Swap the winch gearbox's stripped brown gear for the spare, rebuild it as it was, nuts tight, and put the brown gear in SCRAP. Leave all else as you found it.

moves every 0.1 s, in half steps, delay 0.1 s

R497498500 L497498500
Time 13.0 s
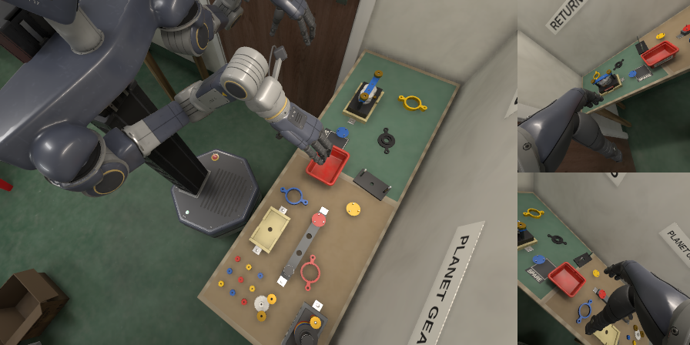C568 R510635319500600499593500462096t515488623i521606624m504606625r487607622l472604602e439638355 L507640414500600499407500537096t515512623i521394624m504394625r487393622l472396602e452649461

R497500500
hold
Re497498500 L496500498e495502496
Re494496499 Le492502493
R496500498e493496500 Le488500491
Re492496499 Le488500491
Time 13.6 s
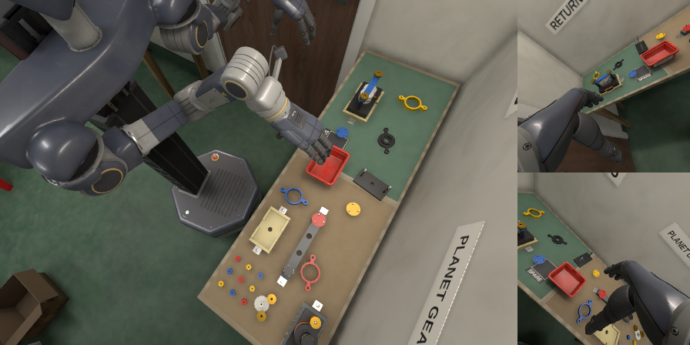C568 R510635319500600499593500462096t515488623i521606624m504606625r487607622l472604602e438637355 L507641414499600499407500537096t515512623i521394624m504394625r487393622l472396602e451649460

Re492494499 Le486500488
Re490494497 L499500498e485500486
Re489492498 Le481500484
Re488492497 Le480498483
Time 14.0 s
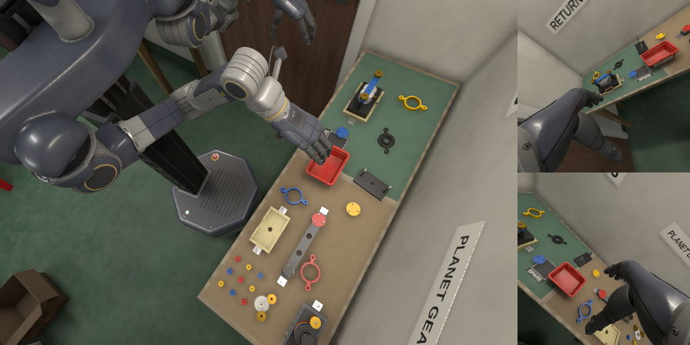C568 R510635319500600499593500462096t515488623i521606624m504606625r487607622l472604602e436636355 L507641414499600499407500537096t515512623i521394624m504394625r487393622l472396602e448649458

Re485490496 Le477498480
Re485488496 Le475498476
Re484488495 Le474496475
Re484488495 Le474496472
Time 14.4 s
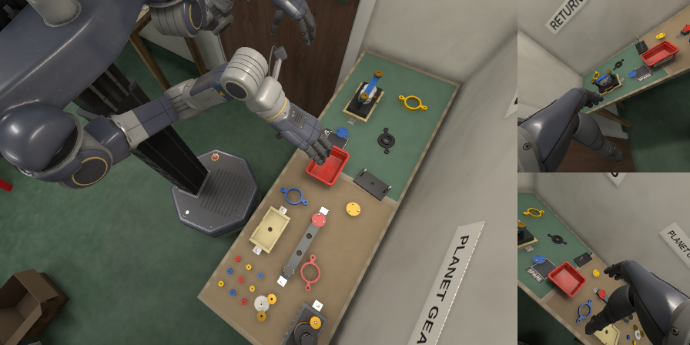C568 R510635319500600499593500462096t515488623i521606624m504606625r487607622l472604602e433633354 L507641414499600499407500537096t515512623i521394624m504394625r487393622l472396602e444648454

Re482486493 Le473494470
Re482486493 Le473492468
Re482486493 Le472492466
Re482484493 Le473490465
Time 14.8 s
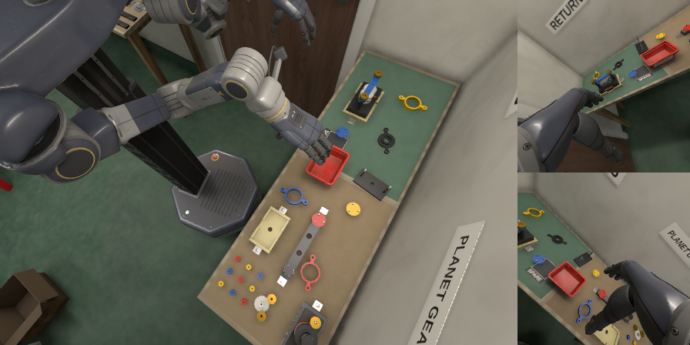C568 R510635319500600499593500462096t515488623i521606624m504606625r487607622l472604602e430630353 L507641414499600499407500537096t515512623i521394624m504394625r487393622l472396602e438647447

Re483484490 Le475488464
Re483484490 L497498500e475488461
Re483482490 Le475486461
Re483482490 Le476484458
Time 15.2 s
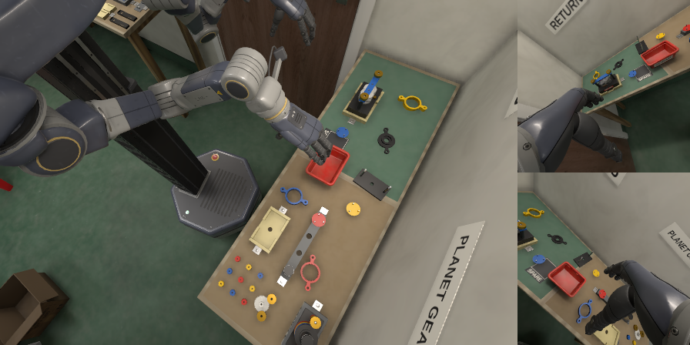C568 R510635319500600499593500462096t515488623i521606624m504606625r487607622l472604602e426627351 L507641414499600499407500538096t515512623i521394624m504394625r487393622l472396602e432644439

Re483480490 Le477484457
Re483480490 Le479482456
Re484480489 Le482480453
Re483480488 Le484480452
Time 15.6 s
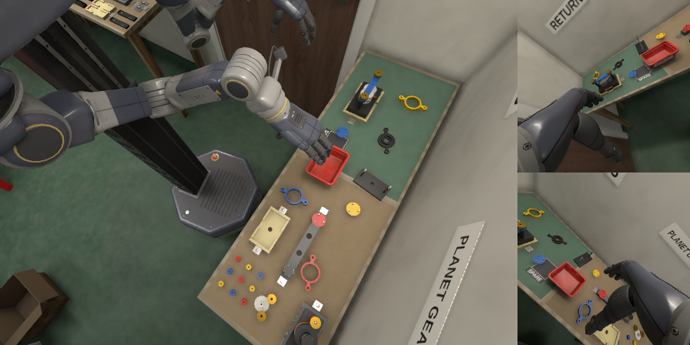C568 R510635319500600499593500462096t515488623i521606624m504606625r487607622l472604602e422623349 L507641414499600499407500537096t515512623i521394624m504394625r487393622l472396602e427641430

Re484478489 L496496498e485478451
Re487482490 Le489480458
R497498500e491486492 Le493484468
R497496500e494488495 Le496488475
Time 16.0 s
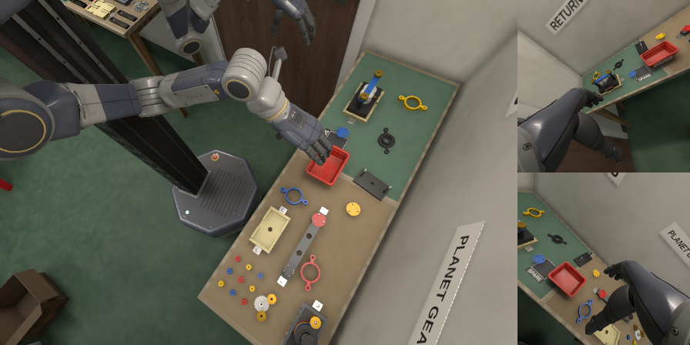C568 R510636319500600500593500462096t515488623i521606624m504606625r487607622l472604602e419618347 L507641414500600499407500537096t515512623i521394624m504394625r487393622l472396602e424636419

Re495490496 Le497488480
Le498490484
L497496500
hold
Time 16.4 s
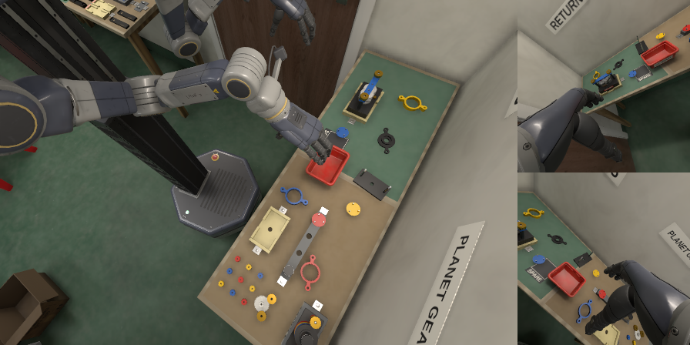C568 R510635319500600499593500462096t515488623i521606624m504606625r487607622l472604602e417616345 L507641414499600499407500537096t515512623i521394624m504394625r487393622l472396602e423634414

hold
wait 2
R498498497
R500496493
R502496486502502499500
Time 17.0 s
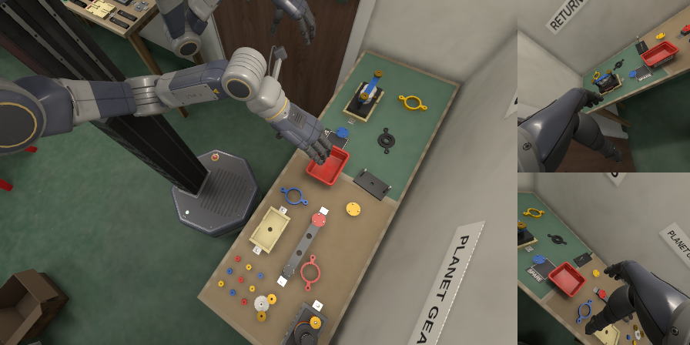C568 R510635319500600499593500462096t515488623i521606624m504606625r487607622l472604602e417616345 L507640414500600499407500537096t515512623i521394624m504394625r487393622l472396602e423634415

R504494479500502497500
R505492474500504497500e512504486
R506492468e517506480
R508492461500504497500e519506478
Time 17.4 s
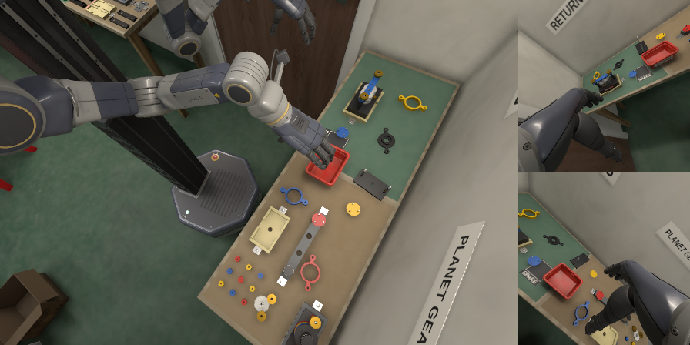C568 R512634316501600500592499461096t515488623i521606624m504606625r487607622l472604602e419616344 L507640414500600499407500537096t515512623i521394624m504394625r487393622l472396602e423634414

R509492453500504497500e522506479
R509490448500506497500e525506476
R508488444499506496500e526508471
R507488437499506496500e525508466
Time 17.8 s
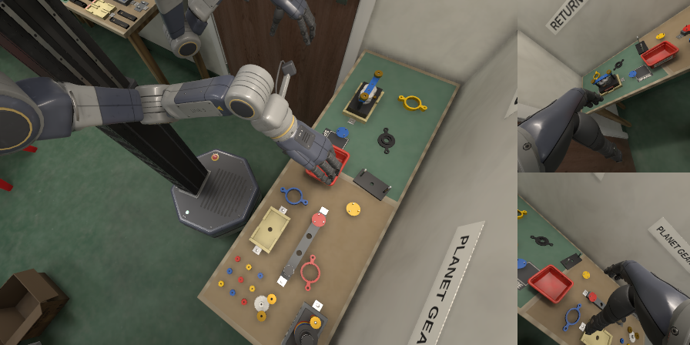C568 R514633306502600500591498458096t515488623i521606624m504606625r487607622l472604602e424618339 L507640414500600499407500537096t515512623i521394624m504394625r487393622l472396602e423634414

R504488429499506496500e527508462
R503488425499506496500e526510458
R501488422499508496500e526510455
R496488418500508497500e524510452
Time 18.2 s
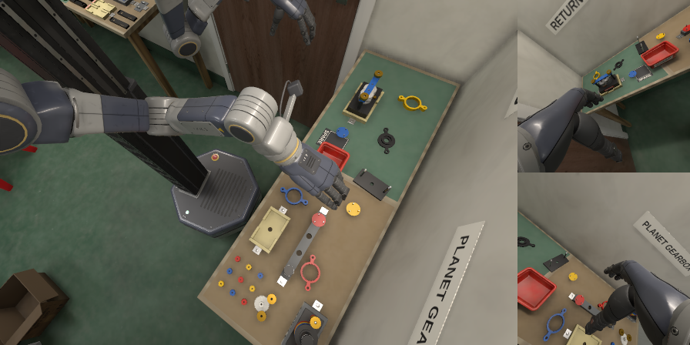C568 R516630291505600499589495454096t515488623i521606624m504606625r487607622l472604602e429620331 L507640414500600499407500537096t515512623i521394624m504394625r487393622l472396602e423633414

R491490414499506498500e520510447
R485490411498506497500e515512444
R481492409498508497500e511514442
R474494406499508498500e510512440
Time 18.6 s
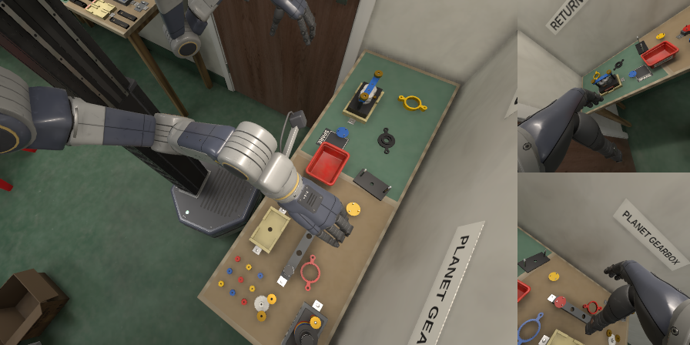C568 R515628273507600498586493449096t515488623i521606624m504606625r487607622l472604602e434622320 L507640414500600499407500537096t515512623i521394624m504394625r487393622l472396602e423633414

R469496406499506498500e504512439
R463498408497506500500e497512437
R457498410497506500500e493512438
R451500412498506501500e487512440
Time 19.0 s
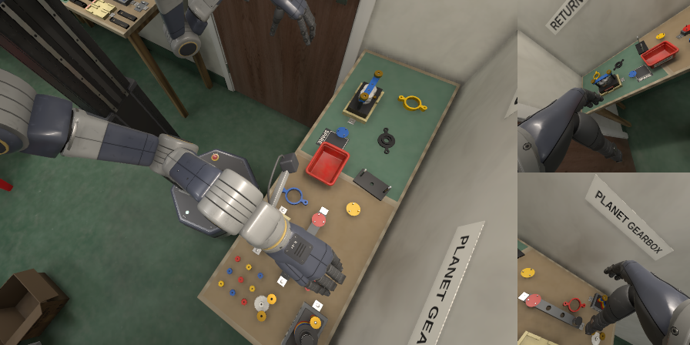C568 R509628253507600496583492445096t515488623i521606624m504606625r487607622l472604602e435625306 L507640414500600499407500537096t515512623i521394624m504394625r487393622l472396602e423634414

R445504414e481510439
R439506419500504503500e475510441
R434508422500506503500e472512446
R430510427500506503500e467512450 L497500500
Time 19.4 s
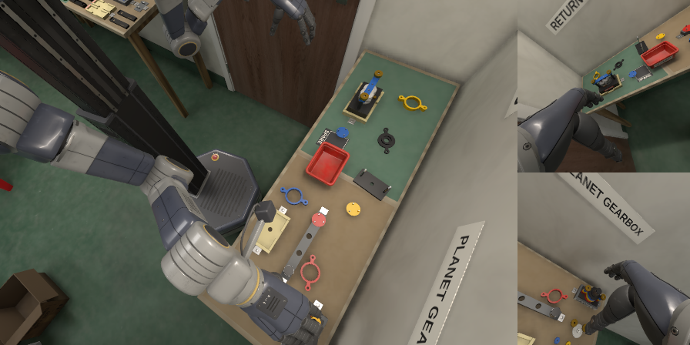C568 R498629234506600495581493442096t515488623i521606624m504606625r487607622l472604602e431627293 L507640414500600499407500537096t515512623i521394624m504394625r487393622l472396602e423633414

R424510432500506503500e462510453
R419510436500508503500e459510459
R415510441500510503500e456510465
R413512445500512503500e453508471
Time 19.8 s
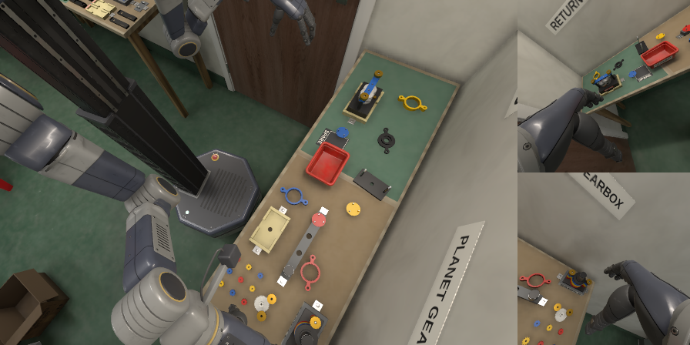C568 R482631219503600495578495438096t515488623i521606624m504606625r487607622l472604602e423630283 L507640414500600499407500537096t515512623i521394624m504394625r487393622l472396602e423634414

R410510450500512503500e452508476
R408510454498514504500e452508483
R407510460498516504500e453508488
R410510467498518504500e454508495
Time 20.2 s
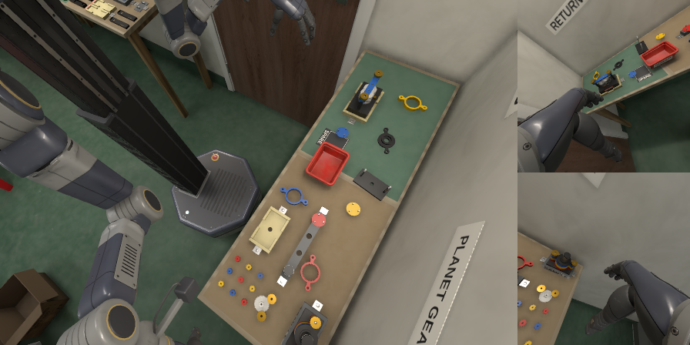C568 R462634207500600495572496431096t515488623i521606624m504606625r487607622l472604602e412632278 L507640414500600499407500537096t515512623i521394624m504394625r487393622l472396602e423633414

R411510475500516503500e454508499
R416512481500516503500e458506504
R419512486500516503500e462506509
R424510492501514502500e466506511
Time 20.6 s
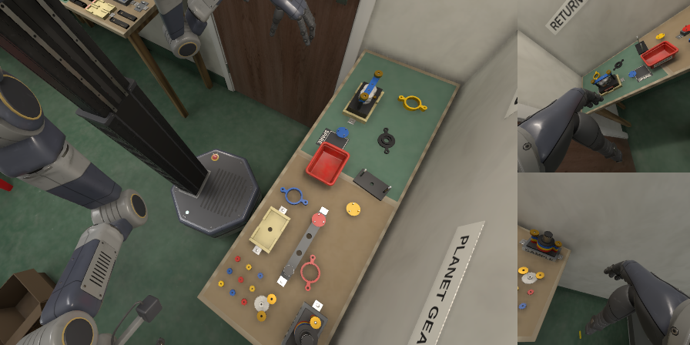C568 R443636201497600494563497423096t515488623i521606624m504606625r487607622l472604602e402633278 L506640413500600499407500537096t515512623i521394624m504394625r487393622l472396602e423633414

R429510499503514500500e468506511
R434510502503512500500e471504514
R440510503503512500500e475504516
R444510505502512499500e479504518
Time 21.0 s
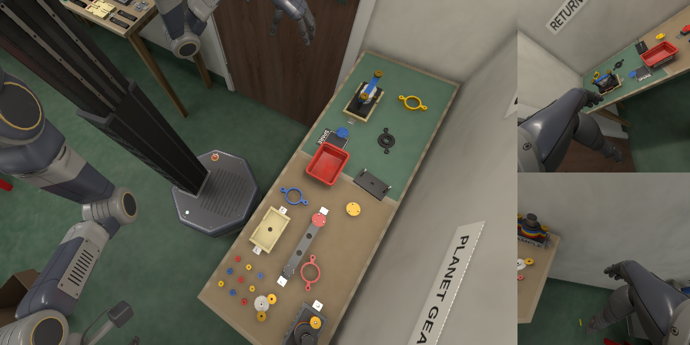C568 R428639200496600496555499416096t515488623i521606624m504606625r487607622l472604602e395634281 L506640414500600499407500537096t515512623i521394624m504394625r487393622l472396602e423634414

R450508507502510499500e482504519
R454508509502510499500e485502516
R457506510502510499500e488502517
R463506511502508499500e489502516
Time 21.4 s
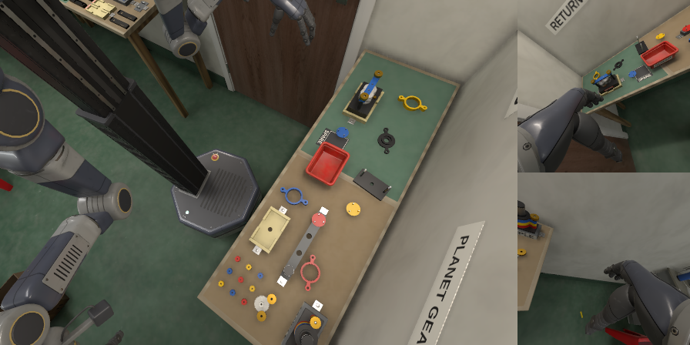C568 R417641202497600498548499412096t515488623i521606624m504606625r487607622l472604602e391635285 L507640413500600499407500537096t515512623i521394624m504394625r487393622l472396602e423633414

R467504510503508498500e491502514
R472504509503508498500e494502512
R476502508500506497500e496502511
R480502507500504497500e496502511
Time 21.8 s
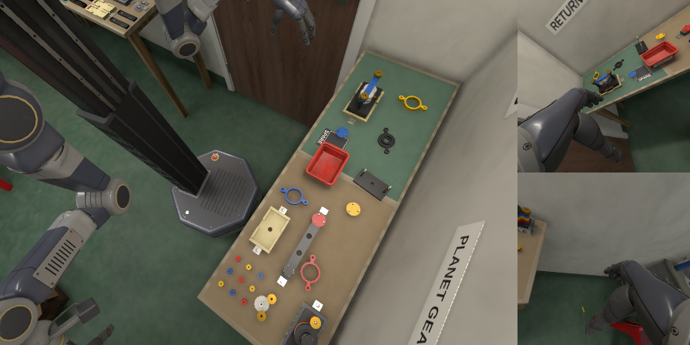C568 R410642204498600499542500409096t515488623i521606624m504606625r487607622l472604602e389636288 L506640414500600499407500537096t515512623i521394624m504394625r487393622l472396602e423633414

R483502508502504499500e497500510
R486502508502504499500e498500507
R488500504
R492500503500502500500
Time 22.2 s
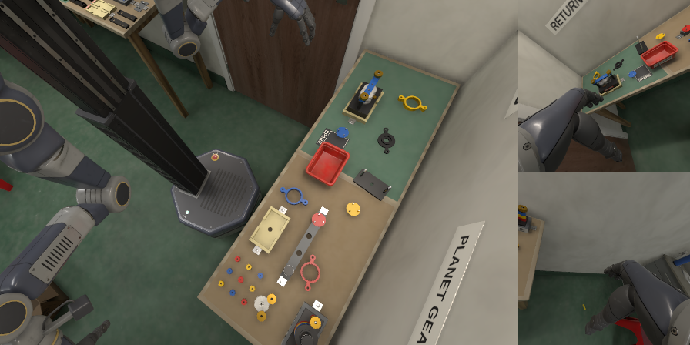C568 R406643205500600500539500408096t515488623i521606624m504606625r487607622l472604602e388636290 L506640414500600499407500537096t515512623i521394624m504394625r487393622l472396602e423633414

hold
hold
hold
hold
Li501500500r500511501l500502501
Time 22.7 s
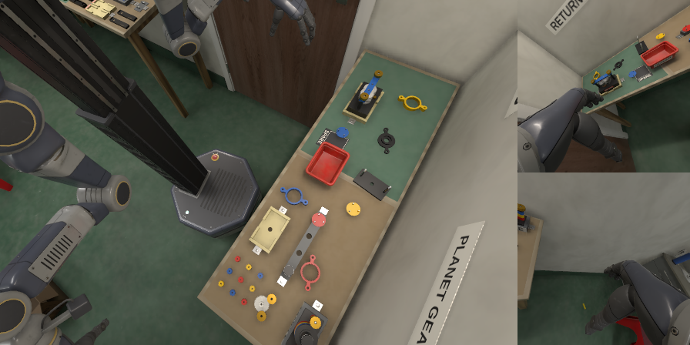C568 R406643206500600500538500408096t515488623i521606624m504606625r487607622l472604602e388636291 L506640414500600499407500537096t515512623i521394624m504394625r487393622l472396602e423634414

Li502500500m501500500r500542494l502524507
Li502500500m502500500r502563467l506554496
Lr503549448l507560467
Ll504536455
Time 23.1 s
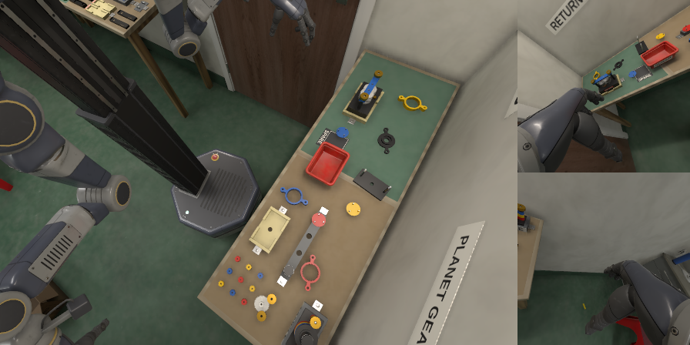C568 R406643206500600500538500408096t515488623i521606624m504606625r487607622l472604602e388636290 L506640414500600499407500537096t515512623i523395624m505394625r489452600l476440604e423634414

Ll501509467
Ll500499488
Lr500499495l501500495
Ll501499496
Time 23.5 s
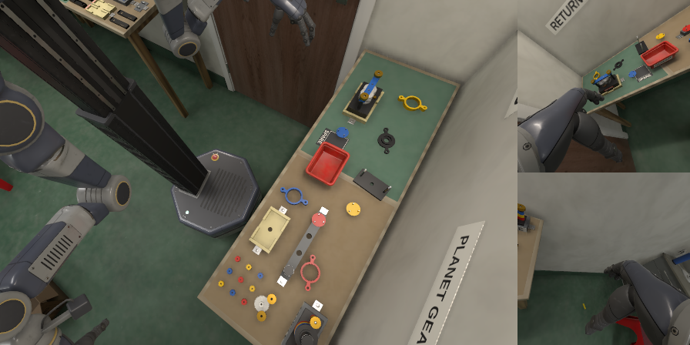C568 R406643206500600500538500408096t515488623i521606624m504606625r487607622l472604602e388636290 L506640414500600499407500537096t515512623i523394624m506394625r490461570l478462563e423634414

L499500498l500499497
L499502496498500501500
L498504491
L498506487496500501500e497502490
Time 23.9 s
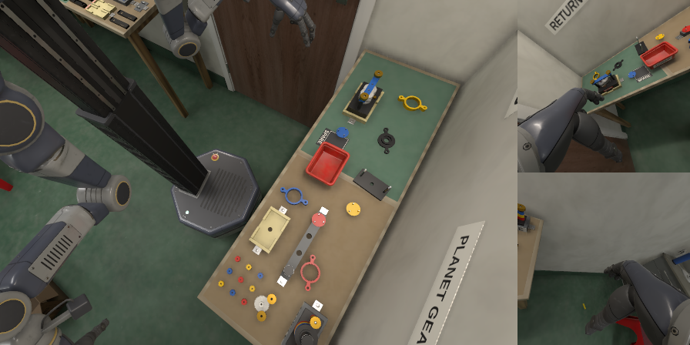C568 R406643206500600500538500408096t515488623i521606624m504606625r487607622l472604602e388636290 L507641413499600499407500537096t515512623i523394624m506394625r490460566l479461559e423634414

L498508484494500502500e496500491
L497508480494500502500e496502491
L498508477491500502500e496502485
L498510471491500502500e496502485
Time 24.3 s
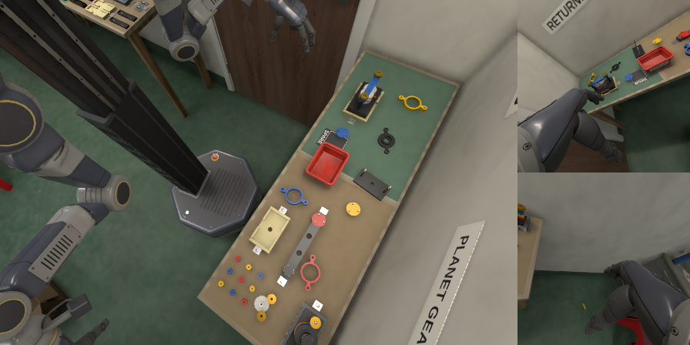C568 R406643206500600500538500408096t515488623i521606624m504606625r487607622l472604602e388636291 L506643408498600495407500537096t515512623i523394624m506394625r490460566l478461559e422634411

L500510467491500502500e498502484
L501508464490500503500e500504483
L503506460487500502500e500502480
L503506458488500501500e502502479
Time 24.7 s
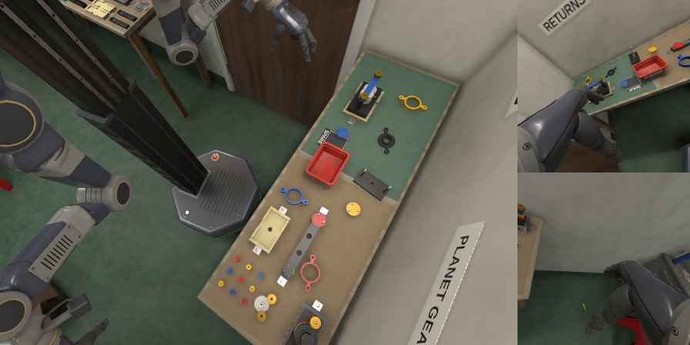C568 R406643205500600500538500408096t515488623i521606624m504606625r487607622l472604602e388636291 L507645400496599487407501537096t515512623i523394624m506394625r490460566l478461559e422635408

L505504454488502501500e503504478
L507500450486502501500e506504478
L510496447486502501500e508504477
L511492449486500498500e510504477
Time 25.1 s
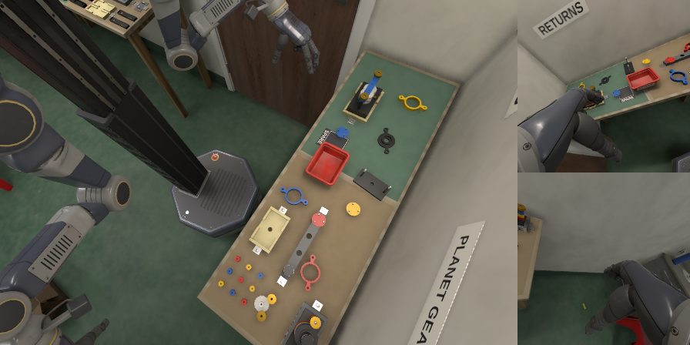C568 R406643205500600500538500408096t515488623i521606624m504606625r487607622l472604602e388636291 L508645389495597478408504538096t515512623i523394624m506394625r490460566l478461559e423635403

L516488448488500497500e510504477
L517484447488502497500e516502478
L519480446486504495500e518502481
R497500502 L522476446486502495500e520502483
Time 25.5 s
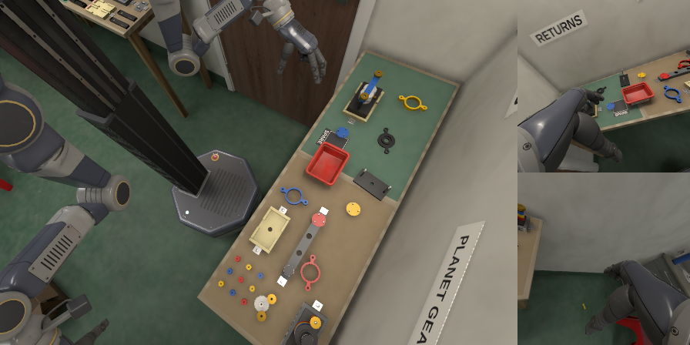C568 R406643205500600500538500408096t515488623i521606624m504606625r487607622l472604602e388636291 L512642377496595469408509539096t515512623i523394624m506394625r490460566l478461559e425636398

L523472448488502494500e524502485
L523468450490502493500e526502488
L524464452491504492500e528502491
R498498501 L525462456493504490500e531500494
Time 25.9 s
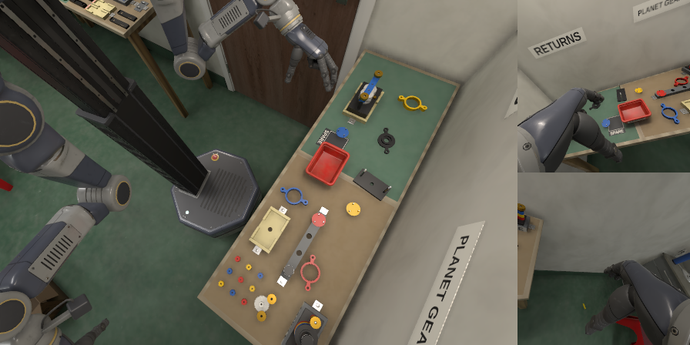C568 R406643206500600500538500408096t515488623i521606624m504606625r487607622l472604602e388636291 L518636365500592461410516539096t515512623i523394624m506394625r490460566l478461559e431637395

L524464459493504490500e532500499
L523464460496504491500e532500503
L522464466497502490500e533500507
L519466468498504491500e534498512
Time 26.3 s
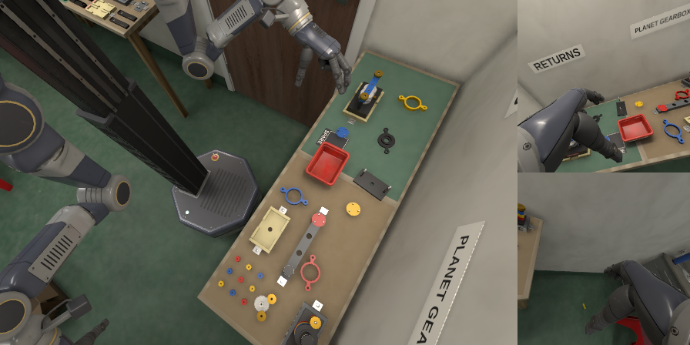C568 R406643205500600500538500408096t515488623i521606624m504606625r487607622l472604602e388636291 L524628356505590458412524541096t515512623i523394624m506394625r490460566l478461559e438636394

L517470472500504490500e534496515
L516474478503504490500e532496519
L513480480504504492500e531494524
L512484483507502492500e530494530
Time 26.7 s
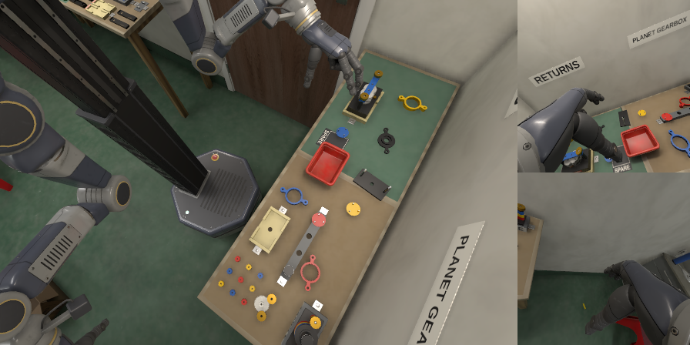C568 R406643205500600500538500408096t515488623i521606624m504606625r487607622l472604602e388636291 L528622350510590459415529544096t515512623i523394624m506394625r490460566l478461559e445636397

L509490488508502494500e527492532
L507498492508504494500e524492535
L504504495509504496500e519492536
L502510499512502496500e519490538
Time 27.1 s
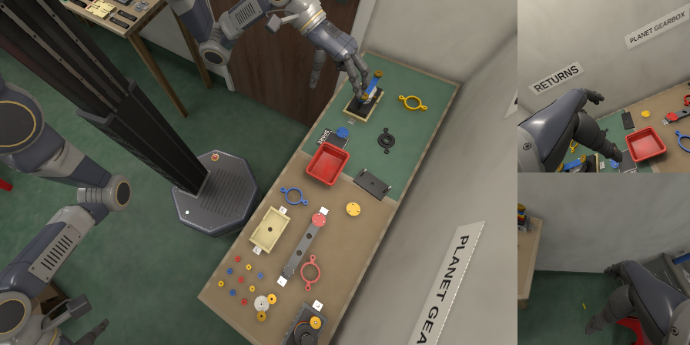C568 R406643205500600500538500408096t515488623i521606624m504606625r487607622l472604602e388636291 L530621347513592464417530548096t515512623i523394624m506394625r490460566l478461559e451634404

L500516503513502498500e515488539
L498524507513502500500e510488540
L496528511513500500500e509488541
L492532513514500502500e506488541
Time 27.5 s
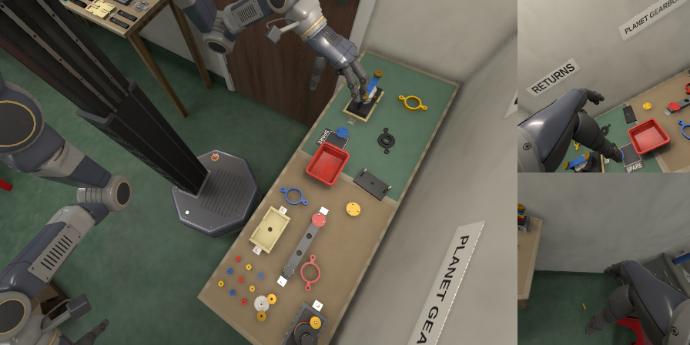C568 R406643205500600500538500408096t515488623i521606624m504606625r487607622l472604602e388636291 L531625348514595473418526551096t515512623i523394624m506394625r490460566l478461559e455632413

L489534516512500503500e503486540
L489536518512500503500e500486540
L487538520512500506500e498486537
L486540521512500506500e498486534
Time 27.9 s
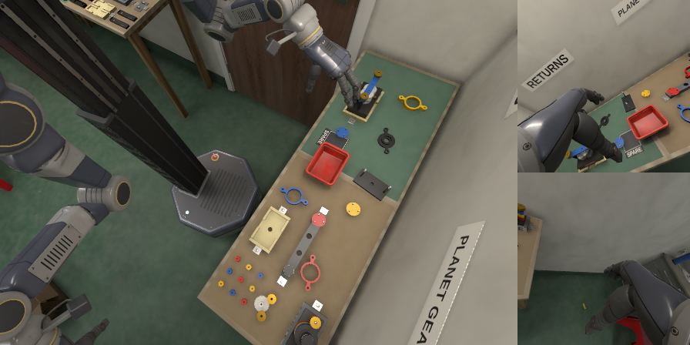C568 R406643206500600500538500408096t515488623i521606624m504606625r487607622l472604602e388636291 L529634352511598483418519553096t515512623i523394624m506394625r490460566l478461559e455629422

L484540522512500506500e495486534
L482538523512500506500e493486530
L482536523510500507500e493488528
L483534520508498507500e494490525
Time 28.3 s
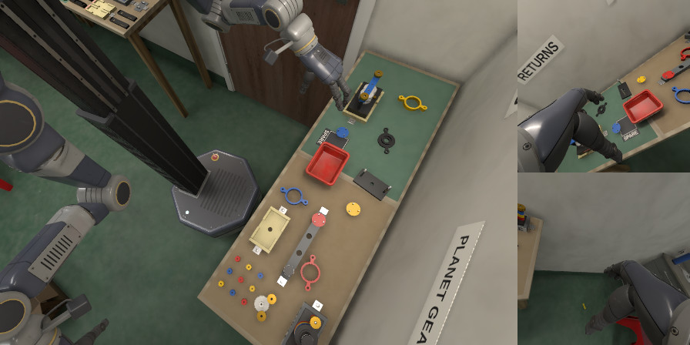C568 R406643205500600500538500408096t515488623i521606624m504606625r487607622l472604602e388636291 L525642357507599492417510555096t515512623i523394624m506394625r490460566l478461559e453626429

L482532519508498507500e494490522
L483528518506500505500e494490519
L485524516506500505500e494492515
L486520515505500504500e494494512
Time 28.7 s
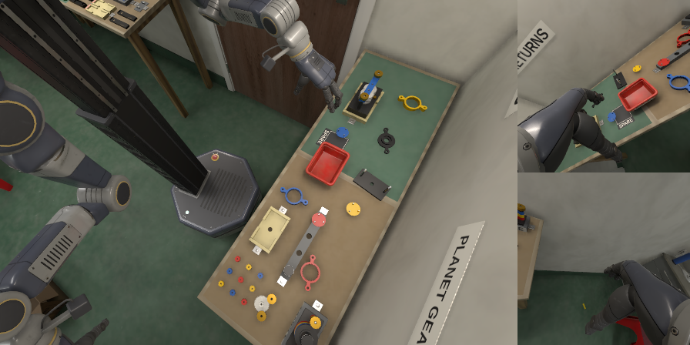C568 R406643206500600500538500408096t515488623i521606624m504606625r487607622l472604602e388636291 L522649361502600497416504554096t515512623i523394624m506394625r490460566l478461559e451624434

L488516511504500502500e496494511
L492510509502498503500e498496507
L495506506e500498503
hold
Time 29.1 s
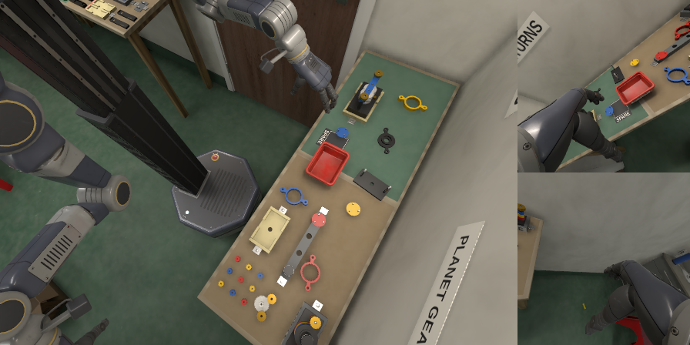C568 R406643206500600500538500408096t515488623i521606624m504606625r487607622l472604602e388636291 L520653363500600500415500553096t515512623i523394624m506394625r490460566l478461559e450623436

hold
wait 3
L496498501
hold
L497498502
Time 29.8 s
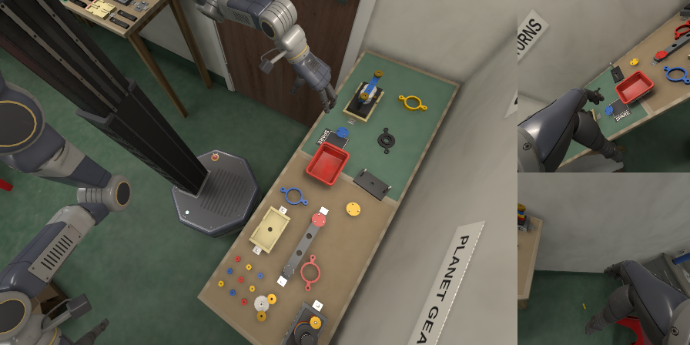C568 R406643206500600500538500408096t515488623i521606624m504606625r487607622l472604602e388636291 L520653364500600500415500553096t515512623i523394624m506394625r490460566l478461559e450623436

hold
hold
hold
B505505503
B514514508
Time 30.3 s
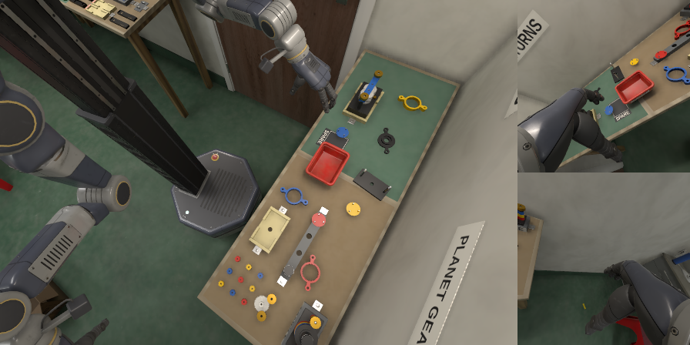C568 R406643206500600500538500408096t515488623i521606624m504606625r487607622l472604602e388636291 L520653364500600500415500553096t515512623i523394624m506394625r490460566l478461559e450623436

B524525514
B532533519
B538540522
B541543524
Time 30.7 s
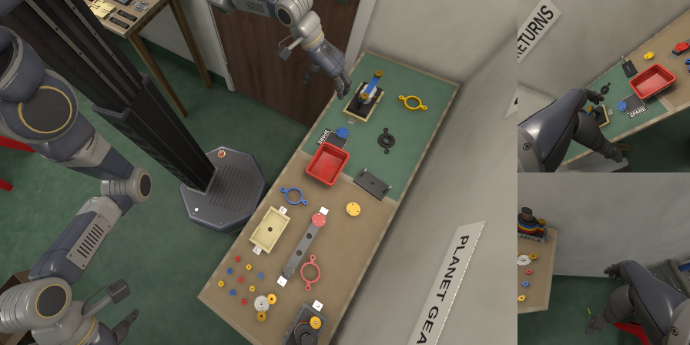C568 R427643213500600500543500410096t515488623i521606624m504606625r487607622l472604602e403636296 L533652376500600500413500549096t515512623i523394624m506394625r490460566l478461559e458623444

B542544524
B540542524
B536538521
L494498499502500499500 B529531518
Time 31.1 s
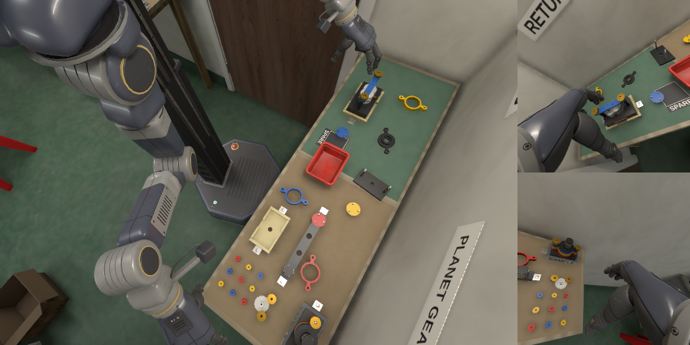C568 R462643227499600500549500413096t515488623i521606624m504606625r487607622l472604602e431636307 L556653397500600499410500543096t515512623i523394624m506394625r490460566l478461559e476623459

B521522513
L492496496 B512512507
hold
hold
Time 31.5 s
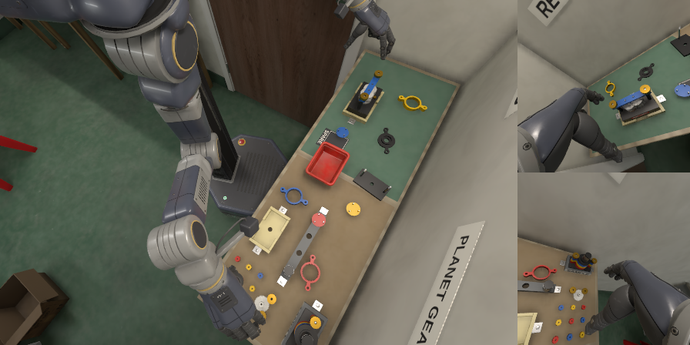C568 R477642234499600500552500415096t515488623i521606624m504606625r487607622l472604602e446636315 L565653408500600500408500540096t515512623i523394624m506394625r490460566l478461559e484623468

hold
hold
hold
hold
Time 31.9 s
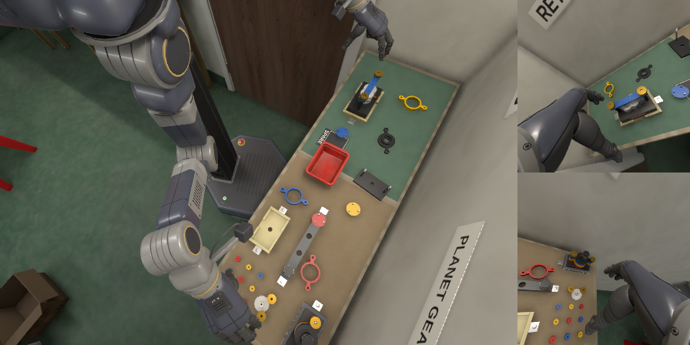C568 R475643233500600500552500414096t515488623i521606624m504606625r487607622l472604602e446636315 L564652406500600500408500540096t515512623i523394624m506394625r490460566l478461559e484623468

hold
hold
hold
R497500500 L502504496500524500500t500493501i500511501m500508500
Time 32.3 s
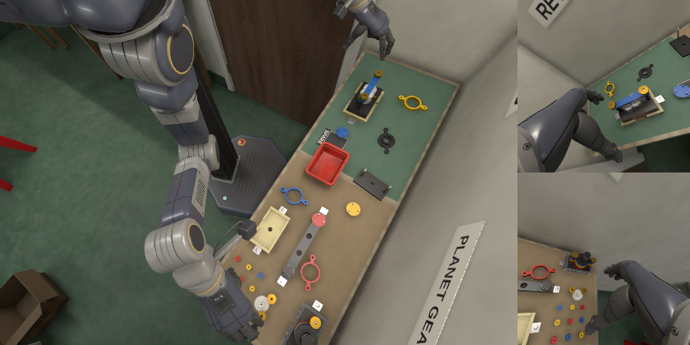C568 R476643233500600500552500415096t515488623i521606624m504606625r487607622l472604602e446636315 L564653407500600500408500540096t515512623i523394624m506394625r490460566l478461559e484623468

L509510496500548500500t500488501i500515501m500512500
L516512495500566500500t500487501i500513500m500512500
L518514494500578500500t500488500i501511500m500512500
L518514494500584500500t500487500i501512500m500512500
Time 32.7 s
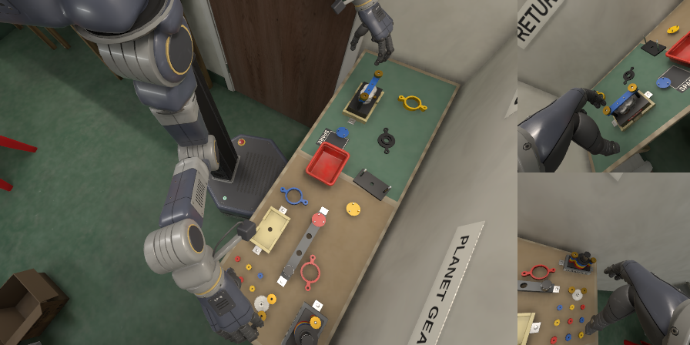C568 R476643233500600500552500414096t515488623i521606624m504606625r487607622l472604602e446636315 L567655406500600501430499572076t515499624i523410625m506407625r490460566l478461559e491617475

L520512493500584500500t500488500i500512500m500512500
L517510490498584501500t500488500i500511500m500512500
L517512490497584500500t500490500i500505500m500511500
L517512490497586500500t500498500i500504500m500505500
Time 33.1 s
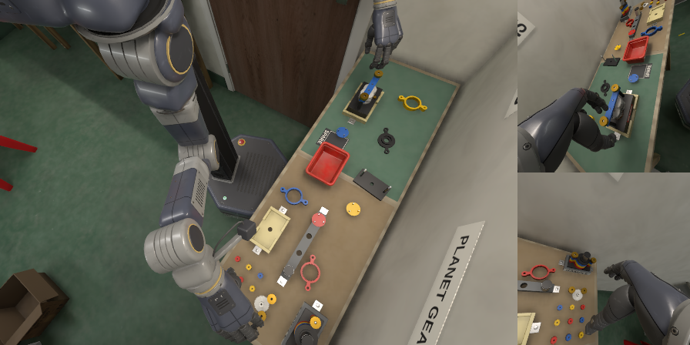C568 R476643233500600500552500414096t515488623i521606624m504606625r487607622l472604602e446636315 L571658404499600501486499599045t515484624i524425625m506423625r490460566l478461559e508606477

L517512490499586498500t500498500m500503500
L517512490500584500500t500498500m500502500
L518514491500584500500t501486498i499507499m500507498r500500498l500500498e586460425
L518514491500584500500t500497500i500502500m500502500r499500500l501500500
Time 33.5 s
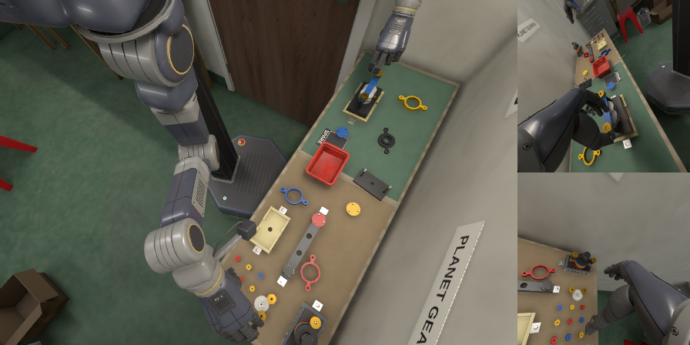C568 R476643233500600500552500414096t515488623i521606624m504606625r487607622l472604602e446636315 L575661401500600500548500588037t515480624i524428625m506428625r490460566l478461559e526601465

L518512491502580499500t500502500i500498500m500498500r500500501
L514510492502568499500l500500501
L509506496499552498500
L504504499499530498500
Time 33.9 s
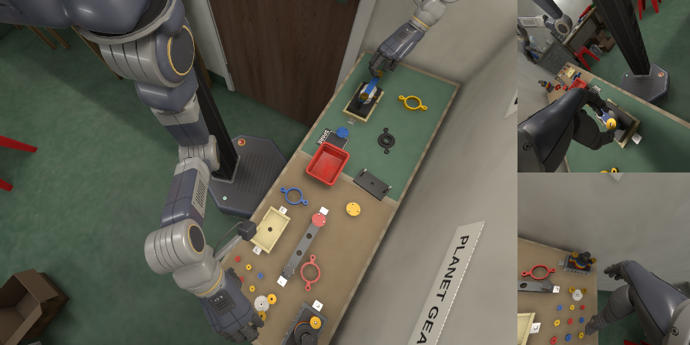C568 R476643233500600500552500414096t515488623i521606624m504606625r487607622l472604602e446636315 L579664399500600500587500550036t515479624i524428625m506428625r490460566l479461559e540593446

hold
hold
hold
hold
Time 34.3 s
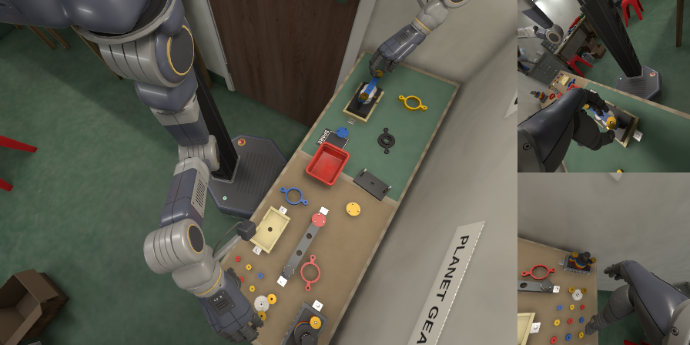C568 R476643233500600500552500414096t515488623i521606624m504606625r487607622l472604602e446636315 L580664399500600500591500542036t515479624i524428625m506427625r490460566l478461560e542592441

hold
L496514501
L493528500501500502500
L494528499
L497520500
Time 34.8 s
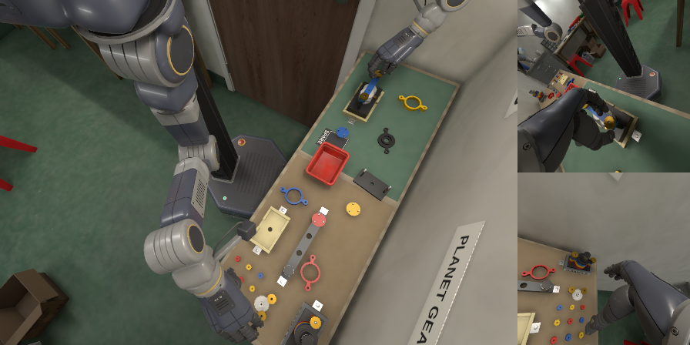C568 R476643233500600500552500414096t515488623i521606624m504606625r487607622l472604602e446636315 L580667399500600500591500542036t515479624i524428625m506427625r490460566l478461560e542594440

L498516501
L497514502
L497512502
Lm501499502
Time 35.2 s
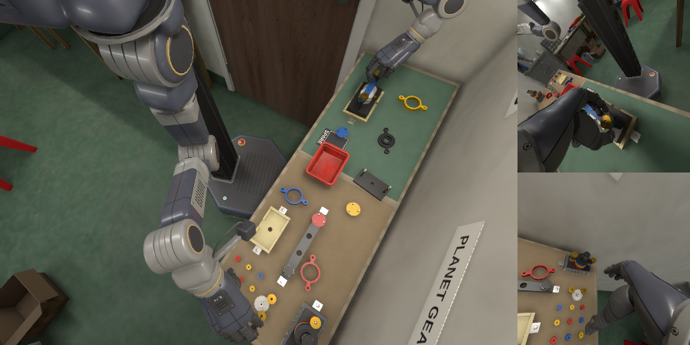C568 R475643233500600500552500414096t515488623i521606624m504606625r487607622l472604602e446636315 L579670399499600500591501542036t515479624i524428625m506429623r490460566l478461560e542595437

Lm501498503
Lm501497504
L501506504
L501498504m500496504
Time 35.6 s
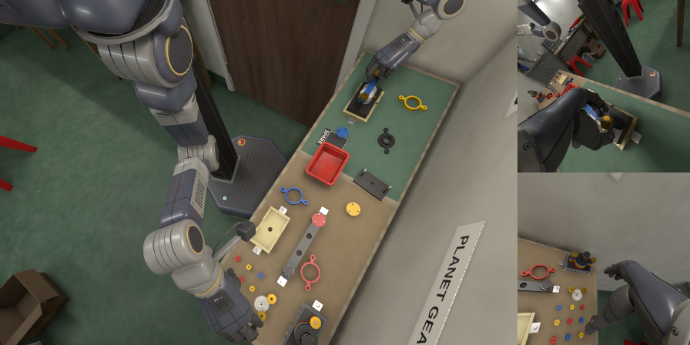C568 R475643233500600500552500414096t515488623i521606624m504606625r487607622l472604602e446636315 L579670399499600499591501542035t515479624i524428625m507430623r490460566l478461560e542595437

L501488504503502498500
L500486503502512499500m500496502e506486498
L498490501500526500500m500499500e510480477
L496494501500546500500m500501498
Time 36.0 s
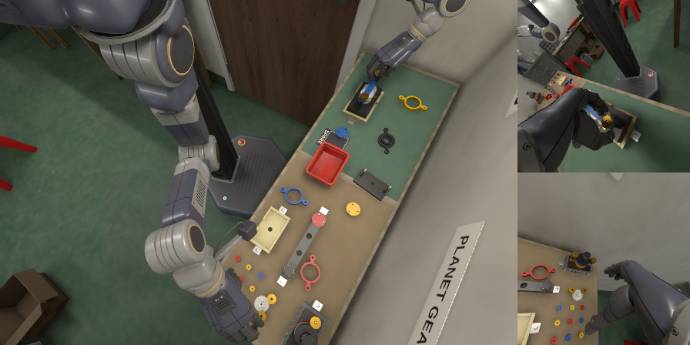C568 R476643233500600500552500415096t515488623i521606624m504606625r487607622l472604602e446636315 L580669399500600500592500538037t515479624i524428625m507426627r490460566l478461560e542593438

L497496500500562500500
L497498500500564500500m500501499
L498498501502556499500
L498504504502538499500
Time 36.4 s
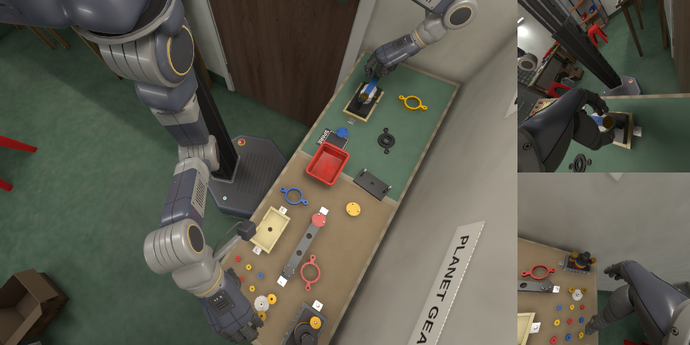C568 R476643233500600500552500414096t515488623i521606624m504606625r487607622l472604602e446636315 L579668399500600500600500499037t515479624i524428625m506427625r490460566l478461560e545591428

L497508502500520500500
L497506502500508500500
hold
hold
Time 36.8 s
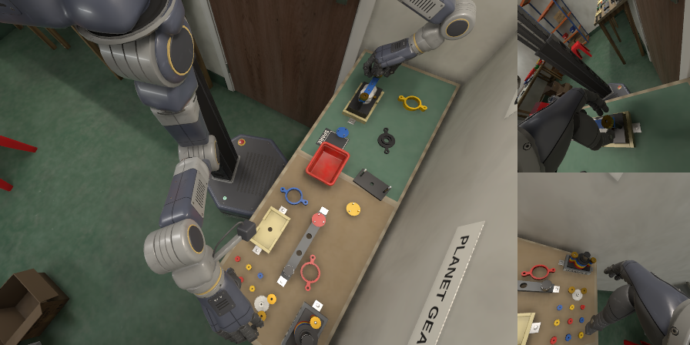C568 R476643233500600500552500414096t515488623i521606624m504606625r487607622l472604602e446636315 L579669399500600500598500479037t515479624i524428625m506427625r490460566l478461560e545590424

hold
Lt500496500i500504500m500505500
hold
Lt500496500i500504500m500505500
Lt500496500i500504500m500505500
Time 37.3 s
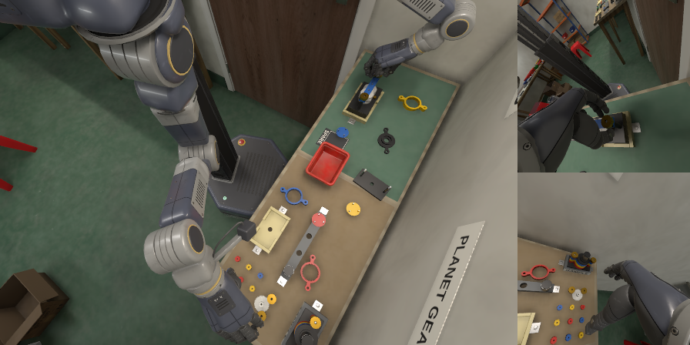C568 R476643233500600500552500414096t515488623i521606624m504606625r487607622l472604602e446636315 L580669399500600501598500479029t515476624i524431625m506432625r490460566l478461560e545590424

Li500504500m500505500
Lt500497500i500505500m500505500
Lt500496500i500505500m500505500
Lt500501500i500502500m500500499
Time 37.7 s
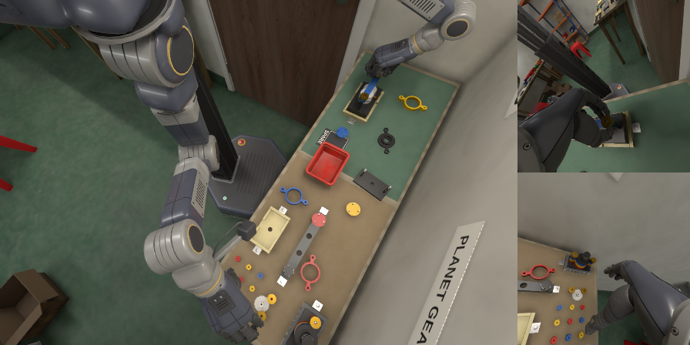C568 R476643233500600500552500414096t515488623i521606624m504606625r487607622l472604602e446636315 L579669399500600501598500480021t515473624i524436626m507437626r490460566l478461560e545590424

Lt500495498i500502499m500503498r500500499
Lt501488497i499504498m499506497r500500497l501500497
Lt501486496i499505498
Lt501487497r500500497
L496500501500494500500i499506499m500506498r500500497l501500498
L496500501500480500500r500500497l501500498
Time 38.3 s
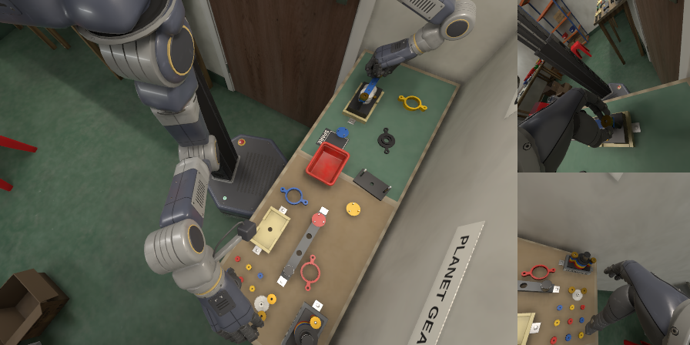C568 R476643233500600500552500414096t515488623i521606624m504606625r487607622l472604602e446636315 L580669399500600501598500480019t515471624i524437625m506438625r490460563l479461557e545590424

L497498502500470500500r500500497l500500498
L497500502500464500500t501491498i499504499r500500497l500500498
L497500502499462498500m500505498l500500498
L498500501499460498500r500499498l500499498
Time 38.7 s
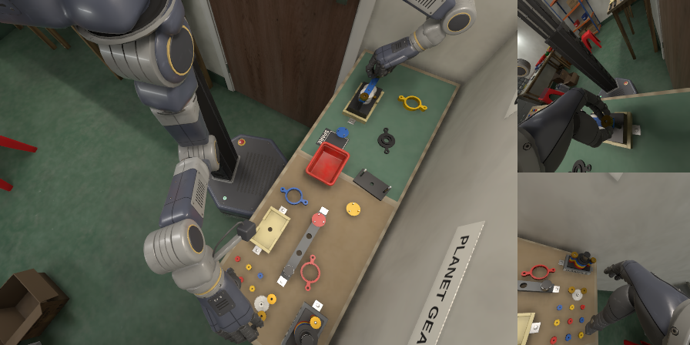C568 R476643233500600500552500414096t515488623i521606624m504606625r487607622l472604602e446636315 L579669399500600501600500499019t515471624i524437625m506438625r491460559l479461554e544591426

L498500501500458500500t501489497i499505498e494500532
L497500502500454500500t501488497m500506498r499499499l500499499
L498500501499444498500t502487496i499506498r499499499l500499499
L498500501499432498500
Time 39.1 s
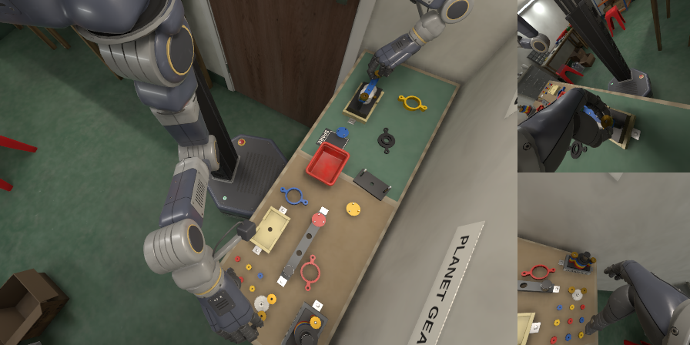C568 R476643233500600500552500414096t515488623i521606624m504606625r487607622l472604602e446636315 L579670399500600501595500531019t515472624i523437625m506438625r490459558l479460552e543593435

L497500502499416498500t502485496m500507497r500499499l500499499
L497500502499398498500t502487497m500507498r500499499e439538601
L497500502500386500500t502486496r500498499
L497500502500382500500m499507497e410544590
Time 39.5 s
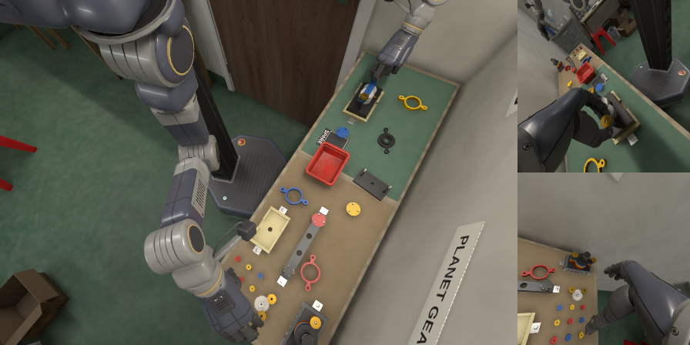C568 R476643233500600500552500415096t515488623i521606624m504606625r487607622l472604602e446636315 L580670399500600501559499581019t515471624i523437625m507438625r490458556l478458551e534599454

L497500502499388498500
L497500502499398498500
L497500500500404500500e433524533
L497500500502410499500
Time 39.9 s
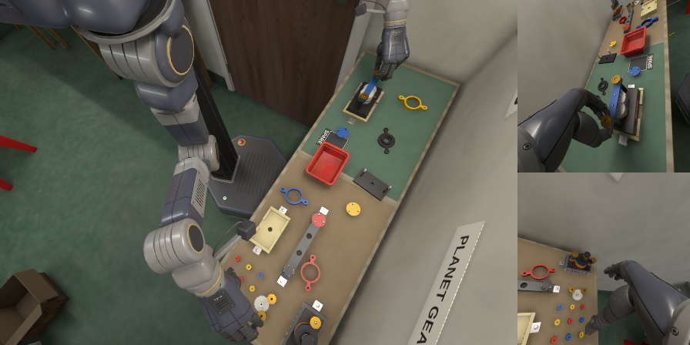C568 R476643233500600500552500414096t515488623i521606624m504606625r487607622l472604602e446636315 L579669399500600500480499598019t515471624i523437625m506437625r490457556l478458551e515608469

L496500501502416499500
L496500498499416498500
L497500500500412497500
L497498500502408499500
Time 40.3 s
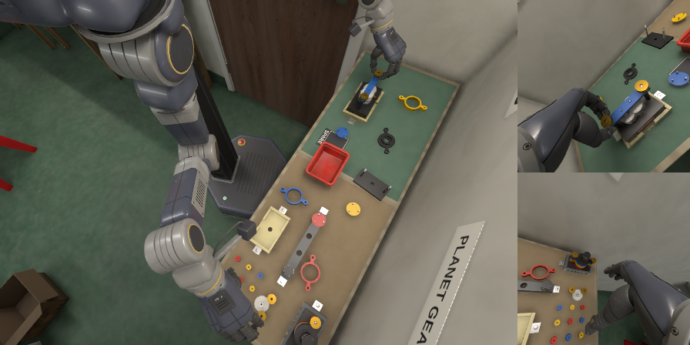C568 R476643233500600500552500415096t515488623i521606624m504606625r487607622l472604602e446636315 L579669399500600500425500566019t515471624i523437625m506437625r490457556l478458551e503615470

L499498498503400500500
L498500501503390500500e496548408
L497502502503384500500
L497502502503382500500e563500427
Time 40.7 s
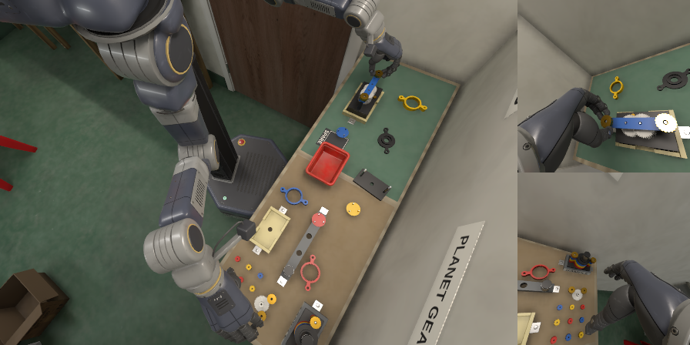C568 R475643233500600500552500414096t515488623i521606624m504606625r487607622l472604602e446636315 L579669399499600499400499497019t515471624i523437625m506438625r490457556l478458551e496628453

L498500501503382500500
L498498501502384499500
L497498500504418499500
L496498498503464500500
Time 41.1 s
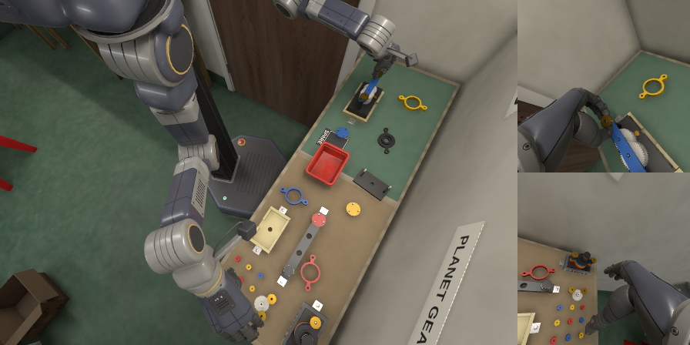C568 R476643233500600500552500415096t515488623i521606624m504606625r487607622l472604602e446636315 L580670399500600499438499421019t515471624i523437625m506438625r490457556l478458551e510627437

hold
hold
Lt502491498i499505499m500505499
Lt500498500i500501500m500501500
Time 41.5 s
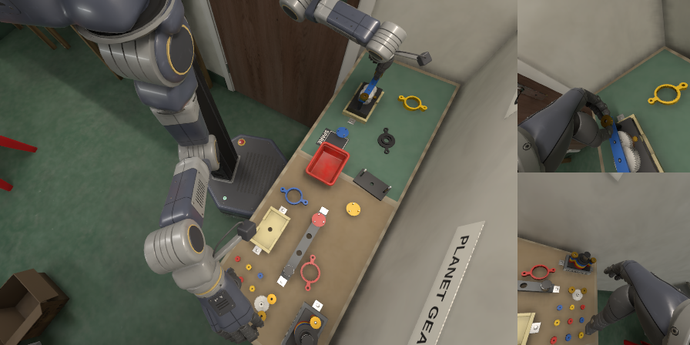C568 R476643233500600500552500414096t515488623i521606624m504606625r487607622l472604602e446636315 L579669399500600500452500413019t515471624i523437625m506437625r490457556l478458551e513626433

Lt500501500i500499500m500499500
Lt500502500i500498500m500498500
Lt500503500i500497500m500497500
Lt500505500i500495500m500494500r500501501l500500501
Lt500505500i500494500m500493500r500502504l500502504
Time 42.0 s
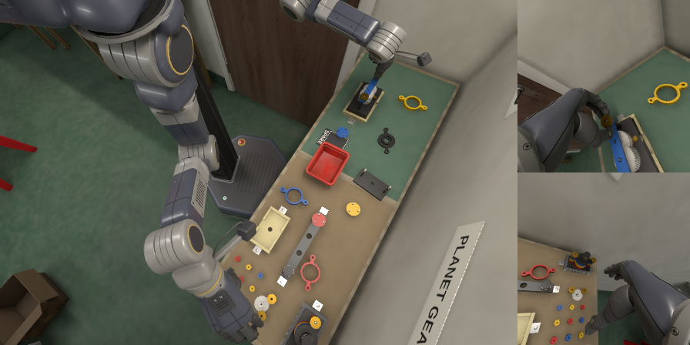C568 R476643233500600500552500414096t515488623i521606624m504606625r487607622l472604602e446636315 L579669399500600500451500413024t515473624i523434625m506434626r490457556l478458551e514626433

Lr500501503l500501503
Lr500501506l501502505
Ll500500503
L498498504500514500500r500500504l500500503e498500514
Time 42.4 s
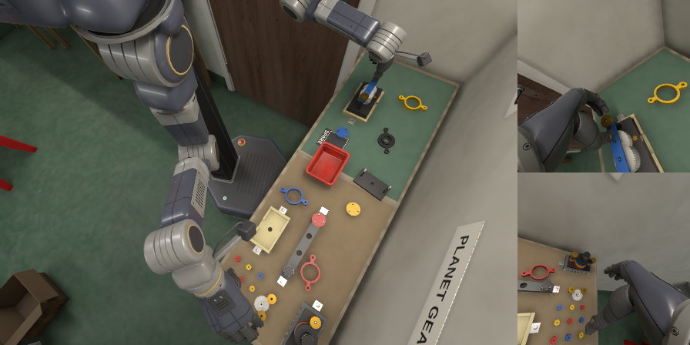C568 R476643233500600500552500414096t515488623i521606624m504606625r487607622l472604602e446636315 L579669399500600500451500413035t515478624i523428626m506428626r490459560l478460555e514626433

L498494504500558500500r500500502
L498492504500598500500r500500502l501500501e437522565
L497494502500614500500l501500501e422520569
L497496500500618500500r500501501
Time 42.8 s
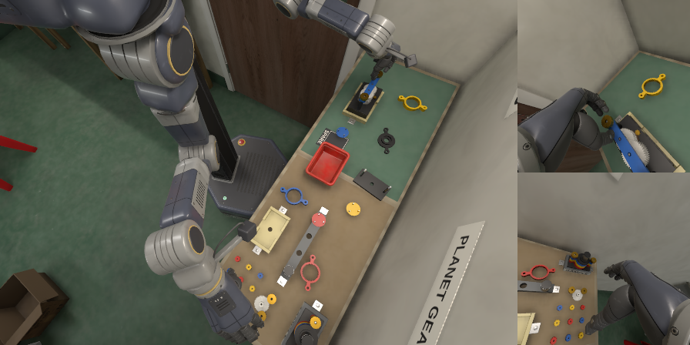C568 R476643233500600500552500415096t515488623i521606624m504606625r487607622l472604602e446636315 L580669399499600500421500438036t515478624i523428626m506428626r490459565l478460558e506628442

L499496498500618500500l500501501e448492567
L500498500500616500500
L500500503500606500500e517448590
L498502504498598501500
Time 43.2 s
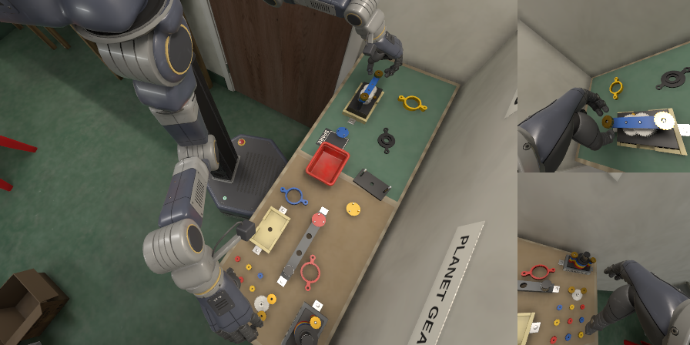C568 R475643233500600500552500414096t515488623i521606624m504606625r487607622l472604602e446636315 L579668399499600501402499521036t515478624i523428626m506427626r490460566l478461559e496627457

L498500504498592501500
L500498503498588501500
L500498503498588501500
L500498500498590501500
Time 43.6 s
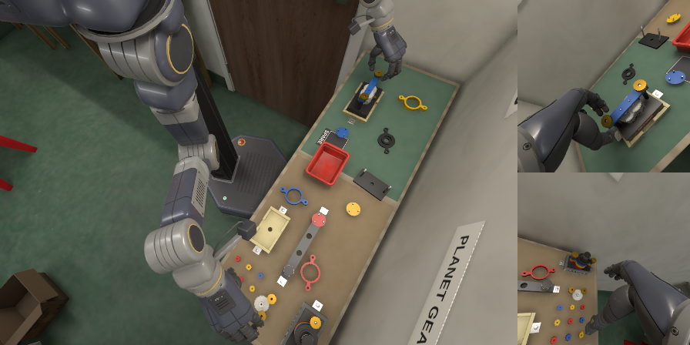C568 R476643233500600500552500415096t515488623i521606624m504606625r487607622l472604602e446636315 L579669399500600501439499579036t515478624i523428626m506427626r490460566l478461559e507612471

L502496499498594501500
L500496500500600500500
L499498498500610500500
L499498498498616501500
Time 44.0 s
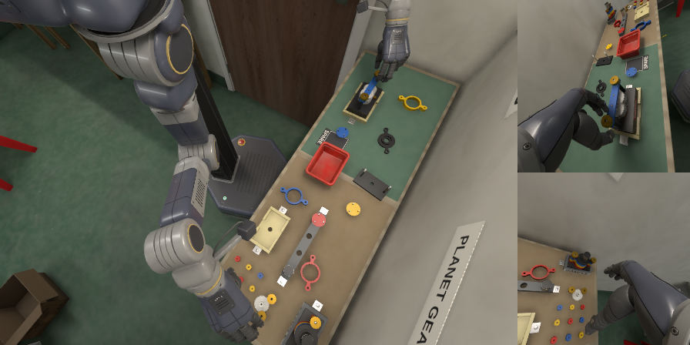C568 R476643233500600500552500414096t515488623i521606624m504606625r487607622l472604602e446636315 L579668400500600501505499600036t515478624i523428626m506427626r490460566l478461559e521605467

L499496498498618501500e590450400
L499498498500618500500
L498498501500618500500
L497500502500618500500
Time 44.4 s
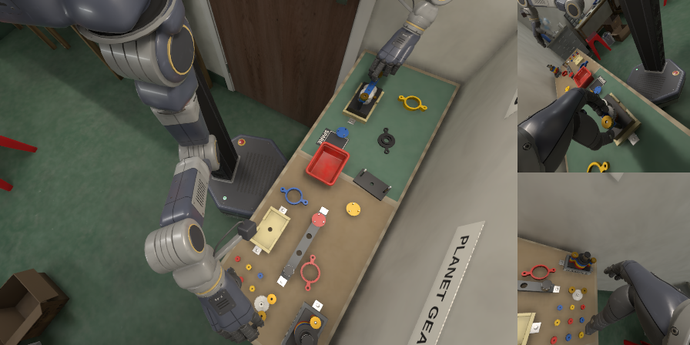C568 R476643233500600500552500415096t515488623i521606624m504606625r487607622l472604602e446636315 L580668399500600500580500560036t515478624i523428626m506427626r490460566l478461559e539595446

L497502502500616500500
L498504504503590500500e511480424
L498504504503546500500
L499504506
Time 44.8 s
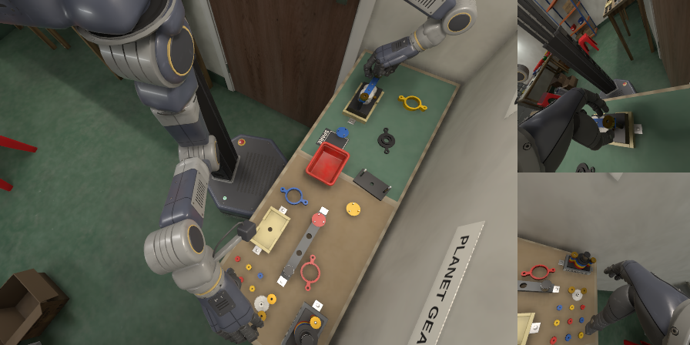C568 R476643233500600500552500414096t515488623i521606624m504606625r487607622l472604602e446636315 L579669399499600500599501485036t515478624i523428626m506427626r490460566l478461559e545590425

L498502504
hold
hold
hold
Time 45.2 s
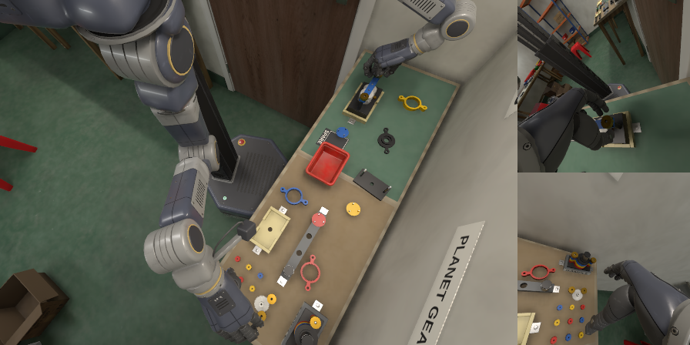C568 R476643233500600500552500414096t515488623i521606624m504606625r487607622l472604602e446636315 L580669399499600500598501479036t515478624i523428626m506427626r490460566l478461559e545590423

Lt500496501i500505500m500506500
hold
Lt500496500i500505500m500506500
Lt500494500i500506500m500506500
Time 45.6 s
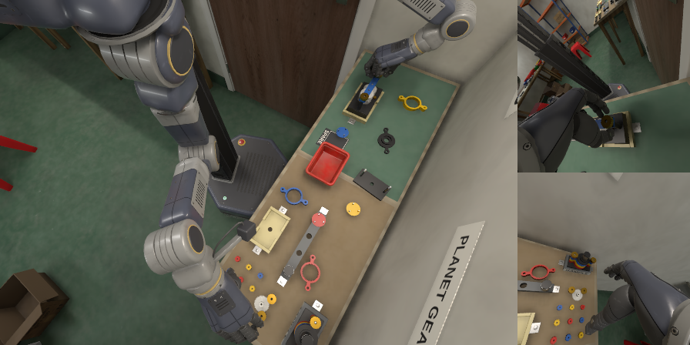C568 R476643233500600500552500414096t515488623i521606624m504606625r487607622l472604602e446636315 L580669399500600500598500479028t515475625i523432626m506433626r490460566l478461559e545590423

Lt500494500i500505500m500506500
Lt500498500i500506500m500506500
Lt500496499i500502499m500502499
Lt501490497i499504498m500504497r500499499l501500499
Lt501484496i499506498m500506497r500500497l501500497
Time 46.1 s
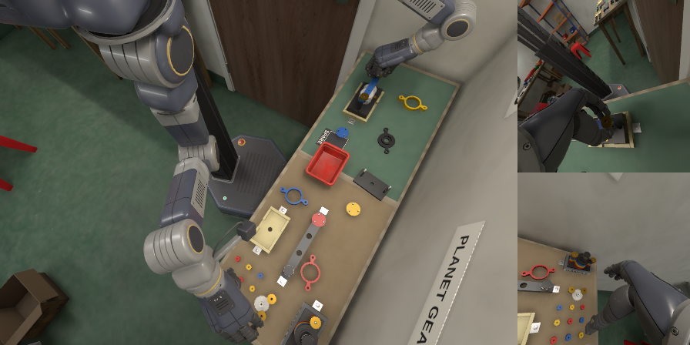C568 R476643233500600500552500414096t515488623i521606624m504606625r487607622l472604602e446636315 L579669399500600500598500479021t515473625i524437626m506437626r490460566l478461559e545590423

Lt501484495i499507498m500507497
L497498502499474498500i499508498m500508497r500500497l501500497
L497498502499426498500r500500497
L497500502500394500500r500500497l501499498
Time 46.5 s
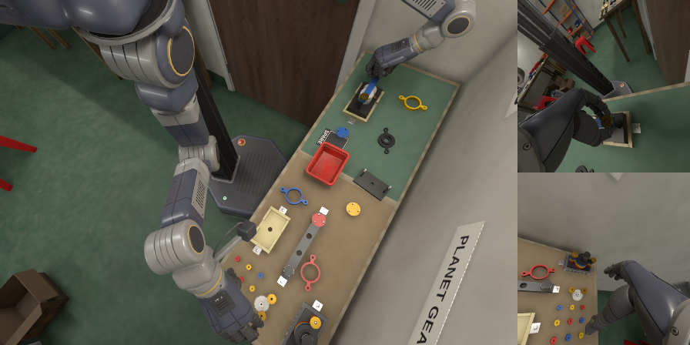C568 R476643233500600500552500415096t515488623i521606624m504606625r487607622l472604602e446636315 L580669399500600500600500494019t515471624i524437625m506437625r490460562l479461556e545590425

L497500502500384500500t502485496r500500497l500500498e471526607
L497498502499382498500
L495500504499382498500r500499497l500500498
L497500502500382500500e418544607
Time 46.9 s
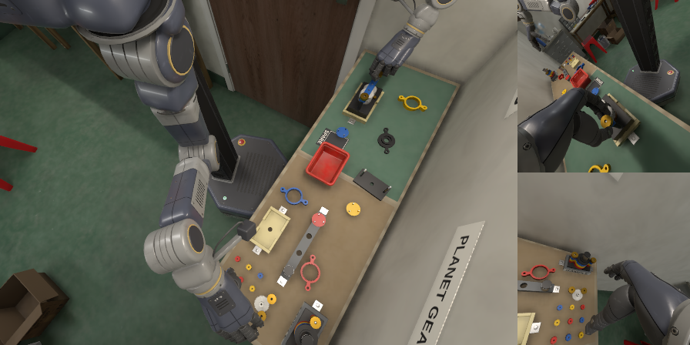C568 R476643233500600500552500414096t515488623i521606624m504606625r487607622l472604602e446636315 L580669399500600501569500572019t514471624i524438625m506438625r491460559l479461553e539596447

L497500502500382500500
L497500500499388498500t503485496r499499499l500499499e411538575
L496500501500398497500
L496500501502404499500
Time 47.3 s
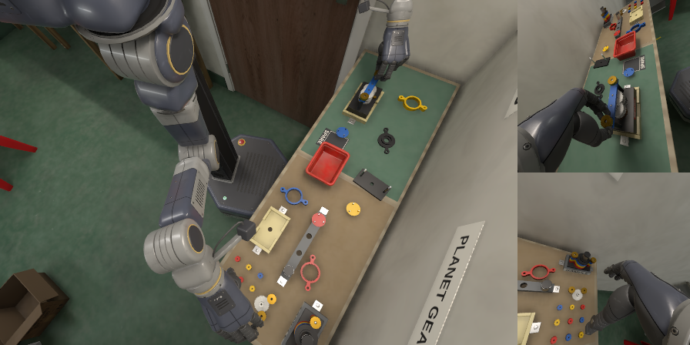C568 R476643233500600500552500414096t515488623i521606624m504606625r487607622l472604602e446636315 L580669399500600501491499600019t515471624i524438625m506438625r490459557l479460552e520605467

L497500500500410500500r500498499l500499499
L497500500499414498500
L496500498502416499500
L496498498502414499500
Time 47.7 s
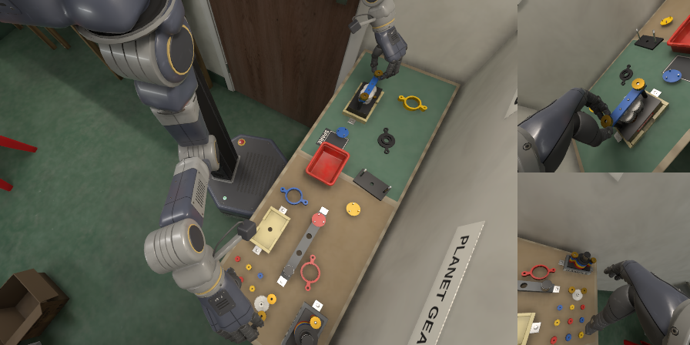C568 R476643233500600500552500415096t515488623i521606624m504606625r487607622l472604602e446636315 L580669399500600500431500572019t515471624i524438625m506438625r490457556l478459551e507612472

L497498500502410499500
L497498500502402499500
L497500500502392499500e488552404
L497500500502384499500
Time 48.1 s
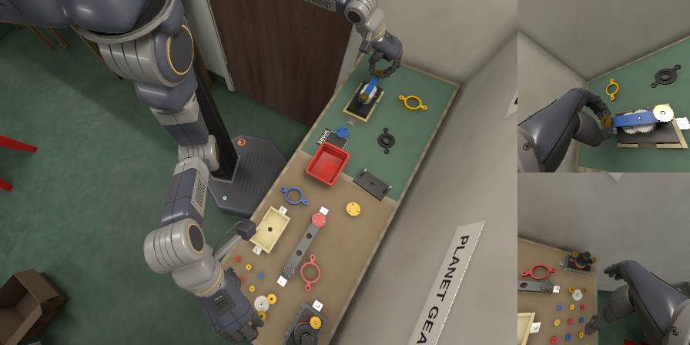C568 R476643233500600500552500414096t515488623i521606624m504606625r487607622l472604602e446636315 L579669399500600499401500511019t515471624i524438625m506438625r490457556l478459551e497625459

L498502501503382500500e559504423
L497502502503382500500
L498498501503382500500e589476425
L496496498503412500500
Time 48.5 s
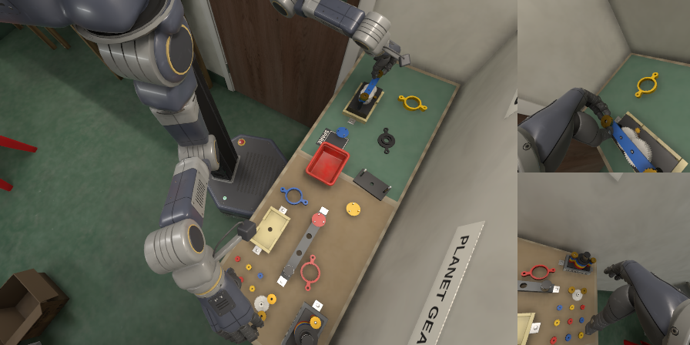C568 R476643233500600500552500415096t515488623i521606624m504606625r487607622l472604602e446636315 L580670400500600499428499430019t515471624i524438625m506438625r490457556l478459551e506628442

L496496498503460500500
hold
hold
L496498501500500500500
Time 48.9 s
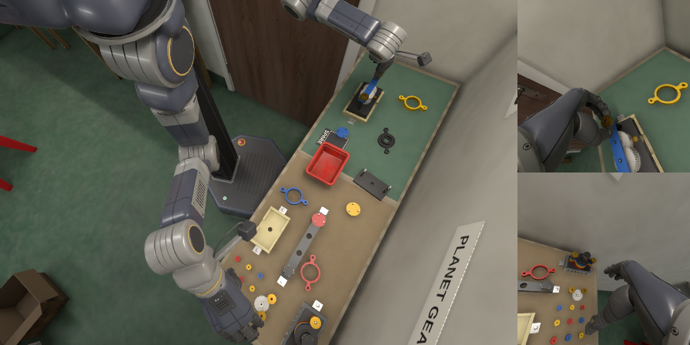C568 R476643233500600500552500415096t515488623i521606624m504606625r487607622l472604602e446636315 L579669399500600500451500413019t515471624i524438625m506438625r490457556l478459551e514625434

Lt502488497i499506498m500506498
Lt501495499i500502499m500502499
Lt500501500i500499500m500499500
Lt500502500i500498500m500498500
L498498501t500503500i500497500m500497500
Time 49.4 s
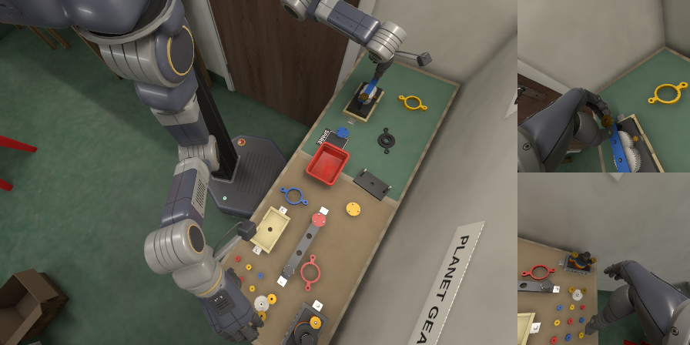C568 R476643233500600500552500414096t515488623i521606624m504606625r487607622l472604602e446636315 L579669399500600500451500413022t515472625i524436626m506436626r490457556l478459551e514625434

Lt500504500i500497500m500497500
Lt500506500i499493500m500492499r500501502l500500503
Lt500504500m500494500r500502506l500501503
Lm500496500r500501504l501502506
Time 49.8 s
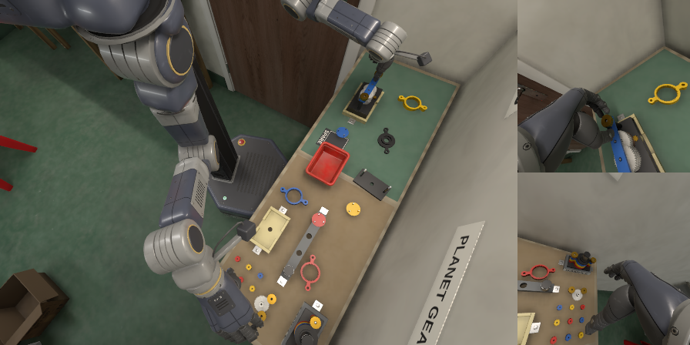C568 R476643233500600500552500414096t515488623i521606624m504606625r487607622l472604602e446636315 L579669399500600500451500413033t515477624i524430626m506430625r490458557l478459552e514625434

Li500499500l500501503
L498500501500504500500r500502504l500500502
L500496503500544500500l500500502
L498494504500590500500e441520562
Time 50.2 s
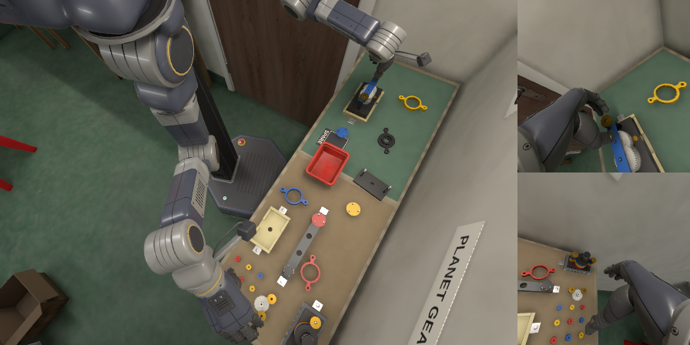C568 R476643233500600500552500414096t515488623i521606624m504606625r487607622l472604602e446636315 L580669399500600500447500415036t515479624i524428626m506427626r490460563l478460556e514625434

L495492504500612500500r500500502
L496494501500618500500l501500502e423512568
L497496500500618500500r500499501
L500500500500616500500r500499501e476474581
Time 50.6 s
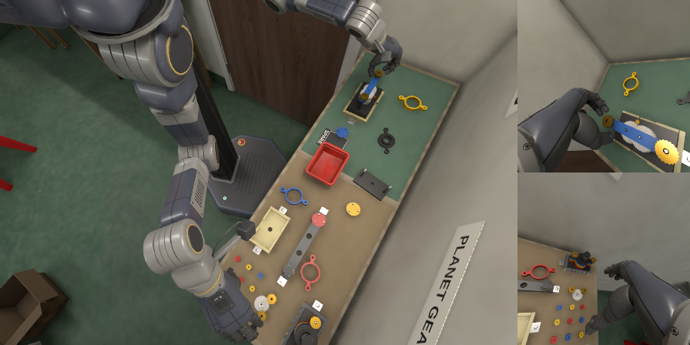C568 R475643233500600500552500414096t515488623i521606624m504606625r487607622l472604602e446636315 L579668399499600500402499482036t515479624i524428626m506427626r490460565l479460559e500629448

L500500500500610500500
L498502504500600500500l500501500
L498500504498594501500
L498500504500590503500
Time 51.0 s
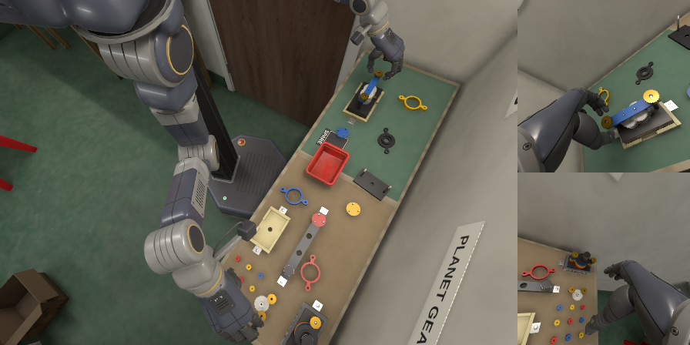C568 R476643233500600500552500414096t515488623i521606624m504606625r487607622l472604602e446636315 L579668399500600501419499558036t515479624i524428626m506427626r490460566l479461559e500621465

L501498504500586503500
L501498502498588501500
L502496499498592501500
L500496500498598501500
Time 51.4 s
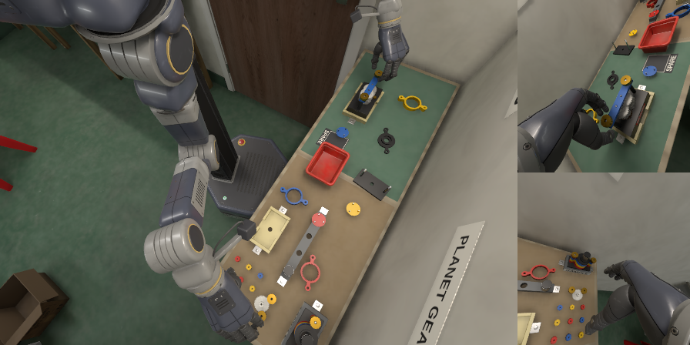C568 R476643233500600500552500415096t515488623i521606624m504606625r487607622l472604602e446636315 L579668400500600501471499596036t515479624i524428626m506427626r490460566l479461559e512608472

L500496500498608501500
L499498498500614500500
L499498498500618500500e589452403
L497498500500618500500
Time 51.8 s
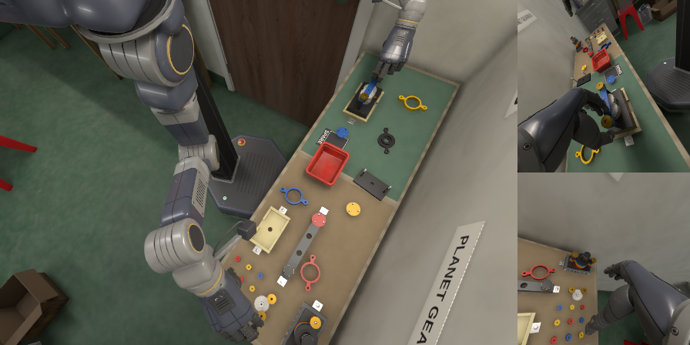C568 R476643233500600500552500414096t515488623i521606624m504606625r487607622l472604602e446636315 L579668399500600501550499587036t515479624i524428626m506427626r490460566l479461559e530601460

L497498500500618500500
L497500500500618500500
L498500501501618502500e528466381
L498502504503604500500
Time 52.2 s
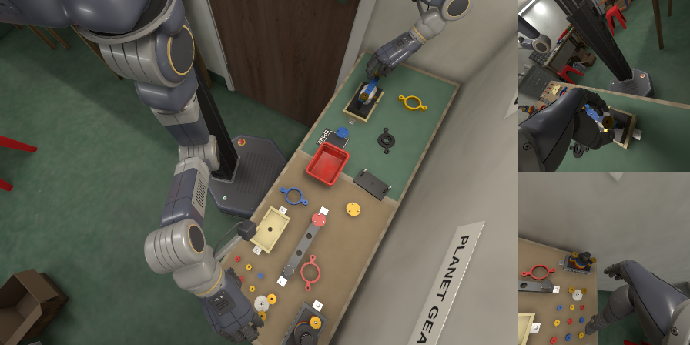C568 R476643233500600500552500414096t515488623i521606624m504606625r487607622l472604602e446636315 L579668399500600499599500516036t515479624i524428626m506427626r490460566l479461559e543593435

L498504504502558499500
L498504504500518500500
L499504506
hold
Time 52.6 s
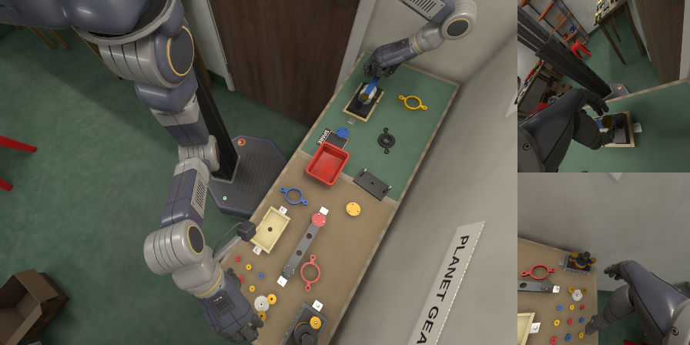C568 R475643233500600500552500414096t515488623i521606624m504606625r487607622l472604602e446636315 L579669399500600500598500479036t515479624i524428626m506427626r490460566l479461559e545590424

hold
hold
Lt500495500i500506500m500506500
L497498502
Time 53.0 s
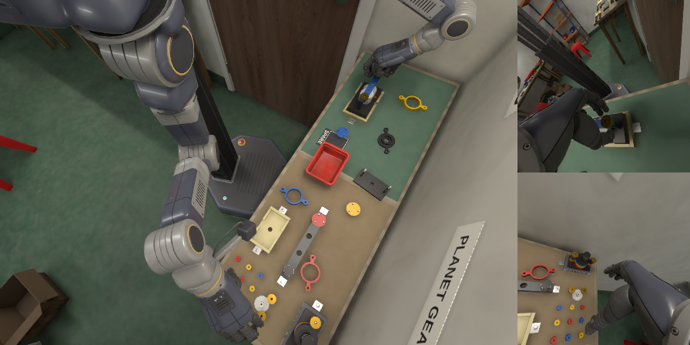C568 R476643233500600500552500414096t515488623i521606624m504606625r487607622l472604602e446636315 L580669399500600500598500479036t515479624i524428626m506428626r490460566l479461559e545590423

Lt500495500i500506500m500506500
Lt500495500i500506500m500506500
Lt500495500i500506500m500506500
Lt500501500i500506500m500506500
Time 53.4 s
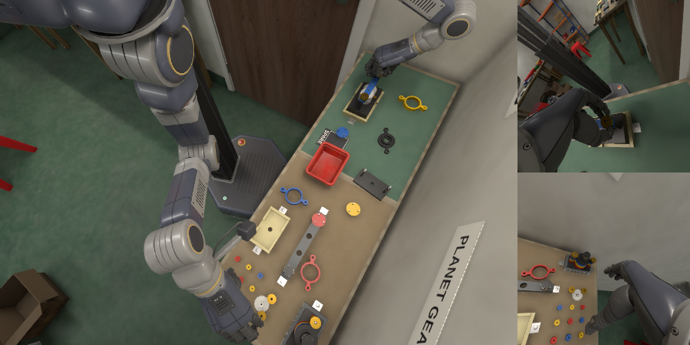C568 R476643233500600500552500414096t515488623i521606624m504606625r487607622l472604602e446636315 L580669399500600500598500479022t515473625i524436626m506436626r490460566l479461559e545590424

Lt500496499i499502499m500502499
Lt501489497i499504498m500504497r500500498l500499498
Lt502483495i499506497m500505496r500500497l501500497
Lm499506497r500500497l501499497
L497498502500486500500i499507498m499507497r500500497l501499497
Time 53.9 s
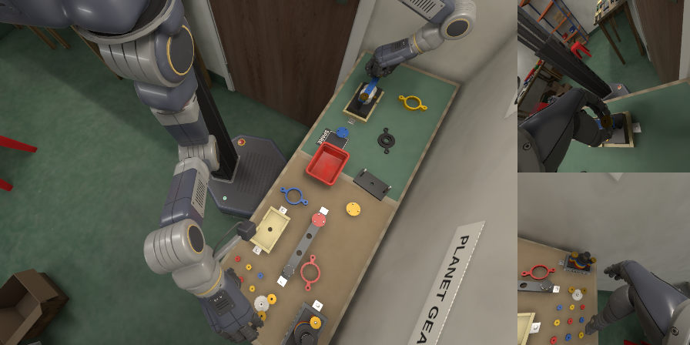C568 R476643233500600500552500414096t515488623i521606624m504606625r487607622l472604602e446636315 L580669399500600500598500479019t515472624i524437625m507437625r490460564l479461558e545590424

L496498501500442500500r500500497
L497498502499402498500i498508498r500500497l500500498
L497498502499386498500r500500497l500500498e478522607
L495498504500382500500
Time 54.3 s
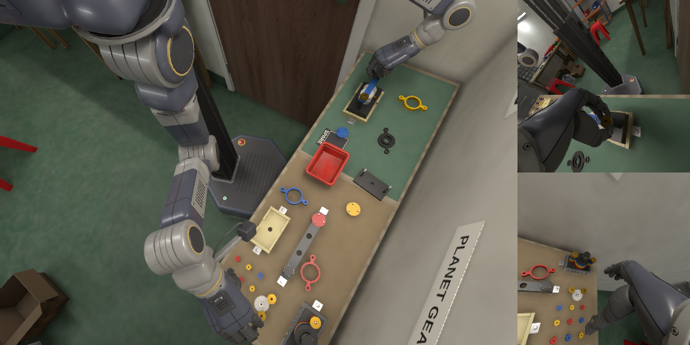C568 R476643233500600500552500415096t515488623i521606624m504606625r487607622l472604602e446636315 L580669399500600500598500519019t515471624i524437625m506437625r490460561l479460554e544592432

L497498502500382500500m500507498r500499497l500499498e440538620
L498498501499382498500
L497498500499382498500e412544599
L497498500499384498500t501486496r499499499l500499499
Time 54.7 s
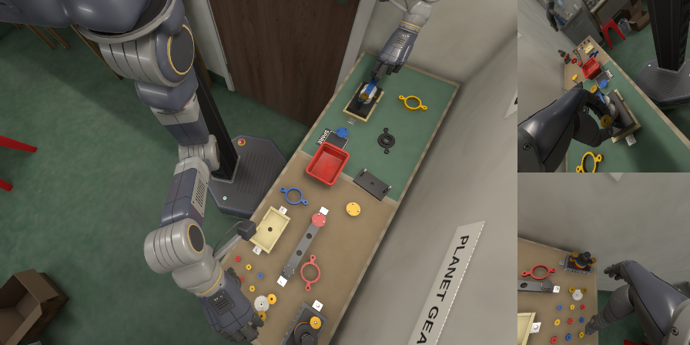C568 R476643233500600500552500414096t515488623i521606624m504606625r487607622l472604602e446636315 L580669399500600501548499588019t515471624i523437625m506437625r490459557l479459552e532600457

L496498501499396498500e419532561
L497498500500406500500
L497500500500412500500r500498499
L497498500500416500500
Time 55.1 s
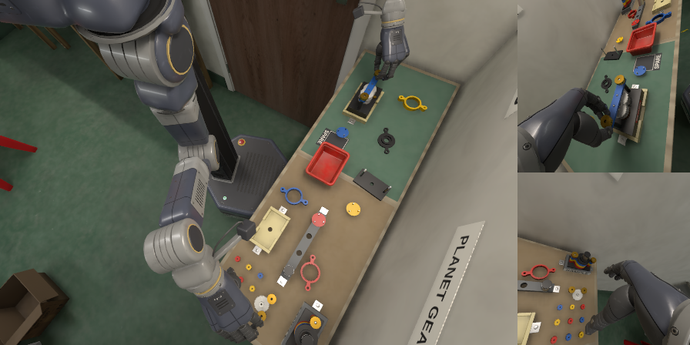C568 R475643233500600500552500414096t515488623i521606624m504606625r487607622l472604602e446636315 L579669399500600501471499596019t514471624i523437625m506437626r490458556l478458551e514607471

L497498500500418500500
L497498500500416500500
L497498500500412500500
L497498500502406499500
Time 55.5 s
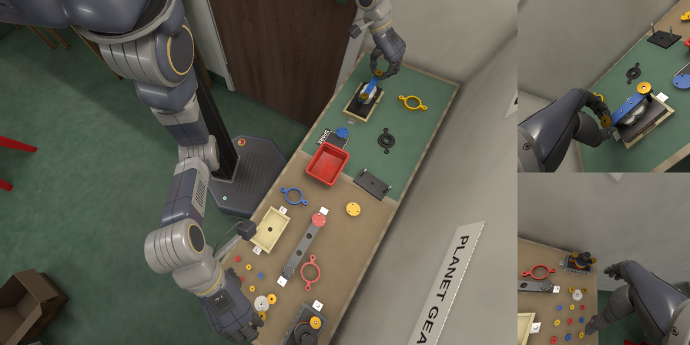C568 R476643233500600500552500415096t515488623i521606624m504606625r487607622l472604602e446636315 L579669399500600500421500561019t514471624i523438625m506437626r490457556l478458551e504615470

L498498501502396499500
L498500501500386500500e503544405
L498502504501380502500
L498502504503380500500e572494423
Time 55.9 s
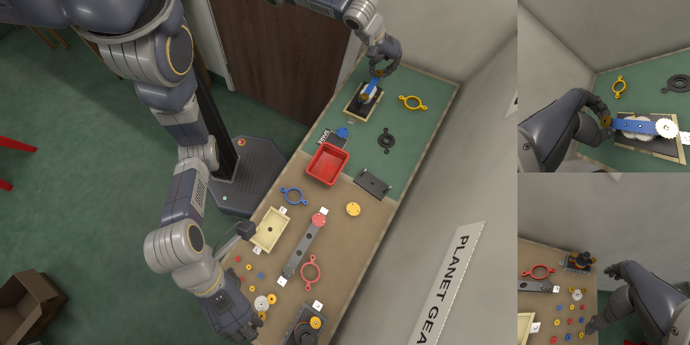C568 R475643233500600500552500414096t515488623i521606624m504606625r487607622l472604602e446636315 L579669399500600499401500489019t514471624i523438625m506437626r490457556l478458551e498628452

L497500502503380500500
L498498501501392502500
L494496499501436502500
L494496499501478502500
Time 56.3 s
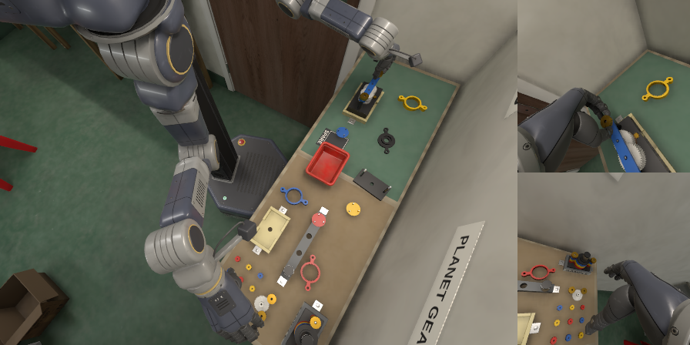C568 R476643233500600500552500415096t515488623i521606624m504606625r487607622l472604602e446636315 L580669399501600500443500418019t514471624i523438625m506437626r490457556l478458551e512626436

Lt503486497
hold
Lt502490498i499505499m500505498
Lt500497499i500502499m500501499
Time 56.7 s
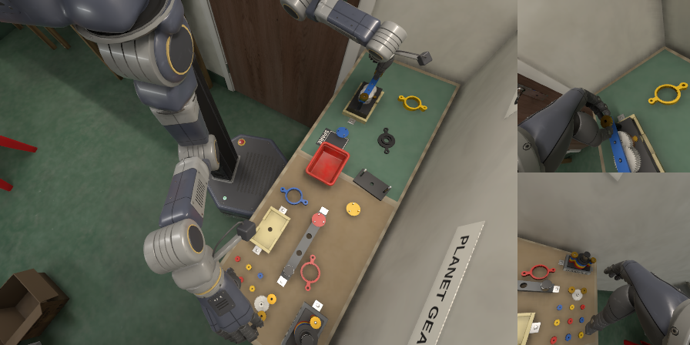C568 R475643233500600500552500414096t515488623i521606624m504606625r487607622l472604602e446636315 L579669399500600500451500413019t515471624i523438625m506437626r490457556l478458551e514625434

Lt499501500i500499500m500499500
Lt499502500i500498500m500498500
Lt500503500i500497500m500497500
Lt500504500i500495500m500495500
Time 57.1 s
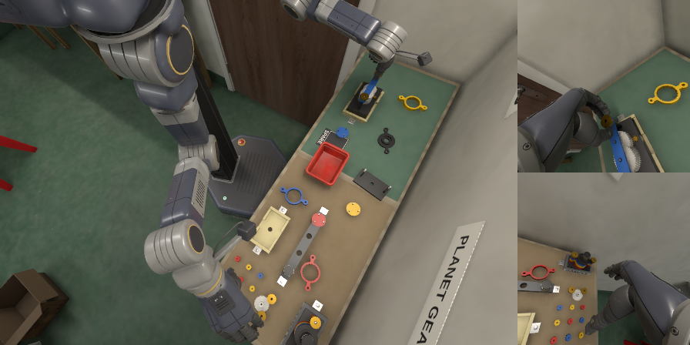C568 R476643233500600500552500414096t515488623i521606624m504606625r487607622l472604602e446636315 L579669399500600500451500413024t514473625i524435626m506435626r490457556l478458551e514625434

Lt500505500i500493500m500493500r500500503l500500503
Lt501504500r500502506l501502505
Lt501502500r500504505l500501503
Lr500502505l500502504
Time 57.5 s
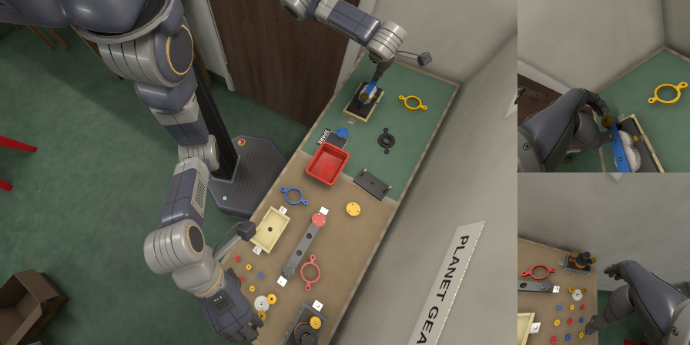C568 R476643233500600500552500414096t515488623i521606624m504606625r487607622l472604602e446636315 L579669399500600500451500413036t515478624i524428626m506428626r490458560l479459555e514625434

L498498501500510500500r500499503l500501504
L500496503500554500500r500499503l501501503e471510542
L498494504500596500500r500500502
L495494504500614500500l501500501e423520573
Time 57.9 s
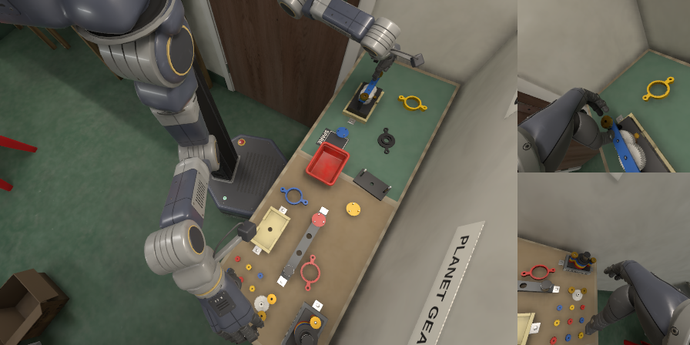C568 R476643233500600500552500415096t515488623i521606624m504606625r487607622l472604602e446636315 L580669399499600500430500429036t515479624i524427626m506427626r490459565l479461559e512626438

L496494501500618500500r500501501l500500501
L497496500500618500500e450492573
L499498498500614500500
L500500503500606500500e515448589
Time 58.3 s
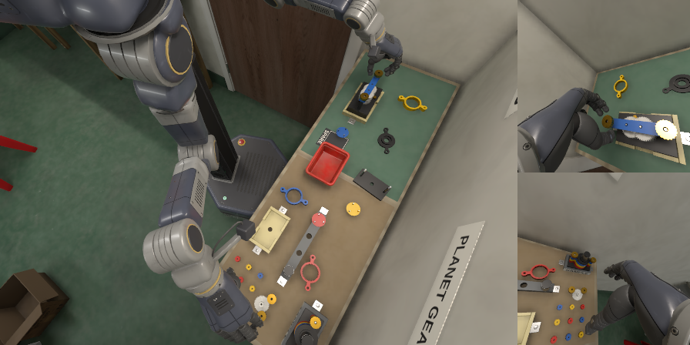C568 R475643233500600500552500414096t515488623i521606624m504606625r487607622l472604602e446636315 L579668399500600501400500509036t515479624i524427626m506427626r490460566l479461560e497628453

L500502503498596501500
L498502504498590501500
L498500504498588501500
L500498503498586501500
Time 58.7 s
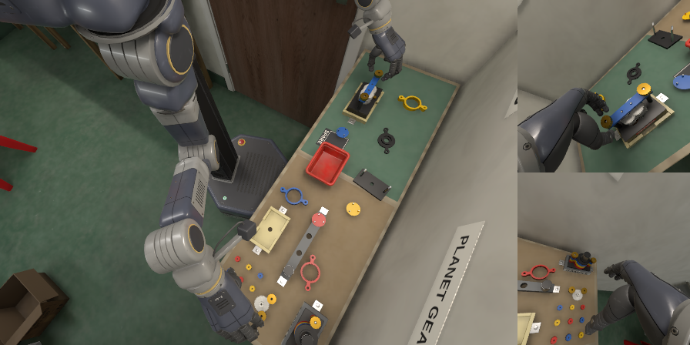C568 R476643233500600500552500415096t515488623i521606624m504606625r487607622l472604602e446636315 L579668399500600501431499572036t515479624i524427626m506427626r490460566l479461560e504615470

L501496502500588503500
L502496499498592501500
L502496499498598501500
L499498498500608500500
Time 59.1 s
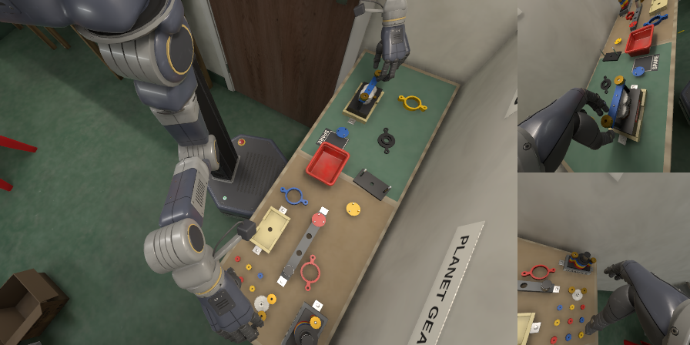C568 R476643233500600500552500414096t515488623i521606624m504606625r487607622l472604602e446636315 L579668400499600501491499600036t515479624i524427626m506427626r490460566l479461560e517605471

L499496498500616500500
L499498498498618501500e590452400
L500498500498618501500
L498498501500618500500
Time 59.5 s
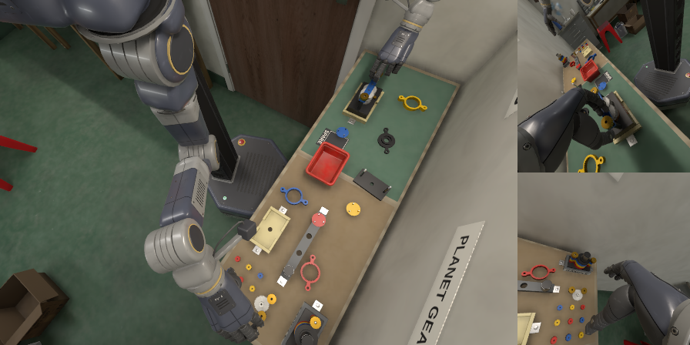C568 R476643233500600500552500414096t515488623i521606624m504606625r487607622l472604602e446636315 L579668399500600500569500572036t515479624i524427626m506427626r490460566l479461560e535598454

L497498500500618500500
L497502502502618499500e526472388
L498504504502600499500
L499504506502554499500
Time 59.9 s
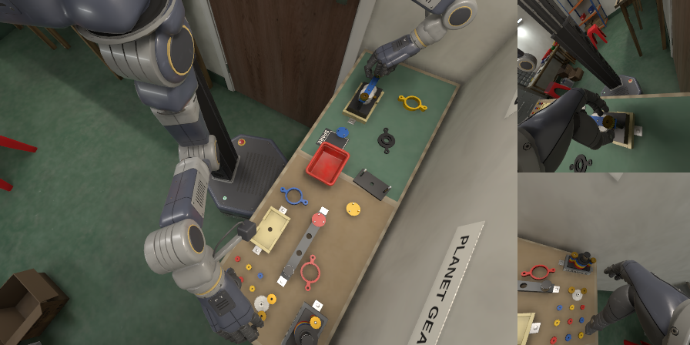C568 R476643233500600500552500414096t515488623i521606624m504606625r487607622l472604602e446636315 L579668399500600500600500494036t515479624i524427626m506427626r490460566l479461560e545590429

L498504504500516500500
hold
hold
L497498502502500499500
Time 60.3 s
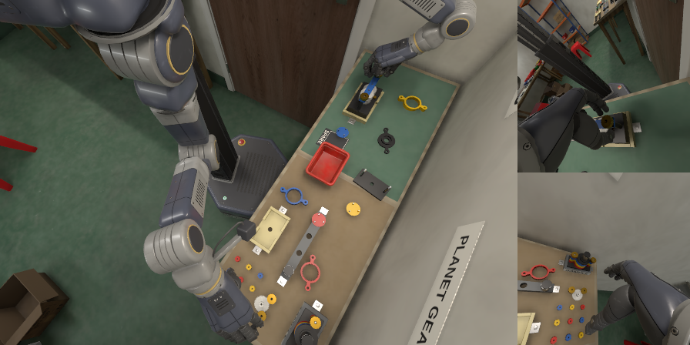C568 R476643233500600500552500414096t515488623i521606624m504606625r487607622l472604602e446636315 L579669399500600500598500479036t515479624i524427626m506427626r490460566l479461560e545590424

hold
hold
Lt500495500i500506500m500506500
hold
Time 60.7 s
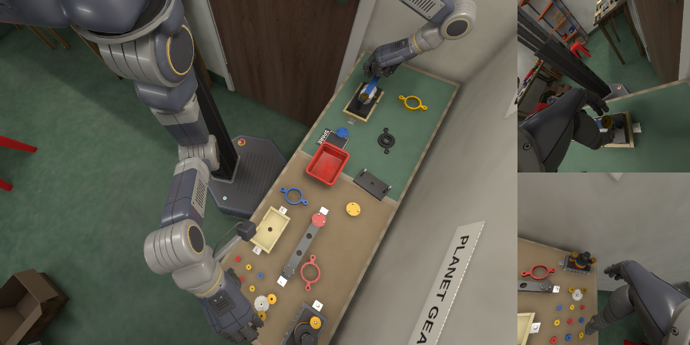C568 R476643233500600500552500414096t515488623i521606624m504606625r487607622l472604602e446636315 L579669399500600501598500479036t515478624i524428626m506428626r490460566l479461560e545590424

Lt500495500i500507500m500506500
Lt500495500i500507500m500506500
Lt500495500i500507500m500506500
Lt500501500i500507500m500506500
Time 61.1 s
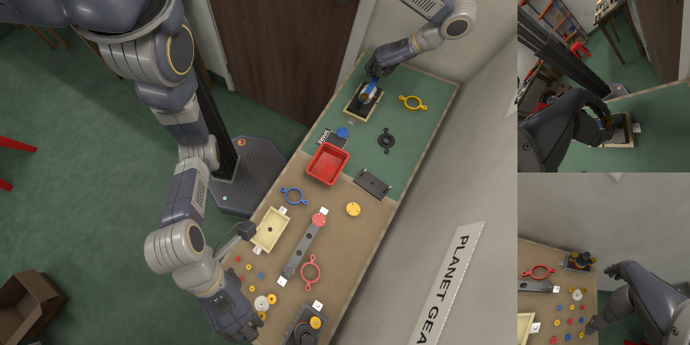C568 R476643233500600500552500414096t515488623i521606624m504606625r487607622l472604602e446636315 L579669399500600500598500479022t515473625i524436626m506436626r490460566l479461560e545590424

Lt500497499i499504499m500502499
L498500501t501490498i499505498m500503498r500500499l500500499
Lt501483496i499506497m500505497r500500497l501500497
Lt502483495i499508497m500506497
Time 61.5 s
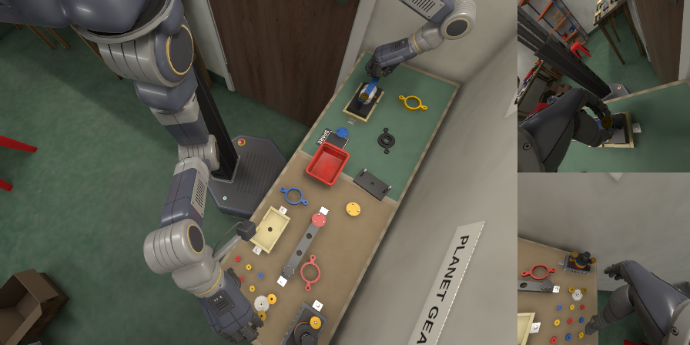C568 R476643233500600500552500414096t515488623i521606624m504606625r487607622l472604602e446636315 L579669399500600500598500479020t515473625i524438626m506438626r490460565l478461559e545590424

L498498501500482500500t502483495i498509497m500508497r500500497l501499497
L497498502500436500500r500500497
L497500502499398498500r500500497l500500498e491516577
L497500502499386498500t502485496r500500497l500500498
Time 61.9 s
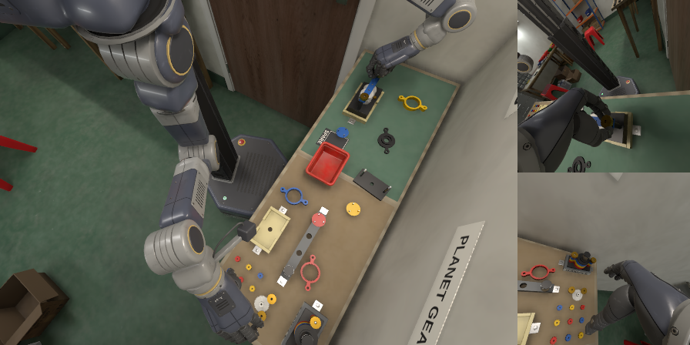C568 R476643233500600500552500415096t515488623i521606624m504606625r487607622l472604602e446636315 L580669399500600501599500511019t515471624i524438626m506438626r490460561l479460555e544591427

L497500502499384498500
L497500502499382498500r500499497l500499498e439538621
L497500502499380498500
L497500502500382500500e412542599
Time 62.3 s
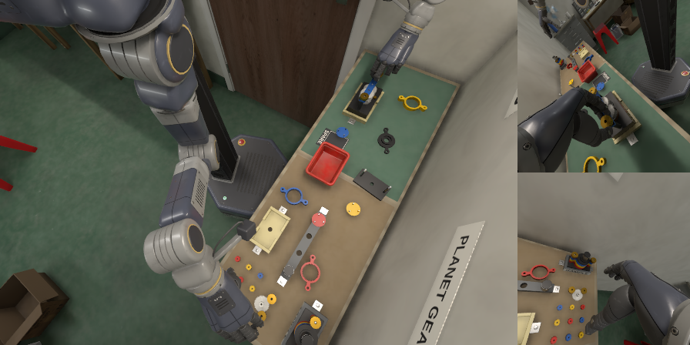C568 R476643233500600500552500414096t515488623i521606624m504606625r487607622l472604602e446636315 L580669399500600501556499583019t514471624i524438626m506437626r490460558l479459553e536597452

L498498501499386498500r499499499l500499498
L496500501499396498500e420530560
L496500501499406498500
L496500501500412500500t504484496r500498499
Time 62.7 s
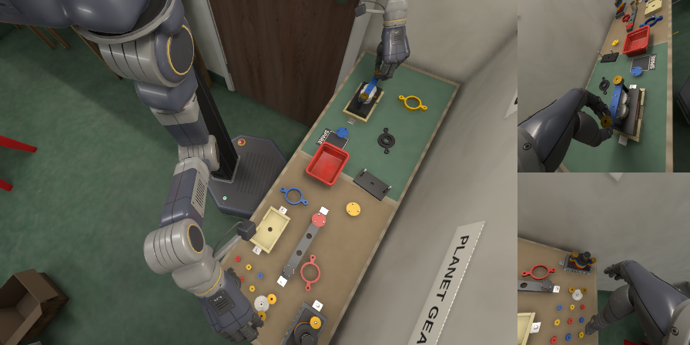C568 R476643233500600500552500414096t515488623i521606624m504606625r487607622l472604602e446636315 L579669399500600501477499597019t514471624i524438626m506437626r490459557l478458551e518605470

L497500500500416500500
L497500500502420499500
L496500498502418499500
L497498500500412497500
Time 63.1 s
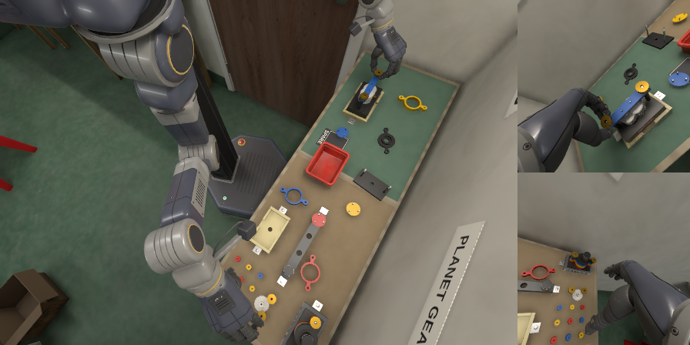C568 R476643233500600500552500415096t515488623i521606624m504606625r487607622l472604602e446636315 L579669399499600500425499566019t514471625i524438626m506437626r490457556l478458551e507611473

L497498500500406497500
L497498500502396499500
L497498500503386500500e509544403
L498500501503382500500
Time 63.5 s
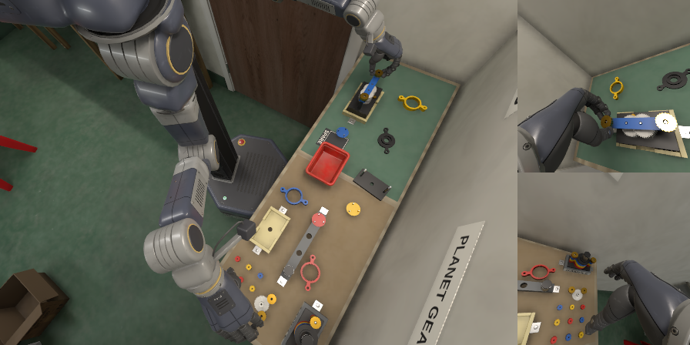C568 R475643233500600500552500414096t515488623i521606624m504606625r487607622l472604602e446636315 L579669399499600499400499498019t515472625i524438626m506438626r490457556l478458551e497626457

L498500501503382500500e571496421
L497500502502380499500
L497498500503396498500
L496496498503440500500
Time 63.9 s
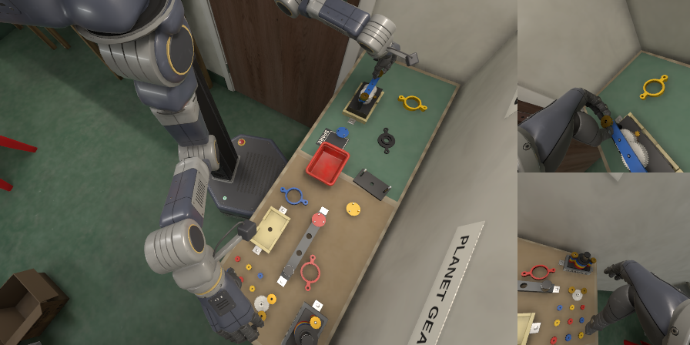C568 R476643233500600500552500415096t515488623i521606624m504606625r487607622l472604602e446636315 L580669400500600499438500422019t515472625i524438626m506438626r490457556l478458551e509627440

hold
L496498501
Le507496502
hold
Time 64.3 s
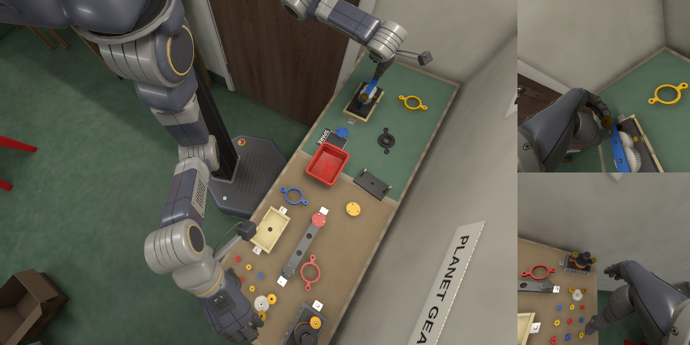C568 R476643233500600500552500414096t515488623i521606624m504606625r487607622l472604602e446636315 L579669399500600500452500413019t515471625i524438626m506438626r490457556l478458551e514625434

hold
Lt503489497i499506498m499505498
Lt501498500i500501500m500501500
Lt500501500i500499500m500499500
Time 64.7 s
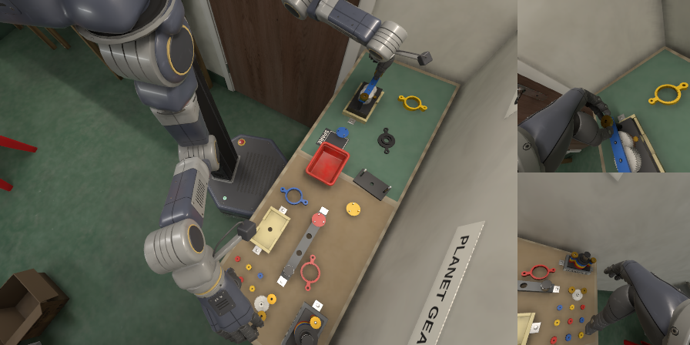C568 R476643233500600500552500414096t515488623i521606624m504606625r487607622l472604602e446636315 L579669399500600500451500413019t515472625i524438626m506437626r490457556l478458551e515625435

Lt500503500i500498500m500498500
Lt500504500i499497500m500497500
Lt500505499i499494499m500495499r500501501l500500501
Lt500505500i499491499m500492499r500503503l500501504
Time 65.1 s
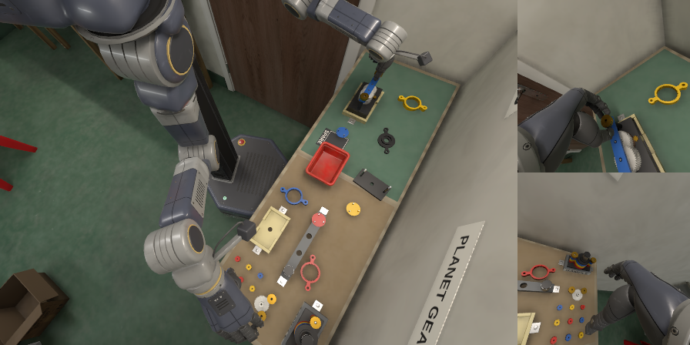C568 R476643233500600500552500414096t515488623i521606624m504606625r487607622l472604602e446636315 L579669399500600500451500413026t515475625i524434626m506434626r490457556l478458551e515625434

Lt500503500i500494500m500494500r500502506l501503504
Li500498500m500497500r500501506l500501504
Lr500500503l500500503
L500498503500514500500r500500502l500500503
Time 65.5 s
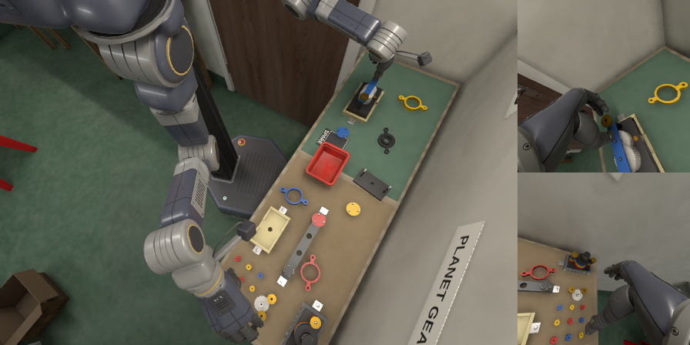C568 R476643233500600500552500414096t515488623i521606624m504606625r487607622l472604602e446636315 L579669399500600500451500413037t515479625i523427626m506427626r490460562l478460556e515625434

L500496503500558500500r500500502
L497494502500598500500r500500502l501500502e436520568
L497492502500614500500r500500502
L497494502500618500500l501500501e429506571
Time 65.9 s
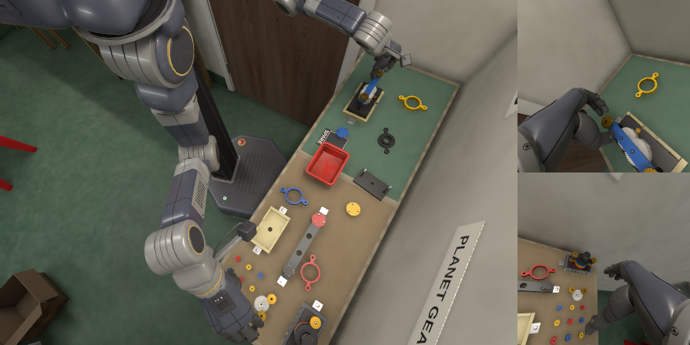C568 R476643233500600500552500415096t515488623i521606624m504606625r487607622l472604602e446636315 L579668399499600500415500447037t515479625i523428625m506427625r490460565l478460558e508627442

L498496501500618500500r500500501e452488579
L498498501500614500500
L498500501500604500500e516444588
L500502503498596501500
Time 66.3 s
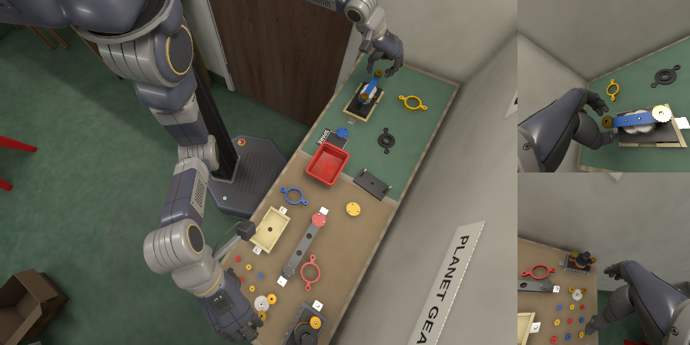C568 R475643233500600500552500414096t515488623i521606624m504606625r487607622l472604602e446636315 L579668399500600501405500530037t515479625i523428625m506427625r490460566l479461559e498625459

L498502504498590501500
L498498504498586501500
L500498503498584501500
L501498502500586503500
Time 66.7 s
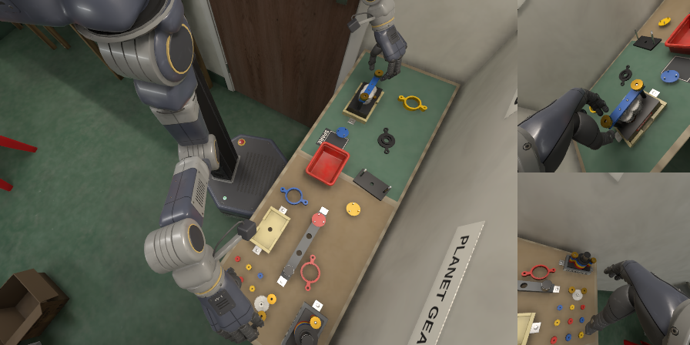C568 R476643233500600500552500415096t515488623i521606624m504606625r487607622l472604602e446636315 L579668400500600501444499583037t515479625i523428625m506427625r490460566l479461559e508610473

L502496499500588500500
L502496499500594500500
L500498500498604501500
L499498498498614501500
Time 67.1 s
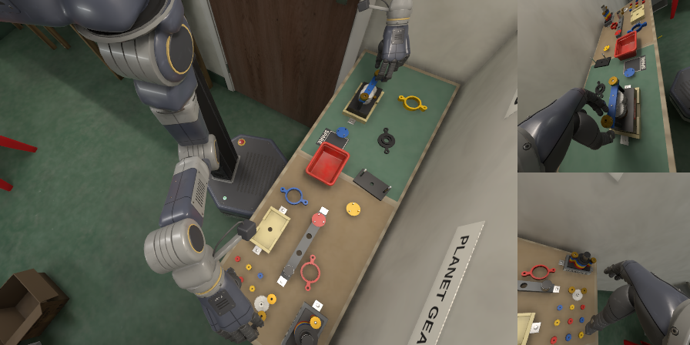C568 R476643233500600500552500414096t515488623i521606624m504606625r487607622l472604602e446636315 L579668400500600501509499600037t515479625i523428625m506427625r490460566l479461559e521603468

L499498498500618500500
L499498498500618500500e580452387
L498498501500618500500
L498498501500618500500
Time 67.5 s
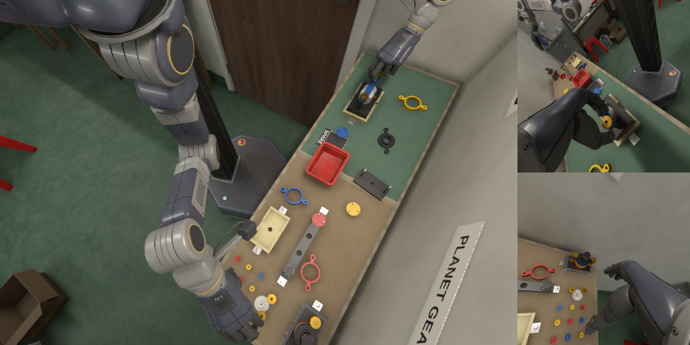C568 R476643233500600500552500415096t515488623i521606624m504606625r487607622l472604602e446636315 L580668399500600500582500557037t515479625i523428625m506427625r490460566l479461559e539595448

L497500502500618500500
L497502502502604499500
L498504504503560500500
L499504506
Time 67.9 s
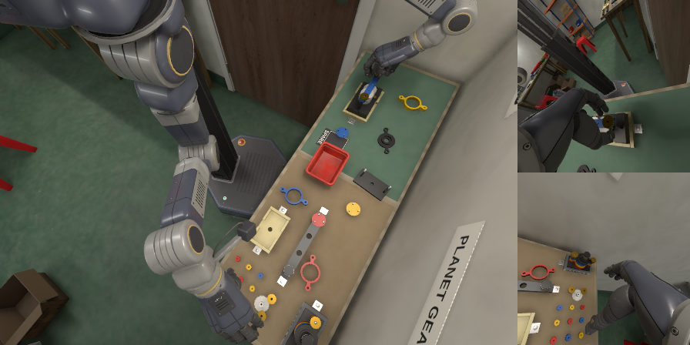C568 R476643233500600500552500414096t515488623i521606624m504606625r487607622l472604602e446636315 L579668399500600500598500482037t515479625i523428625m506427625r490460566l479461559e545590426

L499502506502502499500
hold
L497500502
hold
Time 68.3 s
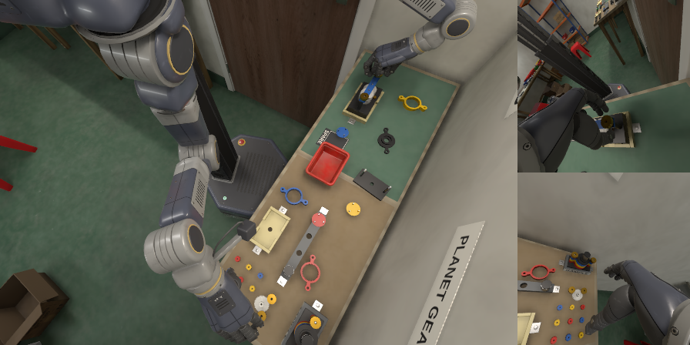C568 R476643233500600500552500414096t515488623i521606624m504606625r487607622l472604602e446636315 L579669399500600501598500479037t515479625i523428625m506427625r490460566l479461559e545590424

Lt500494500i500505500m500505500
hold
Lt500495500i500505500m500505500
Lt500495500i500505500m500505500
Lt500495500i500505500m500505500
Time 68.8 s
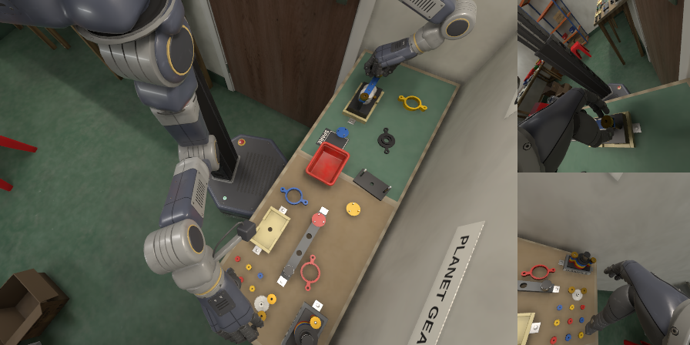C568 R476643233500600500552500414096t515488623i521606624m504606625r487607622l472604602e446636315 L579669399500600501598500479026t515474625i523433625m506432625r490460566l479461559e545590424

Lt500500499i500505500m500506500
Li500501500m500506500
Lt500493499i500502499m500502499
Lt501486497i499504499m500502498r500500498l500500498
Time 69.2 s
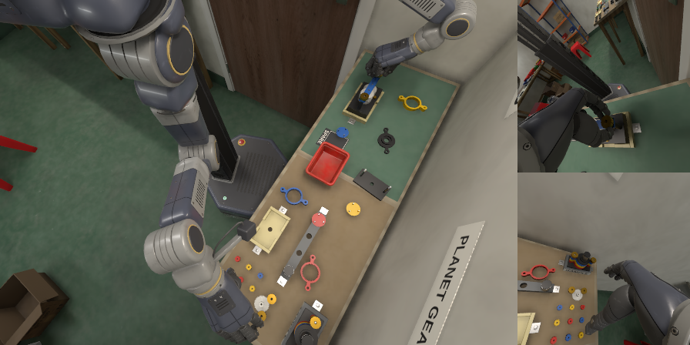C568 R476643233500600500552500414096t515488623i521606624m504606625r487607622l472604602e446636315 L579669399500600501598500479022t515474624i524437626m506438626r490460566l479461559e545590424

Lt501486497i499504499m500502498r500500497
L498498501500486500500i499505499m500504498r500500497l501500497e501494502
L496498501499442498500i499506498m500505498r500500497
L497500502499402498500r500500497l501500498
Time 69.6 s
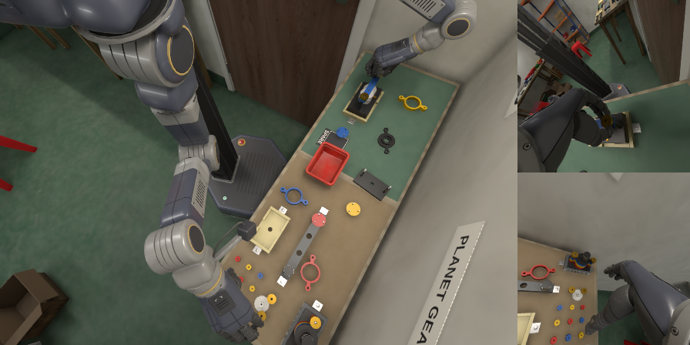C568 R476643233500600500552500414096t515488623i521606624m504606625r487607622l472604602e446636315 L580669399500600501599500483020t515471624i523436626m506436625r490460563l479460557e545590424

L497500502497384500500r500500497l500500498e476524601
L497498502499382498500t502488497m499506498r500500497l500500498
L497498502500382500500t502486496i499507498l500500498e442538619
L497500502500382500500t503485496m500507497r500499497l500499498
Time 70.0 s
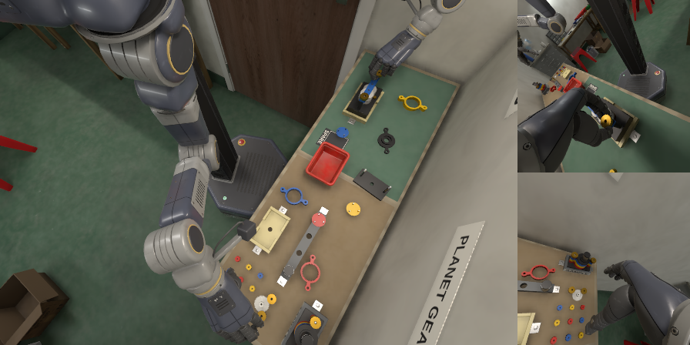C568 R476643233500600500552500415096t515488623i521606624m504606625r487607622l472604602e446636315 L580669399501600501581499559019t514471624i523437625m506437625r490460560l479460554e540594445

L496500501499382498500l500499498e415542599
L497498500499386498500
L497498500499396498500r499499499l500499499
L497500500500406500500e435520544
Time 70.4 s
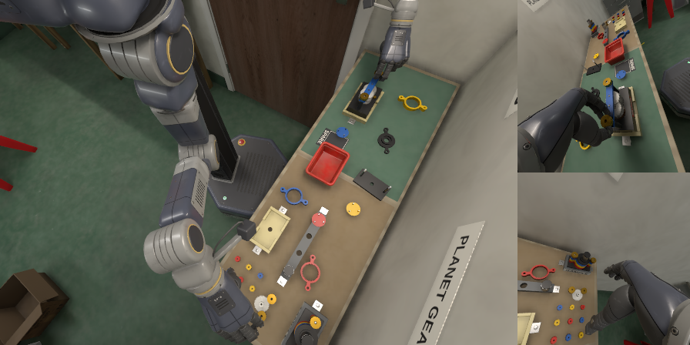C568 R476643233500600500552500414096t515488623i521606624m504606625r487607622l472604602e446636315 L580669399500600501507499600019t514471624i524437625m507437625r490459557l479459552e522603467

L497500500500412500500
L497498500500418500500r500498499
L496498498500420500500
L496498498500418500500
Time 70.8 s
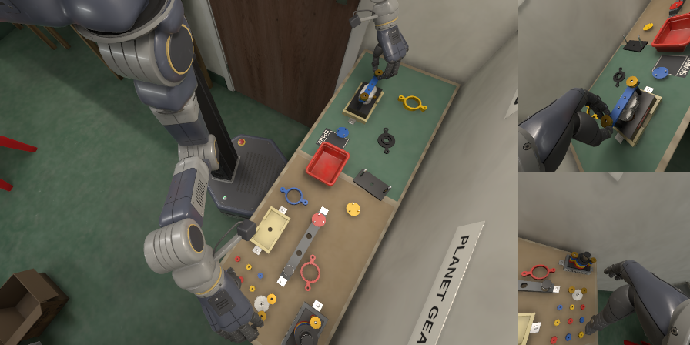C568 R476643233500600500552500414096t515488623i521606624m504606625r487607622l472604602e446636315 L579669399500600501443499582019t514471624i524437625m507437625r490458556l478459551e510607474

L497498500499414498500
L500498500500408497500
L500498500502396499500
L498500501501386502500e502552403
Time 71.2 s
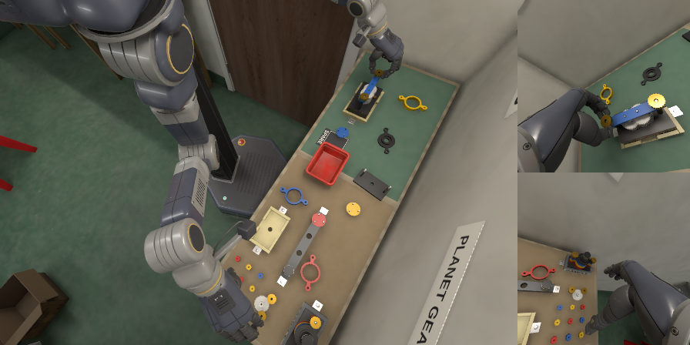C568 R476643233500600500552500415096t515488623i521606624m504606625r487607622l472604602e446636315 L580669399500600499405500533019t515471624i524437625m507437625r490457556l478458551e500621465

L497502502501382502500
L498502504503380500500e564502419
L497502502503380500500
L497498502503388500500e579474423
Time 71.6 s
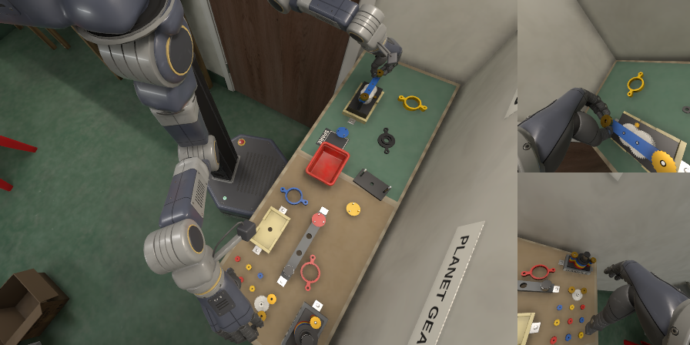C568 R476643233500600500552500414096t515488623i521606624m504606625r487607622l472604602e446636315 L580669399500600499414500449019t515471624i524437625m507437625r490457556l478458551e505628445

L494498499501430502500
L494496499501474502500
L494498502
hold
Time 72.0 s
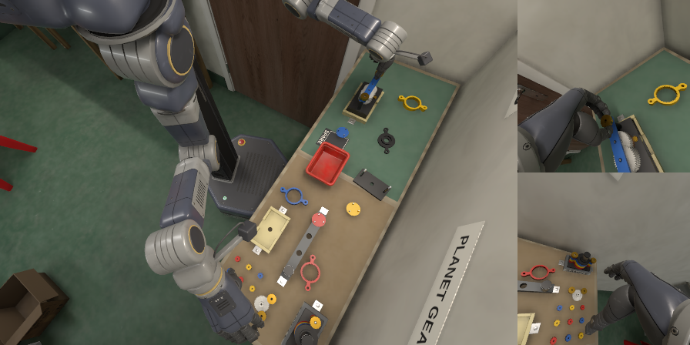C568 R476643233500600500552500415096t515488623i521606624m504606625r487607622l472604602e446636315 L580669399500600500452500412019t515471624i524437625m507437625r490457556l478458551e515625435

Lt504485496i499508498m499507497
Lt504486496i499507498
Lt501493499i499504499m500503499
Lt499500500i499500500m501500500
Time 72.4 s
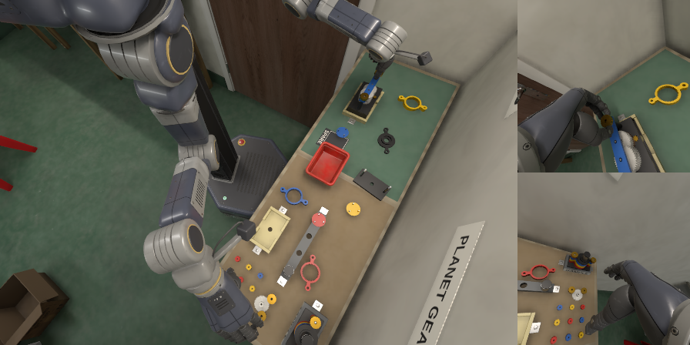C568 R476643233500600500552500414096t515488623i521606624m504606625r487607622l472604602e446636315 L579669399500600500452500412019t516470624i524437625m506437625r490457556l478458551e515624435

Lt499502500i500499500m501498500
Lt500503500i500497500m500497500
Lt500504500i500496500m500496500
Lt500506500i500493500m500493500r500502502l500501501
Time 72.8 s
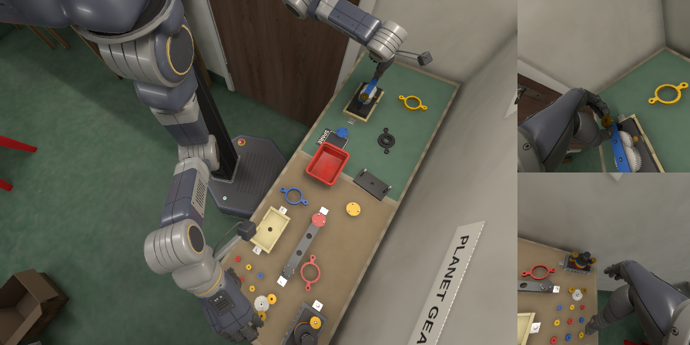C568 R476643233500600500552500414096t515488623i521606624m504606625r487607622l472604602e446636315 L579669399500600500452500413025t515474625i524434626m507434625r490457556l478458551e515624435

Lr500501504l500501503
Lr500503504l500501503
Lr500501506l501501506
Lr500501503l501501504
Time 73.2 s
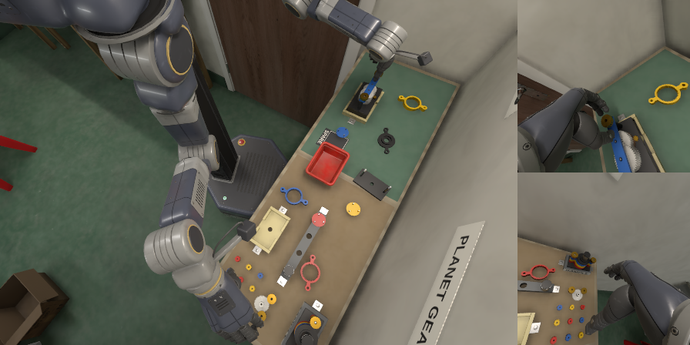C568 R476643233500600500552500414096t515488623i521606624m504606625r487607622l472604602e446636315 L579669399500600500452500413036t515479625i524428626m507427625r490460560l478460554e515624435

L500498503500530500500r500500502l500500503
L500494503500578500500r500500502l500500502e452518556
L497492502498608501500
L495494504500616500500r500500502e424514575
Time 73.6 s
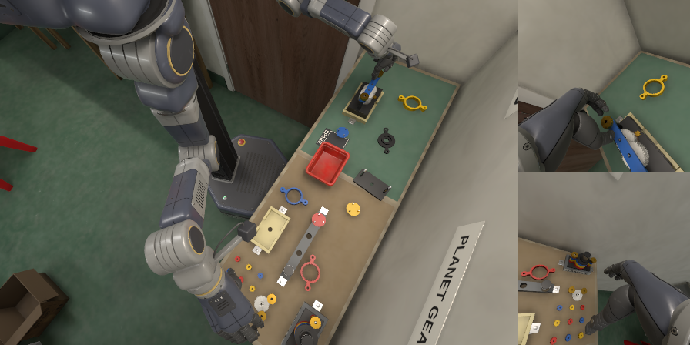C568 R476643233500600500552500415096t515488623i521606624m504606625r487607622l472604602e446636315 L580668399499600500423500437037t515479625i524427626m507427625r490460564l478460559e511626440

L497496502500618500500r500500502
L497498500500618500500e467476585
L500500500499612498500
L500502503498600501500
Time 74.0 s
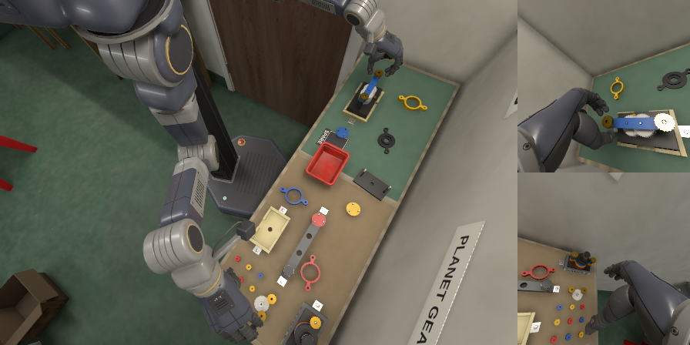C568 R475643233500600500552500414096t515488623i521606624m504606625r487607622l472604602e446636315 L579667399500600501402500519037t515479625i524427626m507427625r490460566l478461559e498626457

L498500504500592503500
L497500502498588501500
L500498503498584501500
L501498502498584501500
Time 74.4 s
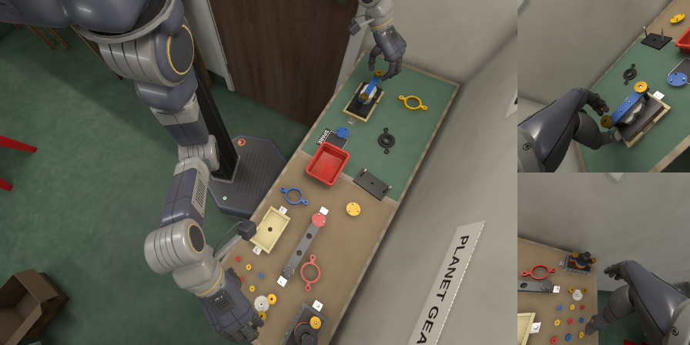C568 R476643233500600500552500415096t515488623i521606624m504606625r487607622l472604602e446636315 L579668399500600501436499577037t515479625i524427626m507427625r490460566l478461559e506612472

L503496500500588500500
L502496499500590500500
L499498498498598501500
L499498498498610501500
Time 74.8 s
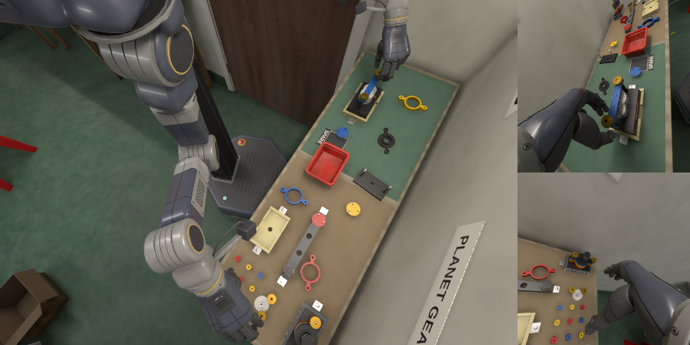C568 R476643233500600500552500414096t515488623i521606624m504606625r487607622l472604602e446636315 L579668400500600501497499600037t515479625i524427626m507427625r490460566l478461559e519604470

L499498498500616500500e591456411
L499498498500618500500
L498498501500618500500
L497498500500618500500
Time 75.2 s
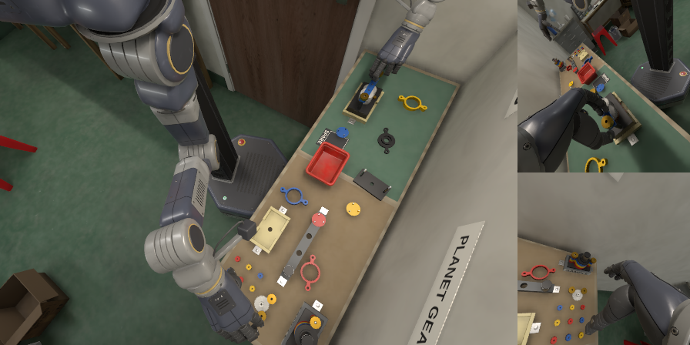C568 R476643233500600500552500414096t515488623i521606624m504606625r487607622l472604602e446636315 L580668399500600500574500567037t515479625i524427626m507427626r490460566l478461559e537596452

L497500502500618500500e538466378
L497502502503618500500
L500502503503586500500
L500504503502540499500
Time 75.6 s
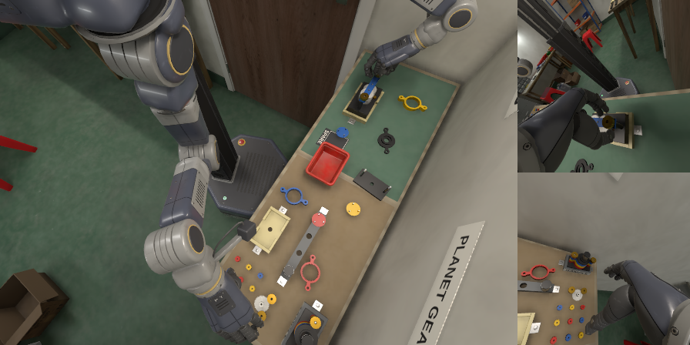C568 R476643233500600500552500414096t515488623i521606624m504606625r487607622l472604602e446636315 L579668399500600500599500488037t515479625i524427626m507427625r490460566l478461559e545589428

hold
L496502505
hold
hold
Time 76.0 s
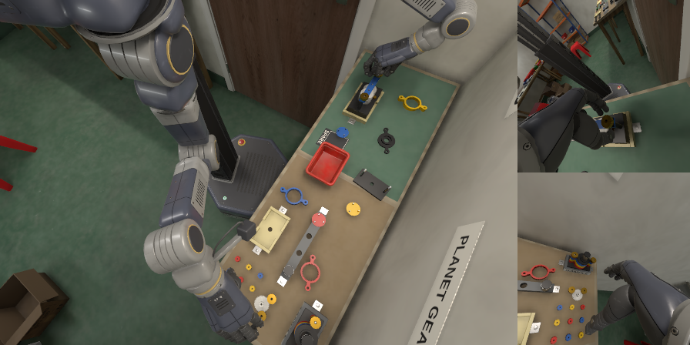C568 R476643233500600500552500414096t515488623i521606624m504606625r487607622l472604602e446636315 L579669399500600500598500479037t515479625i524427626m507427625r490460566l478461559e545589424

Lt500498500i500502500m500501500
Lt500494500i500506500m500506500
Li500506500
Lt500495500i500506500m500506500
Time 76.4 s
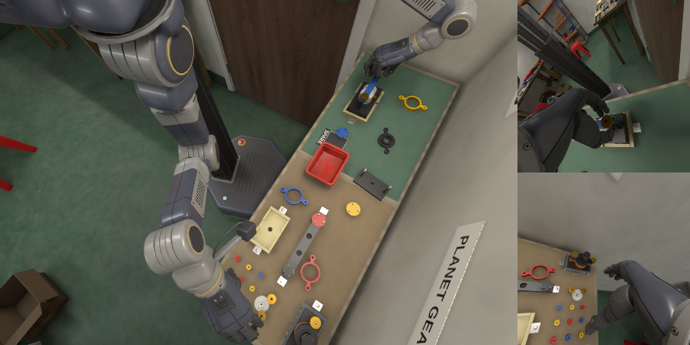C568 R476643233500600500552500414096t515488623i521606624m504606625r487607622l472604602e446636315 L579669399500600501598500479029t515475625i524431626m507431626r490460566l478461559e545589425

Lt500495500i500506500m500506500
Lt500499500i500506500m500506500
Lm500506500
Lt501494499i499503499m499502499
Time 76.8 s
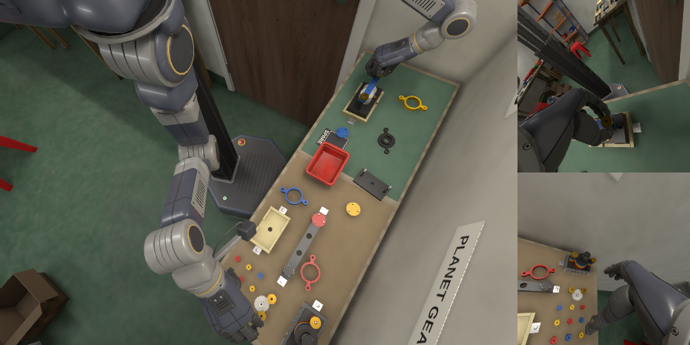C568 R476643233500600500552500414096t515488623i521606624m504606625r487607622l472604602e446636315 L579669399500600501598500479021t515473625i524437626m507437626r490460566l478461559e545589425

Lt501487497i499504498m499503498r500500498l501500498
Lt502482495i499507498m499505497r500500497
Li499508497m500506497r500500497l501500497
L497498502500470500500i499509497m500507497r500500497
L497500502500422500500r500500497l500500498
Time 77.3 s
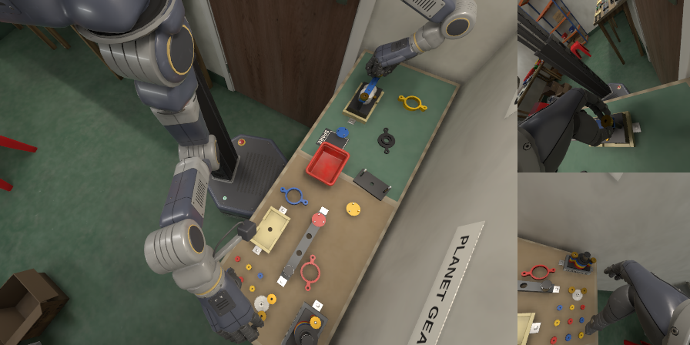C568 R476643233500600500552500414096t515488623i521606624m504606625r487607622l472604602e446636315 L580669399500600500598500479019t515471624i524437626m506437625r490460563l479460557e545589424

L497500502499392498500r500500497l500500498e487516585
L497500502499384498500
L495500504497382500500r500499497l500499498
L497500502499382498500e436540621
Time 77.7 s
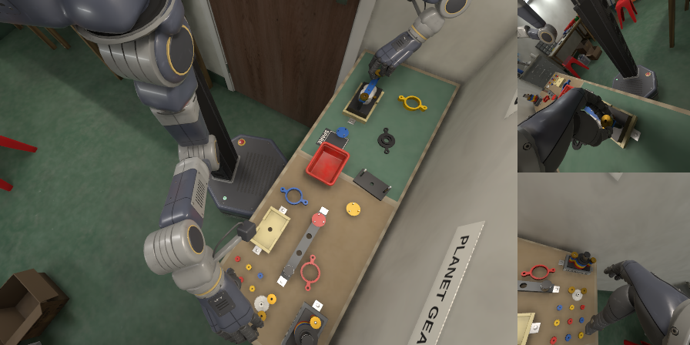C568 R476643233500600500552500414096t515488623i521606624m504606625r487607622l472604602e446636315 L580669399500600501588499547018t514471624i525438625m506437625r490460560l479460554e542593441

L497500502500382500500i498508498r500499498l500499498
L496500501500382500500e413538593
L497498500499390498500m500508497r500499498l500499498
L497500500499402498500
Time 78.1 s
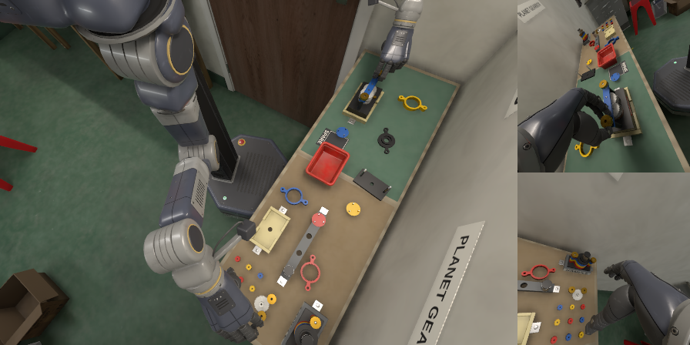C568 R476643233500600500552500414096t515488623i521606624m504606625r487607622l472604602e446636315 L579669399499600501519499598018t514471624i524438626m506437625r490459558l478459552e526601465

L497500500500410497500e443516541
L497500500502416499500r499498499
L496500501500420500500
L494500499499422498500
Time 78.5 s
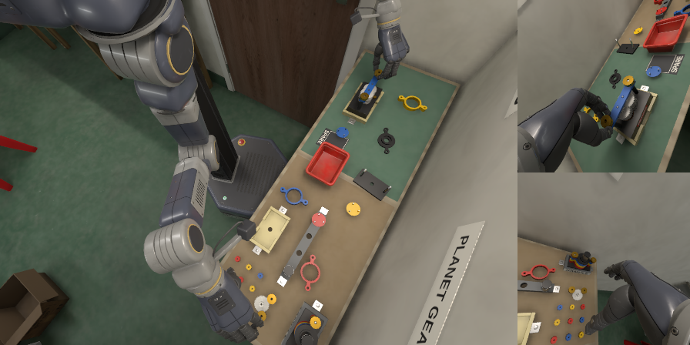C568 R476643233500600500552500414096t515488623i521606624m504606625r487607622l472604602e446636315 L580669399500600501452499588019t514471624i524438626m507437625r490458556l478458551e512606474

L496500498499420498500
L499498498500416500500
L499498498502408499500
L497498500502396499500t504484496i498509497
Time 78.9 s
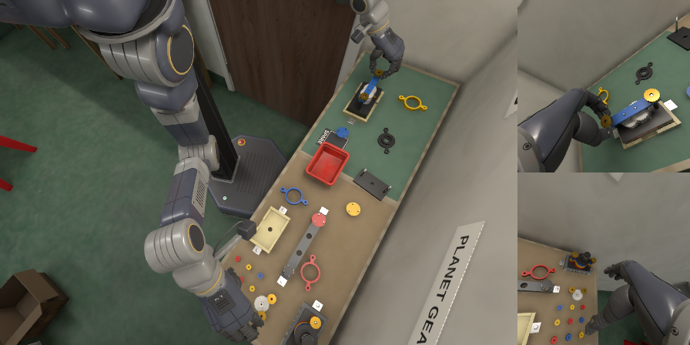C568 R476643233500600500552500415096t515488623i521606624m504606625r487607622l472604602e446636315 L579669399499600499411500545019t514471624i524438626m507437625r490457555l478458551e502617469

L497498500502386499500e506546402
L498498501503382500500
L498498501503382500500e570498417
L496498501501382502500
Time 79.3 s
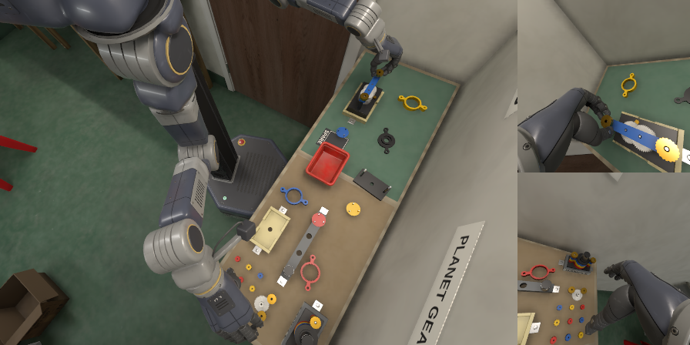C568 R475643233500600500552500414096t515488623i521606624m504606625r487607622l472604602e446636315 L580668399500600499406500465019t515471625i524438626m507438625r490457555l478458551e502628449

L496494501502396499500
L494496499503440500500
L494498499501480502500
hold
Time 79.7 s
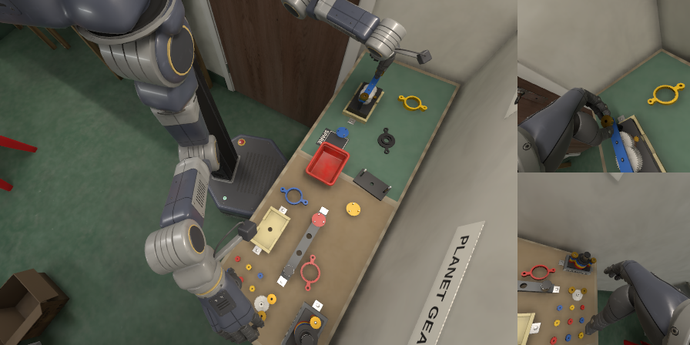C568 R476643233500600500552500415096t515488623i521606624m504606625r487607622l472604602e446636315 L580668399501600500450500413019t516471625i524438626m507438625r490457555l478458551e515625435

hold
hold
L500496500
L498492501
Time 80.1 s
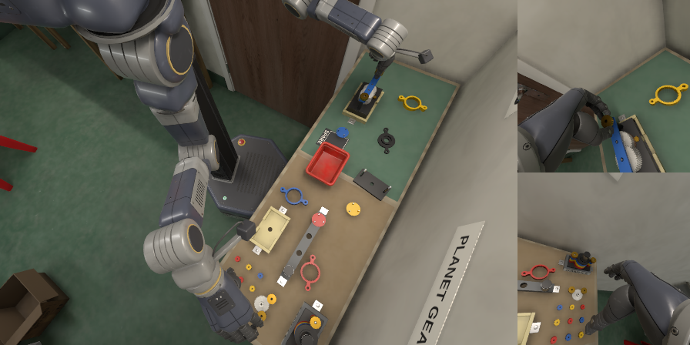C568 R475643233500600500552500414096t515488623i521606624m504606625r487607622l472604602e446636315 L579668399500600500452500412019t516471625i524438626m507438625r490457555l478458551e515625435

L498492501t501484495m499506497
hold
hold
hold
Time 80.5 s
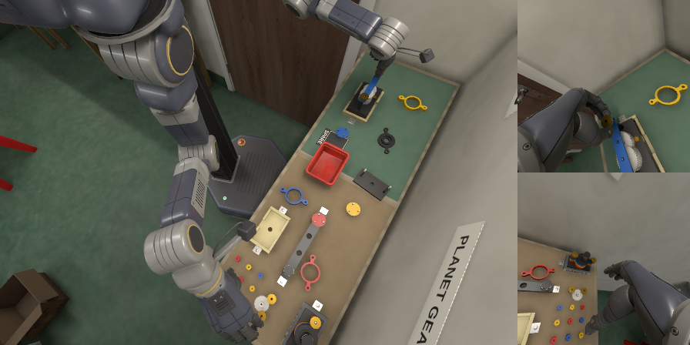C568 R476643233500600500552500414096t515488623i521606624m504606625r487607622l472604602e446636315 L579667399500600500452500413018t516471625i524438626m506438625r490457555l478458551e515624435

hold
L498486501e508494504
L498472501500502500500e512490506
L502464496500516500500
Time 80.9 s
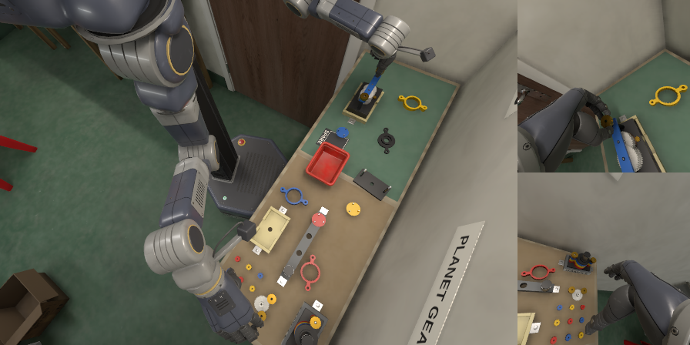C568 R476643233500600500552500414096t515488623i521606624m504606625r487607622l472604602e446636315 L579665399500600500451500413018t515471625i524438626m506438625r490457555l478458551e516624435

L506466491500532500500
L510478487500544500500t500484495m500506498
L514490485500554500500
L517498480500568500500e489500538
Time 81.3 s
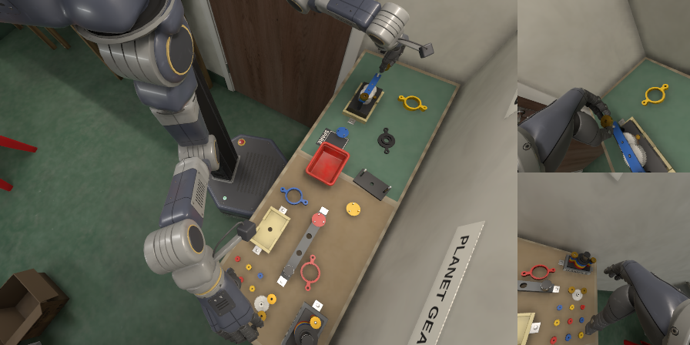C568 R476643233500600500552500414096t515488623i521606624m504606625r487607622l472604602e446636315 L582659397500600500430500428018t514471624i524438626m506437625r490457555l478458551e517623438

L522500476500580500500e488496547
L525498474500588500500e488492547
L524498472500592500500e493486548
L523498470498594501500e503478548
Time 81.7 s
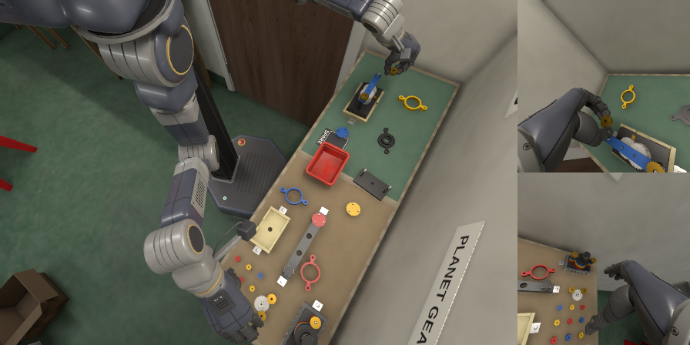C568 R476643233500600500552500414096t515488623i521606624m504606625r487607622l472604602e446636315 L587659391499600501402500481018t514471624i524438626m506437625r490457555l478458551e514622447

L526500471498594501500e518468544
L526502471497594500500e532456539
L524512472497590500500
L522542476497578500500
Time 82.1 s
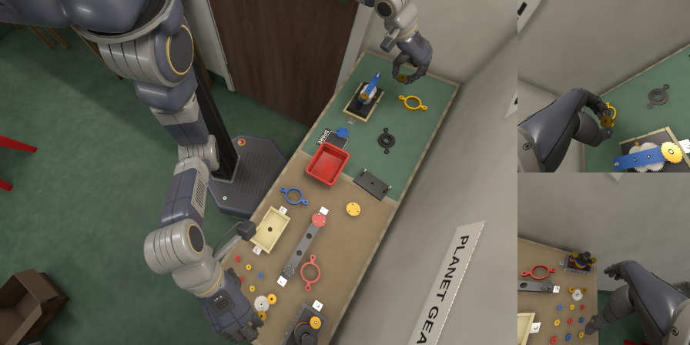C568 R476643233500600500552500414096t515488623i521606624m504606625r487607622l472604602e446636315 L592660384499600501413499549018t514471624i524438626m506437625r490457555l478458551e518615456

L518572481497564500500
L512592489499540498500
L506600495499518498500
L499596498
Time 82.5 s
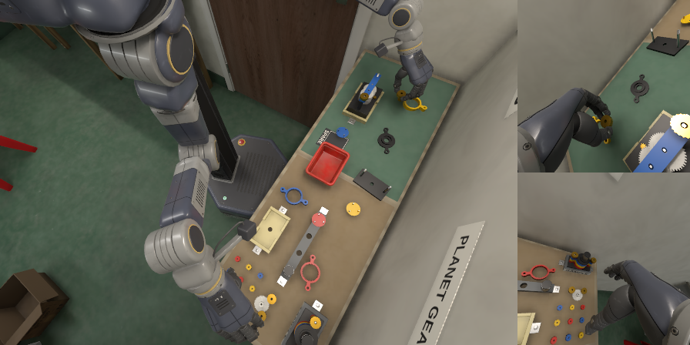C568 R476643233500600500552500414096t515488623i521606624m504606625r487607622l472604602e446636315 L596676381500600501439499579018t514471624i524438626m506437625r490457555l478458551e524611454

L496582501t503485496e499516468
L496558501
L498536501500500500500
L498516501
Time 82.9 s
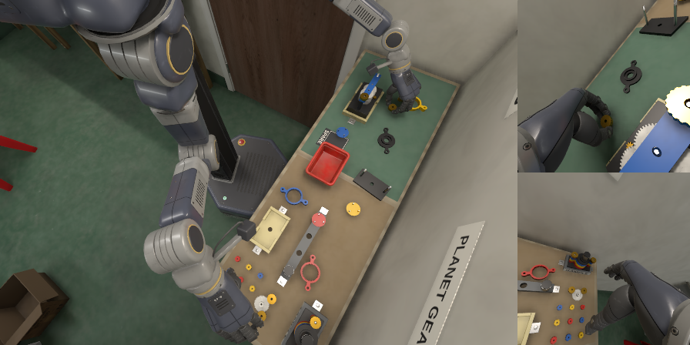C568 R476643233500600500552500414096t515488623i521606624m504606625r487607622l472604602e446636315 L596692380500600500440500580019t514471624i524438626m506437625r490457555l478458551e523615447

hold
hold
Lt501488497i499507498m500505498
Lt500496499i500502499m500502499
Lt500501500i500499500m500499500
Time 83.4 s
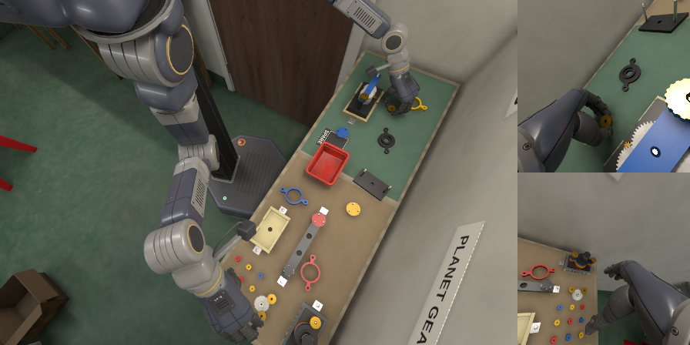C568 R476643233500600500552500414096t515488623i521606624m504606625r487607622l472604602e446636315 L596694381500600500440500580019t514471624i524438626m506437625r490457555l478458551e523616446

Lt500502500i500498500m500498500
Lt500503500i500497500m500497500
Lt500504500i500496500m500496500
Lt501506500i500492500m500493500r500502504l500502504
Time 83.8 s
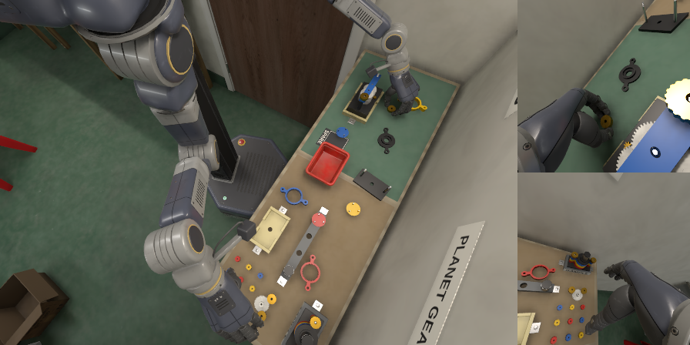C568 R476643233500600500552500414096t515488623i521606624m504606625r487607622l472604602e446636315 L596694381500600500440500580025t514474625i524435626m506434625r490457555l478458551e523616446

Lt501504500m500494500l500501503
Lr500502507l501502505
Lr500500504l501501503
L498494501r500500504
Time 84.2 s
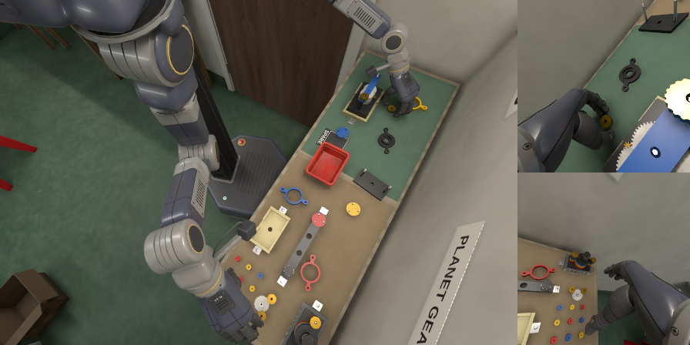C568 R476643233500600500552500414096t515488623i521606624m504606625r487607622l472604602e446636315 L596694381500600500440500580036t515479625i524428626m506428625r490459562l478461555e523616446

L498466501l500500502
L498434501r500500502
L496410501500506500500r500500502l500500502
L493398500500514500500e515470536
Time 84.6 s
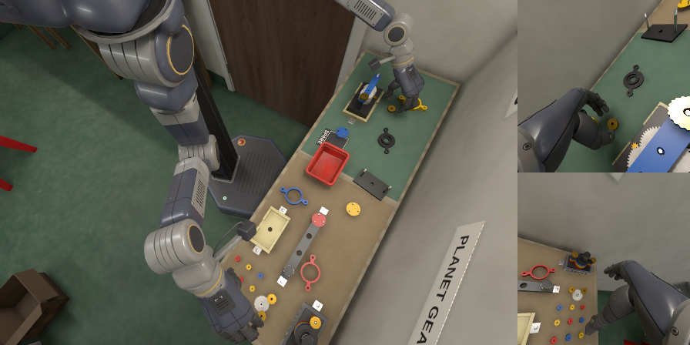C568 R476643233500600500552500414096t515488623i521606624m504606625r487607622l472604602e446636315 L596684380500600500440500580037t515479625i524427626m506428625r490459565l478461558e523614449

L484404499500536500500r500501501l501500501e522462529
L473422498501562502500l501500501
L468452497501580502500
L463482498498588501500
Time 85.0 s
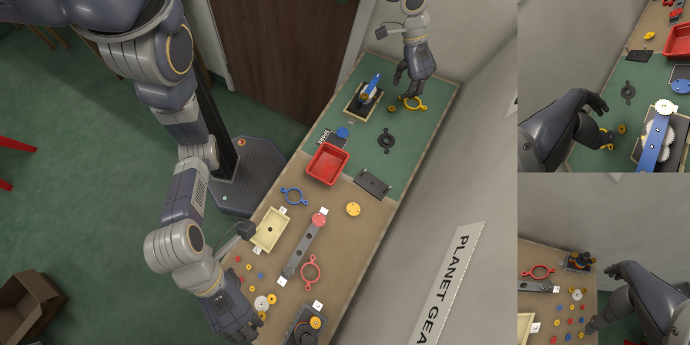C568 R476643233500600500552500414096t515488623i521606624m504606625r487607622l472604602e446636315 L592665380500600501470499596037t515479625i524427626m506428625r490460566l479461559e527607455

L462496496498592501500
L462498496500594503500
L461500495500592503500e546464438
L462500496500592500500e542464433
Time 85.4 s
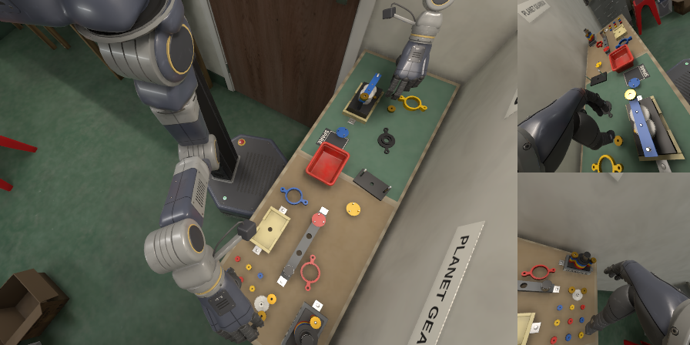C568 R476643233500600500552500414096t515488623i521606624m504606625r487607622l472604602e446636315 L584664379500600500538500592037t515479625i524427626m506428625r490460566l479461560e535602447

L463498498500592500500e535468426
L460498497500592500500e528472424
L460498497500592500500e523474425
L462500499501590502500
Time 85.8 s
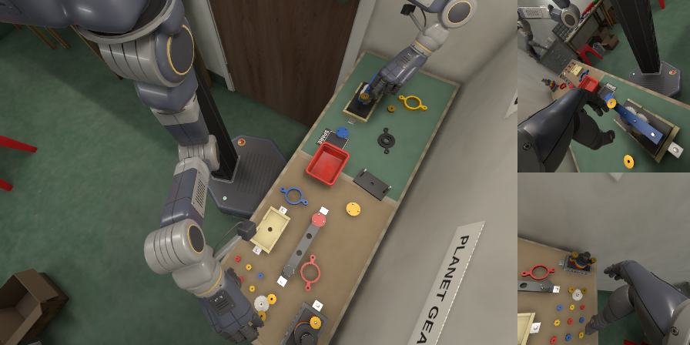C568 R476643233500600500552500414096t515488623i521606624m504606625r487607622l472604602e446636315 L576664378500600500589500547037t515479625i524427626m506428625r490460566l479461560e542596433

L464500499501586502500
L466498498500580500500
L472498499500566500500
L478502501500550500500
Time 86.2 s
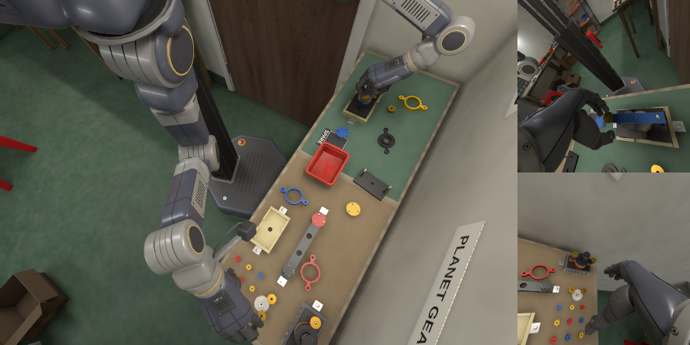C568 R476643233500600500552500414096t515488623i521606624m504606625r487607622l472604602e446636315 L569664378500600500599500486037t515479625i524427626m506428625r490460566l479461560e544593421

L483508500500540500500
L484514499500536500500e500496480
L488520501500522500500
L496524501500508500500
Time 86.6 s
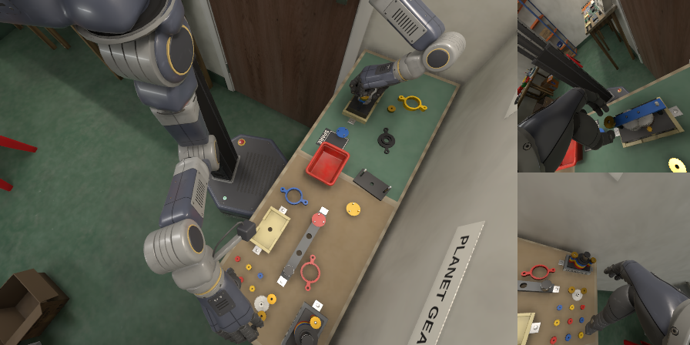C568 R476643233500600500552500414096t515488623i521606624m504606625r487607622l472604602e446636315 L565667377500600500590500457037t515479625i524427626m506428625r490460566l479461560e543592418

L497516502
hold
L498500504
hold
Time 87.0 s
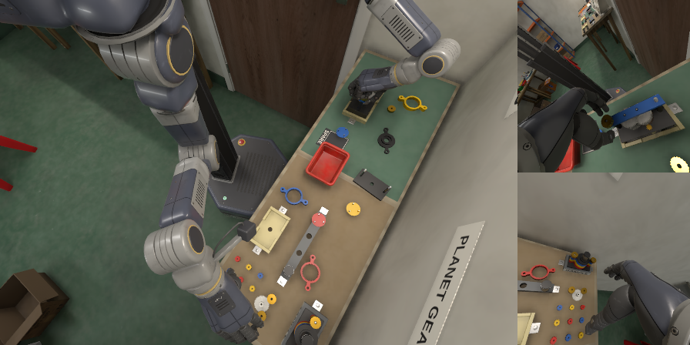C568 R476643233500600500552500414096t515488623i521606624m504606625r487607622l472604602e446636315 L565670377500600500590500456037t515479625i524427626m506428625r490460566l479461560e543593416

Lt500495500i500505500m500504500
Lt500494500i500506500m500505500
Lt500495500i500506500m500505500
Lt500495500i500506500m500505500
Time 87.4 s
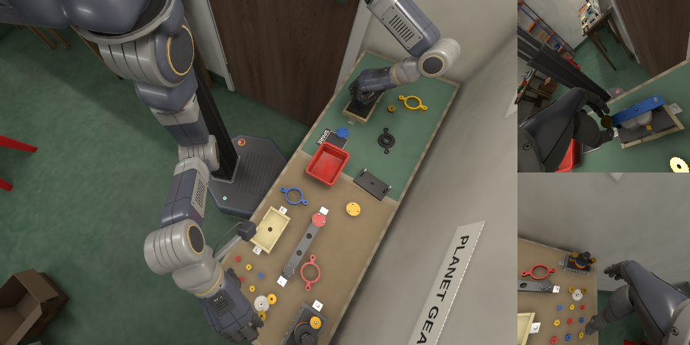C568 R476643233500600500552500414096t515488623i521606624m504606625r487607622l472604602e446636315 L565670377500600500590500456028t515474625i524432626m506432625r490460566l479461560e543593416

Lt500495500i500506500m500505500
Lt500498500i500506500m500505500
Lt500501500i499501500m500506500
Lt500494499i499504499m500502499
Lt501487497i499506498m500503498r500500498l500500498
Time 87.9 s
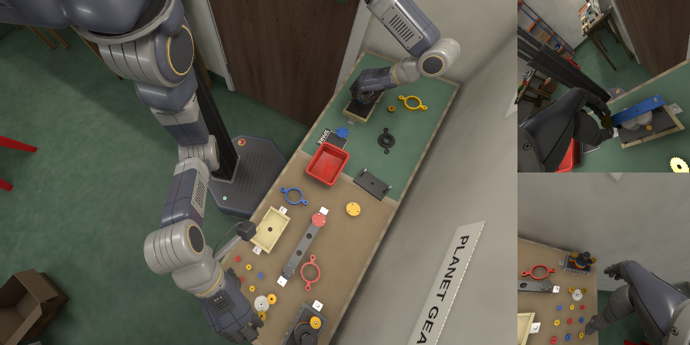C568 R475643233500600500552500414096t515488623i521606624m504606625r487607622l472604602e446636315 L565670377500600500590500456021t515473625i524437626m506438626r490460566l479461560e543593416

Lt501486496i499507497m500503497r500500497
L498498501500498500500i499507498m500505498r500500497l501500497
L498498501500486500500r500500497
L497498502500474500500r500500497l501499498
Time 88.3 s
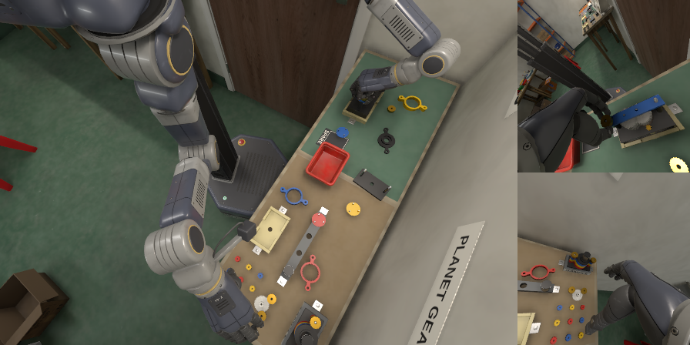C568 R476643233500600500552500414096t515488623i521606624m504606625r487607622l472604602e446636315 L565670377500600501591500458019t515471624i524437626m506437625r490460563l479461557e543593416

L497498502499466498500r500500497l500500498
L498498501499464498500r500500497l500500498
L498498501500462500500t503487497i498507498l500500498
L498498501500458500500m500506497r500499497l500499498
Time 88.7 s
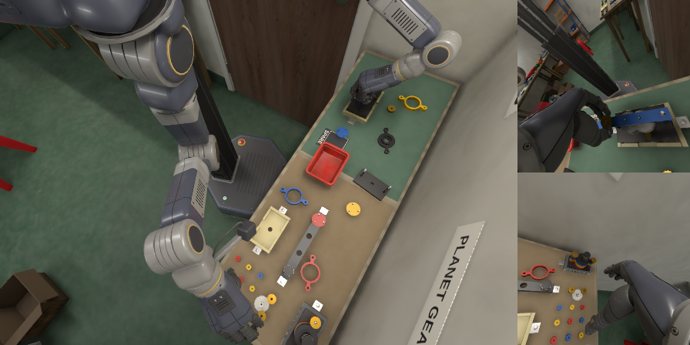C568 R476643233500600500552500414096t515488623i521606624m504606625r487607622l472604602e446636315 L565670377500600501598500482019t514471624i524438626m506437625r490460560l479460554e542595420

L498498501500454500500t503486496i498508497l500499498
L497498502499450498500e497510545
L497498502499438498500r500499499l500499499
L497498502499426498500t502485496l500499499
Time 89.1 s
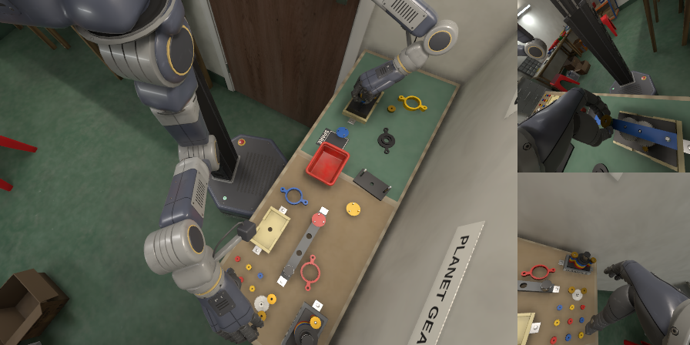C568 R476643233500600500552500414096t515488623i521606624m504606625r487607622l472604602e446636315 L565670377500600501598500519019t515471624i524437626m506437625r490459557l478459552e541597428

L497500502499408498500r500499499
L497500502500392500500e442546596
L497500502498384501500t503484495i499509497m499507497r499499499
L498500501499382498500r499498499
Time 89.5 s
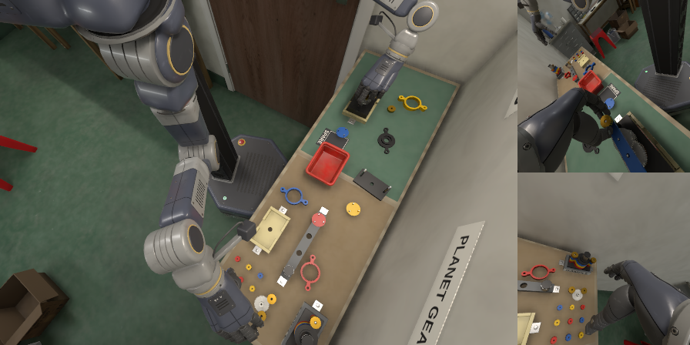C568 R476643233500600500552500414096t515488623i521606624m504606625r487607622l472604602e446636315 L565670378500600501561499579019t514471624i524438625m506437625r490458556l478458551e533606446

L498500501500384500500e409552562
L496500501500388500500
L497498500500394500500
L497498500499398498500
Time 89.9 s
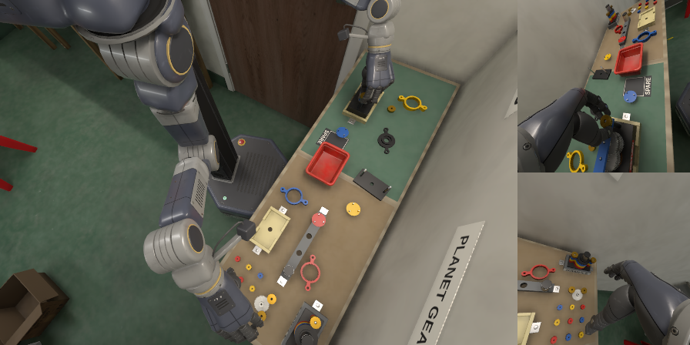C568 R476643233500600500552500414096t515488623i521606624m504606625r487607622l472604602e446636315 L565670378500600501480499598018t514471624i525438625m506437625r490457556l478458551e513617460

L499498498499398498500
L499496498500398500500
L497496500502398499500
L497498500502398499500
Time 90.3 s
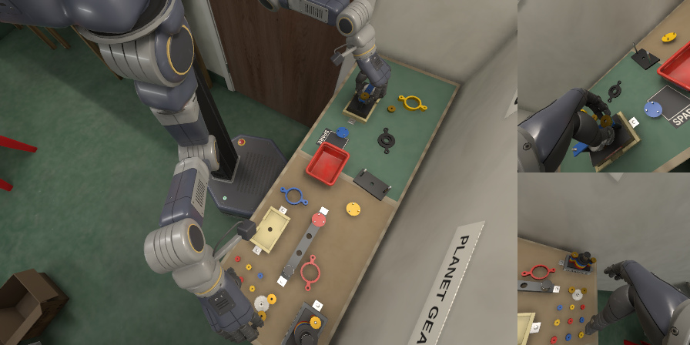C568 R476643233500600500552500415096t515488623i521606624m504606625r487607622l472604602e446636315 L565669377500600500418500558018t514471624i525438625m506437625r490457556l478458551e494629452

L496500501502396499500e499514438
L494502502503396500500
L497502502501394502500
L498500501500390500500t505484496e599476445
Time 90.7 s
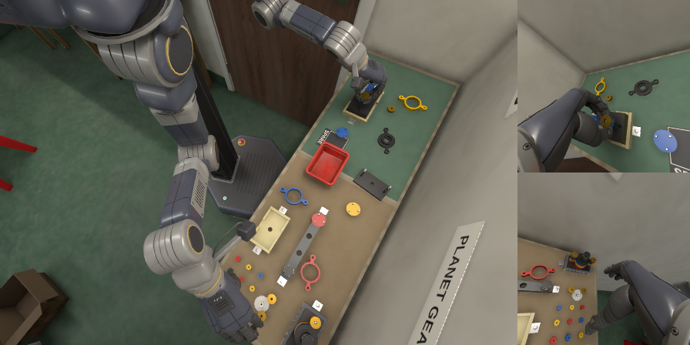C568 R476643233500600500552500414096t515488623i521606624m504606625r487607622l472604602e446636315 L565670378500600500401500484018t514471624i525438625m506437625r490457556l478458551e492634438

L497498500502388499500
L497496500503422500500
L496496498503468500500
hold
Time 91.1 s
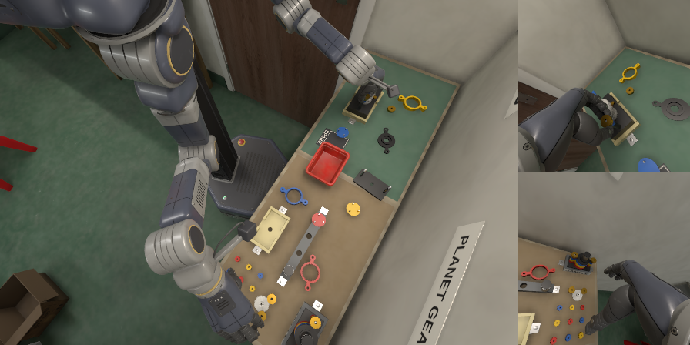C568 R476643233500600500552500415096t515488623i521606624m504606625r487607622l472604602e446636315 L565670377501600500431500427018t516471624i525437625m506437625r490457556l478458551e508629427

L497498502501500502500
L497498502
Lt502484495i498510497m500506498
Lt501490497i498507498m500504498
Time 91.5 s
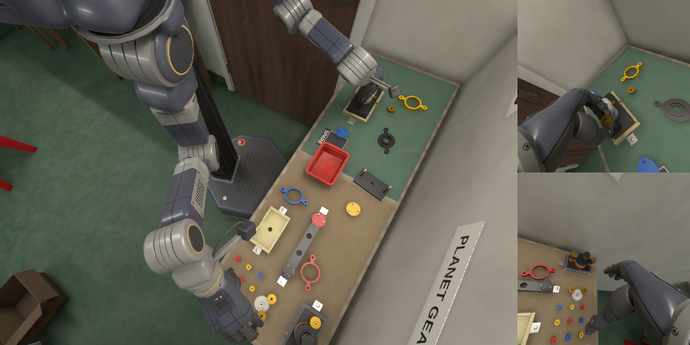C568 R476643233500600500552500414096t515488623i521606624m504606625r487607622l472604602e446636315 L565670377500600500432500427018t516470624i525437625m506437625r490457556l478458551e509629426

Lt500498500i500502500m500501500
Lt500501500i500499500m500499500
Lt500502500i500498500m500498500
Lt501503499i500497499m500497499
Lt501505500i500494500m500495500r500501501l500500501
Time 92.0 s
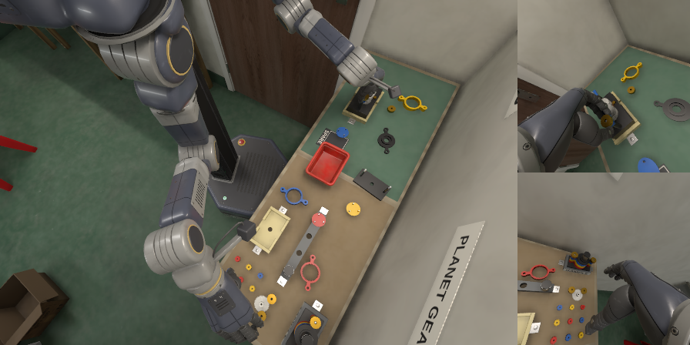C568 R476643233500600500552500414096t515488623i521606624m504606625r487607622l472604602e446636315 L565669377500600500432500427022t516472625i525435626m506435625r490457556l478458551e509629426

Lt500506500i500493500m500493500r500502504l500501504
Lt499504500i499495500m500495500r500501503l500501503
Lr500501506l501502505
Lm501500500l500500503
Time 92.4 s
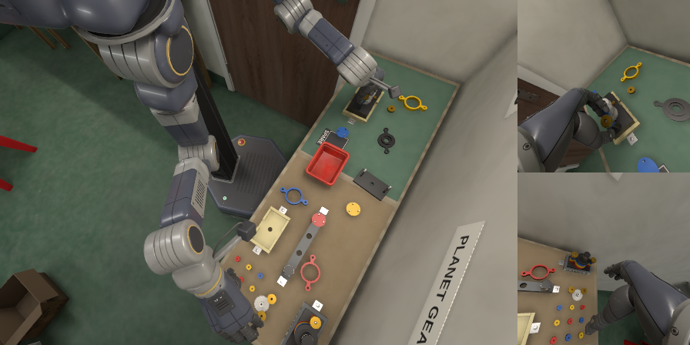C568 R476643233500600500552500414096t515488623i521606624m504606625r487607622l472604602e446636315 L565669377500600500432500427035t516478624i524428626m506428625r490458559l478459554e509629425

L500498503500514500500r500500504l500500503
L500496503500558500500r500500502l501500502
L498494504500596500500r500500502l501500501e433522568
L495492504500608500500l501500501
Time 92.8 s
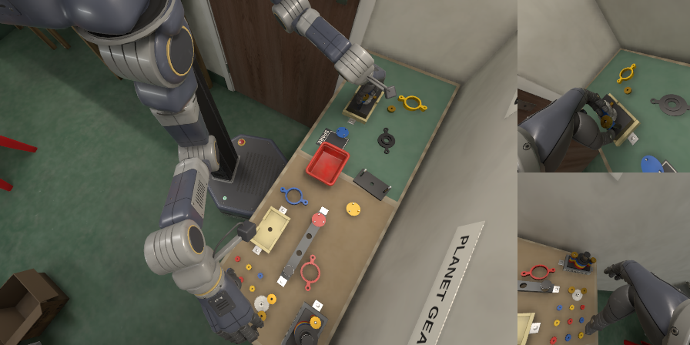C568 R476643233500600500552500414096t515488623i521606624m504606625r487607622l472604602e446636315 L565669377500600501419500441036t515478624i524428625m507428625r490459564l478460558e506630429

L497494502500606500500r500501501
L498496501500604500500r500501501l500501501e433510533
L500498500499602498500
L500500500499602498500e517482562
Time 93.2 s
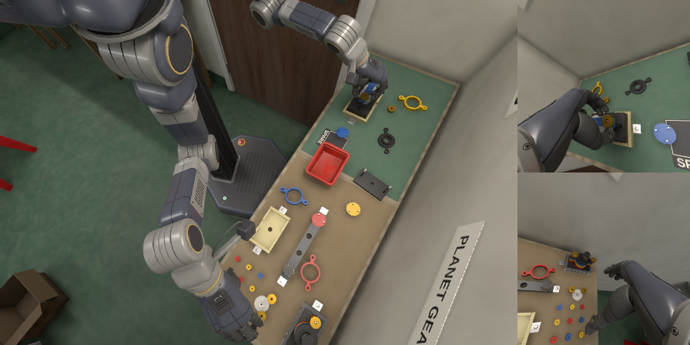C568 R475643233500600500552500414096t515488623i521606624m504606625r487607622l472604602e446636315 L565668378499600501401499516036t515478624i524427625m507428625r490460566l479460559e489634440

L501500502500602500500
L499502506501602502500
L496502505500602503500
L498500504500604503500
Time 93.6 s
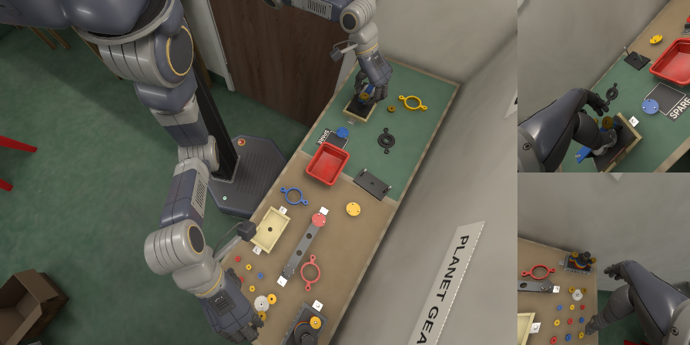C568 R476643233500600500552500415096t515488623i521606624m504606625r487607622l472604602e446636314 L565668377501600501440499580036t515478624i524427625m507428625r490460566l478461559e499627455

L500498503500608503500
L500496500500610503500
L500494497498614501500
L499496498498618501500
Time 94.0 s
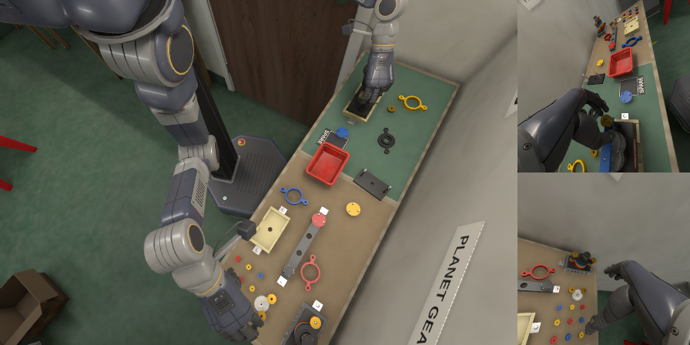C568 R476643233500600500552500414096t515488623i521606624m504606625r487607622l472604602e446636315 L565669378500600502515499599036t515478624i524427625m507428625r490460566l478461559e520613458

L499498498498618501500
L499498498498618501500e572442396
L497496500500618500500
L498496501500618500500
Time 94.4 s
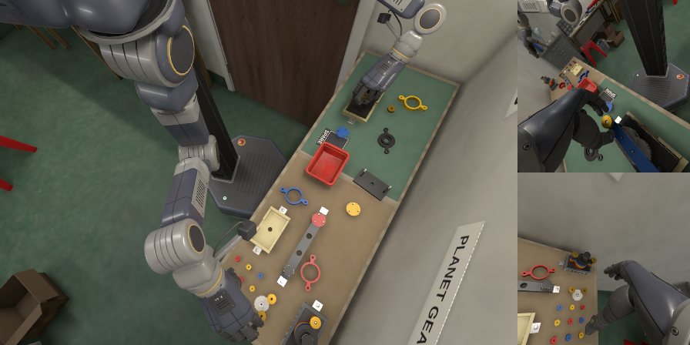C568 R476643233500600500552500414096t515488623i521606624m504606625r487607622l472604602e446636315 L565669377500600500586500551036t515478624i524427625m507428625r490460566l478461559e537602439

L498502501500618500500
L500504503500612500500e511470414
L500504503500572500500
L500504503500528500500
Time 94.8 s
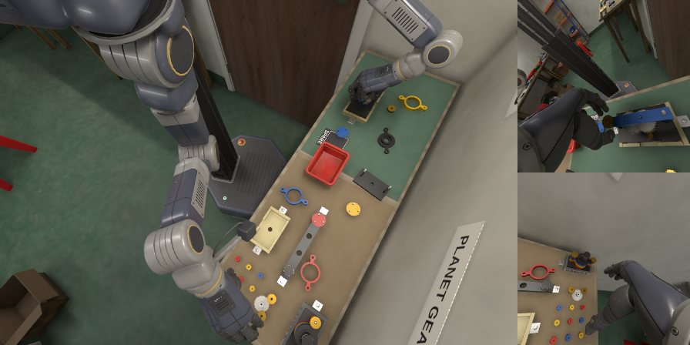C568 R476643233500600500552500414096t515488623i521606624m504606625r487607622l472604602e446636315 L565669377500600500594500467036t515478624i524427625m507428625r490460566l478461559e543594418

hold
hold
hold
hold
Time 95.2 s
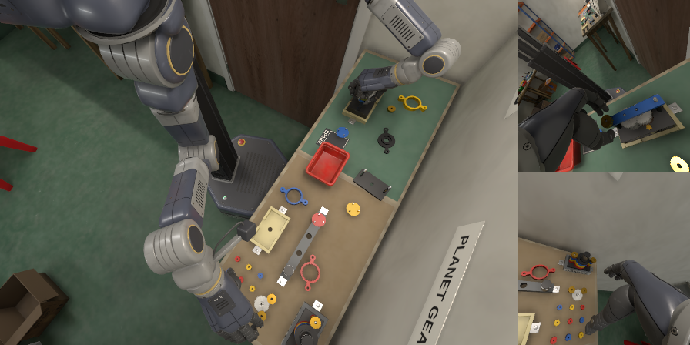C568 R476643233500600500552500414096t515488623i521606624m504606625r487607622l472604602e446636315 L565669377500600500590501456036t515478624i524427625m507428625r490460566l478461559e543593416

Lt500497500i500504500m500503500
Lt500496500i500505500m500504500
Lt500496500i500505500m500504500
Lt499496500i500505500m500504500
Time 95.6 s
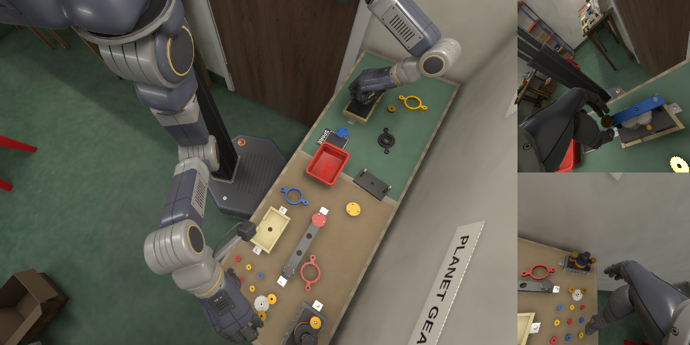C568 R476643233500600500552500414096t515488623i521606624m504606625r487607622l472604602e446636315 L565669377500600500590500456029t516475624i524432625m507431625r490460566l478461559e543593416

Lt499497500i500505500m500504500
Lt500496500i500505500m500504500
Lt500496500i500501500m500504500
Lt500501500m500502500
Lt500495499i499504499
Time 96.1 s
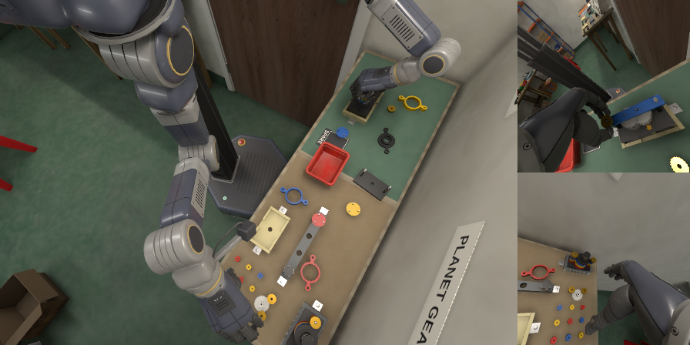C568 R476643233500600500552500414096t515488623i521606624m504606625r487607622l472604602e446636315 L565669377500600500590500456022t515472625i524435626m507436625r490460566l478461559e543593416

Lt501490497i499507498m499504498r500500497l501499498
L498500501500494500500
L497500502499456498500t501490497i499507498m500505498r500500497l501499497
L497498502500410497500t501490498r500500497
L497500502500388500500t501489498l500500498e488526584
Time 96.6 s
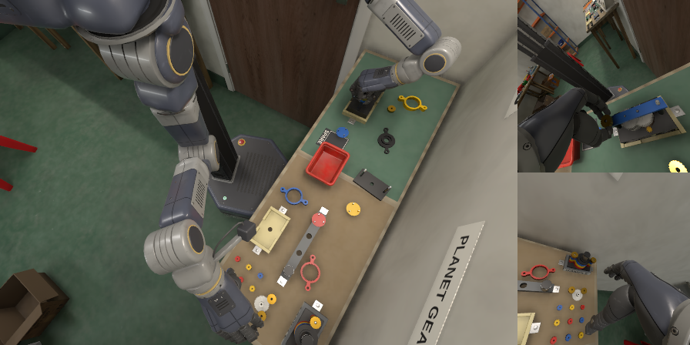C568 R476643233500600500552500414096t515488623i521606624m504606625r487607622l472604602e446636315 L565670377500600500595500468019t515471624i524437625m506437625r490460563l479460557e543594418

L497500502500384500500r500500497l500500498
L497498502499382498500t502487497l500500498
L497500502499382498500t503486496i499507498m499505498r500499497l500499498e439552609
L497500502499382498500t503485496i499508498l500499498
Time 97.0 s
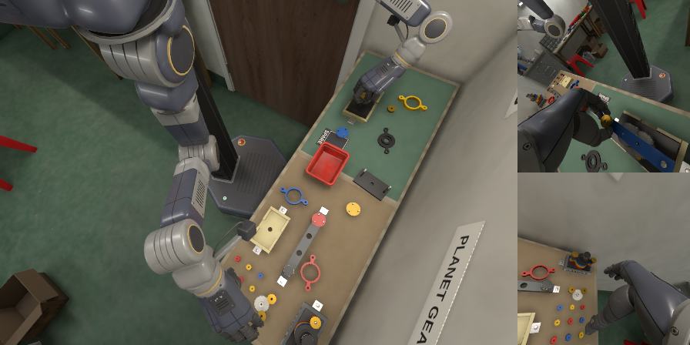C568 R476643233500600500552500414096t515488623i521606624m504606625r487607622l472604602e446636315 L565669377500600501586499551019t514471624i524438625m507437625r490460560l478460554e537602439

L497500502500382500500m500506498r500499498l500499498e415552584
L498500501500384500500r500499498l500499498
L497500502499388498500
L496500501499392498500
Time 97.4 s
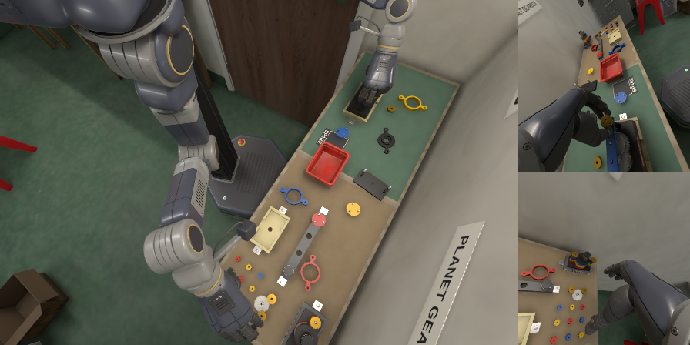C568 R475643233500600500552500414096t515488623i521606624m504606625r487607622l472604602e446636315 L565669378499600501515499599019t514471624i525438626m506437625r490459557l478458552e520613457

L497500500500396500500r500498499
L499498498500398500500
L499498498502398499500
L499498498502396499500
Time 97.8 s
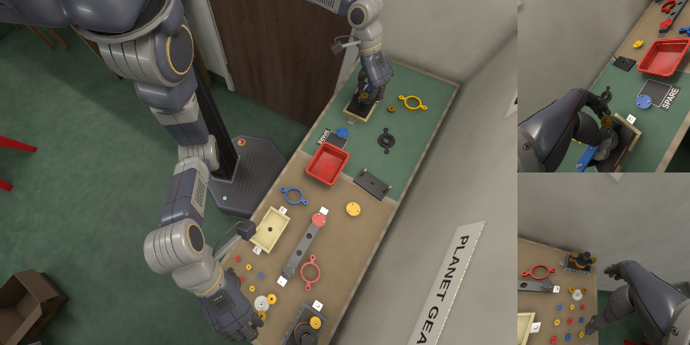C568 R476643233500600500552500414096t515488623i521606624m504606625r487607622l472604602e446636315 L565669378499600500440500580019t514471624i525438626m507437625r490457556l478458551e500626457

L497498500502396499500
L496500501502398499500t504486496e493518438
L494502502503396500500
L497502502503394500500
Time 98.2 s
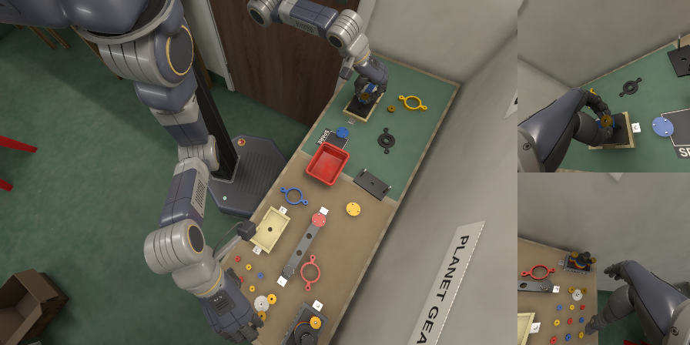C568 R475643233500600500552500414096t515488623i521606624m504606625r487607622l472604602e446636315 L565669377500600499401500516019t514471624i525438626m507437625r490457555l478458551e489634441

L498500501502390499500e597476446
L498498501502386499500
L499496498503418500500
L496496498503464500500
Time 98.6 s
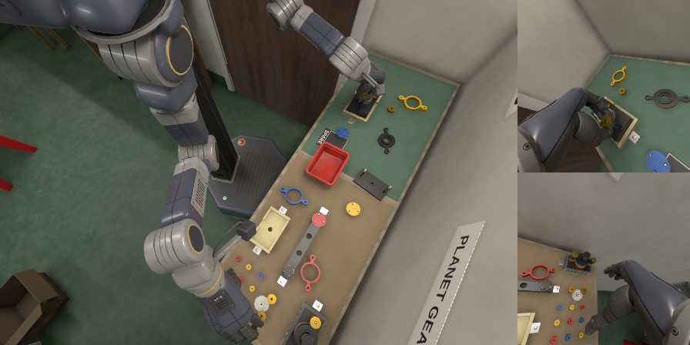C568 R476643233500600500552500414096t515488623i521606624m504606625r487607622l472604602e446636315 L565669378500600499421500439019t515471624i525438626m507437625r490457555l478458551e506630430

L496498501
hold
hold
Lt502490497i498506498m500504498
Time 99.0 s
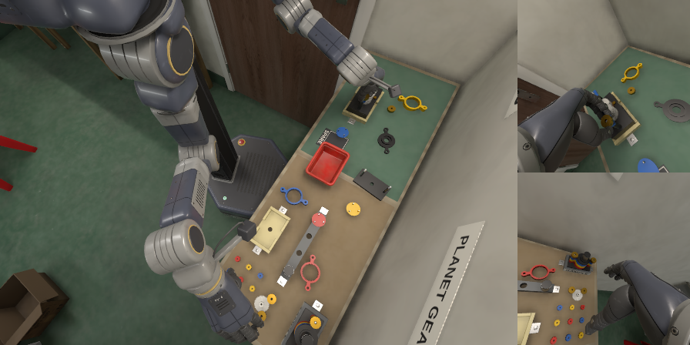C568 R476643233500600500552500414096t515488623i521606624m504606625r487607622l472604602e446636315 L565669377500600500432500427019t515471624i525437626m507437625r490457555l478458551e509629426

Lt501497499i499502499m500501499
Lt500501500i500499500m500499500
Lt500502500i500498500m500498500
Lt500503500i500497500m500497500
Lt500504500i500495500m500496500
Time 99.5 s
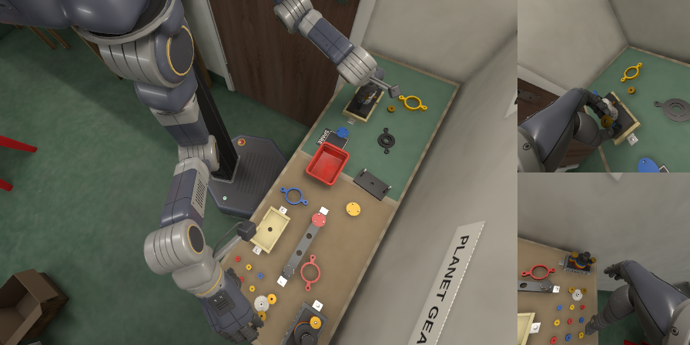C568 R476643233500600500552500414096t515488623i521606624m504606625r487607622l472604602e446636315 L565669377500600500432500427023t515473624i524435626m507434625r490457555l478458551e509629426

Lt500506500i500493500m500494500r500501502l500500503
Lr500502506l501502505
Lr500502504l501503506
Lr500502506l500501503
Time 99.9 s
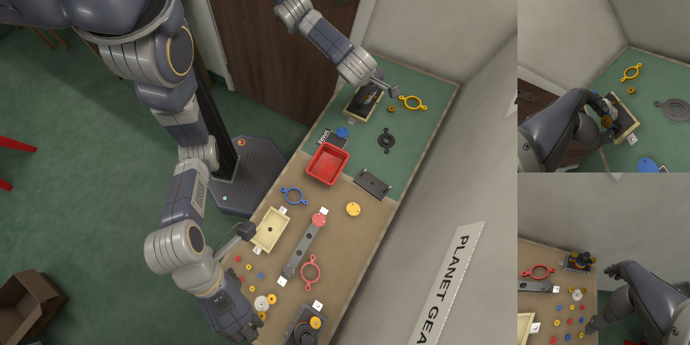C568 R476643233500600500552500414096t515488623i521606624m504606625r487607622l472604602e446636315 L565669377500600500432500427035t515479624i524428626m507428625r490458560l478459555e509629426

L498498501500510500500r500501505l500500502
L500496503500554500500l500500502
L498494504500594500500l501501502e435522567
L495494504500608500500r500500501
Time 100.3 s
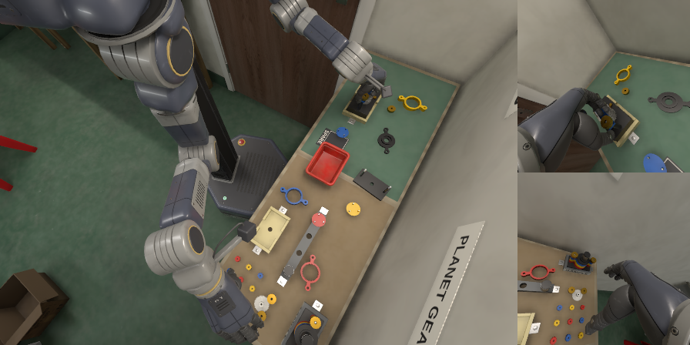C568 R476643233500600500552500415096t515488623i521606624m504606625r487607622l472604602e446636315 L565669377500600501415500448036t515479624i524428626m507428625r490460565l478460558e506630429

L497494502500606500500
L498496501500602500500l500500501e434510535
L500498500500602500500
L500500500500602500500e514482562
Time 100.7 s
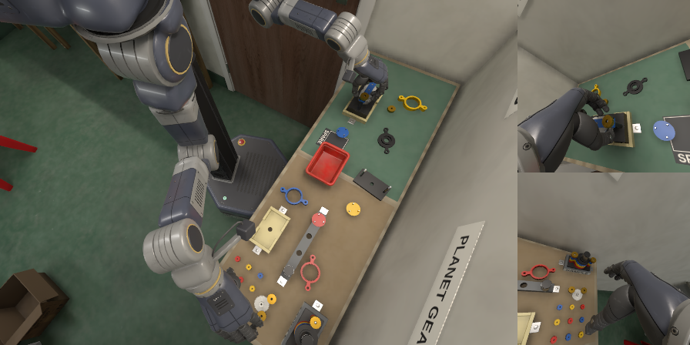C568 R475643233500600500552500414096t515488623i521606624m504606625r487607622l472604602e446636315 L565668377500600501403499523036t515479624i524428626m507428625r490460566l479461559e490634440

L500500503500602500500
L499502506498602501500
L499502506500604503500
L498500504501604502500
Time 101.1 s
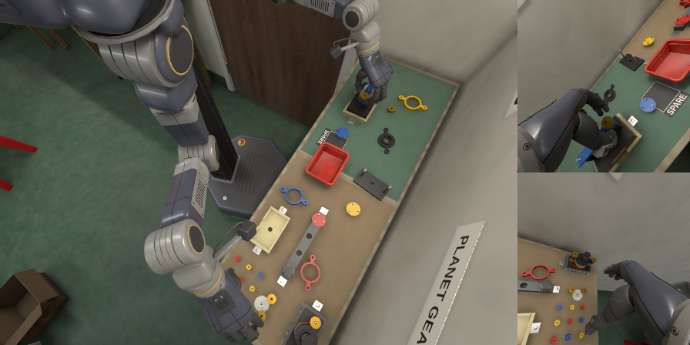C568 R476643233500600500552500415096t515488623i521606624m504606625r487607622l472604602e446636315 L565668377500600501446499584036t515479624i524428626m507428625r490460566l479461560e498627455

L498498501500606503500
L500496500500610503500
L500494500498614501500
L499496498498616501500
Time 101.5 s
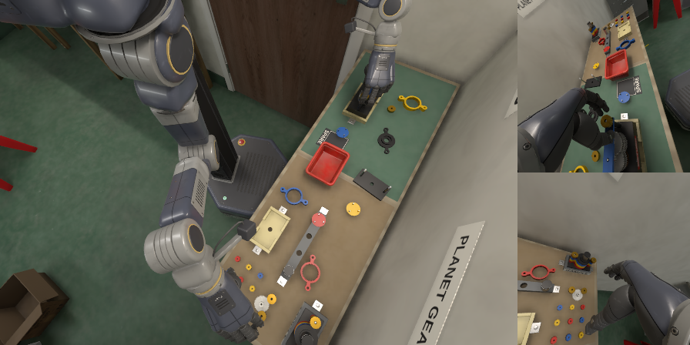C568 R476643233500600500552500414096t515488623i521606624m504606625r487607622l472604602e446636315 L565668378500600502524498597036t515479624i524428626m507428625r490460566l479461560e519613458

L499498498498618501500
L499496498498618501500
L499496498500618500500e560444390
L498498501500618500500
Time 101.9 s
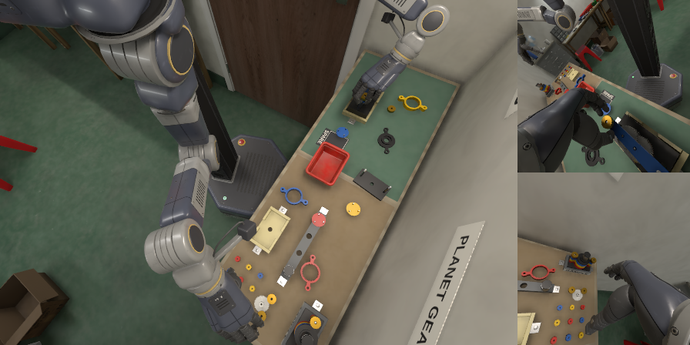C568 R476643233500600500552500414096t515488623i521606624m504606625r487607622l472604602e446636315 L565668377500600500590500544037t515479624i524428626m507428625r490460566l479461560e537602440

L498500501500618500500
L498504501500614500500e511468409
L500504503502578499500
L500504503502532499500
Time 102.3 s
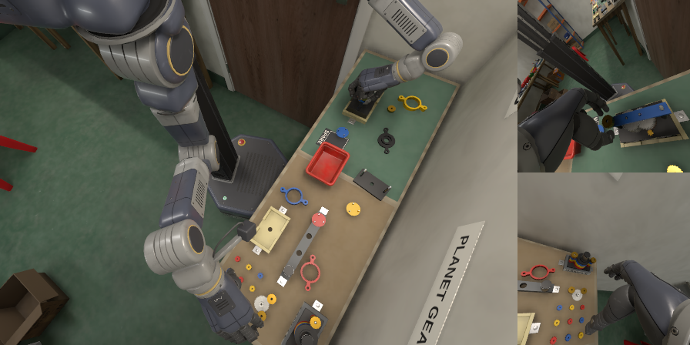C568 R476643233500600500552500414096t515488623i521606624m504606625r487607622l472604602e446636315 L565669377500600500592500462037t515479624i524428626m507428625r490460566l479461560e543594419

L498504504500506500500
hold
hold
hold
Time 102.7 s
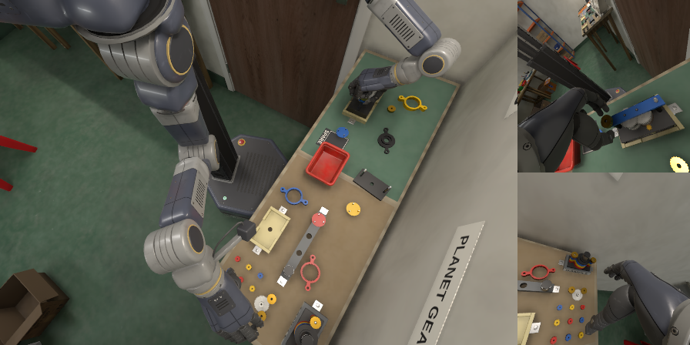C568 R476643233500600500552500414096t515488623i521606624m504606625r487607622l472604602e446636315 L565669377500600500590500456036t515479624i524428626m507428625r490460566l479461560e543593416

Lt500498500i499504499m500502500
Lt500495500i499507499m500505500
hold
Lt500496500i500504500m500505500
Lt500496500i500503500m500505500
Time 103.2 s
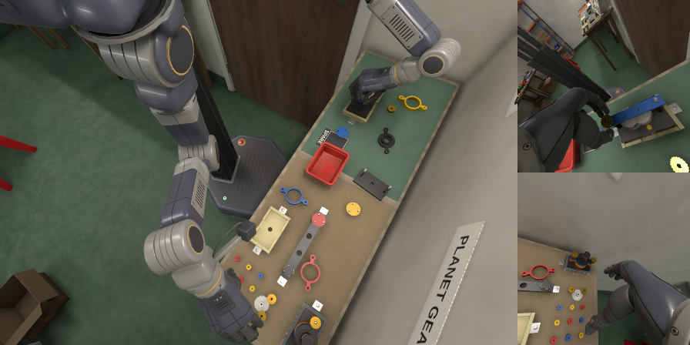C568 R476643233500600500552500414096t515488623i521606624m504606625r487607622l472604602e446636315 L565669377500600500590500456027t515475624i523434625m507432625r490460566l479461560e543593416

Li500503500m500505500
Lt500496500i500501500m500505500
Lt500498499m500501499
Lt501493498i500503499m499503498r500500499l500500498
Lt501490498i499504499m499504498r500500497l501500497
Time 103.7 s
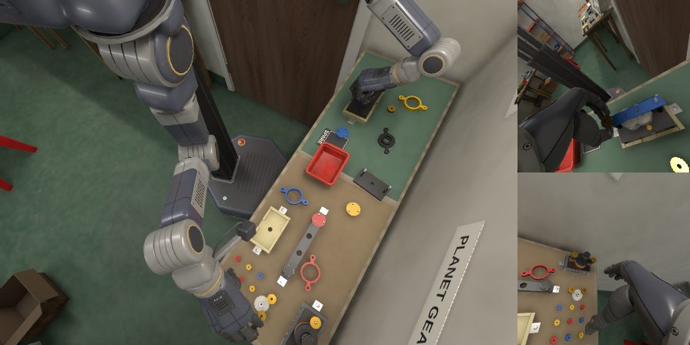C568 R476643233500600500552500414096t515488623i521606624m504606625r487607622l472604602e446636315 L565669377500600500590500456022t515472624i524435625m507436625r490460566l479461560e543593416

L498498501500496500500t501491498
L497498502500460500500i499505499m500505498r500500497l501499497
L497500502499414498500t501491498m500506498r500500497
L497500502499390498500l500500498e489528586
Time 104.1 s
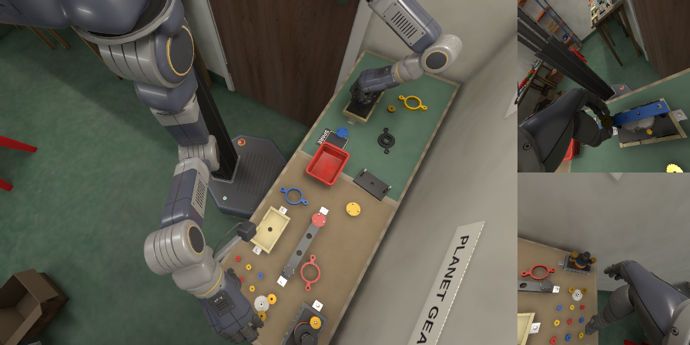C568 R476643233500600500552500414096t515488623i521606624m504606625r487607622l472604602e446636315 L565669377500600501597500476020t515471624i523436625m506437625r490460562l479460556e543594418

L498498504499384498500t501489497r500500497l500500498
L498498504500382500500i499506498l500500498
L497500502498382501500t502487496m500506498r500499497l500499498e442550606
L497500502499382498500t503486496i499506498l500499498
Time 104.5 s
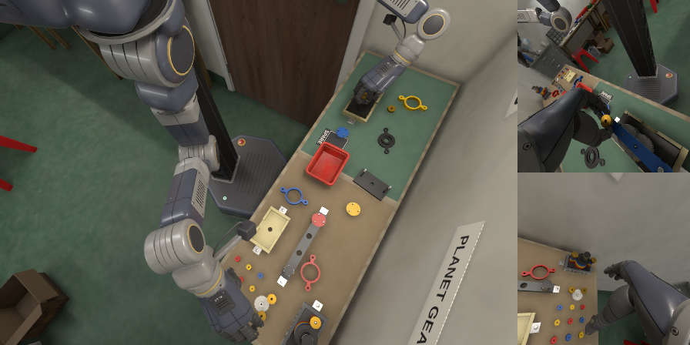C568 R476643233500600500552500414096t515488623i521606624m504606625r487607622l472604602e446636315 L565669377500600501581499559019t514471624i523437625m506437625r491460559l479460553e538602438

L497500502499382498500r499499498
L496500501499386498500r499499499l500499499e411550567
L496500501502390499500l500499499
L496500501502394499500
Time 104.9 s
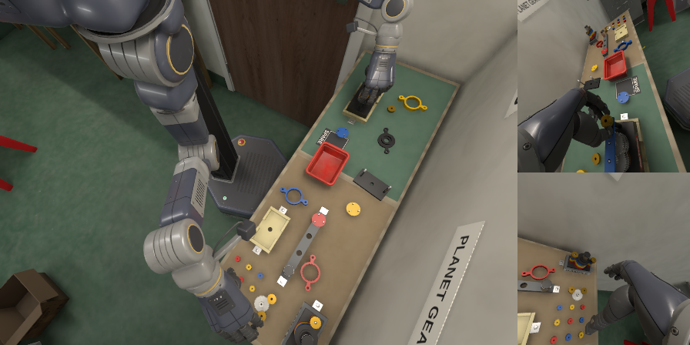C568 R475643233500600500552500414096t515488623i521606624m504606625r487607622l472604602e446636315 L565669378500600501507499600019t514471624i524436625m506437625r490459557l478459551e520613457

L497500500499398498500t502487497r500498499
L497498500499400498500
L498498497500400497500
L499498498502400499500
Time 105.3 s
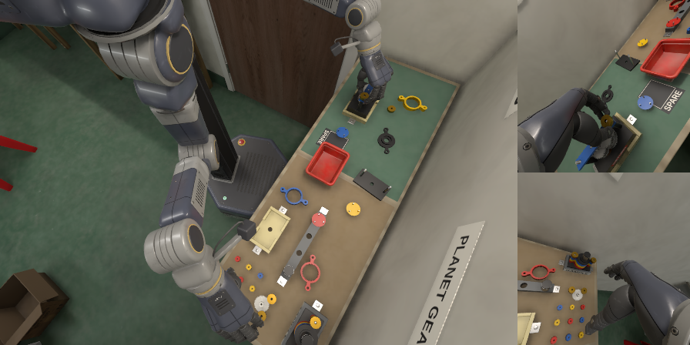C568 R476643233500600500552500415096t515488623i521606624m504606625r487607622l472604602e446636315 L565669378499600500436500577019t514471624i524437625m506437625r490457556l478458551e501624458

L499498498502398499500
L497498500502396499500e480526427
L496500501502394499500
L497500502502392499500
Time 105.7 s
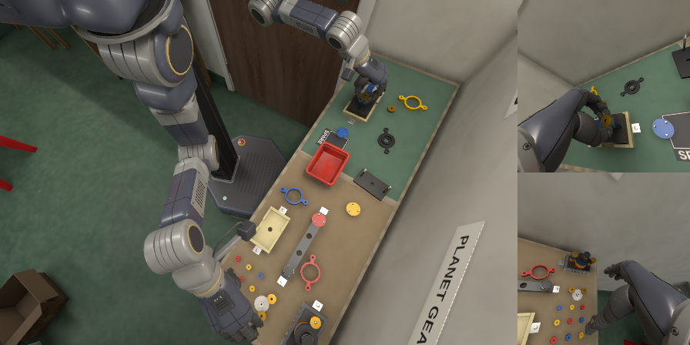C568 R475643233500600500552500414096t515488623i521606624m504606625r487607622l472604602e446636315 L565669377499600499401499511019t514471624i524436625m506437625r490457556l478458551e489634442

L498498501502390499500e597478449
L500498500504386499500
L499496498504410499500t504487496i499507498
L496496498502456499500
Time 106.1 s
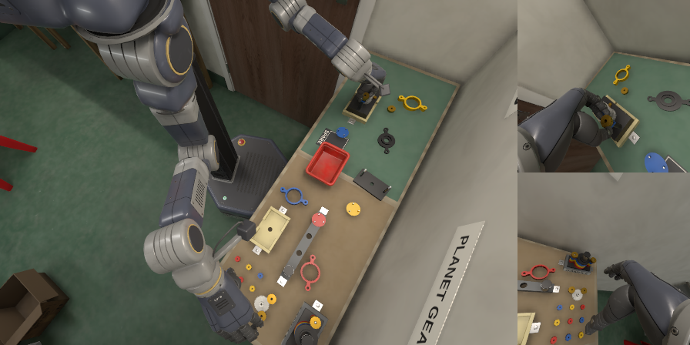C568 R476643233500600500552500414096t515488623i521606624m504606625r487607622l472604602e446636315 L565669378500600500424500435019t514471624i524437625m506437625r490457556l478458551e506630430

L496498501500488500500
hold
Lt502489497i499506498
Lt501495499i499503499m500503499
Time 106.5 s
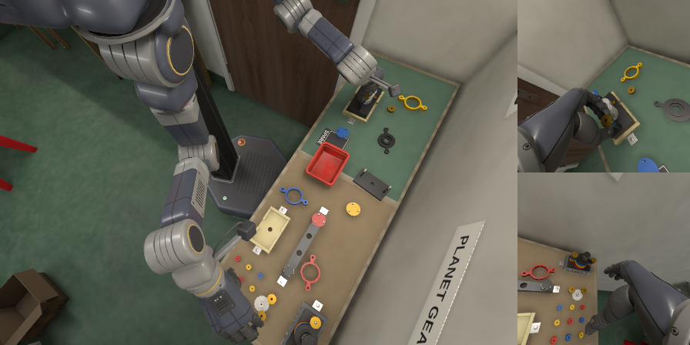C568 R476643233500600500552500414096t515488623i521606624m504606625r487607622l472604602e446636315 L565669377500600500432500427019t515470624i524436625m506437625r490457556l478458551e509629426

Lt499500500i500501500m500501500
Lt500501500i500499500m500499500
Lt500502500i500497500m500497500
Lt500503500i500496500m500496500
Lt500506500i500494500m500492500r500501502l500501501
Lr500504503l501503503
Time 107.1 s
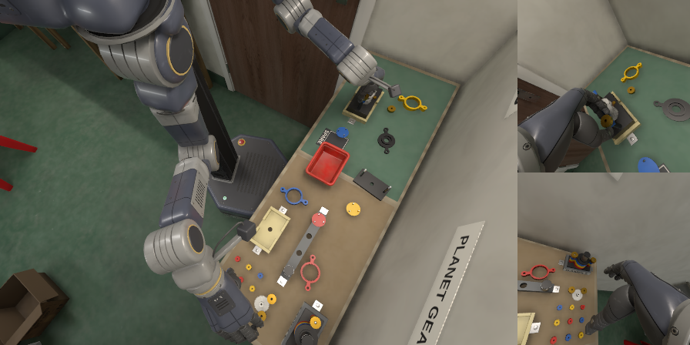C568 R476643233500600500552500414096t515488623i521606624m504606625r487607622l472604602e446636315 L565669377500600500432500427025t515473624i524433625m506434626r490457556l478458551e509629426

Lr500501505l500501504
Lr500501503l500501503
Lr500500502l500499504
L500498503500526500500r500499504
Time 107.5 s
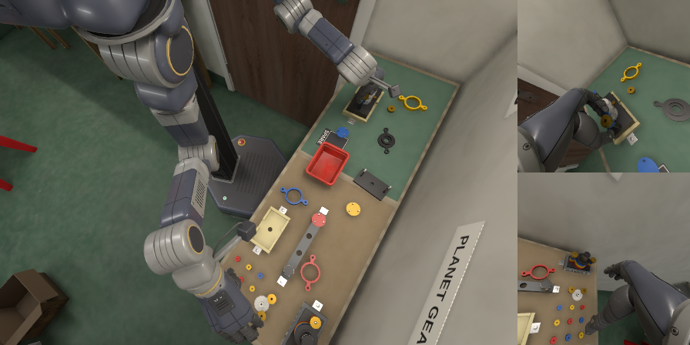C568 R476643233500600500552500414096t515488623i521606624m504606625r487607622l472604602e446636315 L565669377500600500432500427035t514478624i524428625m506427626r490459560l478460555e509629426

L500494503501572502500r500499504e457516553
L498492504500604500500r500500502l500500501
L497494502500610500500r500501501e412522559
L496496501499608498500r500501501l500501501e421516545
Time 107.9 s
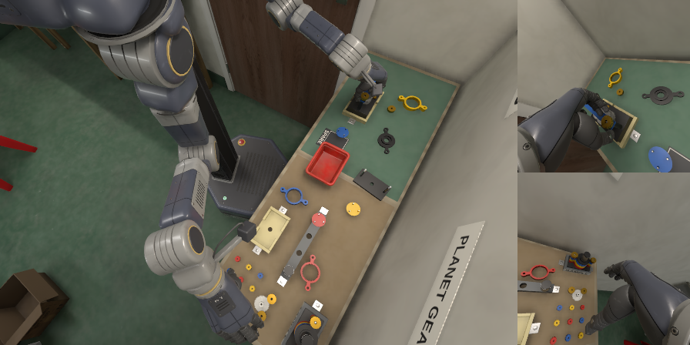C568 R476643233500600500552500415096t515488623i521606624m504606625r487607622l472604602e446636315 L565669377499600500406499465036t514478624i524428625m506427626r490459564l478460558e500632435

L498496501499604498500
L500498500500602500500r500500501
L500500500500602500500l501500501e534470572
L500500503500604500500
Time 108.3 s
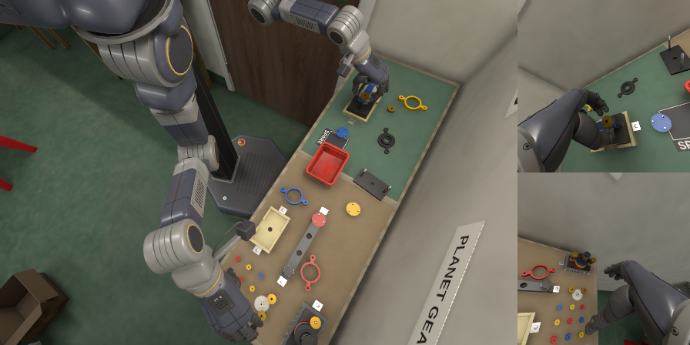C568 R475643233500600500552500414096t515488623i521606624m504606625r487607622l472604602e446636315 L565668377499600501409499542036t514478624i524428625m506427626r490460565l478461559e489633444

L499502506500604500500
L499500506500602503500
L498500504500604503500
L500498500498608501500
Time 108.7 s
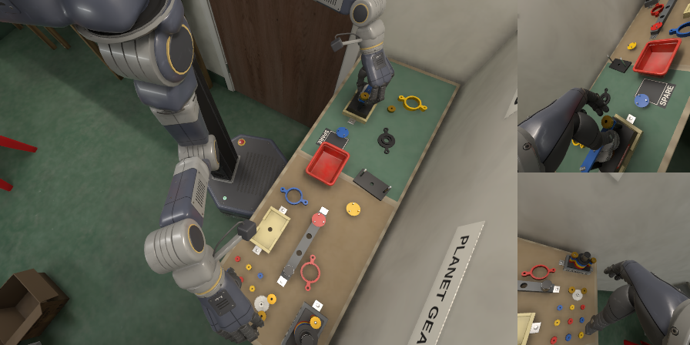C568 R476643233500600500552500415096t515488623i521606624m504606625r487607622l472604602e446636315 L565668378500600501464499593036t514478624i524428625m506427626r490459566l479460559e507621460

L499496498498612501500
L499496498498616501500
L500496500498618501500
L499496498500618500500
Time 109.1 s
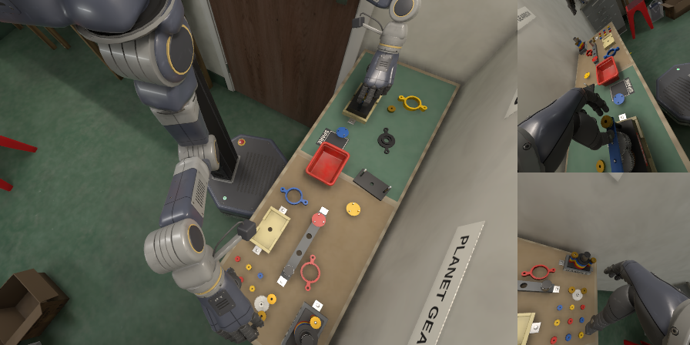C568 R476643233500600500552500414096t515488623i521606624m504606625r487607622l472604602e446636315 L565668378500600501544499590036t514478624i524428625m506427626r490459566l479460559e527609453

L499496498500618500500e568444391
L497498500500618500500
L498498501500618500500
L498502501501616502500e517464400
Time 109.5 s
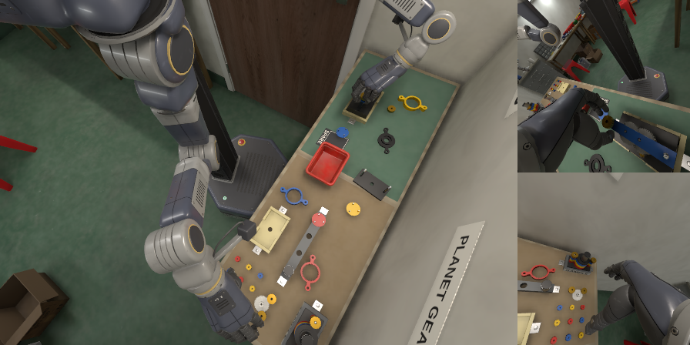C568 R476643233500600500552500414096t515488623i521606624m504606625r487607622l472604602e446636315 L565668377500600500597500522036t514478624i524428625m506427626r490459566l479460559e541598431

L498504501501598502500
L500504503500554500500
L498504504
hold
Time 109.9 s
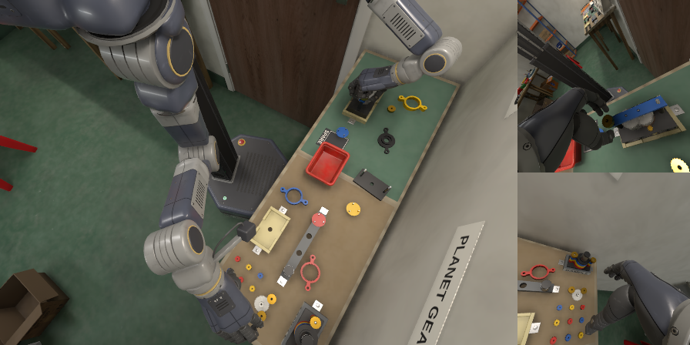C568 R475643233500600500552500414096t515488623i521606624m504606625r487607622l472604602e446636315 L565669377499600500590501457036t514478624i524428625m506427626r490459566l479460559e543593416

hold
hold
hold
Lt501495500i500505500m500506499
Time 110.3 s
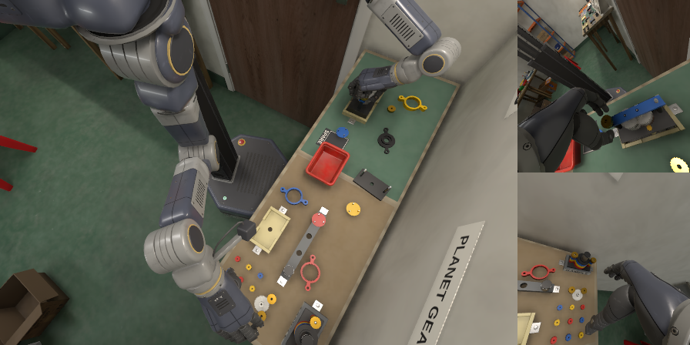C568 R476643233500600500552500414096t515488623i521606624m504606625r487607622l472604602e446636315 L565669377500600500590500456036t514478624i524428625m506427626r490459566l479460559e543593416

hold
Li500505500m500505500
Lt500496500i500505500m500504500
Li500505500m500504500
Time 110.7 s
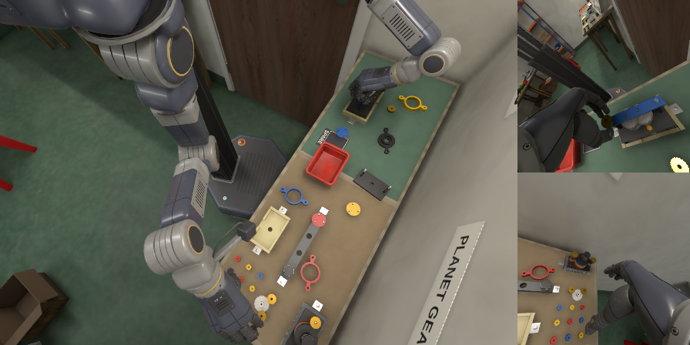C568 R476643233500600500552500414096t515488623i521606624m504606625r487607622l472604602e446636315 L565669377500600500590500457026t515474624i524433625m506433625r490459566l479460559e543593416

Lt500501500i500505500m500505500
Li499500500m500504500
Lt500498500i499501500m501500500
Lt500492499i499504499m500502499r500500499l500500499
Lt501488497i499506498m500504498r500500497l500500497
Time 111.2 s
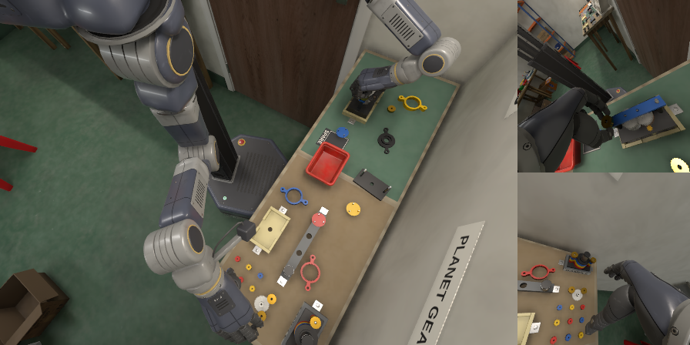C568 R475643233500600500552500414096t515488623i521606624m504606625r487607622l472604602e446636315 L565669377500600500590500457022t515473624i523436626m507437625r490459566l479460559e543593416

L498500501500482500500
L498500501499438498500i499507498m500505498r500500497l501500497
L497500502499400498500t501490498r500500497e495522566
L498498504500384500500l501499498
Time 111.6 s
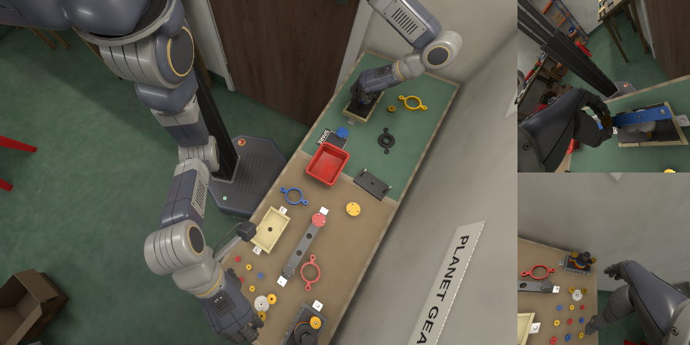C568 R476643233500600500552500415096t515488623i521606624m504606625r487607622l472604602e446636315 L565669377500600500599500486019t515472624i524437625m507437625r490460562l479460556e543595420

L500500503500382500500t501489497r500500497l500500498
L498500501499382498500t502487497m499506498l500500498e453546611
L497500502499382498500t503486497i499508498m499507498r500499497l500500498
L497500502499382498500t503486496l500499498
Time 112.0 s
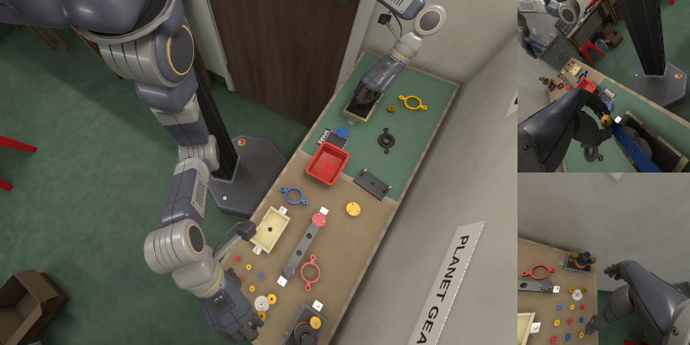C568 R476643233500600500552500414096t515488623i521606624m504606625r487607622l472604602e446636315 L565669377500600501574499568019t514471624i524437625m506437625r490460559l479460553e536603442

L498500501500384500500e412552576
L497500502500390500500m500507497r499499499l500499499
L497500502500394500500
L496500501500396500500
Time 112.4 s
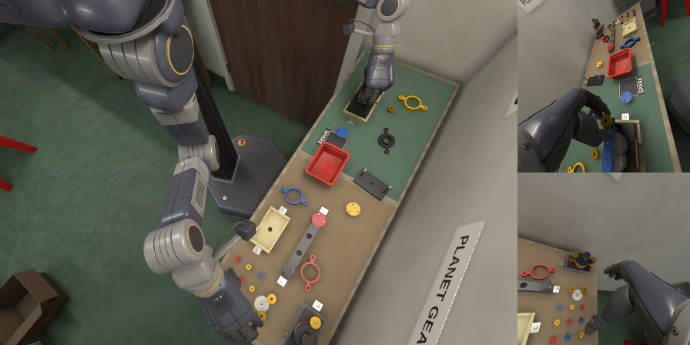C568 R476643233500600500552500414096t515488623i521606624m504606625r487607622l472604602e446636315 L565669378500600501498499600019t514471624i524438626m506438625r490458557l478459551e518614459

L497500500500396500500r500499499
L497498500499398498500
L499498498502402499500
L499498498502400499500
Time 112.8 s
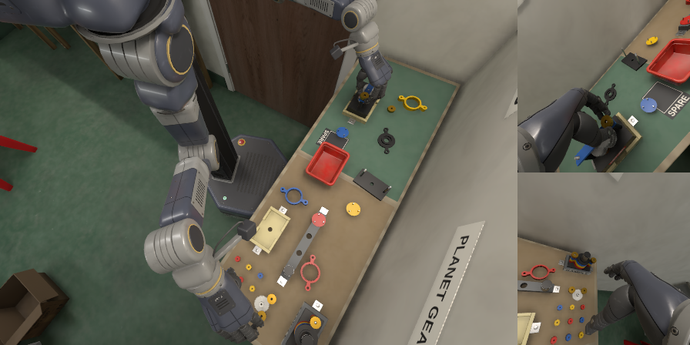C568 R476643233500600500552500415096t515488623i521606624m504606625r487607622l472604602e446636315 L565669378500600499429500570019t514472624i524438626m506438625r490457556l478459551e499626457

L497500500502396499500
L494500502501394502500t504485496e506514438
L494502502501394502500
L497502502503392500500
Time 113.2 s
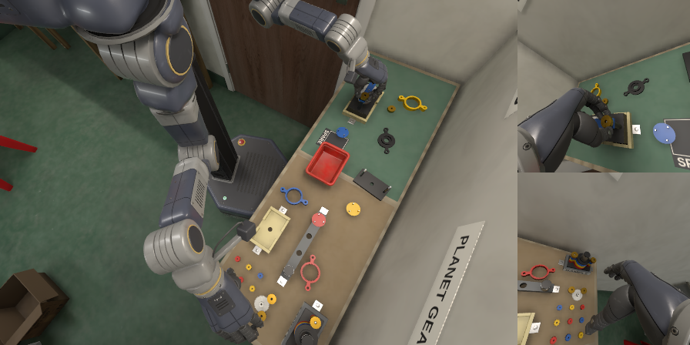C568 R475643233500600500552500414096t515488623i521606624m504606625r487607622l472604602e446636315 L565669377499600499400499501019t514471624i524438626m506438625r490457556l478459551e490634440

L497500500503388500500e601474441
L497498500503392500500
L496496498503430500500
L496498498503474500500
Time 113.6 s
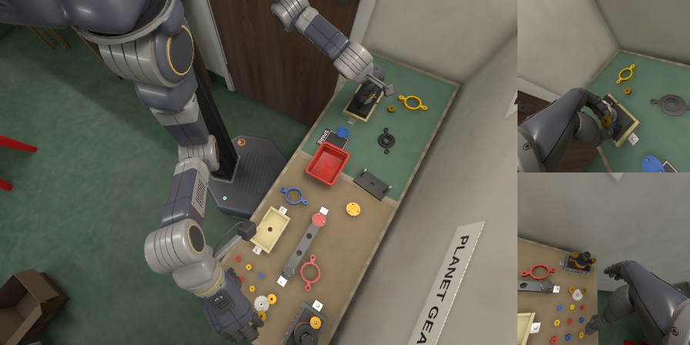C568 R476643233500600500552500414096t515488623i521606624m504606625r487607622l472604602e446636315 L565669377501600499428500430019t515472624i524438626m506438625r490457556l478459551e507630429

hold
hold
Lt502489497i499506498m500504498
Lt501496499i500502499m500502499
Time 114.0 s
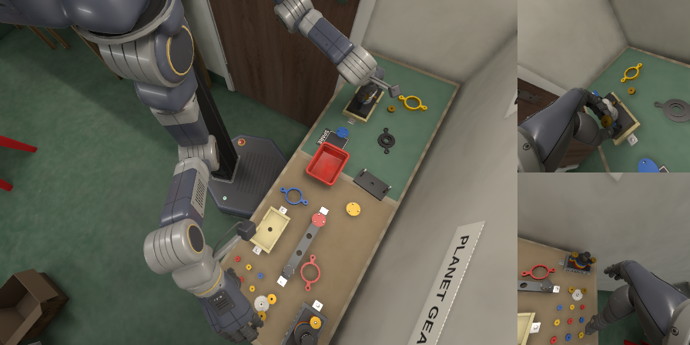C568 R475643233500600500552500414096t515488623i521606624m504606625r487607622l472604602e446636315 L565669377500600500432501427019t515471624i524438626m506438625r490457556l478459551e509629426

Lt500501500i500499500m500499500
Lt500502500i500498500m500498500
Lt500504500i500497500m500497500
Lt500505500i500497500m500497500
Lt500505500i499493500m500492500r500501502l500501502
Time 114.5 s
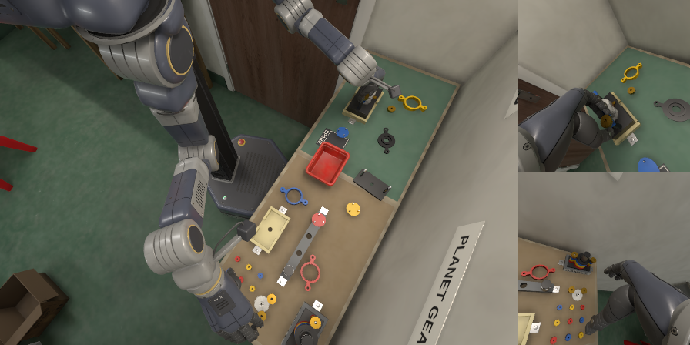C568 R476643233500600500552500414096t515488623i521606624m504606625r487607622l472604602e446636315 L565669377500600501432501427026t515475624i524434626m506434625r490457556l478459551e509629426

Lm500494500r500502506l500502505
Lr500500505l500501504
Lr500501503
L498498504500508500500r500500502l501500502
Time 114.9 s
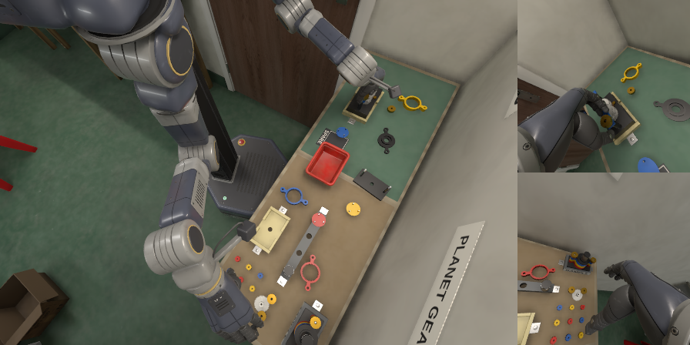C568 R476643233500600500552500414096t515488623i521606624m504606625r487607622l472604602e446636315 L565669377500600501432501427036t515478624i523428626m506427625r490459561l478460556e509629426

L498496504500548500500r500500502
L498494504498592501500r500500502e439522566
L497492502498608501500r500500502l500500502
L497494502500608500500r500500502
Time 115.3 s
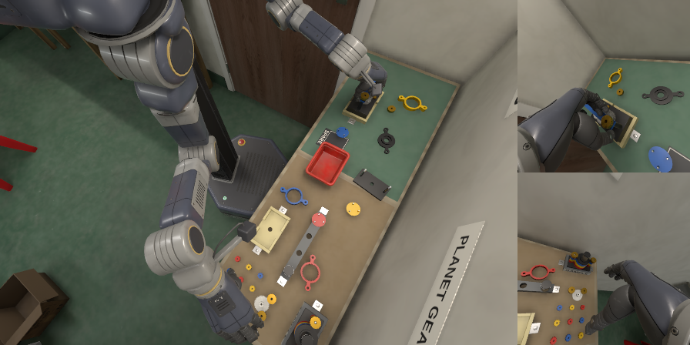C568 R476643233500600500552500415096t515488623i521606624m504606625r487607622l472604602e446636315 L565668377499600500406499465036t515479624i523428626m506427625r490459564l479460557e503631433

L498496501502606499500e429510539
L500498500499604498500r500501501
L501500502500602500500l501501501e511480564
L500500503500602500500
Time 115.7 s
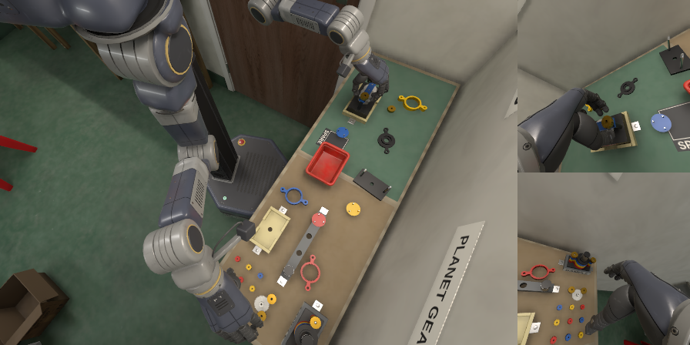C568 R475643233500600500552500414096t515488623i521606624m504606625r487607622l472604602e446636315 L565668377500600500409500541036t515479624i523428626m506427625r490460566l478460559e489633443

L499502506500604500500
L499502506500604503500
L498500504500602503500
L500498503500606503500
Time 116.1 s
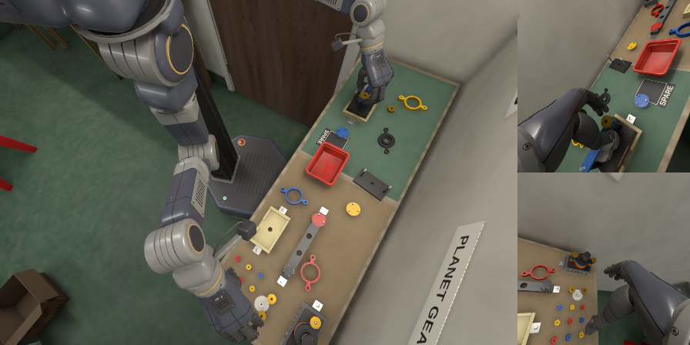C568 R476643233500600500552500415096t515488623i521606624m504606625r487607622l472604602e446636315 L565668378500600501464499593036t515479624i523428626m506427625r490460566l479461560e504622459

L500496500500610503500
L500494497498614501500
L499496498498618501500
L498498501498618501500
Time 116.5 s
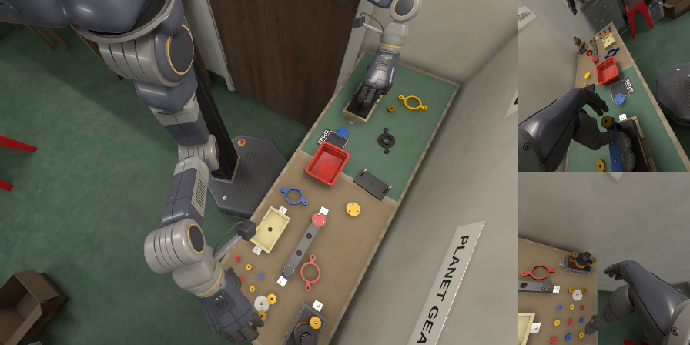C568 R476643233500600500552500414096t515488623i521606624m504606625r487607622l472604602e446636315 L565668378500600501544499590036t515479624i523428626m506427625r490460566l479461560e524610455

L500496500500618500500
L499496498500618500500e560444390
L497498500500618500500
L498500501500618500500
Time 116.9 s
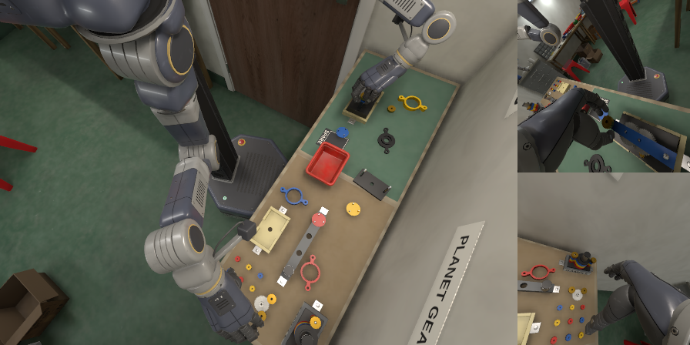C568 R476643233500600500552500414096t515488623i521606624m504606625r487607622l472604602e446636315 L565668377500600500597500522036t515479624i523428626m506427625r490460566l479461560e540599434

L498504501500614500500e511470409
L500504503500578500500
L500504503
L498504504500506500500
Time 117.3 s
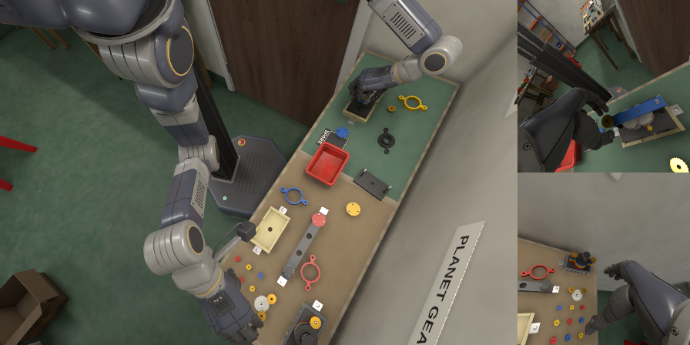C568 R475643233500600500552500414096t515488623i521606624m504606625r487607622l472604602e446636315 L565668377500600500590500457036t515479624i523428626m506427625r490460566l479461560e543593417

hold
hold
hold
Lt500498500i500504500m500503500
Lt500495500i500506500m500505500
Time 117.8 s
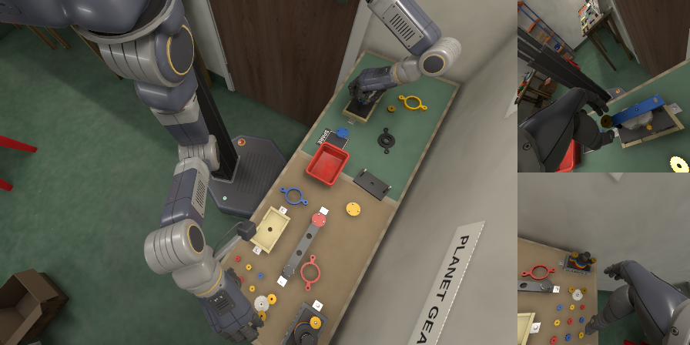C568 R476643233500600500552500414096t515488623i521606624m504606625r487607622l472604602e446636315 L565669377500600500590500456036t515479624i523428626m506427625r490460566l479461560e543593416

Li500506500m500505500
Lt500496500i500506500m500505500
Lt500496500i500506500m500505500
Li500507500m500505500
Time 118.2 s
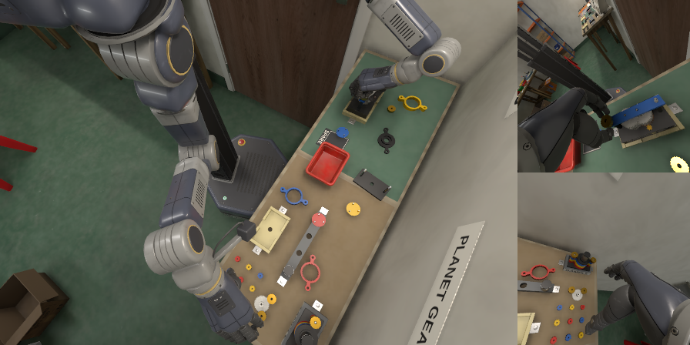C568 R476643233500600500552500414096t515488623i521606624m504606625r487607622l472604602e446636315 L565669377500600500590500456025t515474624i523435626m506433625r490460566l479461560e543593416

Lt500499500i500501499m500505500
Li500503499m500501500
Lt500494499i499506499m500502499l500500499
Lt501489497i499509498m500504498r500500497l500500498
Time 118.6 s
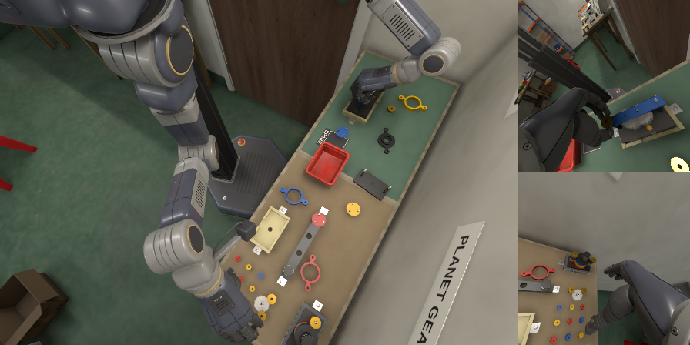C568 R475643233500600500552500414096t515488623i521606624m504606625r487607622l472604602e446636315 L565669377500600500590500456021t515473625i524436626m506437626r490460566l479461560e543593416

L498498501500496500500l501500497
L498498501500460500500r500500497
L498500501499414498500m500504498r500500497l501499497
L497500502499388498500r500500497e491526584
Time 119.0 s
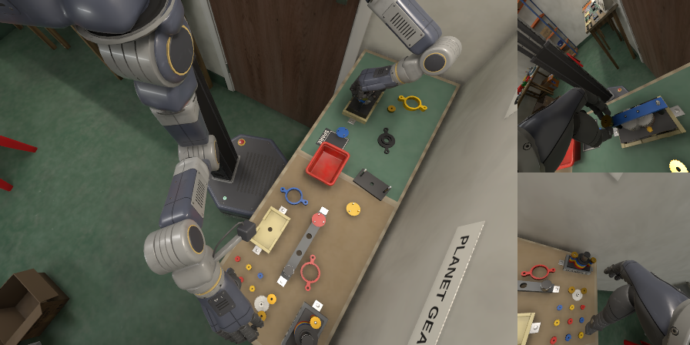C568 R476643233500600500552500414096t515488623i521606624m504606625r487607622l472604602e446636315 L565669377500600501594500467019t515472624i524438626m506437625r490460563l479461557e543594418

L498498504499384498500t502489497m500504498r500500497l500500498
L498498504500384500500t502487497i498508497m500505498r500500497l500500498
L498498501500382500500t503486497i498509497m500506498l500500498e444552608
L498500501499382498500r500499498l500499498
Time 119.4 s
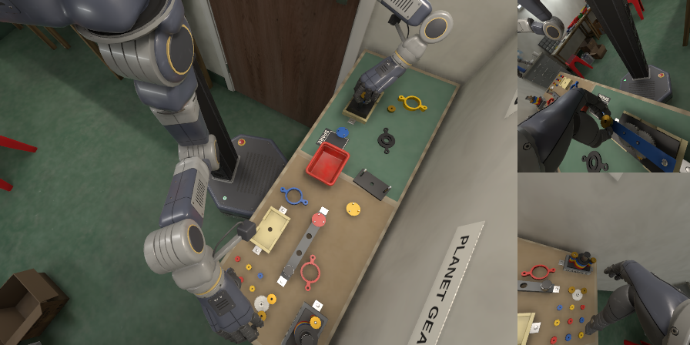C568 R476643233500600500552500414096t515488623i521606624m504606625r487607622l472604602e446636315 L565669378500600501587500549019t514472624i524438626m506437625r490460559l479461554e538601438

L497498502499382498500t504487497i499508498e416552588
L497498502500386500500r500499499l500499499
L497500500500390500500t504486496i498509497r499499499l500499499
L497500500499394498500
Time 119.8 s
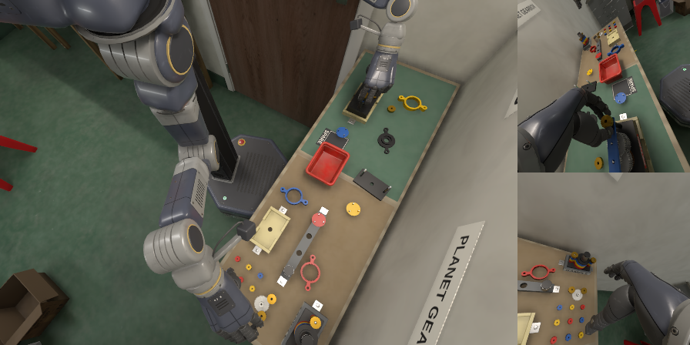C568 R476643233500600500552500414096t515488623i521606624m504606625r487607622l472604602e446636315 L565669378500600501518499598019t515472624i525438626m507438625r491459557l479460552e520612458

L496500501499396498500
L497498500500398500500r500498499l500499499
L498498497500400500500
L499498498502402499500
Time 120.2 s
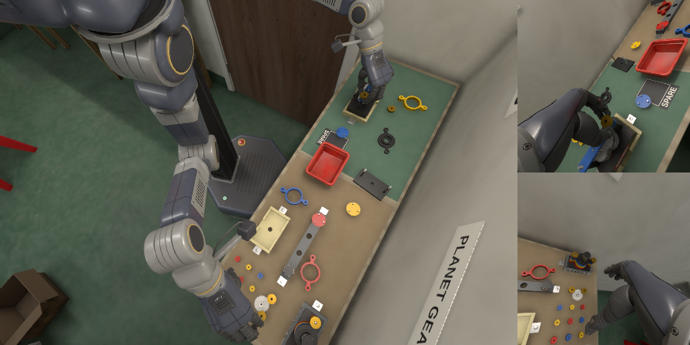C568 R476643233500600500552500414096t515488623i521606624m504606625r487607622l472604602e446636315 L565669378500600500443500582019t515472624i524438626m507438625r490458557l478458551e501624458

L497498500502398499500
L496500501502394499500e480524427
L494502502501394502500
L496502501503394500500
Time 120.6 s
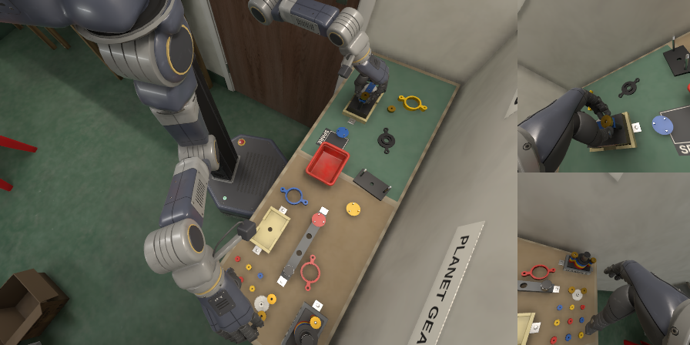C568 R476643233500600500552500414096t515488623i521606624m504606625r487607622l472604602e446636315 L565669377500600499402500520019t515472624i524438626m507438625r490457556l478458550e489634442

L496500501503390500500e596480448
L497498500502386499500
L496496498503410500500
L496496498503454500500
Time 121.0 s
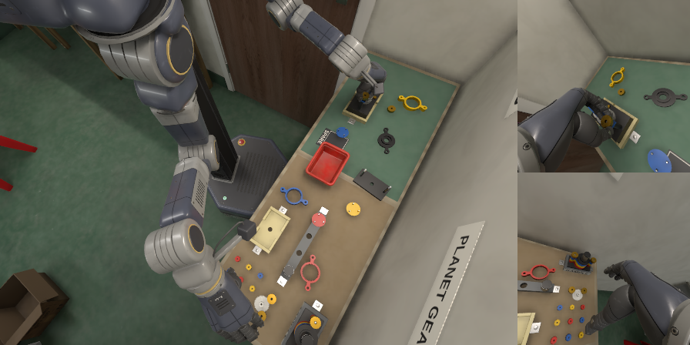C568 R476643233500600500552500415096t515488623i521606624m504606625r487607622l472604602e446636315 L565669378500600499419500442019t515472624i524438626m507438625r490457556l478458550e505630431

hold
Lt504488497i498508498m499505498
Lt504489497m499504498
Lt501494499i499504499m500502499
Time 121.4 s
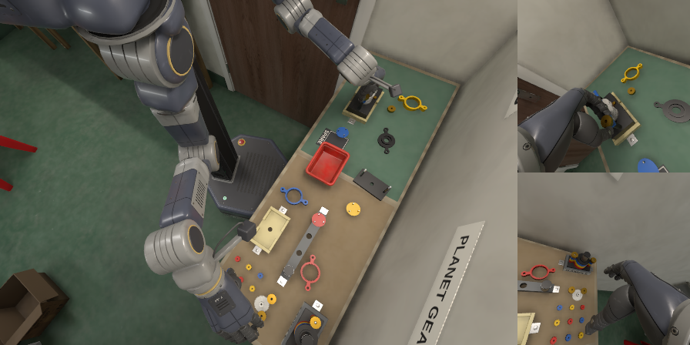C568 R476643233500600500552500414096t515488623i521606624m504606625r487607622l472604602e446636315 L565669377501600500432500427019t515472624i524438626m506438625r490457556l478458550e509629426

Lt499500500i500501500m501500500
Lt499502500i500499499m501499500
Lt499503500i500498499m500497500
Lt500504500i500497500m500496500
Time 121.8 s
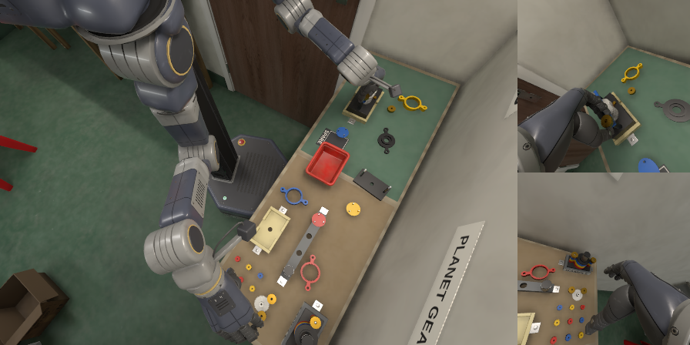C568 R476643233500600500552500414096t515488623i521606624m504606625r487607622l472604602e446636315 L565669377500600500432500427023t515473624i524436626m507436626r490457556l478458550e509629426

Lt500507500i500491500m500492500r500501502l500501501
Lt500504500i500492500r500500504l501502505
Li500496499r500501503l500502504
Lr500502506l501501505
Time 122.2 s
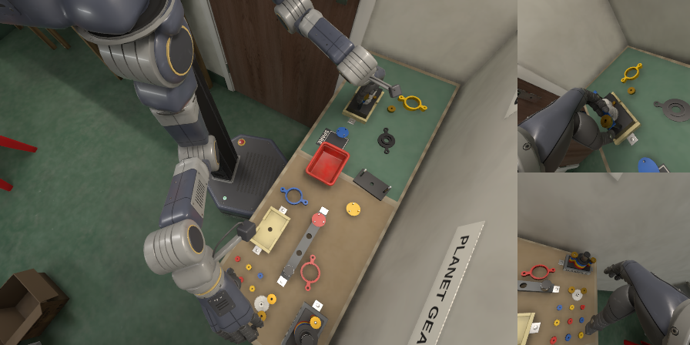C568 R476643233500600500552500414096t515488623i521606624m504606625r487607622l472604602e446636315 L565669377500600500432500427036t515479624i524427626m507428626r490458559l478460554e509629426

Lr500502505l501501504
L498498504500526500500r500501505l501501504
L498494504500574500500r500500502l500500502e457516555
L498492504500604500500r500500502l500500501
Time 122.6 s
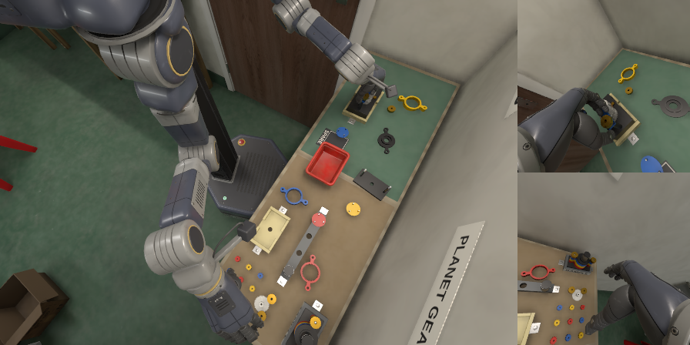C568 R476643233500600500552500414096t515488623i521606624m504606625r487607622l472604602e446636315 L565669377500600501421500438037t515479624i524428625m507427626r490460565l479461559e508629427

L497494502500610500500r500500501
L497496500500608500500e421516542
L500496500500606500500
L500498500500606500500e492488556
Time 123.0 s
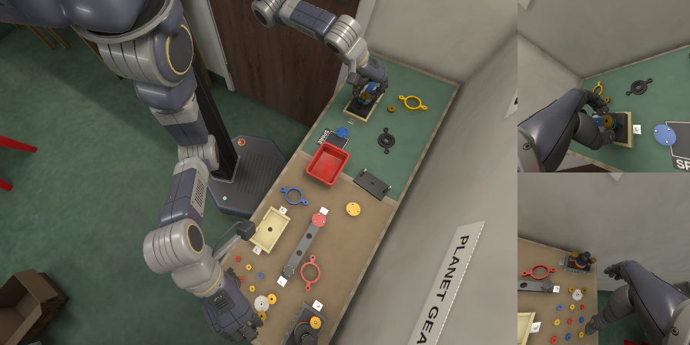C568 R475643233500600500552500414096t515488623i521606624m504606625r487607622l472604602e446636315 L565668377499600501401499515037t515479624i524428625m507427626r490460566l479461559e492634440

L500500500500606500500
L499502506498604501500
L498502507498602501500
L499500506500602503500
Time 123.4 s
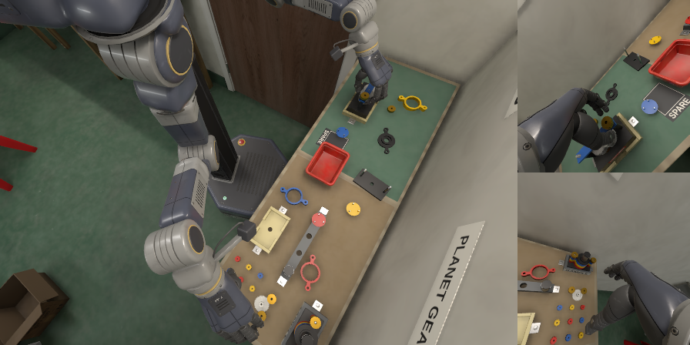C568 R476643233500600500552500415096t515488623i521606624m504606625r487607622l472604602e446636315 L565668377500600501440499580037t515479624i524428625m507427626r490460566l479461559e497628454

L498498501500604503500
L500496500498608501500
L502496499498614501500
L500496497498616501500
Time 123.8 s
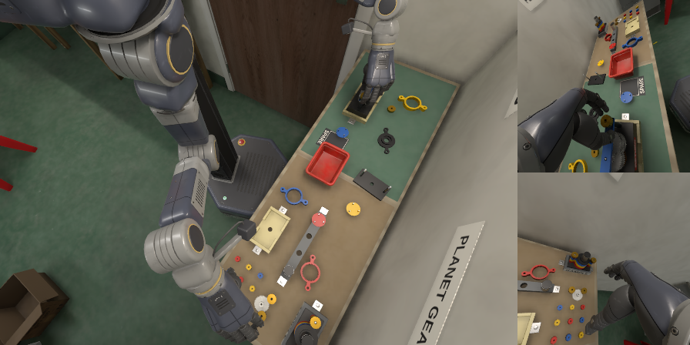C568 R476643233500600500552500414096t515488623i521606624m504606625r487607622l472604602e446636315 L565668378500600501515499599037t515479624i524428625m507427626r490460566l479461559e517614459

L499496498498618501500
L497498500500618500500e581442401
L499498498500618500500
L500496500500618500500
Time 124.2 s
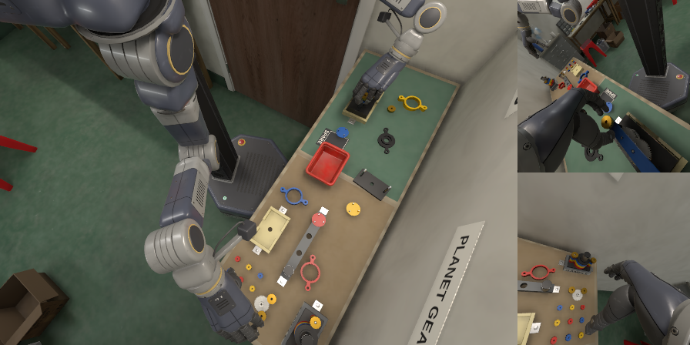C568 R476643233500600500552500414096t515488623i521606624m504606625r487607622l472604602e446636315 L565668378500600501586500551037t515479624i524428625m507427626r490460566l479461559e536602443

L498498501500618500500
L498502501500618500500e518464404
L498506501500594500500
L500504503500548500500
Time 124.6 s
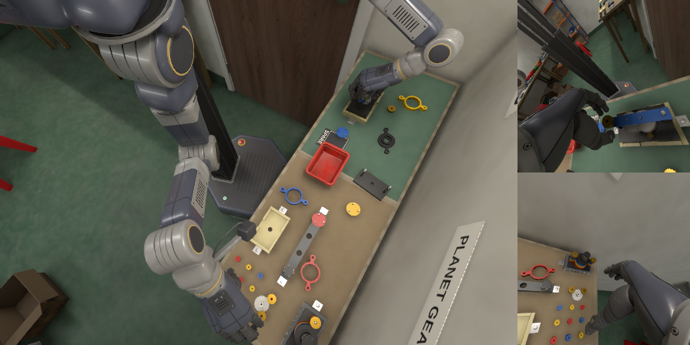C568 R476643233500600500552500414096t515488623i521606624m504606625r487607622l472604602e446636315 L565668377500600500595500467037t515479624i524428625m507427626r490460566l479461559e543594420

L498504504
hold
hold
L498498501500500500500
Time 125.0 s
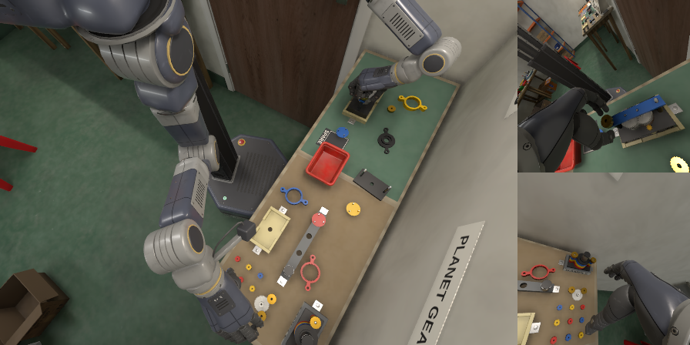C568 R476643233500600500552500414096t515488623i521606624m504606625r487607622l472604602e446636315 L565669377500600500590500456037t515479624i524428625m507427626r490460566l479461559e543593417

L498498501
hold
hold
hold
L499500506
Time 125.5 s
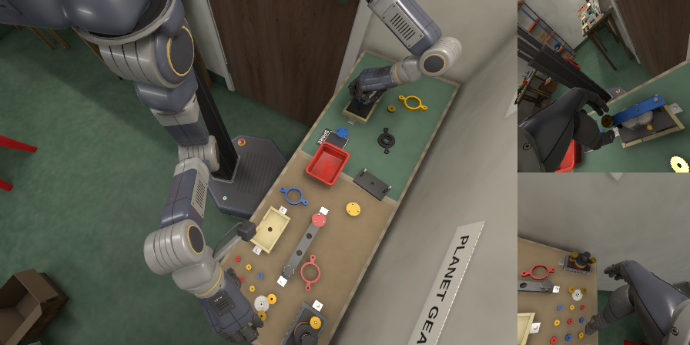C568 R476643233500600500552500414096t515488623i521606624m504606625r487607622l472604602e446636315 L565669377500600500590500456037t515479624i524428625m507427626r490460566l479461559e543593416

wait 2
L497498502
hold
Lt500496500i500503500m500504500
Lt500495500i500504500m500506500
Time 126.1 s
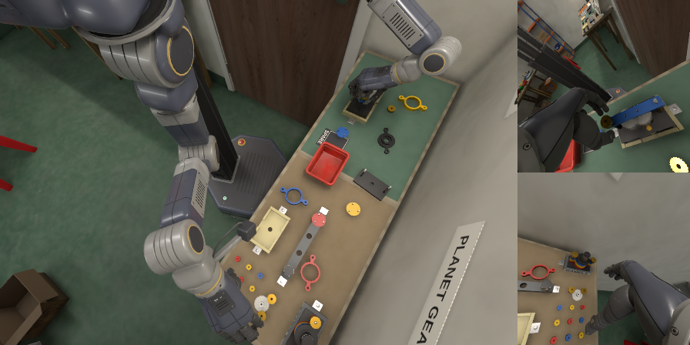C568 R476643233500600500552500414096t515488623i521606624m504606625r487607622l472604602e446636315 L565669378500600500590500456037t515479624i524428625m507427626r490460566l479461559e543593417

Lt500495500i500504500m500506500
Lt500496500i500504500m500506500
Lt500496500i500504500m500506500
Lt500496500i500504500m500506500
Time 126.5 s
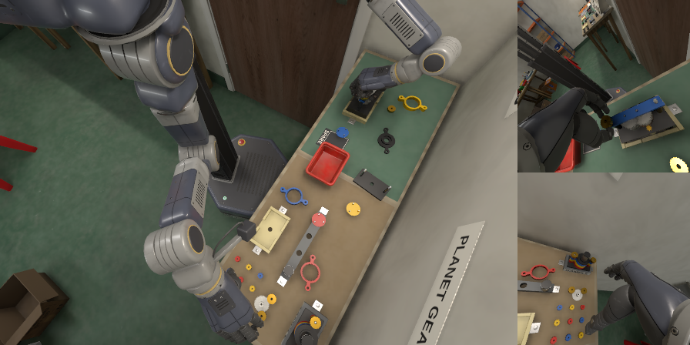C568 R476643233500600500552500414096t515488623i521606624m504606625r487607622l472604602e446636315 L565669378500600500590500456025t515473624i524433625m507434626r490460566l479461559e543593417

Lt500501500i500504500m500501499
Li500504500
Li500505500
Lt500495499i499501500m499504499
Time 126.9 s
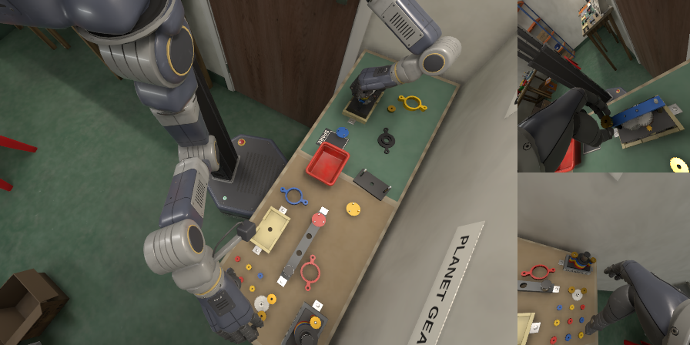C568 R476643233500600500552500414096t515488623i521606624m504606625r487607622l472604602e446636315 L565669378500600500590500456022t515474625i524437625m507436626r490460566l479461559e543593417

Lt500489498i499503499m499506499r500500498l500500499
Lt501485497i499505498m500507498r500500497l501500497
L498500501500494500500t501490498i499505498r500500497
L498500501500456500500r500500497l501499497
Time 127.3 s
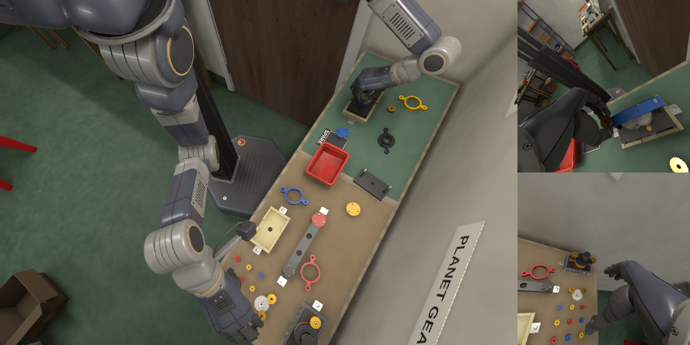C568 R476643233500600500552500414096t515488623i521606624m504606625r487607622l472604602e446636315 L565669378500600500590500457019t515471625i524438625m506437626r490460564l479461557e543593417

L497500502499410498500r500500497
L498500504499388498500r500500497l500500498e488528587
L498500504500384500500t500490497r500500497l500500498
L500500503500382500500t501488497m499507497l500500498e460542606
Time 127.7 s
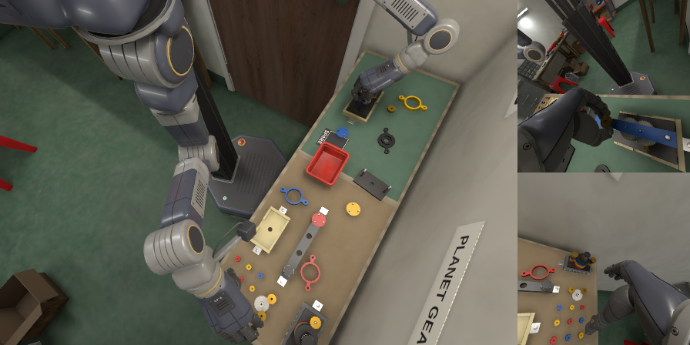C568 R476643233500600500552500415096t515488623i521606624m504606625r487607622l472604602e446636315 L565669378500600500598500521019t515472625i524438625m507437626r490460560l479460554e542597428

L500500503499382498500t502487496i499506498m499508496r500499497l500499498
L498500504499382498500t502486496m499509496e426552601
L498500501499382498500l500499499
L498500501500386500500r499499499l500499499
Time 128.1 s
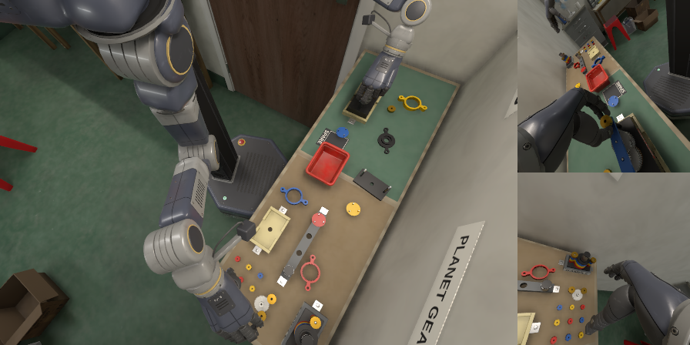C568 R476643233500600500552500414096t515488623i521606624m504606625r487607622l472604602e446636315 L565669378500600501546499589019t515471624i524438625m506437625r490459557l479459552e530607451

L497500502500390500500
L497500502500394500500e416546525
L498500501500398500500r500498499
L498498501499400498500
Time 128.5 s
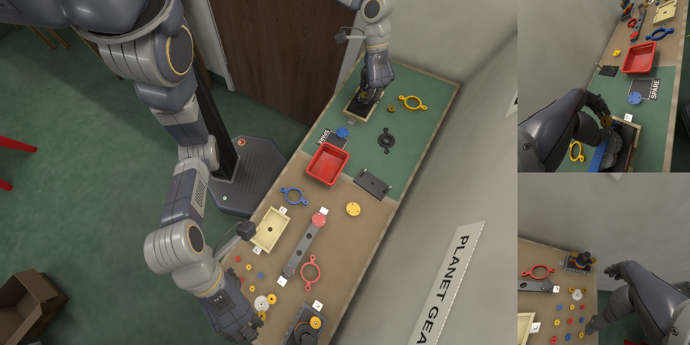C568 R475643233500600500552500414096t515488623i521606624m504606625r487607622l472604602e446636315 L565669378499600501467499594019t515471624i524438625m506437625r490458556l478458551e510618461

L498498501500400497500
L500498500502400499500
L500498500500396500500
L497498502500394500500e482524426
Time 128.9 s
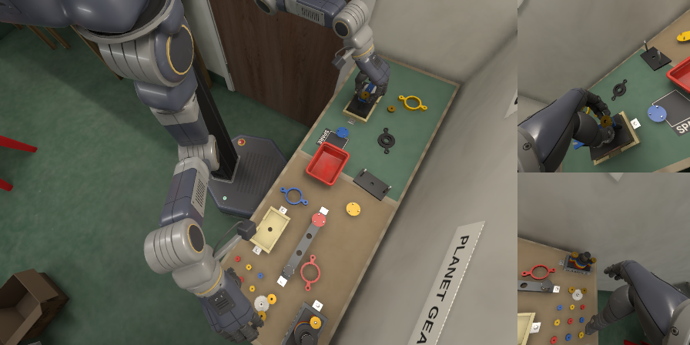C568 R476643233500600500552500415096t515488623i521606624m504606625r487607622l472604602e446636315 L565669378500600500411500546019t515471624i524438625m506437625r490457556l478458551e493631450

L495500504503394500500
L498500504503396500500
L500498503503394500500e593478450
L500496500502388499500
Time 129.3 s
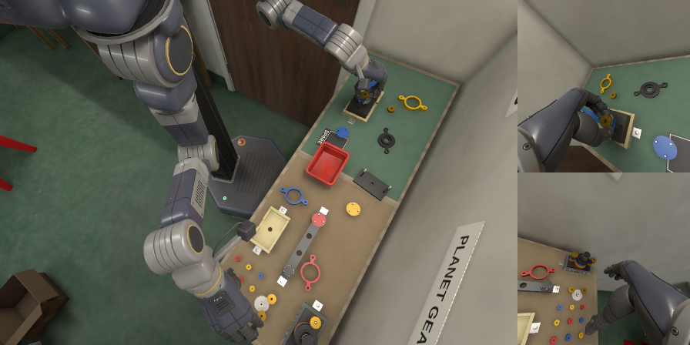C568 R476643233500600500552500414096t515488623i521606624m504606625r487607622l472604602e446636315 L565668378500600500405499470019t516471624i524438625m506437625r490457556l478458551e496633437

L499494498502410499500t499487496
L496494498500456500500
hold
Lt500489497i499505498m500507497
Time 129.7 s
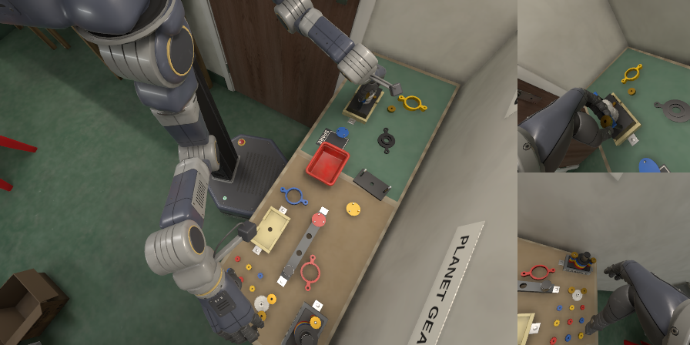C568 R476643233500600500552500415096t515488623i521606624m504606625r487607622l472604602e446636315 L565668377500600500432500427019t515471624i524438625m506438625r490457556l478458551e509629426

L498500504500500500500t500491498i499504499m500506498
hold
hold
hold
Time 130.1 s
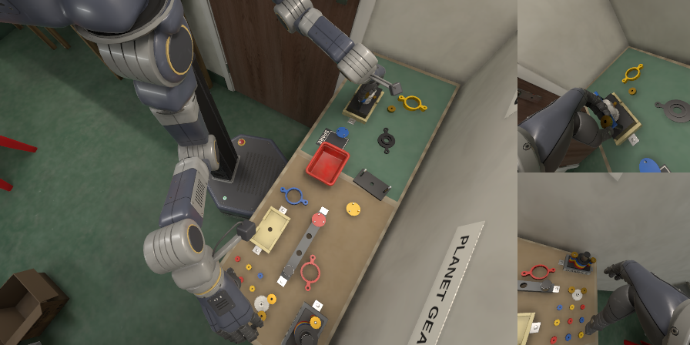C568 R475643233500600500552500414096t515488623i521606624m504606625r487607622l472604602e446636315 L565668378500600500432500427019t515472624i524438625m506438625r490457556l478458551e509629426

L498494501
L498490501
hold
hold
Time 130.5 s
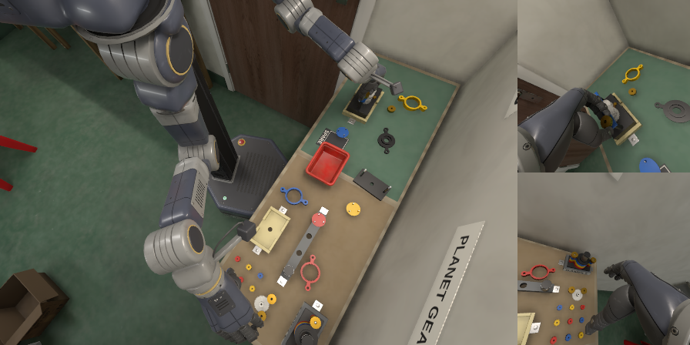C568 R476643233500600500552500414096t515488623i521606624m504606625r487607622l472604602e446636315 L565667377500600500432500427019t515472624i524438625m506438625r490457556l478458551e509628426

hold
L498486504
L501472502500502500500
L513464498500512500500
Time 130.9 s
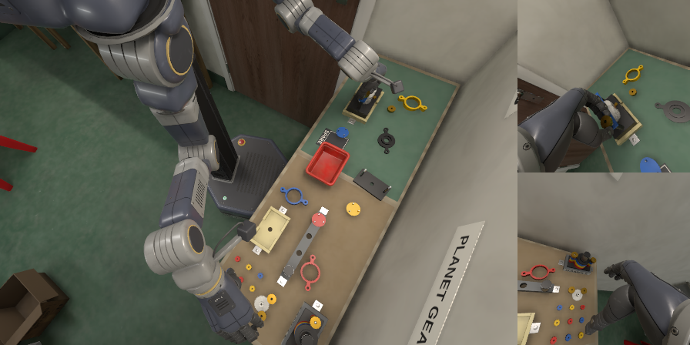C568 R476643233500600500552500414096t515488623i521606624m504606625r487607622l472604602e446636315 L565665378500600500432500427019t515472624i524438625m506438625r490457556l478458551e510628426

L527466490500524500500e528484507
L541478484500534500500
L553490480500544500500
L570498473500558500500t499489497
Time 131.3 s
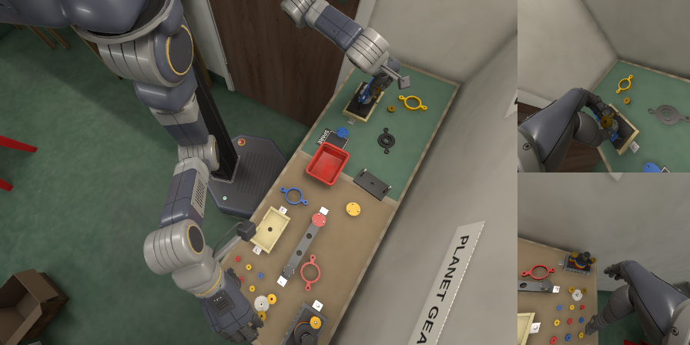C568 R476643233500600500552500414096t515488623i521606624m504606625r487607622l472604602e446636315 L572659375500600500418500442019t515472624i524438625m506438625r490457556l478458551e514626427

L582500466500568500500t499488497m500507497
L589508465500572500500t500486497i499505499
L586522468499572498500t501486496m500508496e538470517
L566550475499556498500
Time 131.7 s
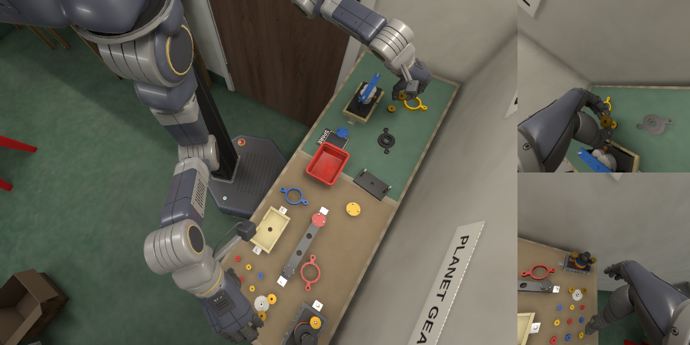C568 R476643233500600500552500414096t515488623i521606624m504606625r487607622l472604602e446636315 L591661367499600501401499489019t514471624i524438625m506437625r490457556l478458551e521621430

L544578485497538500500
L520594490497520500500i499506498
L506596495499508498500
L499588498
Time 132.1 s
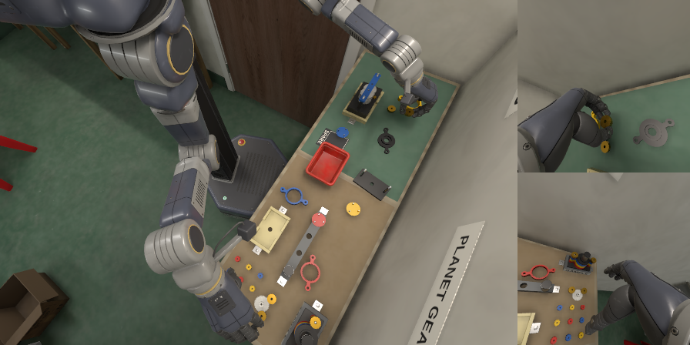C568 R476643233500600500552500414096t515488623i521606624m504606625r487607622l472604602e446636315 L599678364499600501401499514019t514471624i524438625m506437625r490457556l478458551e524618429

L497574502
L497554502
L497534502
L497516502
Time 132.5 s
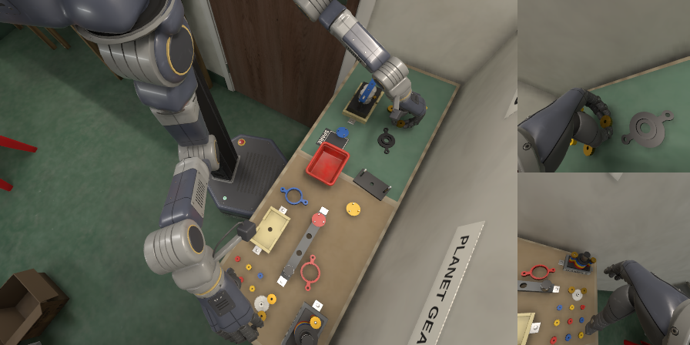C568 R476643233500600500552500414096t515488623i521606624m504606625r487607622l472604602e446636315 L599692364500600501401500514019t514472624i524438625m506438625r490457556l478458551e523620425

Lt500490498i500503499m500506498
hold
hold
Li499503499
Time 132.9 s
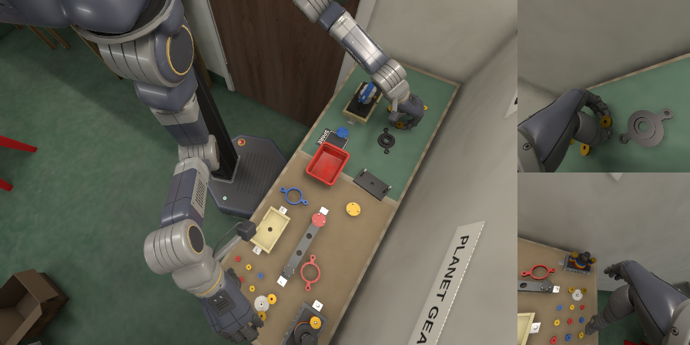C568 R476643233500600500552500414096t515488623i521606624m504606625r487607622l472604602e446636315 L599694364500600501401500514019t514472624i524438625m506437625r490457556l478458551e523620424

hold
L500498500
hold
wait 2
Lt500495499i500502500m500503499
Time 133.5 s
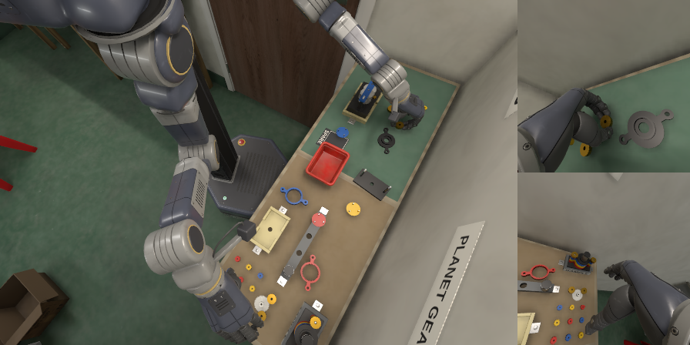C568 R476643233500600500552500414096t515488623i521606624m504606625r487607622l472604602e446636315 L599694363500600501401500514019t514472624i524438625m506437625r490457556l478458551e523620424

Lt500500499i500501500m500501500
Lt500501500i500499500m500499500
L498498501t500502500i500497500m500497500
Lt500503500i500495500m500496500
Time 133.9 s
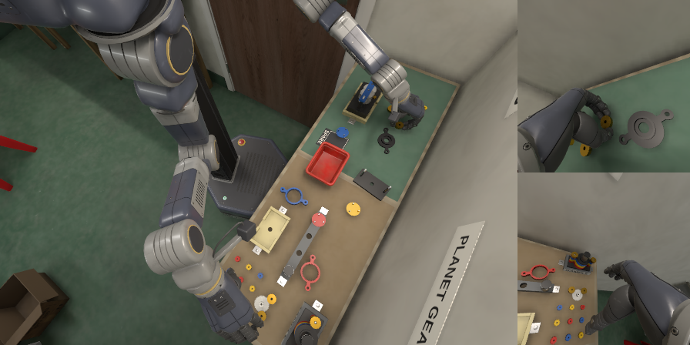C568 R476643233500600500552500414096t515488623i521606624m504606625r487607622l472604602e446636315 L599694363500600501401500514022t514474624i524437625m506436625r490457556l478458551e523620424

Lt500506500i500492500m500492500r500501502l500501501
Lt501504500r500504503l500501504
Lr500501505l500501503
Lr500501503l501501505
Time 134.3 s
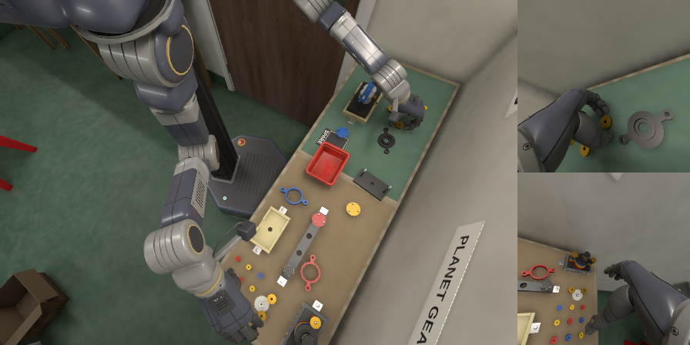C568 R476643233500600500552500414096t515488623i521606624m504606625r487607622l472604602e446636315 L599694363500600501401500514035t514478624i524429625m506428625r490459558l478460554e523620424

Li500499500r500500502l501501504
L498482501r500499504l501501504e506496511
L498454501r500499504l500500502
L498428504r500500502
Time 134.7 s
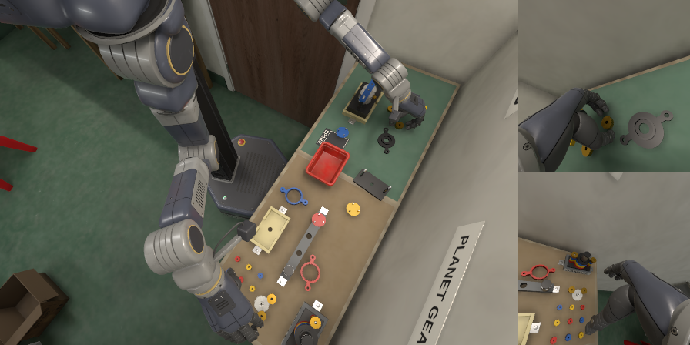C568 R476643233500600500552500414096t515488623i521606624m504606625r487607622l472604602e446636315 L599691363500600501401500514036t515479624i524428625m506428625r490459563l479461559e523619425

L495408506500502500500r500501501l500500501
L485402514500506500500r500501501
L474406522500512500500e494500545
L457426540500518500500r500500501
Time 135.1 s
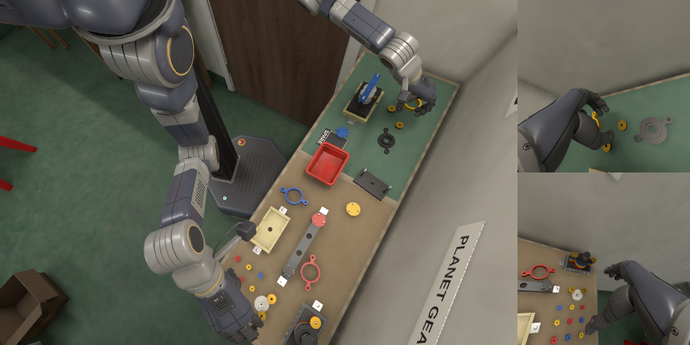C568 R476643233500600500552500414096t515488623i521606624m504606625r487607622l472604602e446636315 L597671365500600500401500517036t515479624i524428625m506428625r490460565l478461560e523620431

L441454557500526503500
L429478566500532503500
L428492567501534502500e419528556
L436500558500530500500e424522545
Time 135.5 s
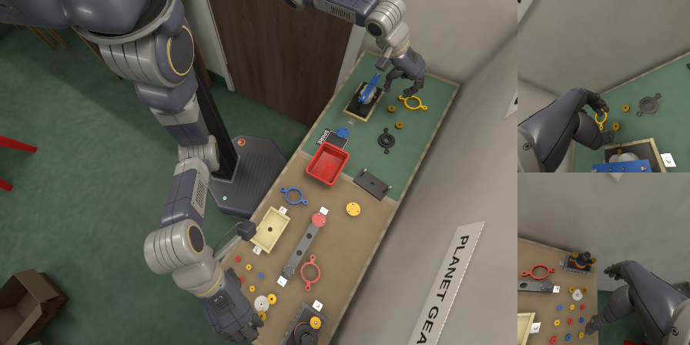C568 R476643233500600500552500415096t515488623i521606624m504606625r487607622l472604602e446636315 L585662377500600500407500536036t515479624i524428625m506428625r490460566l478461560e512624444

L448504547500524500500e434518529
L458512537501520502500e444516515
L466522531501516502500
L477532522501510502500
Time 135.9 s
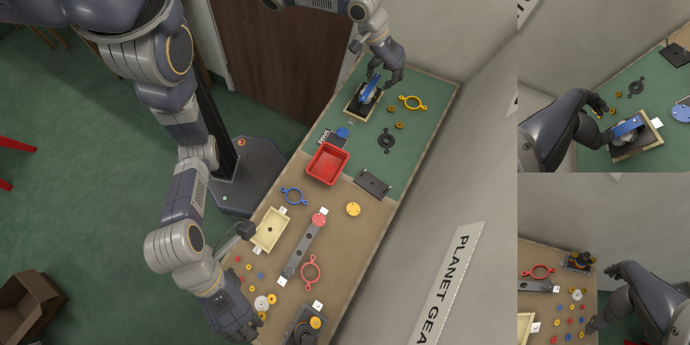C568 R476643233500600500552500414096t515488623i521606624m504606625r487607622l472604602e446636315 L574664386501600500415500552036t515479624i524428625m506428625r490460566l478461560e497629451

L490536510
L497534502
L497528500
L498516501
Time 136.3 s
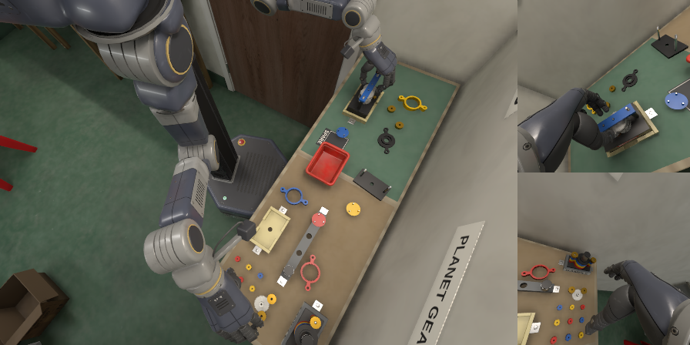C568 R476643233500600500552500414096t515488623i521606624m504606625r487607622l472604602e446636315 L572671388500600501416499555036t515479624i524428625m506428625r490460566l478461560e490631450

L498506501
hold
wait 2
Lt500495500i500505500m500505500
hold
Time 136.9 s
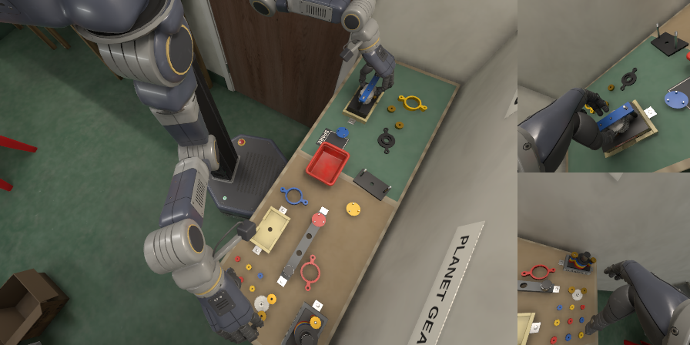C568 R476643233500600500552500414096t515488623i521606624m504606625r487607622l472604602e446636315 L572673388500600501416499554036t515479624i524428625m506428625r490460566l478461560e490631450

Lt500495500i500505500m500505500
Lt500496500i500505500m500505500
Lt500496500i500505500m500505500
Lt500496500i500505500m500505500
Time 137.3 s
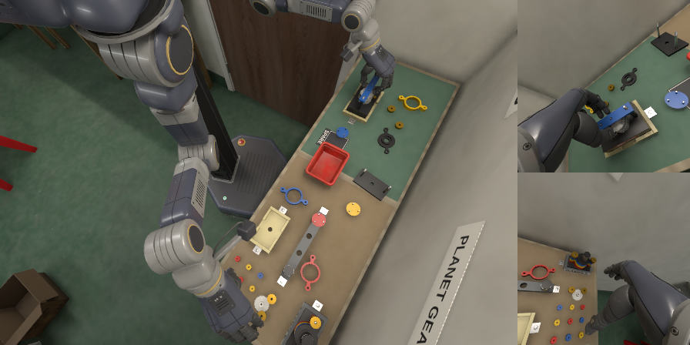C568 R476643233500600500552500414096t515488623i521606624m504606625r487607622l472604602e446636315 L572673388500600501416499554024t515473624i524434625m506434626r490460566l478461560e490631450

Lt500496500i500505500m500505500
Lt500501500i500506500m500506500
Lt501494498i499503499m500503498l501500499
Lt501486496i498504498m500504497r500500497l501500497
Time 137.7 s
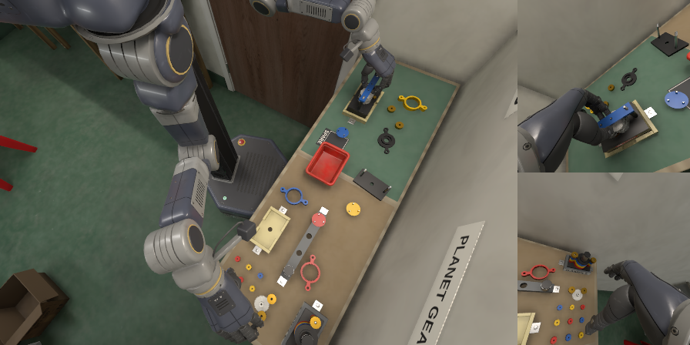C568 R476643233500600500552500414096t515488623i521606624m504606625r487607622l472604602e446636315 L572673388500600501416499554017t515471625i525439626m506439626r490460566l478461560e490631450

Lt502480494i498506497m500506496
Lt502483495i499507497r500500497l501500497
Li499509497m500508497r500500497l501500497
hold
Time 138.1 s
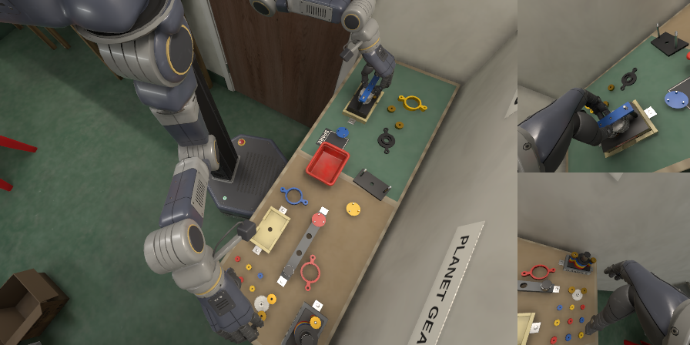C568 R476643233500600500552500414096t515488623i521606624m504606625r487607622l472604602e446636315 L572673388500600501416499554015t515469624i524439625m506439625r490460563l479461557e490631450

Lt501484495m499508497r500500497l500500498
hold
Lr500499497l500500498
L498490501
L498478501
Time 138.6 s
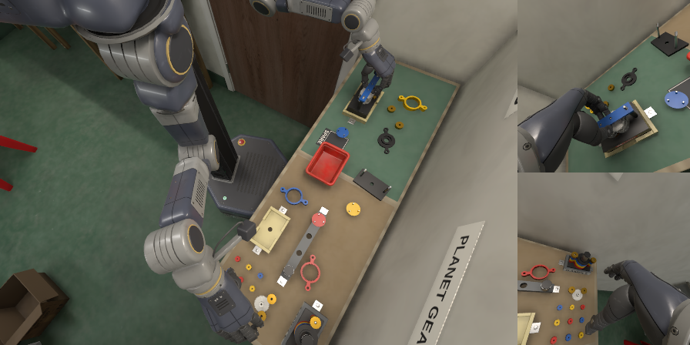C568 R476643233500600500552500414096t515488623i521606624m504606625r487607622l472604602e446636315 L572673388500600501416499554015t515469624i524439625m506439625r491460559l479461553e490631450

L498466501t502483495r499499498l500499499
L498462501
L506462498498494501500
L517464490498484501500r500498499l500499499
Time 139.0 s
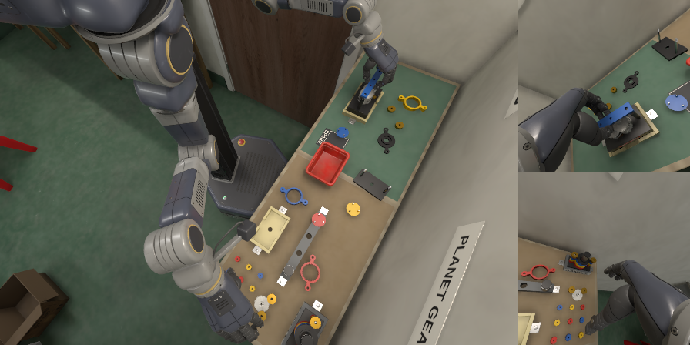C568 R476643233500600500552500414096t515488623i521606624m504606625r487607622l472604602e446636315 L572667388500600501416500554015t515469624i524439625m506439625r490458556l479460552e491631451

L532470479500470500500
L544484472502460499500
L558496464500448500500e577480467
L571502454499436498500e596468448
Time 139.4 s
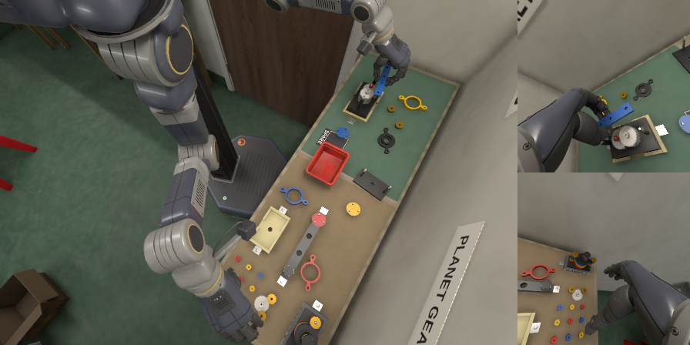C568 R476643233500600500552500414096t515488623i521606624m504606625r487607622l472604602e446636315 L579661384499600501407499536015t515469624i524439625m506439625r490457556l478459551e502628448

L573518450500432497500
L563546455500440497500
L544574469499458498500
L522592486499476498500
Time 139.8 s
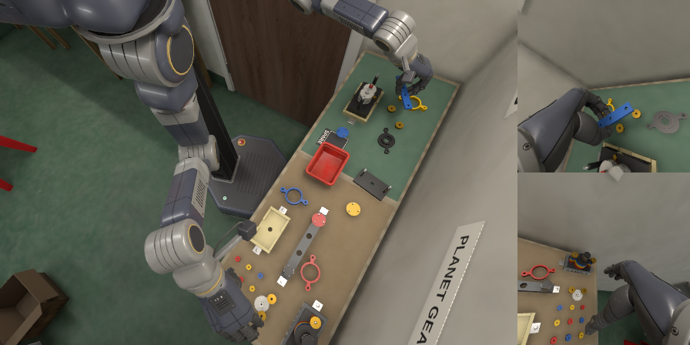C568 R476643233500600500552500415096t515488623i521606624m504606625r487607622l472604602e446636315 L594666374499600501400499491015t515469624i524439625m506439625r490457556l478459551e520622434

L506594498499490498500
L498588504
L496570505e500500487
L497546502
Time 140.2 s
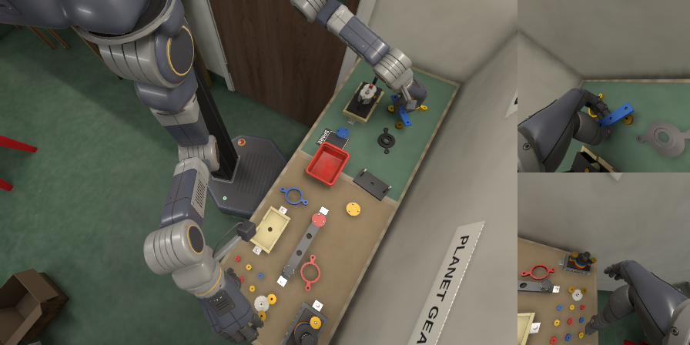C568 R475643233500600500552500414096t515488623i521606624m504606625r487607622l472604602e446636315 L598685372499600501402500479015t515469624i524439625m506439625r490457556l478459551e521621426

L500524503
hold
hold
hold
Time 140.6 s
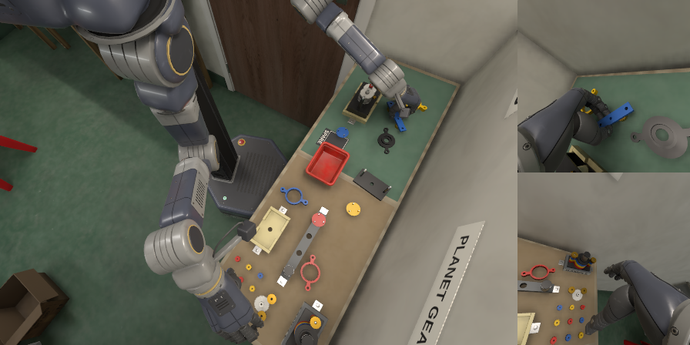C568 R476643233500600500552500414096t515488623i521606624m504606625r487607622l472604602e446636315 L598692372500600500402500480015t515469624i524439625m506439625r490457556l478459551e521621425

Lt501492498i499504499m500504499
Lt499500500i500501500m500501500
Lt500501500i500499500m500499500
Lt500502500i500497500m500497500
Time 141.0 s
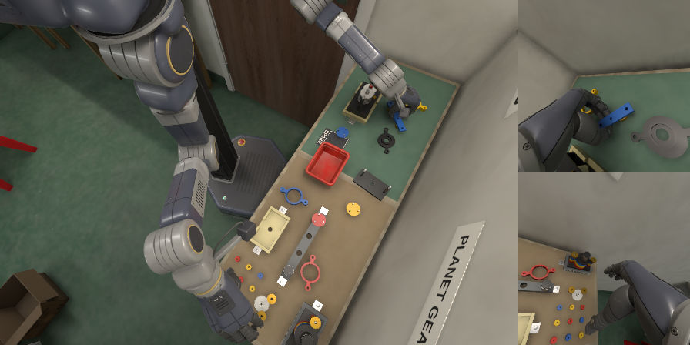C568 R476643233500600500552500414096t515488623i521606624m504606625r487607622l472604602e446636315 L598692372500600500402500480017t514471625i524438626m506438626r490457556l478459551e521621425

Lt500503500i500496500m500496500
Lt500507500i500492500m500492500r500501502l500501501
Lr500504504l501502505
Lr500501505
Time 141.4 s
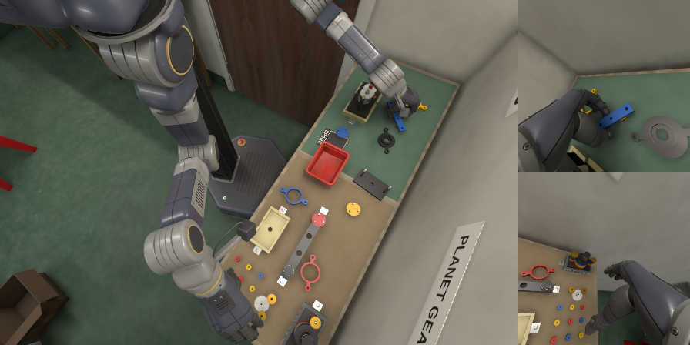C568 R476643233500600500552500414096t515488623i521606624m504606625r487607622l472604602e446636315 L598692372500600500402500480029t514476625i524432625m506431626r490458557l478460552e521621425

Lt501501500r500501503
Lr500499504l500500502
L498484501l500500502
L498458501r500499503
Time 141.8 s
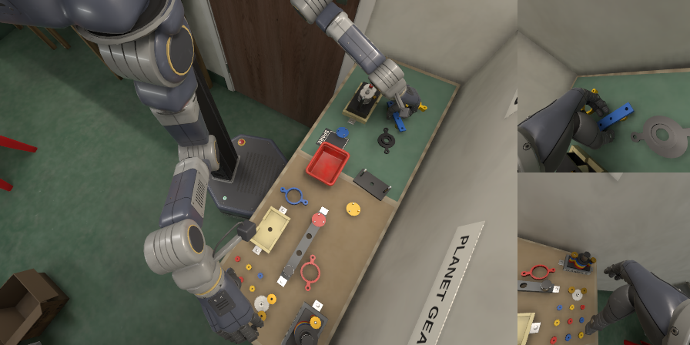C568 R476643233500600500552500414096t515488623i521606624m504606625r487607622l472604602e446636315 L598692372500600500402500480034t515478624i524429625m506429626r490459562l479461556e521621425

L497432502r500500502l500500502
L495412504500502500500
L492406509500512500500r500501501l500500502e503496533
L482406516500528500500r500501501
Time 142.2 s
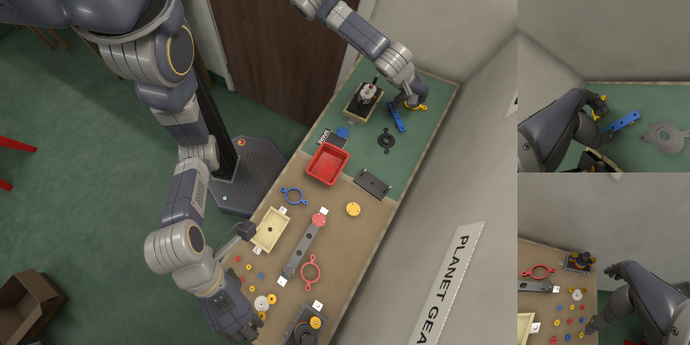C568 R476643233500600500552500414096t515488623i521606624m504606625r487607622l472604602e446636315 L597676372500600500402500481034t515478625i524429625m506429626r490459565l478461559e521621428

L469426526500546500500l501500501
L457456535501566502500
L450480543501578502500e444516575
L448494544500582500500e447508573
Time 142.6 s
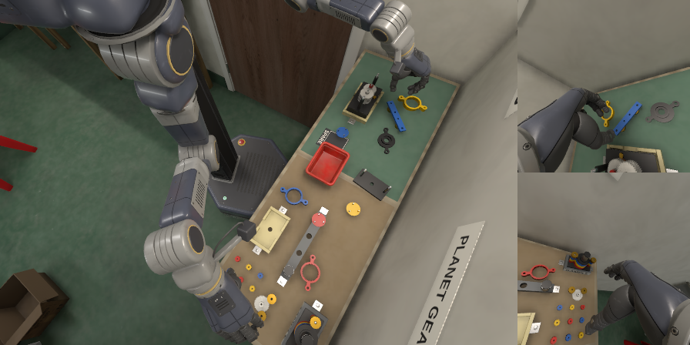C568 R476643233500600500552500415096t515488623i521606624m504606625r487607622l472604602e446636315 L590663378500600501402500521034t515478625i524429625m506429626r490460566l479461560e515624441

L449500541500580500500
L453500538498576501500
L460502533498568501500
L466504528501556502500
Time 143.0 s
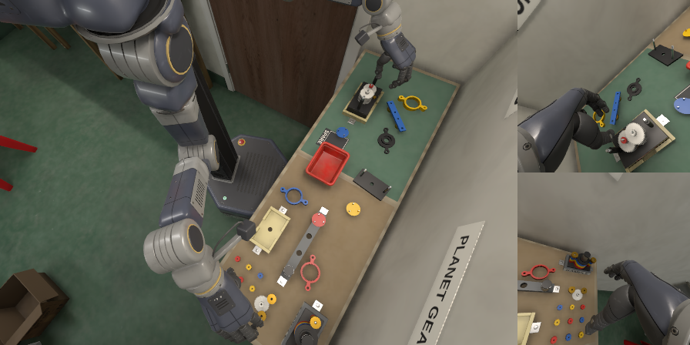C568 R476643233500600500552500414096t515488623i521606624m504606625r487607622l472604602e446636315 L580662387501600500430500571034t515478625i524429625m506429626r490460566l479461560e505624455

L472514523501542502500
L480526517501530502500
L487526512500520500500
hold
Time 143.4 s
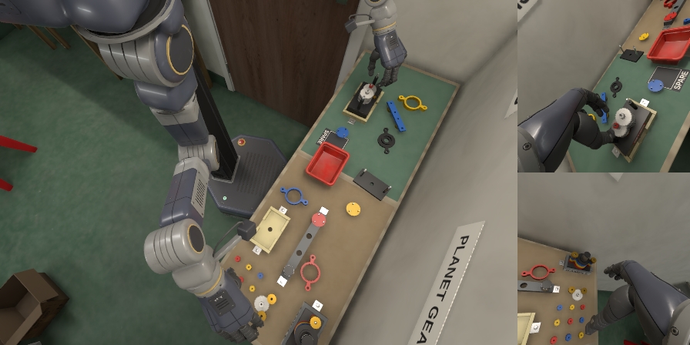C568 R476643233500600500552500415096t515488623i521606624m504606625r487607622l472604602e446636315 L575666391500600501453500588034t515478625i524429625m506429626r490460566l479461560e503623460

hold
hold
L498508501t500494500i500505500m500506500
L498518501
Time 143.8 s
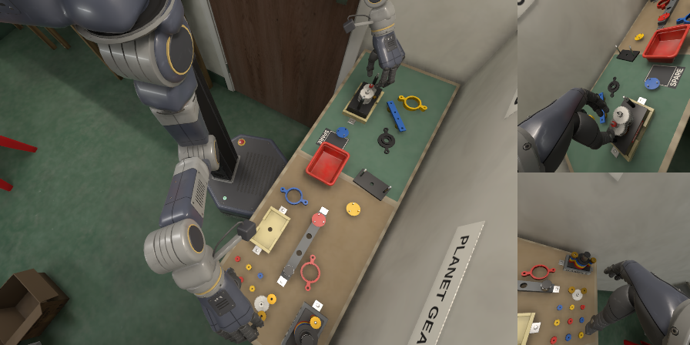C568 R476643233500600500552500414096t515488623i521606624m504606625r487607622l472604602e446636315 L574667391501600500455500589033t515478625i524429625m506429626r490460566l479461560e502623460

L497520500t500499500i500501500m500501500e503498500
L498520501501500502500t500494499i499503500m500503499l500500499e503498500
L498520501t499500500i500501500m500501500e499502496
L497522500t500494499i500504499m500504499e496506495
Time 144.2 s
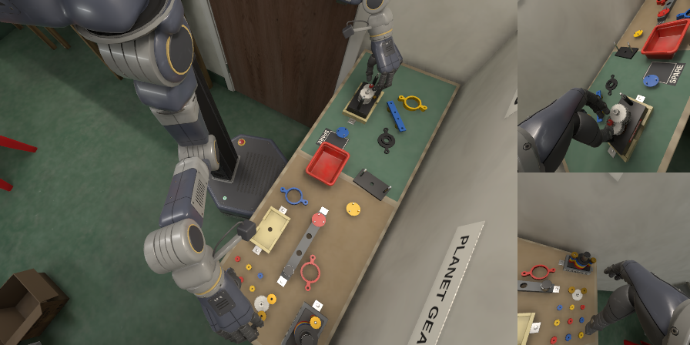C568 R476643233500600500552500414096t515488623i521606624m504606625r487607622l472604602e446636315 L574672391500600501455499589022t515471624i523434626m506434625r490460566l479461559e502623460

Lt500501500i501500500m500499500
L498504501m500499500l500500501
Li500499500
hold
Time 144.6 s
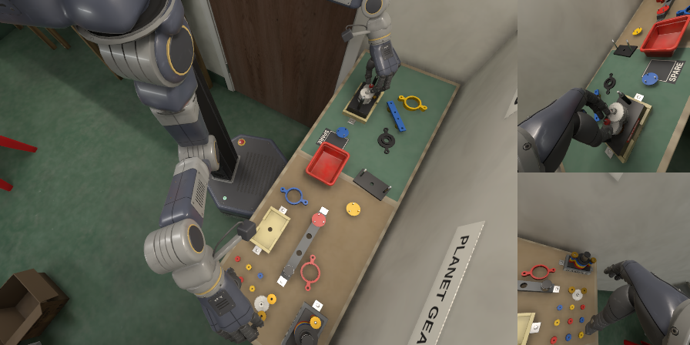C568 R476643233500600500552500414096t515488623i521606624m504606625r487607622l472604602e446636315 L574674391500600501455499589021t515471624i524435625m506435625r490460566l479461560e502624459

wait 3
Lt500495500i500503500m500505500
hold
Li500504500m500505500
Lt500496500i500504500m500505500
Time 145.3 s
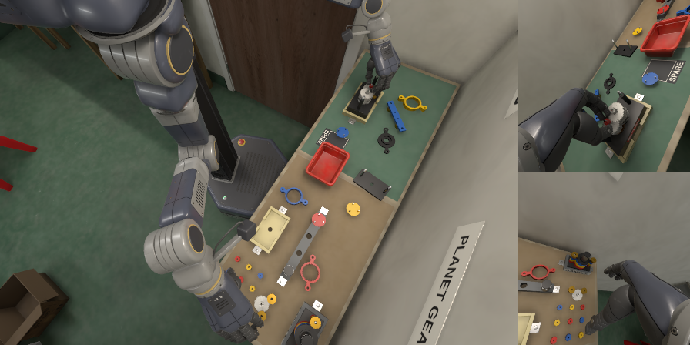C568 R476643233500600500552500414096t515488623i521606624m504606625r487607622l472604602e446636315 L574674391500600501455499589015t515468624i524438625m506439625r490460566l479461560e502624459

Li500504500m500505500
Lt500501500i500504500m500505500
Li500504500m500505500
Li500504500m500501500
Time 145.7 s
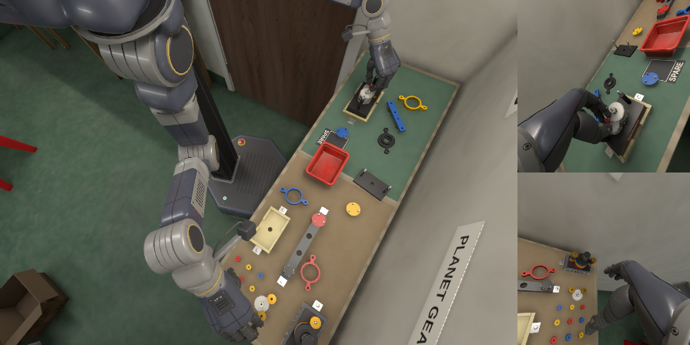C568 R476643233500600500552500414096t515488623i521606624m504606625r487607622l472604602e446636315 L574674391500600501455499589009t515467624i524442625m506444626r490460566l479461560e502624459

Li500505500
Li500505500
Lt500498500i499501500m500502500
Lt501494499i499501499m500504499r500500499l500500499
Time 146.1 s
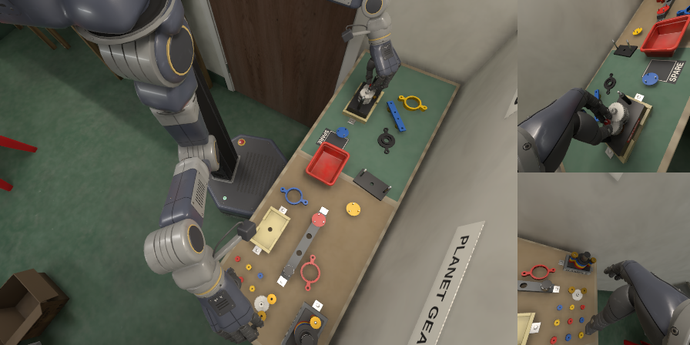C568 R476643233500600500552500414096t515488623i521606624m504606625r487607622l472604602e446636315 L574674391500600501455499589008t515468624i524447626m506445626r490460566l479461560e502624459

Lt501492498i499502498m500505498r500500497l501500497
Lt501492498i499504499m500505498
Lt500493498i499505499r500500497l501500497
Lr500500497
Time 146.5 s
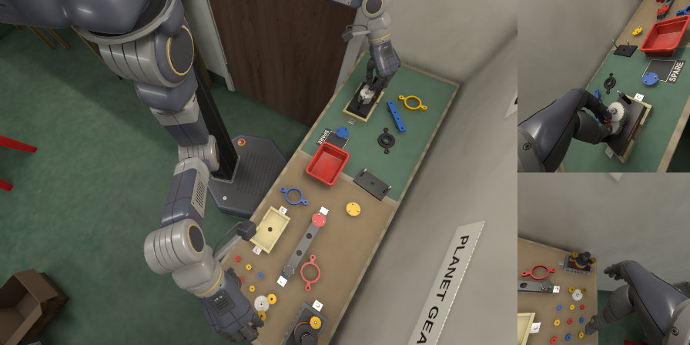C568 R476643233500600500552500414096t515488623i521606624m504606625r487607622l472604602e446636315 L574674391500600501455499589005t515466624i524446626m507446626r490460563l479461557e502624459

Li499504498r500500497l500500498
Lr500500497l500500498
L497486502
L498460501r499499498l500499498
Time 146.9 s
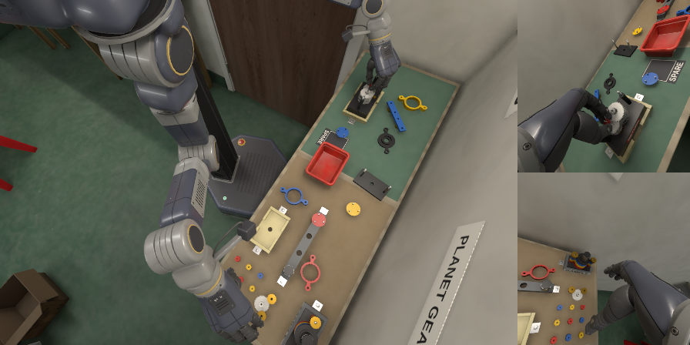C568 R476643233500600500552500414096t515488623i521606624m504606625r487607622l472604602e446636315 L574674391500600501455499589005t515466624i524446625m507446626r491460559l479461554e502624459

L505444506
L516450515
L530468523i499503499r500498499l500499499
L539484528
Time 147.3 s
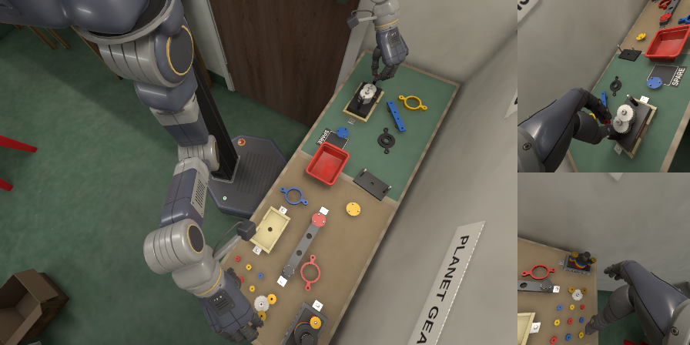C568 R475643233500600500552500414096t515488623i521606624m504606625r487607622l472604602e446636315 L577664393500600501455499589005t515466624i524446625m507446626r490459558l478460553e504621461

L548496537
L559504545
L562520549e536474501
L557546545e534482492
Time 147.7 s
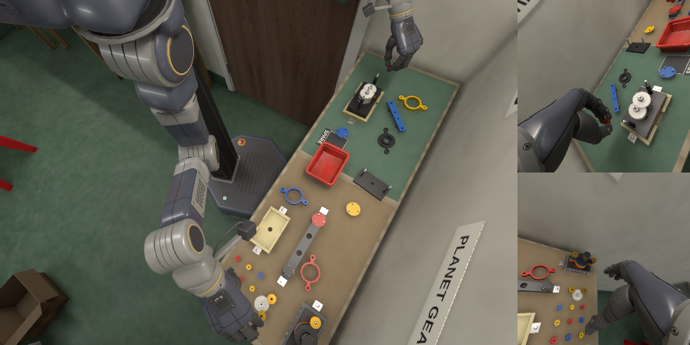C568 R476643233500600500552500415096t515488623i521606624m504606625r487607622l472604602e446636315 L589664402499600501455499589005t515466624i524446625m507446626r490457557l478459552e511617462

L545572536e526494478
L526588521499500498500e517506470
L509590508
L500582503
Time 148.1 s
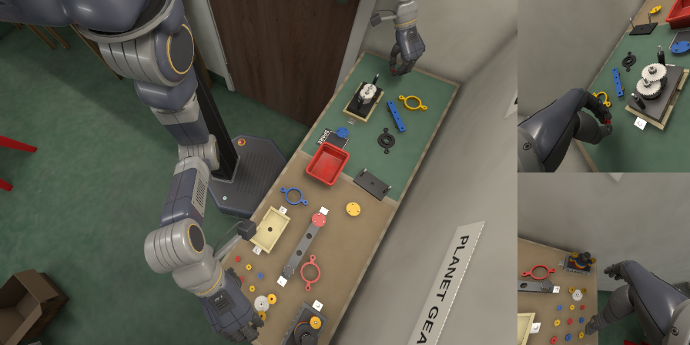C568 R476643233500600500552500414096t515488623i521606624m504606625r487607622l472604602e446636315 L597680408499600500455500589005t515466624i524446625m507446626r490457557l478459552e517615458

L496566501
L496546501
L498524501
L498508501
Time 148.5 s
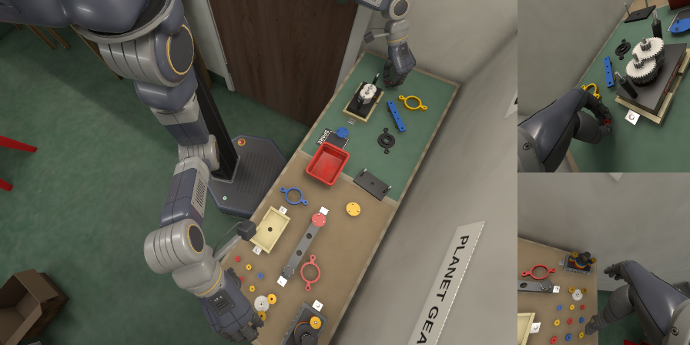C568 R476643233500600500552500414096t515488623i521606624m504606625r487607622l472604602e446636315 L597693408500600500455500589005t515466624i524446625m507446626r490457557l478459552e518617452

hold
hold
Lt500496499i500502500m500503499
Lt500499500i500501500m500501500
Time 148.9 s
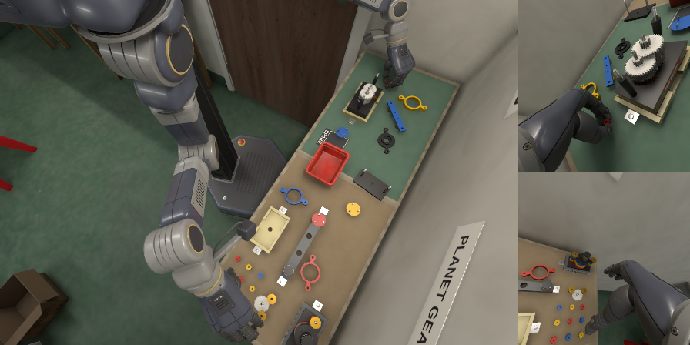C568 R476643233500600500552500414096t515488623i521606624m504606625r487607622l472604602e446636315 L597694408500600500455500589005t515467624i524446625m507447626r490457557l478459552e518617452

Lt500501500i500499500m500499500
Lt500502500i500497500m500497500
Lt500503500i500495500m500495500
Lt500506500i500491500m500490500r500501502l500500501
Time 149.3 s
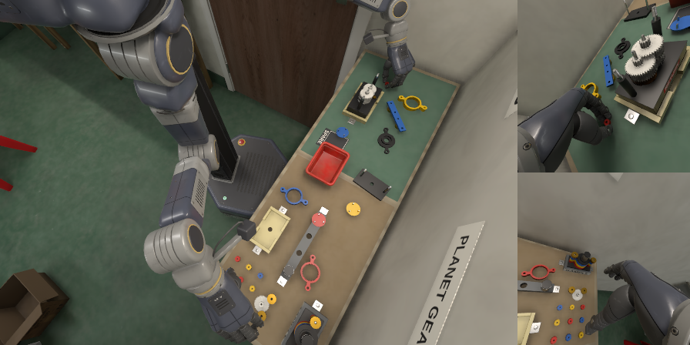C568 R476643233500600500552500414096t515488623i521606624m504606625r487607622l472604602e446636315 L597694408500600500455500589009t515469624i524444625m507445626r490457557l478459552e518617452

Lt500506500i500491500m500489500l500501504
Lt500505500i500495500m500494500r500503504
Lt500503500m500499500r500503504l500500503
Ll501500502
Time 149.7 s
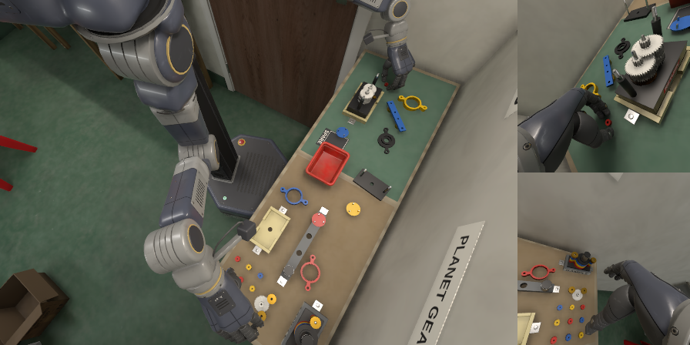C568 R476643233500600500552500414096t515488623i521606624m504606625r487607622l472604602e446636315 L597694408500600500455500589024t515474624i524436625m507435625r490460561l478460556e518617452

L498486501t500496500i500501500r500499504l501501503
L500460500t501491499i499503500m500503499r500498502l501501501
L499432498t501490498i499503499r500499498l500500498
L496410498t500499500i500499500m500499500r500500501l500500501e495484536
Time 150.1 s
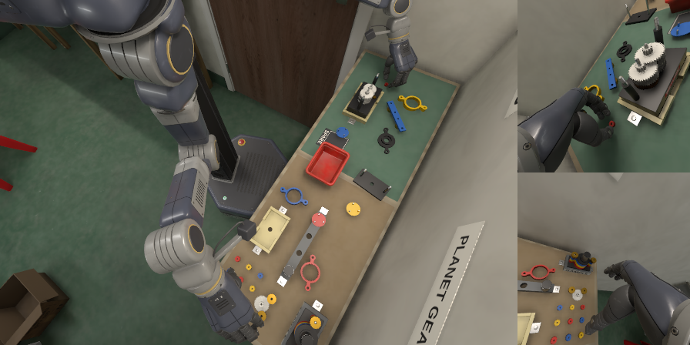C568 R476643233500600500552500414096t515488623i521606624m504606625r487607622l472604602e446636315 L597688408500600500455500589017t516469624i523438625m507437625r490460564l479461558e517617453

L487402492m500498501e496482538
L475406484e491488532
L461422469e486498521
L444444452r500500501e477508512
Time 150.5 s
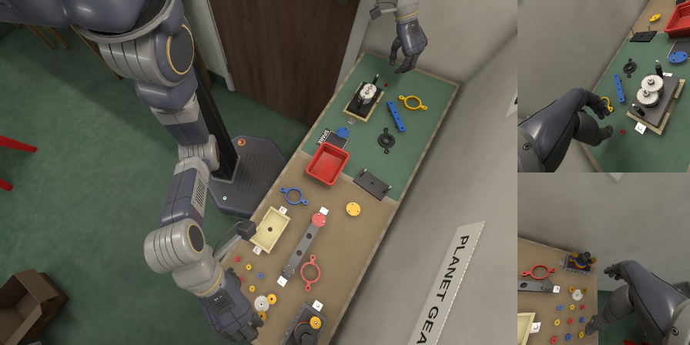C568 R476643233500600500552500414096t515488623i521606624m504606625r487607622l472604602e446636315 L594668405500600500455500589019t515470624i524436625m507436626r490460565l478461559e515615461

L431468442
L429486443
L437498450
L449502459
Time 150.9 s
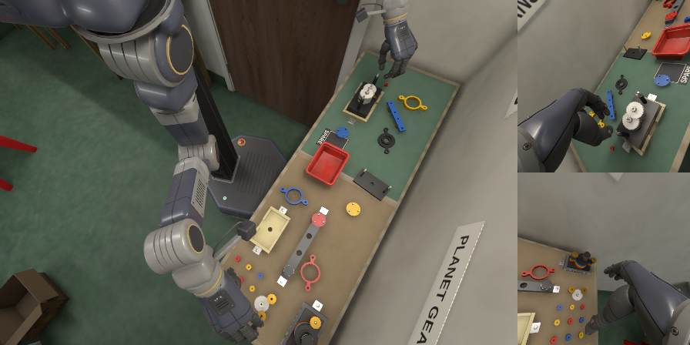C568 R476643233500600500552500414096t515488623i521606624m504606625r487607622l472604602e446636315 L580662393500600500455500589019t515470624i524436625m507436626r490460566l478461559e509618462

L458510464
L464520472
L473532480e484512492
L487544492
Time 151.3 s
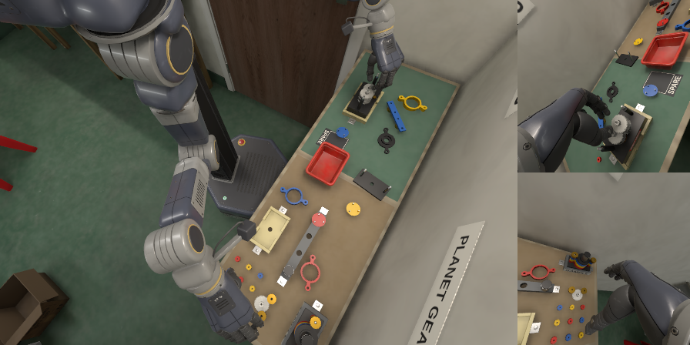C568 R476643233500600500552500414096t515488623i521606624m504606625r487607622l472604602e446636315 L571665386500600500455500589019t515470624i524436625m507436626r490460566l478461559e503623459

L497546500
L498536501
L498522501
hold
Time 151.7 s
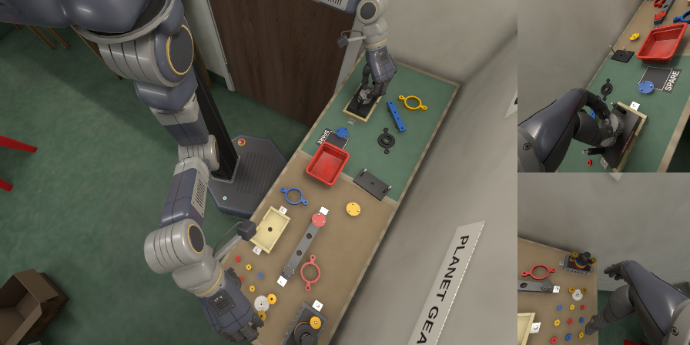C568 R476643233500600500552500414096t515488623i521606624m504606625r487607622l472604602e446636315 L570674385500600500455500589018t515470624i524436625m507436625r490460566l478461559e501625458

hold
hold
L498502501
L498498501t499501501
hold
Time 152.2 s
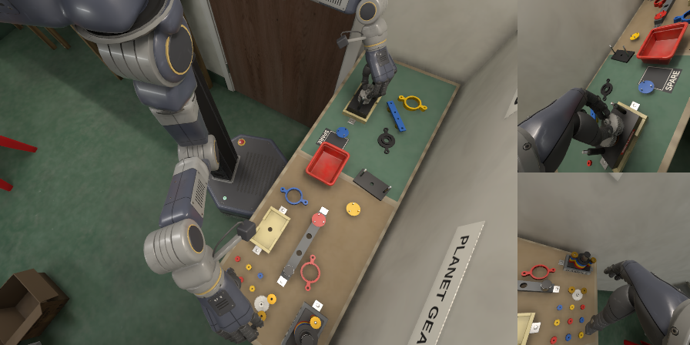C568 R476643233500600500552500414096t515488623i521606624m504606625r487607622l472604602e446636315 L570674385500600500455500589018t515470624i524437625m507436625r490460566l478461559e501625458

hold
Lt500501500m499500500
hold
hold
hold
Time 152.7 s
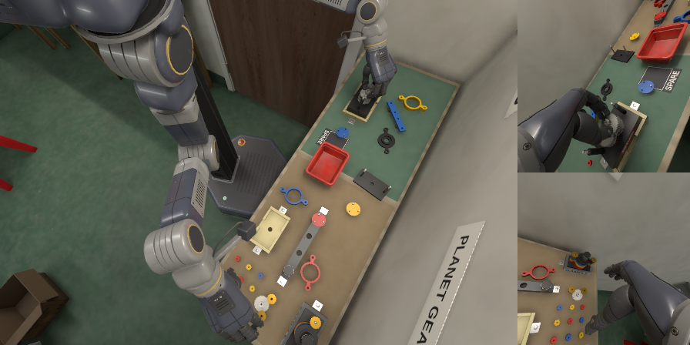C568 R476643233500600500552500414096t515488623i521606624m504606625r487607622l472604602e446636315 L570674385500600500455500589019t515471625i524436625m506436625r490460566l478461559e501625458

L498498501m501500500
Lt500494500i500505500m501505500
hold
Lt500494500i500505500m500506500
Lt500494500i500505500m500506500
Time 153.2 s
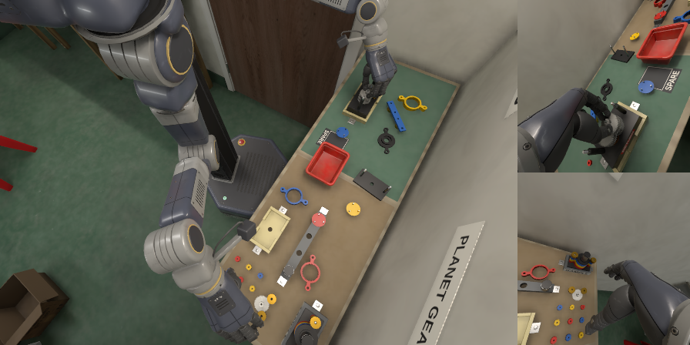C568 R476643233500600500552500414096t515488623i521606624m504606625r487607622l472604602e446636315 L570674385500600500455500589012t515467625i524440625m507440626r490460566l478461559e501625458

Lt500499500i500505500m500506500
Lt500500499i500506500m500506500
Lt500498499m500502499
L498500501t501490498i499501499m499502498r500500499l500500499
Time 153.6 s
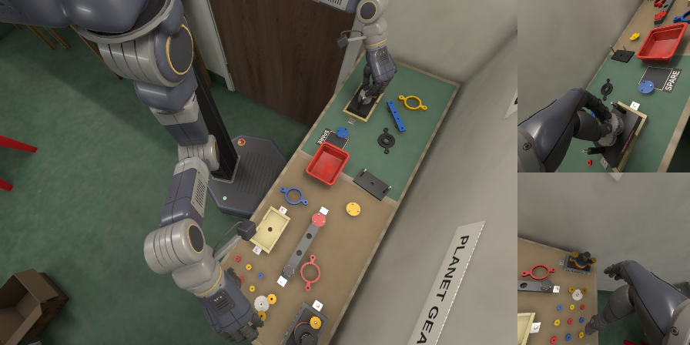C568 R476643233500600500552500414096t515488623i521606624m504606625r487607622l472604602e446636315 L570674385500600500455500589005t515466625i524445626m507446626r490460566l478461559e501625458

Lr500500497l501500498
Lt501492498m500502499l501500497
Lt500493498i500502499r500500497
Lt500494498i500503499r500499498l500499498
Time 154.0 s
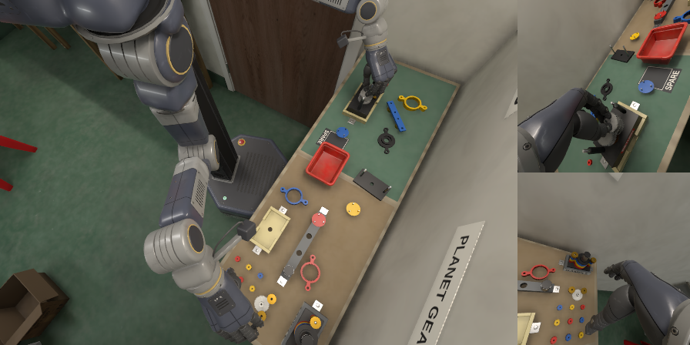C568 R476643233500600500552500414096t515488623i521606624m504606625r487607622l472604602e446636315 L570674386500600500455500589004t515463625i523444626m506445626r490460564l479461557e501625458

hold
hold
Lr500499499
L497500500
hold
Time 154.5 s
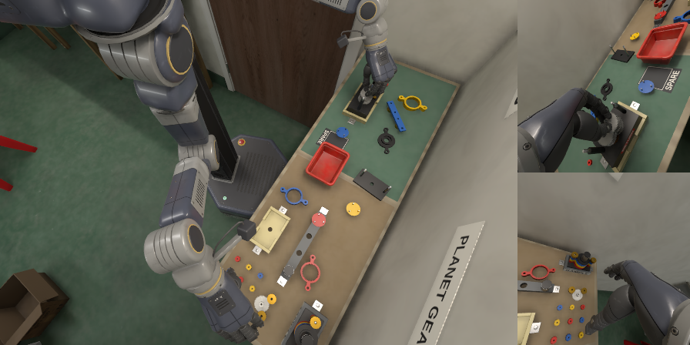C568 R476643233500600500552500414096t515488623i521606624m504606625r487607622l472604602e446636315 L571674386500600500455500589004t515464625i524445625m507445626r490459561l479460555e501625458

hold
L497484500
L497466500
L497456500
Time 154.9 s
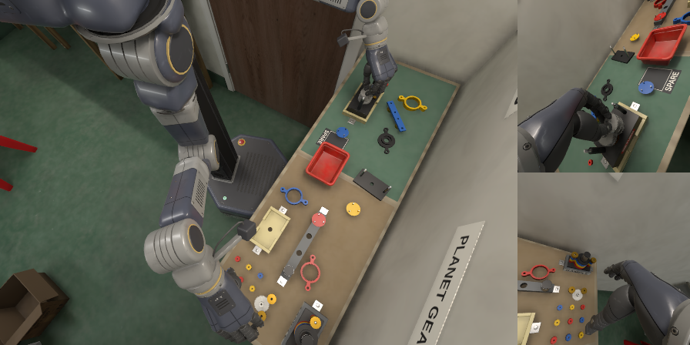C568 R476643233500600500552500414096t515488623i521606624m504606625r487607622l472604602e446636315 L570672385500600500455500589004t515464625i524445625m507445626r490459561l479460555e501624458

L498456497
L500460483
L499466466
L499478453
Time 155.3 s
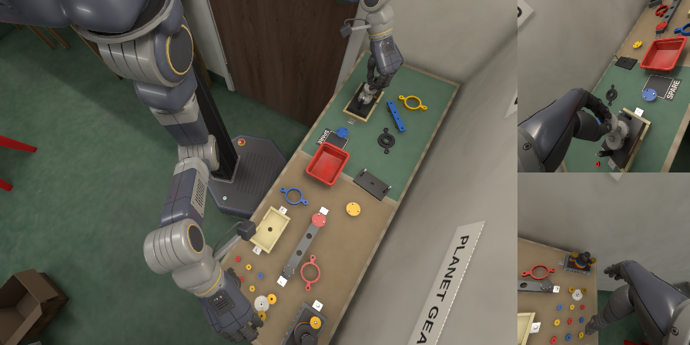C568 R475643233500600500552500414096t515488623i521606624m504606625r487607622l472604602e446636315 L570663383500600500455500589004t515464625i524445625m507445626r490459561l479460555e504623459

L499490443e540490480
L499500426e547488469
L498508411
L499532413
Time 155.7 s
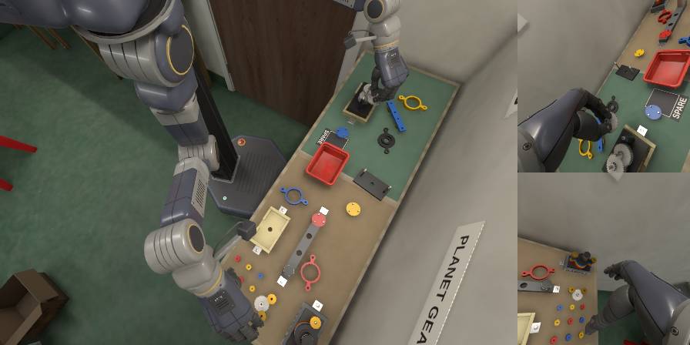C568 R476643233500600500552500414096t515488623i521606624m504606625r487607622l472604602e446636315 L571661368500600501455499589004t515463625i524445625m507445626r490459561l479460555e512621454

L498560424
L497584450
L498596477
L499594496e491512482
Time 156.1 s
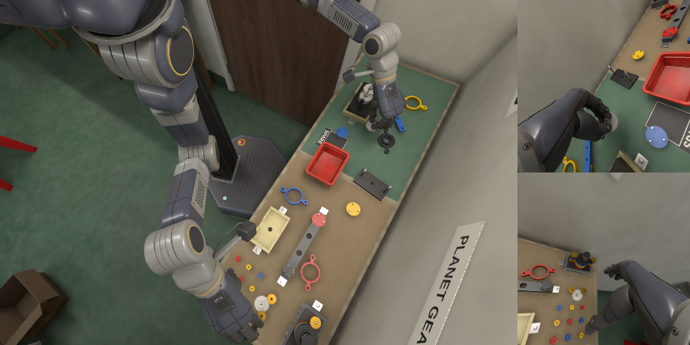C568 R476643233500600500552500414096t515488623i521606624m504606625r487607622l472604602e446636315 L571676354499600501455499589004t515463625i524445625m507445626r490459561l479460555e518621443

L498582504e494508485
L498558504
L497536502
L498516501
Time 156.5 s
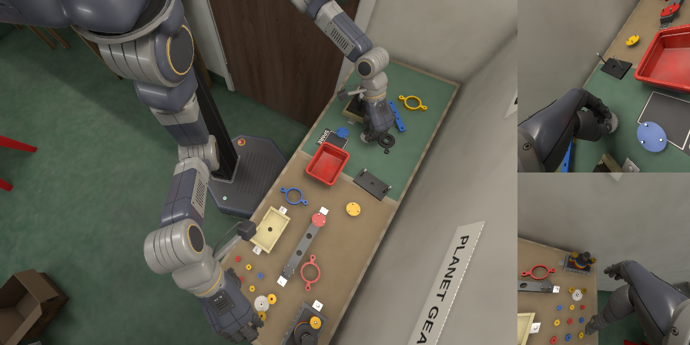C568 R476643233500600500552500414096t515488623i521606624m504606625r487607622l472604602e446636315 L570691353500600501455499589004t515463625i524445625m507445626r490459561l479460555e516623439

L500504503
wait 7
Lt500497499i500501499m500502499
Lt501500500i500501500m500501500
Lt500502500i500498500m500498500
Lt500503500i500497500m500497500
Lt500504500i500496500m500496500
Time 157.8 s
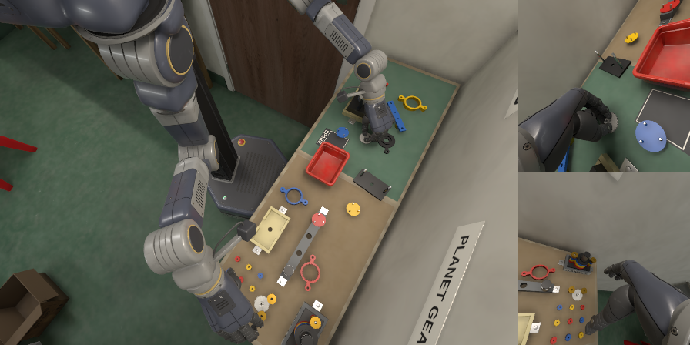C568 R476643233500600500552500414096t515488623i521606624m504606625r487607622l472604602e446636315 L571693354500600500455500589006t515465625i524444626m507444626r490459561l479460555e516623438

Lt500507500i500493500m500492500r500500501l500500501
Lr500500502l500501502
Lt500505499r500501503l500501503
Lt500500499m500499499r500501503
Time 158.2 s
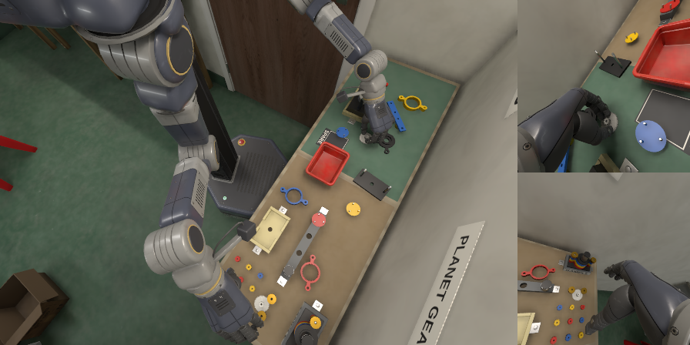C568 R476643233500600500552500414096t515488623i521606624m504606625r487607622l472604602e446636315 L571693354500600500455500589019t515471625i524437625m507437626r490459562l479460556e516623438

Lt500498500l500500502
L500484503r500500502
L500454503
L499426506
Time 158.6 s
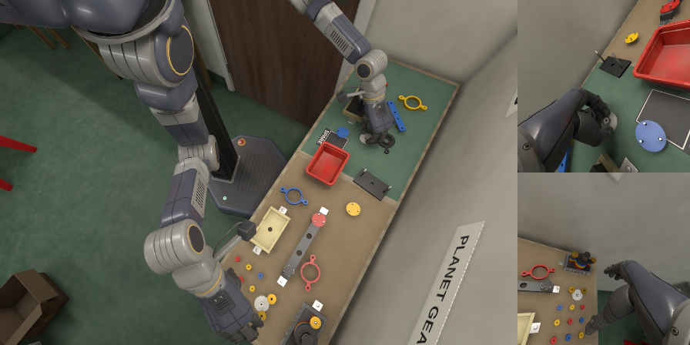C568 R476643233500600500552500414096t515488623i521606624m504606625r487607622l472604602e446636315 L571692354500600500455500589020t515471624i524436625m507436625r491460565l478461559e516623439

L498408507e512486523
L500404520
L502408539
L503428560
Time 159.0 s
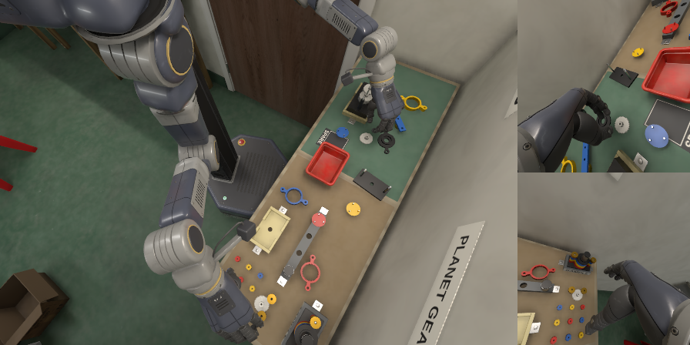C568 R476643233500600500552500414096t515488623i521606624m504606625r487607622l472604602e446636315 L571673356500600500455500589019t515470625i524436625m507436625r491460566l478460559e517621444

L505456584
L507478595e469498551
L507492595
L508498584
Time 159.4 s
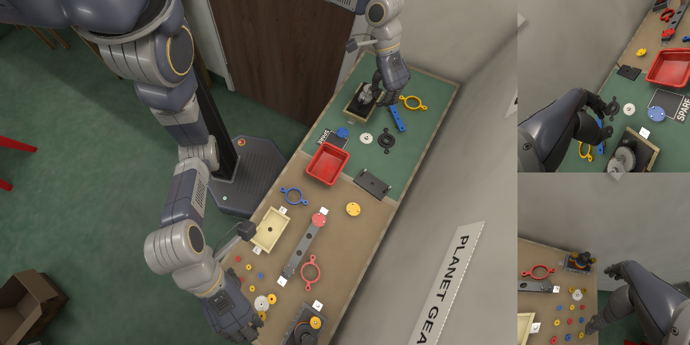C568 R476643233500600500552500415096t515488623i521606624m504606625r487607622l472604602e446636315 L572662372500600500455500589019t515470625i524436625m507436625r491460566l478460559e512621454

L505504566
L503510553
L501522544
L501536532
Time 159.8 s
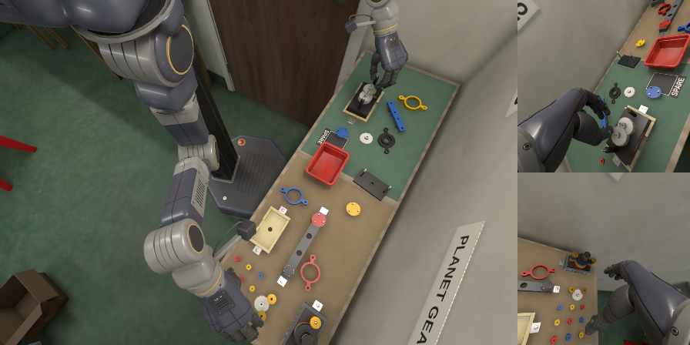C568 R476643233500600500552500414096t515488623i521606624m504606625r487607622l472604602e446636315 L574663387500600500455500589019t515470625i524436625m507436625r491460566l478460559e505622460

L501548514
L500548503
L497538500e498504497
L498522501
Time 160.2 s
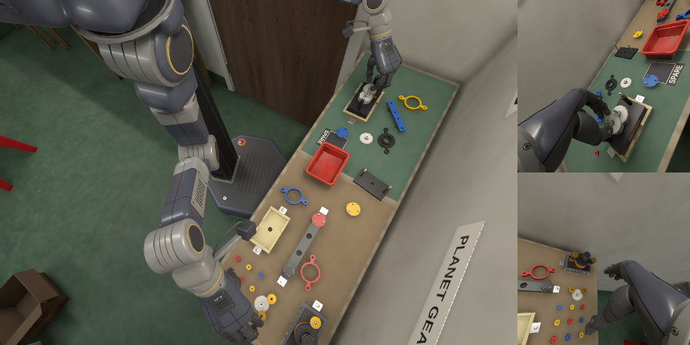C568 R476643233500600500552500414096t515488623i521606624m504606625r487607622l472604602e446636315 L574673391500600500455500589019t515470625i524436625m507436625r491460566l478460559e501624459

L498508501
hold
hold
L498500501
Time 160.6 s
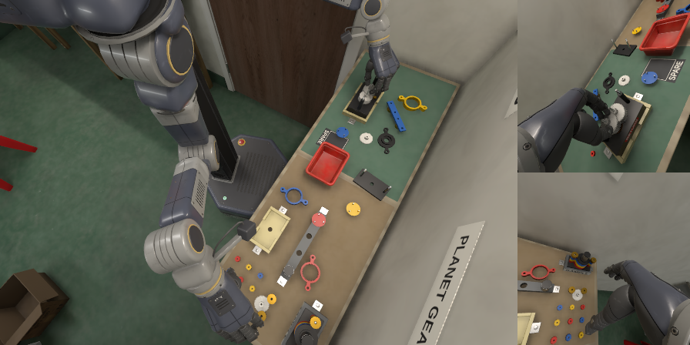C568 R476643233500600500552500414096t515488623i521606624m504606625r487607622l472604602e446636315 L574676391500600500455500589019t515470625i524436625m507436625r491460566l478460559e501624459

Lt500495500i499505500m500504501
hold
Lt500495500i500505500m500505500
Lt500495500i500505500m500506500
Lt500495500i500505500m500506500
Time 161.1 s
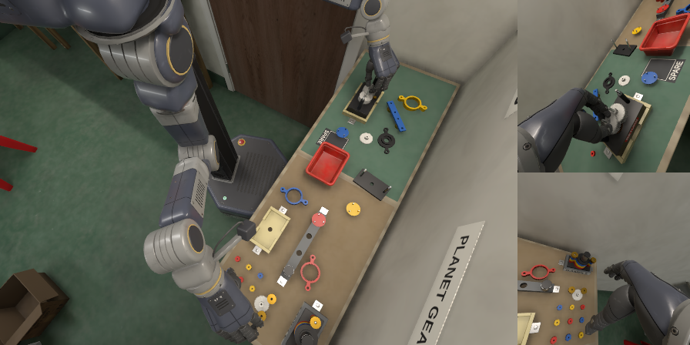C568 R476643233500600500552500414096t515488623i521606624m504606625r487607622l472604602e446636315 L574676391500600500455500589010t515466625i524441625m507440626r491460566l478460559e501624459

Lt500499500i500506500m500506500
L498500501i500506499m500500499
Lt500493498i499501499m499502498r500500499
Lr500500497l501500498
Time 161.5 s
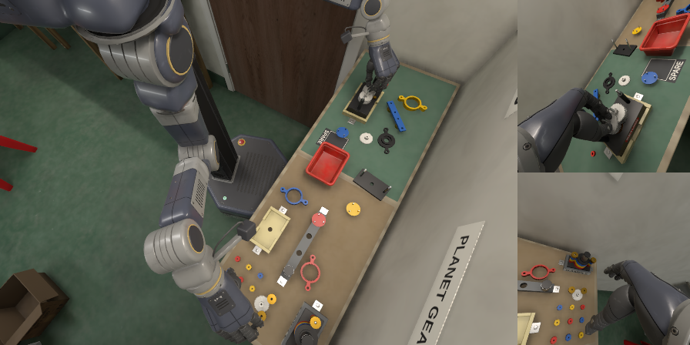C568 R476643233500600500552500414096t515488623i521606624m504606625r487607622l472604602e446636315 L574676391500600500455500589005t515465625i524447626m507444626r491460566l478460559e501624459

Lm500503499
Li500502499r499500497l500500497
hold
hold
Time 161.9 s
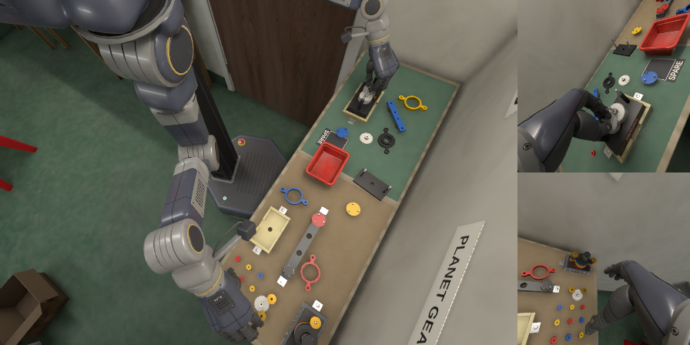C568 R476643233500600500552500414096t515488623i521606624m504606625r487607622l472604602e446636315 L574676391500600500455500589004t515463625i524445625m507444625r490460563l479460557e501624459

Lt500494498r500499498l500500499
L498494501
L498478501
L498460501
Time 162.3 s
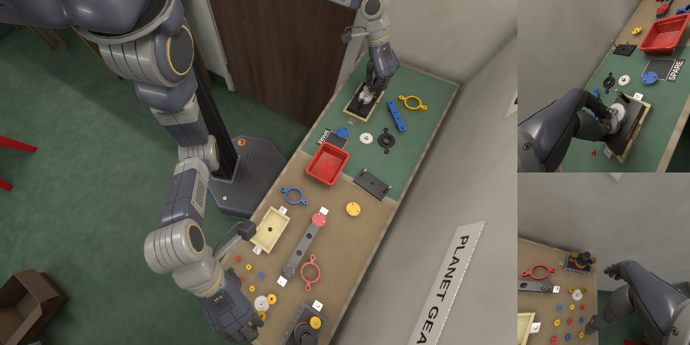C568 R476643233500600500552500414096t515488623i521606624m504606625r487607622l472604602e446636315 L574675391500600500455500589004t515463625i524445625m507444626r490459561l478460555e501624459

L498450501
L500448503
L508454517500496500500
L517464532500492500500
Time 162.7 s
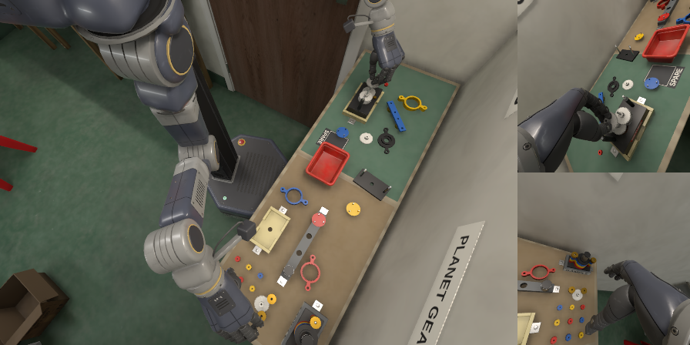C568 R476643233500600500552500414096t515488623i521606624m504606625r487607622l472604602e446636315 L574666392500600500455500589004t515463625i524445625m507444626r490459561l478460555e503622461

L524480545500488500500
L527492552500486500500
L535500569500482500500e496488518
L541510581500478500500
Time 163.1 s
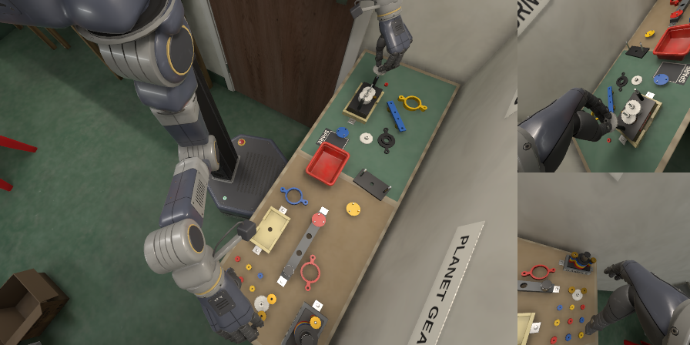C568 R476643233500600500552500414096t515488623i521606624m504606625r487607622l472604602e446636315 L579661400500600500448500585004t515463625i524445625m507444626r490459561l478460555e503620464

L540536580500478500500
L534564565500482500500
L521586542500490500500
L508594521502496499500
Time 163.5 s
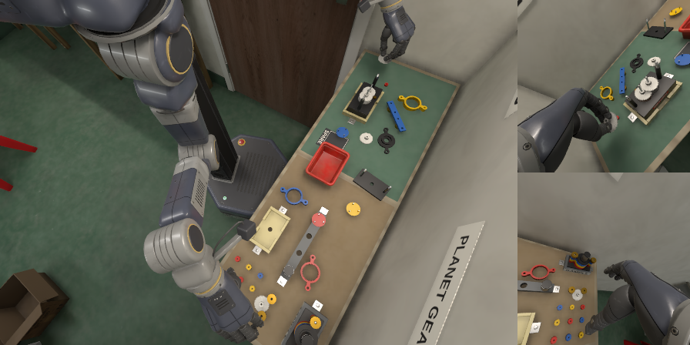C568 R476643233500600500552500414096t515488623i521606624m504606625r487607622l472604602e446636315 L588669417499600500435500576004t515463625i524445625m507444626r490459561l478460555e501620465

L499592506502498499500e500512480
L497578500e504508485
L497554500
L498532501
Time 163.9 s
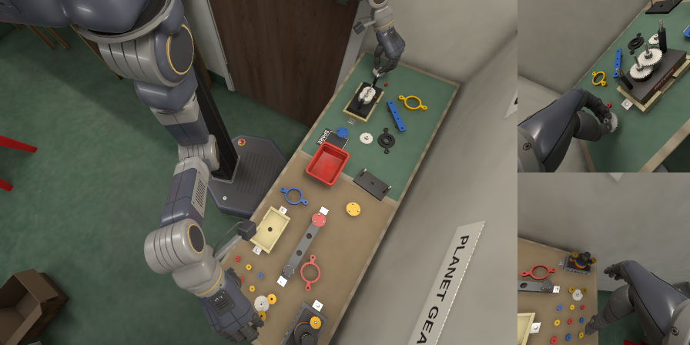C568 R476643233500600500552500414096t515488623i521606624m504606625r487607622l472604602e446636315 L589688419499600500434499575004t515463625i524445625m507444626r490459561l478460555e502622461

L500514500
hold
hold
hold
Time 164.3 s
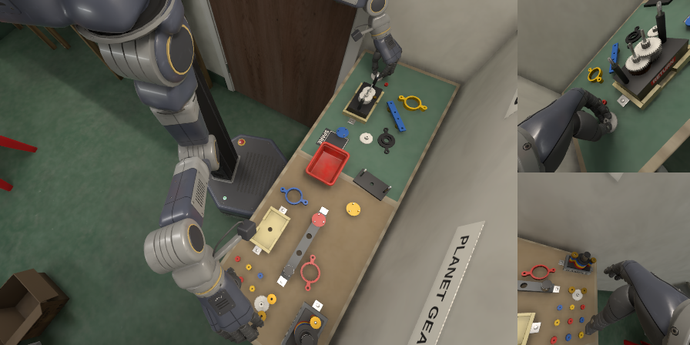C568 R476643233500600500552500414096t515488623i521606624m504606625r487607622l472604602e446636315 L589693419500600500434499575004t515463625i524445625m507444626r490459561l478460555e502623460

Lt500497500i500501500m500502500
Lt500501500i500499500m500499500
Lt500502500i500498500m500498500
Lt500503500i500497500m500497500
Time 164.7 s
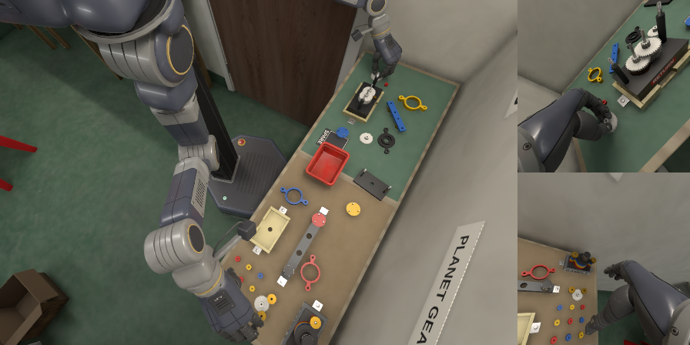C568 R476643233500600500552500414096t515488623i521606624m504606625r487607622l472604602e446636315 L589693419500600501434499575005t515464625i524445625m507443626r490459561l478460555e502623460

Lt500504500i500496500m500496500
Lt500506500i500494500m500494500r500500502l500500501
Lt500506499i500495500r500501503l500500502
Lt500503499r500501503l501501503
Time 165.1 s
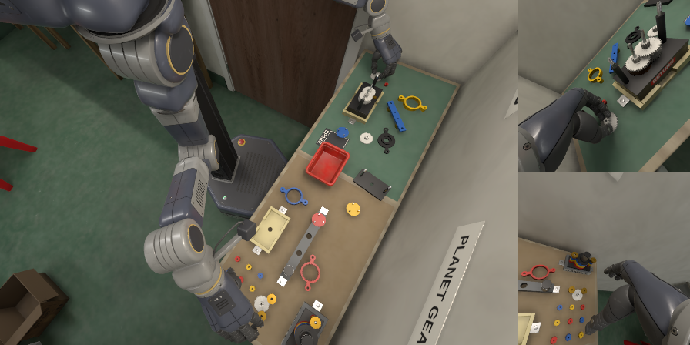C568 R476643233500600500552500414096t515488623i521606624m504606625r487607622l472604602e446636315 L589693419500600501434499575014t515468625i524440625m507438626r490459561l478460555e502623460

Lr500500502
Lt500499500r500500502l501500502
L497480500r500500502
L497450500
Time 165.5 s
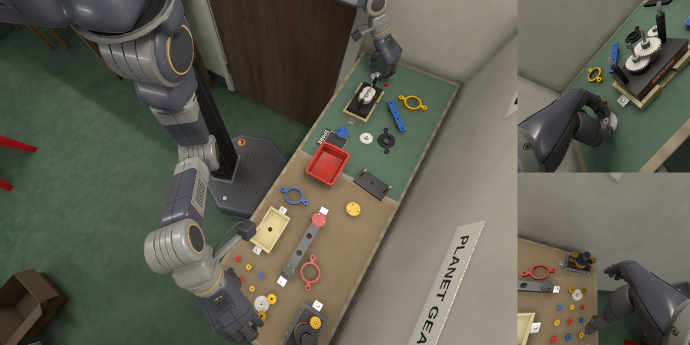C568 R476643233500600500552500414096t515488623i521606624m504606625r487607622l472604602e446636315 L589693419500600501434499575020t515471624i524437625m507436626r490460564l479461559e502623460

L497422500
L495406496
L490402483500504500500e504482525
L479408466500508500500e508482521
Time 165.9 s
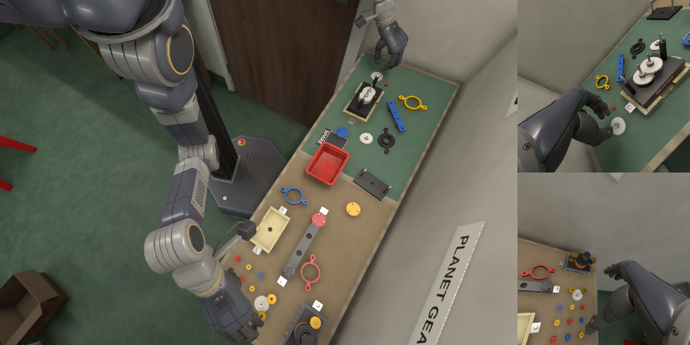C568 R476643233500600500552500414096t515488623i521606624m504606625r487607622l472604602e446636315 L589678419500600500434500575019t515470624i524437625m507436626r490460566l479461559e500622463

L467432443498514501500e508492507
L455462424498518501500e505502494
L452482416500518500500e505506486
L452492416500518500500e507508482
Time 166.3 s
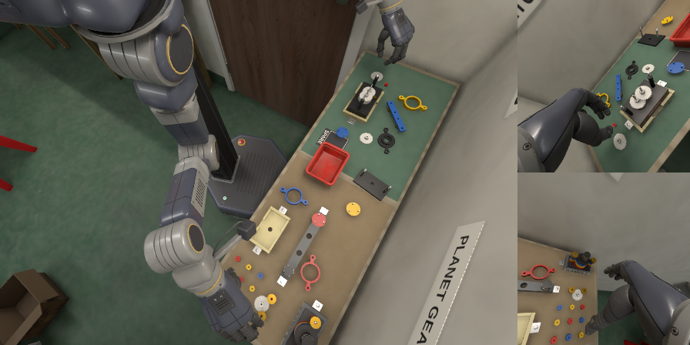C568 R476643233500600500552500414096t515488623i521606624m504606625r487607622l472604602e446636315 L583663407500600500441500581019t515470624i524437625m507436626r490460566l479461559e501620465

L457500427500518500500e508508484
L464504442500514500500
L472510456498510501500
L477522462498508501500
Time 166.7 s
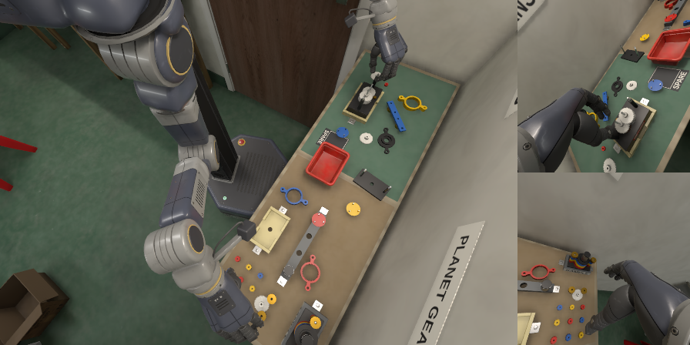C568 R476643233500600500552500414096t515488623i521606624m504606625r487607622l472604602e446636315 L574663391500600501451499587019t515470624i524437625m507436626r490460566l479461559e503622461

L484534475500506500500
L492542489
L497542500
L500538503
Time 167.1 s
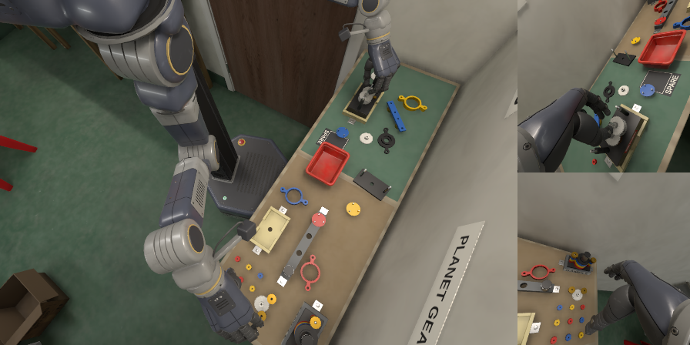C568 R476643233500600500552500414096t515488623i521606624m504606625r487607622l472604602e446636315 L570669385500600501455499589019t515470624i524437625m507436626r490460566l479461559e502624458

L500530503
L498524501
L497514500
L498504501
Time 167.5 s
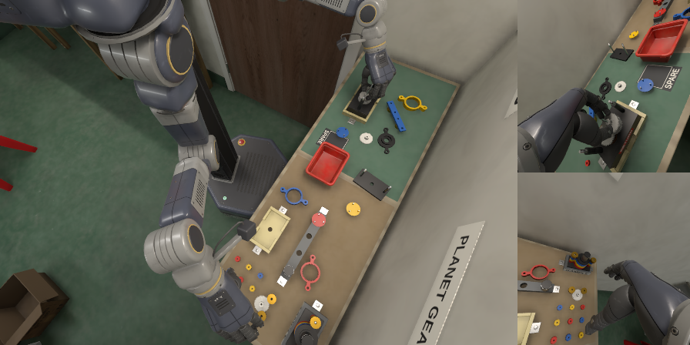C568 R476643233500600500552500414096t515488623i521606624m504606625r487607622l472604602e446636315 L571677386500600501455499589019t515470624i524437625m507436626r490460566l479461559e500625457

L498500501
hold
Li499501500m500502499
Lt500496500i499505500m500506499
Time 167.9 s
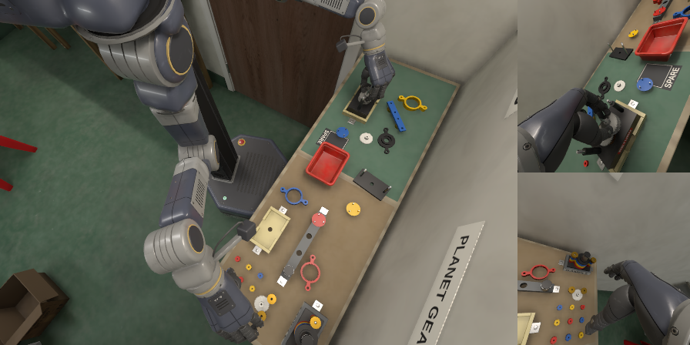C568 R476643233500600500552500414096t515488623i521606624m504606625r487607622l472604602e446636315 L570677385500600500455499589019t515470624i524437625m507436626r490460566l479461559e500626456

Li500505500
Lt500496500i500505500m500505500
Lt500496500i500505500m500504500
Li500505500m500504500
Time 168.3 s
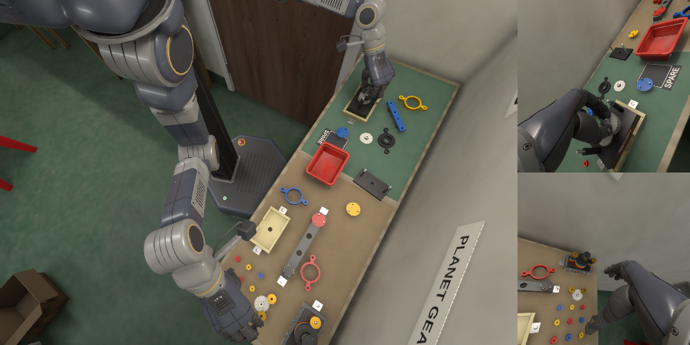C568 R476643233500600500552500414096t515488623i521606624m504606625r487607622l472604602e446636315 L570677385500600500455499589010t515467624i524442625m507442625r490460566l479461559e500626456

Lt500498500i500506500m500505500
Li500501499m499501499
Lt500495499i499501499m499501499r500500498l500500499
Lr500500497l500500497
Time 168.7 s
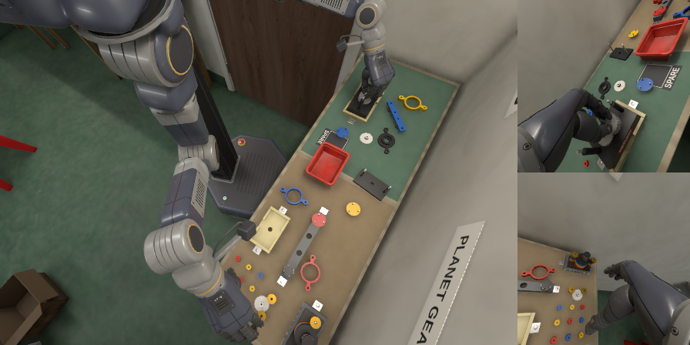C568 R476643233500600500552500414096t515488623i521606624m504606625r487607622l472604602e446636315 L570677385500600500455500589005t515466625i524447626m507445625r490460566l479461559e500626456

Lt501494498i500502499m500503499r500500497
Li500503499r500500497
Lt500495499r500499498l500499498
hold
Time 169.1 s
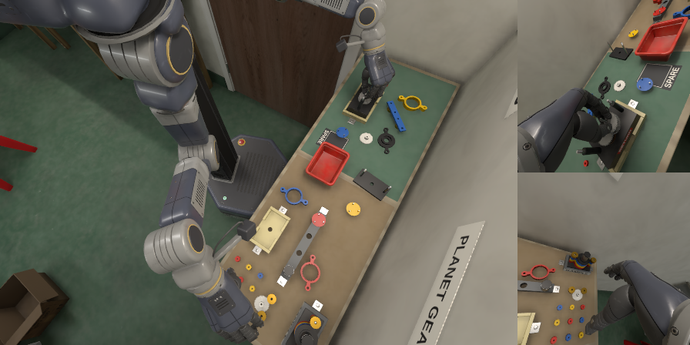C568 R476643233500600500552500414096t515488623i521606624m504606625r487607622l472604602e446636315 L570677385500600500455499589004t515464624i524446625m506445625r490460562l479461556e500626456

L498484501
L498462501e510490513
L498446501e515486516
L498440501e515486514
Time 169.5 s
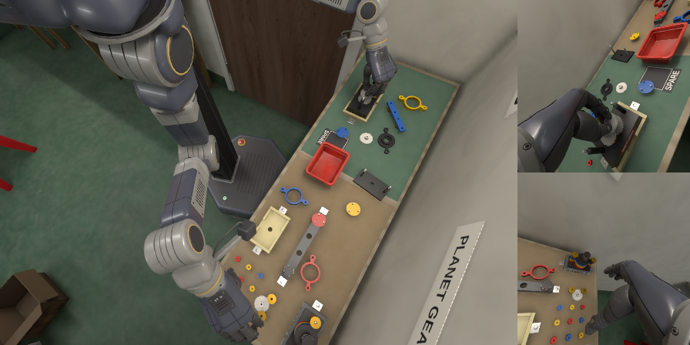C568 R476643233500600500552500414096t515488623i521606624m504606625r487607622l472604602e446636315 L570672385500600500455499589004t515464625i524446625m506445625r490459561l478460555e501625458

L509446506500498500500e520484510
L524456512500496500500e524482509
L537472519500492500500e528482507
L545488523500490500500e528484504
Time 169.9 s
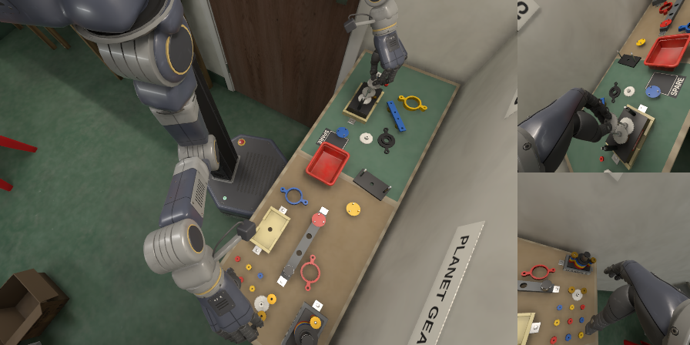C568 R476643233500600500552500414096t515488623i521606624m504606625r487607622l472604602e446636315 L574662387500600500453500588004t515464625i524446625m506445625r490459561l478460555e505621460

L560496530500488500500e531482501
L575498536500486500500e540476500
L587500542499482498500e545472496
L592504546499482498500
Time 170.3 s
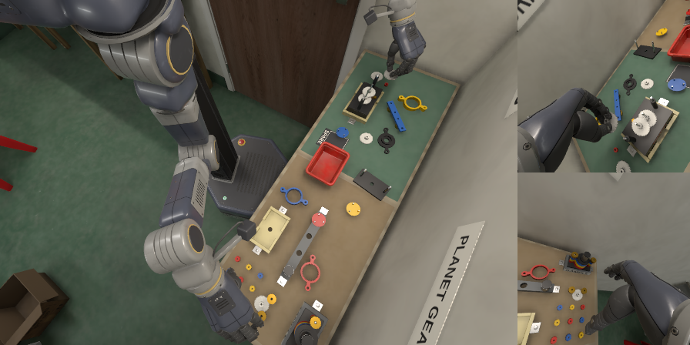C568 R476643233500600500552500414096t515488623i521606624m504606625r487607622l472604602e446636315 L589661394499600500445499583004t515464625i524446625m506445625r490459561l478460555e512617460

L585524543499484498500
L572552536500486500500
L551576524502488499500
L525592514
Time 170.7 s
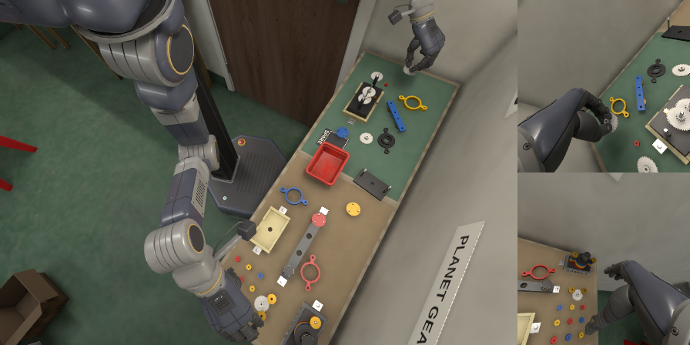C568 R476643233500600500552500414096t515488623i521606624m504606625r487607622l472604602e446636315 L607669402499600500435499576004t515464625i524446625m506445625r490459561l478460555e521612457

L506594505
L498586501
L498566501
L496544501
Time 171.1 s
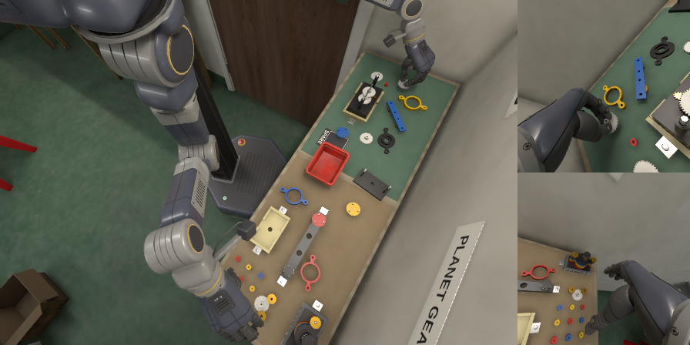C568 R476643233500600500552500414096t515488623i521606624m504606625r487607622l472604602e446636315 L609688403499600500434499575004t515464625i524446625m506445625r490459561l478460555e524614448

L497524500
hold
hold
hold
Lt500498500i500501500m500501500
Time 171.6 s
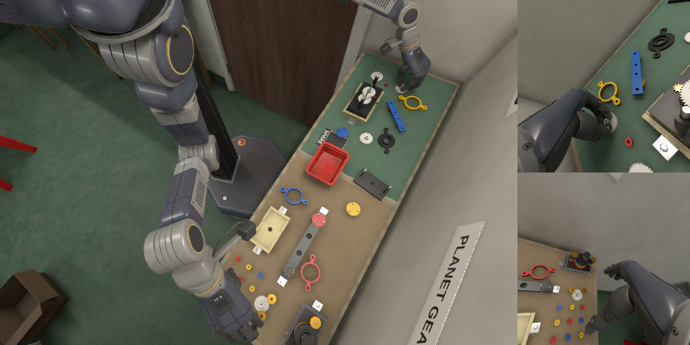C568 R476643233500600500552500414096t515488623i521606624m504606625r487607622l472604602e446636315 L609693403500600501434499575004t515464625i524446626m506444626r490459561l478460555e524615445

Lt500501500i500499500m500499500
Lt500502500i500498500m500498500
Lt500503500i500497500m500497500
Lt500504500i500496500m500496500
Lt500507500i500492500m500494500r500500502l500500501
Lt500506500l500501502
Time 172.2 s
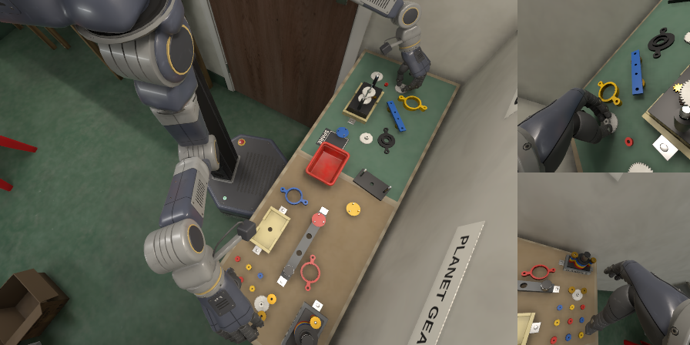C568 R476643233500600500552500414096t515488623i521606624m504606625r487607622l472604602e446636315 L609693403500600501434499575012t515468625i524442625m506440625r490459561l478460555e524615445

Lt500505500r500501503l501501503
Lr500500502
Lt500502499r500500502l500500502
L498480501t501501499r500500502
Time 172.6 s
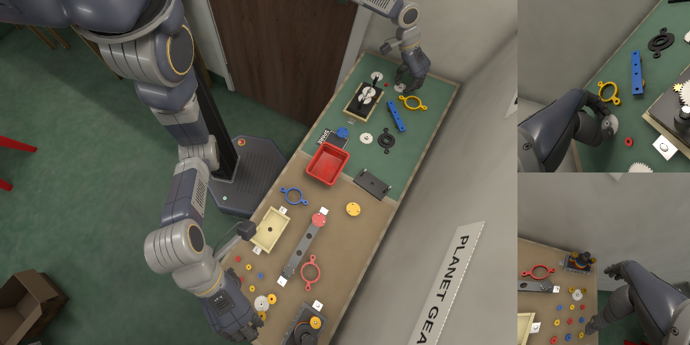C568 R476643233500600500552500414096t515488623i521606624m504606625r487607622l472604602e446636315 L609693403500600501434499575022t515473625i524436625m506437625r490459564l479461558e524615445

L498452501t500499500l500500501e496492531
L496424501t500497501e494488542
L492408499e493486540
L481402494500504500500e489488538
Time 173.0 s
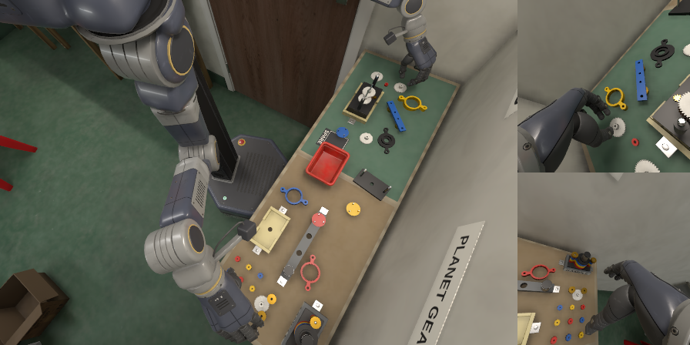C568 R476643233500600500552500415096t515488623i521606624m504606625r487607622l472604602e446636315 L609681403500600501434500575021t515472625i524436625m506437625r490460566l478461559e523614451

L463408488500508500500e485492536
L440430480498512501500
L420458473498516501500
L411480469500518503500
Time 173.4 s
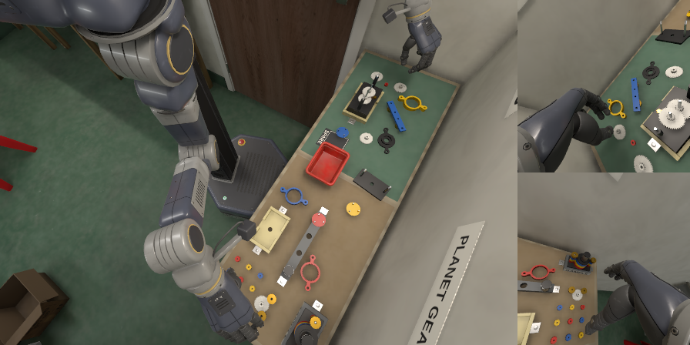C568 R476643233500600500552500414096t515488623i521606624m504606625r487607622l472604602e446636315 L599664400500600500439500579019t515471625i524436625m506437625r490460566l478461559e519613459

L411492469501520502500
L422500473500518500500e463520508
L436504478498514501500
L450510483498512501500
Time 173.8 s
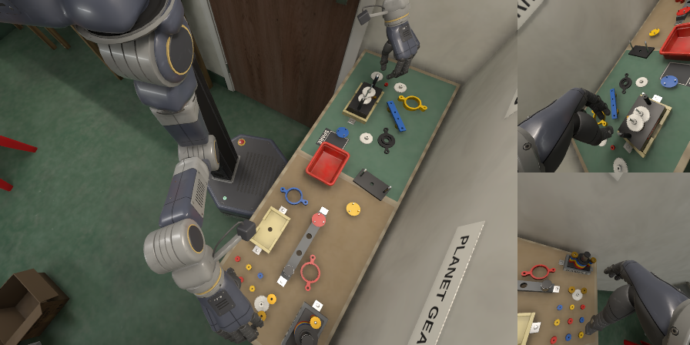C568 R475643233500600500552500414096t515488623i521606624m504606625r487607622l472604602e446636315 L582662394500600500450500587019t515471625i524436625m506437625r490460566l478461559e509619461

L459522486500510500500
L470536490
L486544495
L498548501
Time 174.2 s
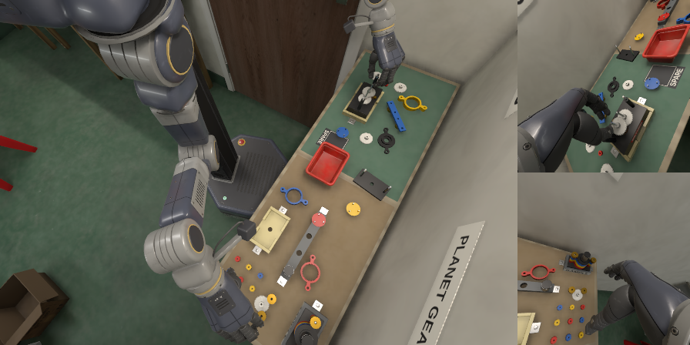C568 R476643233500600500552500415096t515488623i521606624m504606625r487607622l472604602e446636315 L574668391500600500455500589019t515471625i524436625m506437625r490460566l478461559e503623460

L500546503
L498538501
L497528500
L497516500
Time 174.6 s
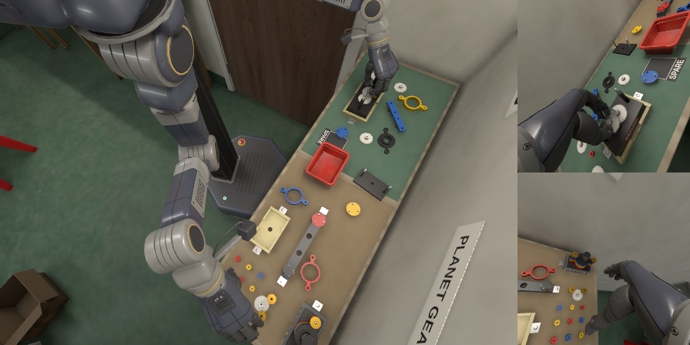C568 R476643233500600500552500414096t515488623i521606624m504606625r487607622l472604602e446636315 L574678391500600500455500589019t515471625i524436625m506437625r490460566l478461559e501625458

L498506501
hold
hold
Li499500500
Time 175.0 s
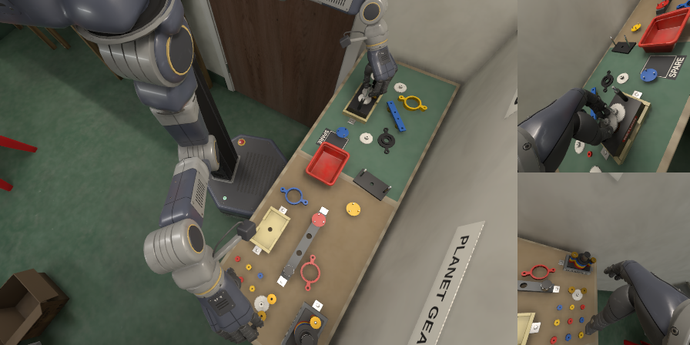C568 R476643233500600500552500414096t515488623i521606624m504606625r487607622l472604602e446636315 L574679391500600500455500589020t515471625i524436625m506437625r490460566l478461559e500625457

hold
hold
Lt500493500i500505500m500505500
hold
Lt500498499i500505500m500505500
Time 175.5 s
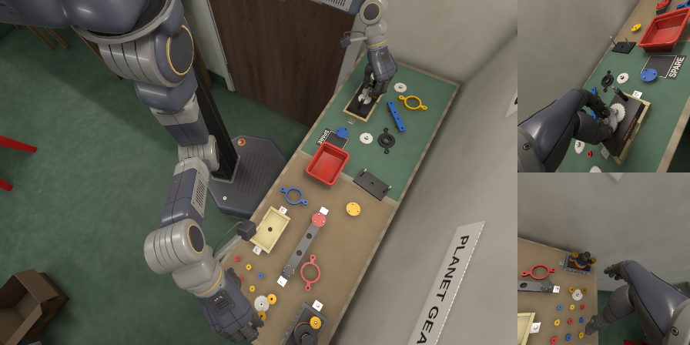C568 R476643233500600500552500414096t515488623i521606624m504606625r487607622l472604602e446636315 L574679391500600500455500589016t515470625i523438626m506439625r490460566l478461559e500625457

Li500505500m500505500
Li500505500m500505500
Li500506500m500506500
Li500506500m500505500
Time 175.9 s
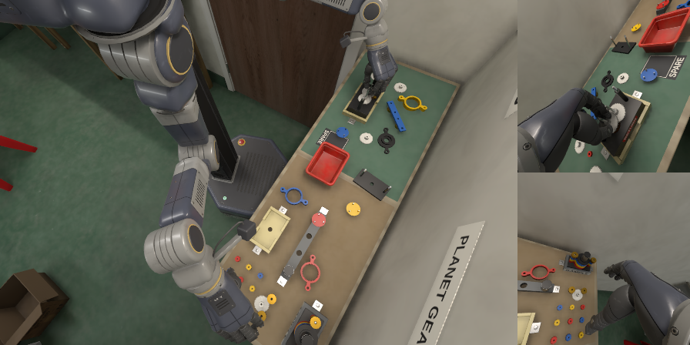C568 R476643233500600500552500414096t515488623i521606624m504606625r487607622l472604602e446636315 L574679391500600500455500589009t515469624i524445626m506445626r490460566l478461559e500625457

Lt500496499i500501499m500501499r500500499
L497500502m500500498r500500497l500500498
Lt500494499i499502498m500503498
Lr500500497l501500497
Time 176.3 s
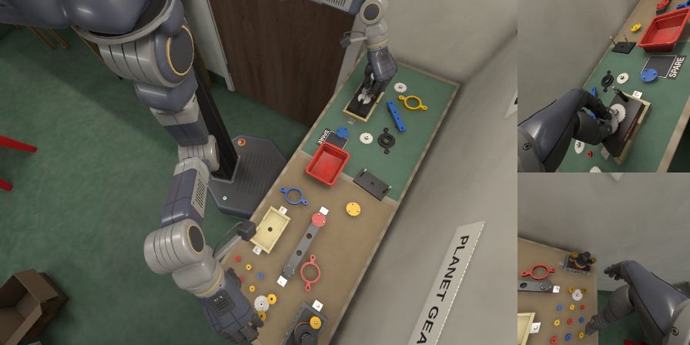C568 R476643233500600500552500414096t515488623i521606624m504606625r487607622l472604602e446636315 L574679391500600500455500589005t515467624i524446625m506446625r490460564l478461558e500625457

Ll501499498
Lr500499498
Ll500499499
Ll500500499
L498488501
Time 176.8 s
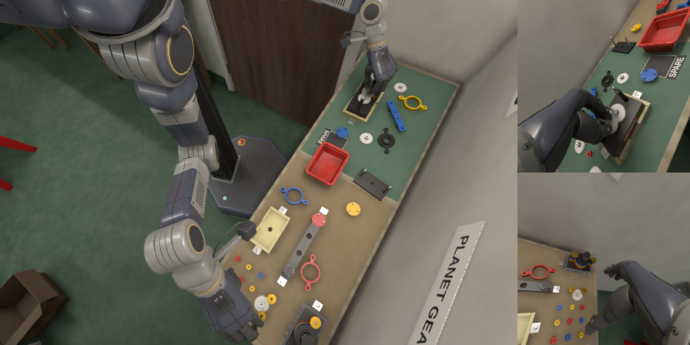C568 R476643233500600500552500414096t515488623i521606624m504606625r487607622l472604602e446636315 L574679391500600500455500589004t515466624i524447625m507447625r490459561l479460555e500625457

L498464501e512488513
L498442501
L498434501
L504436505500498500500
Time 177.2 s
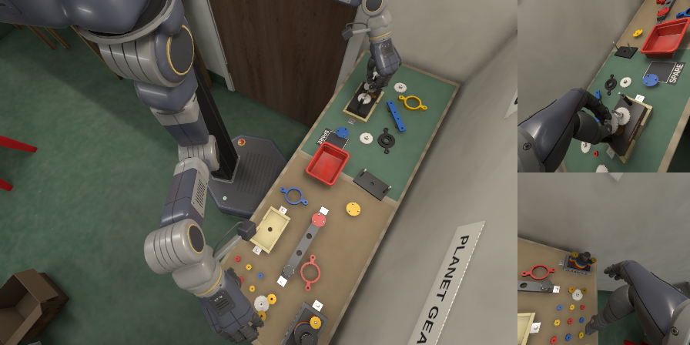C568 R476643233500600500552500414096t515488623i521606624m504606625r487607622l472604602e446636315 L574671391500600500455500589004t515466624i524447625m507447625r490459561l479460555e502623460

L514450515500494500500
L525466526500486500500
L534482535498482501500
L545492543500476500500
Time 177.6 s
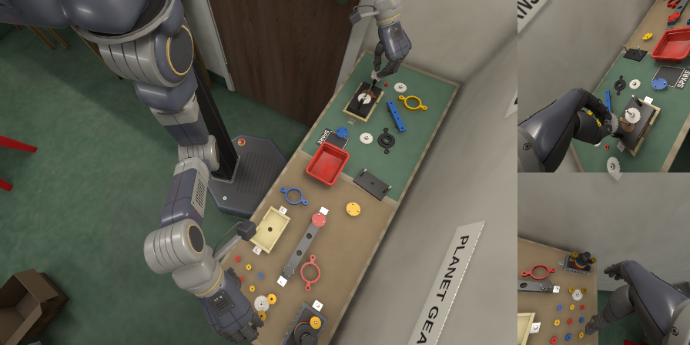C568 R476643233500600500552500414096t515488623i521606624m504606625r487607622l472604602e446636315 L578661395500600500449500586004t515466624i524447625m507447625r490459561l479460555e504621462

L557498555500470500500
L565500563500466500500e519484508
L572504569500464500500e523482508
L569518565502464499500e520488500
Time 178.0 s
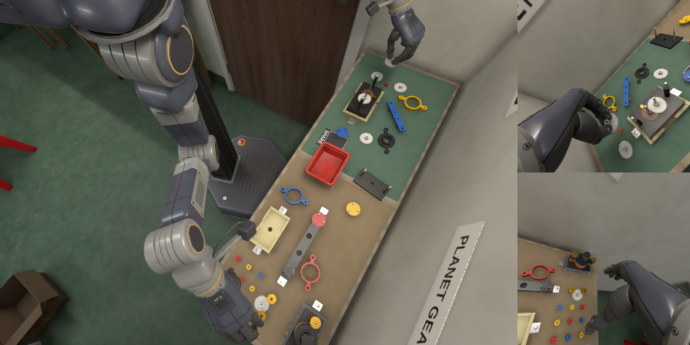C568 R476643233500600500552500414096t515488623i521606624m504606625r487607622l472604602e446636315 L592661407499600500430500572004t515466624i524447625m507447625r490459561l479460555e507618463

L558548557502470499500e516498491
L543572540500478497500e510504483
L522590523500486497500t501495499i500502500e503510478
L507594510
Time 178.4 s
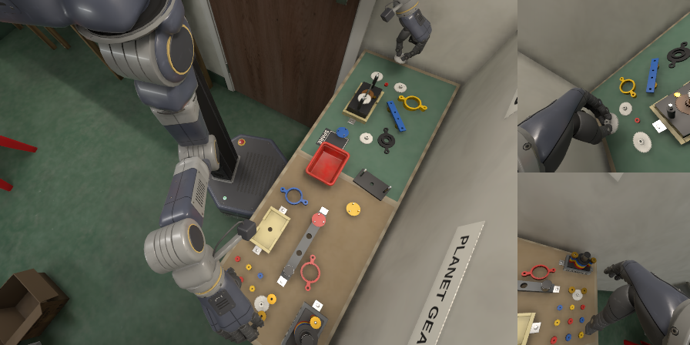C568 R476643233500600500552500415096t515488623i521606624m504606625r487607622l472604602e446636315 L604673418500600500417500556004t515466624i524447625m507447625r490459561l479460555e511617462

L500586503
L497568500
L494548499
L496528501
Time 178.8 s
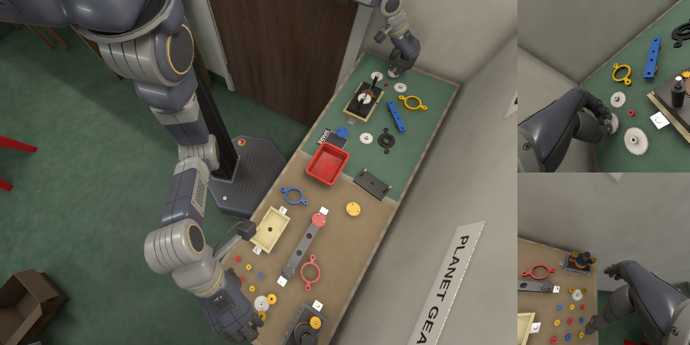C568 R476643233500600500552500414096t515488623i521606624m504606625r487607622l472604602e446636315 L604690419500600500417500555004t515466624i524447626m507447625r490459561l479460555e511620456

L498512501
hold
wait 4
L499498498
Lt500495499m499502499
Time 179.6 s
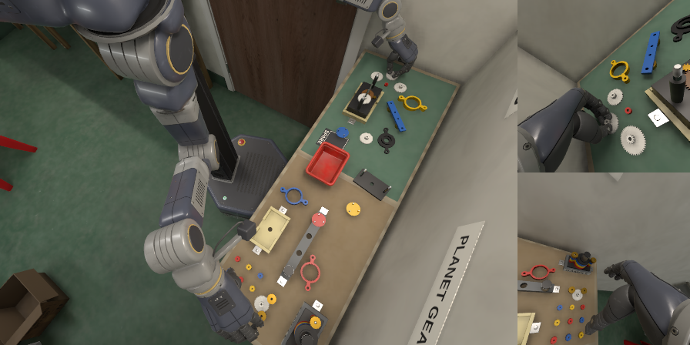C568 R476643233500600500552500414096t515488623i521606624m504606625r487607622l472604602e446636315 L604693419500600500417500555004t515466624i524447626m507447625r490459561l479460555e512620455

hold
hold
L497498500t500497499i500501499m500501499
Lt500499500i500501500m501500500
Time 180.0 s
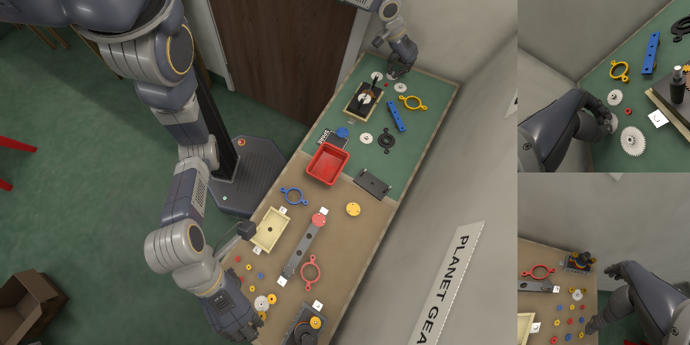C568 R476643233500600500552500414096t515488623i521606624m504606625r487607622l472604602e446636315 L604693418500600500417500555004t515466624i524447626m506447625r490459561l479460555e512620455

Lt500502500i500499500m500499500
Lt500503500i500498500m500498500
Lt500504500i500496500m500496500
Lt500506500i500491500m500491500r500500501l500500501
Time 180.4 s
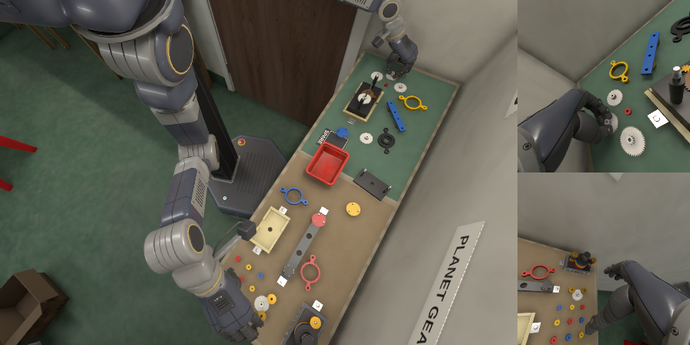C568 R476643233500600500552500414096t515488623i521606624m504606625r487607622l472604602e446636315 L604693418500600500417500555008t515468624i524445626m506445625r490459561l479460555e512620455

Lt500503500i499492500m500492500r500500502l500500502
Lt500499500r500501503l500501503
Lt500498500m500498500r500501503
Ll500501502
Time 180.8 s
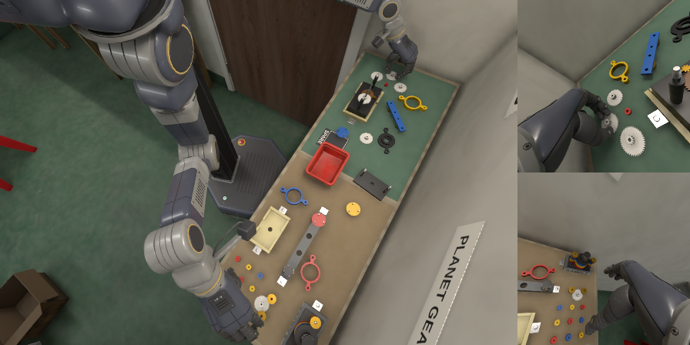C568 R476643233500600500552500414096t515488623i521606624m504606625r487607622l472604602e446636315 L604693418500600500417500555019t515471625i523437626m506437625r491459564l478461557e512620455

L498488501r500500502
L498462501
L497434500l501500501
L496412498e498488527
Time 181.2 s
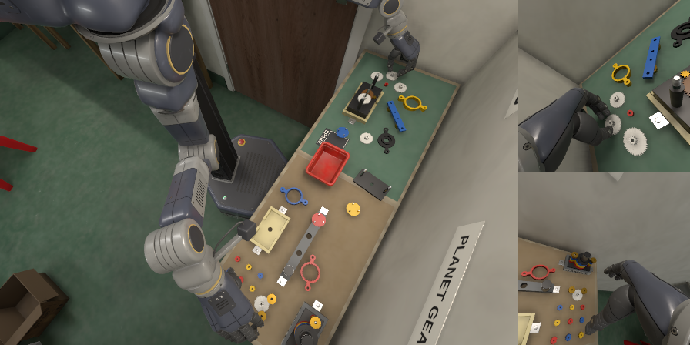C568 R476643233500600500552500414096t515488623i521606624m504606625r487607622l472604602e446636315 L604687418500600500417500555019t515470625i523436626m506436625r491460566l478461559e511620456

L488404491500504500500e500484530
L477406480500510500500
L463422465500516503500
L446448448500524503500
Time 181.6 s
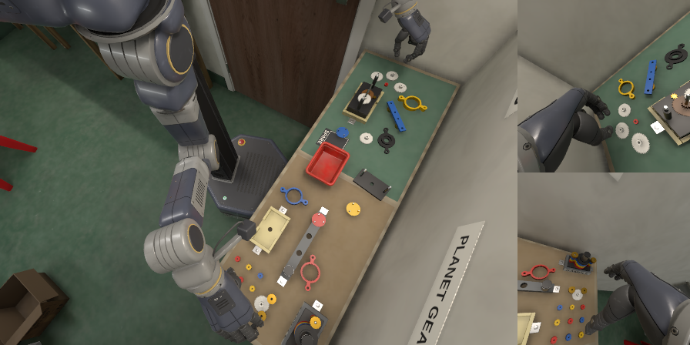C568 R476643233500600500552500414096t515488623i521606624m504606625r487607622l472604602e446636315 L601667415501600500419500559019t515470625i523436626m506436625r491460566l479461560e509618462

L435472437500530500500
L428490431500532500500
L428498431498532501500e486510495
L432500433498530501500e490508497
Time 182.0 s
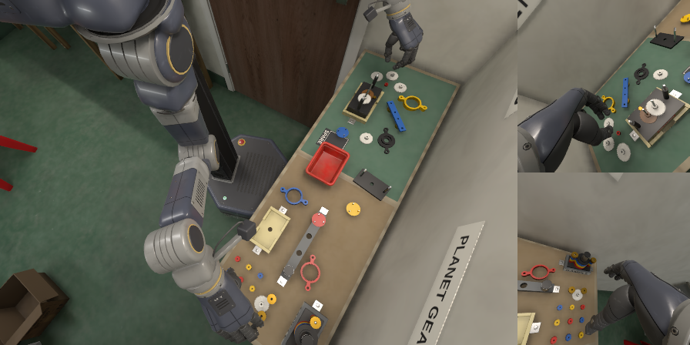C568 R476643233500600500552500414096t515488623i521606624m504606625r487607622l472604602e446636315 L587662401500600501434500575019t515470625i523436626m506436625r491460566l479461560e506620462

L438500441500526500500
L448502451500522500500
L458506461498518501500
L466518468500516503500
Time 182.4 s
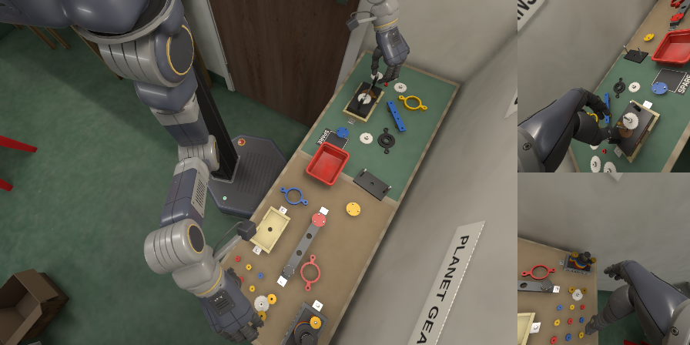C568 R476643233500600500552500414096t515488623i521606624m504606625r487607622l472604602e446636315 L575663389500600500449500586019t515470625i523436626m506436625r491460566l479461560e504622460

L476532478500510500500
L487546490500504500500
L494552499
L498554501
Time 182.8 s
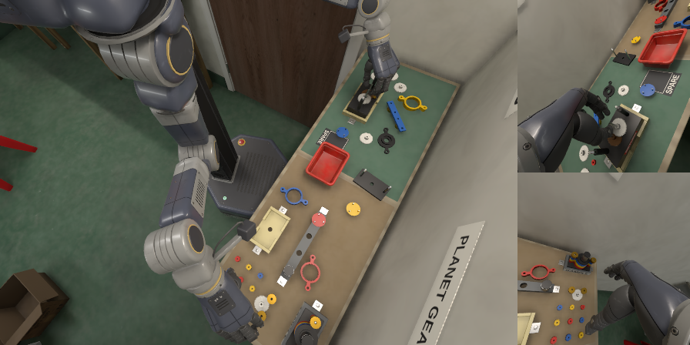C568 R476643233500600500552500414096t515488623i521606624m504606625r487607622l472604602e446636315 L570671385500600501455499589019t515470625i523436626m506436625r491460566l479461560e502624458

L500548503e495504494
L498536501
L500522503
L498510501
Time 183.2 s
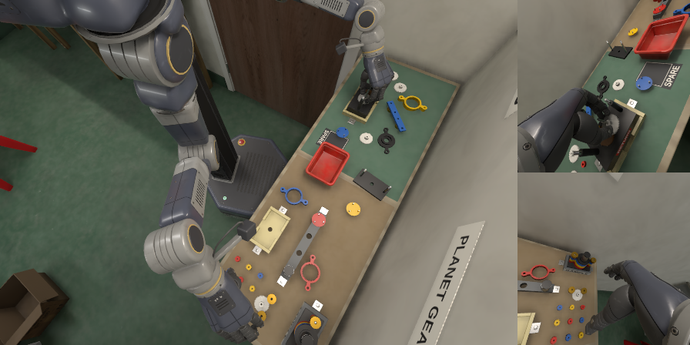C568 R476643233500600500552500414096t515488623i521606624m504606625r487607622l472604602e446636315 L570680385499600500455499589019t515470625i523436626m506436625r491460566l479461560e500626456

hold
hold
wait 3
L500498503
hold
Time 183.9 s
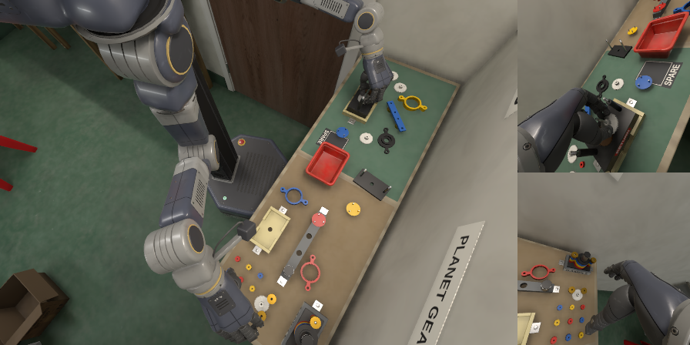C568 R476643233500600500552500414096t515488623i521606624m504606625r487607622l472604602e446636315 L570681385500600500455499589019t515470624i523436626m506436625r491460566l479461560e500626456

hold
hold
Lt500495500i500506500m500505500
hold
Lt500495500i500506500m500505500
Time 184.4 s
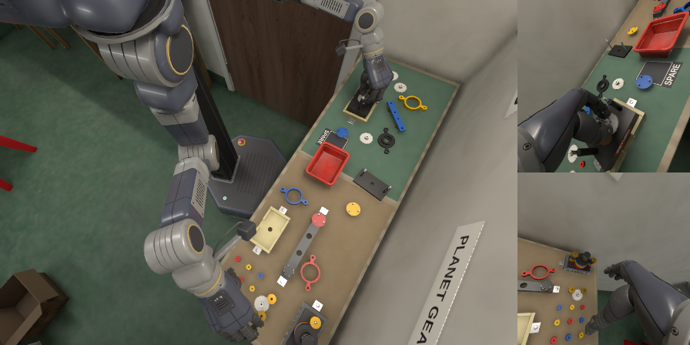C568 R476643233500600500552500414096t515488623i521606624m504606625r487607622l472604602e446636315 L571681385500600500455499589014t515468625i524439626m506439625r491460566l479461560e500626456

Lt500495500i500507500m500505500
Lt500500499i500506500m500505500
Li500506499m500505500
Lt500497500i500503499m500501500
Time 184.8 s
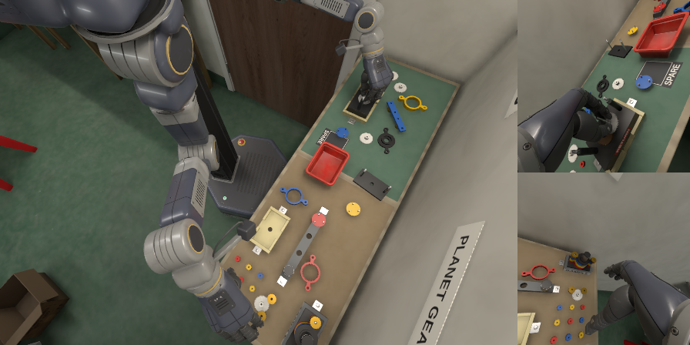C568 R476643233500600500552500414096t515488623i521606624m504606625r487607622l472604602e446636315 L571681385500600500455500589006t515466625i524446626m506445626r491460566l479461560e500626456

Lt501492499i499503499m500501499r499500499l500500499
Lr500500497l500500498
Li499503499r500500497l500500497
Lm500502499r500500497
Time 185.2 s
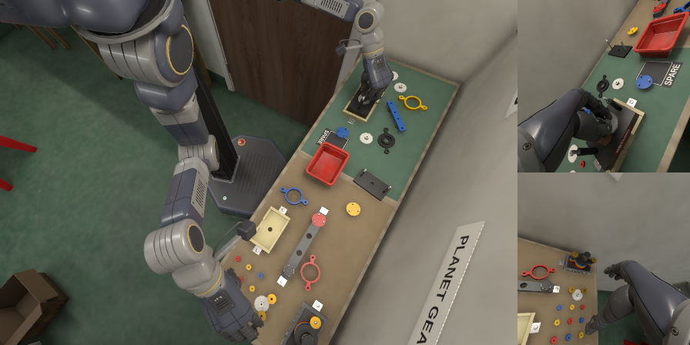C568 R476643233500600500552500414096t515488623i521606624m504606625r487607622l472604602e446636315 L571681385500600500455499589004t515465625i524446626m506445625r490460564l479461558e500626456

Ll500499498
hold
L498492501r500499498l500499499
L498476501
L498458501
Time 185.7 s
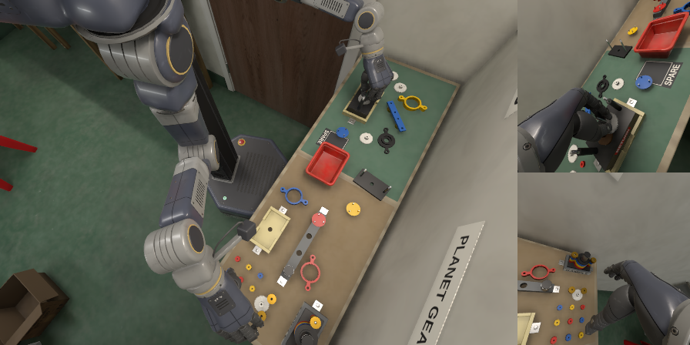C568 R476643233500600500552500414096t515488623i521606624m504606625r487607622l472604602e446636315 L571680385500600500455499589004t515465625i524447626m506445625r490459561l479460556e500626456

L498450501
L497448500
L497448500
L496450495
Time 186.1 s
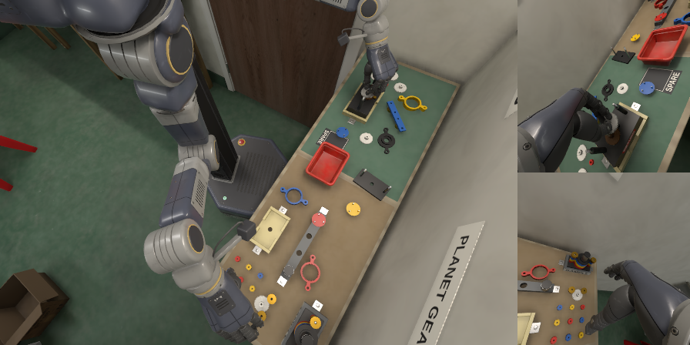C568 R476643233500600500552500414096t515488623i521606624m504606625r487607622l472604602e446636315 L571671385500600500455500589004t515465625i524447626m506445625r490459561l478460555e501624458

L493458478e524488505
L488470461
L485484451
L484492439
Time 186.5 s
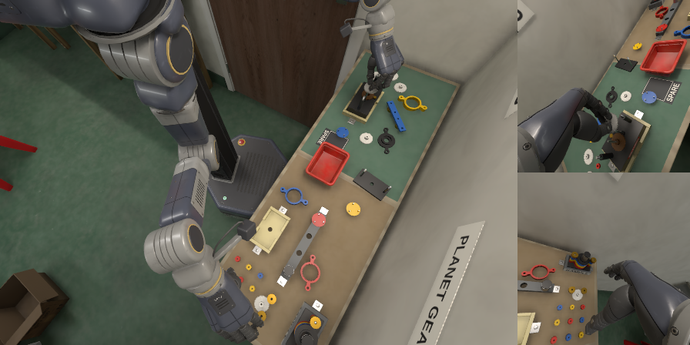C568 R476643233500600500552500414096t515488623i521606624m504606625r487607622l472604602e446636315 L569662381500600500455499589004t515465625i524447626m506445625r490459561l478460555e506622458

L480496420
L476500405
L474502399e541494449
L475514401499500498500e537494447
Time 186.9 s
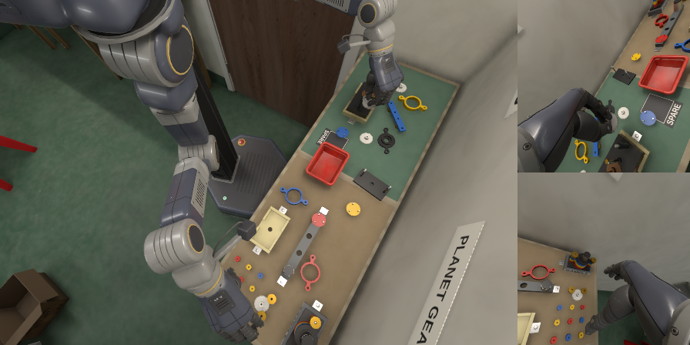C568 R476643233500600500552500414096t515488623i521606624m504606625r487607622l472604602e446636315 L565661364499600501455499589004t515465625i524447626m506445625r490459561l478460555e512622450

L477540412e525500446
L481568432
L487590460
L494598485
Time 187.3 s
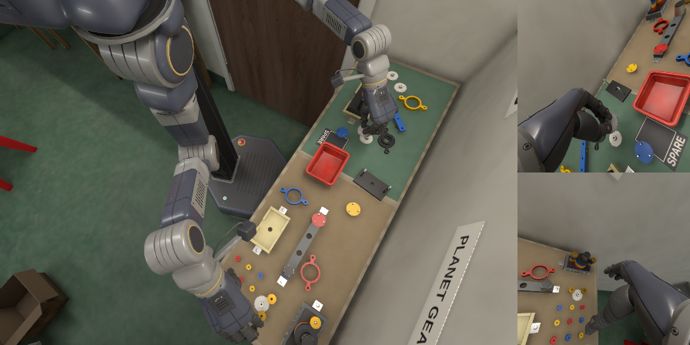C568 R476643233500600500552500414096t515488623i521606624m504606625r487607622l472604602e446636315 L561669345500600501455499589004t515465625i524447626m506445625r490459561l478460555e518622439

L497592500
L498574504
L497552502
L500530503
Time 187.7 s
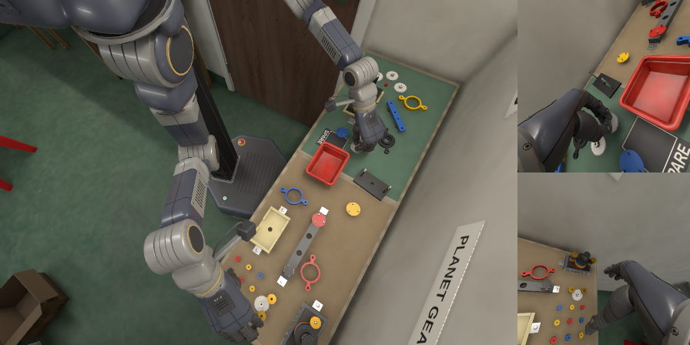C568 R476643233500600500552500414096t515488623i521606624m504606625r487607622l472604602e446636315 L560689342500600501455499589004t515464625i524447626m506445625r490459561l478460555e515625434

L500512503
hold
hold
Lt501496499i500502499m500501499
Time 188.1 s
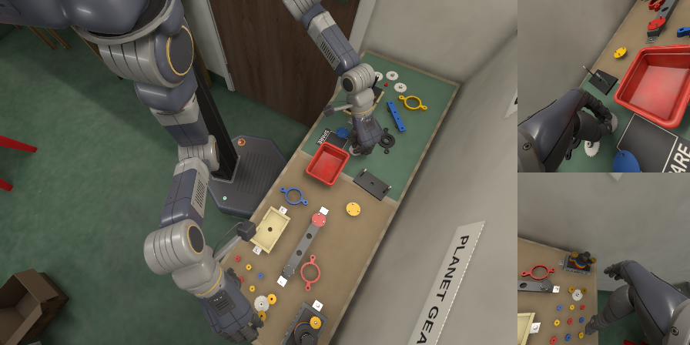C568 R476643233500600500552500414096t515488623i521606624m504606625r487607622l472604602e446636315 L560693342500600500455500589004t515465625i524447626m506445625r490459561l478460555e514625434

Lt500499500i500501500m500501500
Lt500501500i500499500m500499500
Lt500503500i500497500m500497500
Lt500504500i500496500m500496500
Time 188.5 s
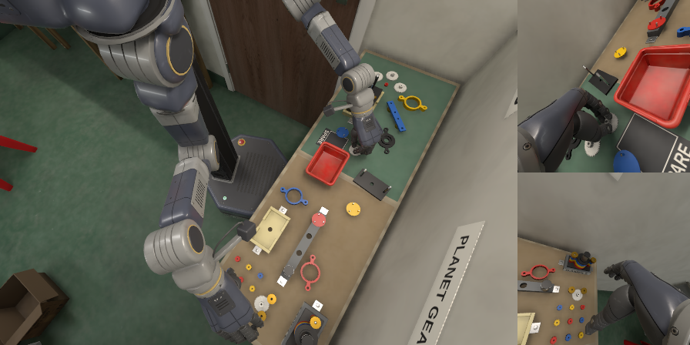C568 R476643233500600500552500414096t515488623i521606624m504606625r487607622l472604602e446636315 L560693342500600500455500589006t515466625i524446626m506444625r490459561l478460555e514625434

Lt500506500i500491500m500494500r500500501l500500501
Lt500506499i500489499m500494500r500500502l500500502
Li499490499l501501503
Lt500499500i499497500r500500502
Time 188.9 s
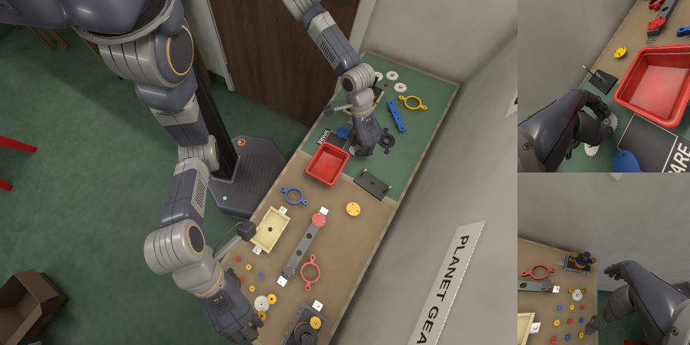C568 R476643233500600500552500414096t515488623i521606624m504606625r487607622l472604602e446636315 L560693342500600500455500589020t515472624i524436625m506438625r490459562l478460557e514625434

Li500501500r500500502l500500502
L498488501i500503500r500500502l500500502
L498460501r500500502e510492510
L500430503
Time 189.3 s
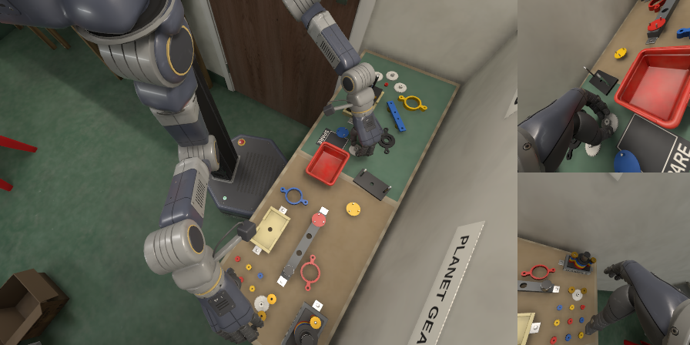C568 R476643233500600500552500414096t515488623i521606624m504606625r487607622l472604602e446636315 L560691342500600500455500589020t515471625i524435625m506436625r490459565l479461559e514625434

L500408507r500501501
L503400518
L508406537
L515424559e504486542
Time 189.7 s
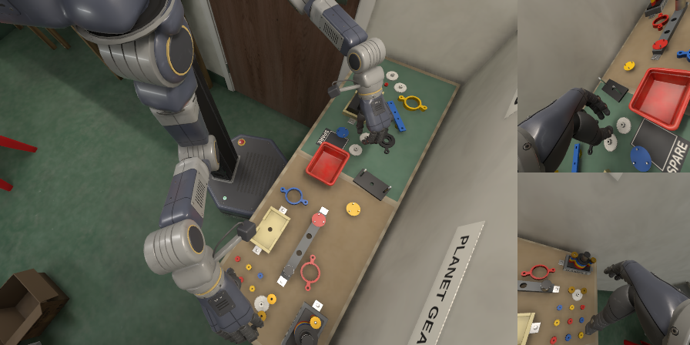C568 R476643233500600500552500414096t515488623i521606624m504606625r487607622l472604602e446636315 L561671345500600500455500589019t515470625i523436625m506436625r490460566l479461560e516623438

L521452582e491492552
L525476596e477498555
L526492601e469500551
L528498600e468498547
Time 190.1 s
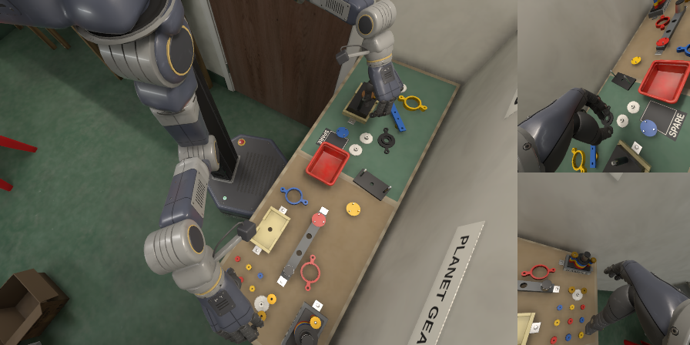C568 R476643233500600500552500415096t515488623i521606624m504606625r487607622l472604602e446636315 L566662363500600500455500589019t515470625i523436625m506436625r490460566l479461560e514622449

L524500595e471496542
L522500586
L519502571
L515508556
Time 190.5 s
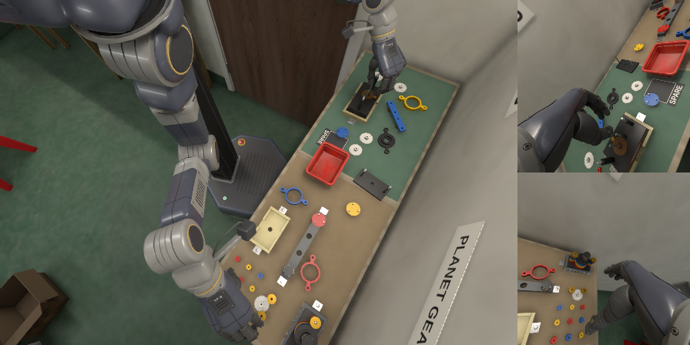C568 R476643233500600500552500414096t515488623i521606624m504606625r487607622l472604602e446636315 L572662382500600500455500589019t515470625i523436625m506436625r490460566l479461560e506622458

L512518546
L508532534
L503548518
L499558506
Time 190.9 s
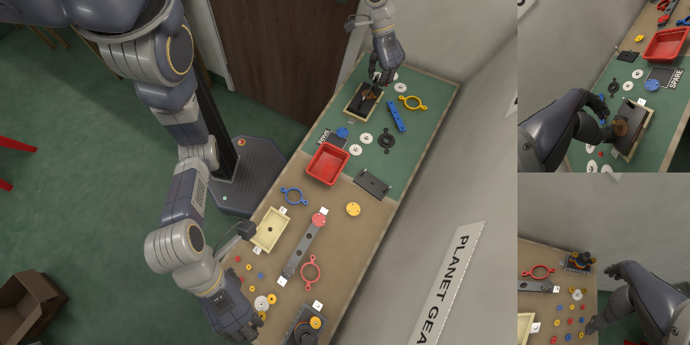C568 R476643233500600500552500414096t515488623i521606624m504606625r487607622l472604602e446636315 L574668391500600500455500589019t515470625i523436625m506436625r490460566l479461560e503622460

L497560500
L497554500
L497542500e501502494
L498526501e503500500
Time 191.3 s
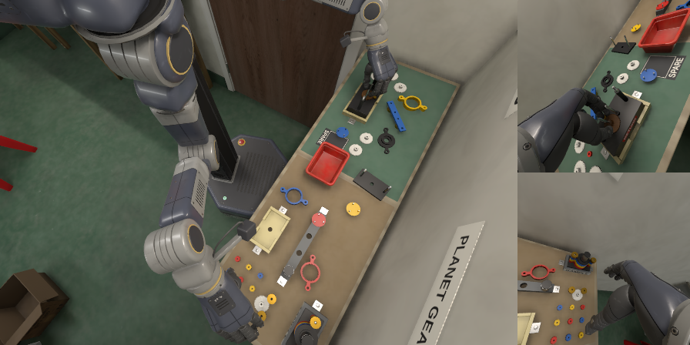C568 R476643233500600500552500414096t515488623i521606624m504606625r487607622l472604602e446636315 L574680391500600500455500589019t515470625i523436625m506436625r490460566l479461560e500625457

L498510501e502500499
Le500500497
hold
L498500501
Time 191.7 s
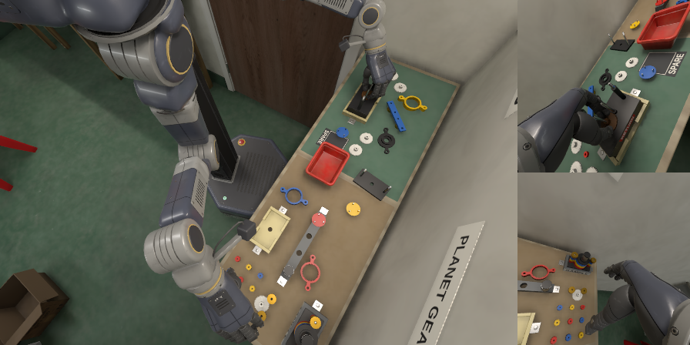C568 R476643233500600500552500414096t515488623i521606624m504606625r487607622l472604602e446636315 L574683391500600500455500589019t515470625i523436625m506436625r490460566l479461560e500625457

Lt500494500i500505500m500505500
hold
Lt500499499i500505500m500505500
Li500505500m500505500
Li500505500m500505500
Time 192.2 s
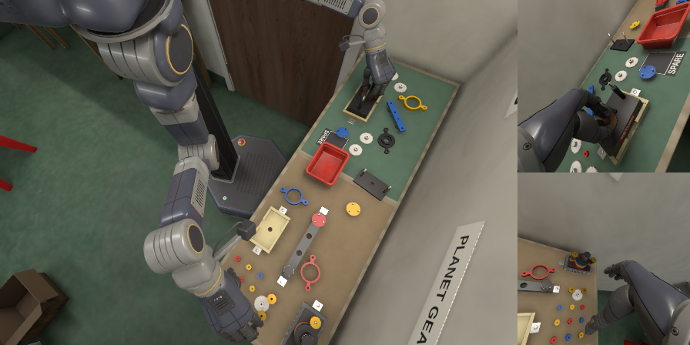C568 R476643233500600500552500414096t515488623i521606624m504606625r487607622l472604602e446636315 L574683391500600500455500589012t515468625i524441625m506441625r490460566l479461560e500625457

Li500505500m500501500
Li500505500
Lt501497500i500501499m500502499l500500499
Lt501496500i499501499m500504499r500500498l500500498
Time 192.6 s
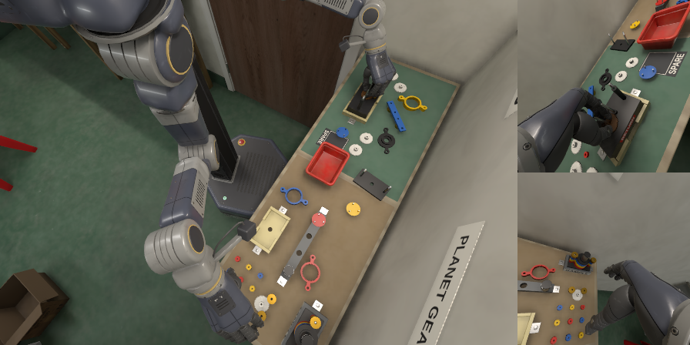C568 R476643233500600500552500414096t515488623i521606624m504606625r487607622l472604602e446636315 L574683391500600500455500589008t515469624i524446626m507444626r490460566l479461560e500625457

Lt501496499r500500497l500500497
Lt500497499i500502499m499503499r500500497
Lt500497499r500500497l501499498
Lm500503499r500499498l500499498
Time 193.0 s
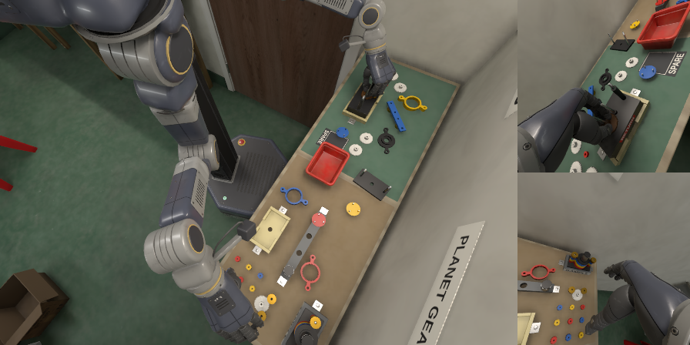C568 R476643233500600500552500414096t515488623i521606624m504606625r487607622l472604602e446636315 L574683391500600500455500589005t515466624i523447625m506446625r490460563l478461557e500625457

Li500501500
hold
hold
L498478501
L498456501
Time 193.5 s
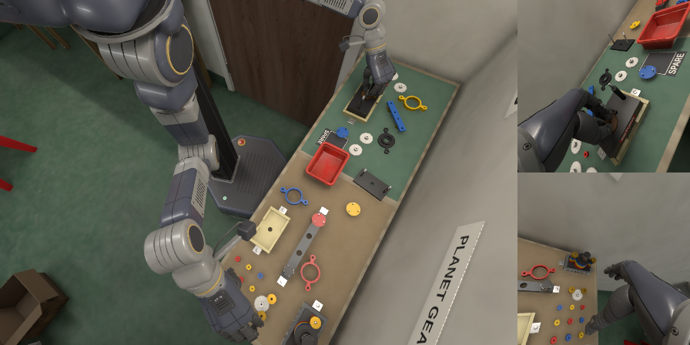C568 R476643233500600500552500414096t515488623i521606624m504606625r487607622l472604602e446636315 L574682391500600500455500589005t515466624i524447625m507446625r491459561l478460555e500625457

L498444501
L498442501
L498442501
L496444498500502500500
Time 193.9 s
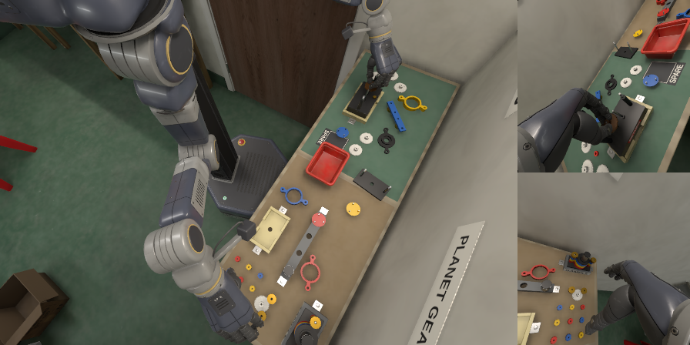C568 R476643233500600500552500414096t515488623i521606624m504606625r487607622l472604602e446636315 L574670391500600500455500589005t515466624i524448625m507446625r491459561l478460555e501623459

L489452486500508500500
L480464470500514500500e525486506
L471478459500520500500
L464490449500524500500
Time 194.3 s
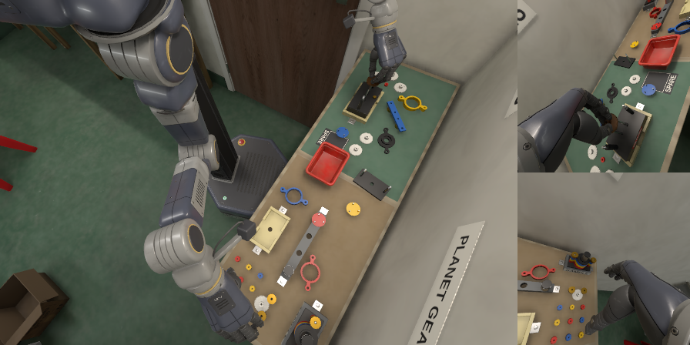C568 R476643233500600500552500414096t515488623i521606624m504606625r487607622l472604602e446636315 L571661387500600500462500592005t515466624i524448625m507446625r491459561l478460555e505621461

L454498432500532500500
L445500417498540501500
L441500409498544501500
L441500409500544500500e554484459
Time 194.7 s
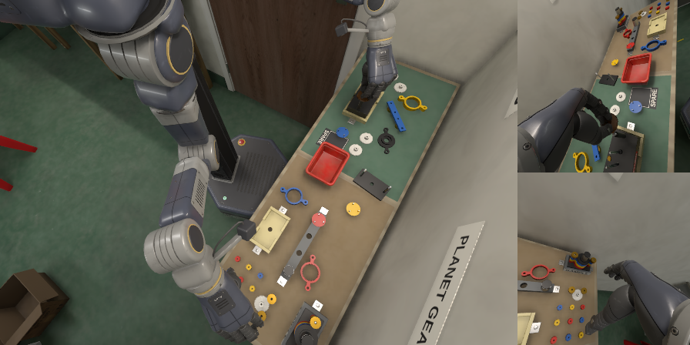C568 R476643233500600500552500414096t515488623i521606624m504606625r487607622l472604602e446636315 L561661371500600500487500599005t515466624i524448625m507446625r491459561l478460555e511620457

L440498407500544500500
L438498409500544500500
L440498410498544501500
L441500412498544501500
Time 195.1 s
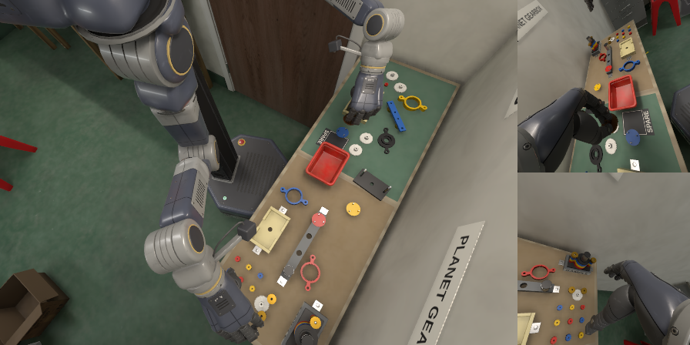C568 R476643233500600500552500414096t515488623i521606624m504606625r487607622l472604602e446636315 L548661350500600501521499598005t515466624i524448625m507446625r491459561l478460555e523616446

L447502420499538498500e537478427
L455506431499532498500e529480433
L461520445498528501500e516488438
L468534454498524501500
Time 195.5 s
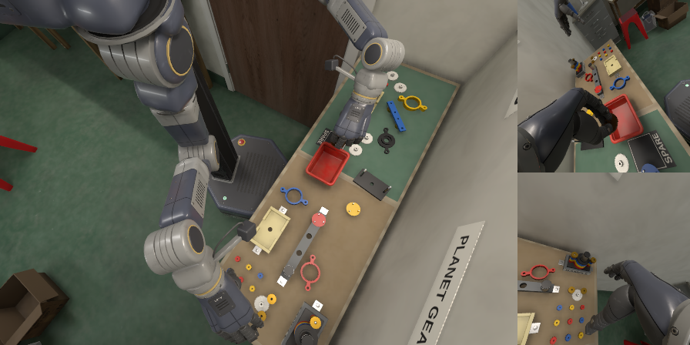C568 R476643233500600500552500414096t515488623i521606624m504606625r487607622l472604602e446636315 L538662333500600501547499588005t515466624i524448625m507446625r491459561l478460555e531612430

L480548473497514500500
L491554492499504498500
L497536502
hold
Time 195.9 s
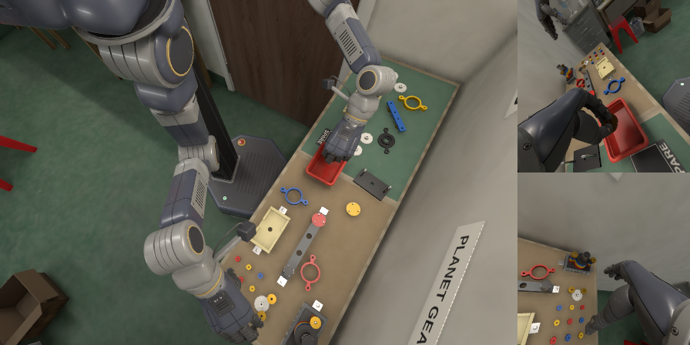C568 R476643233500600500552500414096t515488623i521606624m504606625r487607622l472604602e446636315 L534673328500600501555499584005t515466624i524448625m507446625r491459561l478460555e530613421

hold
L500498503
L500504503
L497526500
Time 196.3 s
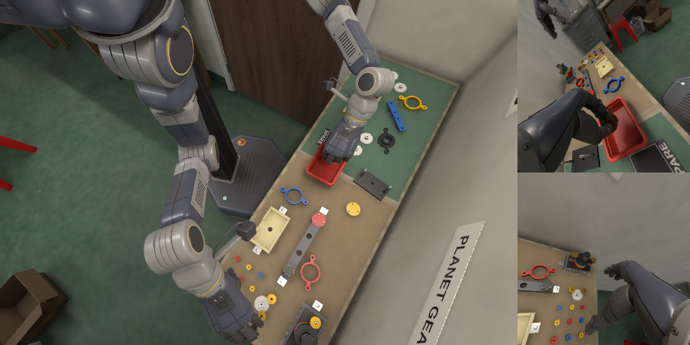C568 R476643233500600500552500414096t515488623i521606624m504606625r487607622l472604602e446636315 L534673328500600500554500584005t515466624i524448625m507446625r491459561l478460555e530613421

L494552495
L496566495
L497566500
L497554502
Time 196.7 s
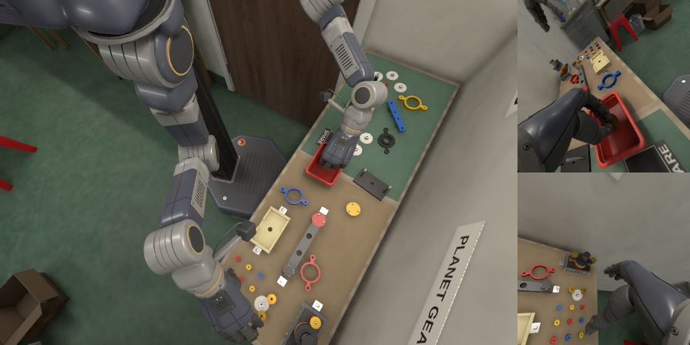C568 R476643233500600500552500414096t515488623i521606624m504606625r487607622l472604602e446636315 L534685327500600501554500584005t515466624i524448625m507446625r491459561l478460555e527616418

L500536503
L500516503
L498504501
hold
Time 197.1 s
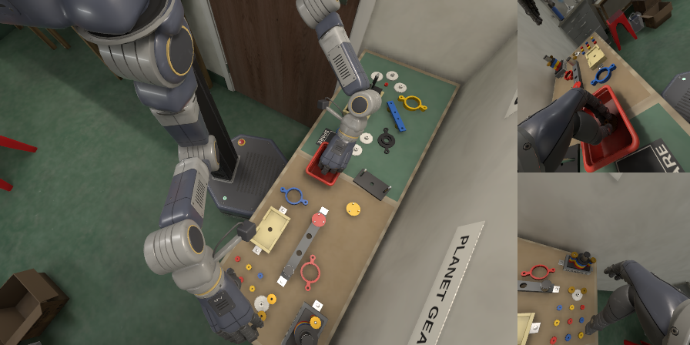C568 R476643233500600500552500414096t515488623i521606624m504606625r487607622l472604602e446636315 L534692327500600501554500584005t515466624i524448625m507446625r491459561l478460555e524618415

Lt499497500r499500499
hold
Rr500499500
Ri501500500m501500500r500480501l501492504
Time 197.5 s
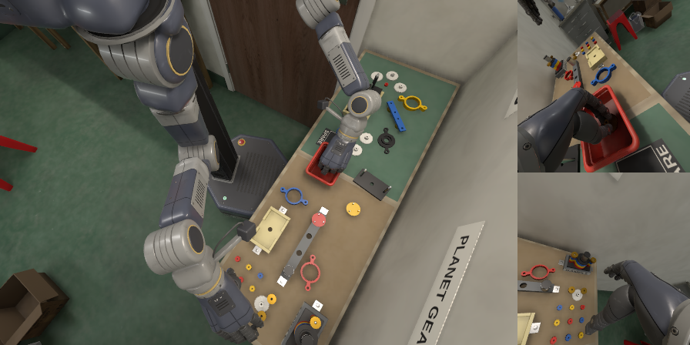C568 R476643233500600500552500414096t515488623i521606624m504606625r487607622l472604602e446636315 L534692327500600500554500584005t515467625i524448625m507447625r490459560l478460555e524618415

Ri502500500m502500500r501448487l503463506
Ri502500500r502439457l507440486
Rr502461448l506449460
Rr502488463l507477456
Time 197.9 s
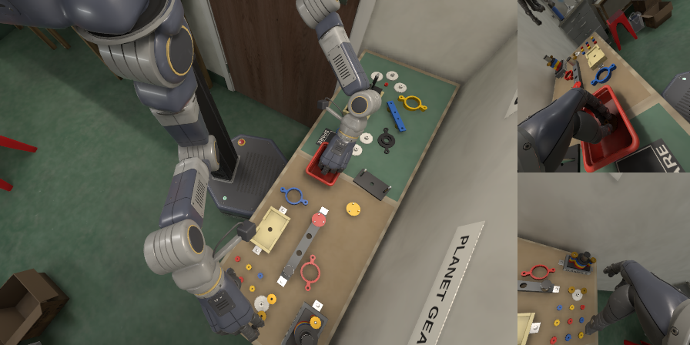C568 R476643233500600500552500414096t515488623i523605624m506606625r489544592l475549598e446636315 L534692327500600500554500584005t515467625i524448625m507447625r490459560l478460555e524618415

Rr501499489l501496476
Rr500500498l500500492
R500500503500504500500t500504501i500493501m500496500r500500497l500501495 Lt499498499
R502512499500520500500t500512501i500485501m500488500 Lt500499500m500501500
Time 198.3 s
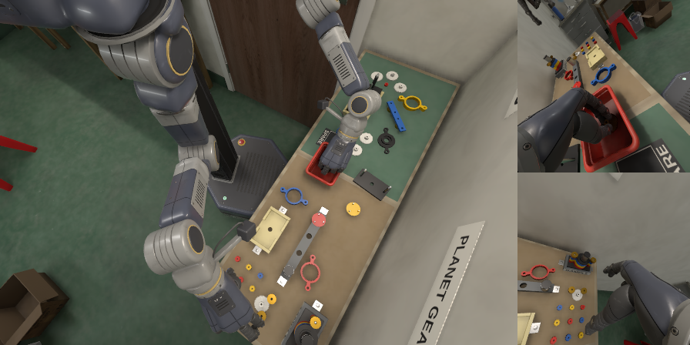C568 R476643233500600500552500414096t515488623i523605624m506606625r490540569l479539563e446636315 L534692327500600500554500584005t515467625i524448625m507447625r490459560l478460555e524618415

R502526496499542498500i501486500m500488500 Lt500501500i500499500m500499500
R504540492499564498500t500513500i501489500m500488500 Lt500502500i500497500m500498500
R506550491500578500500t500512500i500488500m500488500 Lt500503500i500496500m500496500
R507554490500584500500t500513500i500487500m500488500 Lt500504500i500495500m500495500
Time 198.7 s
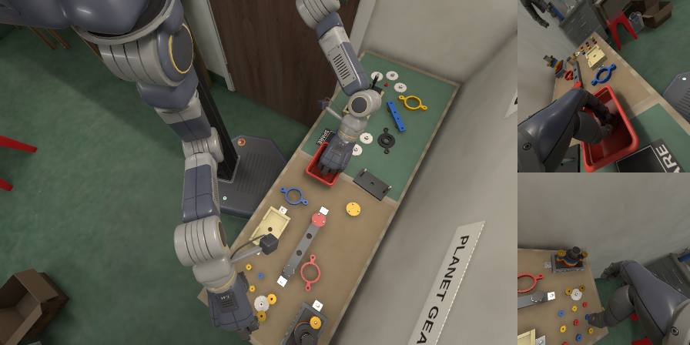C568 R477650231500600500517500401071t515503624i524587625m506591625r490540566l479539560e448637320 L534692327500600500554500584008t515468625i524446625m507445626r490459560l478460555e524618415

R506554488500586500500t500513500i500488500m500488500 Lt500505500i500492501m500492500r500500502l500500502
R506554488500586500500t500511500i500488500m501488500 Lt500505500r500500504
R508554487500586500500t500510500i500489500m501488500 Li500495500r500500504
R508554487498588501500t500509500i500495500m500489500 Lt500501500l500500502
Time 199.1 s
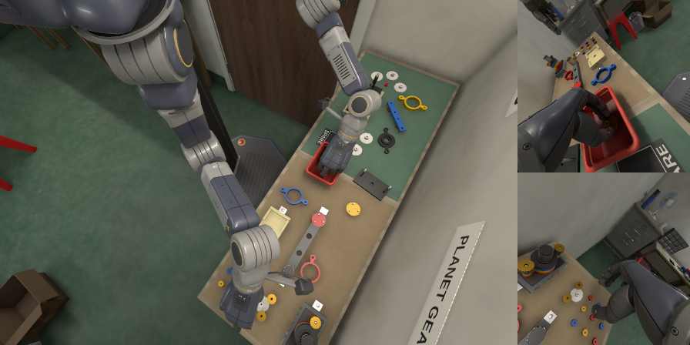C568 R478663229500600501455501411039t515519624i524570626m506575625r490540566l479539560e448636316 L534692327500600500554500584021t515474625i524438626m507437625r490459563l478460557e524618415

R506554488497588500500t500508500i500497500m500495500 L498494504t500499500i500499500r500500502e507494502
R506552488499586498500t500503500m500496500 L498470504l501500501
R507550490500586497500m500499500 L500440503t500497500
R505546494500586500500t500506499i499496499m500495499r500501499l500500499 L498422501t500497500l501501501
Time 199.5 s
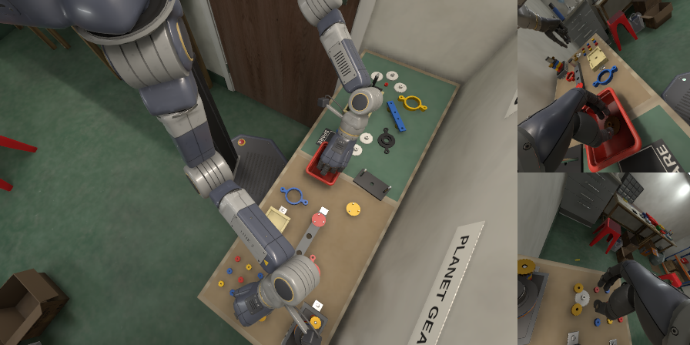C568 R480675225500600500410500456025t515526624i524566625m507566626r490540566l479539560e454633300 L534687327500600500554500584022t515473625i524436625m507436626r490459566l478460559e526617417

R500540497500584500500t500502500i500499500m500499500r500501500l500499500 L498414501
R500530500502580499500t500506499i500497499m500497499r500500499l500500499 L498410504e526476515
R500524503502572499500t500499500i500502500m500502500r500500501l500500501 L503410508e528472517
R498518504500562500500 L514416525500494500500e522478529
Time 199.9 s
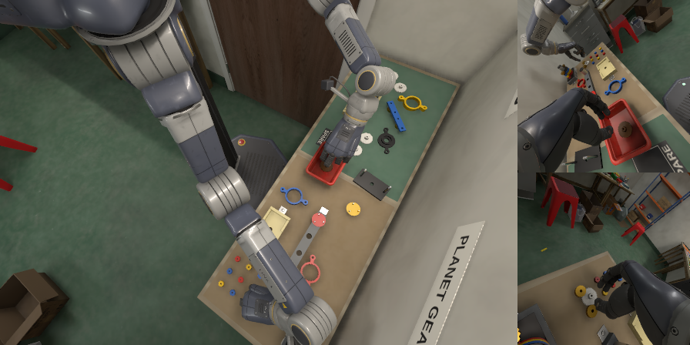C568 R481683224500600500401500516018t515531624i524563625m506563625r490540565l479539559e465625287 L534669327500600500554500584019t515471625i524436625m507436626r490460566l479461559e530613421

R497514502500550500500 L528426544500486500500e514484545
R498508504499528498500 L543448563500478500500e502494559
Rl500500499 L551472574498474501500e491502564
R497498502500502500500 L557488582501472502500
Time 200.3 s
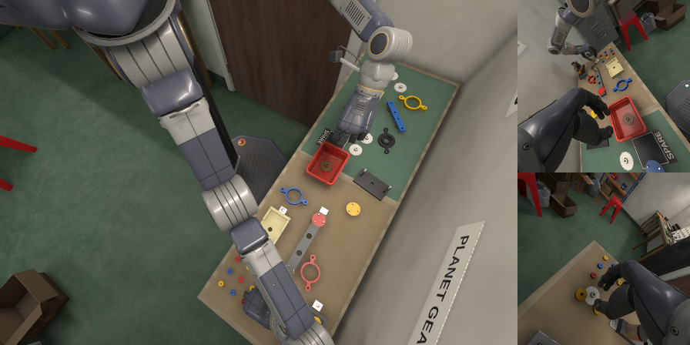C568 R481686225500600500410500545022t515529624i523565625m507566625r490540567l479539560e470619280 L542655337501600500543500590019t515471625i524436625m507436626r490460566l479461559e533610431

L559496585501470502500
R498498501 L562500586500470500500
L562500586500470500500
L561500587500470500500e476502551
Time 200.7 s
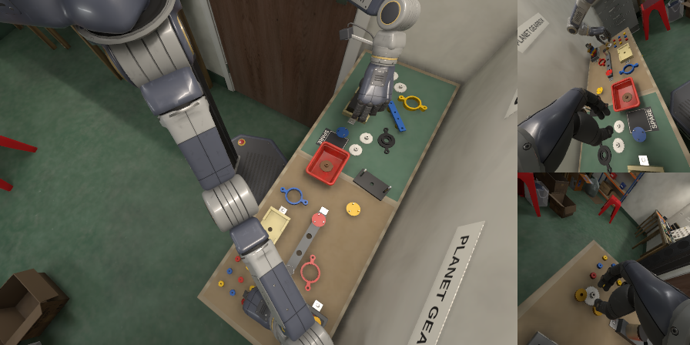C568 R481686224500600500411500545022t515529624i523565625m507566625r490540566l478539559e471619279 L555654356500600500522500598019t515471625i524436625m507436626r490460566l479461559e527612445

L561498587500470500500
L562498586502470499500
L562500586502470499500
L562500586500470500500
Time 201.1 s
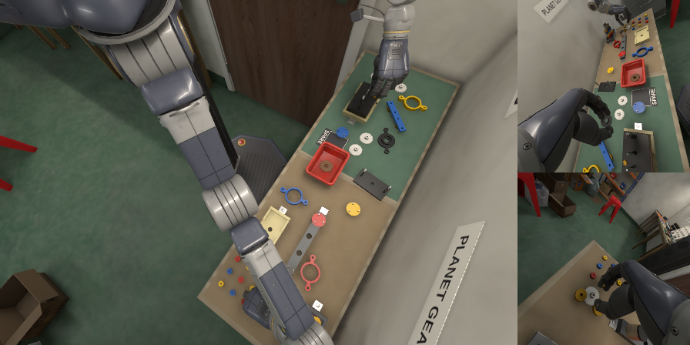C568 R481686225500600500411500545022t515529624i523565625m507566625r490540566l478539559e471619279 L569654374500600500499500600019t515471625i524436625m507436626r490460566l479461559e521613455

L561500587500470500500e489492528
L561498587502470499500e493488528
L562498586502470499500e496488521
L561500584500470500500e498488517
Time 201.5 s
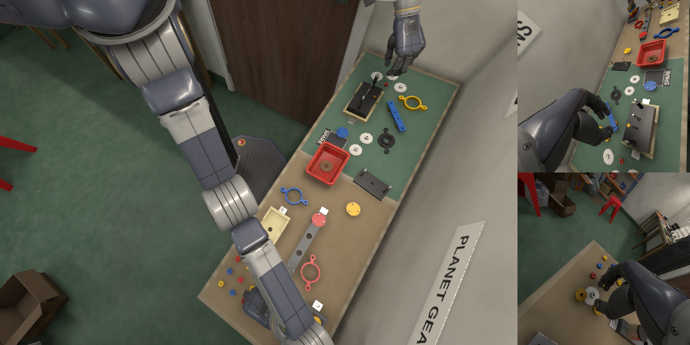C568 R481686225500600500411500545022t515529624i523565625m507566625r490540566l478539559e471619279 L583654393500600500477500597019t515471625i524436625m507436626r490460566l479461559e517612462

L560500583500472500500
L550498570500476500500
L537498555500482500500
L519498531502490499500
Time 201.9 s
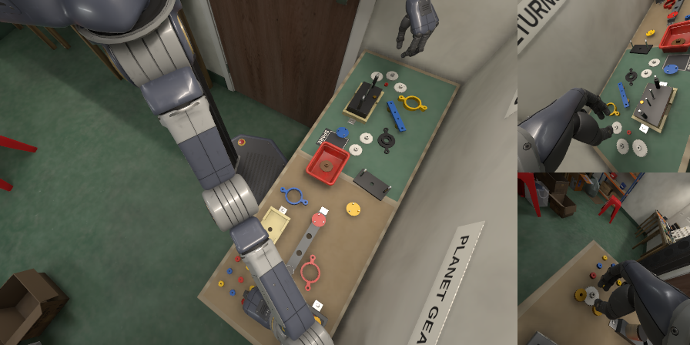C568 R481686225500600500411500545022t515529624i523565625m507566625r490540566l478539559e471619279 L595654409499600500458500591019t515471625i524436625m507436626r490460566l479461559e517610465

hold
hold
hold
hold
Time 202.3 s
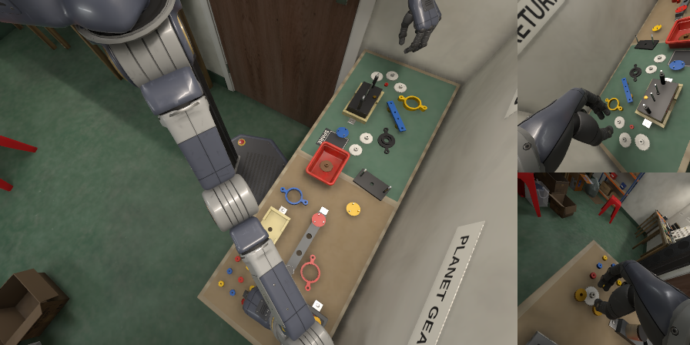C568 R481686225500600500411500545022t515529624i523565625m507566625r490540566l478539559e471619279 L597654411500600500455500590019t515471625i524436625m507436626r490460566l479461559e517609466

hold
R497498502
L497500500
R497498502
hold
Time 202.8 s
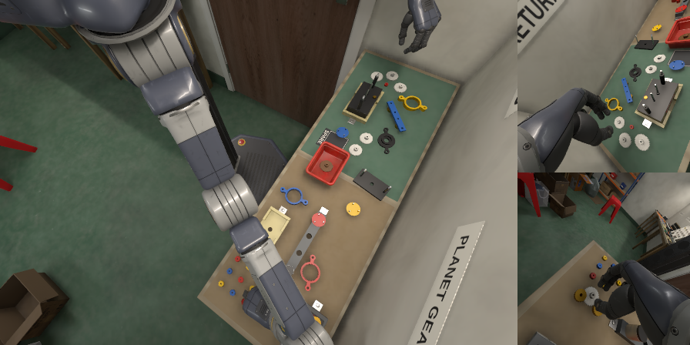C568 R481686225500600500411500545022t515529624i523565625m507566625r490540566l478539559e470619279 L597654411500600500456500590019t515471625i524436625m507436626r490460566l479461559e517609466

hold
R496518498
R494536495
R496536495
R499528498
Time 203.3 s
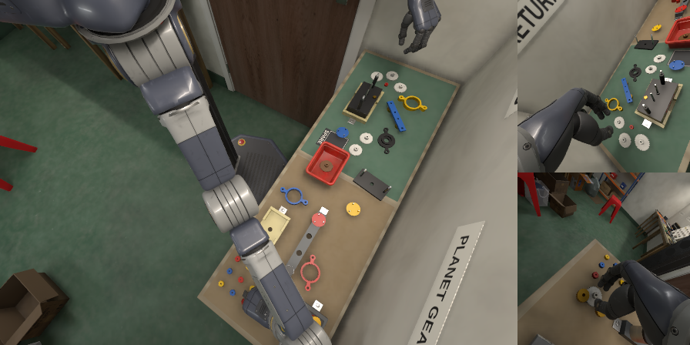C568 R480690224500600500411500545022t515529624i523565625m507566625r490540566l478539559e471618278 L597654411500600500456500590019t515471625i524436625m507436626r490460566l479461559e517609466

R497514500
hold
Rt500503499m500499500r500500499
R498504501t500507499i500499500m500498500r500500497l501500498
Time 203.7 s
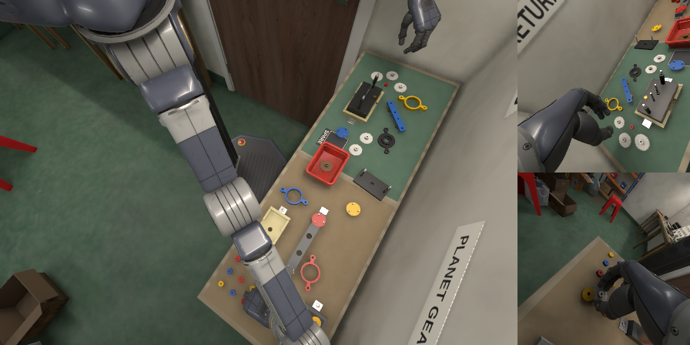C568 R480693224500600500411500545022t515528624i523565625m506565625r490540566l478539559e473616276 L597654411500600500456500590019t515471625i524436625m507436626r490460566l479461559e517609466

hold
Rr500500497l500500497
R497500502r500500497
R498498504l500501498
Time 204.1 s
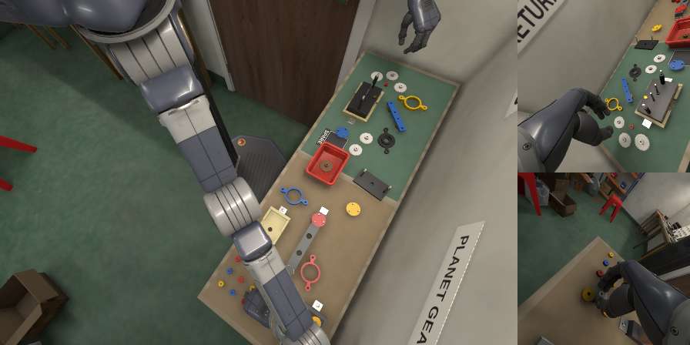C568 R480693224500600500411500545015t515534623i523565625m506563625r490540563l479539557e473615276 L597654411500600500456500590019t515471625i524436625m507436626r490460566l479461559e517609466

R498496501t500502500i500497500m500498500r500501497l501501498
R498496501t500499500i500499500m500499500l500501498
Rt500497500m500501500
Rt500493501i500503500m500503500r499499503l500499502
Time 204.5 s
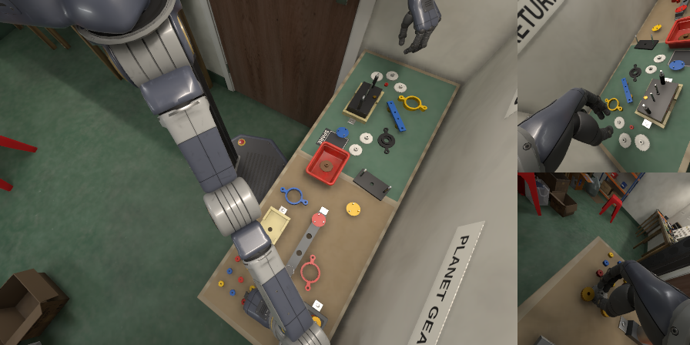C568 R480693224500600500411500545012t515535623i523563625m506562625r491541560l479540554e472616277 L597654411500600500456499590019t515471625i524436625m507436626r490460566l479461559e517609466

Rt500501502i500498501m500497501r499499507l500499506
Rt500502501
Rt500505500i500496500m500495500r500500503
Rt500506500i500494500m500494500
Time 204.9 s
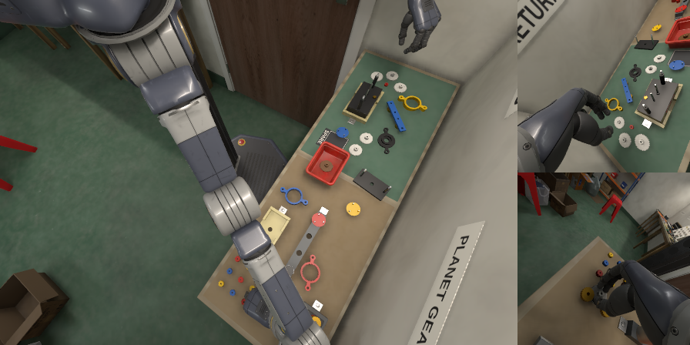C568 R480693224500600500411500545014t515533625i523562626m506561626r490540566l478539559e472616277 L597654411500600500456500590019t515471625i524436625m507436626r490460566l479461559e517609466

Rt500505500m500494500
Ri500495500m500494500
Rt500500499i500494499m500500499
Rt500504499i500496500m500497499
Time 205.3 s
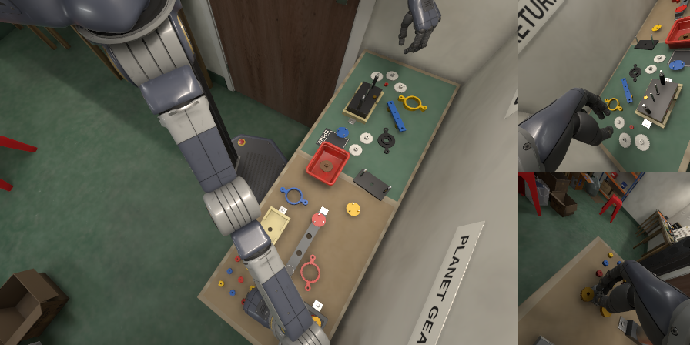C568 R480692224500600500411500545005t515536625i523556626m507556626r490540566l478539560e472616277 L597654411500600500456500590019t515471625i524436625m507436626r490460566l479461559e517609466

Rt500509498i500499499m500496498r500500498l501500499
Rr500500497l501500498
Rt500507498m499496498r500500497l501500497
Ri499498499r500500497
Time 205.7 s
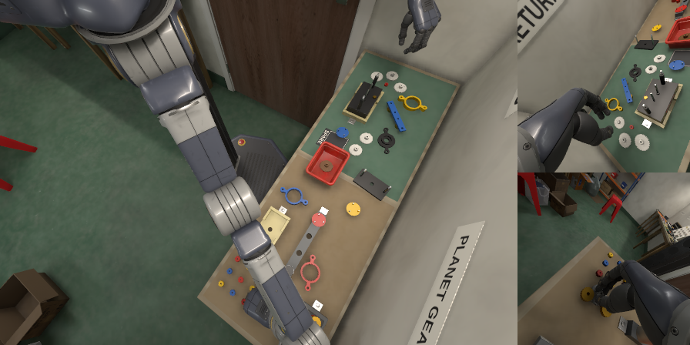C568 R480693224500600500411500545004t515537625i524555625m507556626r490540565l479539559e472616277 L597654411500600500456500590019t515471625i524436625m507436626r490460566l479461559e517609466

hold
Rr500501498l500501498
hold
hold
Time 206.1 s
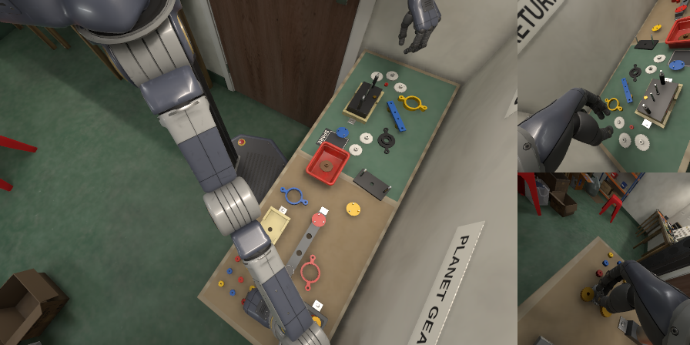C568 R480693224500600500411500545004t515537625i524556625m506556626r490541561l479540555e472616277 L597654411500600500456500590019t515471625i524436625m507436626r490460566l479461559e517609466

R495500504
R492500506
R489498508
R489498508
R489498508
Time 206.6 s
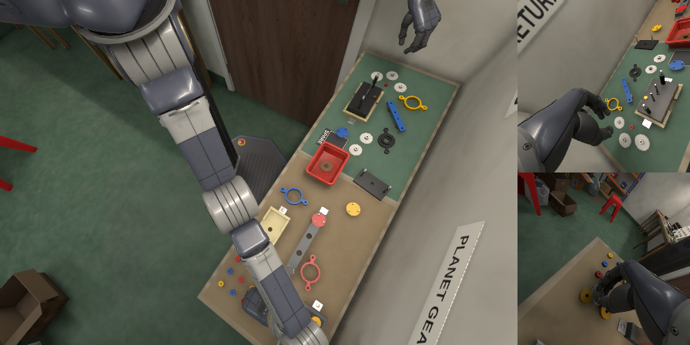C568 R479693225500600500411500545004t515537625i524556625m506556626r490541561l479541555e471618278 L597654411500600500456500590019t515471625i524436625m507436626r490460566l479461559e517609466

R490498507
hold
R498496504
R500482503
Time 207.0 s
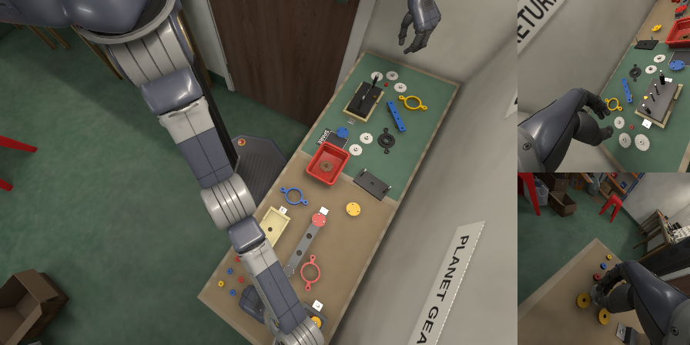C568 R477692226500600500411500545004t515537625i524556625m506556626r490541561l479541555e469620280 L597654411500600500456500590019t515471625i524436625m507436626r490460566l479461559e517609466

R498468501
R497464500
R497468502
R497478502
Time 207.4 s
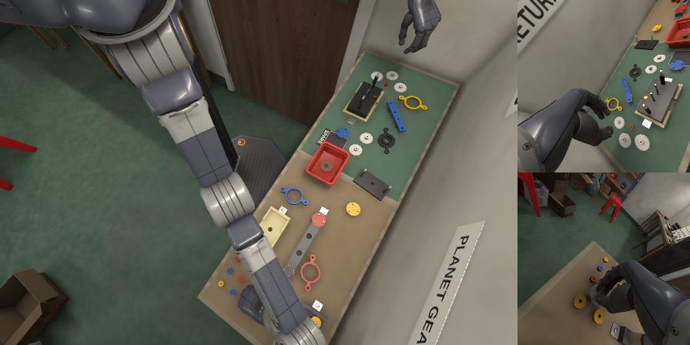C568 R477687226500600500411500545004t515537625i524556625m506556626r490541561l479541555e468621281 L597654411500600500456500590019t515471625i524436625m507436626r490460566l479461559e517609466

hold
hold
hold
hold
R500486507498476501500
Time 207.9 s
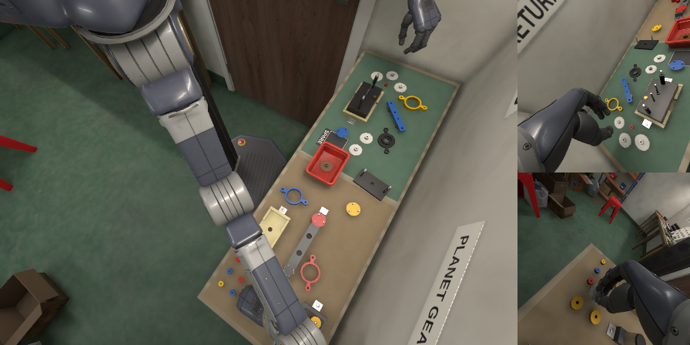C568 R477685226500600500411500545004t515537625i524556625m506556626r490541561l479541555e468622282 L597654411500600500456500590019t515471625i524436625m507436626r490460566l479461559e517609466

R499470516498452501500
R501458524500432500500
R505450534500418500500
R518454554500410500500
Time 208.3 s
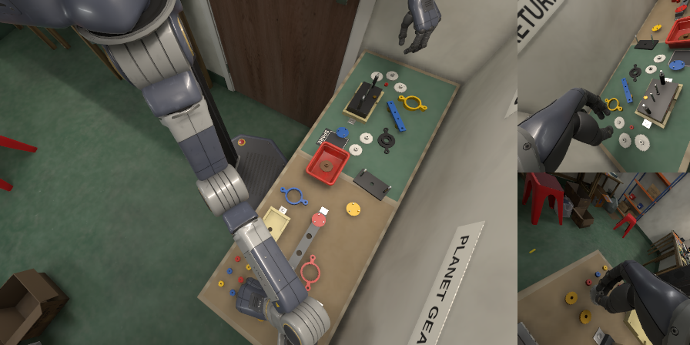C568 R478679228500600500401500515004t515537625i524556625m506556626r490541561l479541555e463628290 L597654411500600500456499590019t515471625i524436625m507436626r490460566l479461559e517609466

R531460571500408500500e449536591
R543468587500410500500
R552474596500414500500
R555476599500416500500
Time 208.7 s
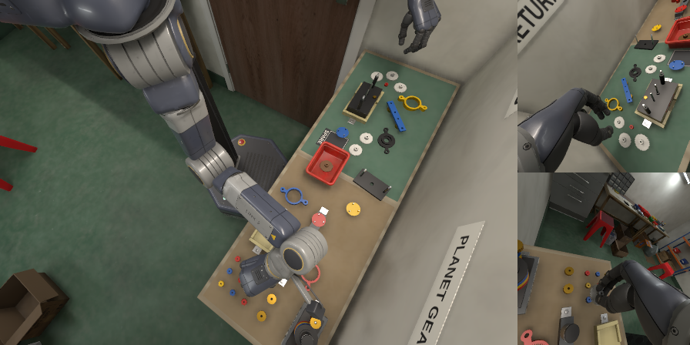C568 R484670243500600500414500450004t515537625i524556625m506556626r490541561l479541555e452636310 L597654411500600500456500590019t515471625i524436625m507436626r490460566l479461559e517610466

R554476597500418500500
R552476596500418500500
R552478596500418500500
R554482597500424500500
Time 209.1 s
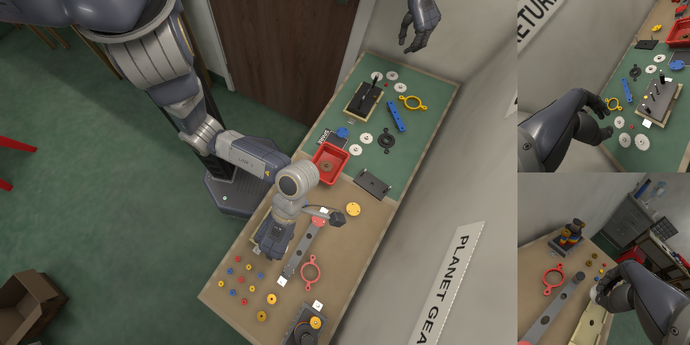C568 R497665264500600500460500408004t515537625i524556625m506556626r490541561l479541555e444636332 L597654411500600500456500590019t515471625i524436625m507436626r490460566l479461559e517609466

R555484596500432500500
R555488596500440500500e469486529
R557492595502448499500
R557496595502456499500
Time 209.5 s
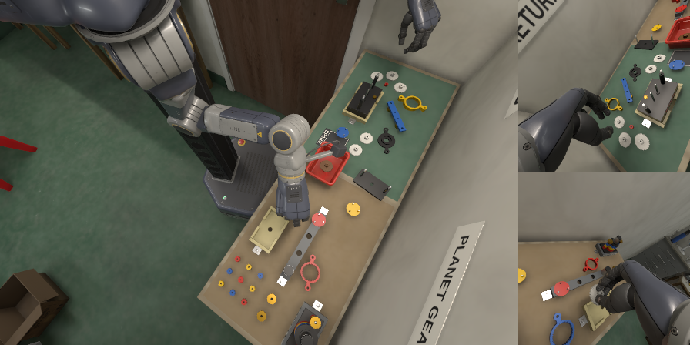C568 R509661286499600500512500401004t515537625i524556625m506556626r490541561l479541555e436633343 L597654411500600500456500590019t515471625i524436625m507436626r490460566l479461559e517609466

R557500595502460499500
R557502595500462500500
R558500597502464499500
R558500597502466499500t499506498
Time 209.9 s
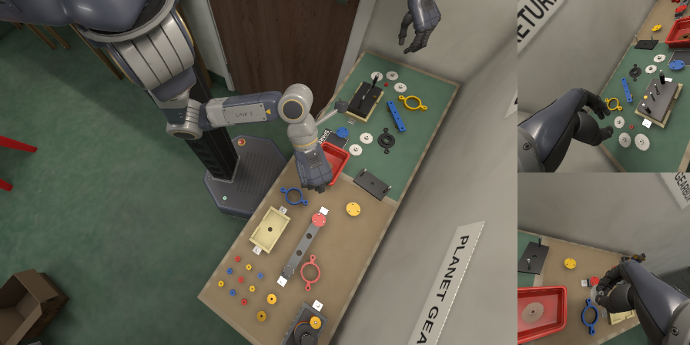C568 R522661307500600499542499409004t515537625i524556625m506556626r490541561l479541555e435634337 L597654411500600500456500590019t515471625i524436625m507436626r490460566l479461559e517609465

R558500594502466499500
R557500595502464499500
R557500595503464500500
R557498595501464502500
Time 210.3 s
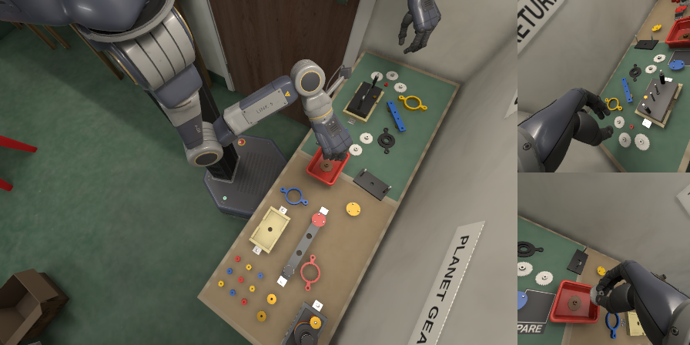C568 R535661328500600499565499424004t515537625i524555625m506556626r490541561l479541555e449636318 L597654411500600500456500590019t515471625i524436625m507436626r490460566l479461559e517609465

R560496595502464499500e622472456
R559496598502464499500e611468484
R558498597503464500500e599466505
R558498597503464500500e587464519
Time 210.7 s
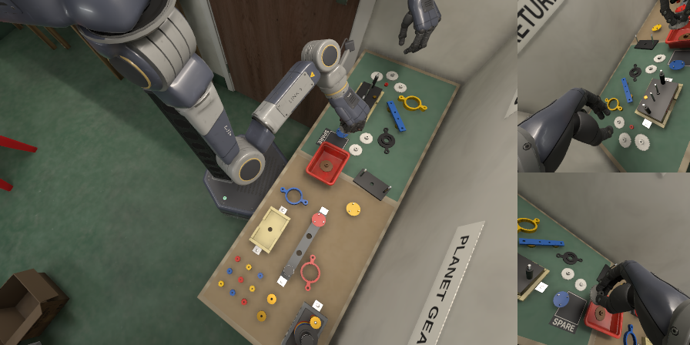C568 R548661349500600499583499444004t515537625i524555625m506556626r490541561l479541555e475631308 L597655411500600500456500590019t515471625i524436625m507436626r490460566l479461559e517610466

R558496597503466498500e582462529
R558496597503466498500
R558498594503464500500
R551498584503468500500
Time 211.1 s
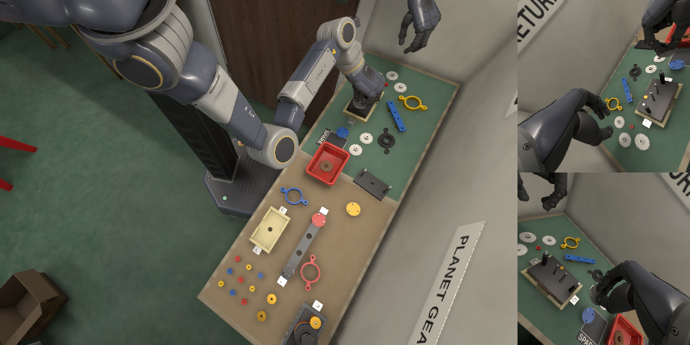C568 R561661370500600499595500467004t515537625i524555625m506556626r490541561l479541555e493623314 L597654412500600500456500590019t515471625i524436625m507436626r490460566l479461559e517610466

R543496570503474498500
R535500556503478498500
R529508546502482499500
R519524531502488499500
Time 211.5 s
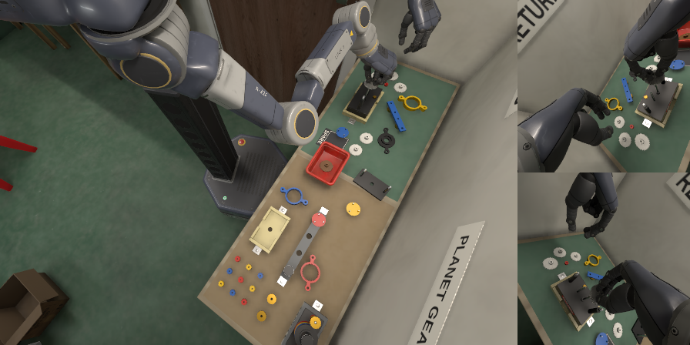C568 R571661387500600499599500488004t515537625i524555625m506556626r490541561l479541555e503616322 L597654412500600500456500590019t515471625i524436625m507436626r490460566l479461559e517610466

R510532517502492499500
R504522505
R499506498
R496500498
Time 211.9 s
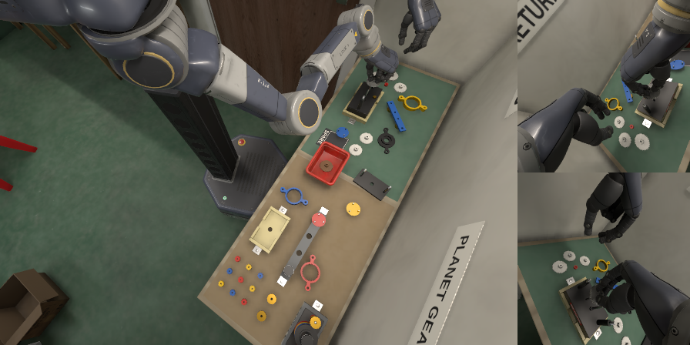C568 R574667391500600499600500495004t515537625i524555625m506556626r490541561l479541555e504614326 L597655411500600500456500590019t515471625i524436625m507436626r490460566l479461559e517610466

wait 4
R498498497
hold
hold
hold
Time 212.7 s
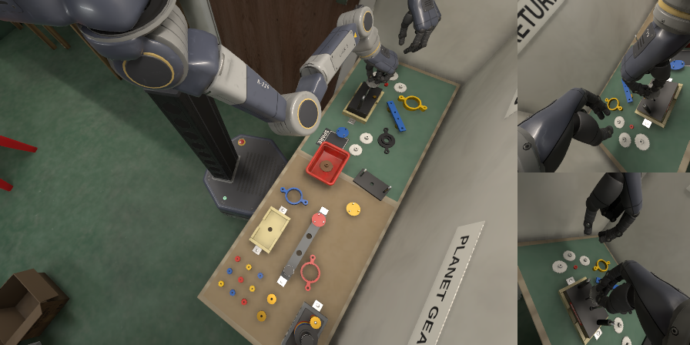C568 R574667391500600499600500494004t515537625i524555625m506556626r490541561l479541555e504615326 L597654411500600500456500590019t515471625i524436625m507436626r490460566l479461559e517610466

R498504497
R496510495e503496498
R498514497
R499512498
R496508498
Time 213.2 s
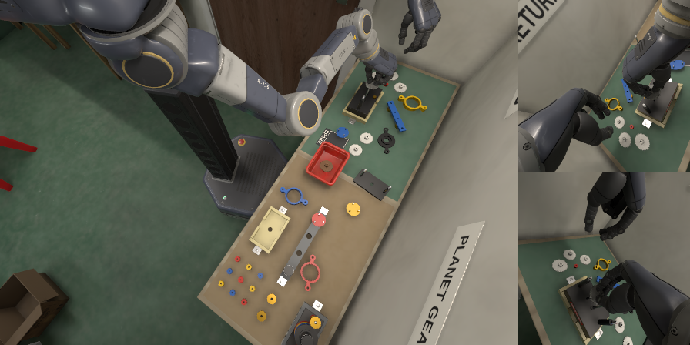C568 R574669391500600500600500494004t515537625i524555625m506556626r490541561l479541555e504614326 L597654411500600500456500590019t515471625i524436625m507436626r490460566l479461559e517609466

hold
hold
hold
R499516498
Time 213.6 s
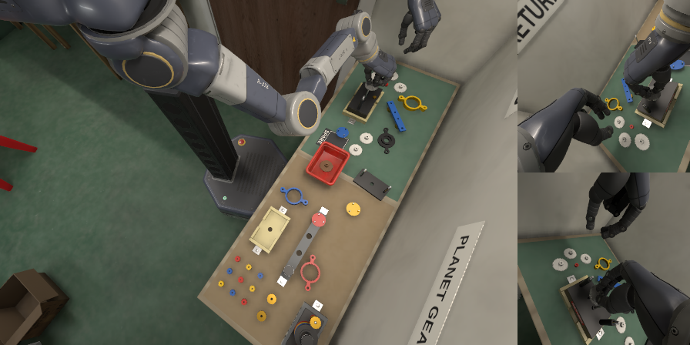C568 R574670391500600499600500494004t515537625i524555625m506556626r490541561l479541555e504615326 L597655411500600500456500590019t515471625i524436625m507436626r490460566l479461559e517609466

R499536498
R497546500
R497544500
R496534498
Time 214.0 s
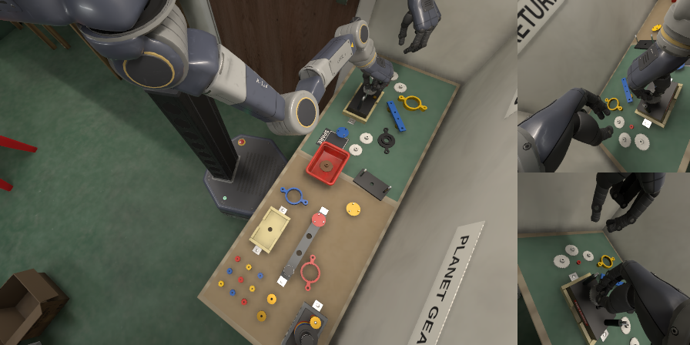C568 R574677391500600499600500494004t515537625i524555625m506556626r490541561l479541555e503616327 L597654411500600500456500590019t515471625i524436625m507436626r490460566l479461559e517609466

R496522498
R497512500
hold
hold
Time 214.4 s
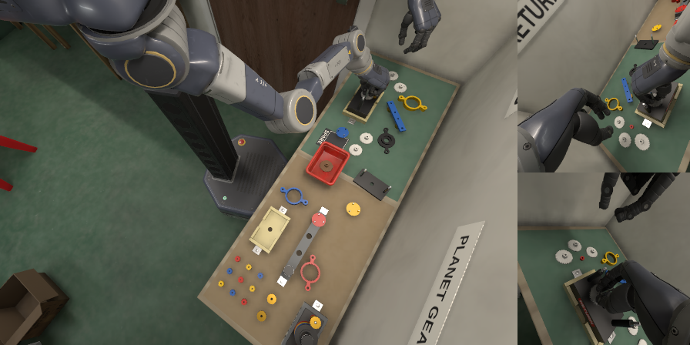C568 R574683391500600499600500495004t515537625i524555625m506556626r490541560l479541555e502616329 L597654411500600500456500590019t515471625i524436625m507436626r490460566l479461559e517609466

hold
Rt500505499m500497499
Rt500502500i500499500m500499500
Rt500499500i500501500m500501500
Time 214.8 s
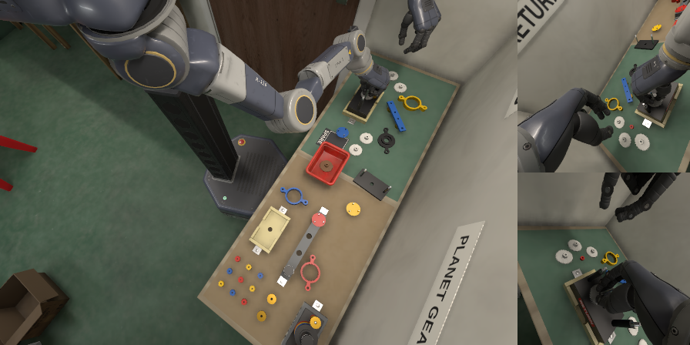C568 R574683391500600499600500495004t515537625i524555625m506556626r490541560l479541555e502616329 L597655411500600500456500590019t515471625i524436625m507436626r490460566l479461559e517609466

Rt500498500i500502500m500502500
Rt500497500i500504500m500503500
Rt500496500i500505500m500504500
Rt500492499i500507500m500508499r500500502l500500502
Rt500492499i500506500r500499504l500499503
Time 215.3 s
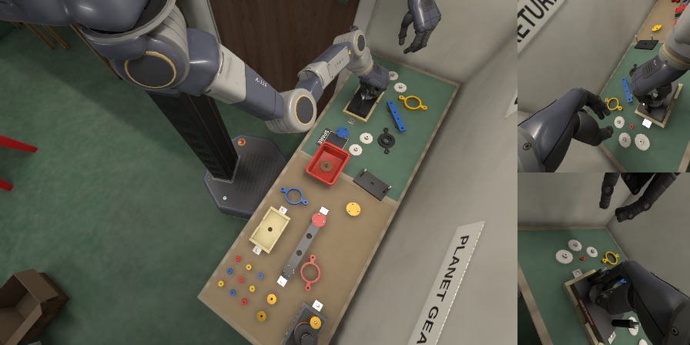C568 R574683391500600499600500494011t515534625i524559625m506559626r490541561l479541555e502616329 L597654411500600500456500590019t515471625i524436625m507436626r490460566l479461559e517609466

Rr500498505l500498503
Rt500499500m500501500r500500504l500499503
R496496498t500501500r500500504
R498480497
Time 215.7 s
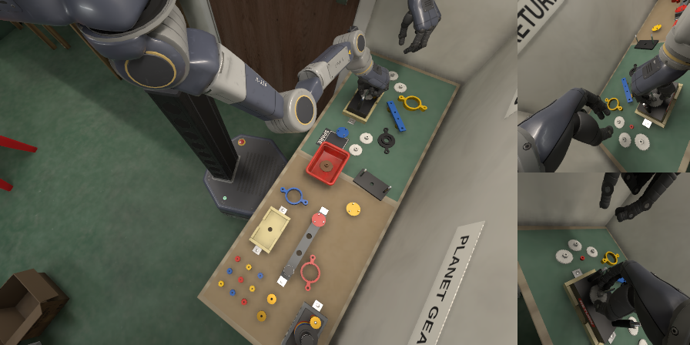C568 R574683391500600499600500494024t515526624i524565625m506566625r490540566l478539559e502616329 L597655411500600500456500590019t515471625i524436625m507436626r490460566l479461559e517609466

R499460498t500501500r500500501
R499446498r500500499
R499444498r500500498
R499444498e516486491
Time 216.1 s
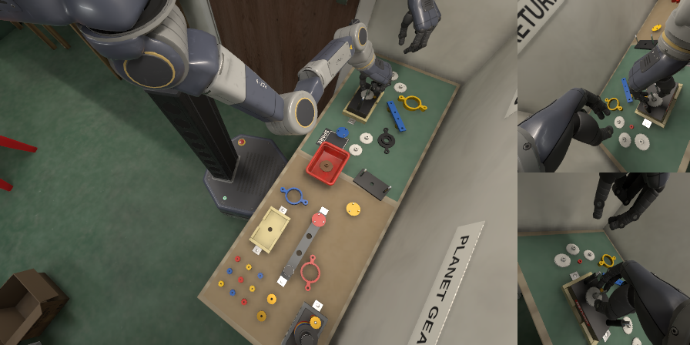C568 R574676391500600500600500494023t515528624i524565625m506566625r490540567l478539560e502616327 L597654411500600500456500590019t515471625i524436625m507436626r490460566l479461559e517609466

R498442497
R492432486501502502500
R485424474
R473436450500502500500
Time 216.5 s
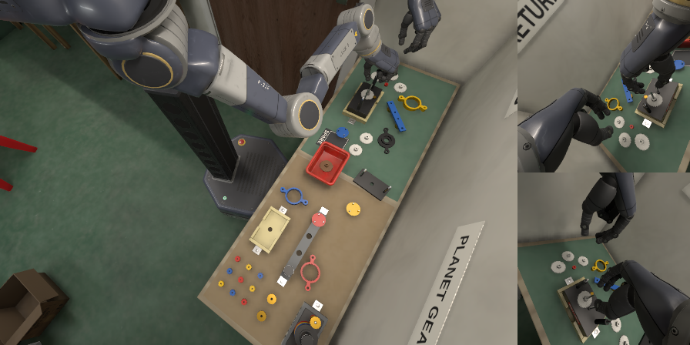C568 R573663390500600500600500494023t515528624i524565625m506566625r490540566l478539560e504614324 L597655412500600500456500590019t515471625i524436625m507436626r490460566l479461559e517610466

R461456429500504500500
R455474414500504500500e459528436
R452484406498504501500e448530434
R448488401498506501500e435534441
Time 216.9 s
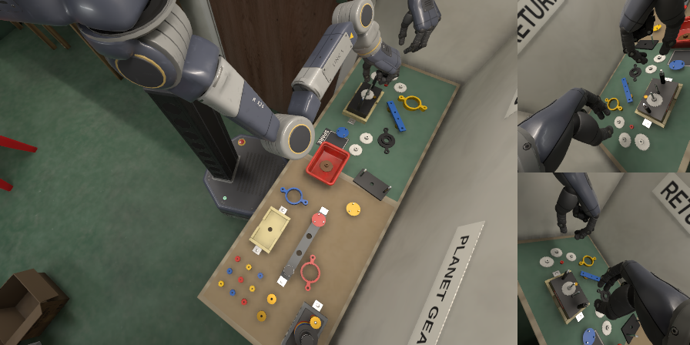C568 R566652376500600500600500491023t515528624i524565625m506566625r490540566l478539560e499618312 L597654411500600500456500590019t515471625i524436625m507436626r490460566l479461559e517610466

R448488401500506500500e426534448
R448488401500506500500
R448488399498506501500
R448490399498504501500
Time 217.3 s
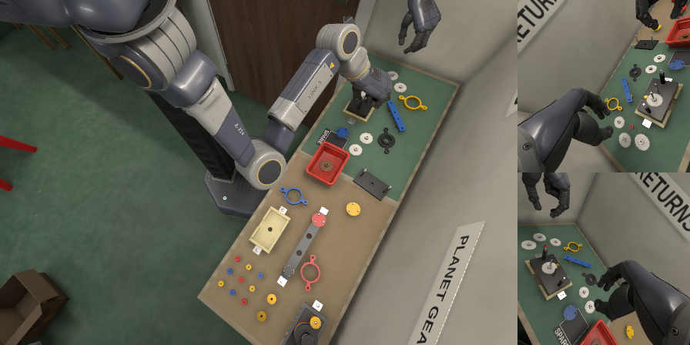C568 R556649355501600501599499487023t515528624i524565625m506566625r490540566l478539560e482626301 L597654411500600500456500590019t515471625i524436625m507436626r490460566l479461559e517610466

R448490399498504501500e404526492
R447488400498506501500e405522507
R448488401498506501500
R448488401498504501500e410526583
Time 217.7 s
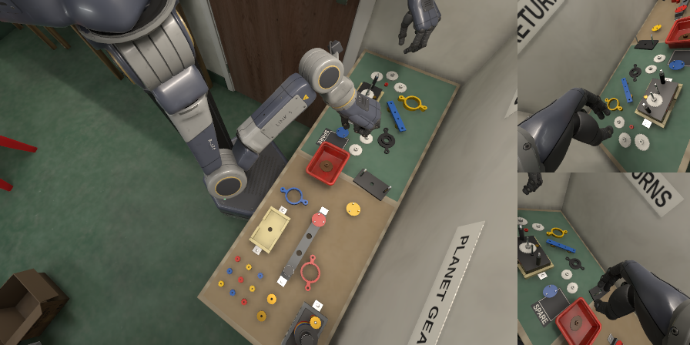C568 R545646333500600500599500483023t515528624i524565625m506566625r490540566l478539560e460632300 L597654411500600500456500590019t515471625i524436625m507436626r490460566l479461559e517610466

R448488401500504500500e430524640
R448488401500506500500e466510644
R448490404498506501500
R455492417497504502500
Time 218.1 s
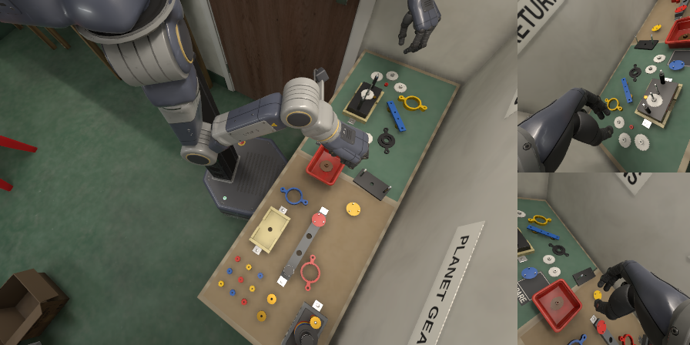C568 R534643312501600501598499479023t515528624i524565625m506566625r490540566l478539560e446637325 L596654411500600500456500590019t515471625i524436625m507436626r490460566l479461559e517610466

R463494431498504501500
R477496457
hold
R497498500
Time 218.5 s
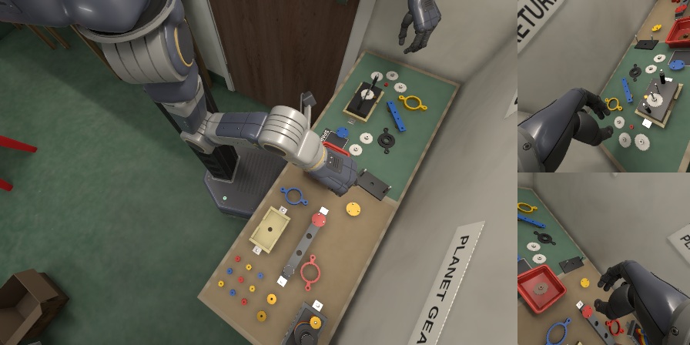C568 R527642298500600500597500477023t515528624i524565625m506566625r490540566l478539560e446636330 L597654411500600500456500590019t515471625i524436625m507436626r490460566l479461559e517609466

hold
hold
hold
hold
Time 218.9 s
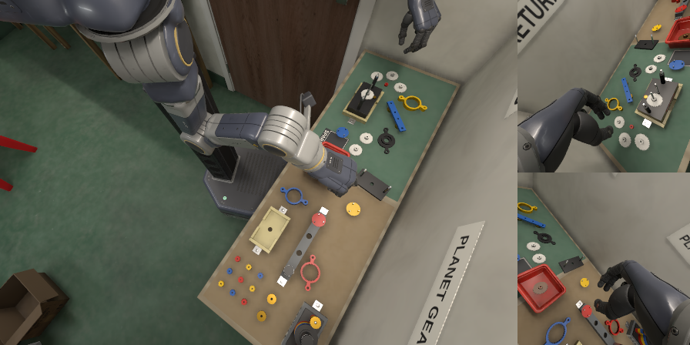C568 R527642298500600500597500477023t515528624i524565625m506566625r490540566l478539560e446636330 L597654411500600500456500590019t515471625i524436625m507436626r490460566l479461559e517609466

R496502498
R497502500
hold
hold
hold
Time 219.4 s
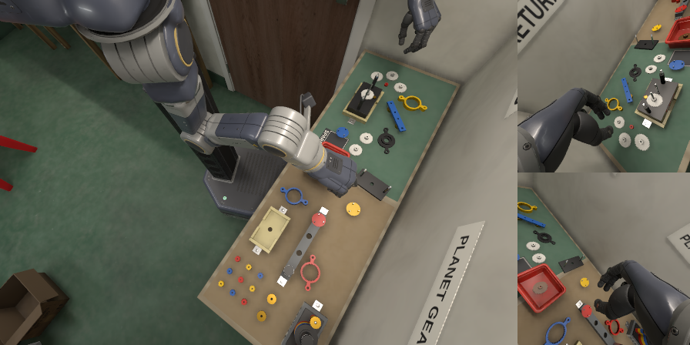C568 R527642298500600500597500477023t515528624i524565625m506566625r490540566l478539560e446636330 L597654411500600500456500590019t515471625i524436625m507436626r490460566l479461559e517609466

L484498472
L469498446
L458498424e494514489
L452498413e496514485
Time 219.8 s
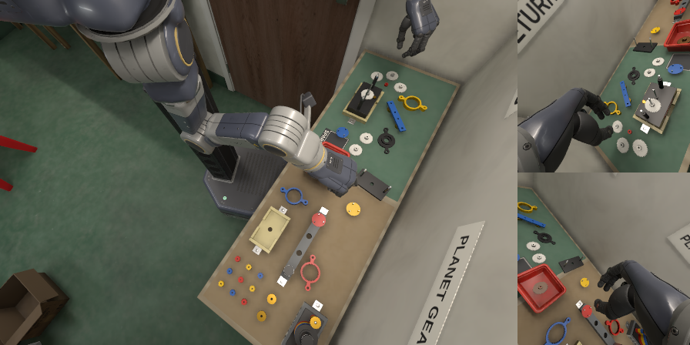C568 R527642298500600500597500477023t515528624i524565625m506566625r490540566l478539560e446636330 L594654406500600500456500590019t515471625i524436625m507436626r490460566l479461559e516611464

L448498409e500514480
L450498407e504514475
L451498409e507512472
L450500410e509512468
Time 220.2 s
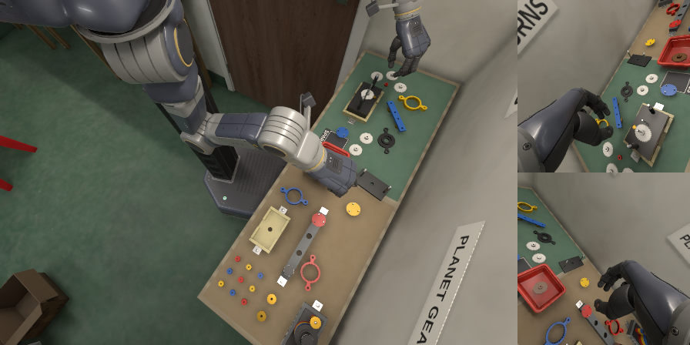C568 R527642298500600500597500477023t515528624i524565625m506566625r490540566l478539560e446636330 L584654387500600500456499590019t515471625i524436625m507436626r490460566l479461559e516614460

L450498410e512510466
L450498410e517508462
L451498409e519506458
L453502411499500498500e518506454
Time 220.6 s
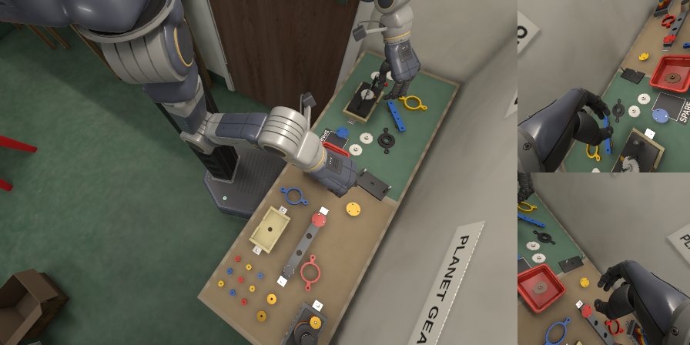C568 R527642298500600500597500477023t515528624i524565625m506566625r490540566l478539560e446636330 L573654367499600501456499590019t515471625i524436625m507436626r490460566l479461559e519616453

L453516415e512508453
L455536421e507512452
L465562441e494516459
L477582462e484520472
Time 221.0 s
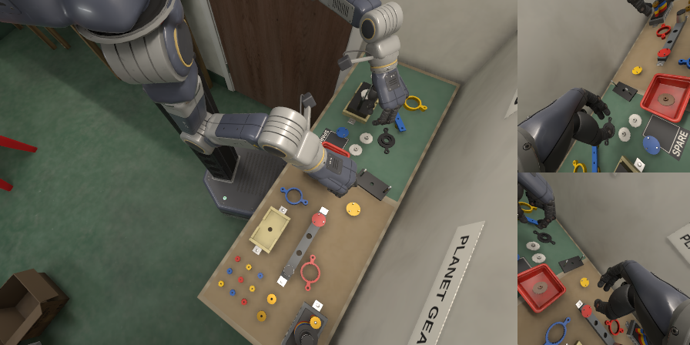C568 R527642298500600500597500477023t515528624i524565625m506566625r490540566l478539560e446636330 L563658348500600500456500590019t515471625i524436625m507436626r490460566l479461559e522618442

L487590482
L494588495
L498578501
L498562501
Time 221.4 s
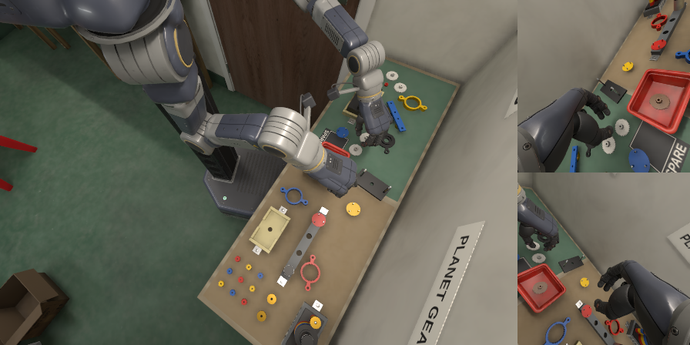C568 R527642298500600500597500477023t515528624i524565625m506566625r490540566l478539560e446636330 L560677342500600501455499590019t515471625i524436625m507436626r490460566l479461559e518622437

L498534501
hold
hold
hold
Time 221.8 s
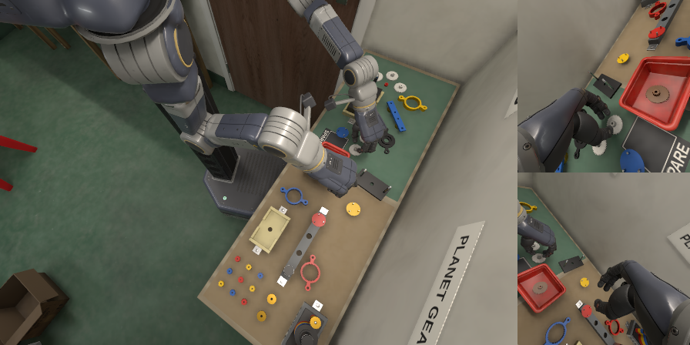C568 R527642298500600500597500477023t515528624i524565625m506566625r490540566l478539560e446636330 L560686343500600500455500590019t515471625i524436625m507436626r490460566l479461559e516624436

hold
hold
L497512500
L499526498
L497532500
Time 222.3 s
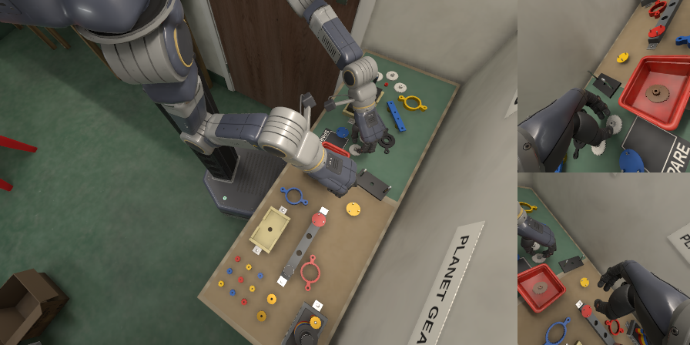C568 R527642298500600500597500477023t515528624i524565625m506566625r490540566l478539560e446636330 L560688342500600500455500590019t515471625i524436625m507436626r490460566l479461559e516624436

L497528500
L498516501
hold
hold
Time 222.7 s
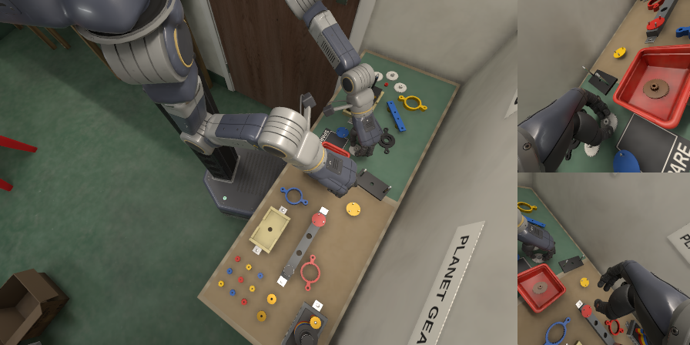C568 R527642298500600500597500477023t515528624i524565625m506566625r490540566l478539560e446636330 L560693342500600500455500590019t515471625i524436625m507436626r490460566l479461559e516624434

hold
Lt500495500i500505500m500506500
hold
Lt500495500i500506500m500506500
Lt500495500i500506500m500506500
Lt500495500i500506500m500506500
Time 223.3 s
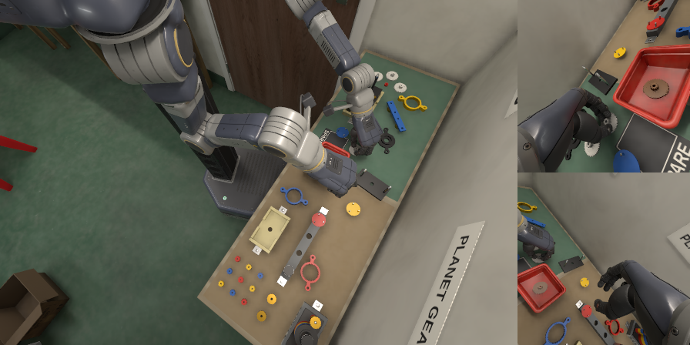C568 R527642298500600500597500477023t515528624i524565625m506566625r490540566l478539560e446636330 L560693342500600500455500590009t515466625i524441626m507442626r490460566l479461559e516624434

Lt500500499i500506500m500501500
Lt500495498i499502499m499503498
Lt500493498r500500497l500500498
Lm500504498
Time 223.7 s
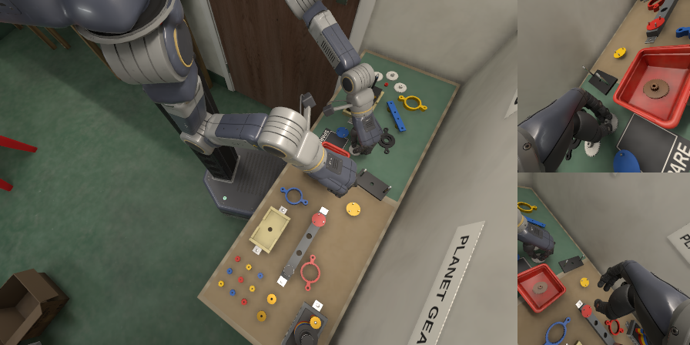C568 R527642298500600500597500477023t515528624i524565625m506566625r490540566l478539560e446636330 L560693342500600500455500590004t515465625i524447626m507445626r490460566l479461559e516624434

Lm500503499r500500497l500500497
Li500503499r500499497
hold
hold
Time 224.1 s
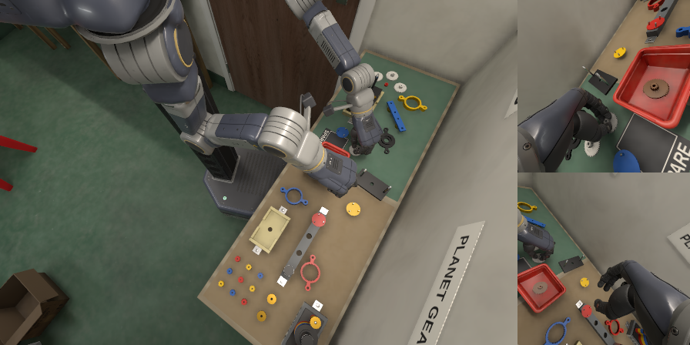C568 R527642298500600500597500477023t515528624i524565625m506566625r490540566l478539560e446636330 L560693342500600500455500590004t515464625i524445626m506445626r490459562l478461556e516624434

L497472500e508494507
L498442501m500504498l501499499e511490514
L501418504e513488518
L500406507e514486519
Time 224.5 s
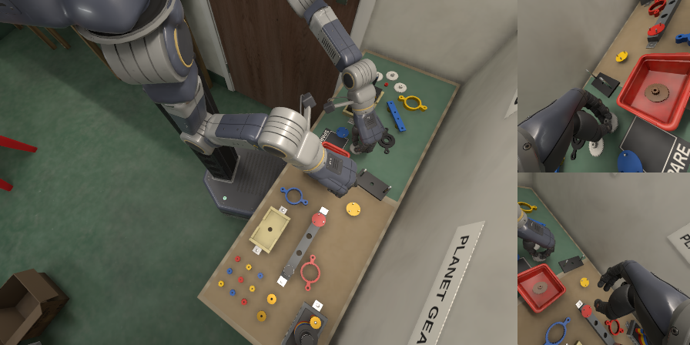C568 R527642298500600500597500477023t515528624i524565625m506566625r490540566l478539560e446636330 L560687342500600500455500590003t515464625i524446625m506445626r490459561l478460556e517624436

L503404520e514484525
L508412537e510486533
L513432560e498490544
L516454578e484494552
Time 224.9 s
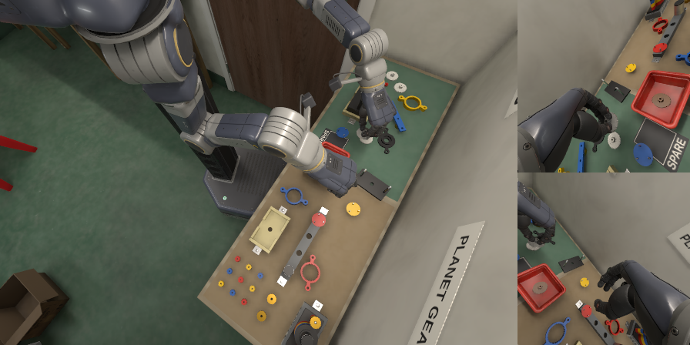C568 R527642298500600500597500477023t515528624i524565625m506566625r490540566l478539560e446636330 L561667347501600500455500590003t515464625i524446625m507445626r490459561l479460555e519621441

L519478591e474498555
L520494596e467500553
L517500590e467500545
L519500581e472496539
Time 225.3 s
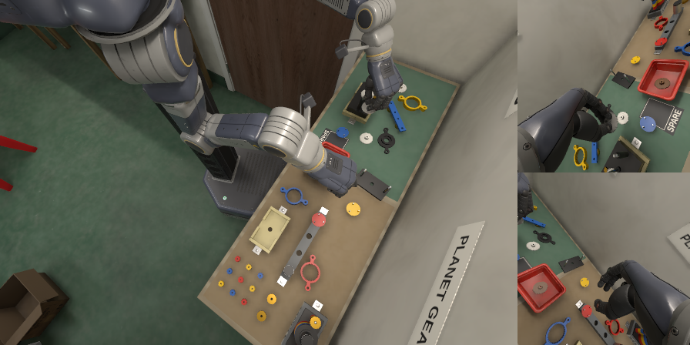C568 R527642298500600500597500477023t515528624i524565625m506566625r490540566l478539560e446636330 L566661365500600500455500590003t515464625i524446625m507445626r490459561l479460555e513621453

L515502566
L512504556
L508516544
L507526535
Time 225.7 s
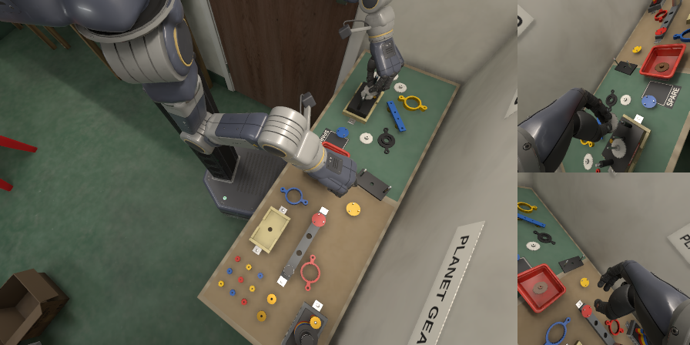C568 R527642298500600500597500477023t515528624i524565625m506566625r490540566l478539560e446636330 L569661381500600500456500590003t515464625i524446625m507445626r490459561l479460555e507620460

L503530520
L499528506
L497524500
L497518500
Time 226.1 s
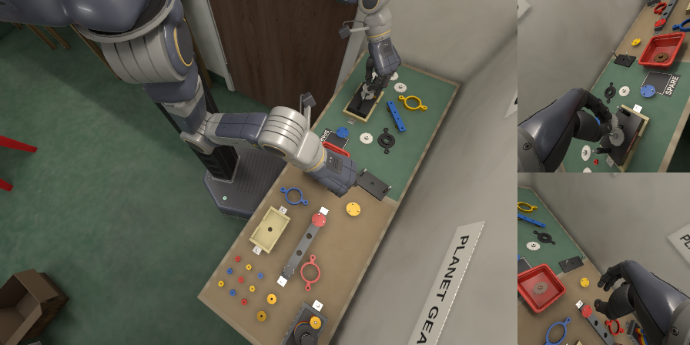C568 R527642298500600500597500477023t515528624i524565625m506566625r490540566l478539560e446636330 L570667386500600500456500590003t515464625i524446625m507445626r490459561l479460555e503622461

L500510500
hold
hold
L497498500
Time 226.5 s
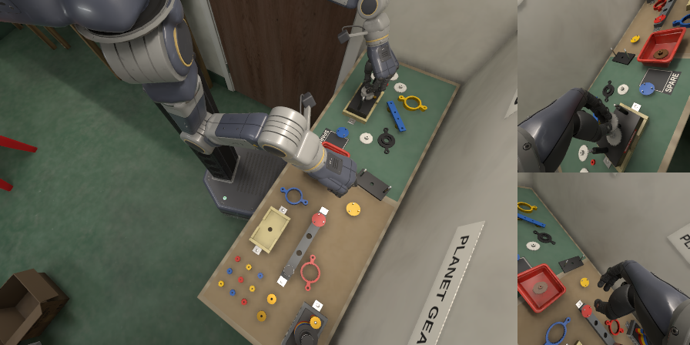C568 R527642298500600500597500477023t515528624i524565625m506566625r490540566l478539560e446636330 L571670386500600500456500590003t515464625i524446625m507445626r490459561l479460555e503622460

L497502500
L497524500
L497546500
L497550500
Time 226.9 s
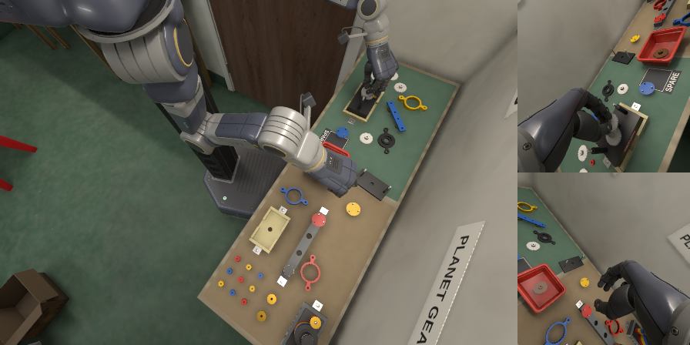C568 R527642298500600500597500477023t515528624i524565625m506566625r490540566l478539560e446636330 L571672386500600500455500590003t515464625i524446625m507445626r490459561l479460555e502623460

L497538500e499504496
L497520500
hold
hold
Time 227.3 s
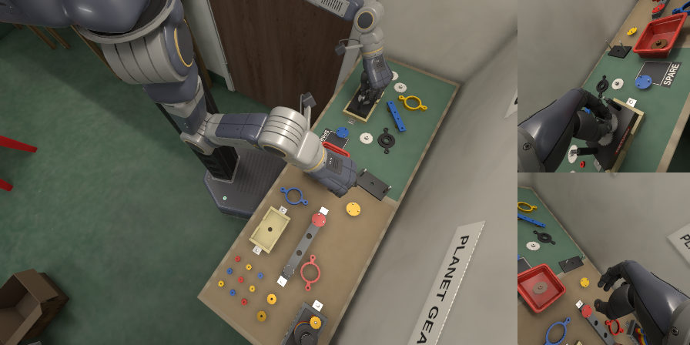C568 R527642298500600500597500477023t515528624i524565625m506566625r490540566l478539560e446636330 L570681386500600500456500590003t515464625i524446625m507445626r490459561l479460555e501624458

Lt500496499i499501500m500502499
Lt500499500i500501500m500501500
Lt500501500i500499500m500499500
Lt500502500i500498500m500498500
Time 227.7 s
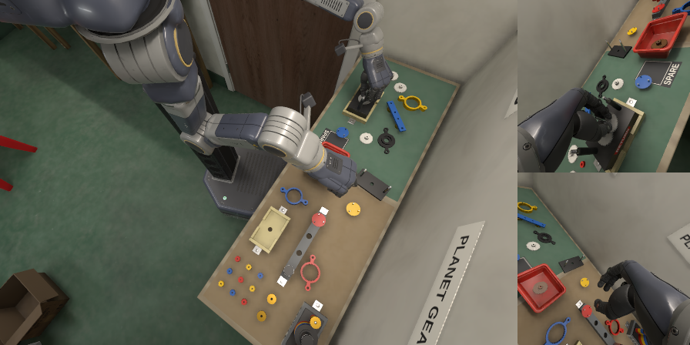C568 R527642298500600500597500477023t515528624i524565625m506566625r490540566l478539560e446636330 L570681386500600500455500590004t515464625i524446626m507445626r490459561l479460555e501624458

Lt500503500i500496500m500497500
Lt500504500i500495500m500496500
Lt500507500i500492500m500492500r500500502l500500502
Lt500507500m500494500
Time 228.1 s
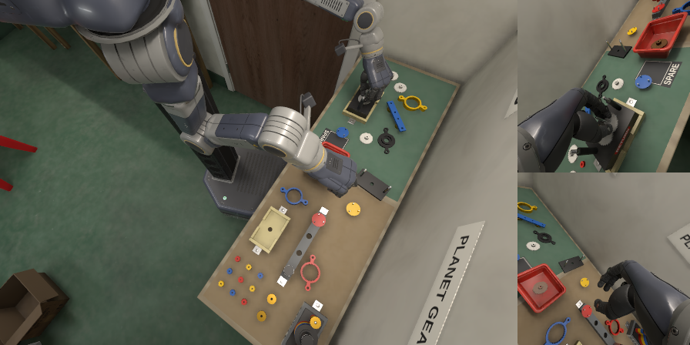C568 R527642298500600500597500477023t515528624i524565625m506566625r490540566l478539560e446636330 L570681386500600500455500590010t515467625i524442626m507442626r490459561l479460555e501624458

Lt500504500r500500502
Lt500499500i500499500r500500502l500500502
L497494500r500500502
L499472498t500497500
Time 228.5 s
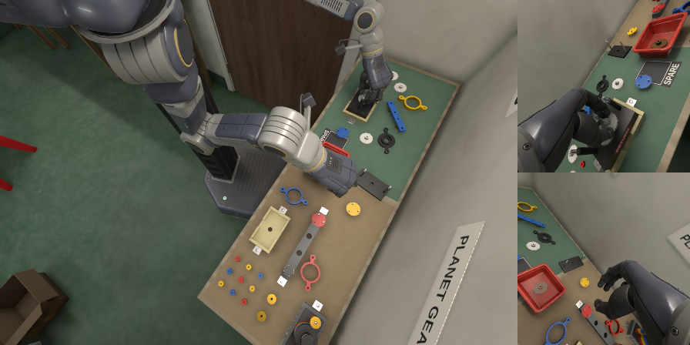C568 R527642298500600500597500477023t515528624i524565625m506566625r490540566l478539560e446636330 L570681386500600500455500590022t515473625i524436626m507436626r490459563l478460557e501624458

L500448500r500501501l500501501
L498432501r500501501
L500432503500498500500
L510444513500494500500
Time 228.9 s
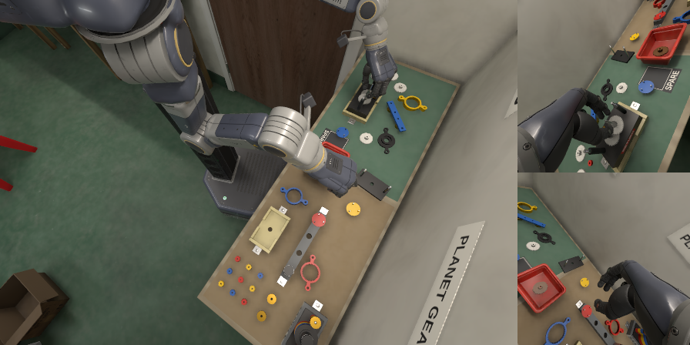C568 R527642298500600500597500477023t515528624i524565625m506566625r490540566l478539560e446636330 L571671386500600500456500590019t515470625i524436626m507436626r490459565l478461559e502623460

L522460523500488500500
L533478533498484501500e512484513
L540490543500482500500
L553498557500476500500
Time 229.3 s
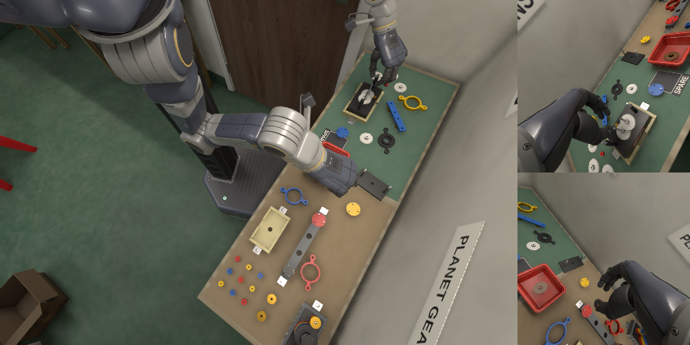C568 R527642298500600500597500477023t515528624i524565625m506566625r490540566l478539560e446636330 L575662390500600500449500586019t515470625i524436626m507436626r490460566l478461559e505620463

L565500566500470500500
L573500573500466500500
L574502575500466500500
L570518573502466499500e522486503
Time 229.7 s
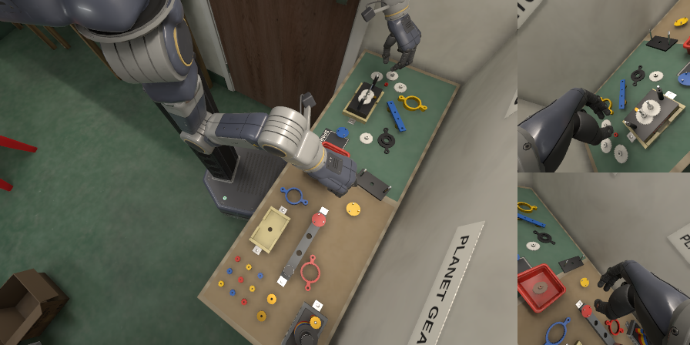C568 R527642298500600500597500477023t515528624i524565625m506566625r490540566l478539560e446636330 L589662404499600500432500573019t515470625i524436626m507436626r490460566l478461559e507618464

L563540563502470499500
L543568543502480499500
L520586523502490499500
L506584508500496497500
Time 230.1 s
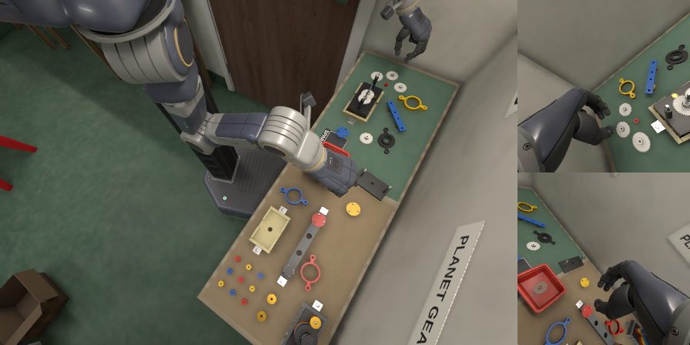C568 R527642298500600500597500477023t515528624i524565625m506566625r490540566l478539560e446636330 L603671418499600500418499557019t515470625i524436626m507436626r490460566l478461559e511616463

L498568501
L496538498
hold
L498498497500500500500
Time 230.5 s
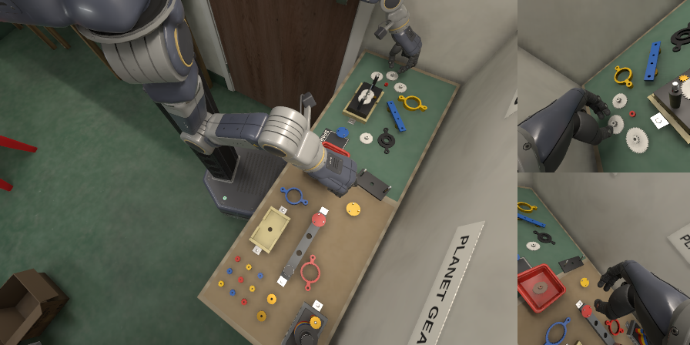C568 R527642298500600500597500477023t515528624i524565625m506566625r490540566l478539560e446636330 L604686419500600500417500555019t515470625i524436626m507436626r490460566l478461559e511619459

L496498498
L497500500
L496512498
L498526497
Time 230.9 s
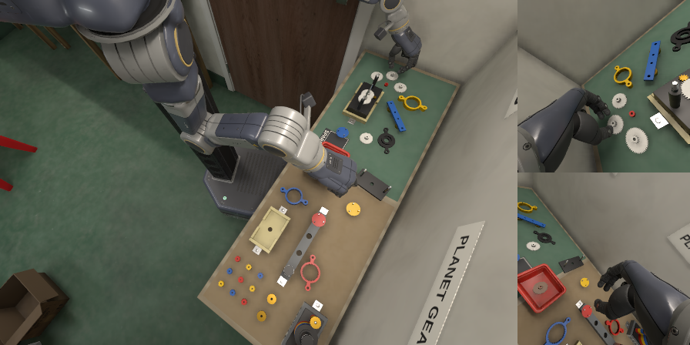C568 R527642298500600500597500477023t515528624i524565625m506566625r490540566l478539560e446636330 L604686419500600500417500555019t515470625i524436626m507436626r490460566l478461559e511619459

L496530498
L496526498e508498494
L497516500
hold
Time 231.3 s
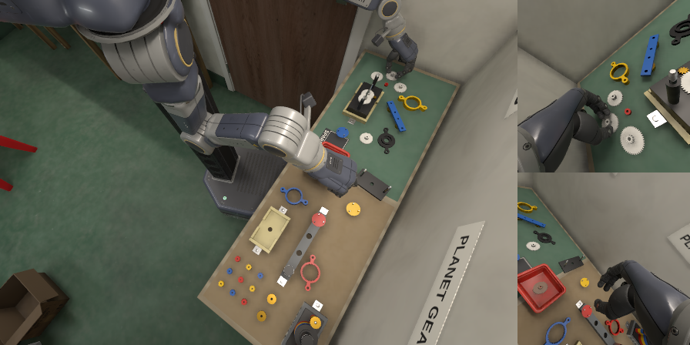C568 R527642298500600500597500477023t515528624i524565625m506566625r490540566l478539560e446636330 L603692418500600500417500555019t515470625i524436626m507436626r490460566l478461559e512619457

hold
hold
Lt500497500i500503500m500503500
Lt500494500i500506500m500506500
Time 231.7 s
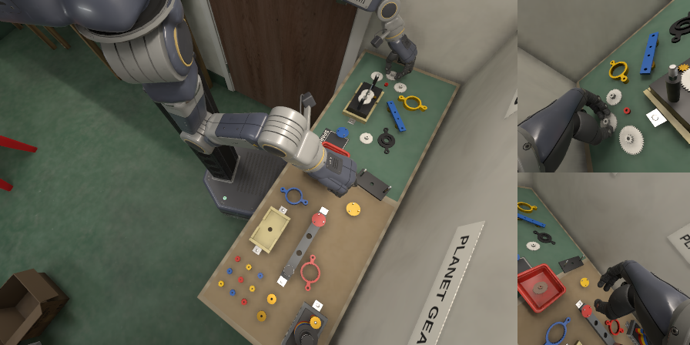C568 R527642298500600500597500477023t515528624i524565625m506566625r490540566l478539560e446636330 L603693418500600500417500555019t515470625i524436626m507436626r490460566l478461559e512619457

hold
Lt500494500i500506500m500506500
Lt500494500i500506500m500506500
Lt500494499i500506499m500501499
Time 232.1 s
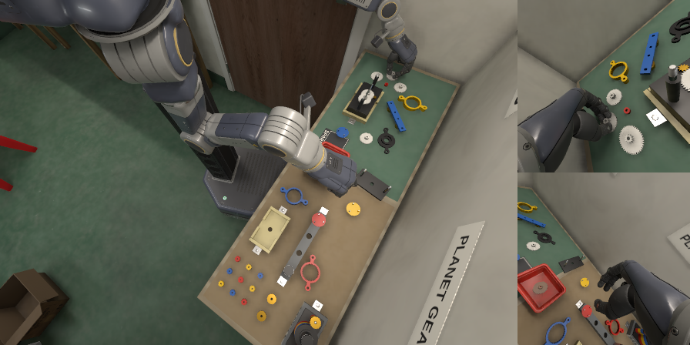C568 R527642298500600500597500477023t515528624i524565625m506566625r490540566l478539560e446636330 L603693419500600500417500555006t516464625i524443626m507442626r490460566l478461559e512619457

Lt500496498i499502499m499503498l501500500
Lt500494498i499501499m499504498r500500499l501500499
Lr500500497l501500498
Ll500500497
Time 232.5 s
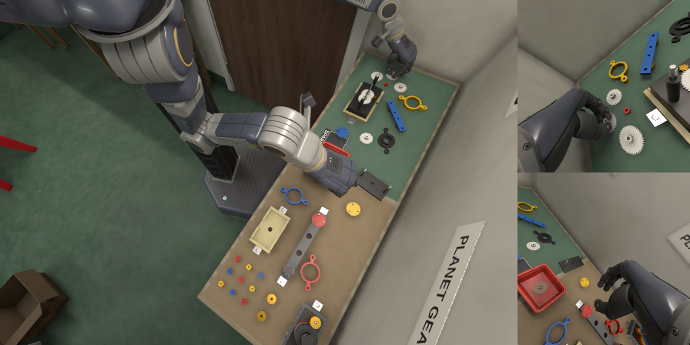C568 R527642298500600500597500477023t515528624i524565625m506566625r490540566l478539560e446636330 L603693419500600500417500555003t516462625i524446625m506443626r490460565l479461559e512619457

Lr500500497
hold
Lr500499498l500499499
L499498498
L499474498
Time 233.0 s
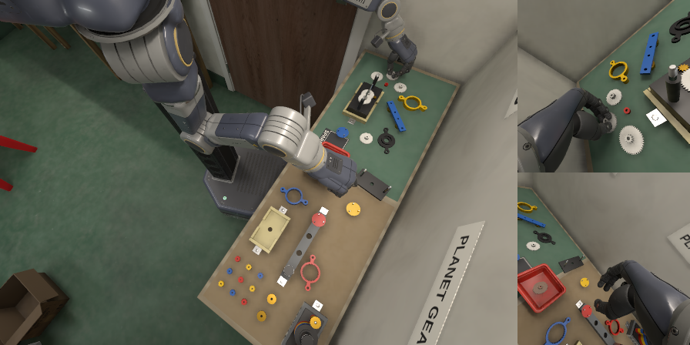C568 R527642298500600500597500477023t515528624i524565625m506566625r490540566l478539560e446636330 L603693419500600500417500555003t515462625i524446625m506443626r490459561l478460556e512619457

L499442498
L496414498
L491398494500502500500
L481396484500510500500e497482530
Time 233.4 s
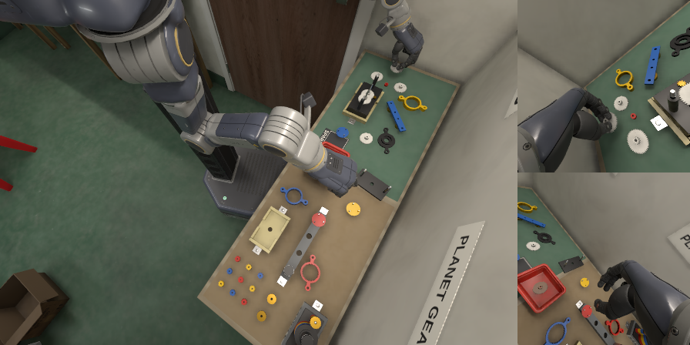C568 R527642298500600500597500477023t515528624i524565625m506566625r490540566l478539560e446636330 L603679418500600500417500555003t516462625i524446625m506443626r490459561l478460555e510618460

L468406471500516500500e499482528
L447434453500526500500e493492518
L430462437500534500500
L421484429500538503500
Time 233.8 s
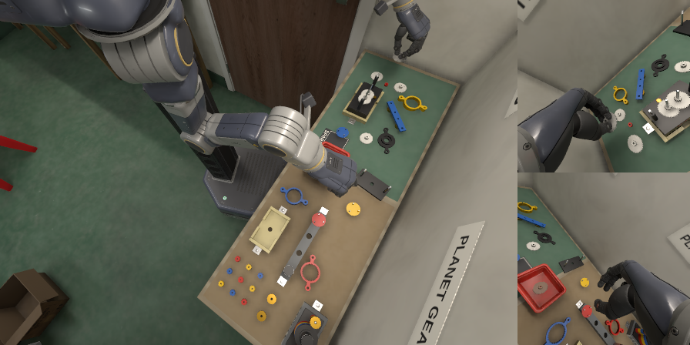C568 R527642298500600500597500477023t515528624i524565625m506566625r490540566l478539560e446636330 L594662410501600500426500567003t516462625i524446625m506443626r490459561l478460555e509616466

L423496431500538503500t499495498
L434500439500534500500
L448502451500528500500
L458512461498520501500e498504497
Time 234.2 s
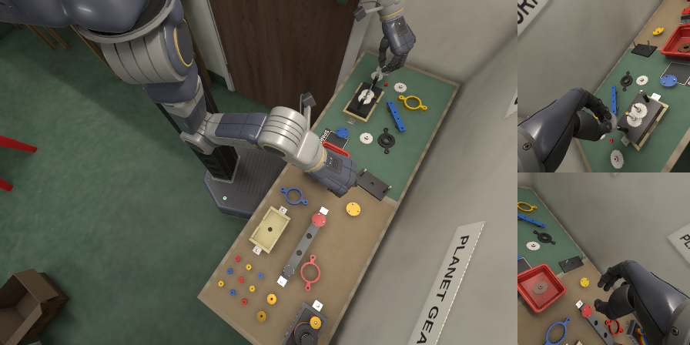C568 R527642298500600500597500477023t515528624i524565625m506566625r490540566l478539560e446636330 L580661397500600500446500584003t515462625i524446625m506443626r490459561l478460555e505618465

L466526471498516501500
L478530481500510500500
L490530493500504500500
L497526500
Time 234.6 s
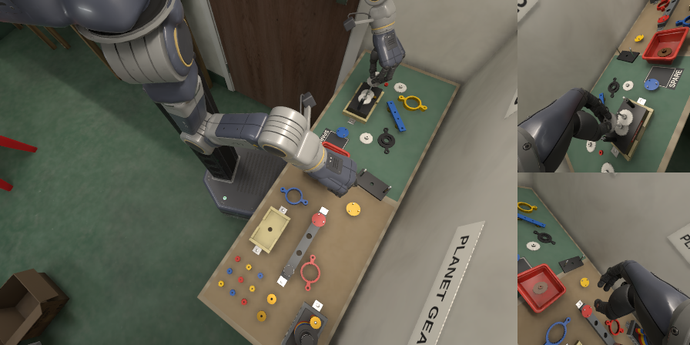C568 R527642298500600500597500477023t515528624i524565625m506566625r490540566l478539560e446636330 L574666391500600500455500589003t515462624i524446625m506443626r490459561l478460555e504620463

L498520501
L498510501
hold
hold
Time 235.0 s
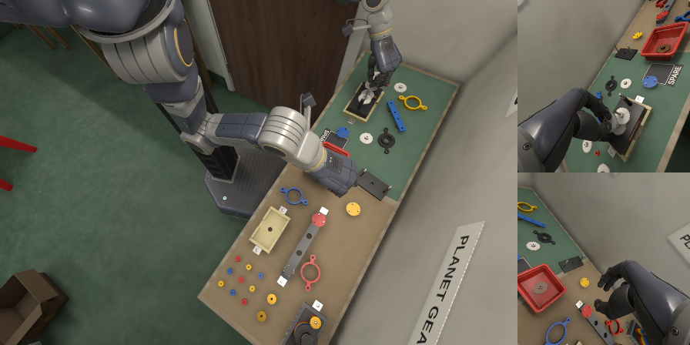C568 R527642298500600500597500477023t515528624i524565625m506566625r490540566l478539560e446636330 L574670391500600500455500589003t515462624i524446625m506443626r490459561l478460555e503621462

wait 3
L499498498
hold
hold
L497520500
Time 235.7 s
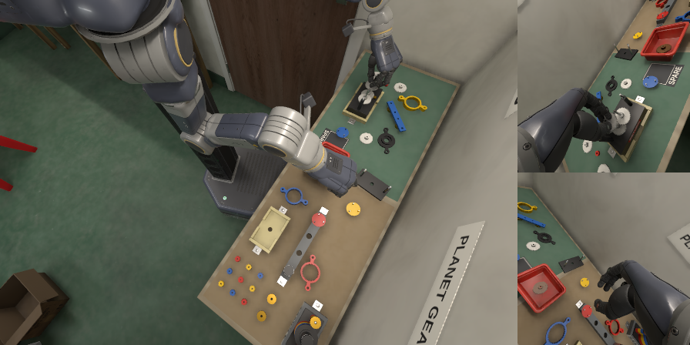C568 R527642298500600500597500477023t515528624i524565625m506566625r490540566l478539560e446636330 L574670391500600500455500589003t515462624i524446625m506443626r490459561l478460555e503621462

L497542500
L497544500
L499532498
L497516500
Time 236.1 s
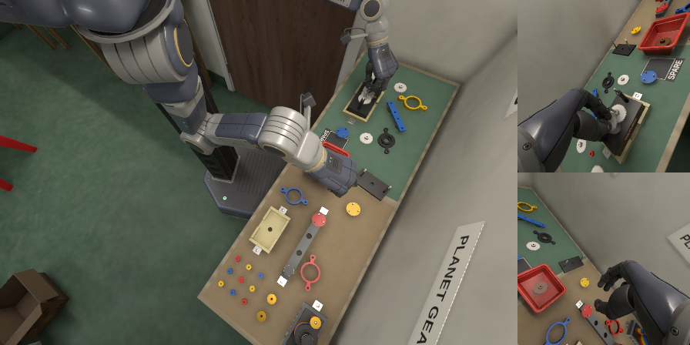C568 R527642298500600500597500477023t515528624i524565625m506566625r490540566l478539560e446636330 L574678391500600500455500589003t515463624i524446625m506443626r490459561l478460555e502623460

hold
hold
Lt499496499i500501500m500503499
Lt500499500i500501500m500501500
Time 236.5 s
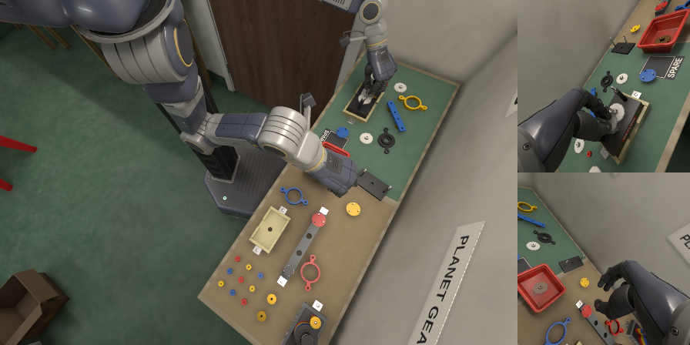C568 R527642298500600500597500477023t515528624i524565625m506566625r490540566l478539560e446636330 L574679391500600500455500589003t515463624i524446625m506443626r490459561l478460555e501623460

Lt500501500i500499500m500499500
Lt500502500i500497500m500498500
Lt500503500i500496500m500497500
Lt500504500i500495500m500496500
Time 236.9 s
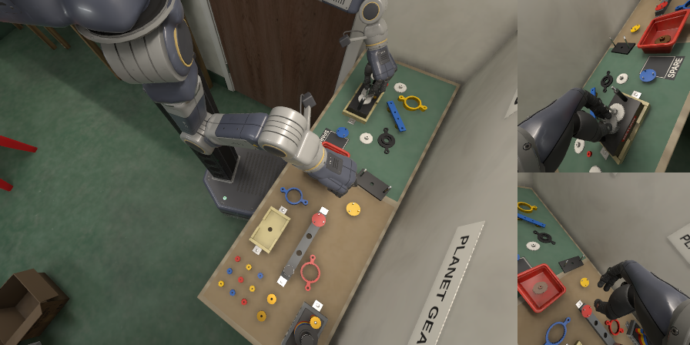C568 R527642298500600500597500477023t515528624i524565625m506566625r490540566l478539560e446636330 L574679391500600500455500589007t515465625i524444625m506441626r490459561l478460555e501623460

Lt500505499i500493500m500495499r500500502l500500502
hold
Lt500502500r500500502
Lr500500502l500500502
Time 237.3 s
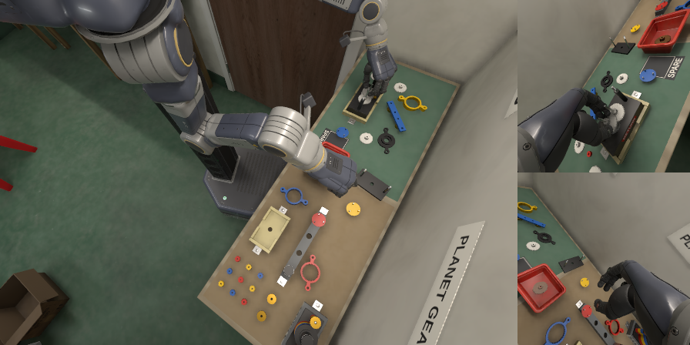C568 R527642298500600500597500477023t515528624i524565625m506566625r490540566l478539560e446636330 L574679391500600500455500589018t515470624i524437625m506436625r490459563l478460557e501623460

L499494498r500500502
L497476500r500500502
L498454501l501501501e511486514
L498442501r500501501
L500440500r500501501
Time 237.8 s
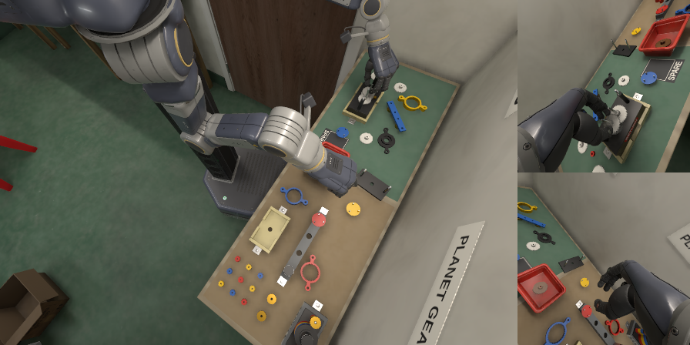C568 R527642298500600500597500477023t515528624i524565625m506566625r490540566l478539560e446636330 L574674391500600500455500589019t515470624i524436625m506436625r490459565l478460559e502622461

L514450505500496500500
L526462508500494500500
L537478512500492500500
L546490518500490500500
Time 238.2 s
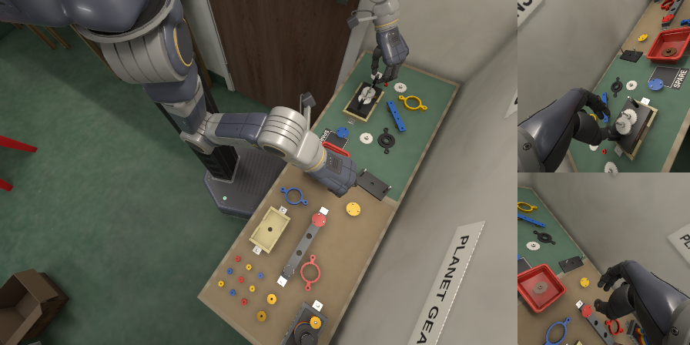C568 R527642298500600500597500477023t515528624i524565625m506566625r490540566l478539560e446636330 L577663392500600500453500588019t515470624i524436625m506436625r490460566l479461559e506619463

L556496521500488500500
L568498524500486500500
L578502527500482500500e548472491
L584508529500480500500
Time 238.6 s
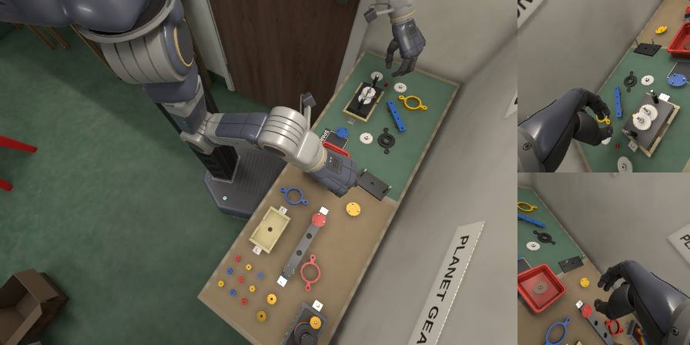C568 R527642298500600500597500477023t515528624i524565625m506566625r490540566l478539560e446636330 L590662397499600500445500584019t515470624i524436625m506436625r490460566l479461559e513615462

L579528528500482497500
L564552522500486497500
L540572513
L516580505500496500500
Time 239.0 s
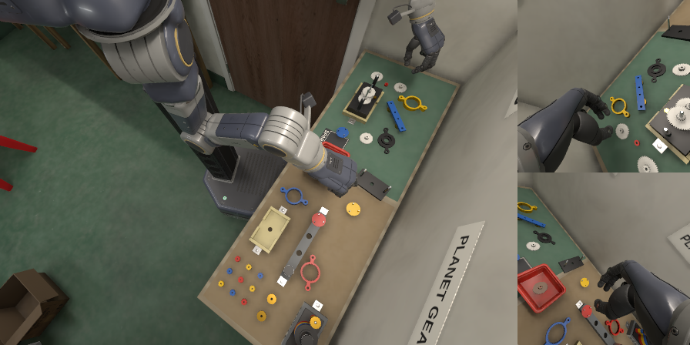C568 R527642298500600500597500477023t515528624i524565625m506566625r490540566l478539560e446636330 L607669402499600500435500576019t515470624i524436625m506436625r490460566l479461559e522611457

L502576503
L497558502
L496532501500500497500
L497510500
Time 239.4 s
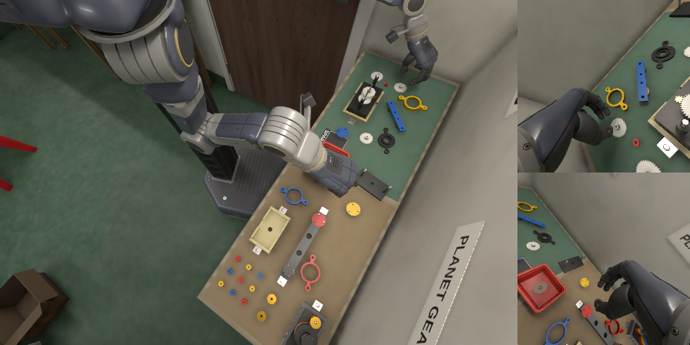C568 R527642298500600500597500477023t515528624i524565625m506566625r490540566l478539560e446636330 L609684403499600500434499575019t515470624i524436625m506436625r490460566l479461559e524613450

hold
hold
L494510502
L491524504
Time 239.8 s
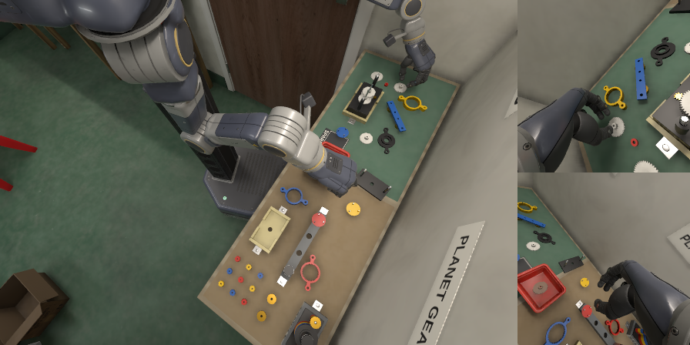C568 R527642298500600500597500477023t515528624i524565625m506566625r490540566l478539560e446636330 L609686403500600500434500575019t515470624i524436625m506436625r490460566l479461559e524614449

L492532503
L493528500
L496516501
hold
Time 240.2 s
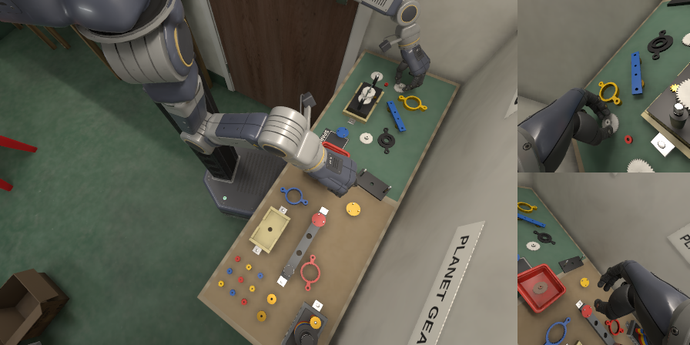C568 R527642298500600500597500477023t515528624i524565625m506566625r490540566l478539560e446636330 L608692404500600500434500575019t515470624i524436625m506436625r490460566l479461559e523615447

hold
hold
Lt500495500i500504500m500505500
hold
Lt500495500i500505500m500505500
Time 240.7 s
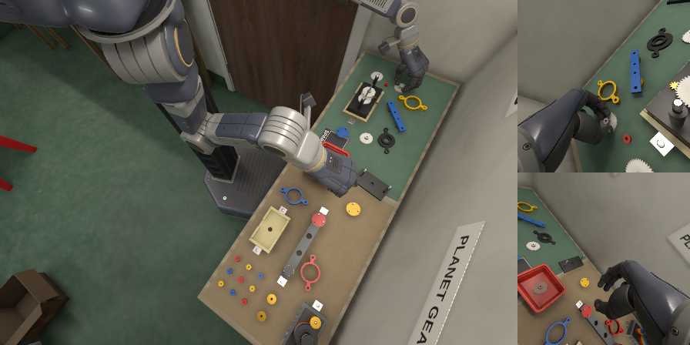C568 R527642298500600500597500477023t515528624i524565625m506566625r490540566l478539560e446636330 L608693404500600500434500575014t515468625i524438625m506438625r490460566l479461559e523615447

Lt500495500i500505500m500505500
Lt500495500i500505500m501500500
Lt500495500i500505500m500499500
Lt500500499
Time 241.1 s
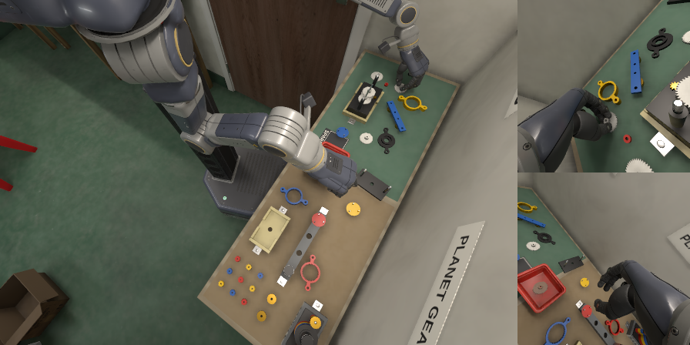C568 R527642298500600500597500477023t515528624i524565625m506566625r490540566l478539560e446636330 L608693404500600500434500575005t515463625i524444626m507441626r490460566l479461559e523615447

Lt500495498i499502499m500505499r500500499l500500499
Lm500504499r500500497l500500498
Li499501499l500500497
Lr500500497
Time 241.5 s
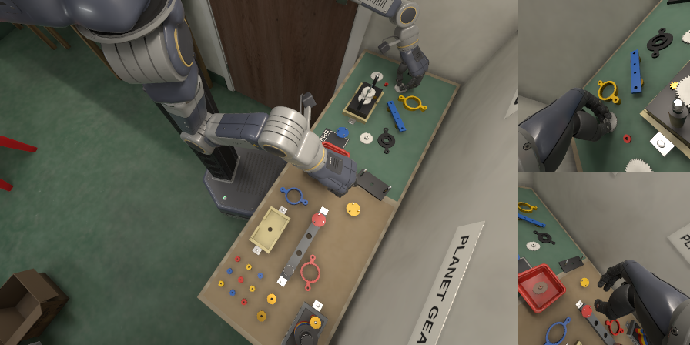C568 R527642298500600500597500477023t515528624i524565625m506566625r490540566l478539560e446636330 L608693404500600500434500575004t515462624i524445625m506442626r490460564l479461558e523615447

Lr500499498l500499498
Lr500499498
L499480498e504492512
L499448498e499488528
L496418498e495486539
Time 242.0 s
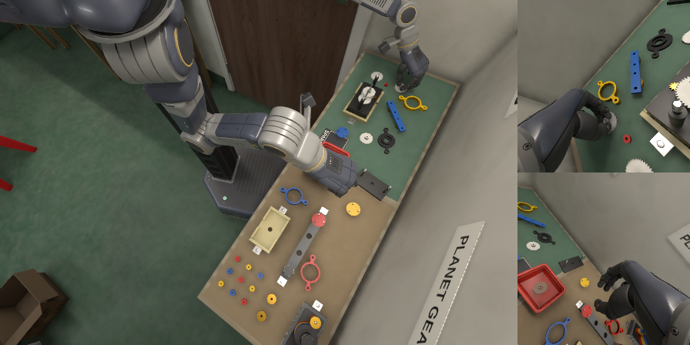C568 R527642298500600500597500477023t515528624i524565625m506566625r490540566l478539560e446636330 L608691404500600500434500575004t515462624i524445625m506442626r490459561l478460555e523615448

L490400497e494482542
L478396491500504500500
L460402483500508500500
L437426470501512502500
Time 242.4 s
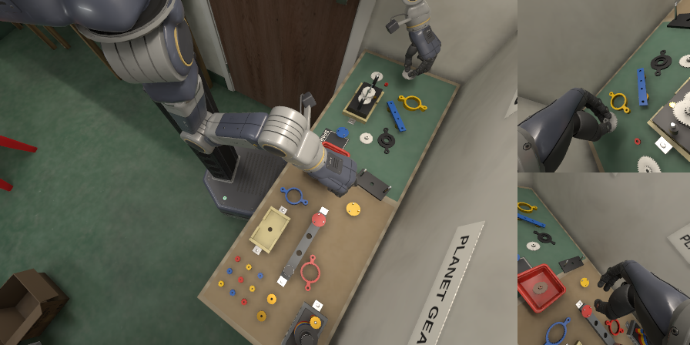C568 R527642298500600500597500477023t515528624i524565625m506566625r490540566l478539560e446636331 L606671403500600500434500576004t515462624i524445625m506442626r490459561l478460555e521612457

L417456460501516502500
L405482454498520501500e462520516
L402494454498520501500
L412500456500518500500
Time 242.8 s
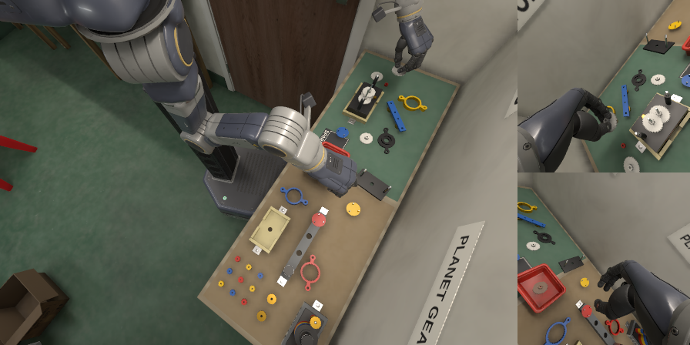C568 R527642298500600500597500477023t515528624i524565625m506566625r490540566l478539560e446636330 L590661395500600500443500582004t515462624i524445625m506442626r490459561l478460555e514615462

L429502466500514500500
L445508474500510503500
L455522477500508503500
L468530484500506500500
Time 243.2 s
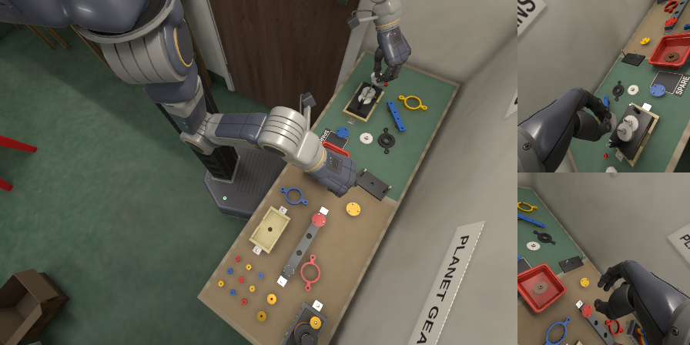C568 R527642298500600500597500477023t515528624i524565625m506566625r490540566l478539560e446636330 L574661388500600500453500588004t515462624i524445625m506442626r490459561l478460555e506619462

L482530493500504500500
L494526499
L500522500
L500514500e501498502
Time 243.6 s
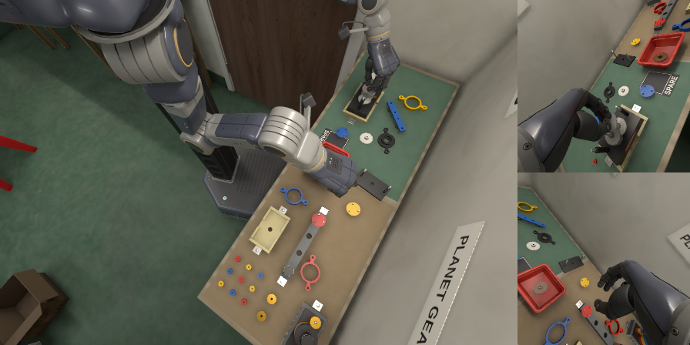C568 R527642298500600500597500477023t515528624i524565625m506566625r490540566l478539560e446636330 L570668386500600500455500589004t515462624i524445625m506442626r490459561l478460555e503622461

L497506500
hold
hold
hold
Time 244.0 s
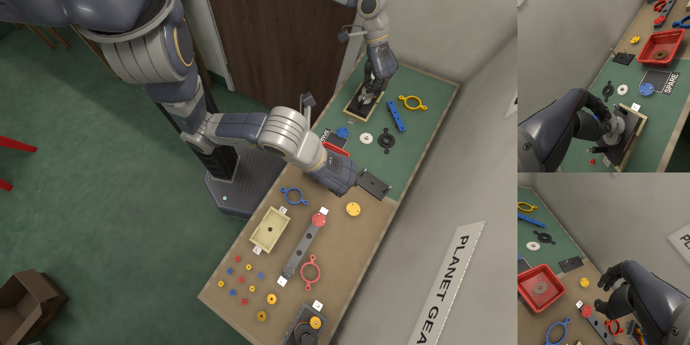C568 R527642298500600500597500477023t515528624i524565625m506566625r490540566l478539560e446636330 L570670386499600500455500589004t515462624i524445625m506442626r490459561l478460555e503622461

L497516500
L498534501
L499534498
L499524498
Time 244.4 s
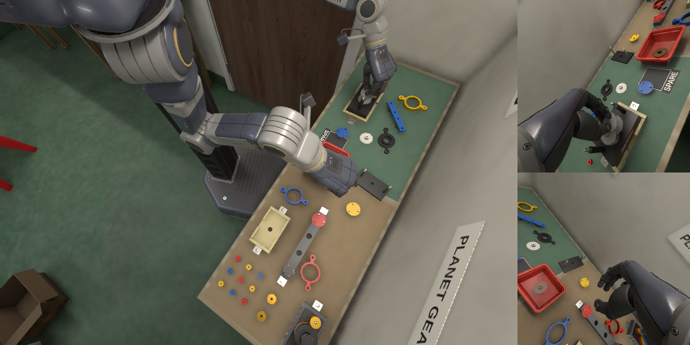C568 R527642298500600500597500477023t515528624i524565625m506566625r490540566l478539560e446636330 L570674386499600500455500589004t515462624i524445625m506442626r490459561l478460555e502623460

L497512500
hold
hold
hold
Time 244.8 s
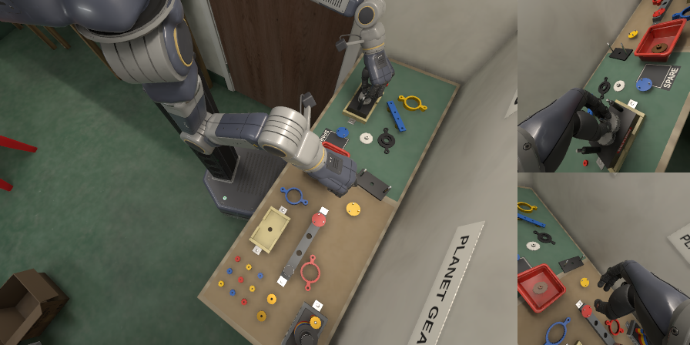C568 R527642298500600500597500477023t515528624i524565625m506566625r490540566l478539560e446636330 L570677386500600500455500589004t515462624i524445625m506442626r490459561l478460555e501624459

Lt500497499i500501500m500502499
Lt500499500i500500501m500501500
Lt500502500i500498500m500498500
Lt500503500i500497499m500497500
Lt500504500i500496500m500496500
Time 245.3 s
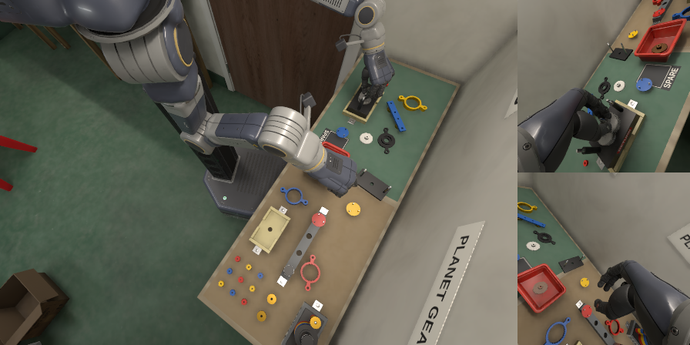C568 R527642298500600500597500477023t515528624i524565625m506566625r490540566l478539560e446636330 L570677386500600500455500589007t515464625i524444626m506441626r490459561l478460555e501624459

Lt500506500i500493500m500495500r500500501l500500501
Lr500500502l500500502
Lr500501503
Lr500501503l500500502
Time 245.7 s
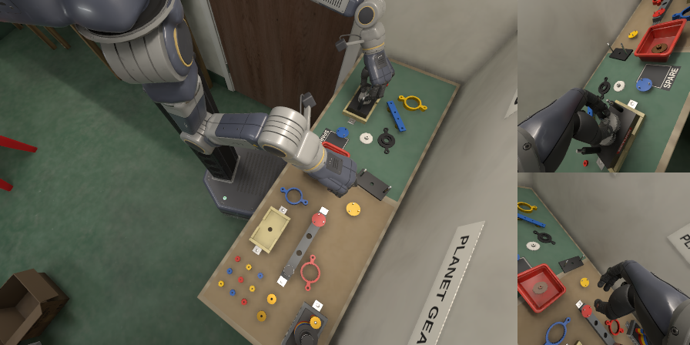C568 R527642298500600500597500477023t515528624i524565625m506566625r490540566l478539560e446636330 L570677386500600500455500589018t514470625i524437625m506436626r490459563l478460557e501624459

Lr500500502
L498488501r500500502
L498468501l501501501
L500454500l501501501
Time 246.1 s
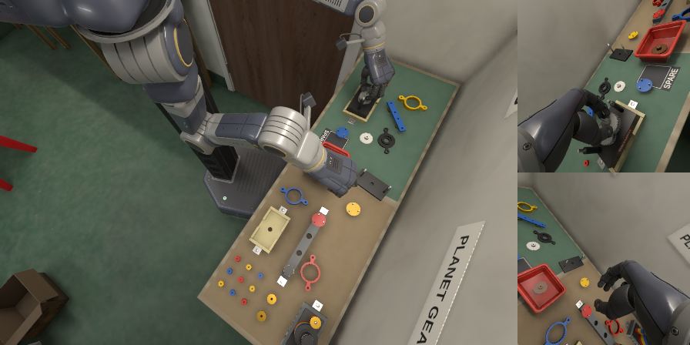C568 R527642298500600500597500477023t515528624i524565625m506566625r490540566l478539560e446636330 L570675386500600500455500589019t514470625i524436625m506436626r490460566l478460558e501624459

L497448500
L502450506500498500500
L510458520500496500500e512484519
L517472532500494500500
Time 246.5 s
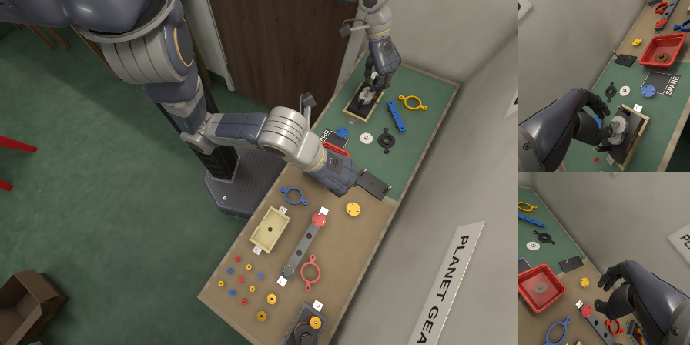C568 R527642298500600500597500477023t515528624i524565625m506566625r490540566l478539560e446636330 L571665387500600500454500589019t514470625i524436625m506436626r490460566l479461559e503622461

L520486540500492500500
L527494550500488500500
L534496562500486500500
L540500570500484500500
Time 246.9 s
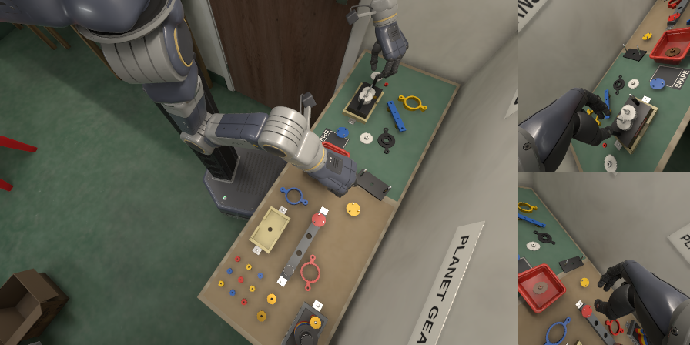C568 R527642298500600500597500477023t515528624i524565625m506566625r490540566l478539560e446636330 L577662397500600500448500585019t514470625i524436625m506436626r490460566l479461559e503619465

L545502579500482500500e500486517
L543518577502482499500e501488514
L540540570502484499500
L529562551500488500500
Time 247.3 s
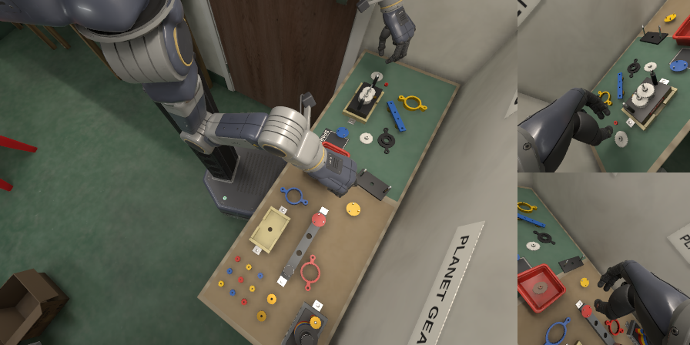C568 R527642298500600500597500477023t515528624i524565625m506566625r490540566l478539560e446636330 L586665413500600500437500578019t514470625i524436625m506436626r490460566l479461559e503617468

L514578529500494500500
L504578509
L498568501502498499500
L497544500
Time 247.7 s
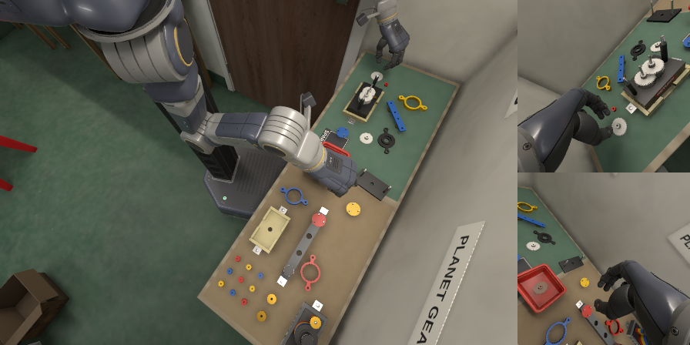C568 R527642298500600500597500477023t515528624i524565625m506566625r490540566l478539560e446636330 L590681419499600500434500575019t514470625i524436625m506436626r490460566l479461559e502620465

L497518500
hold
hold
L497512500
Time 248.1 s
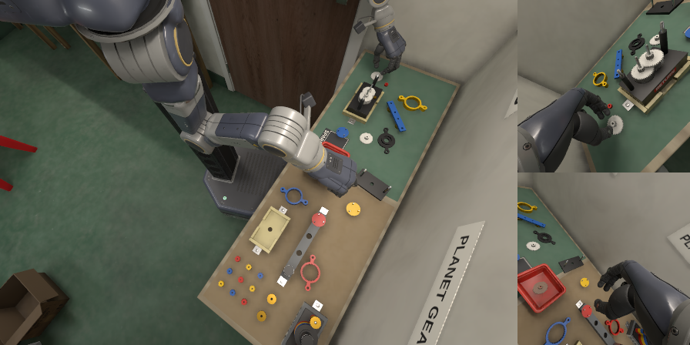C568 R527642298500600500597500477023t515528624i524565625m506566625r490540566l478539560e446636330 L590686419500600500433500575019t514470625i524436625m506436626r490460566l479461559e502621463

L497526500
L498532497e506500495
L499528498
L498516501
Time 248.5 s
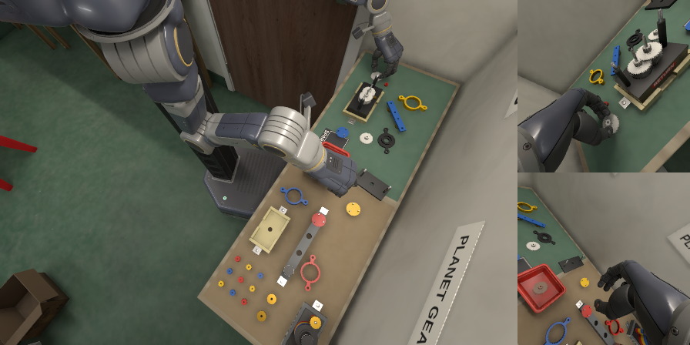C568 R527642298500600500597500477023t515528624i524565625m506566625r490540566l478539560e446636330 L590691419500600500433500575019t514470625i524436625m506436626r490460566l479461559e503622462

hold
L497498500
hold
Lt501495500i500504500m500505500
Lt501494500i500505500
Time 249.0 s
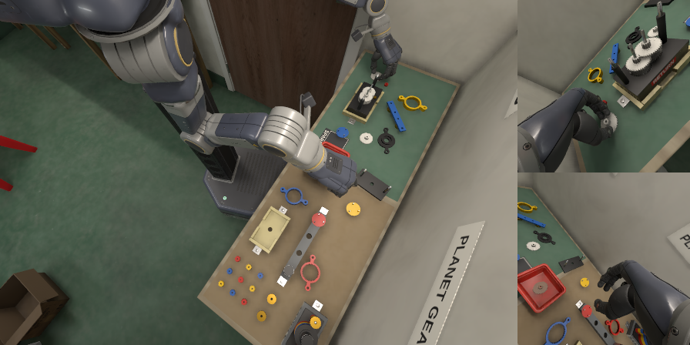C568 R527642298500600500597500477023t515528624i524565625m506566625r490540566l478539560e446636330 L590693419500600500433500575019t514470625i524436625m506436626r490460566l479461559e503622461

Li500505500m500506500
Lt500495500i500505500m500506500
Lt500495500i500505500m500506500
Lt500497500i500505500m500501500
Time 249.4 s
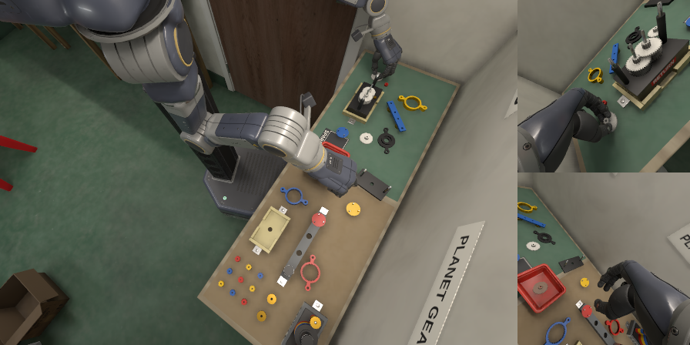C568 R527642298500600500597500477023t515528624i524565625m506566625r490540566l478539560e446636330 L590693419500600500433500575007t515464625i524442625m506442626r490460566l479461559e503622461

Lt500500499i500506500m500500499
Lt500494498i499502499m500504498
Lt500493498m500505498r500500498l500500498
Li499499499r500500497
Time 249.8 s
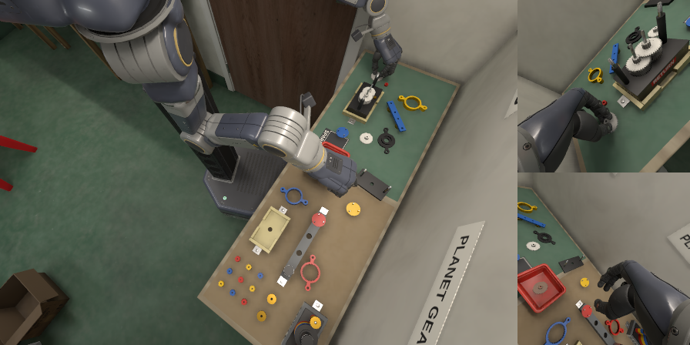C568 R527642298500600500597500477023t515528624i524565625m506566625r490540566l478539560e446636330 L590693419500600500433500575004t515464625i524447626m506444626r490460566l479461559e503622461

Li500501499l500500497
Lr500500497l500499498
Ll500499498
L497494500
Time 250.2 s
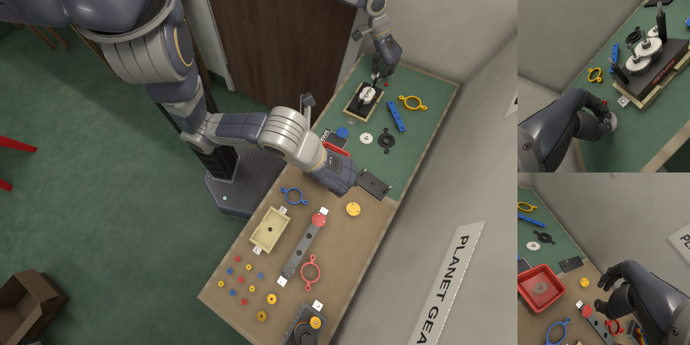C568 R527642298500600500597500477023t515528624i524565625m506566625r490540566l478539560e446636330 L590693419500600500433500575003t515463625i524445625m507444626r491460563l479461556e503622461

L497472500r499499499
L499444498
L498420497
L494408495500502500500
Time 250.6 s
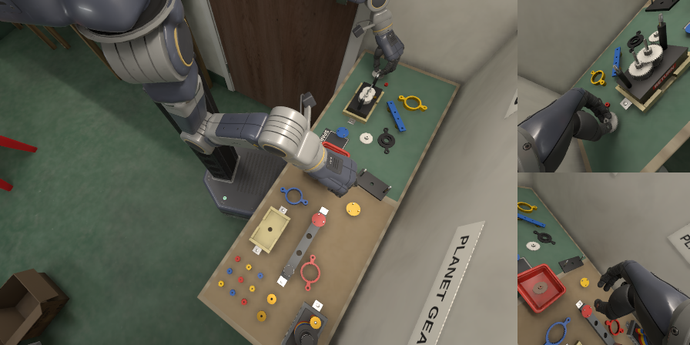C568 R527642298500600500597500477023t515528624i524565625m506566625r490540566l478539560e446636330 L590687419500600500433500575003t515463625i524445625m507444626r490459561l478460555e502621463

L489406486500504500500e505480526
L483412470500508500500e510478523
L471430452500514500500
L462452436498518501500
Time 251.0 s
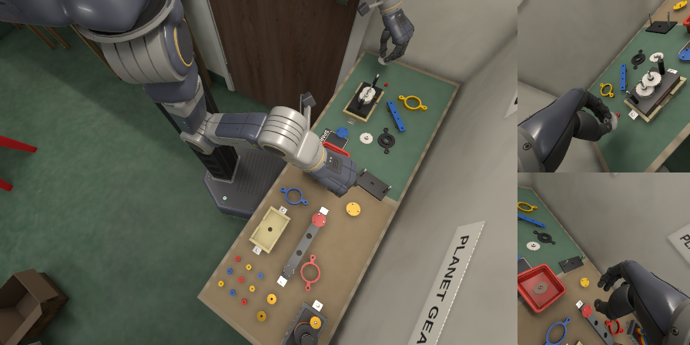C568 R527642298500600500597500477023t515528624i524565625m506566625r490540566l478539560e446636330 L588667416500600500436500577003t515463625i524445625m507444626r490459561l478460555e502618468

L457474427498520501500
L459490429500518500500
L464500439500516500500e512502489
L471506452500514500500e511502492
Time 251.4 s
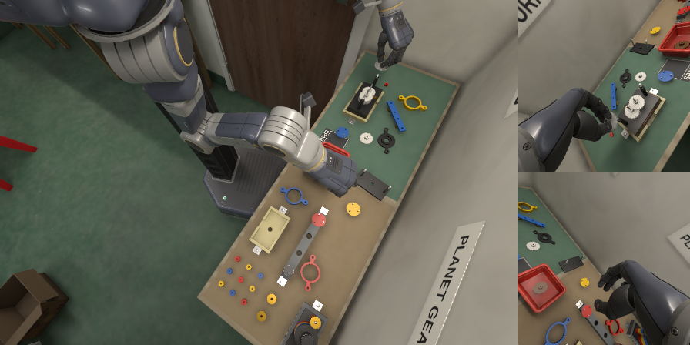C568 R527642298500600500597500477023t515528624i524565625m506566625r490540566l478539560e446636331 L580661401500600500447500585003t515463625i524445625m507444626r490459561l478460555e504618466

L475516461500512500500e506506488
L480524467500508500500e502508486
L488530481500504500500
L495530494
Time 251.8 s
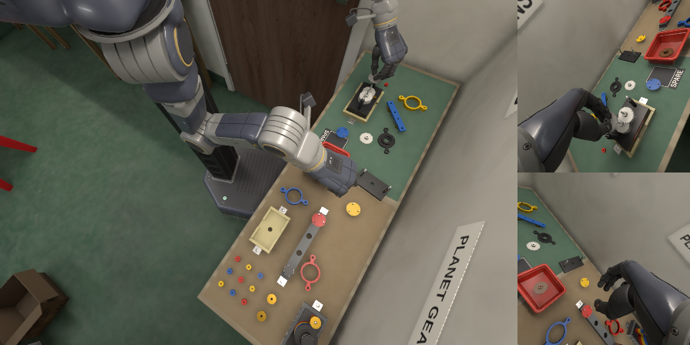C568 R527642298500600500597500477023t515528624i524565625m506566625r490540566l478539560e446636330 L574664392500600500455500589003t515463625i524445625m507444626r490459561l478460555e505619464

L498524501
L498518501
hold
L497502500
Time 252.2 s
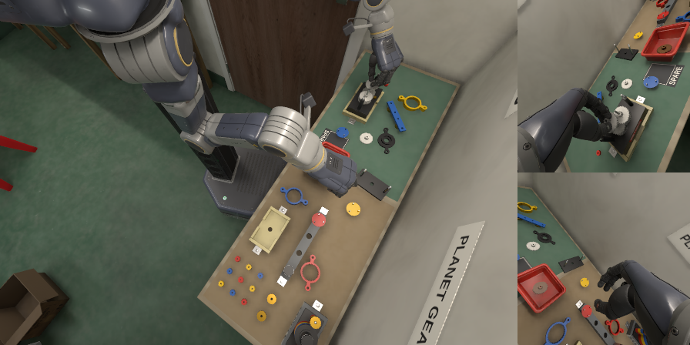C568 R527642298500600500597500477023t515528624i524565625m506566625r490540566l478539560e446636330 L574670391500600500455500589003t515463625i524445625m507444626r490459561l478460555e504621462

hold
hold
L499512498
L499524498
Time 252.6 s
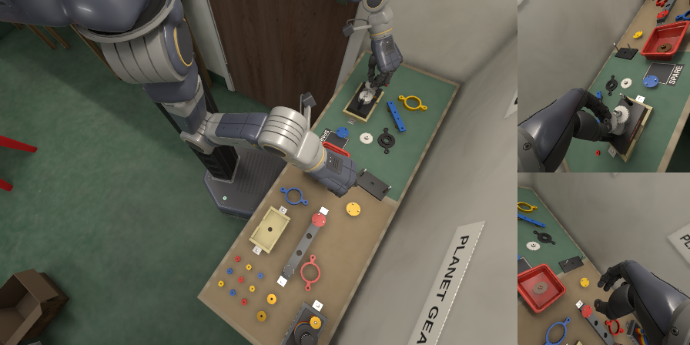C568 R527642298500600500597500477023t515528624i524565625m506566625r490540566l478539560e446636330 L574670391500600500455500589003t515463625i524445625m507444626r490459561l478460555e503621462

L497526500
L497518500
L497510500t501494499
hold
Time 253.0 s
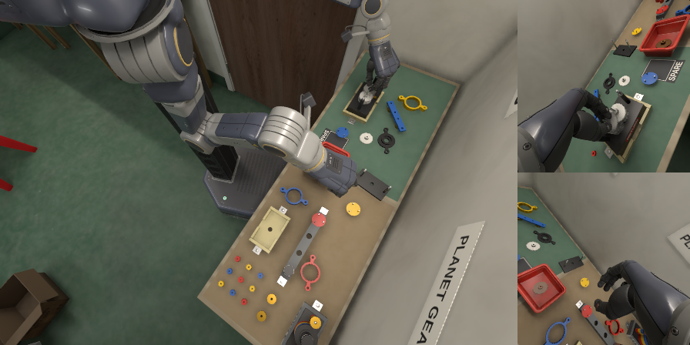C568 R527642298500600500597500477023t515528624i524565625m506566625r490540566l478539560e446636330 L574675391500600500455500589003t515463625i524445625m507444626r490459561l478460555e503622461

hold
hold
Lt501495498m500503499
Lt500498500i500501500m500501500
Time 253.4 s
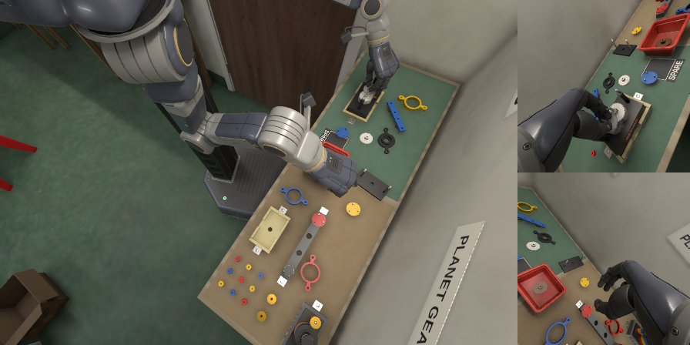C568 R527642298500600500597500477023t515528624i524565625m506566625r490540566l478539560e446636330 L574676391500600500455500589003t516463625i524445625m507444626r490459561l478460555e502622461

Lt500501500i500499500m500499500
Lt500502500i500498500m500498500
Lt500503500i500496500m500497500
Lt500504500i500495500m500496500
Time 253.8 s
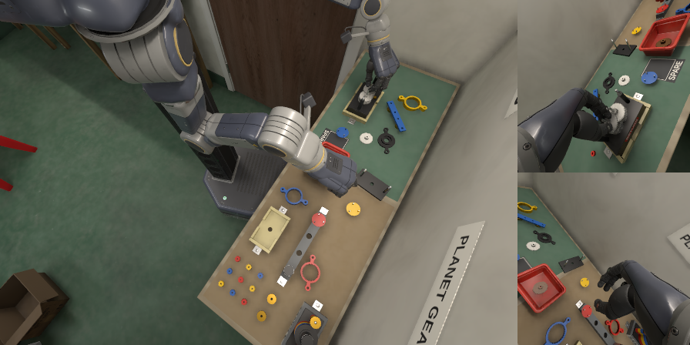C568 R527642298500600500597500477023t515528624i524565625m506566625r490540566l478539560e446636330 L574675391500600500455500589007t516465625i524443625m507442626r490459561l478460555e502622461

Lt500508499i500494500m500492499r500500502l500500502
Lm500492499r500501503l501501503
Lt499503499m500497500
Lt499499500r500500502l501501502
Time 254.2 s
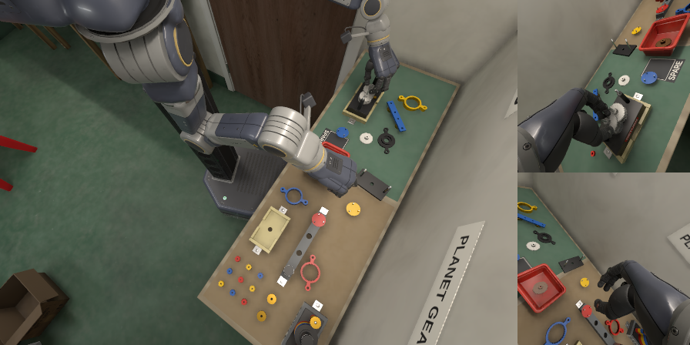C568 R527642298500600500597500477023t515528624i524565625m506566625r490540566l478539560e446636330 L574676391500600500455500589021t516472624i524437625m507434625r490460563l479460557e502622461

L500496500m500502500r500500502l500500502
L500480500
L497466500
L497456500
L498454497
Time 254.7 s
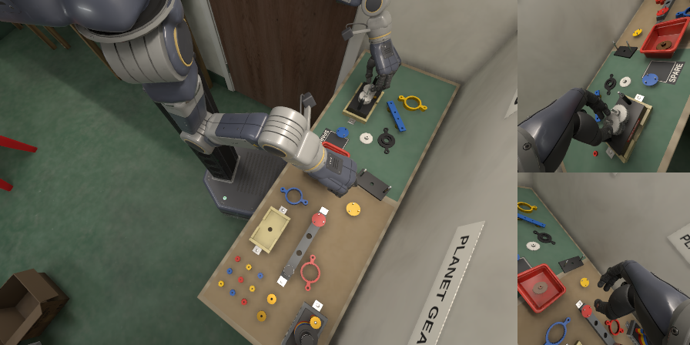C568 R527642298500600500597500477023t515528624i524565625m506566625r490540566l478539560e446636330 L574672391500600500455500589019t515471625i524437625m507436625r490460566l478461559e503621462

L496458485e520486507
L496466471
L495480456
L493490448
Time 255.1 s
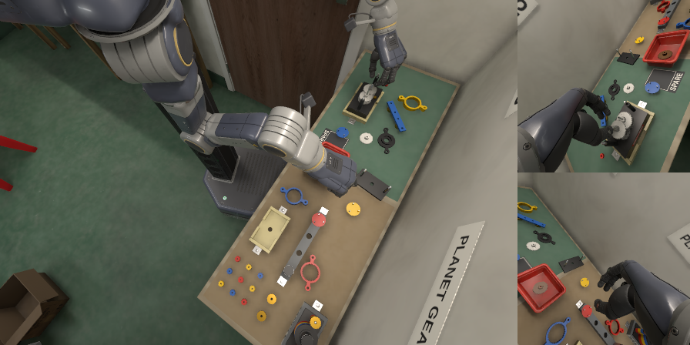C568 R527642298500600500597500477023t515528624i524565625m506566625r490540566l478539560e446636330 L574663388500600500455500589019t515470625i524437625m507436625r490460566l478461559e506619463

L492496436
L492498426
L491500414
L490508410e542494453
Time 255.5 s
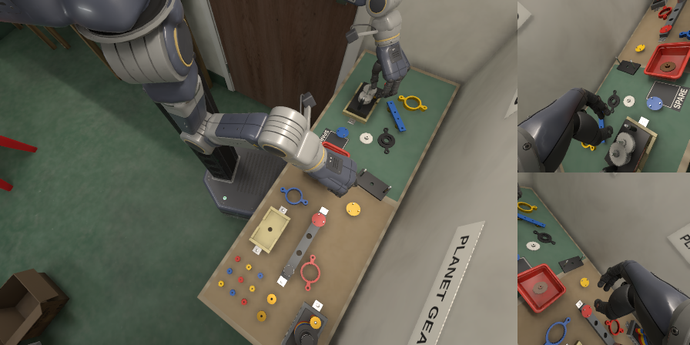C568 R527642298500600500597500477023t515528624i524565625m506566625r490540566l478539560e446636330 L573662374500600501455499589019t515470625i524437625m507436625r490460566l478461559e513619457

L489528416e534498452
L490552427e518504451
L492572453e503512460
L494582479e491514474
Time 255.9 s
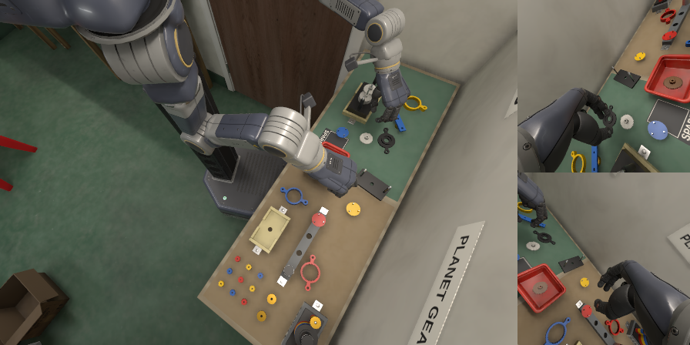C568 R527642298500600500597500477023t515528624i524565625m506566625r490540566l478539560e446636330 L571668356500600501455499589019t515470625i524437625m507436625r490460566l478461559e520619446

L496574495
L498558501
L500532503
hold
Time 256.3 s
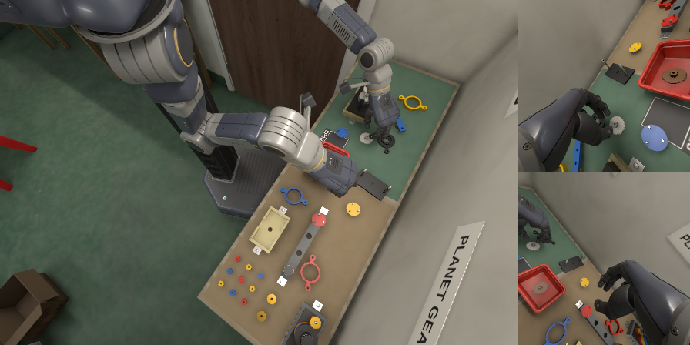C568 R527642298500600500597500477023t515528624i524565625m506566625r490540566l478539560e446636331 L571684353500600501455499589019t515470625i524437625m507436625r490460566l478461559e518621441

hold
hold
L497514500
L498528497
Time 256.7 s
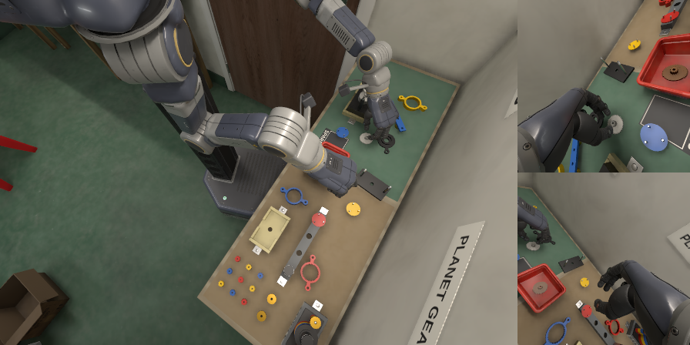C568 R527642298500600500597500477023t515528624i524565625m506566625r490540566l478539560e446636331 L571686353500600500455500589019t515470625i524437625m507436625r490460566l478461559e518621441

L498532497
L499526498
L498516501
hold
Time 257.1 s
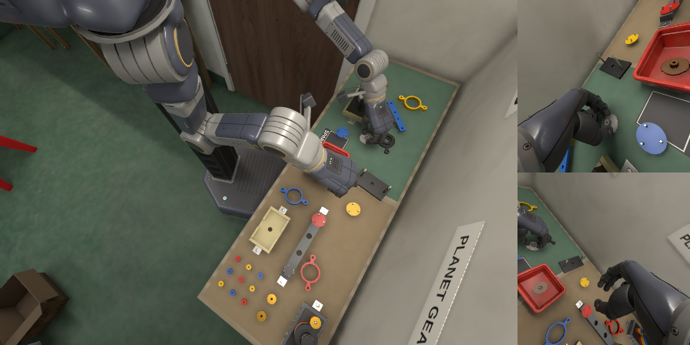C568 R527642298500600500597500477023t515528624i524565625m506566625r490540566l478539560e446636331 L571692353500600501455499589019t515470625i524437625m507436625r490460566l478461559e518622439

hold
hold
Lt500495500i500505500m500505500
hold
Lt500495500i499505500m500505500
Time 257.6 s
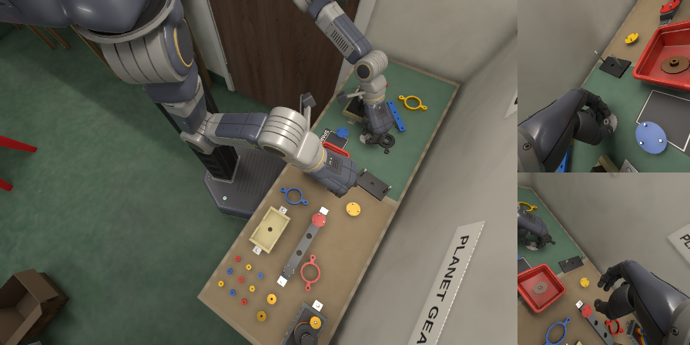C568 R527642298500600500597500477023t515528624i524565625m506566625r490540566l478539560e446636331 L571693353500600501455500589014t515468625i524439625m507439625r490460566l478461559e517622439

Lt500495500i499505500m500505500
Lt500495500i500505500m500505500
Li500505500m500503500
Lt500497499i500501499
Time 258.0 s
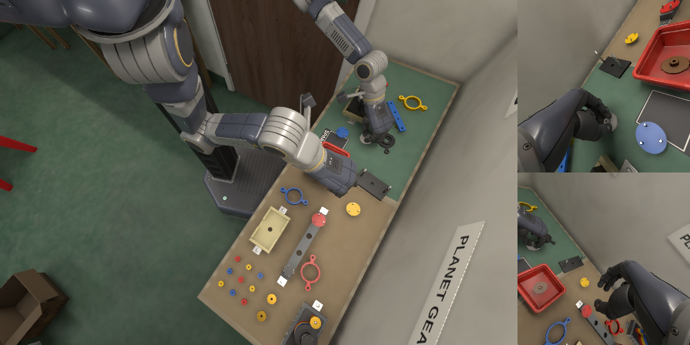C568 R527642298500600500597500477023t515528624i524565625m506566625r490540566l478539560e446636331 L571692353500600500455500589005t515464625i524445626m507443626r490460566l478461559e517622439

Lt501494498i499502499m499503499r500499499l500500499
Li499501499m499503498r500500497l500500497
Lr500500497
Lt500495498i500502499r500500497l501499497
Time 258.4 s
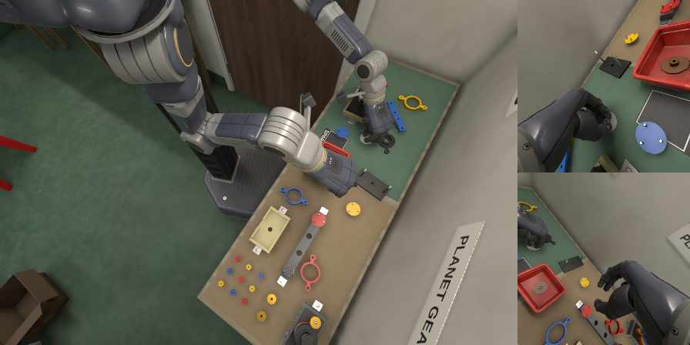C568 R527642298500600500597500477023t515528624i524565625m506566625r490540566l478539560e446636331 L571693353500600501455499589004t515463625i524445625m506444625r490460564l478461557e517622439

hold
hold
L498470501
L498440501r500499499
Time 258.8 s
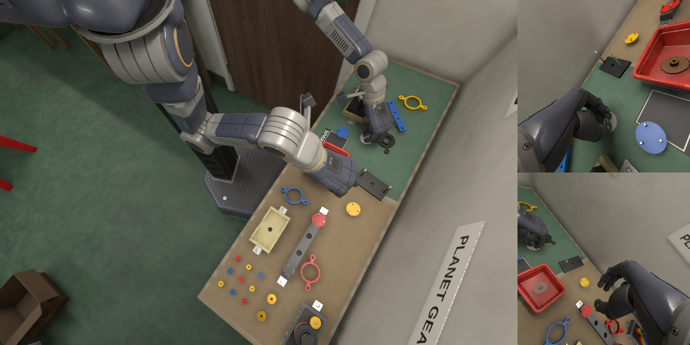C568 R527642298500600500597500477023t515528624i524565625m506566625r490540566l478539560e446636331 L570692353500600501455499589004t516463624i524445625m506444625r490460562l479460555e517622439

L500420503e511488522
L498408507e514484525
L497406520e510482530
L499412536498500501500e504484535
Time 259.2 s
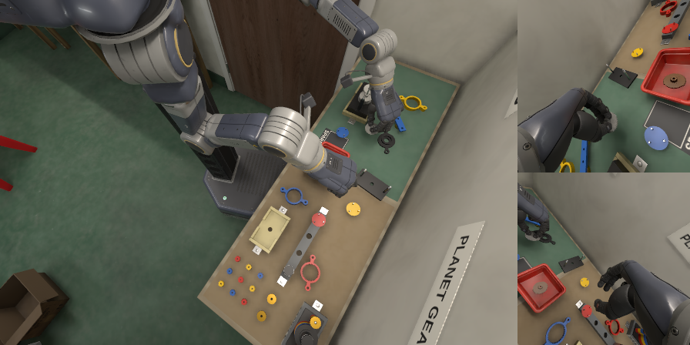C568 R527642298500600500597500477023t515528624i524565625m506566625r490540566l478539560e446636330 L570674354500600500455500589003t516463624i524445625m506444625r490459561l479460555e519620443

L497432560e489492546
L498452577e476496551
L497476582t499496499e465500549
L497494580
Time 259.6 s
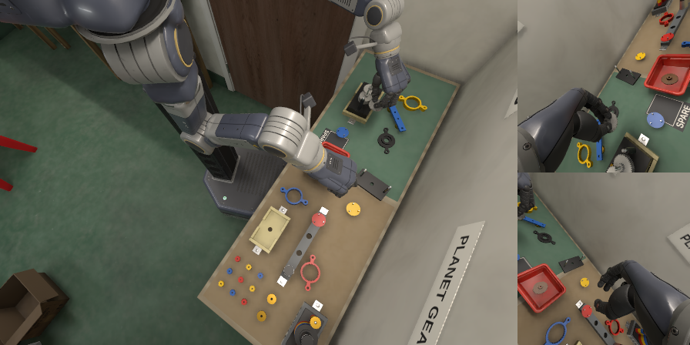C568 R527642298500600500597500477023t515528624i524565625m506566625r490540566l478539560e446636330 L571661368500600499455501589003t515463624i524445625m506444625r490459561l479460555e516619453

L497502570
L498506557
L498516544
L497526535
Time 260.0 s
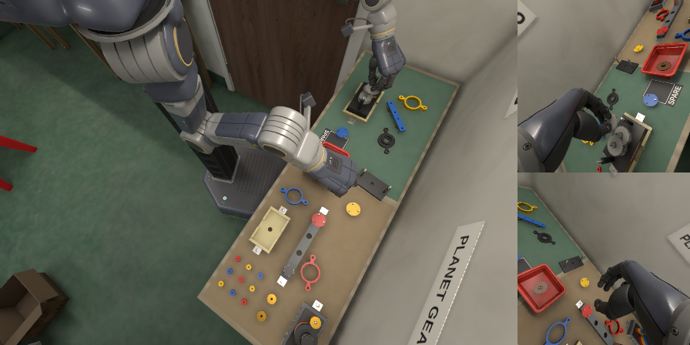C568 R527642298500600500597500477023t515528624i524565625m506566625r490540566l478539560e446636331 L570662382500600499455501589004t515463624i524445625m506444625r490459561l479460555e507620460

L498530521
L498528507
L497524500
L500518500502500499500
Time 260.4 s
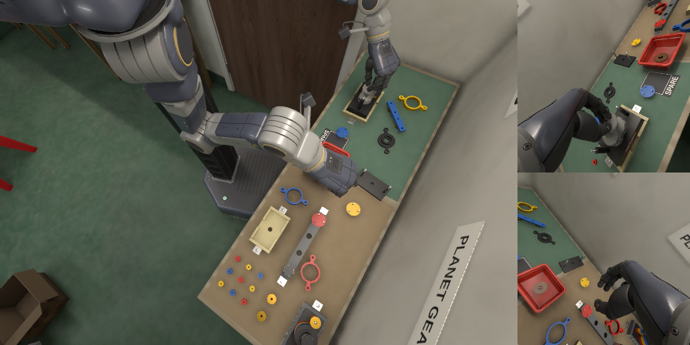C568 R527642298500600500597500477023t515528624i524565625m506566625r490540566l478539560e446636331 L570668386500600499455500589004t515463624i524445625m506444625r490459561l479460555e503622461

L500510500
hold
L497498500
hold
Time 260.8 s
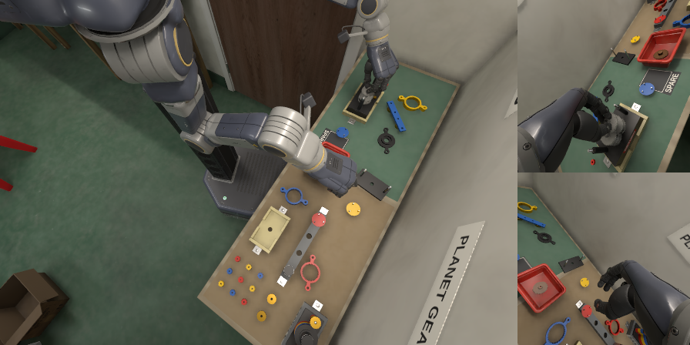C568 R527642298500600500597500477023t515528624i524565625m506566625r490540566l478539560e446636331 L570670386500600500455500589004t515463624i524445625m506444625r490459561l479460555e503622460

L497500500
L497506500
L497512500
L497516500e503500500
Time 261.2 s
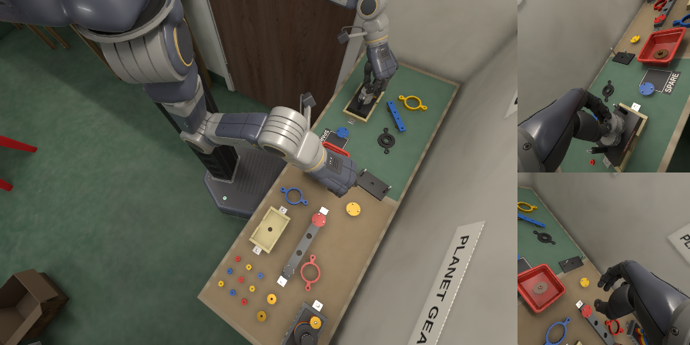C568 R527642298500600500597500477023t515528624i524565625m506566625r490540566l478539560e446636331 L570671386500600500455500589004t515463624i524445625m506444625r490459561l479460555e502622460

L497516500
hold
hold
hold
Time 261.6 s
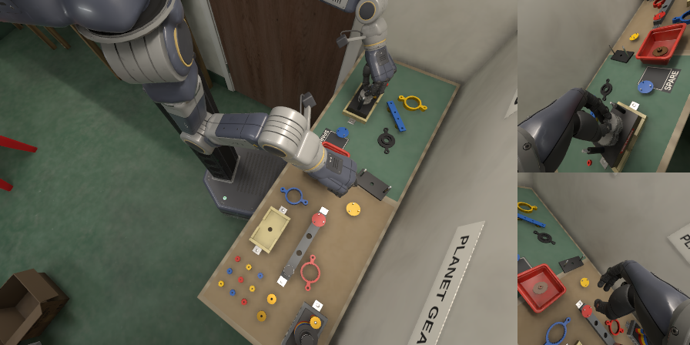C568 R527642298500600500597500477023t515528624i524565625m506566625r490540566l478539560e446636330 L570674386500600500455500589004t515463624i524445625m506444625r490459561l479460555e502623460

Lt500498500m500501500
Lt500501500i500501500m500501500
Lt500501500i500498500m500499500
L500500500t500502500i500497500m500497500
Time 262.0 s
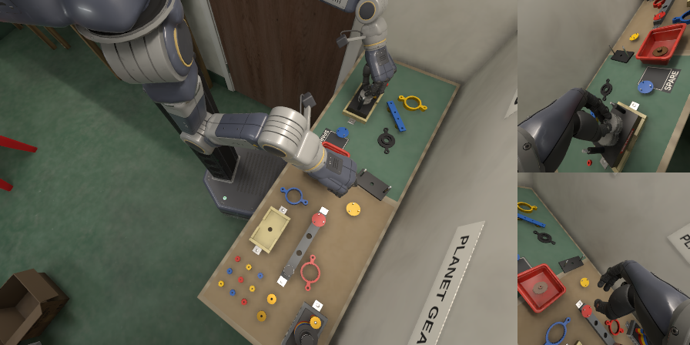C568 R527642298500600500597500477023t515528624i524565625m506566625r490540566l478539560e446636330 L570674386500600500455500589005t515465625i524445625m506443626r490459561l479460555e502623460

Lt500503500i500495500m500496500
Lt500508500i500491500m500492500r500500501l500500501
L497498500r500500502l500501502
Lt500504500l500501503
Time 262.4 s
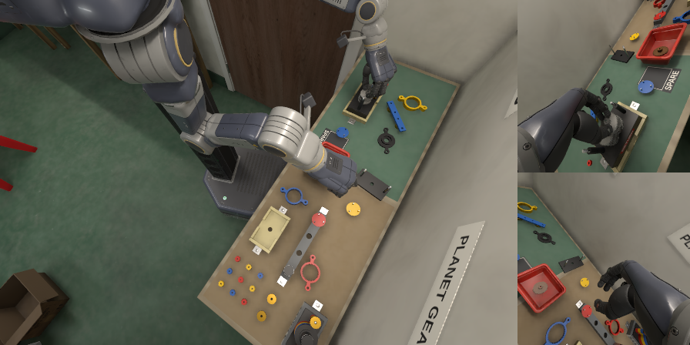C568 R527642298500600500597500477023t515528624i524565625m506566625r490540566l478539560e446636330 L570674386500600500455500589018t515470625i524438625m506437625r490459562l479460556e502623460

Lr500500502
Lr500500502l500500502
L497486500r500500502
L497464500r500500502
L498448501
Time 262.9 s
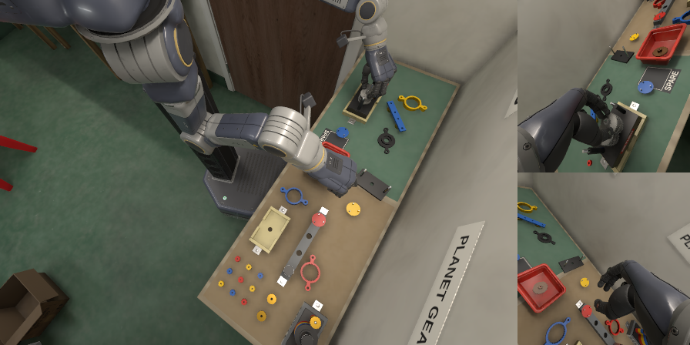C568 R527642298500600500597500477023t515528624i524565625m506566625r490540566l478539560e446636330 L570673385500600500455500589023t515472625i524435625m506434625r490459565l478461559e502623460

L498446501r500501501
L498458501
L499480498
hold
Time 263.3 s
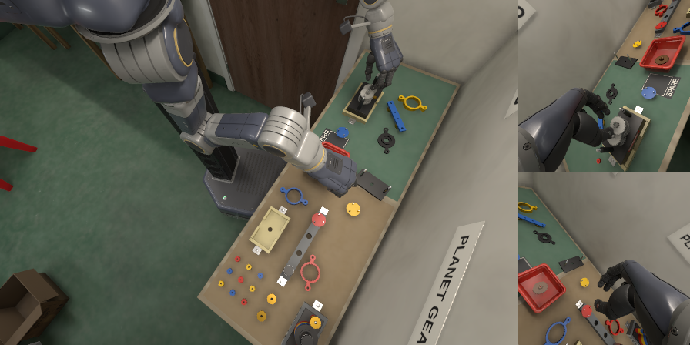C568 R527642298500600500597500477023t515528624i524565625m506566625r490540566l478539560e446636330 L570663386500600500455500589023t515472625i524435625m506434626r490460566l478460559e504620462

hold
hold
Lt500501500i499497501
Lt500509502i499487503m500508494
Lt500523501i497474502m499521476
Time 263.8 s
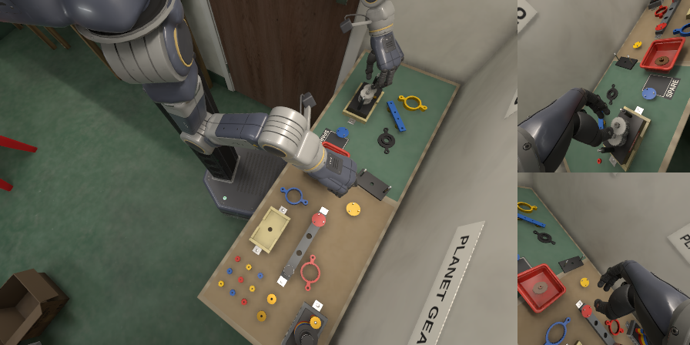C568 R527642298500600500597500477023t515528624i524565625m506566625r490540566l478539560e446636330 L570662386500600500455500589023t515473625i524434625m506434625r490460566l478460559e505620462

Lt500533499i494468498m500521459
Lt501529497i493474496m500510465
Lt501518497m501500478
Lm501500490
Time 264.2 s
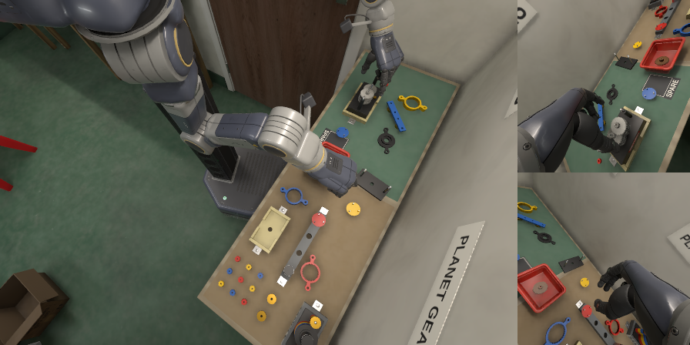C568 R527642298500600500597500477023t515528624i524565625m506566625r490540566l478539560e446636330 L570662386500600500455500589062t515505625i518399625m506457585r490460566l478460559e505620462

Lm501500494
hold
L498498501t499498501i499506502m500500499
L514498515t499490501i499516501
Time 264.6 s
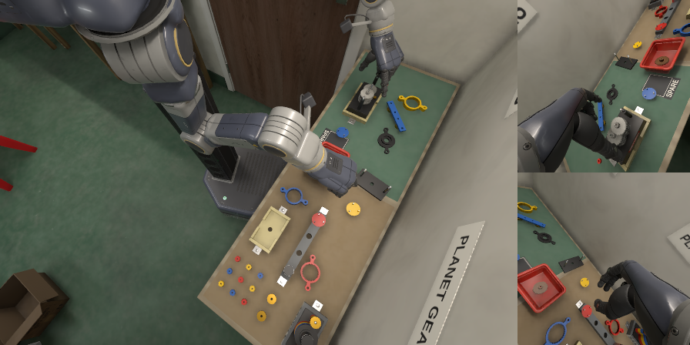C568 R527642298500600500597500477023t515528624i524565625m506566625r490540566l478539560e446636330 L570662386500600500455500589072t516512623i516394624m507456575r490460566l478460559e505620462

L535498533t500489501
L553500547t500487501i500510495
L565500556i500511484e534470512
L571504561i501511484e537468509
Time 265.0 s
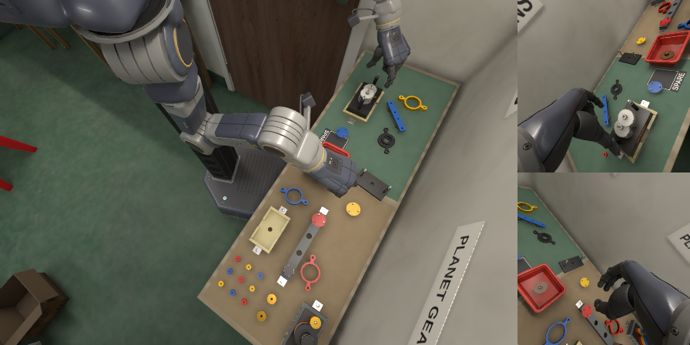C568 R527642298500600500597500477023t515528624i524565625m506566625r490540566l478539560e446636330 L577662392500600500455500589052t515501626i515412624m506456575r490460566l478460559e508618463

L571512561t500499497i501509489
L560534553t501495492i502510496
L546556541t501490485i502509499
L529574526t501490484i501505500
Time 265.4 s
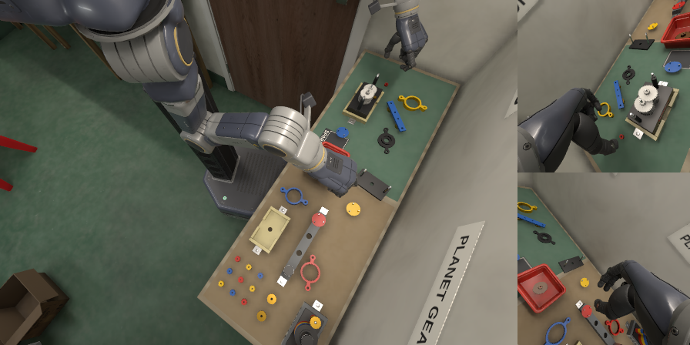C568 R527642298500600500597500477023t515528624i524565625m506566625r490540566l478539560e446636331 L593666405500600500455500589038t516494622i516426608m506456575r490460566l478460559e515613464

L511582512t500490489i500504500
L500576503t501490495
L497562500t501489499
L497536500t500500499i500502499m500500499r500500499
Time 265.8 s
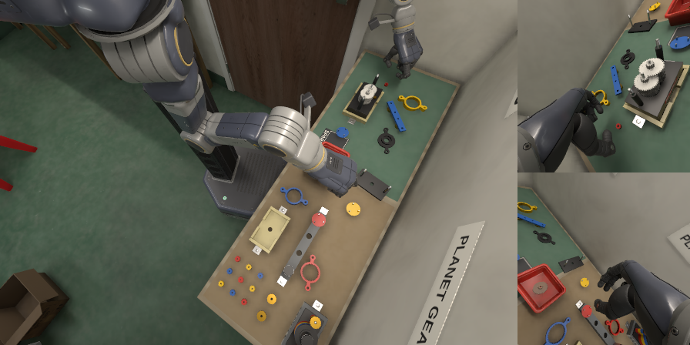C568 R527642298500600500597500477023t515528624i524565625m506566625r490540566l478539560e446636331 L597683408500600500455500589020t517480607i517433608m506456574r490460566l478460559e517615457

L497512500t500502500i500501500m499500500r500499500
Lt500499500
Li500499500
L497498500t500496500
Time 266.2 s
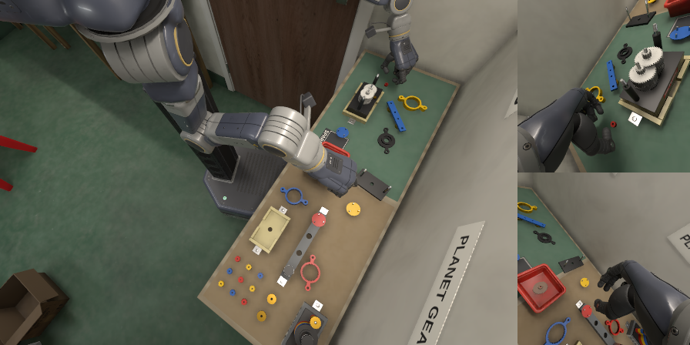C568 R527642298500600500597500477023t515528624i524565625m506566625r490540566l478539560e446636331 L597688408500600500455500589017t517477606i517434608m506457574r490459566l478460559e517616455

L497516500t500499500i500502500m501500499r500500499e508498497
L496536501t500499500i500500501m501500500r500501500
L496546501t500498500i500501500
L494546499i500499500
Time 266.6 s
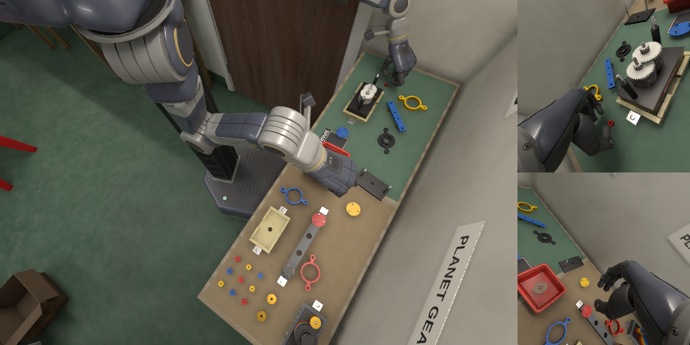C568 R527642298500600500597500477023t515528624i524565625m506566625r490540566l478539560e446636330 L597692408500600500455500589013t517474606i518435608m506457574r490460566l478460559e518616454

L496528498
L497510500
hold
hold
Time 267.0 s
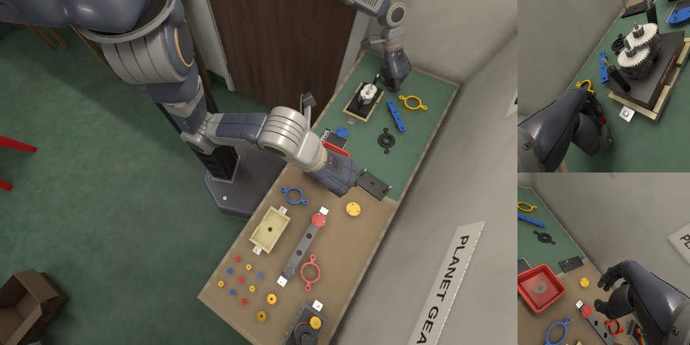C568 R527642298500600500597500477023t515528624i524565625m506566625r490540566l478539560e446636330 L596698408500600500455500589012t517472606i518434607m507457574r490460566l478460559e519617451

Lt501498500i500502500
Lt500496500i500505500
Lt500496500
Lt500497500i500504501
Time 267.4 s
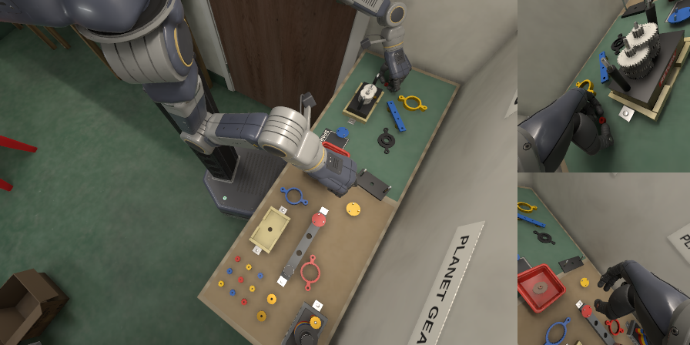C568 R527642298500600500597500477023t515528624i524565625m506566625r490540566l478539560e446636330 L596698408500600500455500589008t517469606i518437607m507457574r490460566l478460559e519617451

Li500504501
Lt500498500i500505500
Lt500498500i501505500
Lt500497500i501505500
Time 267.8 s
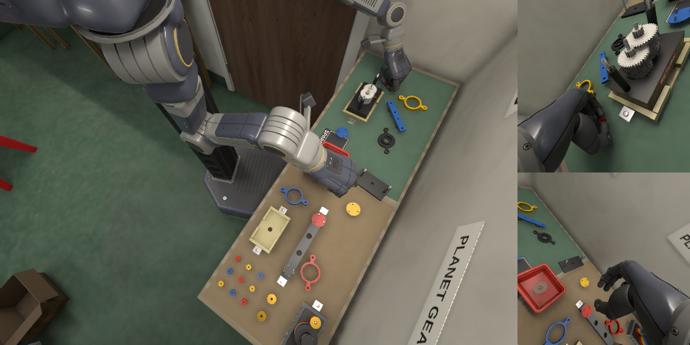C568 R527642298500600500597500477023t515528624i524565625m506566625r490540566l478539560e446636330 L596698408500600500455500589003t517467607i518442608m507457574r490460566l478460559e519617451

Lt500500499i500501499m500500499r500500499
Lt500499498i500501498m500500497r500500498l501500498
Lt500498498i500503498r500500497
Lt501497499m500500497r500500497l500500497
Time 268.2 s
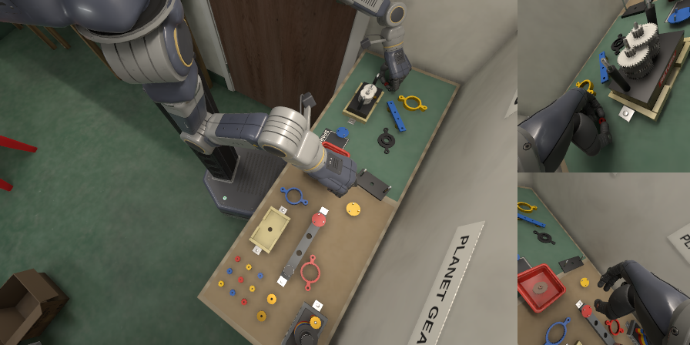C568 R527642298500600500597500477023t515528624i524565625m506566625r490540566l478539560e446636330 L596698408500600500455500589002t517466606i518442607m507456572r490460565l479460558e519617451

Lm500500497
hold
Lt500498499r500499498
L497498500
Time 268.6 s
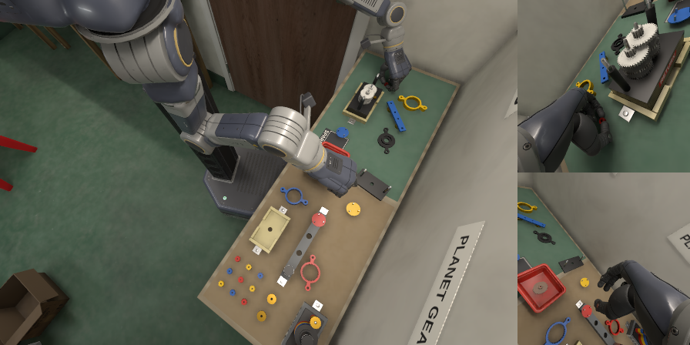C568 R527642298500600500597500477023t515528624i524565625m506566625r490540566l478539560e446636330 L596698408500600500455500589002t518466606i518442608m507456569r490460562l478460556e519617451

L497478500
L497450500
L500424500
L496410498e495482539
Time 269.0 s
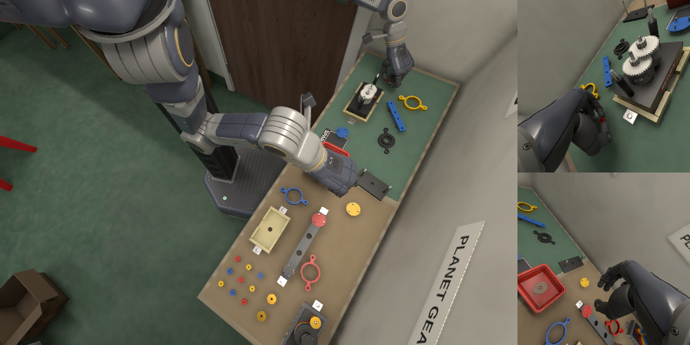C568 R527642298500600500597500477023t515528624i524565625m506566625r490540566l478539560e446636330 L596692408500600500455500589002t518466606i518442608m507456569r490459561l478460556e517617454

L491404494e496480541
L483406488e494482535
L469416476
L452430463
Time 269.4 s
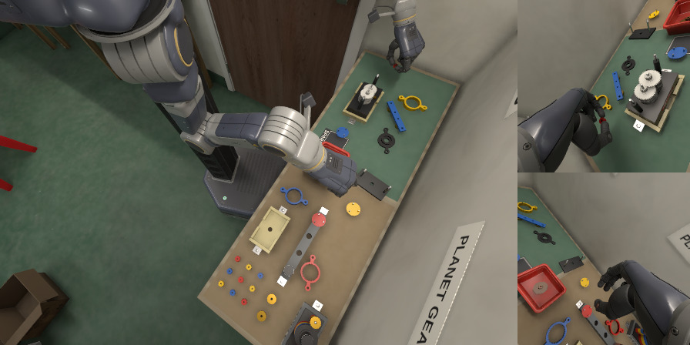C568 R527642298500600500597500477023t515528624i524565625m506566625r490540566l478539560e446636330 L594671406501600500455500589002t518466606i518442608m507456569r490459561l478460556e515614462

L443456455
L439480453
L445496457
L454504462
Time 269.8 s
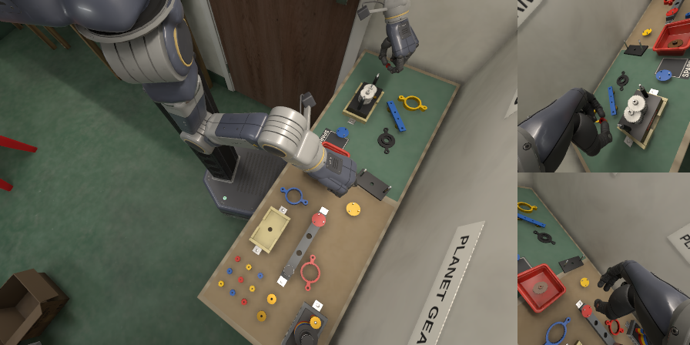C568 R527642298500600500597500477023t515528624i524565625m506566625r490540566l478539560e446636330 L582663397500600500455500589002t518466606i518442608m507456569r490459561l478460556e510616465

L463514471e485512494
L469524476e485512494
L481534484e488514491
L491538494e490512490
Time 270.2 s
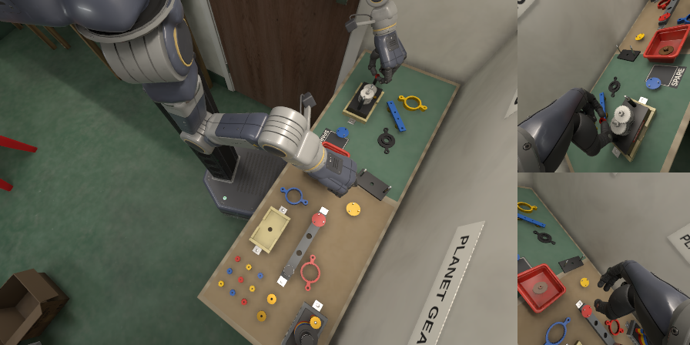C568 R527642298500600500597500477023t515528624i524565625m506566625r490540566l478539560e446636330 L575668391500600500455500589002t518466606i518442608m507456569r490459561l478460556e505619463

L497532500
L498522501
L497516500
L497514500
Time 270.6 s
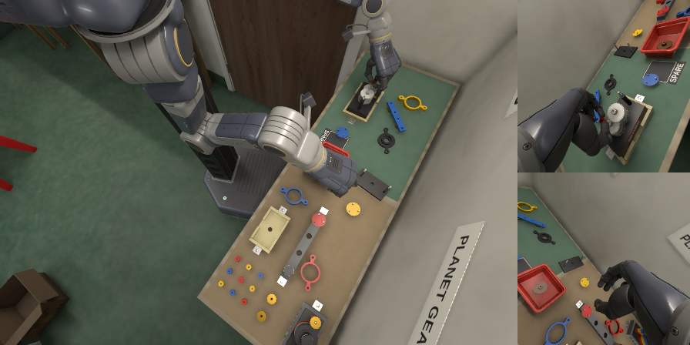C568 R527642298500600500597500477023t515528624i524565625m506566625r490540566l478539560e446636330 L574674391500600500455500589002t518466606i518442608m507456569r490459561l478460556e503621461

L497508500
hold
hold
L500508500
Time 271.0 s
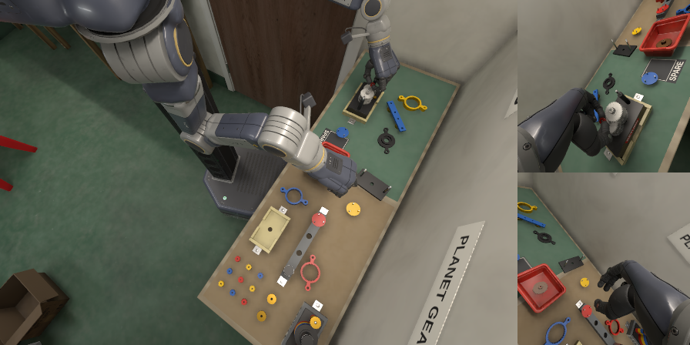C568 R527642298500600500597500477023t515528624i524565625m506566625r490540566l478539560e446636330 L574676391500600500455500589002t518466606i518442608m507456569r490459561l478460556e503622461

L500514500
L497510500
hold
hold
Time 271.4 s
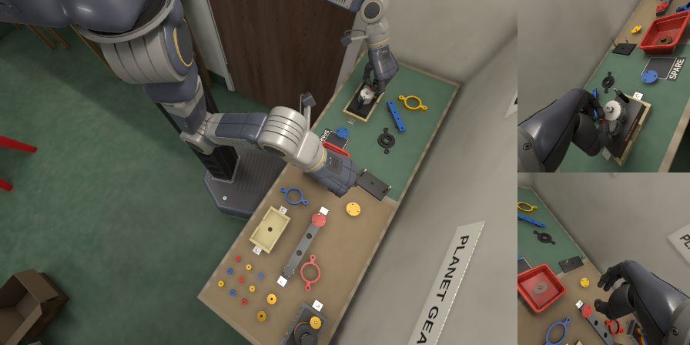C568 R527642298500600500597500477023t515528624i524565625m506566625r490540566l478539560e446636330 L574678391500600500455500589002t518466606i518443608m507456569r490459561l478460556e503622460

Li500502499
Lt500499500i500501500
Lt500501500i500499500
Lt500503500i500498500
Lt500504500i500496500
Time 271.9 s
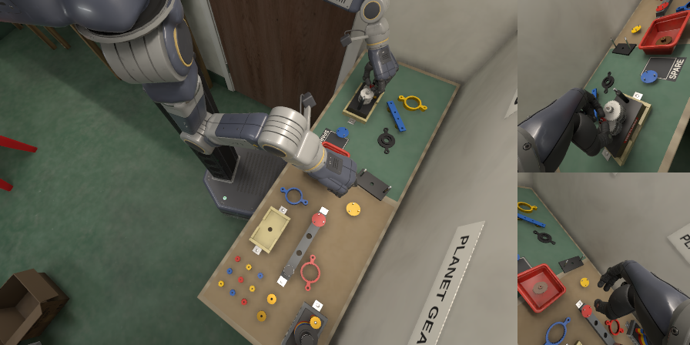C568 R527642298500600500597500477023t515528624i524565625m506566625r490540566l478539560e446636330 L574678391500600500455500589003t518467606i518442608m507456569r490459561l478460556e503622460

Lt500505500i499494500
Lt499510500i498488500m500500503r500500502l500500502
Lt499507500m500500504r500500504
Lm500500504r500500504
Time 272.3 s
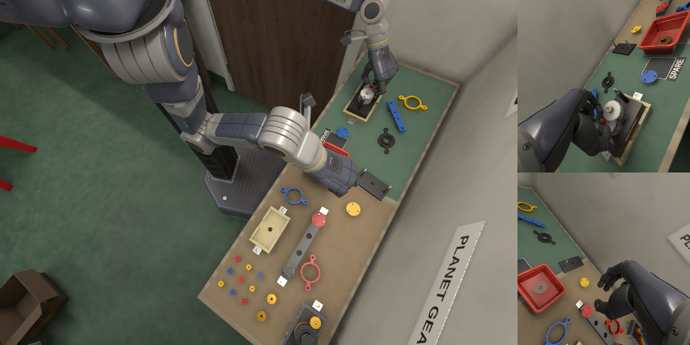C568 R527642298500600500597500477023t515528624i524565625m506566625r490540566l478539560e446636330 L574678391500600500455500589017t517476606i517432608m507457571r490459562l478461557e503622460

Ll500500502
L500496500r500500502
L500478500m500500501l501500501
L497460500l501500501
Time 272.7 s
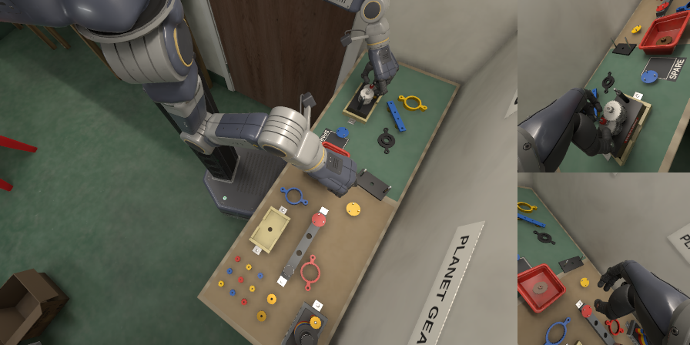C568 R527642298500600500597500477023t515528624i524565625m506566625r490540566l478539560e446636330 L574677391500600500455500589020t517478606i517428608m507457573r490460566l478461559e503622460

L498450501
L498446501
L497448500e516482515
L497456500
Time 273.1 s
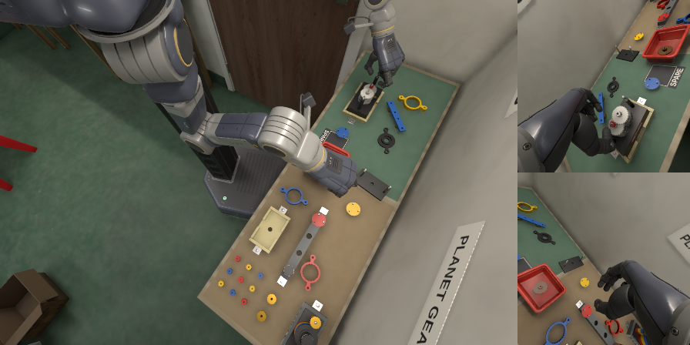C568 R527642298500600500597500477023t515528624i524565625m506566625r490540566l478539560e446636330 L574666391500600500455500589020t517478606i517428608m507457574r490460566l479461560e504621462

L497474500
hold
hold
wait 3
Lt500502504i500497505m499500504
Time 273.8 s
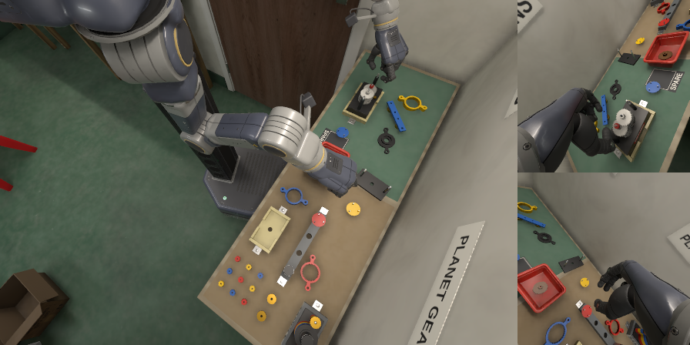C568 R527642298500600500597500477023t515528624i524565625m506566625r490540566l478539560e446636330 L574662391500600500455500589020t517478606i517428608m507457574r490460566l479461560e506618464

Lt501511513i501486514m498496522
Lt502523517i503475516m498475542
Lt498529511i506475509m501451542
Lt498522503i506484501m501444525
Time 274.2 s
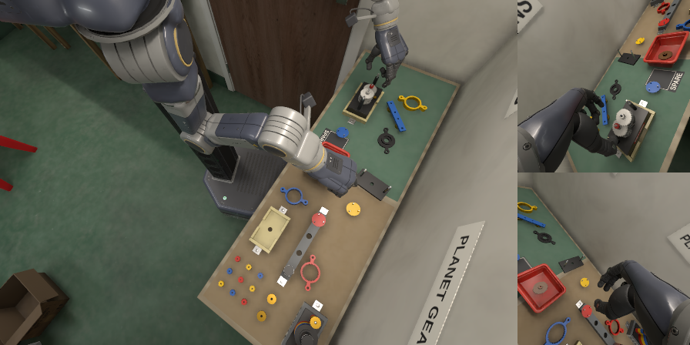C568 R527642298500600500597500477023t515528624i524565625m506566625r490540566l478539560e446636330 L574662391500600500455500589056t518495623i519406625m505443610r490460566l479461560e506618464

Lt497511499i504493499m501465507
Lt499504499m501483500
hold
Lm500497500
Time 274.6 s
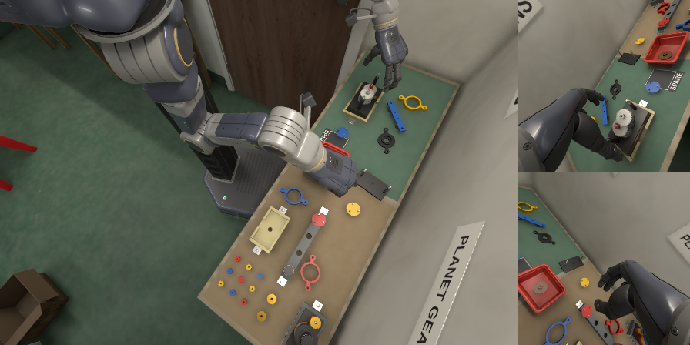C568 R527642298500600500597500477023t515528624i524565625m506566625r490540566l478539560e446636330 L574662391500600500455500589096t515512623i524395624m506395625r490460566l479461560e506618464

Lt500498500i500501500m500501500
L508498494500486500500t500486501i500513501m500510500
L521498482500464500500t500483501i500516501m500513500
L534500469500440500500t500485500i500513500m500512500
L547498459500422500500t500486500i500512500m500512500
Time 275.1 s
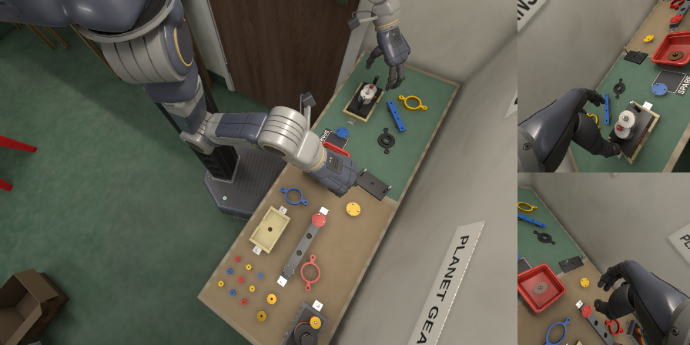C568 R527642298500600500597500477023t515528624i524565625m506566625r490540566l478539560e446636330 L577662389500600500444500583080t515500624i524407625m506403625r490460566l479461560e506619462

L553498455500412500500t500486500i500513500m500512500
L555498453500408497500t500487500i500513500m500512500
L555508453500408497500t500491500i500510500m500512500e559492415
L553524455500410497500t500498500i500505500m500510500e567480409
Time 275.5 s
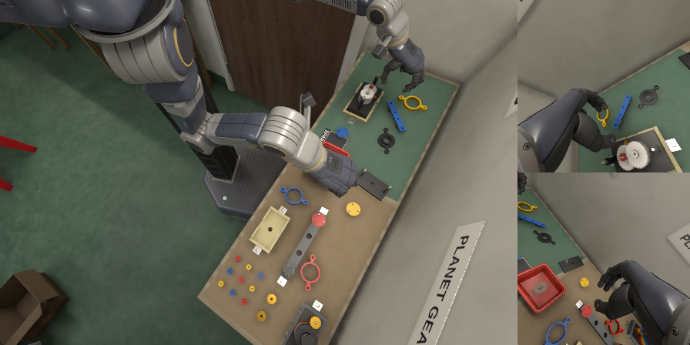C568 R527642298500600500597500477023t515528624i524565625m506566625r490540566l478539560e446636330 L588662380499600500406499535047t515483624i524423625m506418625r490460566l479461560e513623448

L542550466500428497500t500499500i500503500m500505500e550482417
L524580479500456497500t500501500i500501500m499500500
L511586492502480499500t500497500i500502500m500501500r500500498l500500498
L502576499500494500500t499500500i500501500m500501500r499500500l500501500
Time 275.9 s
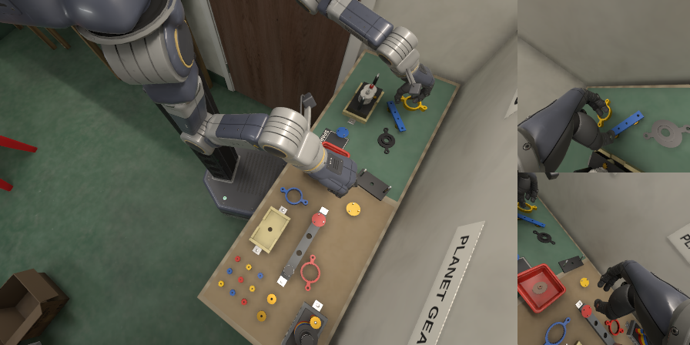C568 R527642298500600500597500477023t515528624i524565625m506566625r490540566l478539560e446636330 L597673372500600500401500484037t515479624i524429625m506427625r490460566l479461560e522620431

L498550501t500497500i500502500m500503500r500500498l500500499
L497522502t500500501i500499500m501500500r500500501l500500501
Lm501500500
Lm500499500
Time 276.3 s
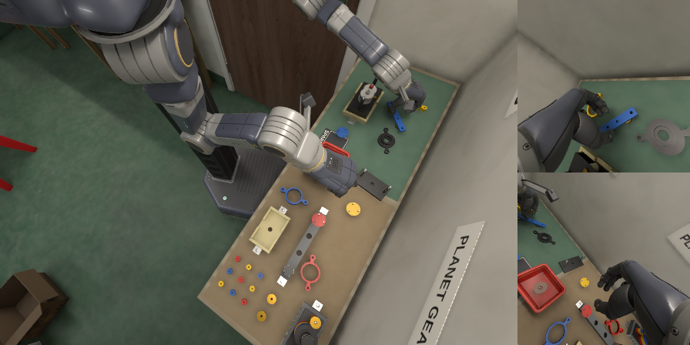C568 R527642298500600500597500477023t515528624i524565625m506566625r490540566l478539560e446636330 L598685372500600500402500481033t515477624i524430625m506429625r490460565l479461559e522621428

Lt500500499m499500500
L498506501
L497520500
L497530500
L497530502
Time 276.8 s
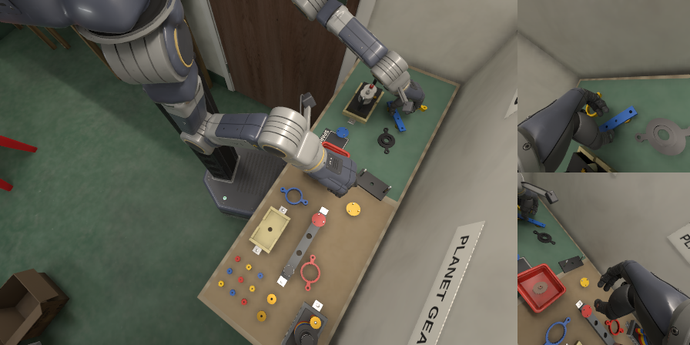C568 R527642298500600500597500477023t515528624i524565625m506566625r490540566l478539560e446636330 L598687372500600500402500481035t515478624i524429625m506428625r490460566l479461560e521621427

L497520500
L497508500
hold
hold
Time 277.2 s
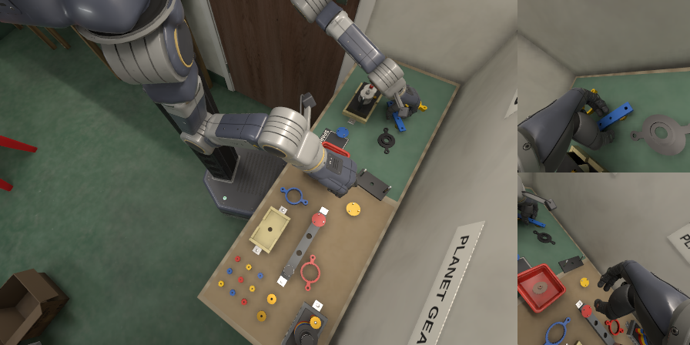C568 R527642298500600500597500477023t515528624i524565625m506566625r490540566l478539560e446636330 L597692372500600500402500481035t515478624i524429625m506428625r490460566l479461560e521621426

Lt500496500i500505500m500505500
hold
Li500505500m500505500
Lt500497500i500505500m500505500
Li500505500m500505500
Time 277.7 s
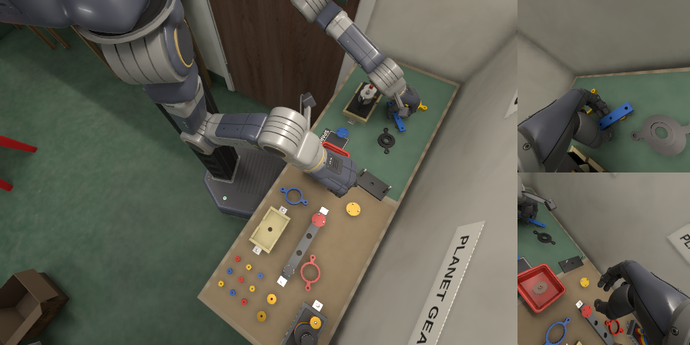C568 R527642298500600500597500477023t515528624i524565625m506566625r490540566l478539560e446636330 L597692372500600500402500481026t515474624i524434625m506433625r490460566l479461560e521621426

Lt500497500i500505500m500505500
Lt500497500i500505500m500505500
Lt500497500i500505500m500505500
Li500501499m500501499
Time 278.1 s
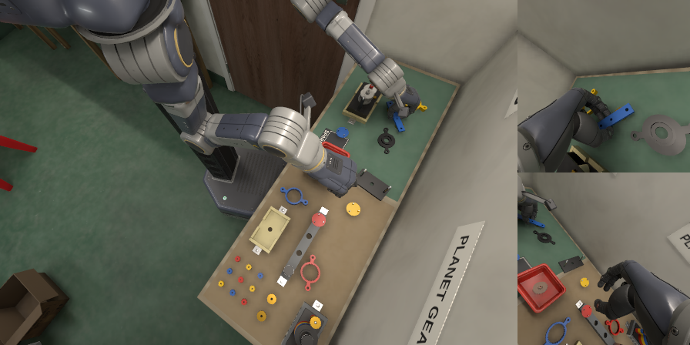C568 R527642298500600500597500477023t515528624i524565625m506566625r490540566l478539560e446636330 L597692372500600500402500481018t515472624i524439626m506439626r490460566l479461560e521621426

Lt501490498i499503499m500503498r500500498l500500498
Lt501484495i499506497m500506496r500500497l501500497
Lt501483495i499508498m500507497r500500497
Lt501483495i499510497m500509497r500500497l501499497
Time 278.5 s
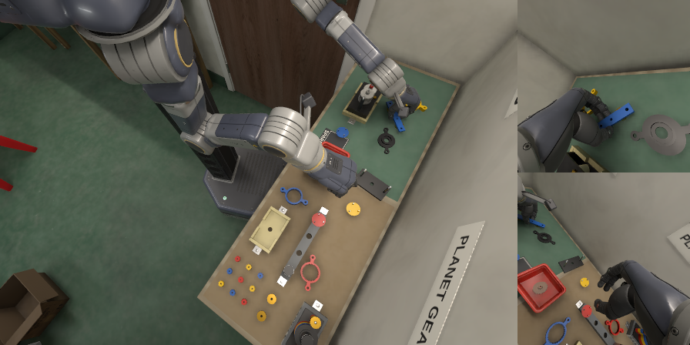C568 R527642298500600500597500477023t515528624i524565625m506566625r490540566l478539560e446636330 L597692372500600500402500481016t516471624i524440625m506440625r490460564l479461558e521621426

Lr500500497
Li498509497r500500497l500500498
Lr500500497l500500498
hold
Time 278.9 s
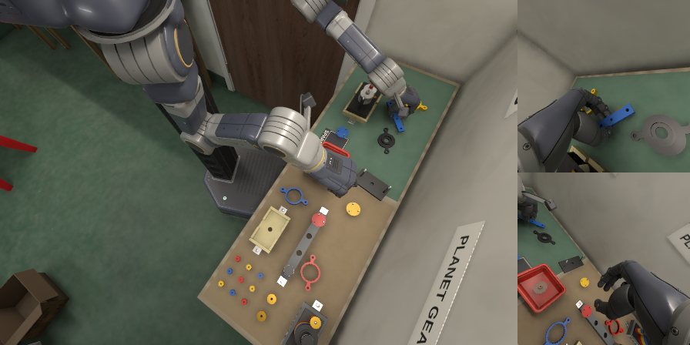C568 R527642298500600500597500477023t515528624i524565625m506566625r490540566l478539560e446636330 L597692372500600500402500481015t515471624i524441625m507440625r490460561l479460555e521621426

L498492501r500499497l500499498
L498464501
L498432501e507494520
L495408504500502500500t502483495r499499499l500499499e509492526
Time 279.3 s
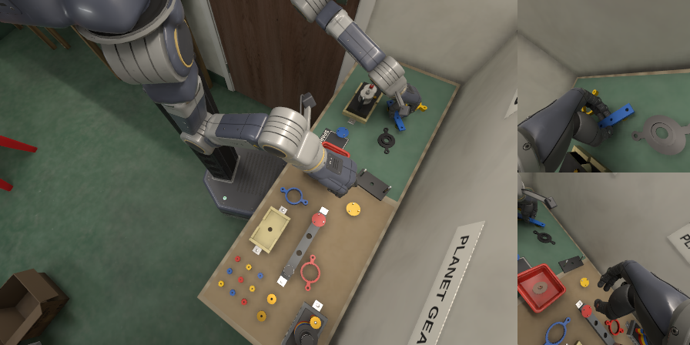C568 R527642298500600500597500477023t515528624i524565625m506566625r490540566l478539560e446636330 L597689372500600500402500481015t515471624i524441625m507440625r491459557l479459552e521621427

L489398508500508500500e504494532
L475400516500522500500e490502543
L458414527500536500500r500499499e471512557
L434448542501556502500e440524573
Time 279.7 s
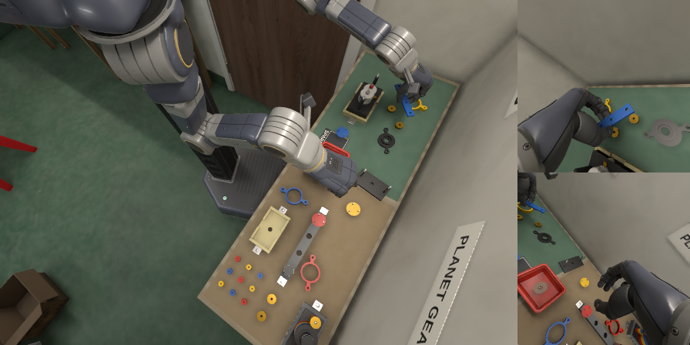C568 R527642298500600500597500477023t515528624i524565625m506566625r490540566l478539560e446636330 L595668374500600500401500489015t516471624i524441625m507441625r490458557l478458551e521621435

L420478550501568502500e415530577
L425494547500564500500e415526559
L438502537500552500500e429518541
R499500498 L452518526500540500500e443512528
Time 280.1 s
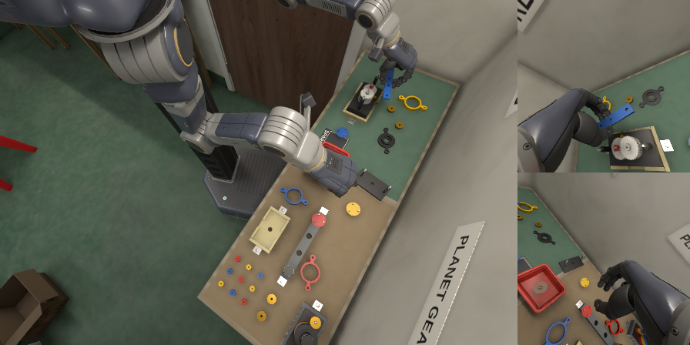C568 R527642298500600500597500477023t515528624i524565625m506566625r490540566l478539560e446636331 L580660383500600500405500533015t516471624i524441625m507441625r490458556l478458551e505627449

L466530518501530502500e456508518
L480532510501516502500
L492530503500506500500
L497524500
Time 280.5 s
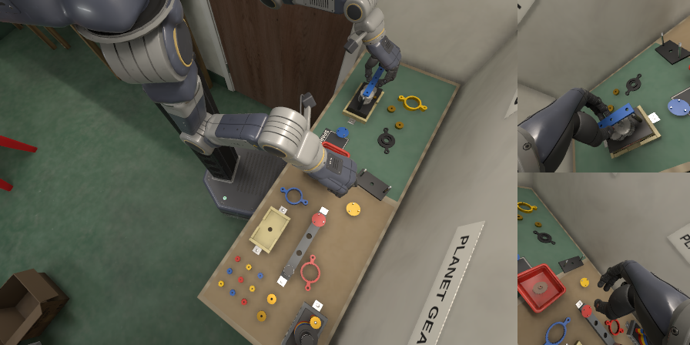C568 R527642298500600500597500477023t515528624i524565625m506566625r490540566l478539560e446636330 L573666388500600500415500553015t516471624i524441625m507441625r490458556l478458551e494629453

L498518501
hold
L497502500
hold
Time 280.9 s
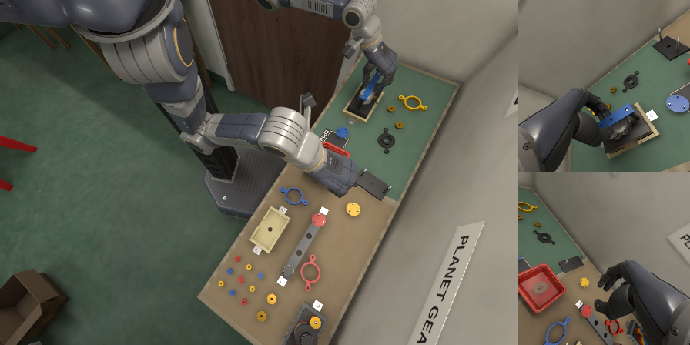C568 R527642298500600500597500477023t515528624i524565625m506566625r490540566l478539560e446636330 L573670388500600500416500554015t516471624i524441625m507441625r490458556l478458551e493630453

hold
L498504497
L499510496
L502508499
L502502503
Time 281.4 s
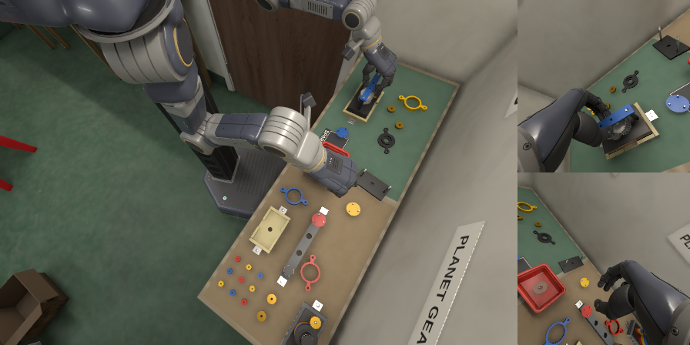C568 R527642298500600500597500477023t515528624i524565625m506566625r490540566l478539560e446636330 L573671387500600500415500553015t515471624i524441625m507441625r490458556l478458551e492630452

L498500501
L496502498
L498502501
L499502506
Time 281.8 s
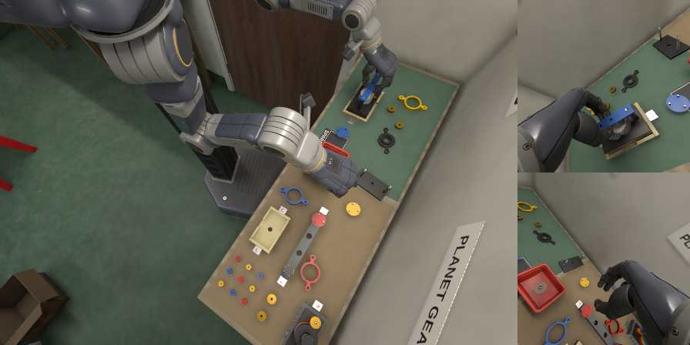C568 R527642298500600500597500477023t515528624i524565625m506566625r490540566l478539560e446636330 L573671387500600500415500553015t515471624i524441625m507441625r490458556l478458551e492630452

L497502502
L492502496
L496498501
L499498506
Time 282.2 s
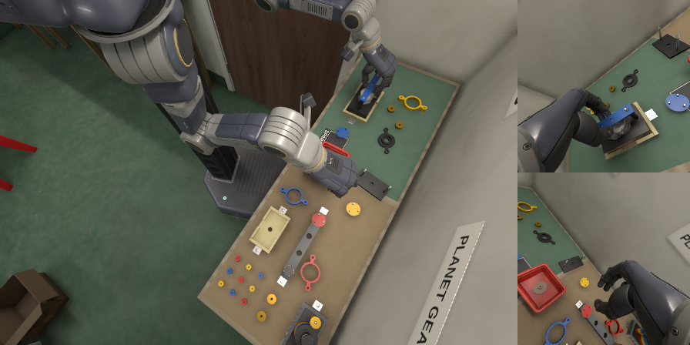C568 R527642298500600500597500477023t515528624i524565625m506566625r490540566l478539560e446636330 L573672388500600500415500553015t515471624i524441625m507441625r490458556l478458551e492630452

L497500502
L493500498
L496500495
L502500499
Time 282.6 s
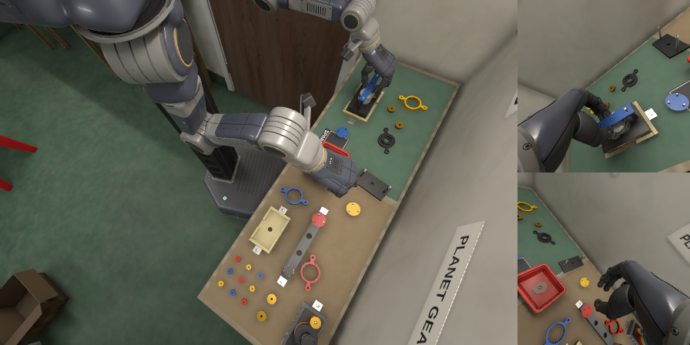C568 R527642298500600500597500477023t515528624i524565625m506566625r490540566l478539560e446636330 L572672388500600500415500553015t515471624i524441625m507441625r490458556l478458551e491630452

L502502499
L500502500
L498502501
hold
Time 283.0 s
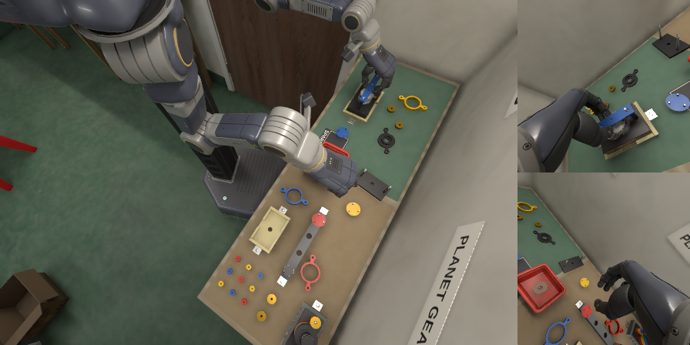C568 R527642298500600500597500477023t515528624i524565625m506566625r490540566l478539560e446636330 L573672388500600500416500554015t515471624i524441625m507441625r490458556l478458551e492630452

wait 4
L498502501t503482495i499507498m499508496
hold
hold
Lt502487496i499506498m499506497
Lt501496499i500502499m500502499
Lt500501500i500499500m500499500
Lt500502500i500498500m500498500
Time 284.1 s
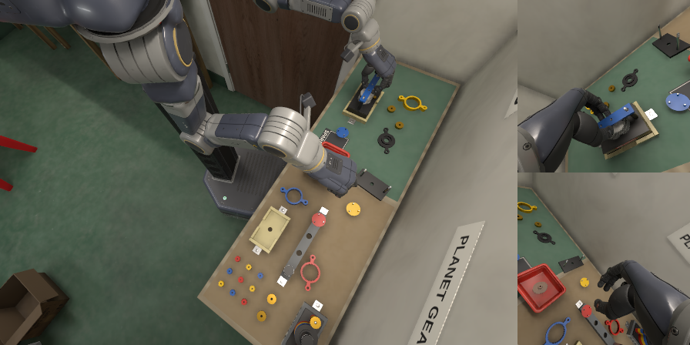C568 R527642298500600500597500477023t515528624i524565625m506566625r490540566l478539560e446636330 L573673388500600500416500554016t516472624i524440626m506440625r490458556l478458551e491630452

Lt500503500i500497500m500497500
Lt500504500i500496500m500496500
Lt500508500i500489500m500489500r500500503l500501501
Lt500504500m500491500r500501504l501502505
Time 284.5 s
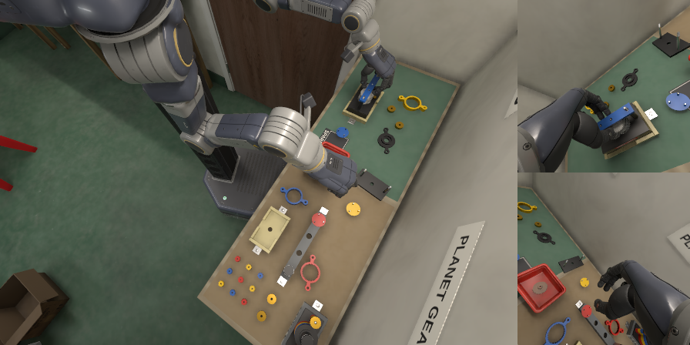C568 R527642298500600500597500477023t515528624i524565625m506566625r490540566l478539560e446636330 L573673388500600500416500553025t516476624i524436626m506436625r490458556l478458551e491630452

Lt499502500r500500505l500501504
L497498500r500500504l500501503
L497494500r500500503l500500502
L497474500
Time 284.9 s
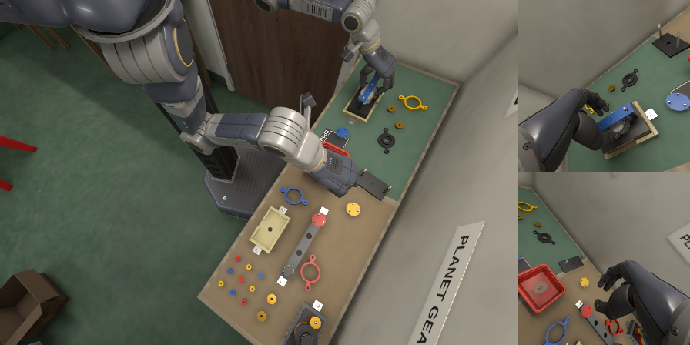C568 R527642298500600500597500477023t515528624i524565625m506566625r490540566l478539560e446636330 L573673388500600500416500553037t515479624i524428626m506428625r490458562l478460556e491630452

L500452500500498500500r500500502l500500502e524490512
L512450489500494500500
L524462475500488500500
L536478465500484500500r500501501l501500501
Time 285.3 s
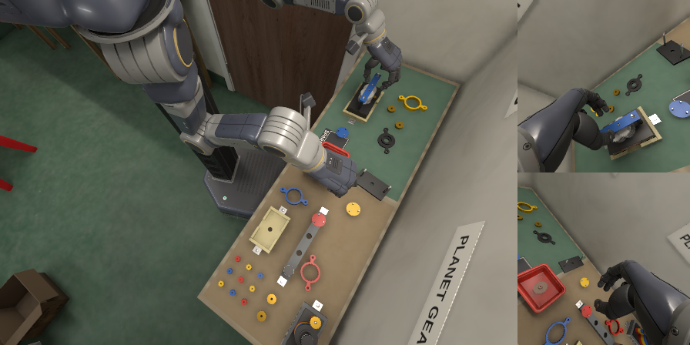C568 R527642298500600500597500477023t515528624i524565625m506566625r490540566l478539560e446636330 L575664386500600500414500551037t515479624i524428626m506428625r490458564l478460558e496629453

L546490458500480500500
L557498447500474500500r500501501
L569502435499468498500r500501501l500501501e589466445
L573518430499466498500e584462432
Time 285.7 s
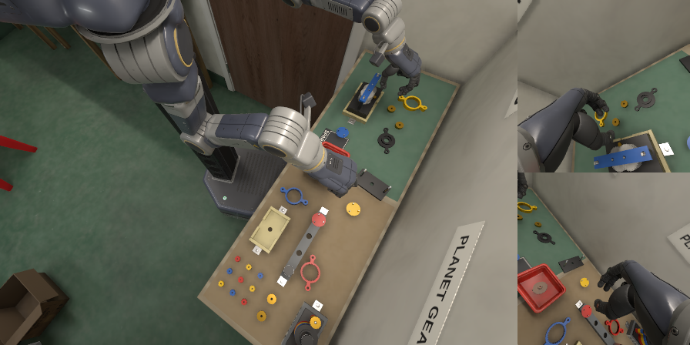C568 R527642298500600500597500477023t515528624i524565625m506566625r490540566l478539560e446636330 L586663376499600501406499535037t515479624i524428626m506428625r490459565l479460559e510625447

L566540435499468498500e565468423
L545570456499478498500e535484436
L523590478500488497500e511498454
L508588494e497504470
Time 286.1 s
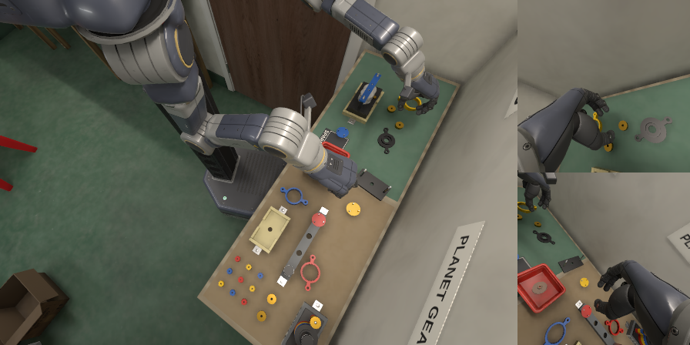C568 R527642297500600500597500477023t515528624i524565625m506566625r490540566l478539560e446636330 L599674364499600500401499516037t515479624i524428626m506428625r490460566l478461560e524618432

L498572501e494506479
L496540505
L497514502
hold
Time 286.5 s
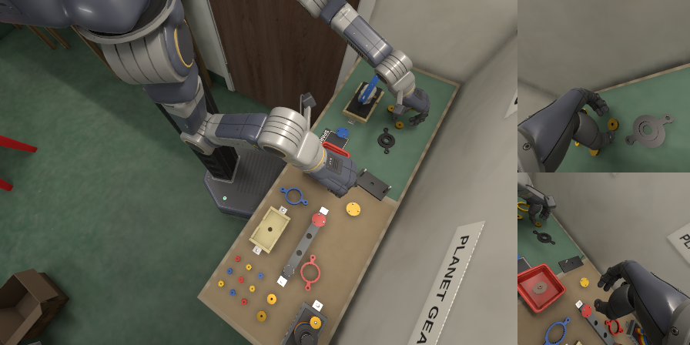C568 R527642298500600500597500477023t515528624i524565625m506566625r490540566l478539560e446636330 L599686363500600500401500515037t515479624i524428626m506428625r490460566l478461560e524619427

hold
L497512502
L497526502
L497532500
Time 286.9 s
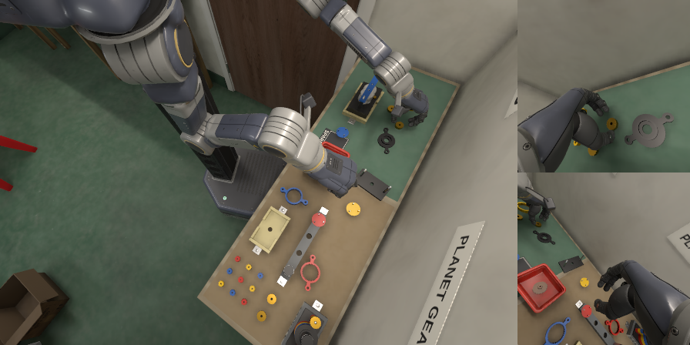C568 R527642298500600500597500477023t515528624i524565625m506566625r490540566l478539560e446636330 L599688364500600500401500515037t515479624i524428626m506428625r490460566l478461560e524619427

L497528500
L498516501
hold
hold
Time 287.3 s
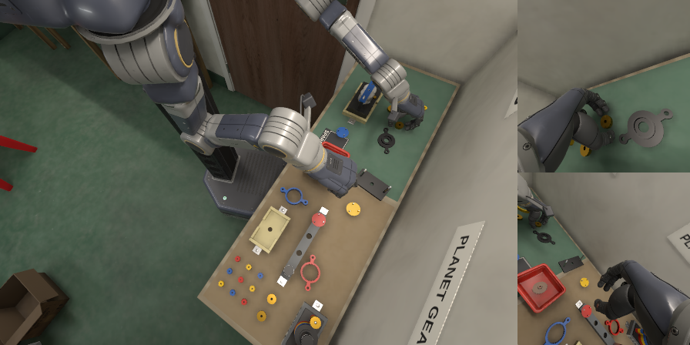C568 R527642298500600500597500477023t515528624i524565625m506566625r490540566l478539560e446636330 L599694363500600500401500515037t515479624i524428626m506428625r490460566l478461560e523619425

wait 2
Lt500496500i499505500m500504500
Lt500495500i499506500m500505500
Lt500495500i500506500m500505500
Lt500496500i500506500m500505500
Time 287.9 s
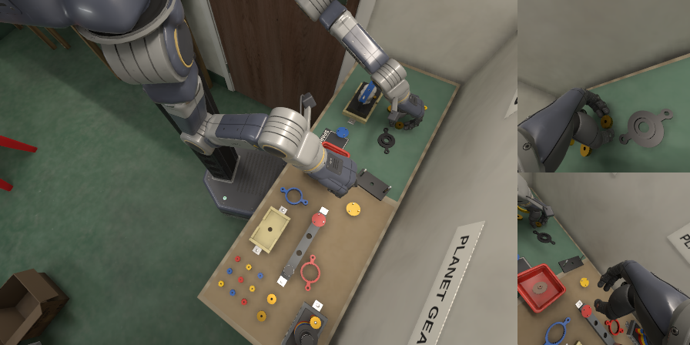C568 R527642298500600500597500477023t515528624i524565625m506566625r490540566l478539560e446636330 L599693363500600500401500515028t515475624i523432626m506432625r490460566l478461560e523619425

Lt500496500i500506500m500505500
Lt500496500i500506500m500505500
Lt500499500i500502500m500501500
Lt501494499i499503499m500502499r500500499l501499499
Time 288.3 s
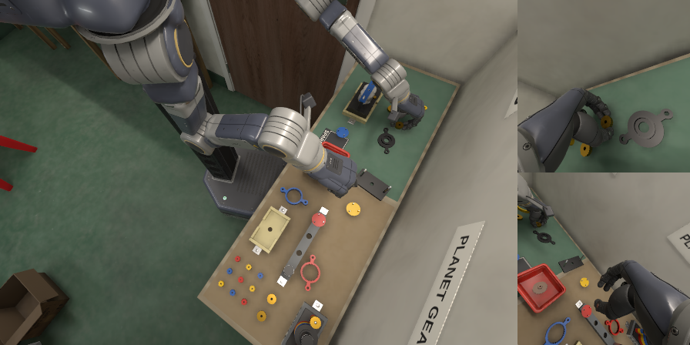C568 R527642298500600500597500477023t515528624i524565625m506566625r490540566l478539560e446636330 L599693363500600500401500515021t515473625i524438626m506437626r490460566l478461560e523619425

Lt501488497i499505498m500504498r500500497l501499498
Lt501484495i499507497m500506497l501500497
Lr500500497l501500497
Lt501485496i499509497m500508497r500500497
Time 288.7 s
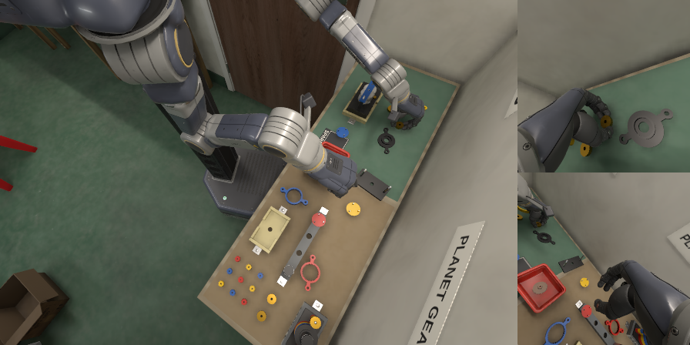C568 R527642298500600500597500477023t515528624i524565625m506566625r490540566l478539560e446636330 L599694363500600500401500515019t515471624i524438625m506436625r490460563l479461557e523619425

Lr500500497l500500498
Lr500500497l500500498
hold
Lt502485496i498507498r500499497l500499498
hold
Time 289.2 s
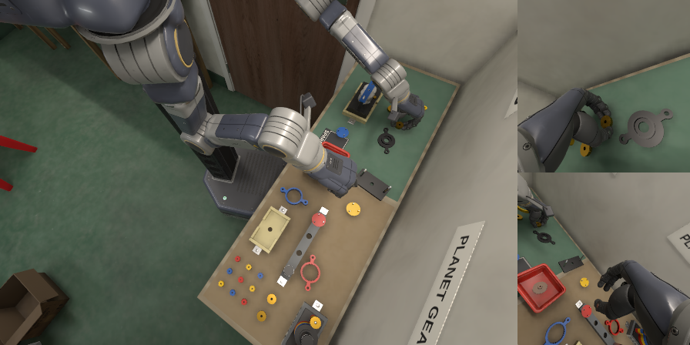C568 R527642298500600500597500477023t515528624i524565625m506566625r490540566l478539560e446636330 L599694363500600500401500515019t515472624i525439625m507437625r490460559l479461554e523619425

L498496501
Lr499499499l500499498
hold
hold
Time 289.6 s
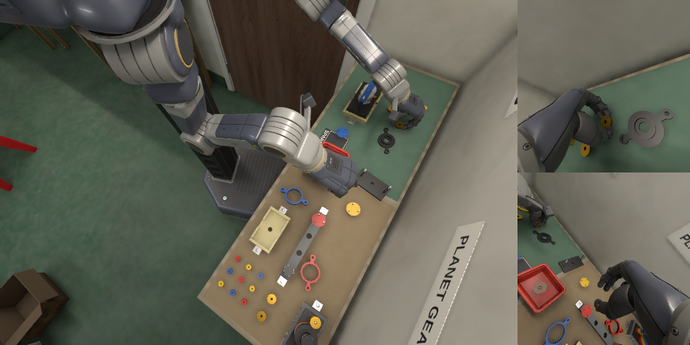C568 R527642298500600500597500477023t515528624i524565625m506566625r490540566l478539560e446636330 L599693363500600500401500515019t515472624i524439625m507437625r490459557l479459552e523619425

L498468501r500499499
L498434501
L496408501498498501500e508492527
L492398503498496501500e511488524
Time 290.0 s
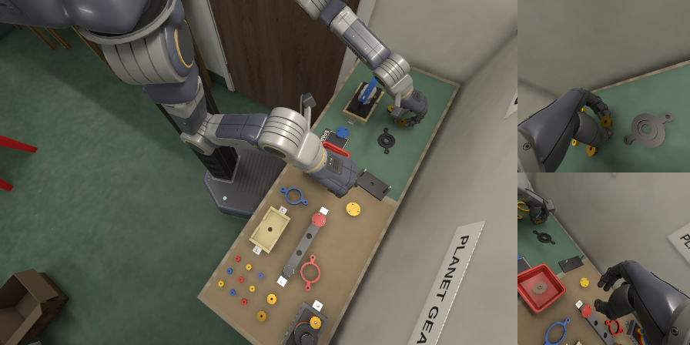C568 R527642298500600500597500477023t515528624i524565625m506566625r490540566l478539560e446636330 L599687363500600500401500515019t515472624i524439625m507437625r490458556l478459551e523619427

L483396508500488500500e506492518
L471402512500478500500e503496510
L446426521500458500500
L423452531501438502500
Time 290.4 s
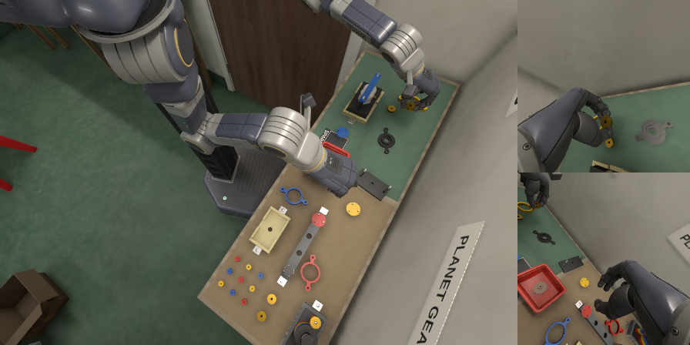C568 R527642298500600500597500477023t515528624i524565625m506566625r490540566l478539560e446636330 L596665365500600499400500506019t515472624i524439625m507437625r490458556l478459551e524618432

L408478534501426502500
L407494536500424500500
L417502533500434500500e476518481
L433504528503446500500
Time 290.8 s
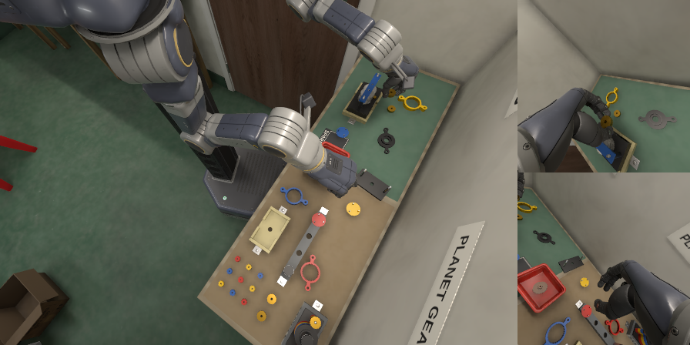C568 R527642298500600500597500477023t515528624i524565625m506566625r490540566l478539560e446636330 L578658372500600499410500457019t515472624i524439625m507437625r490458556l478459551e517624429

L448516521503458500500
L459530516501468502500
L477530510501482502500t503484496r500499499l500499500
L491524504
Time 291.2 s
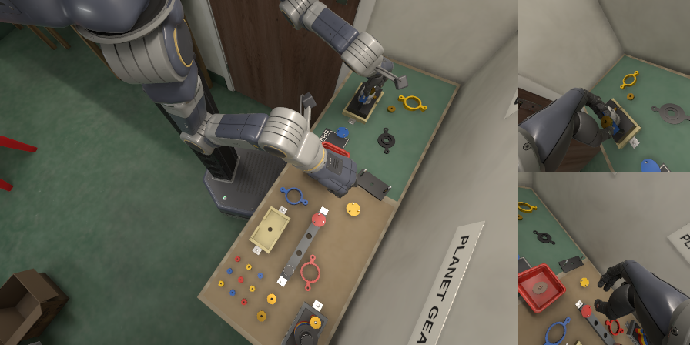C568 R527642298500600500597500477023t515528624i524565625m506566625r490540566l478539560e446636330 L567662377500600500429500430019t515472624i524439625m507437625r490458556l478459551e512627426

L496514501
hold
hold
hold
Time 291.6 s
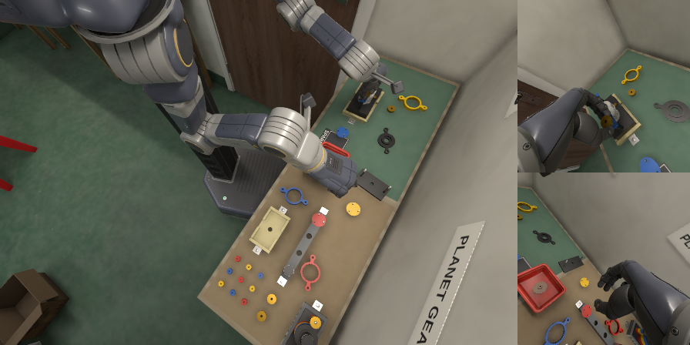C568 R527642298500600500597500477023t515528624i524565625m506566625r490540566l478539560e446636330 L565665377500600500431500428019t516471624i524438625m507437625r490457556l478458551e511628426

L498504501
L501510502
L498512501
L498510501
hold
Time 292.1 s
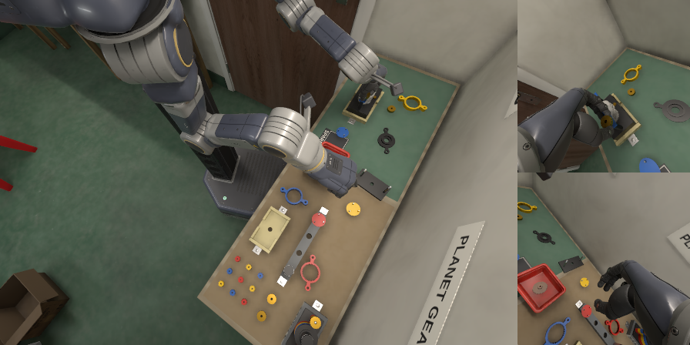C568 R527642298500600500597500477023t515528624i524565625m506566625r490540566l478539560e446636330 L566667377500600500431500428019t516471624i524438625m507437625r490457556l478458551e511628426

Lt501485496m499507498
hold
hold
L500502500
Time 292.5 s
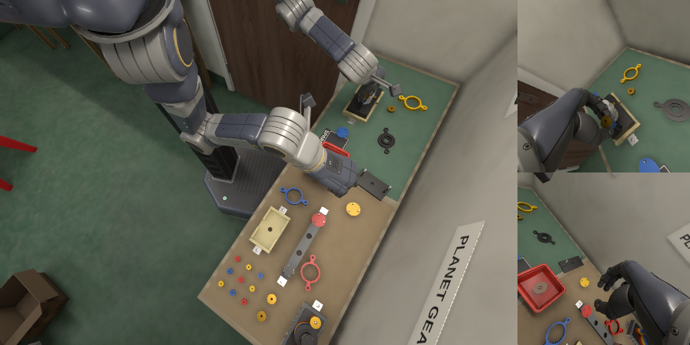C568 R527642298500600500597500477023t515528624i524565625m506566625r490540566l478539560e446636330 L566668377500600500431500428019t516471624i524438625m506437625r490457556l478458551e510628426

L498504501500506500500
L498504501500548500500
L497502500498592501500e438524567
L496502501498610501500
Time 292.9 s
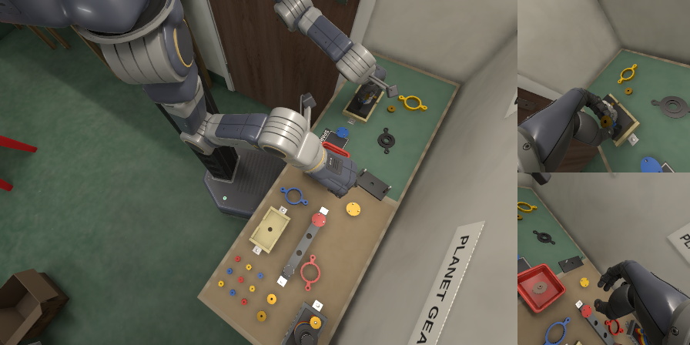C568 R527642297500600500597500477023t515528624i524565625m506566625r490540566l478539560e446636330 L566669377500600500421500439018t516471624i524439625m506437625r490457556l478458551e508629429

L496502501499610498500e418518557
L499500498499608498500t500485496
L498500497499608498500e477490560
L498500497499606498500
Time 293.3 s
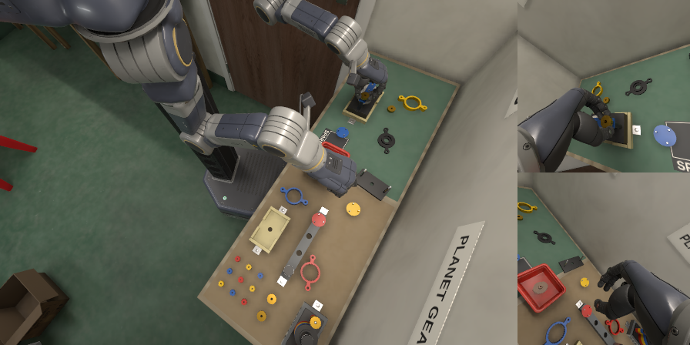C568 R527642298500600500597500477023t515528624i524565625m506566625r490540566l478539560e446636330 L565669377499600500401499515019t516472625i524438625m506438625r490457556l478458551e492633442

L497500500500602500500
L496502501500598500500
L496502501498596501500
L497502502498594501500
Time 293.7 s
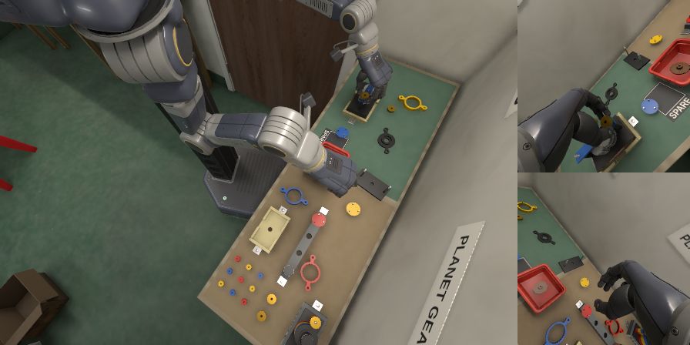C568 R527642298500600500597500477023t515528624i524565625m506566625r490540566l478539560e446636330 L565669377500600501439500580019t516472625i524439625m506438625r490457556l478458551e503623459

L498502501500596500500
L498500501500600500500
L498502501501606502500
L498502501501612502500t499484495
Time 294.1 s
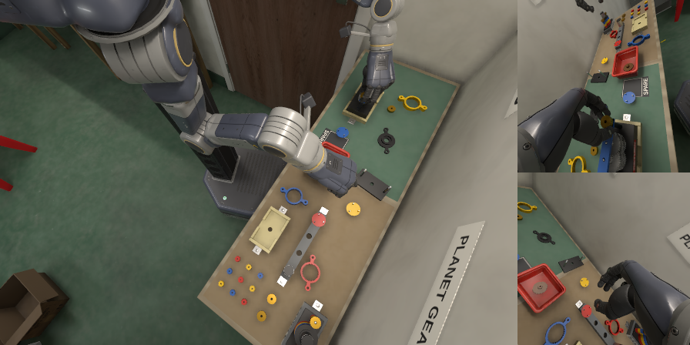C568 R527642298500600500597500477023t515528624i524565625m506566625r490540566l478539560e446636330 L565669377500600500507500600018t516472625i524438625m506438625r490457556l478458551e520611461

L498500501500618500500
L498500501500620500500e575450393
L497500500501618502500
L497500500503618500500
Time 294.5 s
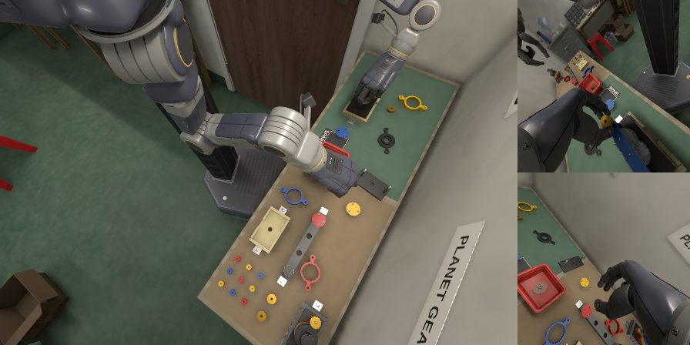C568 R527642298500600500597500477023t515528624i524565625m506566625r490540566l478539560e446636330 L565669378501600499580500560018t516471624i524438626m506437625r490457556l478458551e537601443

L497500500503620500500e529460383
L499500498503620500500
L499498498503596500500
L497498500503550500500
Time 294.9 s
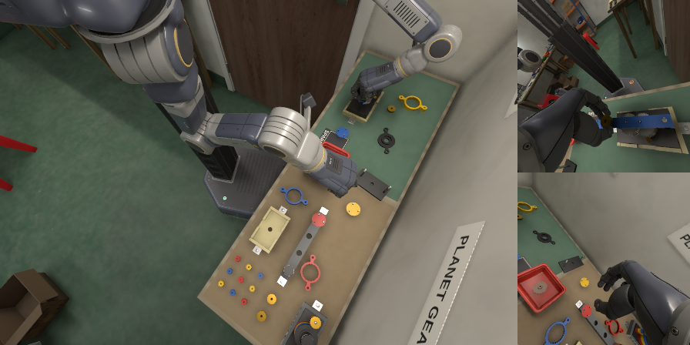C568 R527642298500600500597500477023t515528624i524565625m506566625r490540566l478539560e446636330 L565669378500600499597500477018t516471624i524438626m506437625r490457556l478458551e543593421

hold
hold
hold
Lt499492498i499505499m500504498
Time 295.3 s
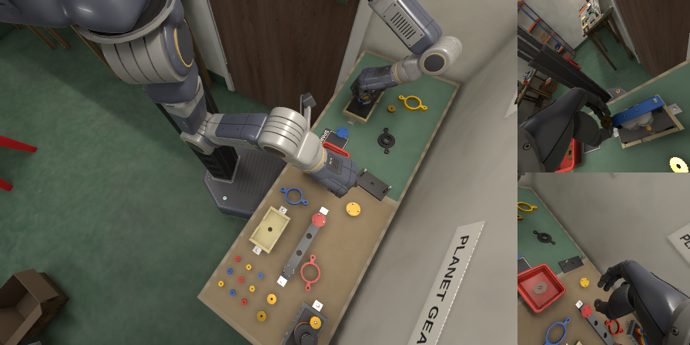C568 R527642298500600500597500477023t515528624i524565625m506566625r490540566l478539560e446636330 L565669378500600500590500456018t515471624i524438626m506437626r490457556l478458551e543592416

Lt500499500i500501500m500501500
Lt500501500i500499500m500499500
Lt500502500i500498500m500498500
L498500501t500503500i500496500m500496500
Lt500507500i500491500m500492500r500501502l500501501
Lt500505500r500502504l500501503
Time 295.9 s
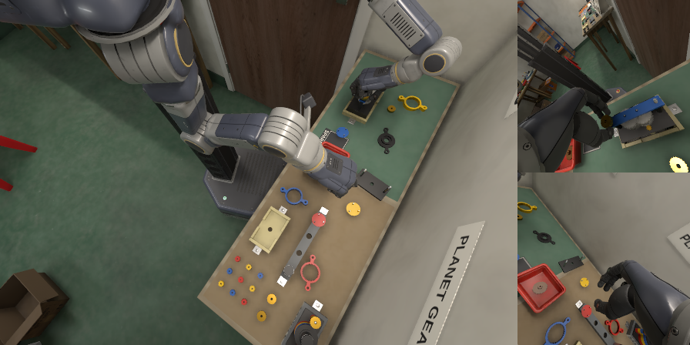C568 R527642298500600500597500477023t515528624i524565625m506566625r490540566l478539560e446636330 L565669377500600500590500456024t516474625i524435626m506434626r490457556l478458551e543592416

Ll500501504
Li499499500r500501506l501502506
Lt499500500
L498498501499478498500l500500502
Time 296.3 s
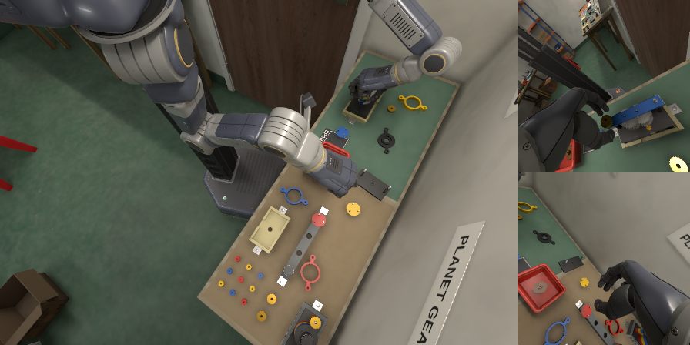C568 R527642298500600500597500477023t515528624i524565625m506566625r490540566l478539560e446636330 L565669377500600500590500456036t516478624i524427626m506427626r490459561l478460555e543592416

L497494500499434498500r500500502l500500502e501506542
L497492500498398501500r500500502
L498494501498384501500r500500502
L497496502500382500500e471538607
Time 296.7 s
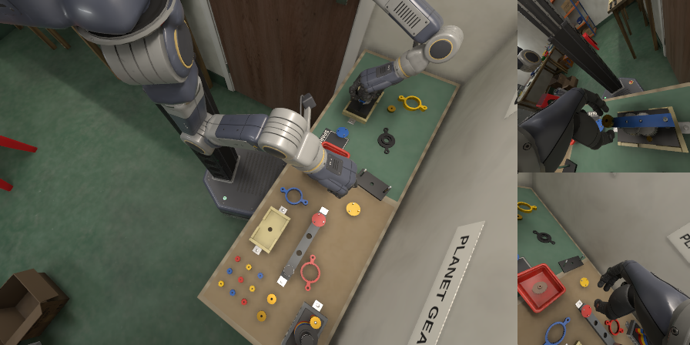C568 R527642297500600500597500477023t515528624i524565625m506566625r490540566l478539560e446636330 L565668377500600500600500498036t515478624i523427626m506427626r490459565l478461559e543594425

L497496502500382500500
L496498501499382498500l501500500e439546609
L497498500499382498500
L497498500497386500500
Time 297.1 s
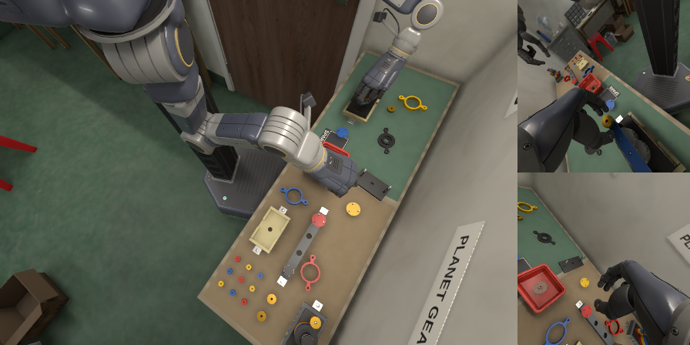C568 R527642298500600500597500477023t515528624i524565625m506566625r490540566l478539560e446636330 L566668378500600501565499576036t515478624i523427626m506427626r490459566l478461559e533603449

L497498500498392501500e423538561
L496498498500398500500
L496498498500402500500
L498498497500404500500
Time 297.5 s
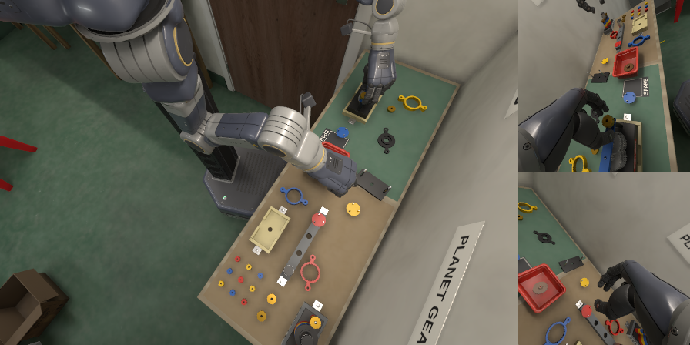C568 R527642298500600500597500477023t515528624i524565625m506566625r490540566l478539560e446636330 L565668378500600501488499599036t515478624i523427626m506427626r490459566l479461559e517612463

L498498497500406500500
L499498498499404498500
L500498500500400500500
L501498502503394500500
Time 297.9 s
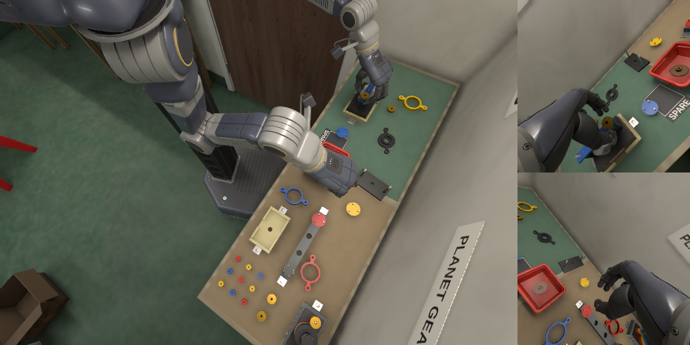C568 R527642298500600500597500477023t515528624i524565625m506566625r490540566l478539560e446636330 L565667377500600499426500568036t515478624i523427626m506427626r490459566l479461559e501624458

L498502501503390500500e484534412
L497504502503390500500
L498504504503390500500e564492439
L497504502503388500500
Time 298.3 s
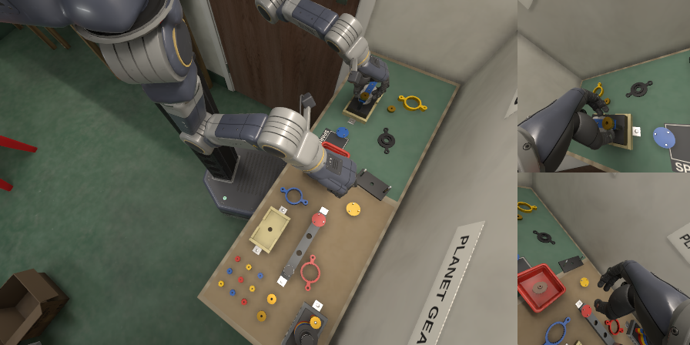C568 R527642297500600500597500477023t515528624i524565625m506566625r490540566l478539560e446636330 L566667377500600499400500494036t515478624i523427626m506427626r490459566l479461559e496632440

L498504501503390500500
L496504498501426502500
L496502498
hold
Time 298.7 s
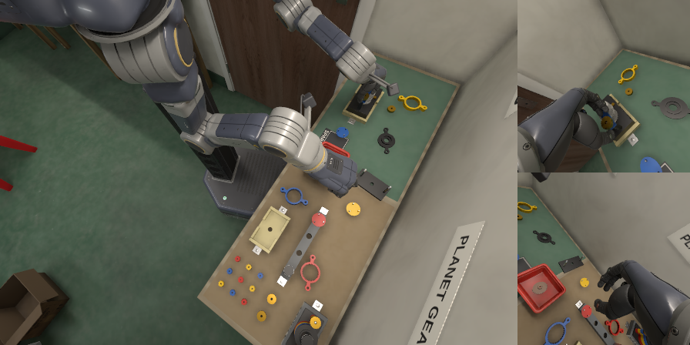C568 R527642297500600500597500477023t515528624i524565625m506566625r490540566l478539560e446636330 L566668377500600499429500429036t515478624i523427626m506427626r490459566l479461559e509628427

L497500502500500500500
hold
hold
hold
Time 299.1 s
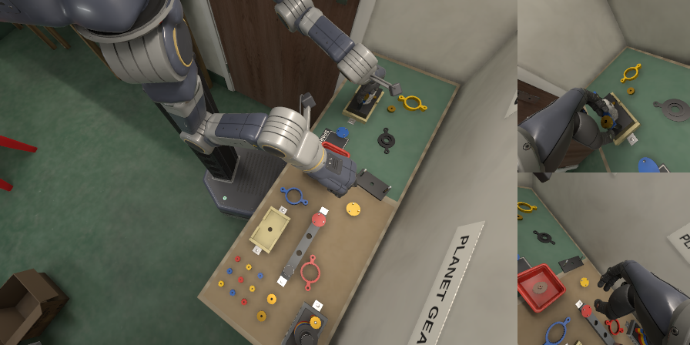C568 R527642298500600500597500477023t515528624i524565625m506566625r490540566l478539560e446636330 L565668377500600499431499428036t515478624i523427626m506427626r490459566l479461559e510628426

hold
Lt500495500i500507500m500506500
hold
Lt500495500i500508500m500506500
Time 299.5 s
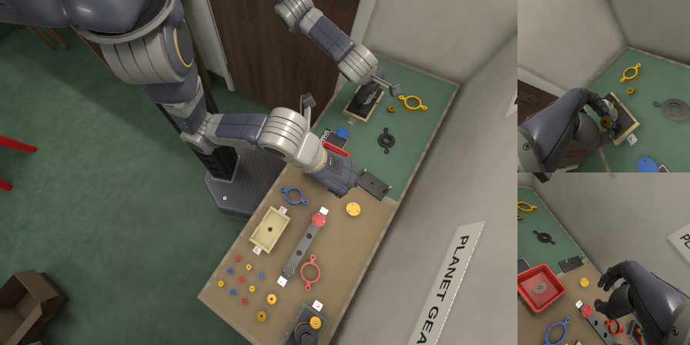C568 R527642297500600500597500477023t515528624i524565625m506566625r490540566l478539560e446636330 L565668377500600499431499428033t515477625i523429626m506429626r490459566l479461559e510628426

Lt500495500i500507500m500506500
Lt500495500i500507499m500506499
Lt500499500i500503499m500502499
Lt501494498i500504498m500503498
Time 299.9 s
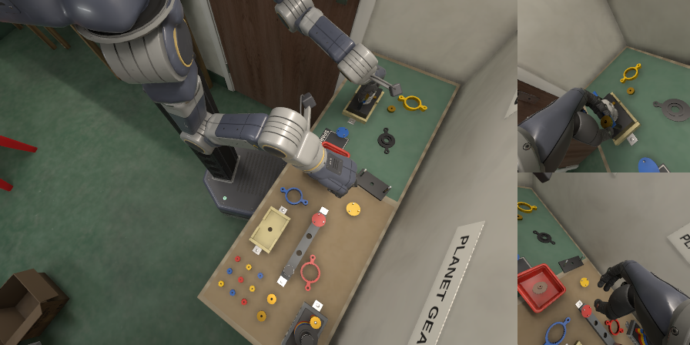C568 R527642298500600500597500477023t515528624i524565625m506566625r490540566l478539560e446636330 L566668377500600499431500428021t515472625i524438626m506436626r490459566l479461559e510628426

Lt501488497i499507498m500505498r500500497l500500498
Lt502485495i499508497m500507497
Lt501486496r500500497l501500497
L498498501502522499500t501486496i498509497m500508497r500500497e494504519
L498500501500568500500i498509498l501500498
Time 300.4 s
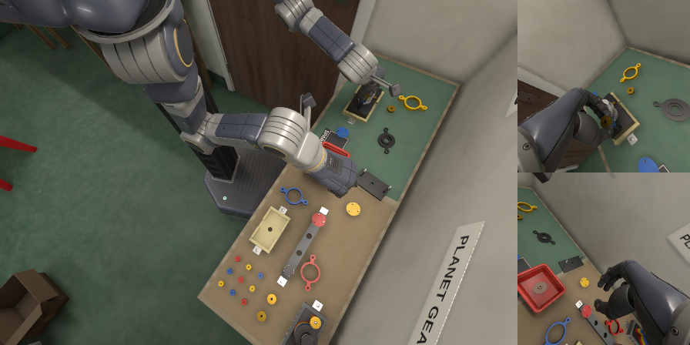C568 R527642298500600500597500477023t515528624i524565625m506566625r490540566l478539560e446636330 L565669377500600499431499428019t515471624i524438625m506436625r490459563l479460557e510628426

L497500502500602500500r500500497l500500498e430524570
L497498502500610500500
L497500502500608500500r500499497l500500498e425512554
L500498500499610498500e457498560
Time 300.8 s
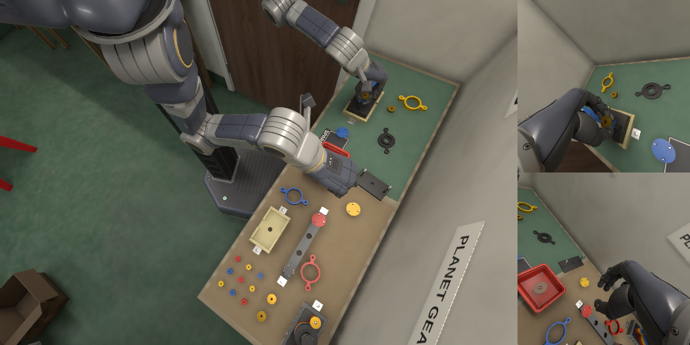C568 R527642298500600500597500477023t515528624i524565625m506566625r490540566l478539560e446636330 L565669377499600500401499484018t516471624i524439626m506437625r490460560l479460554e497632439

L500498500499610498500m500506498r500499498l500499498
L498500501499604498500e545456586
L498500501500598500500r499499498
L497502502500594500500
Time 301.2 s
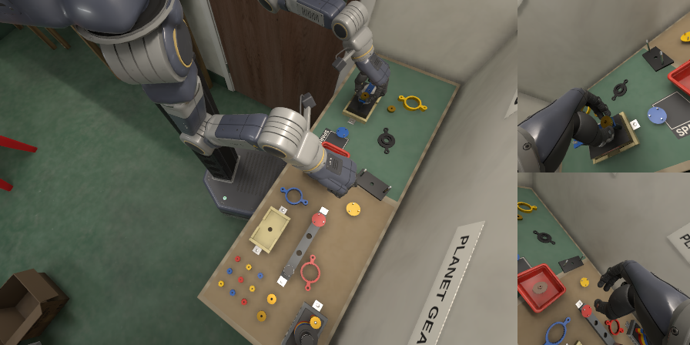C568 R527642298500600500597500477023t515528624i524565625m506566625r490540566l478539560e446636330 L565669377500600500420500560018t516471624i524439626m506437625r490459557l479460552e496628454

L500502503498594501500r499499499l500499499
L500500503500594503500
L501500502501596502500
L501500502500602500500
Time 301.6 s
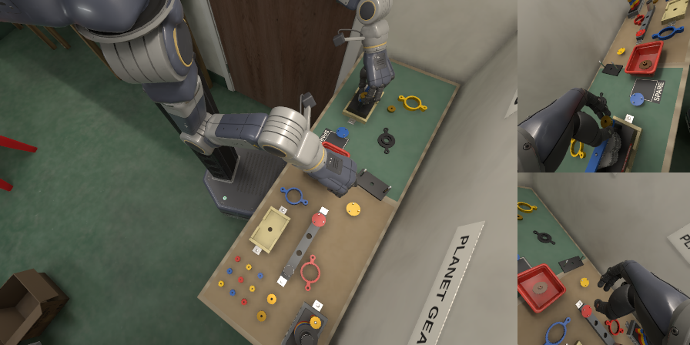C568 R527642298500600500597500477023t515528624i524565625m506566625r490540566l478539560e446636330 L565669377500600500478500597018t516471624i524439626m506437625r490458556l478459551e514613464

L501500502498608501500
L502500499500614503500
L502500499501618502500
L500500497500618500500e570450387
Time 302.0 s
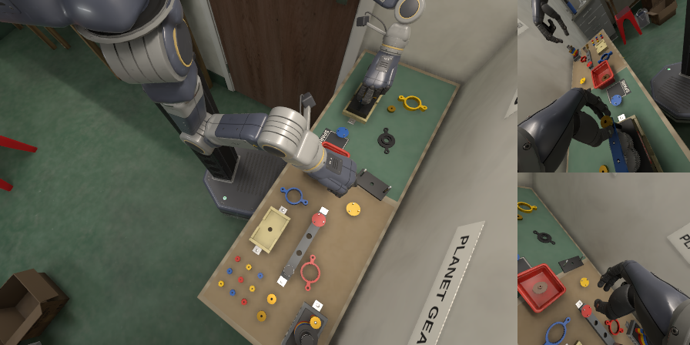C568 R527642298500600500597500477023t515528624i524565625m506566625r490540566l478539560e446636330 L565669378500600500554500584018t516471624i524439626m506437625r490458556l478458551e531605452

L500500497500618500500
L500500497500618500500
L499500496500618500500e522462386
L499498496503616500500
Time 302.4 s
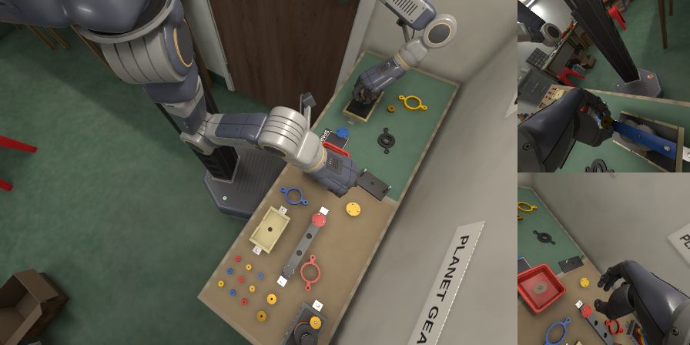C568 R527642298500600500597500477023t515528624i524565625m506566625r490540566l478539560e446636330 L565669378500600499599500512018t516471624i524439626m506437625r490458556l478458551e542596429

L499498496503578500500
L499498496500532500500t498485496r500499500
hold
hold
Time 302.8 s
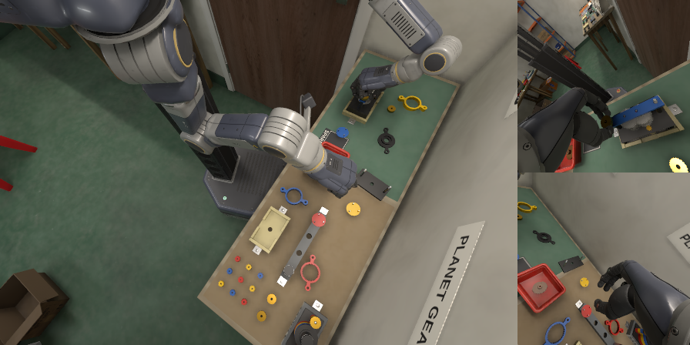C568 R527642297500600500597500477023t515528624i524565625m506566625r490540566l478539560e446636331 L565669378500600500590500456018t516471624i524439626m507437625r490457556l478458551e544591417

L498500497
hold
Lt500491498i499505499m500504499
Lt500499500i500501500m500501500
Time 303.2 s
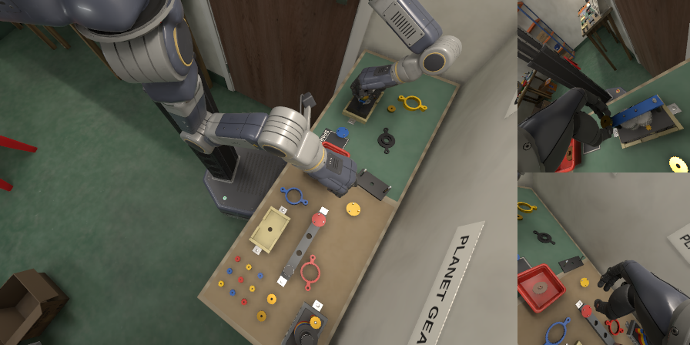C568 R527642298500600500597500477023t515528624i524565625m506566625r490540566l478539560e446636331 L566669378500600499590500456018t515471624i524439626m507436625r490457556l478458551e544591417

Lt500501500i500499500m500499500
Lt500502500i500498500m500498500
Lt500503500i499497500m500496500
Lt500506500i499492500m500494500r500501501l500501501
Li499490499m500494500r500500503
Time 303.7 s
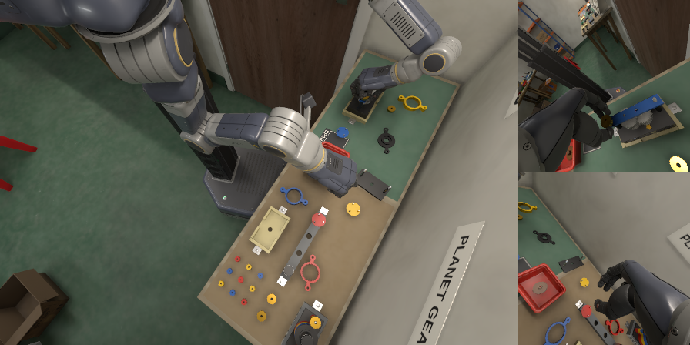C568 R527642298500600500597500477023t515528624i524565625m506566625r490540566l478539560e446636331 L566669377500600499590500456024t515473624i524435626m507433626r490457556l478458551e544591416

Li500493499r500501504l501502505
Li500498499r500501503l501501504
Lr500503504
L498496501500482500500i500501500r500502504l500500502
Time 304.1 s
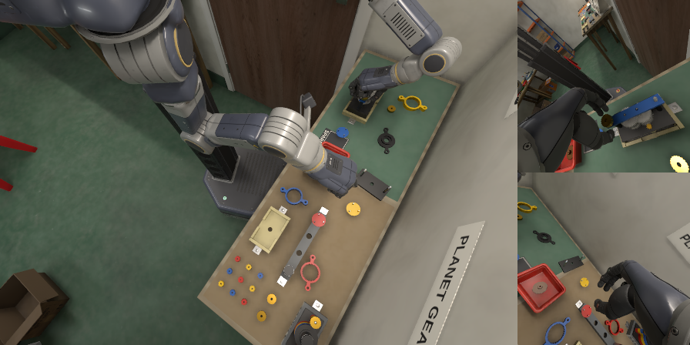C568 R527642297500600500597500477023t515528624i524565625m506566625r490540566l478539560e446636331 L565669377500600499590500456036t515478624i523426625m507427626r490458560l478461555e544591416

L498494501500438500500r500502503
L497492502500400500500r500500502l500500502e497518572
L497494502500384500500r500500502e489524598
L497496502500382500500l501500502
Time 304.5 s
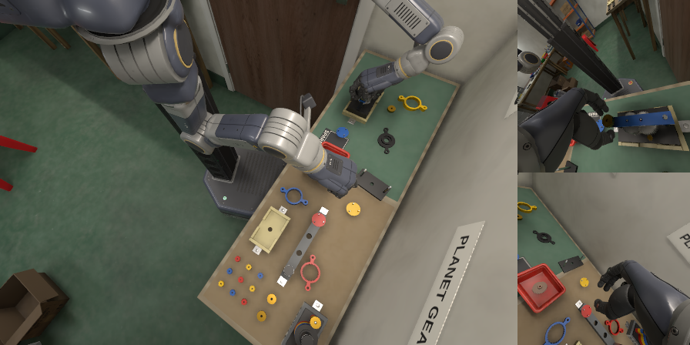C568 R527642297500600500597500477023t515528624i524565625m506566625r490540566l478539560e446636330 L565668377500600500600500496036t515479624i523427625m507427626r490461564l478461557e543594424

L497498502500382500500r500499501
L497498502499382498500e440546610
L497498500499384498500
L497498500500386500500
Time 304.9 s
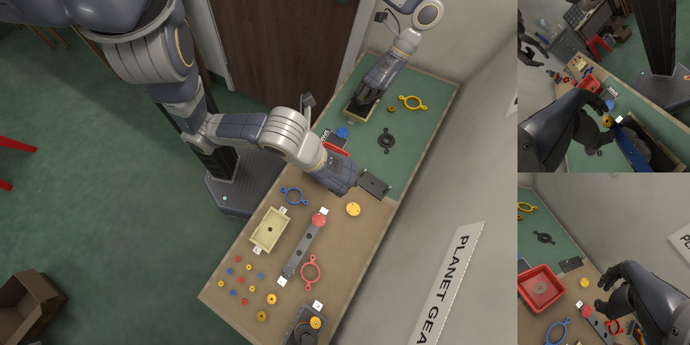C568 R527642298500600500597500477023t515528624i524565625m506566625r490540566l478539560e446636330 L566668378500600501566499575036t515479624i523427625m507427626r490460566l479461559e534602449

L496498498498392501500e425536564
L496498498499400498500
L497498500500404500500
L496498498498406501500
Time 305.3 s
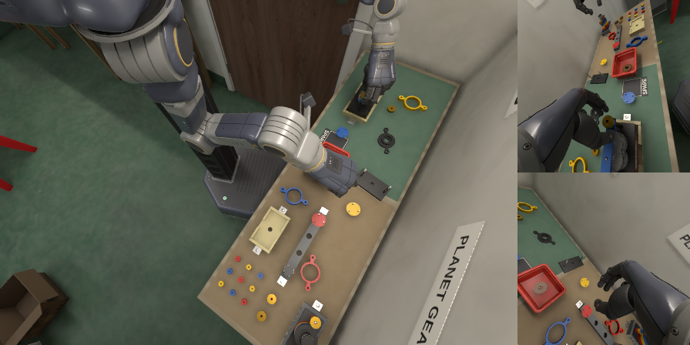C568 R527642298500600500597500477023t515528624i524565625m506566625r490540566l478539560e446636330 L565668378500600501491499600036t515479624i523427625m507427626r490460566l479461559e518610463

L498500497500406500500
L499498498500404500500
L500498500500400500500
L500500500502396499500
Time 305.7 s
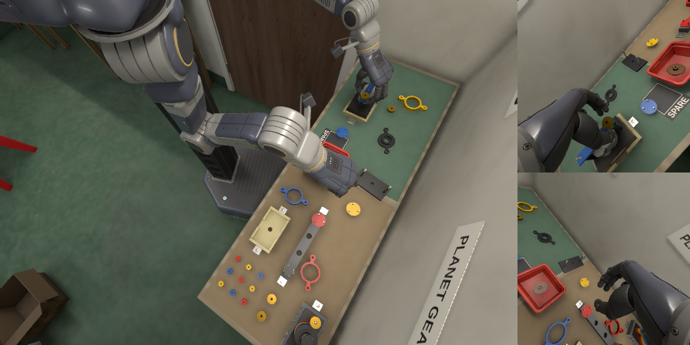C568 R527642298500600500597500477023t515528624i524565625m506566625r490540566l478539560e446636330 L565667377499600499429500570036t515479624i523427625m507427626r490460566l479461559e503622460

L498502501503390500500
L497502502503390500500e515518421
L495504504503392500500
L498504504503388500500e581482431
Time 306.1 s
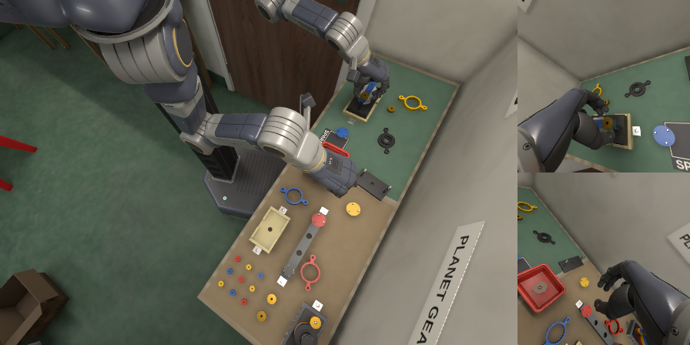C568 R527642297500600500597500477023t515528624i524565625m506566625r490540566l478539560e446636330 L565667377500600499400500498036t515479624i523427625m507427626r490460566l479461559e496632442

L498506501501386502500
L496504498501418502500
L493504498503464500500
L496502501
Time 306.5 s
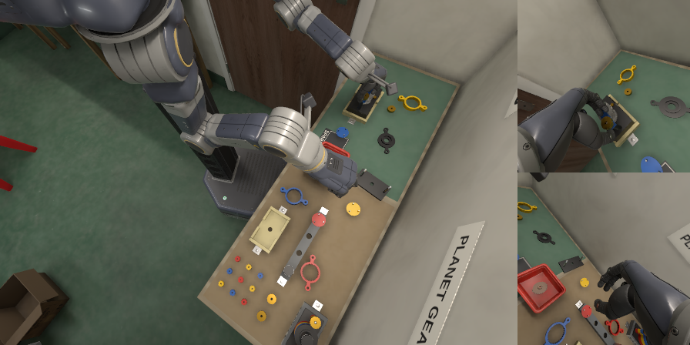C568 R527642298500600500597500477023t515528624i524565625m506566625r490540566l478539560e446636330 L566668377500600499428499430036t515479624i523427625m507427626r490460566l479461559e509628428

hold
hold
hold
hold
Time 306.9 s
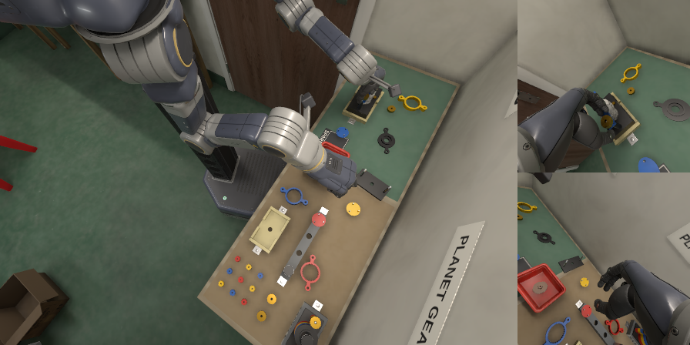C568 R527642298500600500597500477023t515528624i524565625m506566625r490540566l478539560e446636330 L565669377500600500431500428036t515479624i523427625m507427626r490460566l479461559e510628426

L498500501
Lt500495500i500505500m500506499
hold
Lt500495500i500505500m500506500
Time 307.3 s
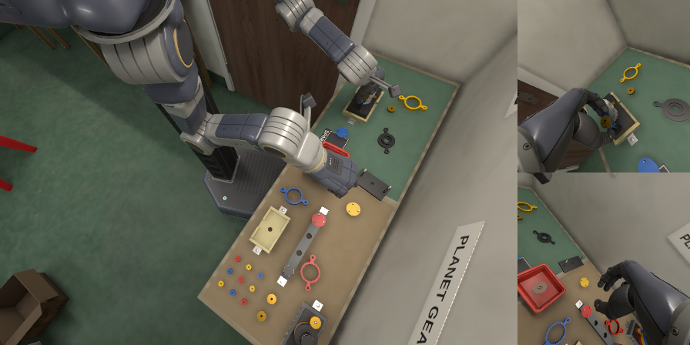C568 R527642297500600500597500477023t515528624i524565625m506566625r490540566l478539560e446636330 L565669377500600500431500428034t515477624i523429625m507429626r490460566l479461559e510628426

Lt500496500i500505500m500505500
Lt500496500i500505500m500505500
Lt500496500i500505500m500501500
Lt500501500i500505500
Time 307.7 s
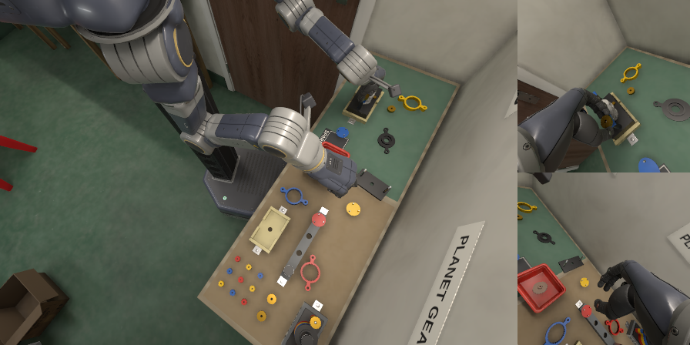C568 R527642298500600500597500477023t515528624i524565625m506566625r490540566l478539560e446636330 L565669377500600500431500428022t515472625i524436626m507435626r490460566l479461559e510628426

Lt500496499i500502499m500503499
Lt500490497i499504498m499506498r500500498l500500498
Lt501488497m499506498r500500497
L498498501500514500500i499504499r500500497l501500497
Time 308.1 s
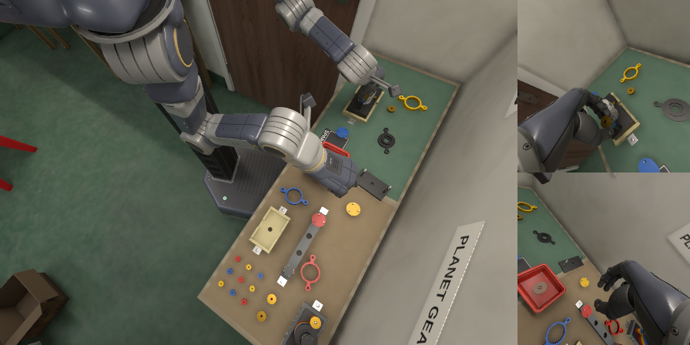C568 R527642298500600500597500477023t515528624i524565625m506566625r490540566l478539560e446636330 L565669377500600500431500428020t515472624i524437625m506436626r490460565l479461559e510628426

L498500501500558500500m500506498r500500497e469514546
L498500501500596500500r500500497l501499498
L497498502500610500500t500489497i500505499r500500497l500500498e419522569
L498500501500610500500t499487496i499506498m500506497r500500497l500500498
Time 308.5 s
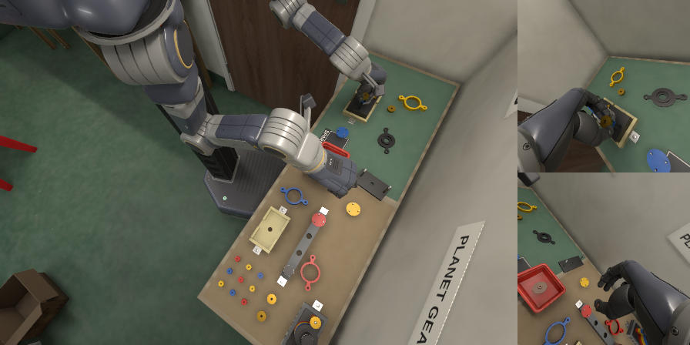C568 R527642297500600500597500477023t515528624i524565625m506566625r490540566l478539560e446637330 L565669377499600500409500460019t516471624i523437625m506437625r490460561l479460555e503631435

L500500500499610498500t499485496m500507497l500500498e450500560
L500498500499610498500r500499497l500499498
L498498501500604500500l500499498e542456589
L498500501500598500500
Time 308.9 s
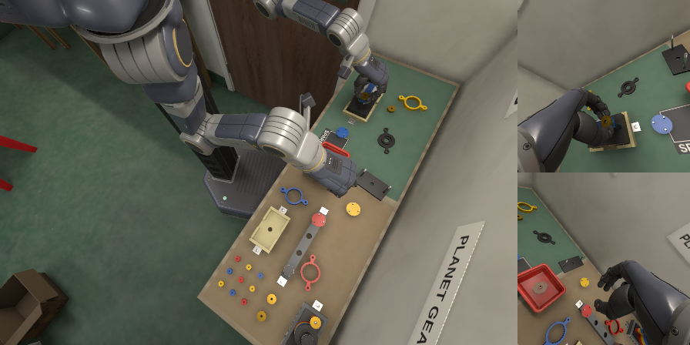C568 R527642298500600500597500477023t515528624i524565625m506566625r490540566l478539560e446636330 L565669377500600500408500540019t516471624i523438625m506437625r490460558l479460553e493631449

L498502501498596501500
L498500501498594501500r500499499l500499499
L500500503500594503500
L501500502501598502500
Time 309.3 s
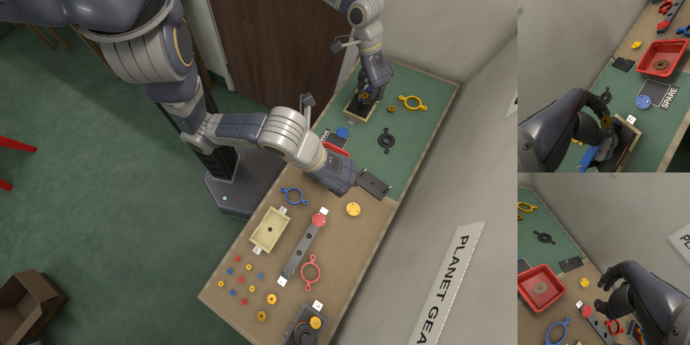C568 R527642298500600500597500477023t515528624i524565625m506566625r490540566l478539560e446636330 L565669377500600500458500591019t516471624i523438625m506437625r490459557l478459551e510616464

L502500499500600500500t499486496r499498500
L500500500498606501500
L500500500498614501500
L500500497501618502500
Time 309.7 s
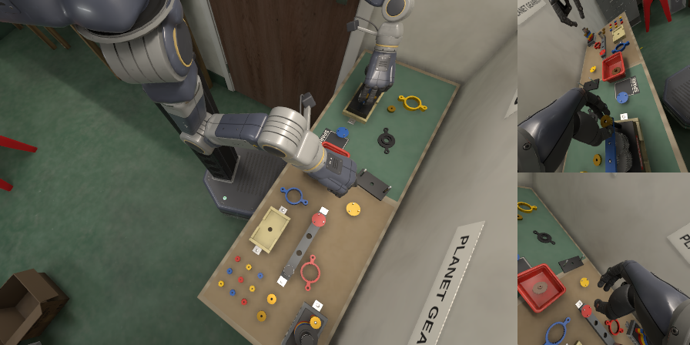C568 R527642298500600500597500477023t515528624i524565625m506566625r490540566l478539560e446636330 L565669378500600500531499595018t516470624i523437625m506436625r490457556l478458551e526607458

L500500497501618502500e572450386
L499500496501618502500
L499498496500618500500t498486496m500507498
L498498497500618500500e526464385
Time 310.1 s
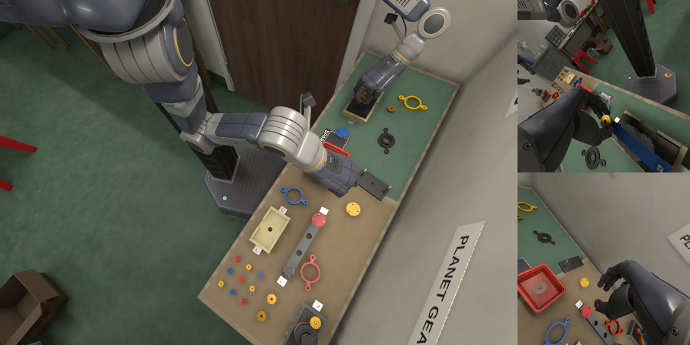C568 R527642298500600500597500477023t515528624i524565625m506566625r490540566l478539560e446636330 L565669378500600500593500537018t516470624i523437625m506436625r490457556l478458551e541597436

L498498497501618502500
L496498495503588500500
L496498495503542500500
hold
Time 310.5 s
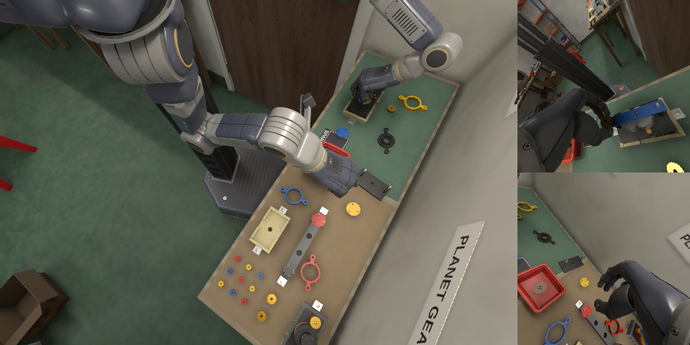C568 R527642297500600500597500477023t515528624i524565625m506566625r490540566l478539560e446636330 L566669378500600499592500460019t516470624i523437625m506436625r490457556l478458551e544591417

hold
hold
Lt498489497i500505499m500506498
Lt499496499i500502499m500502499
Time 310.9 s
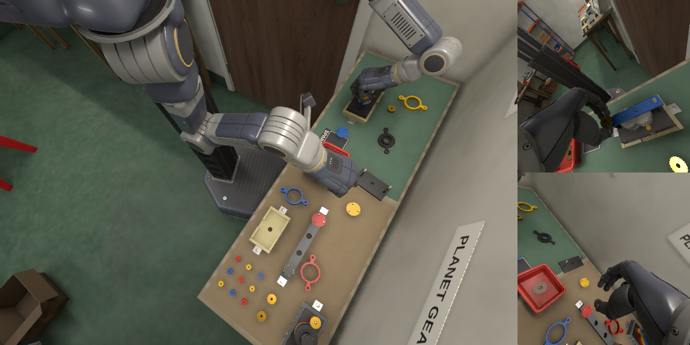C568 R527642298500600500597500477023t515528624i524565625m506566625r490540566l478539560e446636330 L566669378500600500590500456019t516470624i523437625m506436625r490457556l478458551e544591416

Lt500501500i500499500m500499500
Lt500502500i499498500m500498500
Lt500503500i499497500m500497500
Lt500504500i500496500m500496500
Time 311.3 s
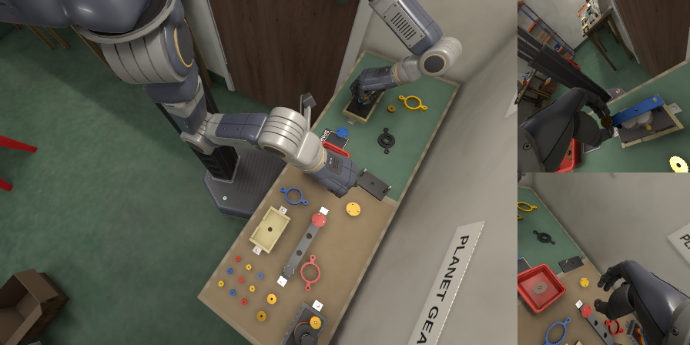C568 R527642298500600500597500477023t515528624i524565625m506566625r490540566l478539560e446636330 L565669377500600500590500456023t516472624i524435625m506434626r490457556l478458551e544591416

Lt499506500i500493500m500494500r500500503l500501501
Li500495500r500502506l501502505
Lr500501503l500502504
Lr500502505l500500504
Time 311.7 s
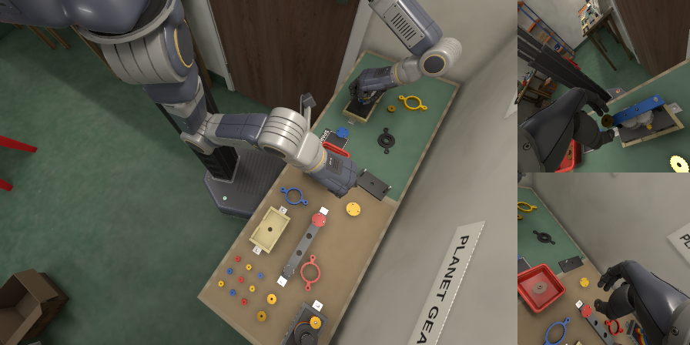C568 R527642297500600500597500477023t515528624i524565625m506566625r490540566l478539560e446636330 L565669377500600500590500456035t515478624i523428625m506428626r490458560l478460554e544591416

L498498501500494500500l501501504
L498496501499456498500r500502503l501501504
L497494502499412498500r500500502e500512563
L498492504500388500500r500500502
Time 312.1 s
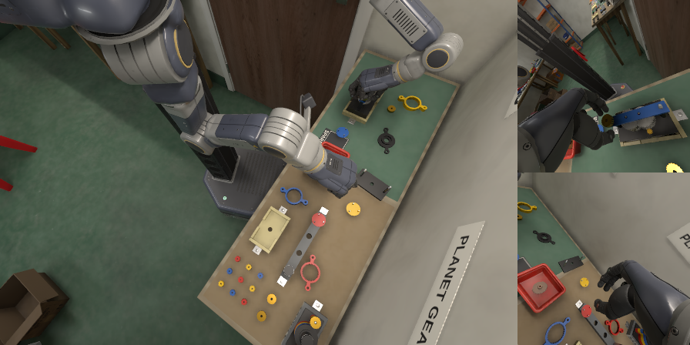C568 R527642297500600500597500477023t515528624i524565625m506566625r490540566l478539560e446636330 L565669377500600500597500477036t515479624i523428625m506427626r490460564l479461559e544592418

L498494504500382500500
L497496502497382500500e464540615
L496498501497382500500
L497498500500382500500e434544605
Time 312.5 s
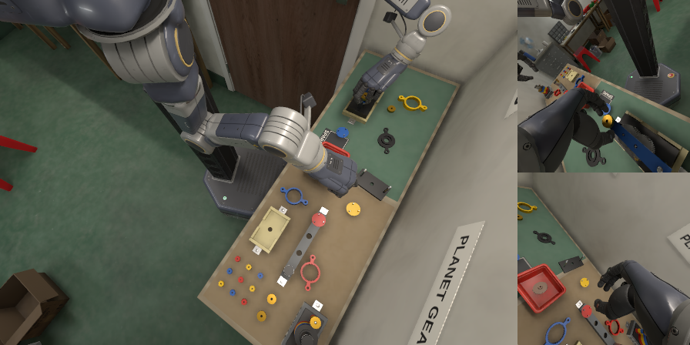C568 R527642298500600500597500477023t515528624i524565625m506566625r490540566l478539560e446636331 L566668378500600500580500560036t515479624i523428625m506427626r490460566l479461559e539598440

L497498500500384500500
L497498500499392498500e425536574
L497498500499398498500
L496498498498402501500
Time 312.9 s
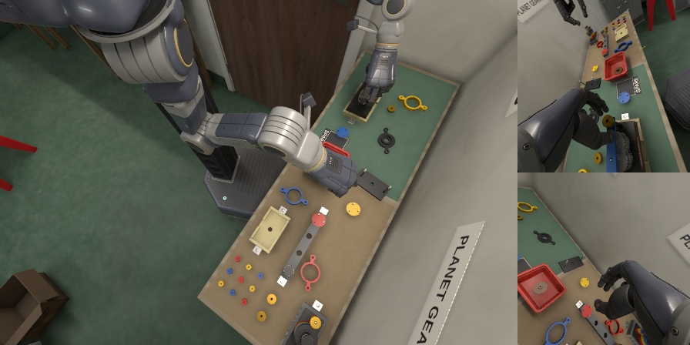C568 R527642298500600500597500477023t515528624i524565625m506566625r490540566l478539560e446636330 L566668378501600501508499600036t515479624i523428625m506427626r490460566l479461559e524607460

L496498498498406501500
L498498497500410500500
L498498497500410500500
L500498500500406500500
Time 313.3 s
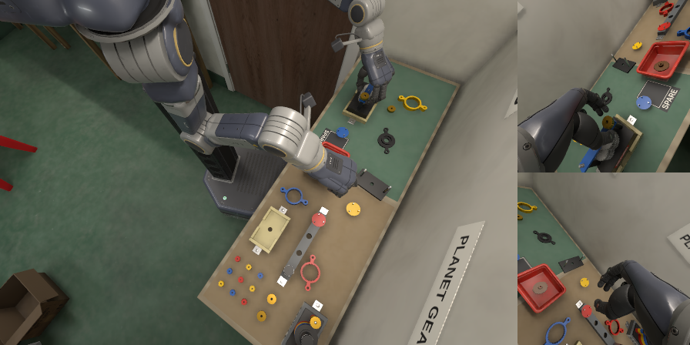C568 R527642298500600500597500477023t515528624i524565625m506566625r490540566l478539560e446636330 L565668377499600500443500582036t515479624i523428625m506427626r490460566l479461559e510616465

L501500502502400499500
L500500500502392499500
L497502502503388500500e488534408
L495504504503390500500
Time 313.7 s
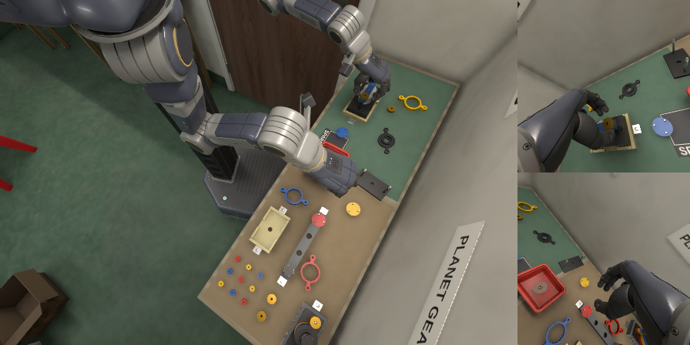C568 R527642298500600500597500477023t515528624i524565625m506566625r490540566l478539560e446636330 L565667377500600498402500519036t515479624i523428625m506427626r490460566l479461559e495630448

L498504504503392500500e566492435
L500506503501390502500
L498504501501396502500
L495504496503436500500
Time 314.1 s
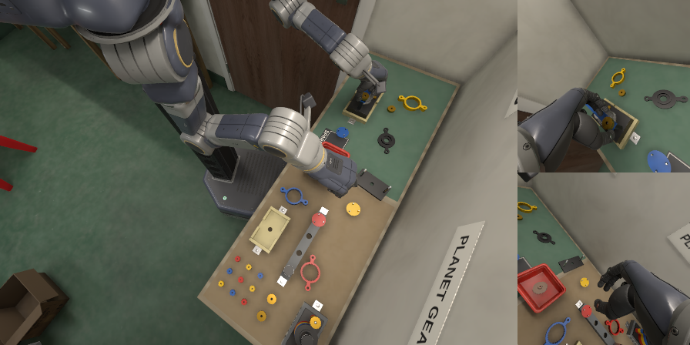C568 R527642298500600500597500477023t515528624i524565625m506566625r490540566l478539560e446636330 L566668378500600499419499442036t515479624i523428625m506427626r490460566l479461559e505630433

L496504498503478500500
L497502502
hold
hold
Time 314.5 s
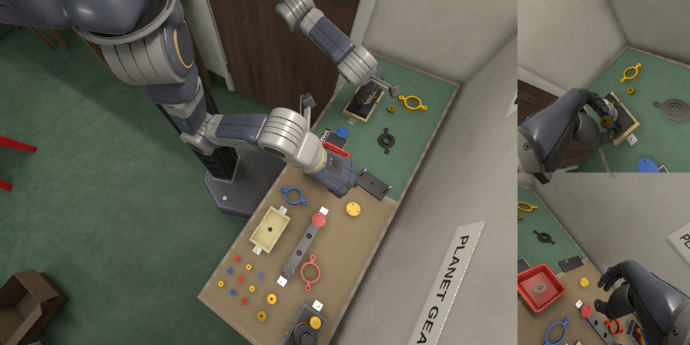C568 R527642297500600500597500477023t515528624i524565625m506566625r490540566l478539560e446636330 L565669377500600500431500428036t515479624i523428625m506427626r490460566l479461559e510628426

hold
hold
Lt500499500m500501500
Lt500495500i500504500m500506500
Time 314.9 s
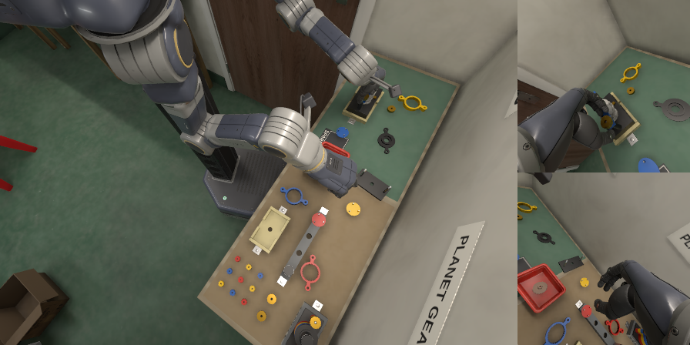C568 R527642298500600500597500477023t515528624i524565625m506566625r490540566l478539560e446636330 L566669377500600500431500428036t515479624i523428625m506427626r490460566l479461559e510628426

hold
Lt500495500i500504500m500506500
Lt500496500i500504500m500506500
Lt500496500i500504500m500506500
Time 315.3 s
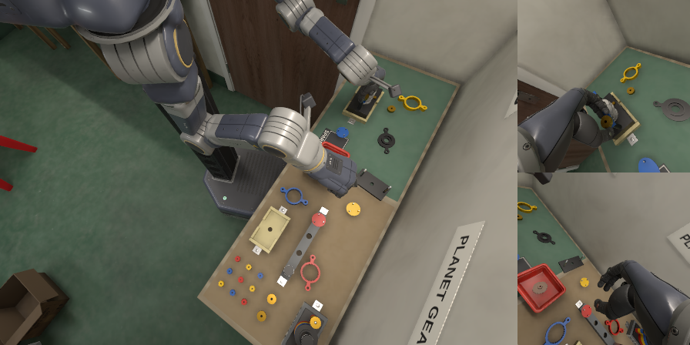C568 R527642298500600500597500477023t515528624i524565625m506566625r490540566l478539560e446636330 L565669377500600500431500428025t515473624i523432625m506434626r490460566l479461559e510628426

Lt500501500i500504500m500501499
Lt500501500i500504500m500500499
Li500505500
Lt500498500i500501500m500502500
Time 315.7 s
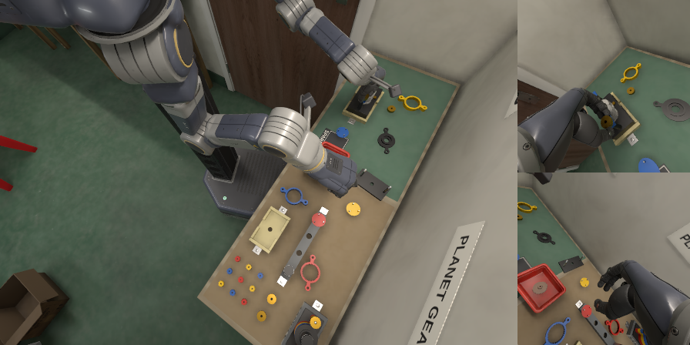C568 R527642298500600500597500477023t515528624i524565625m506566625r490540566l478539560e446636330 L566669377500600500431500428022t515474625i524437626m506435626r490460566l479461559e510628426

Lt500492498i500502499m500504499r500500499
Lt501487497i499504498m500506498r500500497l501500497
Lt501489497
L498500501500530500500i499505499m500506498r500500497e488504527
L498500501500578500500r500500497l501499497
L497500502500606500500e425524574
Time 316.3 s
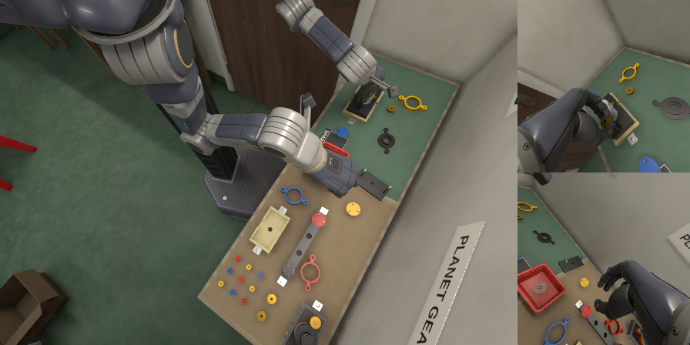C568 R527642297500600500597500477023t515528624i524565625m506566625r490540566l478539560e446636330 L566669377500600500425500434019t516471624i523437625m507436626r490460563l479461557e509628429

L497498502500610500500t500489498r500500497l500500498
L498498501500608500500t499487497i499506498m499506498r500499497l500500498e435508559
L499500498499610498500t499485496i499507498m499507497l500500498e473488570
L499500498499608498500r500499498l500499498
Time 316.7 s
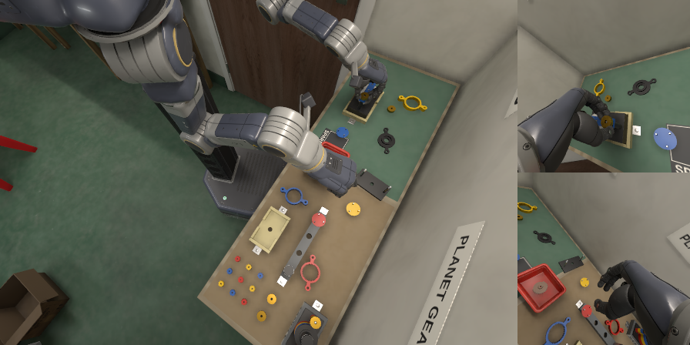C568 R527642298500600500597500477023t515528624i524565625m506566625r490540566l478539560e446636330 L565669377499600501400499508019t516471625i523438625m506437625r490460559l479460553e494632443

L498500501500602500500r500499498
L498500501498598501500l500499499
L498500501500596503500
L500502503501594502500r500499499l500499499
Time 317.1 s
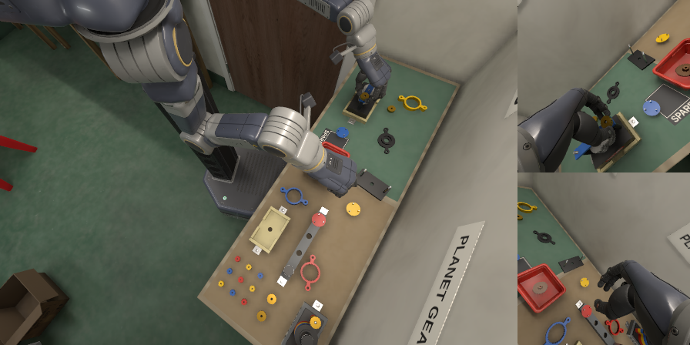C568 R527642298500600500597500477023t515528624i524565625m506566625r490540566l478539560e446636330 L565669377500600500434500575019t516471624i523438625m506437625r490458557l478459551e503622460

L500502503500594500500
L501500502498596501500
L501500502498598501500
L500500500500606500500
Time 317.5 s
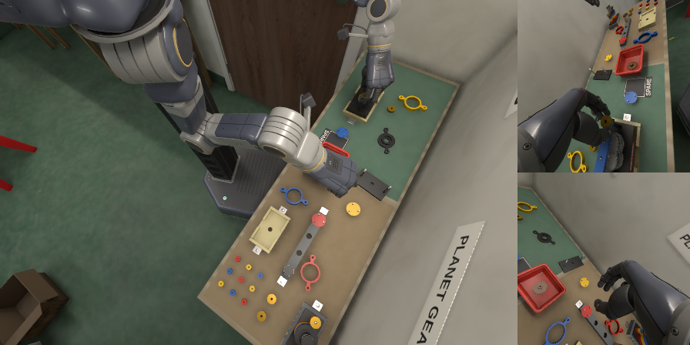C568 R527642298500600500597500477023t515528624i524565625m506566625r490540566l478539560e446636330 L565669378500600500499500600019t516471624i523438625m506437625r490458556l478458551e520608463

L502500499501614502500
L500500497501618502500
L500500497501618502500e566452382
L499500498500618500500t498487496r499499500
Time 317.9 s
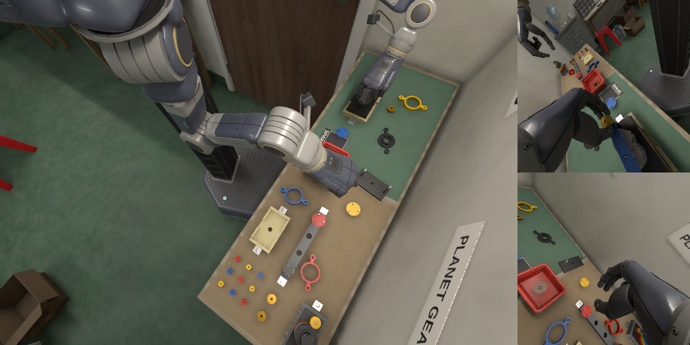C568 R527642298500600500597500477023t515528624i524565625m506566625r490540566l478539560e446636330 L565669378500600500573500569018t516471624i524438625m506437625r490458556l478458551e536601446

L498500497500620500500
L499498496503620500500e519464383
L499498496503614500500
L498498497503574500500
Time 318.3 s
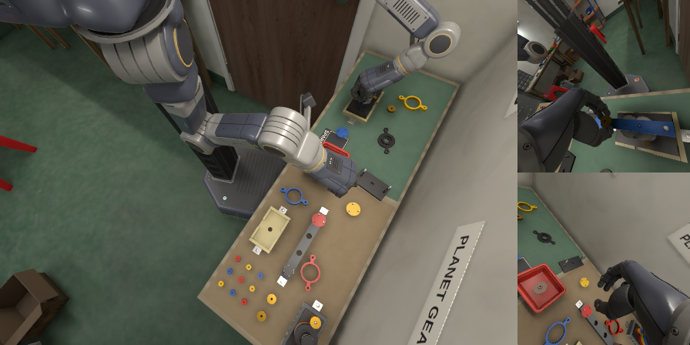C568 R527642298500600500597500477023t515528624i524565625m506566625r490540566l478539560e446636330 L565669378500600499599500487019t515471624i524438625m506437625r490457556l478458551e544593423

L498498497501528502500
L498498497500506500500
hold
hold
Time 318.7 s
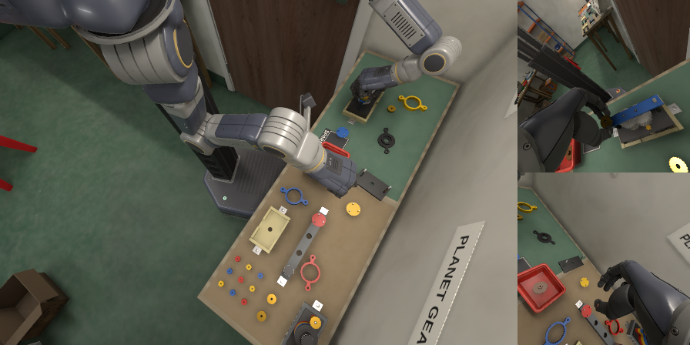C568 R527642298500600500597500477023t515528624i524565625m506566625r490540566l478539560e446636330 L566669378500600500590500456019t515471624i524438625m506436625r490457556l478458551e544591416

Lt499489497i499506498m500506498
Lt500496499i500502499m500502499
Lt500501500i500499500m500499500
Lt500502500i500498500m500498500
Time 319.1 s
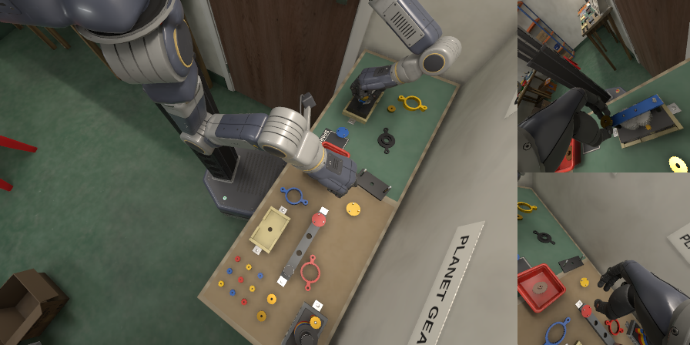C568 R527642298500600500597500477023t515528624i524565625m506566625r490540566l478539560e446636330 L566669378500600500590500456019t515471624i524437625m506436625r490457556l478458551e544591416

Lt500503500i500497500m500497500
Lt500504500i500497500m500497500
Lt500506500i499492500m500494500r500500503l500501501
Li500494500r500502506l501502505
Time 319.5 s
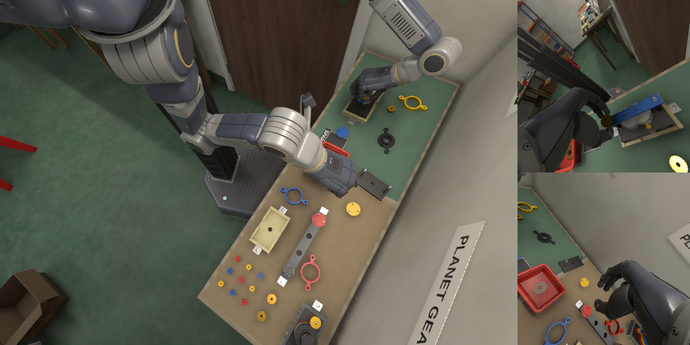C568 R527642298500600500597500477023t515528624i524565625m506566625r490540566l478539560e446636330 L566669377500600500590500456026t515474624i524433625m506432625r490457556l478458551e544591416

Lr500501504l500501504
Lr500502505l501501506
L497498502500494500500
L497496502500456500500r500502503l501501504
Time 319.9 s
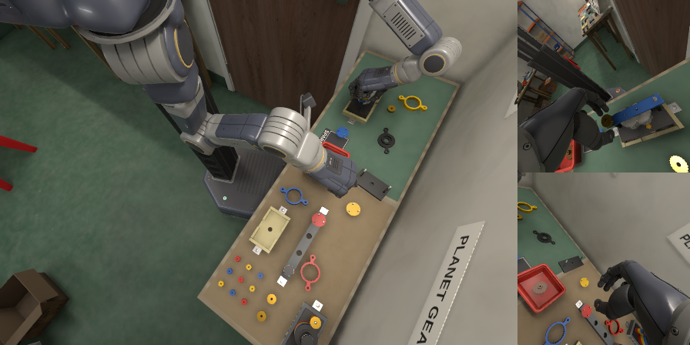C568 R527642298500600500597500477023t515528624i524565625m506566625r490540566l478539560e446636330 L566669377500600500590500456036t515478624i524427625m506428625r490459562l478460556e544591416

L498494501500412500500m501500500r500500502l500500502e499510556
L498494501500388500500
L497494502500382500500
L497496502499382498500e464538618
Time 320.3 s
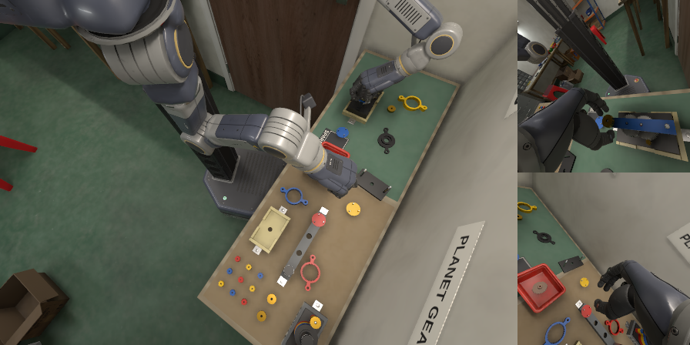C568 R527642297500600500597500477023t515528624i524565625m506566625r490540566l478539560e446636330 L566668377500600500600500509036t515479624i524427625m506428625r490460565l478461560e543594427

L498498501499384498500
L496498501500384500500e435542607
L497498500500384500500
L497498500497390500500e427534575
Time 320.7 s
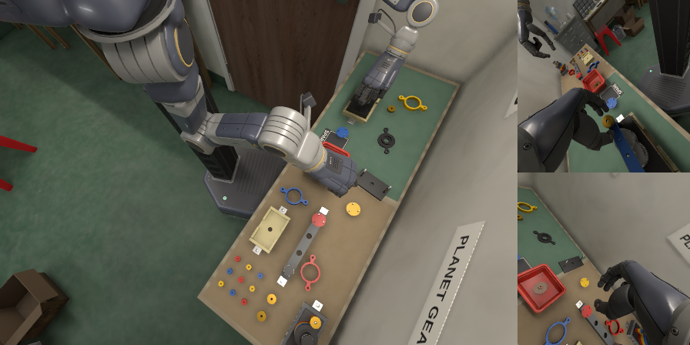C568 R527642298500600500597500477023t515528624i524565625m506566625r490540566l478539560e446636330 L566668378500600501556499583036t515479624i524427625m507428625r490460566l478461560e533603452

L497498500497400500500
L497498500500406500500
L496500498500410500500
L495500496500414500500
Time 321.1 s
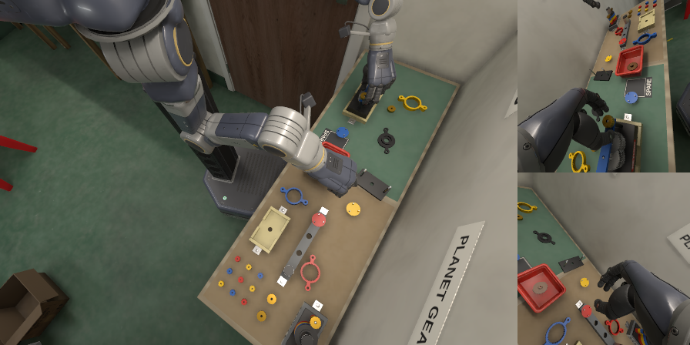C568 R527642298500600500597500477023t515528624i524565625m506566625r490540566l478539560e446636330 L566668378500600501482499598036t515479624i524427625m507428625r490460566l478461560e518609465

L498498497500412500500
L502498499500408500500
L501498502500402500500
L500500503502392499500
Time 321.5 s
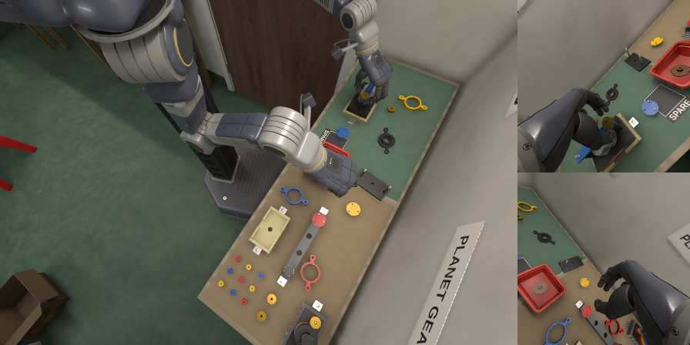C568 R527642298500600500597500477023t515528624i524565625m506566625r490540566l478539560e446636330 L565668377499600499426500567036t515479624i524427625m507428625r490460566l478461560e504621461

L498500501503386500500e475546401
L497502502503390500500
L497504502503394500500e555496431
L497506502503392500500
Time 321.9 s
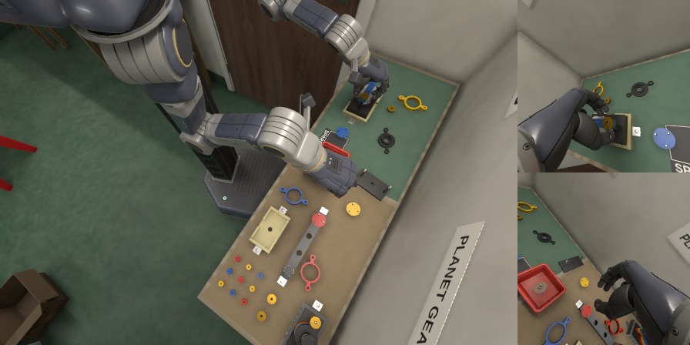C568 R527642298500600500597500477023t515528624i524565625m506566625r490540566l478539560e446636330 L566667377500600499400500492036t515479624i524427625m507428625r490460566l478461560e498632442

L498506501503390500500
L497504500500426500500
L496502498500472500500
hold
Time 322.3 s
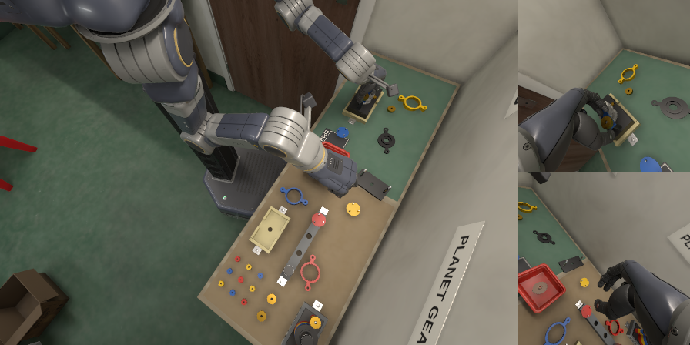C568 R527642297500600500597500477023t515528624i524565625m506566625r490540566l478539560e446636330 L566669377500600499429500429036t515479624i524427625m507428625r490460566l478461560e510628427

hold
hold
hold
hold
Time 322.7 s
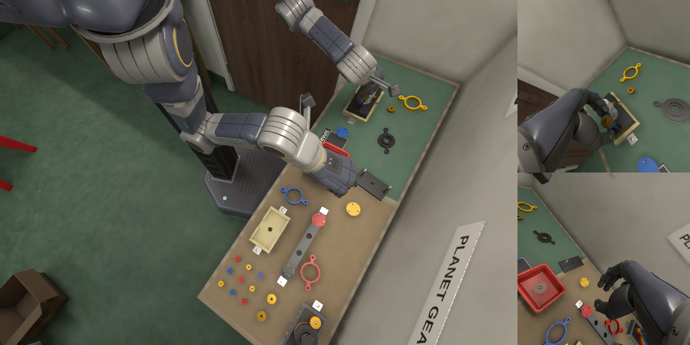C568 R527642298500600500597500477023t515528624i524565625m506566625r490540566l478539560e446636331 L565669377500600500431500428036t515479624i524427625m507428625r490460566l478461560e510628427

hold
Lt500496500i500505500m500505500
hold
Lt500496500i500506500m500505500
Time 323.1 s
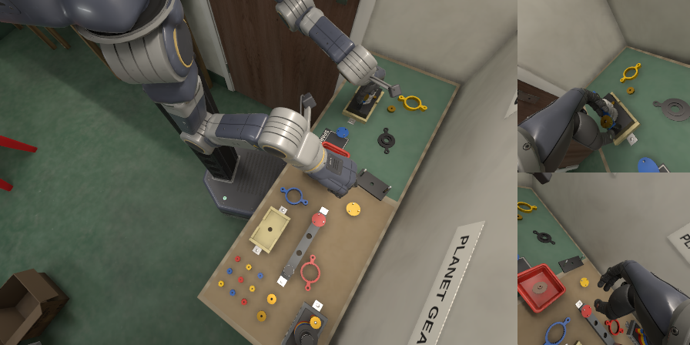C568 R527642297500600500597500477023t515528624i524565625m506566625r490540566l478539560e446636330 L565669377500600500431500428034t515478624i524429626m507429625r490460566l478461560e510628427

Lt500497500i500506500m500505500
Lt500497500i500506500m500505500
Lt500497500i500506500m500503500
Lt500496500i500501499m500500499
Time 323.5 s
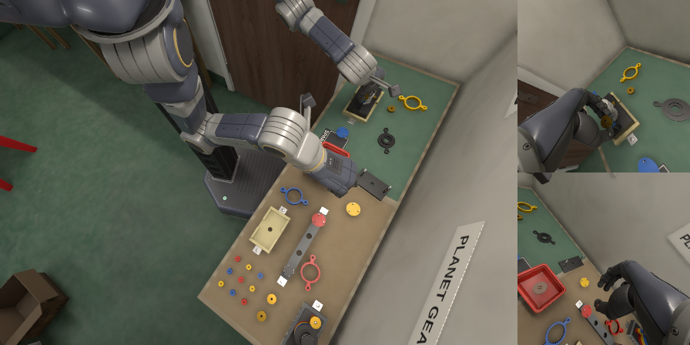C568 R527642298500600500597500477023t515528624i524565625m506566625r490540566l478539560e446636330 L565669377500600500431500428023t515473624i524436626m507435626r490460566l478461560e510628427

Lt500499500i499502499m499503499
Lt500493498i499505498m499506498r500500499l501500499
Lt501489497i499508498m499508497r500500497l501500497
L498500501500522500500e494502519
L498500501500568500500t501489497r500500497l501500497
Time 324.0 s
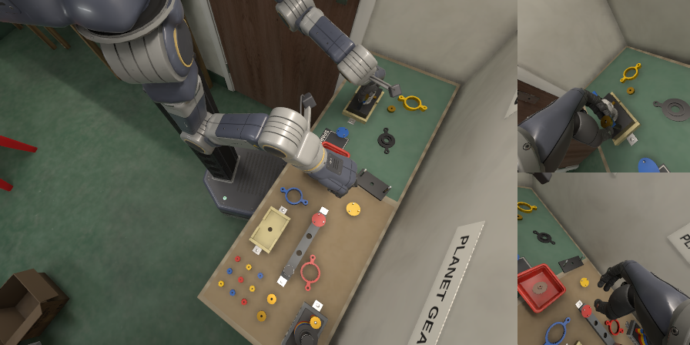C568 R527642298500600500597500477023t515528624i524565625m506566625r490540566l478539560e446636330 L566669377500600500429500429019t515471624i524438625m506436625r490460564l479461558e510628427

L497500502500602500500r500500497e434522572
L497500502500610500500t500487496l500500498
L498500501500610500500i498507498m501506498r500499497l500500498e435510564
L499498498499612498500l500500498e470490573
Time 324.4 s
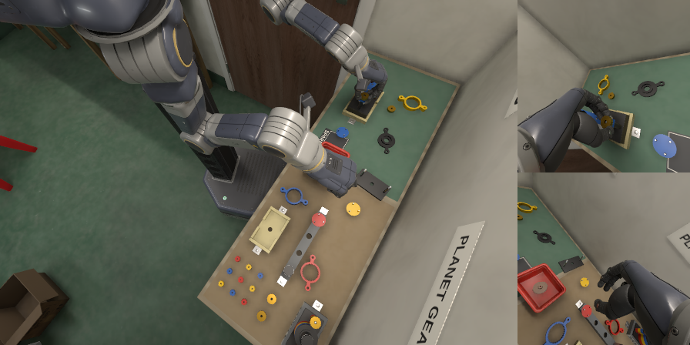C568 R527642298500600500597500477023t515528624i524565625m506566625r490540566l478539560e446636330 L565669377499600500400499494018t516471624i524439625m506437625r490460560l479461555e498632440

L500498500499612498500r500499497l500499498
L498500501499606498500
L497500502500598500500
L497500502500594500500t499486496i499506498r500499498l500499499
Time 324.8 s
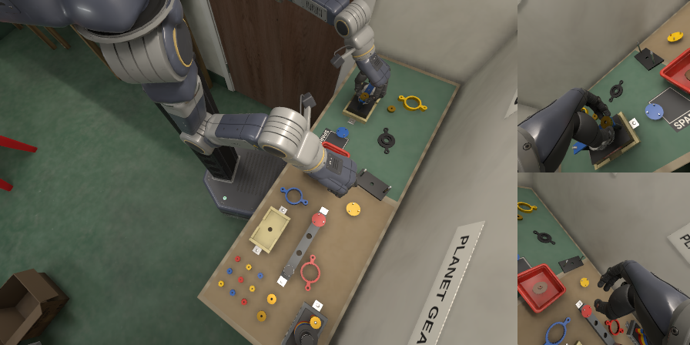C568 R527642298500600500597500477023t515528624i524565625m506566625r490540566l478539560e446636330 L565669377500600500427500568019t516472624i524439625m507437625r490459557l478460553e499626457

L500502503501592502500
L501502502501590502500
L501500502500592500500
L501500502498594501500
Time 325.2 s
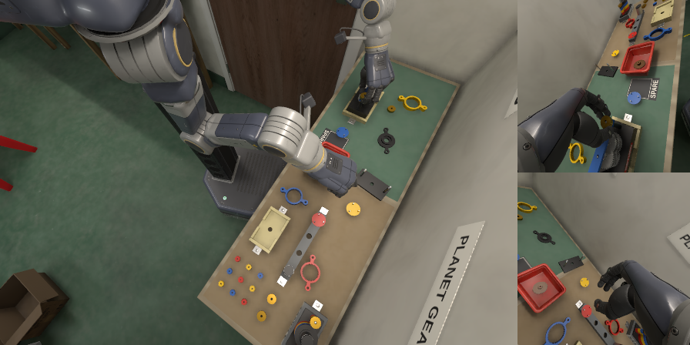C568 R527642298500600500597500477023t515528624i524565625m506566625r490540566l478539560e446636330 L565669377500600501486499599018t516471624i524439625m507437625r490458556l478459552e517610465

L503500500500600503500
L502500499501610502500
L502500499500618500500e578456398
L500500497500620500500
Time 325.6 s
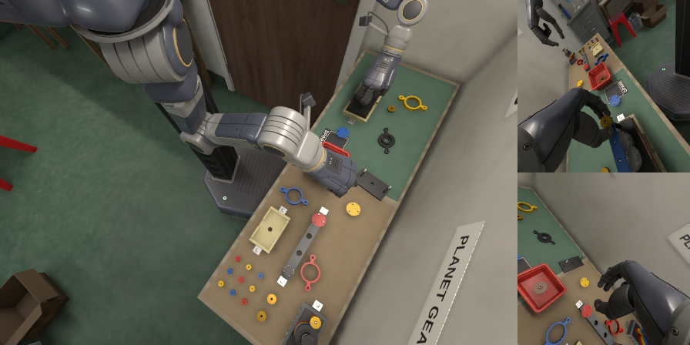C568 R527642298500600500597500477023t515528624i524565625m506566625r490540566l478539560e446636330 L565669378500600500559500580018t516471624i524439625m507437625r490458556l478459552e531603454

L500500497500618500500
L500500497501618502500t498487497i499507498r500499500l500499499e538460374
L499500496503618500500
L499498496502618499500
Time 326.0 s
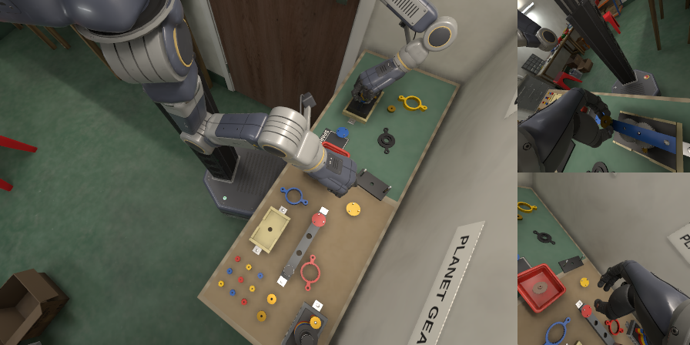C568 R527642298500600500597500477023t515528624i524565625m506566625r490540566l478539560e446636330 L565669378500600499600500505018t516471624i524439625m507437625r490457556l478458551e543594430

L499498496500588500500
L496498495503542500500
Le500492480
hold
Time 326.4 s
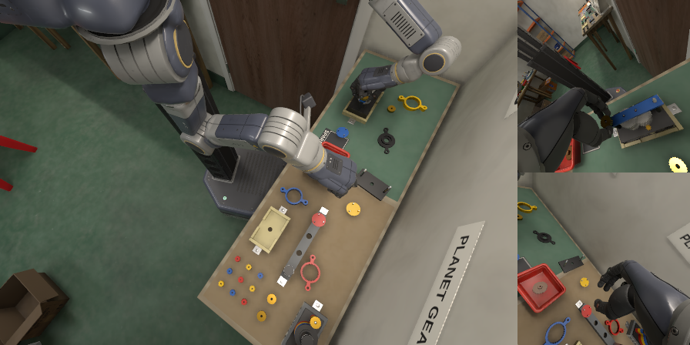C568 R527642298500600500597500477023t515528624i524565625m506566625r490540566l478539560e446636330 L565669378500600500590500456018t515471624i524439625m507436625r490457556l478458551e544591417

hold
Lt499488497
Lt499494498i499503499m500503499
Lt500501500i500499500m500499500
Lt500502500i500498500m500498500
Lt500503500i500497500m500497500
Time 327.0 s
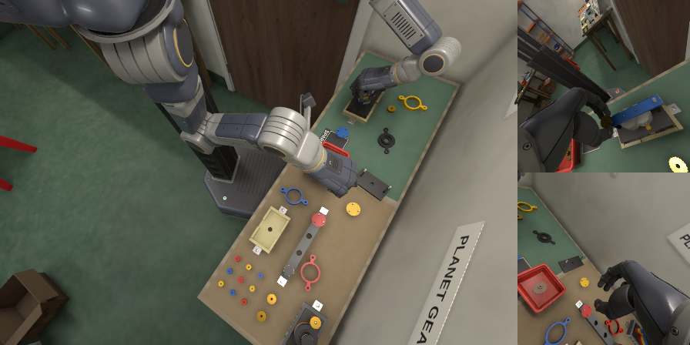C568 R527642298500600500597500477023t515528624i524565625m506566625r490540566l478539560e446636331 L565669378500600500590500456020t515472624i524438625m507435625r490457556l478458551e544590416

Lt500504500i500497500m500497500
Lt500506500i500492500m500494500r500501502l501501502
Lt500504500i499492500r500503504l500501503
L498498501i499495500r500502506l500501504
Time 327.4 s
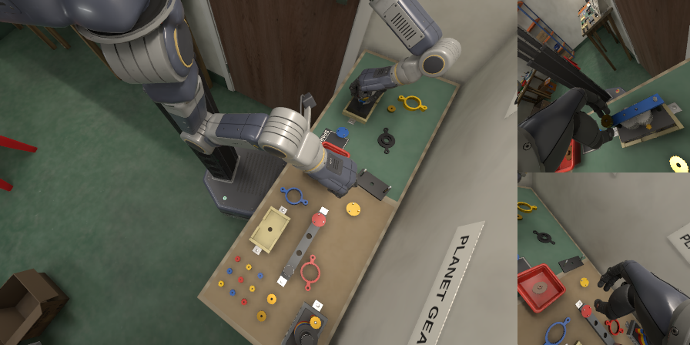C568 R527642297500600500597500477023t515528624i524565625m506566625r490540566l478539560e446636331 L565669377500600500590500456030t515476624i525432625m507431625r490457556l478458551e544590415

Lr500501503l500501504
Lr500500502
L498496501500470500500r500500502
L497494502499422498500l501500502
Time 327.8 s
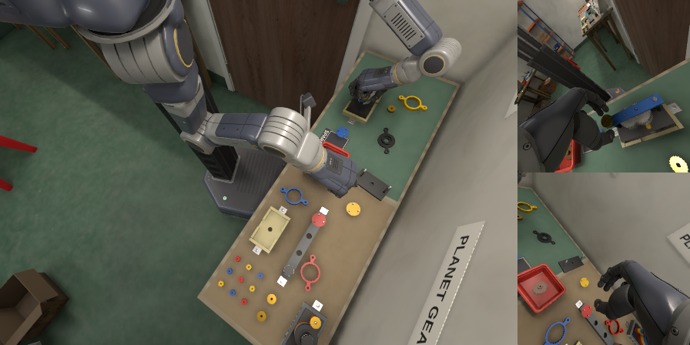C568 R527642298500600500597500477023t515528624i524565625m506566625r490540566l478539560e446636331 L566669377500600500590500456036t515478624i524427625m507428625r490460561l478460556e544590415

L497494502499392498500r500500502e495520586
L498494504498384501500r500500502
L498496504498382501500r500500502l500500501e470534613
L497498502500382500500r500500502l500501501
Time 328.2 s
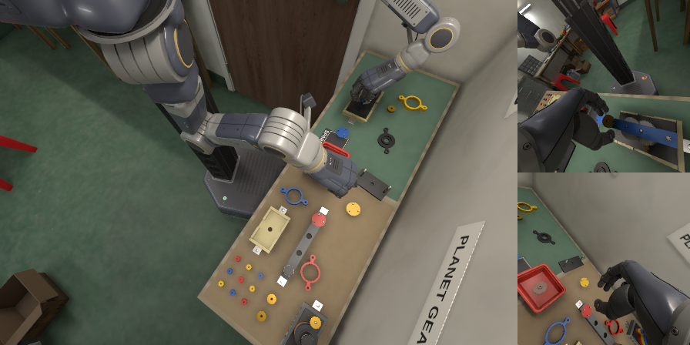C568 R527642298500600500597500477023t515528624i524565625m506566625r490540566l478539560e447636331 L566668377500600500597500524036t515478624i524427625m507428625r490460564l479460558e542595432

L497498500500382500500e440542610
L496498498499382498500
L496498498499390498500l500500501e427534583
L497498500499400498500
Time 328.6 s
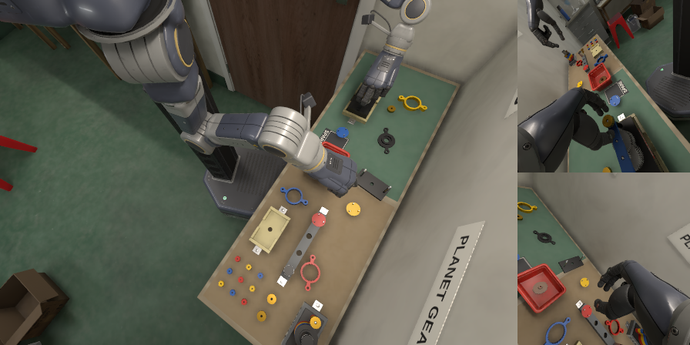C568 R527642298500600500597500477023t515528624i524565625m506566625r490540566l478539560e446636330 L566668378500600501542499591036t515478624i524427625m507428625r490460566l478461559e530604456

L497500500500406500500
L496500498498410501500
L496498498498414501500
L496498498500416500500
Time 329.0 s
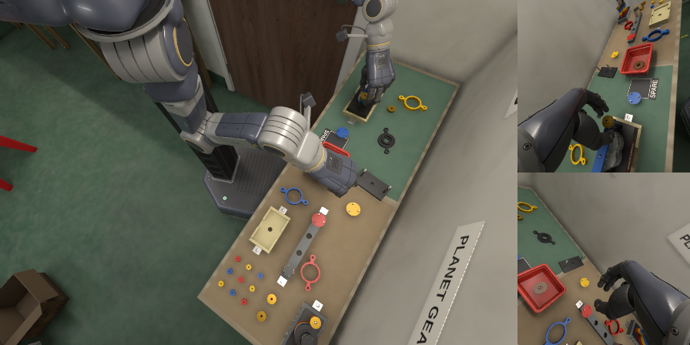C568 R527642298500600500597500477023t515528624i524565625m506566625r490540566l478539560e446636331 L565668378500600500472500596036t515478624i524427625m507428625r490460566l478461560e517609466

L499498498500412500500
L500498500500410500500
L501500502502400499500
L500500500503390500500e461558402
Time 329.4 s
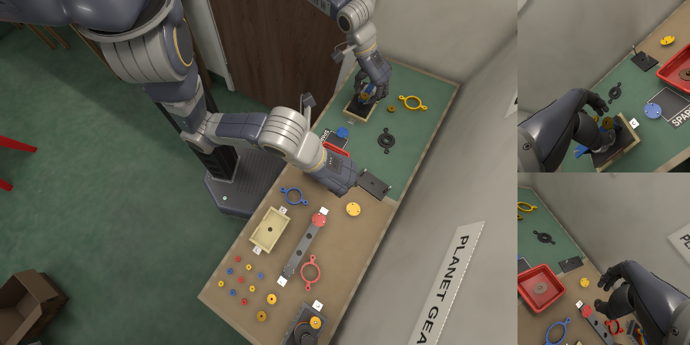C568 R527642298500600500597500477023t515528624i524565625m506566625r490540566l478539560e446636331 L565668377499600499420500560036t515478624i524427625m507428625r490460566l478461560e502623459

L498502501503386500500
L498504504503388500500e538508421
L495506504503388500500
L500506503503386500500e579478418
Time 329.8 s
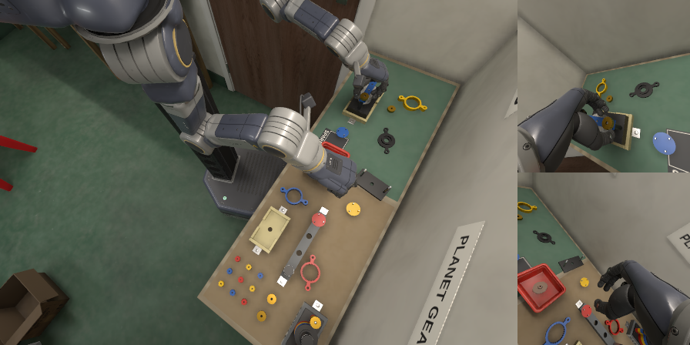C568 R527642297500600500597500477023t515528624i524565625m506566625r490540566l478539560e446636330 L565668377500600499402499482036t515478624i524427625m507428625r490460566l478461560e500631440

L497506500501410502500
L496502498501456502500
L496502501501488502500
hold
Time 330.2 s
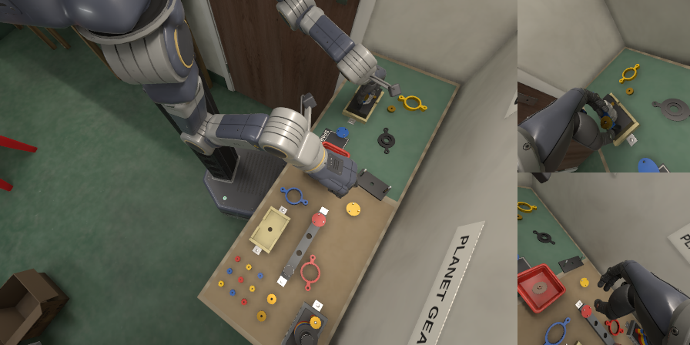C568 R527642297500600500597500477023t515528624i524565625m506566625r490540566l478539560e446636330 L566669377500600499430500428036t515478624i524427625m507428625r490460566l478461560e511628427

L497500502
hold
hold
hold
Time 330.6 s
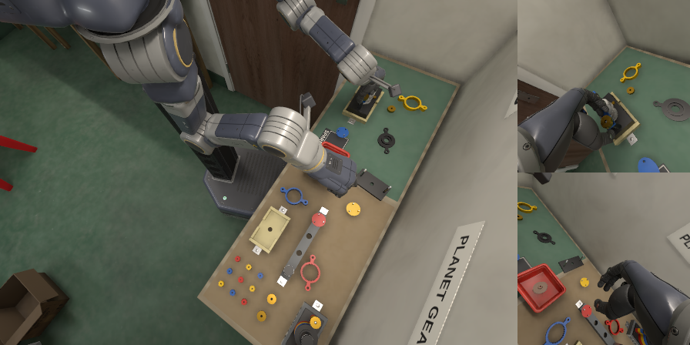C568 R527642298500600500597500477023t515528624i524565625m506566625r490540566l478539560e446636330 L565669377500600499431499428036t515478624i524427625m507428625r490460566l478461560e511628427

Lt500497500i500505500m499504500
Lt500496500m499505500
Li500505500m500505500
Lt500497500i500506500m500505500
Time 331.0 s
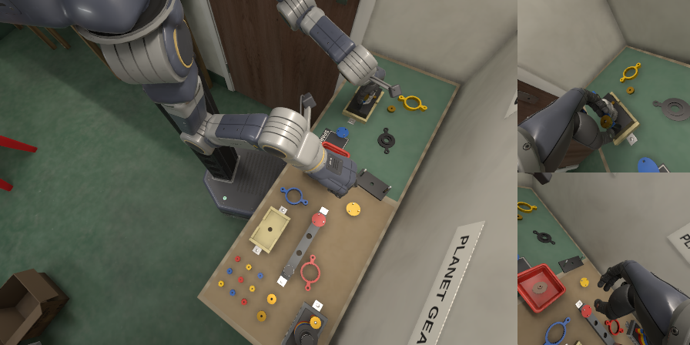C568 R527642298500600500597500477023t515528624i524565625m506566625r490540566l478539560e446636330 L565669377500600500431499428030t515476624i524431626m506431625r490460566l478461560e511628427

Lt500497500i500505500m500505500
Li500506500m500505500
Lt500497501i500506500m500500499
Lt500501500i500501499m500502499
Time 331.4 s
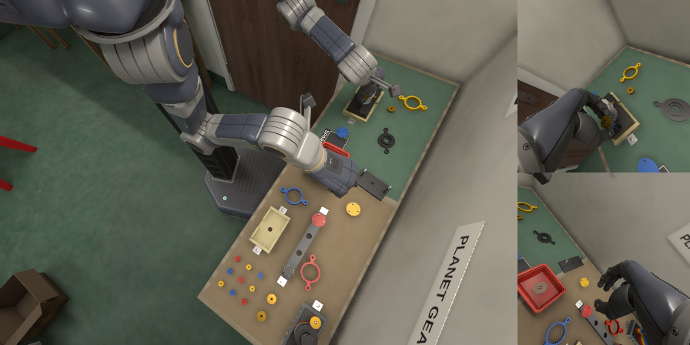C568 R527642298500600500597500477023t515528624i524565625m506566625r490540566l478539560e446636330 L566669377500600500431500428022t515473624i524437626m506436626r490460566l478461560e511628427

Lt500493498i499503498m500505498r500500499l501500499
Lt501487497i499506498m500508498r500500497l501500497
L497498500500508500500t501488497
L498498501500546500500t501488497i499507498r500500497l501500497
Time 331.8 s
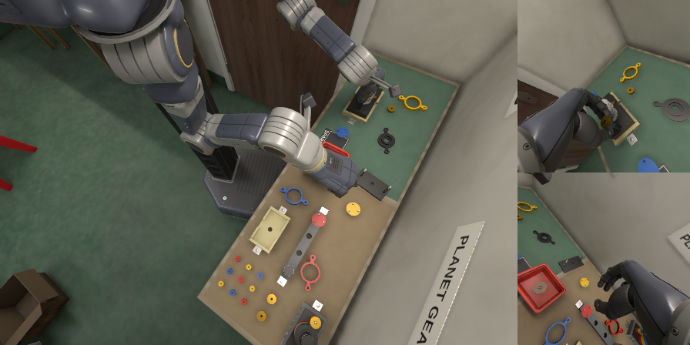C568 R527642298500600500597500477023t515528624i524565625m506566625r490540566l478539560e446636330 L566669377500600500431499428019t515472624i524438625m506437625r490460565l479461559e511628427

L498500501500588500500r500500497e445520567
L497500502500606500500r500500497l500500498e429520576
L497498502499608498500t500485496i499507498m499508497r500500497l500500498e431512567
L497498500499610498500t500483495i498508498r500500497l500500498e452498569
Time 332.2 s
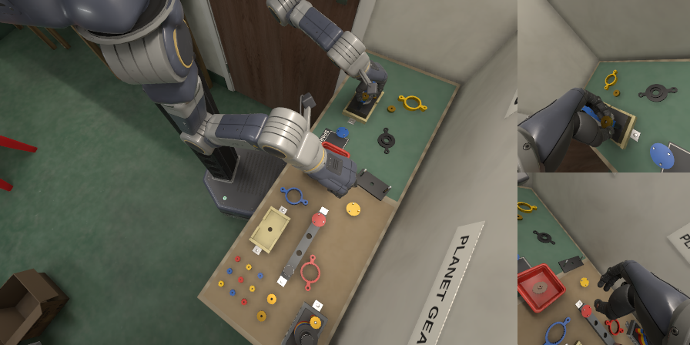C568 R527642298500600500597500477023t515528624i524565625m506566625r490540566l478539560e446636330 L565669377499600500403499474019t517472624i524439625m506437625r491460561l479461555e501631438

L499500498500614497500t500482494i498508497m500509496l500499498e497474585
L498500501499610498500r499499498l500499498
L498500504500598500500l500499498
L498500501501592502500t499483495r500499498
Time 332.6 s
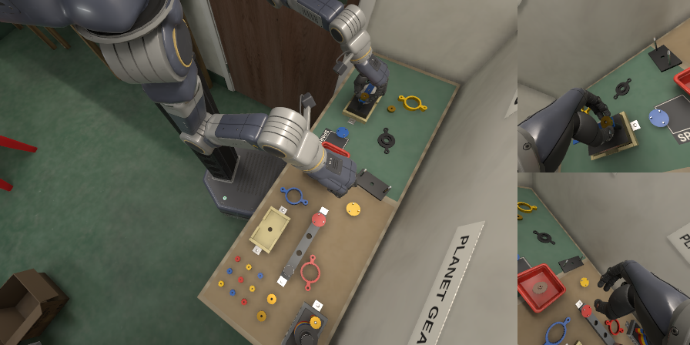C568 R527642298500600500597500477023t515528624i524565625m506566625r490540566l478539560e446636330 L565669377500600500415500553018t517471624i523439625m506438625r490460558l479460553e499626456

L498500501501590502500
L500500503500588503500
L501500502500588500500r499498499l500499499
L501500502500590500500
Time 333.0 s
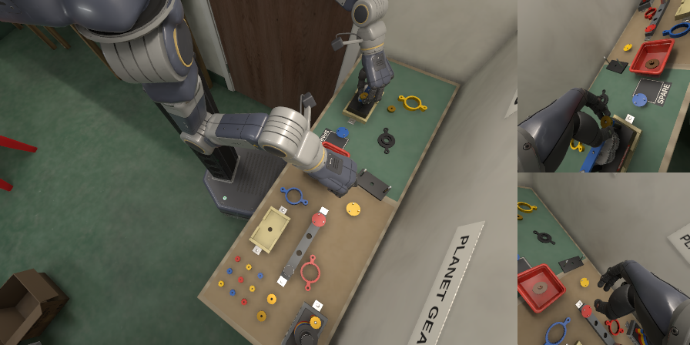C568 R527642298500600500597500477023t515528624i524565625m506566625r490540566l478539560e446636330 L565669377500600501467499595018t516471624i523439625m506438625r490459556l479459551e516609467

L501500502498594501500
L503500500500604503500
L502500499501614502500
L502500499500618500500
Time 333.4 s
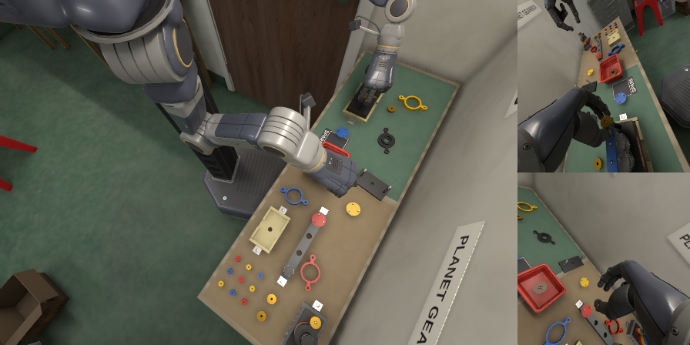C568 R527642298500600500597500477023t515528624i524565625m506566625r490540566l478539560e446636330 L565669378500600500537500593018t516471624i524439625m506437625r490457556l478458550e529603457

L500500497500618500500e564456382
L500498497501618502500
L500498497503618500500
L499500496502618499500e518468384
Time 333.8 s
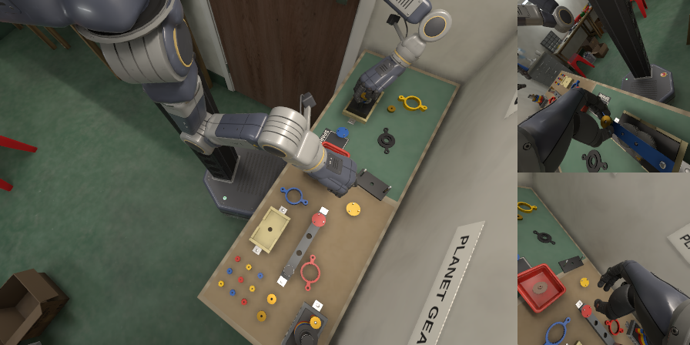C568 R527642298500600500597500477023t515528624i524565625m506566625r490540566l478539560e446636330 L565669378500600499595500531018t516471624i524439625m506437625r490457556l478458550e542595434

L499498496500614500500
L499498496501576502500t497483495
L498498497503530500500
Lt495483494m500508497
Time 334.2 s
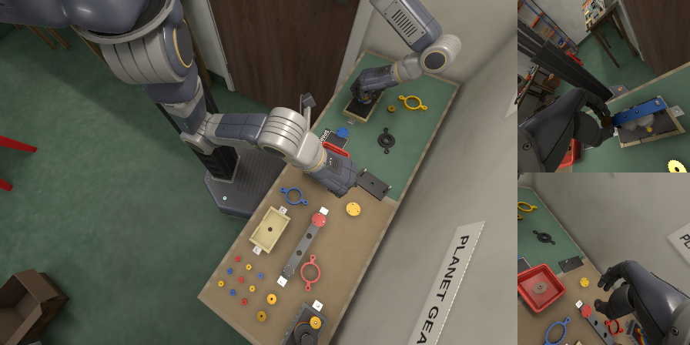C568 R527642297500600500597500477023t515528624i524565625m506566625r490540566l478539560e446636330 L565669378500600499591500458018t518471624i524438625m506438625r490457556l478458550e544590417

hold
Lt495487496i499508498m500506498
Lt498495499i500503499m500503499
Lt500501500i500499500m500499500
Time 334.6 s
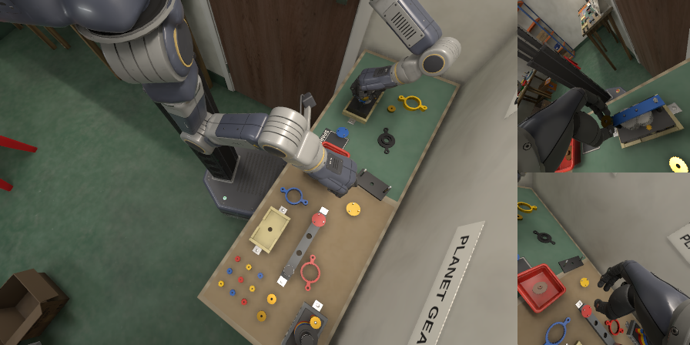C568 R527642298500600500597500477023t515528624i524565625m506566625r490540566l478539560e446636330 L565669378500600500590500456018t518471624i524437625m506438625r490457556l478458550e544590416

Lt500502500i500498500m500498500
Lt500503500i499498500m500497500
Lt500504500i499497500m500496500
Lt498505500i500493500m500492500r500501502l500501501
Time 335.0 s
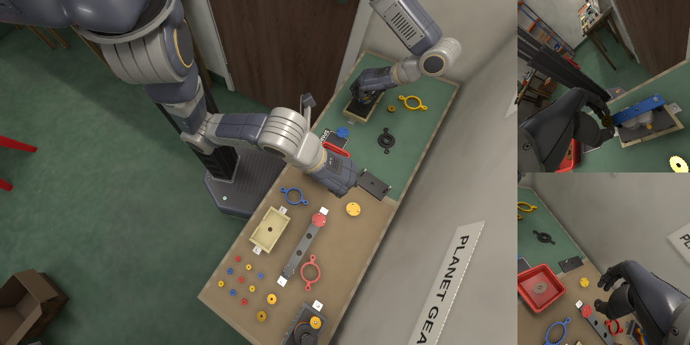C568 R527642298500600500597500477023t515528624i524565625m506566625r490540566l478539560e446636330 L565669377500600500590500456023t519473624i524434626m506435625r490457556l478458550e544590416

Li500493499m500494500r500502506l501502505
Lt497503500i500496500r500501505l500502504
Li500499500r500501503l501501506
Lr501502503
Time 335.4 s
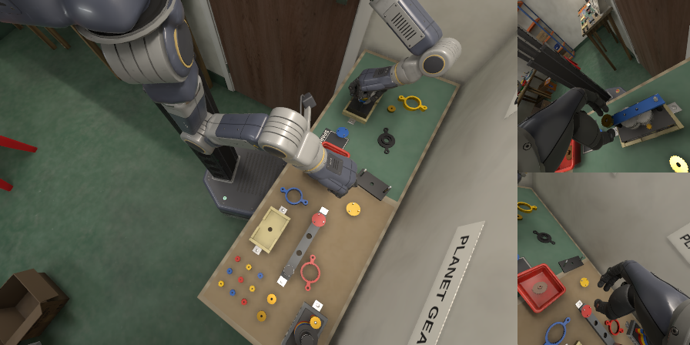C568 R527642298500600500597500477023t515528624i524565625m506566625r490540566l478539560e446636330 L566669377500600500590500456035t516478624i523427625m506428625r490459560l478460554e544590415

L498488501r500502503l501500504
L498476501500498500500r500500502l500500502
L504468502500486500500r500500502
L510468503500472500500
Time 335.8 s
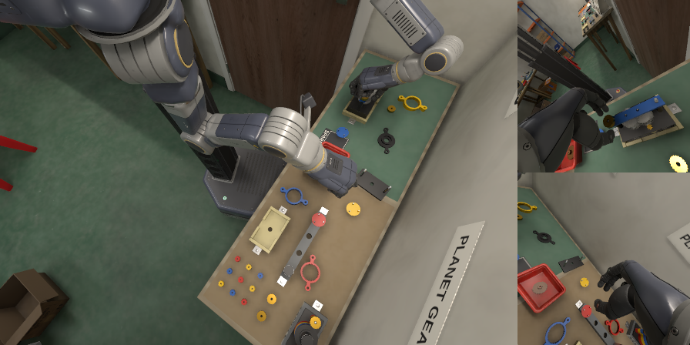C568 R527642298500600500597500477023t515528624i524565625m506566625r490540566l478539560e446636330 L566667377500600500590500456036t515479624i524427625m506428625r490461564l479461559e545589417

L514478505500460500500r500500502
L516488505500452500500r500499501e502496516
L521496504500438500500e501500522
L528498504499424498500e499508536
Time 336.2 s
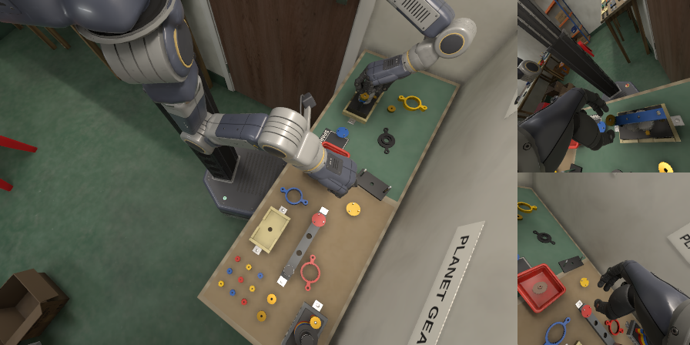C568 R527642298500600500597500477023t515528624i524565625m506566625r490540566l478539560e446636331 L569662378500600500598500483036t515479624i524427625m506428625r490460566l478461559e545588421

L531500504499416498500e497514545
L532500506500414500500e491514554
L531500504500412500500e488518564
L532498503499412498500e481520572
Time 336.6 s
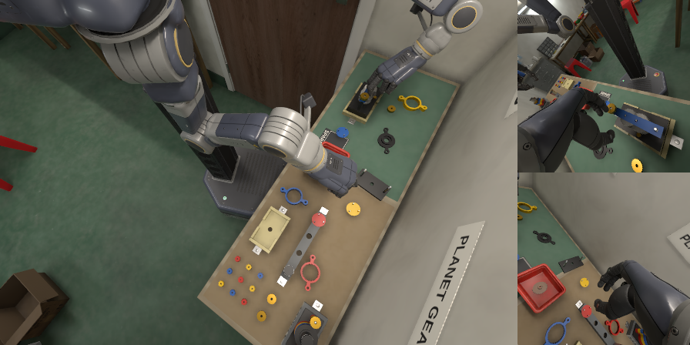C568 R527642298500600500597500477023t515528624i524565625m506566625r490540566l478539560e446636331 L576662378500600500591500542036t515479624i524427625m506428625r490460566l478461559e545590430

L532498503499412498500e476520571
L531498504499412498500e472522569
L532498506500412500500e468522564
L531498504500412500500e469518559
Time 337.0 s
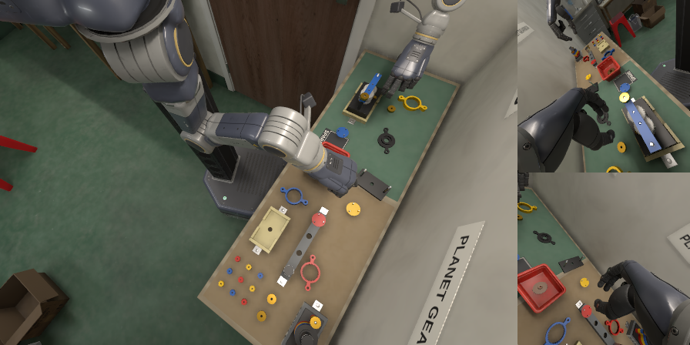C568 R527642298500600500597500477023t515528624i524565625m506566625r490540566l478539560e446636331 L584662379500600500545500589036t515479624i524427625m506428625r490460566l478461559e540594446

L532498503499412498500e471512552
L532502503499412498500e475504544
L531520501500414500500
L528544501500420500500
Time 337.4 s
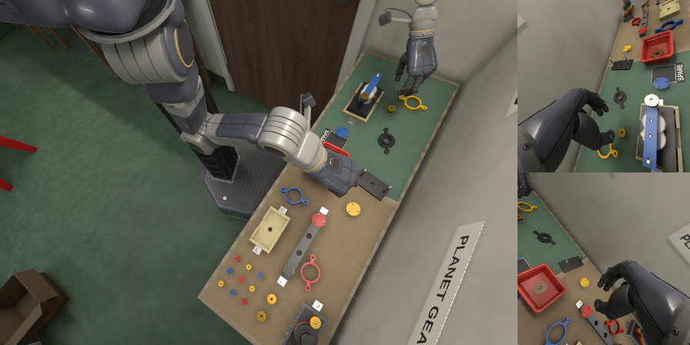C568 R527642298500600500597500477023t515528624i524565625m506566625r490540566l478539560e446636330 L591662380500600500480500598036t515479624i524427625m506428625r490460566l478461559e533597458

L518570501499444498500
L507588500499472498500e492534473
L502586499500490500500e495532466
L500570500
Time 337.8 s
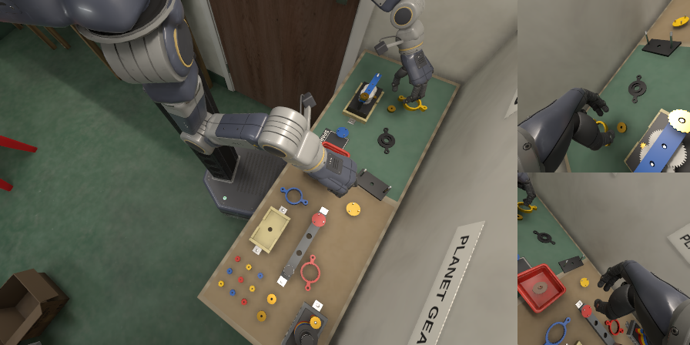C568 R527642298500600500597500477023t515528624i524565625m506566625r490540566l478539560e446636330 L596676381500600499442500581036t515479624i524427625m506428625r490460566l478461559e531602456

L498540501
L496512501
hold
hold
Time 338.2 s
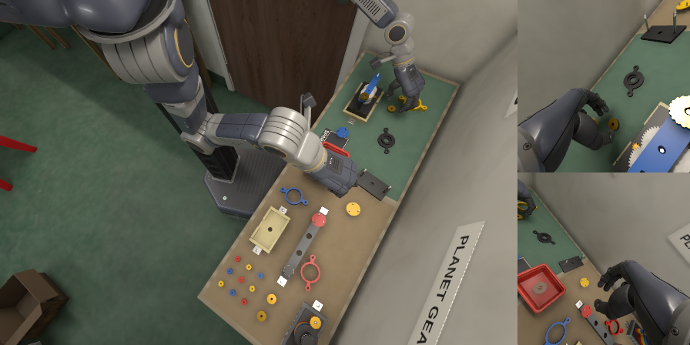C568 R527642298500600500597500477023t515528624i524565625m506566625r490540566l478539560e447636330 L596686380500600499441500581036t515479624i524427625m506428625r490460566l478461559e530606452

L497512500
L497526500
L497532500
L498528501
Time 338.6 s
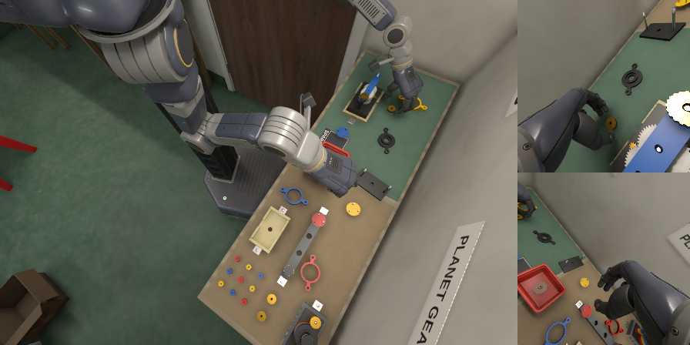C568 R527642298500600500597500477023t515528624i524565625m506566625r490540566l478539560e446636330 L596689381500600500441500581036t515479624i524427625m506428625r490460566l478461559e529607451

L497516500
hold
hold
hold
Lt500496500i500505500m500505500
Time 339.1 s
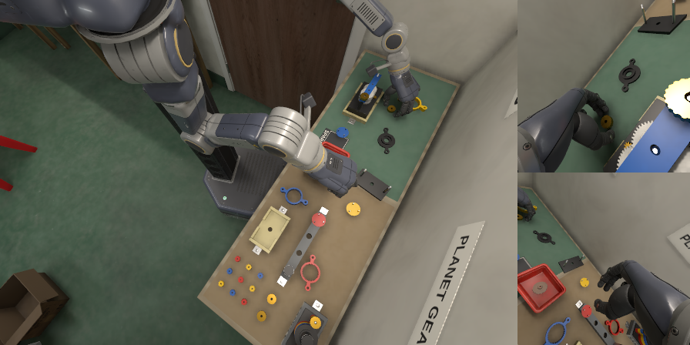C568 R527642298500600500597500477023t515528624i524565625m506566625r490540566l478539560e446636330 L596693381500600500441500581036t515479624i524427625m506428625r490460566l478461559e529609448

hold
Lt500496500i500505500m500505500
Lt500497500i500505500m500505500
Lt500497500i500505500m500505500
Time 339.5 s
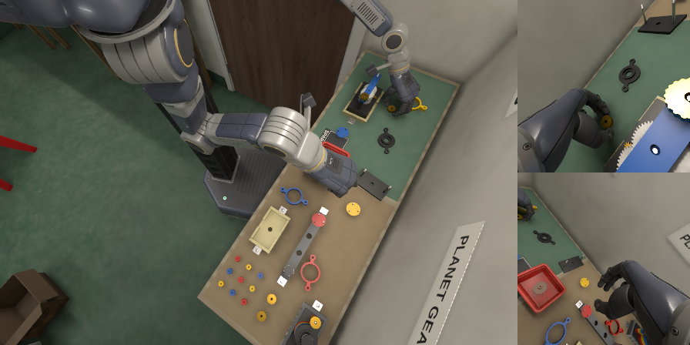C568 R527642298500600500597500477023t515528624i524565625m506566625r490540566l478539560e446636330 L596693381500600500441500581026t515475624i524433625m506433625r490460566l478461559e529609448

Lt500497500i500505500m500505500
Lt500499500i500505500m500505500
Li500501500m500501500
Lt500493499i500502499m500502499r500500499
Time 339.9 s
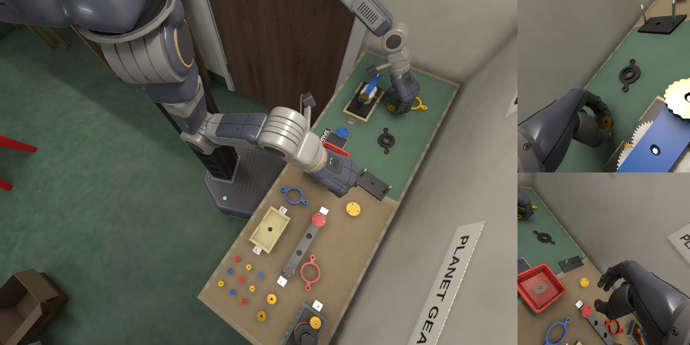C568 R527642298500600500597500477023t515528624i524565625m506566625r490540566l478539560e446636330 L596693381500600500441500581021t515474624i524438626m506438626r490460566l478461559e529609448

Lt501487497i499504498m500504497r500500497l501500497
Lt501485496i499506498m500507497
Lr500500497
Lt501486496i499508498m499508497r500500497l501500498
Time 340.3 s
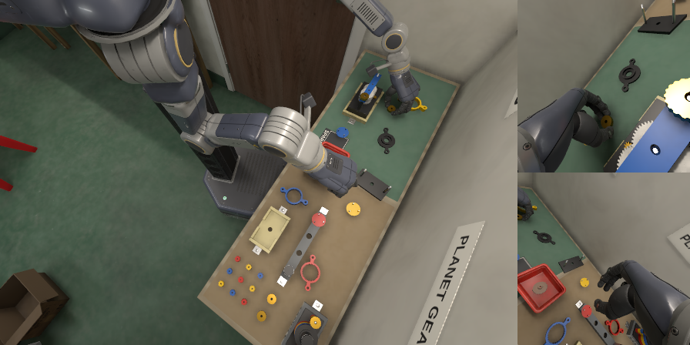C568 R527642298500600500597500477023t515528624i524565625m506566625r490540566l478539560e446636330 L596693381500600500441500581019t516472624i524438625m507438625r490460563l479461557e529609448

Lr500500497l500500498
Lr500500497l500500498
Lr500500497l500500498
hold
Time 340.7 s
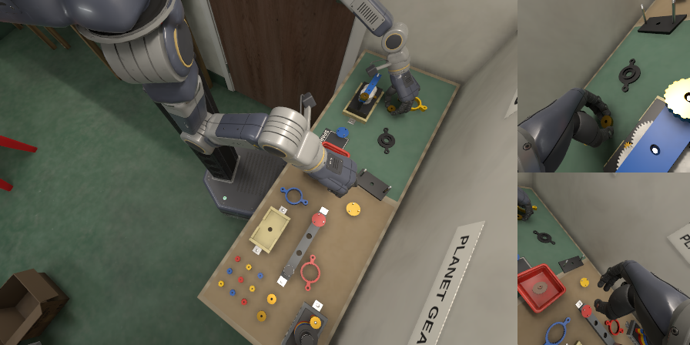C568 R527642298500600500597500477023t515528624i524565625m506566625r490540566l478539560e446636330 L596693381500600500441500581019t516472624i524438625m506438625r490460560l479460554e529609448

L499482498r500499498l500499498
L498456501
L498428501502498499500e514462535
L497408502502496499500r499499499l500499499e516454541
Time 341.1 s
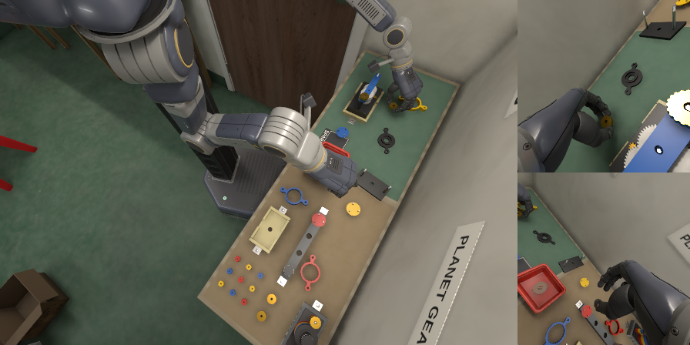C568 R527642298500600500597500477023t515528624i524565625m506566625r490540566l478539560e446636330 L596687381500600500441500581019t516472624i524438625m506438625r491459557l479460552e529608451

L495400504500490500500e513452543
L492398506498482501500e509454541
L484414509500466503500r500498499e490484533
L480438517501446502500e473520520
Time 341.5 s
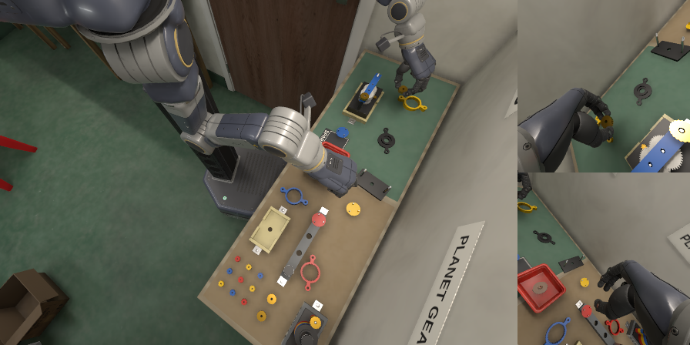C568 R527642298500600500597500477023t515528624i524565625m506566625r490540566l478539560e446636330 L595666382500600500433500574019t516472624i524438625m506438625r490459557l478459551e531598460

L478460521500432500500
L478478524499422498500
L476492525500416500500
L476500525500414500500e485542464
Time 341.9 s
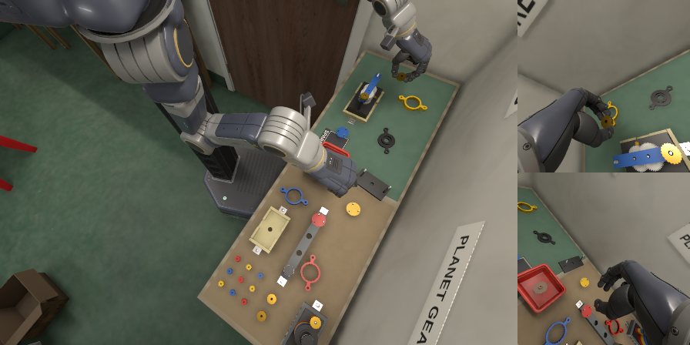C568 R527642298500600500597500477023t515528624i524565625m506566625r490540566l478539560e446636330 L590659387500600500405500530019t516472624i524438625m506438625r490457556l478459551e525604463

L475502526500414500500e496534458
L475502526500414500500e503530450
L474502525501414502500e506524445
L474502525501418502500e511518444
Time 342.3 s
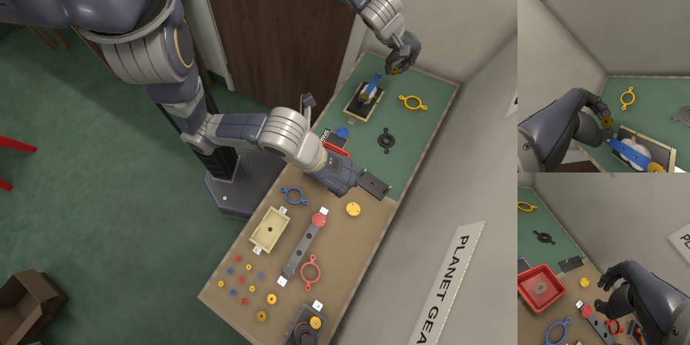C568 R527642298500600500597500477023t515528624i524565625m506566625r490540566l478539560e446637330 L586658393501600499406501467019t516472624i524438625m506438625r490457556l478459551e522613455

L472504523501424502500e510514450
L476504518501438502500e509510458
L481508514501450502500e506506465
L485520514501458502500
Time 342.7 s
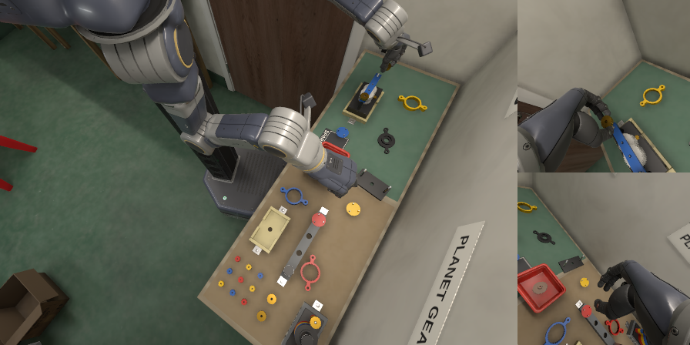C568 R527642298500600500597500477023t515528624i524565625m506566625r490540566l478539560e446636330 L581659397501600500435500424019t516472624i524438625m506438625r490457556l478459551e523616445

L488530511501468502500
L492530506501484502500
L496522501
L497510500
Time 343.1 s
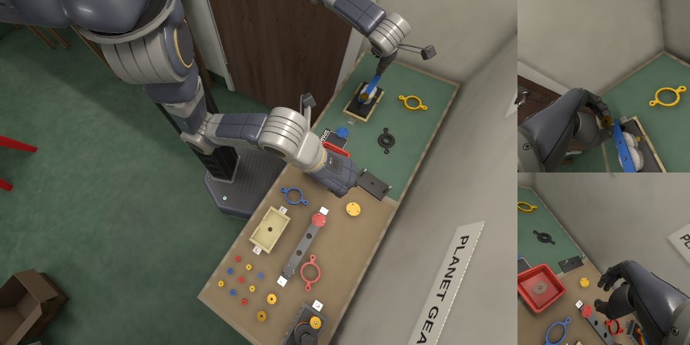C568 R527642298500600500597500477023t515528624i524565625m506566625r490540566l478539560e446636330 L580665399500600501451500413019t516472624i524438625m506438625r490457556l478459551e523618440

hold
hold
L501504502
L501508502
L500510503
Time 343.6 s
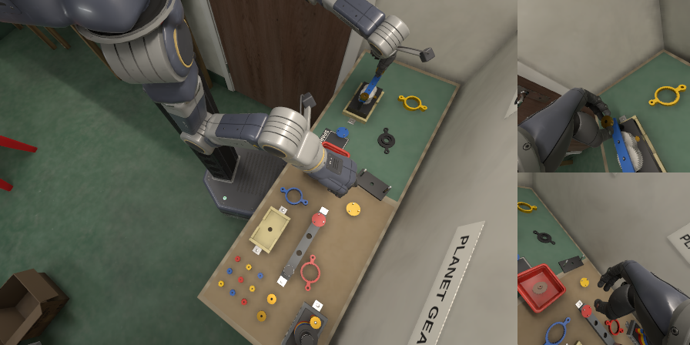C568 R527642298500600500597500477023t515528624i524565625m506566625r490540566l478539560e446636330 L580666399500600500450500413019t516472624i524438625m506438625r490457556l478459551e522618440

L498510501
L498506501
L497502500497500500500
hold
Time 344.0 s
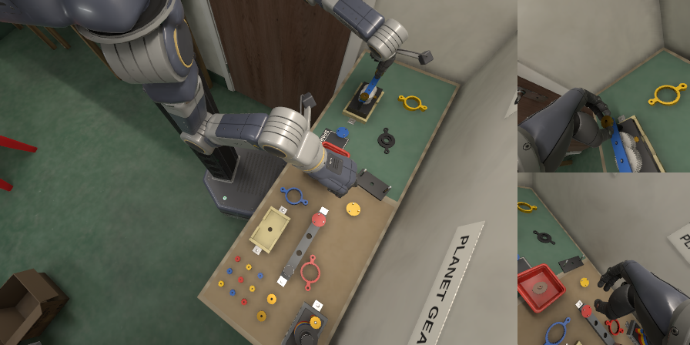C568 R527642298500600500597500477023t515528624i524565625m506566625r490540566l478539560e446636330 L580668399500600501450500413019t516472624i524438625m506438625r490457556l478459551e522619440

L497498500500500500500
hold
hold
L500502500
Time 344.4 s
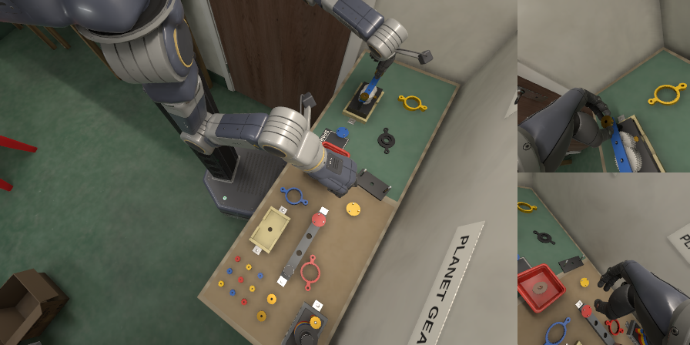C568 R527642298500600500597500477023t515528624i524565625m506566625r490540566l478539560e446636330 L580668399500600500450500413019t516472624i524438625m506438625r490457556l478459551e522619440

L500504500500508500500
L497502500500548500500e483502543
L497502500500592500500
L497502500500614500500e454490602
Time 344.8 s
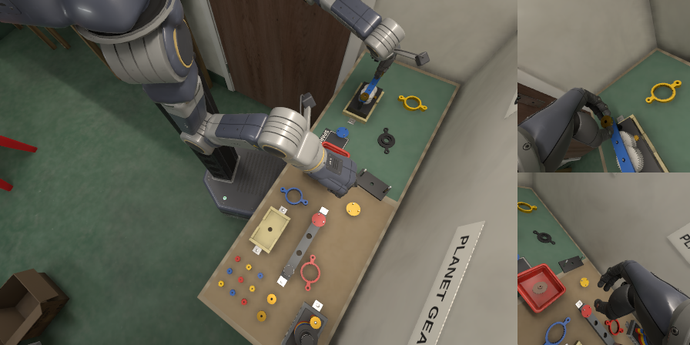C568 R527642297500600500597500477023t515528624i524565625m506566625r490540566l478539560e446636330 L580669399500600500438500422018t516472624i524438625m506438625r490457556l478459551e520619444

L499500498500618500500t500486497m500506498e462468606
L499500498500618500500e476448604
L498502497500614500500
L496502498500600500500e515416574
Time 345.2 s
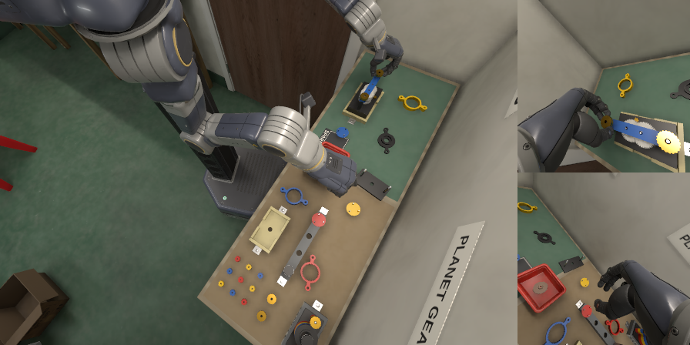C568 R527642298500600500597500477023t515528624i524565625m506566625r490540566l478539560e446636330 L580669399500600500400500497019t515472624i524439625m506438625r490457556l478459551e513613466

L496502498498584501500
L496502498498574501500
L497502500498562501500
L500502500498552501500
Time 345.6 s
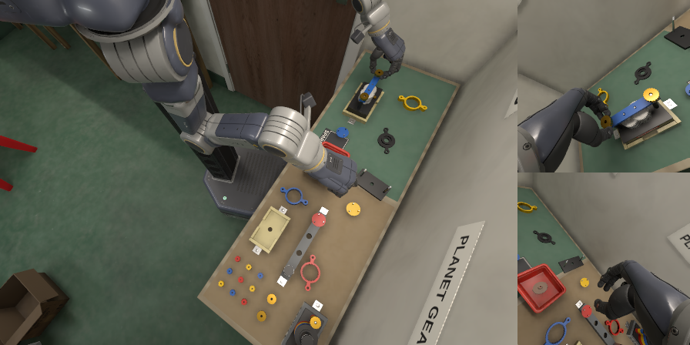C568 R527642298500600500597500477023t515528624i524565625m506566625r490540566l478539560e446636330 L580669399500600500420500559018t515472624i524439625m506438625r490457556l478459551e519594478

L500502500500546500500e531458491
L500502500502544499500
L500502500500544500500e493536490
L502502499501554502500e481570482
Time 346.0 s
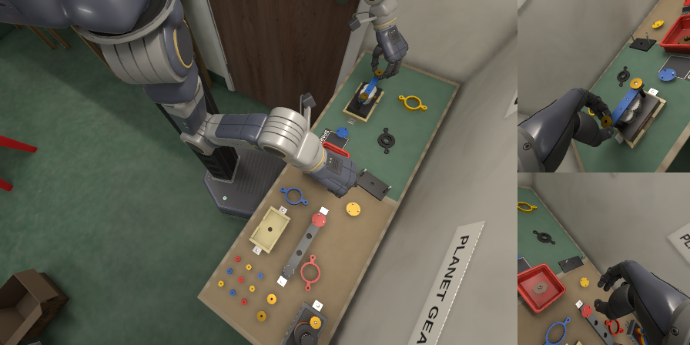C568 R527642298500600500597500477023t515528624i524565625m506566625r490540566l478539560e446637330 L580669399501600500446500584018t515472624i524439625m506438625r490457556l478459551e525583478

L500500497501568502500e485584466
L499502498498576501500e507564452
L499502498500590503500
L497502500501606502500t500486496i498508497
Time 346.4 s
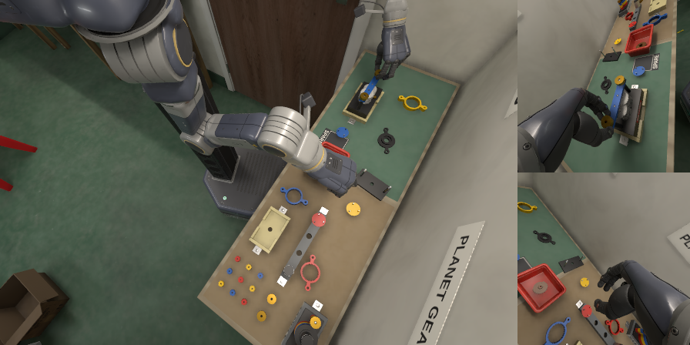C568 R527642298500600500597500477023t515528624i524565625m506566625r490540566l478539560e446637330 L580669399501600500490500599018t516472625i524438625m506438625r490457556l478459551e523597472

L499502498501616502500e580476397
L499502498501618502500
L496502498501618502500
L496500498501618502500e550472364
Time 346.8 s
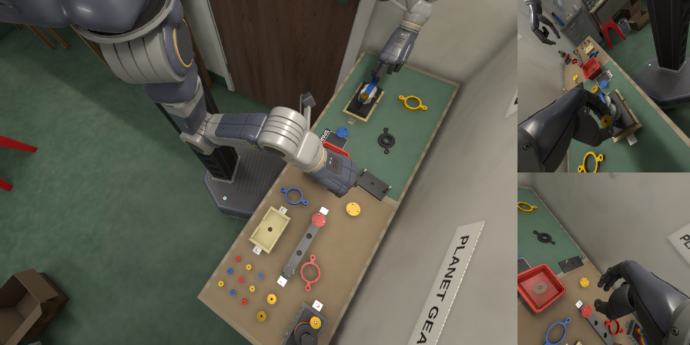C568 R527642298500600500597500477023t515528624i524565625m506566625r490540566l478539560e446636330 L580669399501600500566499575018t516471624i524438625m506438625r490457556l478459551e538593452

L496500498501618502500
L496500498501618502500
L496500498501588502500
L496500498501542502500
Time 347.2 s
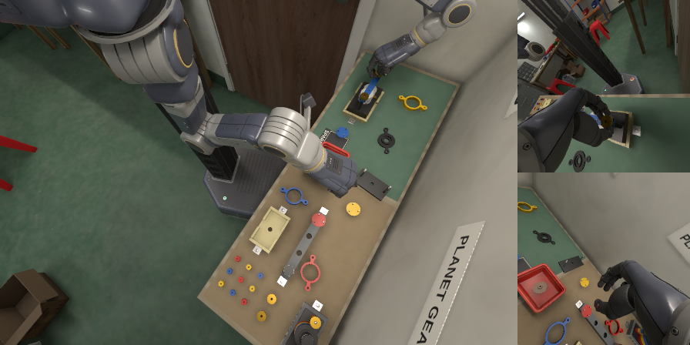C568 R527642298500600500597500477023t515528624i524565625m506566625r490540566l478539560e446636330 L580669399501600499600499497018t516471624i524438625m506438625r490457556l478459551e545588428

hold
hold
L496500498
Lt500494499i499504499m500503499
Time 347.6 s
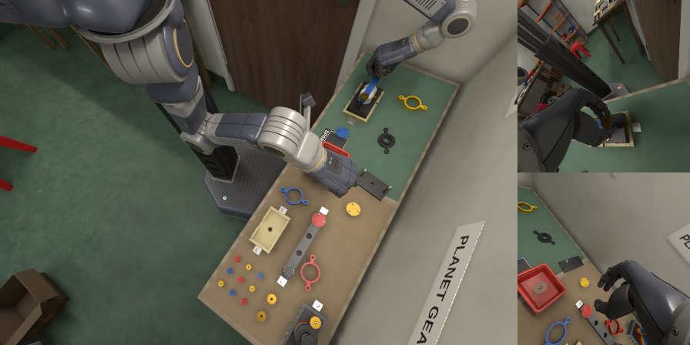C568 R527642298500600500597500477023t515528624i524565625m506566625r490540566l478539560e446636330 L580669399500600499598500478018t516471624i524438625m506438625r490457556l478459551e546588424

Lt500501500i500499500m500499500
Lt500502500i500499500m500499500
Lt500503500i500498500m500498500
Lt500504500i500497500m500497500
Lt500506500i500492500m500491500r500502502l500501502
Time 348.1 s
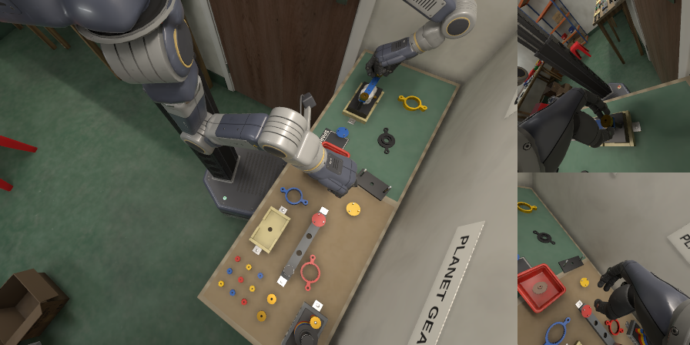C568 R527642298500600500597500477023t515528624i524565625m506566625r490540566l478539560e446636330 L580669399500600499598500479024t516474624i524435625m506435626r490457556l478459551e546588424

Lr500501504l501503503
Lt499502500i500496500m500495500r500503505l501502505
Lm500499500r500501506
hold
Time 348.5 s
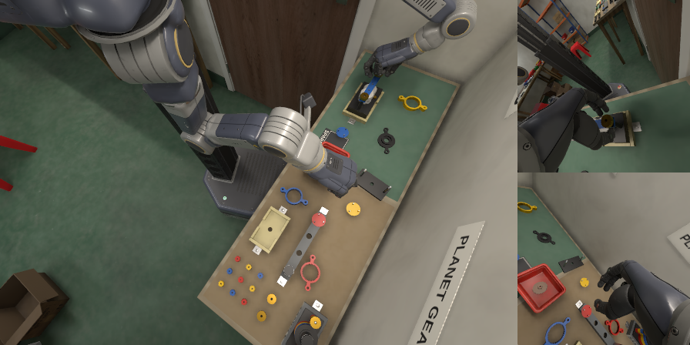C568 R527642298500600500597500477023t515528624i524565625m506566625r490540566l478539560e447636330 L580669399500600499598500479036t515479624i524428626m506427626r490460561l479461556e546588424

L497496500502470499500r500499503l500500502
L498492501502422499500r500500502e498502547
L498492504500392500500r500500502l500500502e491506587
L498494504497384500500e477516615
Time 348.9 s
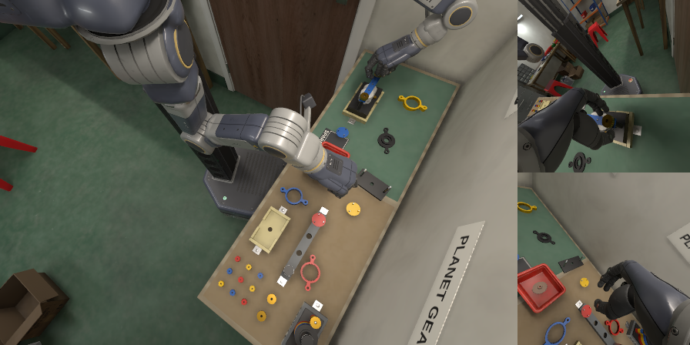C568 R527642297500600500597500477023t515528624i524565625m506566625r490540566l478539560e447636331 L580668399501600501599499516036t515479624i524428626m506427626r490460565l479461558e545588429

L497496502497382500500
L497496500499382498500e440530626
L496496498499382498500
L496496498499382498500e419528601
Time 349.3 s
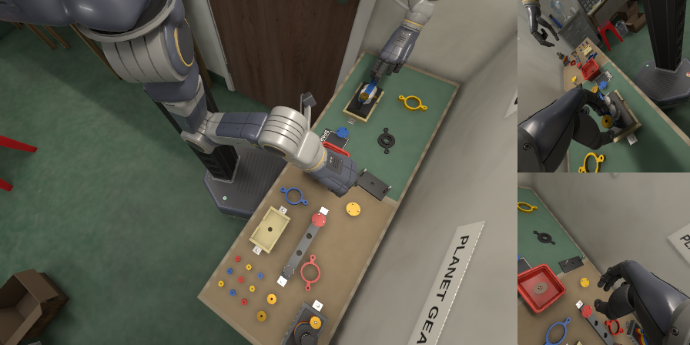C568 R527642298500600500597500477023t515528624i524565625m506566625r490540566l478539560e447636331 L580668399500600501551499586036t515479624i524428626m506427626r490459566l478461559e537593455

L499496498497390500500
L498498497497406500500e442506559
L498500497499416498500
L497498500500422500500e463506531
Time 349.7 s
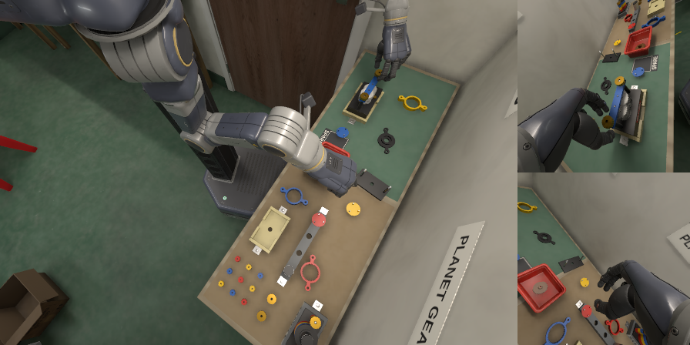C568 R527642298500600500597500477023t515528624i524565625m506566625r490540566l478539560e447636331 L580668399500600501476499597036t515479624i524428626m506427626r490459566l478461559e521597473

L496498498498426501500e453540511
L498498497500428500500e450558493
L499496498499426498500
L499498498500422500500
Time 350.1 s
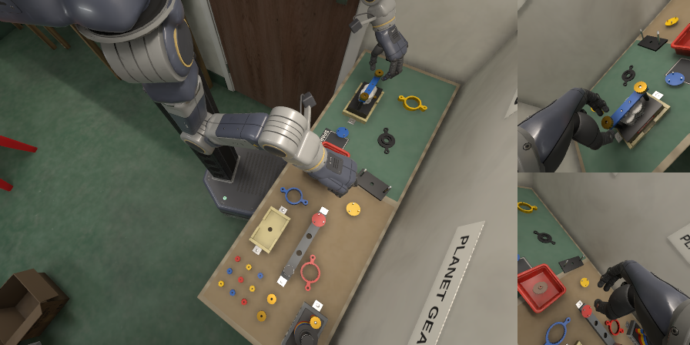C568 R527642298500600500597500477023t515528624i524565625m506566625r490540566l478539560e446636330 L580667399499600500429500570036t515479624i524428626m506427626r490459566l478461559e512604476

L500498500502416499500
L501498502502406499500
L501498502502394499500e488566408
L498500501503384500500e520544404
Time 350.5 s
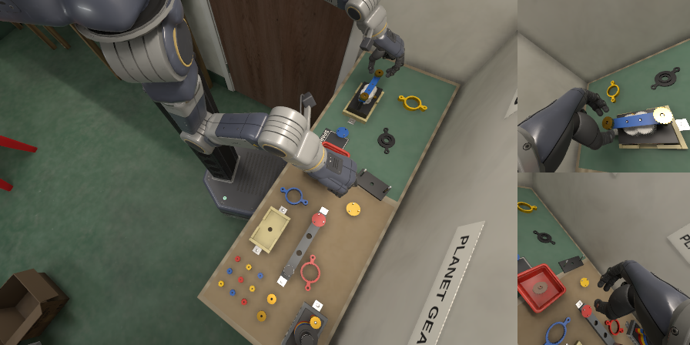C568 R527642298500600500597500477023t515528624i524565625m506566625r490540566l478539560e447636330 L580667399500600499401500512036t515479624i524428626m506427626r490459566l478461559e502620465

L498502501503380500500
L497504502501382502500e566500408
L496506501501382502500
L496504498503412500500
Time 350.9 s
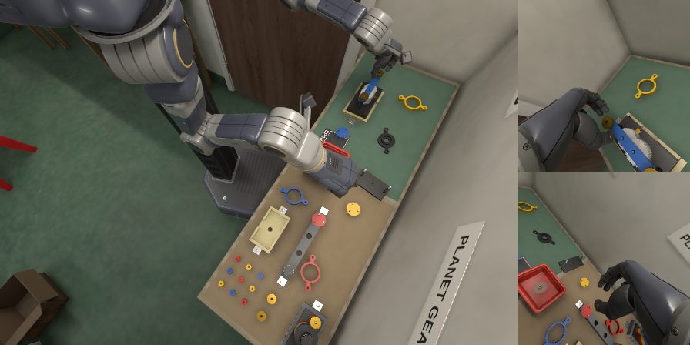C568 R527642298500600500597500477023t515528624i524565625m506566625r490540566l478539560e446636330 L580667399500600499428499431036t515479624i524428626m506427626r490459566l478461559e510626445

L495504496503460500500
hold
L497500502
hold
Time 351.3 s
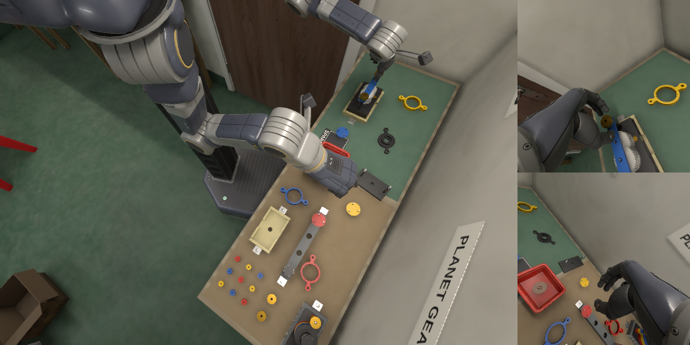C568 R527642298500600500597500477023t515528624i524565625m506566625r490540566l478539560e447636330 L580668399500600500451500413036t515479624i524428626m506427626r490459566l478461559e516624436

hold
hold
hold
Lt500495500i500506500m501506500
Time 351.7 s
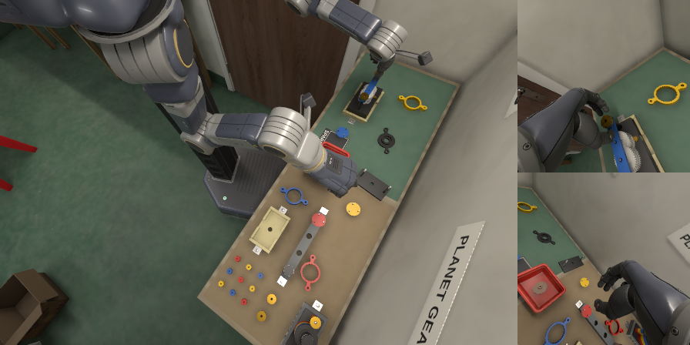C568 R527642298500600500597500477023t515528624i524565625m506566625r490540566l478539560e447636330 L580669399500600500450500413036t515479624i524428626m506427626r490459566l478461559e516624436

hold
Lt500495500i500506500m500506500
Lt500496500i500506500m500506500
Lt500496500i500506500m500506500
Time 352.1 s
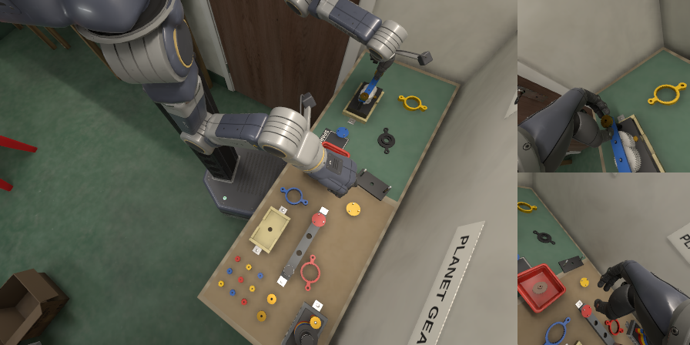C568 R527642298500600500597500477023t515528624i524565625m506566625r490540566l478539560e447636330 L580668399500600500450500413024t515473624i524435626m506434626r490459566l478461559e516624436

Lt500496500i500504500m500501499
Lt500496499i499502499m500503498
Lt501491497i499504498m499505497r500500498l500500499
Lt501487496i499506497m499507497r500500497l501500497
Lt501490497i499505498m500506498
L498498501500512500500i499505499r500500497l501499497
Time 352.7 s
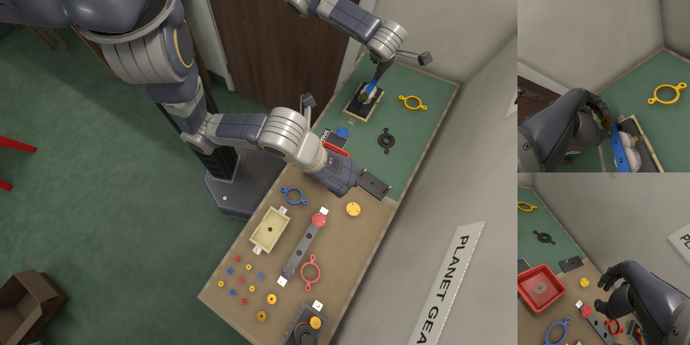C568 R527642298500600500597500477023t515528624i524565625m506566625r490540566l478539560e447636330 L580669399500600500450500413019t515471624i524437625m506436625r490459564l479461558e516624436

L498498501500554500500r500500497e473508543
L498498501500594500500t500491498r500500497l500499498
L498500501500614500500e431512585
L497498500499618498500t500490498r500500497l500500498e441496587
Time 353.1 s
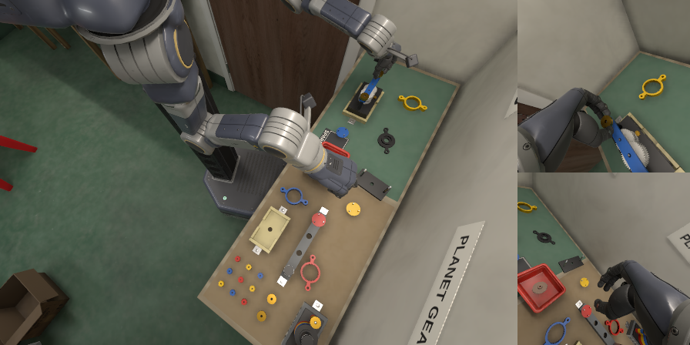C568 R527642297500600500597500477023t515528624i524565625m506566625r490540566l478539560e447636330 L580669399499600500422500438019t516471624i524438625m506437625r490459560l479460555e510626444

L497498500500618500500t500488497i499505499l500499498
L499500498500614500500t500486496i499506498m500506498r500499498l500499498e493452593
L498500501500602500500i499507498r499499498
L498500501500590500500l500499499
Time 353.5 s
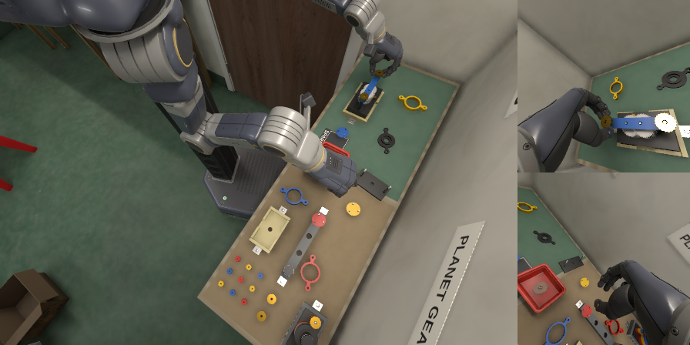C568 R527642298500600500597500477023t515528624i524565625m506566625r490540566l478539560e447636330 L580669399500600500402500520019t516471624i524438625m506437625r490459558l479459552e502621463

L498500501498584501500r500499499
L498500501498578501500
L498500501500574500500
L501500502501574502500
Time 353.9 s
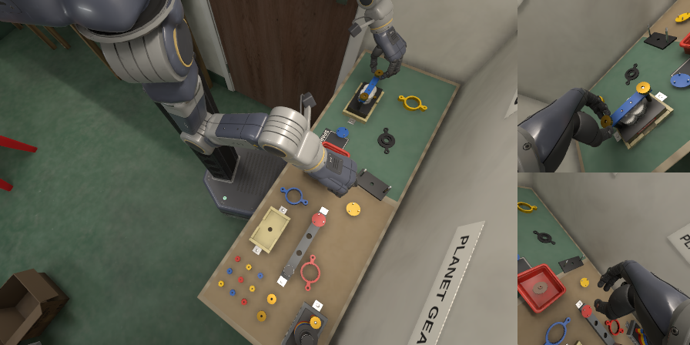C568 R527642298500600500597500477023t515528624i524565625m506566625r490540566l478539560e446636330 L580669399500600500433500575019t516471624i524438625m507437625r490458556l478458551e511604476

L501500502501578502500
L500500500500582500500
L500500500500590500500
L500500500501602502500
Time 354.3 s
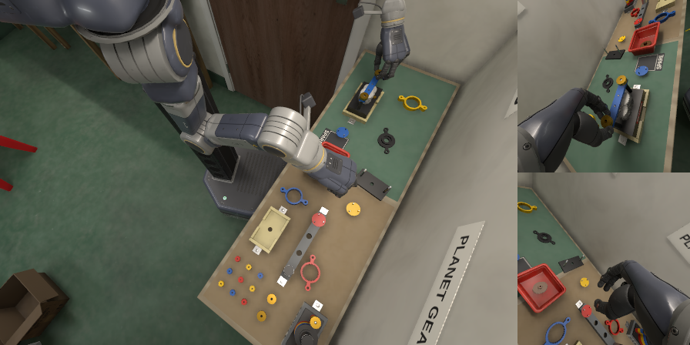C568 R527642298500600500597500477023t515528624i524565625m506566625r490540566l478539560e446636330 L580669399501600501485500599019t516471624i524438625m507437625r490458556l478458551e520600472

L500500500501614502500e587470407
L500500497501618502500
L500500497501620502500
L499500498501618502500t498487497r499499499e561466361
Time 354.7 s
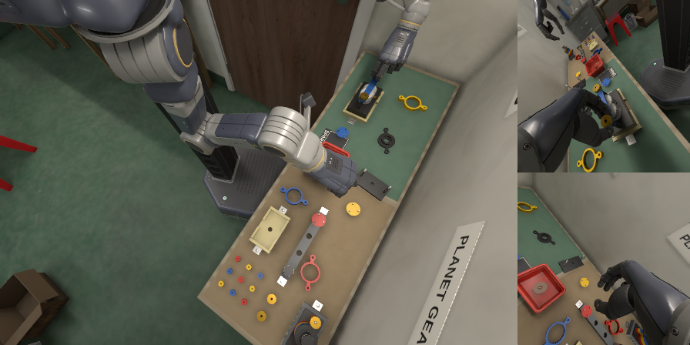C568 R527642298500600500597500477023t515528624i524565625m506566625r490540566l478539560e447636330 L580669399501600500561499579019t516471624i524437626m507437625r490458556l478458551e536595454

L499500498501618502500
L499498498503618500500
L498498497503600500500
L498498497501556502500
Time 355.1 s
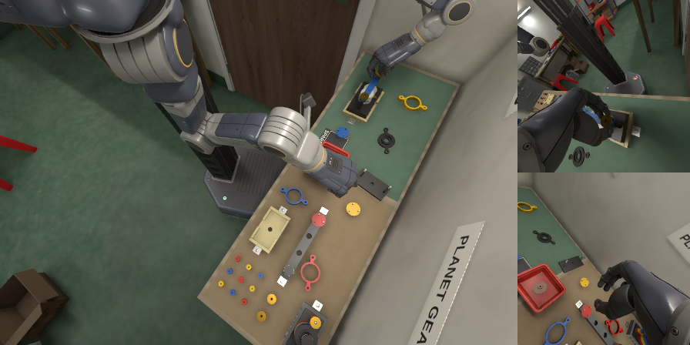C568 R527642298500600500597500477023t515528624i524565625m506566625r490540566l478539560e447636331 L580669400501600499600499503019t515470624i524437626m507436625r490457556l478458551e545589429

L496498498501518502500
hold
L496500498
hold
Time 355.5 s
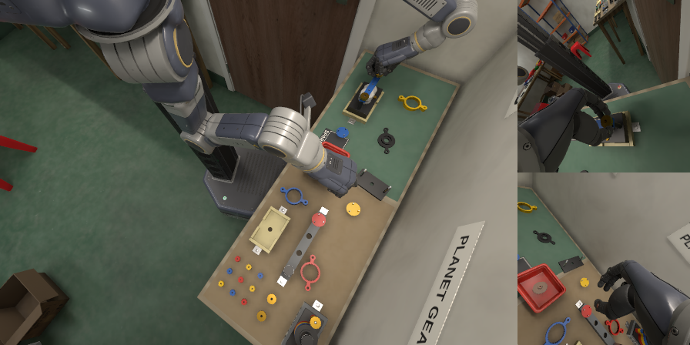C568 R527642298500600500597500477023t515528624i524565625m506566625r490540566l478539560e447636331 L580669399500600499598500479019t515470624i524437626m507436626r490457556l478458551e545588424

hold
Lt500492498i499504499m500505499
Lt500499500i500501500m500501500
Lt500501500i500499500m500499500
Lt500503500i500498500m500498500
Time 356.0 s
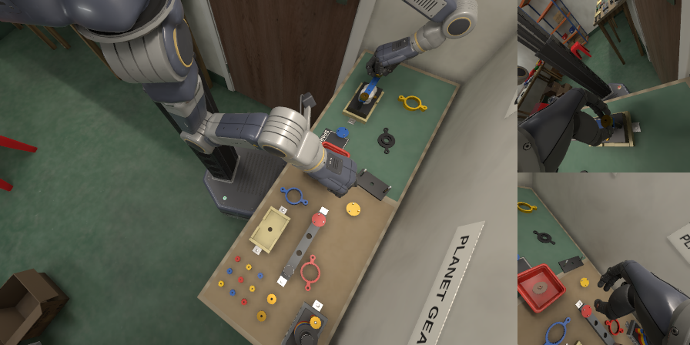C568 R527642298500600500597500477023t515528624i524565625m506566625r490540566l478539560e447636331 L580669399500600500598500479021t516471625i524436626m507435626r490457556l478458551e545589423

Lt499504500i500497500m500496500
Lt500506500i500493500m500494500r500501501l500501501
Li499492499m500494499r500501502l500500503
Li499495500r500502506l500501504
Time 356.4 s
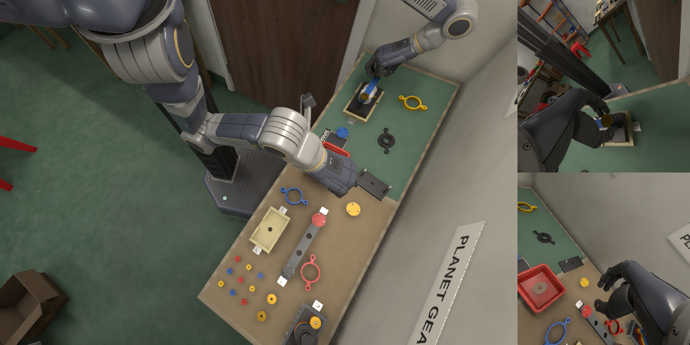C568 R527642298500600500597500477023t515528624i524565625m506566625r490540566l478539560e447636331 L580669399500600500598500479031t515476625i524430626m507430626r490458556l478459552e545589423

Li500499500r500501504l501503504
Lt500501500r501502504l501502505
L496496501500482500500m499500500r500501503
L496494501500438500500r500501503e499500538
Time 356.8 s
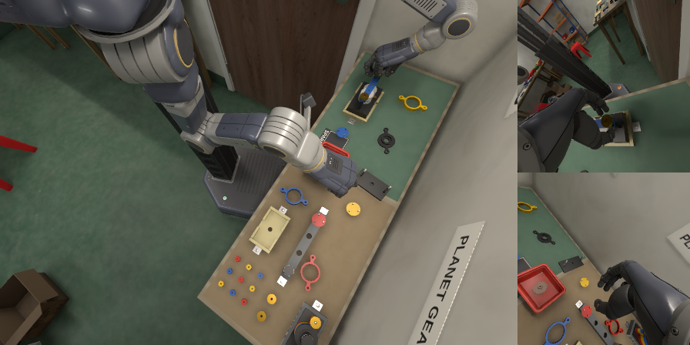C568 R527642298500600500597500477023t515528624i524565625m506566625r490540566l478539560e447636331 L580669399500600500598500480036t515478625i524428626m507427625r490460562l478461557e545589423

L497492502500400500500l500500502
L498494504499384498500r500500502
L497496502499382498500e461526627
L497496502499382498500r500499501l501500500
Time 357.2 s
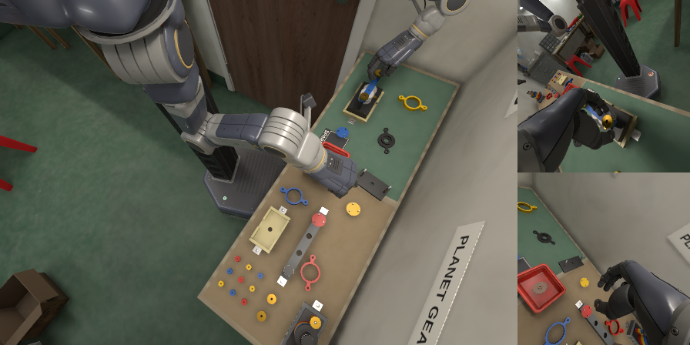C568 R527642298500600500597500477023t515528624i524565625m506566625r490540566l478539560e447636330 L580668399500600500586499551036t515479625i524428626m506427625r490461565l478461560e543591439

L497496500500382500500e430532616
L498496497497382500500
L498498497497386500500e419526586
L498498497499400498500
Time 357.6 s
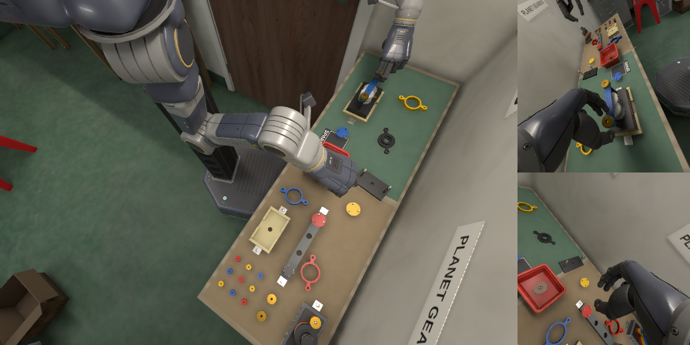C568 R527642298500600500597500477023t515528624i524565625m506566625r490540566l478539560e447637330 L580668399500600500516500599036t515479625i524428626m506427625r490460566l479461560e529598464

L497498500499412498500
L496498498500418500500e453514531
L496498498500422500500e456524515
L498498497499426498500
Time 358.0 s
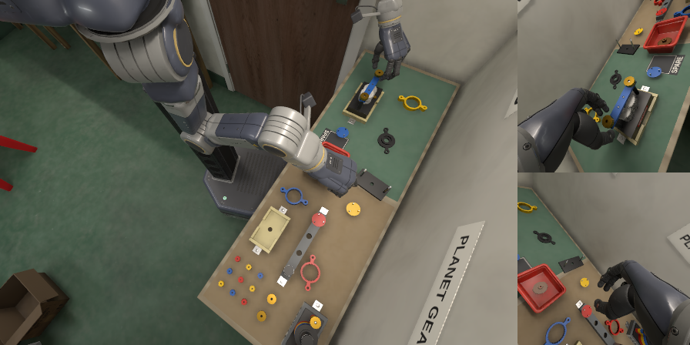C568 R527642298500600500597500477023t515528624i524565625m506566625r490540566l478539560e447636330 L580668399500600501452499588036t515479625i524428626m506427625r490460566l479461560e516600475

L498498497499424498500
L499498498500420500500
L500498500500414500500
L501498502500404500500
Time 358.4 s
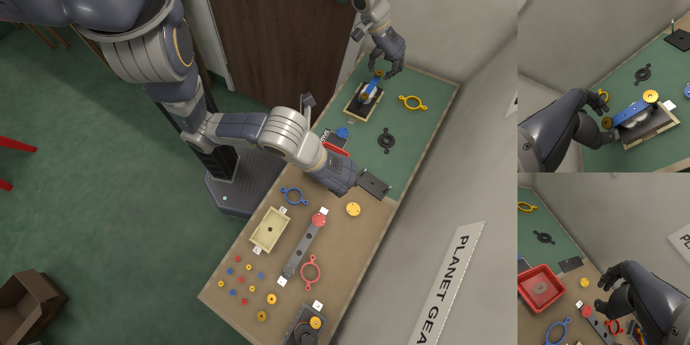C568 R527642298500600500597500477023t515528624i524565625m506566625r490540566l478539560e447636330 L580667399500600499412500547036t515479625i524428626m506427625r490460566l479461560e507611473

L501498502502392499500e486570405
L500500503503384500500e519546403
L497502502501380502500
L497504502501380502500e566500408
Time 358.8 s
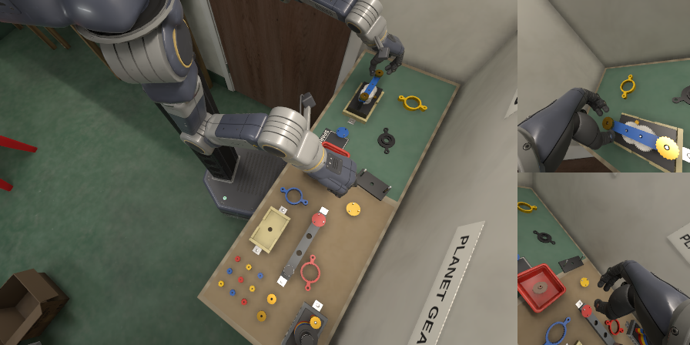C568 R527642298500600500597500477023t515528624i524565625m506566625r490540566l478539560e446636330 L580667399500600499405500469036t515479625i524428626m506427625r490460566l479461560e503625455

L496508501503382500500
L497504500503412500500
L496504498501460502500
hold
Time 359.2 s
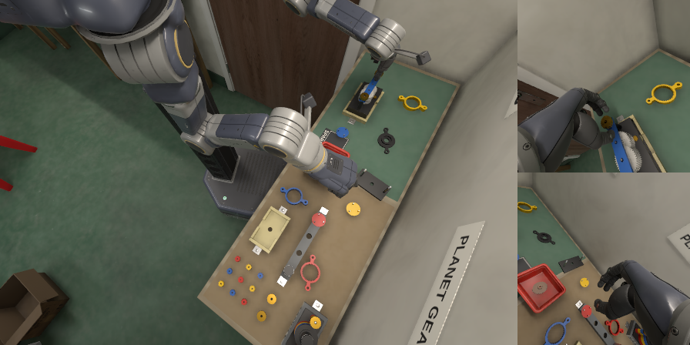C568 R527642297500600500597500477023t515528624i524565625m506566625r490540566l478539560e447636330 L580668399500600500449500414036t515479625i524428626m506427625r490460566l479461560e515624437

hold
hold
hold
hold
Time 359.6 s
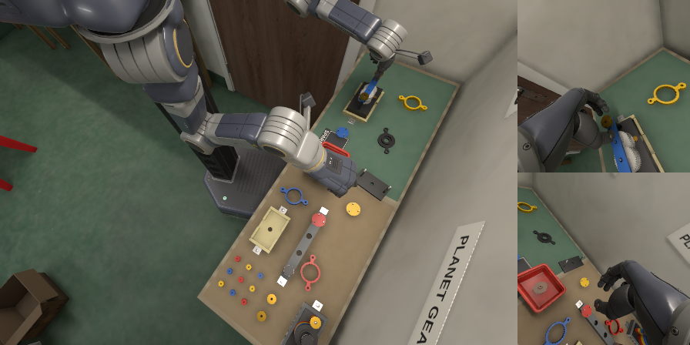C568 R527642298500600500597500477023t515528624i524565625m506566625r490540566l478539560e447636330 L580669399500600500450500413036t515479625i524428626m506427625r490460566l479461560e516624436

hold
Lt500495500i500506500m500504500
hold
Lt500495500i500506500m500504500
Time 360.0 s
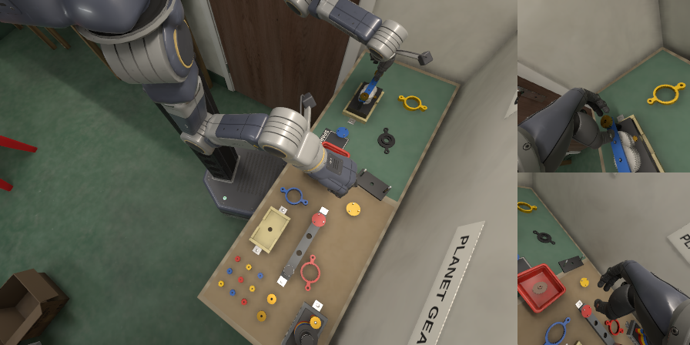C568 R527642298500600500597500477023t515528624i524565625m506566625r490540566l478539560e447636330 L580669399500600500450500413031t515476625i524431626m506429625r490460566l479461560e516624436

Lt500495500i500506500m500504500
Lt500495500i500506500m500504500
Lt500495500i499506500m500504500
Lt500501499i499501499m500505500
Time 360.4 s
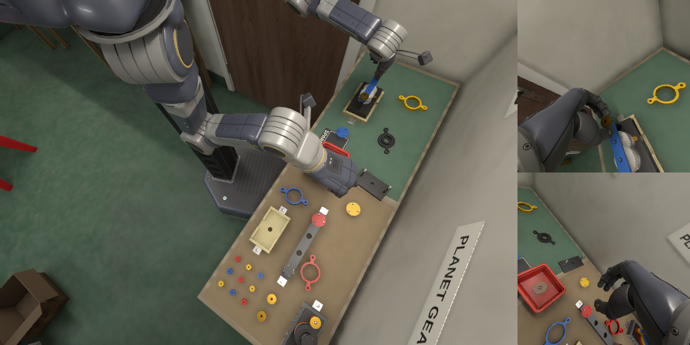C568 R527642298500600500597500477023t515528624i524565625m506566625r490540566l478539560e447636330 L580669399500600500450500413021t515471625i524437626m506434625r490460566l479461560e516624436

Lt500497499i499504499m501500500
Lt500491498i499506498m500502499r500500499l500500499
Lt501485496i499508498m500503498r500500497l500500497
L497500500500510500500t501487497i499507498
L498500501500552500500r500500497l501500497e473508543
L498500504500596500500m500504499r500500497
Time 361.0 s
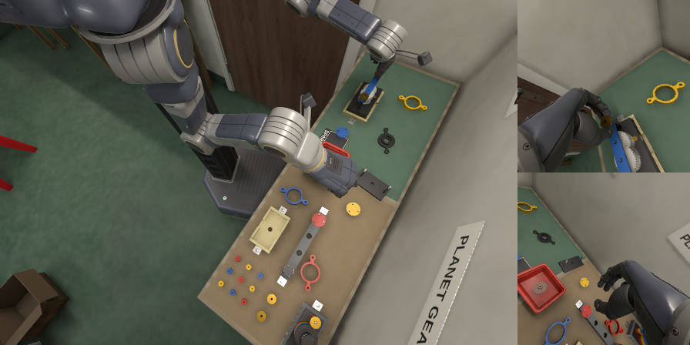C568 R527642298500600500597500477023t515528624i524565625m506566625r490540566l478539560e447636330 L580669399500600500448500415019t515470624i524438626m506435625r490460563l479461557e516624436

L497500502500614500500i499507498l501499498e430512583
L498498501500618500500t501487497r500500497l500500498e439496586
L498500501500618500500t500485496i498508498m500505498l500500498e462476592
L498500501499614498500t500484495i498509497r500499497l500500498
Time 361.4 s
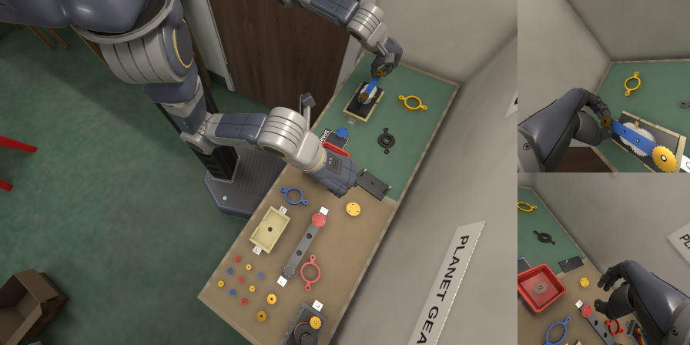C568 R527642298500600500597500477023t515528624i524565625m506566625r490540566l478539560e447636330 L580669399499600500403499477019t516471625i524438626m506436625r490460560l479460555e503626453

L498500501499602498500l500499498e519434588
L498500501500590500500
L498500501500584500500r499499499l500499499
L501500502498578501500
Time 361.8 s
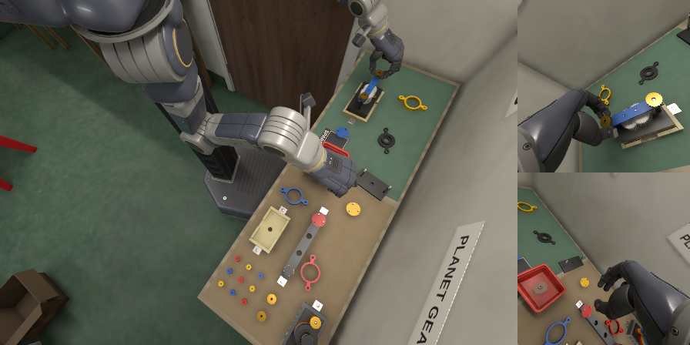C568 R527642298500600500597500477023t515528624i524565625m506566625r490540566l478539560e447636330 L579669399500600501414500552018t515470624i524439626m506436625r490459557l479460552e506613471

L501500502498574501500
L501500502500574500500r500498499l500499499
L503500500500578500500
L503500500500582500500
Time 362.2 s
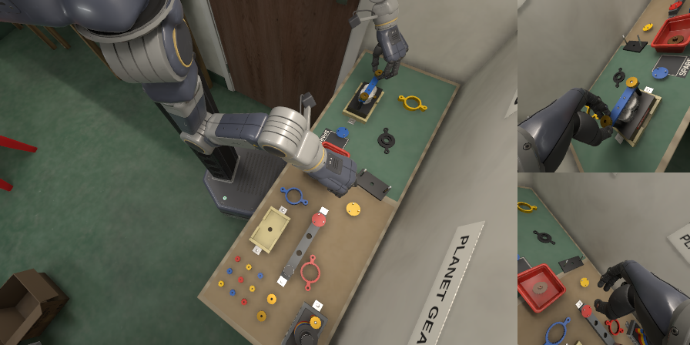C568 R527642298500600500597500477023t515528624i524565625m506566625r490540566l478539560e447636330 L579669399500600501456499590018t515470624i524438626m506436625r490458556l478459551e516600476

L503500500498590501500
L502500499501602502500
L502500499501612502500e587470407
L500500497501618502500
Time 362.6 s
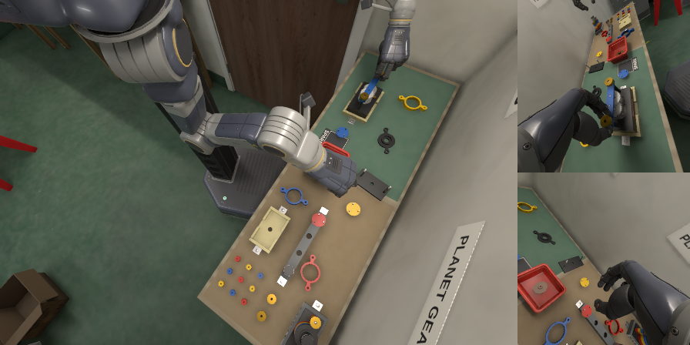C568 R527642298500600500597500477023t515528624i524565625m506566625r490540566l478539560e446636330 L579669400500600501522499598018t515470624i524438626m506435625r490457556l478458551e527599465

L500500497500620500500
L500500497500618500500e560466364
L499500496501618502500
L499498496501618502500
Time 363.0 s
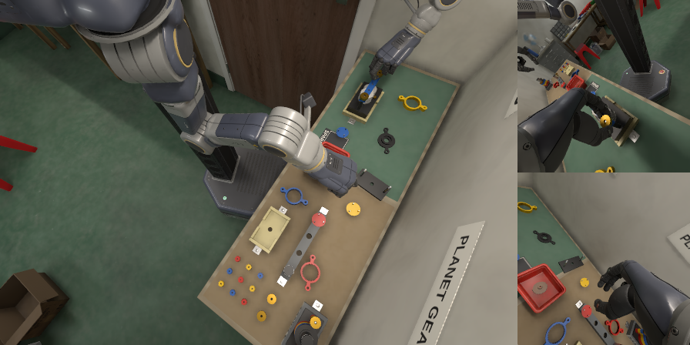C568 R527642298500600500597500477023t515528624i524565625m506566625r490540566l478539560e447636330 L580669400501600499589499545018t515470624i524438626m506435625r490457556l478458551e542592441

L498498494501600502500
L496498495503556500500
hold
L496498498500502500500
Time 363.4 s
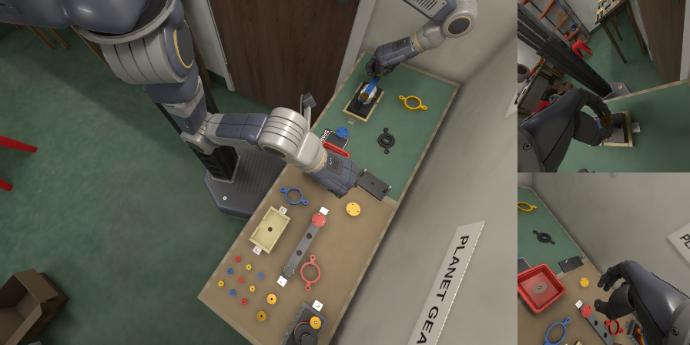C568 R527642297500600500597500477023t515528624i524565625m506566625r490540566l478539560e447636331 L580669400500600500598500480018t515470624i524438626m506435625r490457556l478458551e545589424

hold
Lt501491498i499506499m500504499
Lt500499500i500501500m500501500
Lt500501500i500499500m500499500
Lt500502500i500498500m500497500
Lt500503500i500497500m500496500
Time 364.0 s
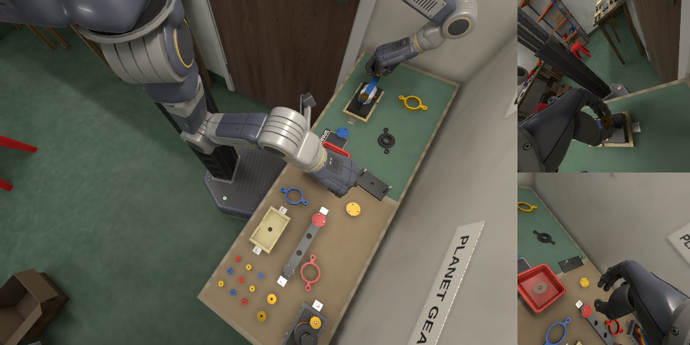C568 R527642298500600500597500477023t515528624i524565625m506566625r490540566l478539560e447636331 L580669399500600500598500479021t516471625i525437626m506434625r490457556l478458551e545589424

L497500500t500506500i500492499m500494500r500501501l500501501
Lt500506500i499491499r500500503l500500503
Li499494500r500501504l500501503
Lr500502507l501502505
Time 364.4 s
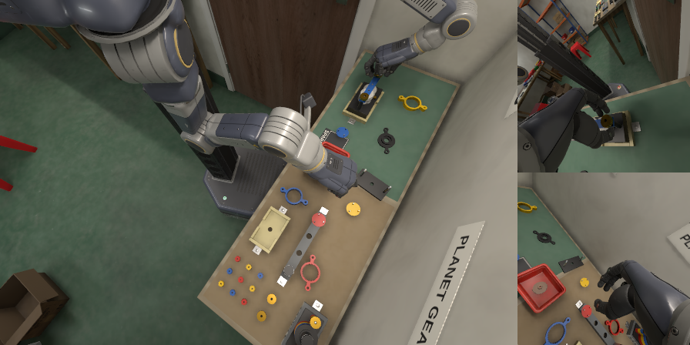C568 R527642298500600500597500477023t515528624i524565625m506566625r490540566l478539560e447636331 L580669399500600500598500479033t516477625i524429625m506428625r490458557l478459552e545589423

Li500501500l501501503
L497496500500482500500r500501505l500500503
L497494500500436500500r500500502l500500502e499498536
L497492502500398500500r500500502
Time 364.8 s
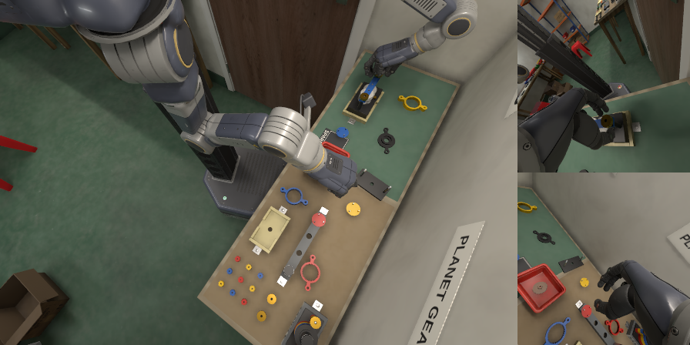C568 R527642298500600500597500477023t515528624i524565625m506566625r490540566l478539560e447636331 L580669399500600500599500484036t515479625i524428626m506428625r490460564l478460557e545589424

L498494504500384500500r500500501
L497496502499382498500l501500501
L497496502499382498500e444530628
L496496501499382498500l500501501
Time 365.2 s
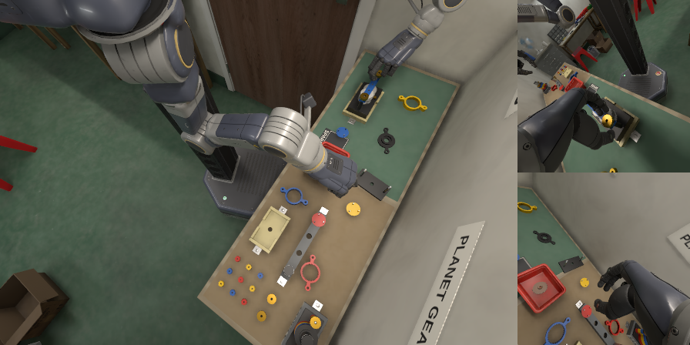C568 R527642298500600500597500477023t515528624i524565625m506566625r490540566l478539560e447636330 L580668399500600501580500560036t515479625i524428625m506428625r490460566l478460558e541593446

L496498498499382498500l500501501e418532604
L498496497499386498500
L497496500497400500500e431518565
L497498500499412498500
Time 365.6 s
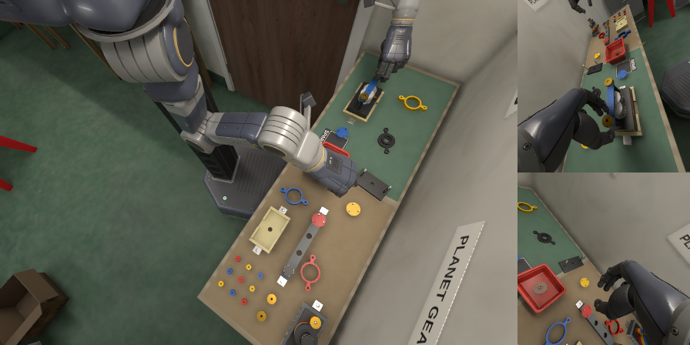C568 R527642298500600500597500477023t515528624i524565625m506566625r490540566l478539560e447636331 L580668400500600501506499600036t515479625i524428625m506428625r490460566l479461560e524599468

L496500498500418500500e456512531
L498498497497422500500e456526515
L498496497499426498500
L498498497500426500500e461548485
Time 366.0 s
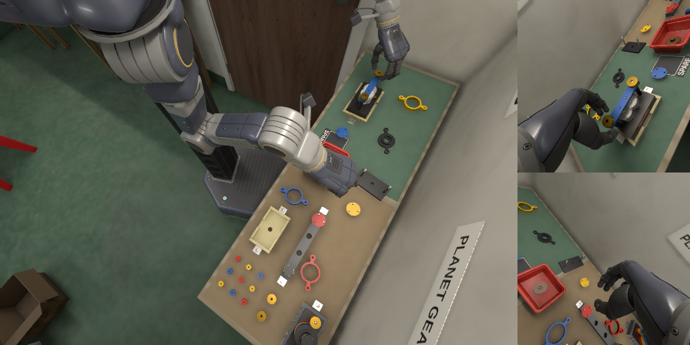C568 R527642298500600500597500477023t515528624i524565625m506566625r490540566l478539560e447636330 L580668399500600500446500584036t515479625i524428625m506428625r490460566l479461560e514602476

L499498498500420500500
L500498500500412500500
L501498502502402499500
L501500502502392499500e488566408
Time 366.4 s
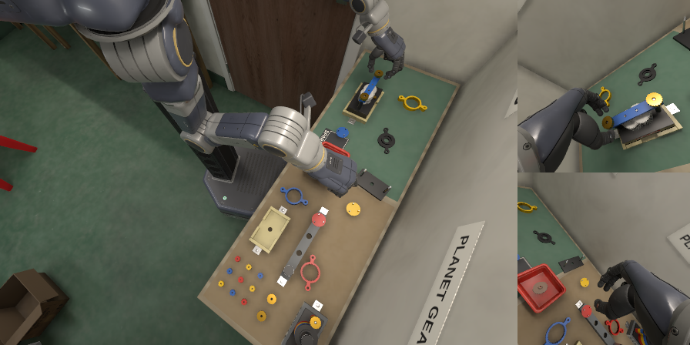C568 R527642298500600500597500477023t515528624i524565625m506566625r490540566l478539560e447636331 L580668399499600499408500540036t515479625i524428625m506428625r490460566l479461560e504616469

L498500501503384500500
L498502501503382500500e547520407
L497504502501382502500
L498504504500382500500e574484412
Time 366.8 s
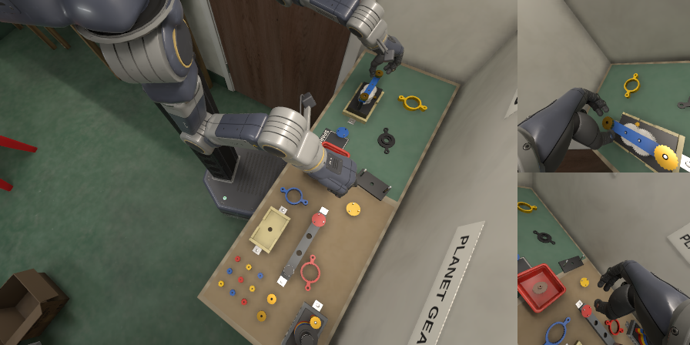C568 R527642298500600500597500477023t515528624i524565625m506566625r490540566l478539560e447636330 L580668399500600499409500458036t515479625i524428625m506428625r490460566l479461560e506626449

L494504499503412500500
L496504498503460500500
hold
hold
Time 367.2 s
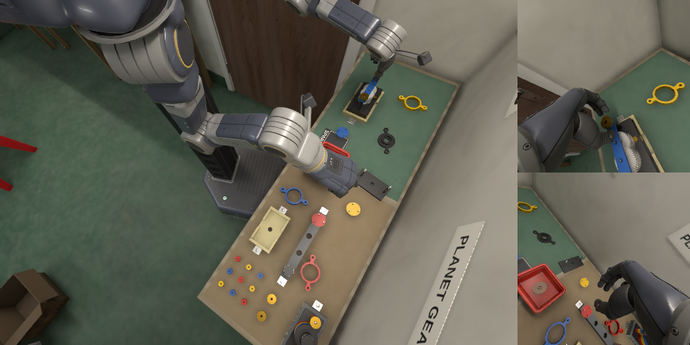C568 R527642297500600500597500477023t515528624i524565625m506566625r490540566l478539560e447636330 L580669399500600500450500413036t515479625i524428625m506428625r490460566l479461560e516624436

hold
hold
hold
hold
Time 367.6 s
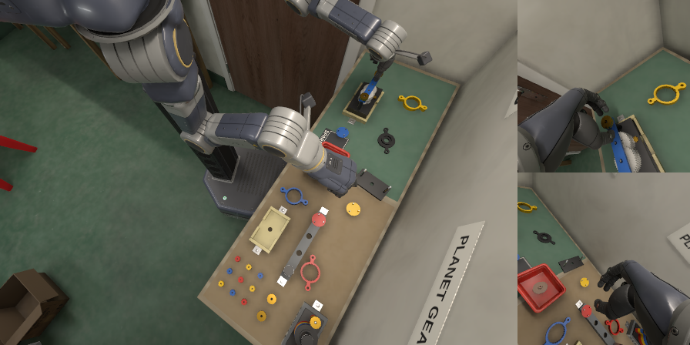C568 R527642298500600500597500477023t515528624i524565625m506566625r490540566l478539560e447636331 L580669399500600500450500413036t515479625i524428625m506428625r490460566l479461560e516624436

Lt500495500i500505500m500505500
hold
Lt499495500i500506500m500505500
Lt499495500i500506500m500505500
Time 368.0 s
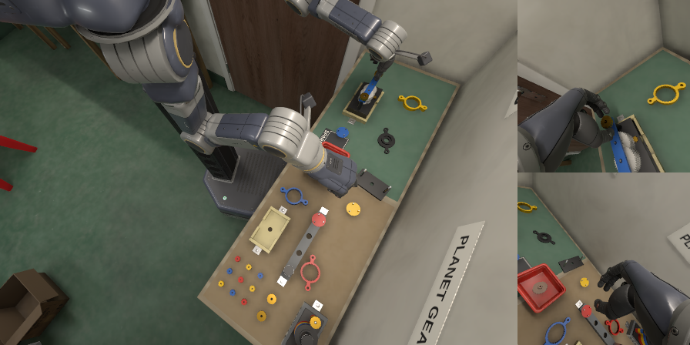C568 R527642298500600500597500477023t515528624i524565625m506566625r490540566l478539560e447636330 L580669399500600500450500413027t516474625i524432626m506432625r490460566l479461560e516624436

Lt500495500i500506500m500505500
Lt500500499i500506500m500505500
Lt500498499i500502499m500501499
Lt501492498i499503499m500502499r500500499l500500499
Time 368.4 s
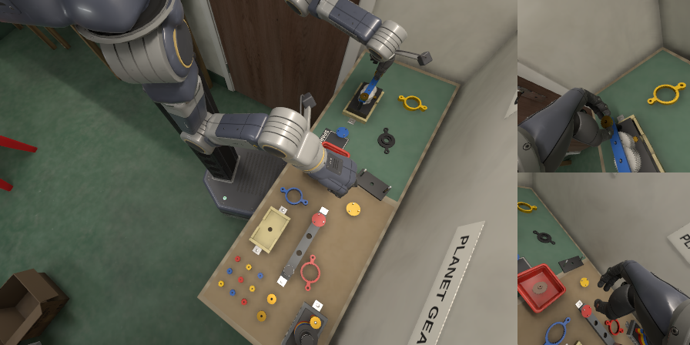C568 R527642298500600500597500477023t515528624i524565625m506566625r490540566l478539560e447636330 L580669399500600500450500413021t515473624i524438626m506436626r490460566l479461560e516624436

Lt501485497i499505498m500504498r500500497l501500497
Lt501484496i499506498m500506498
L498498501500510500500i499507498r500500497l501499497
L498500501500552500500m499507498r500500497
L498500501500596500500r500500497l500500498e443516571
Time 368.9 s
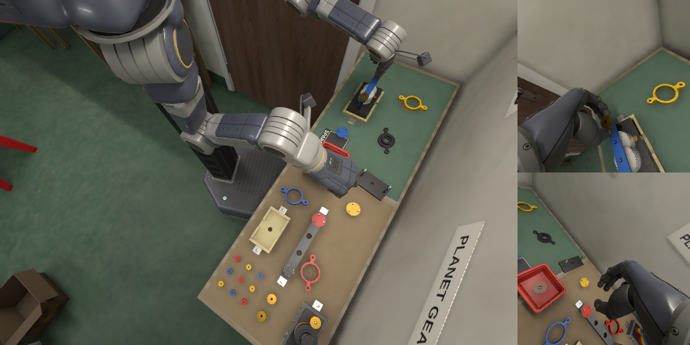C568 R527642297500600500597500477023t515528624i524565625m506566625r490540566l478539560e447636330 L580669399500600500447500415019t515471624i524438625m506436625r490460563l479461557e516624437

L497498502500614500500r500500497l500500498
L498500501500618500500e438500584
L499500498500618500500r500499497l500499498e462476592
L499500498499614498500
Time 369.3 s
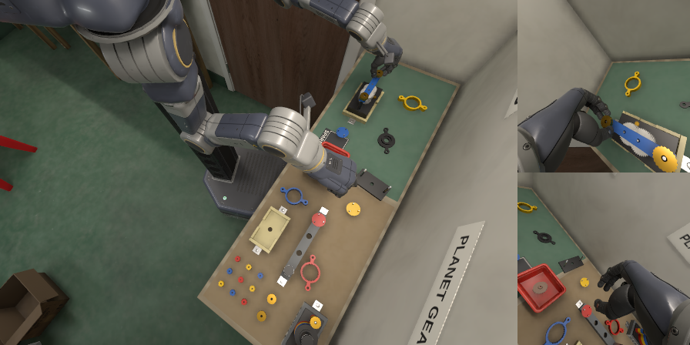C568 R527642298500600500597500477023t515528624i524565625m506566625r490540566l478539560e447636330 L580669399499600500403499477019t516471624i524438625m505437625r490460560l479460554e503626453

L497500500499602498500
L497500500498590501500r500499498l500499498e543420577
L498500501500584503500
L498500501500578500500
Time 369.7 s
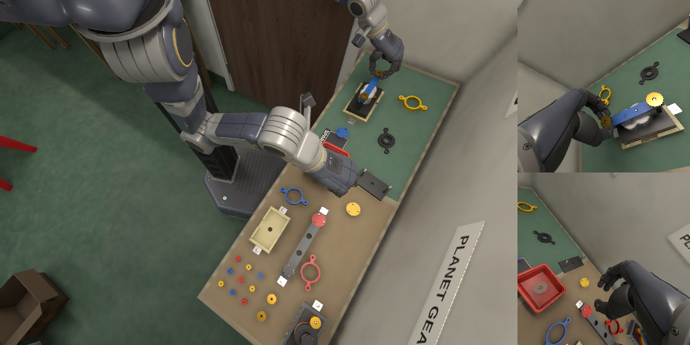C568 R527642298500600500597500477023t515528624i524565625m506566625r490540566l478539560e447636330 L580669399500600500414500552018t516471624i524438625m505437625r490459557l478459552e505614471

L500500503500574500500t499486496i499507498r499498499
L501500502501574502500
L501500502501578502500
L500500500498582501500
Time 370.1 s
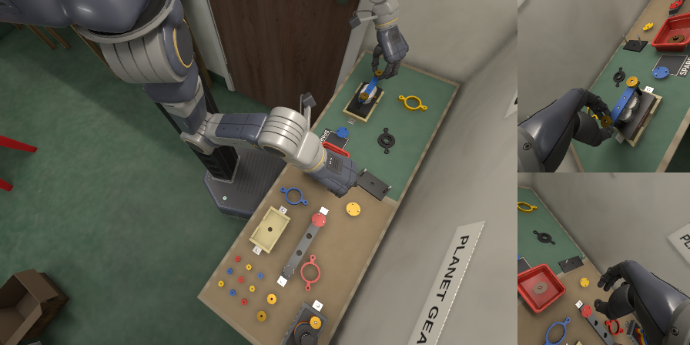C568 R527642298500600500597500477023t515528624i524565625m506566625r490540566l478539560e447636330 L580669399500600501456499590018t516471624i524438626m505437625r490457556l478459551e516600476

L500500500498590501500
L500500500498602501500
L502502499501614502500e586470405
L500500497501618502500
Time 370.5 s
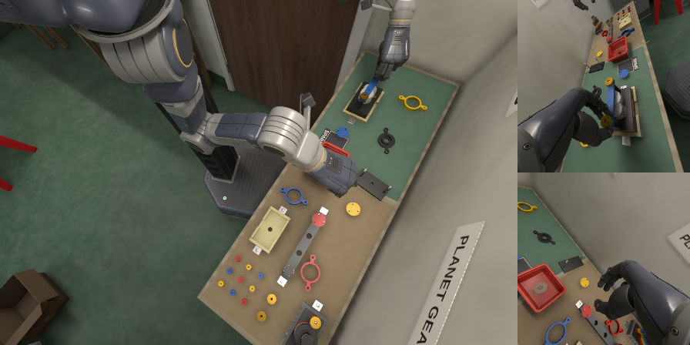C568 R527642298500600500597500477023t515528624i524565625m506566625r490540566l478539560e447636330 L580669400501600500522500598018t516471624i524438626m505437625r490457556l478459551e527599465

L500500497501618502500
L499500498501618502500
L499500498501620502500e539466363
L498500497503620500500
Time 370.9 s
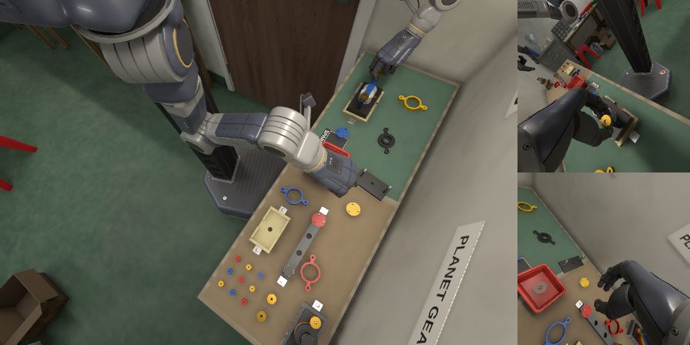C568 R527642298500600500597500477023t515528624i524565625m506566625r490540566l478539560e447636330 L580669400500600499589500546018t516470624i524438626m505437625r490457556l478459551e542592440

L498498497503600500500
L498498497501554502500t498487496i498508497m501506497
hold
L496500498500502500500
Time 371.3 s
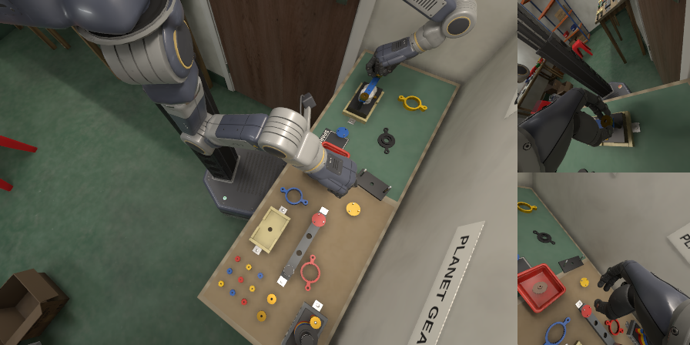C568 R527642297500600500597500477023t515528624i524565625m506566625r490540566l478539560e447637330 L580669399500600500598500480018t515470624i524438626m506436625r490457556l478459551e545588424

hold
hold
Lt500492498i499505499m500504499
Lt500499500i500501500m500501500
Lt500501500i500499500m500499500
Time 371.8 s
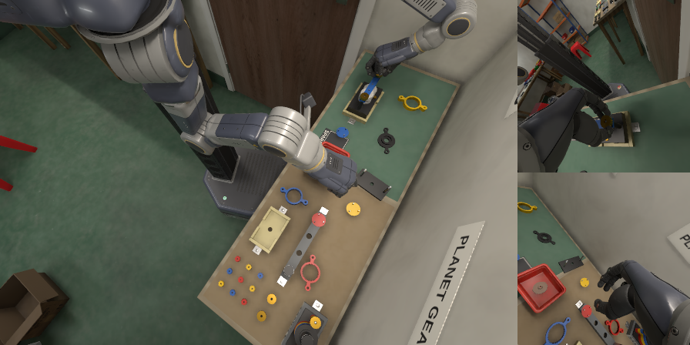C568 R527642298500600500597500477023t515528624i524565625m506566625r490540566l478539560e447637330 L580669400500600500598500479019t515471624i524437625m507436625r490457556l478459551e545588423

Lt500502500i500498500m500498500
Lt500503500i500497500m500496500
Lt500506500i500493500m500494500r500501501l500501501
Li499492499r500501502
Lt500504500i499495500r500502506l500501504
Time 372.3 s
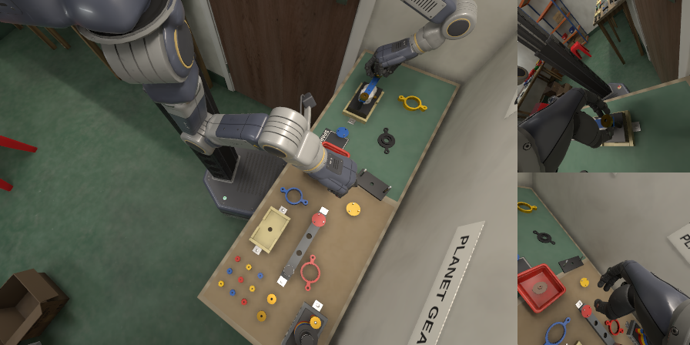C568 R527642298500600500597500477023t515528624i524565625m506566625r490540566l478539560e447637330 L580669399500600500598500479028t515475624i524433626m507431625r490457556l478459551e545589423

Lr500501504
Lm500499500r500501507l501501506
L498496501500482500500l501501504
L497492500502438499500r500501503l501501504
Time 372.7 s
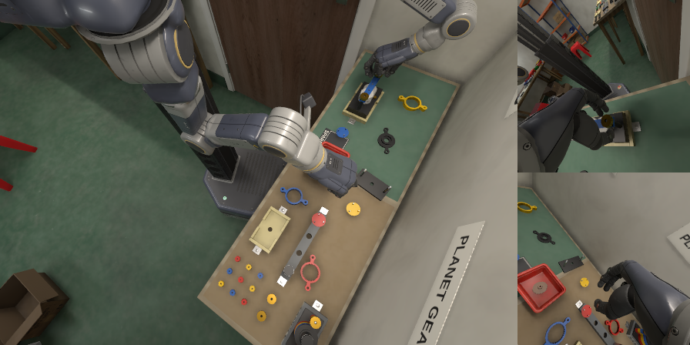C568 R527642298500600500597500477023t515528624i524565625m506566625r490540566l478539560e447637330 L580669399500600500598500479036t514478624i524428626m507428625r490459562l478460556e545589423

L496492501502400499500r500500502e491508582
L495494504499384498500r500500501e481516614
L496496505497382500500
L497496502497382500500e444532625
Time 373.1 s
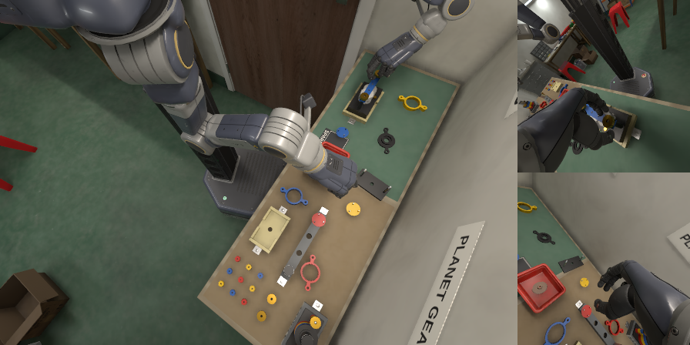C568 R527642297500600500597500477023t515528624i524565625m506566625r490540566l478539560e447636331 L580668399500600501591499541036t514479624i524428626m507427625r490460566l479461560e543591439

L497498500499382498500
L496498498499382498500e418534604
L498496497499386498500
L498496497497400500500
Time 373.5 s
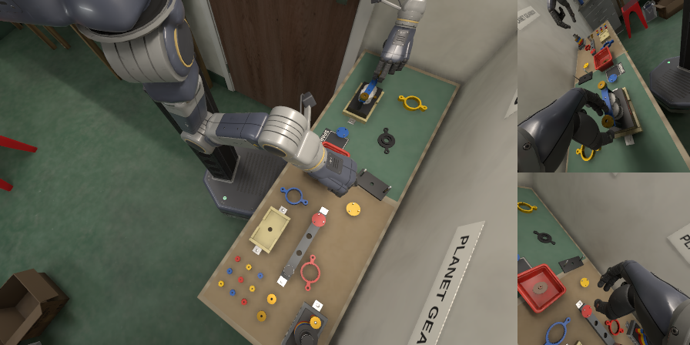C568 R527642298500600500597500477023t515528624i524565625m506566625r490540566l478539560e447636330 L580668400500600501526499597036t514479624i523428626m507427625r490460566l479461560e529598464

L499498498499412498500e449504546
L497500500500418500500e457508533
L496498498500424500500e456526515
L496498495498426501500
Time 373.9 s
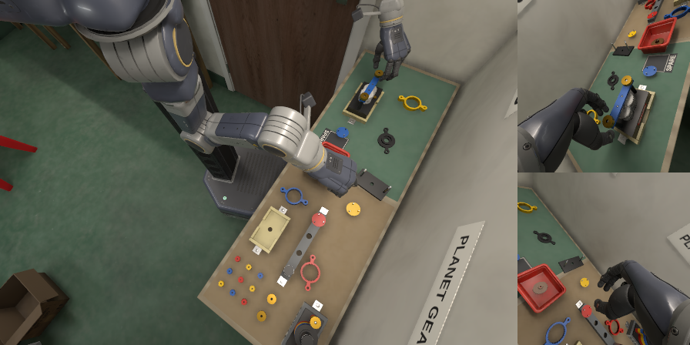C568 R527642298500600500597500477023t515528624i524565625m506566625r490540566l478539560e447636330 L580668400500600501458499591036t514479624i523428626m507427625r490460566l479461560e516601475

L498498497500424500500
L499500498500418500500
L500498500500414497500
L501498502502404499500
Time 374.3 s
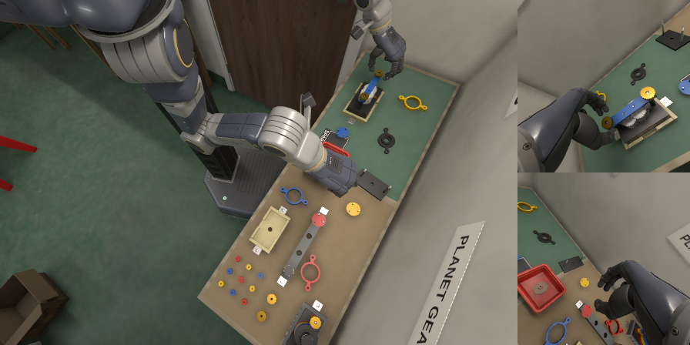C568 R527642298500600500597500477023t515528624i524565625m506566625r490540566l478539560e447636330 L580668399499600500416499554036t514479624i523428626m507427625r490460566l479461560e507611472

L501498502500392500500
L500500503501384502500e516544402
L497502502503380500500
L497504502503380500500e568498411
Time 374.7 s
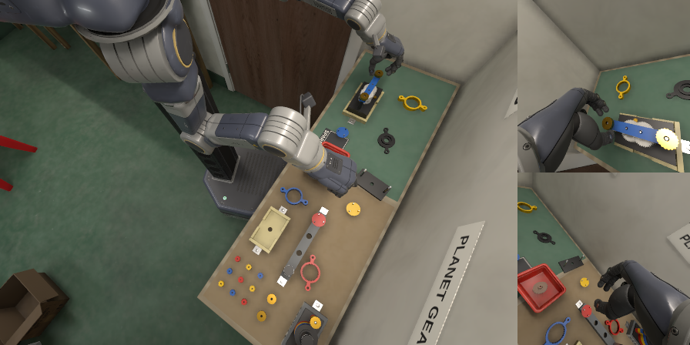C568 R527642298500600500597500477023t515528624i524565625m506566625r490540566l478539560e447636330 L580667399500600498402499479036t514479624i523428626m507427625r490460566l479461560e503626454

L496508501501382502500
L497504500503412500500
L494504499503460500500
hold
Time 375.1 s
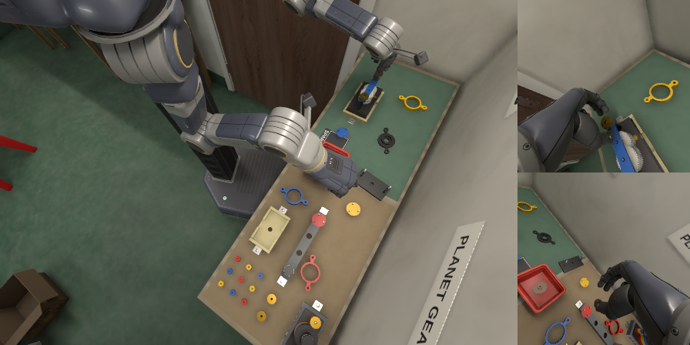C568 R527642298500600500597500477023t515528624i524565625m506566625r490540566l478539560e447636330 L580669399501600499447500415036t514479624i523428626m507427625r490460566l479461560e515624437

hold
hold
hold
L499500498
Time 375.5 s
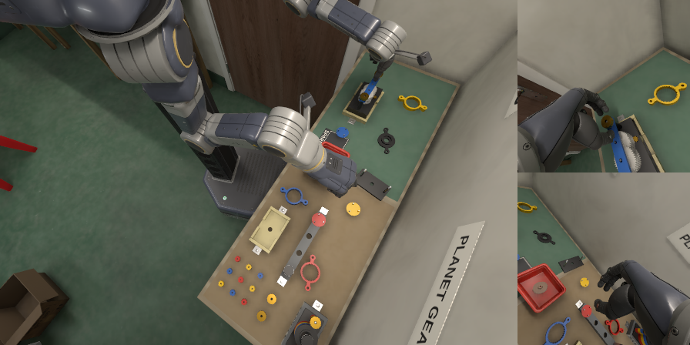C568 R527642298500600500597500477023t515528624i524565625m506566625r490540566l478539560e447636330 L580669399501600500450500413036t514479624i523428626m507427625r490460566l479461560e516624436

hold
hold
L497500500
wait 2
Lt501499500i500502500m500501500
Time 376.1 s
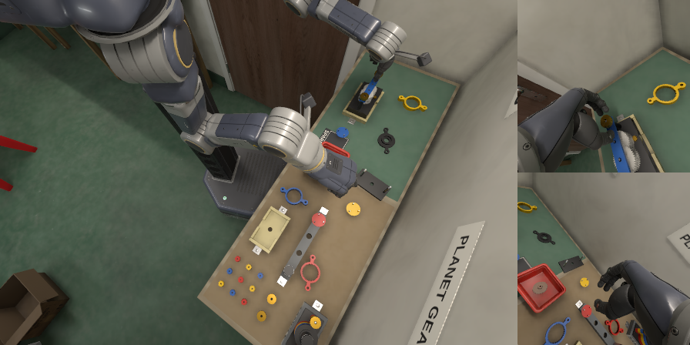C568 R527642298500600500597500477023t515528624i524565625m506566625r490540566l478539560e447636330 L580669399500600500450500413036t514479624i523428626m507427625r490460566l479461560e516624435

Lt501495500i500506500m500505500
hold
Lt500496500i500506500m500505500
Lt500496500i500506500m500505500
Lt500496500i500506500m500505500
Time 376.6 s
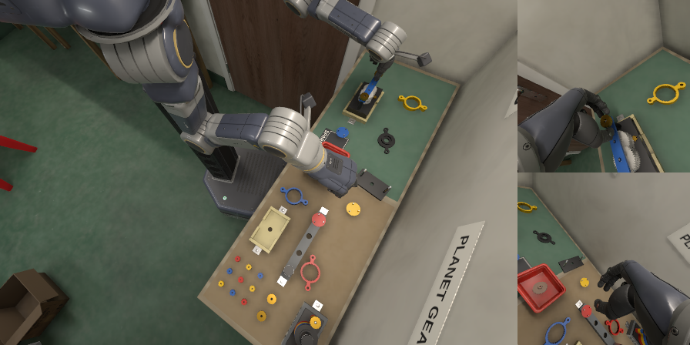C568 R527642298500600500597500477023t515528624i524565625m506566625r490540566l478539560e447636330 L580669399500600500450500413026t515474624i524434626m507433625r490460566l479461560e516624435

Lt500496500i500501500m499500500
Lt500497499i500503499m500501499
Lt500492498i499505498m500504498r500500498l500499498
Lt501487496i499508497m500507497r500500497l501500497
Lr500500497l501500497
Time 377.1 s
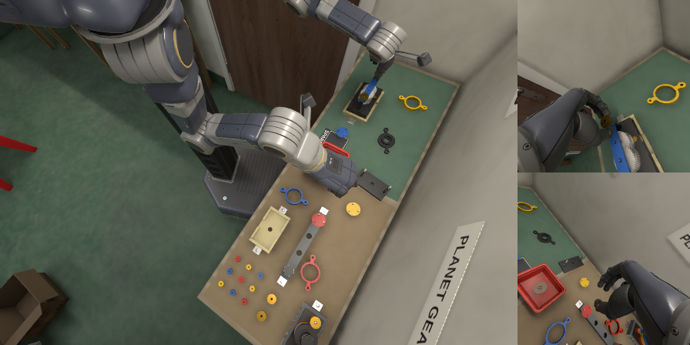C568 R527642298500600500597500477023t515528624i524565625m506566625r490540566l478539560e447636330 L580669399500600500450500413020t515471624i524437626m506435625r490460566l479461559e516624435

L498498501500530500500t501487496i499508498m500507498r500500497l501499497e486504525
L498498501500578500500r500500497l501499497
L498498501500608500500r500500497e435516579
L498498501500616500500r500500497l500500498
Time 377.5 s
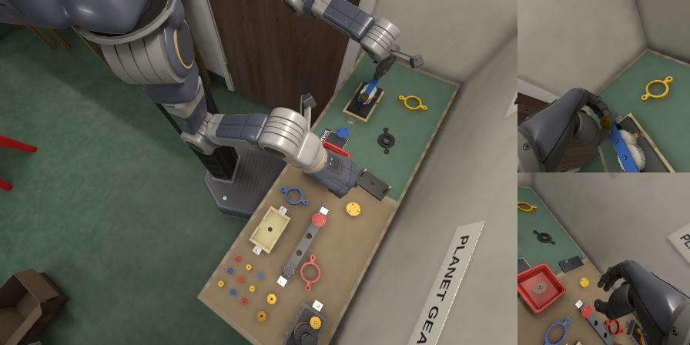C568 R527642297500600500597500477023t515528624i524565625m506566625r490540566l478539560e447636330 L580669399500600500429500430019t516471624i524439625m507436625r490460561l479460555e511626441

L497498500500618500500e447488585
L497498500500618500500t500486496r500499497l500500498
L498500501500608500500e508442594
L497500500500596500500
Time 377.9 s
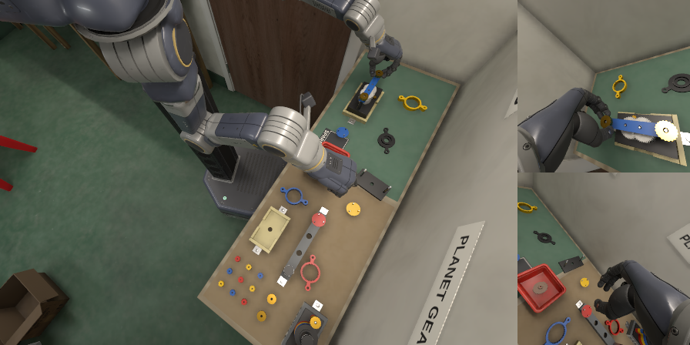C568 R527642298500600500597500477023t515528624i524565625m506566625r490540566l478539560e447636331 L580669399500600500401499510019t516471624i524438625m507436625r490460558l479460553e500623460

L497500500498586501500r500499499l500499499
L498500501498580501500
L498500501500576500500
L500500500500572500500r499499499l500499500
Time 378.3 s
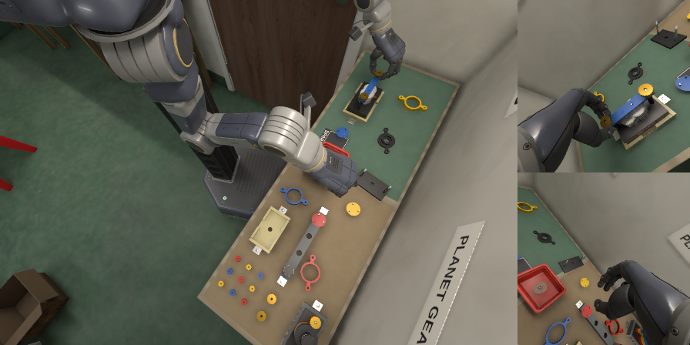C568 R527642298500600500597500477023t515528624i524565625m506566625r490540566l478539560e447636330 L579669399500600500428500570018t516471624i524439625m507436625r490458557l478459551e510607475

L501500502500576500500
L500500500500582500500
L500500500500586500500
L500500500501596502500
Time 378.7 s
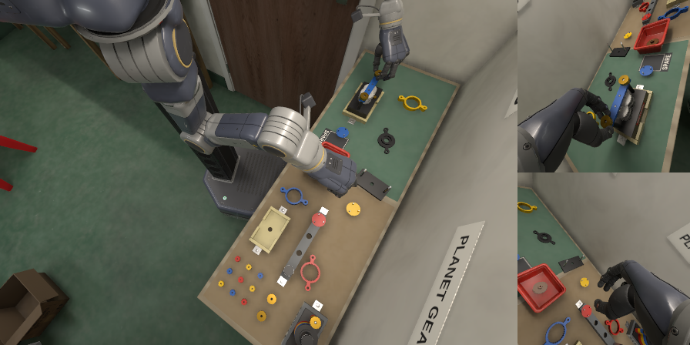C568 R527642298500600500597500477023t515528624i524565625m506566625r490540566l478539560e447636330 L580669399500600500477500597018t516471624i524439625m507437625r490458556l478458551e519601473

L500500500501608502500e583474417
L499500498501616502500
L499500498501620502500
L499500498501620502500
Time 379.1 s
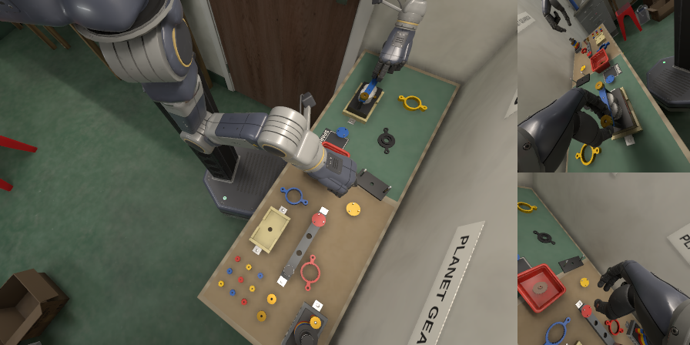C568 R527642298500600500597500477023t515528624i524565625m506566625r490540566l478539560e447636331 L580669399501600500552499586018t517471624i524438626m507437625r490458556l478458551e534596457

L499500498501618502500e550468360
L496500498501618502500
L498500497503616500500
L496500498503580500500
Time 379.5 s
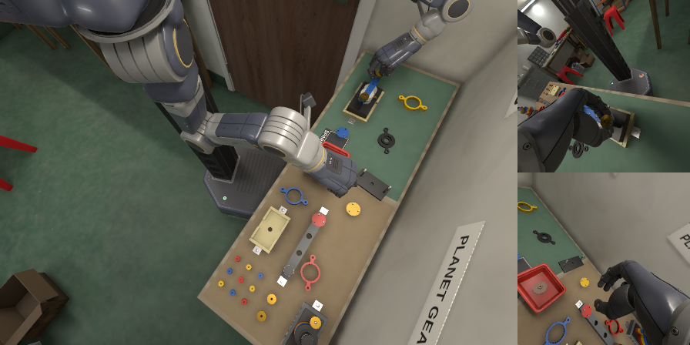C568 R527642298500600500597500477023t515528624i524565625m506566625r490540566l478539560e447636331 L580669399501600499599500514018t517471624i524438626m507436625r490458556l478458551e545590430

L496500498501534502500t498487496r500499500
L494500499
hold
Lt498489497i498507498m500505498
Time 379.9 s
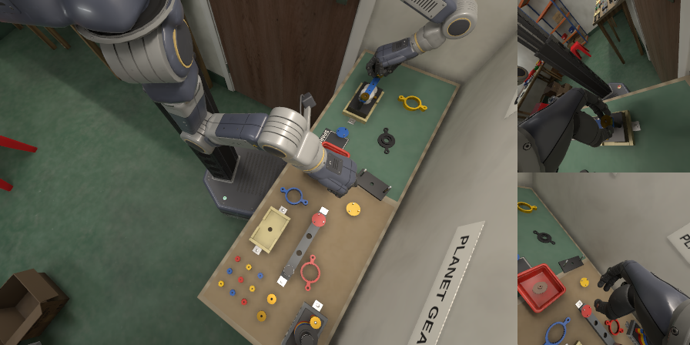C568 R527642298500600500597500477023t515528624i524565625m506566625r490540566l478539560e447636331 L580669399500600499598500478018t516471624i524438626m507436625r490457556l478458551e545589423

Lt500495499i499503499m500502499
Lt500501500i500499500m500499500
Lt500502500i500498500m500498500
Lt500503500i500497500m500497500
Lt500504500i500497500m500497500
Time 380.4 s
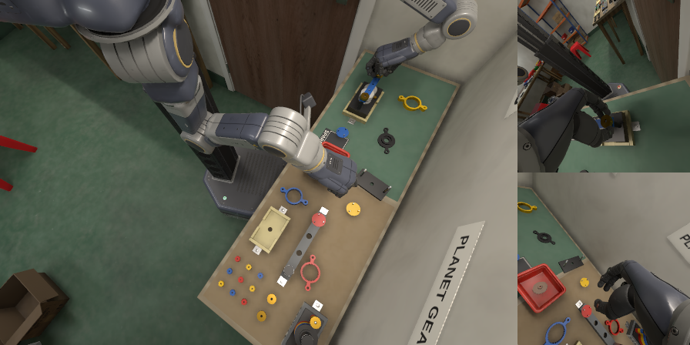C568 R527642298500600500597500477023t515528624i524565625m506566625r490540566l478539560e447636331 L580669399500600499598500478022t516472624i524436626m507434625r490457556l478458551e545589422

Lt500505500i500492499m500494500r500502503l501502502
Lt499504500i499492499r500501503l500501503
Li499495499r500502506l500502505
Li499500500r500500504
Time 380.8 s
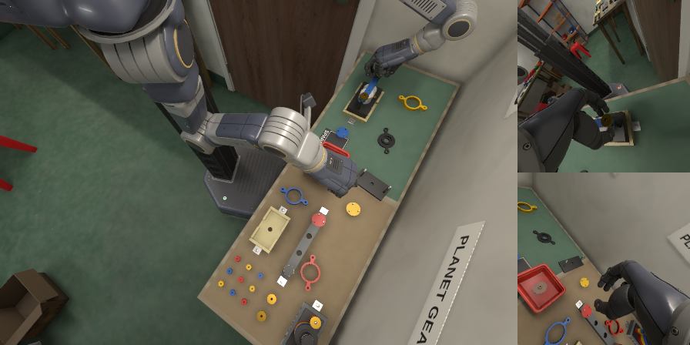C568 R527642298500600500597500477023t515528624i524565625m506566625r490540566l478539560e447636331 L580669399500600500598500478034t516477624i524428625m507428625r490458558l478460553e545589422

L496498501500496500500r500500504l500500503
L496496501502460499500r500500502l501500502
L496492501502414499500r500500502e497504562
L497492502499390498500t500501500r500500502l501500502e489510601
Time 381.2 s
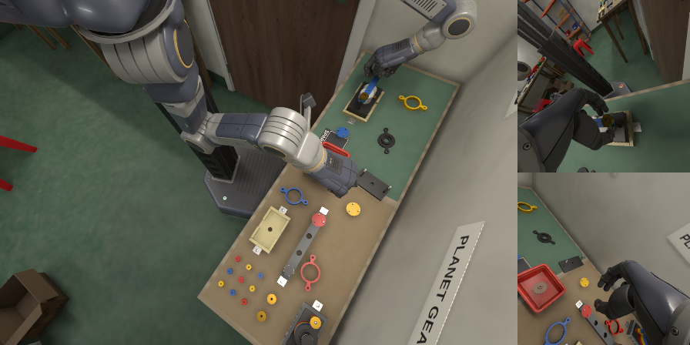C568 R527642297500600500597500477023t515528624i524565625m506566625r490540566l478539560e447636331 L580669399500600500600500491036t515478624i523428625m507427625r490459564l478460557e545589424

L498494504499384498500e472520622
L497496502497382500500r500501501l500500501
L496498501497382500500e437532623
L497498500499382498500
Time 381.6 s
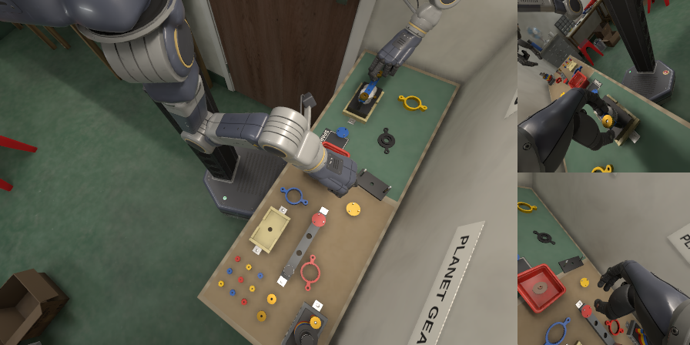C568 R527642298500600500597500477023t515528624i524565625m506566625r490540566l478539560e447636331 L580668399500600501573499568036t515479624i523428625m507427625r490459566l479461559e539594449

L496498498500382500500
L498496497497394500500e423524573
L498498497499408498500
L496500498500414500500
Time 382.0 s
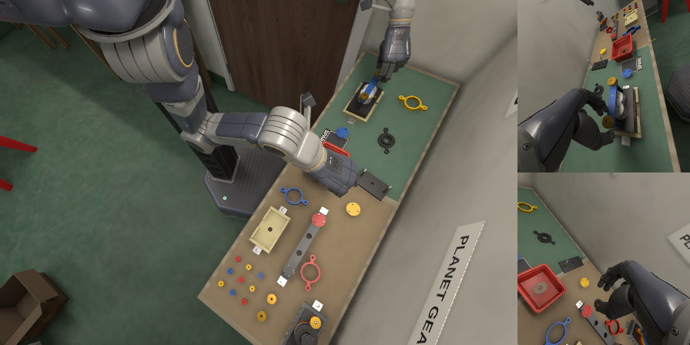C568 R527642298500600500597500477023t515528624i524565625m506566625r490540566l478539560e447636331 L580668399500600500497500600036t515479624i523428625m507427625r490460566l478461559e522600470

L496498498499420498500e452522523
L496498498499424498500
L498498497500426500500e461542495
L499498498500422500500
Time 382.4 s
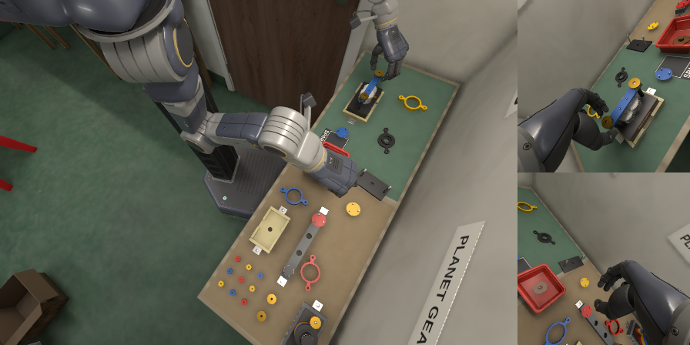C568 R527642298500600500597500477023t515528624i524565625m506566625r490540566l478539560e447636331 L580668399500600500440500580036t515479624i523428625m507427625r490460566l478461559e512603476

L500498500500416500500
L501498502500410500500
L501498502502398499500
L500500500502388499500e501556402
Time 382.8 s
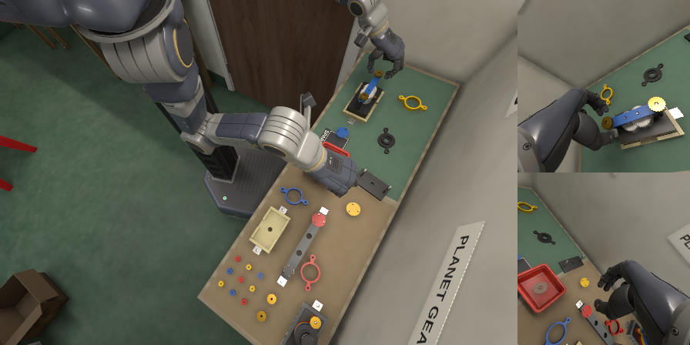C568 R527642298500600500597500477023t515528624i524565625m506566625r490540566l478539560e447636330 L580668399499600499405500531036t515479624i523428625m507427625r490460566l478461559e503618467

L498502501503382500500e534528406
L497502502501380502500
L497504502501380502500e572490413
L496506501503394500500
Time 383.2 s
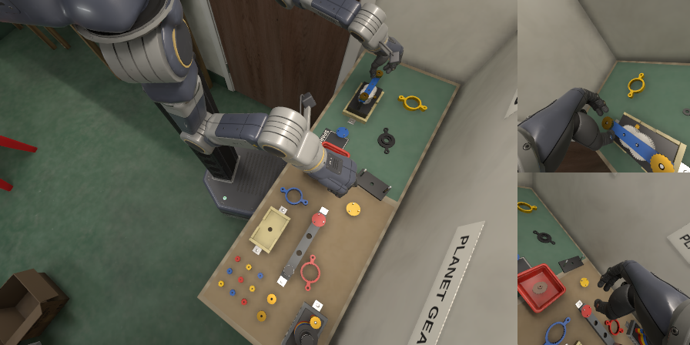C568 R527642298500600500597500477023t515528624i524565625m506566625r490540566l478539560e447636330 L580668399500600499414499448036t515479624i523428625m507427625r490460566l478461559e507626446

L496504498503436500500
L496504498
hold
L497500502500500500500
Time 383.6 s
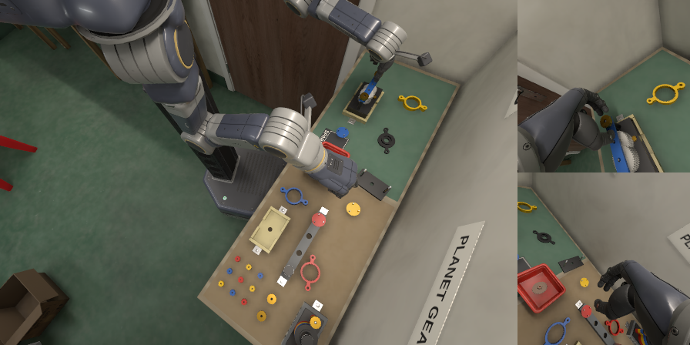C568 R527642297500600500597500477023t515528624i524565625m506566625r490540566l478539560e447636331 L580669399500600500450500413036t515479624i523428625m507427625r490460566l478461559e516624435

hold
hold
Lt500496500i501504500m500505500
hold
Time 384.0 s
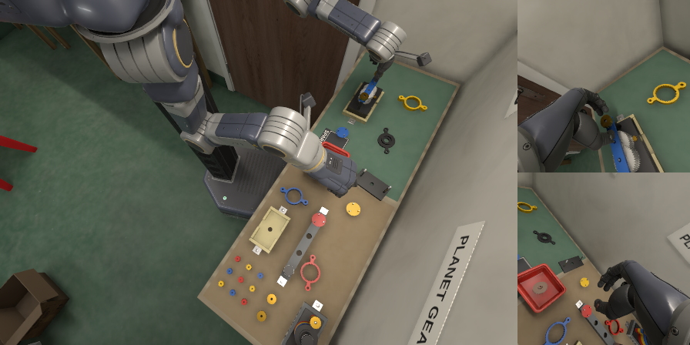C568 R527642298500600500597500477023t515528624i524565625m506566625r490540566l478539560e447636331 L580669399500600500450500413036t515479624i523428625m507427625r490460566l478461559e516624435

Lt500496500i500504500m500505500
Lt500497500i500504500m500505500
L498498501t500497500i500504500m500505500
Lt499497500i500504500m499500500
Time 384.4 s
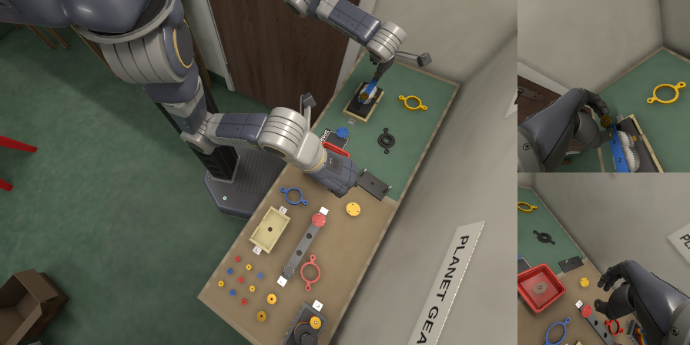C568 R527642298500600500597500477023t515528624i524565625m506566625r490540566l478539560e447636331 L580669399500600500450500413026t516474624i524433625m507433625r490460566l478461559e516624435

Lt499497500i500504500
Lt500501500i500504500
Lt500499500i499500500m500501500
Lt501494499i499502499m500504499r500500499l501500499
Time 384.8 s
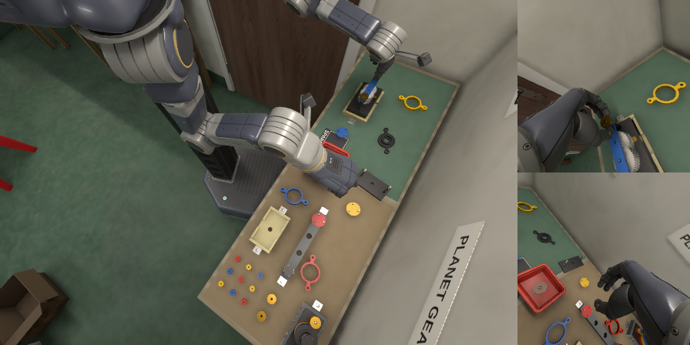C568 R527642298500600500597500477023t515528624i524565625m506566625r490540566l478539560e447636331 L580669399500600500450500413022t515472624i524436625m506434625r490460566l478461559e516624435

Lt501492498i499503499m500505499r500500497l501500497
Lt501492498i500504499
L497498500500510500500t500491497i499505498m500504498r500500497l501500497
L498500501500554500500t500489497i499506498m500505498r500500497e471510542
L498500501500596500500l500500498
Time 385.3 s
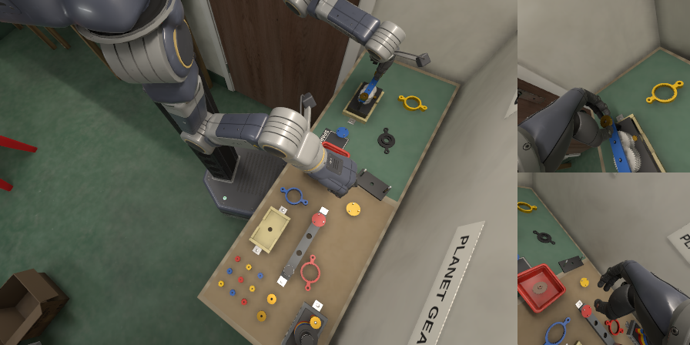C568 R527642298500600500597500477023t515528624i524565625m506566625r490540566l478539560e447636331 L580669399500600500443500418019t515471624i523437625m506435625r490460562l479461556e515624436

L497498502500614500500t501488497m500506498r500500497l500500498e429514581
L498498501500618500500t501486496i499506498l500500498e437500583
L497498500500618500500t500485496i499507498m500507498r500499497l500499498e459478589
L499498498499614498500t500483495i499508498m500507497l500499498
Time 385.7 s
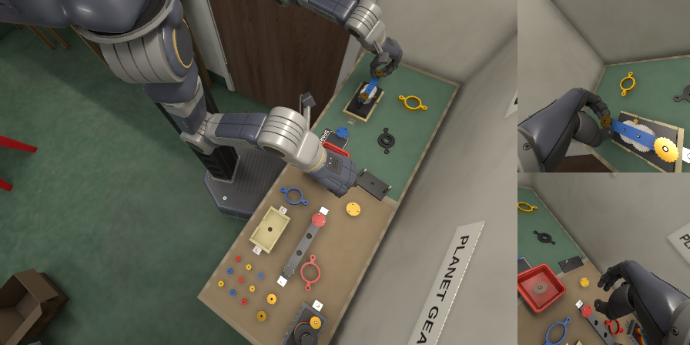C568 R527642298500600500597500477023t515528624i524565625m506566625r490540566l478539560e447636330 L580670399499600500401499488019t516470624i523438625m506436625r490460559l479460553e502626452

L498500501499602498500m500508497e520434590
L498500501500590500500r500499499l500499499
L498500501498584501500
L500500500498578501500
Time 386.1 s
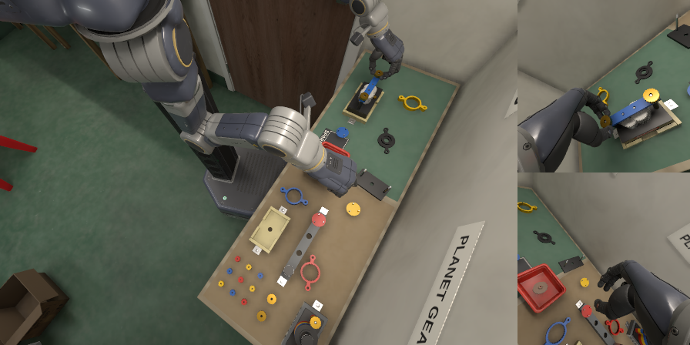C568 R527642298500600500597500477023t515528624i524565625m506566625r490540566l478539560e447636330 L579670399500600501419500558018t516470624i524438625m506436625r490459557l478459551e505614471

L500500500500574500500r499499499
L500500500500574500500e541472491
L500500500500578500500
L502500499500582500500
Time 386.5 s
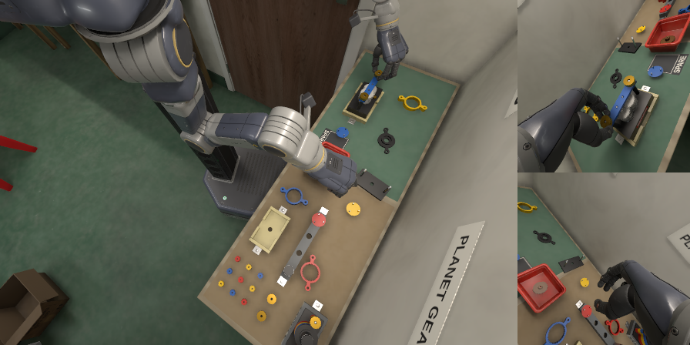C568 R527642298500600500597500477023t515528624i524565625m506566625r490540566l478539560e447636330 L579669399500600500462500593018t516470624i524438625m506436625r490458556l478459551e515601475

L502500499501590502500
L502500499501604502500
L502500499500614503500e587468407
L500500497500618503500
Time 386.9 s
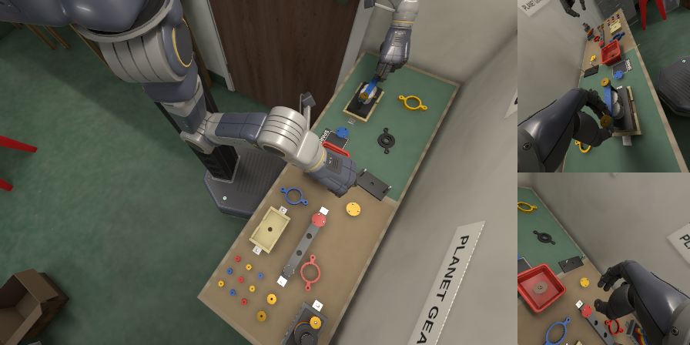C568 R527642298500600500597500477023t515528624i524565625m506566625r490540566l478539560e447636331 L580670400501600500533499595018t516470624i524438625m506436625r490458556l478459551e527600465

L500500497500618500500
L499500496500618500500t498484495r500499500e558464364
L499498496503618500500
L499498496503620500500
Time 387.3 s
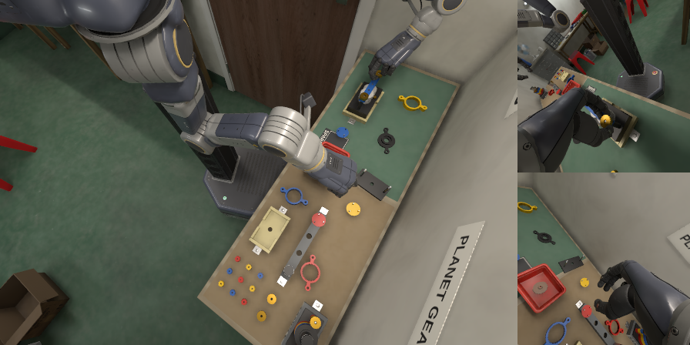C568 R527642298500600500597500477023t515528624i524565625m506566625r490540566l478539560e447636330 L580670400501600499593500536018t517470624i524438625m506436625r490457556l478459551e542592440

L498498497501602502500
L498498497501556502500
hold
L496498498t495484495i499510497
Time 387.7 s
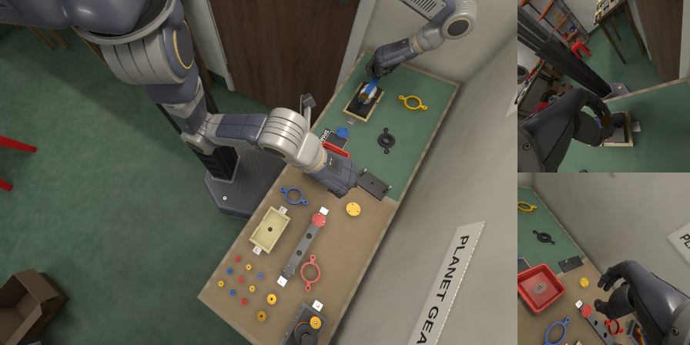C568 R527642297500600500597500477023t515528624i524565625m506566625r490540566l478539560e447636330 L580670399500600499598500479018t518470624i524437625m506437625r490457556l478459551e545589423

hold
hold
Lt496491497i499506498m500504498
Lt499499500i499501500m500501500
Lt500501500i500499500m500499500
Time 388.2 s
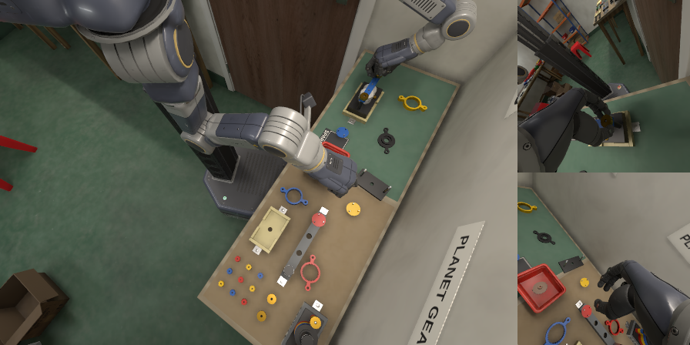C568 R527642298500600500597500477023t515528624i524565625m506566625r490540566l478539560e447636330 L580669399500600500598500479019t518470624i524437625m506436625r490457556l478459551e545589423

Lt500502500i500498500m500497500
Lt500503500i500497500m500496500
Lt499506500i499493500m500494500r500501501l500501501
Lt498511500i499488499m500490500r500502504l500501504
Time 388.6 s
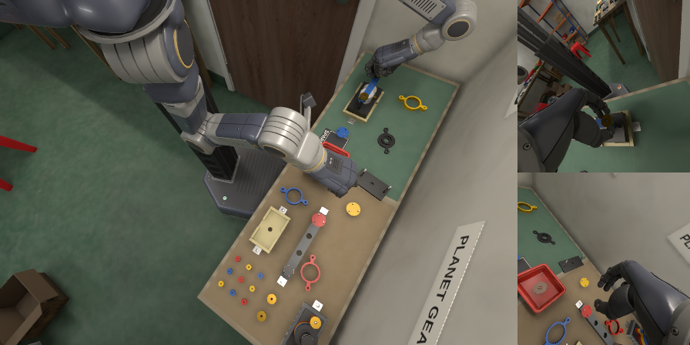C568 R527642298500600500597500477023t515528624i524565625m506566625r490540566l478539560e447636331 L580670399500600500598500479025t518473624i524433626m506433625r490457556l478459551e545589422

Lt498509500i500491499l500501503
Lt498506500i500495500m500494500r500502504l501501506
Lr500501505l501501504
L497492502t499501500l501501504
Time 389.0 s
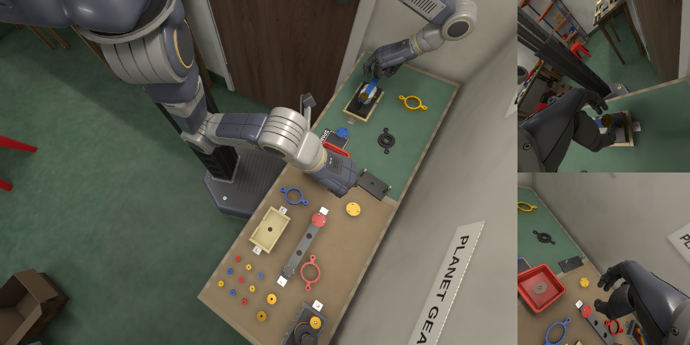C568 R527642298500600500597500477023t515528624i524565625m506566625r490540566l478539560e447636331 L580670399500600500598500479045t516483624i524422625m506423625r490460561l478461557e545589422

L497478502r500499503
L493458498r500500502e509476528
L486434491500496500500e510464543
L472420483500490500500
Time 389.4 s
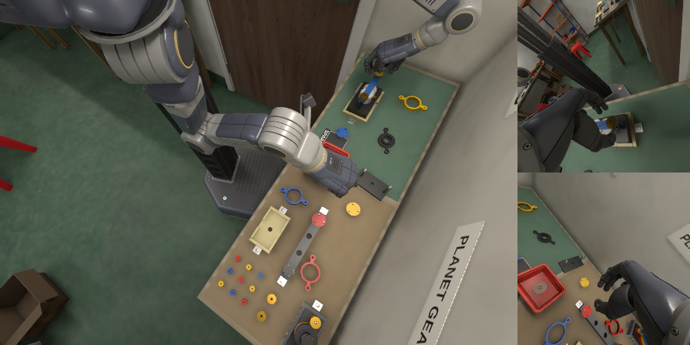C568 R527642298500600500597500477023t515528624i524565625m506566625r490540566l478539560e447636330 L579663398500600500598500479046t515484624i524422625m506422625r490460566l479461560e546587426

L453426471500484500500
L436438458500480500500
L425448451500478500500e495494539
L427456450500476500500e494498529
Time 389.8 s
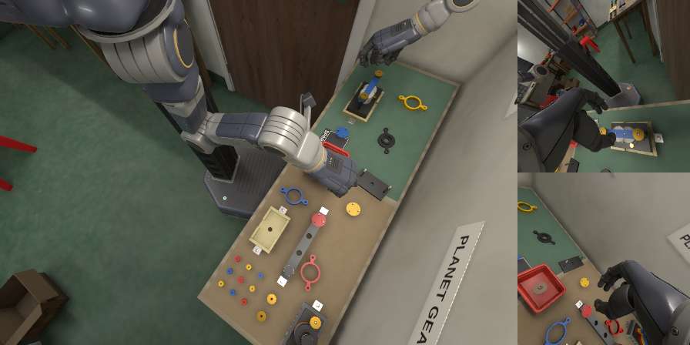C568 R527642298500600500597500477023t515528624i524565625m506566625r490540566l478539560e447636331 L569648391500600500600500491046t515484624i524422625m506422625r490460566l479461560e547582439

L437466457498480501500e496502518
L456478471498486501500
L478488487
hold
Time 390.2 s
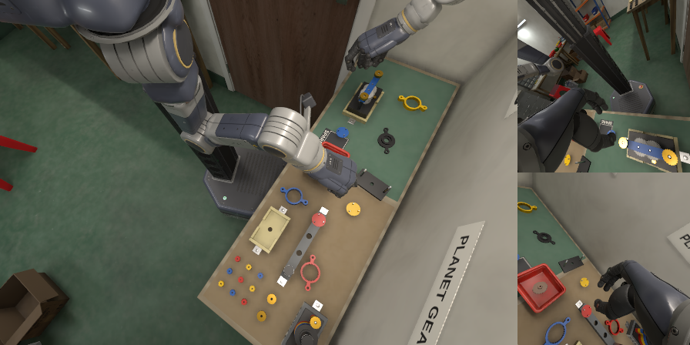C568 R527642298500600500597500477023t515528624i524565625m506566625r490540566l478539560e447636331 L557642383501600500600499504046t515484624i524422625m506422625r490460566l479461560e545581444

hold
hold
L497500500500498500500
hold
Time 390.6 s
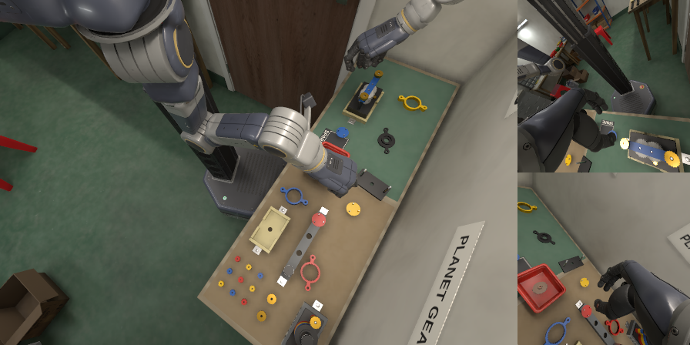C568 R527642298500600500597500477023t515528624i524565625m506566625r490540566l478539560e447636331 L557642383500600500600500504046t515484624i524422625m506422625r490460566l479461560e545581444

L498500501500500500500
hold
hold
L497498500
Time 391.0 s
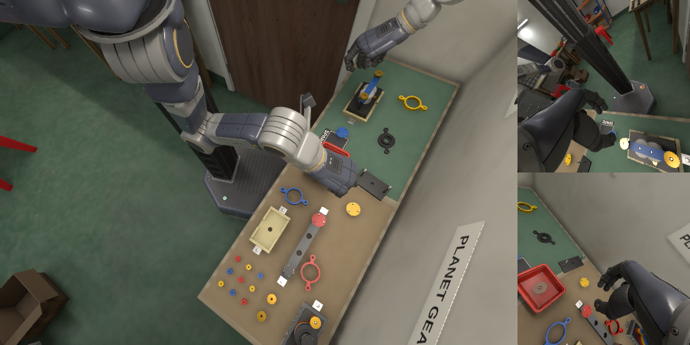C568 R527642298500600500597500477023t515528624i524565625m506566625r490540566l478539560e447636331 L557642383500600500600500505046t515484624i524422625m506422625r490460566l479461560e545582444

hold
hold
hold
hold
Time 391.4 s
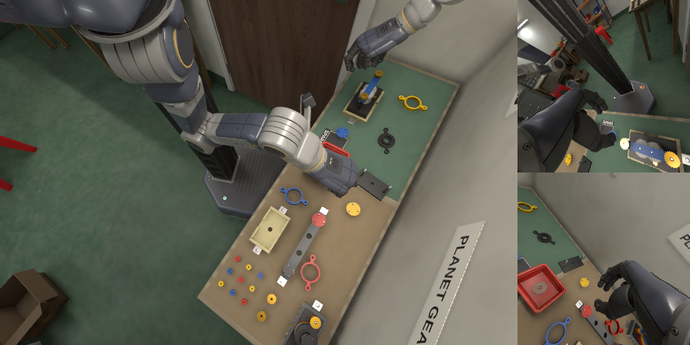C568 R527642298500600500597500477023t515528624i524565625m506566625r490540566l478539560e447636331 L557642383500600500600500505046t515484624i524422625m506422625r490460566l479461560e545582444

done
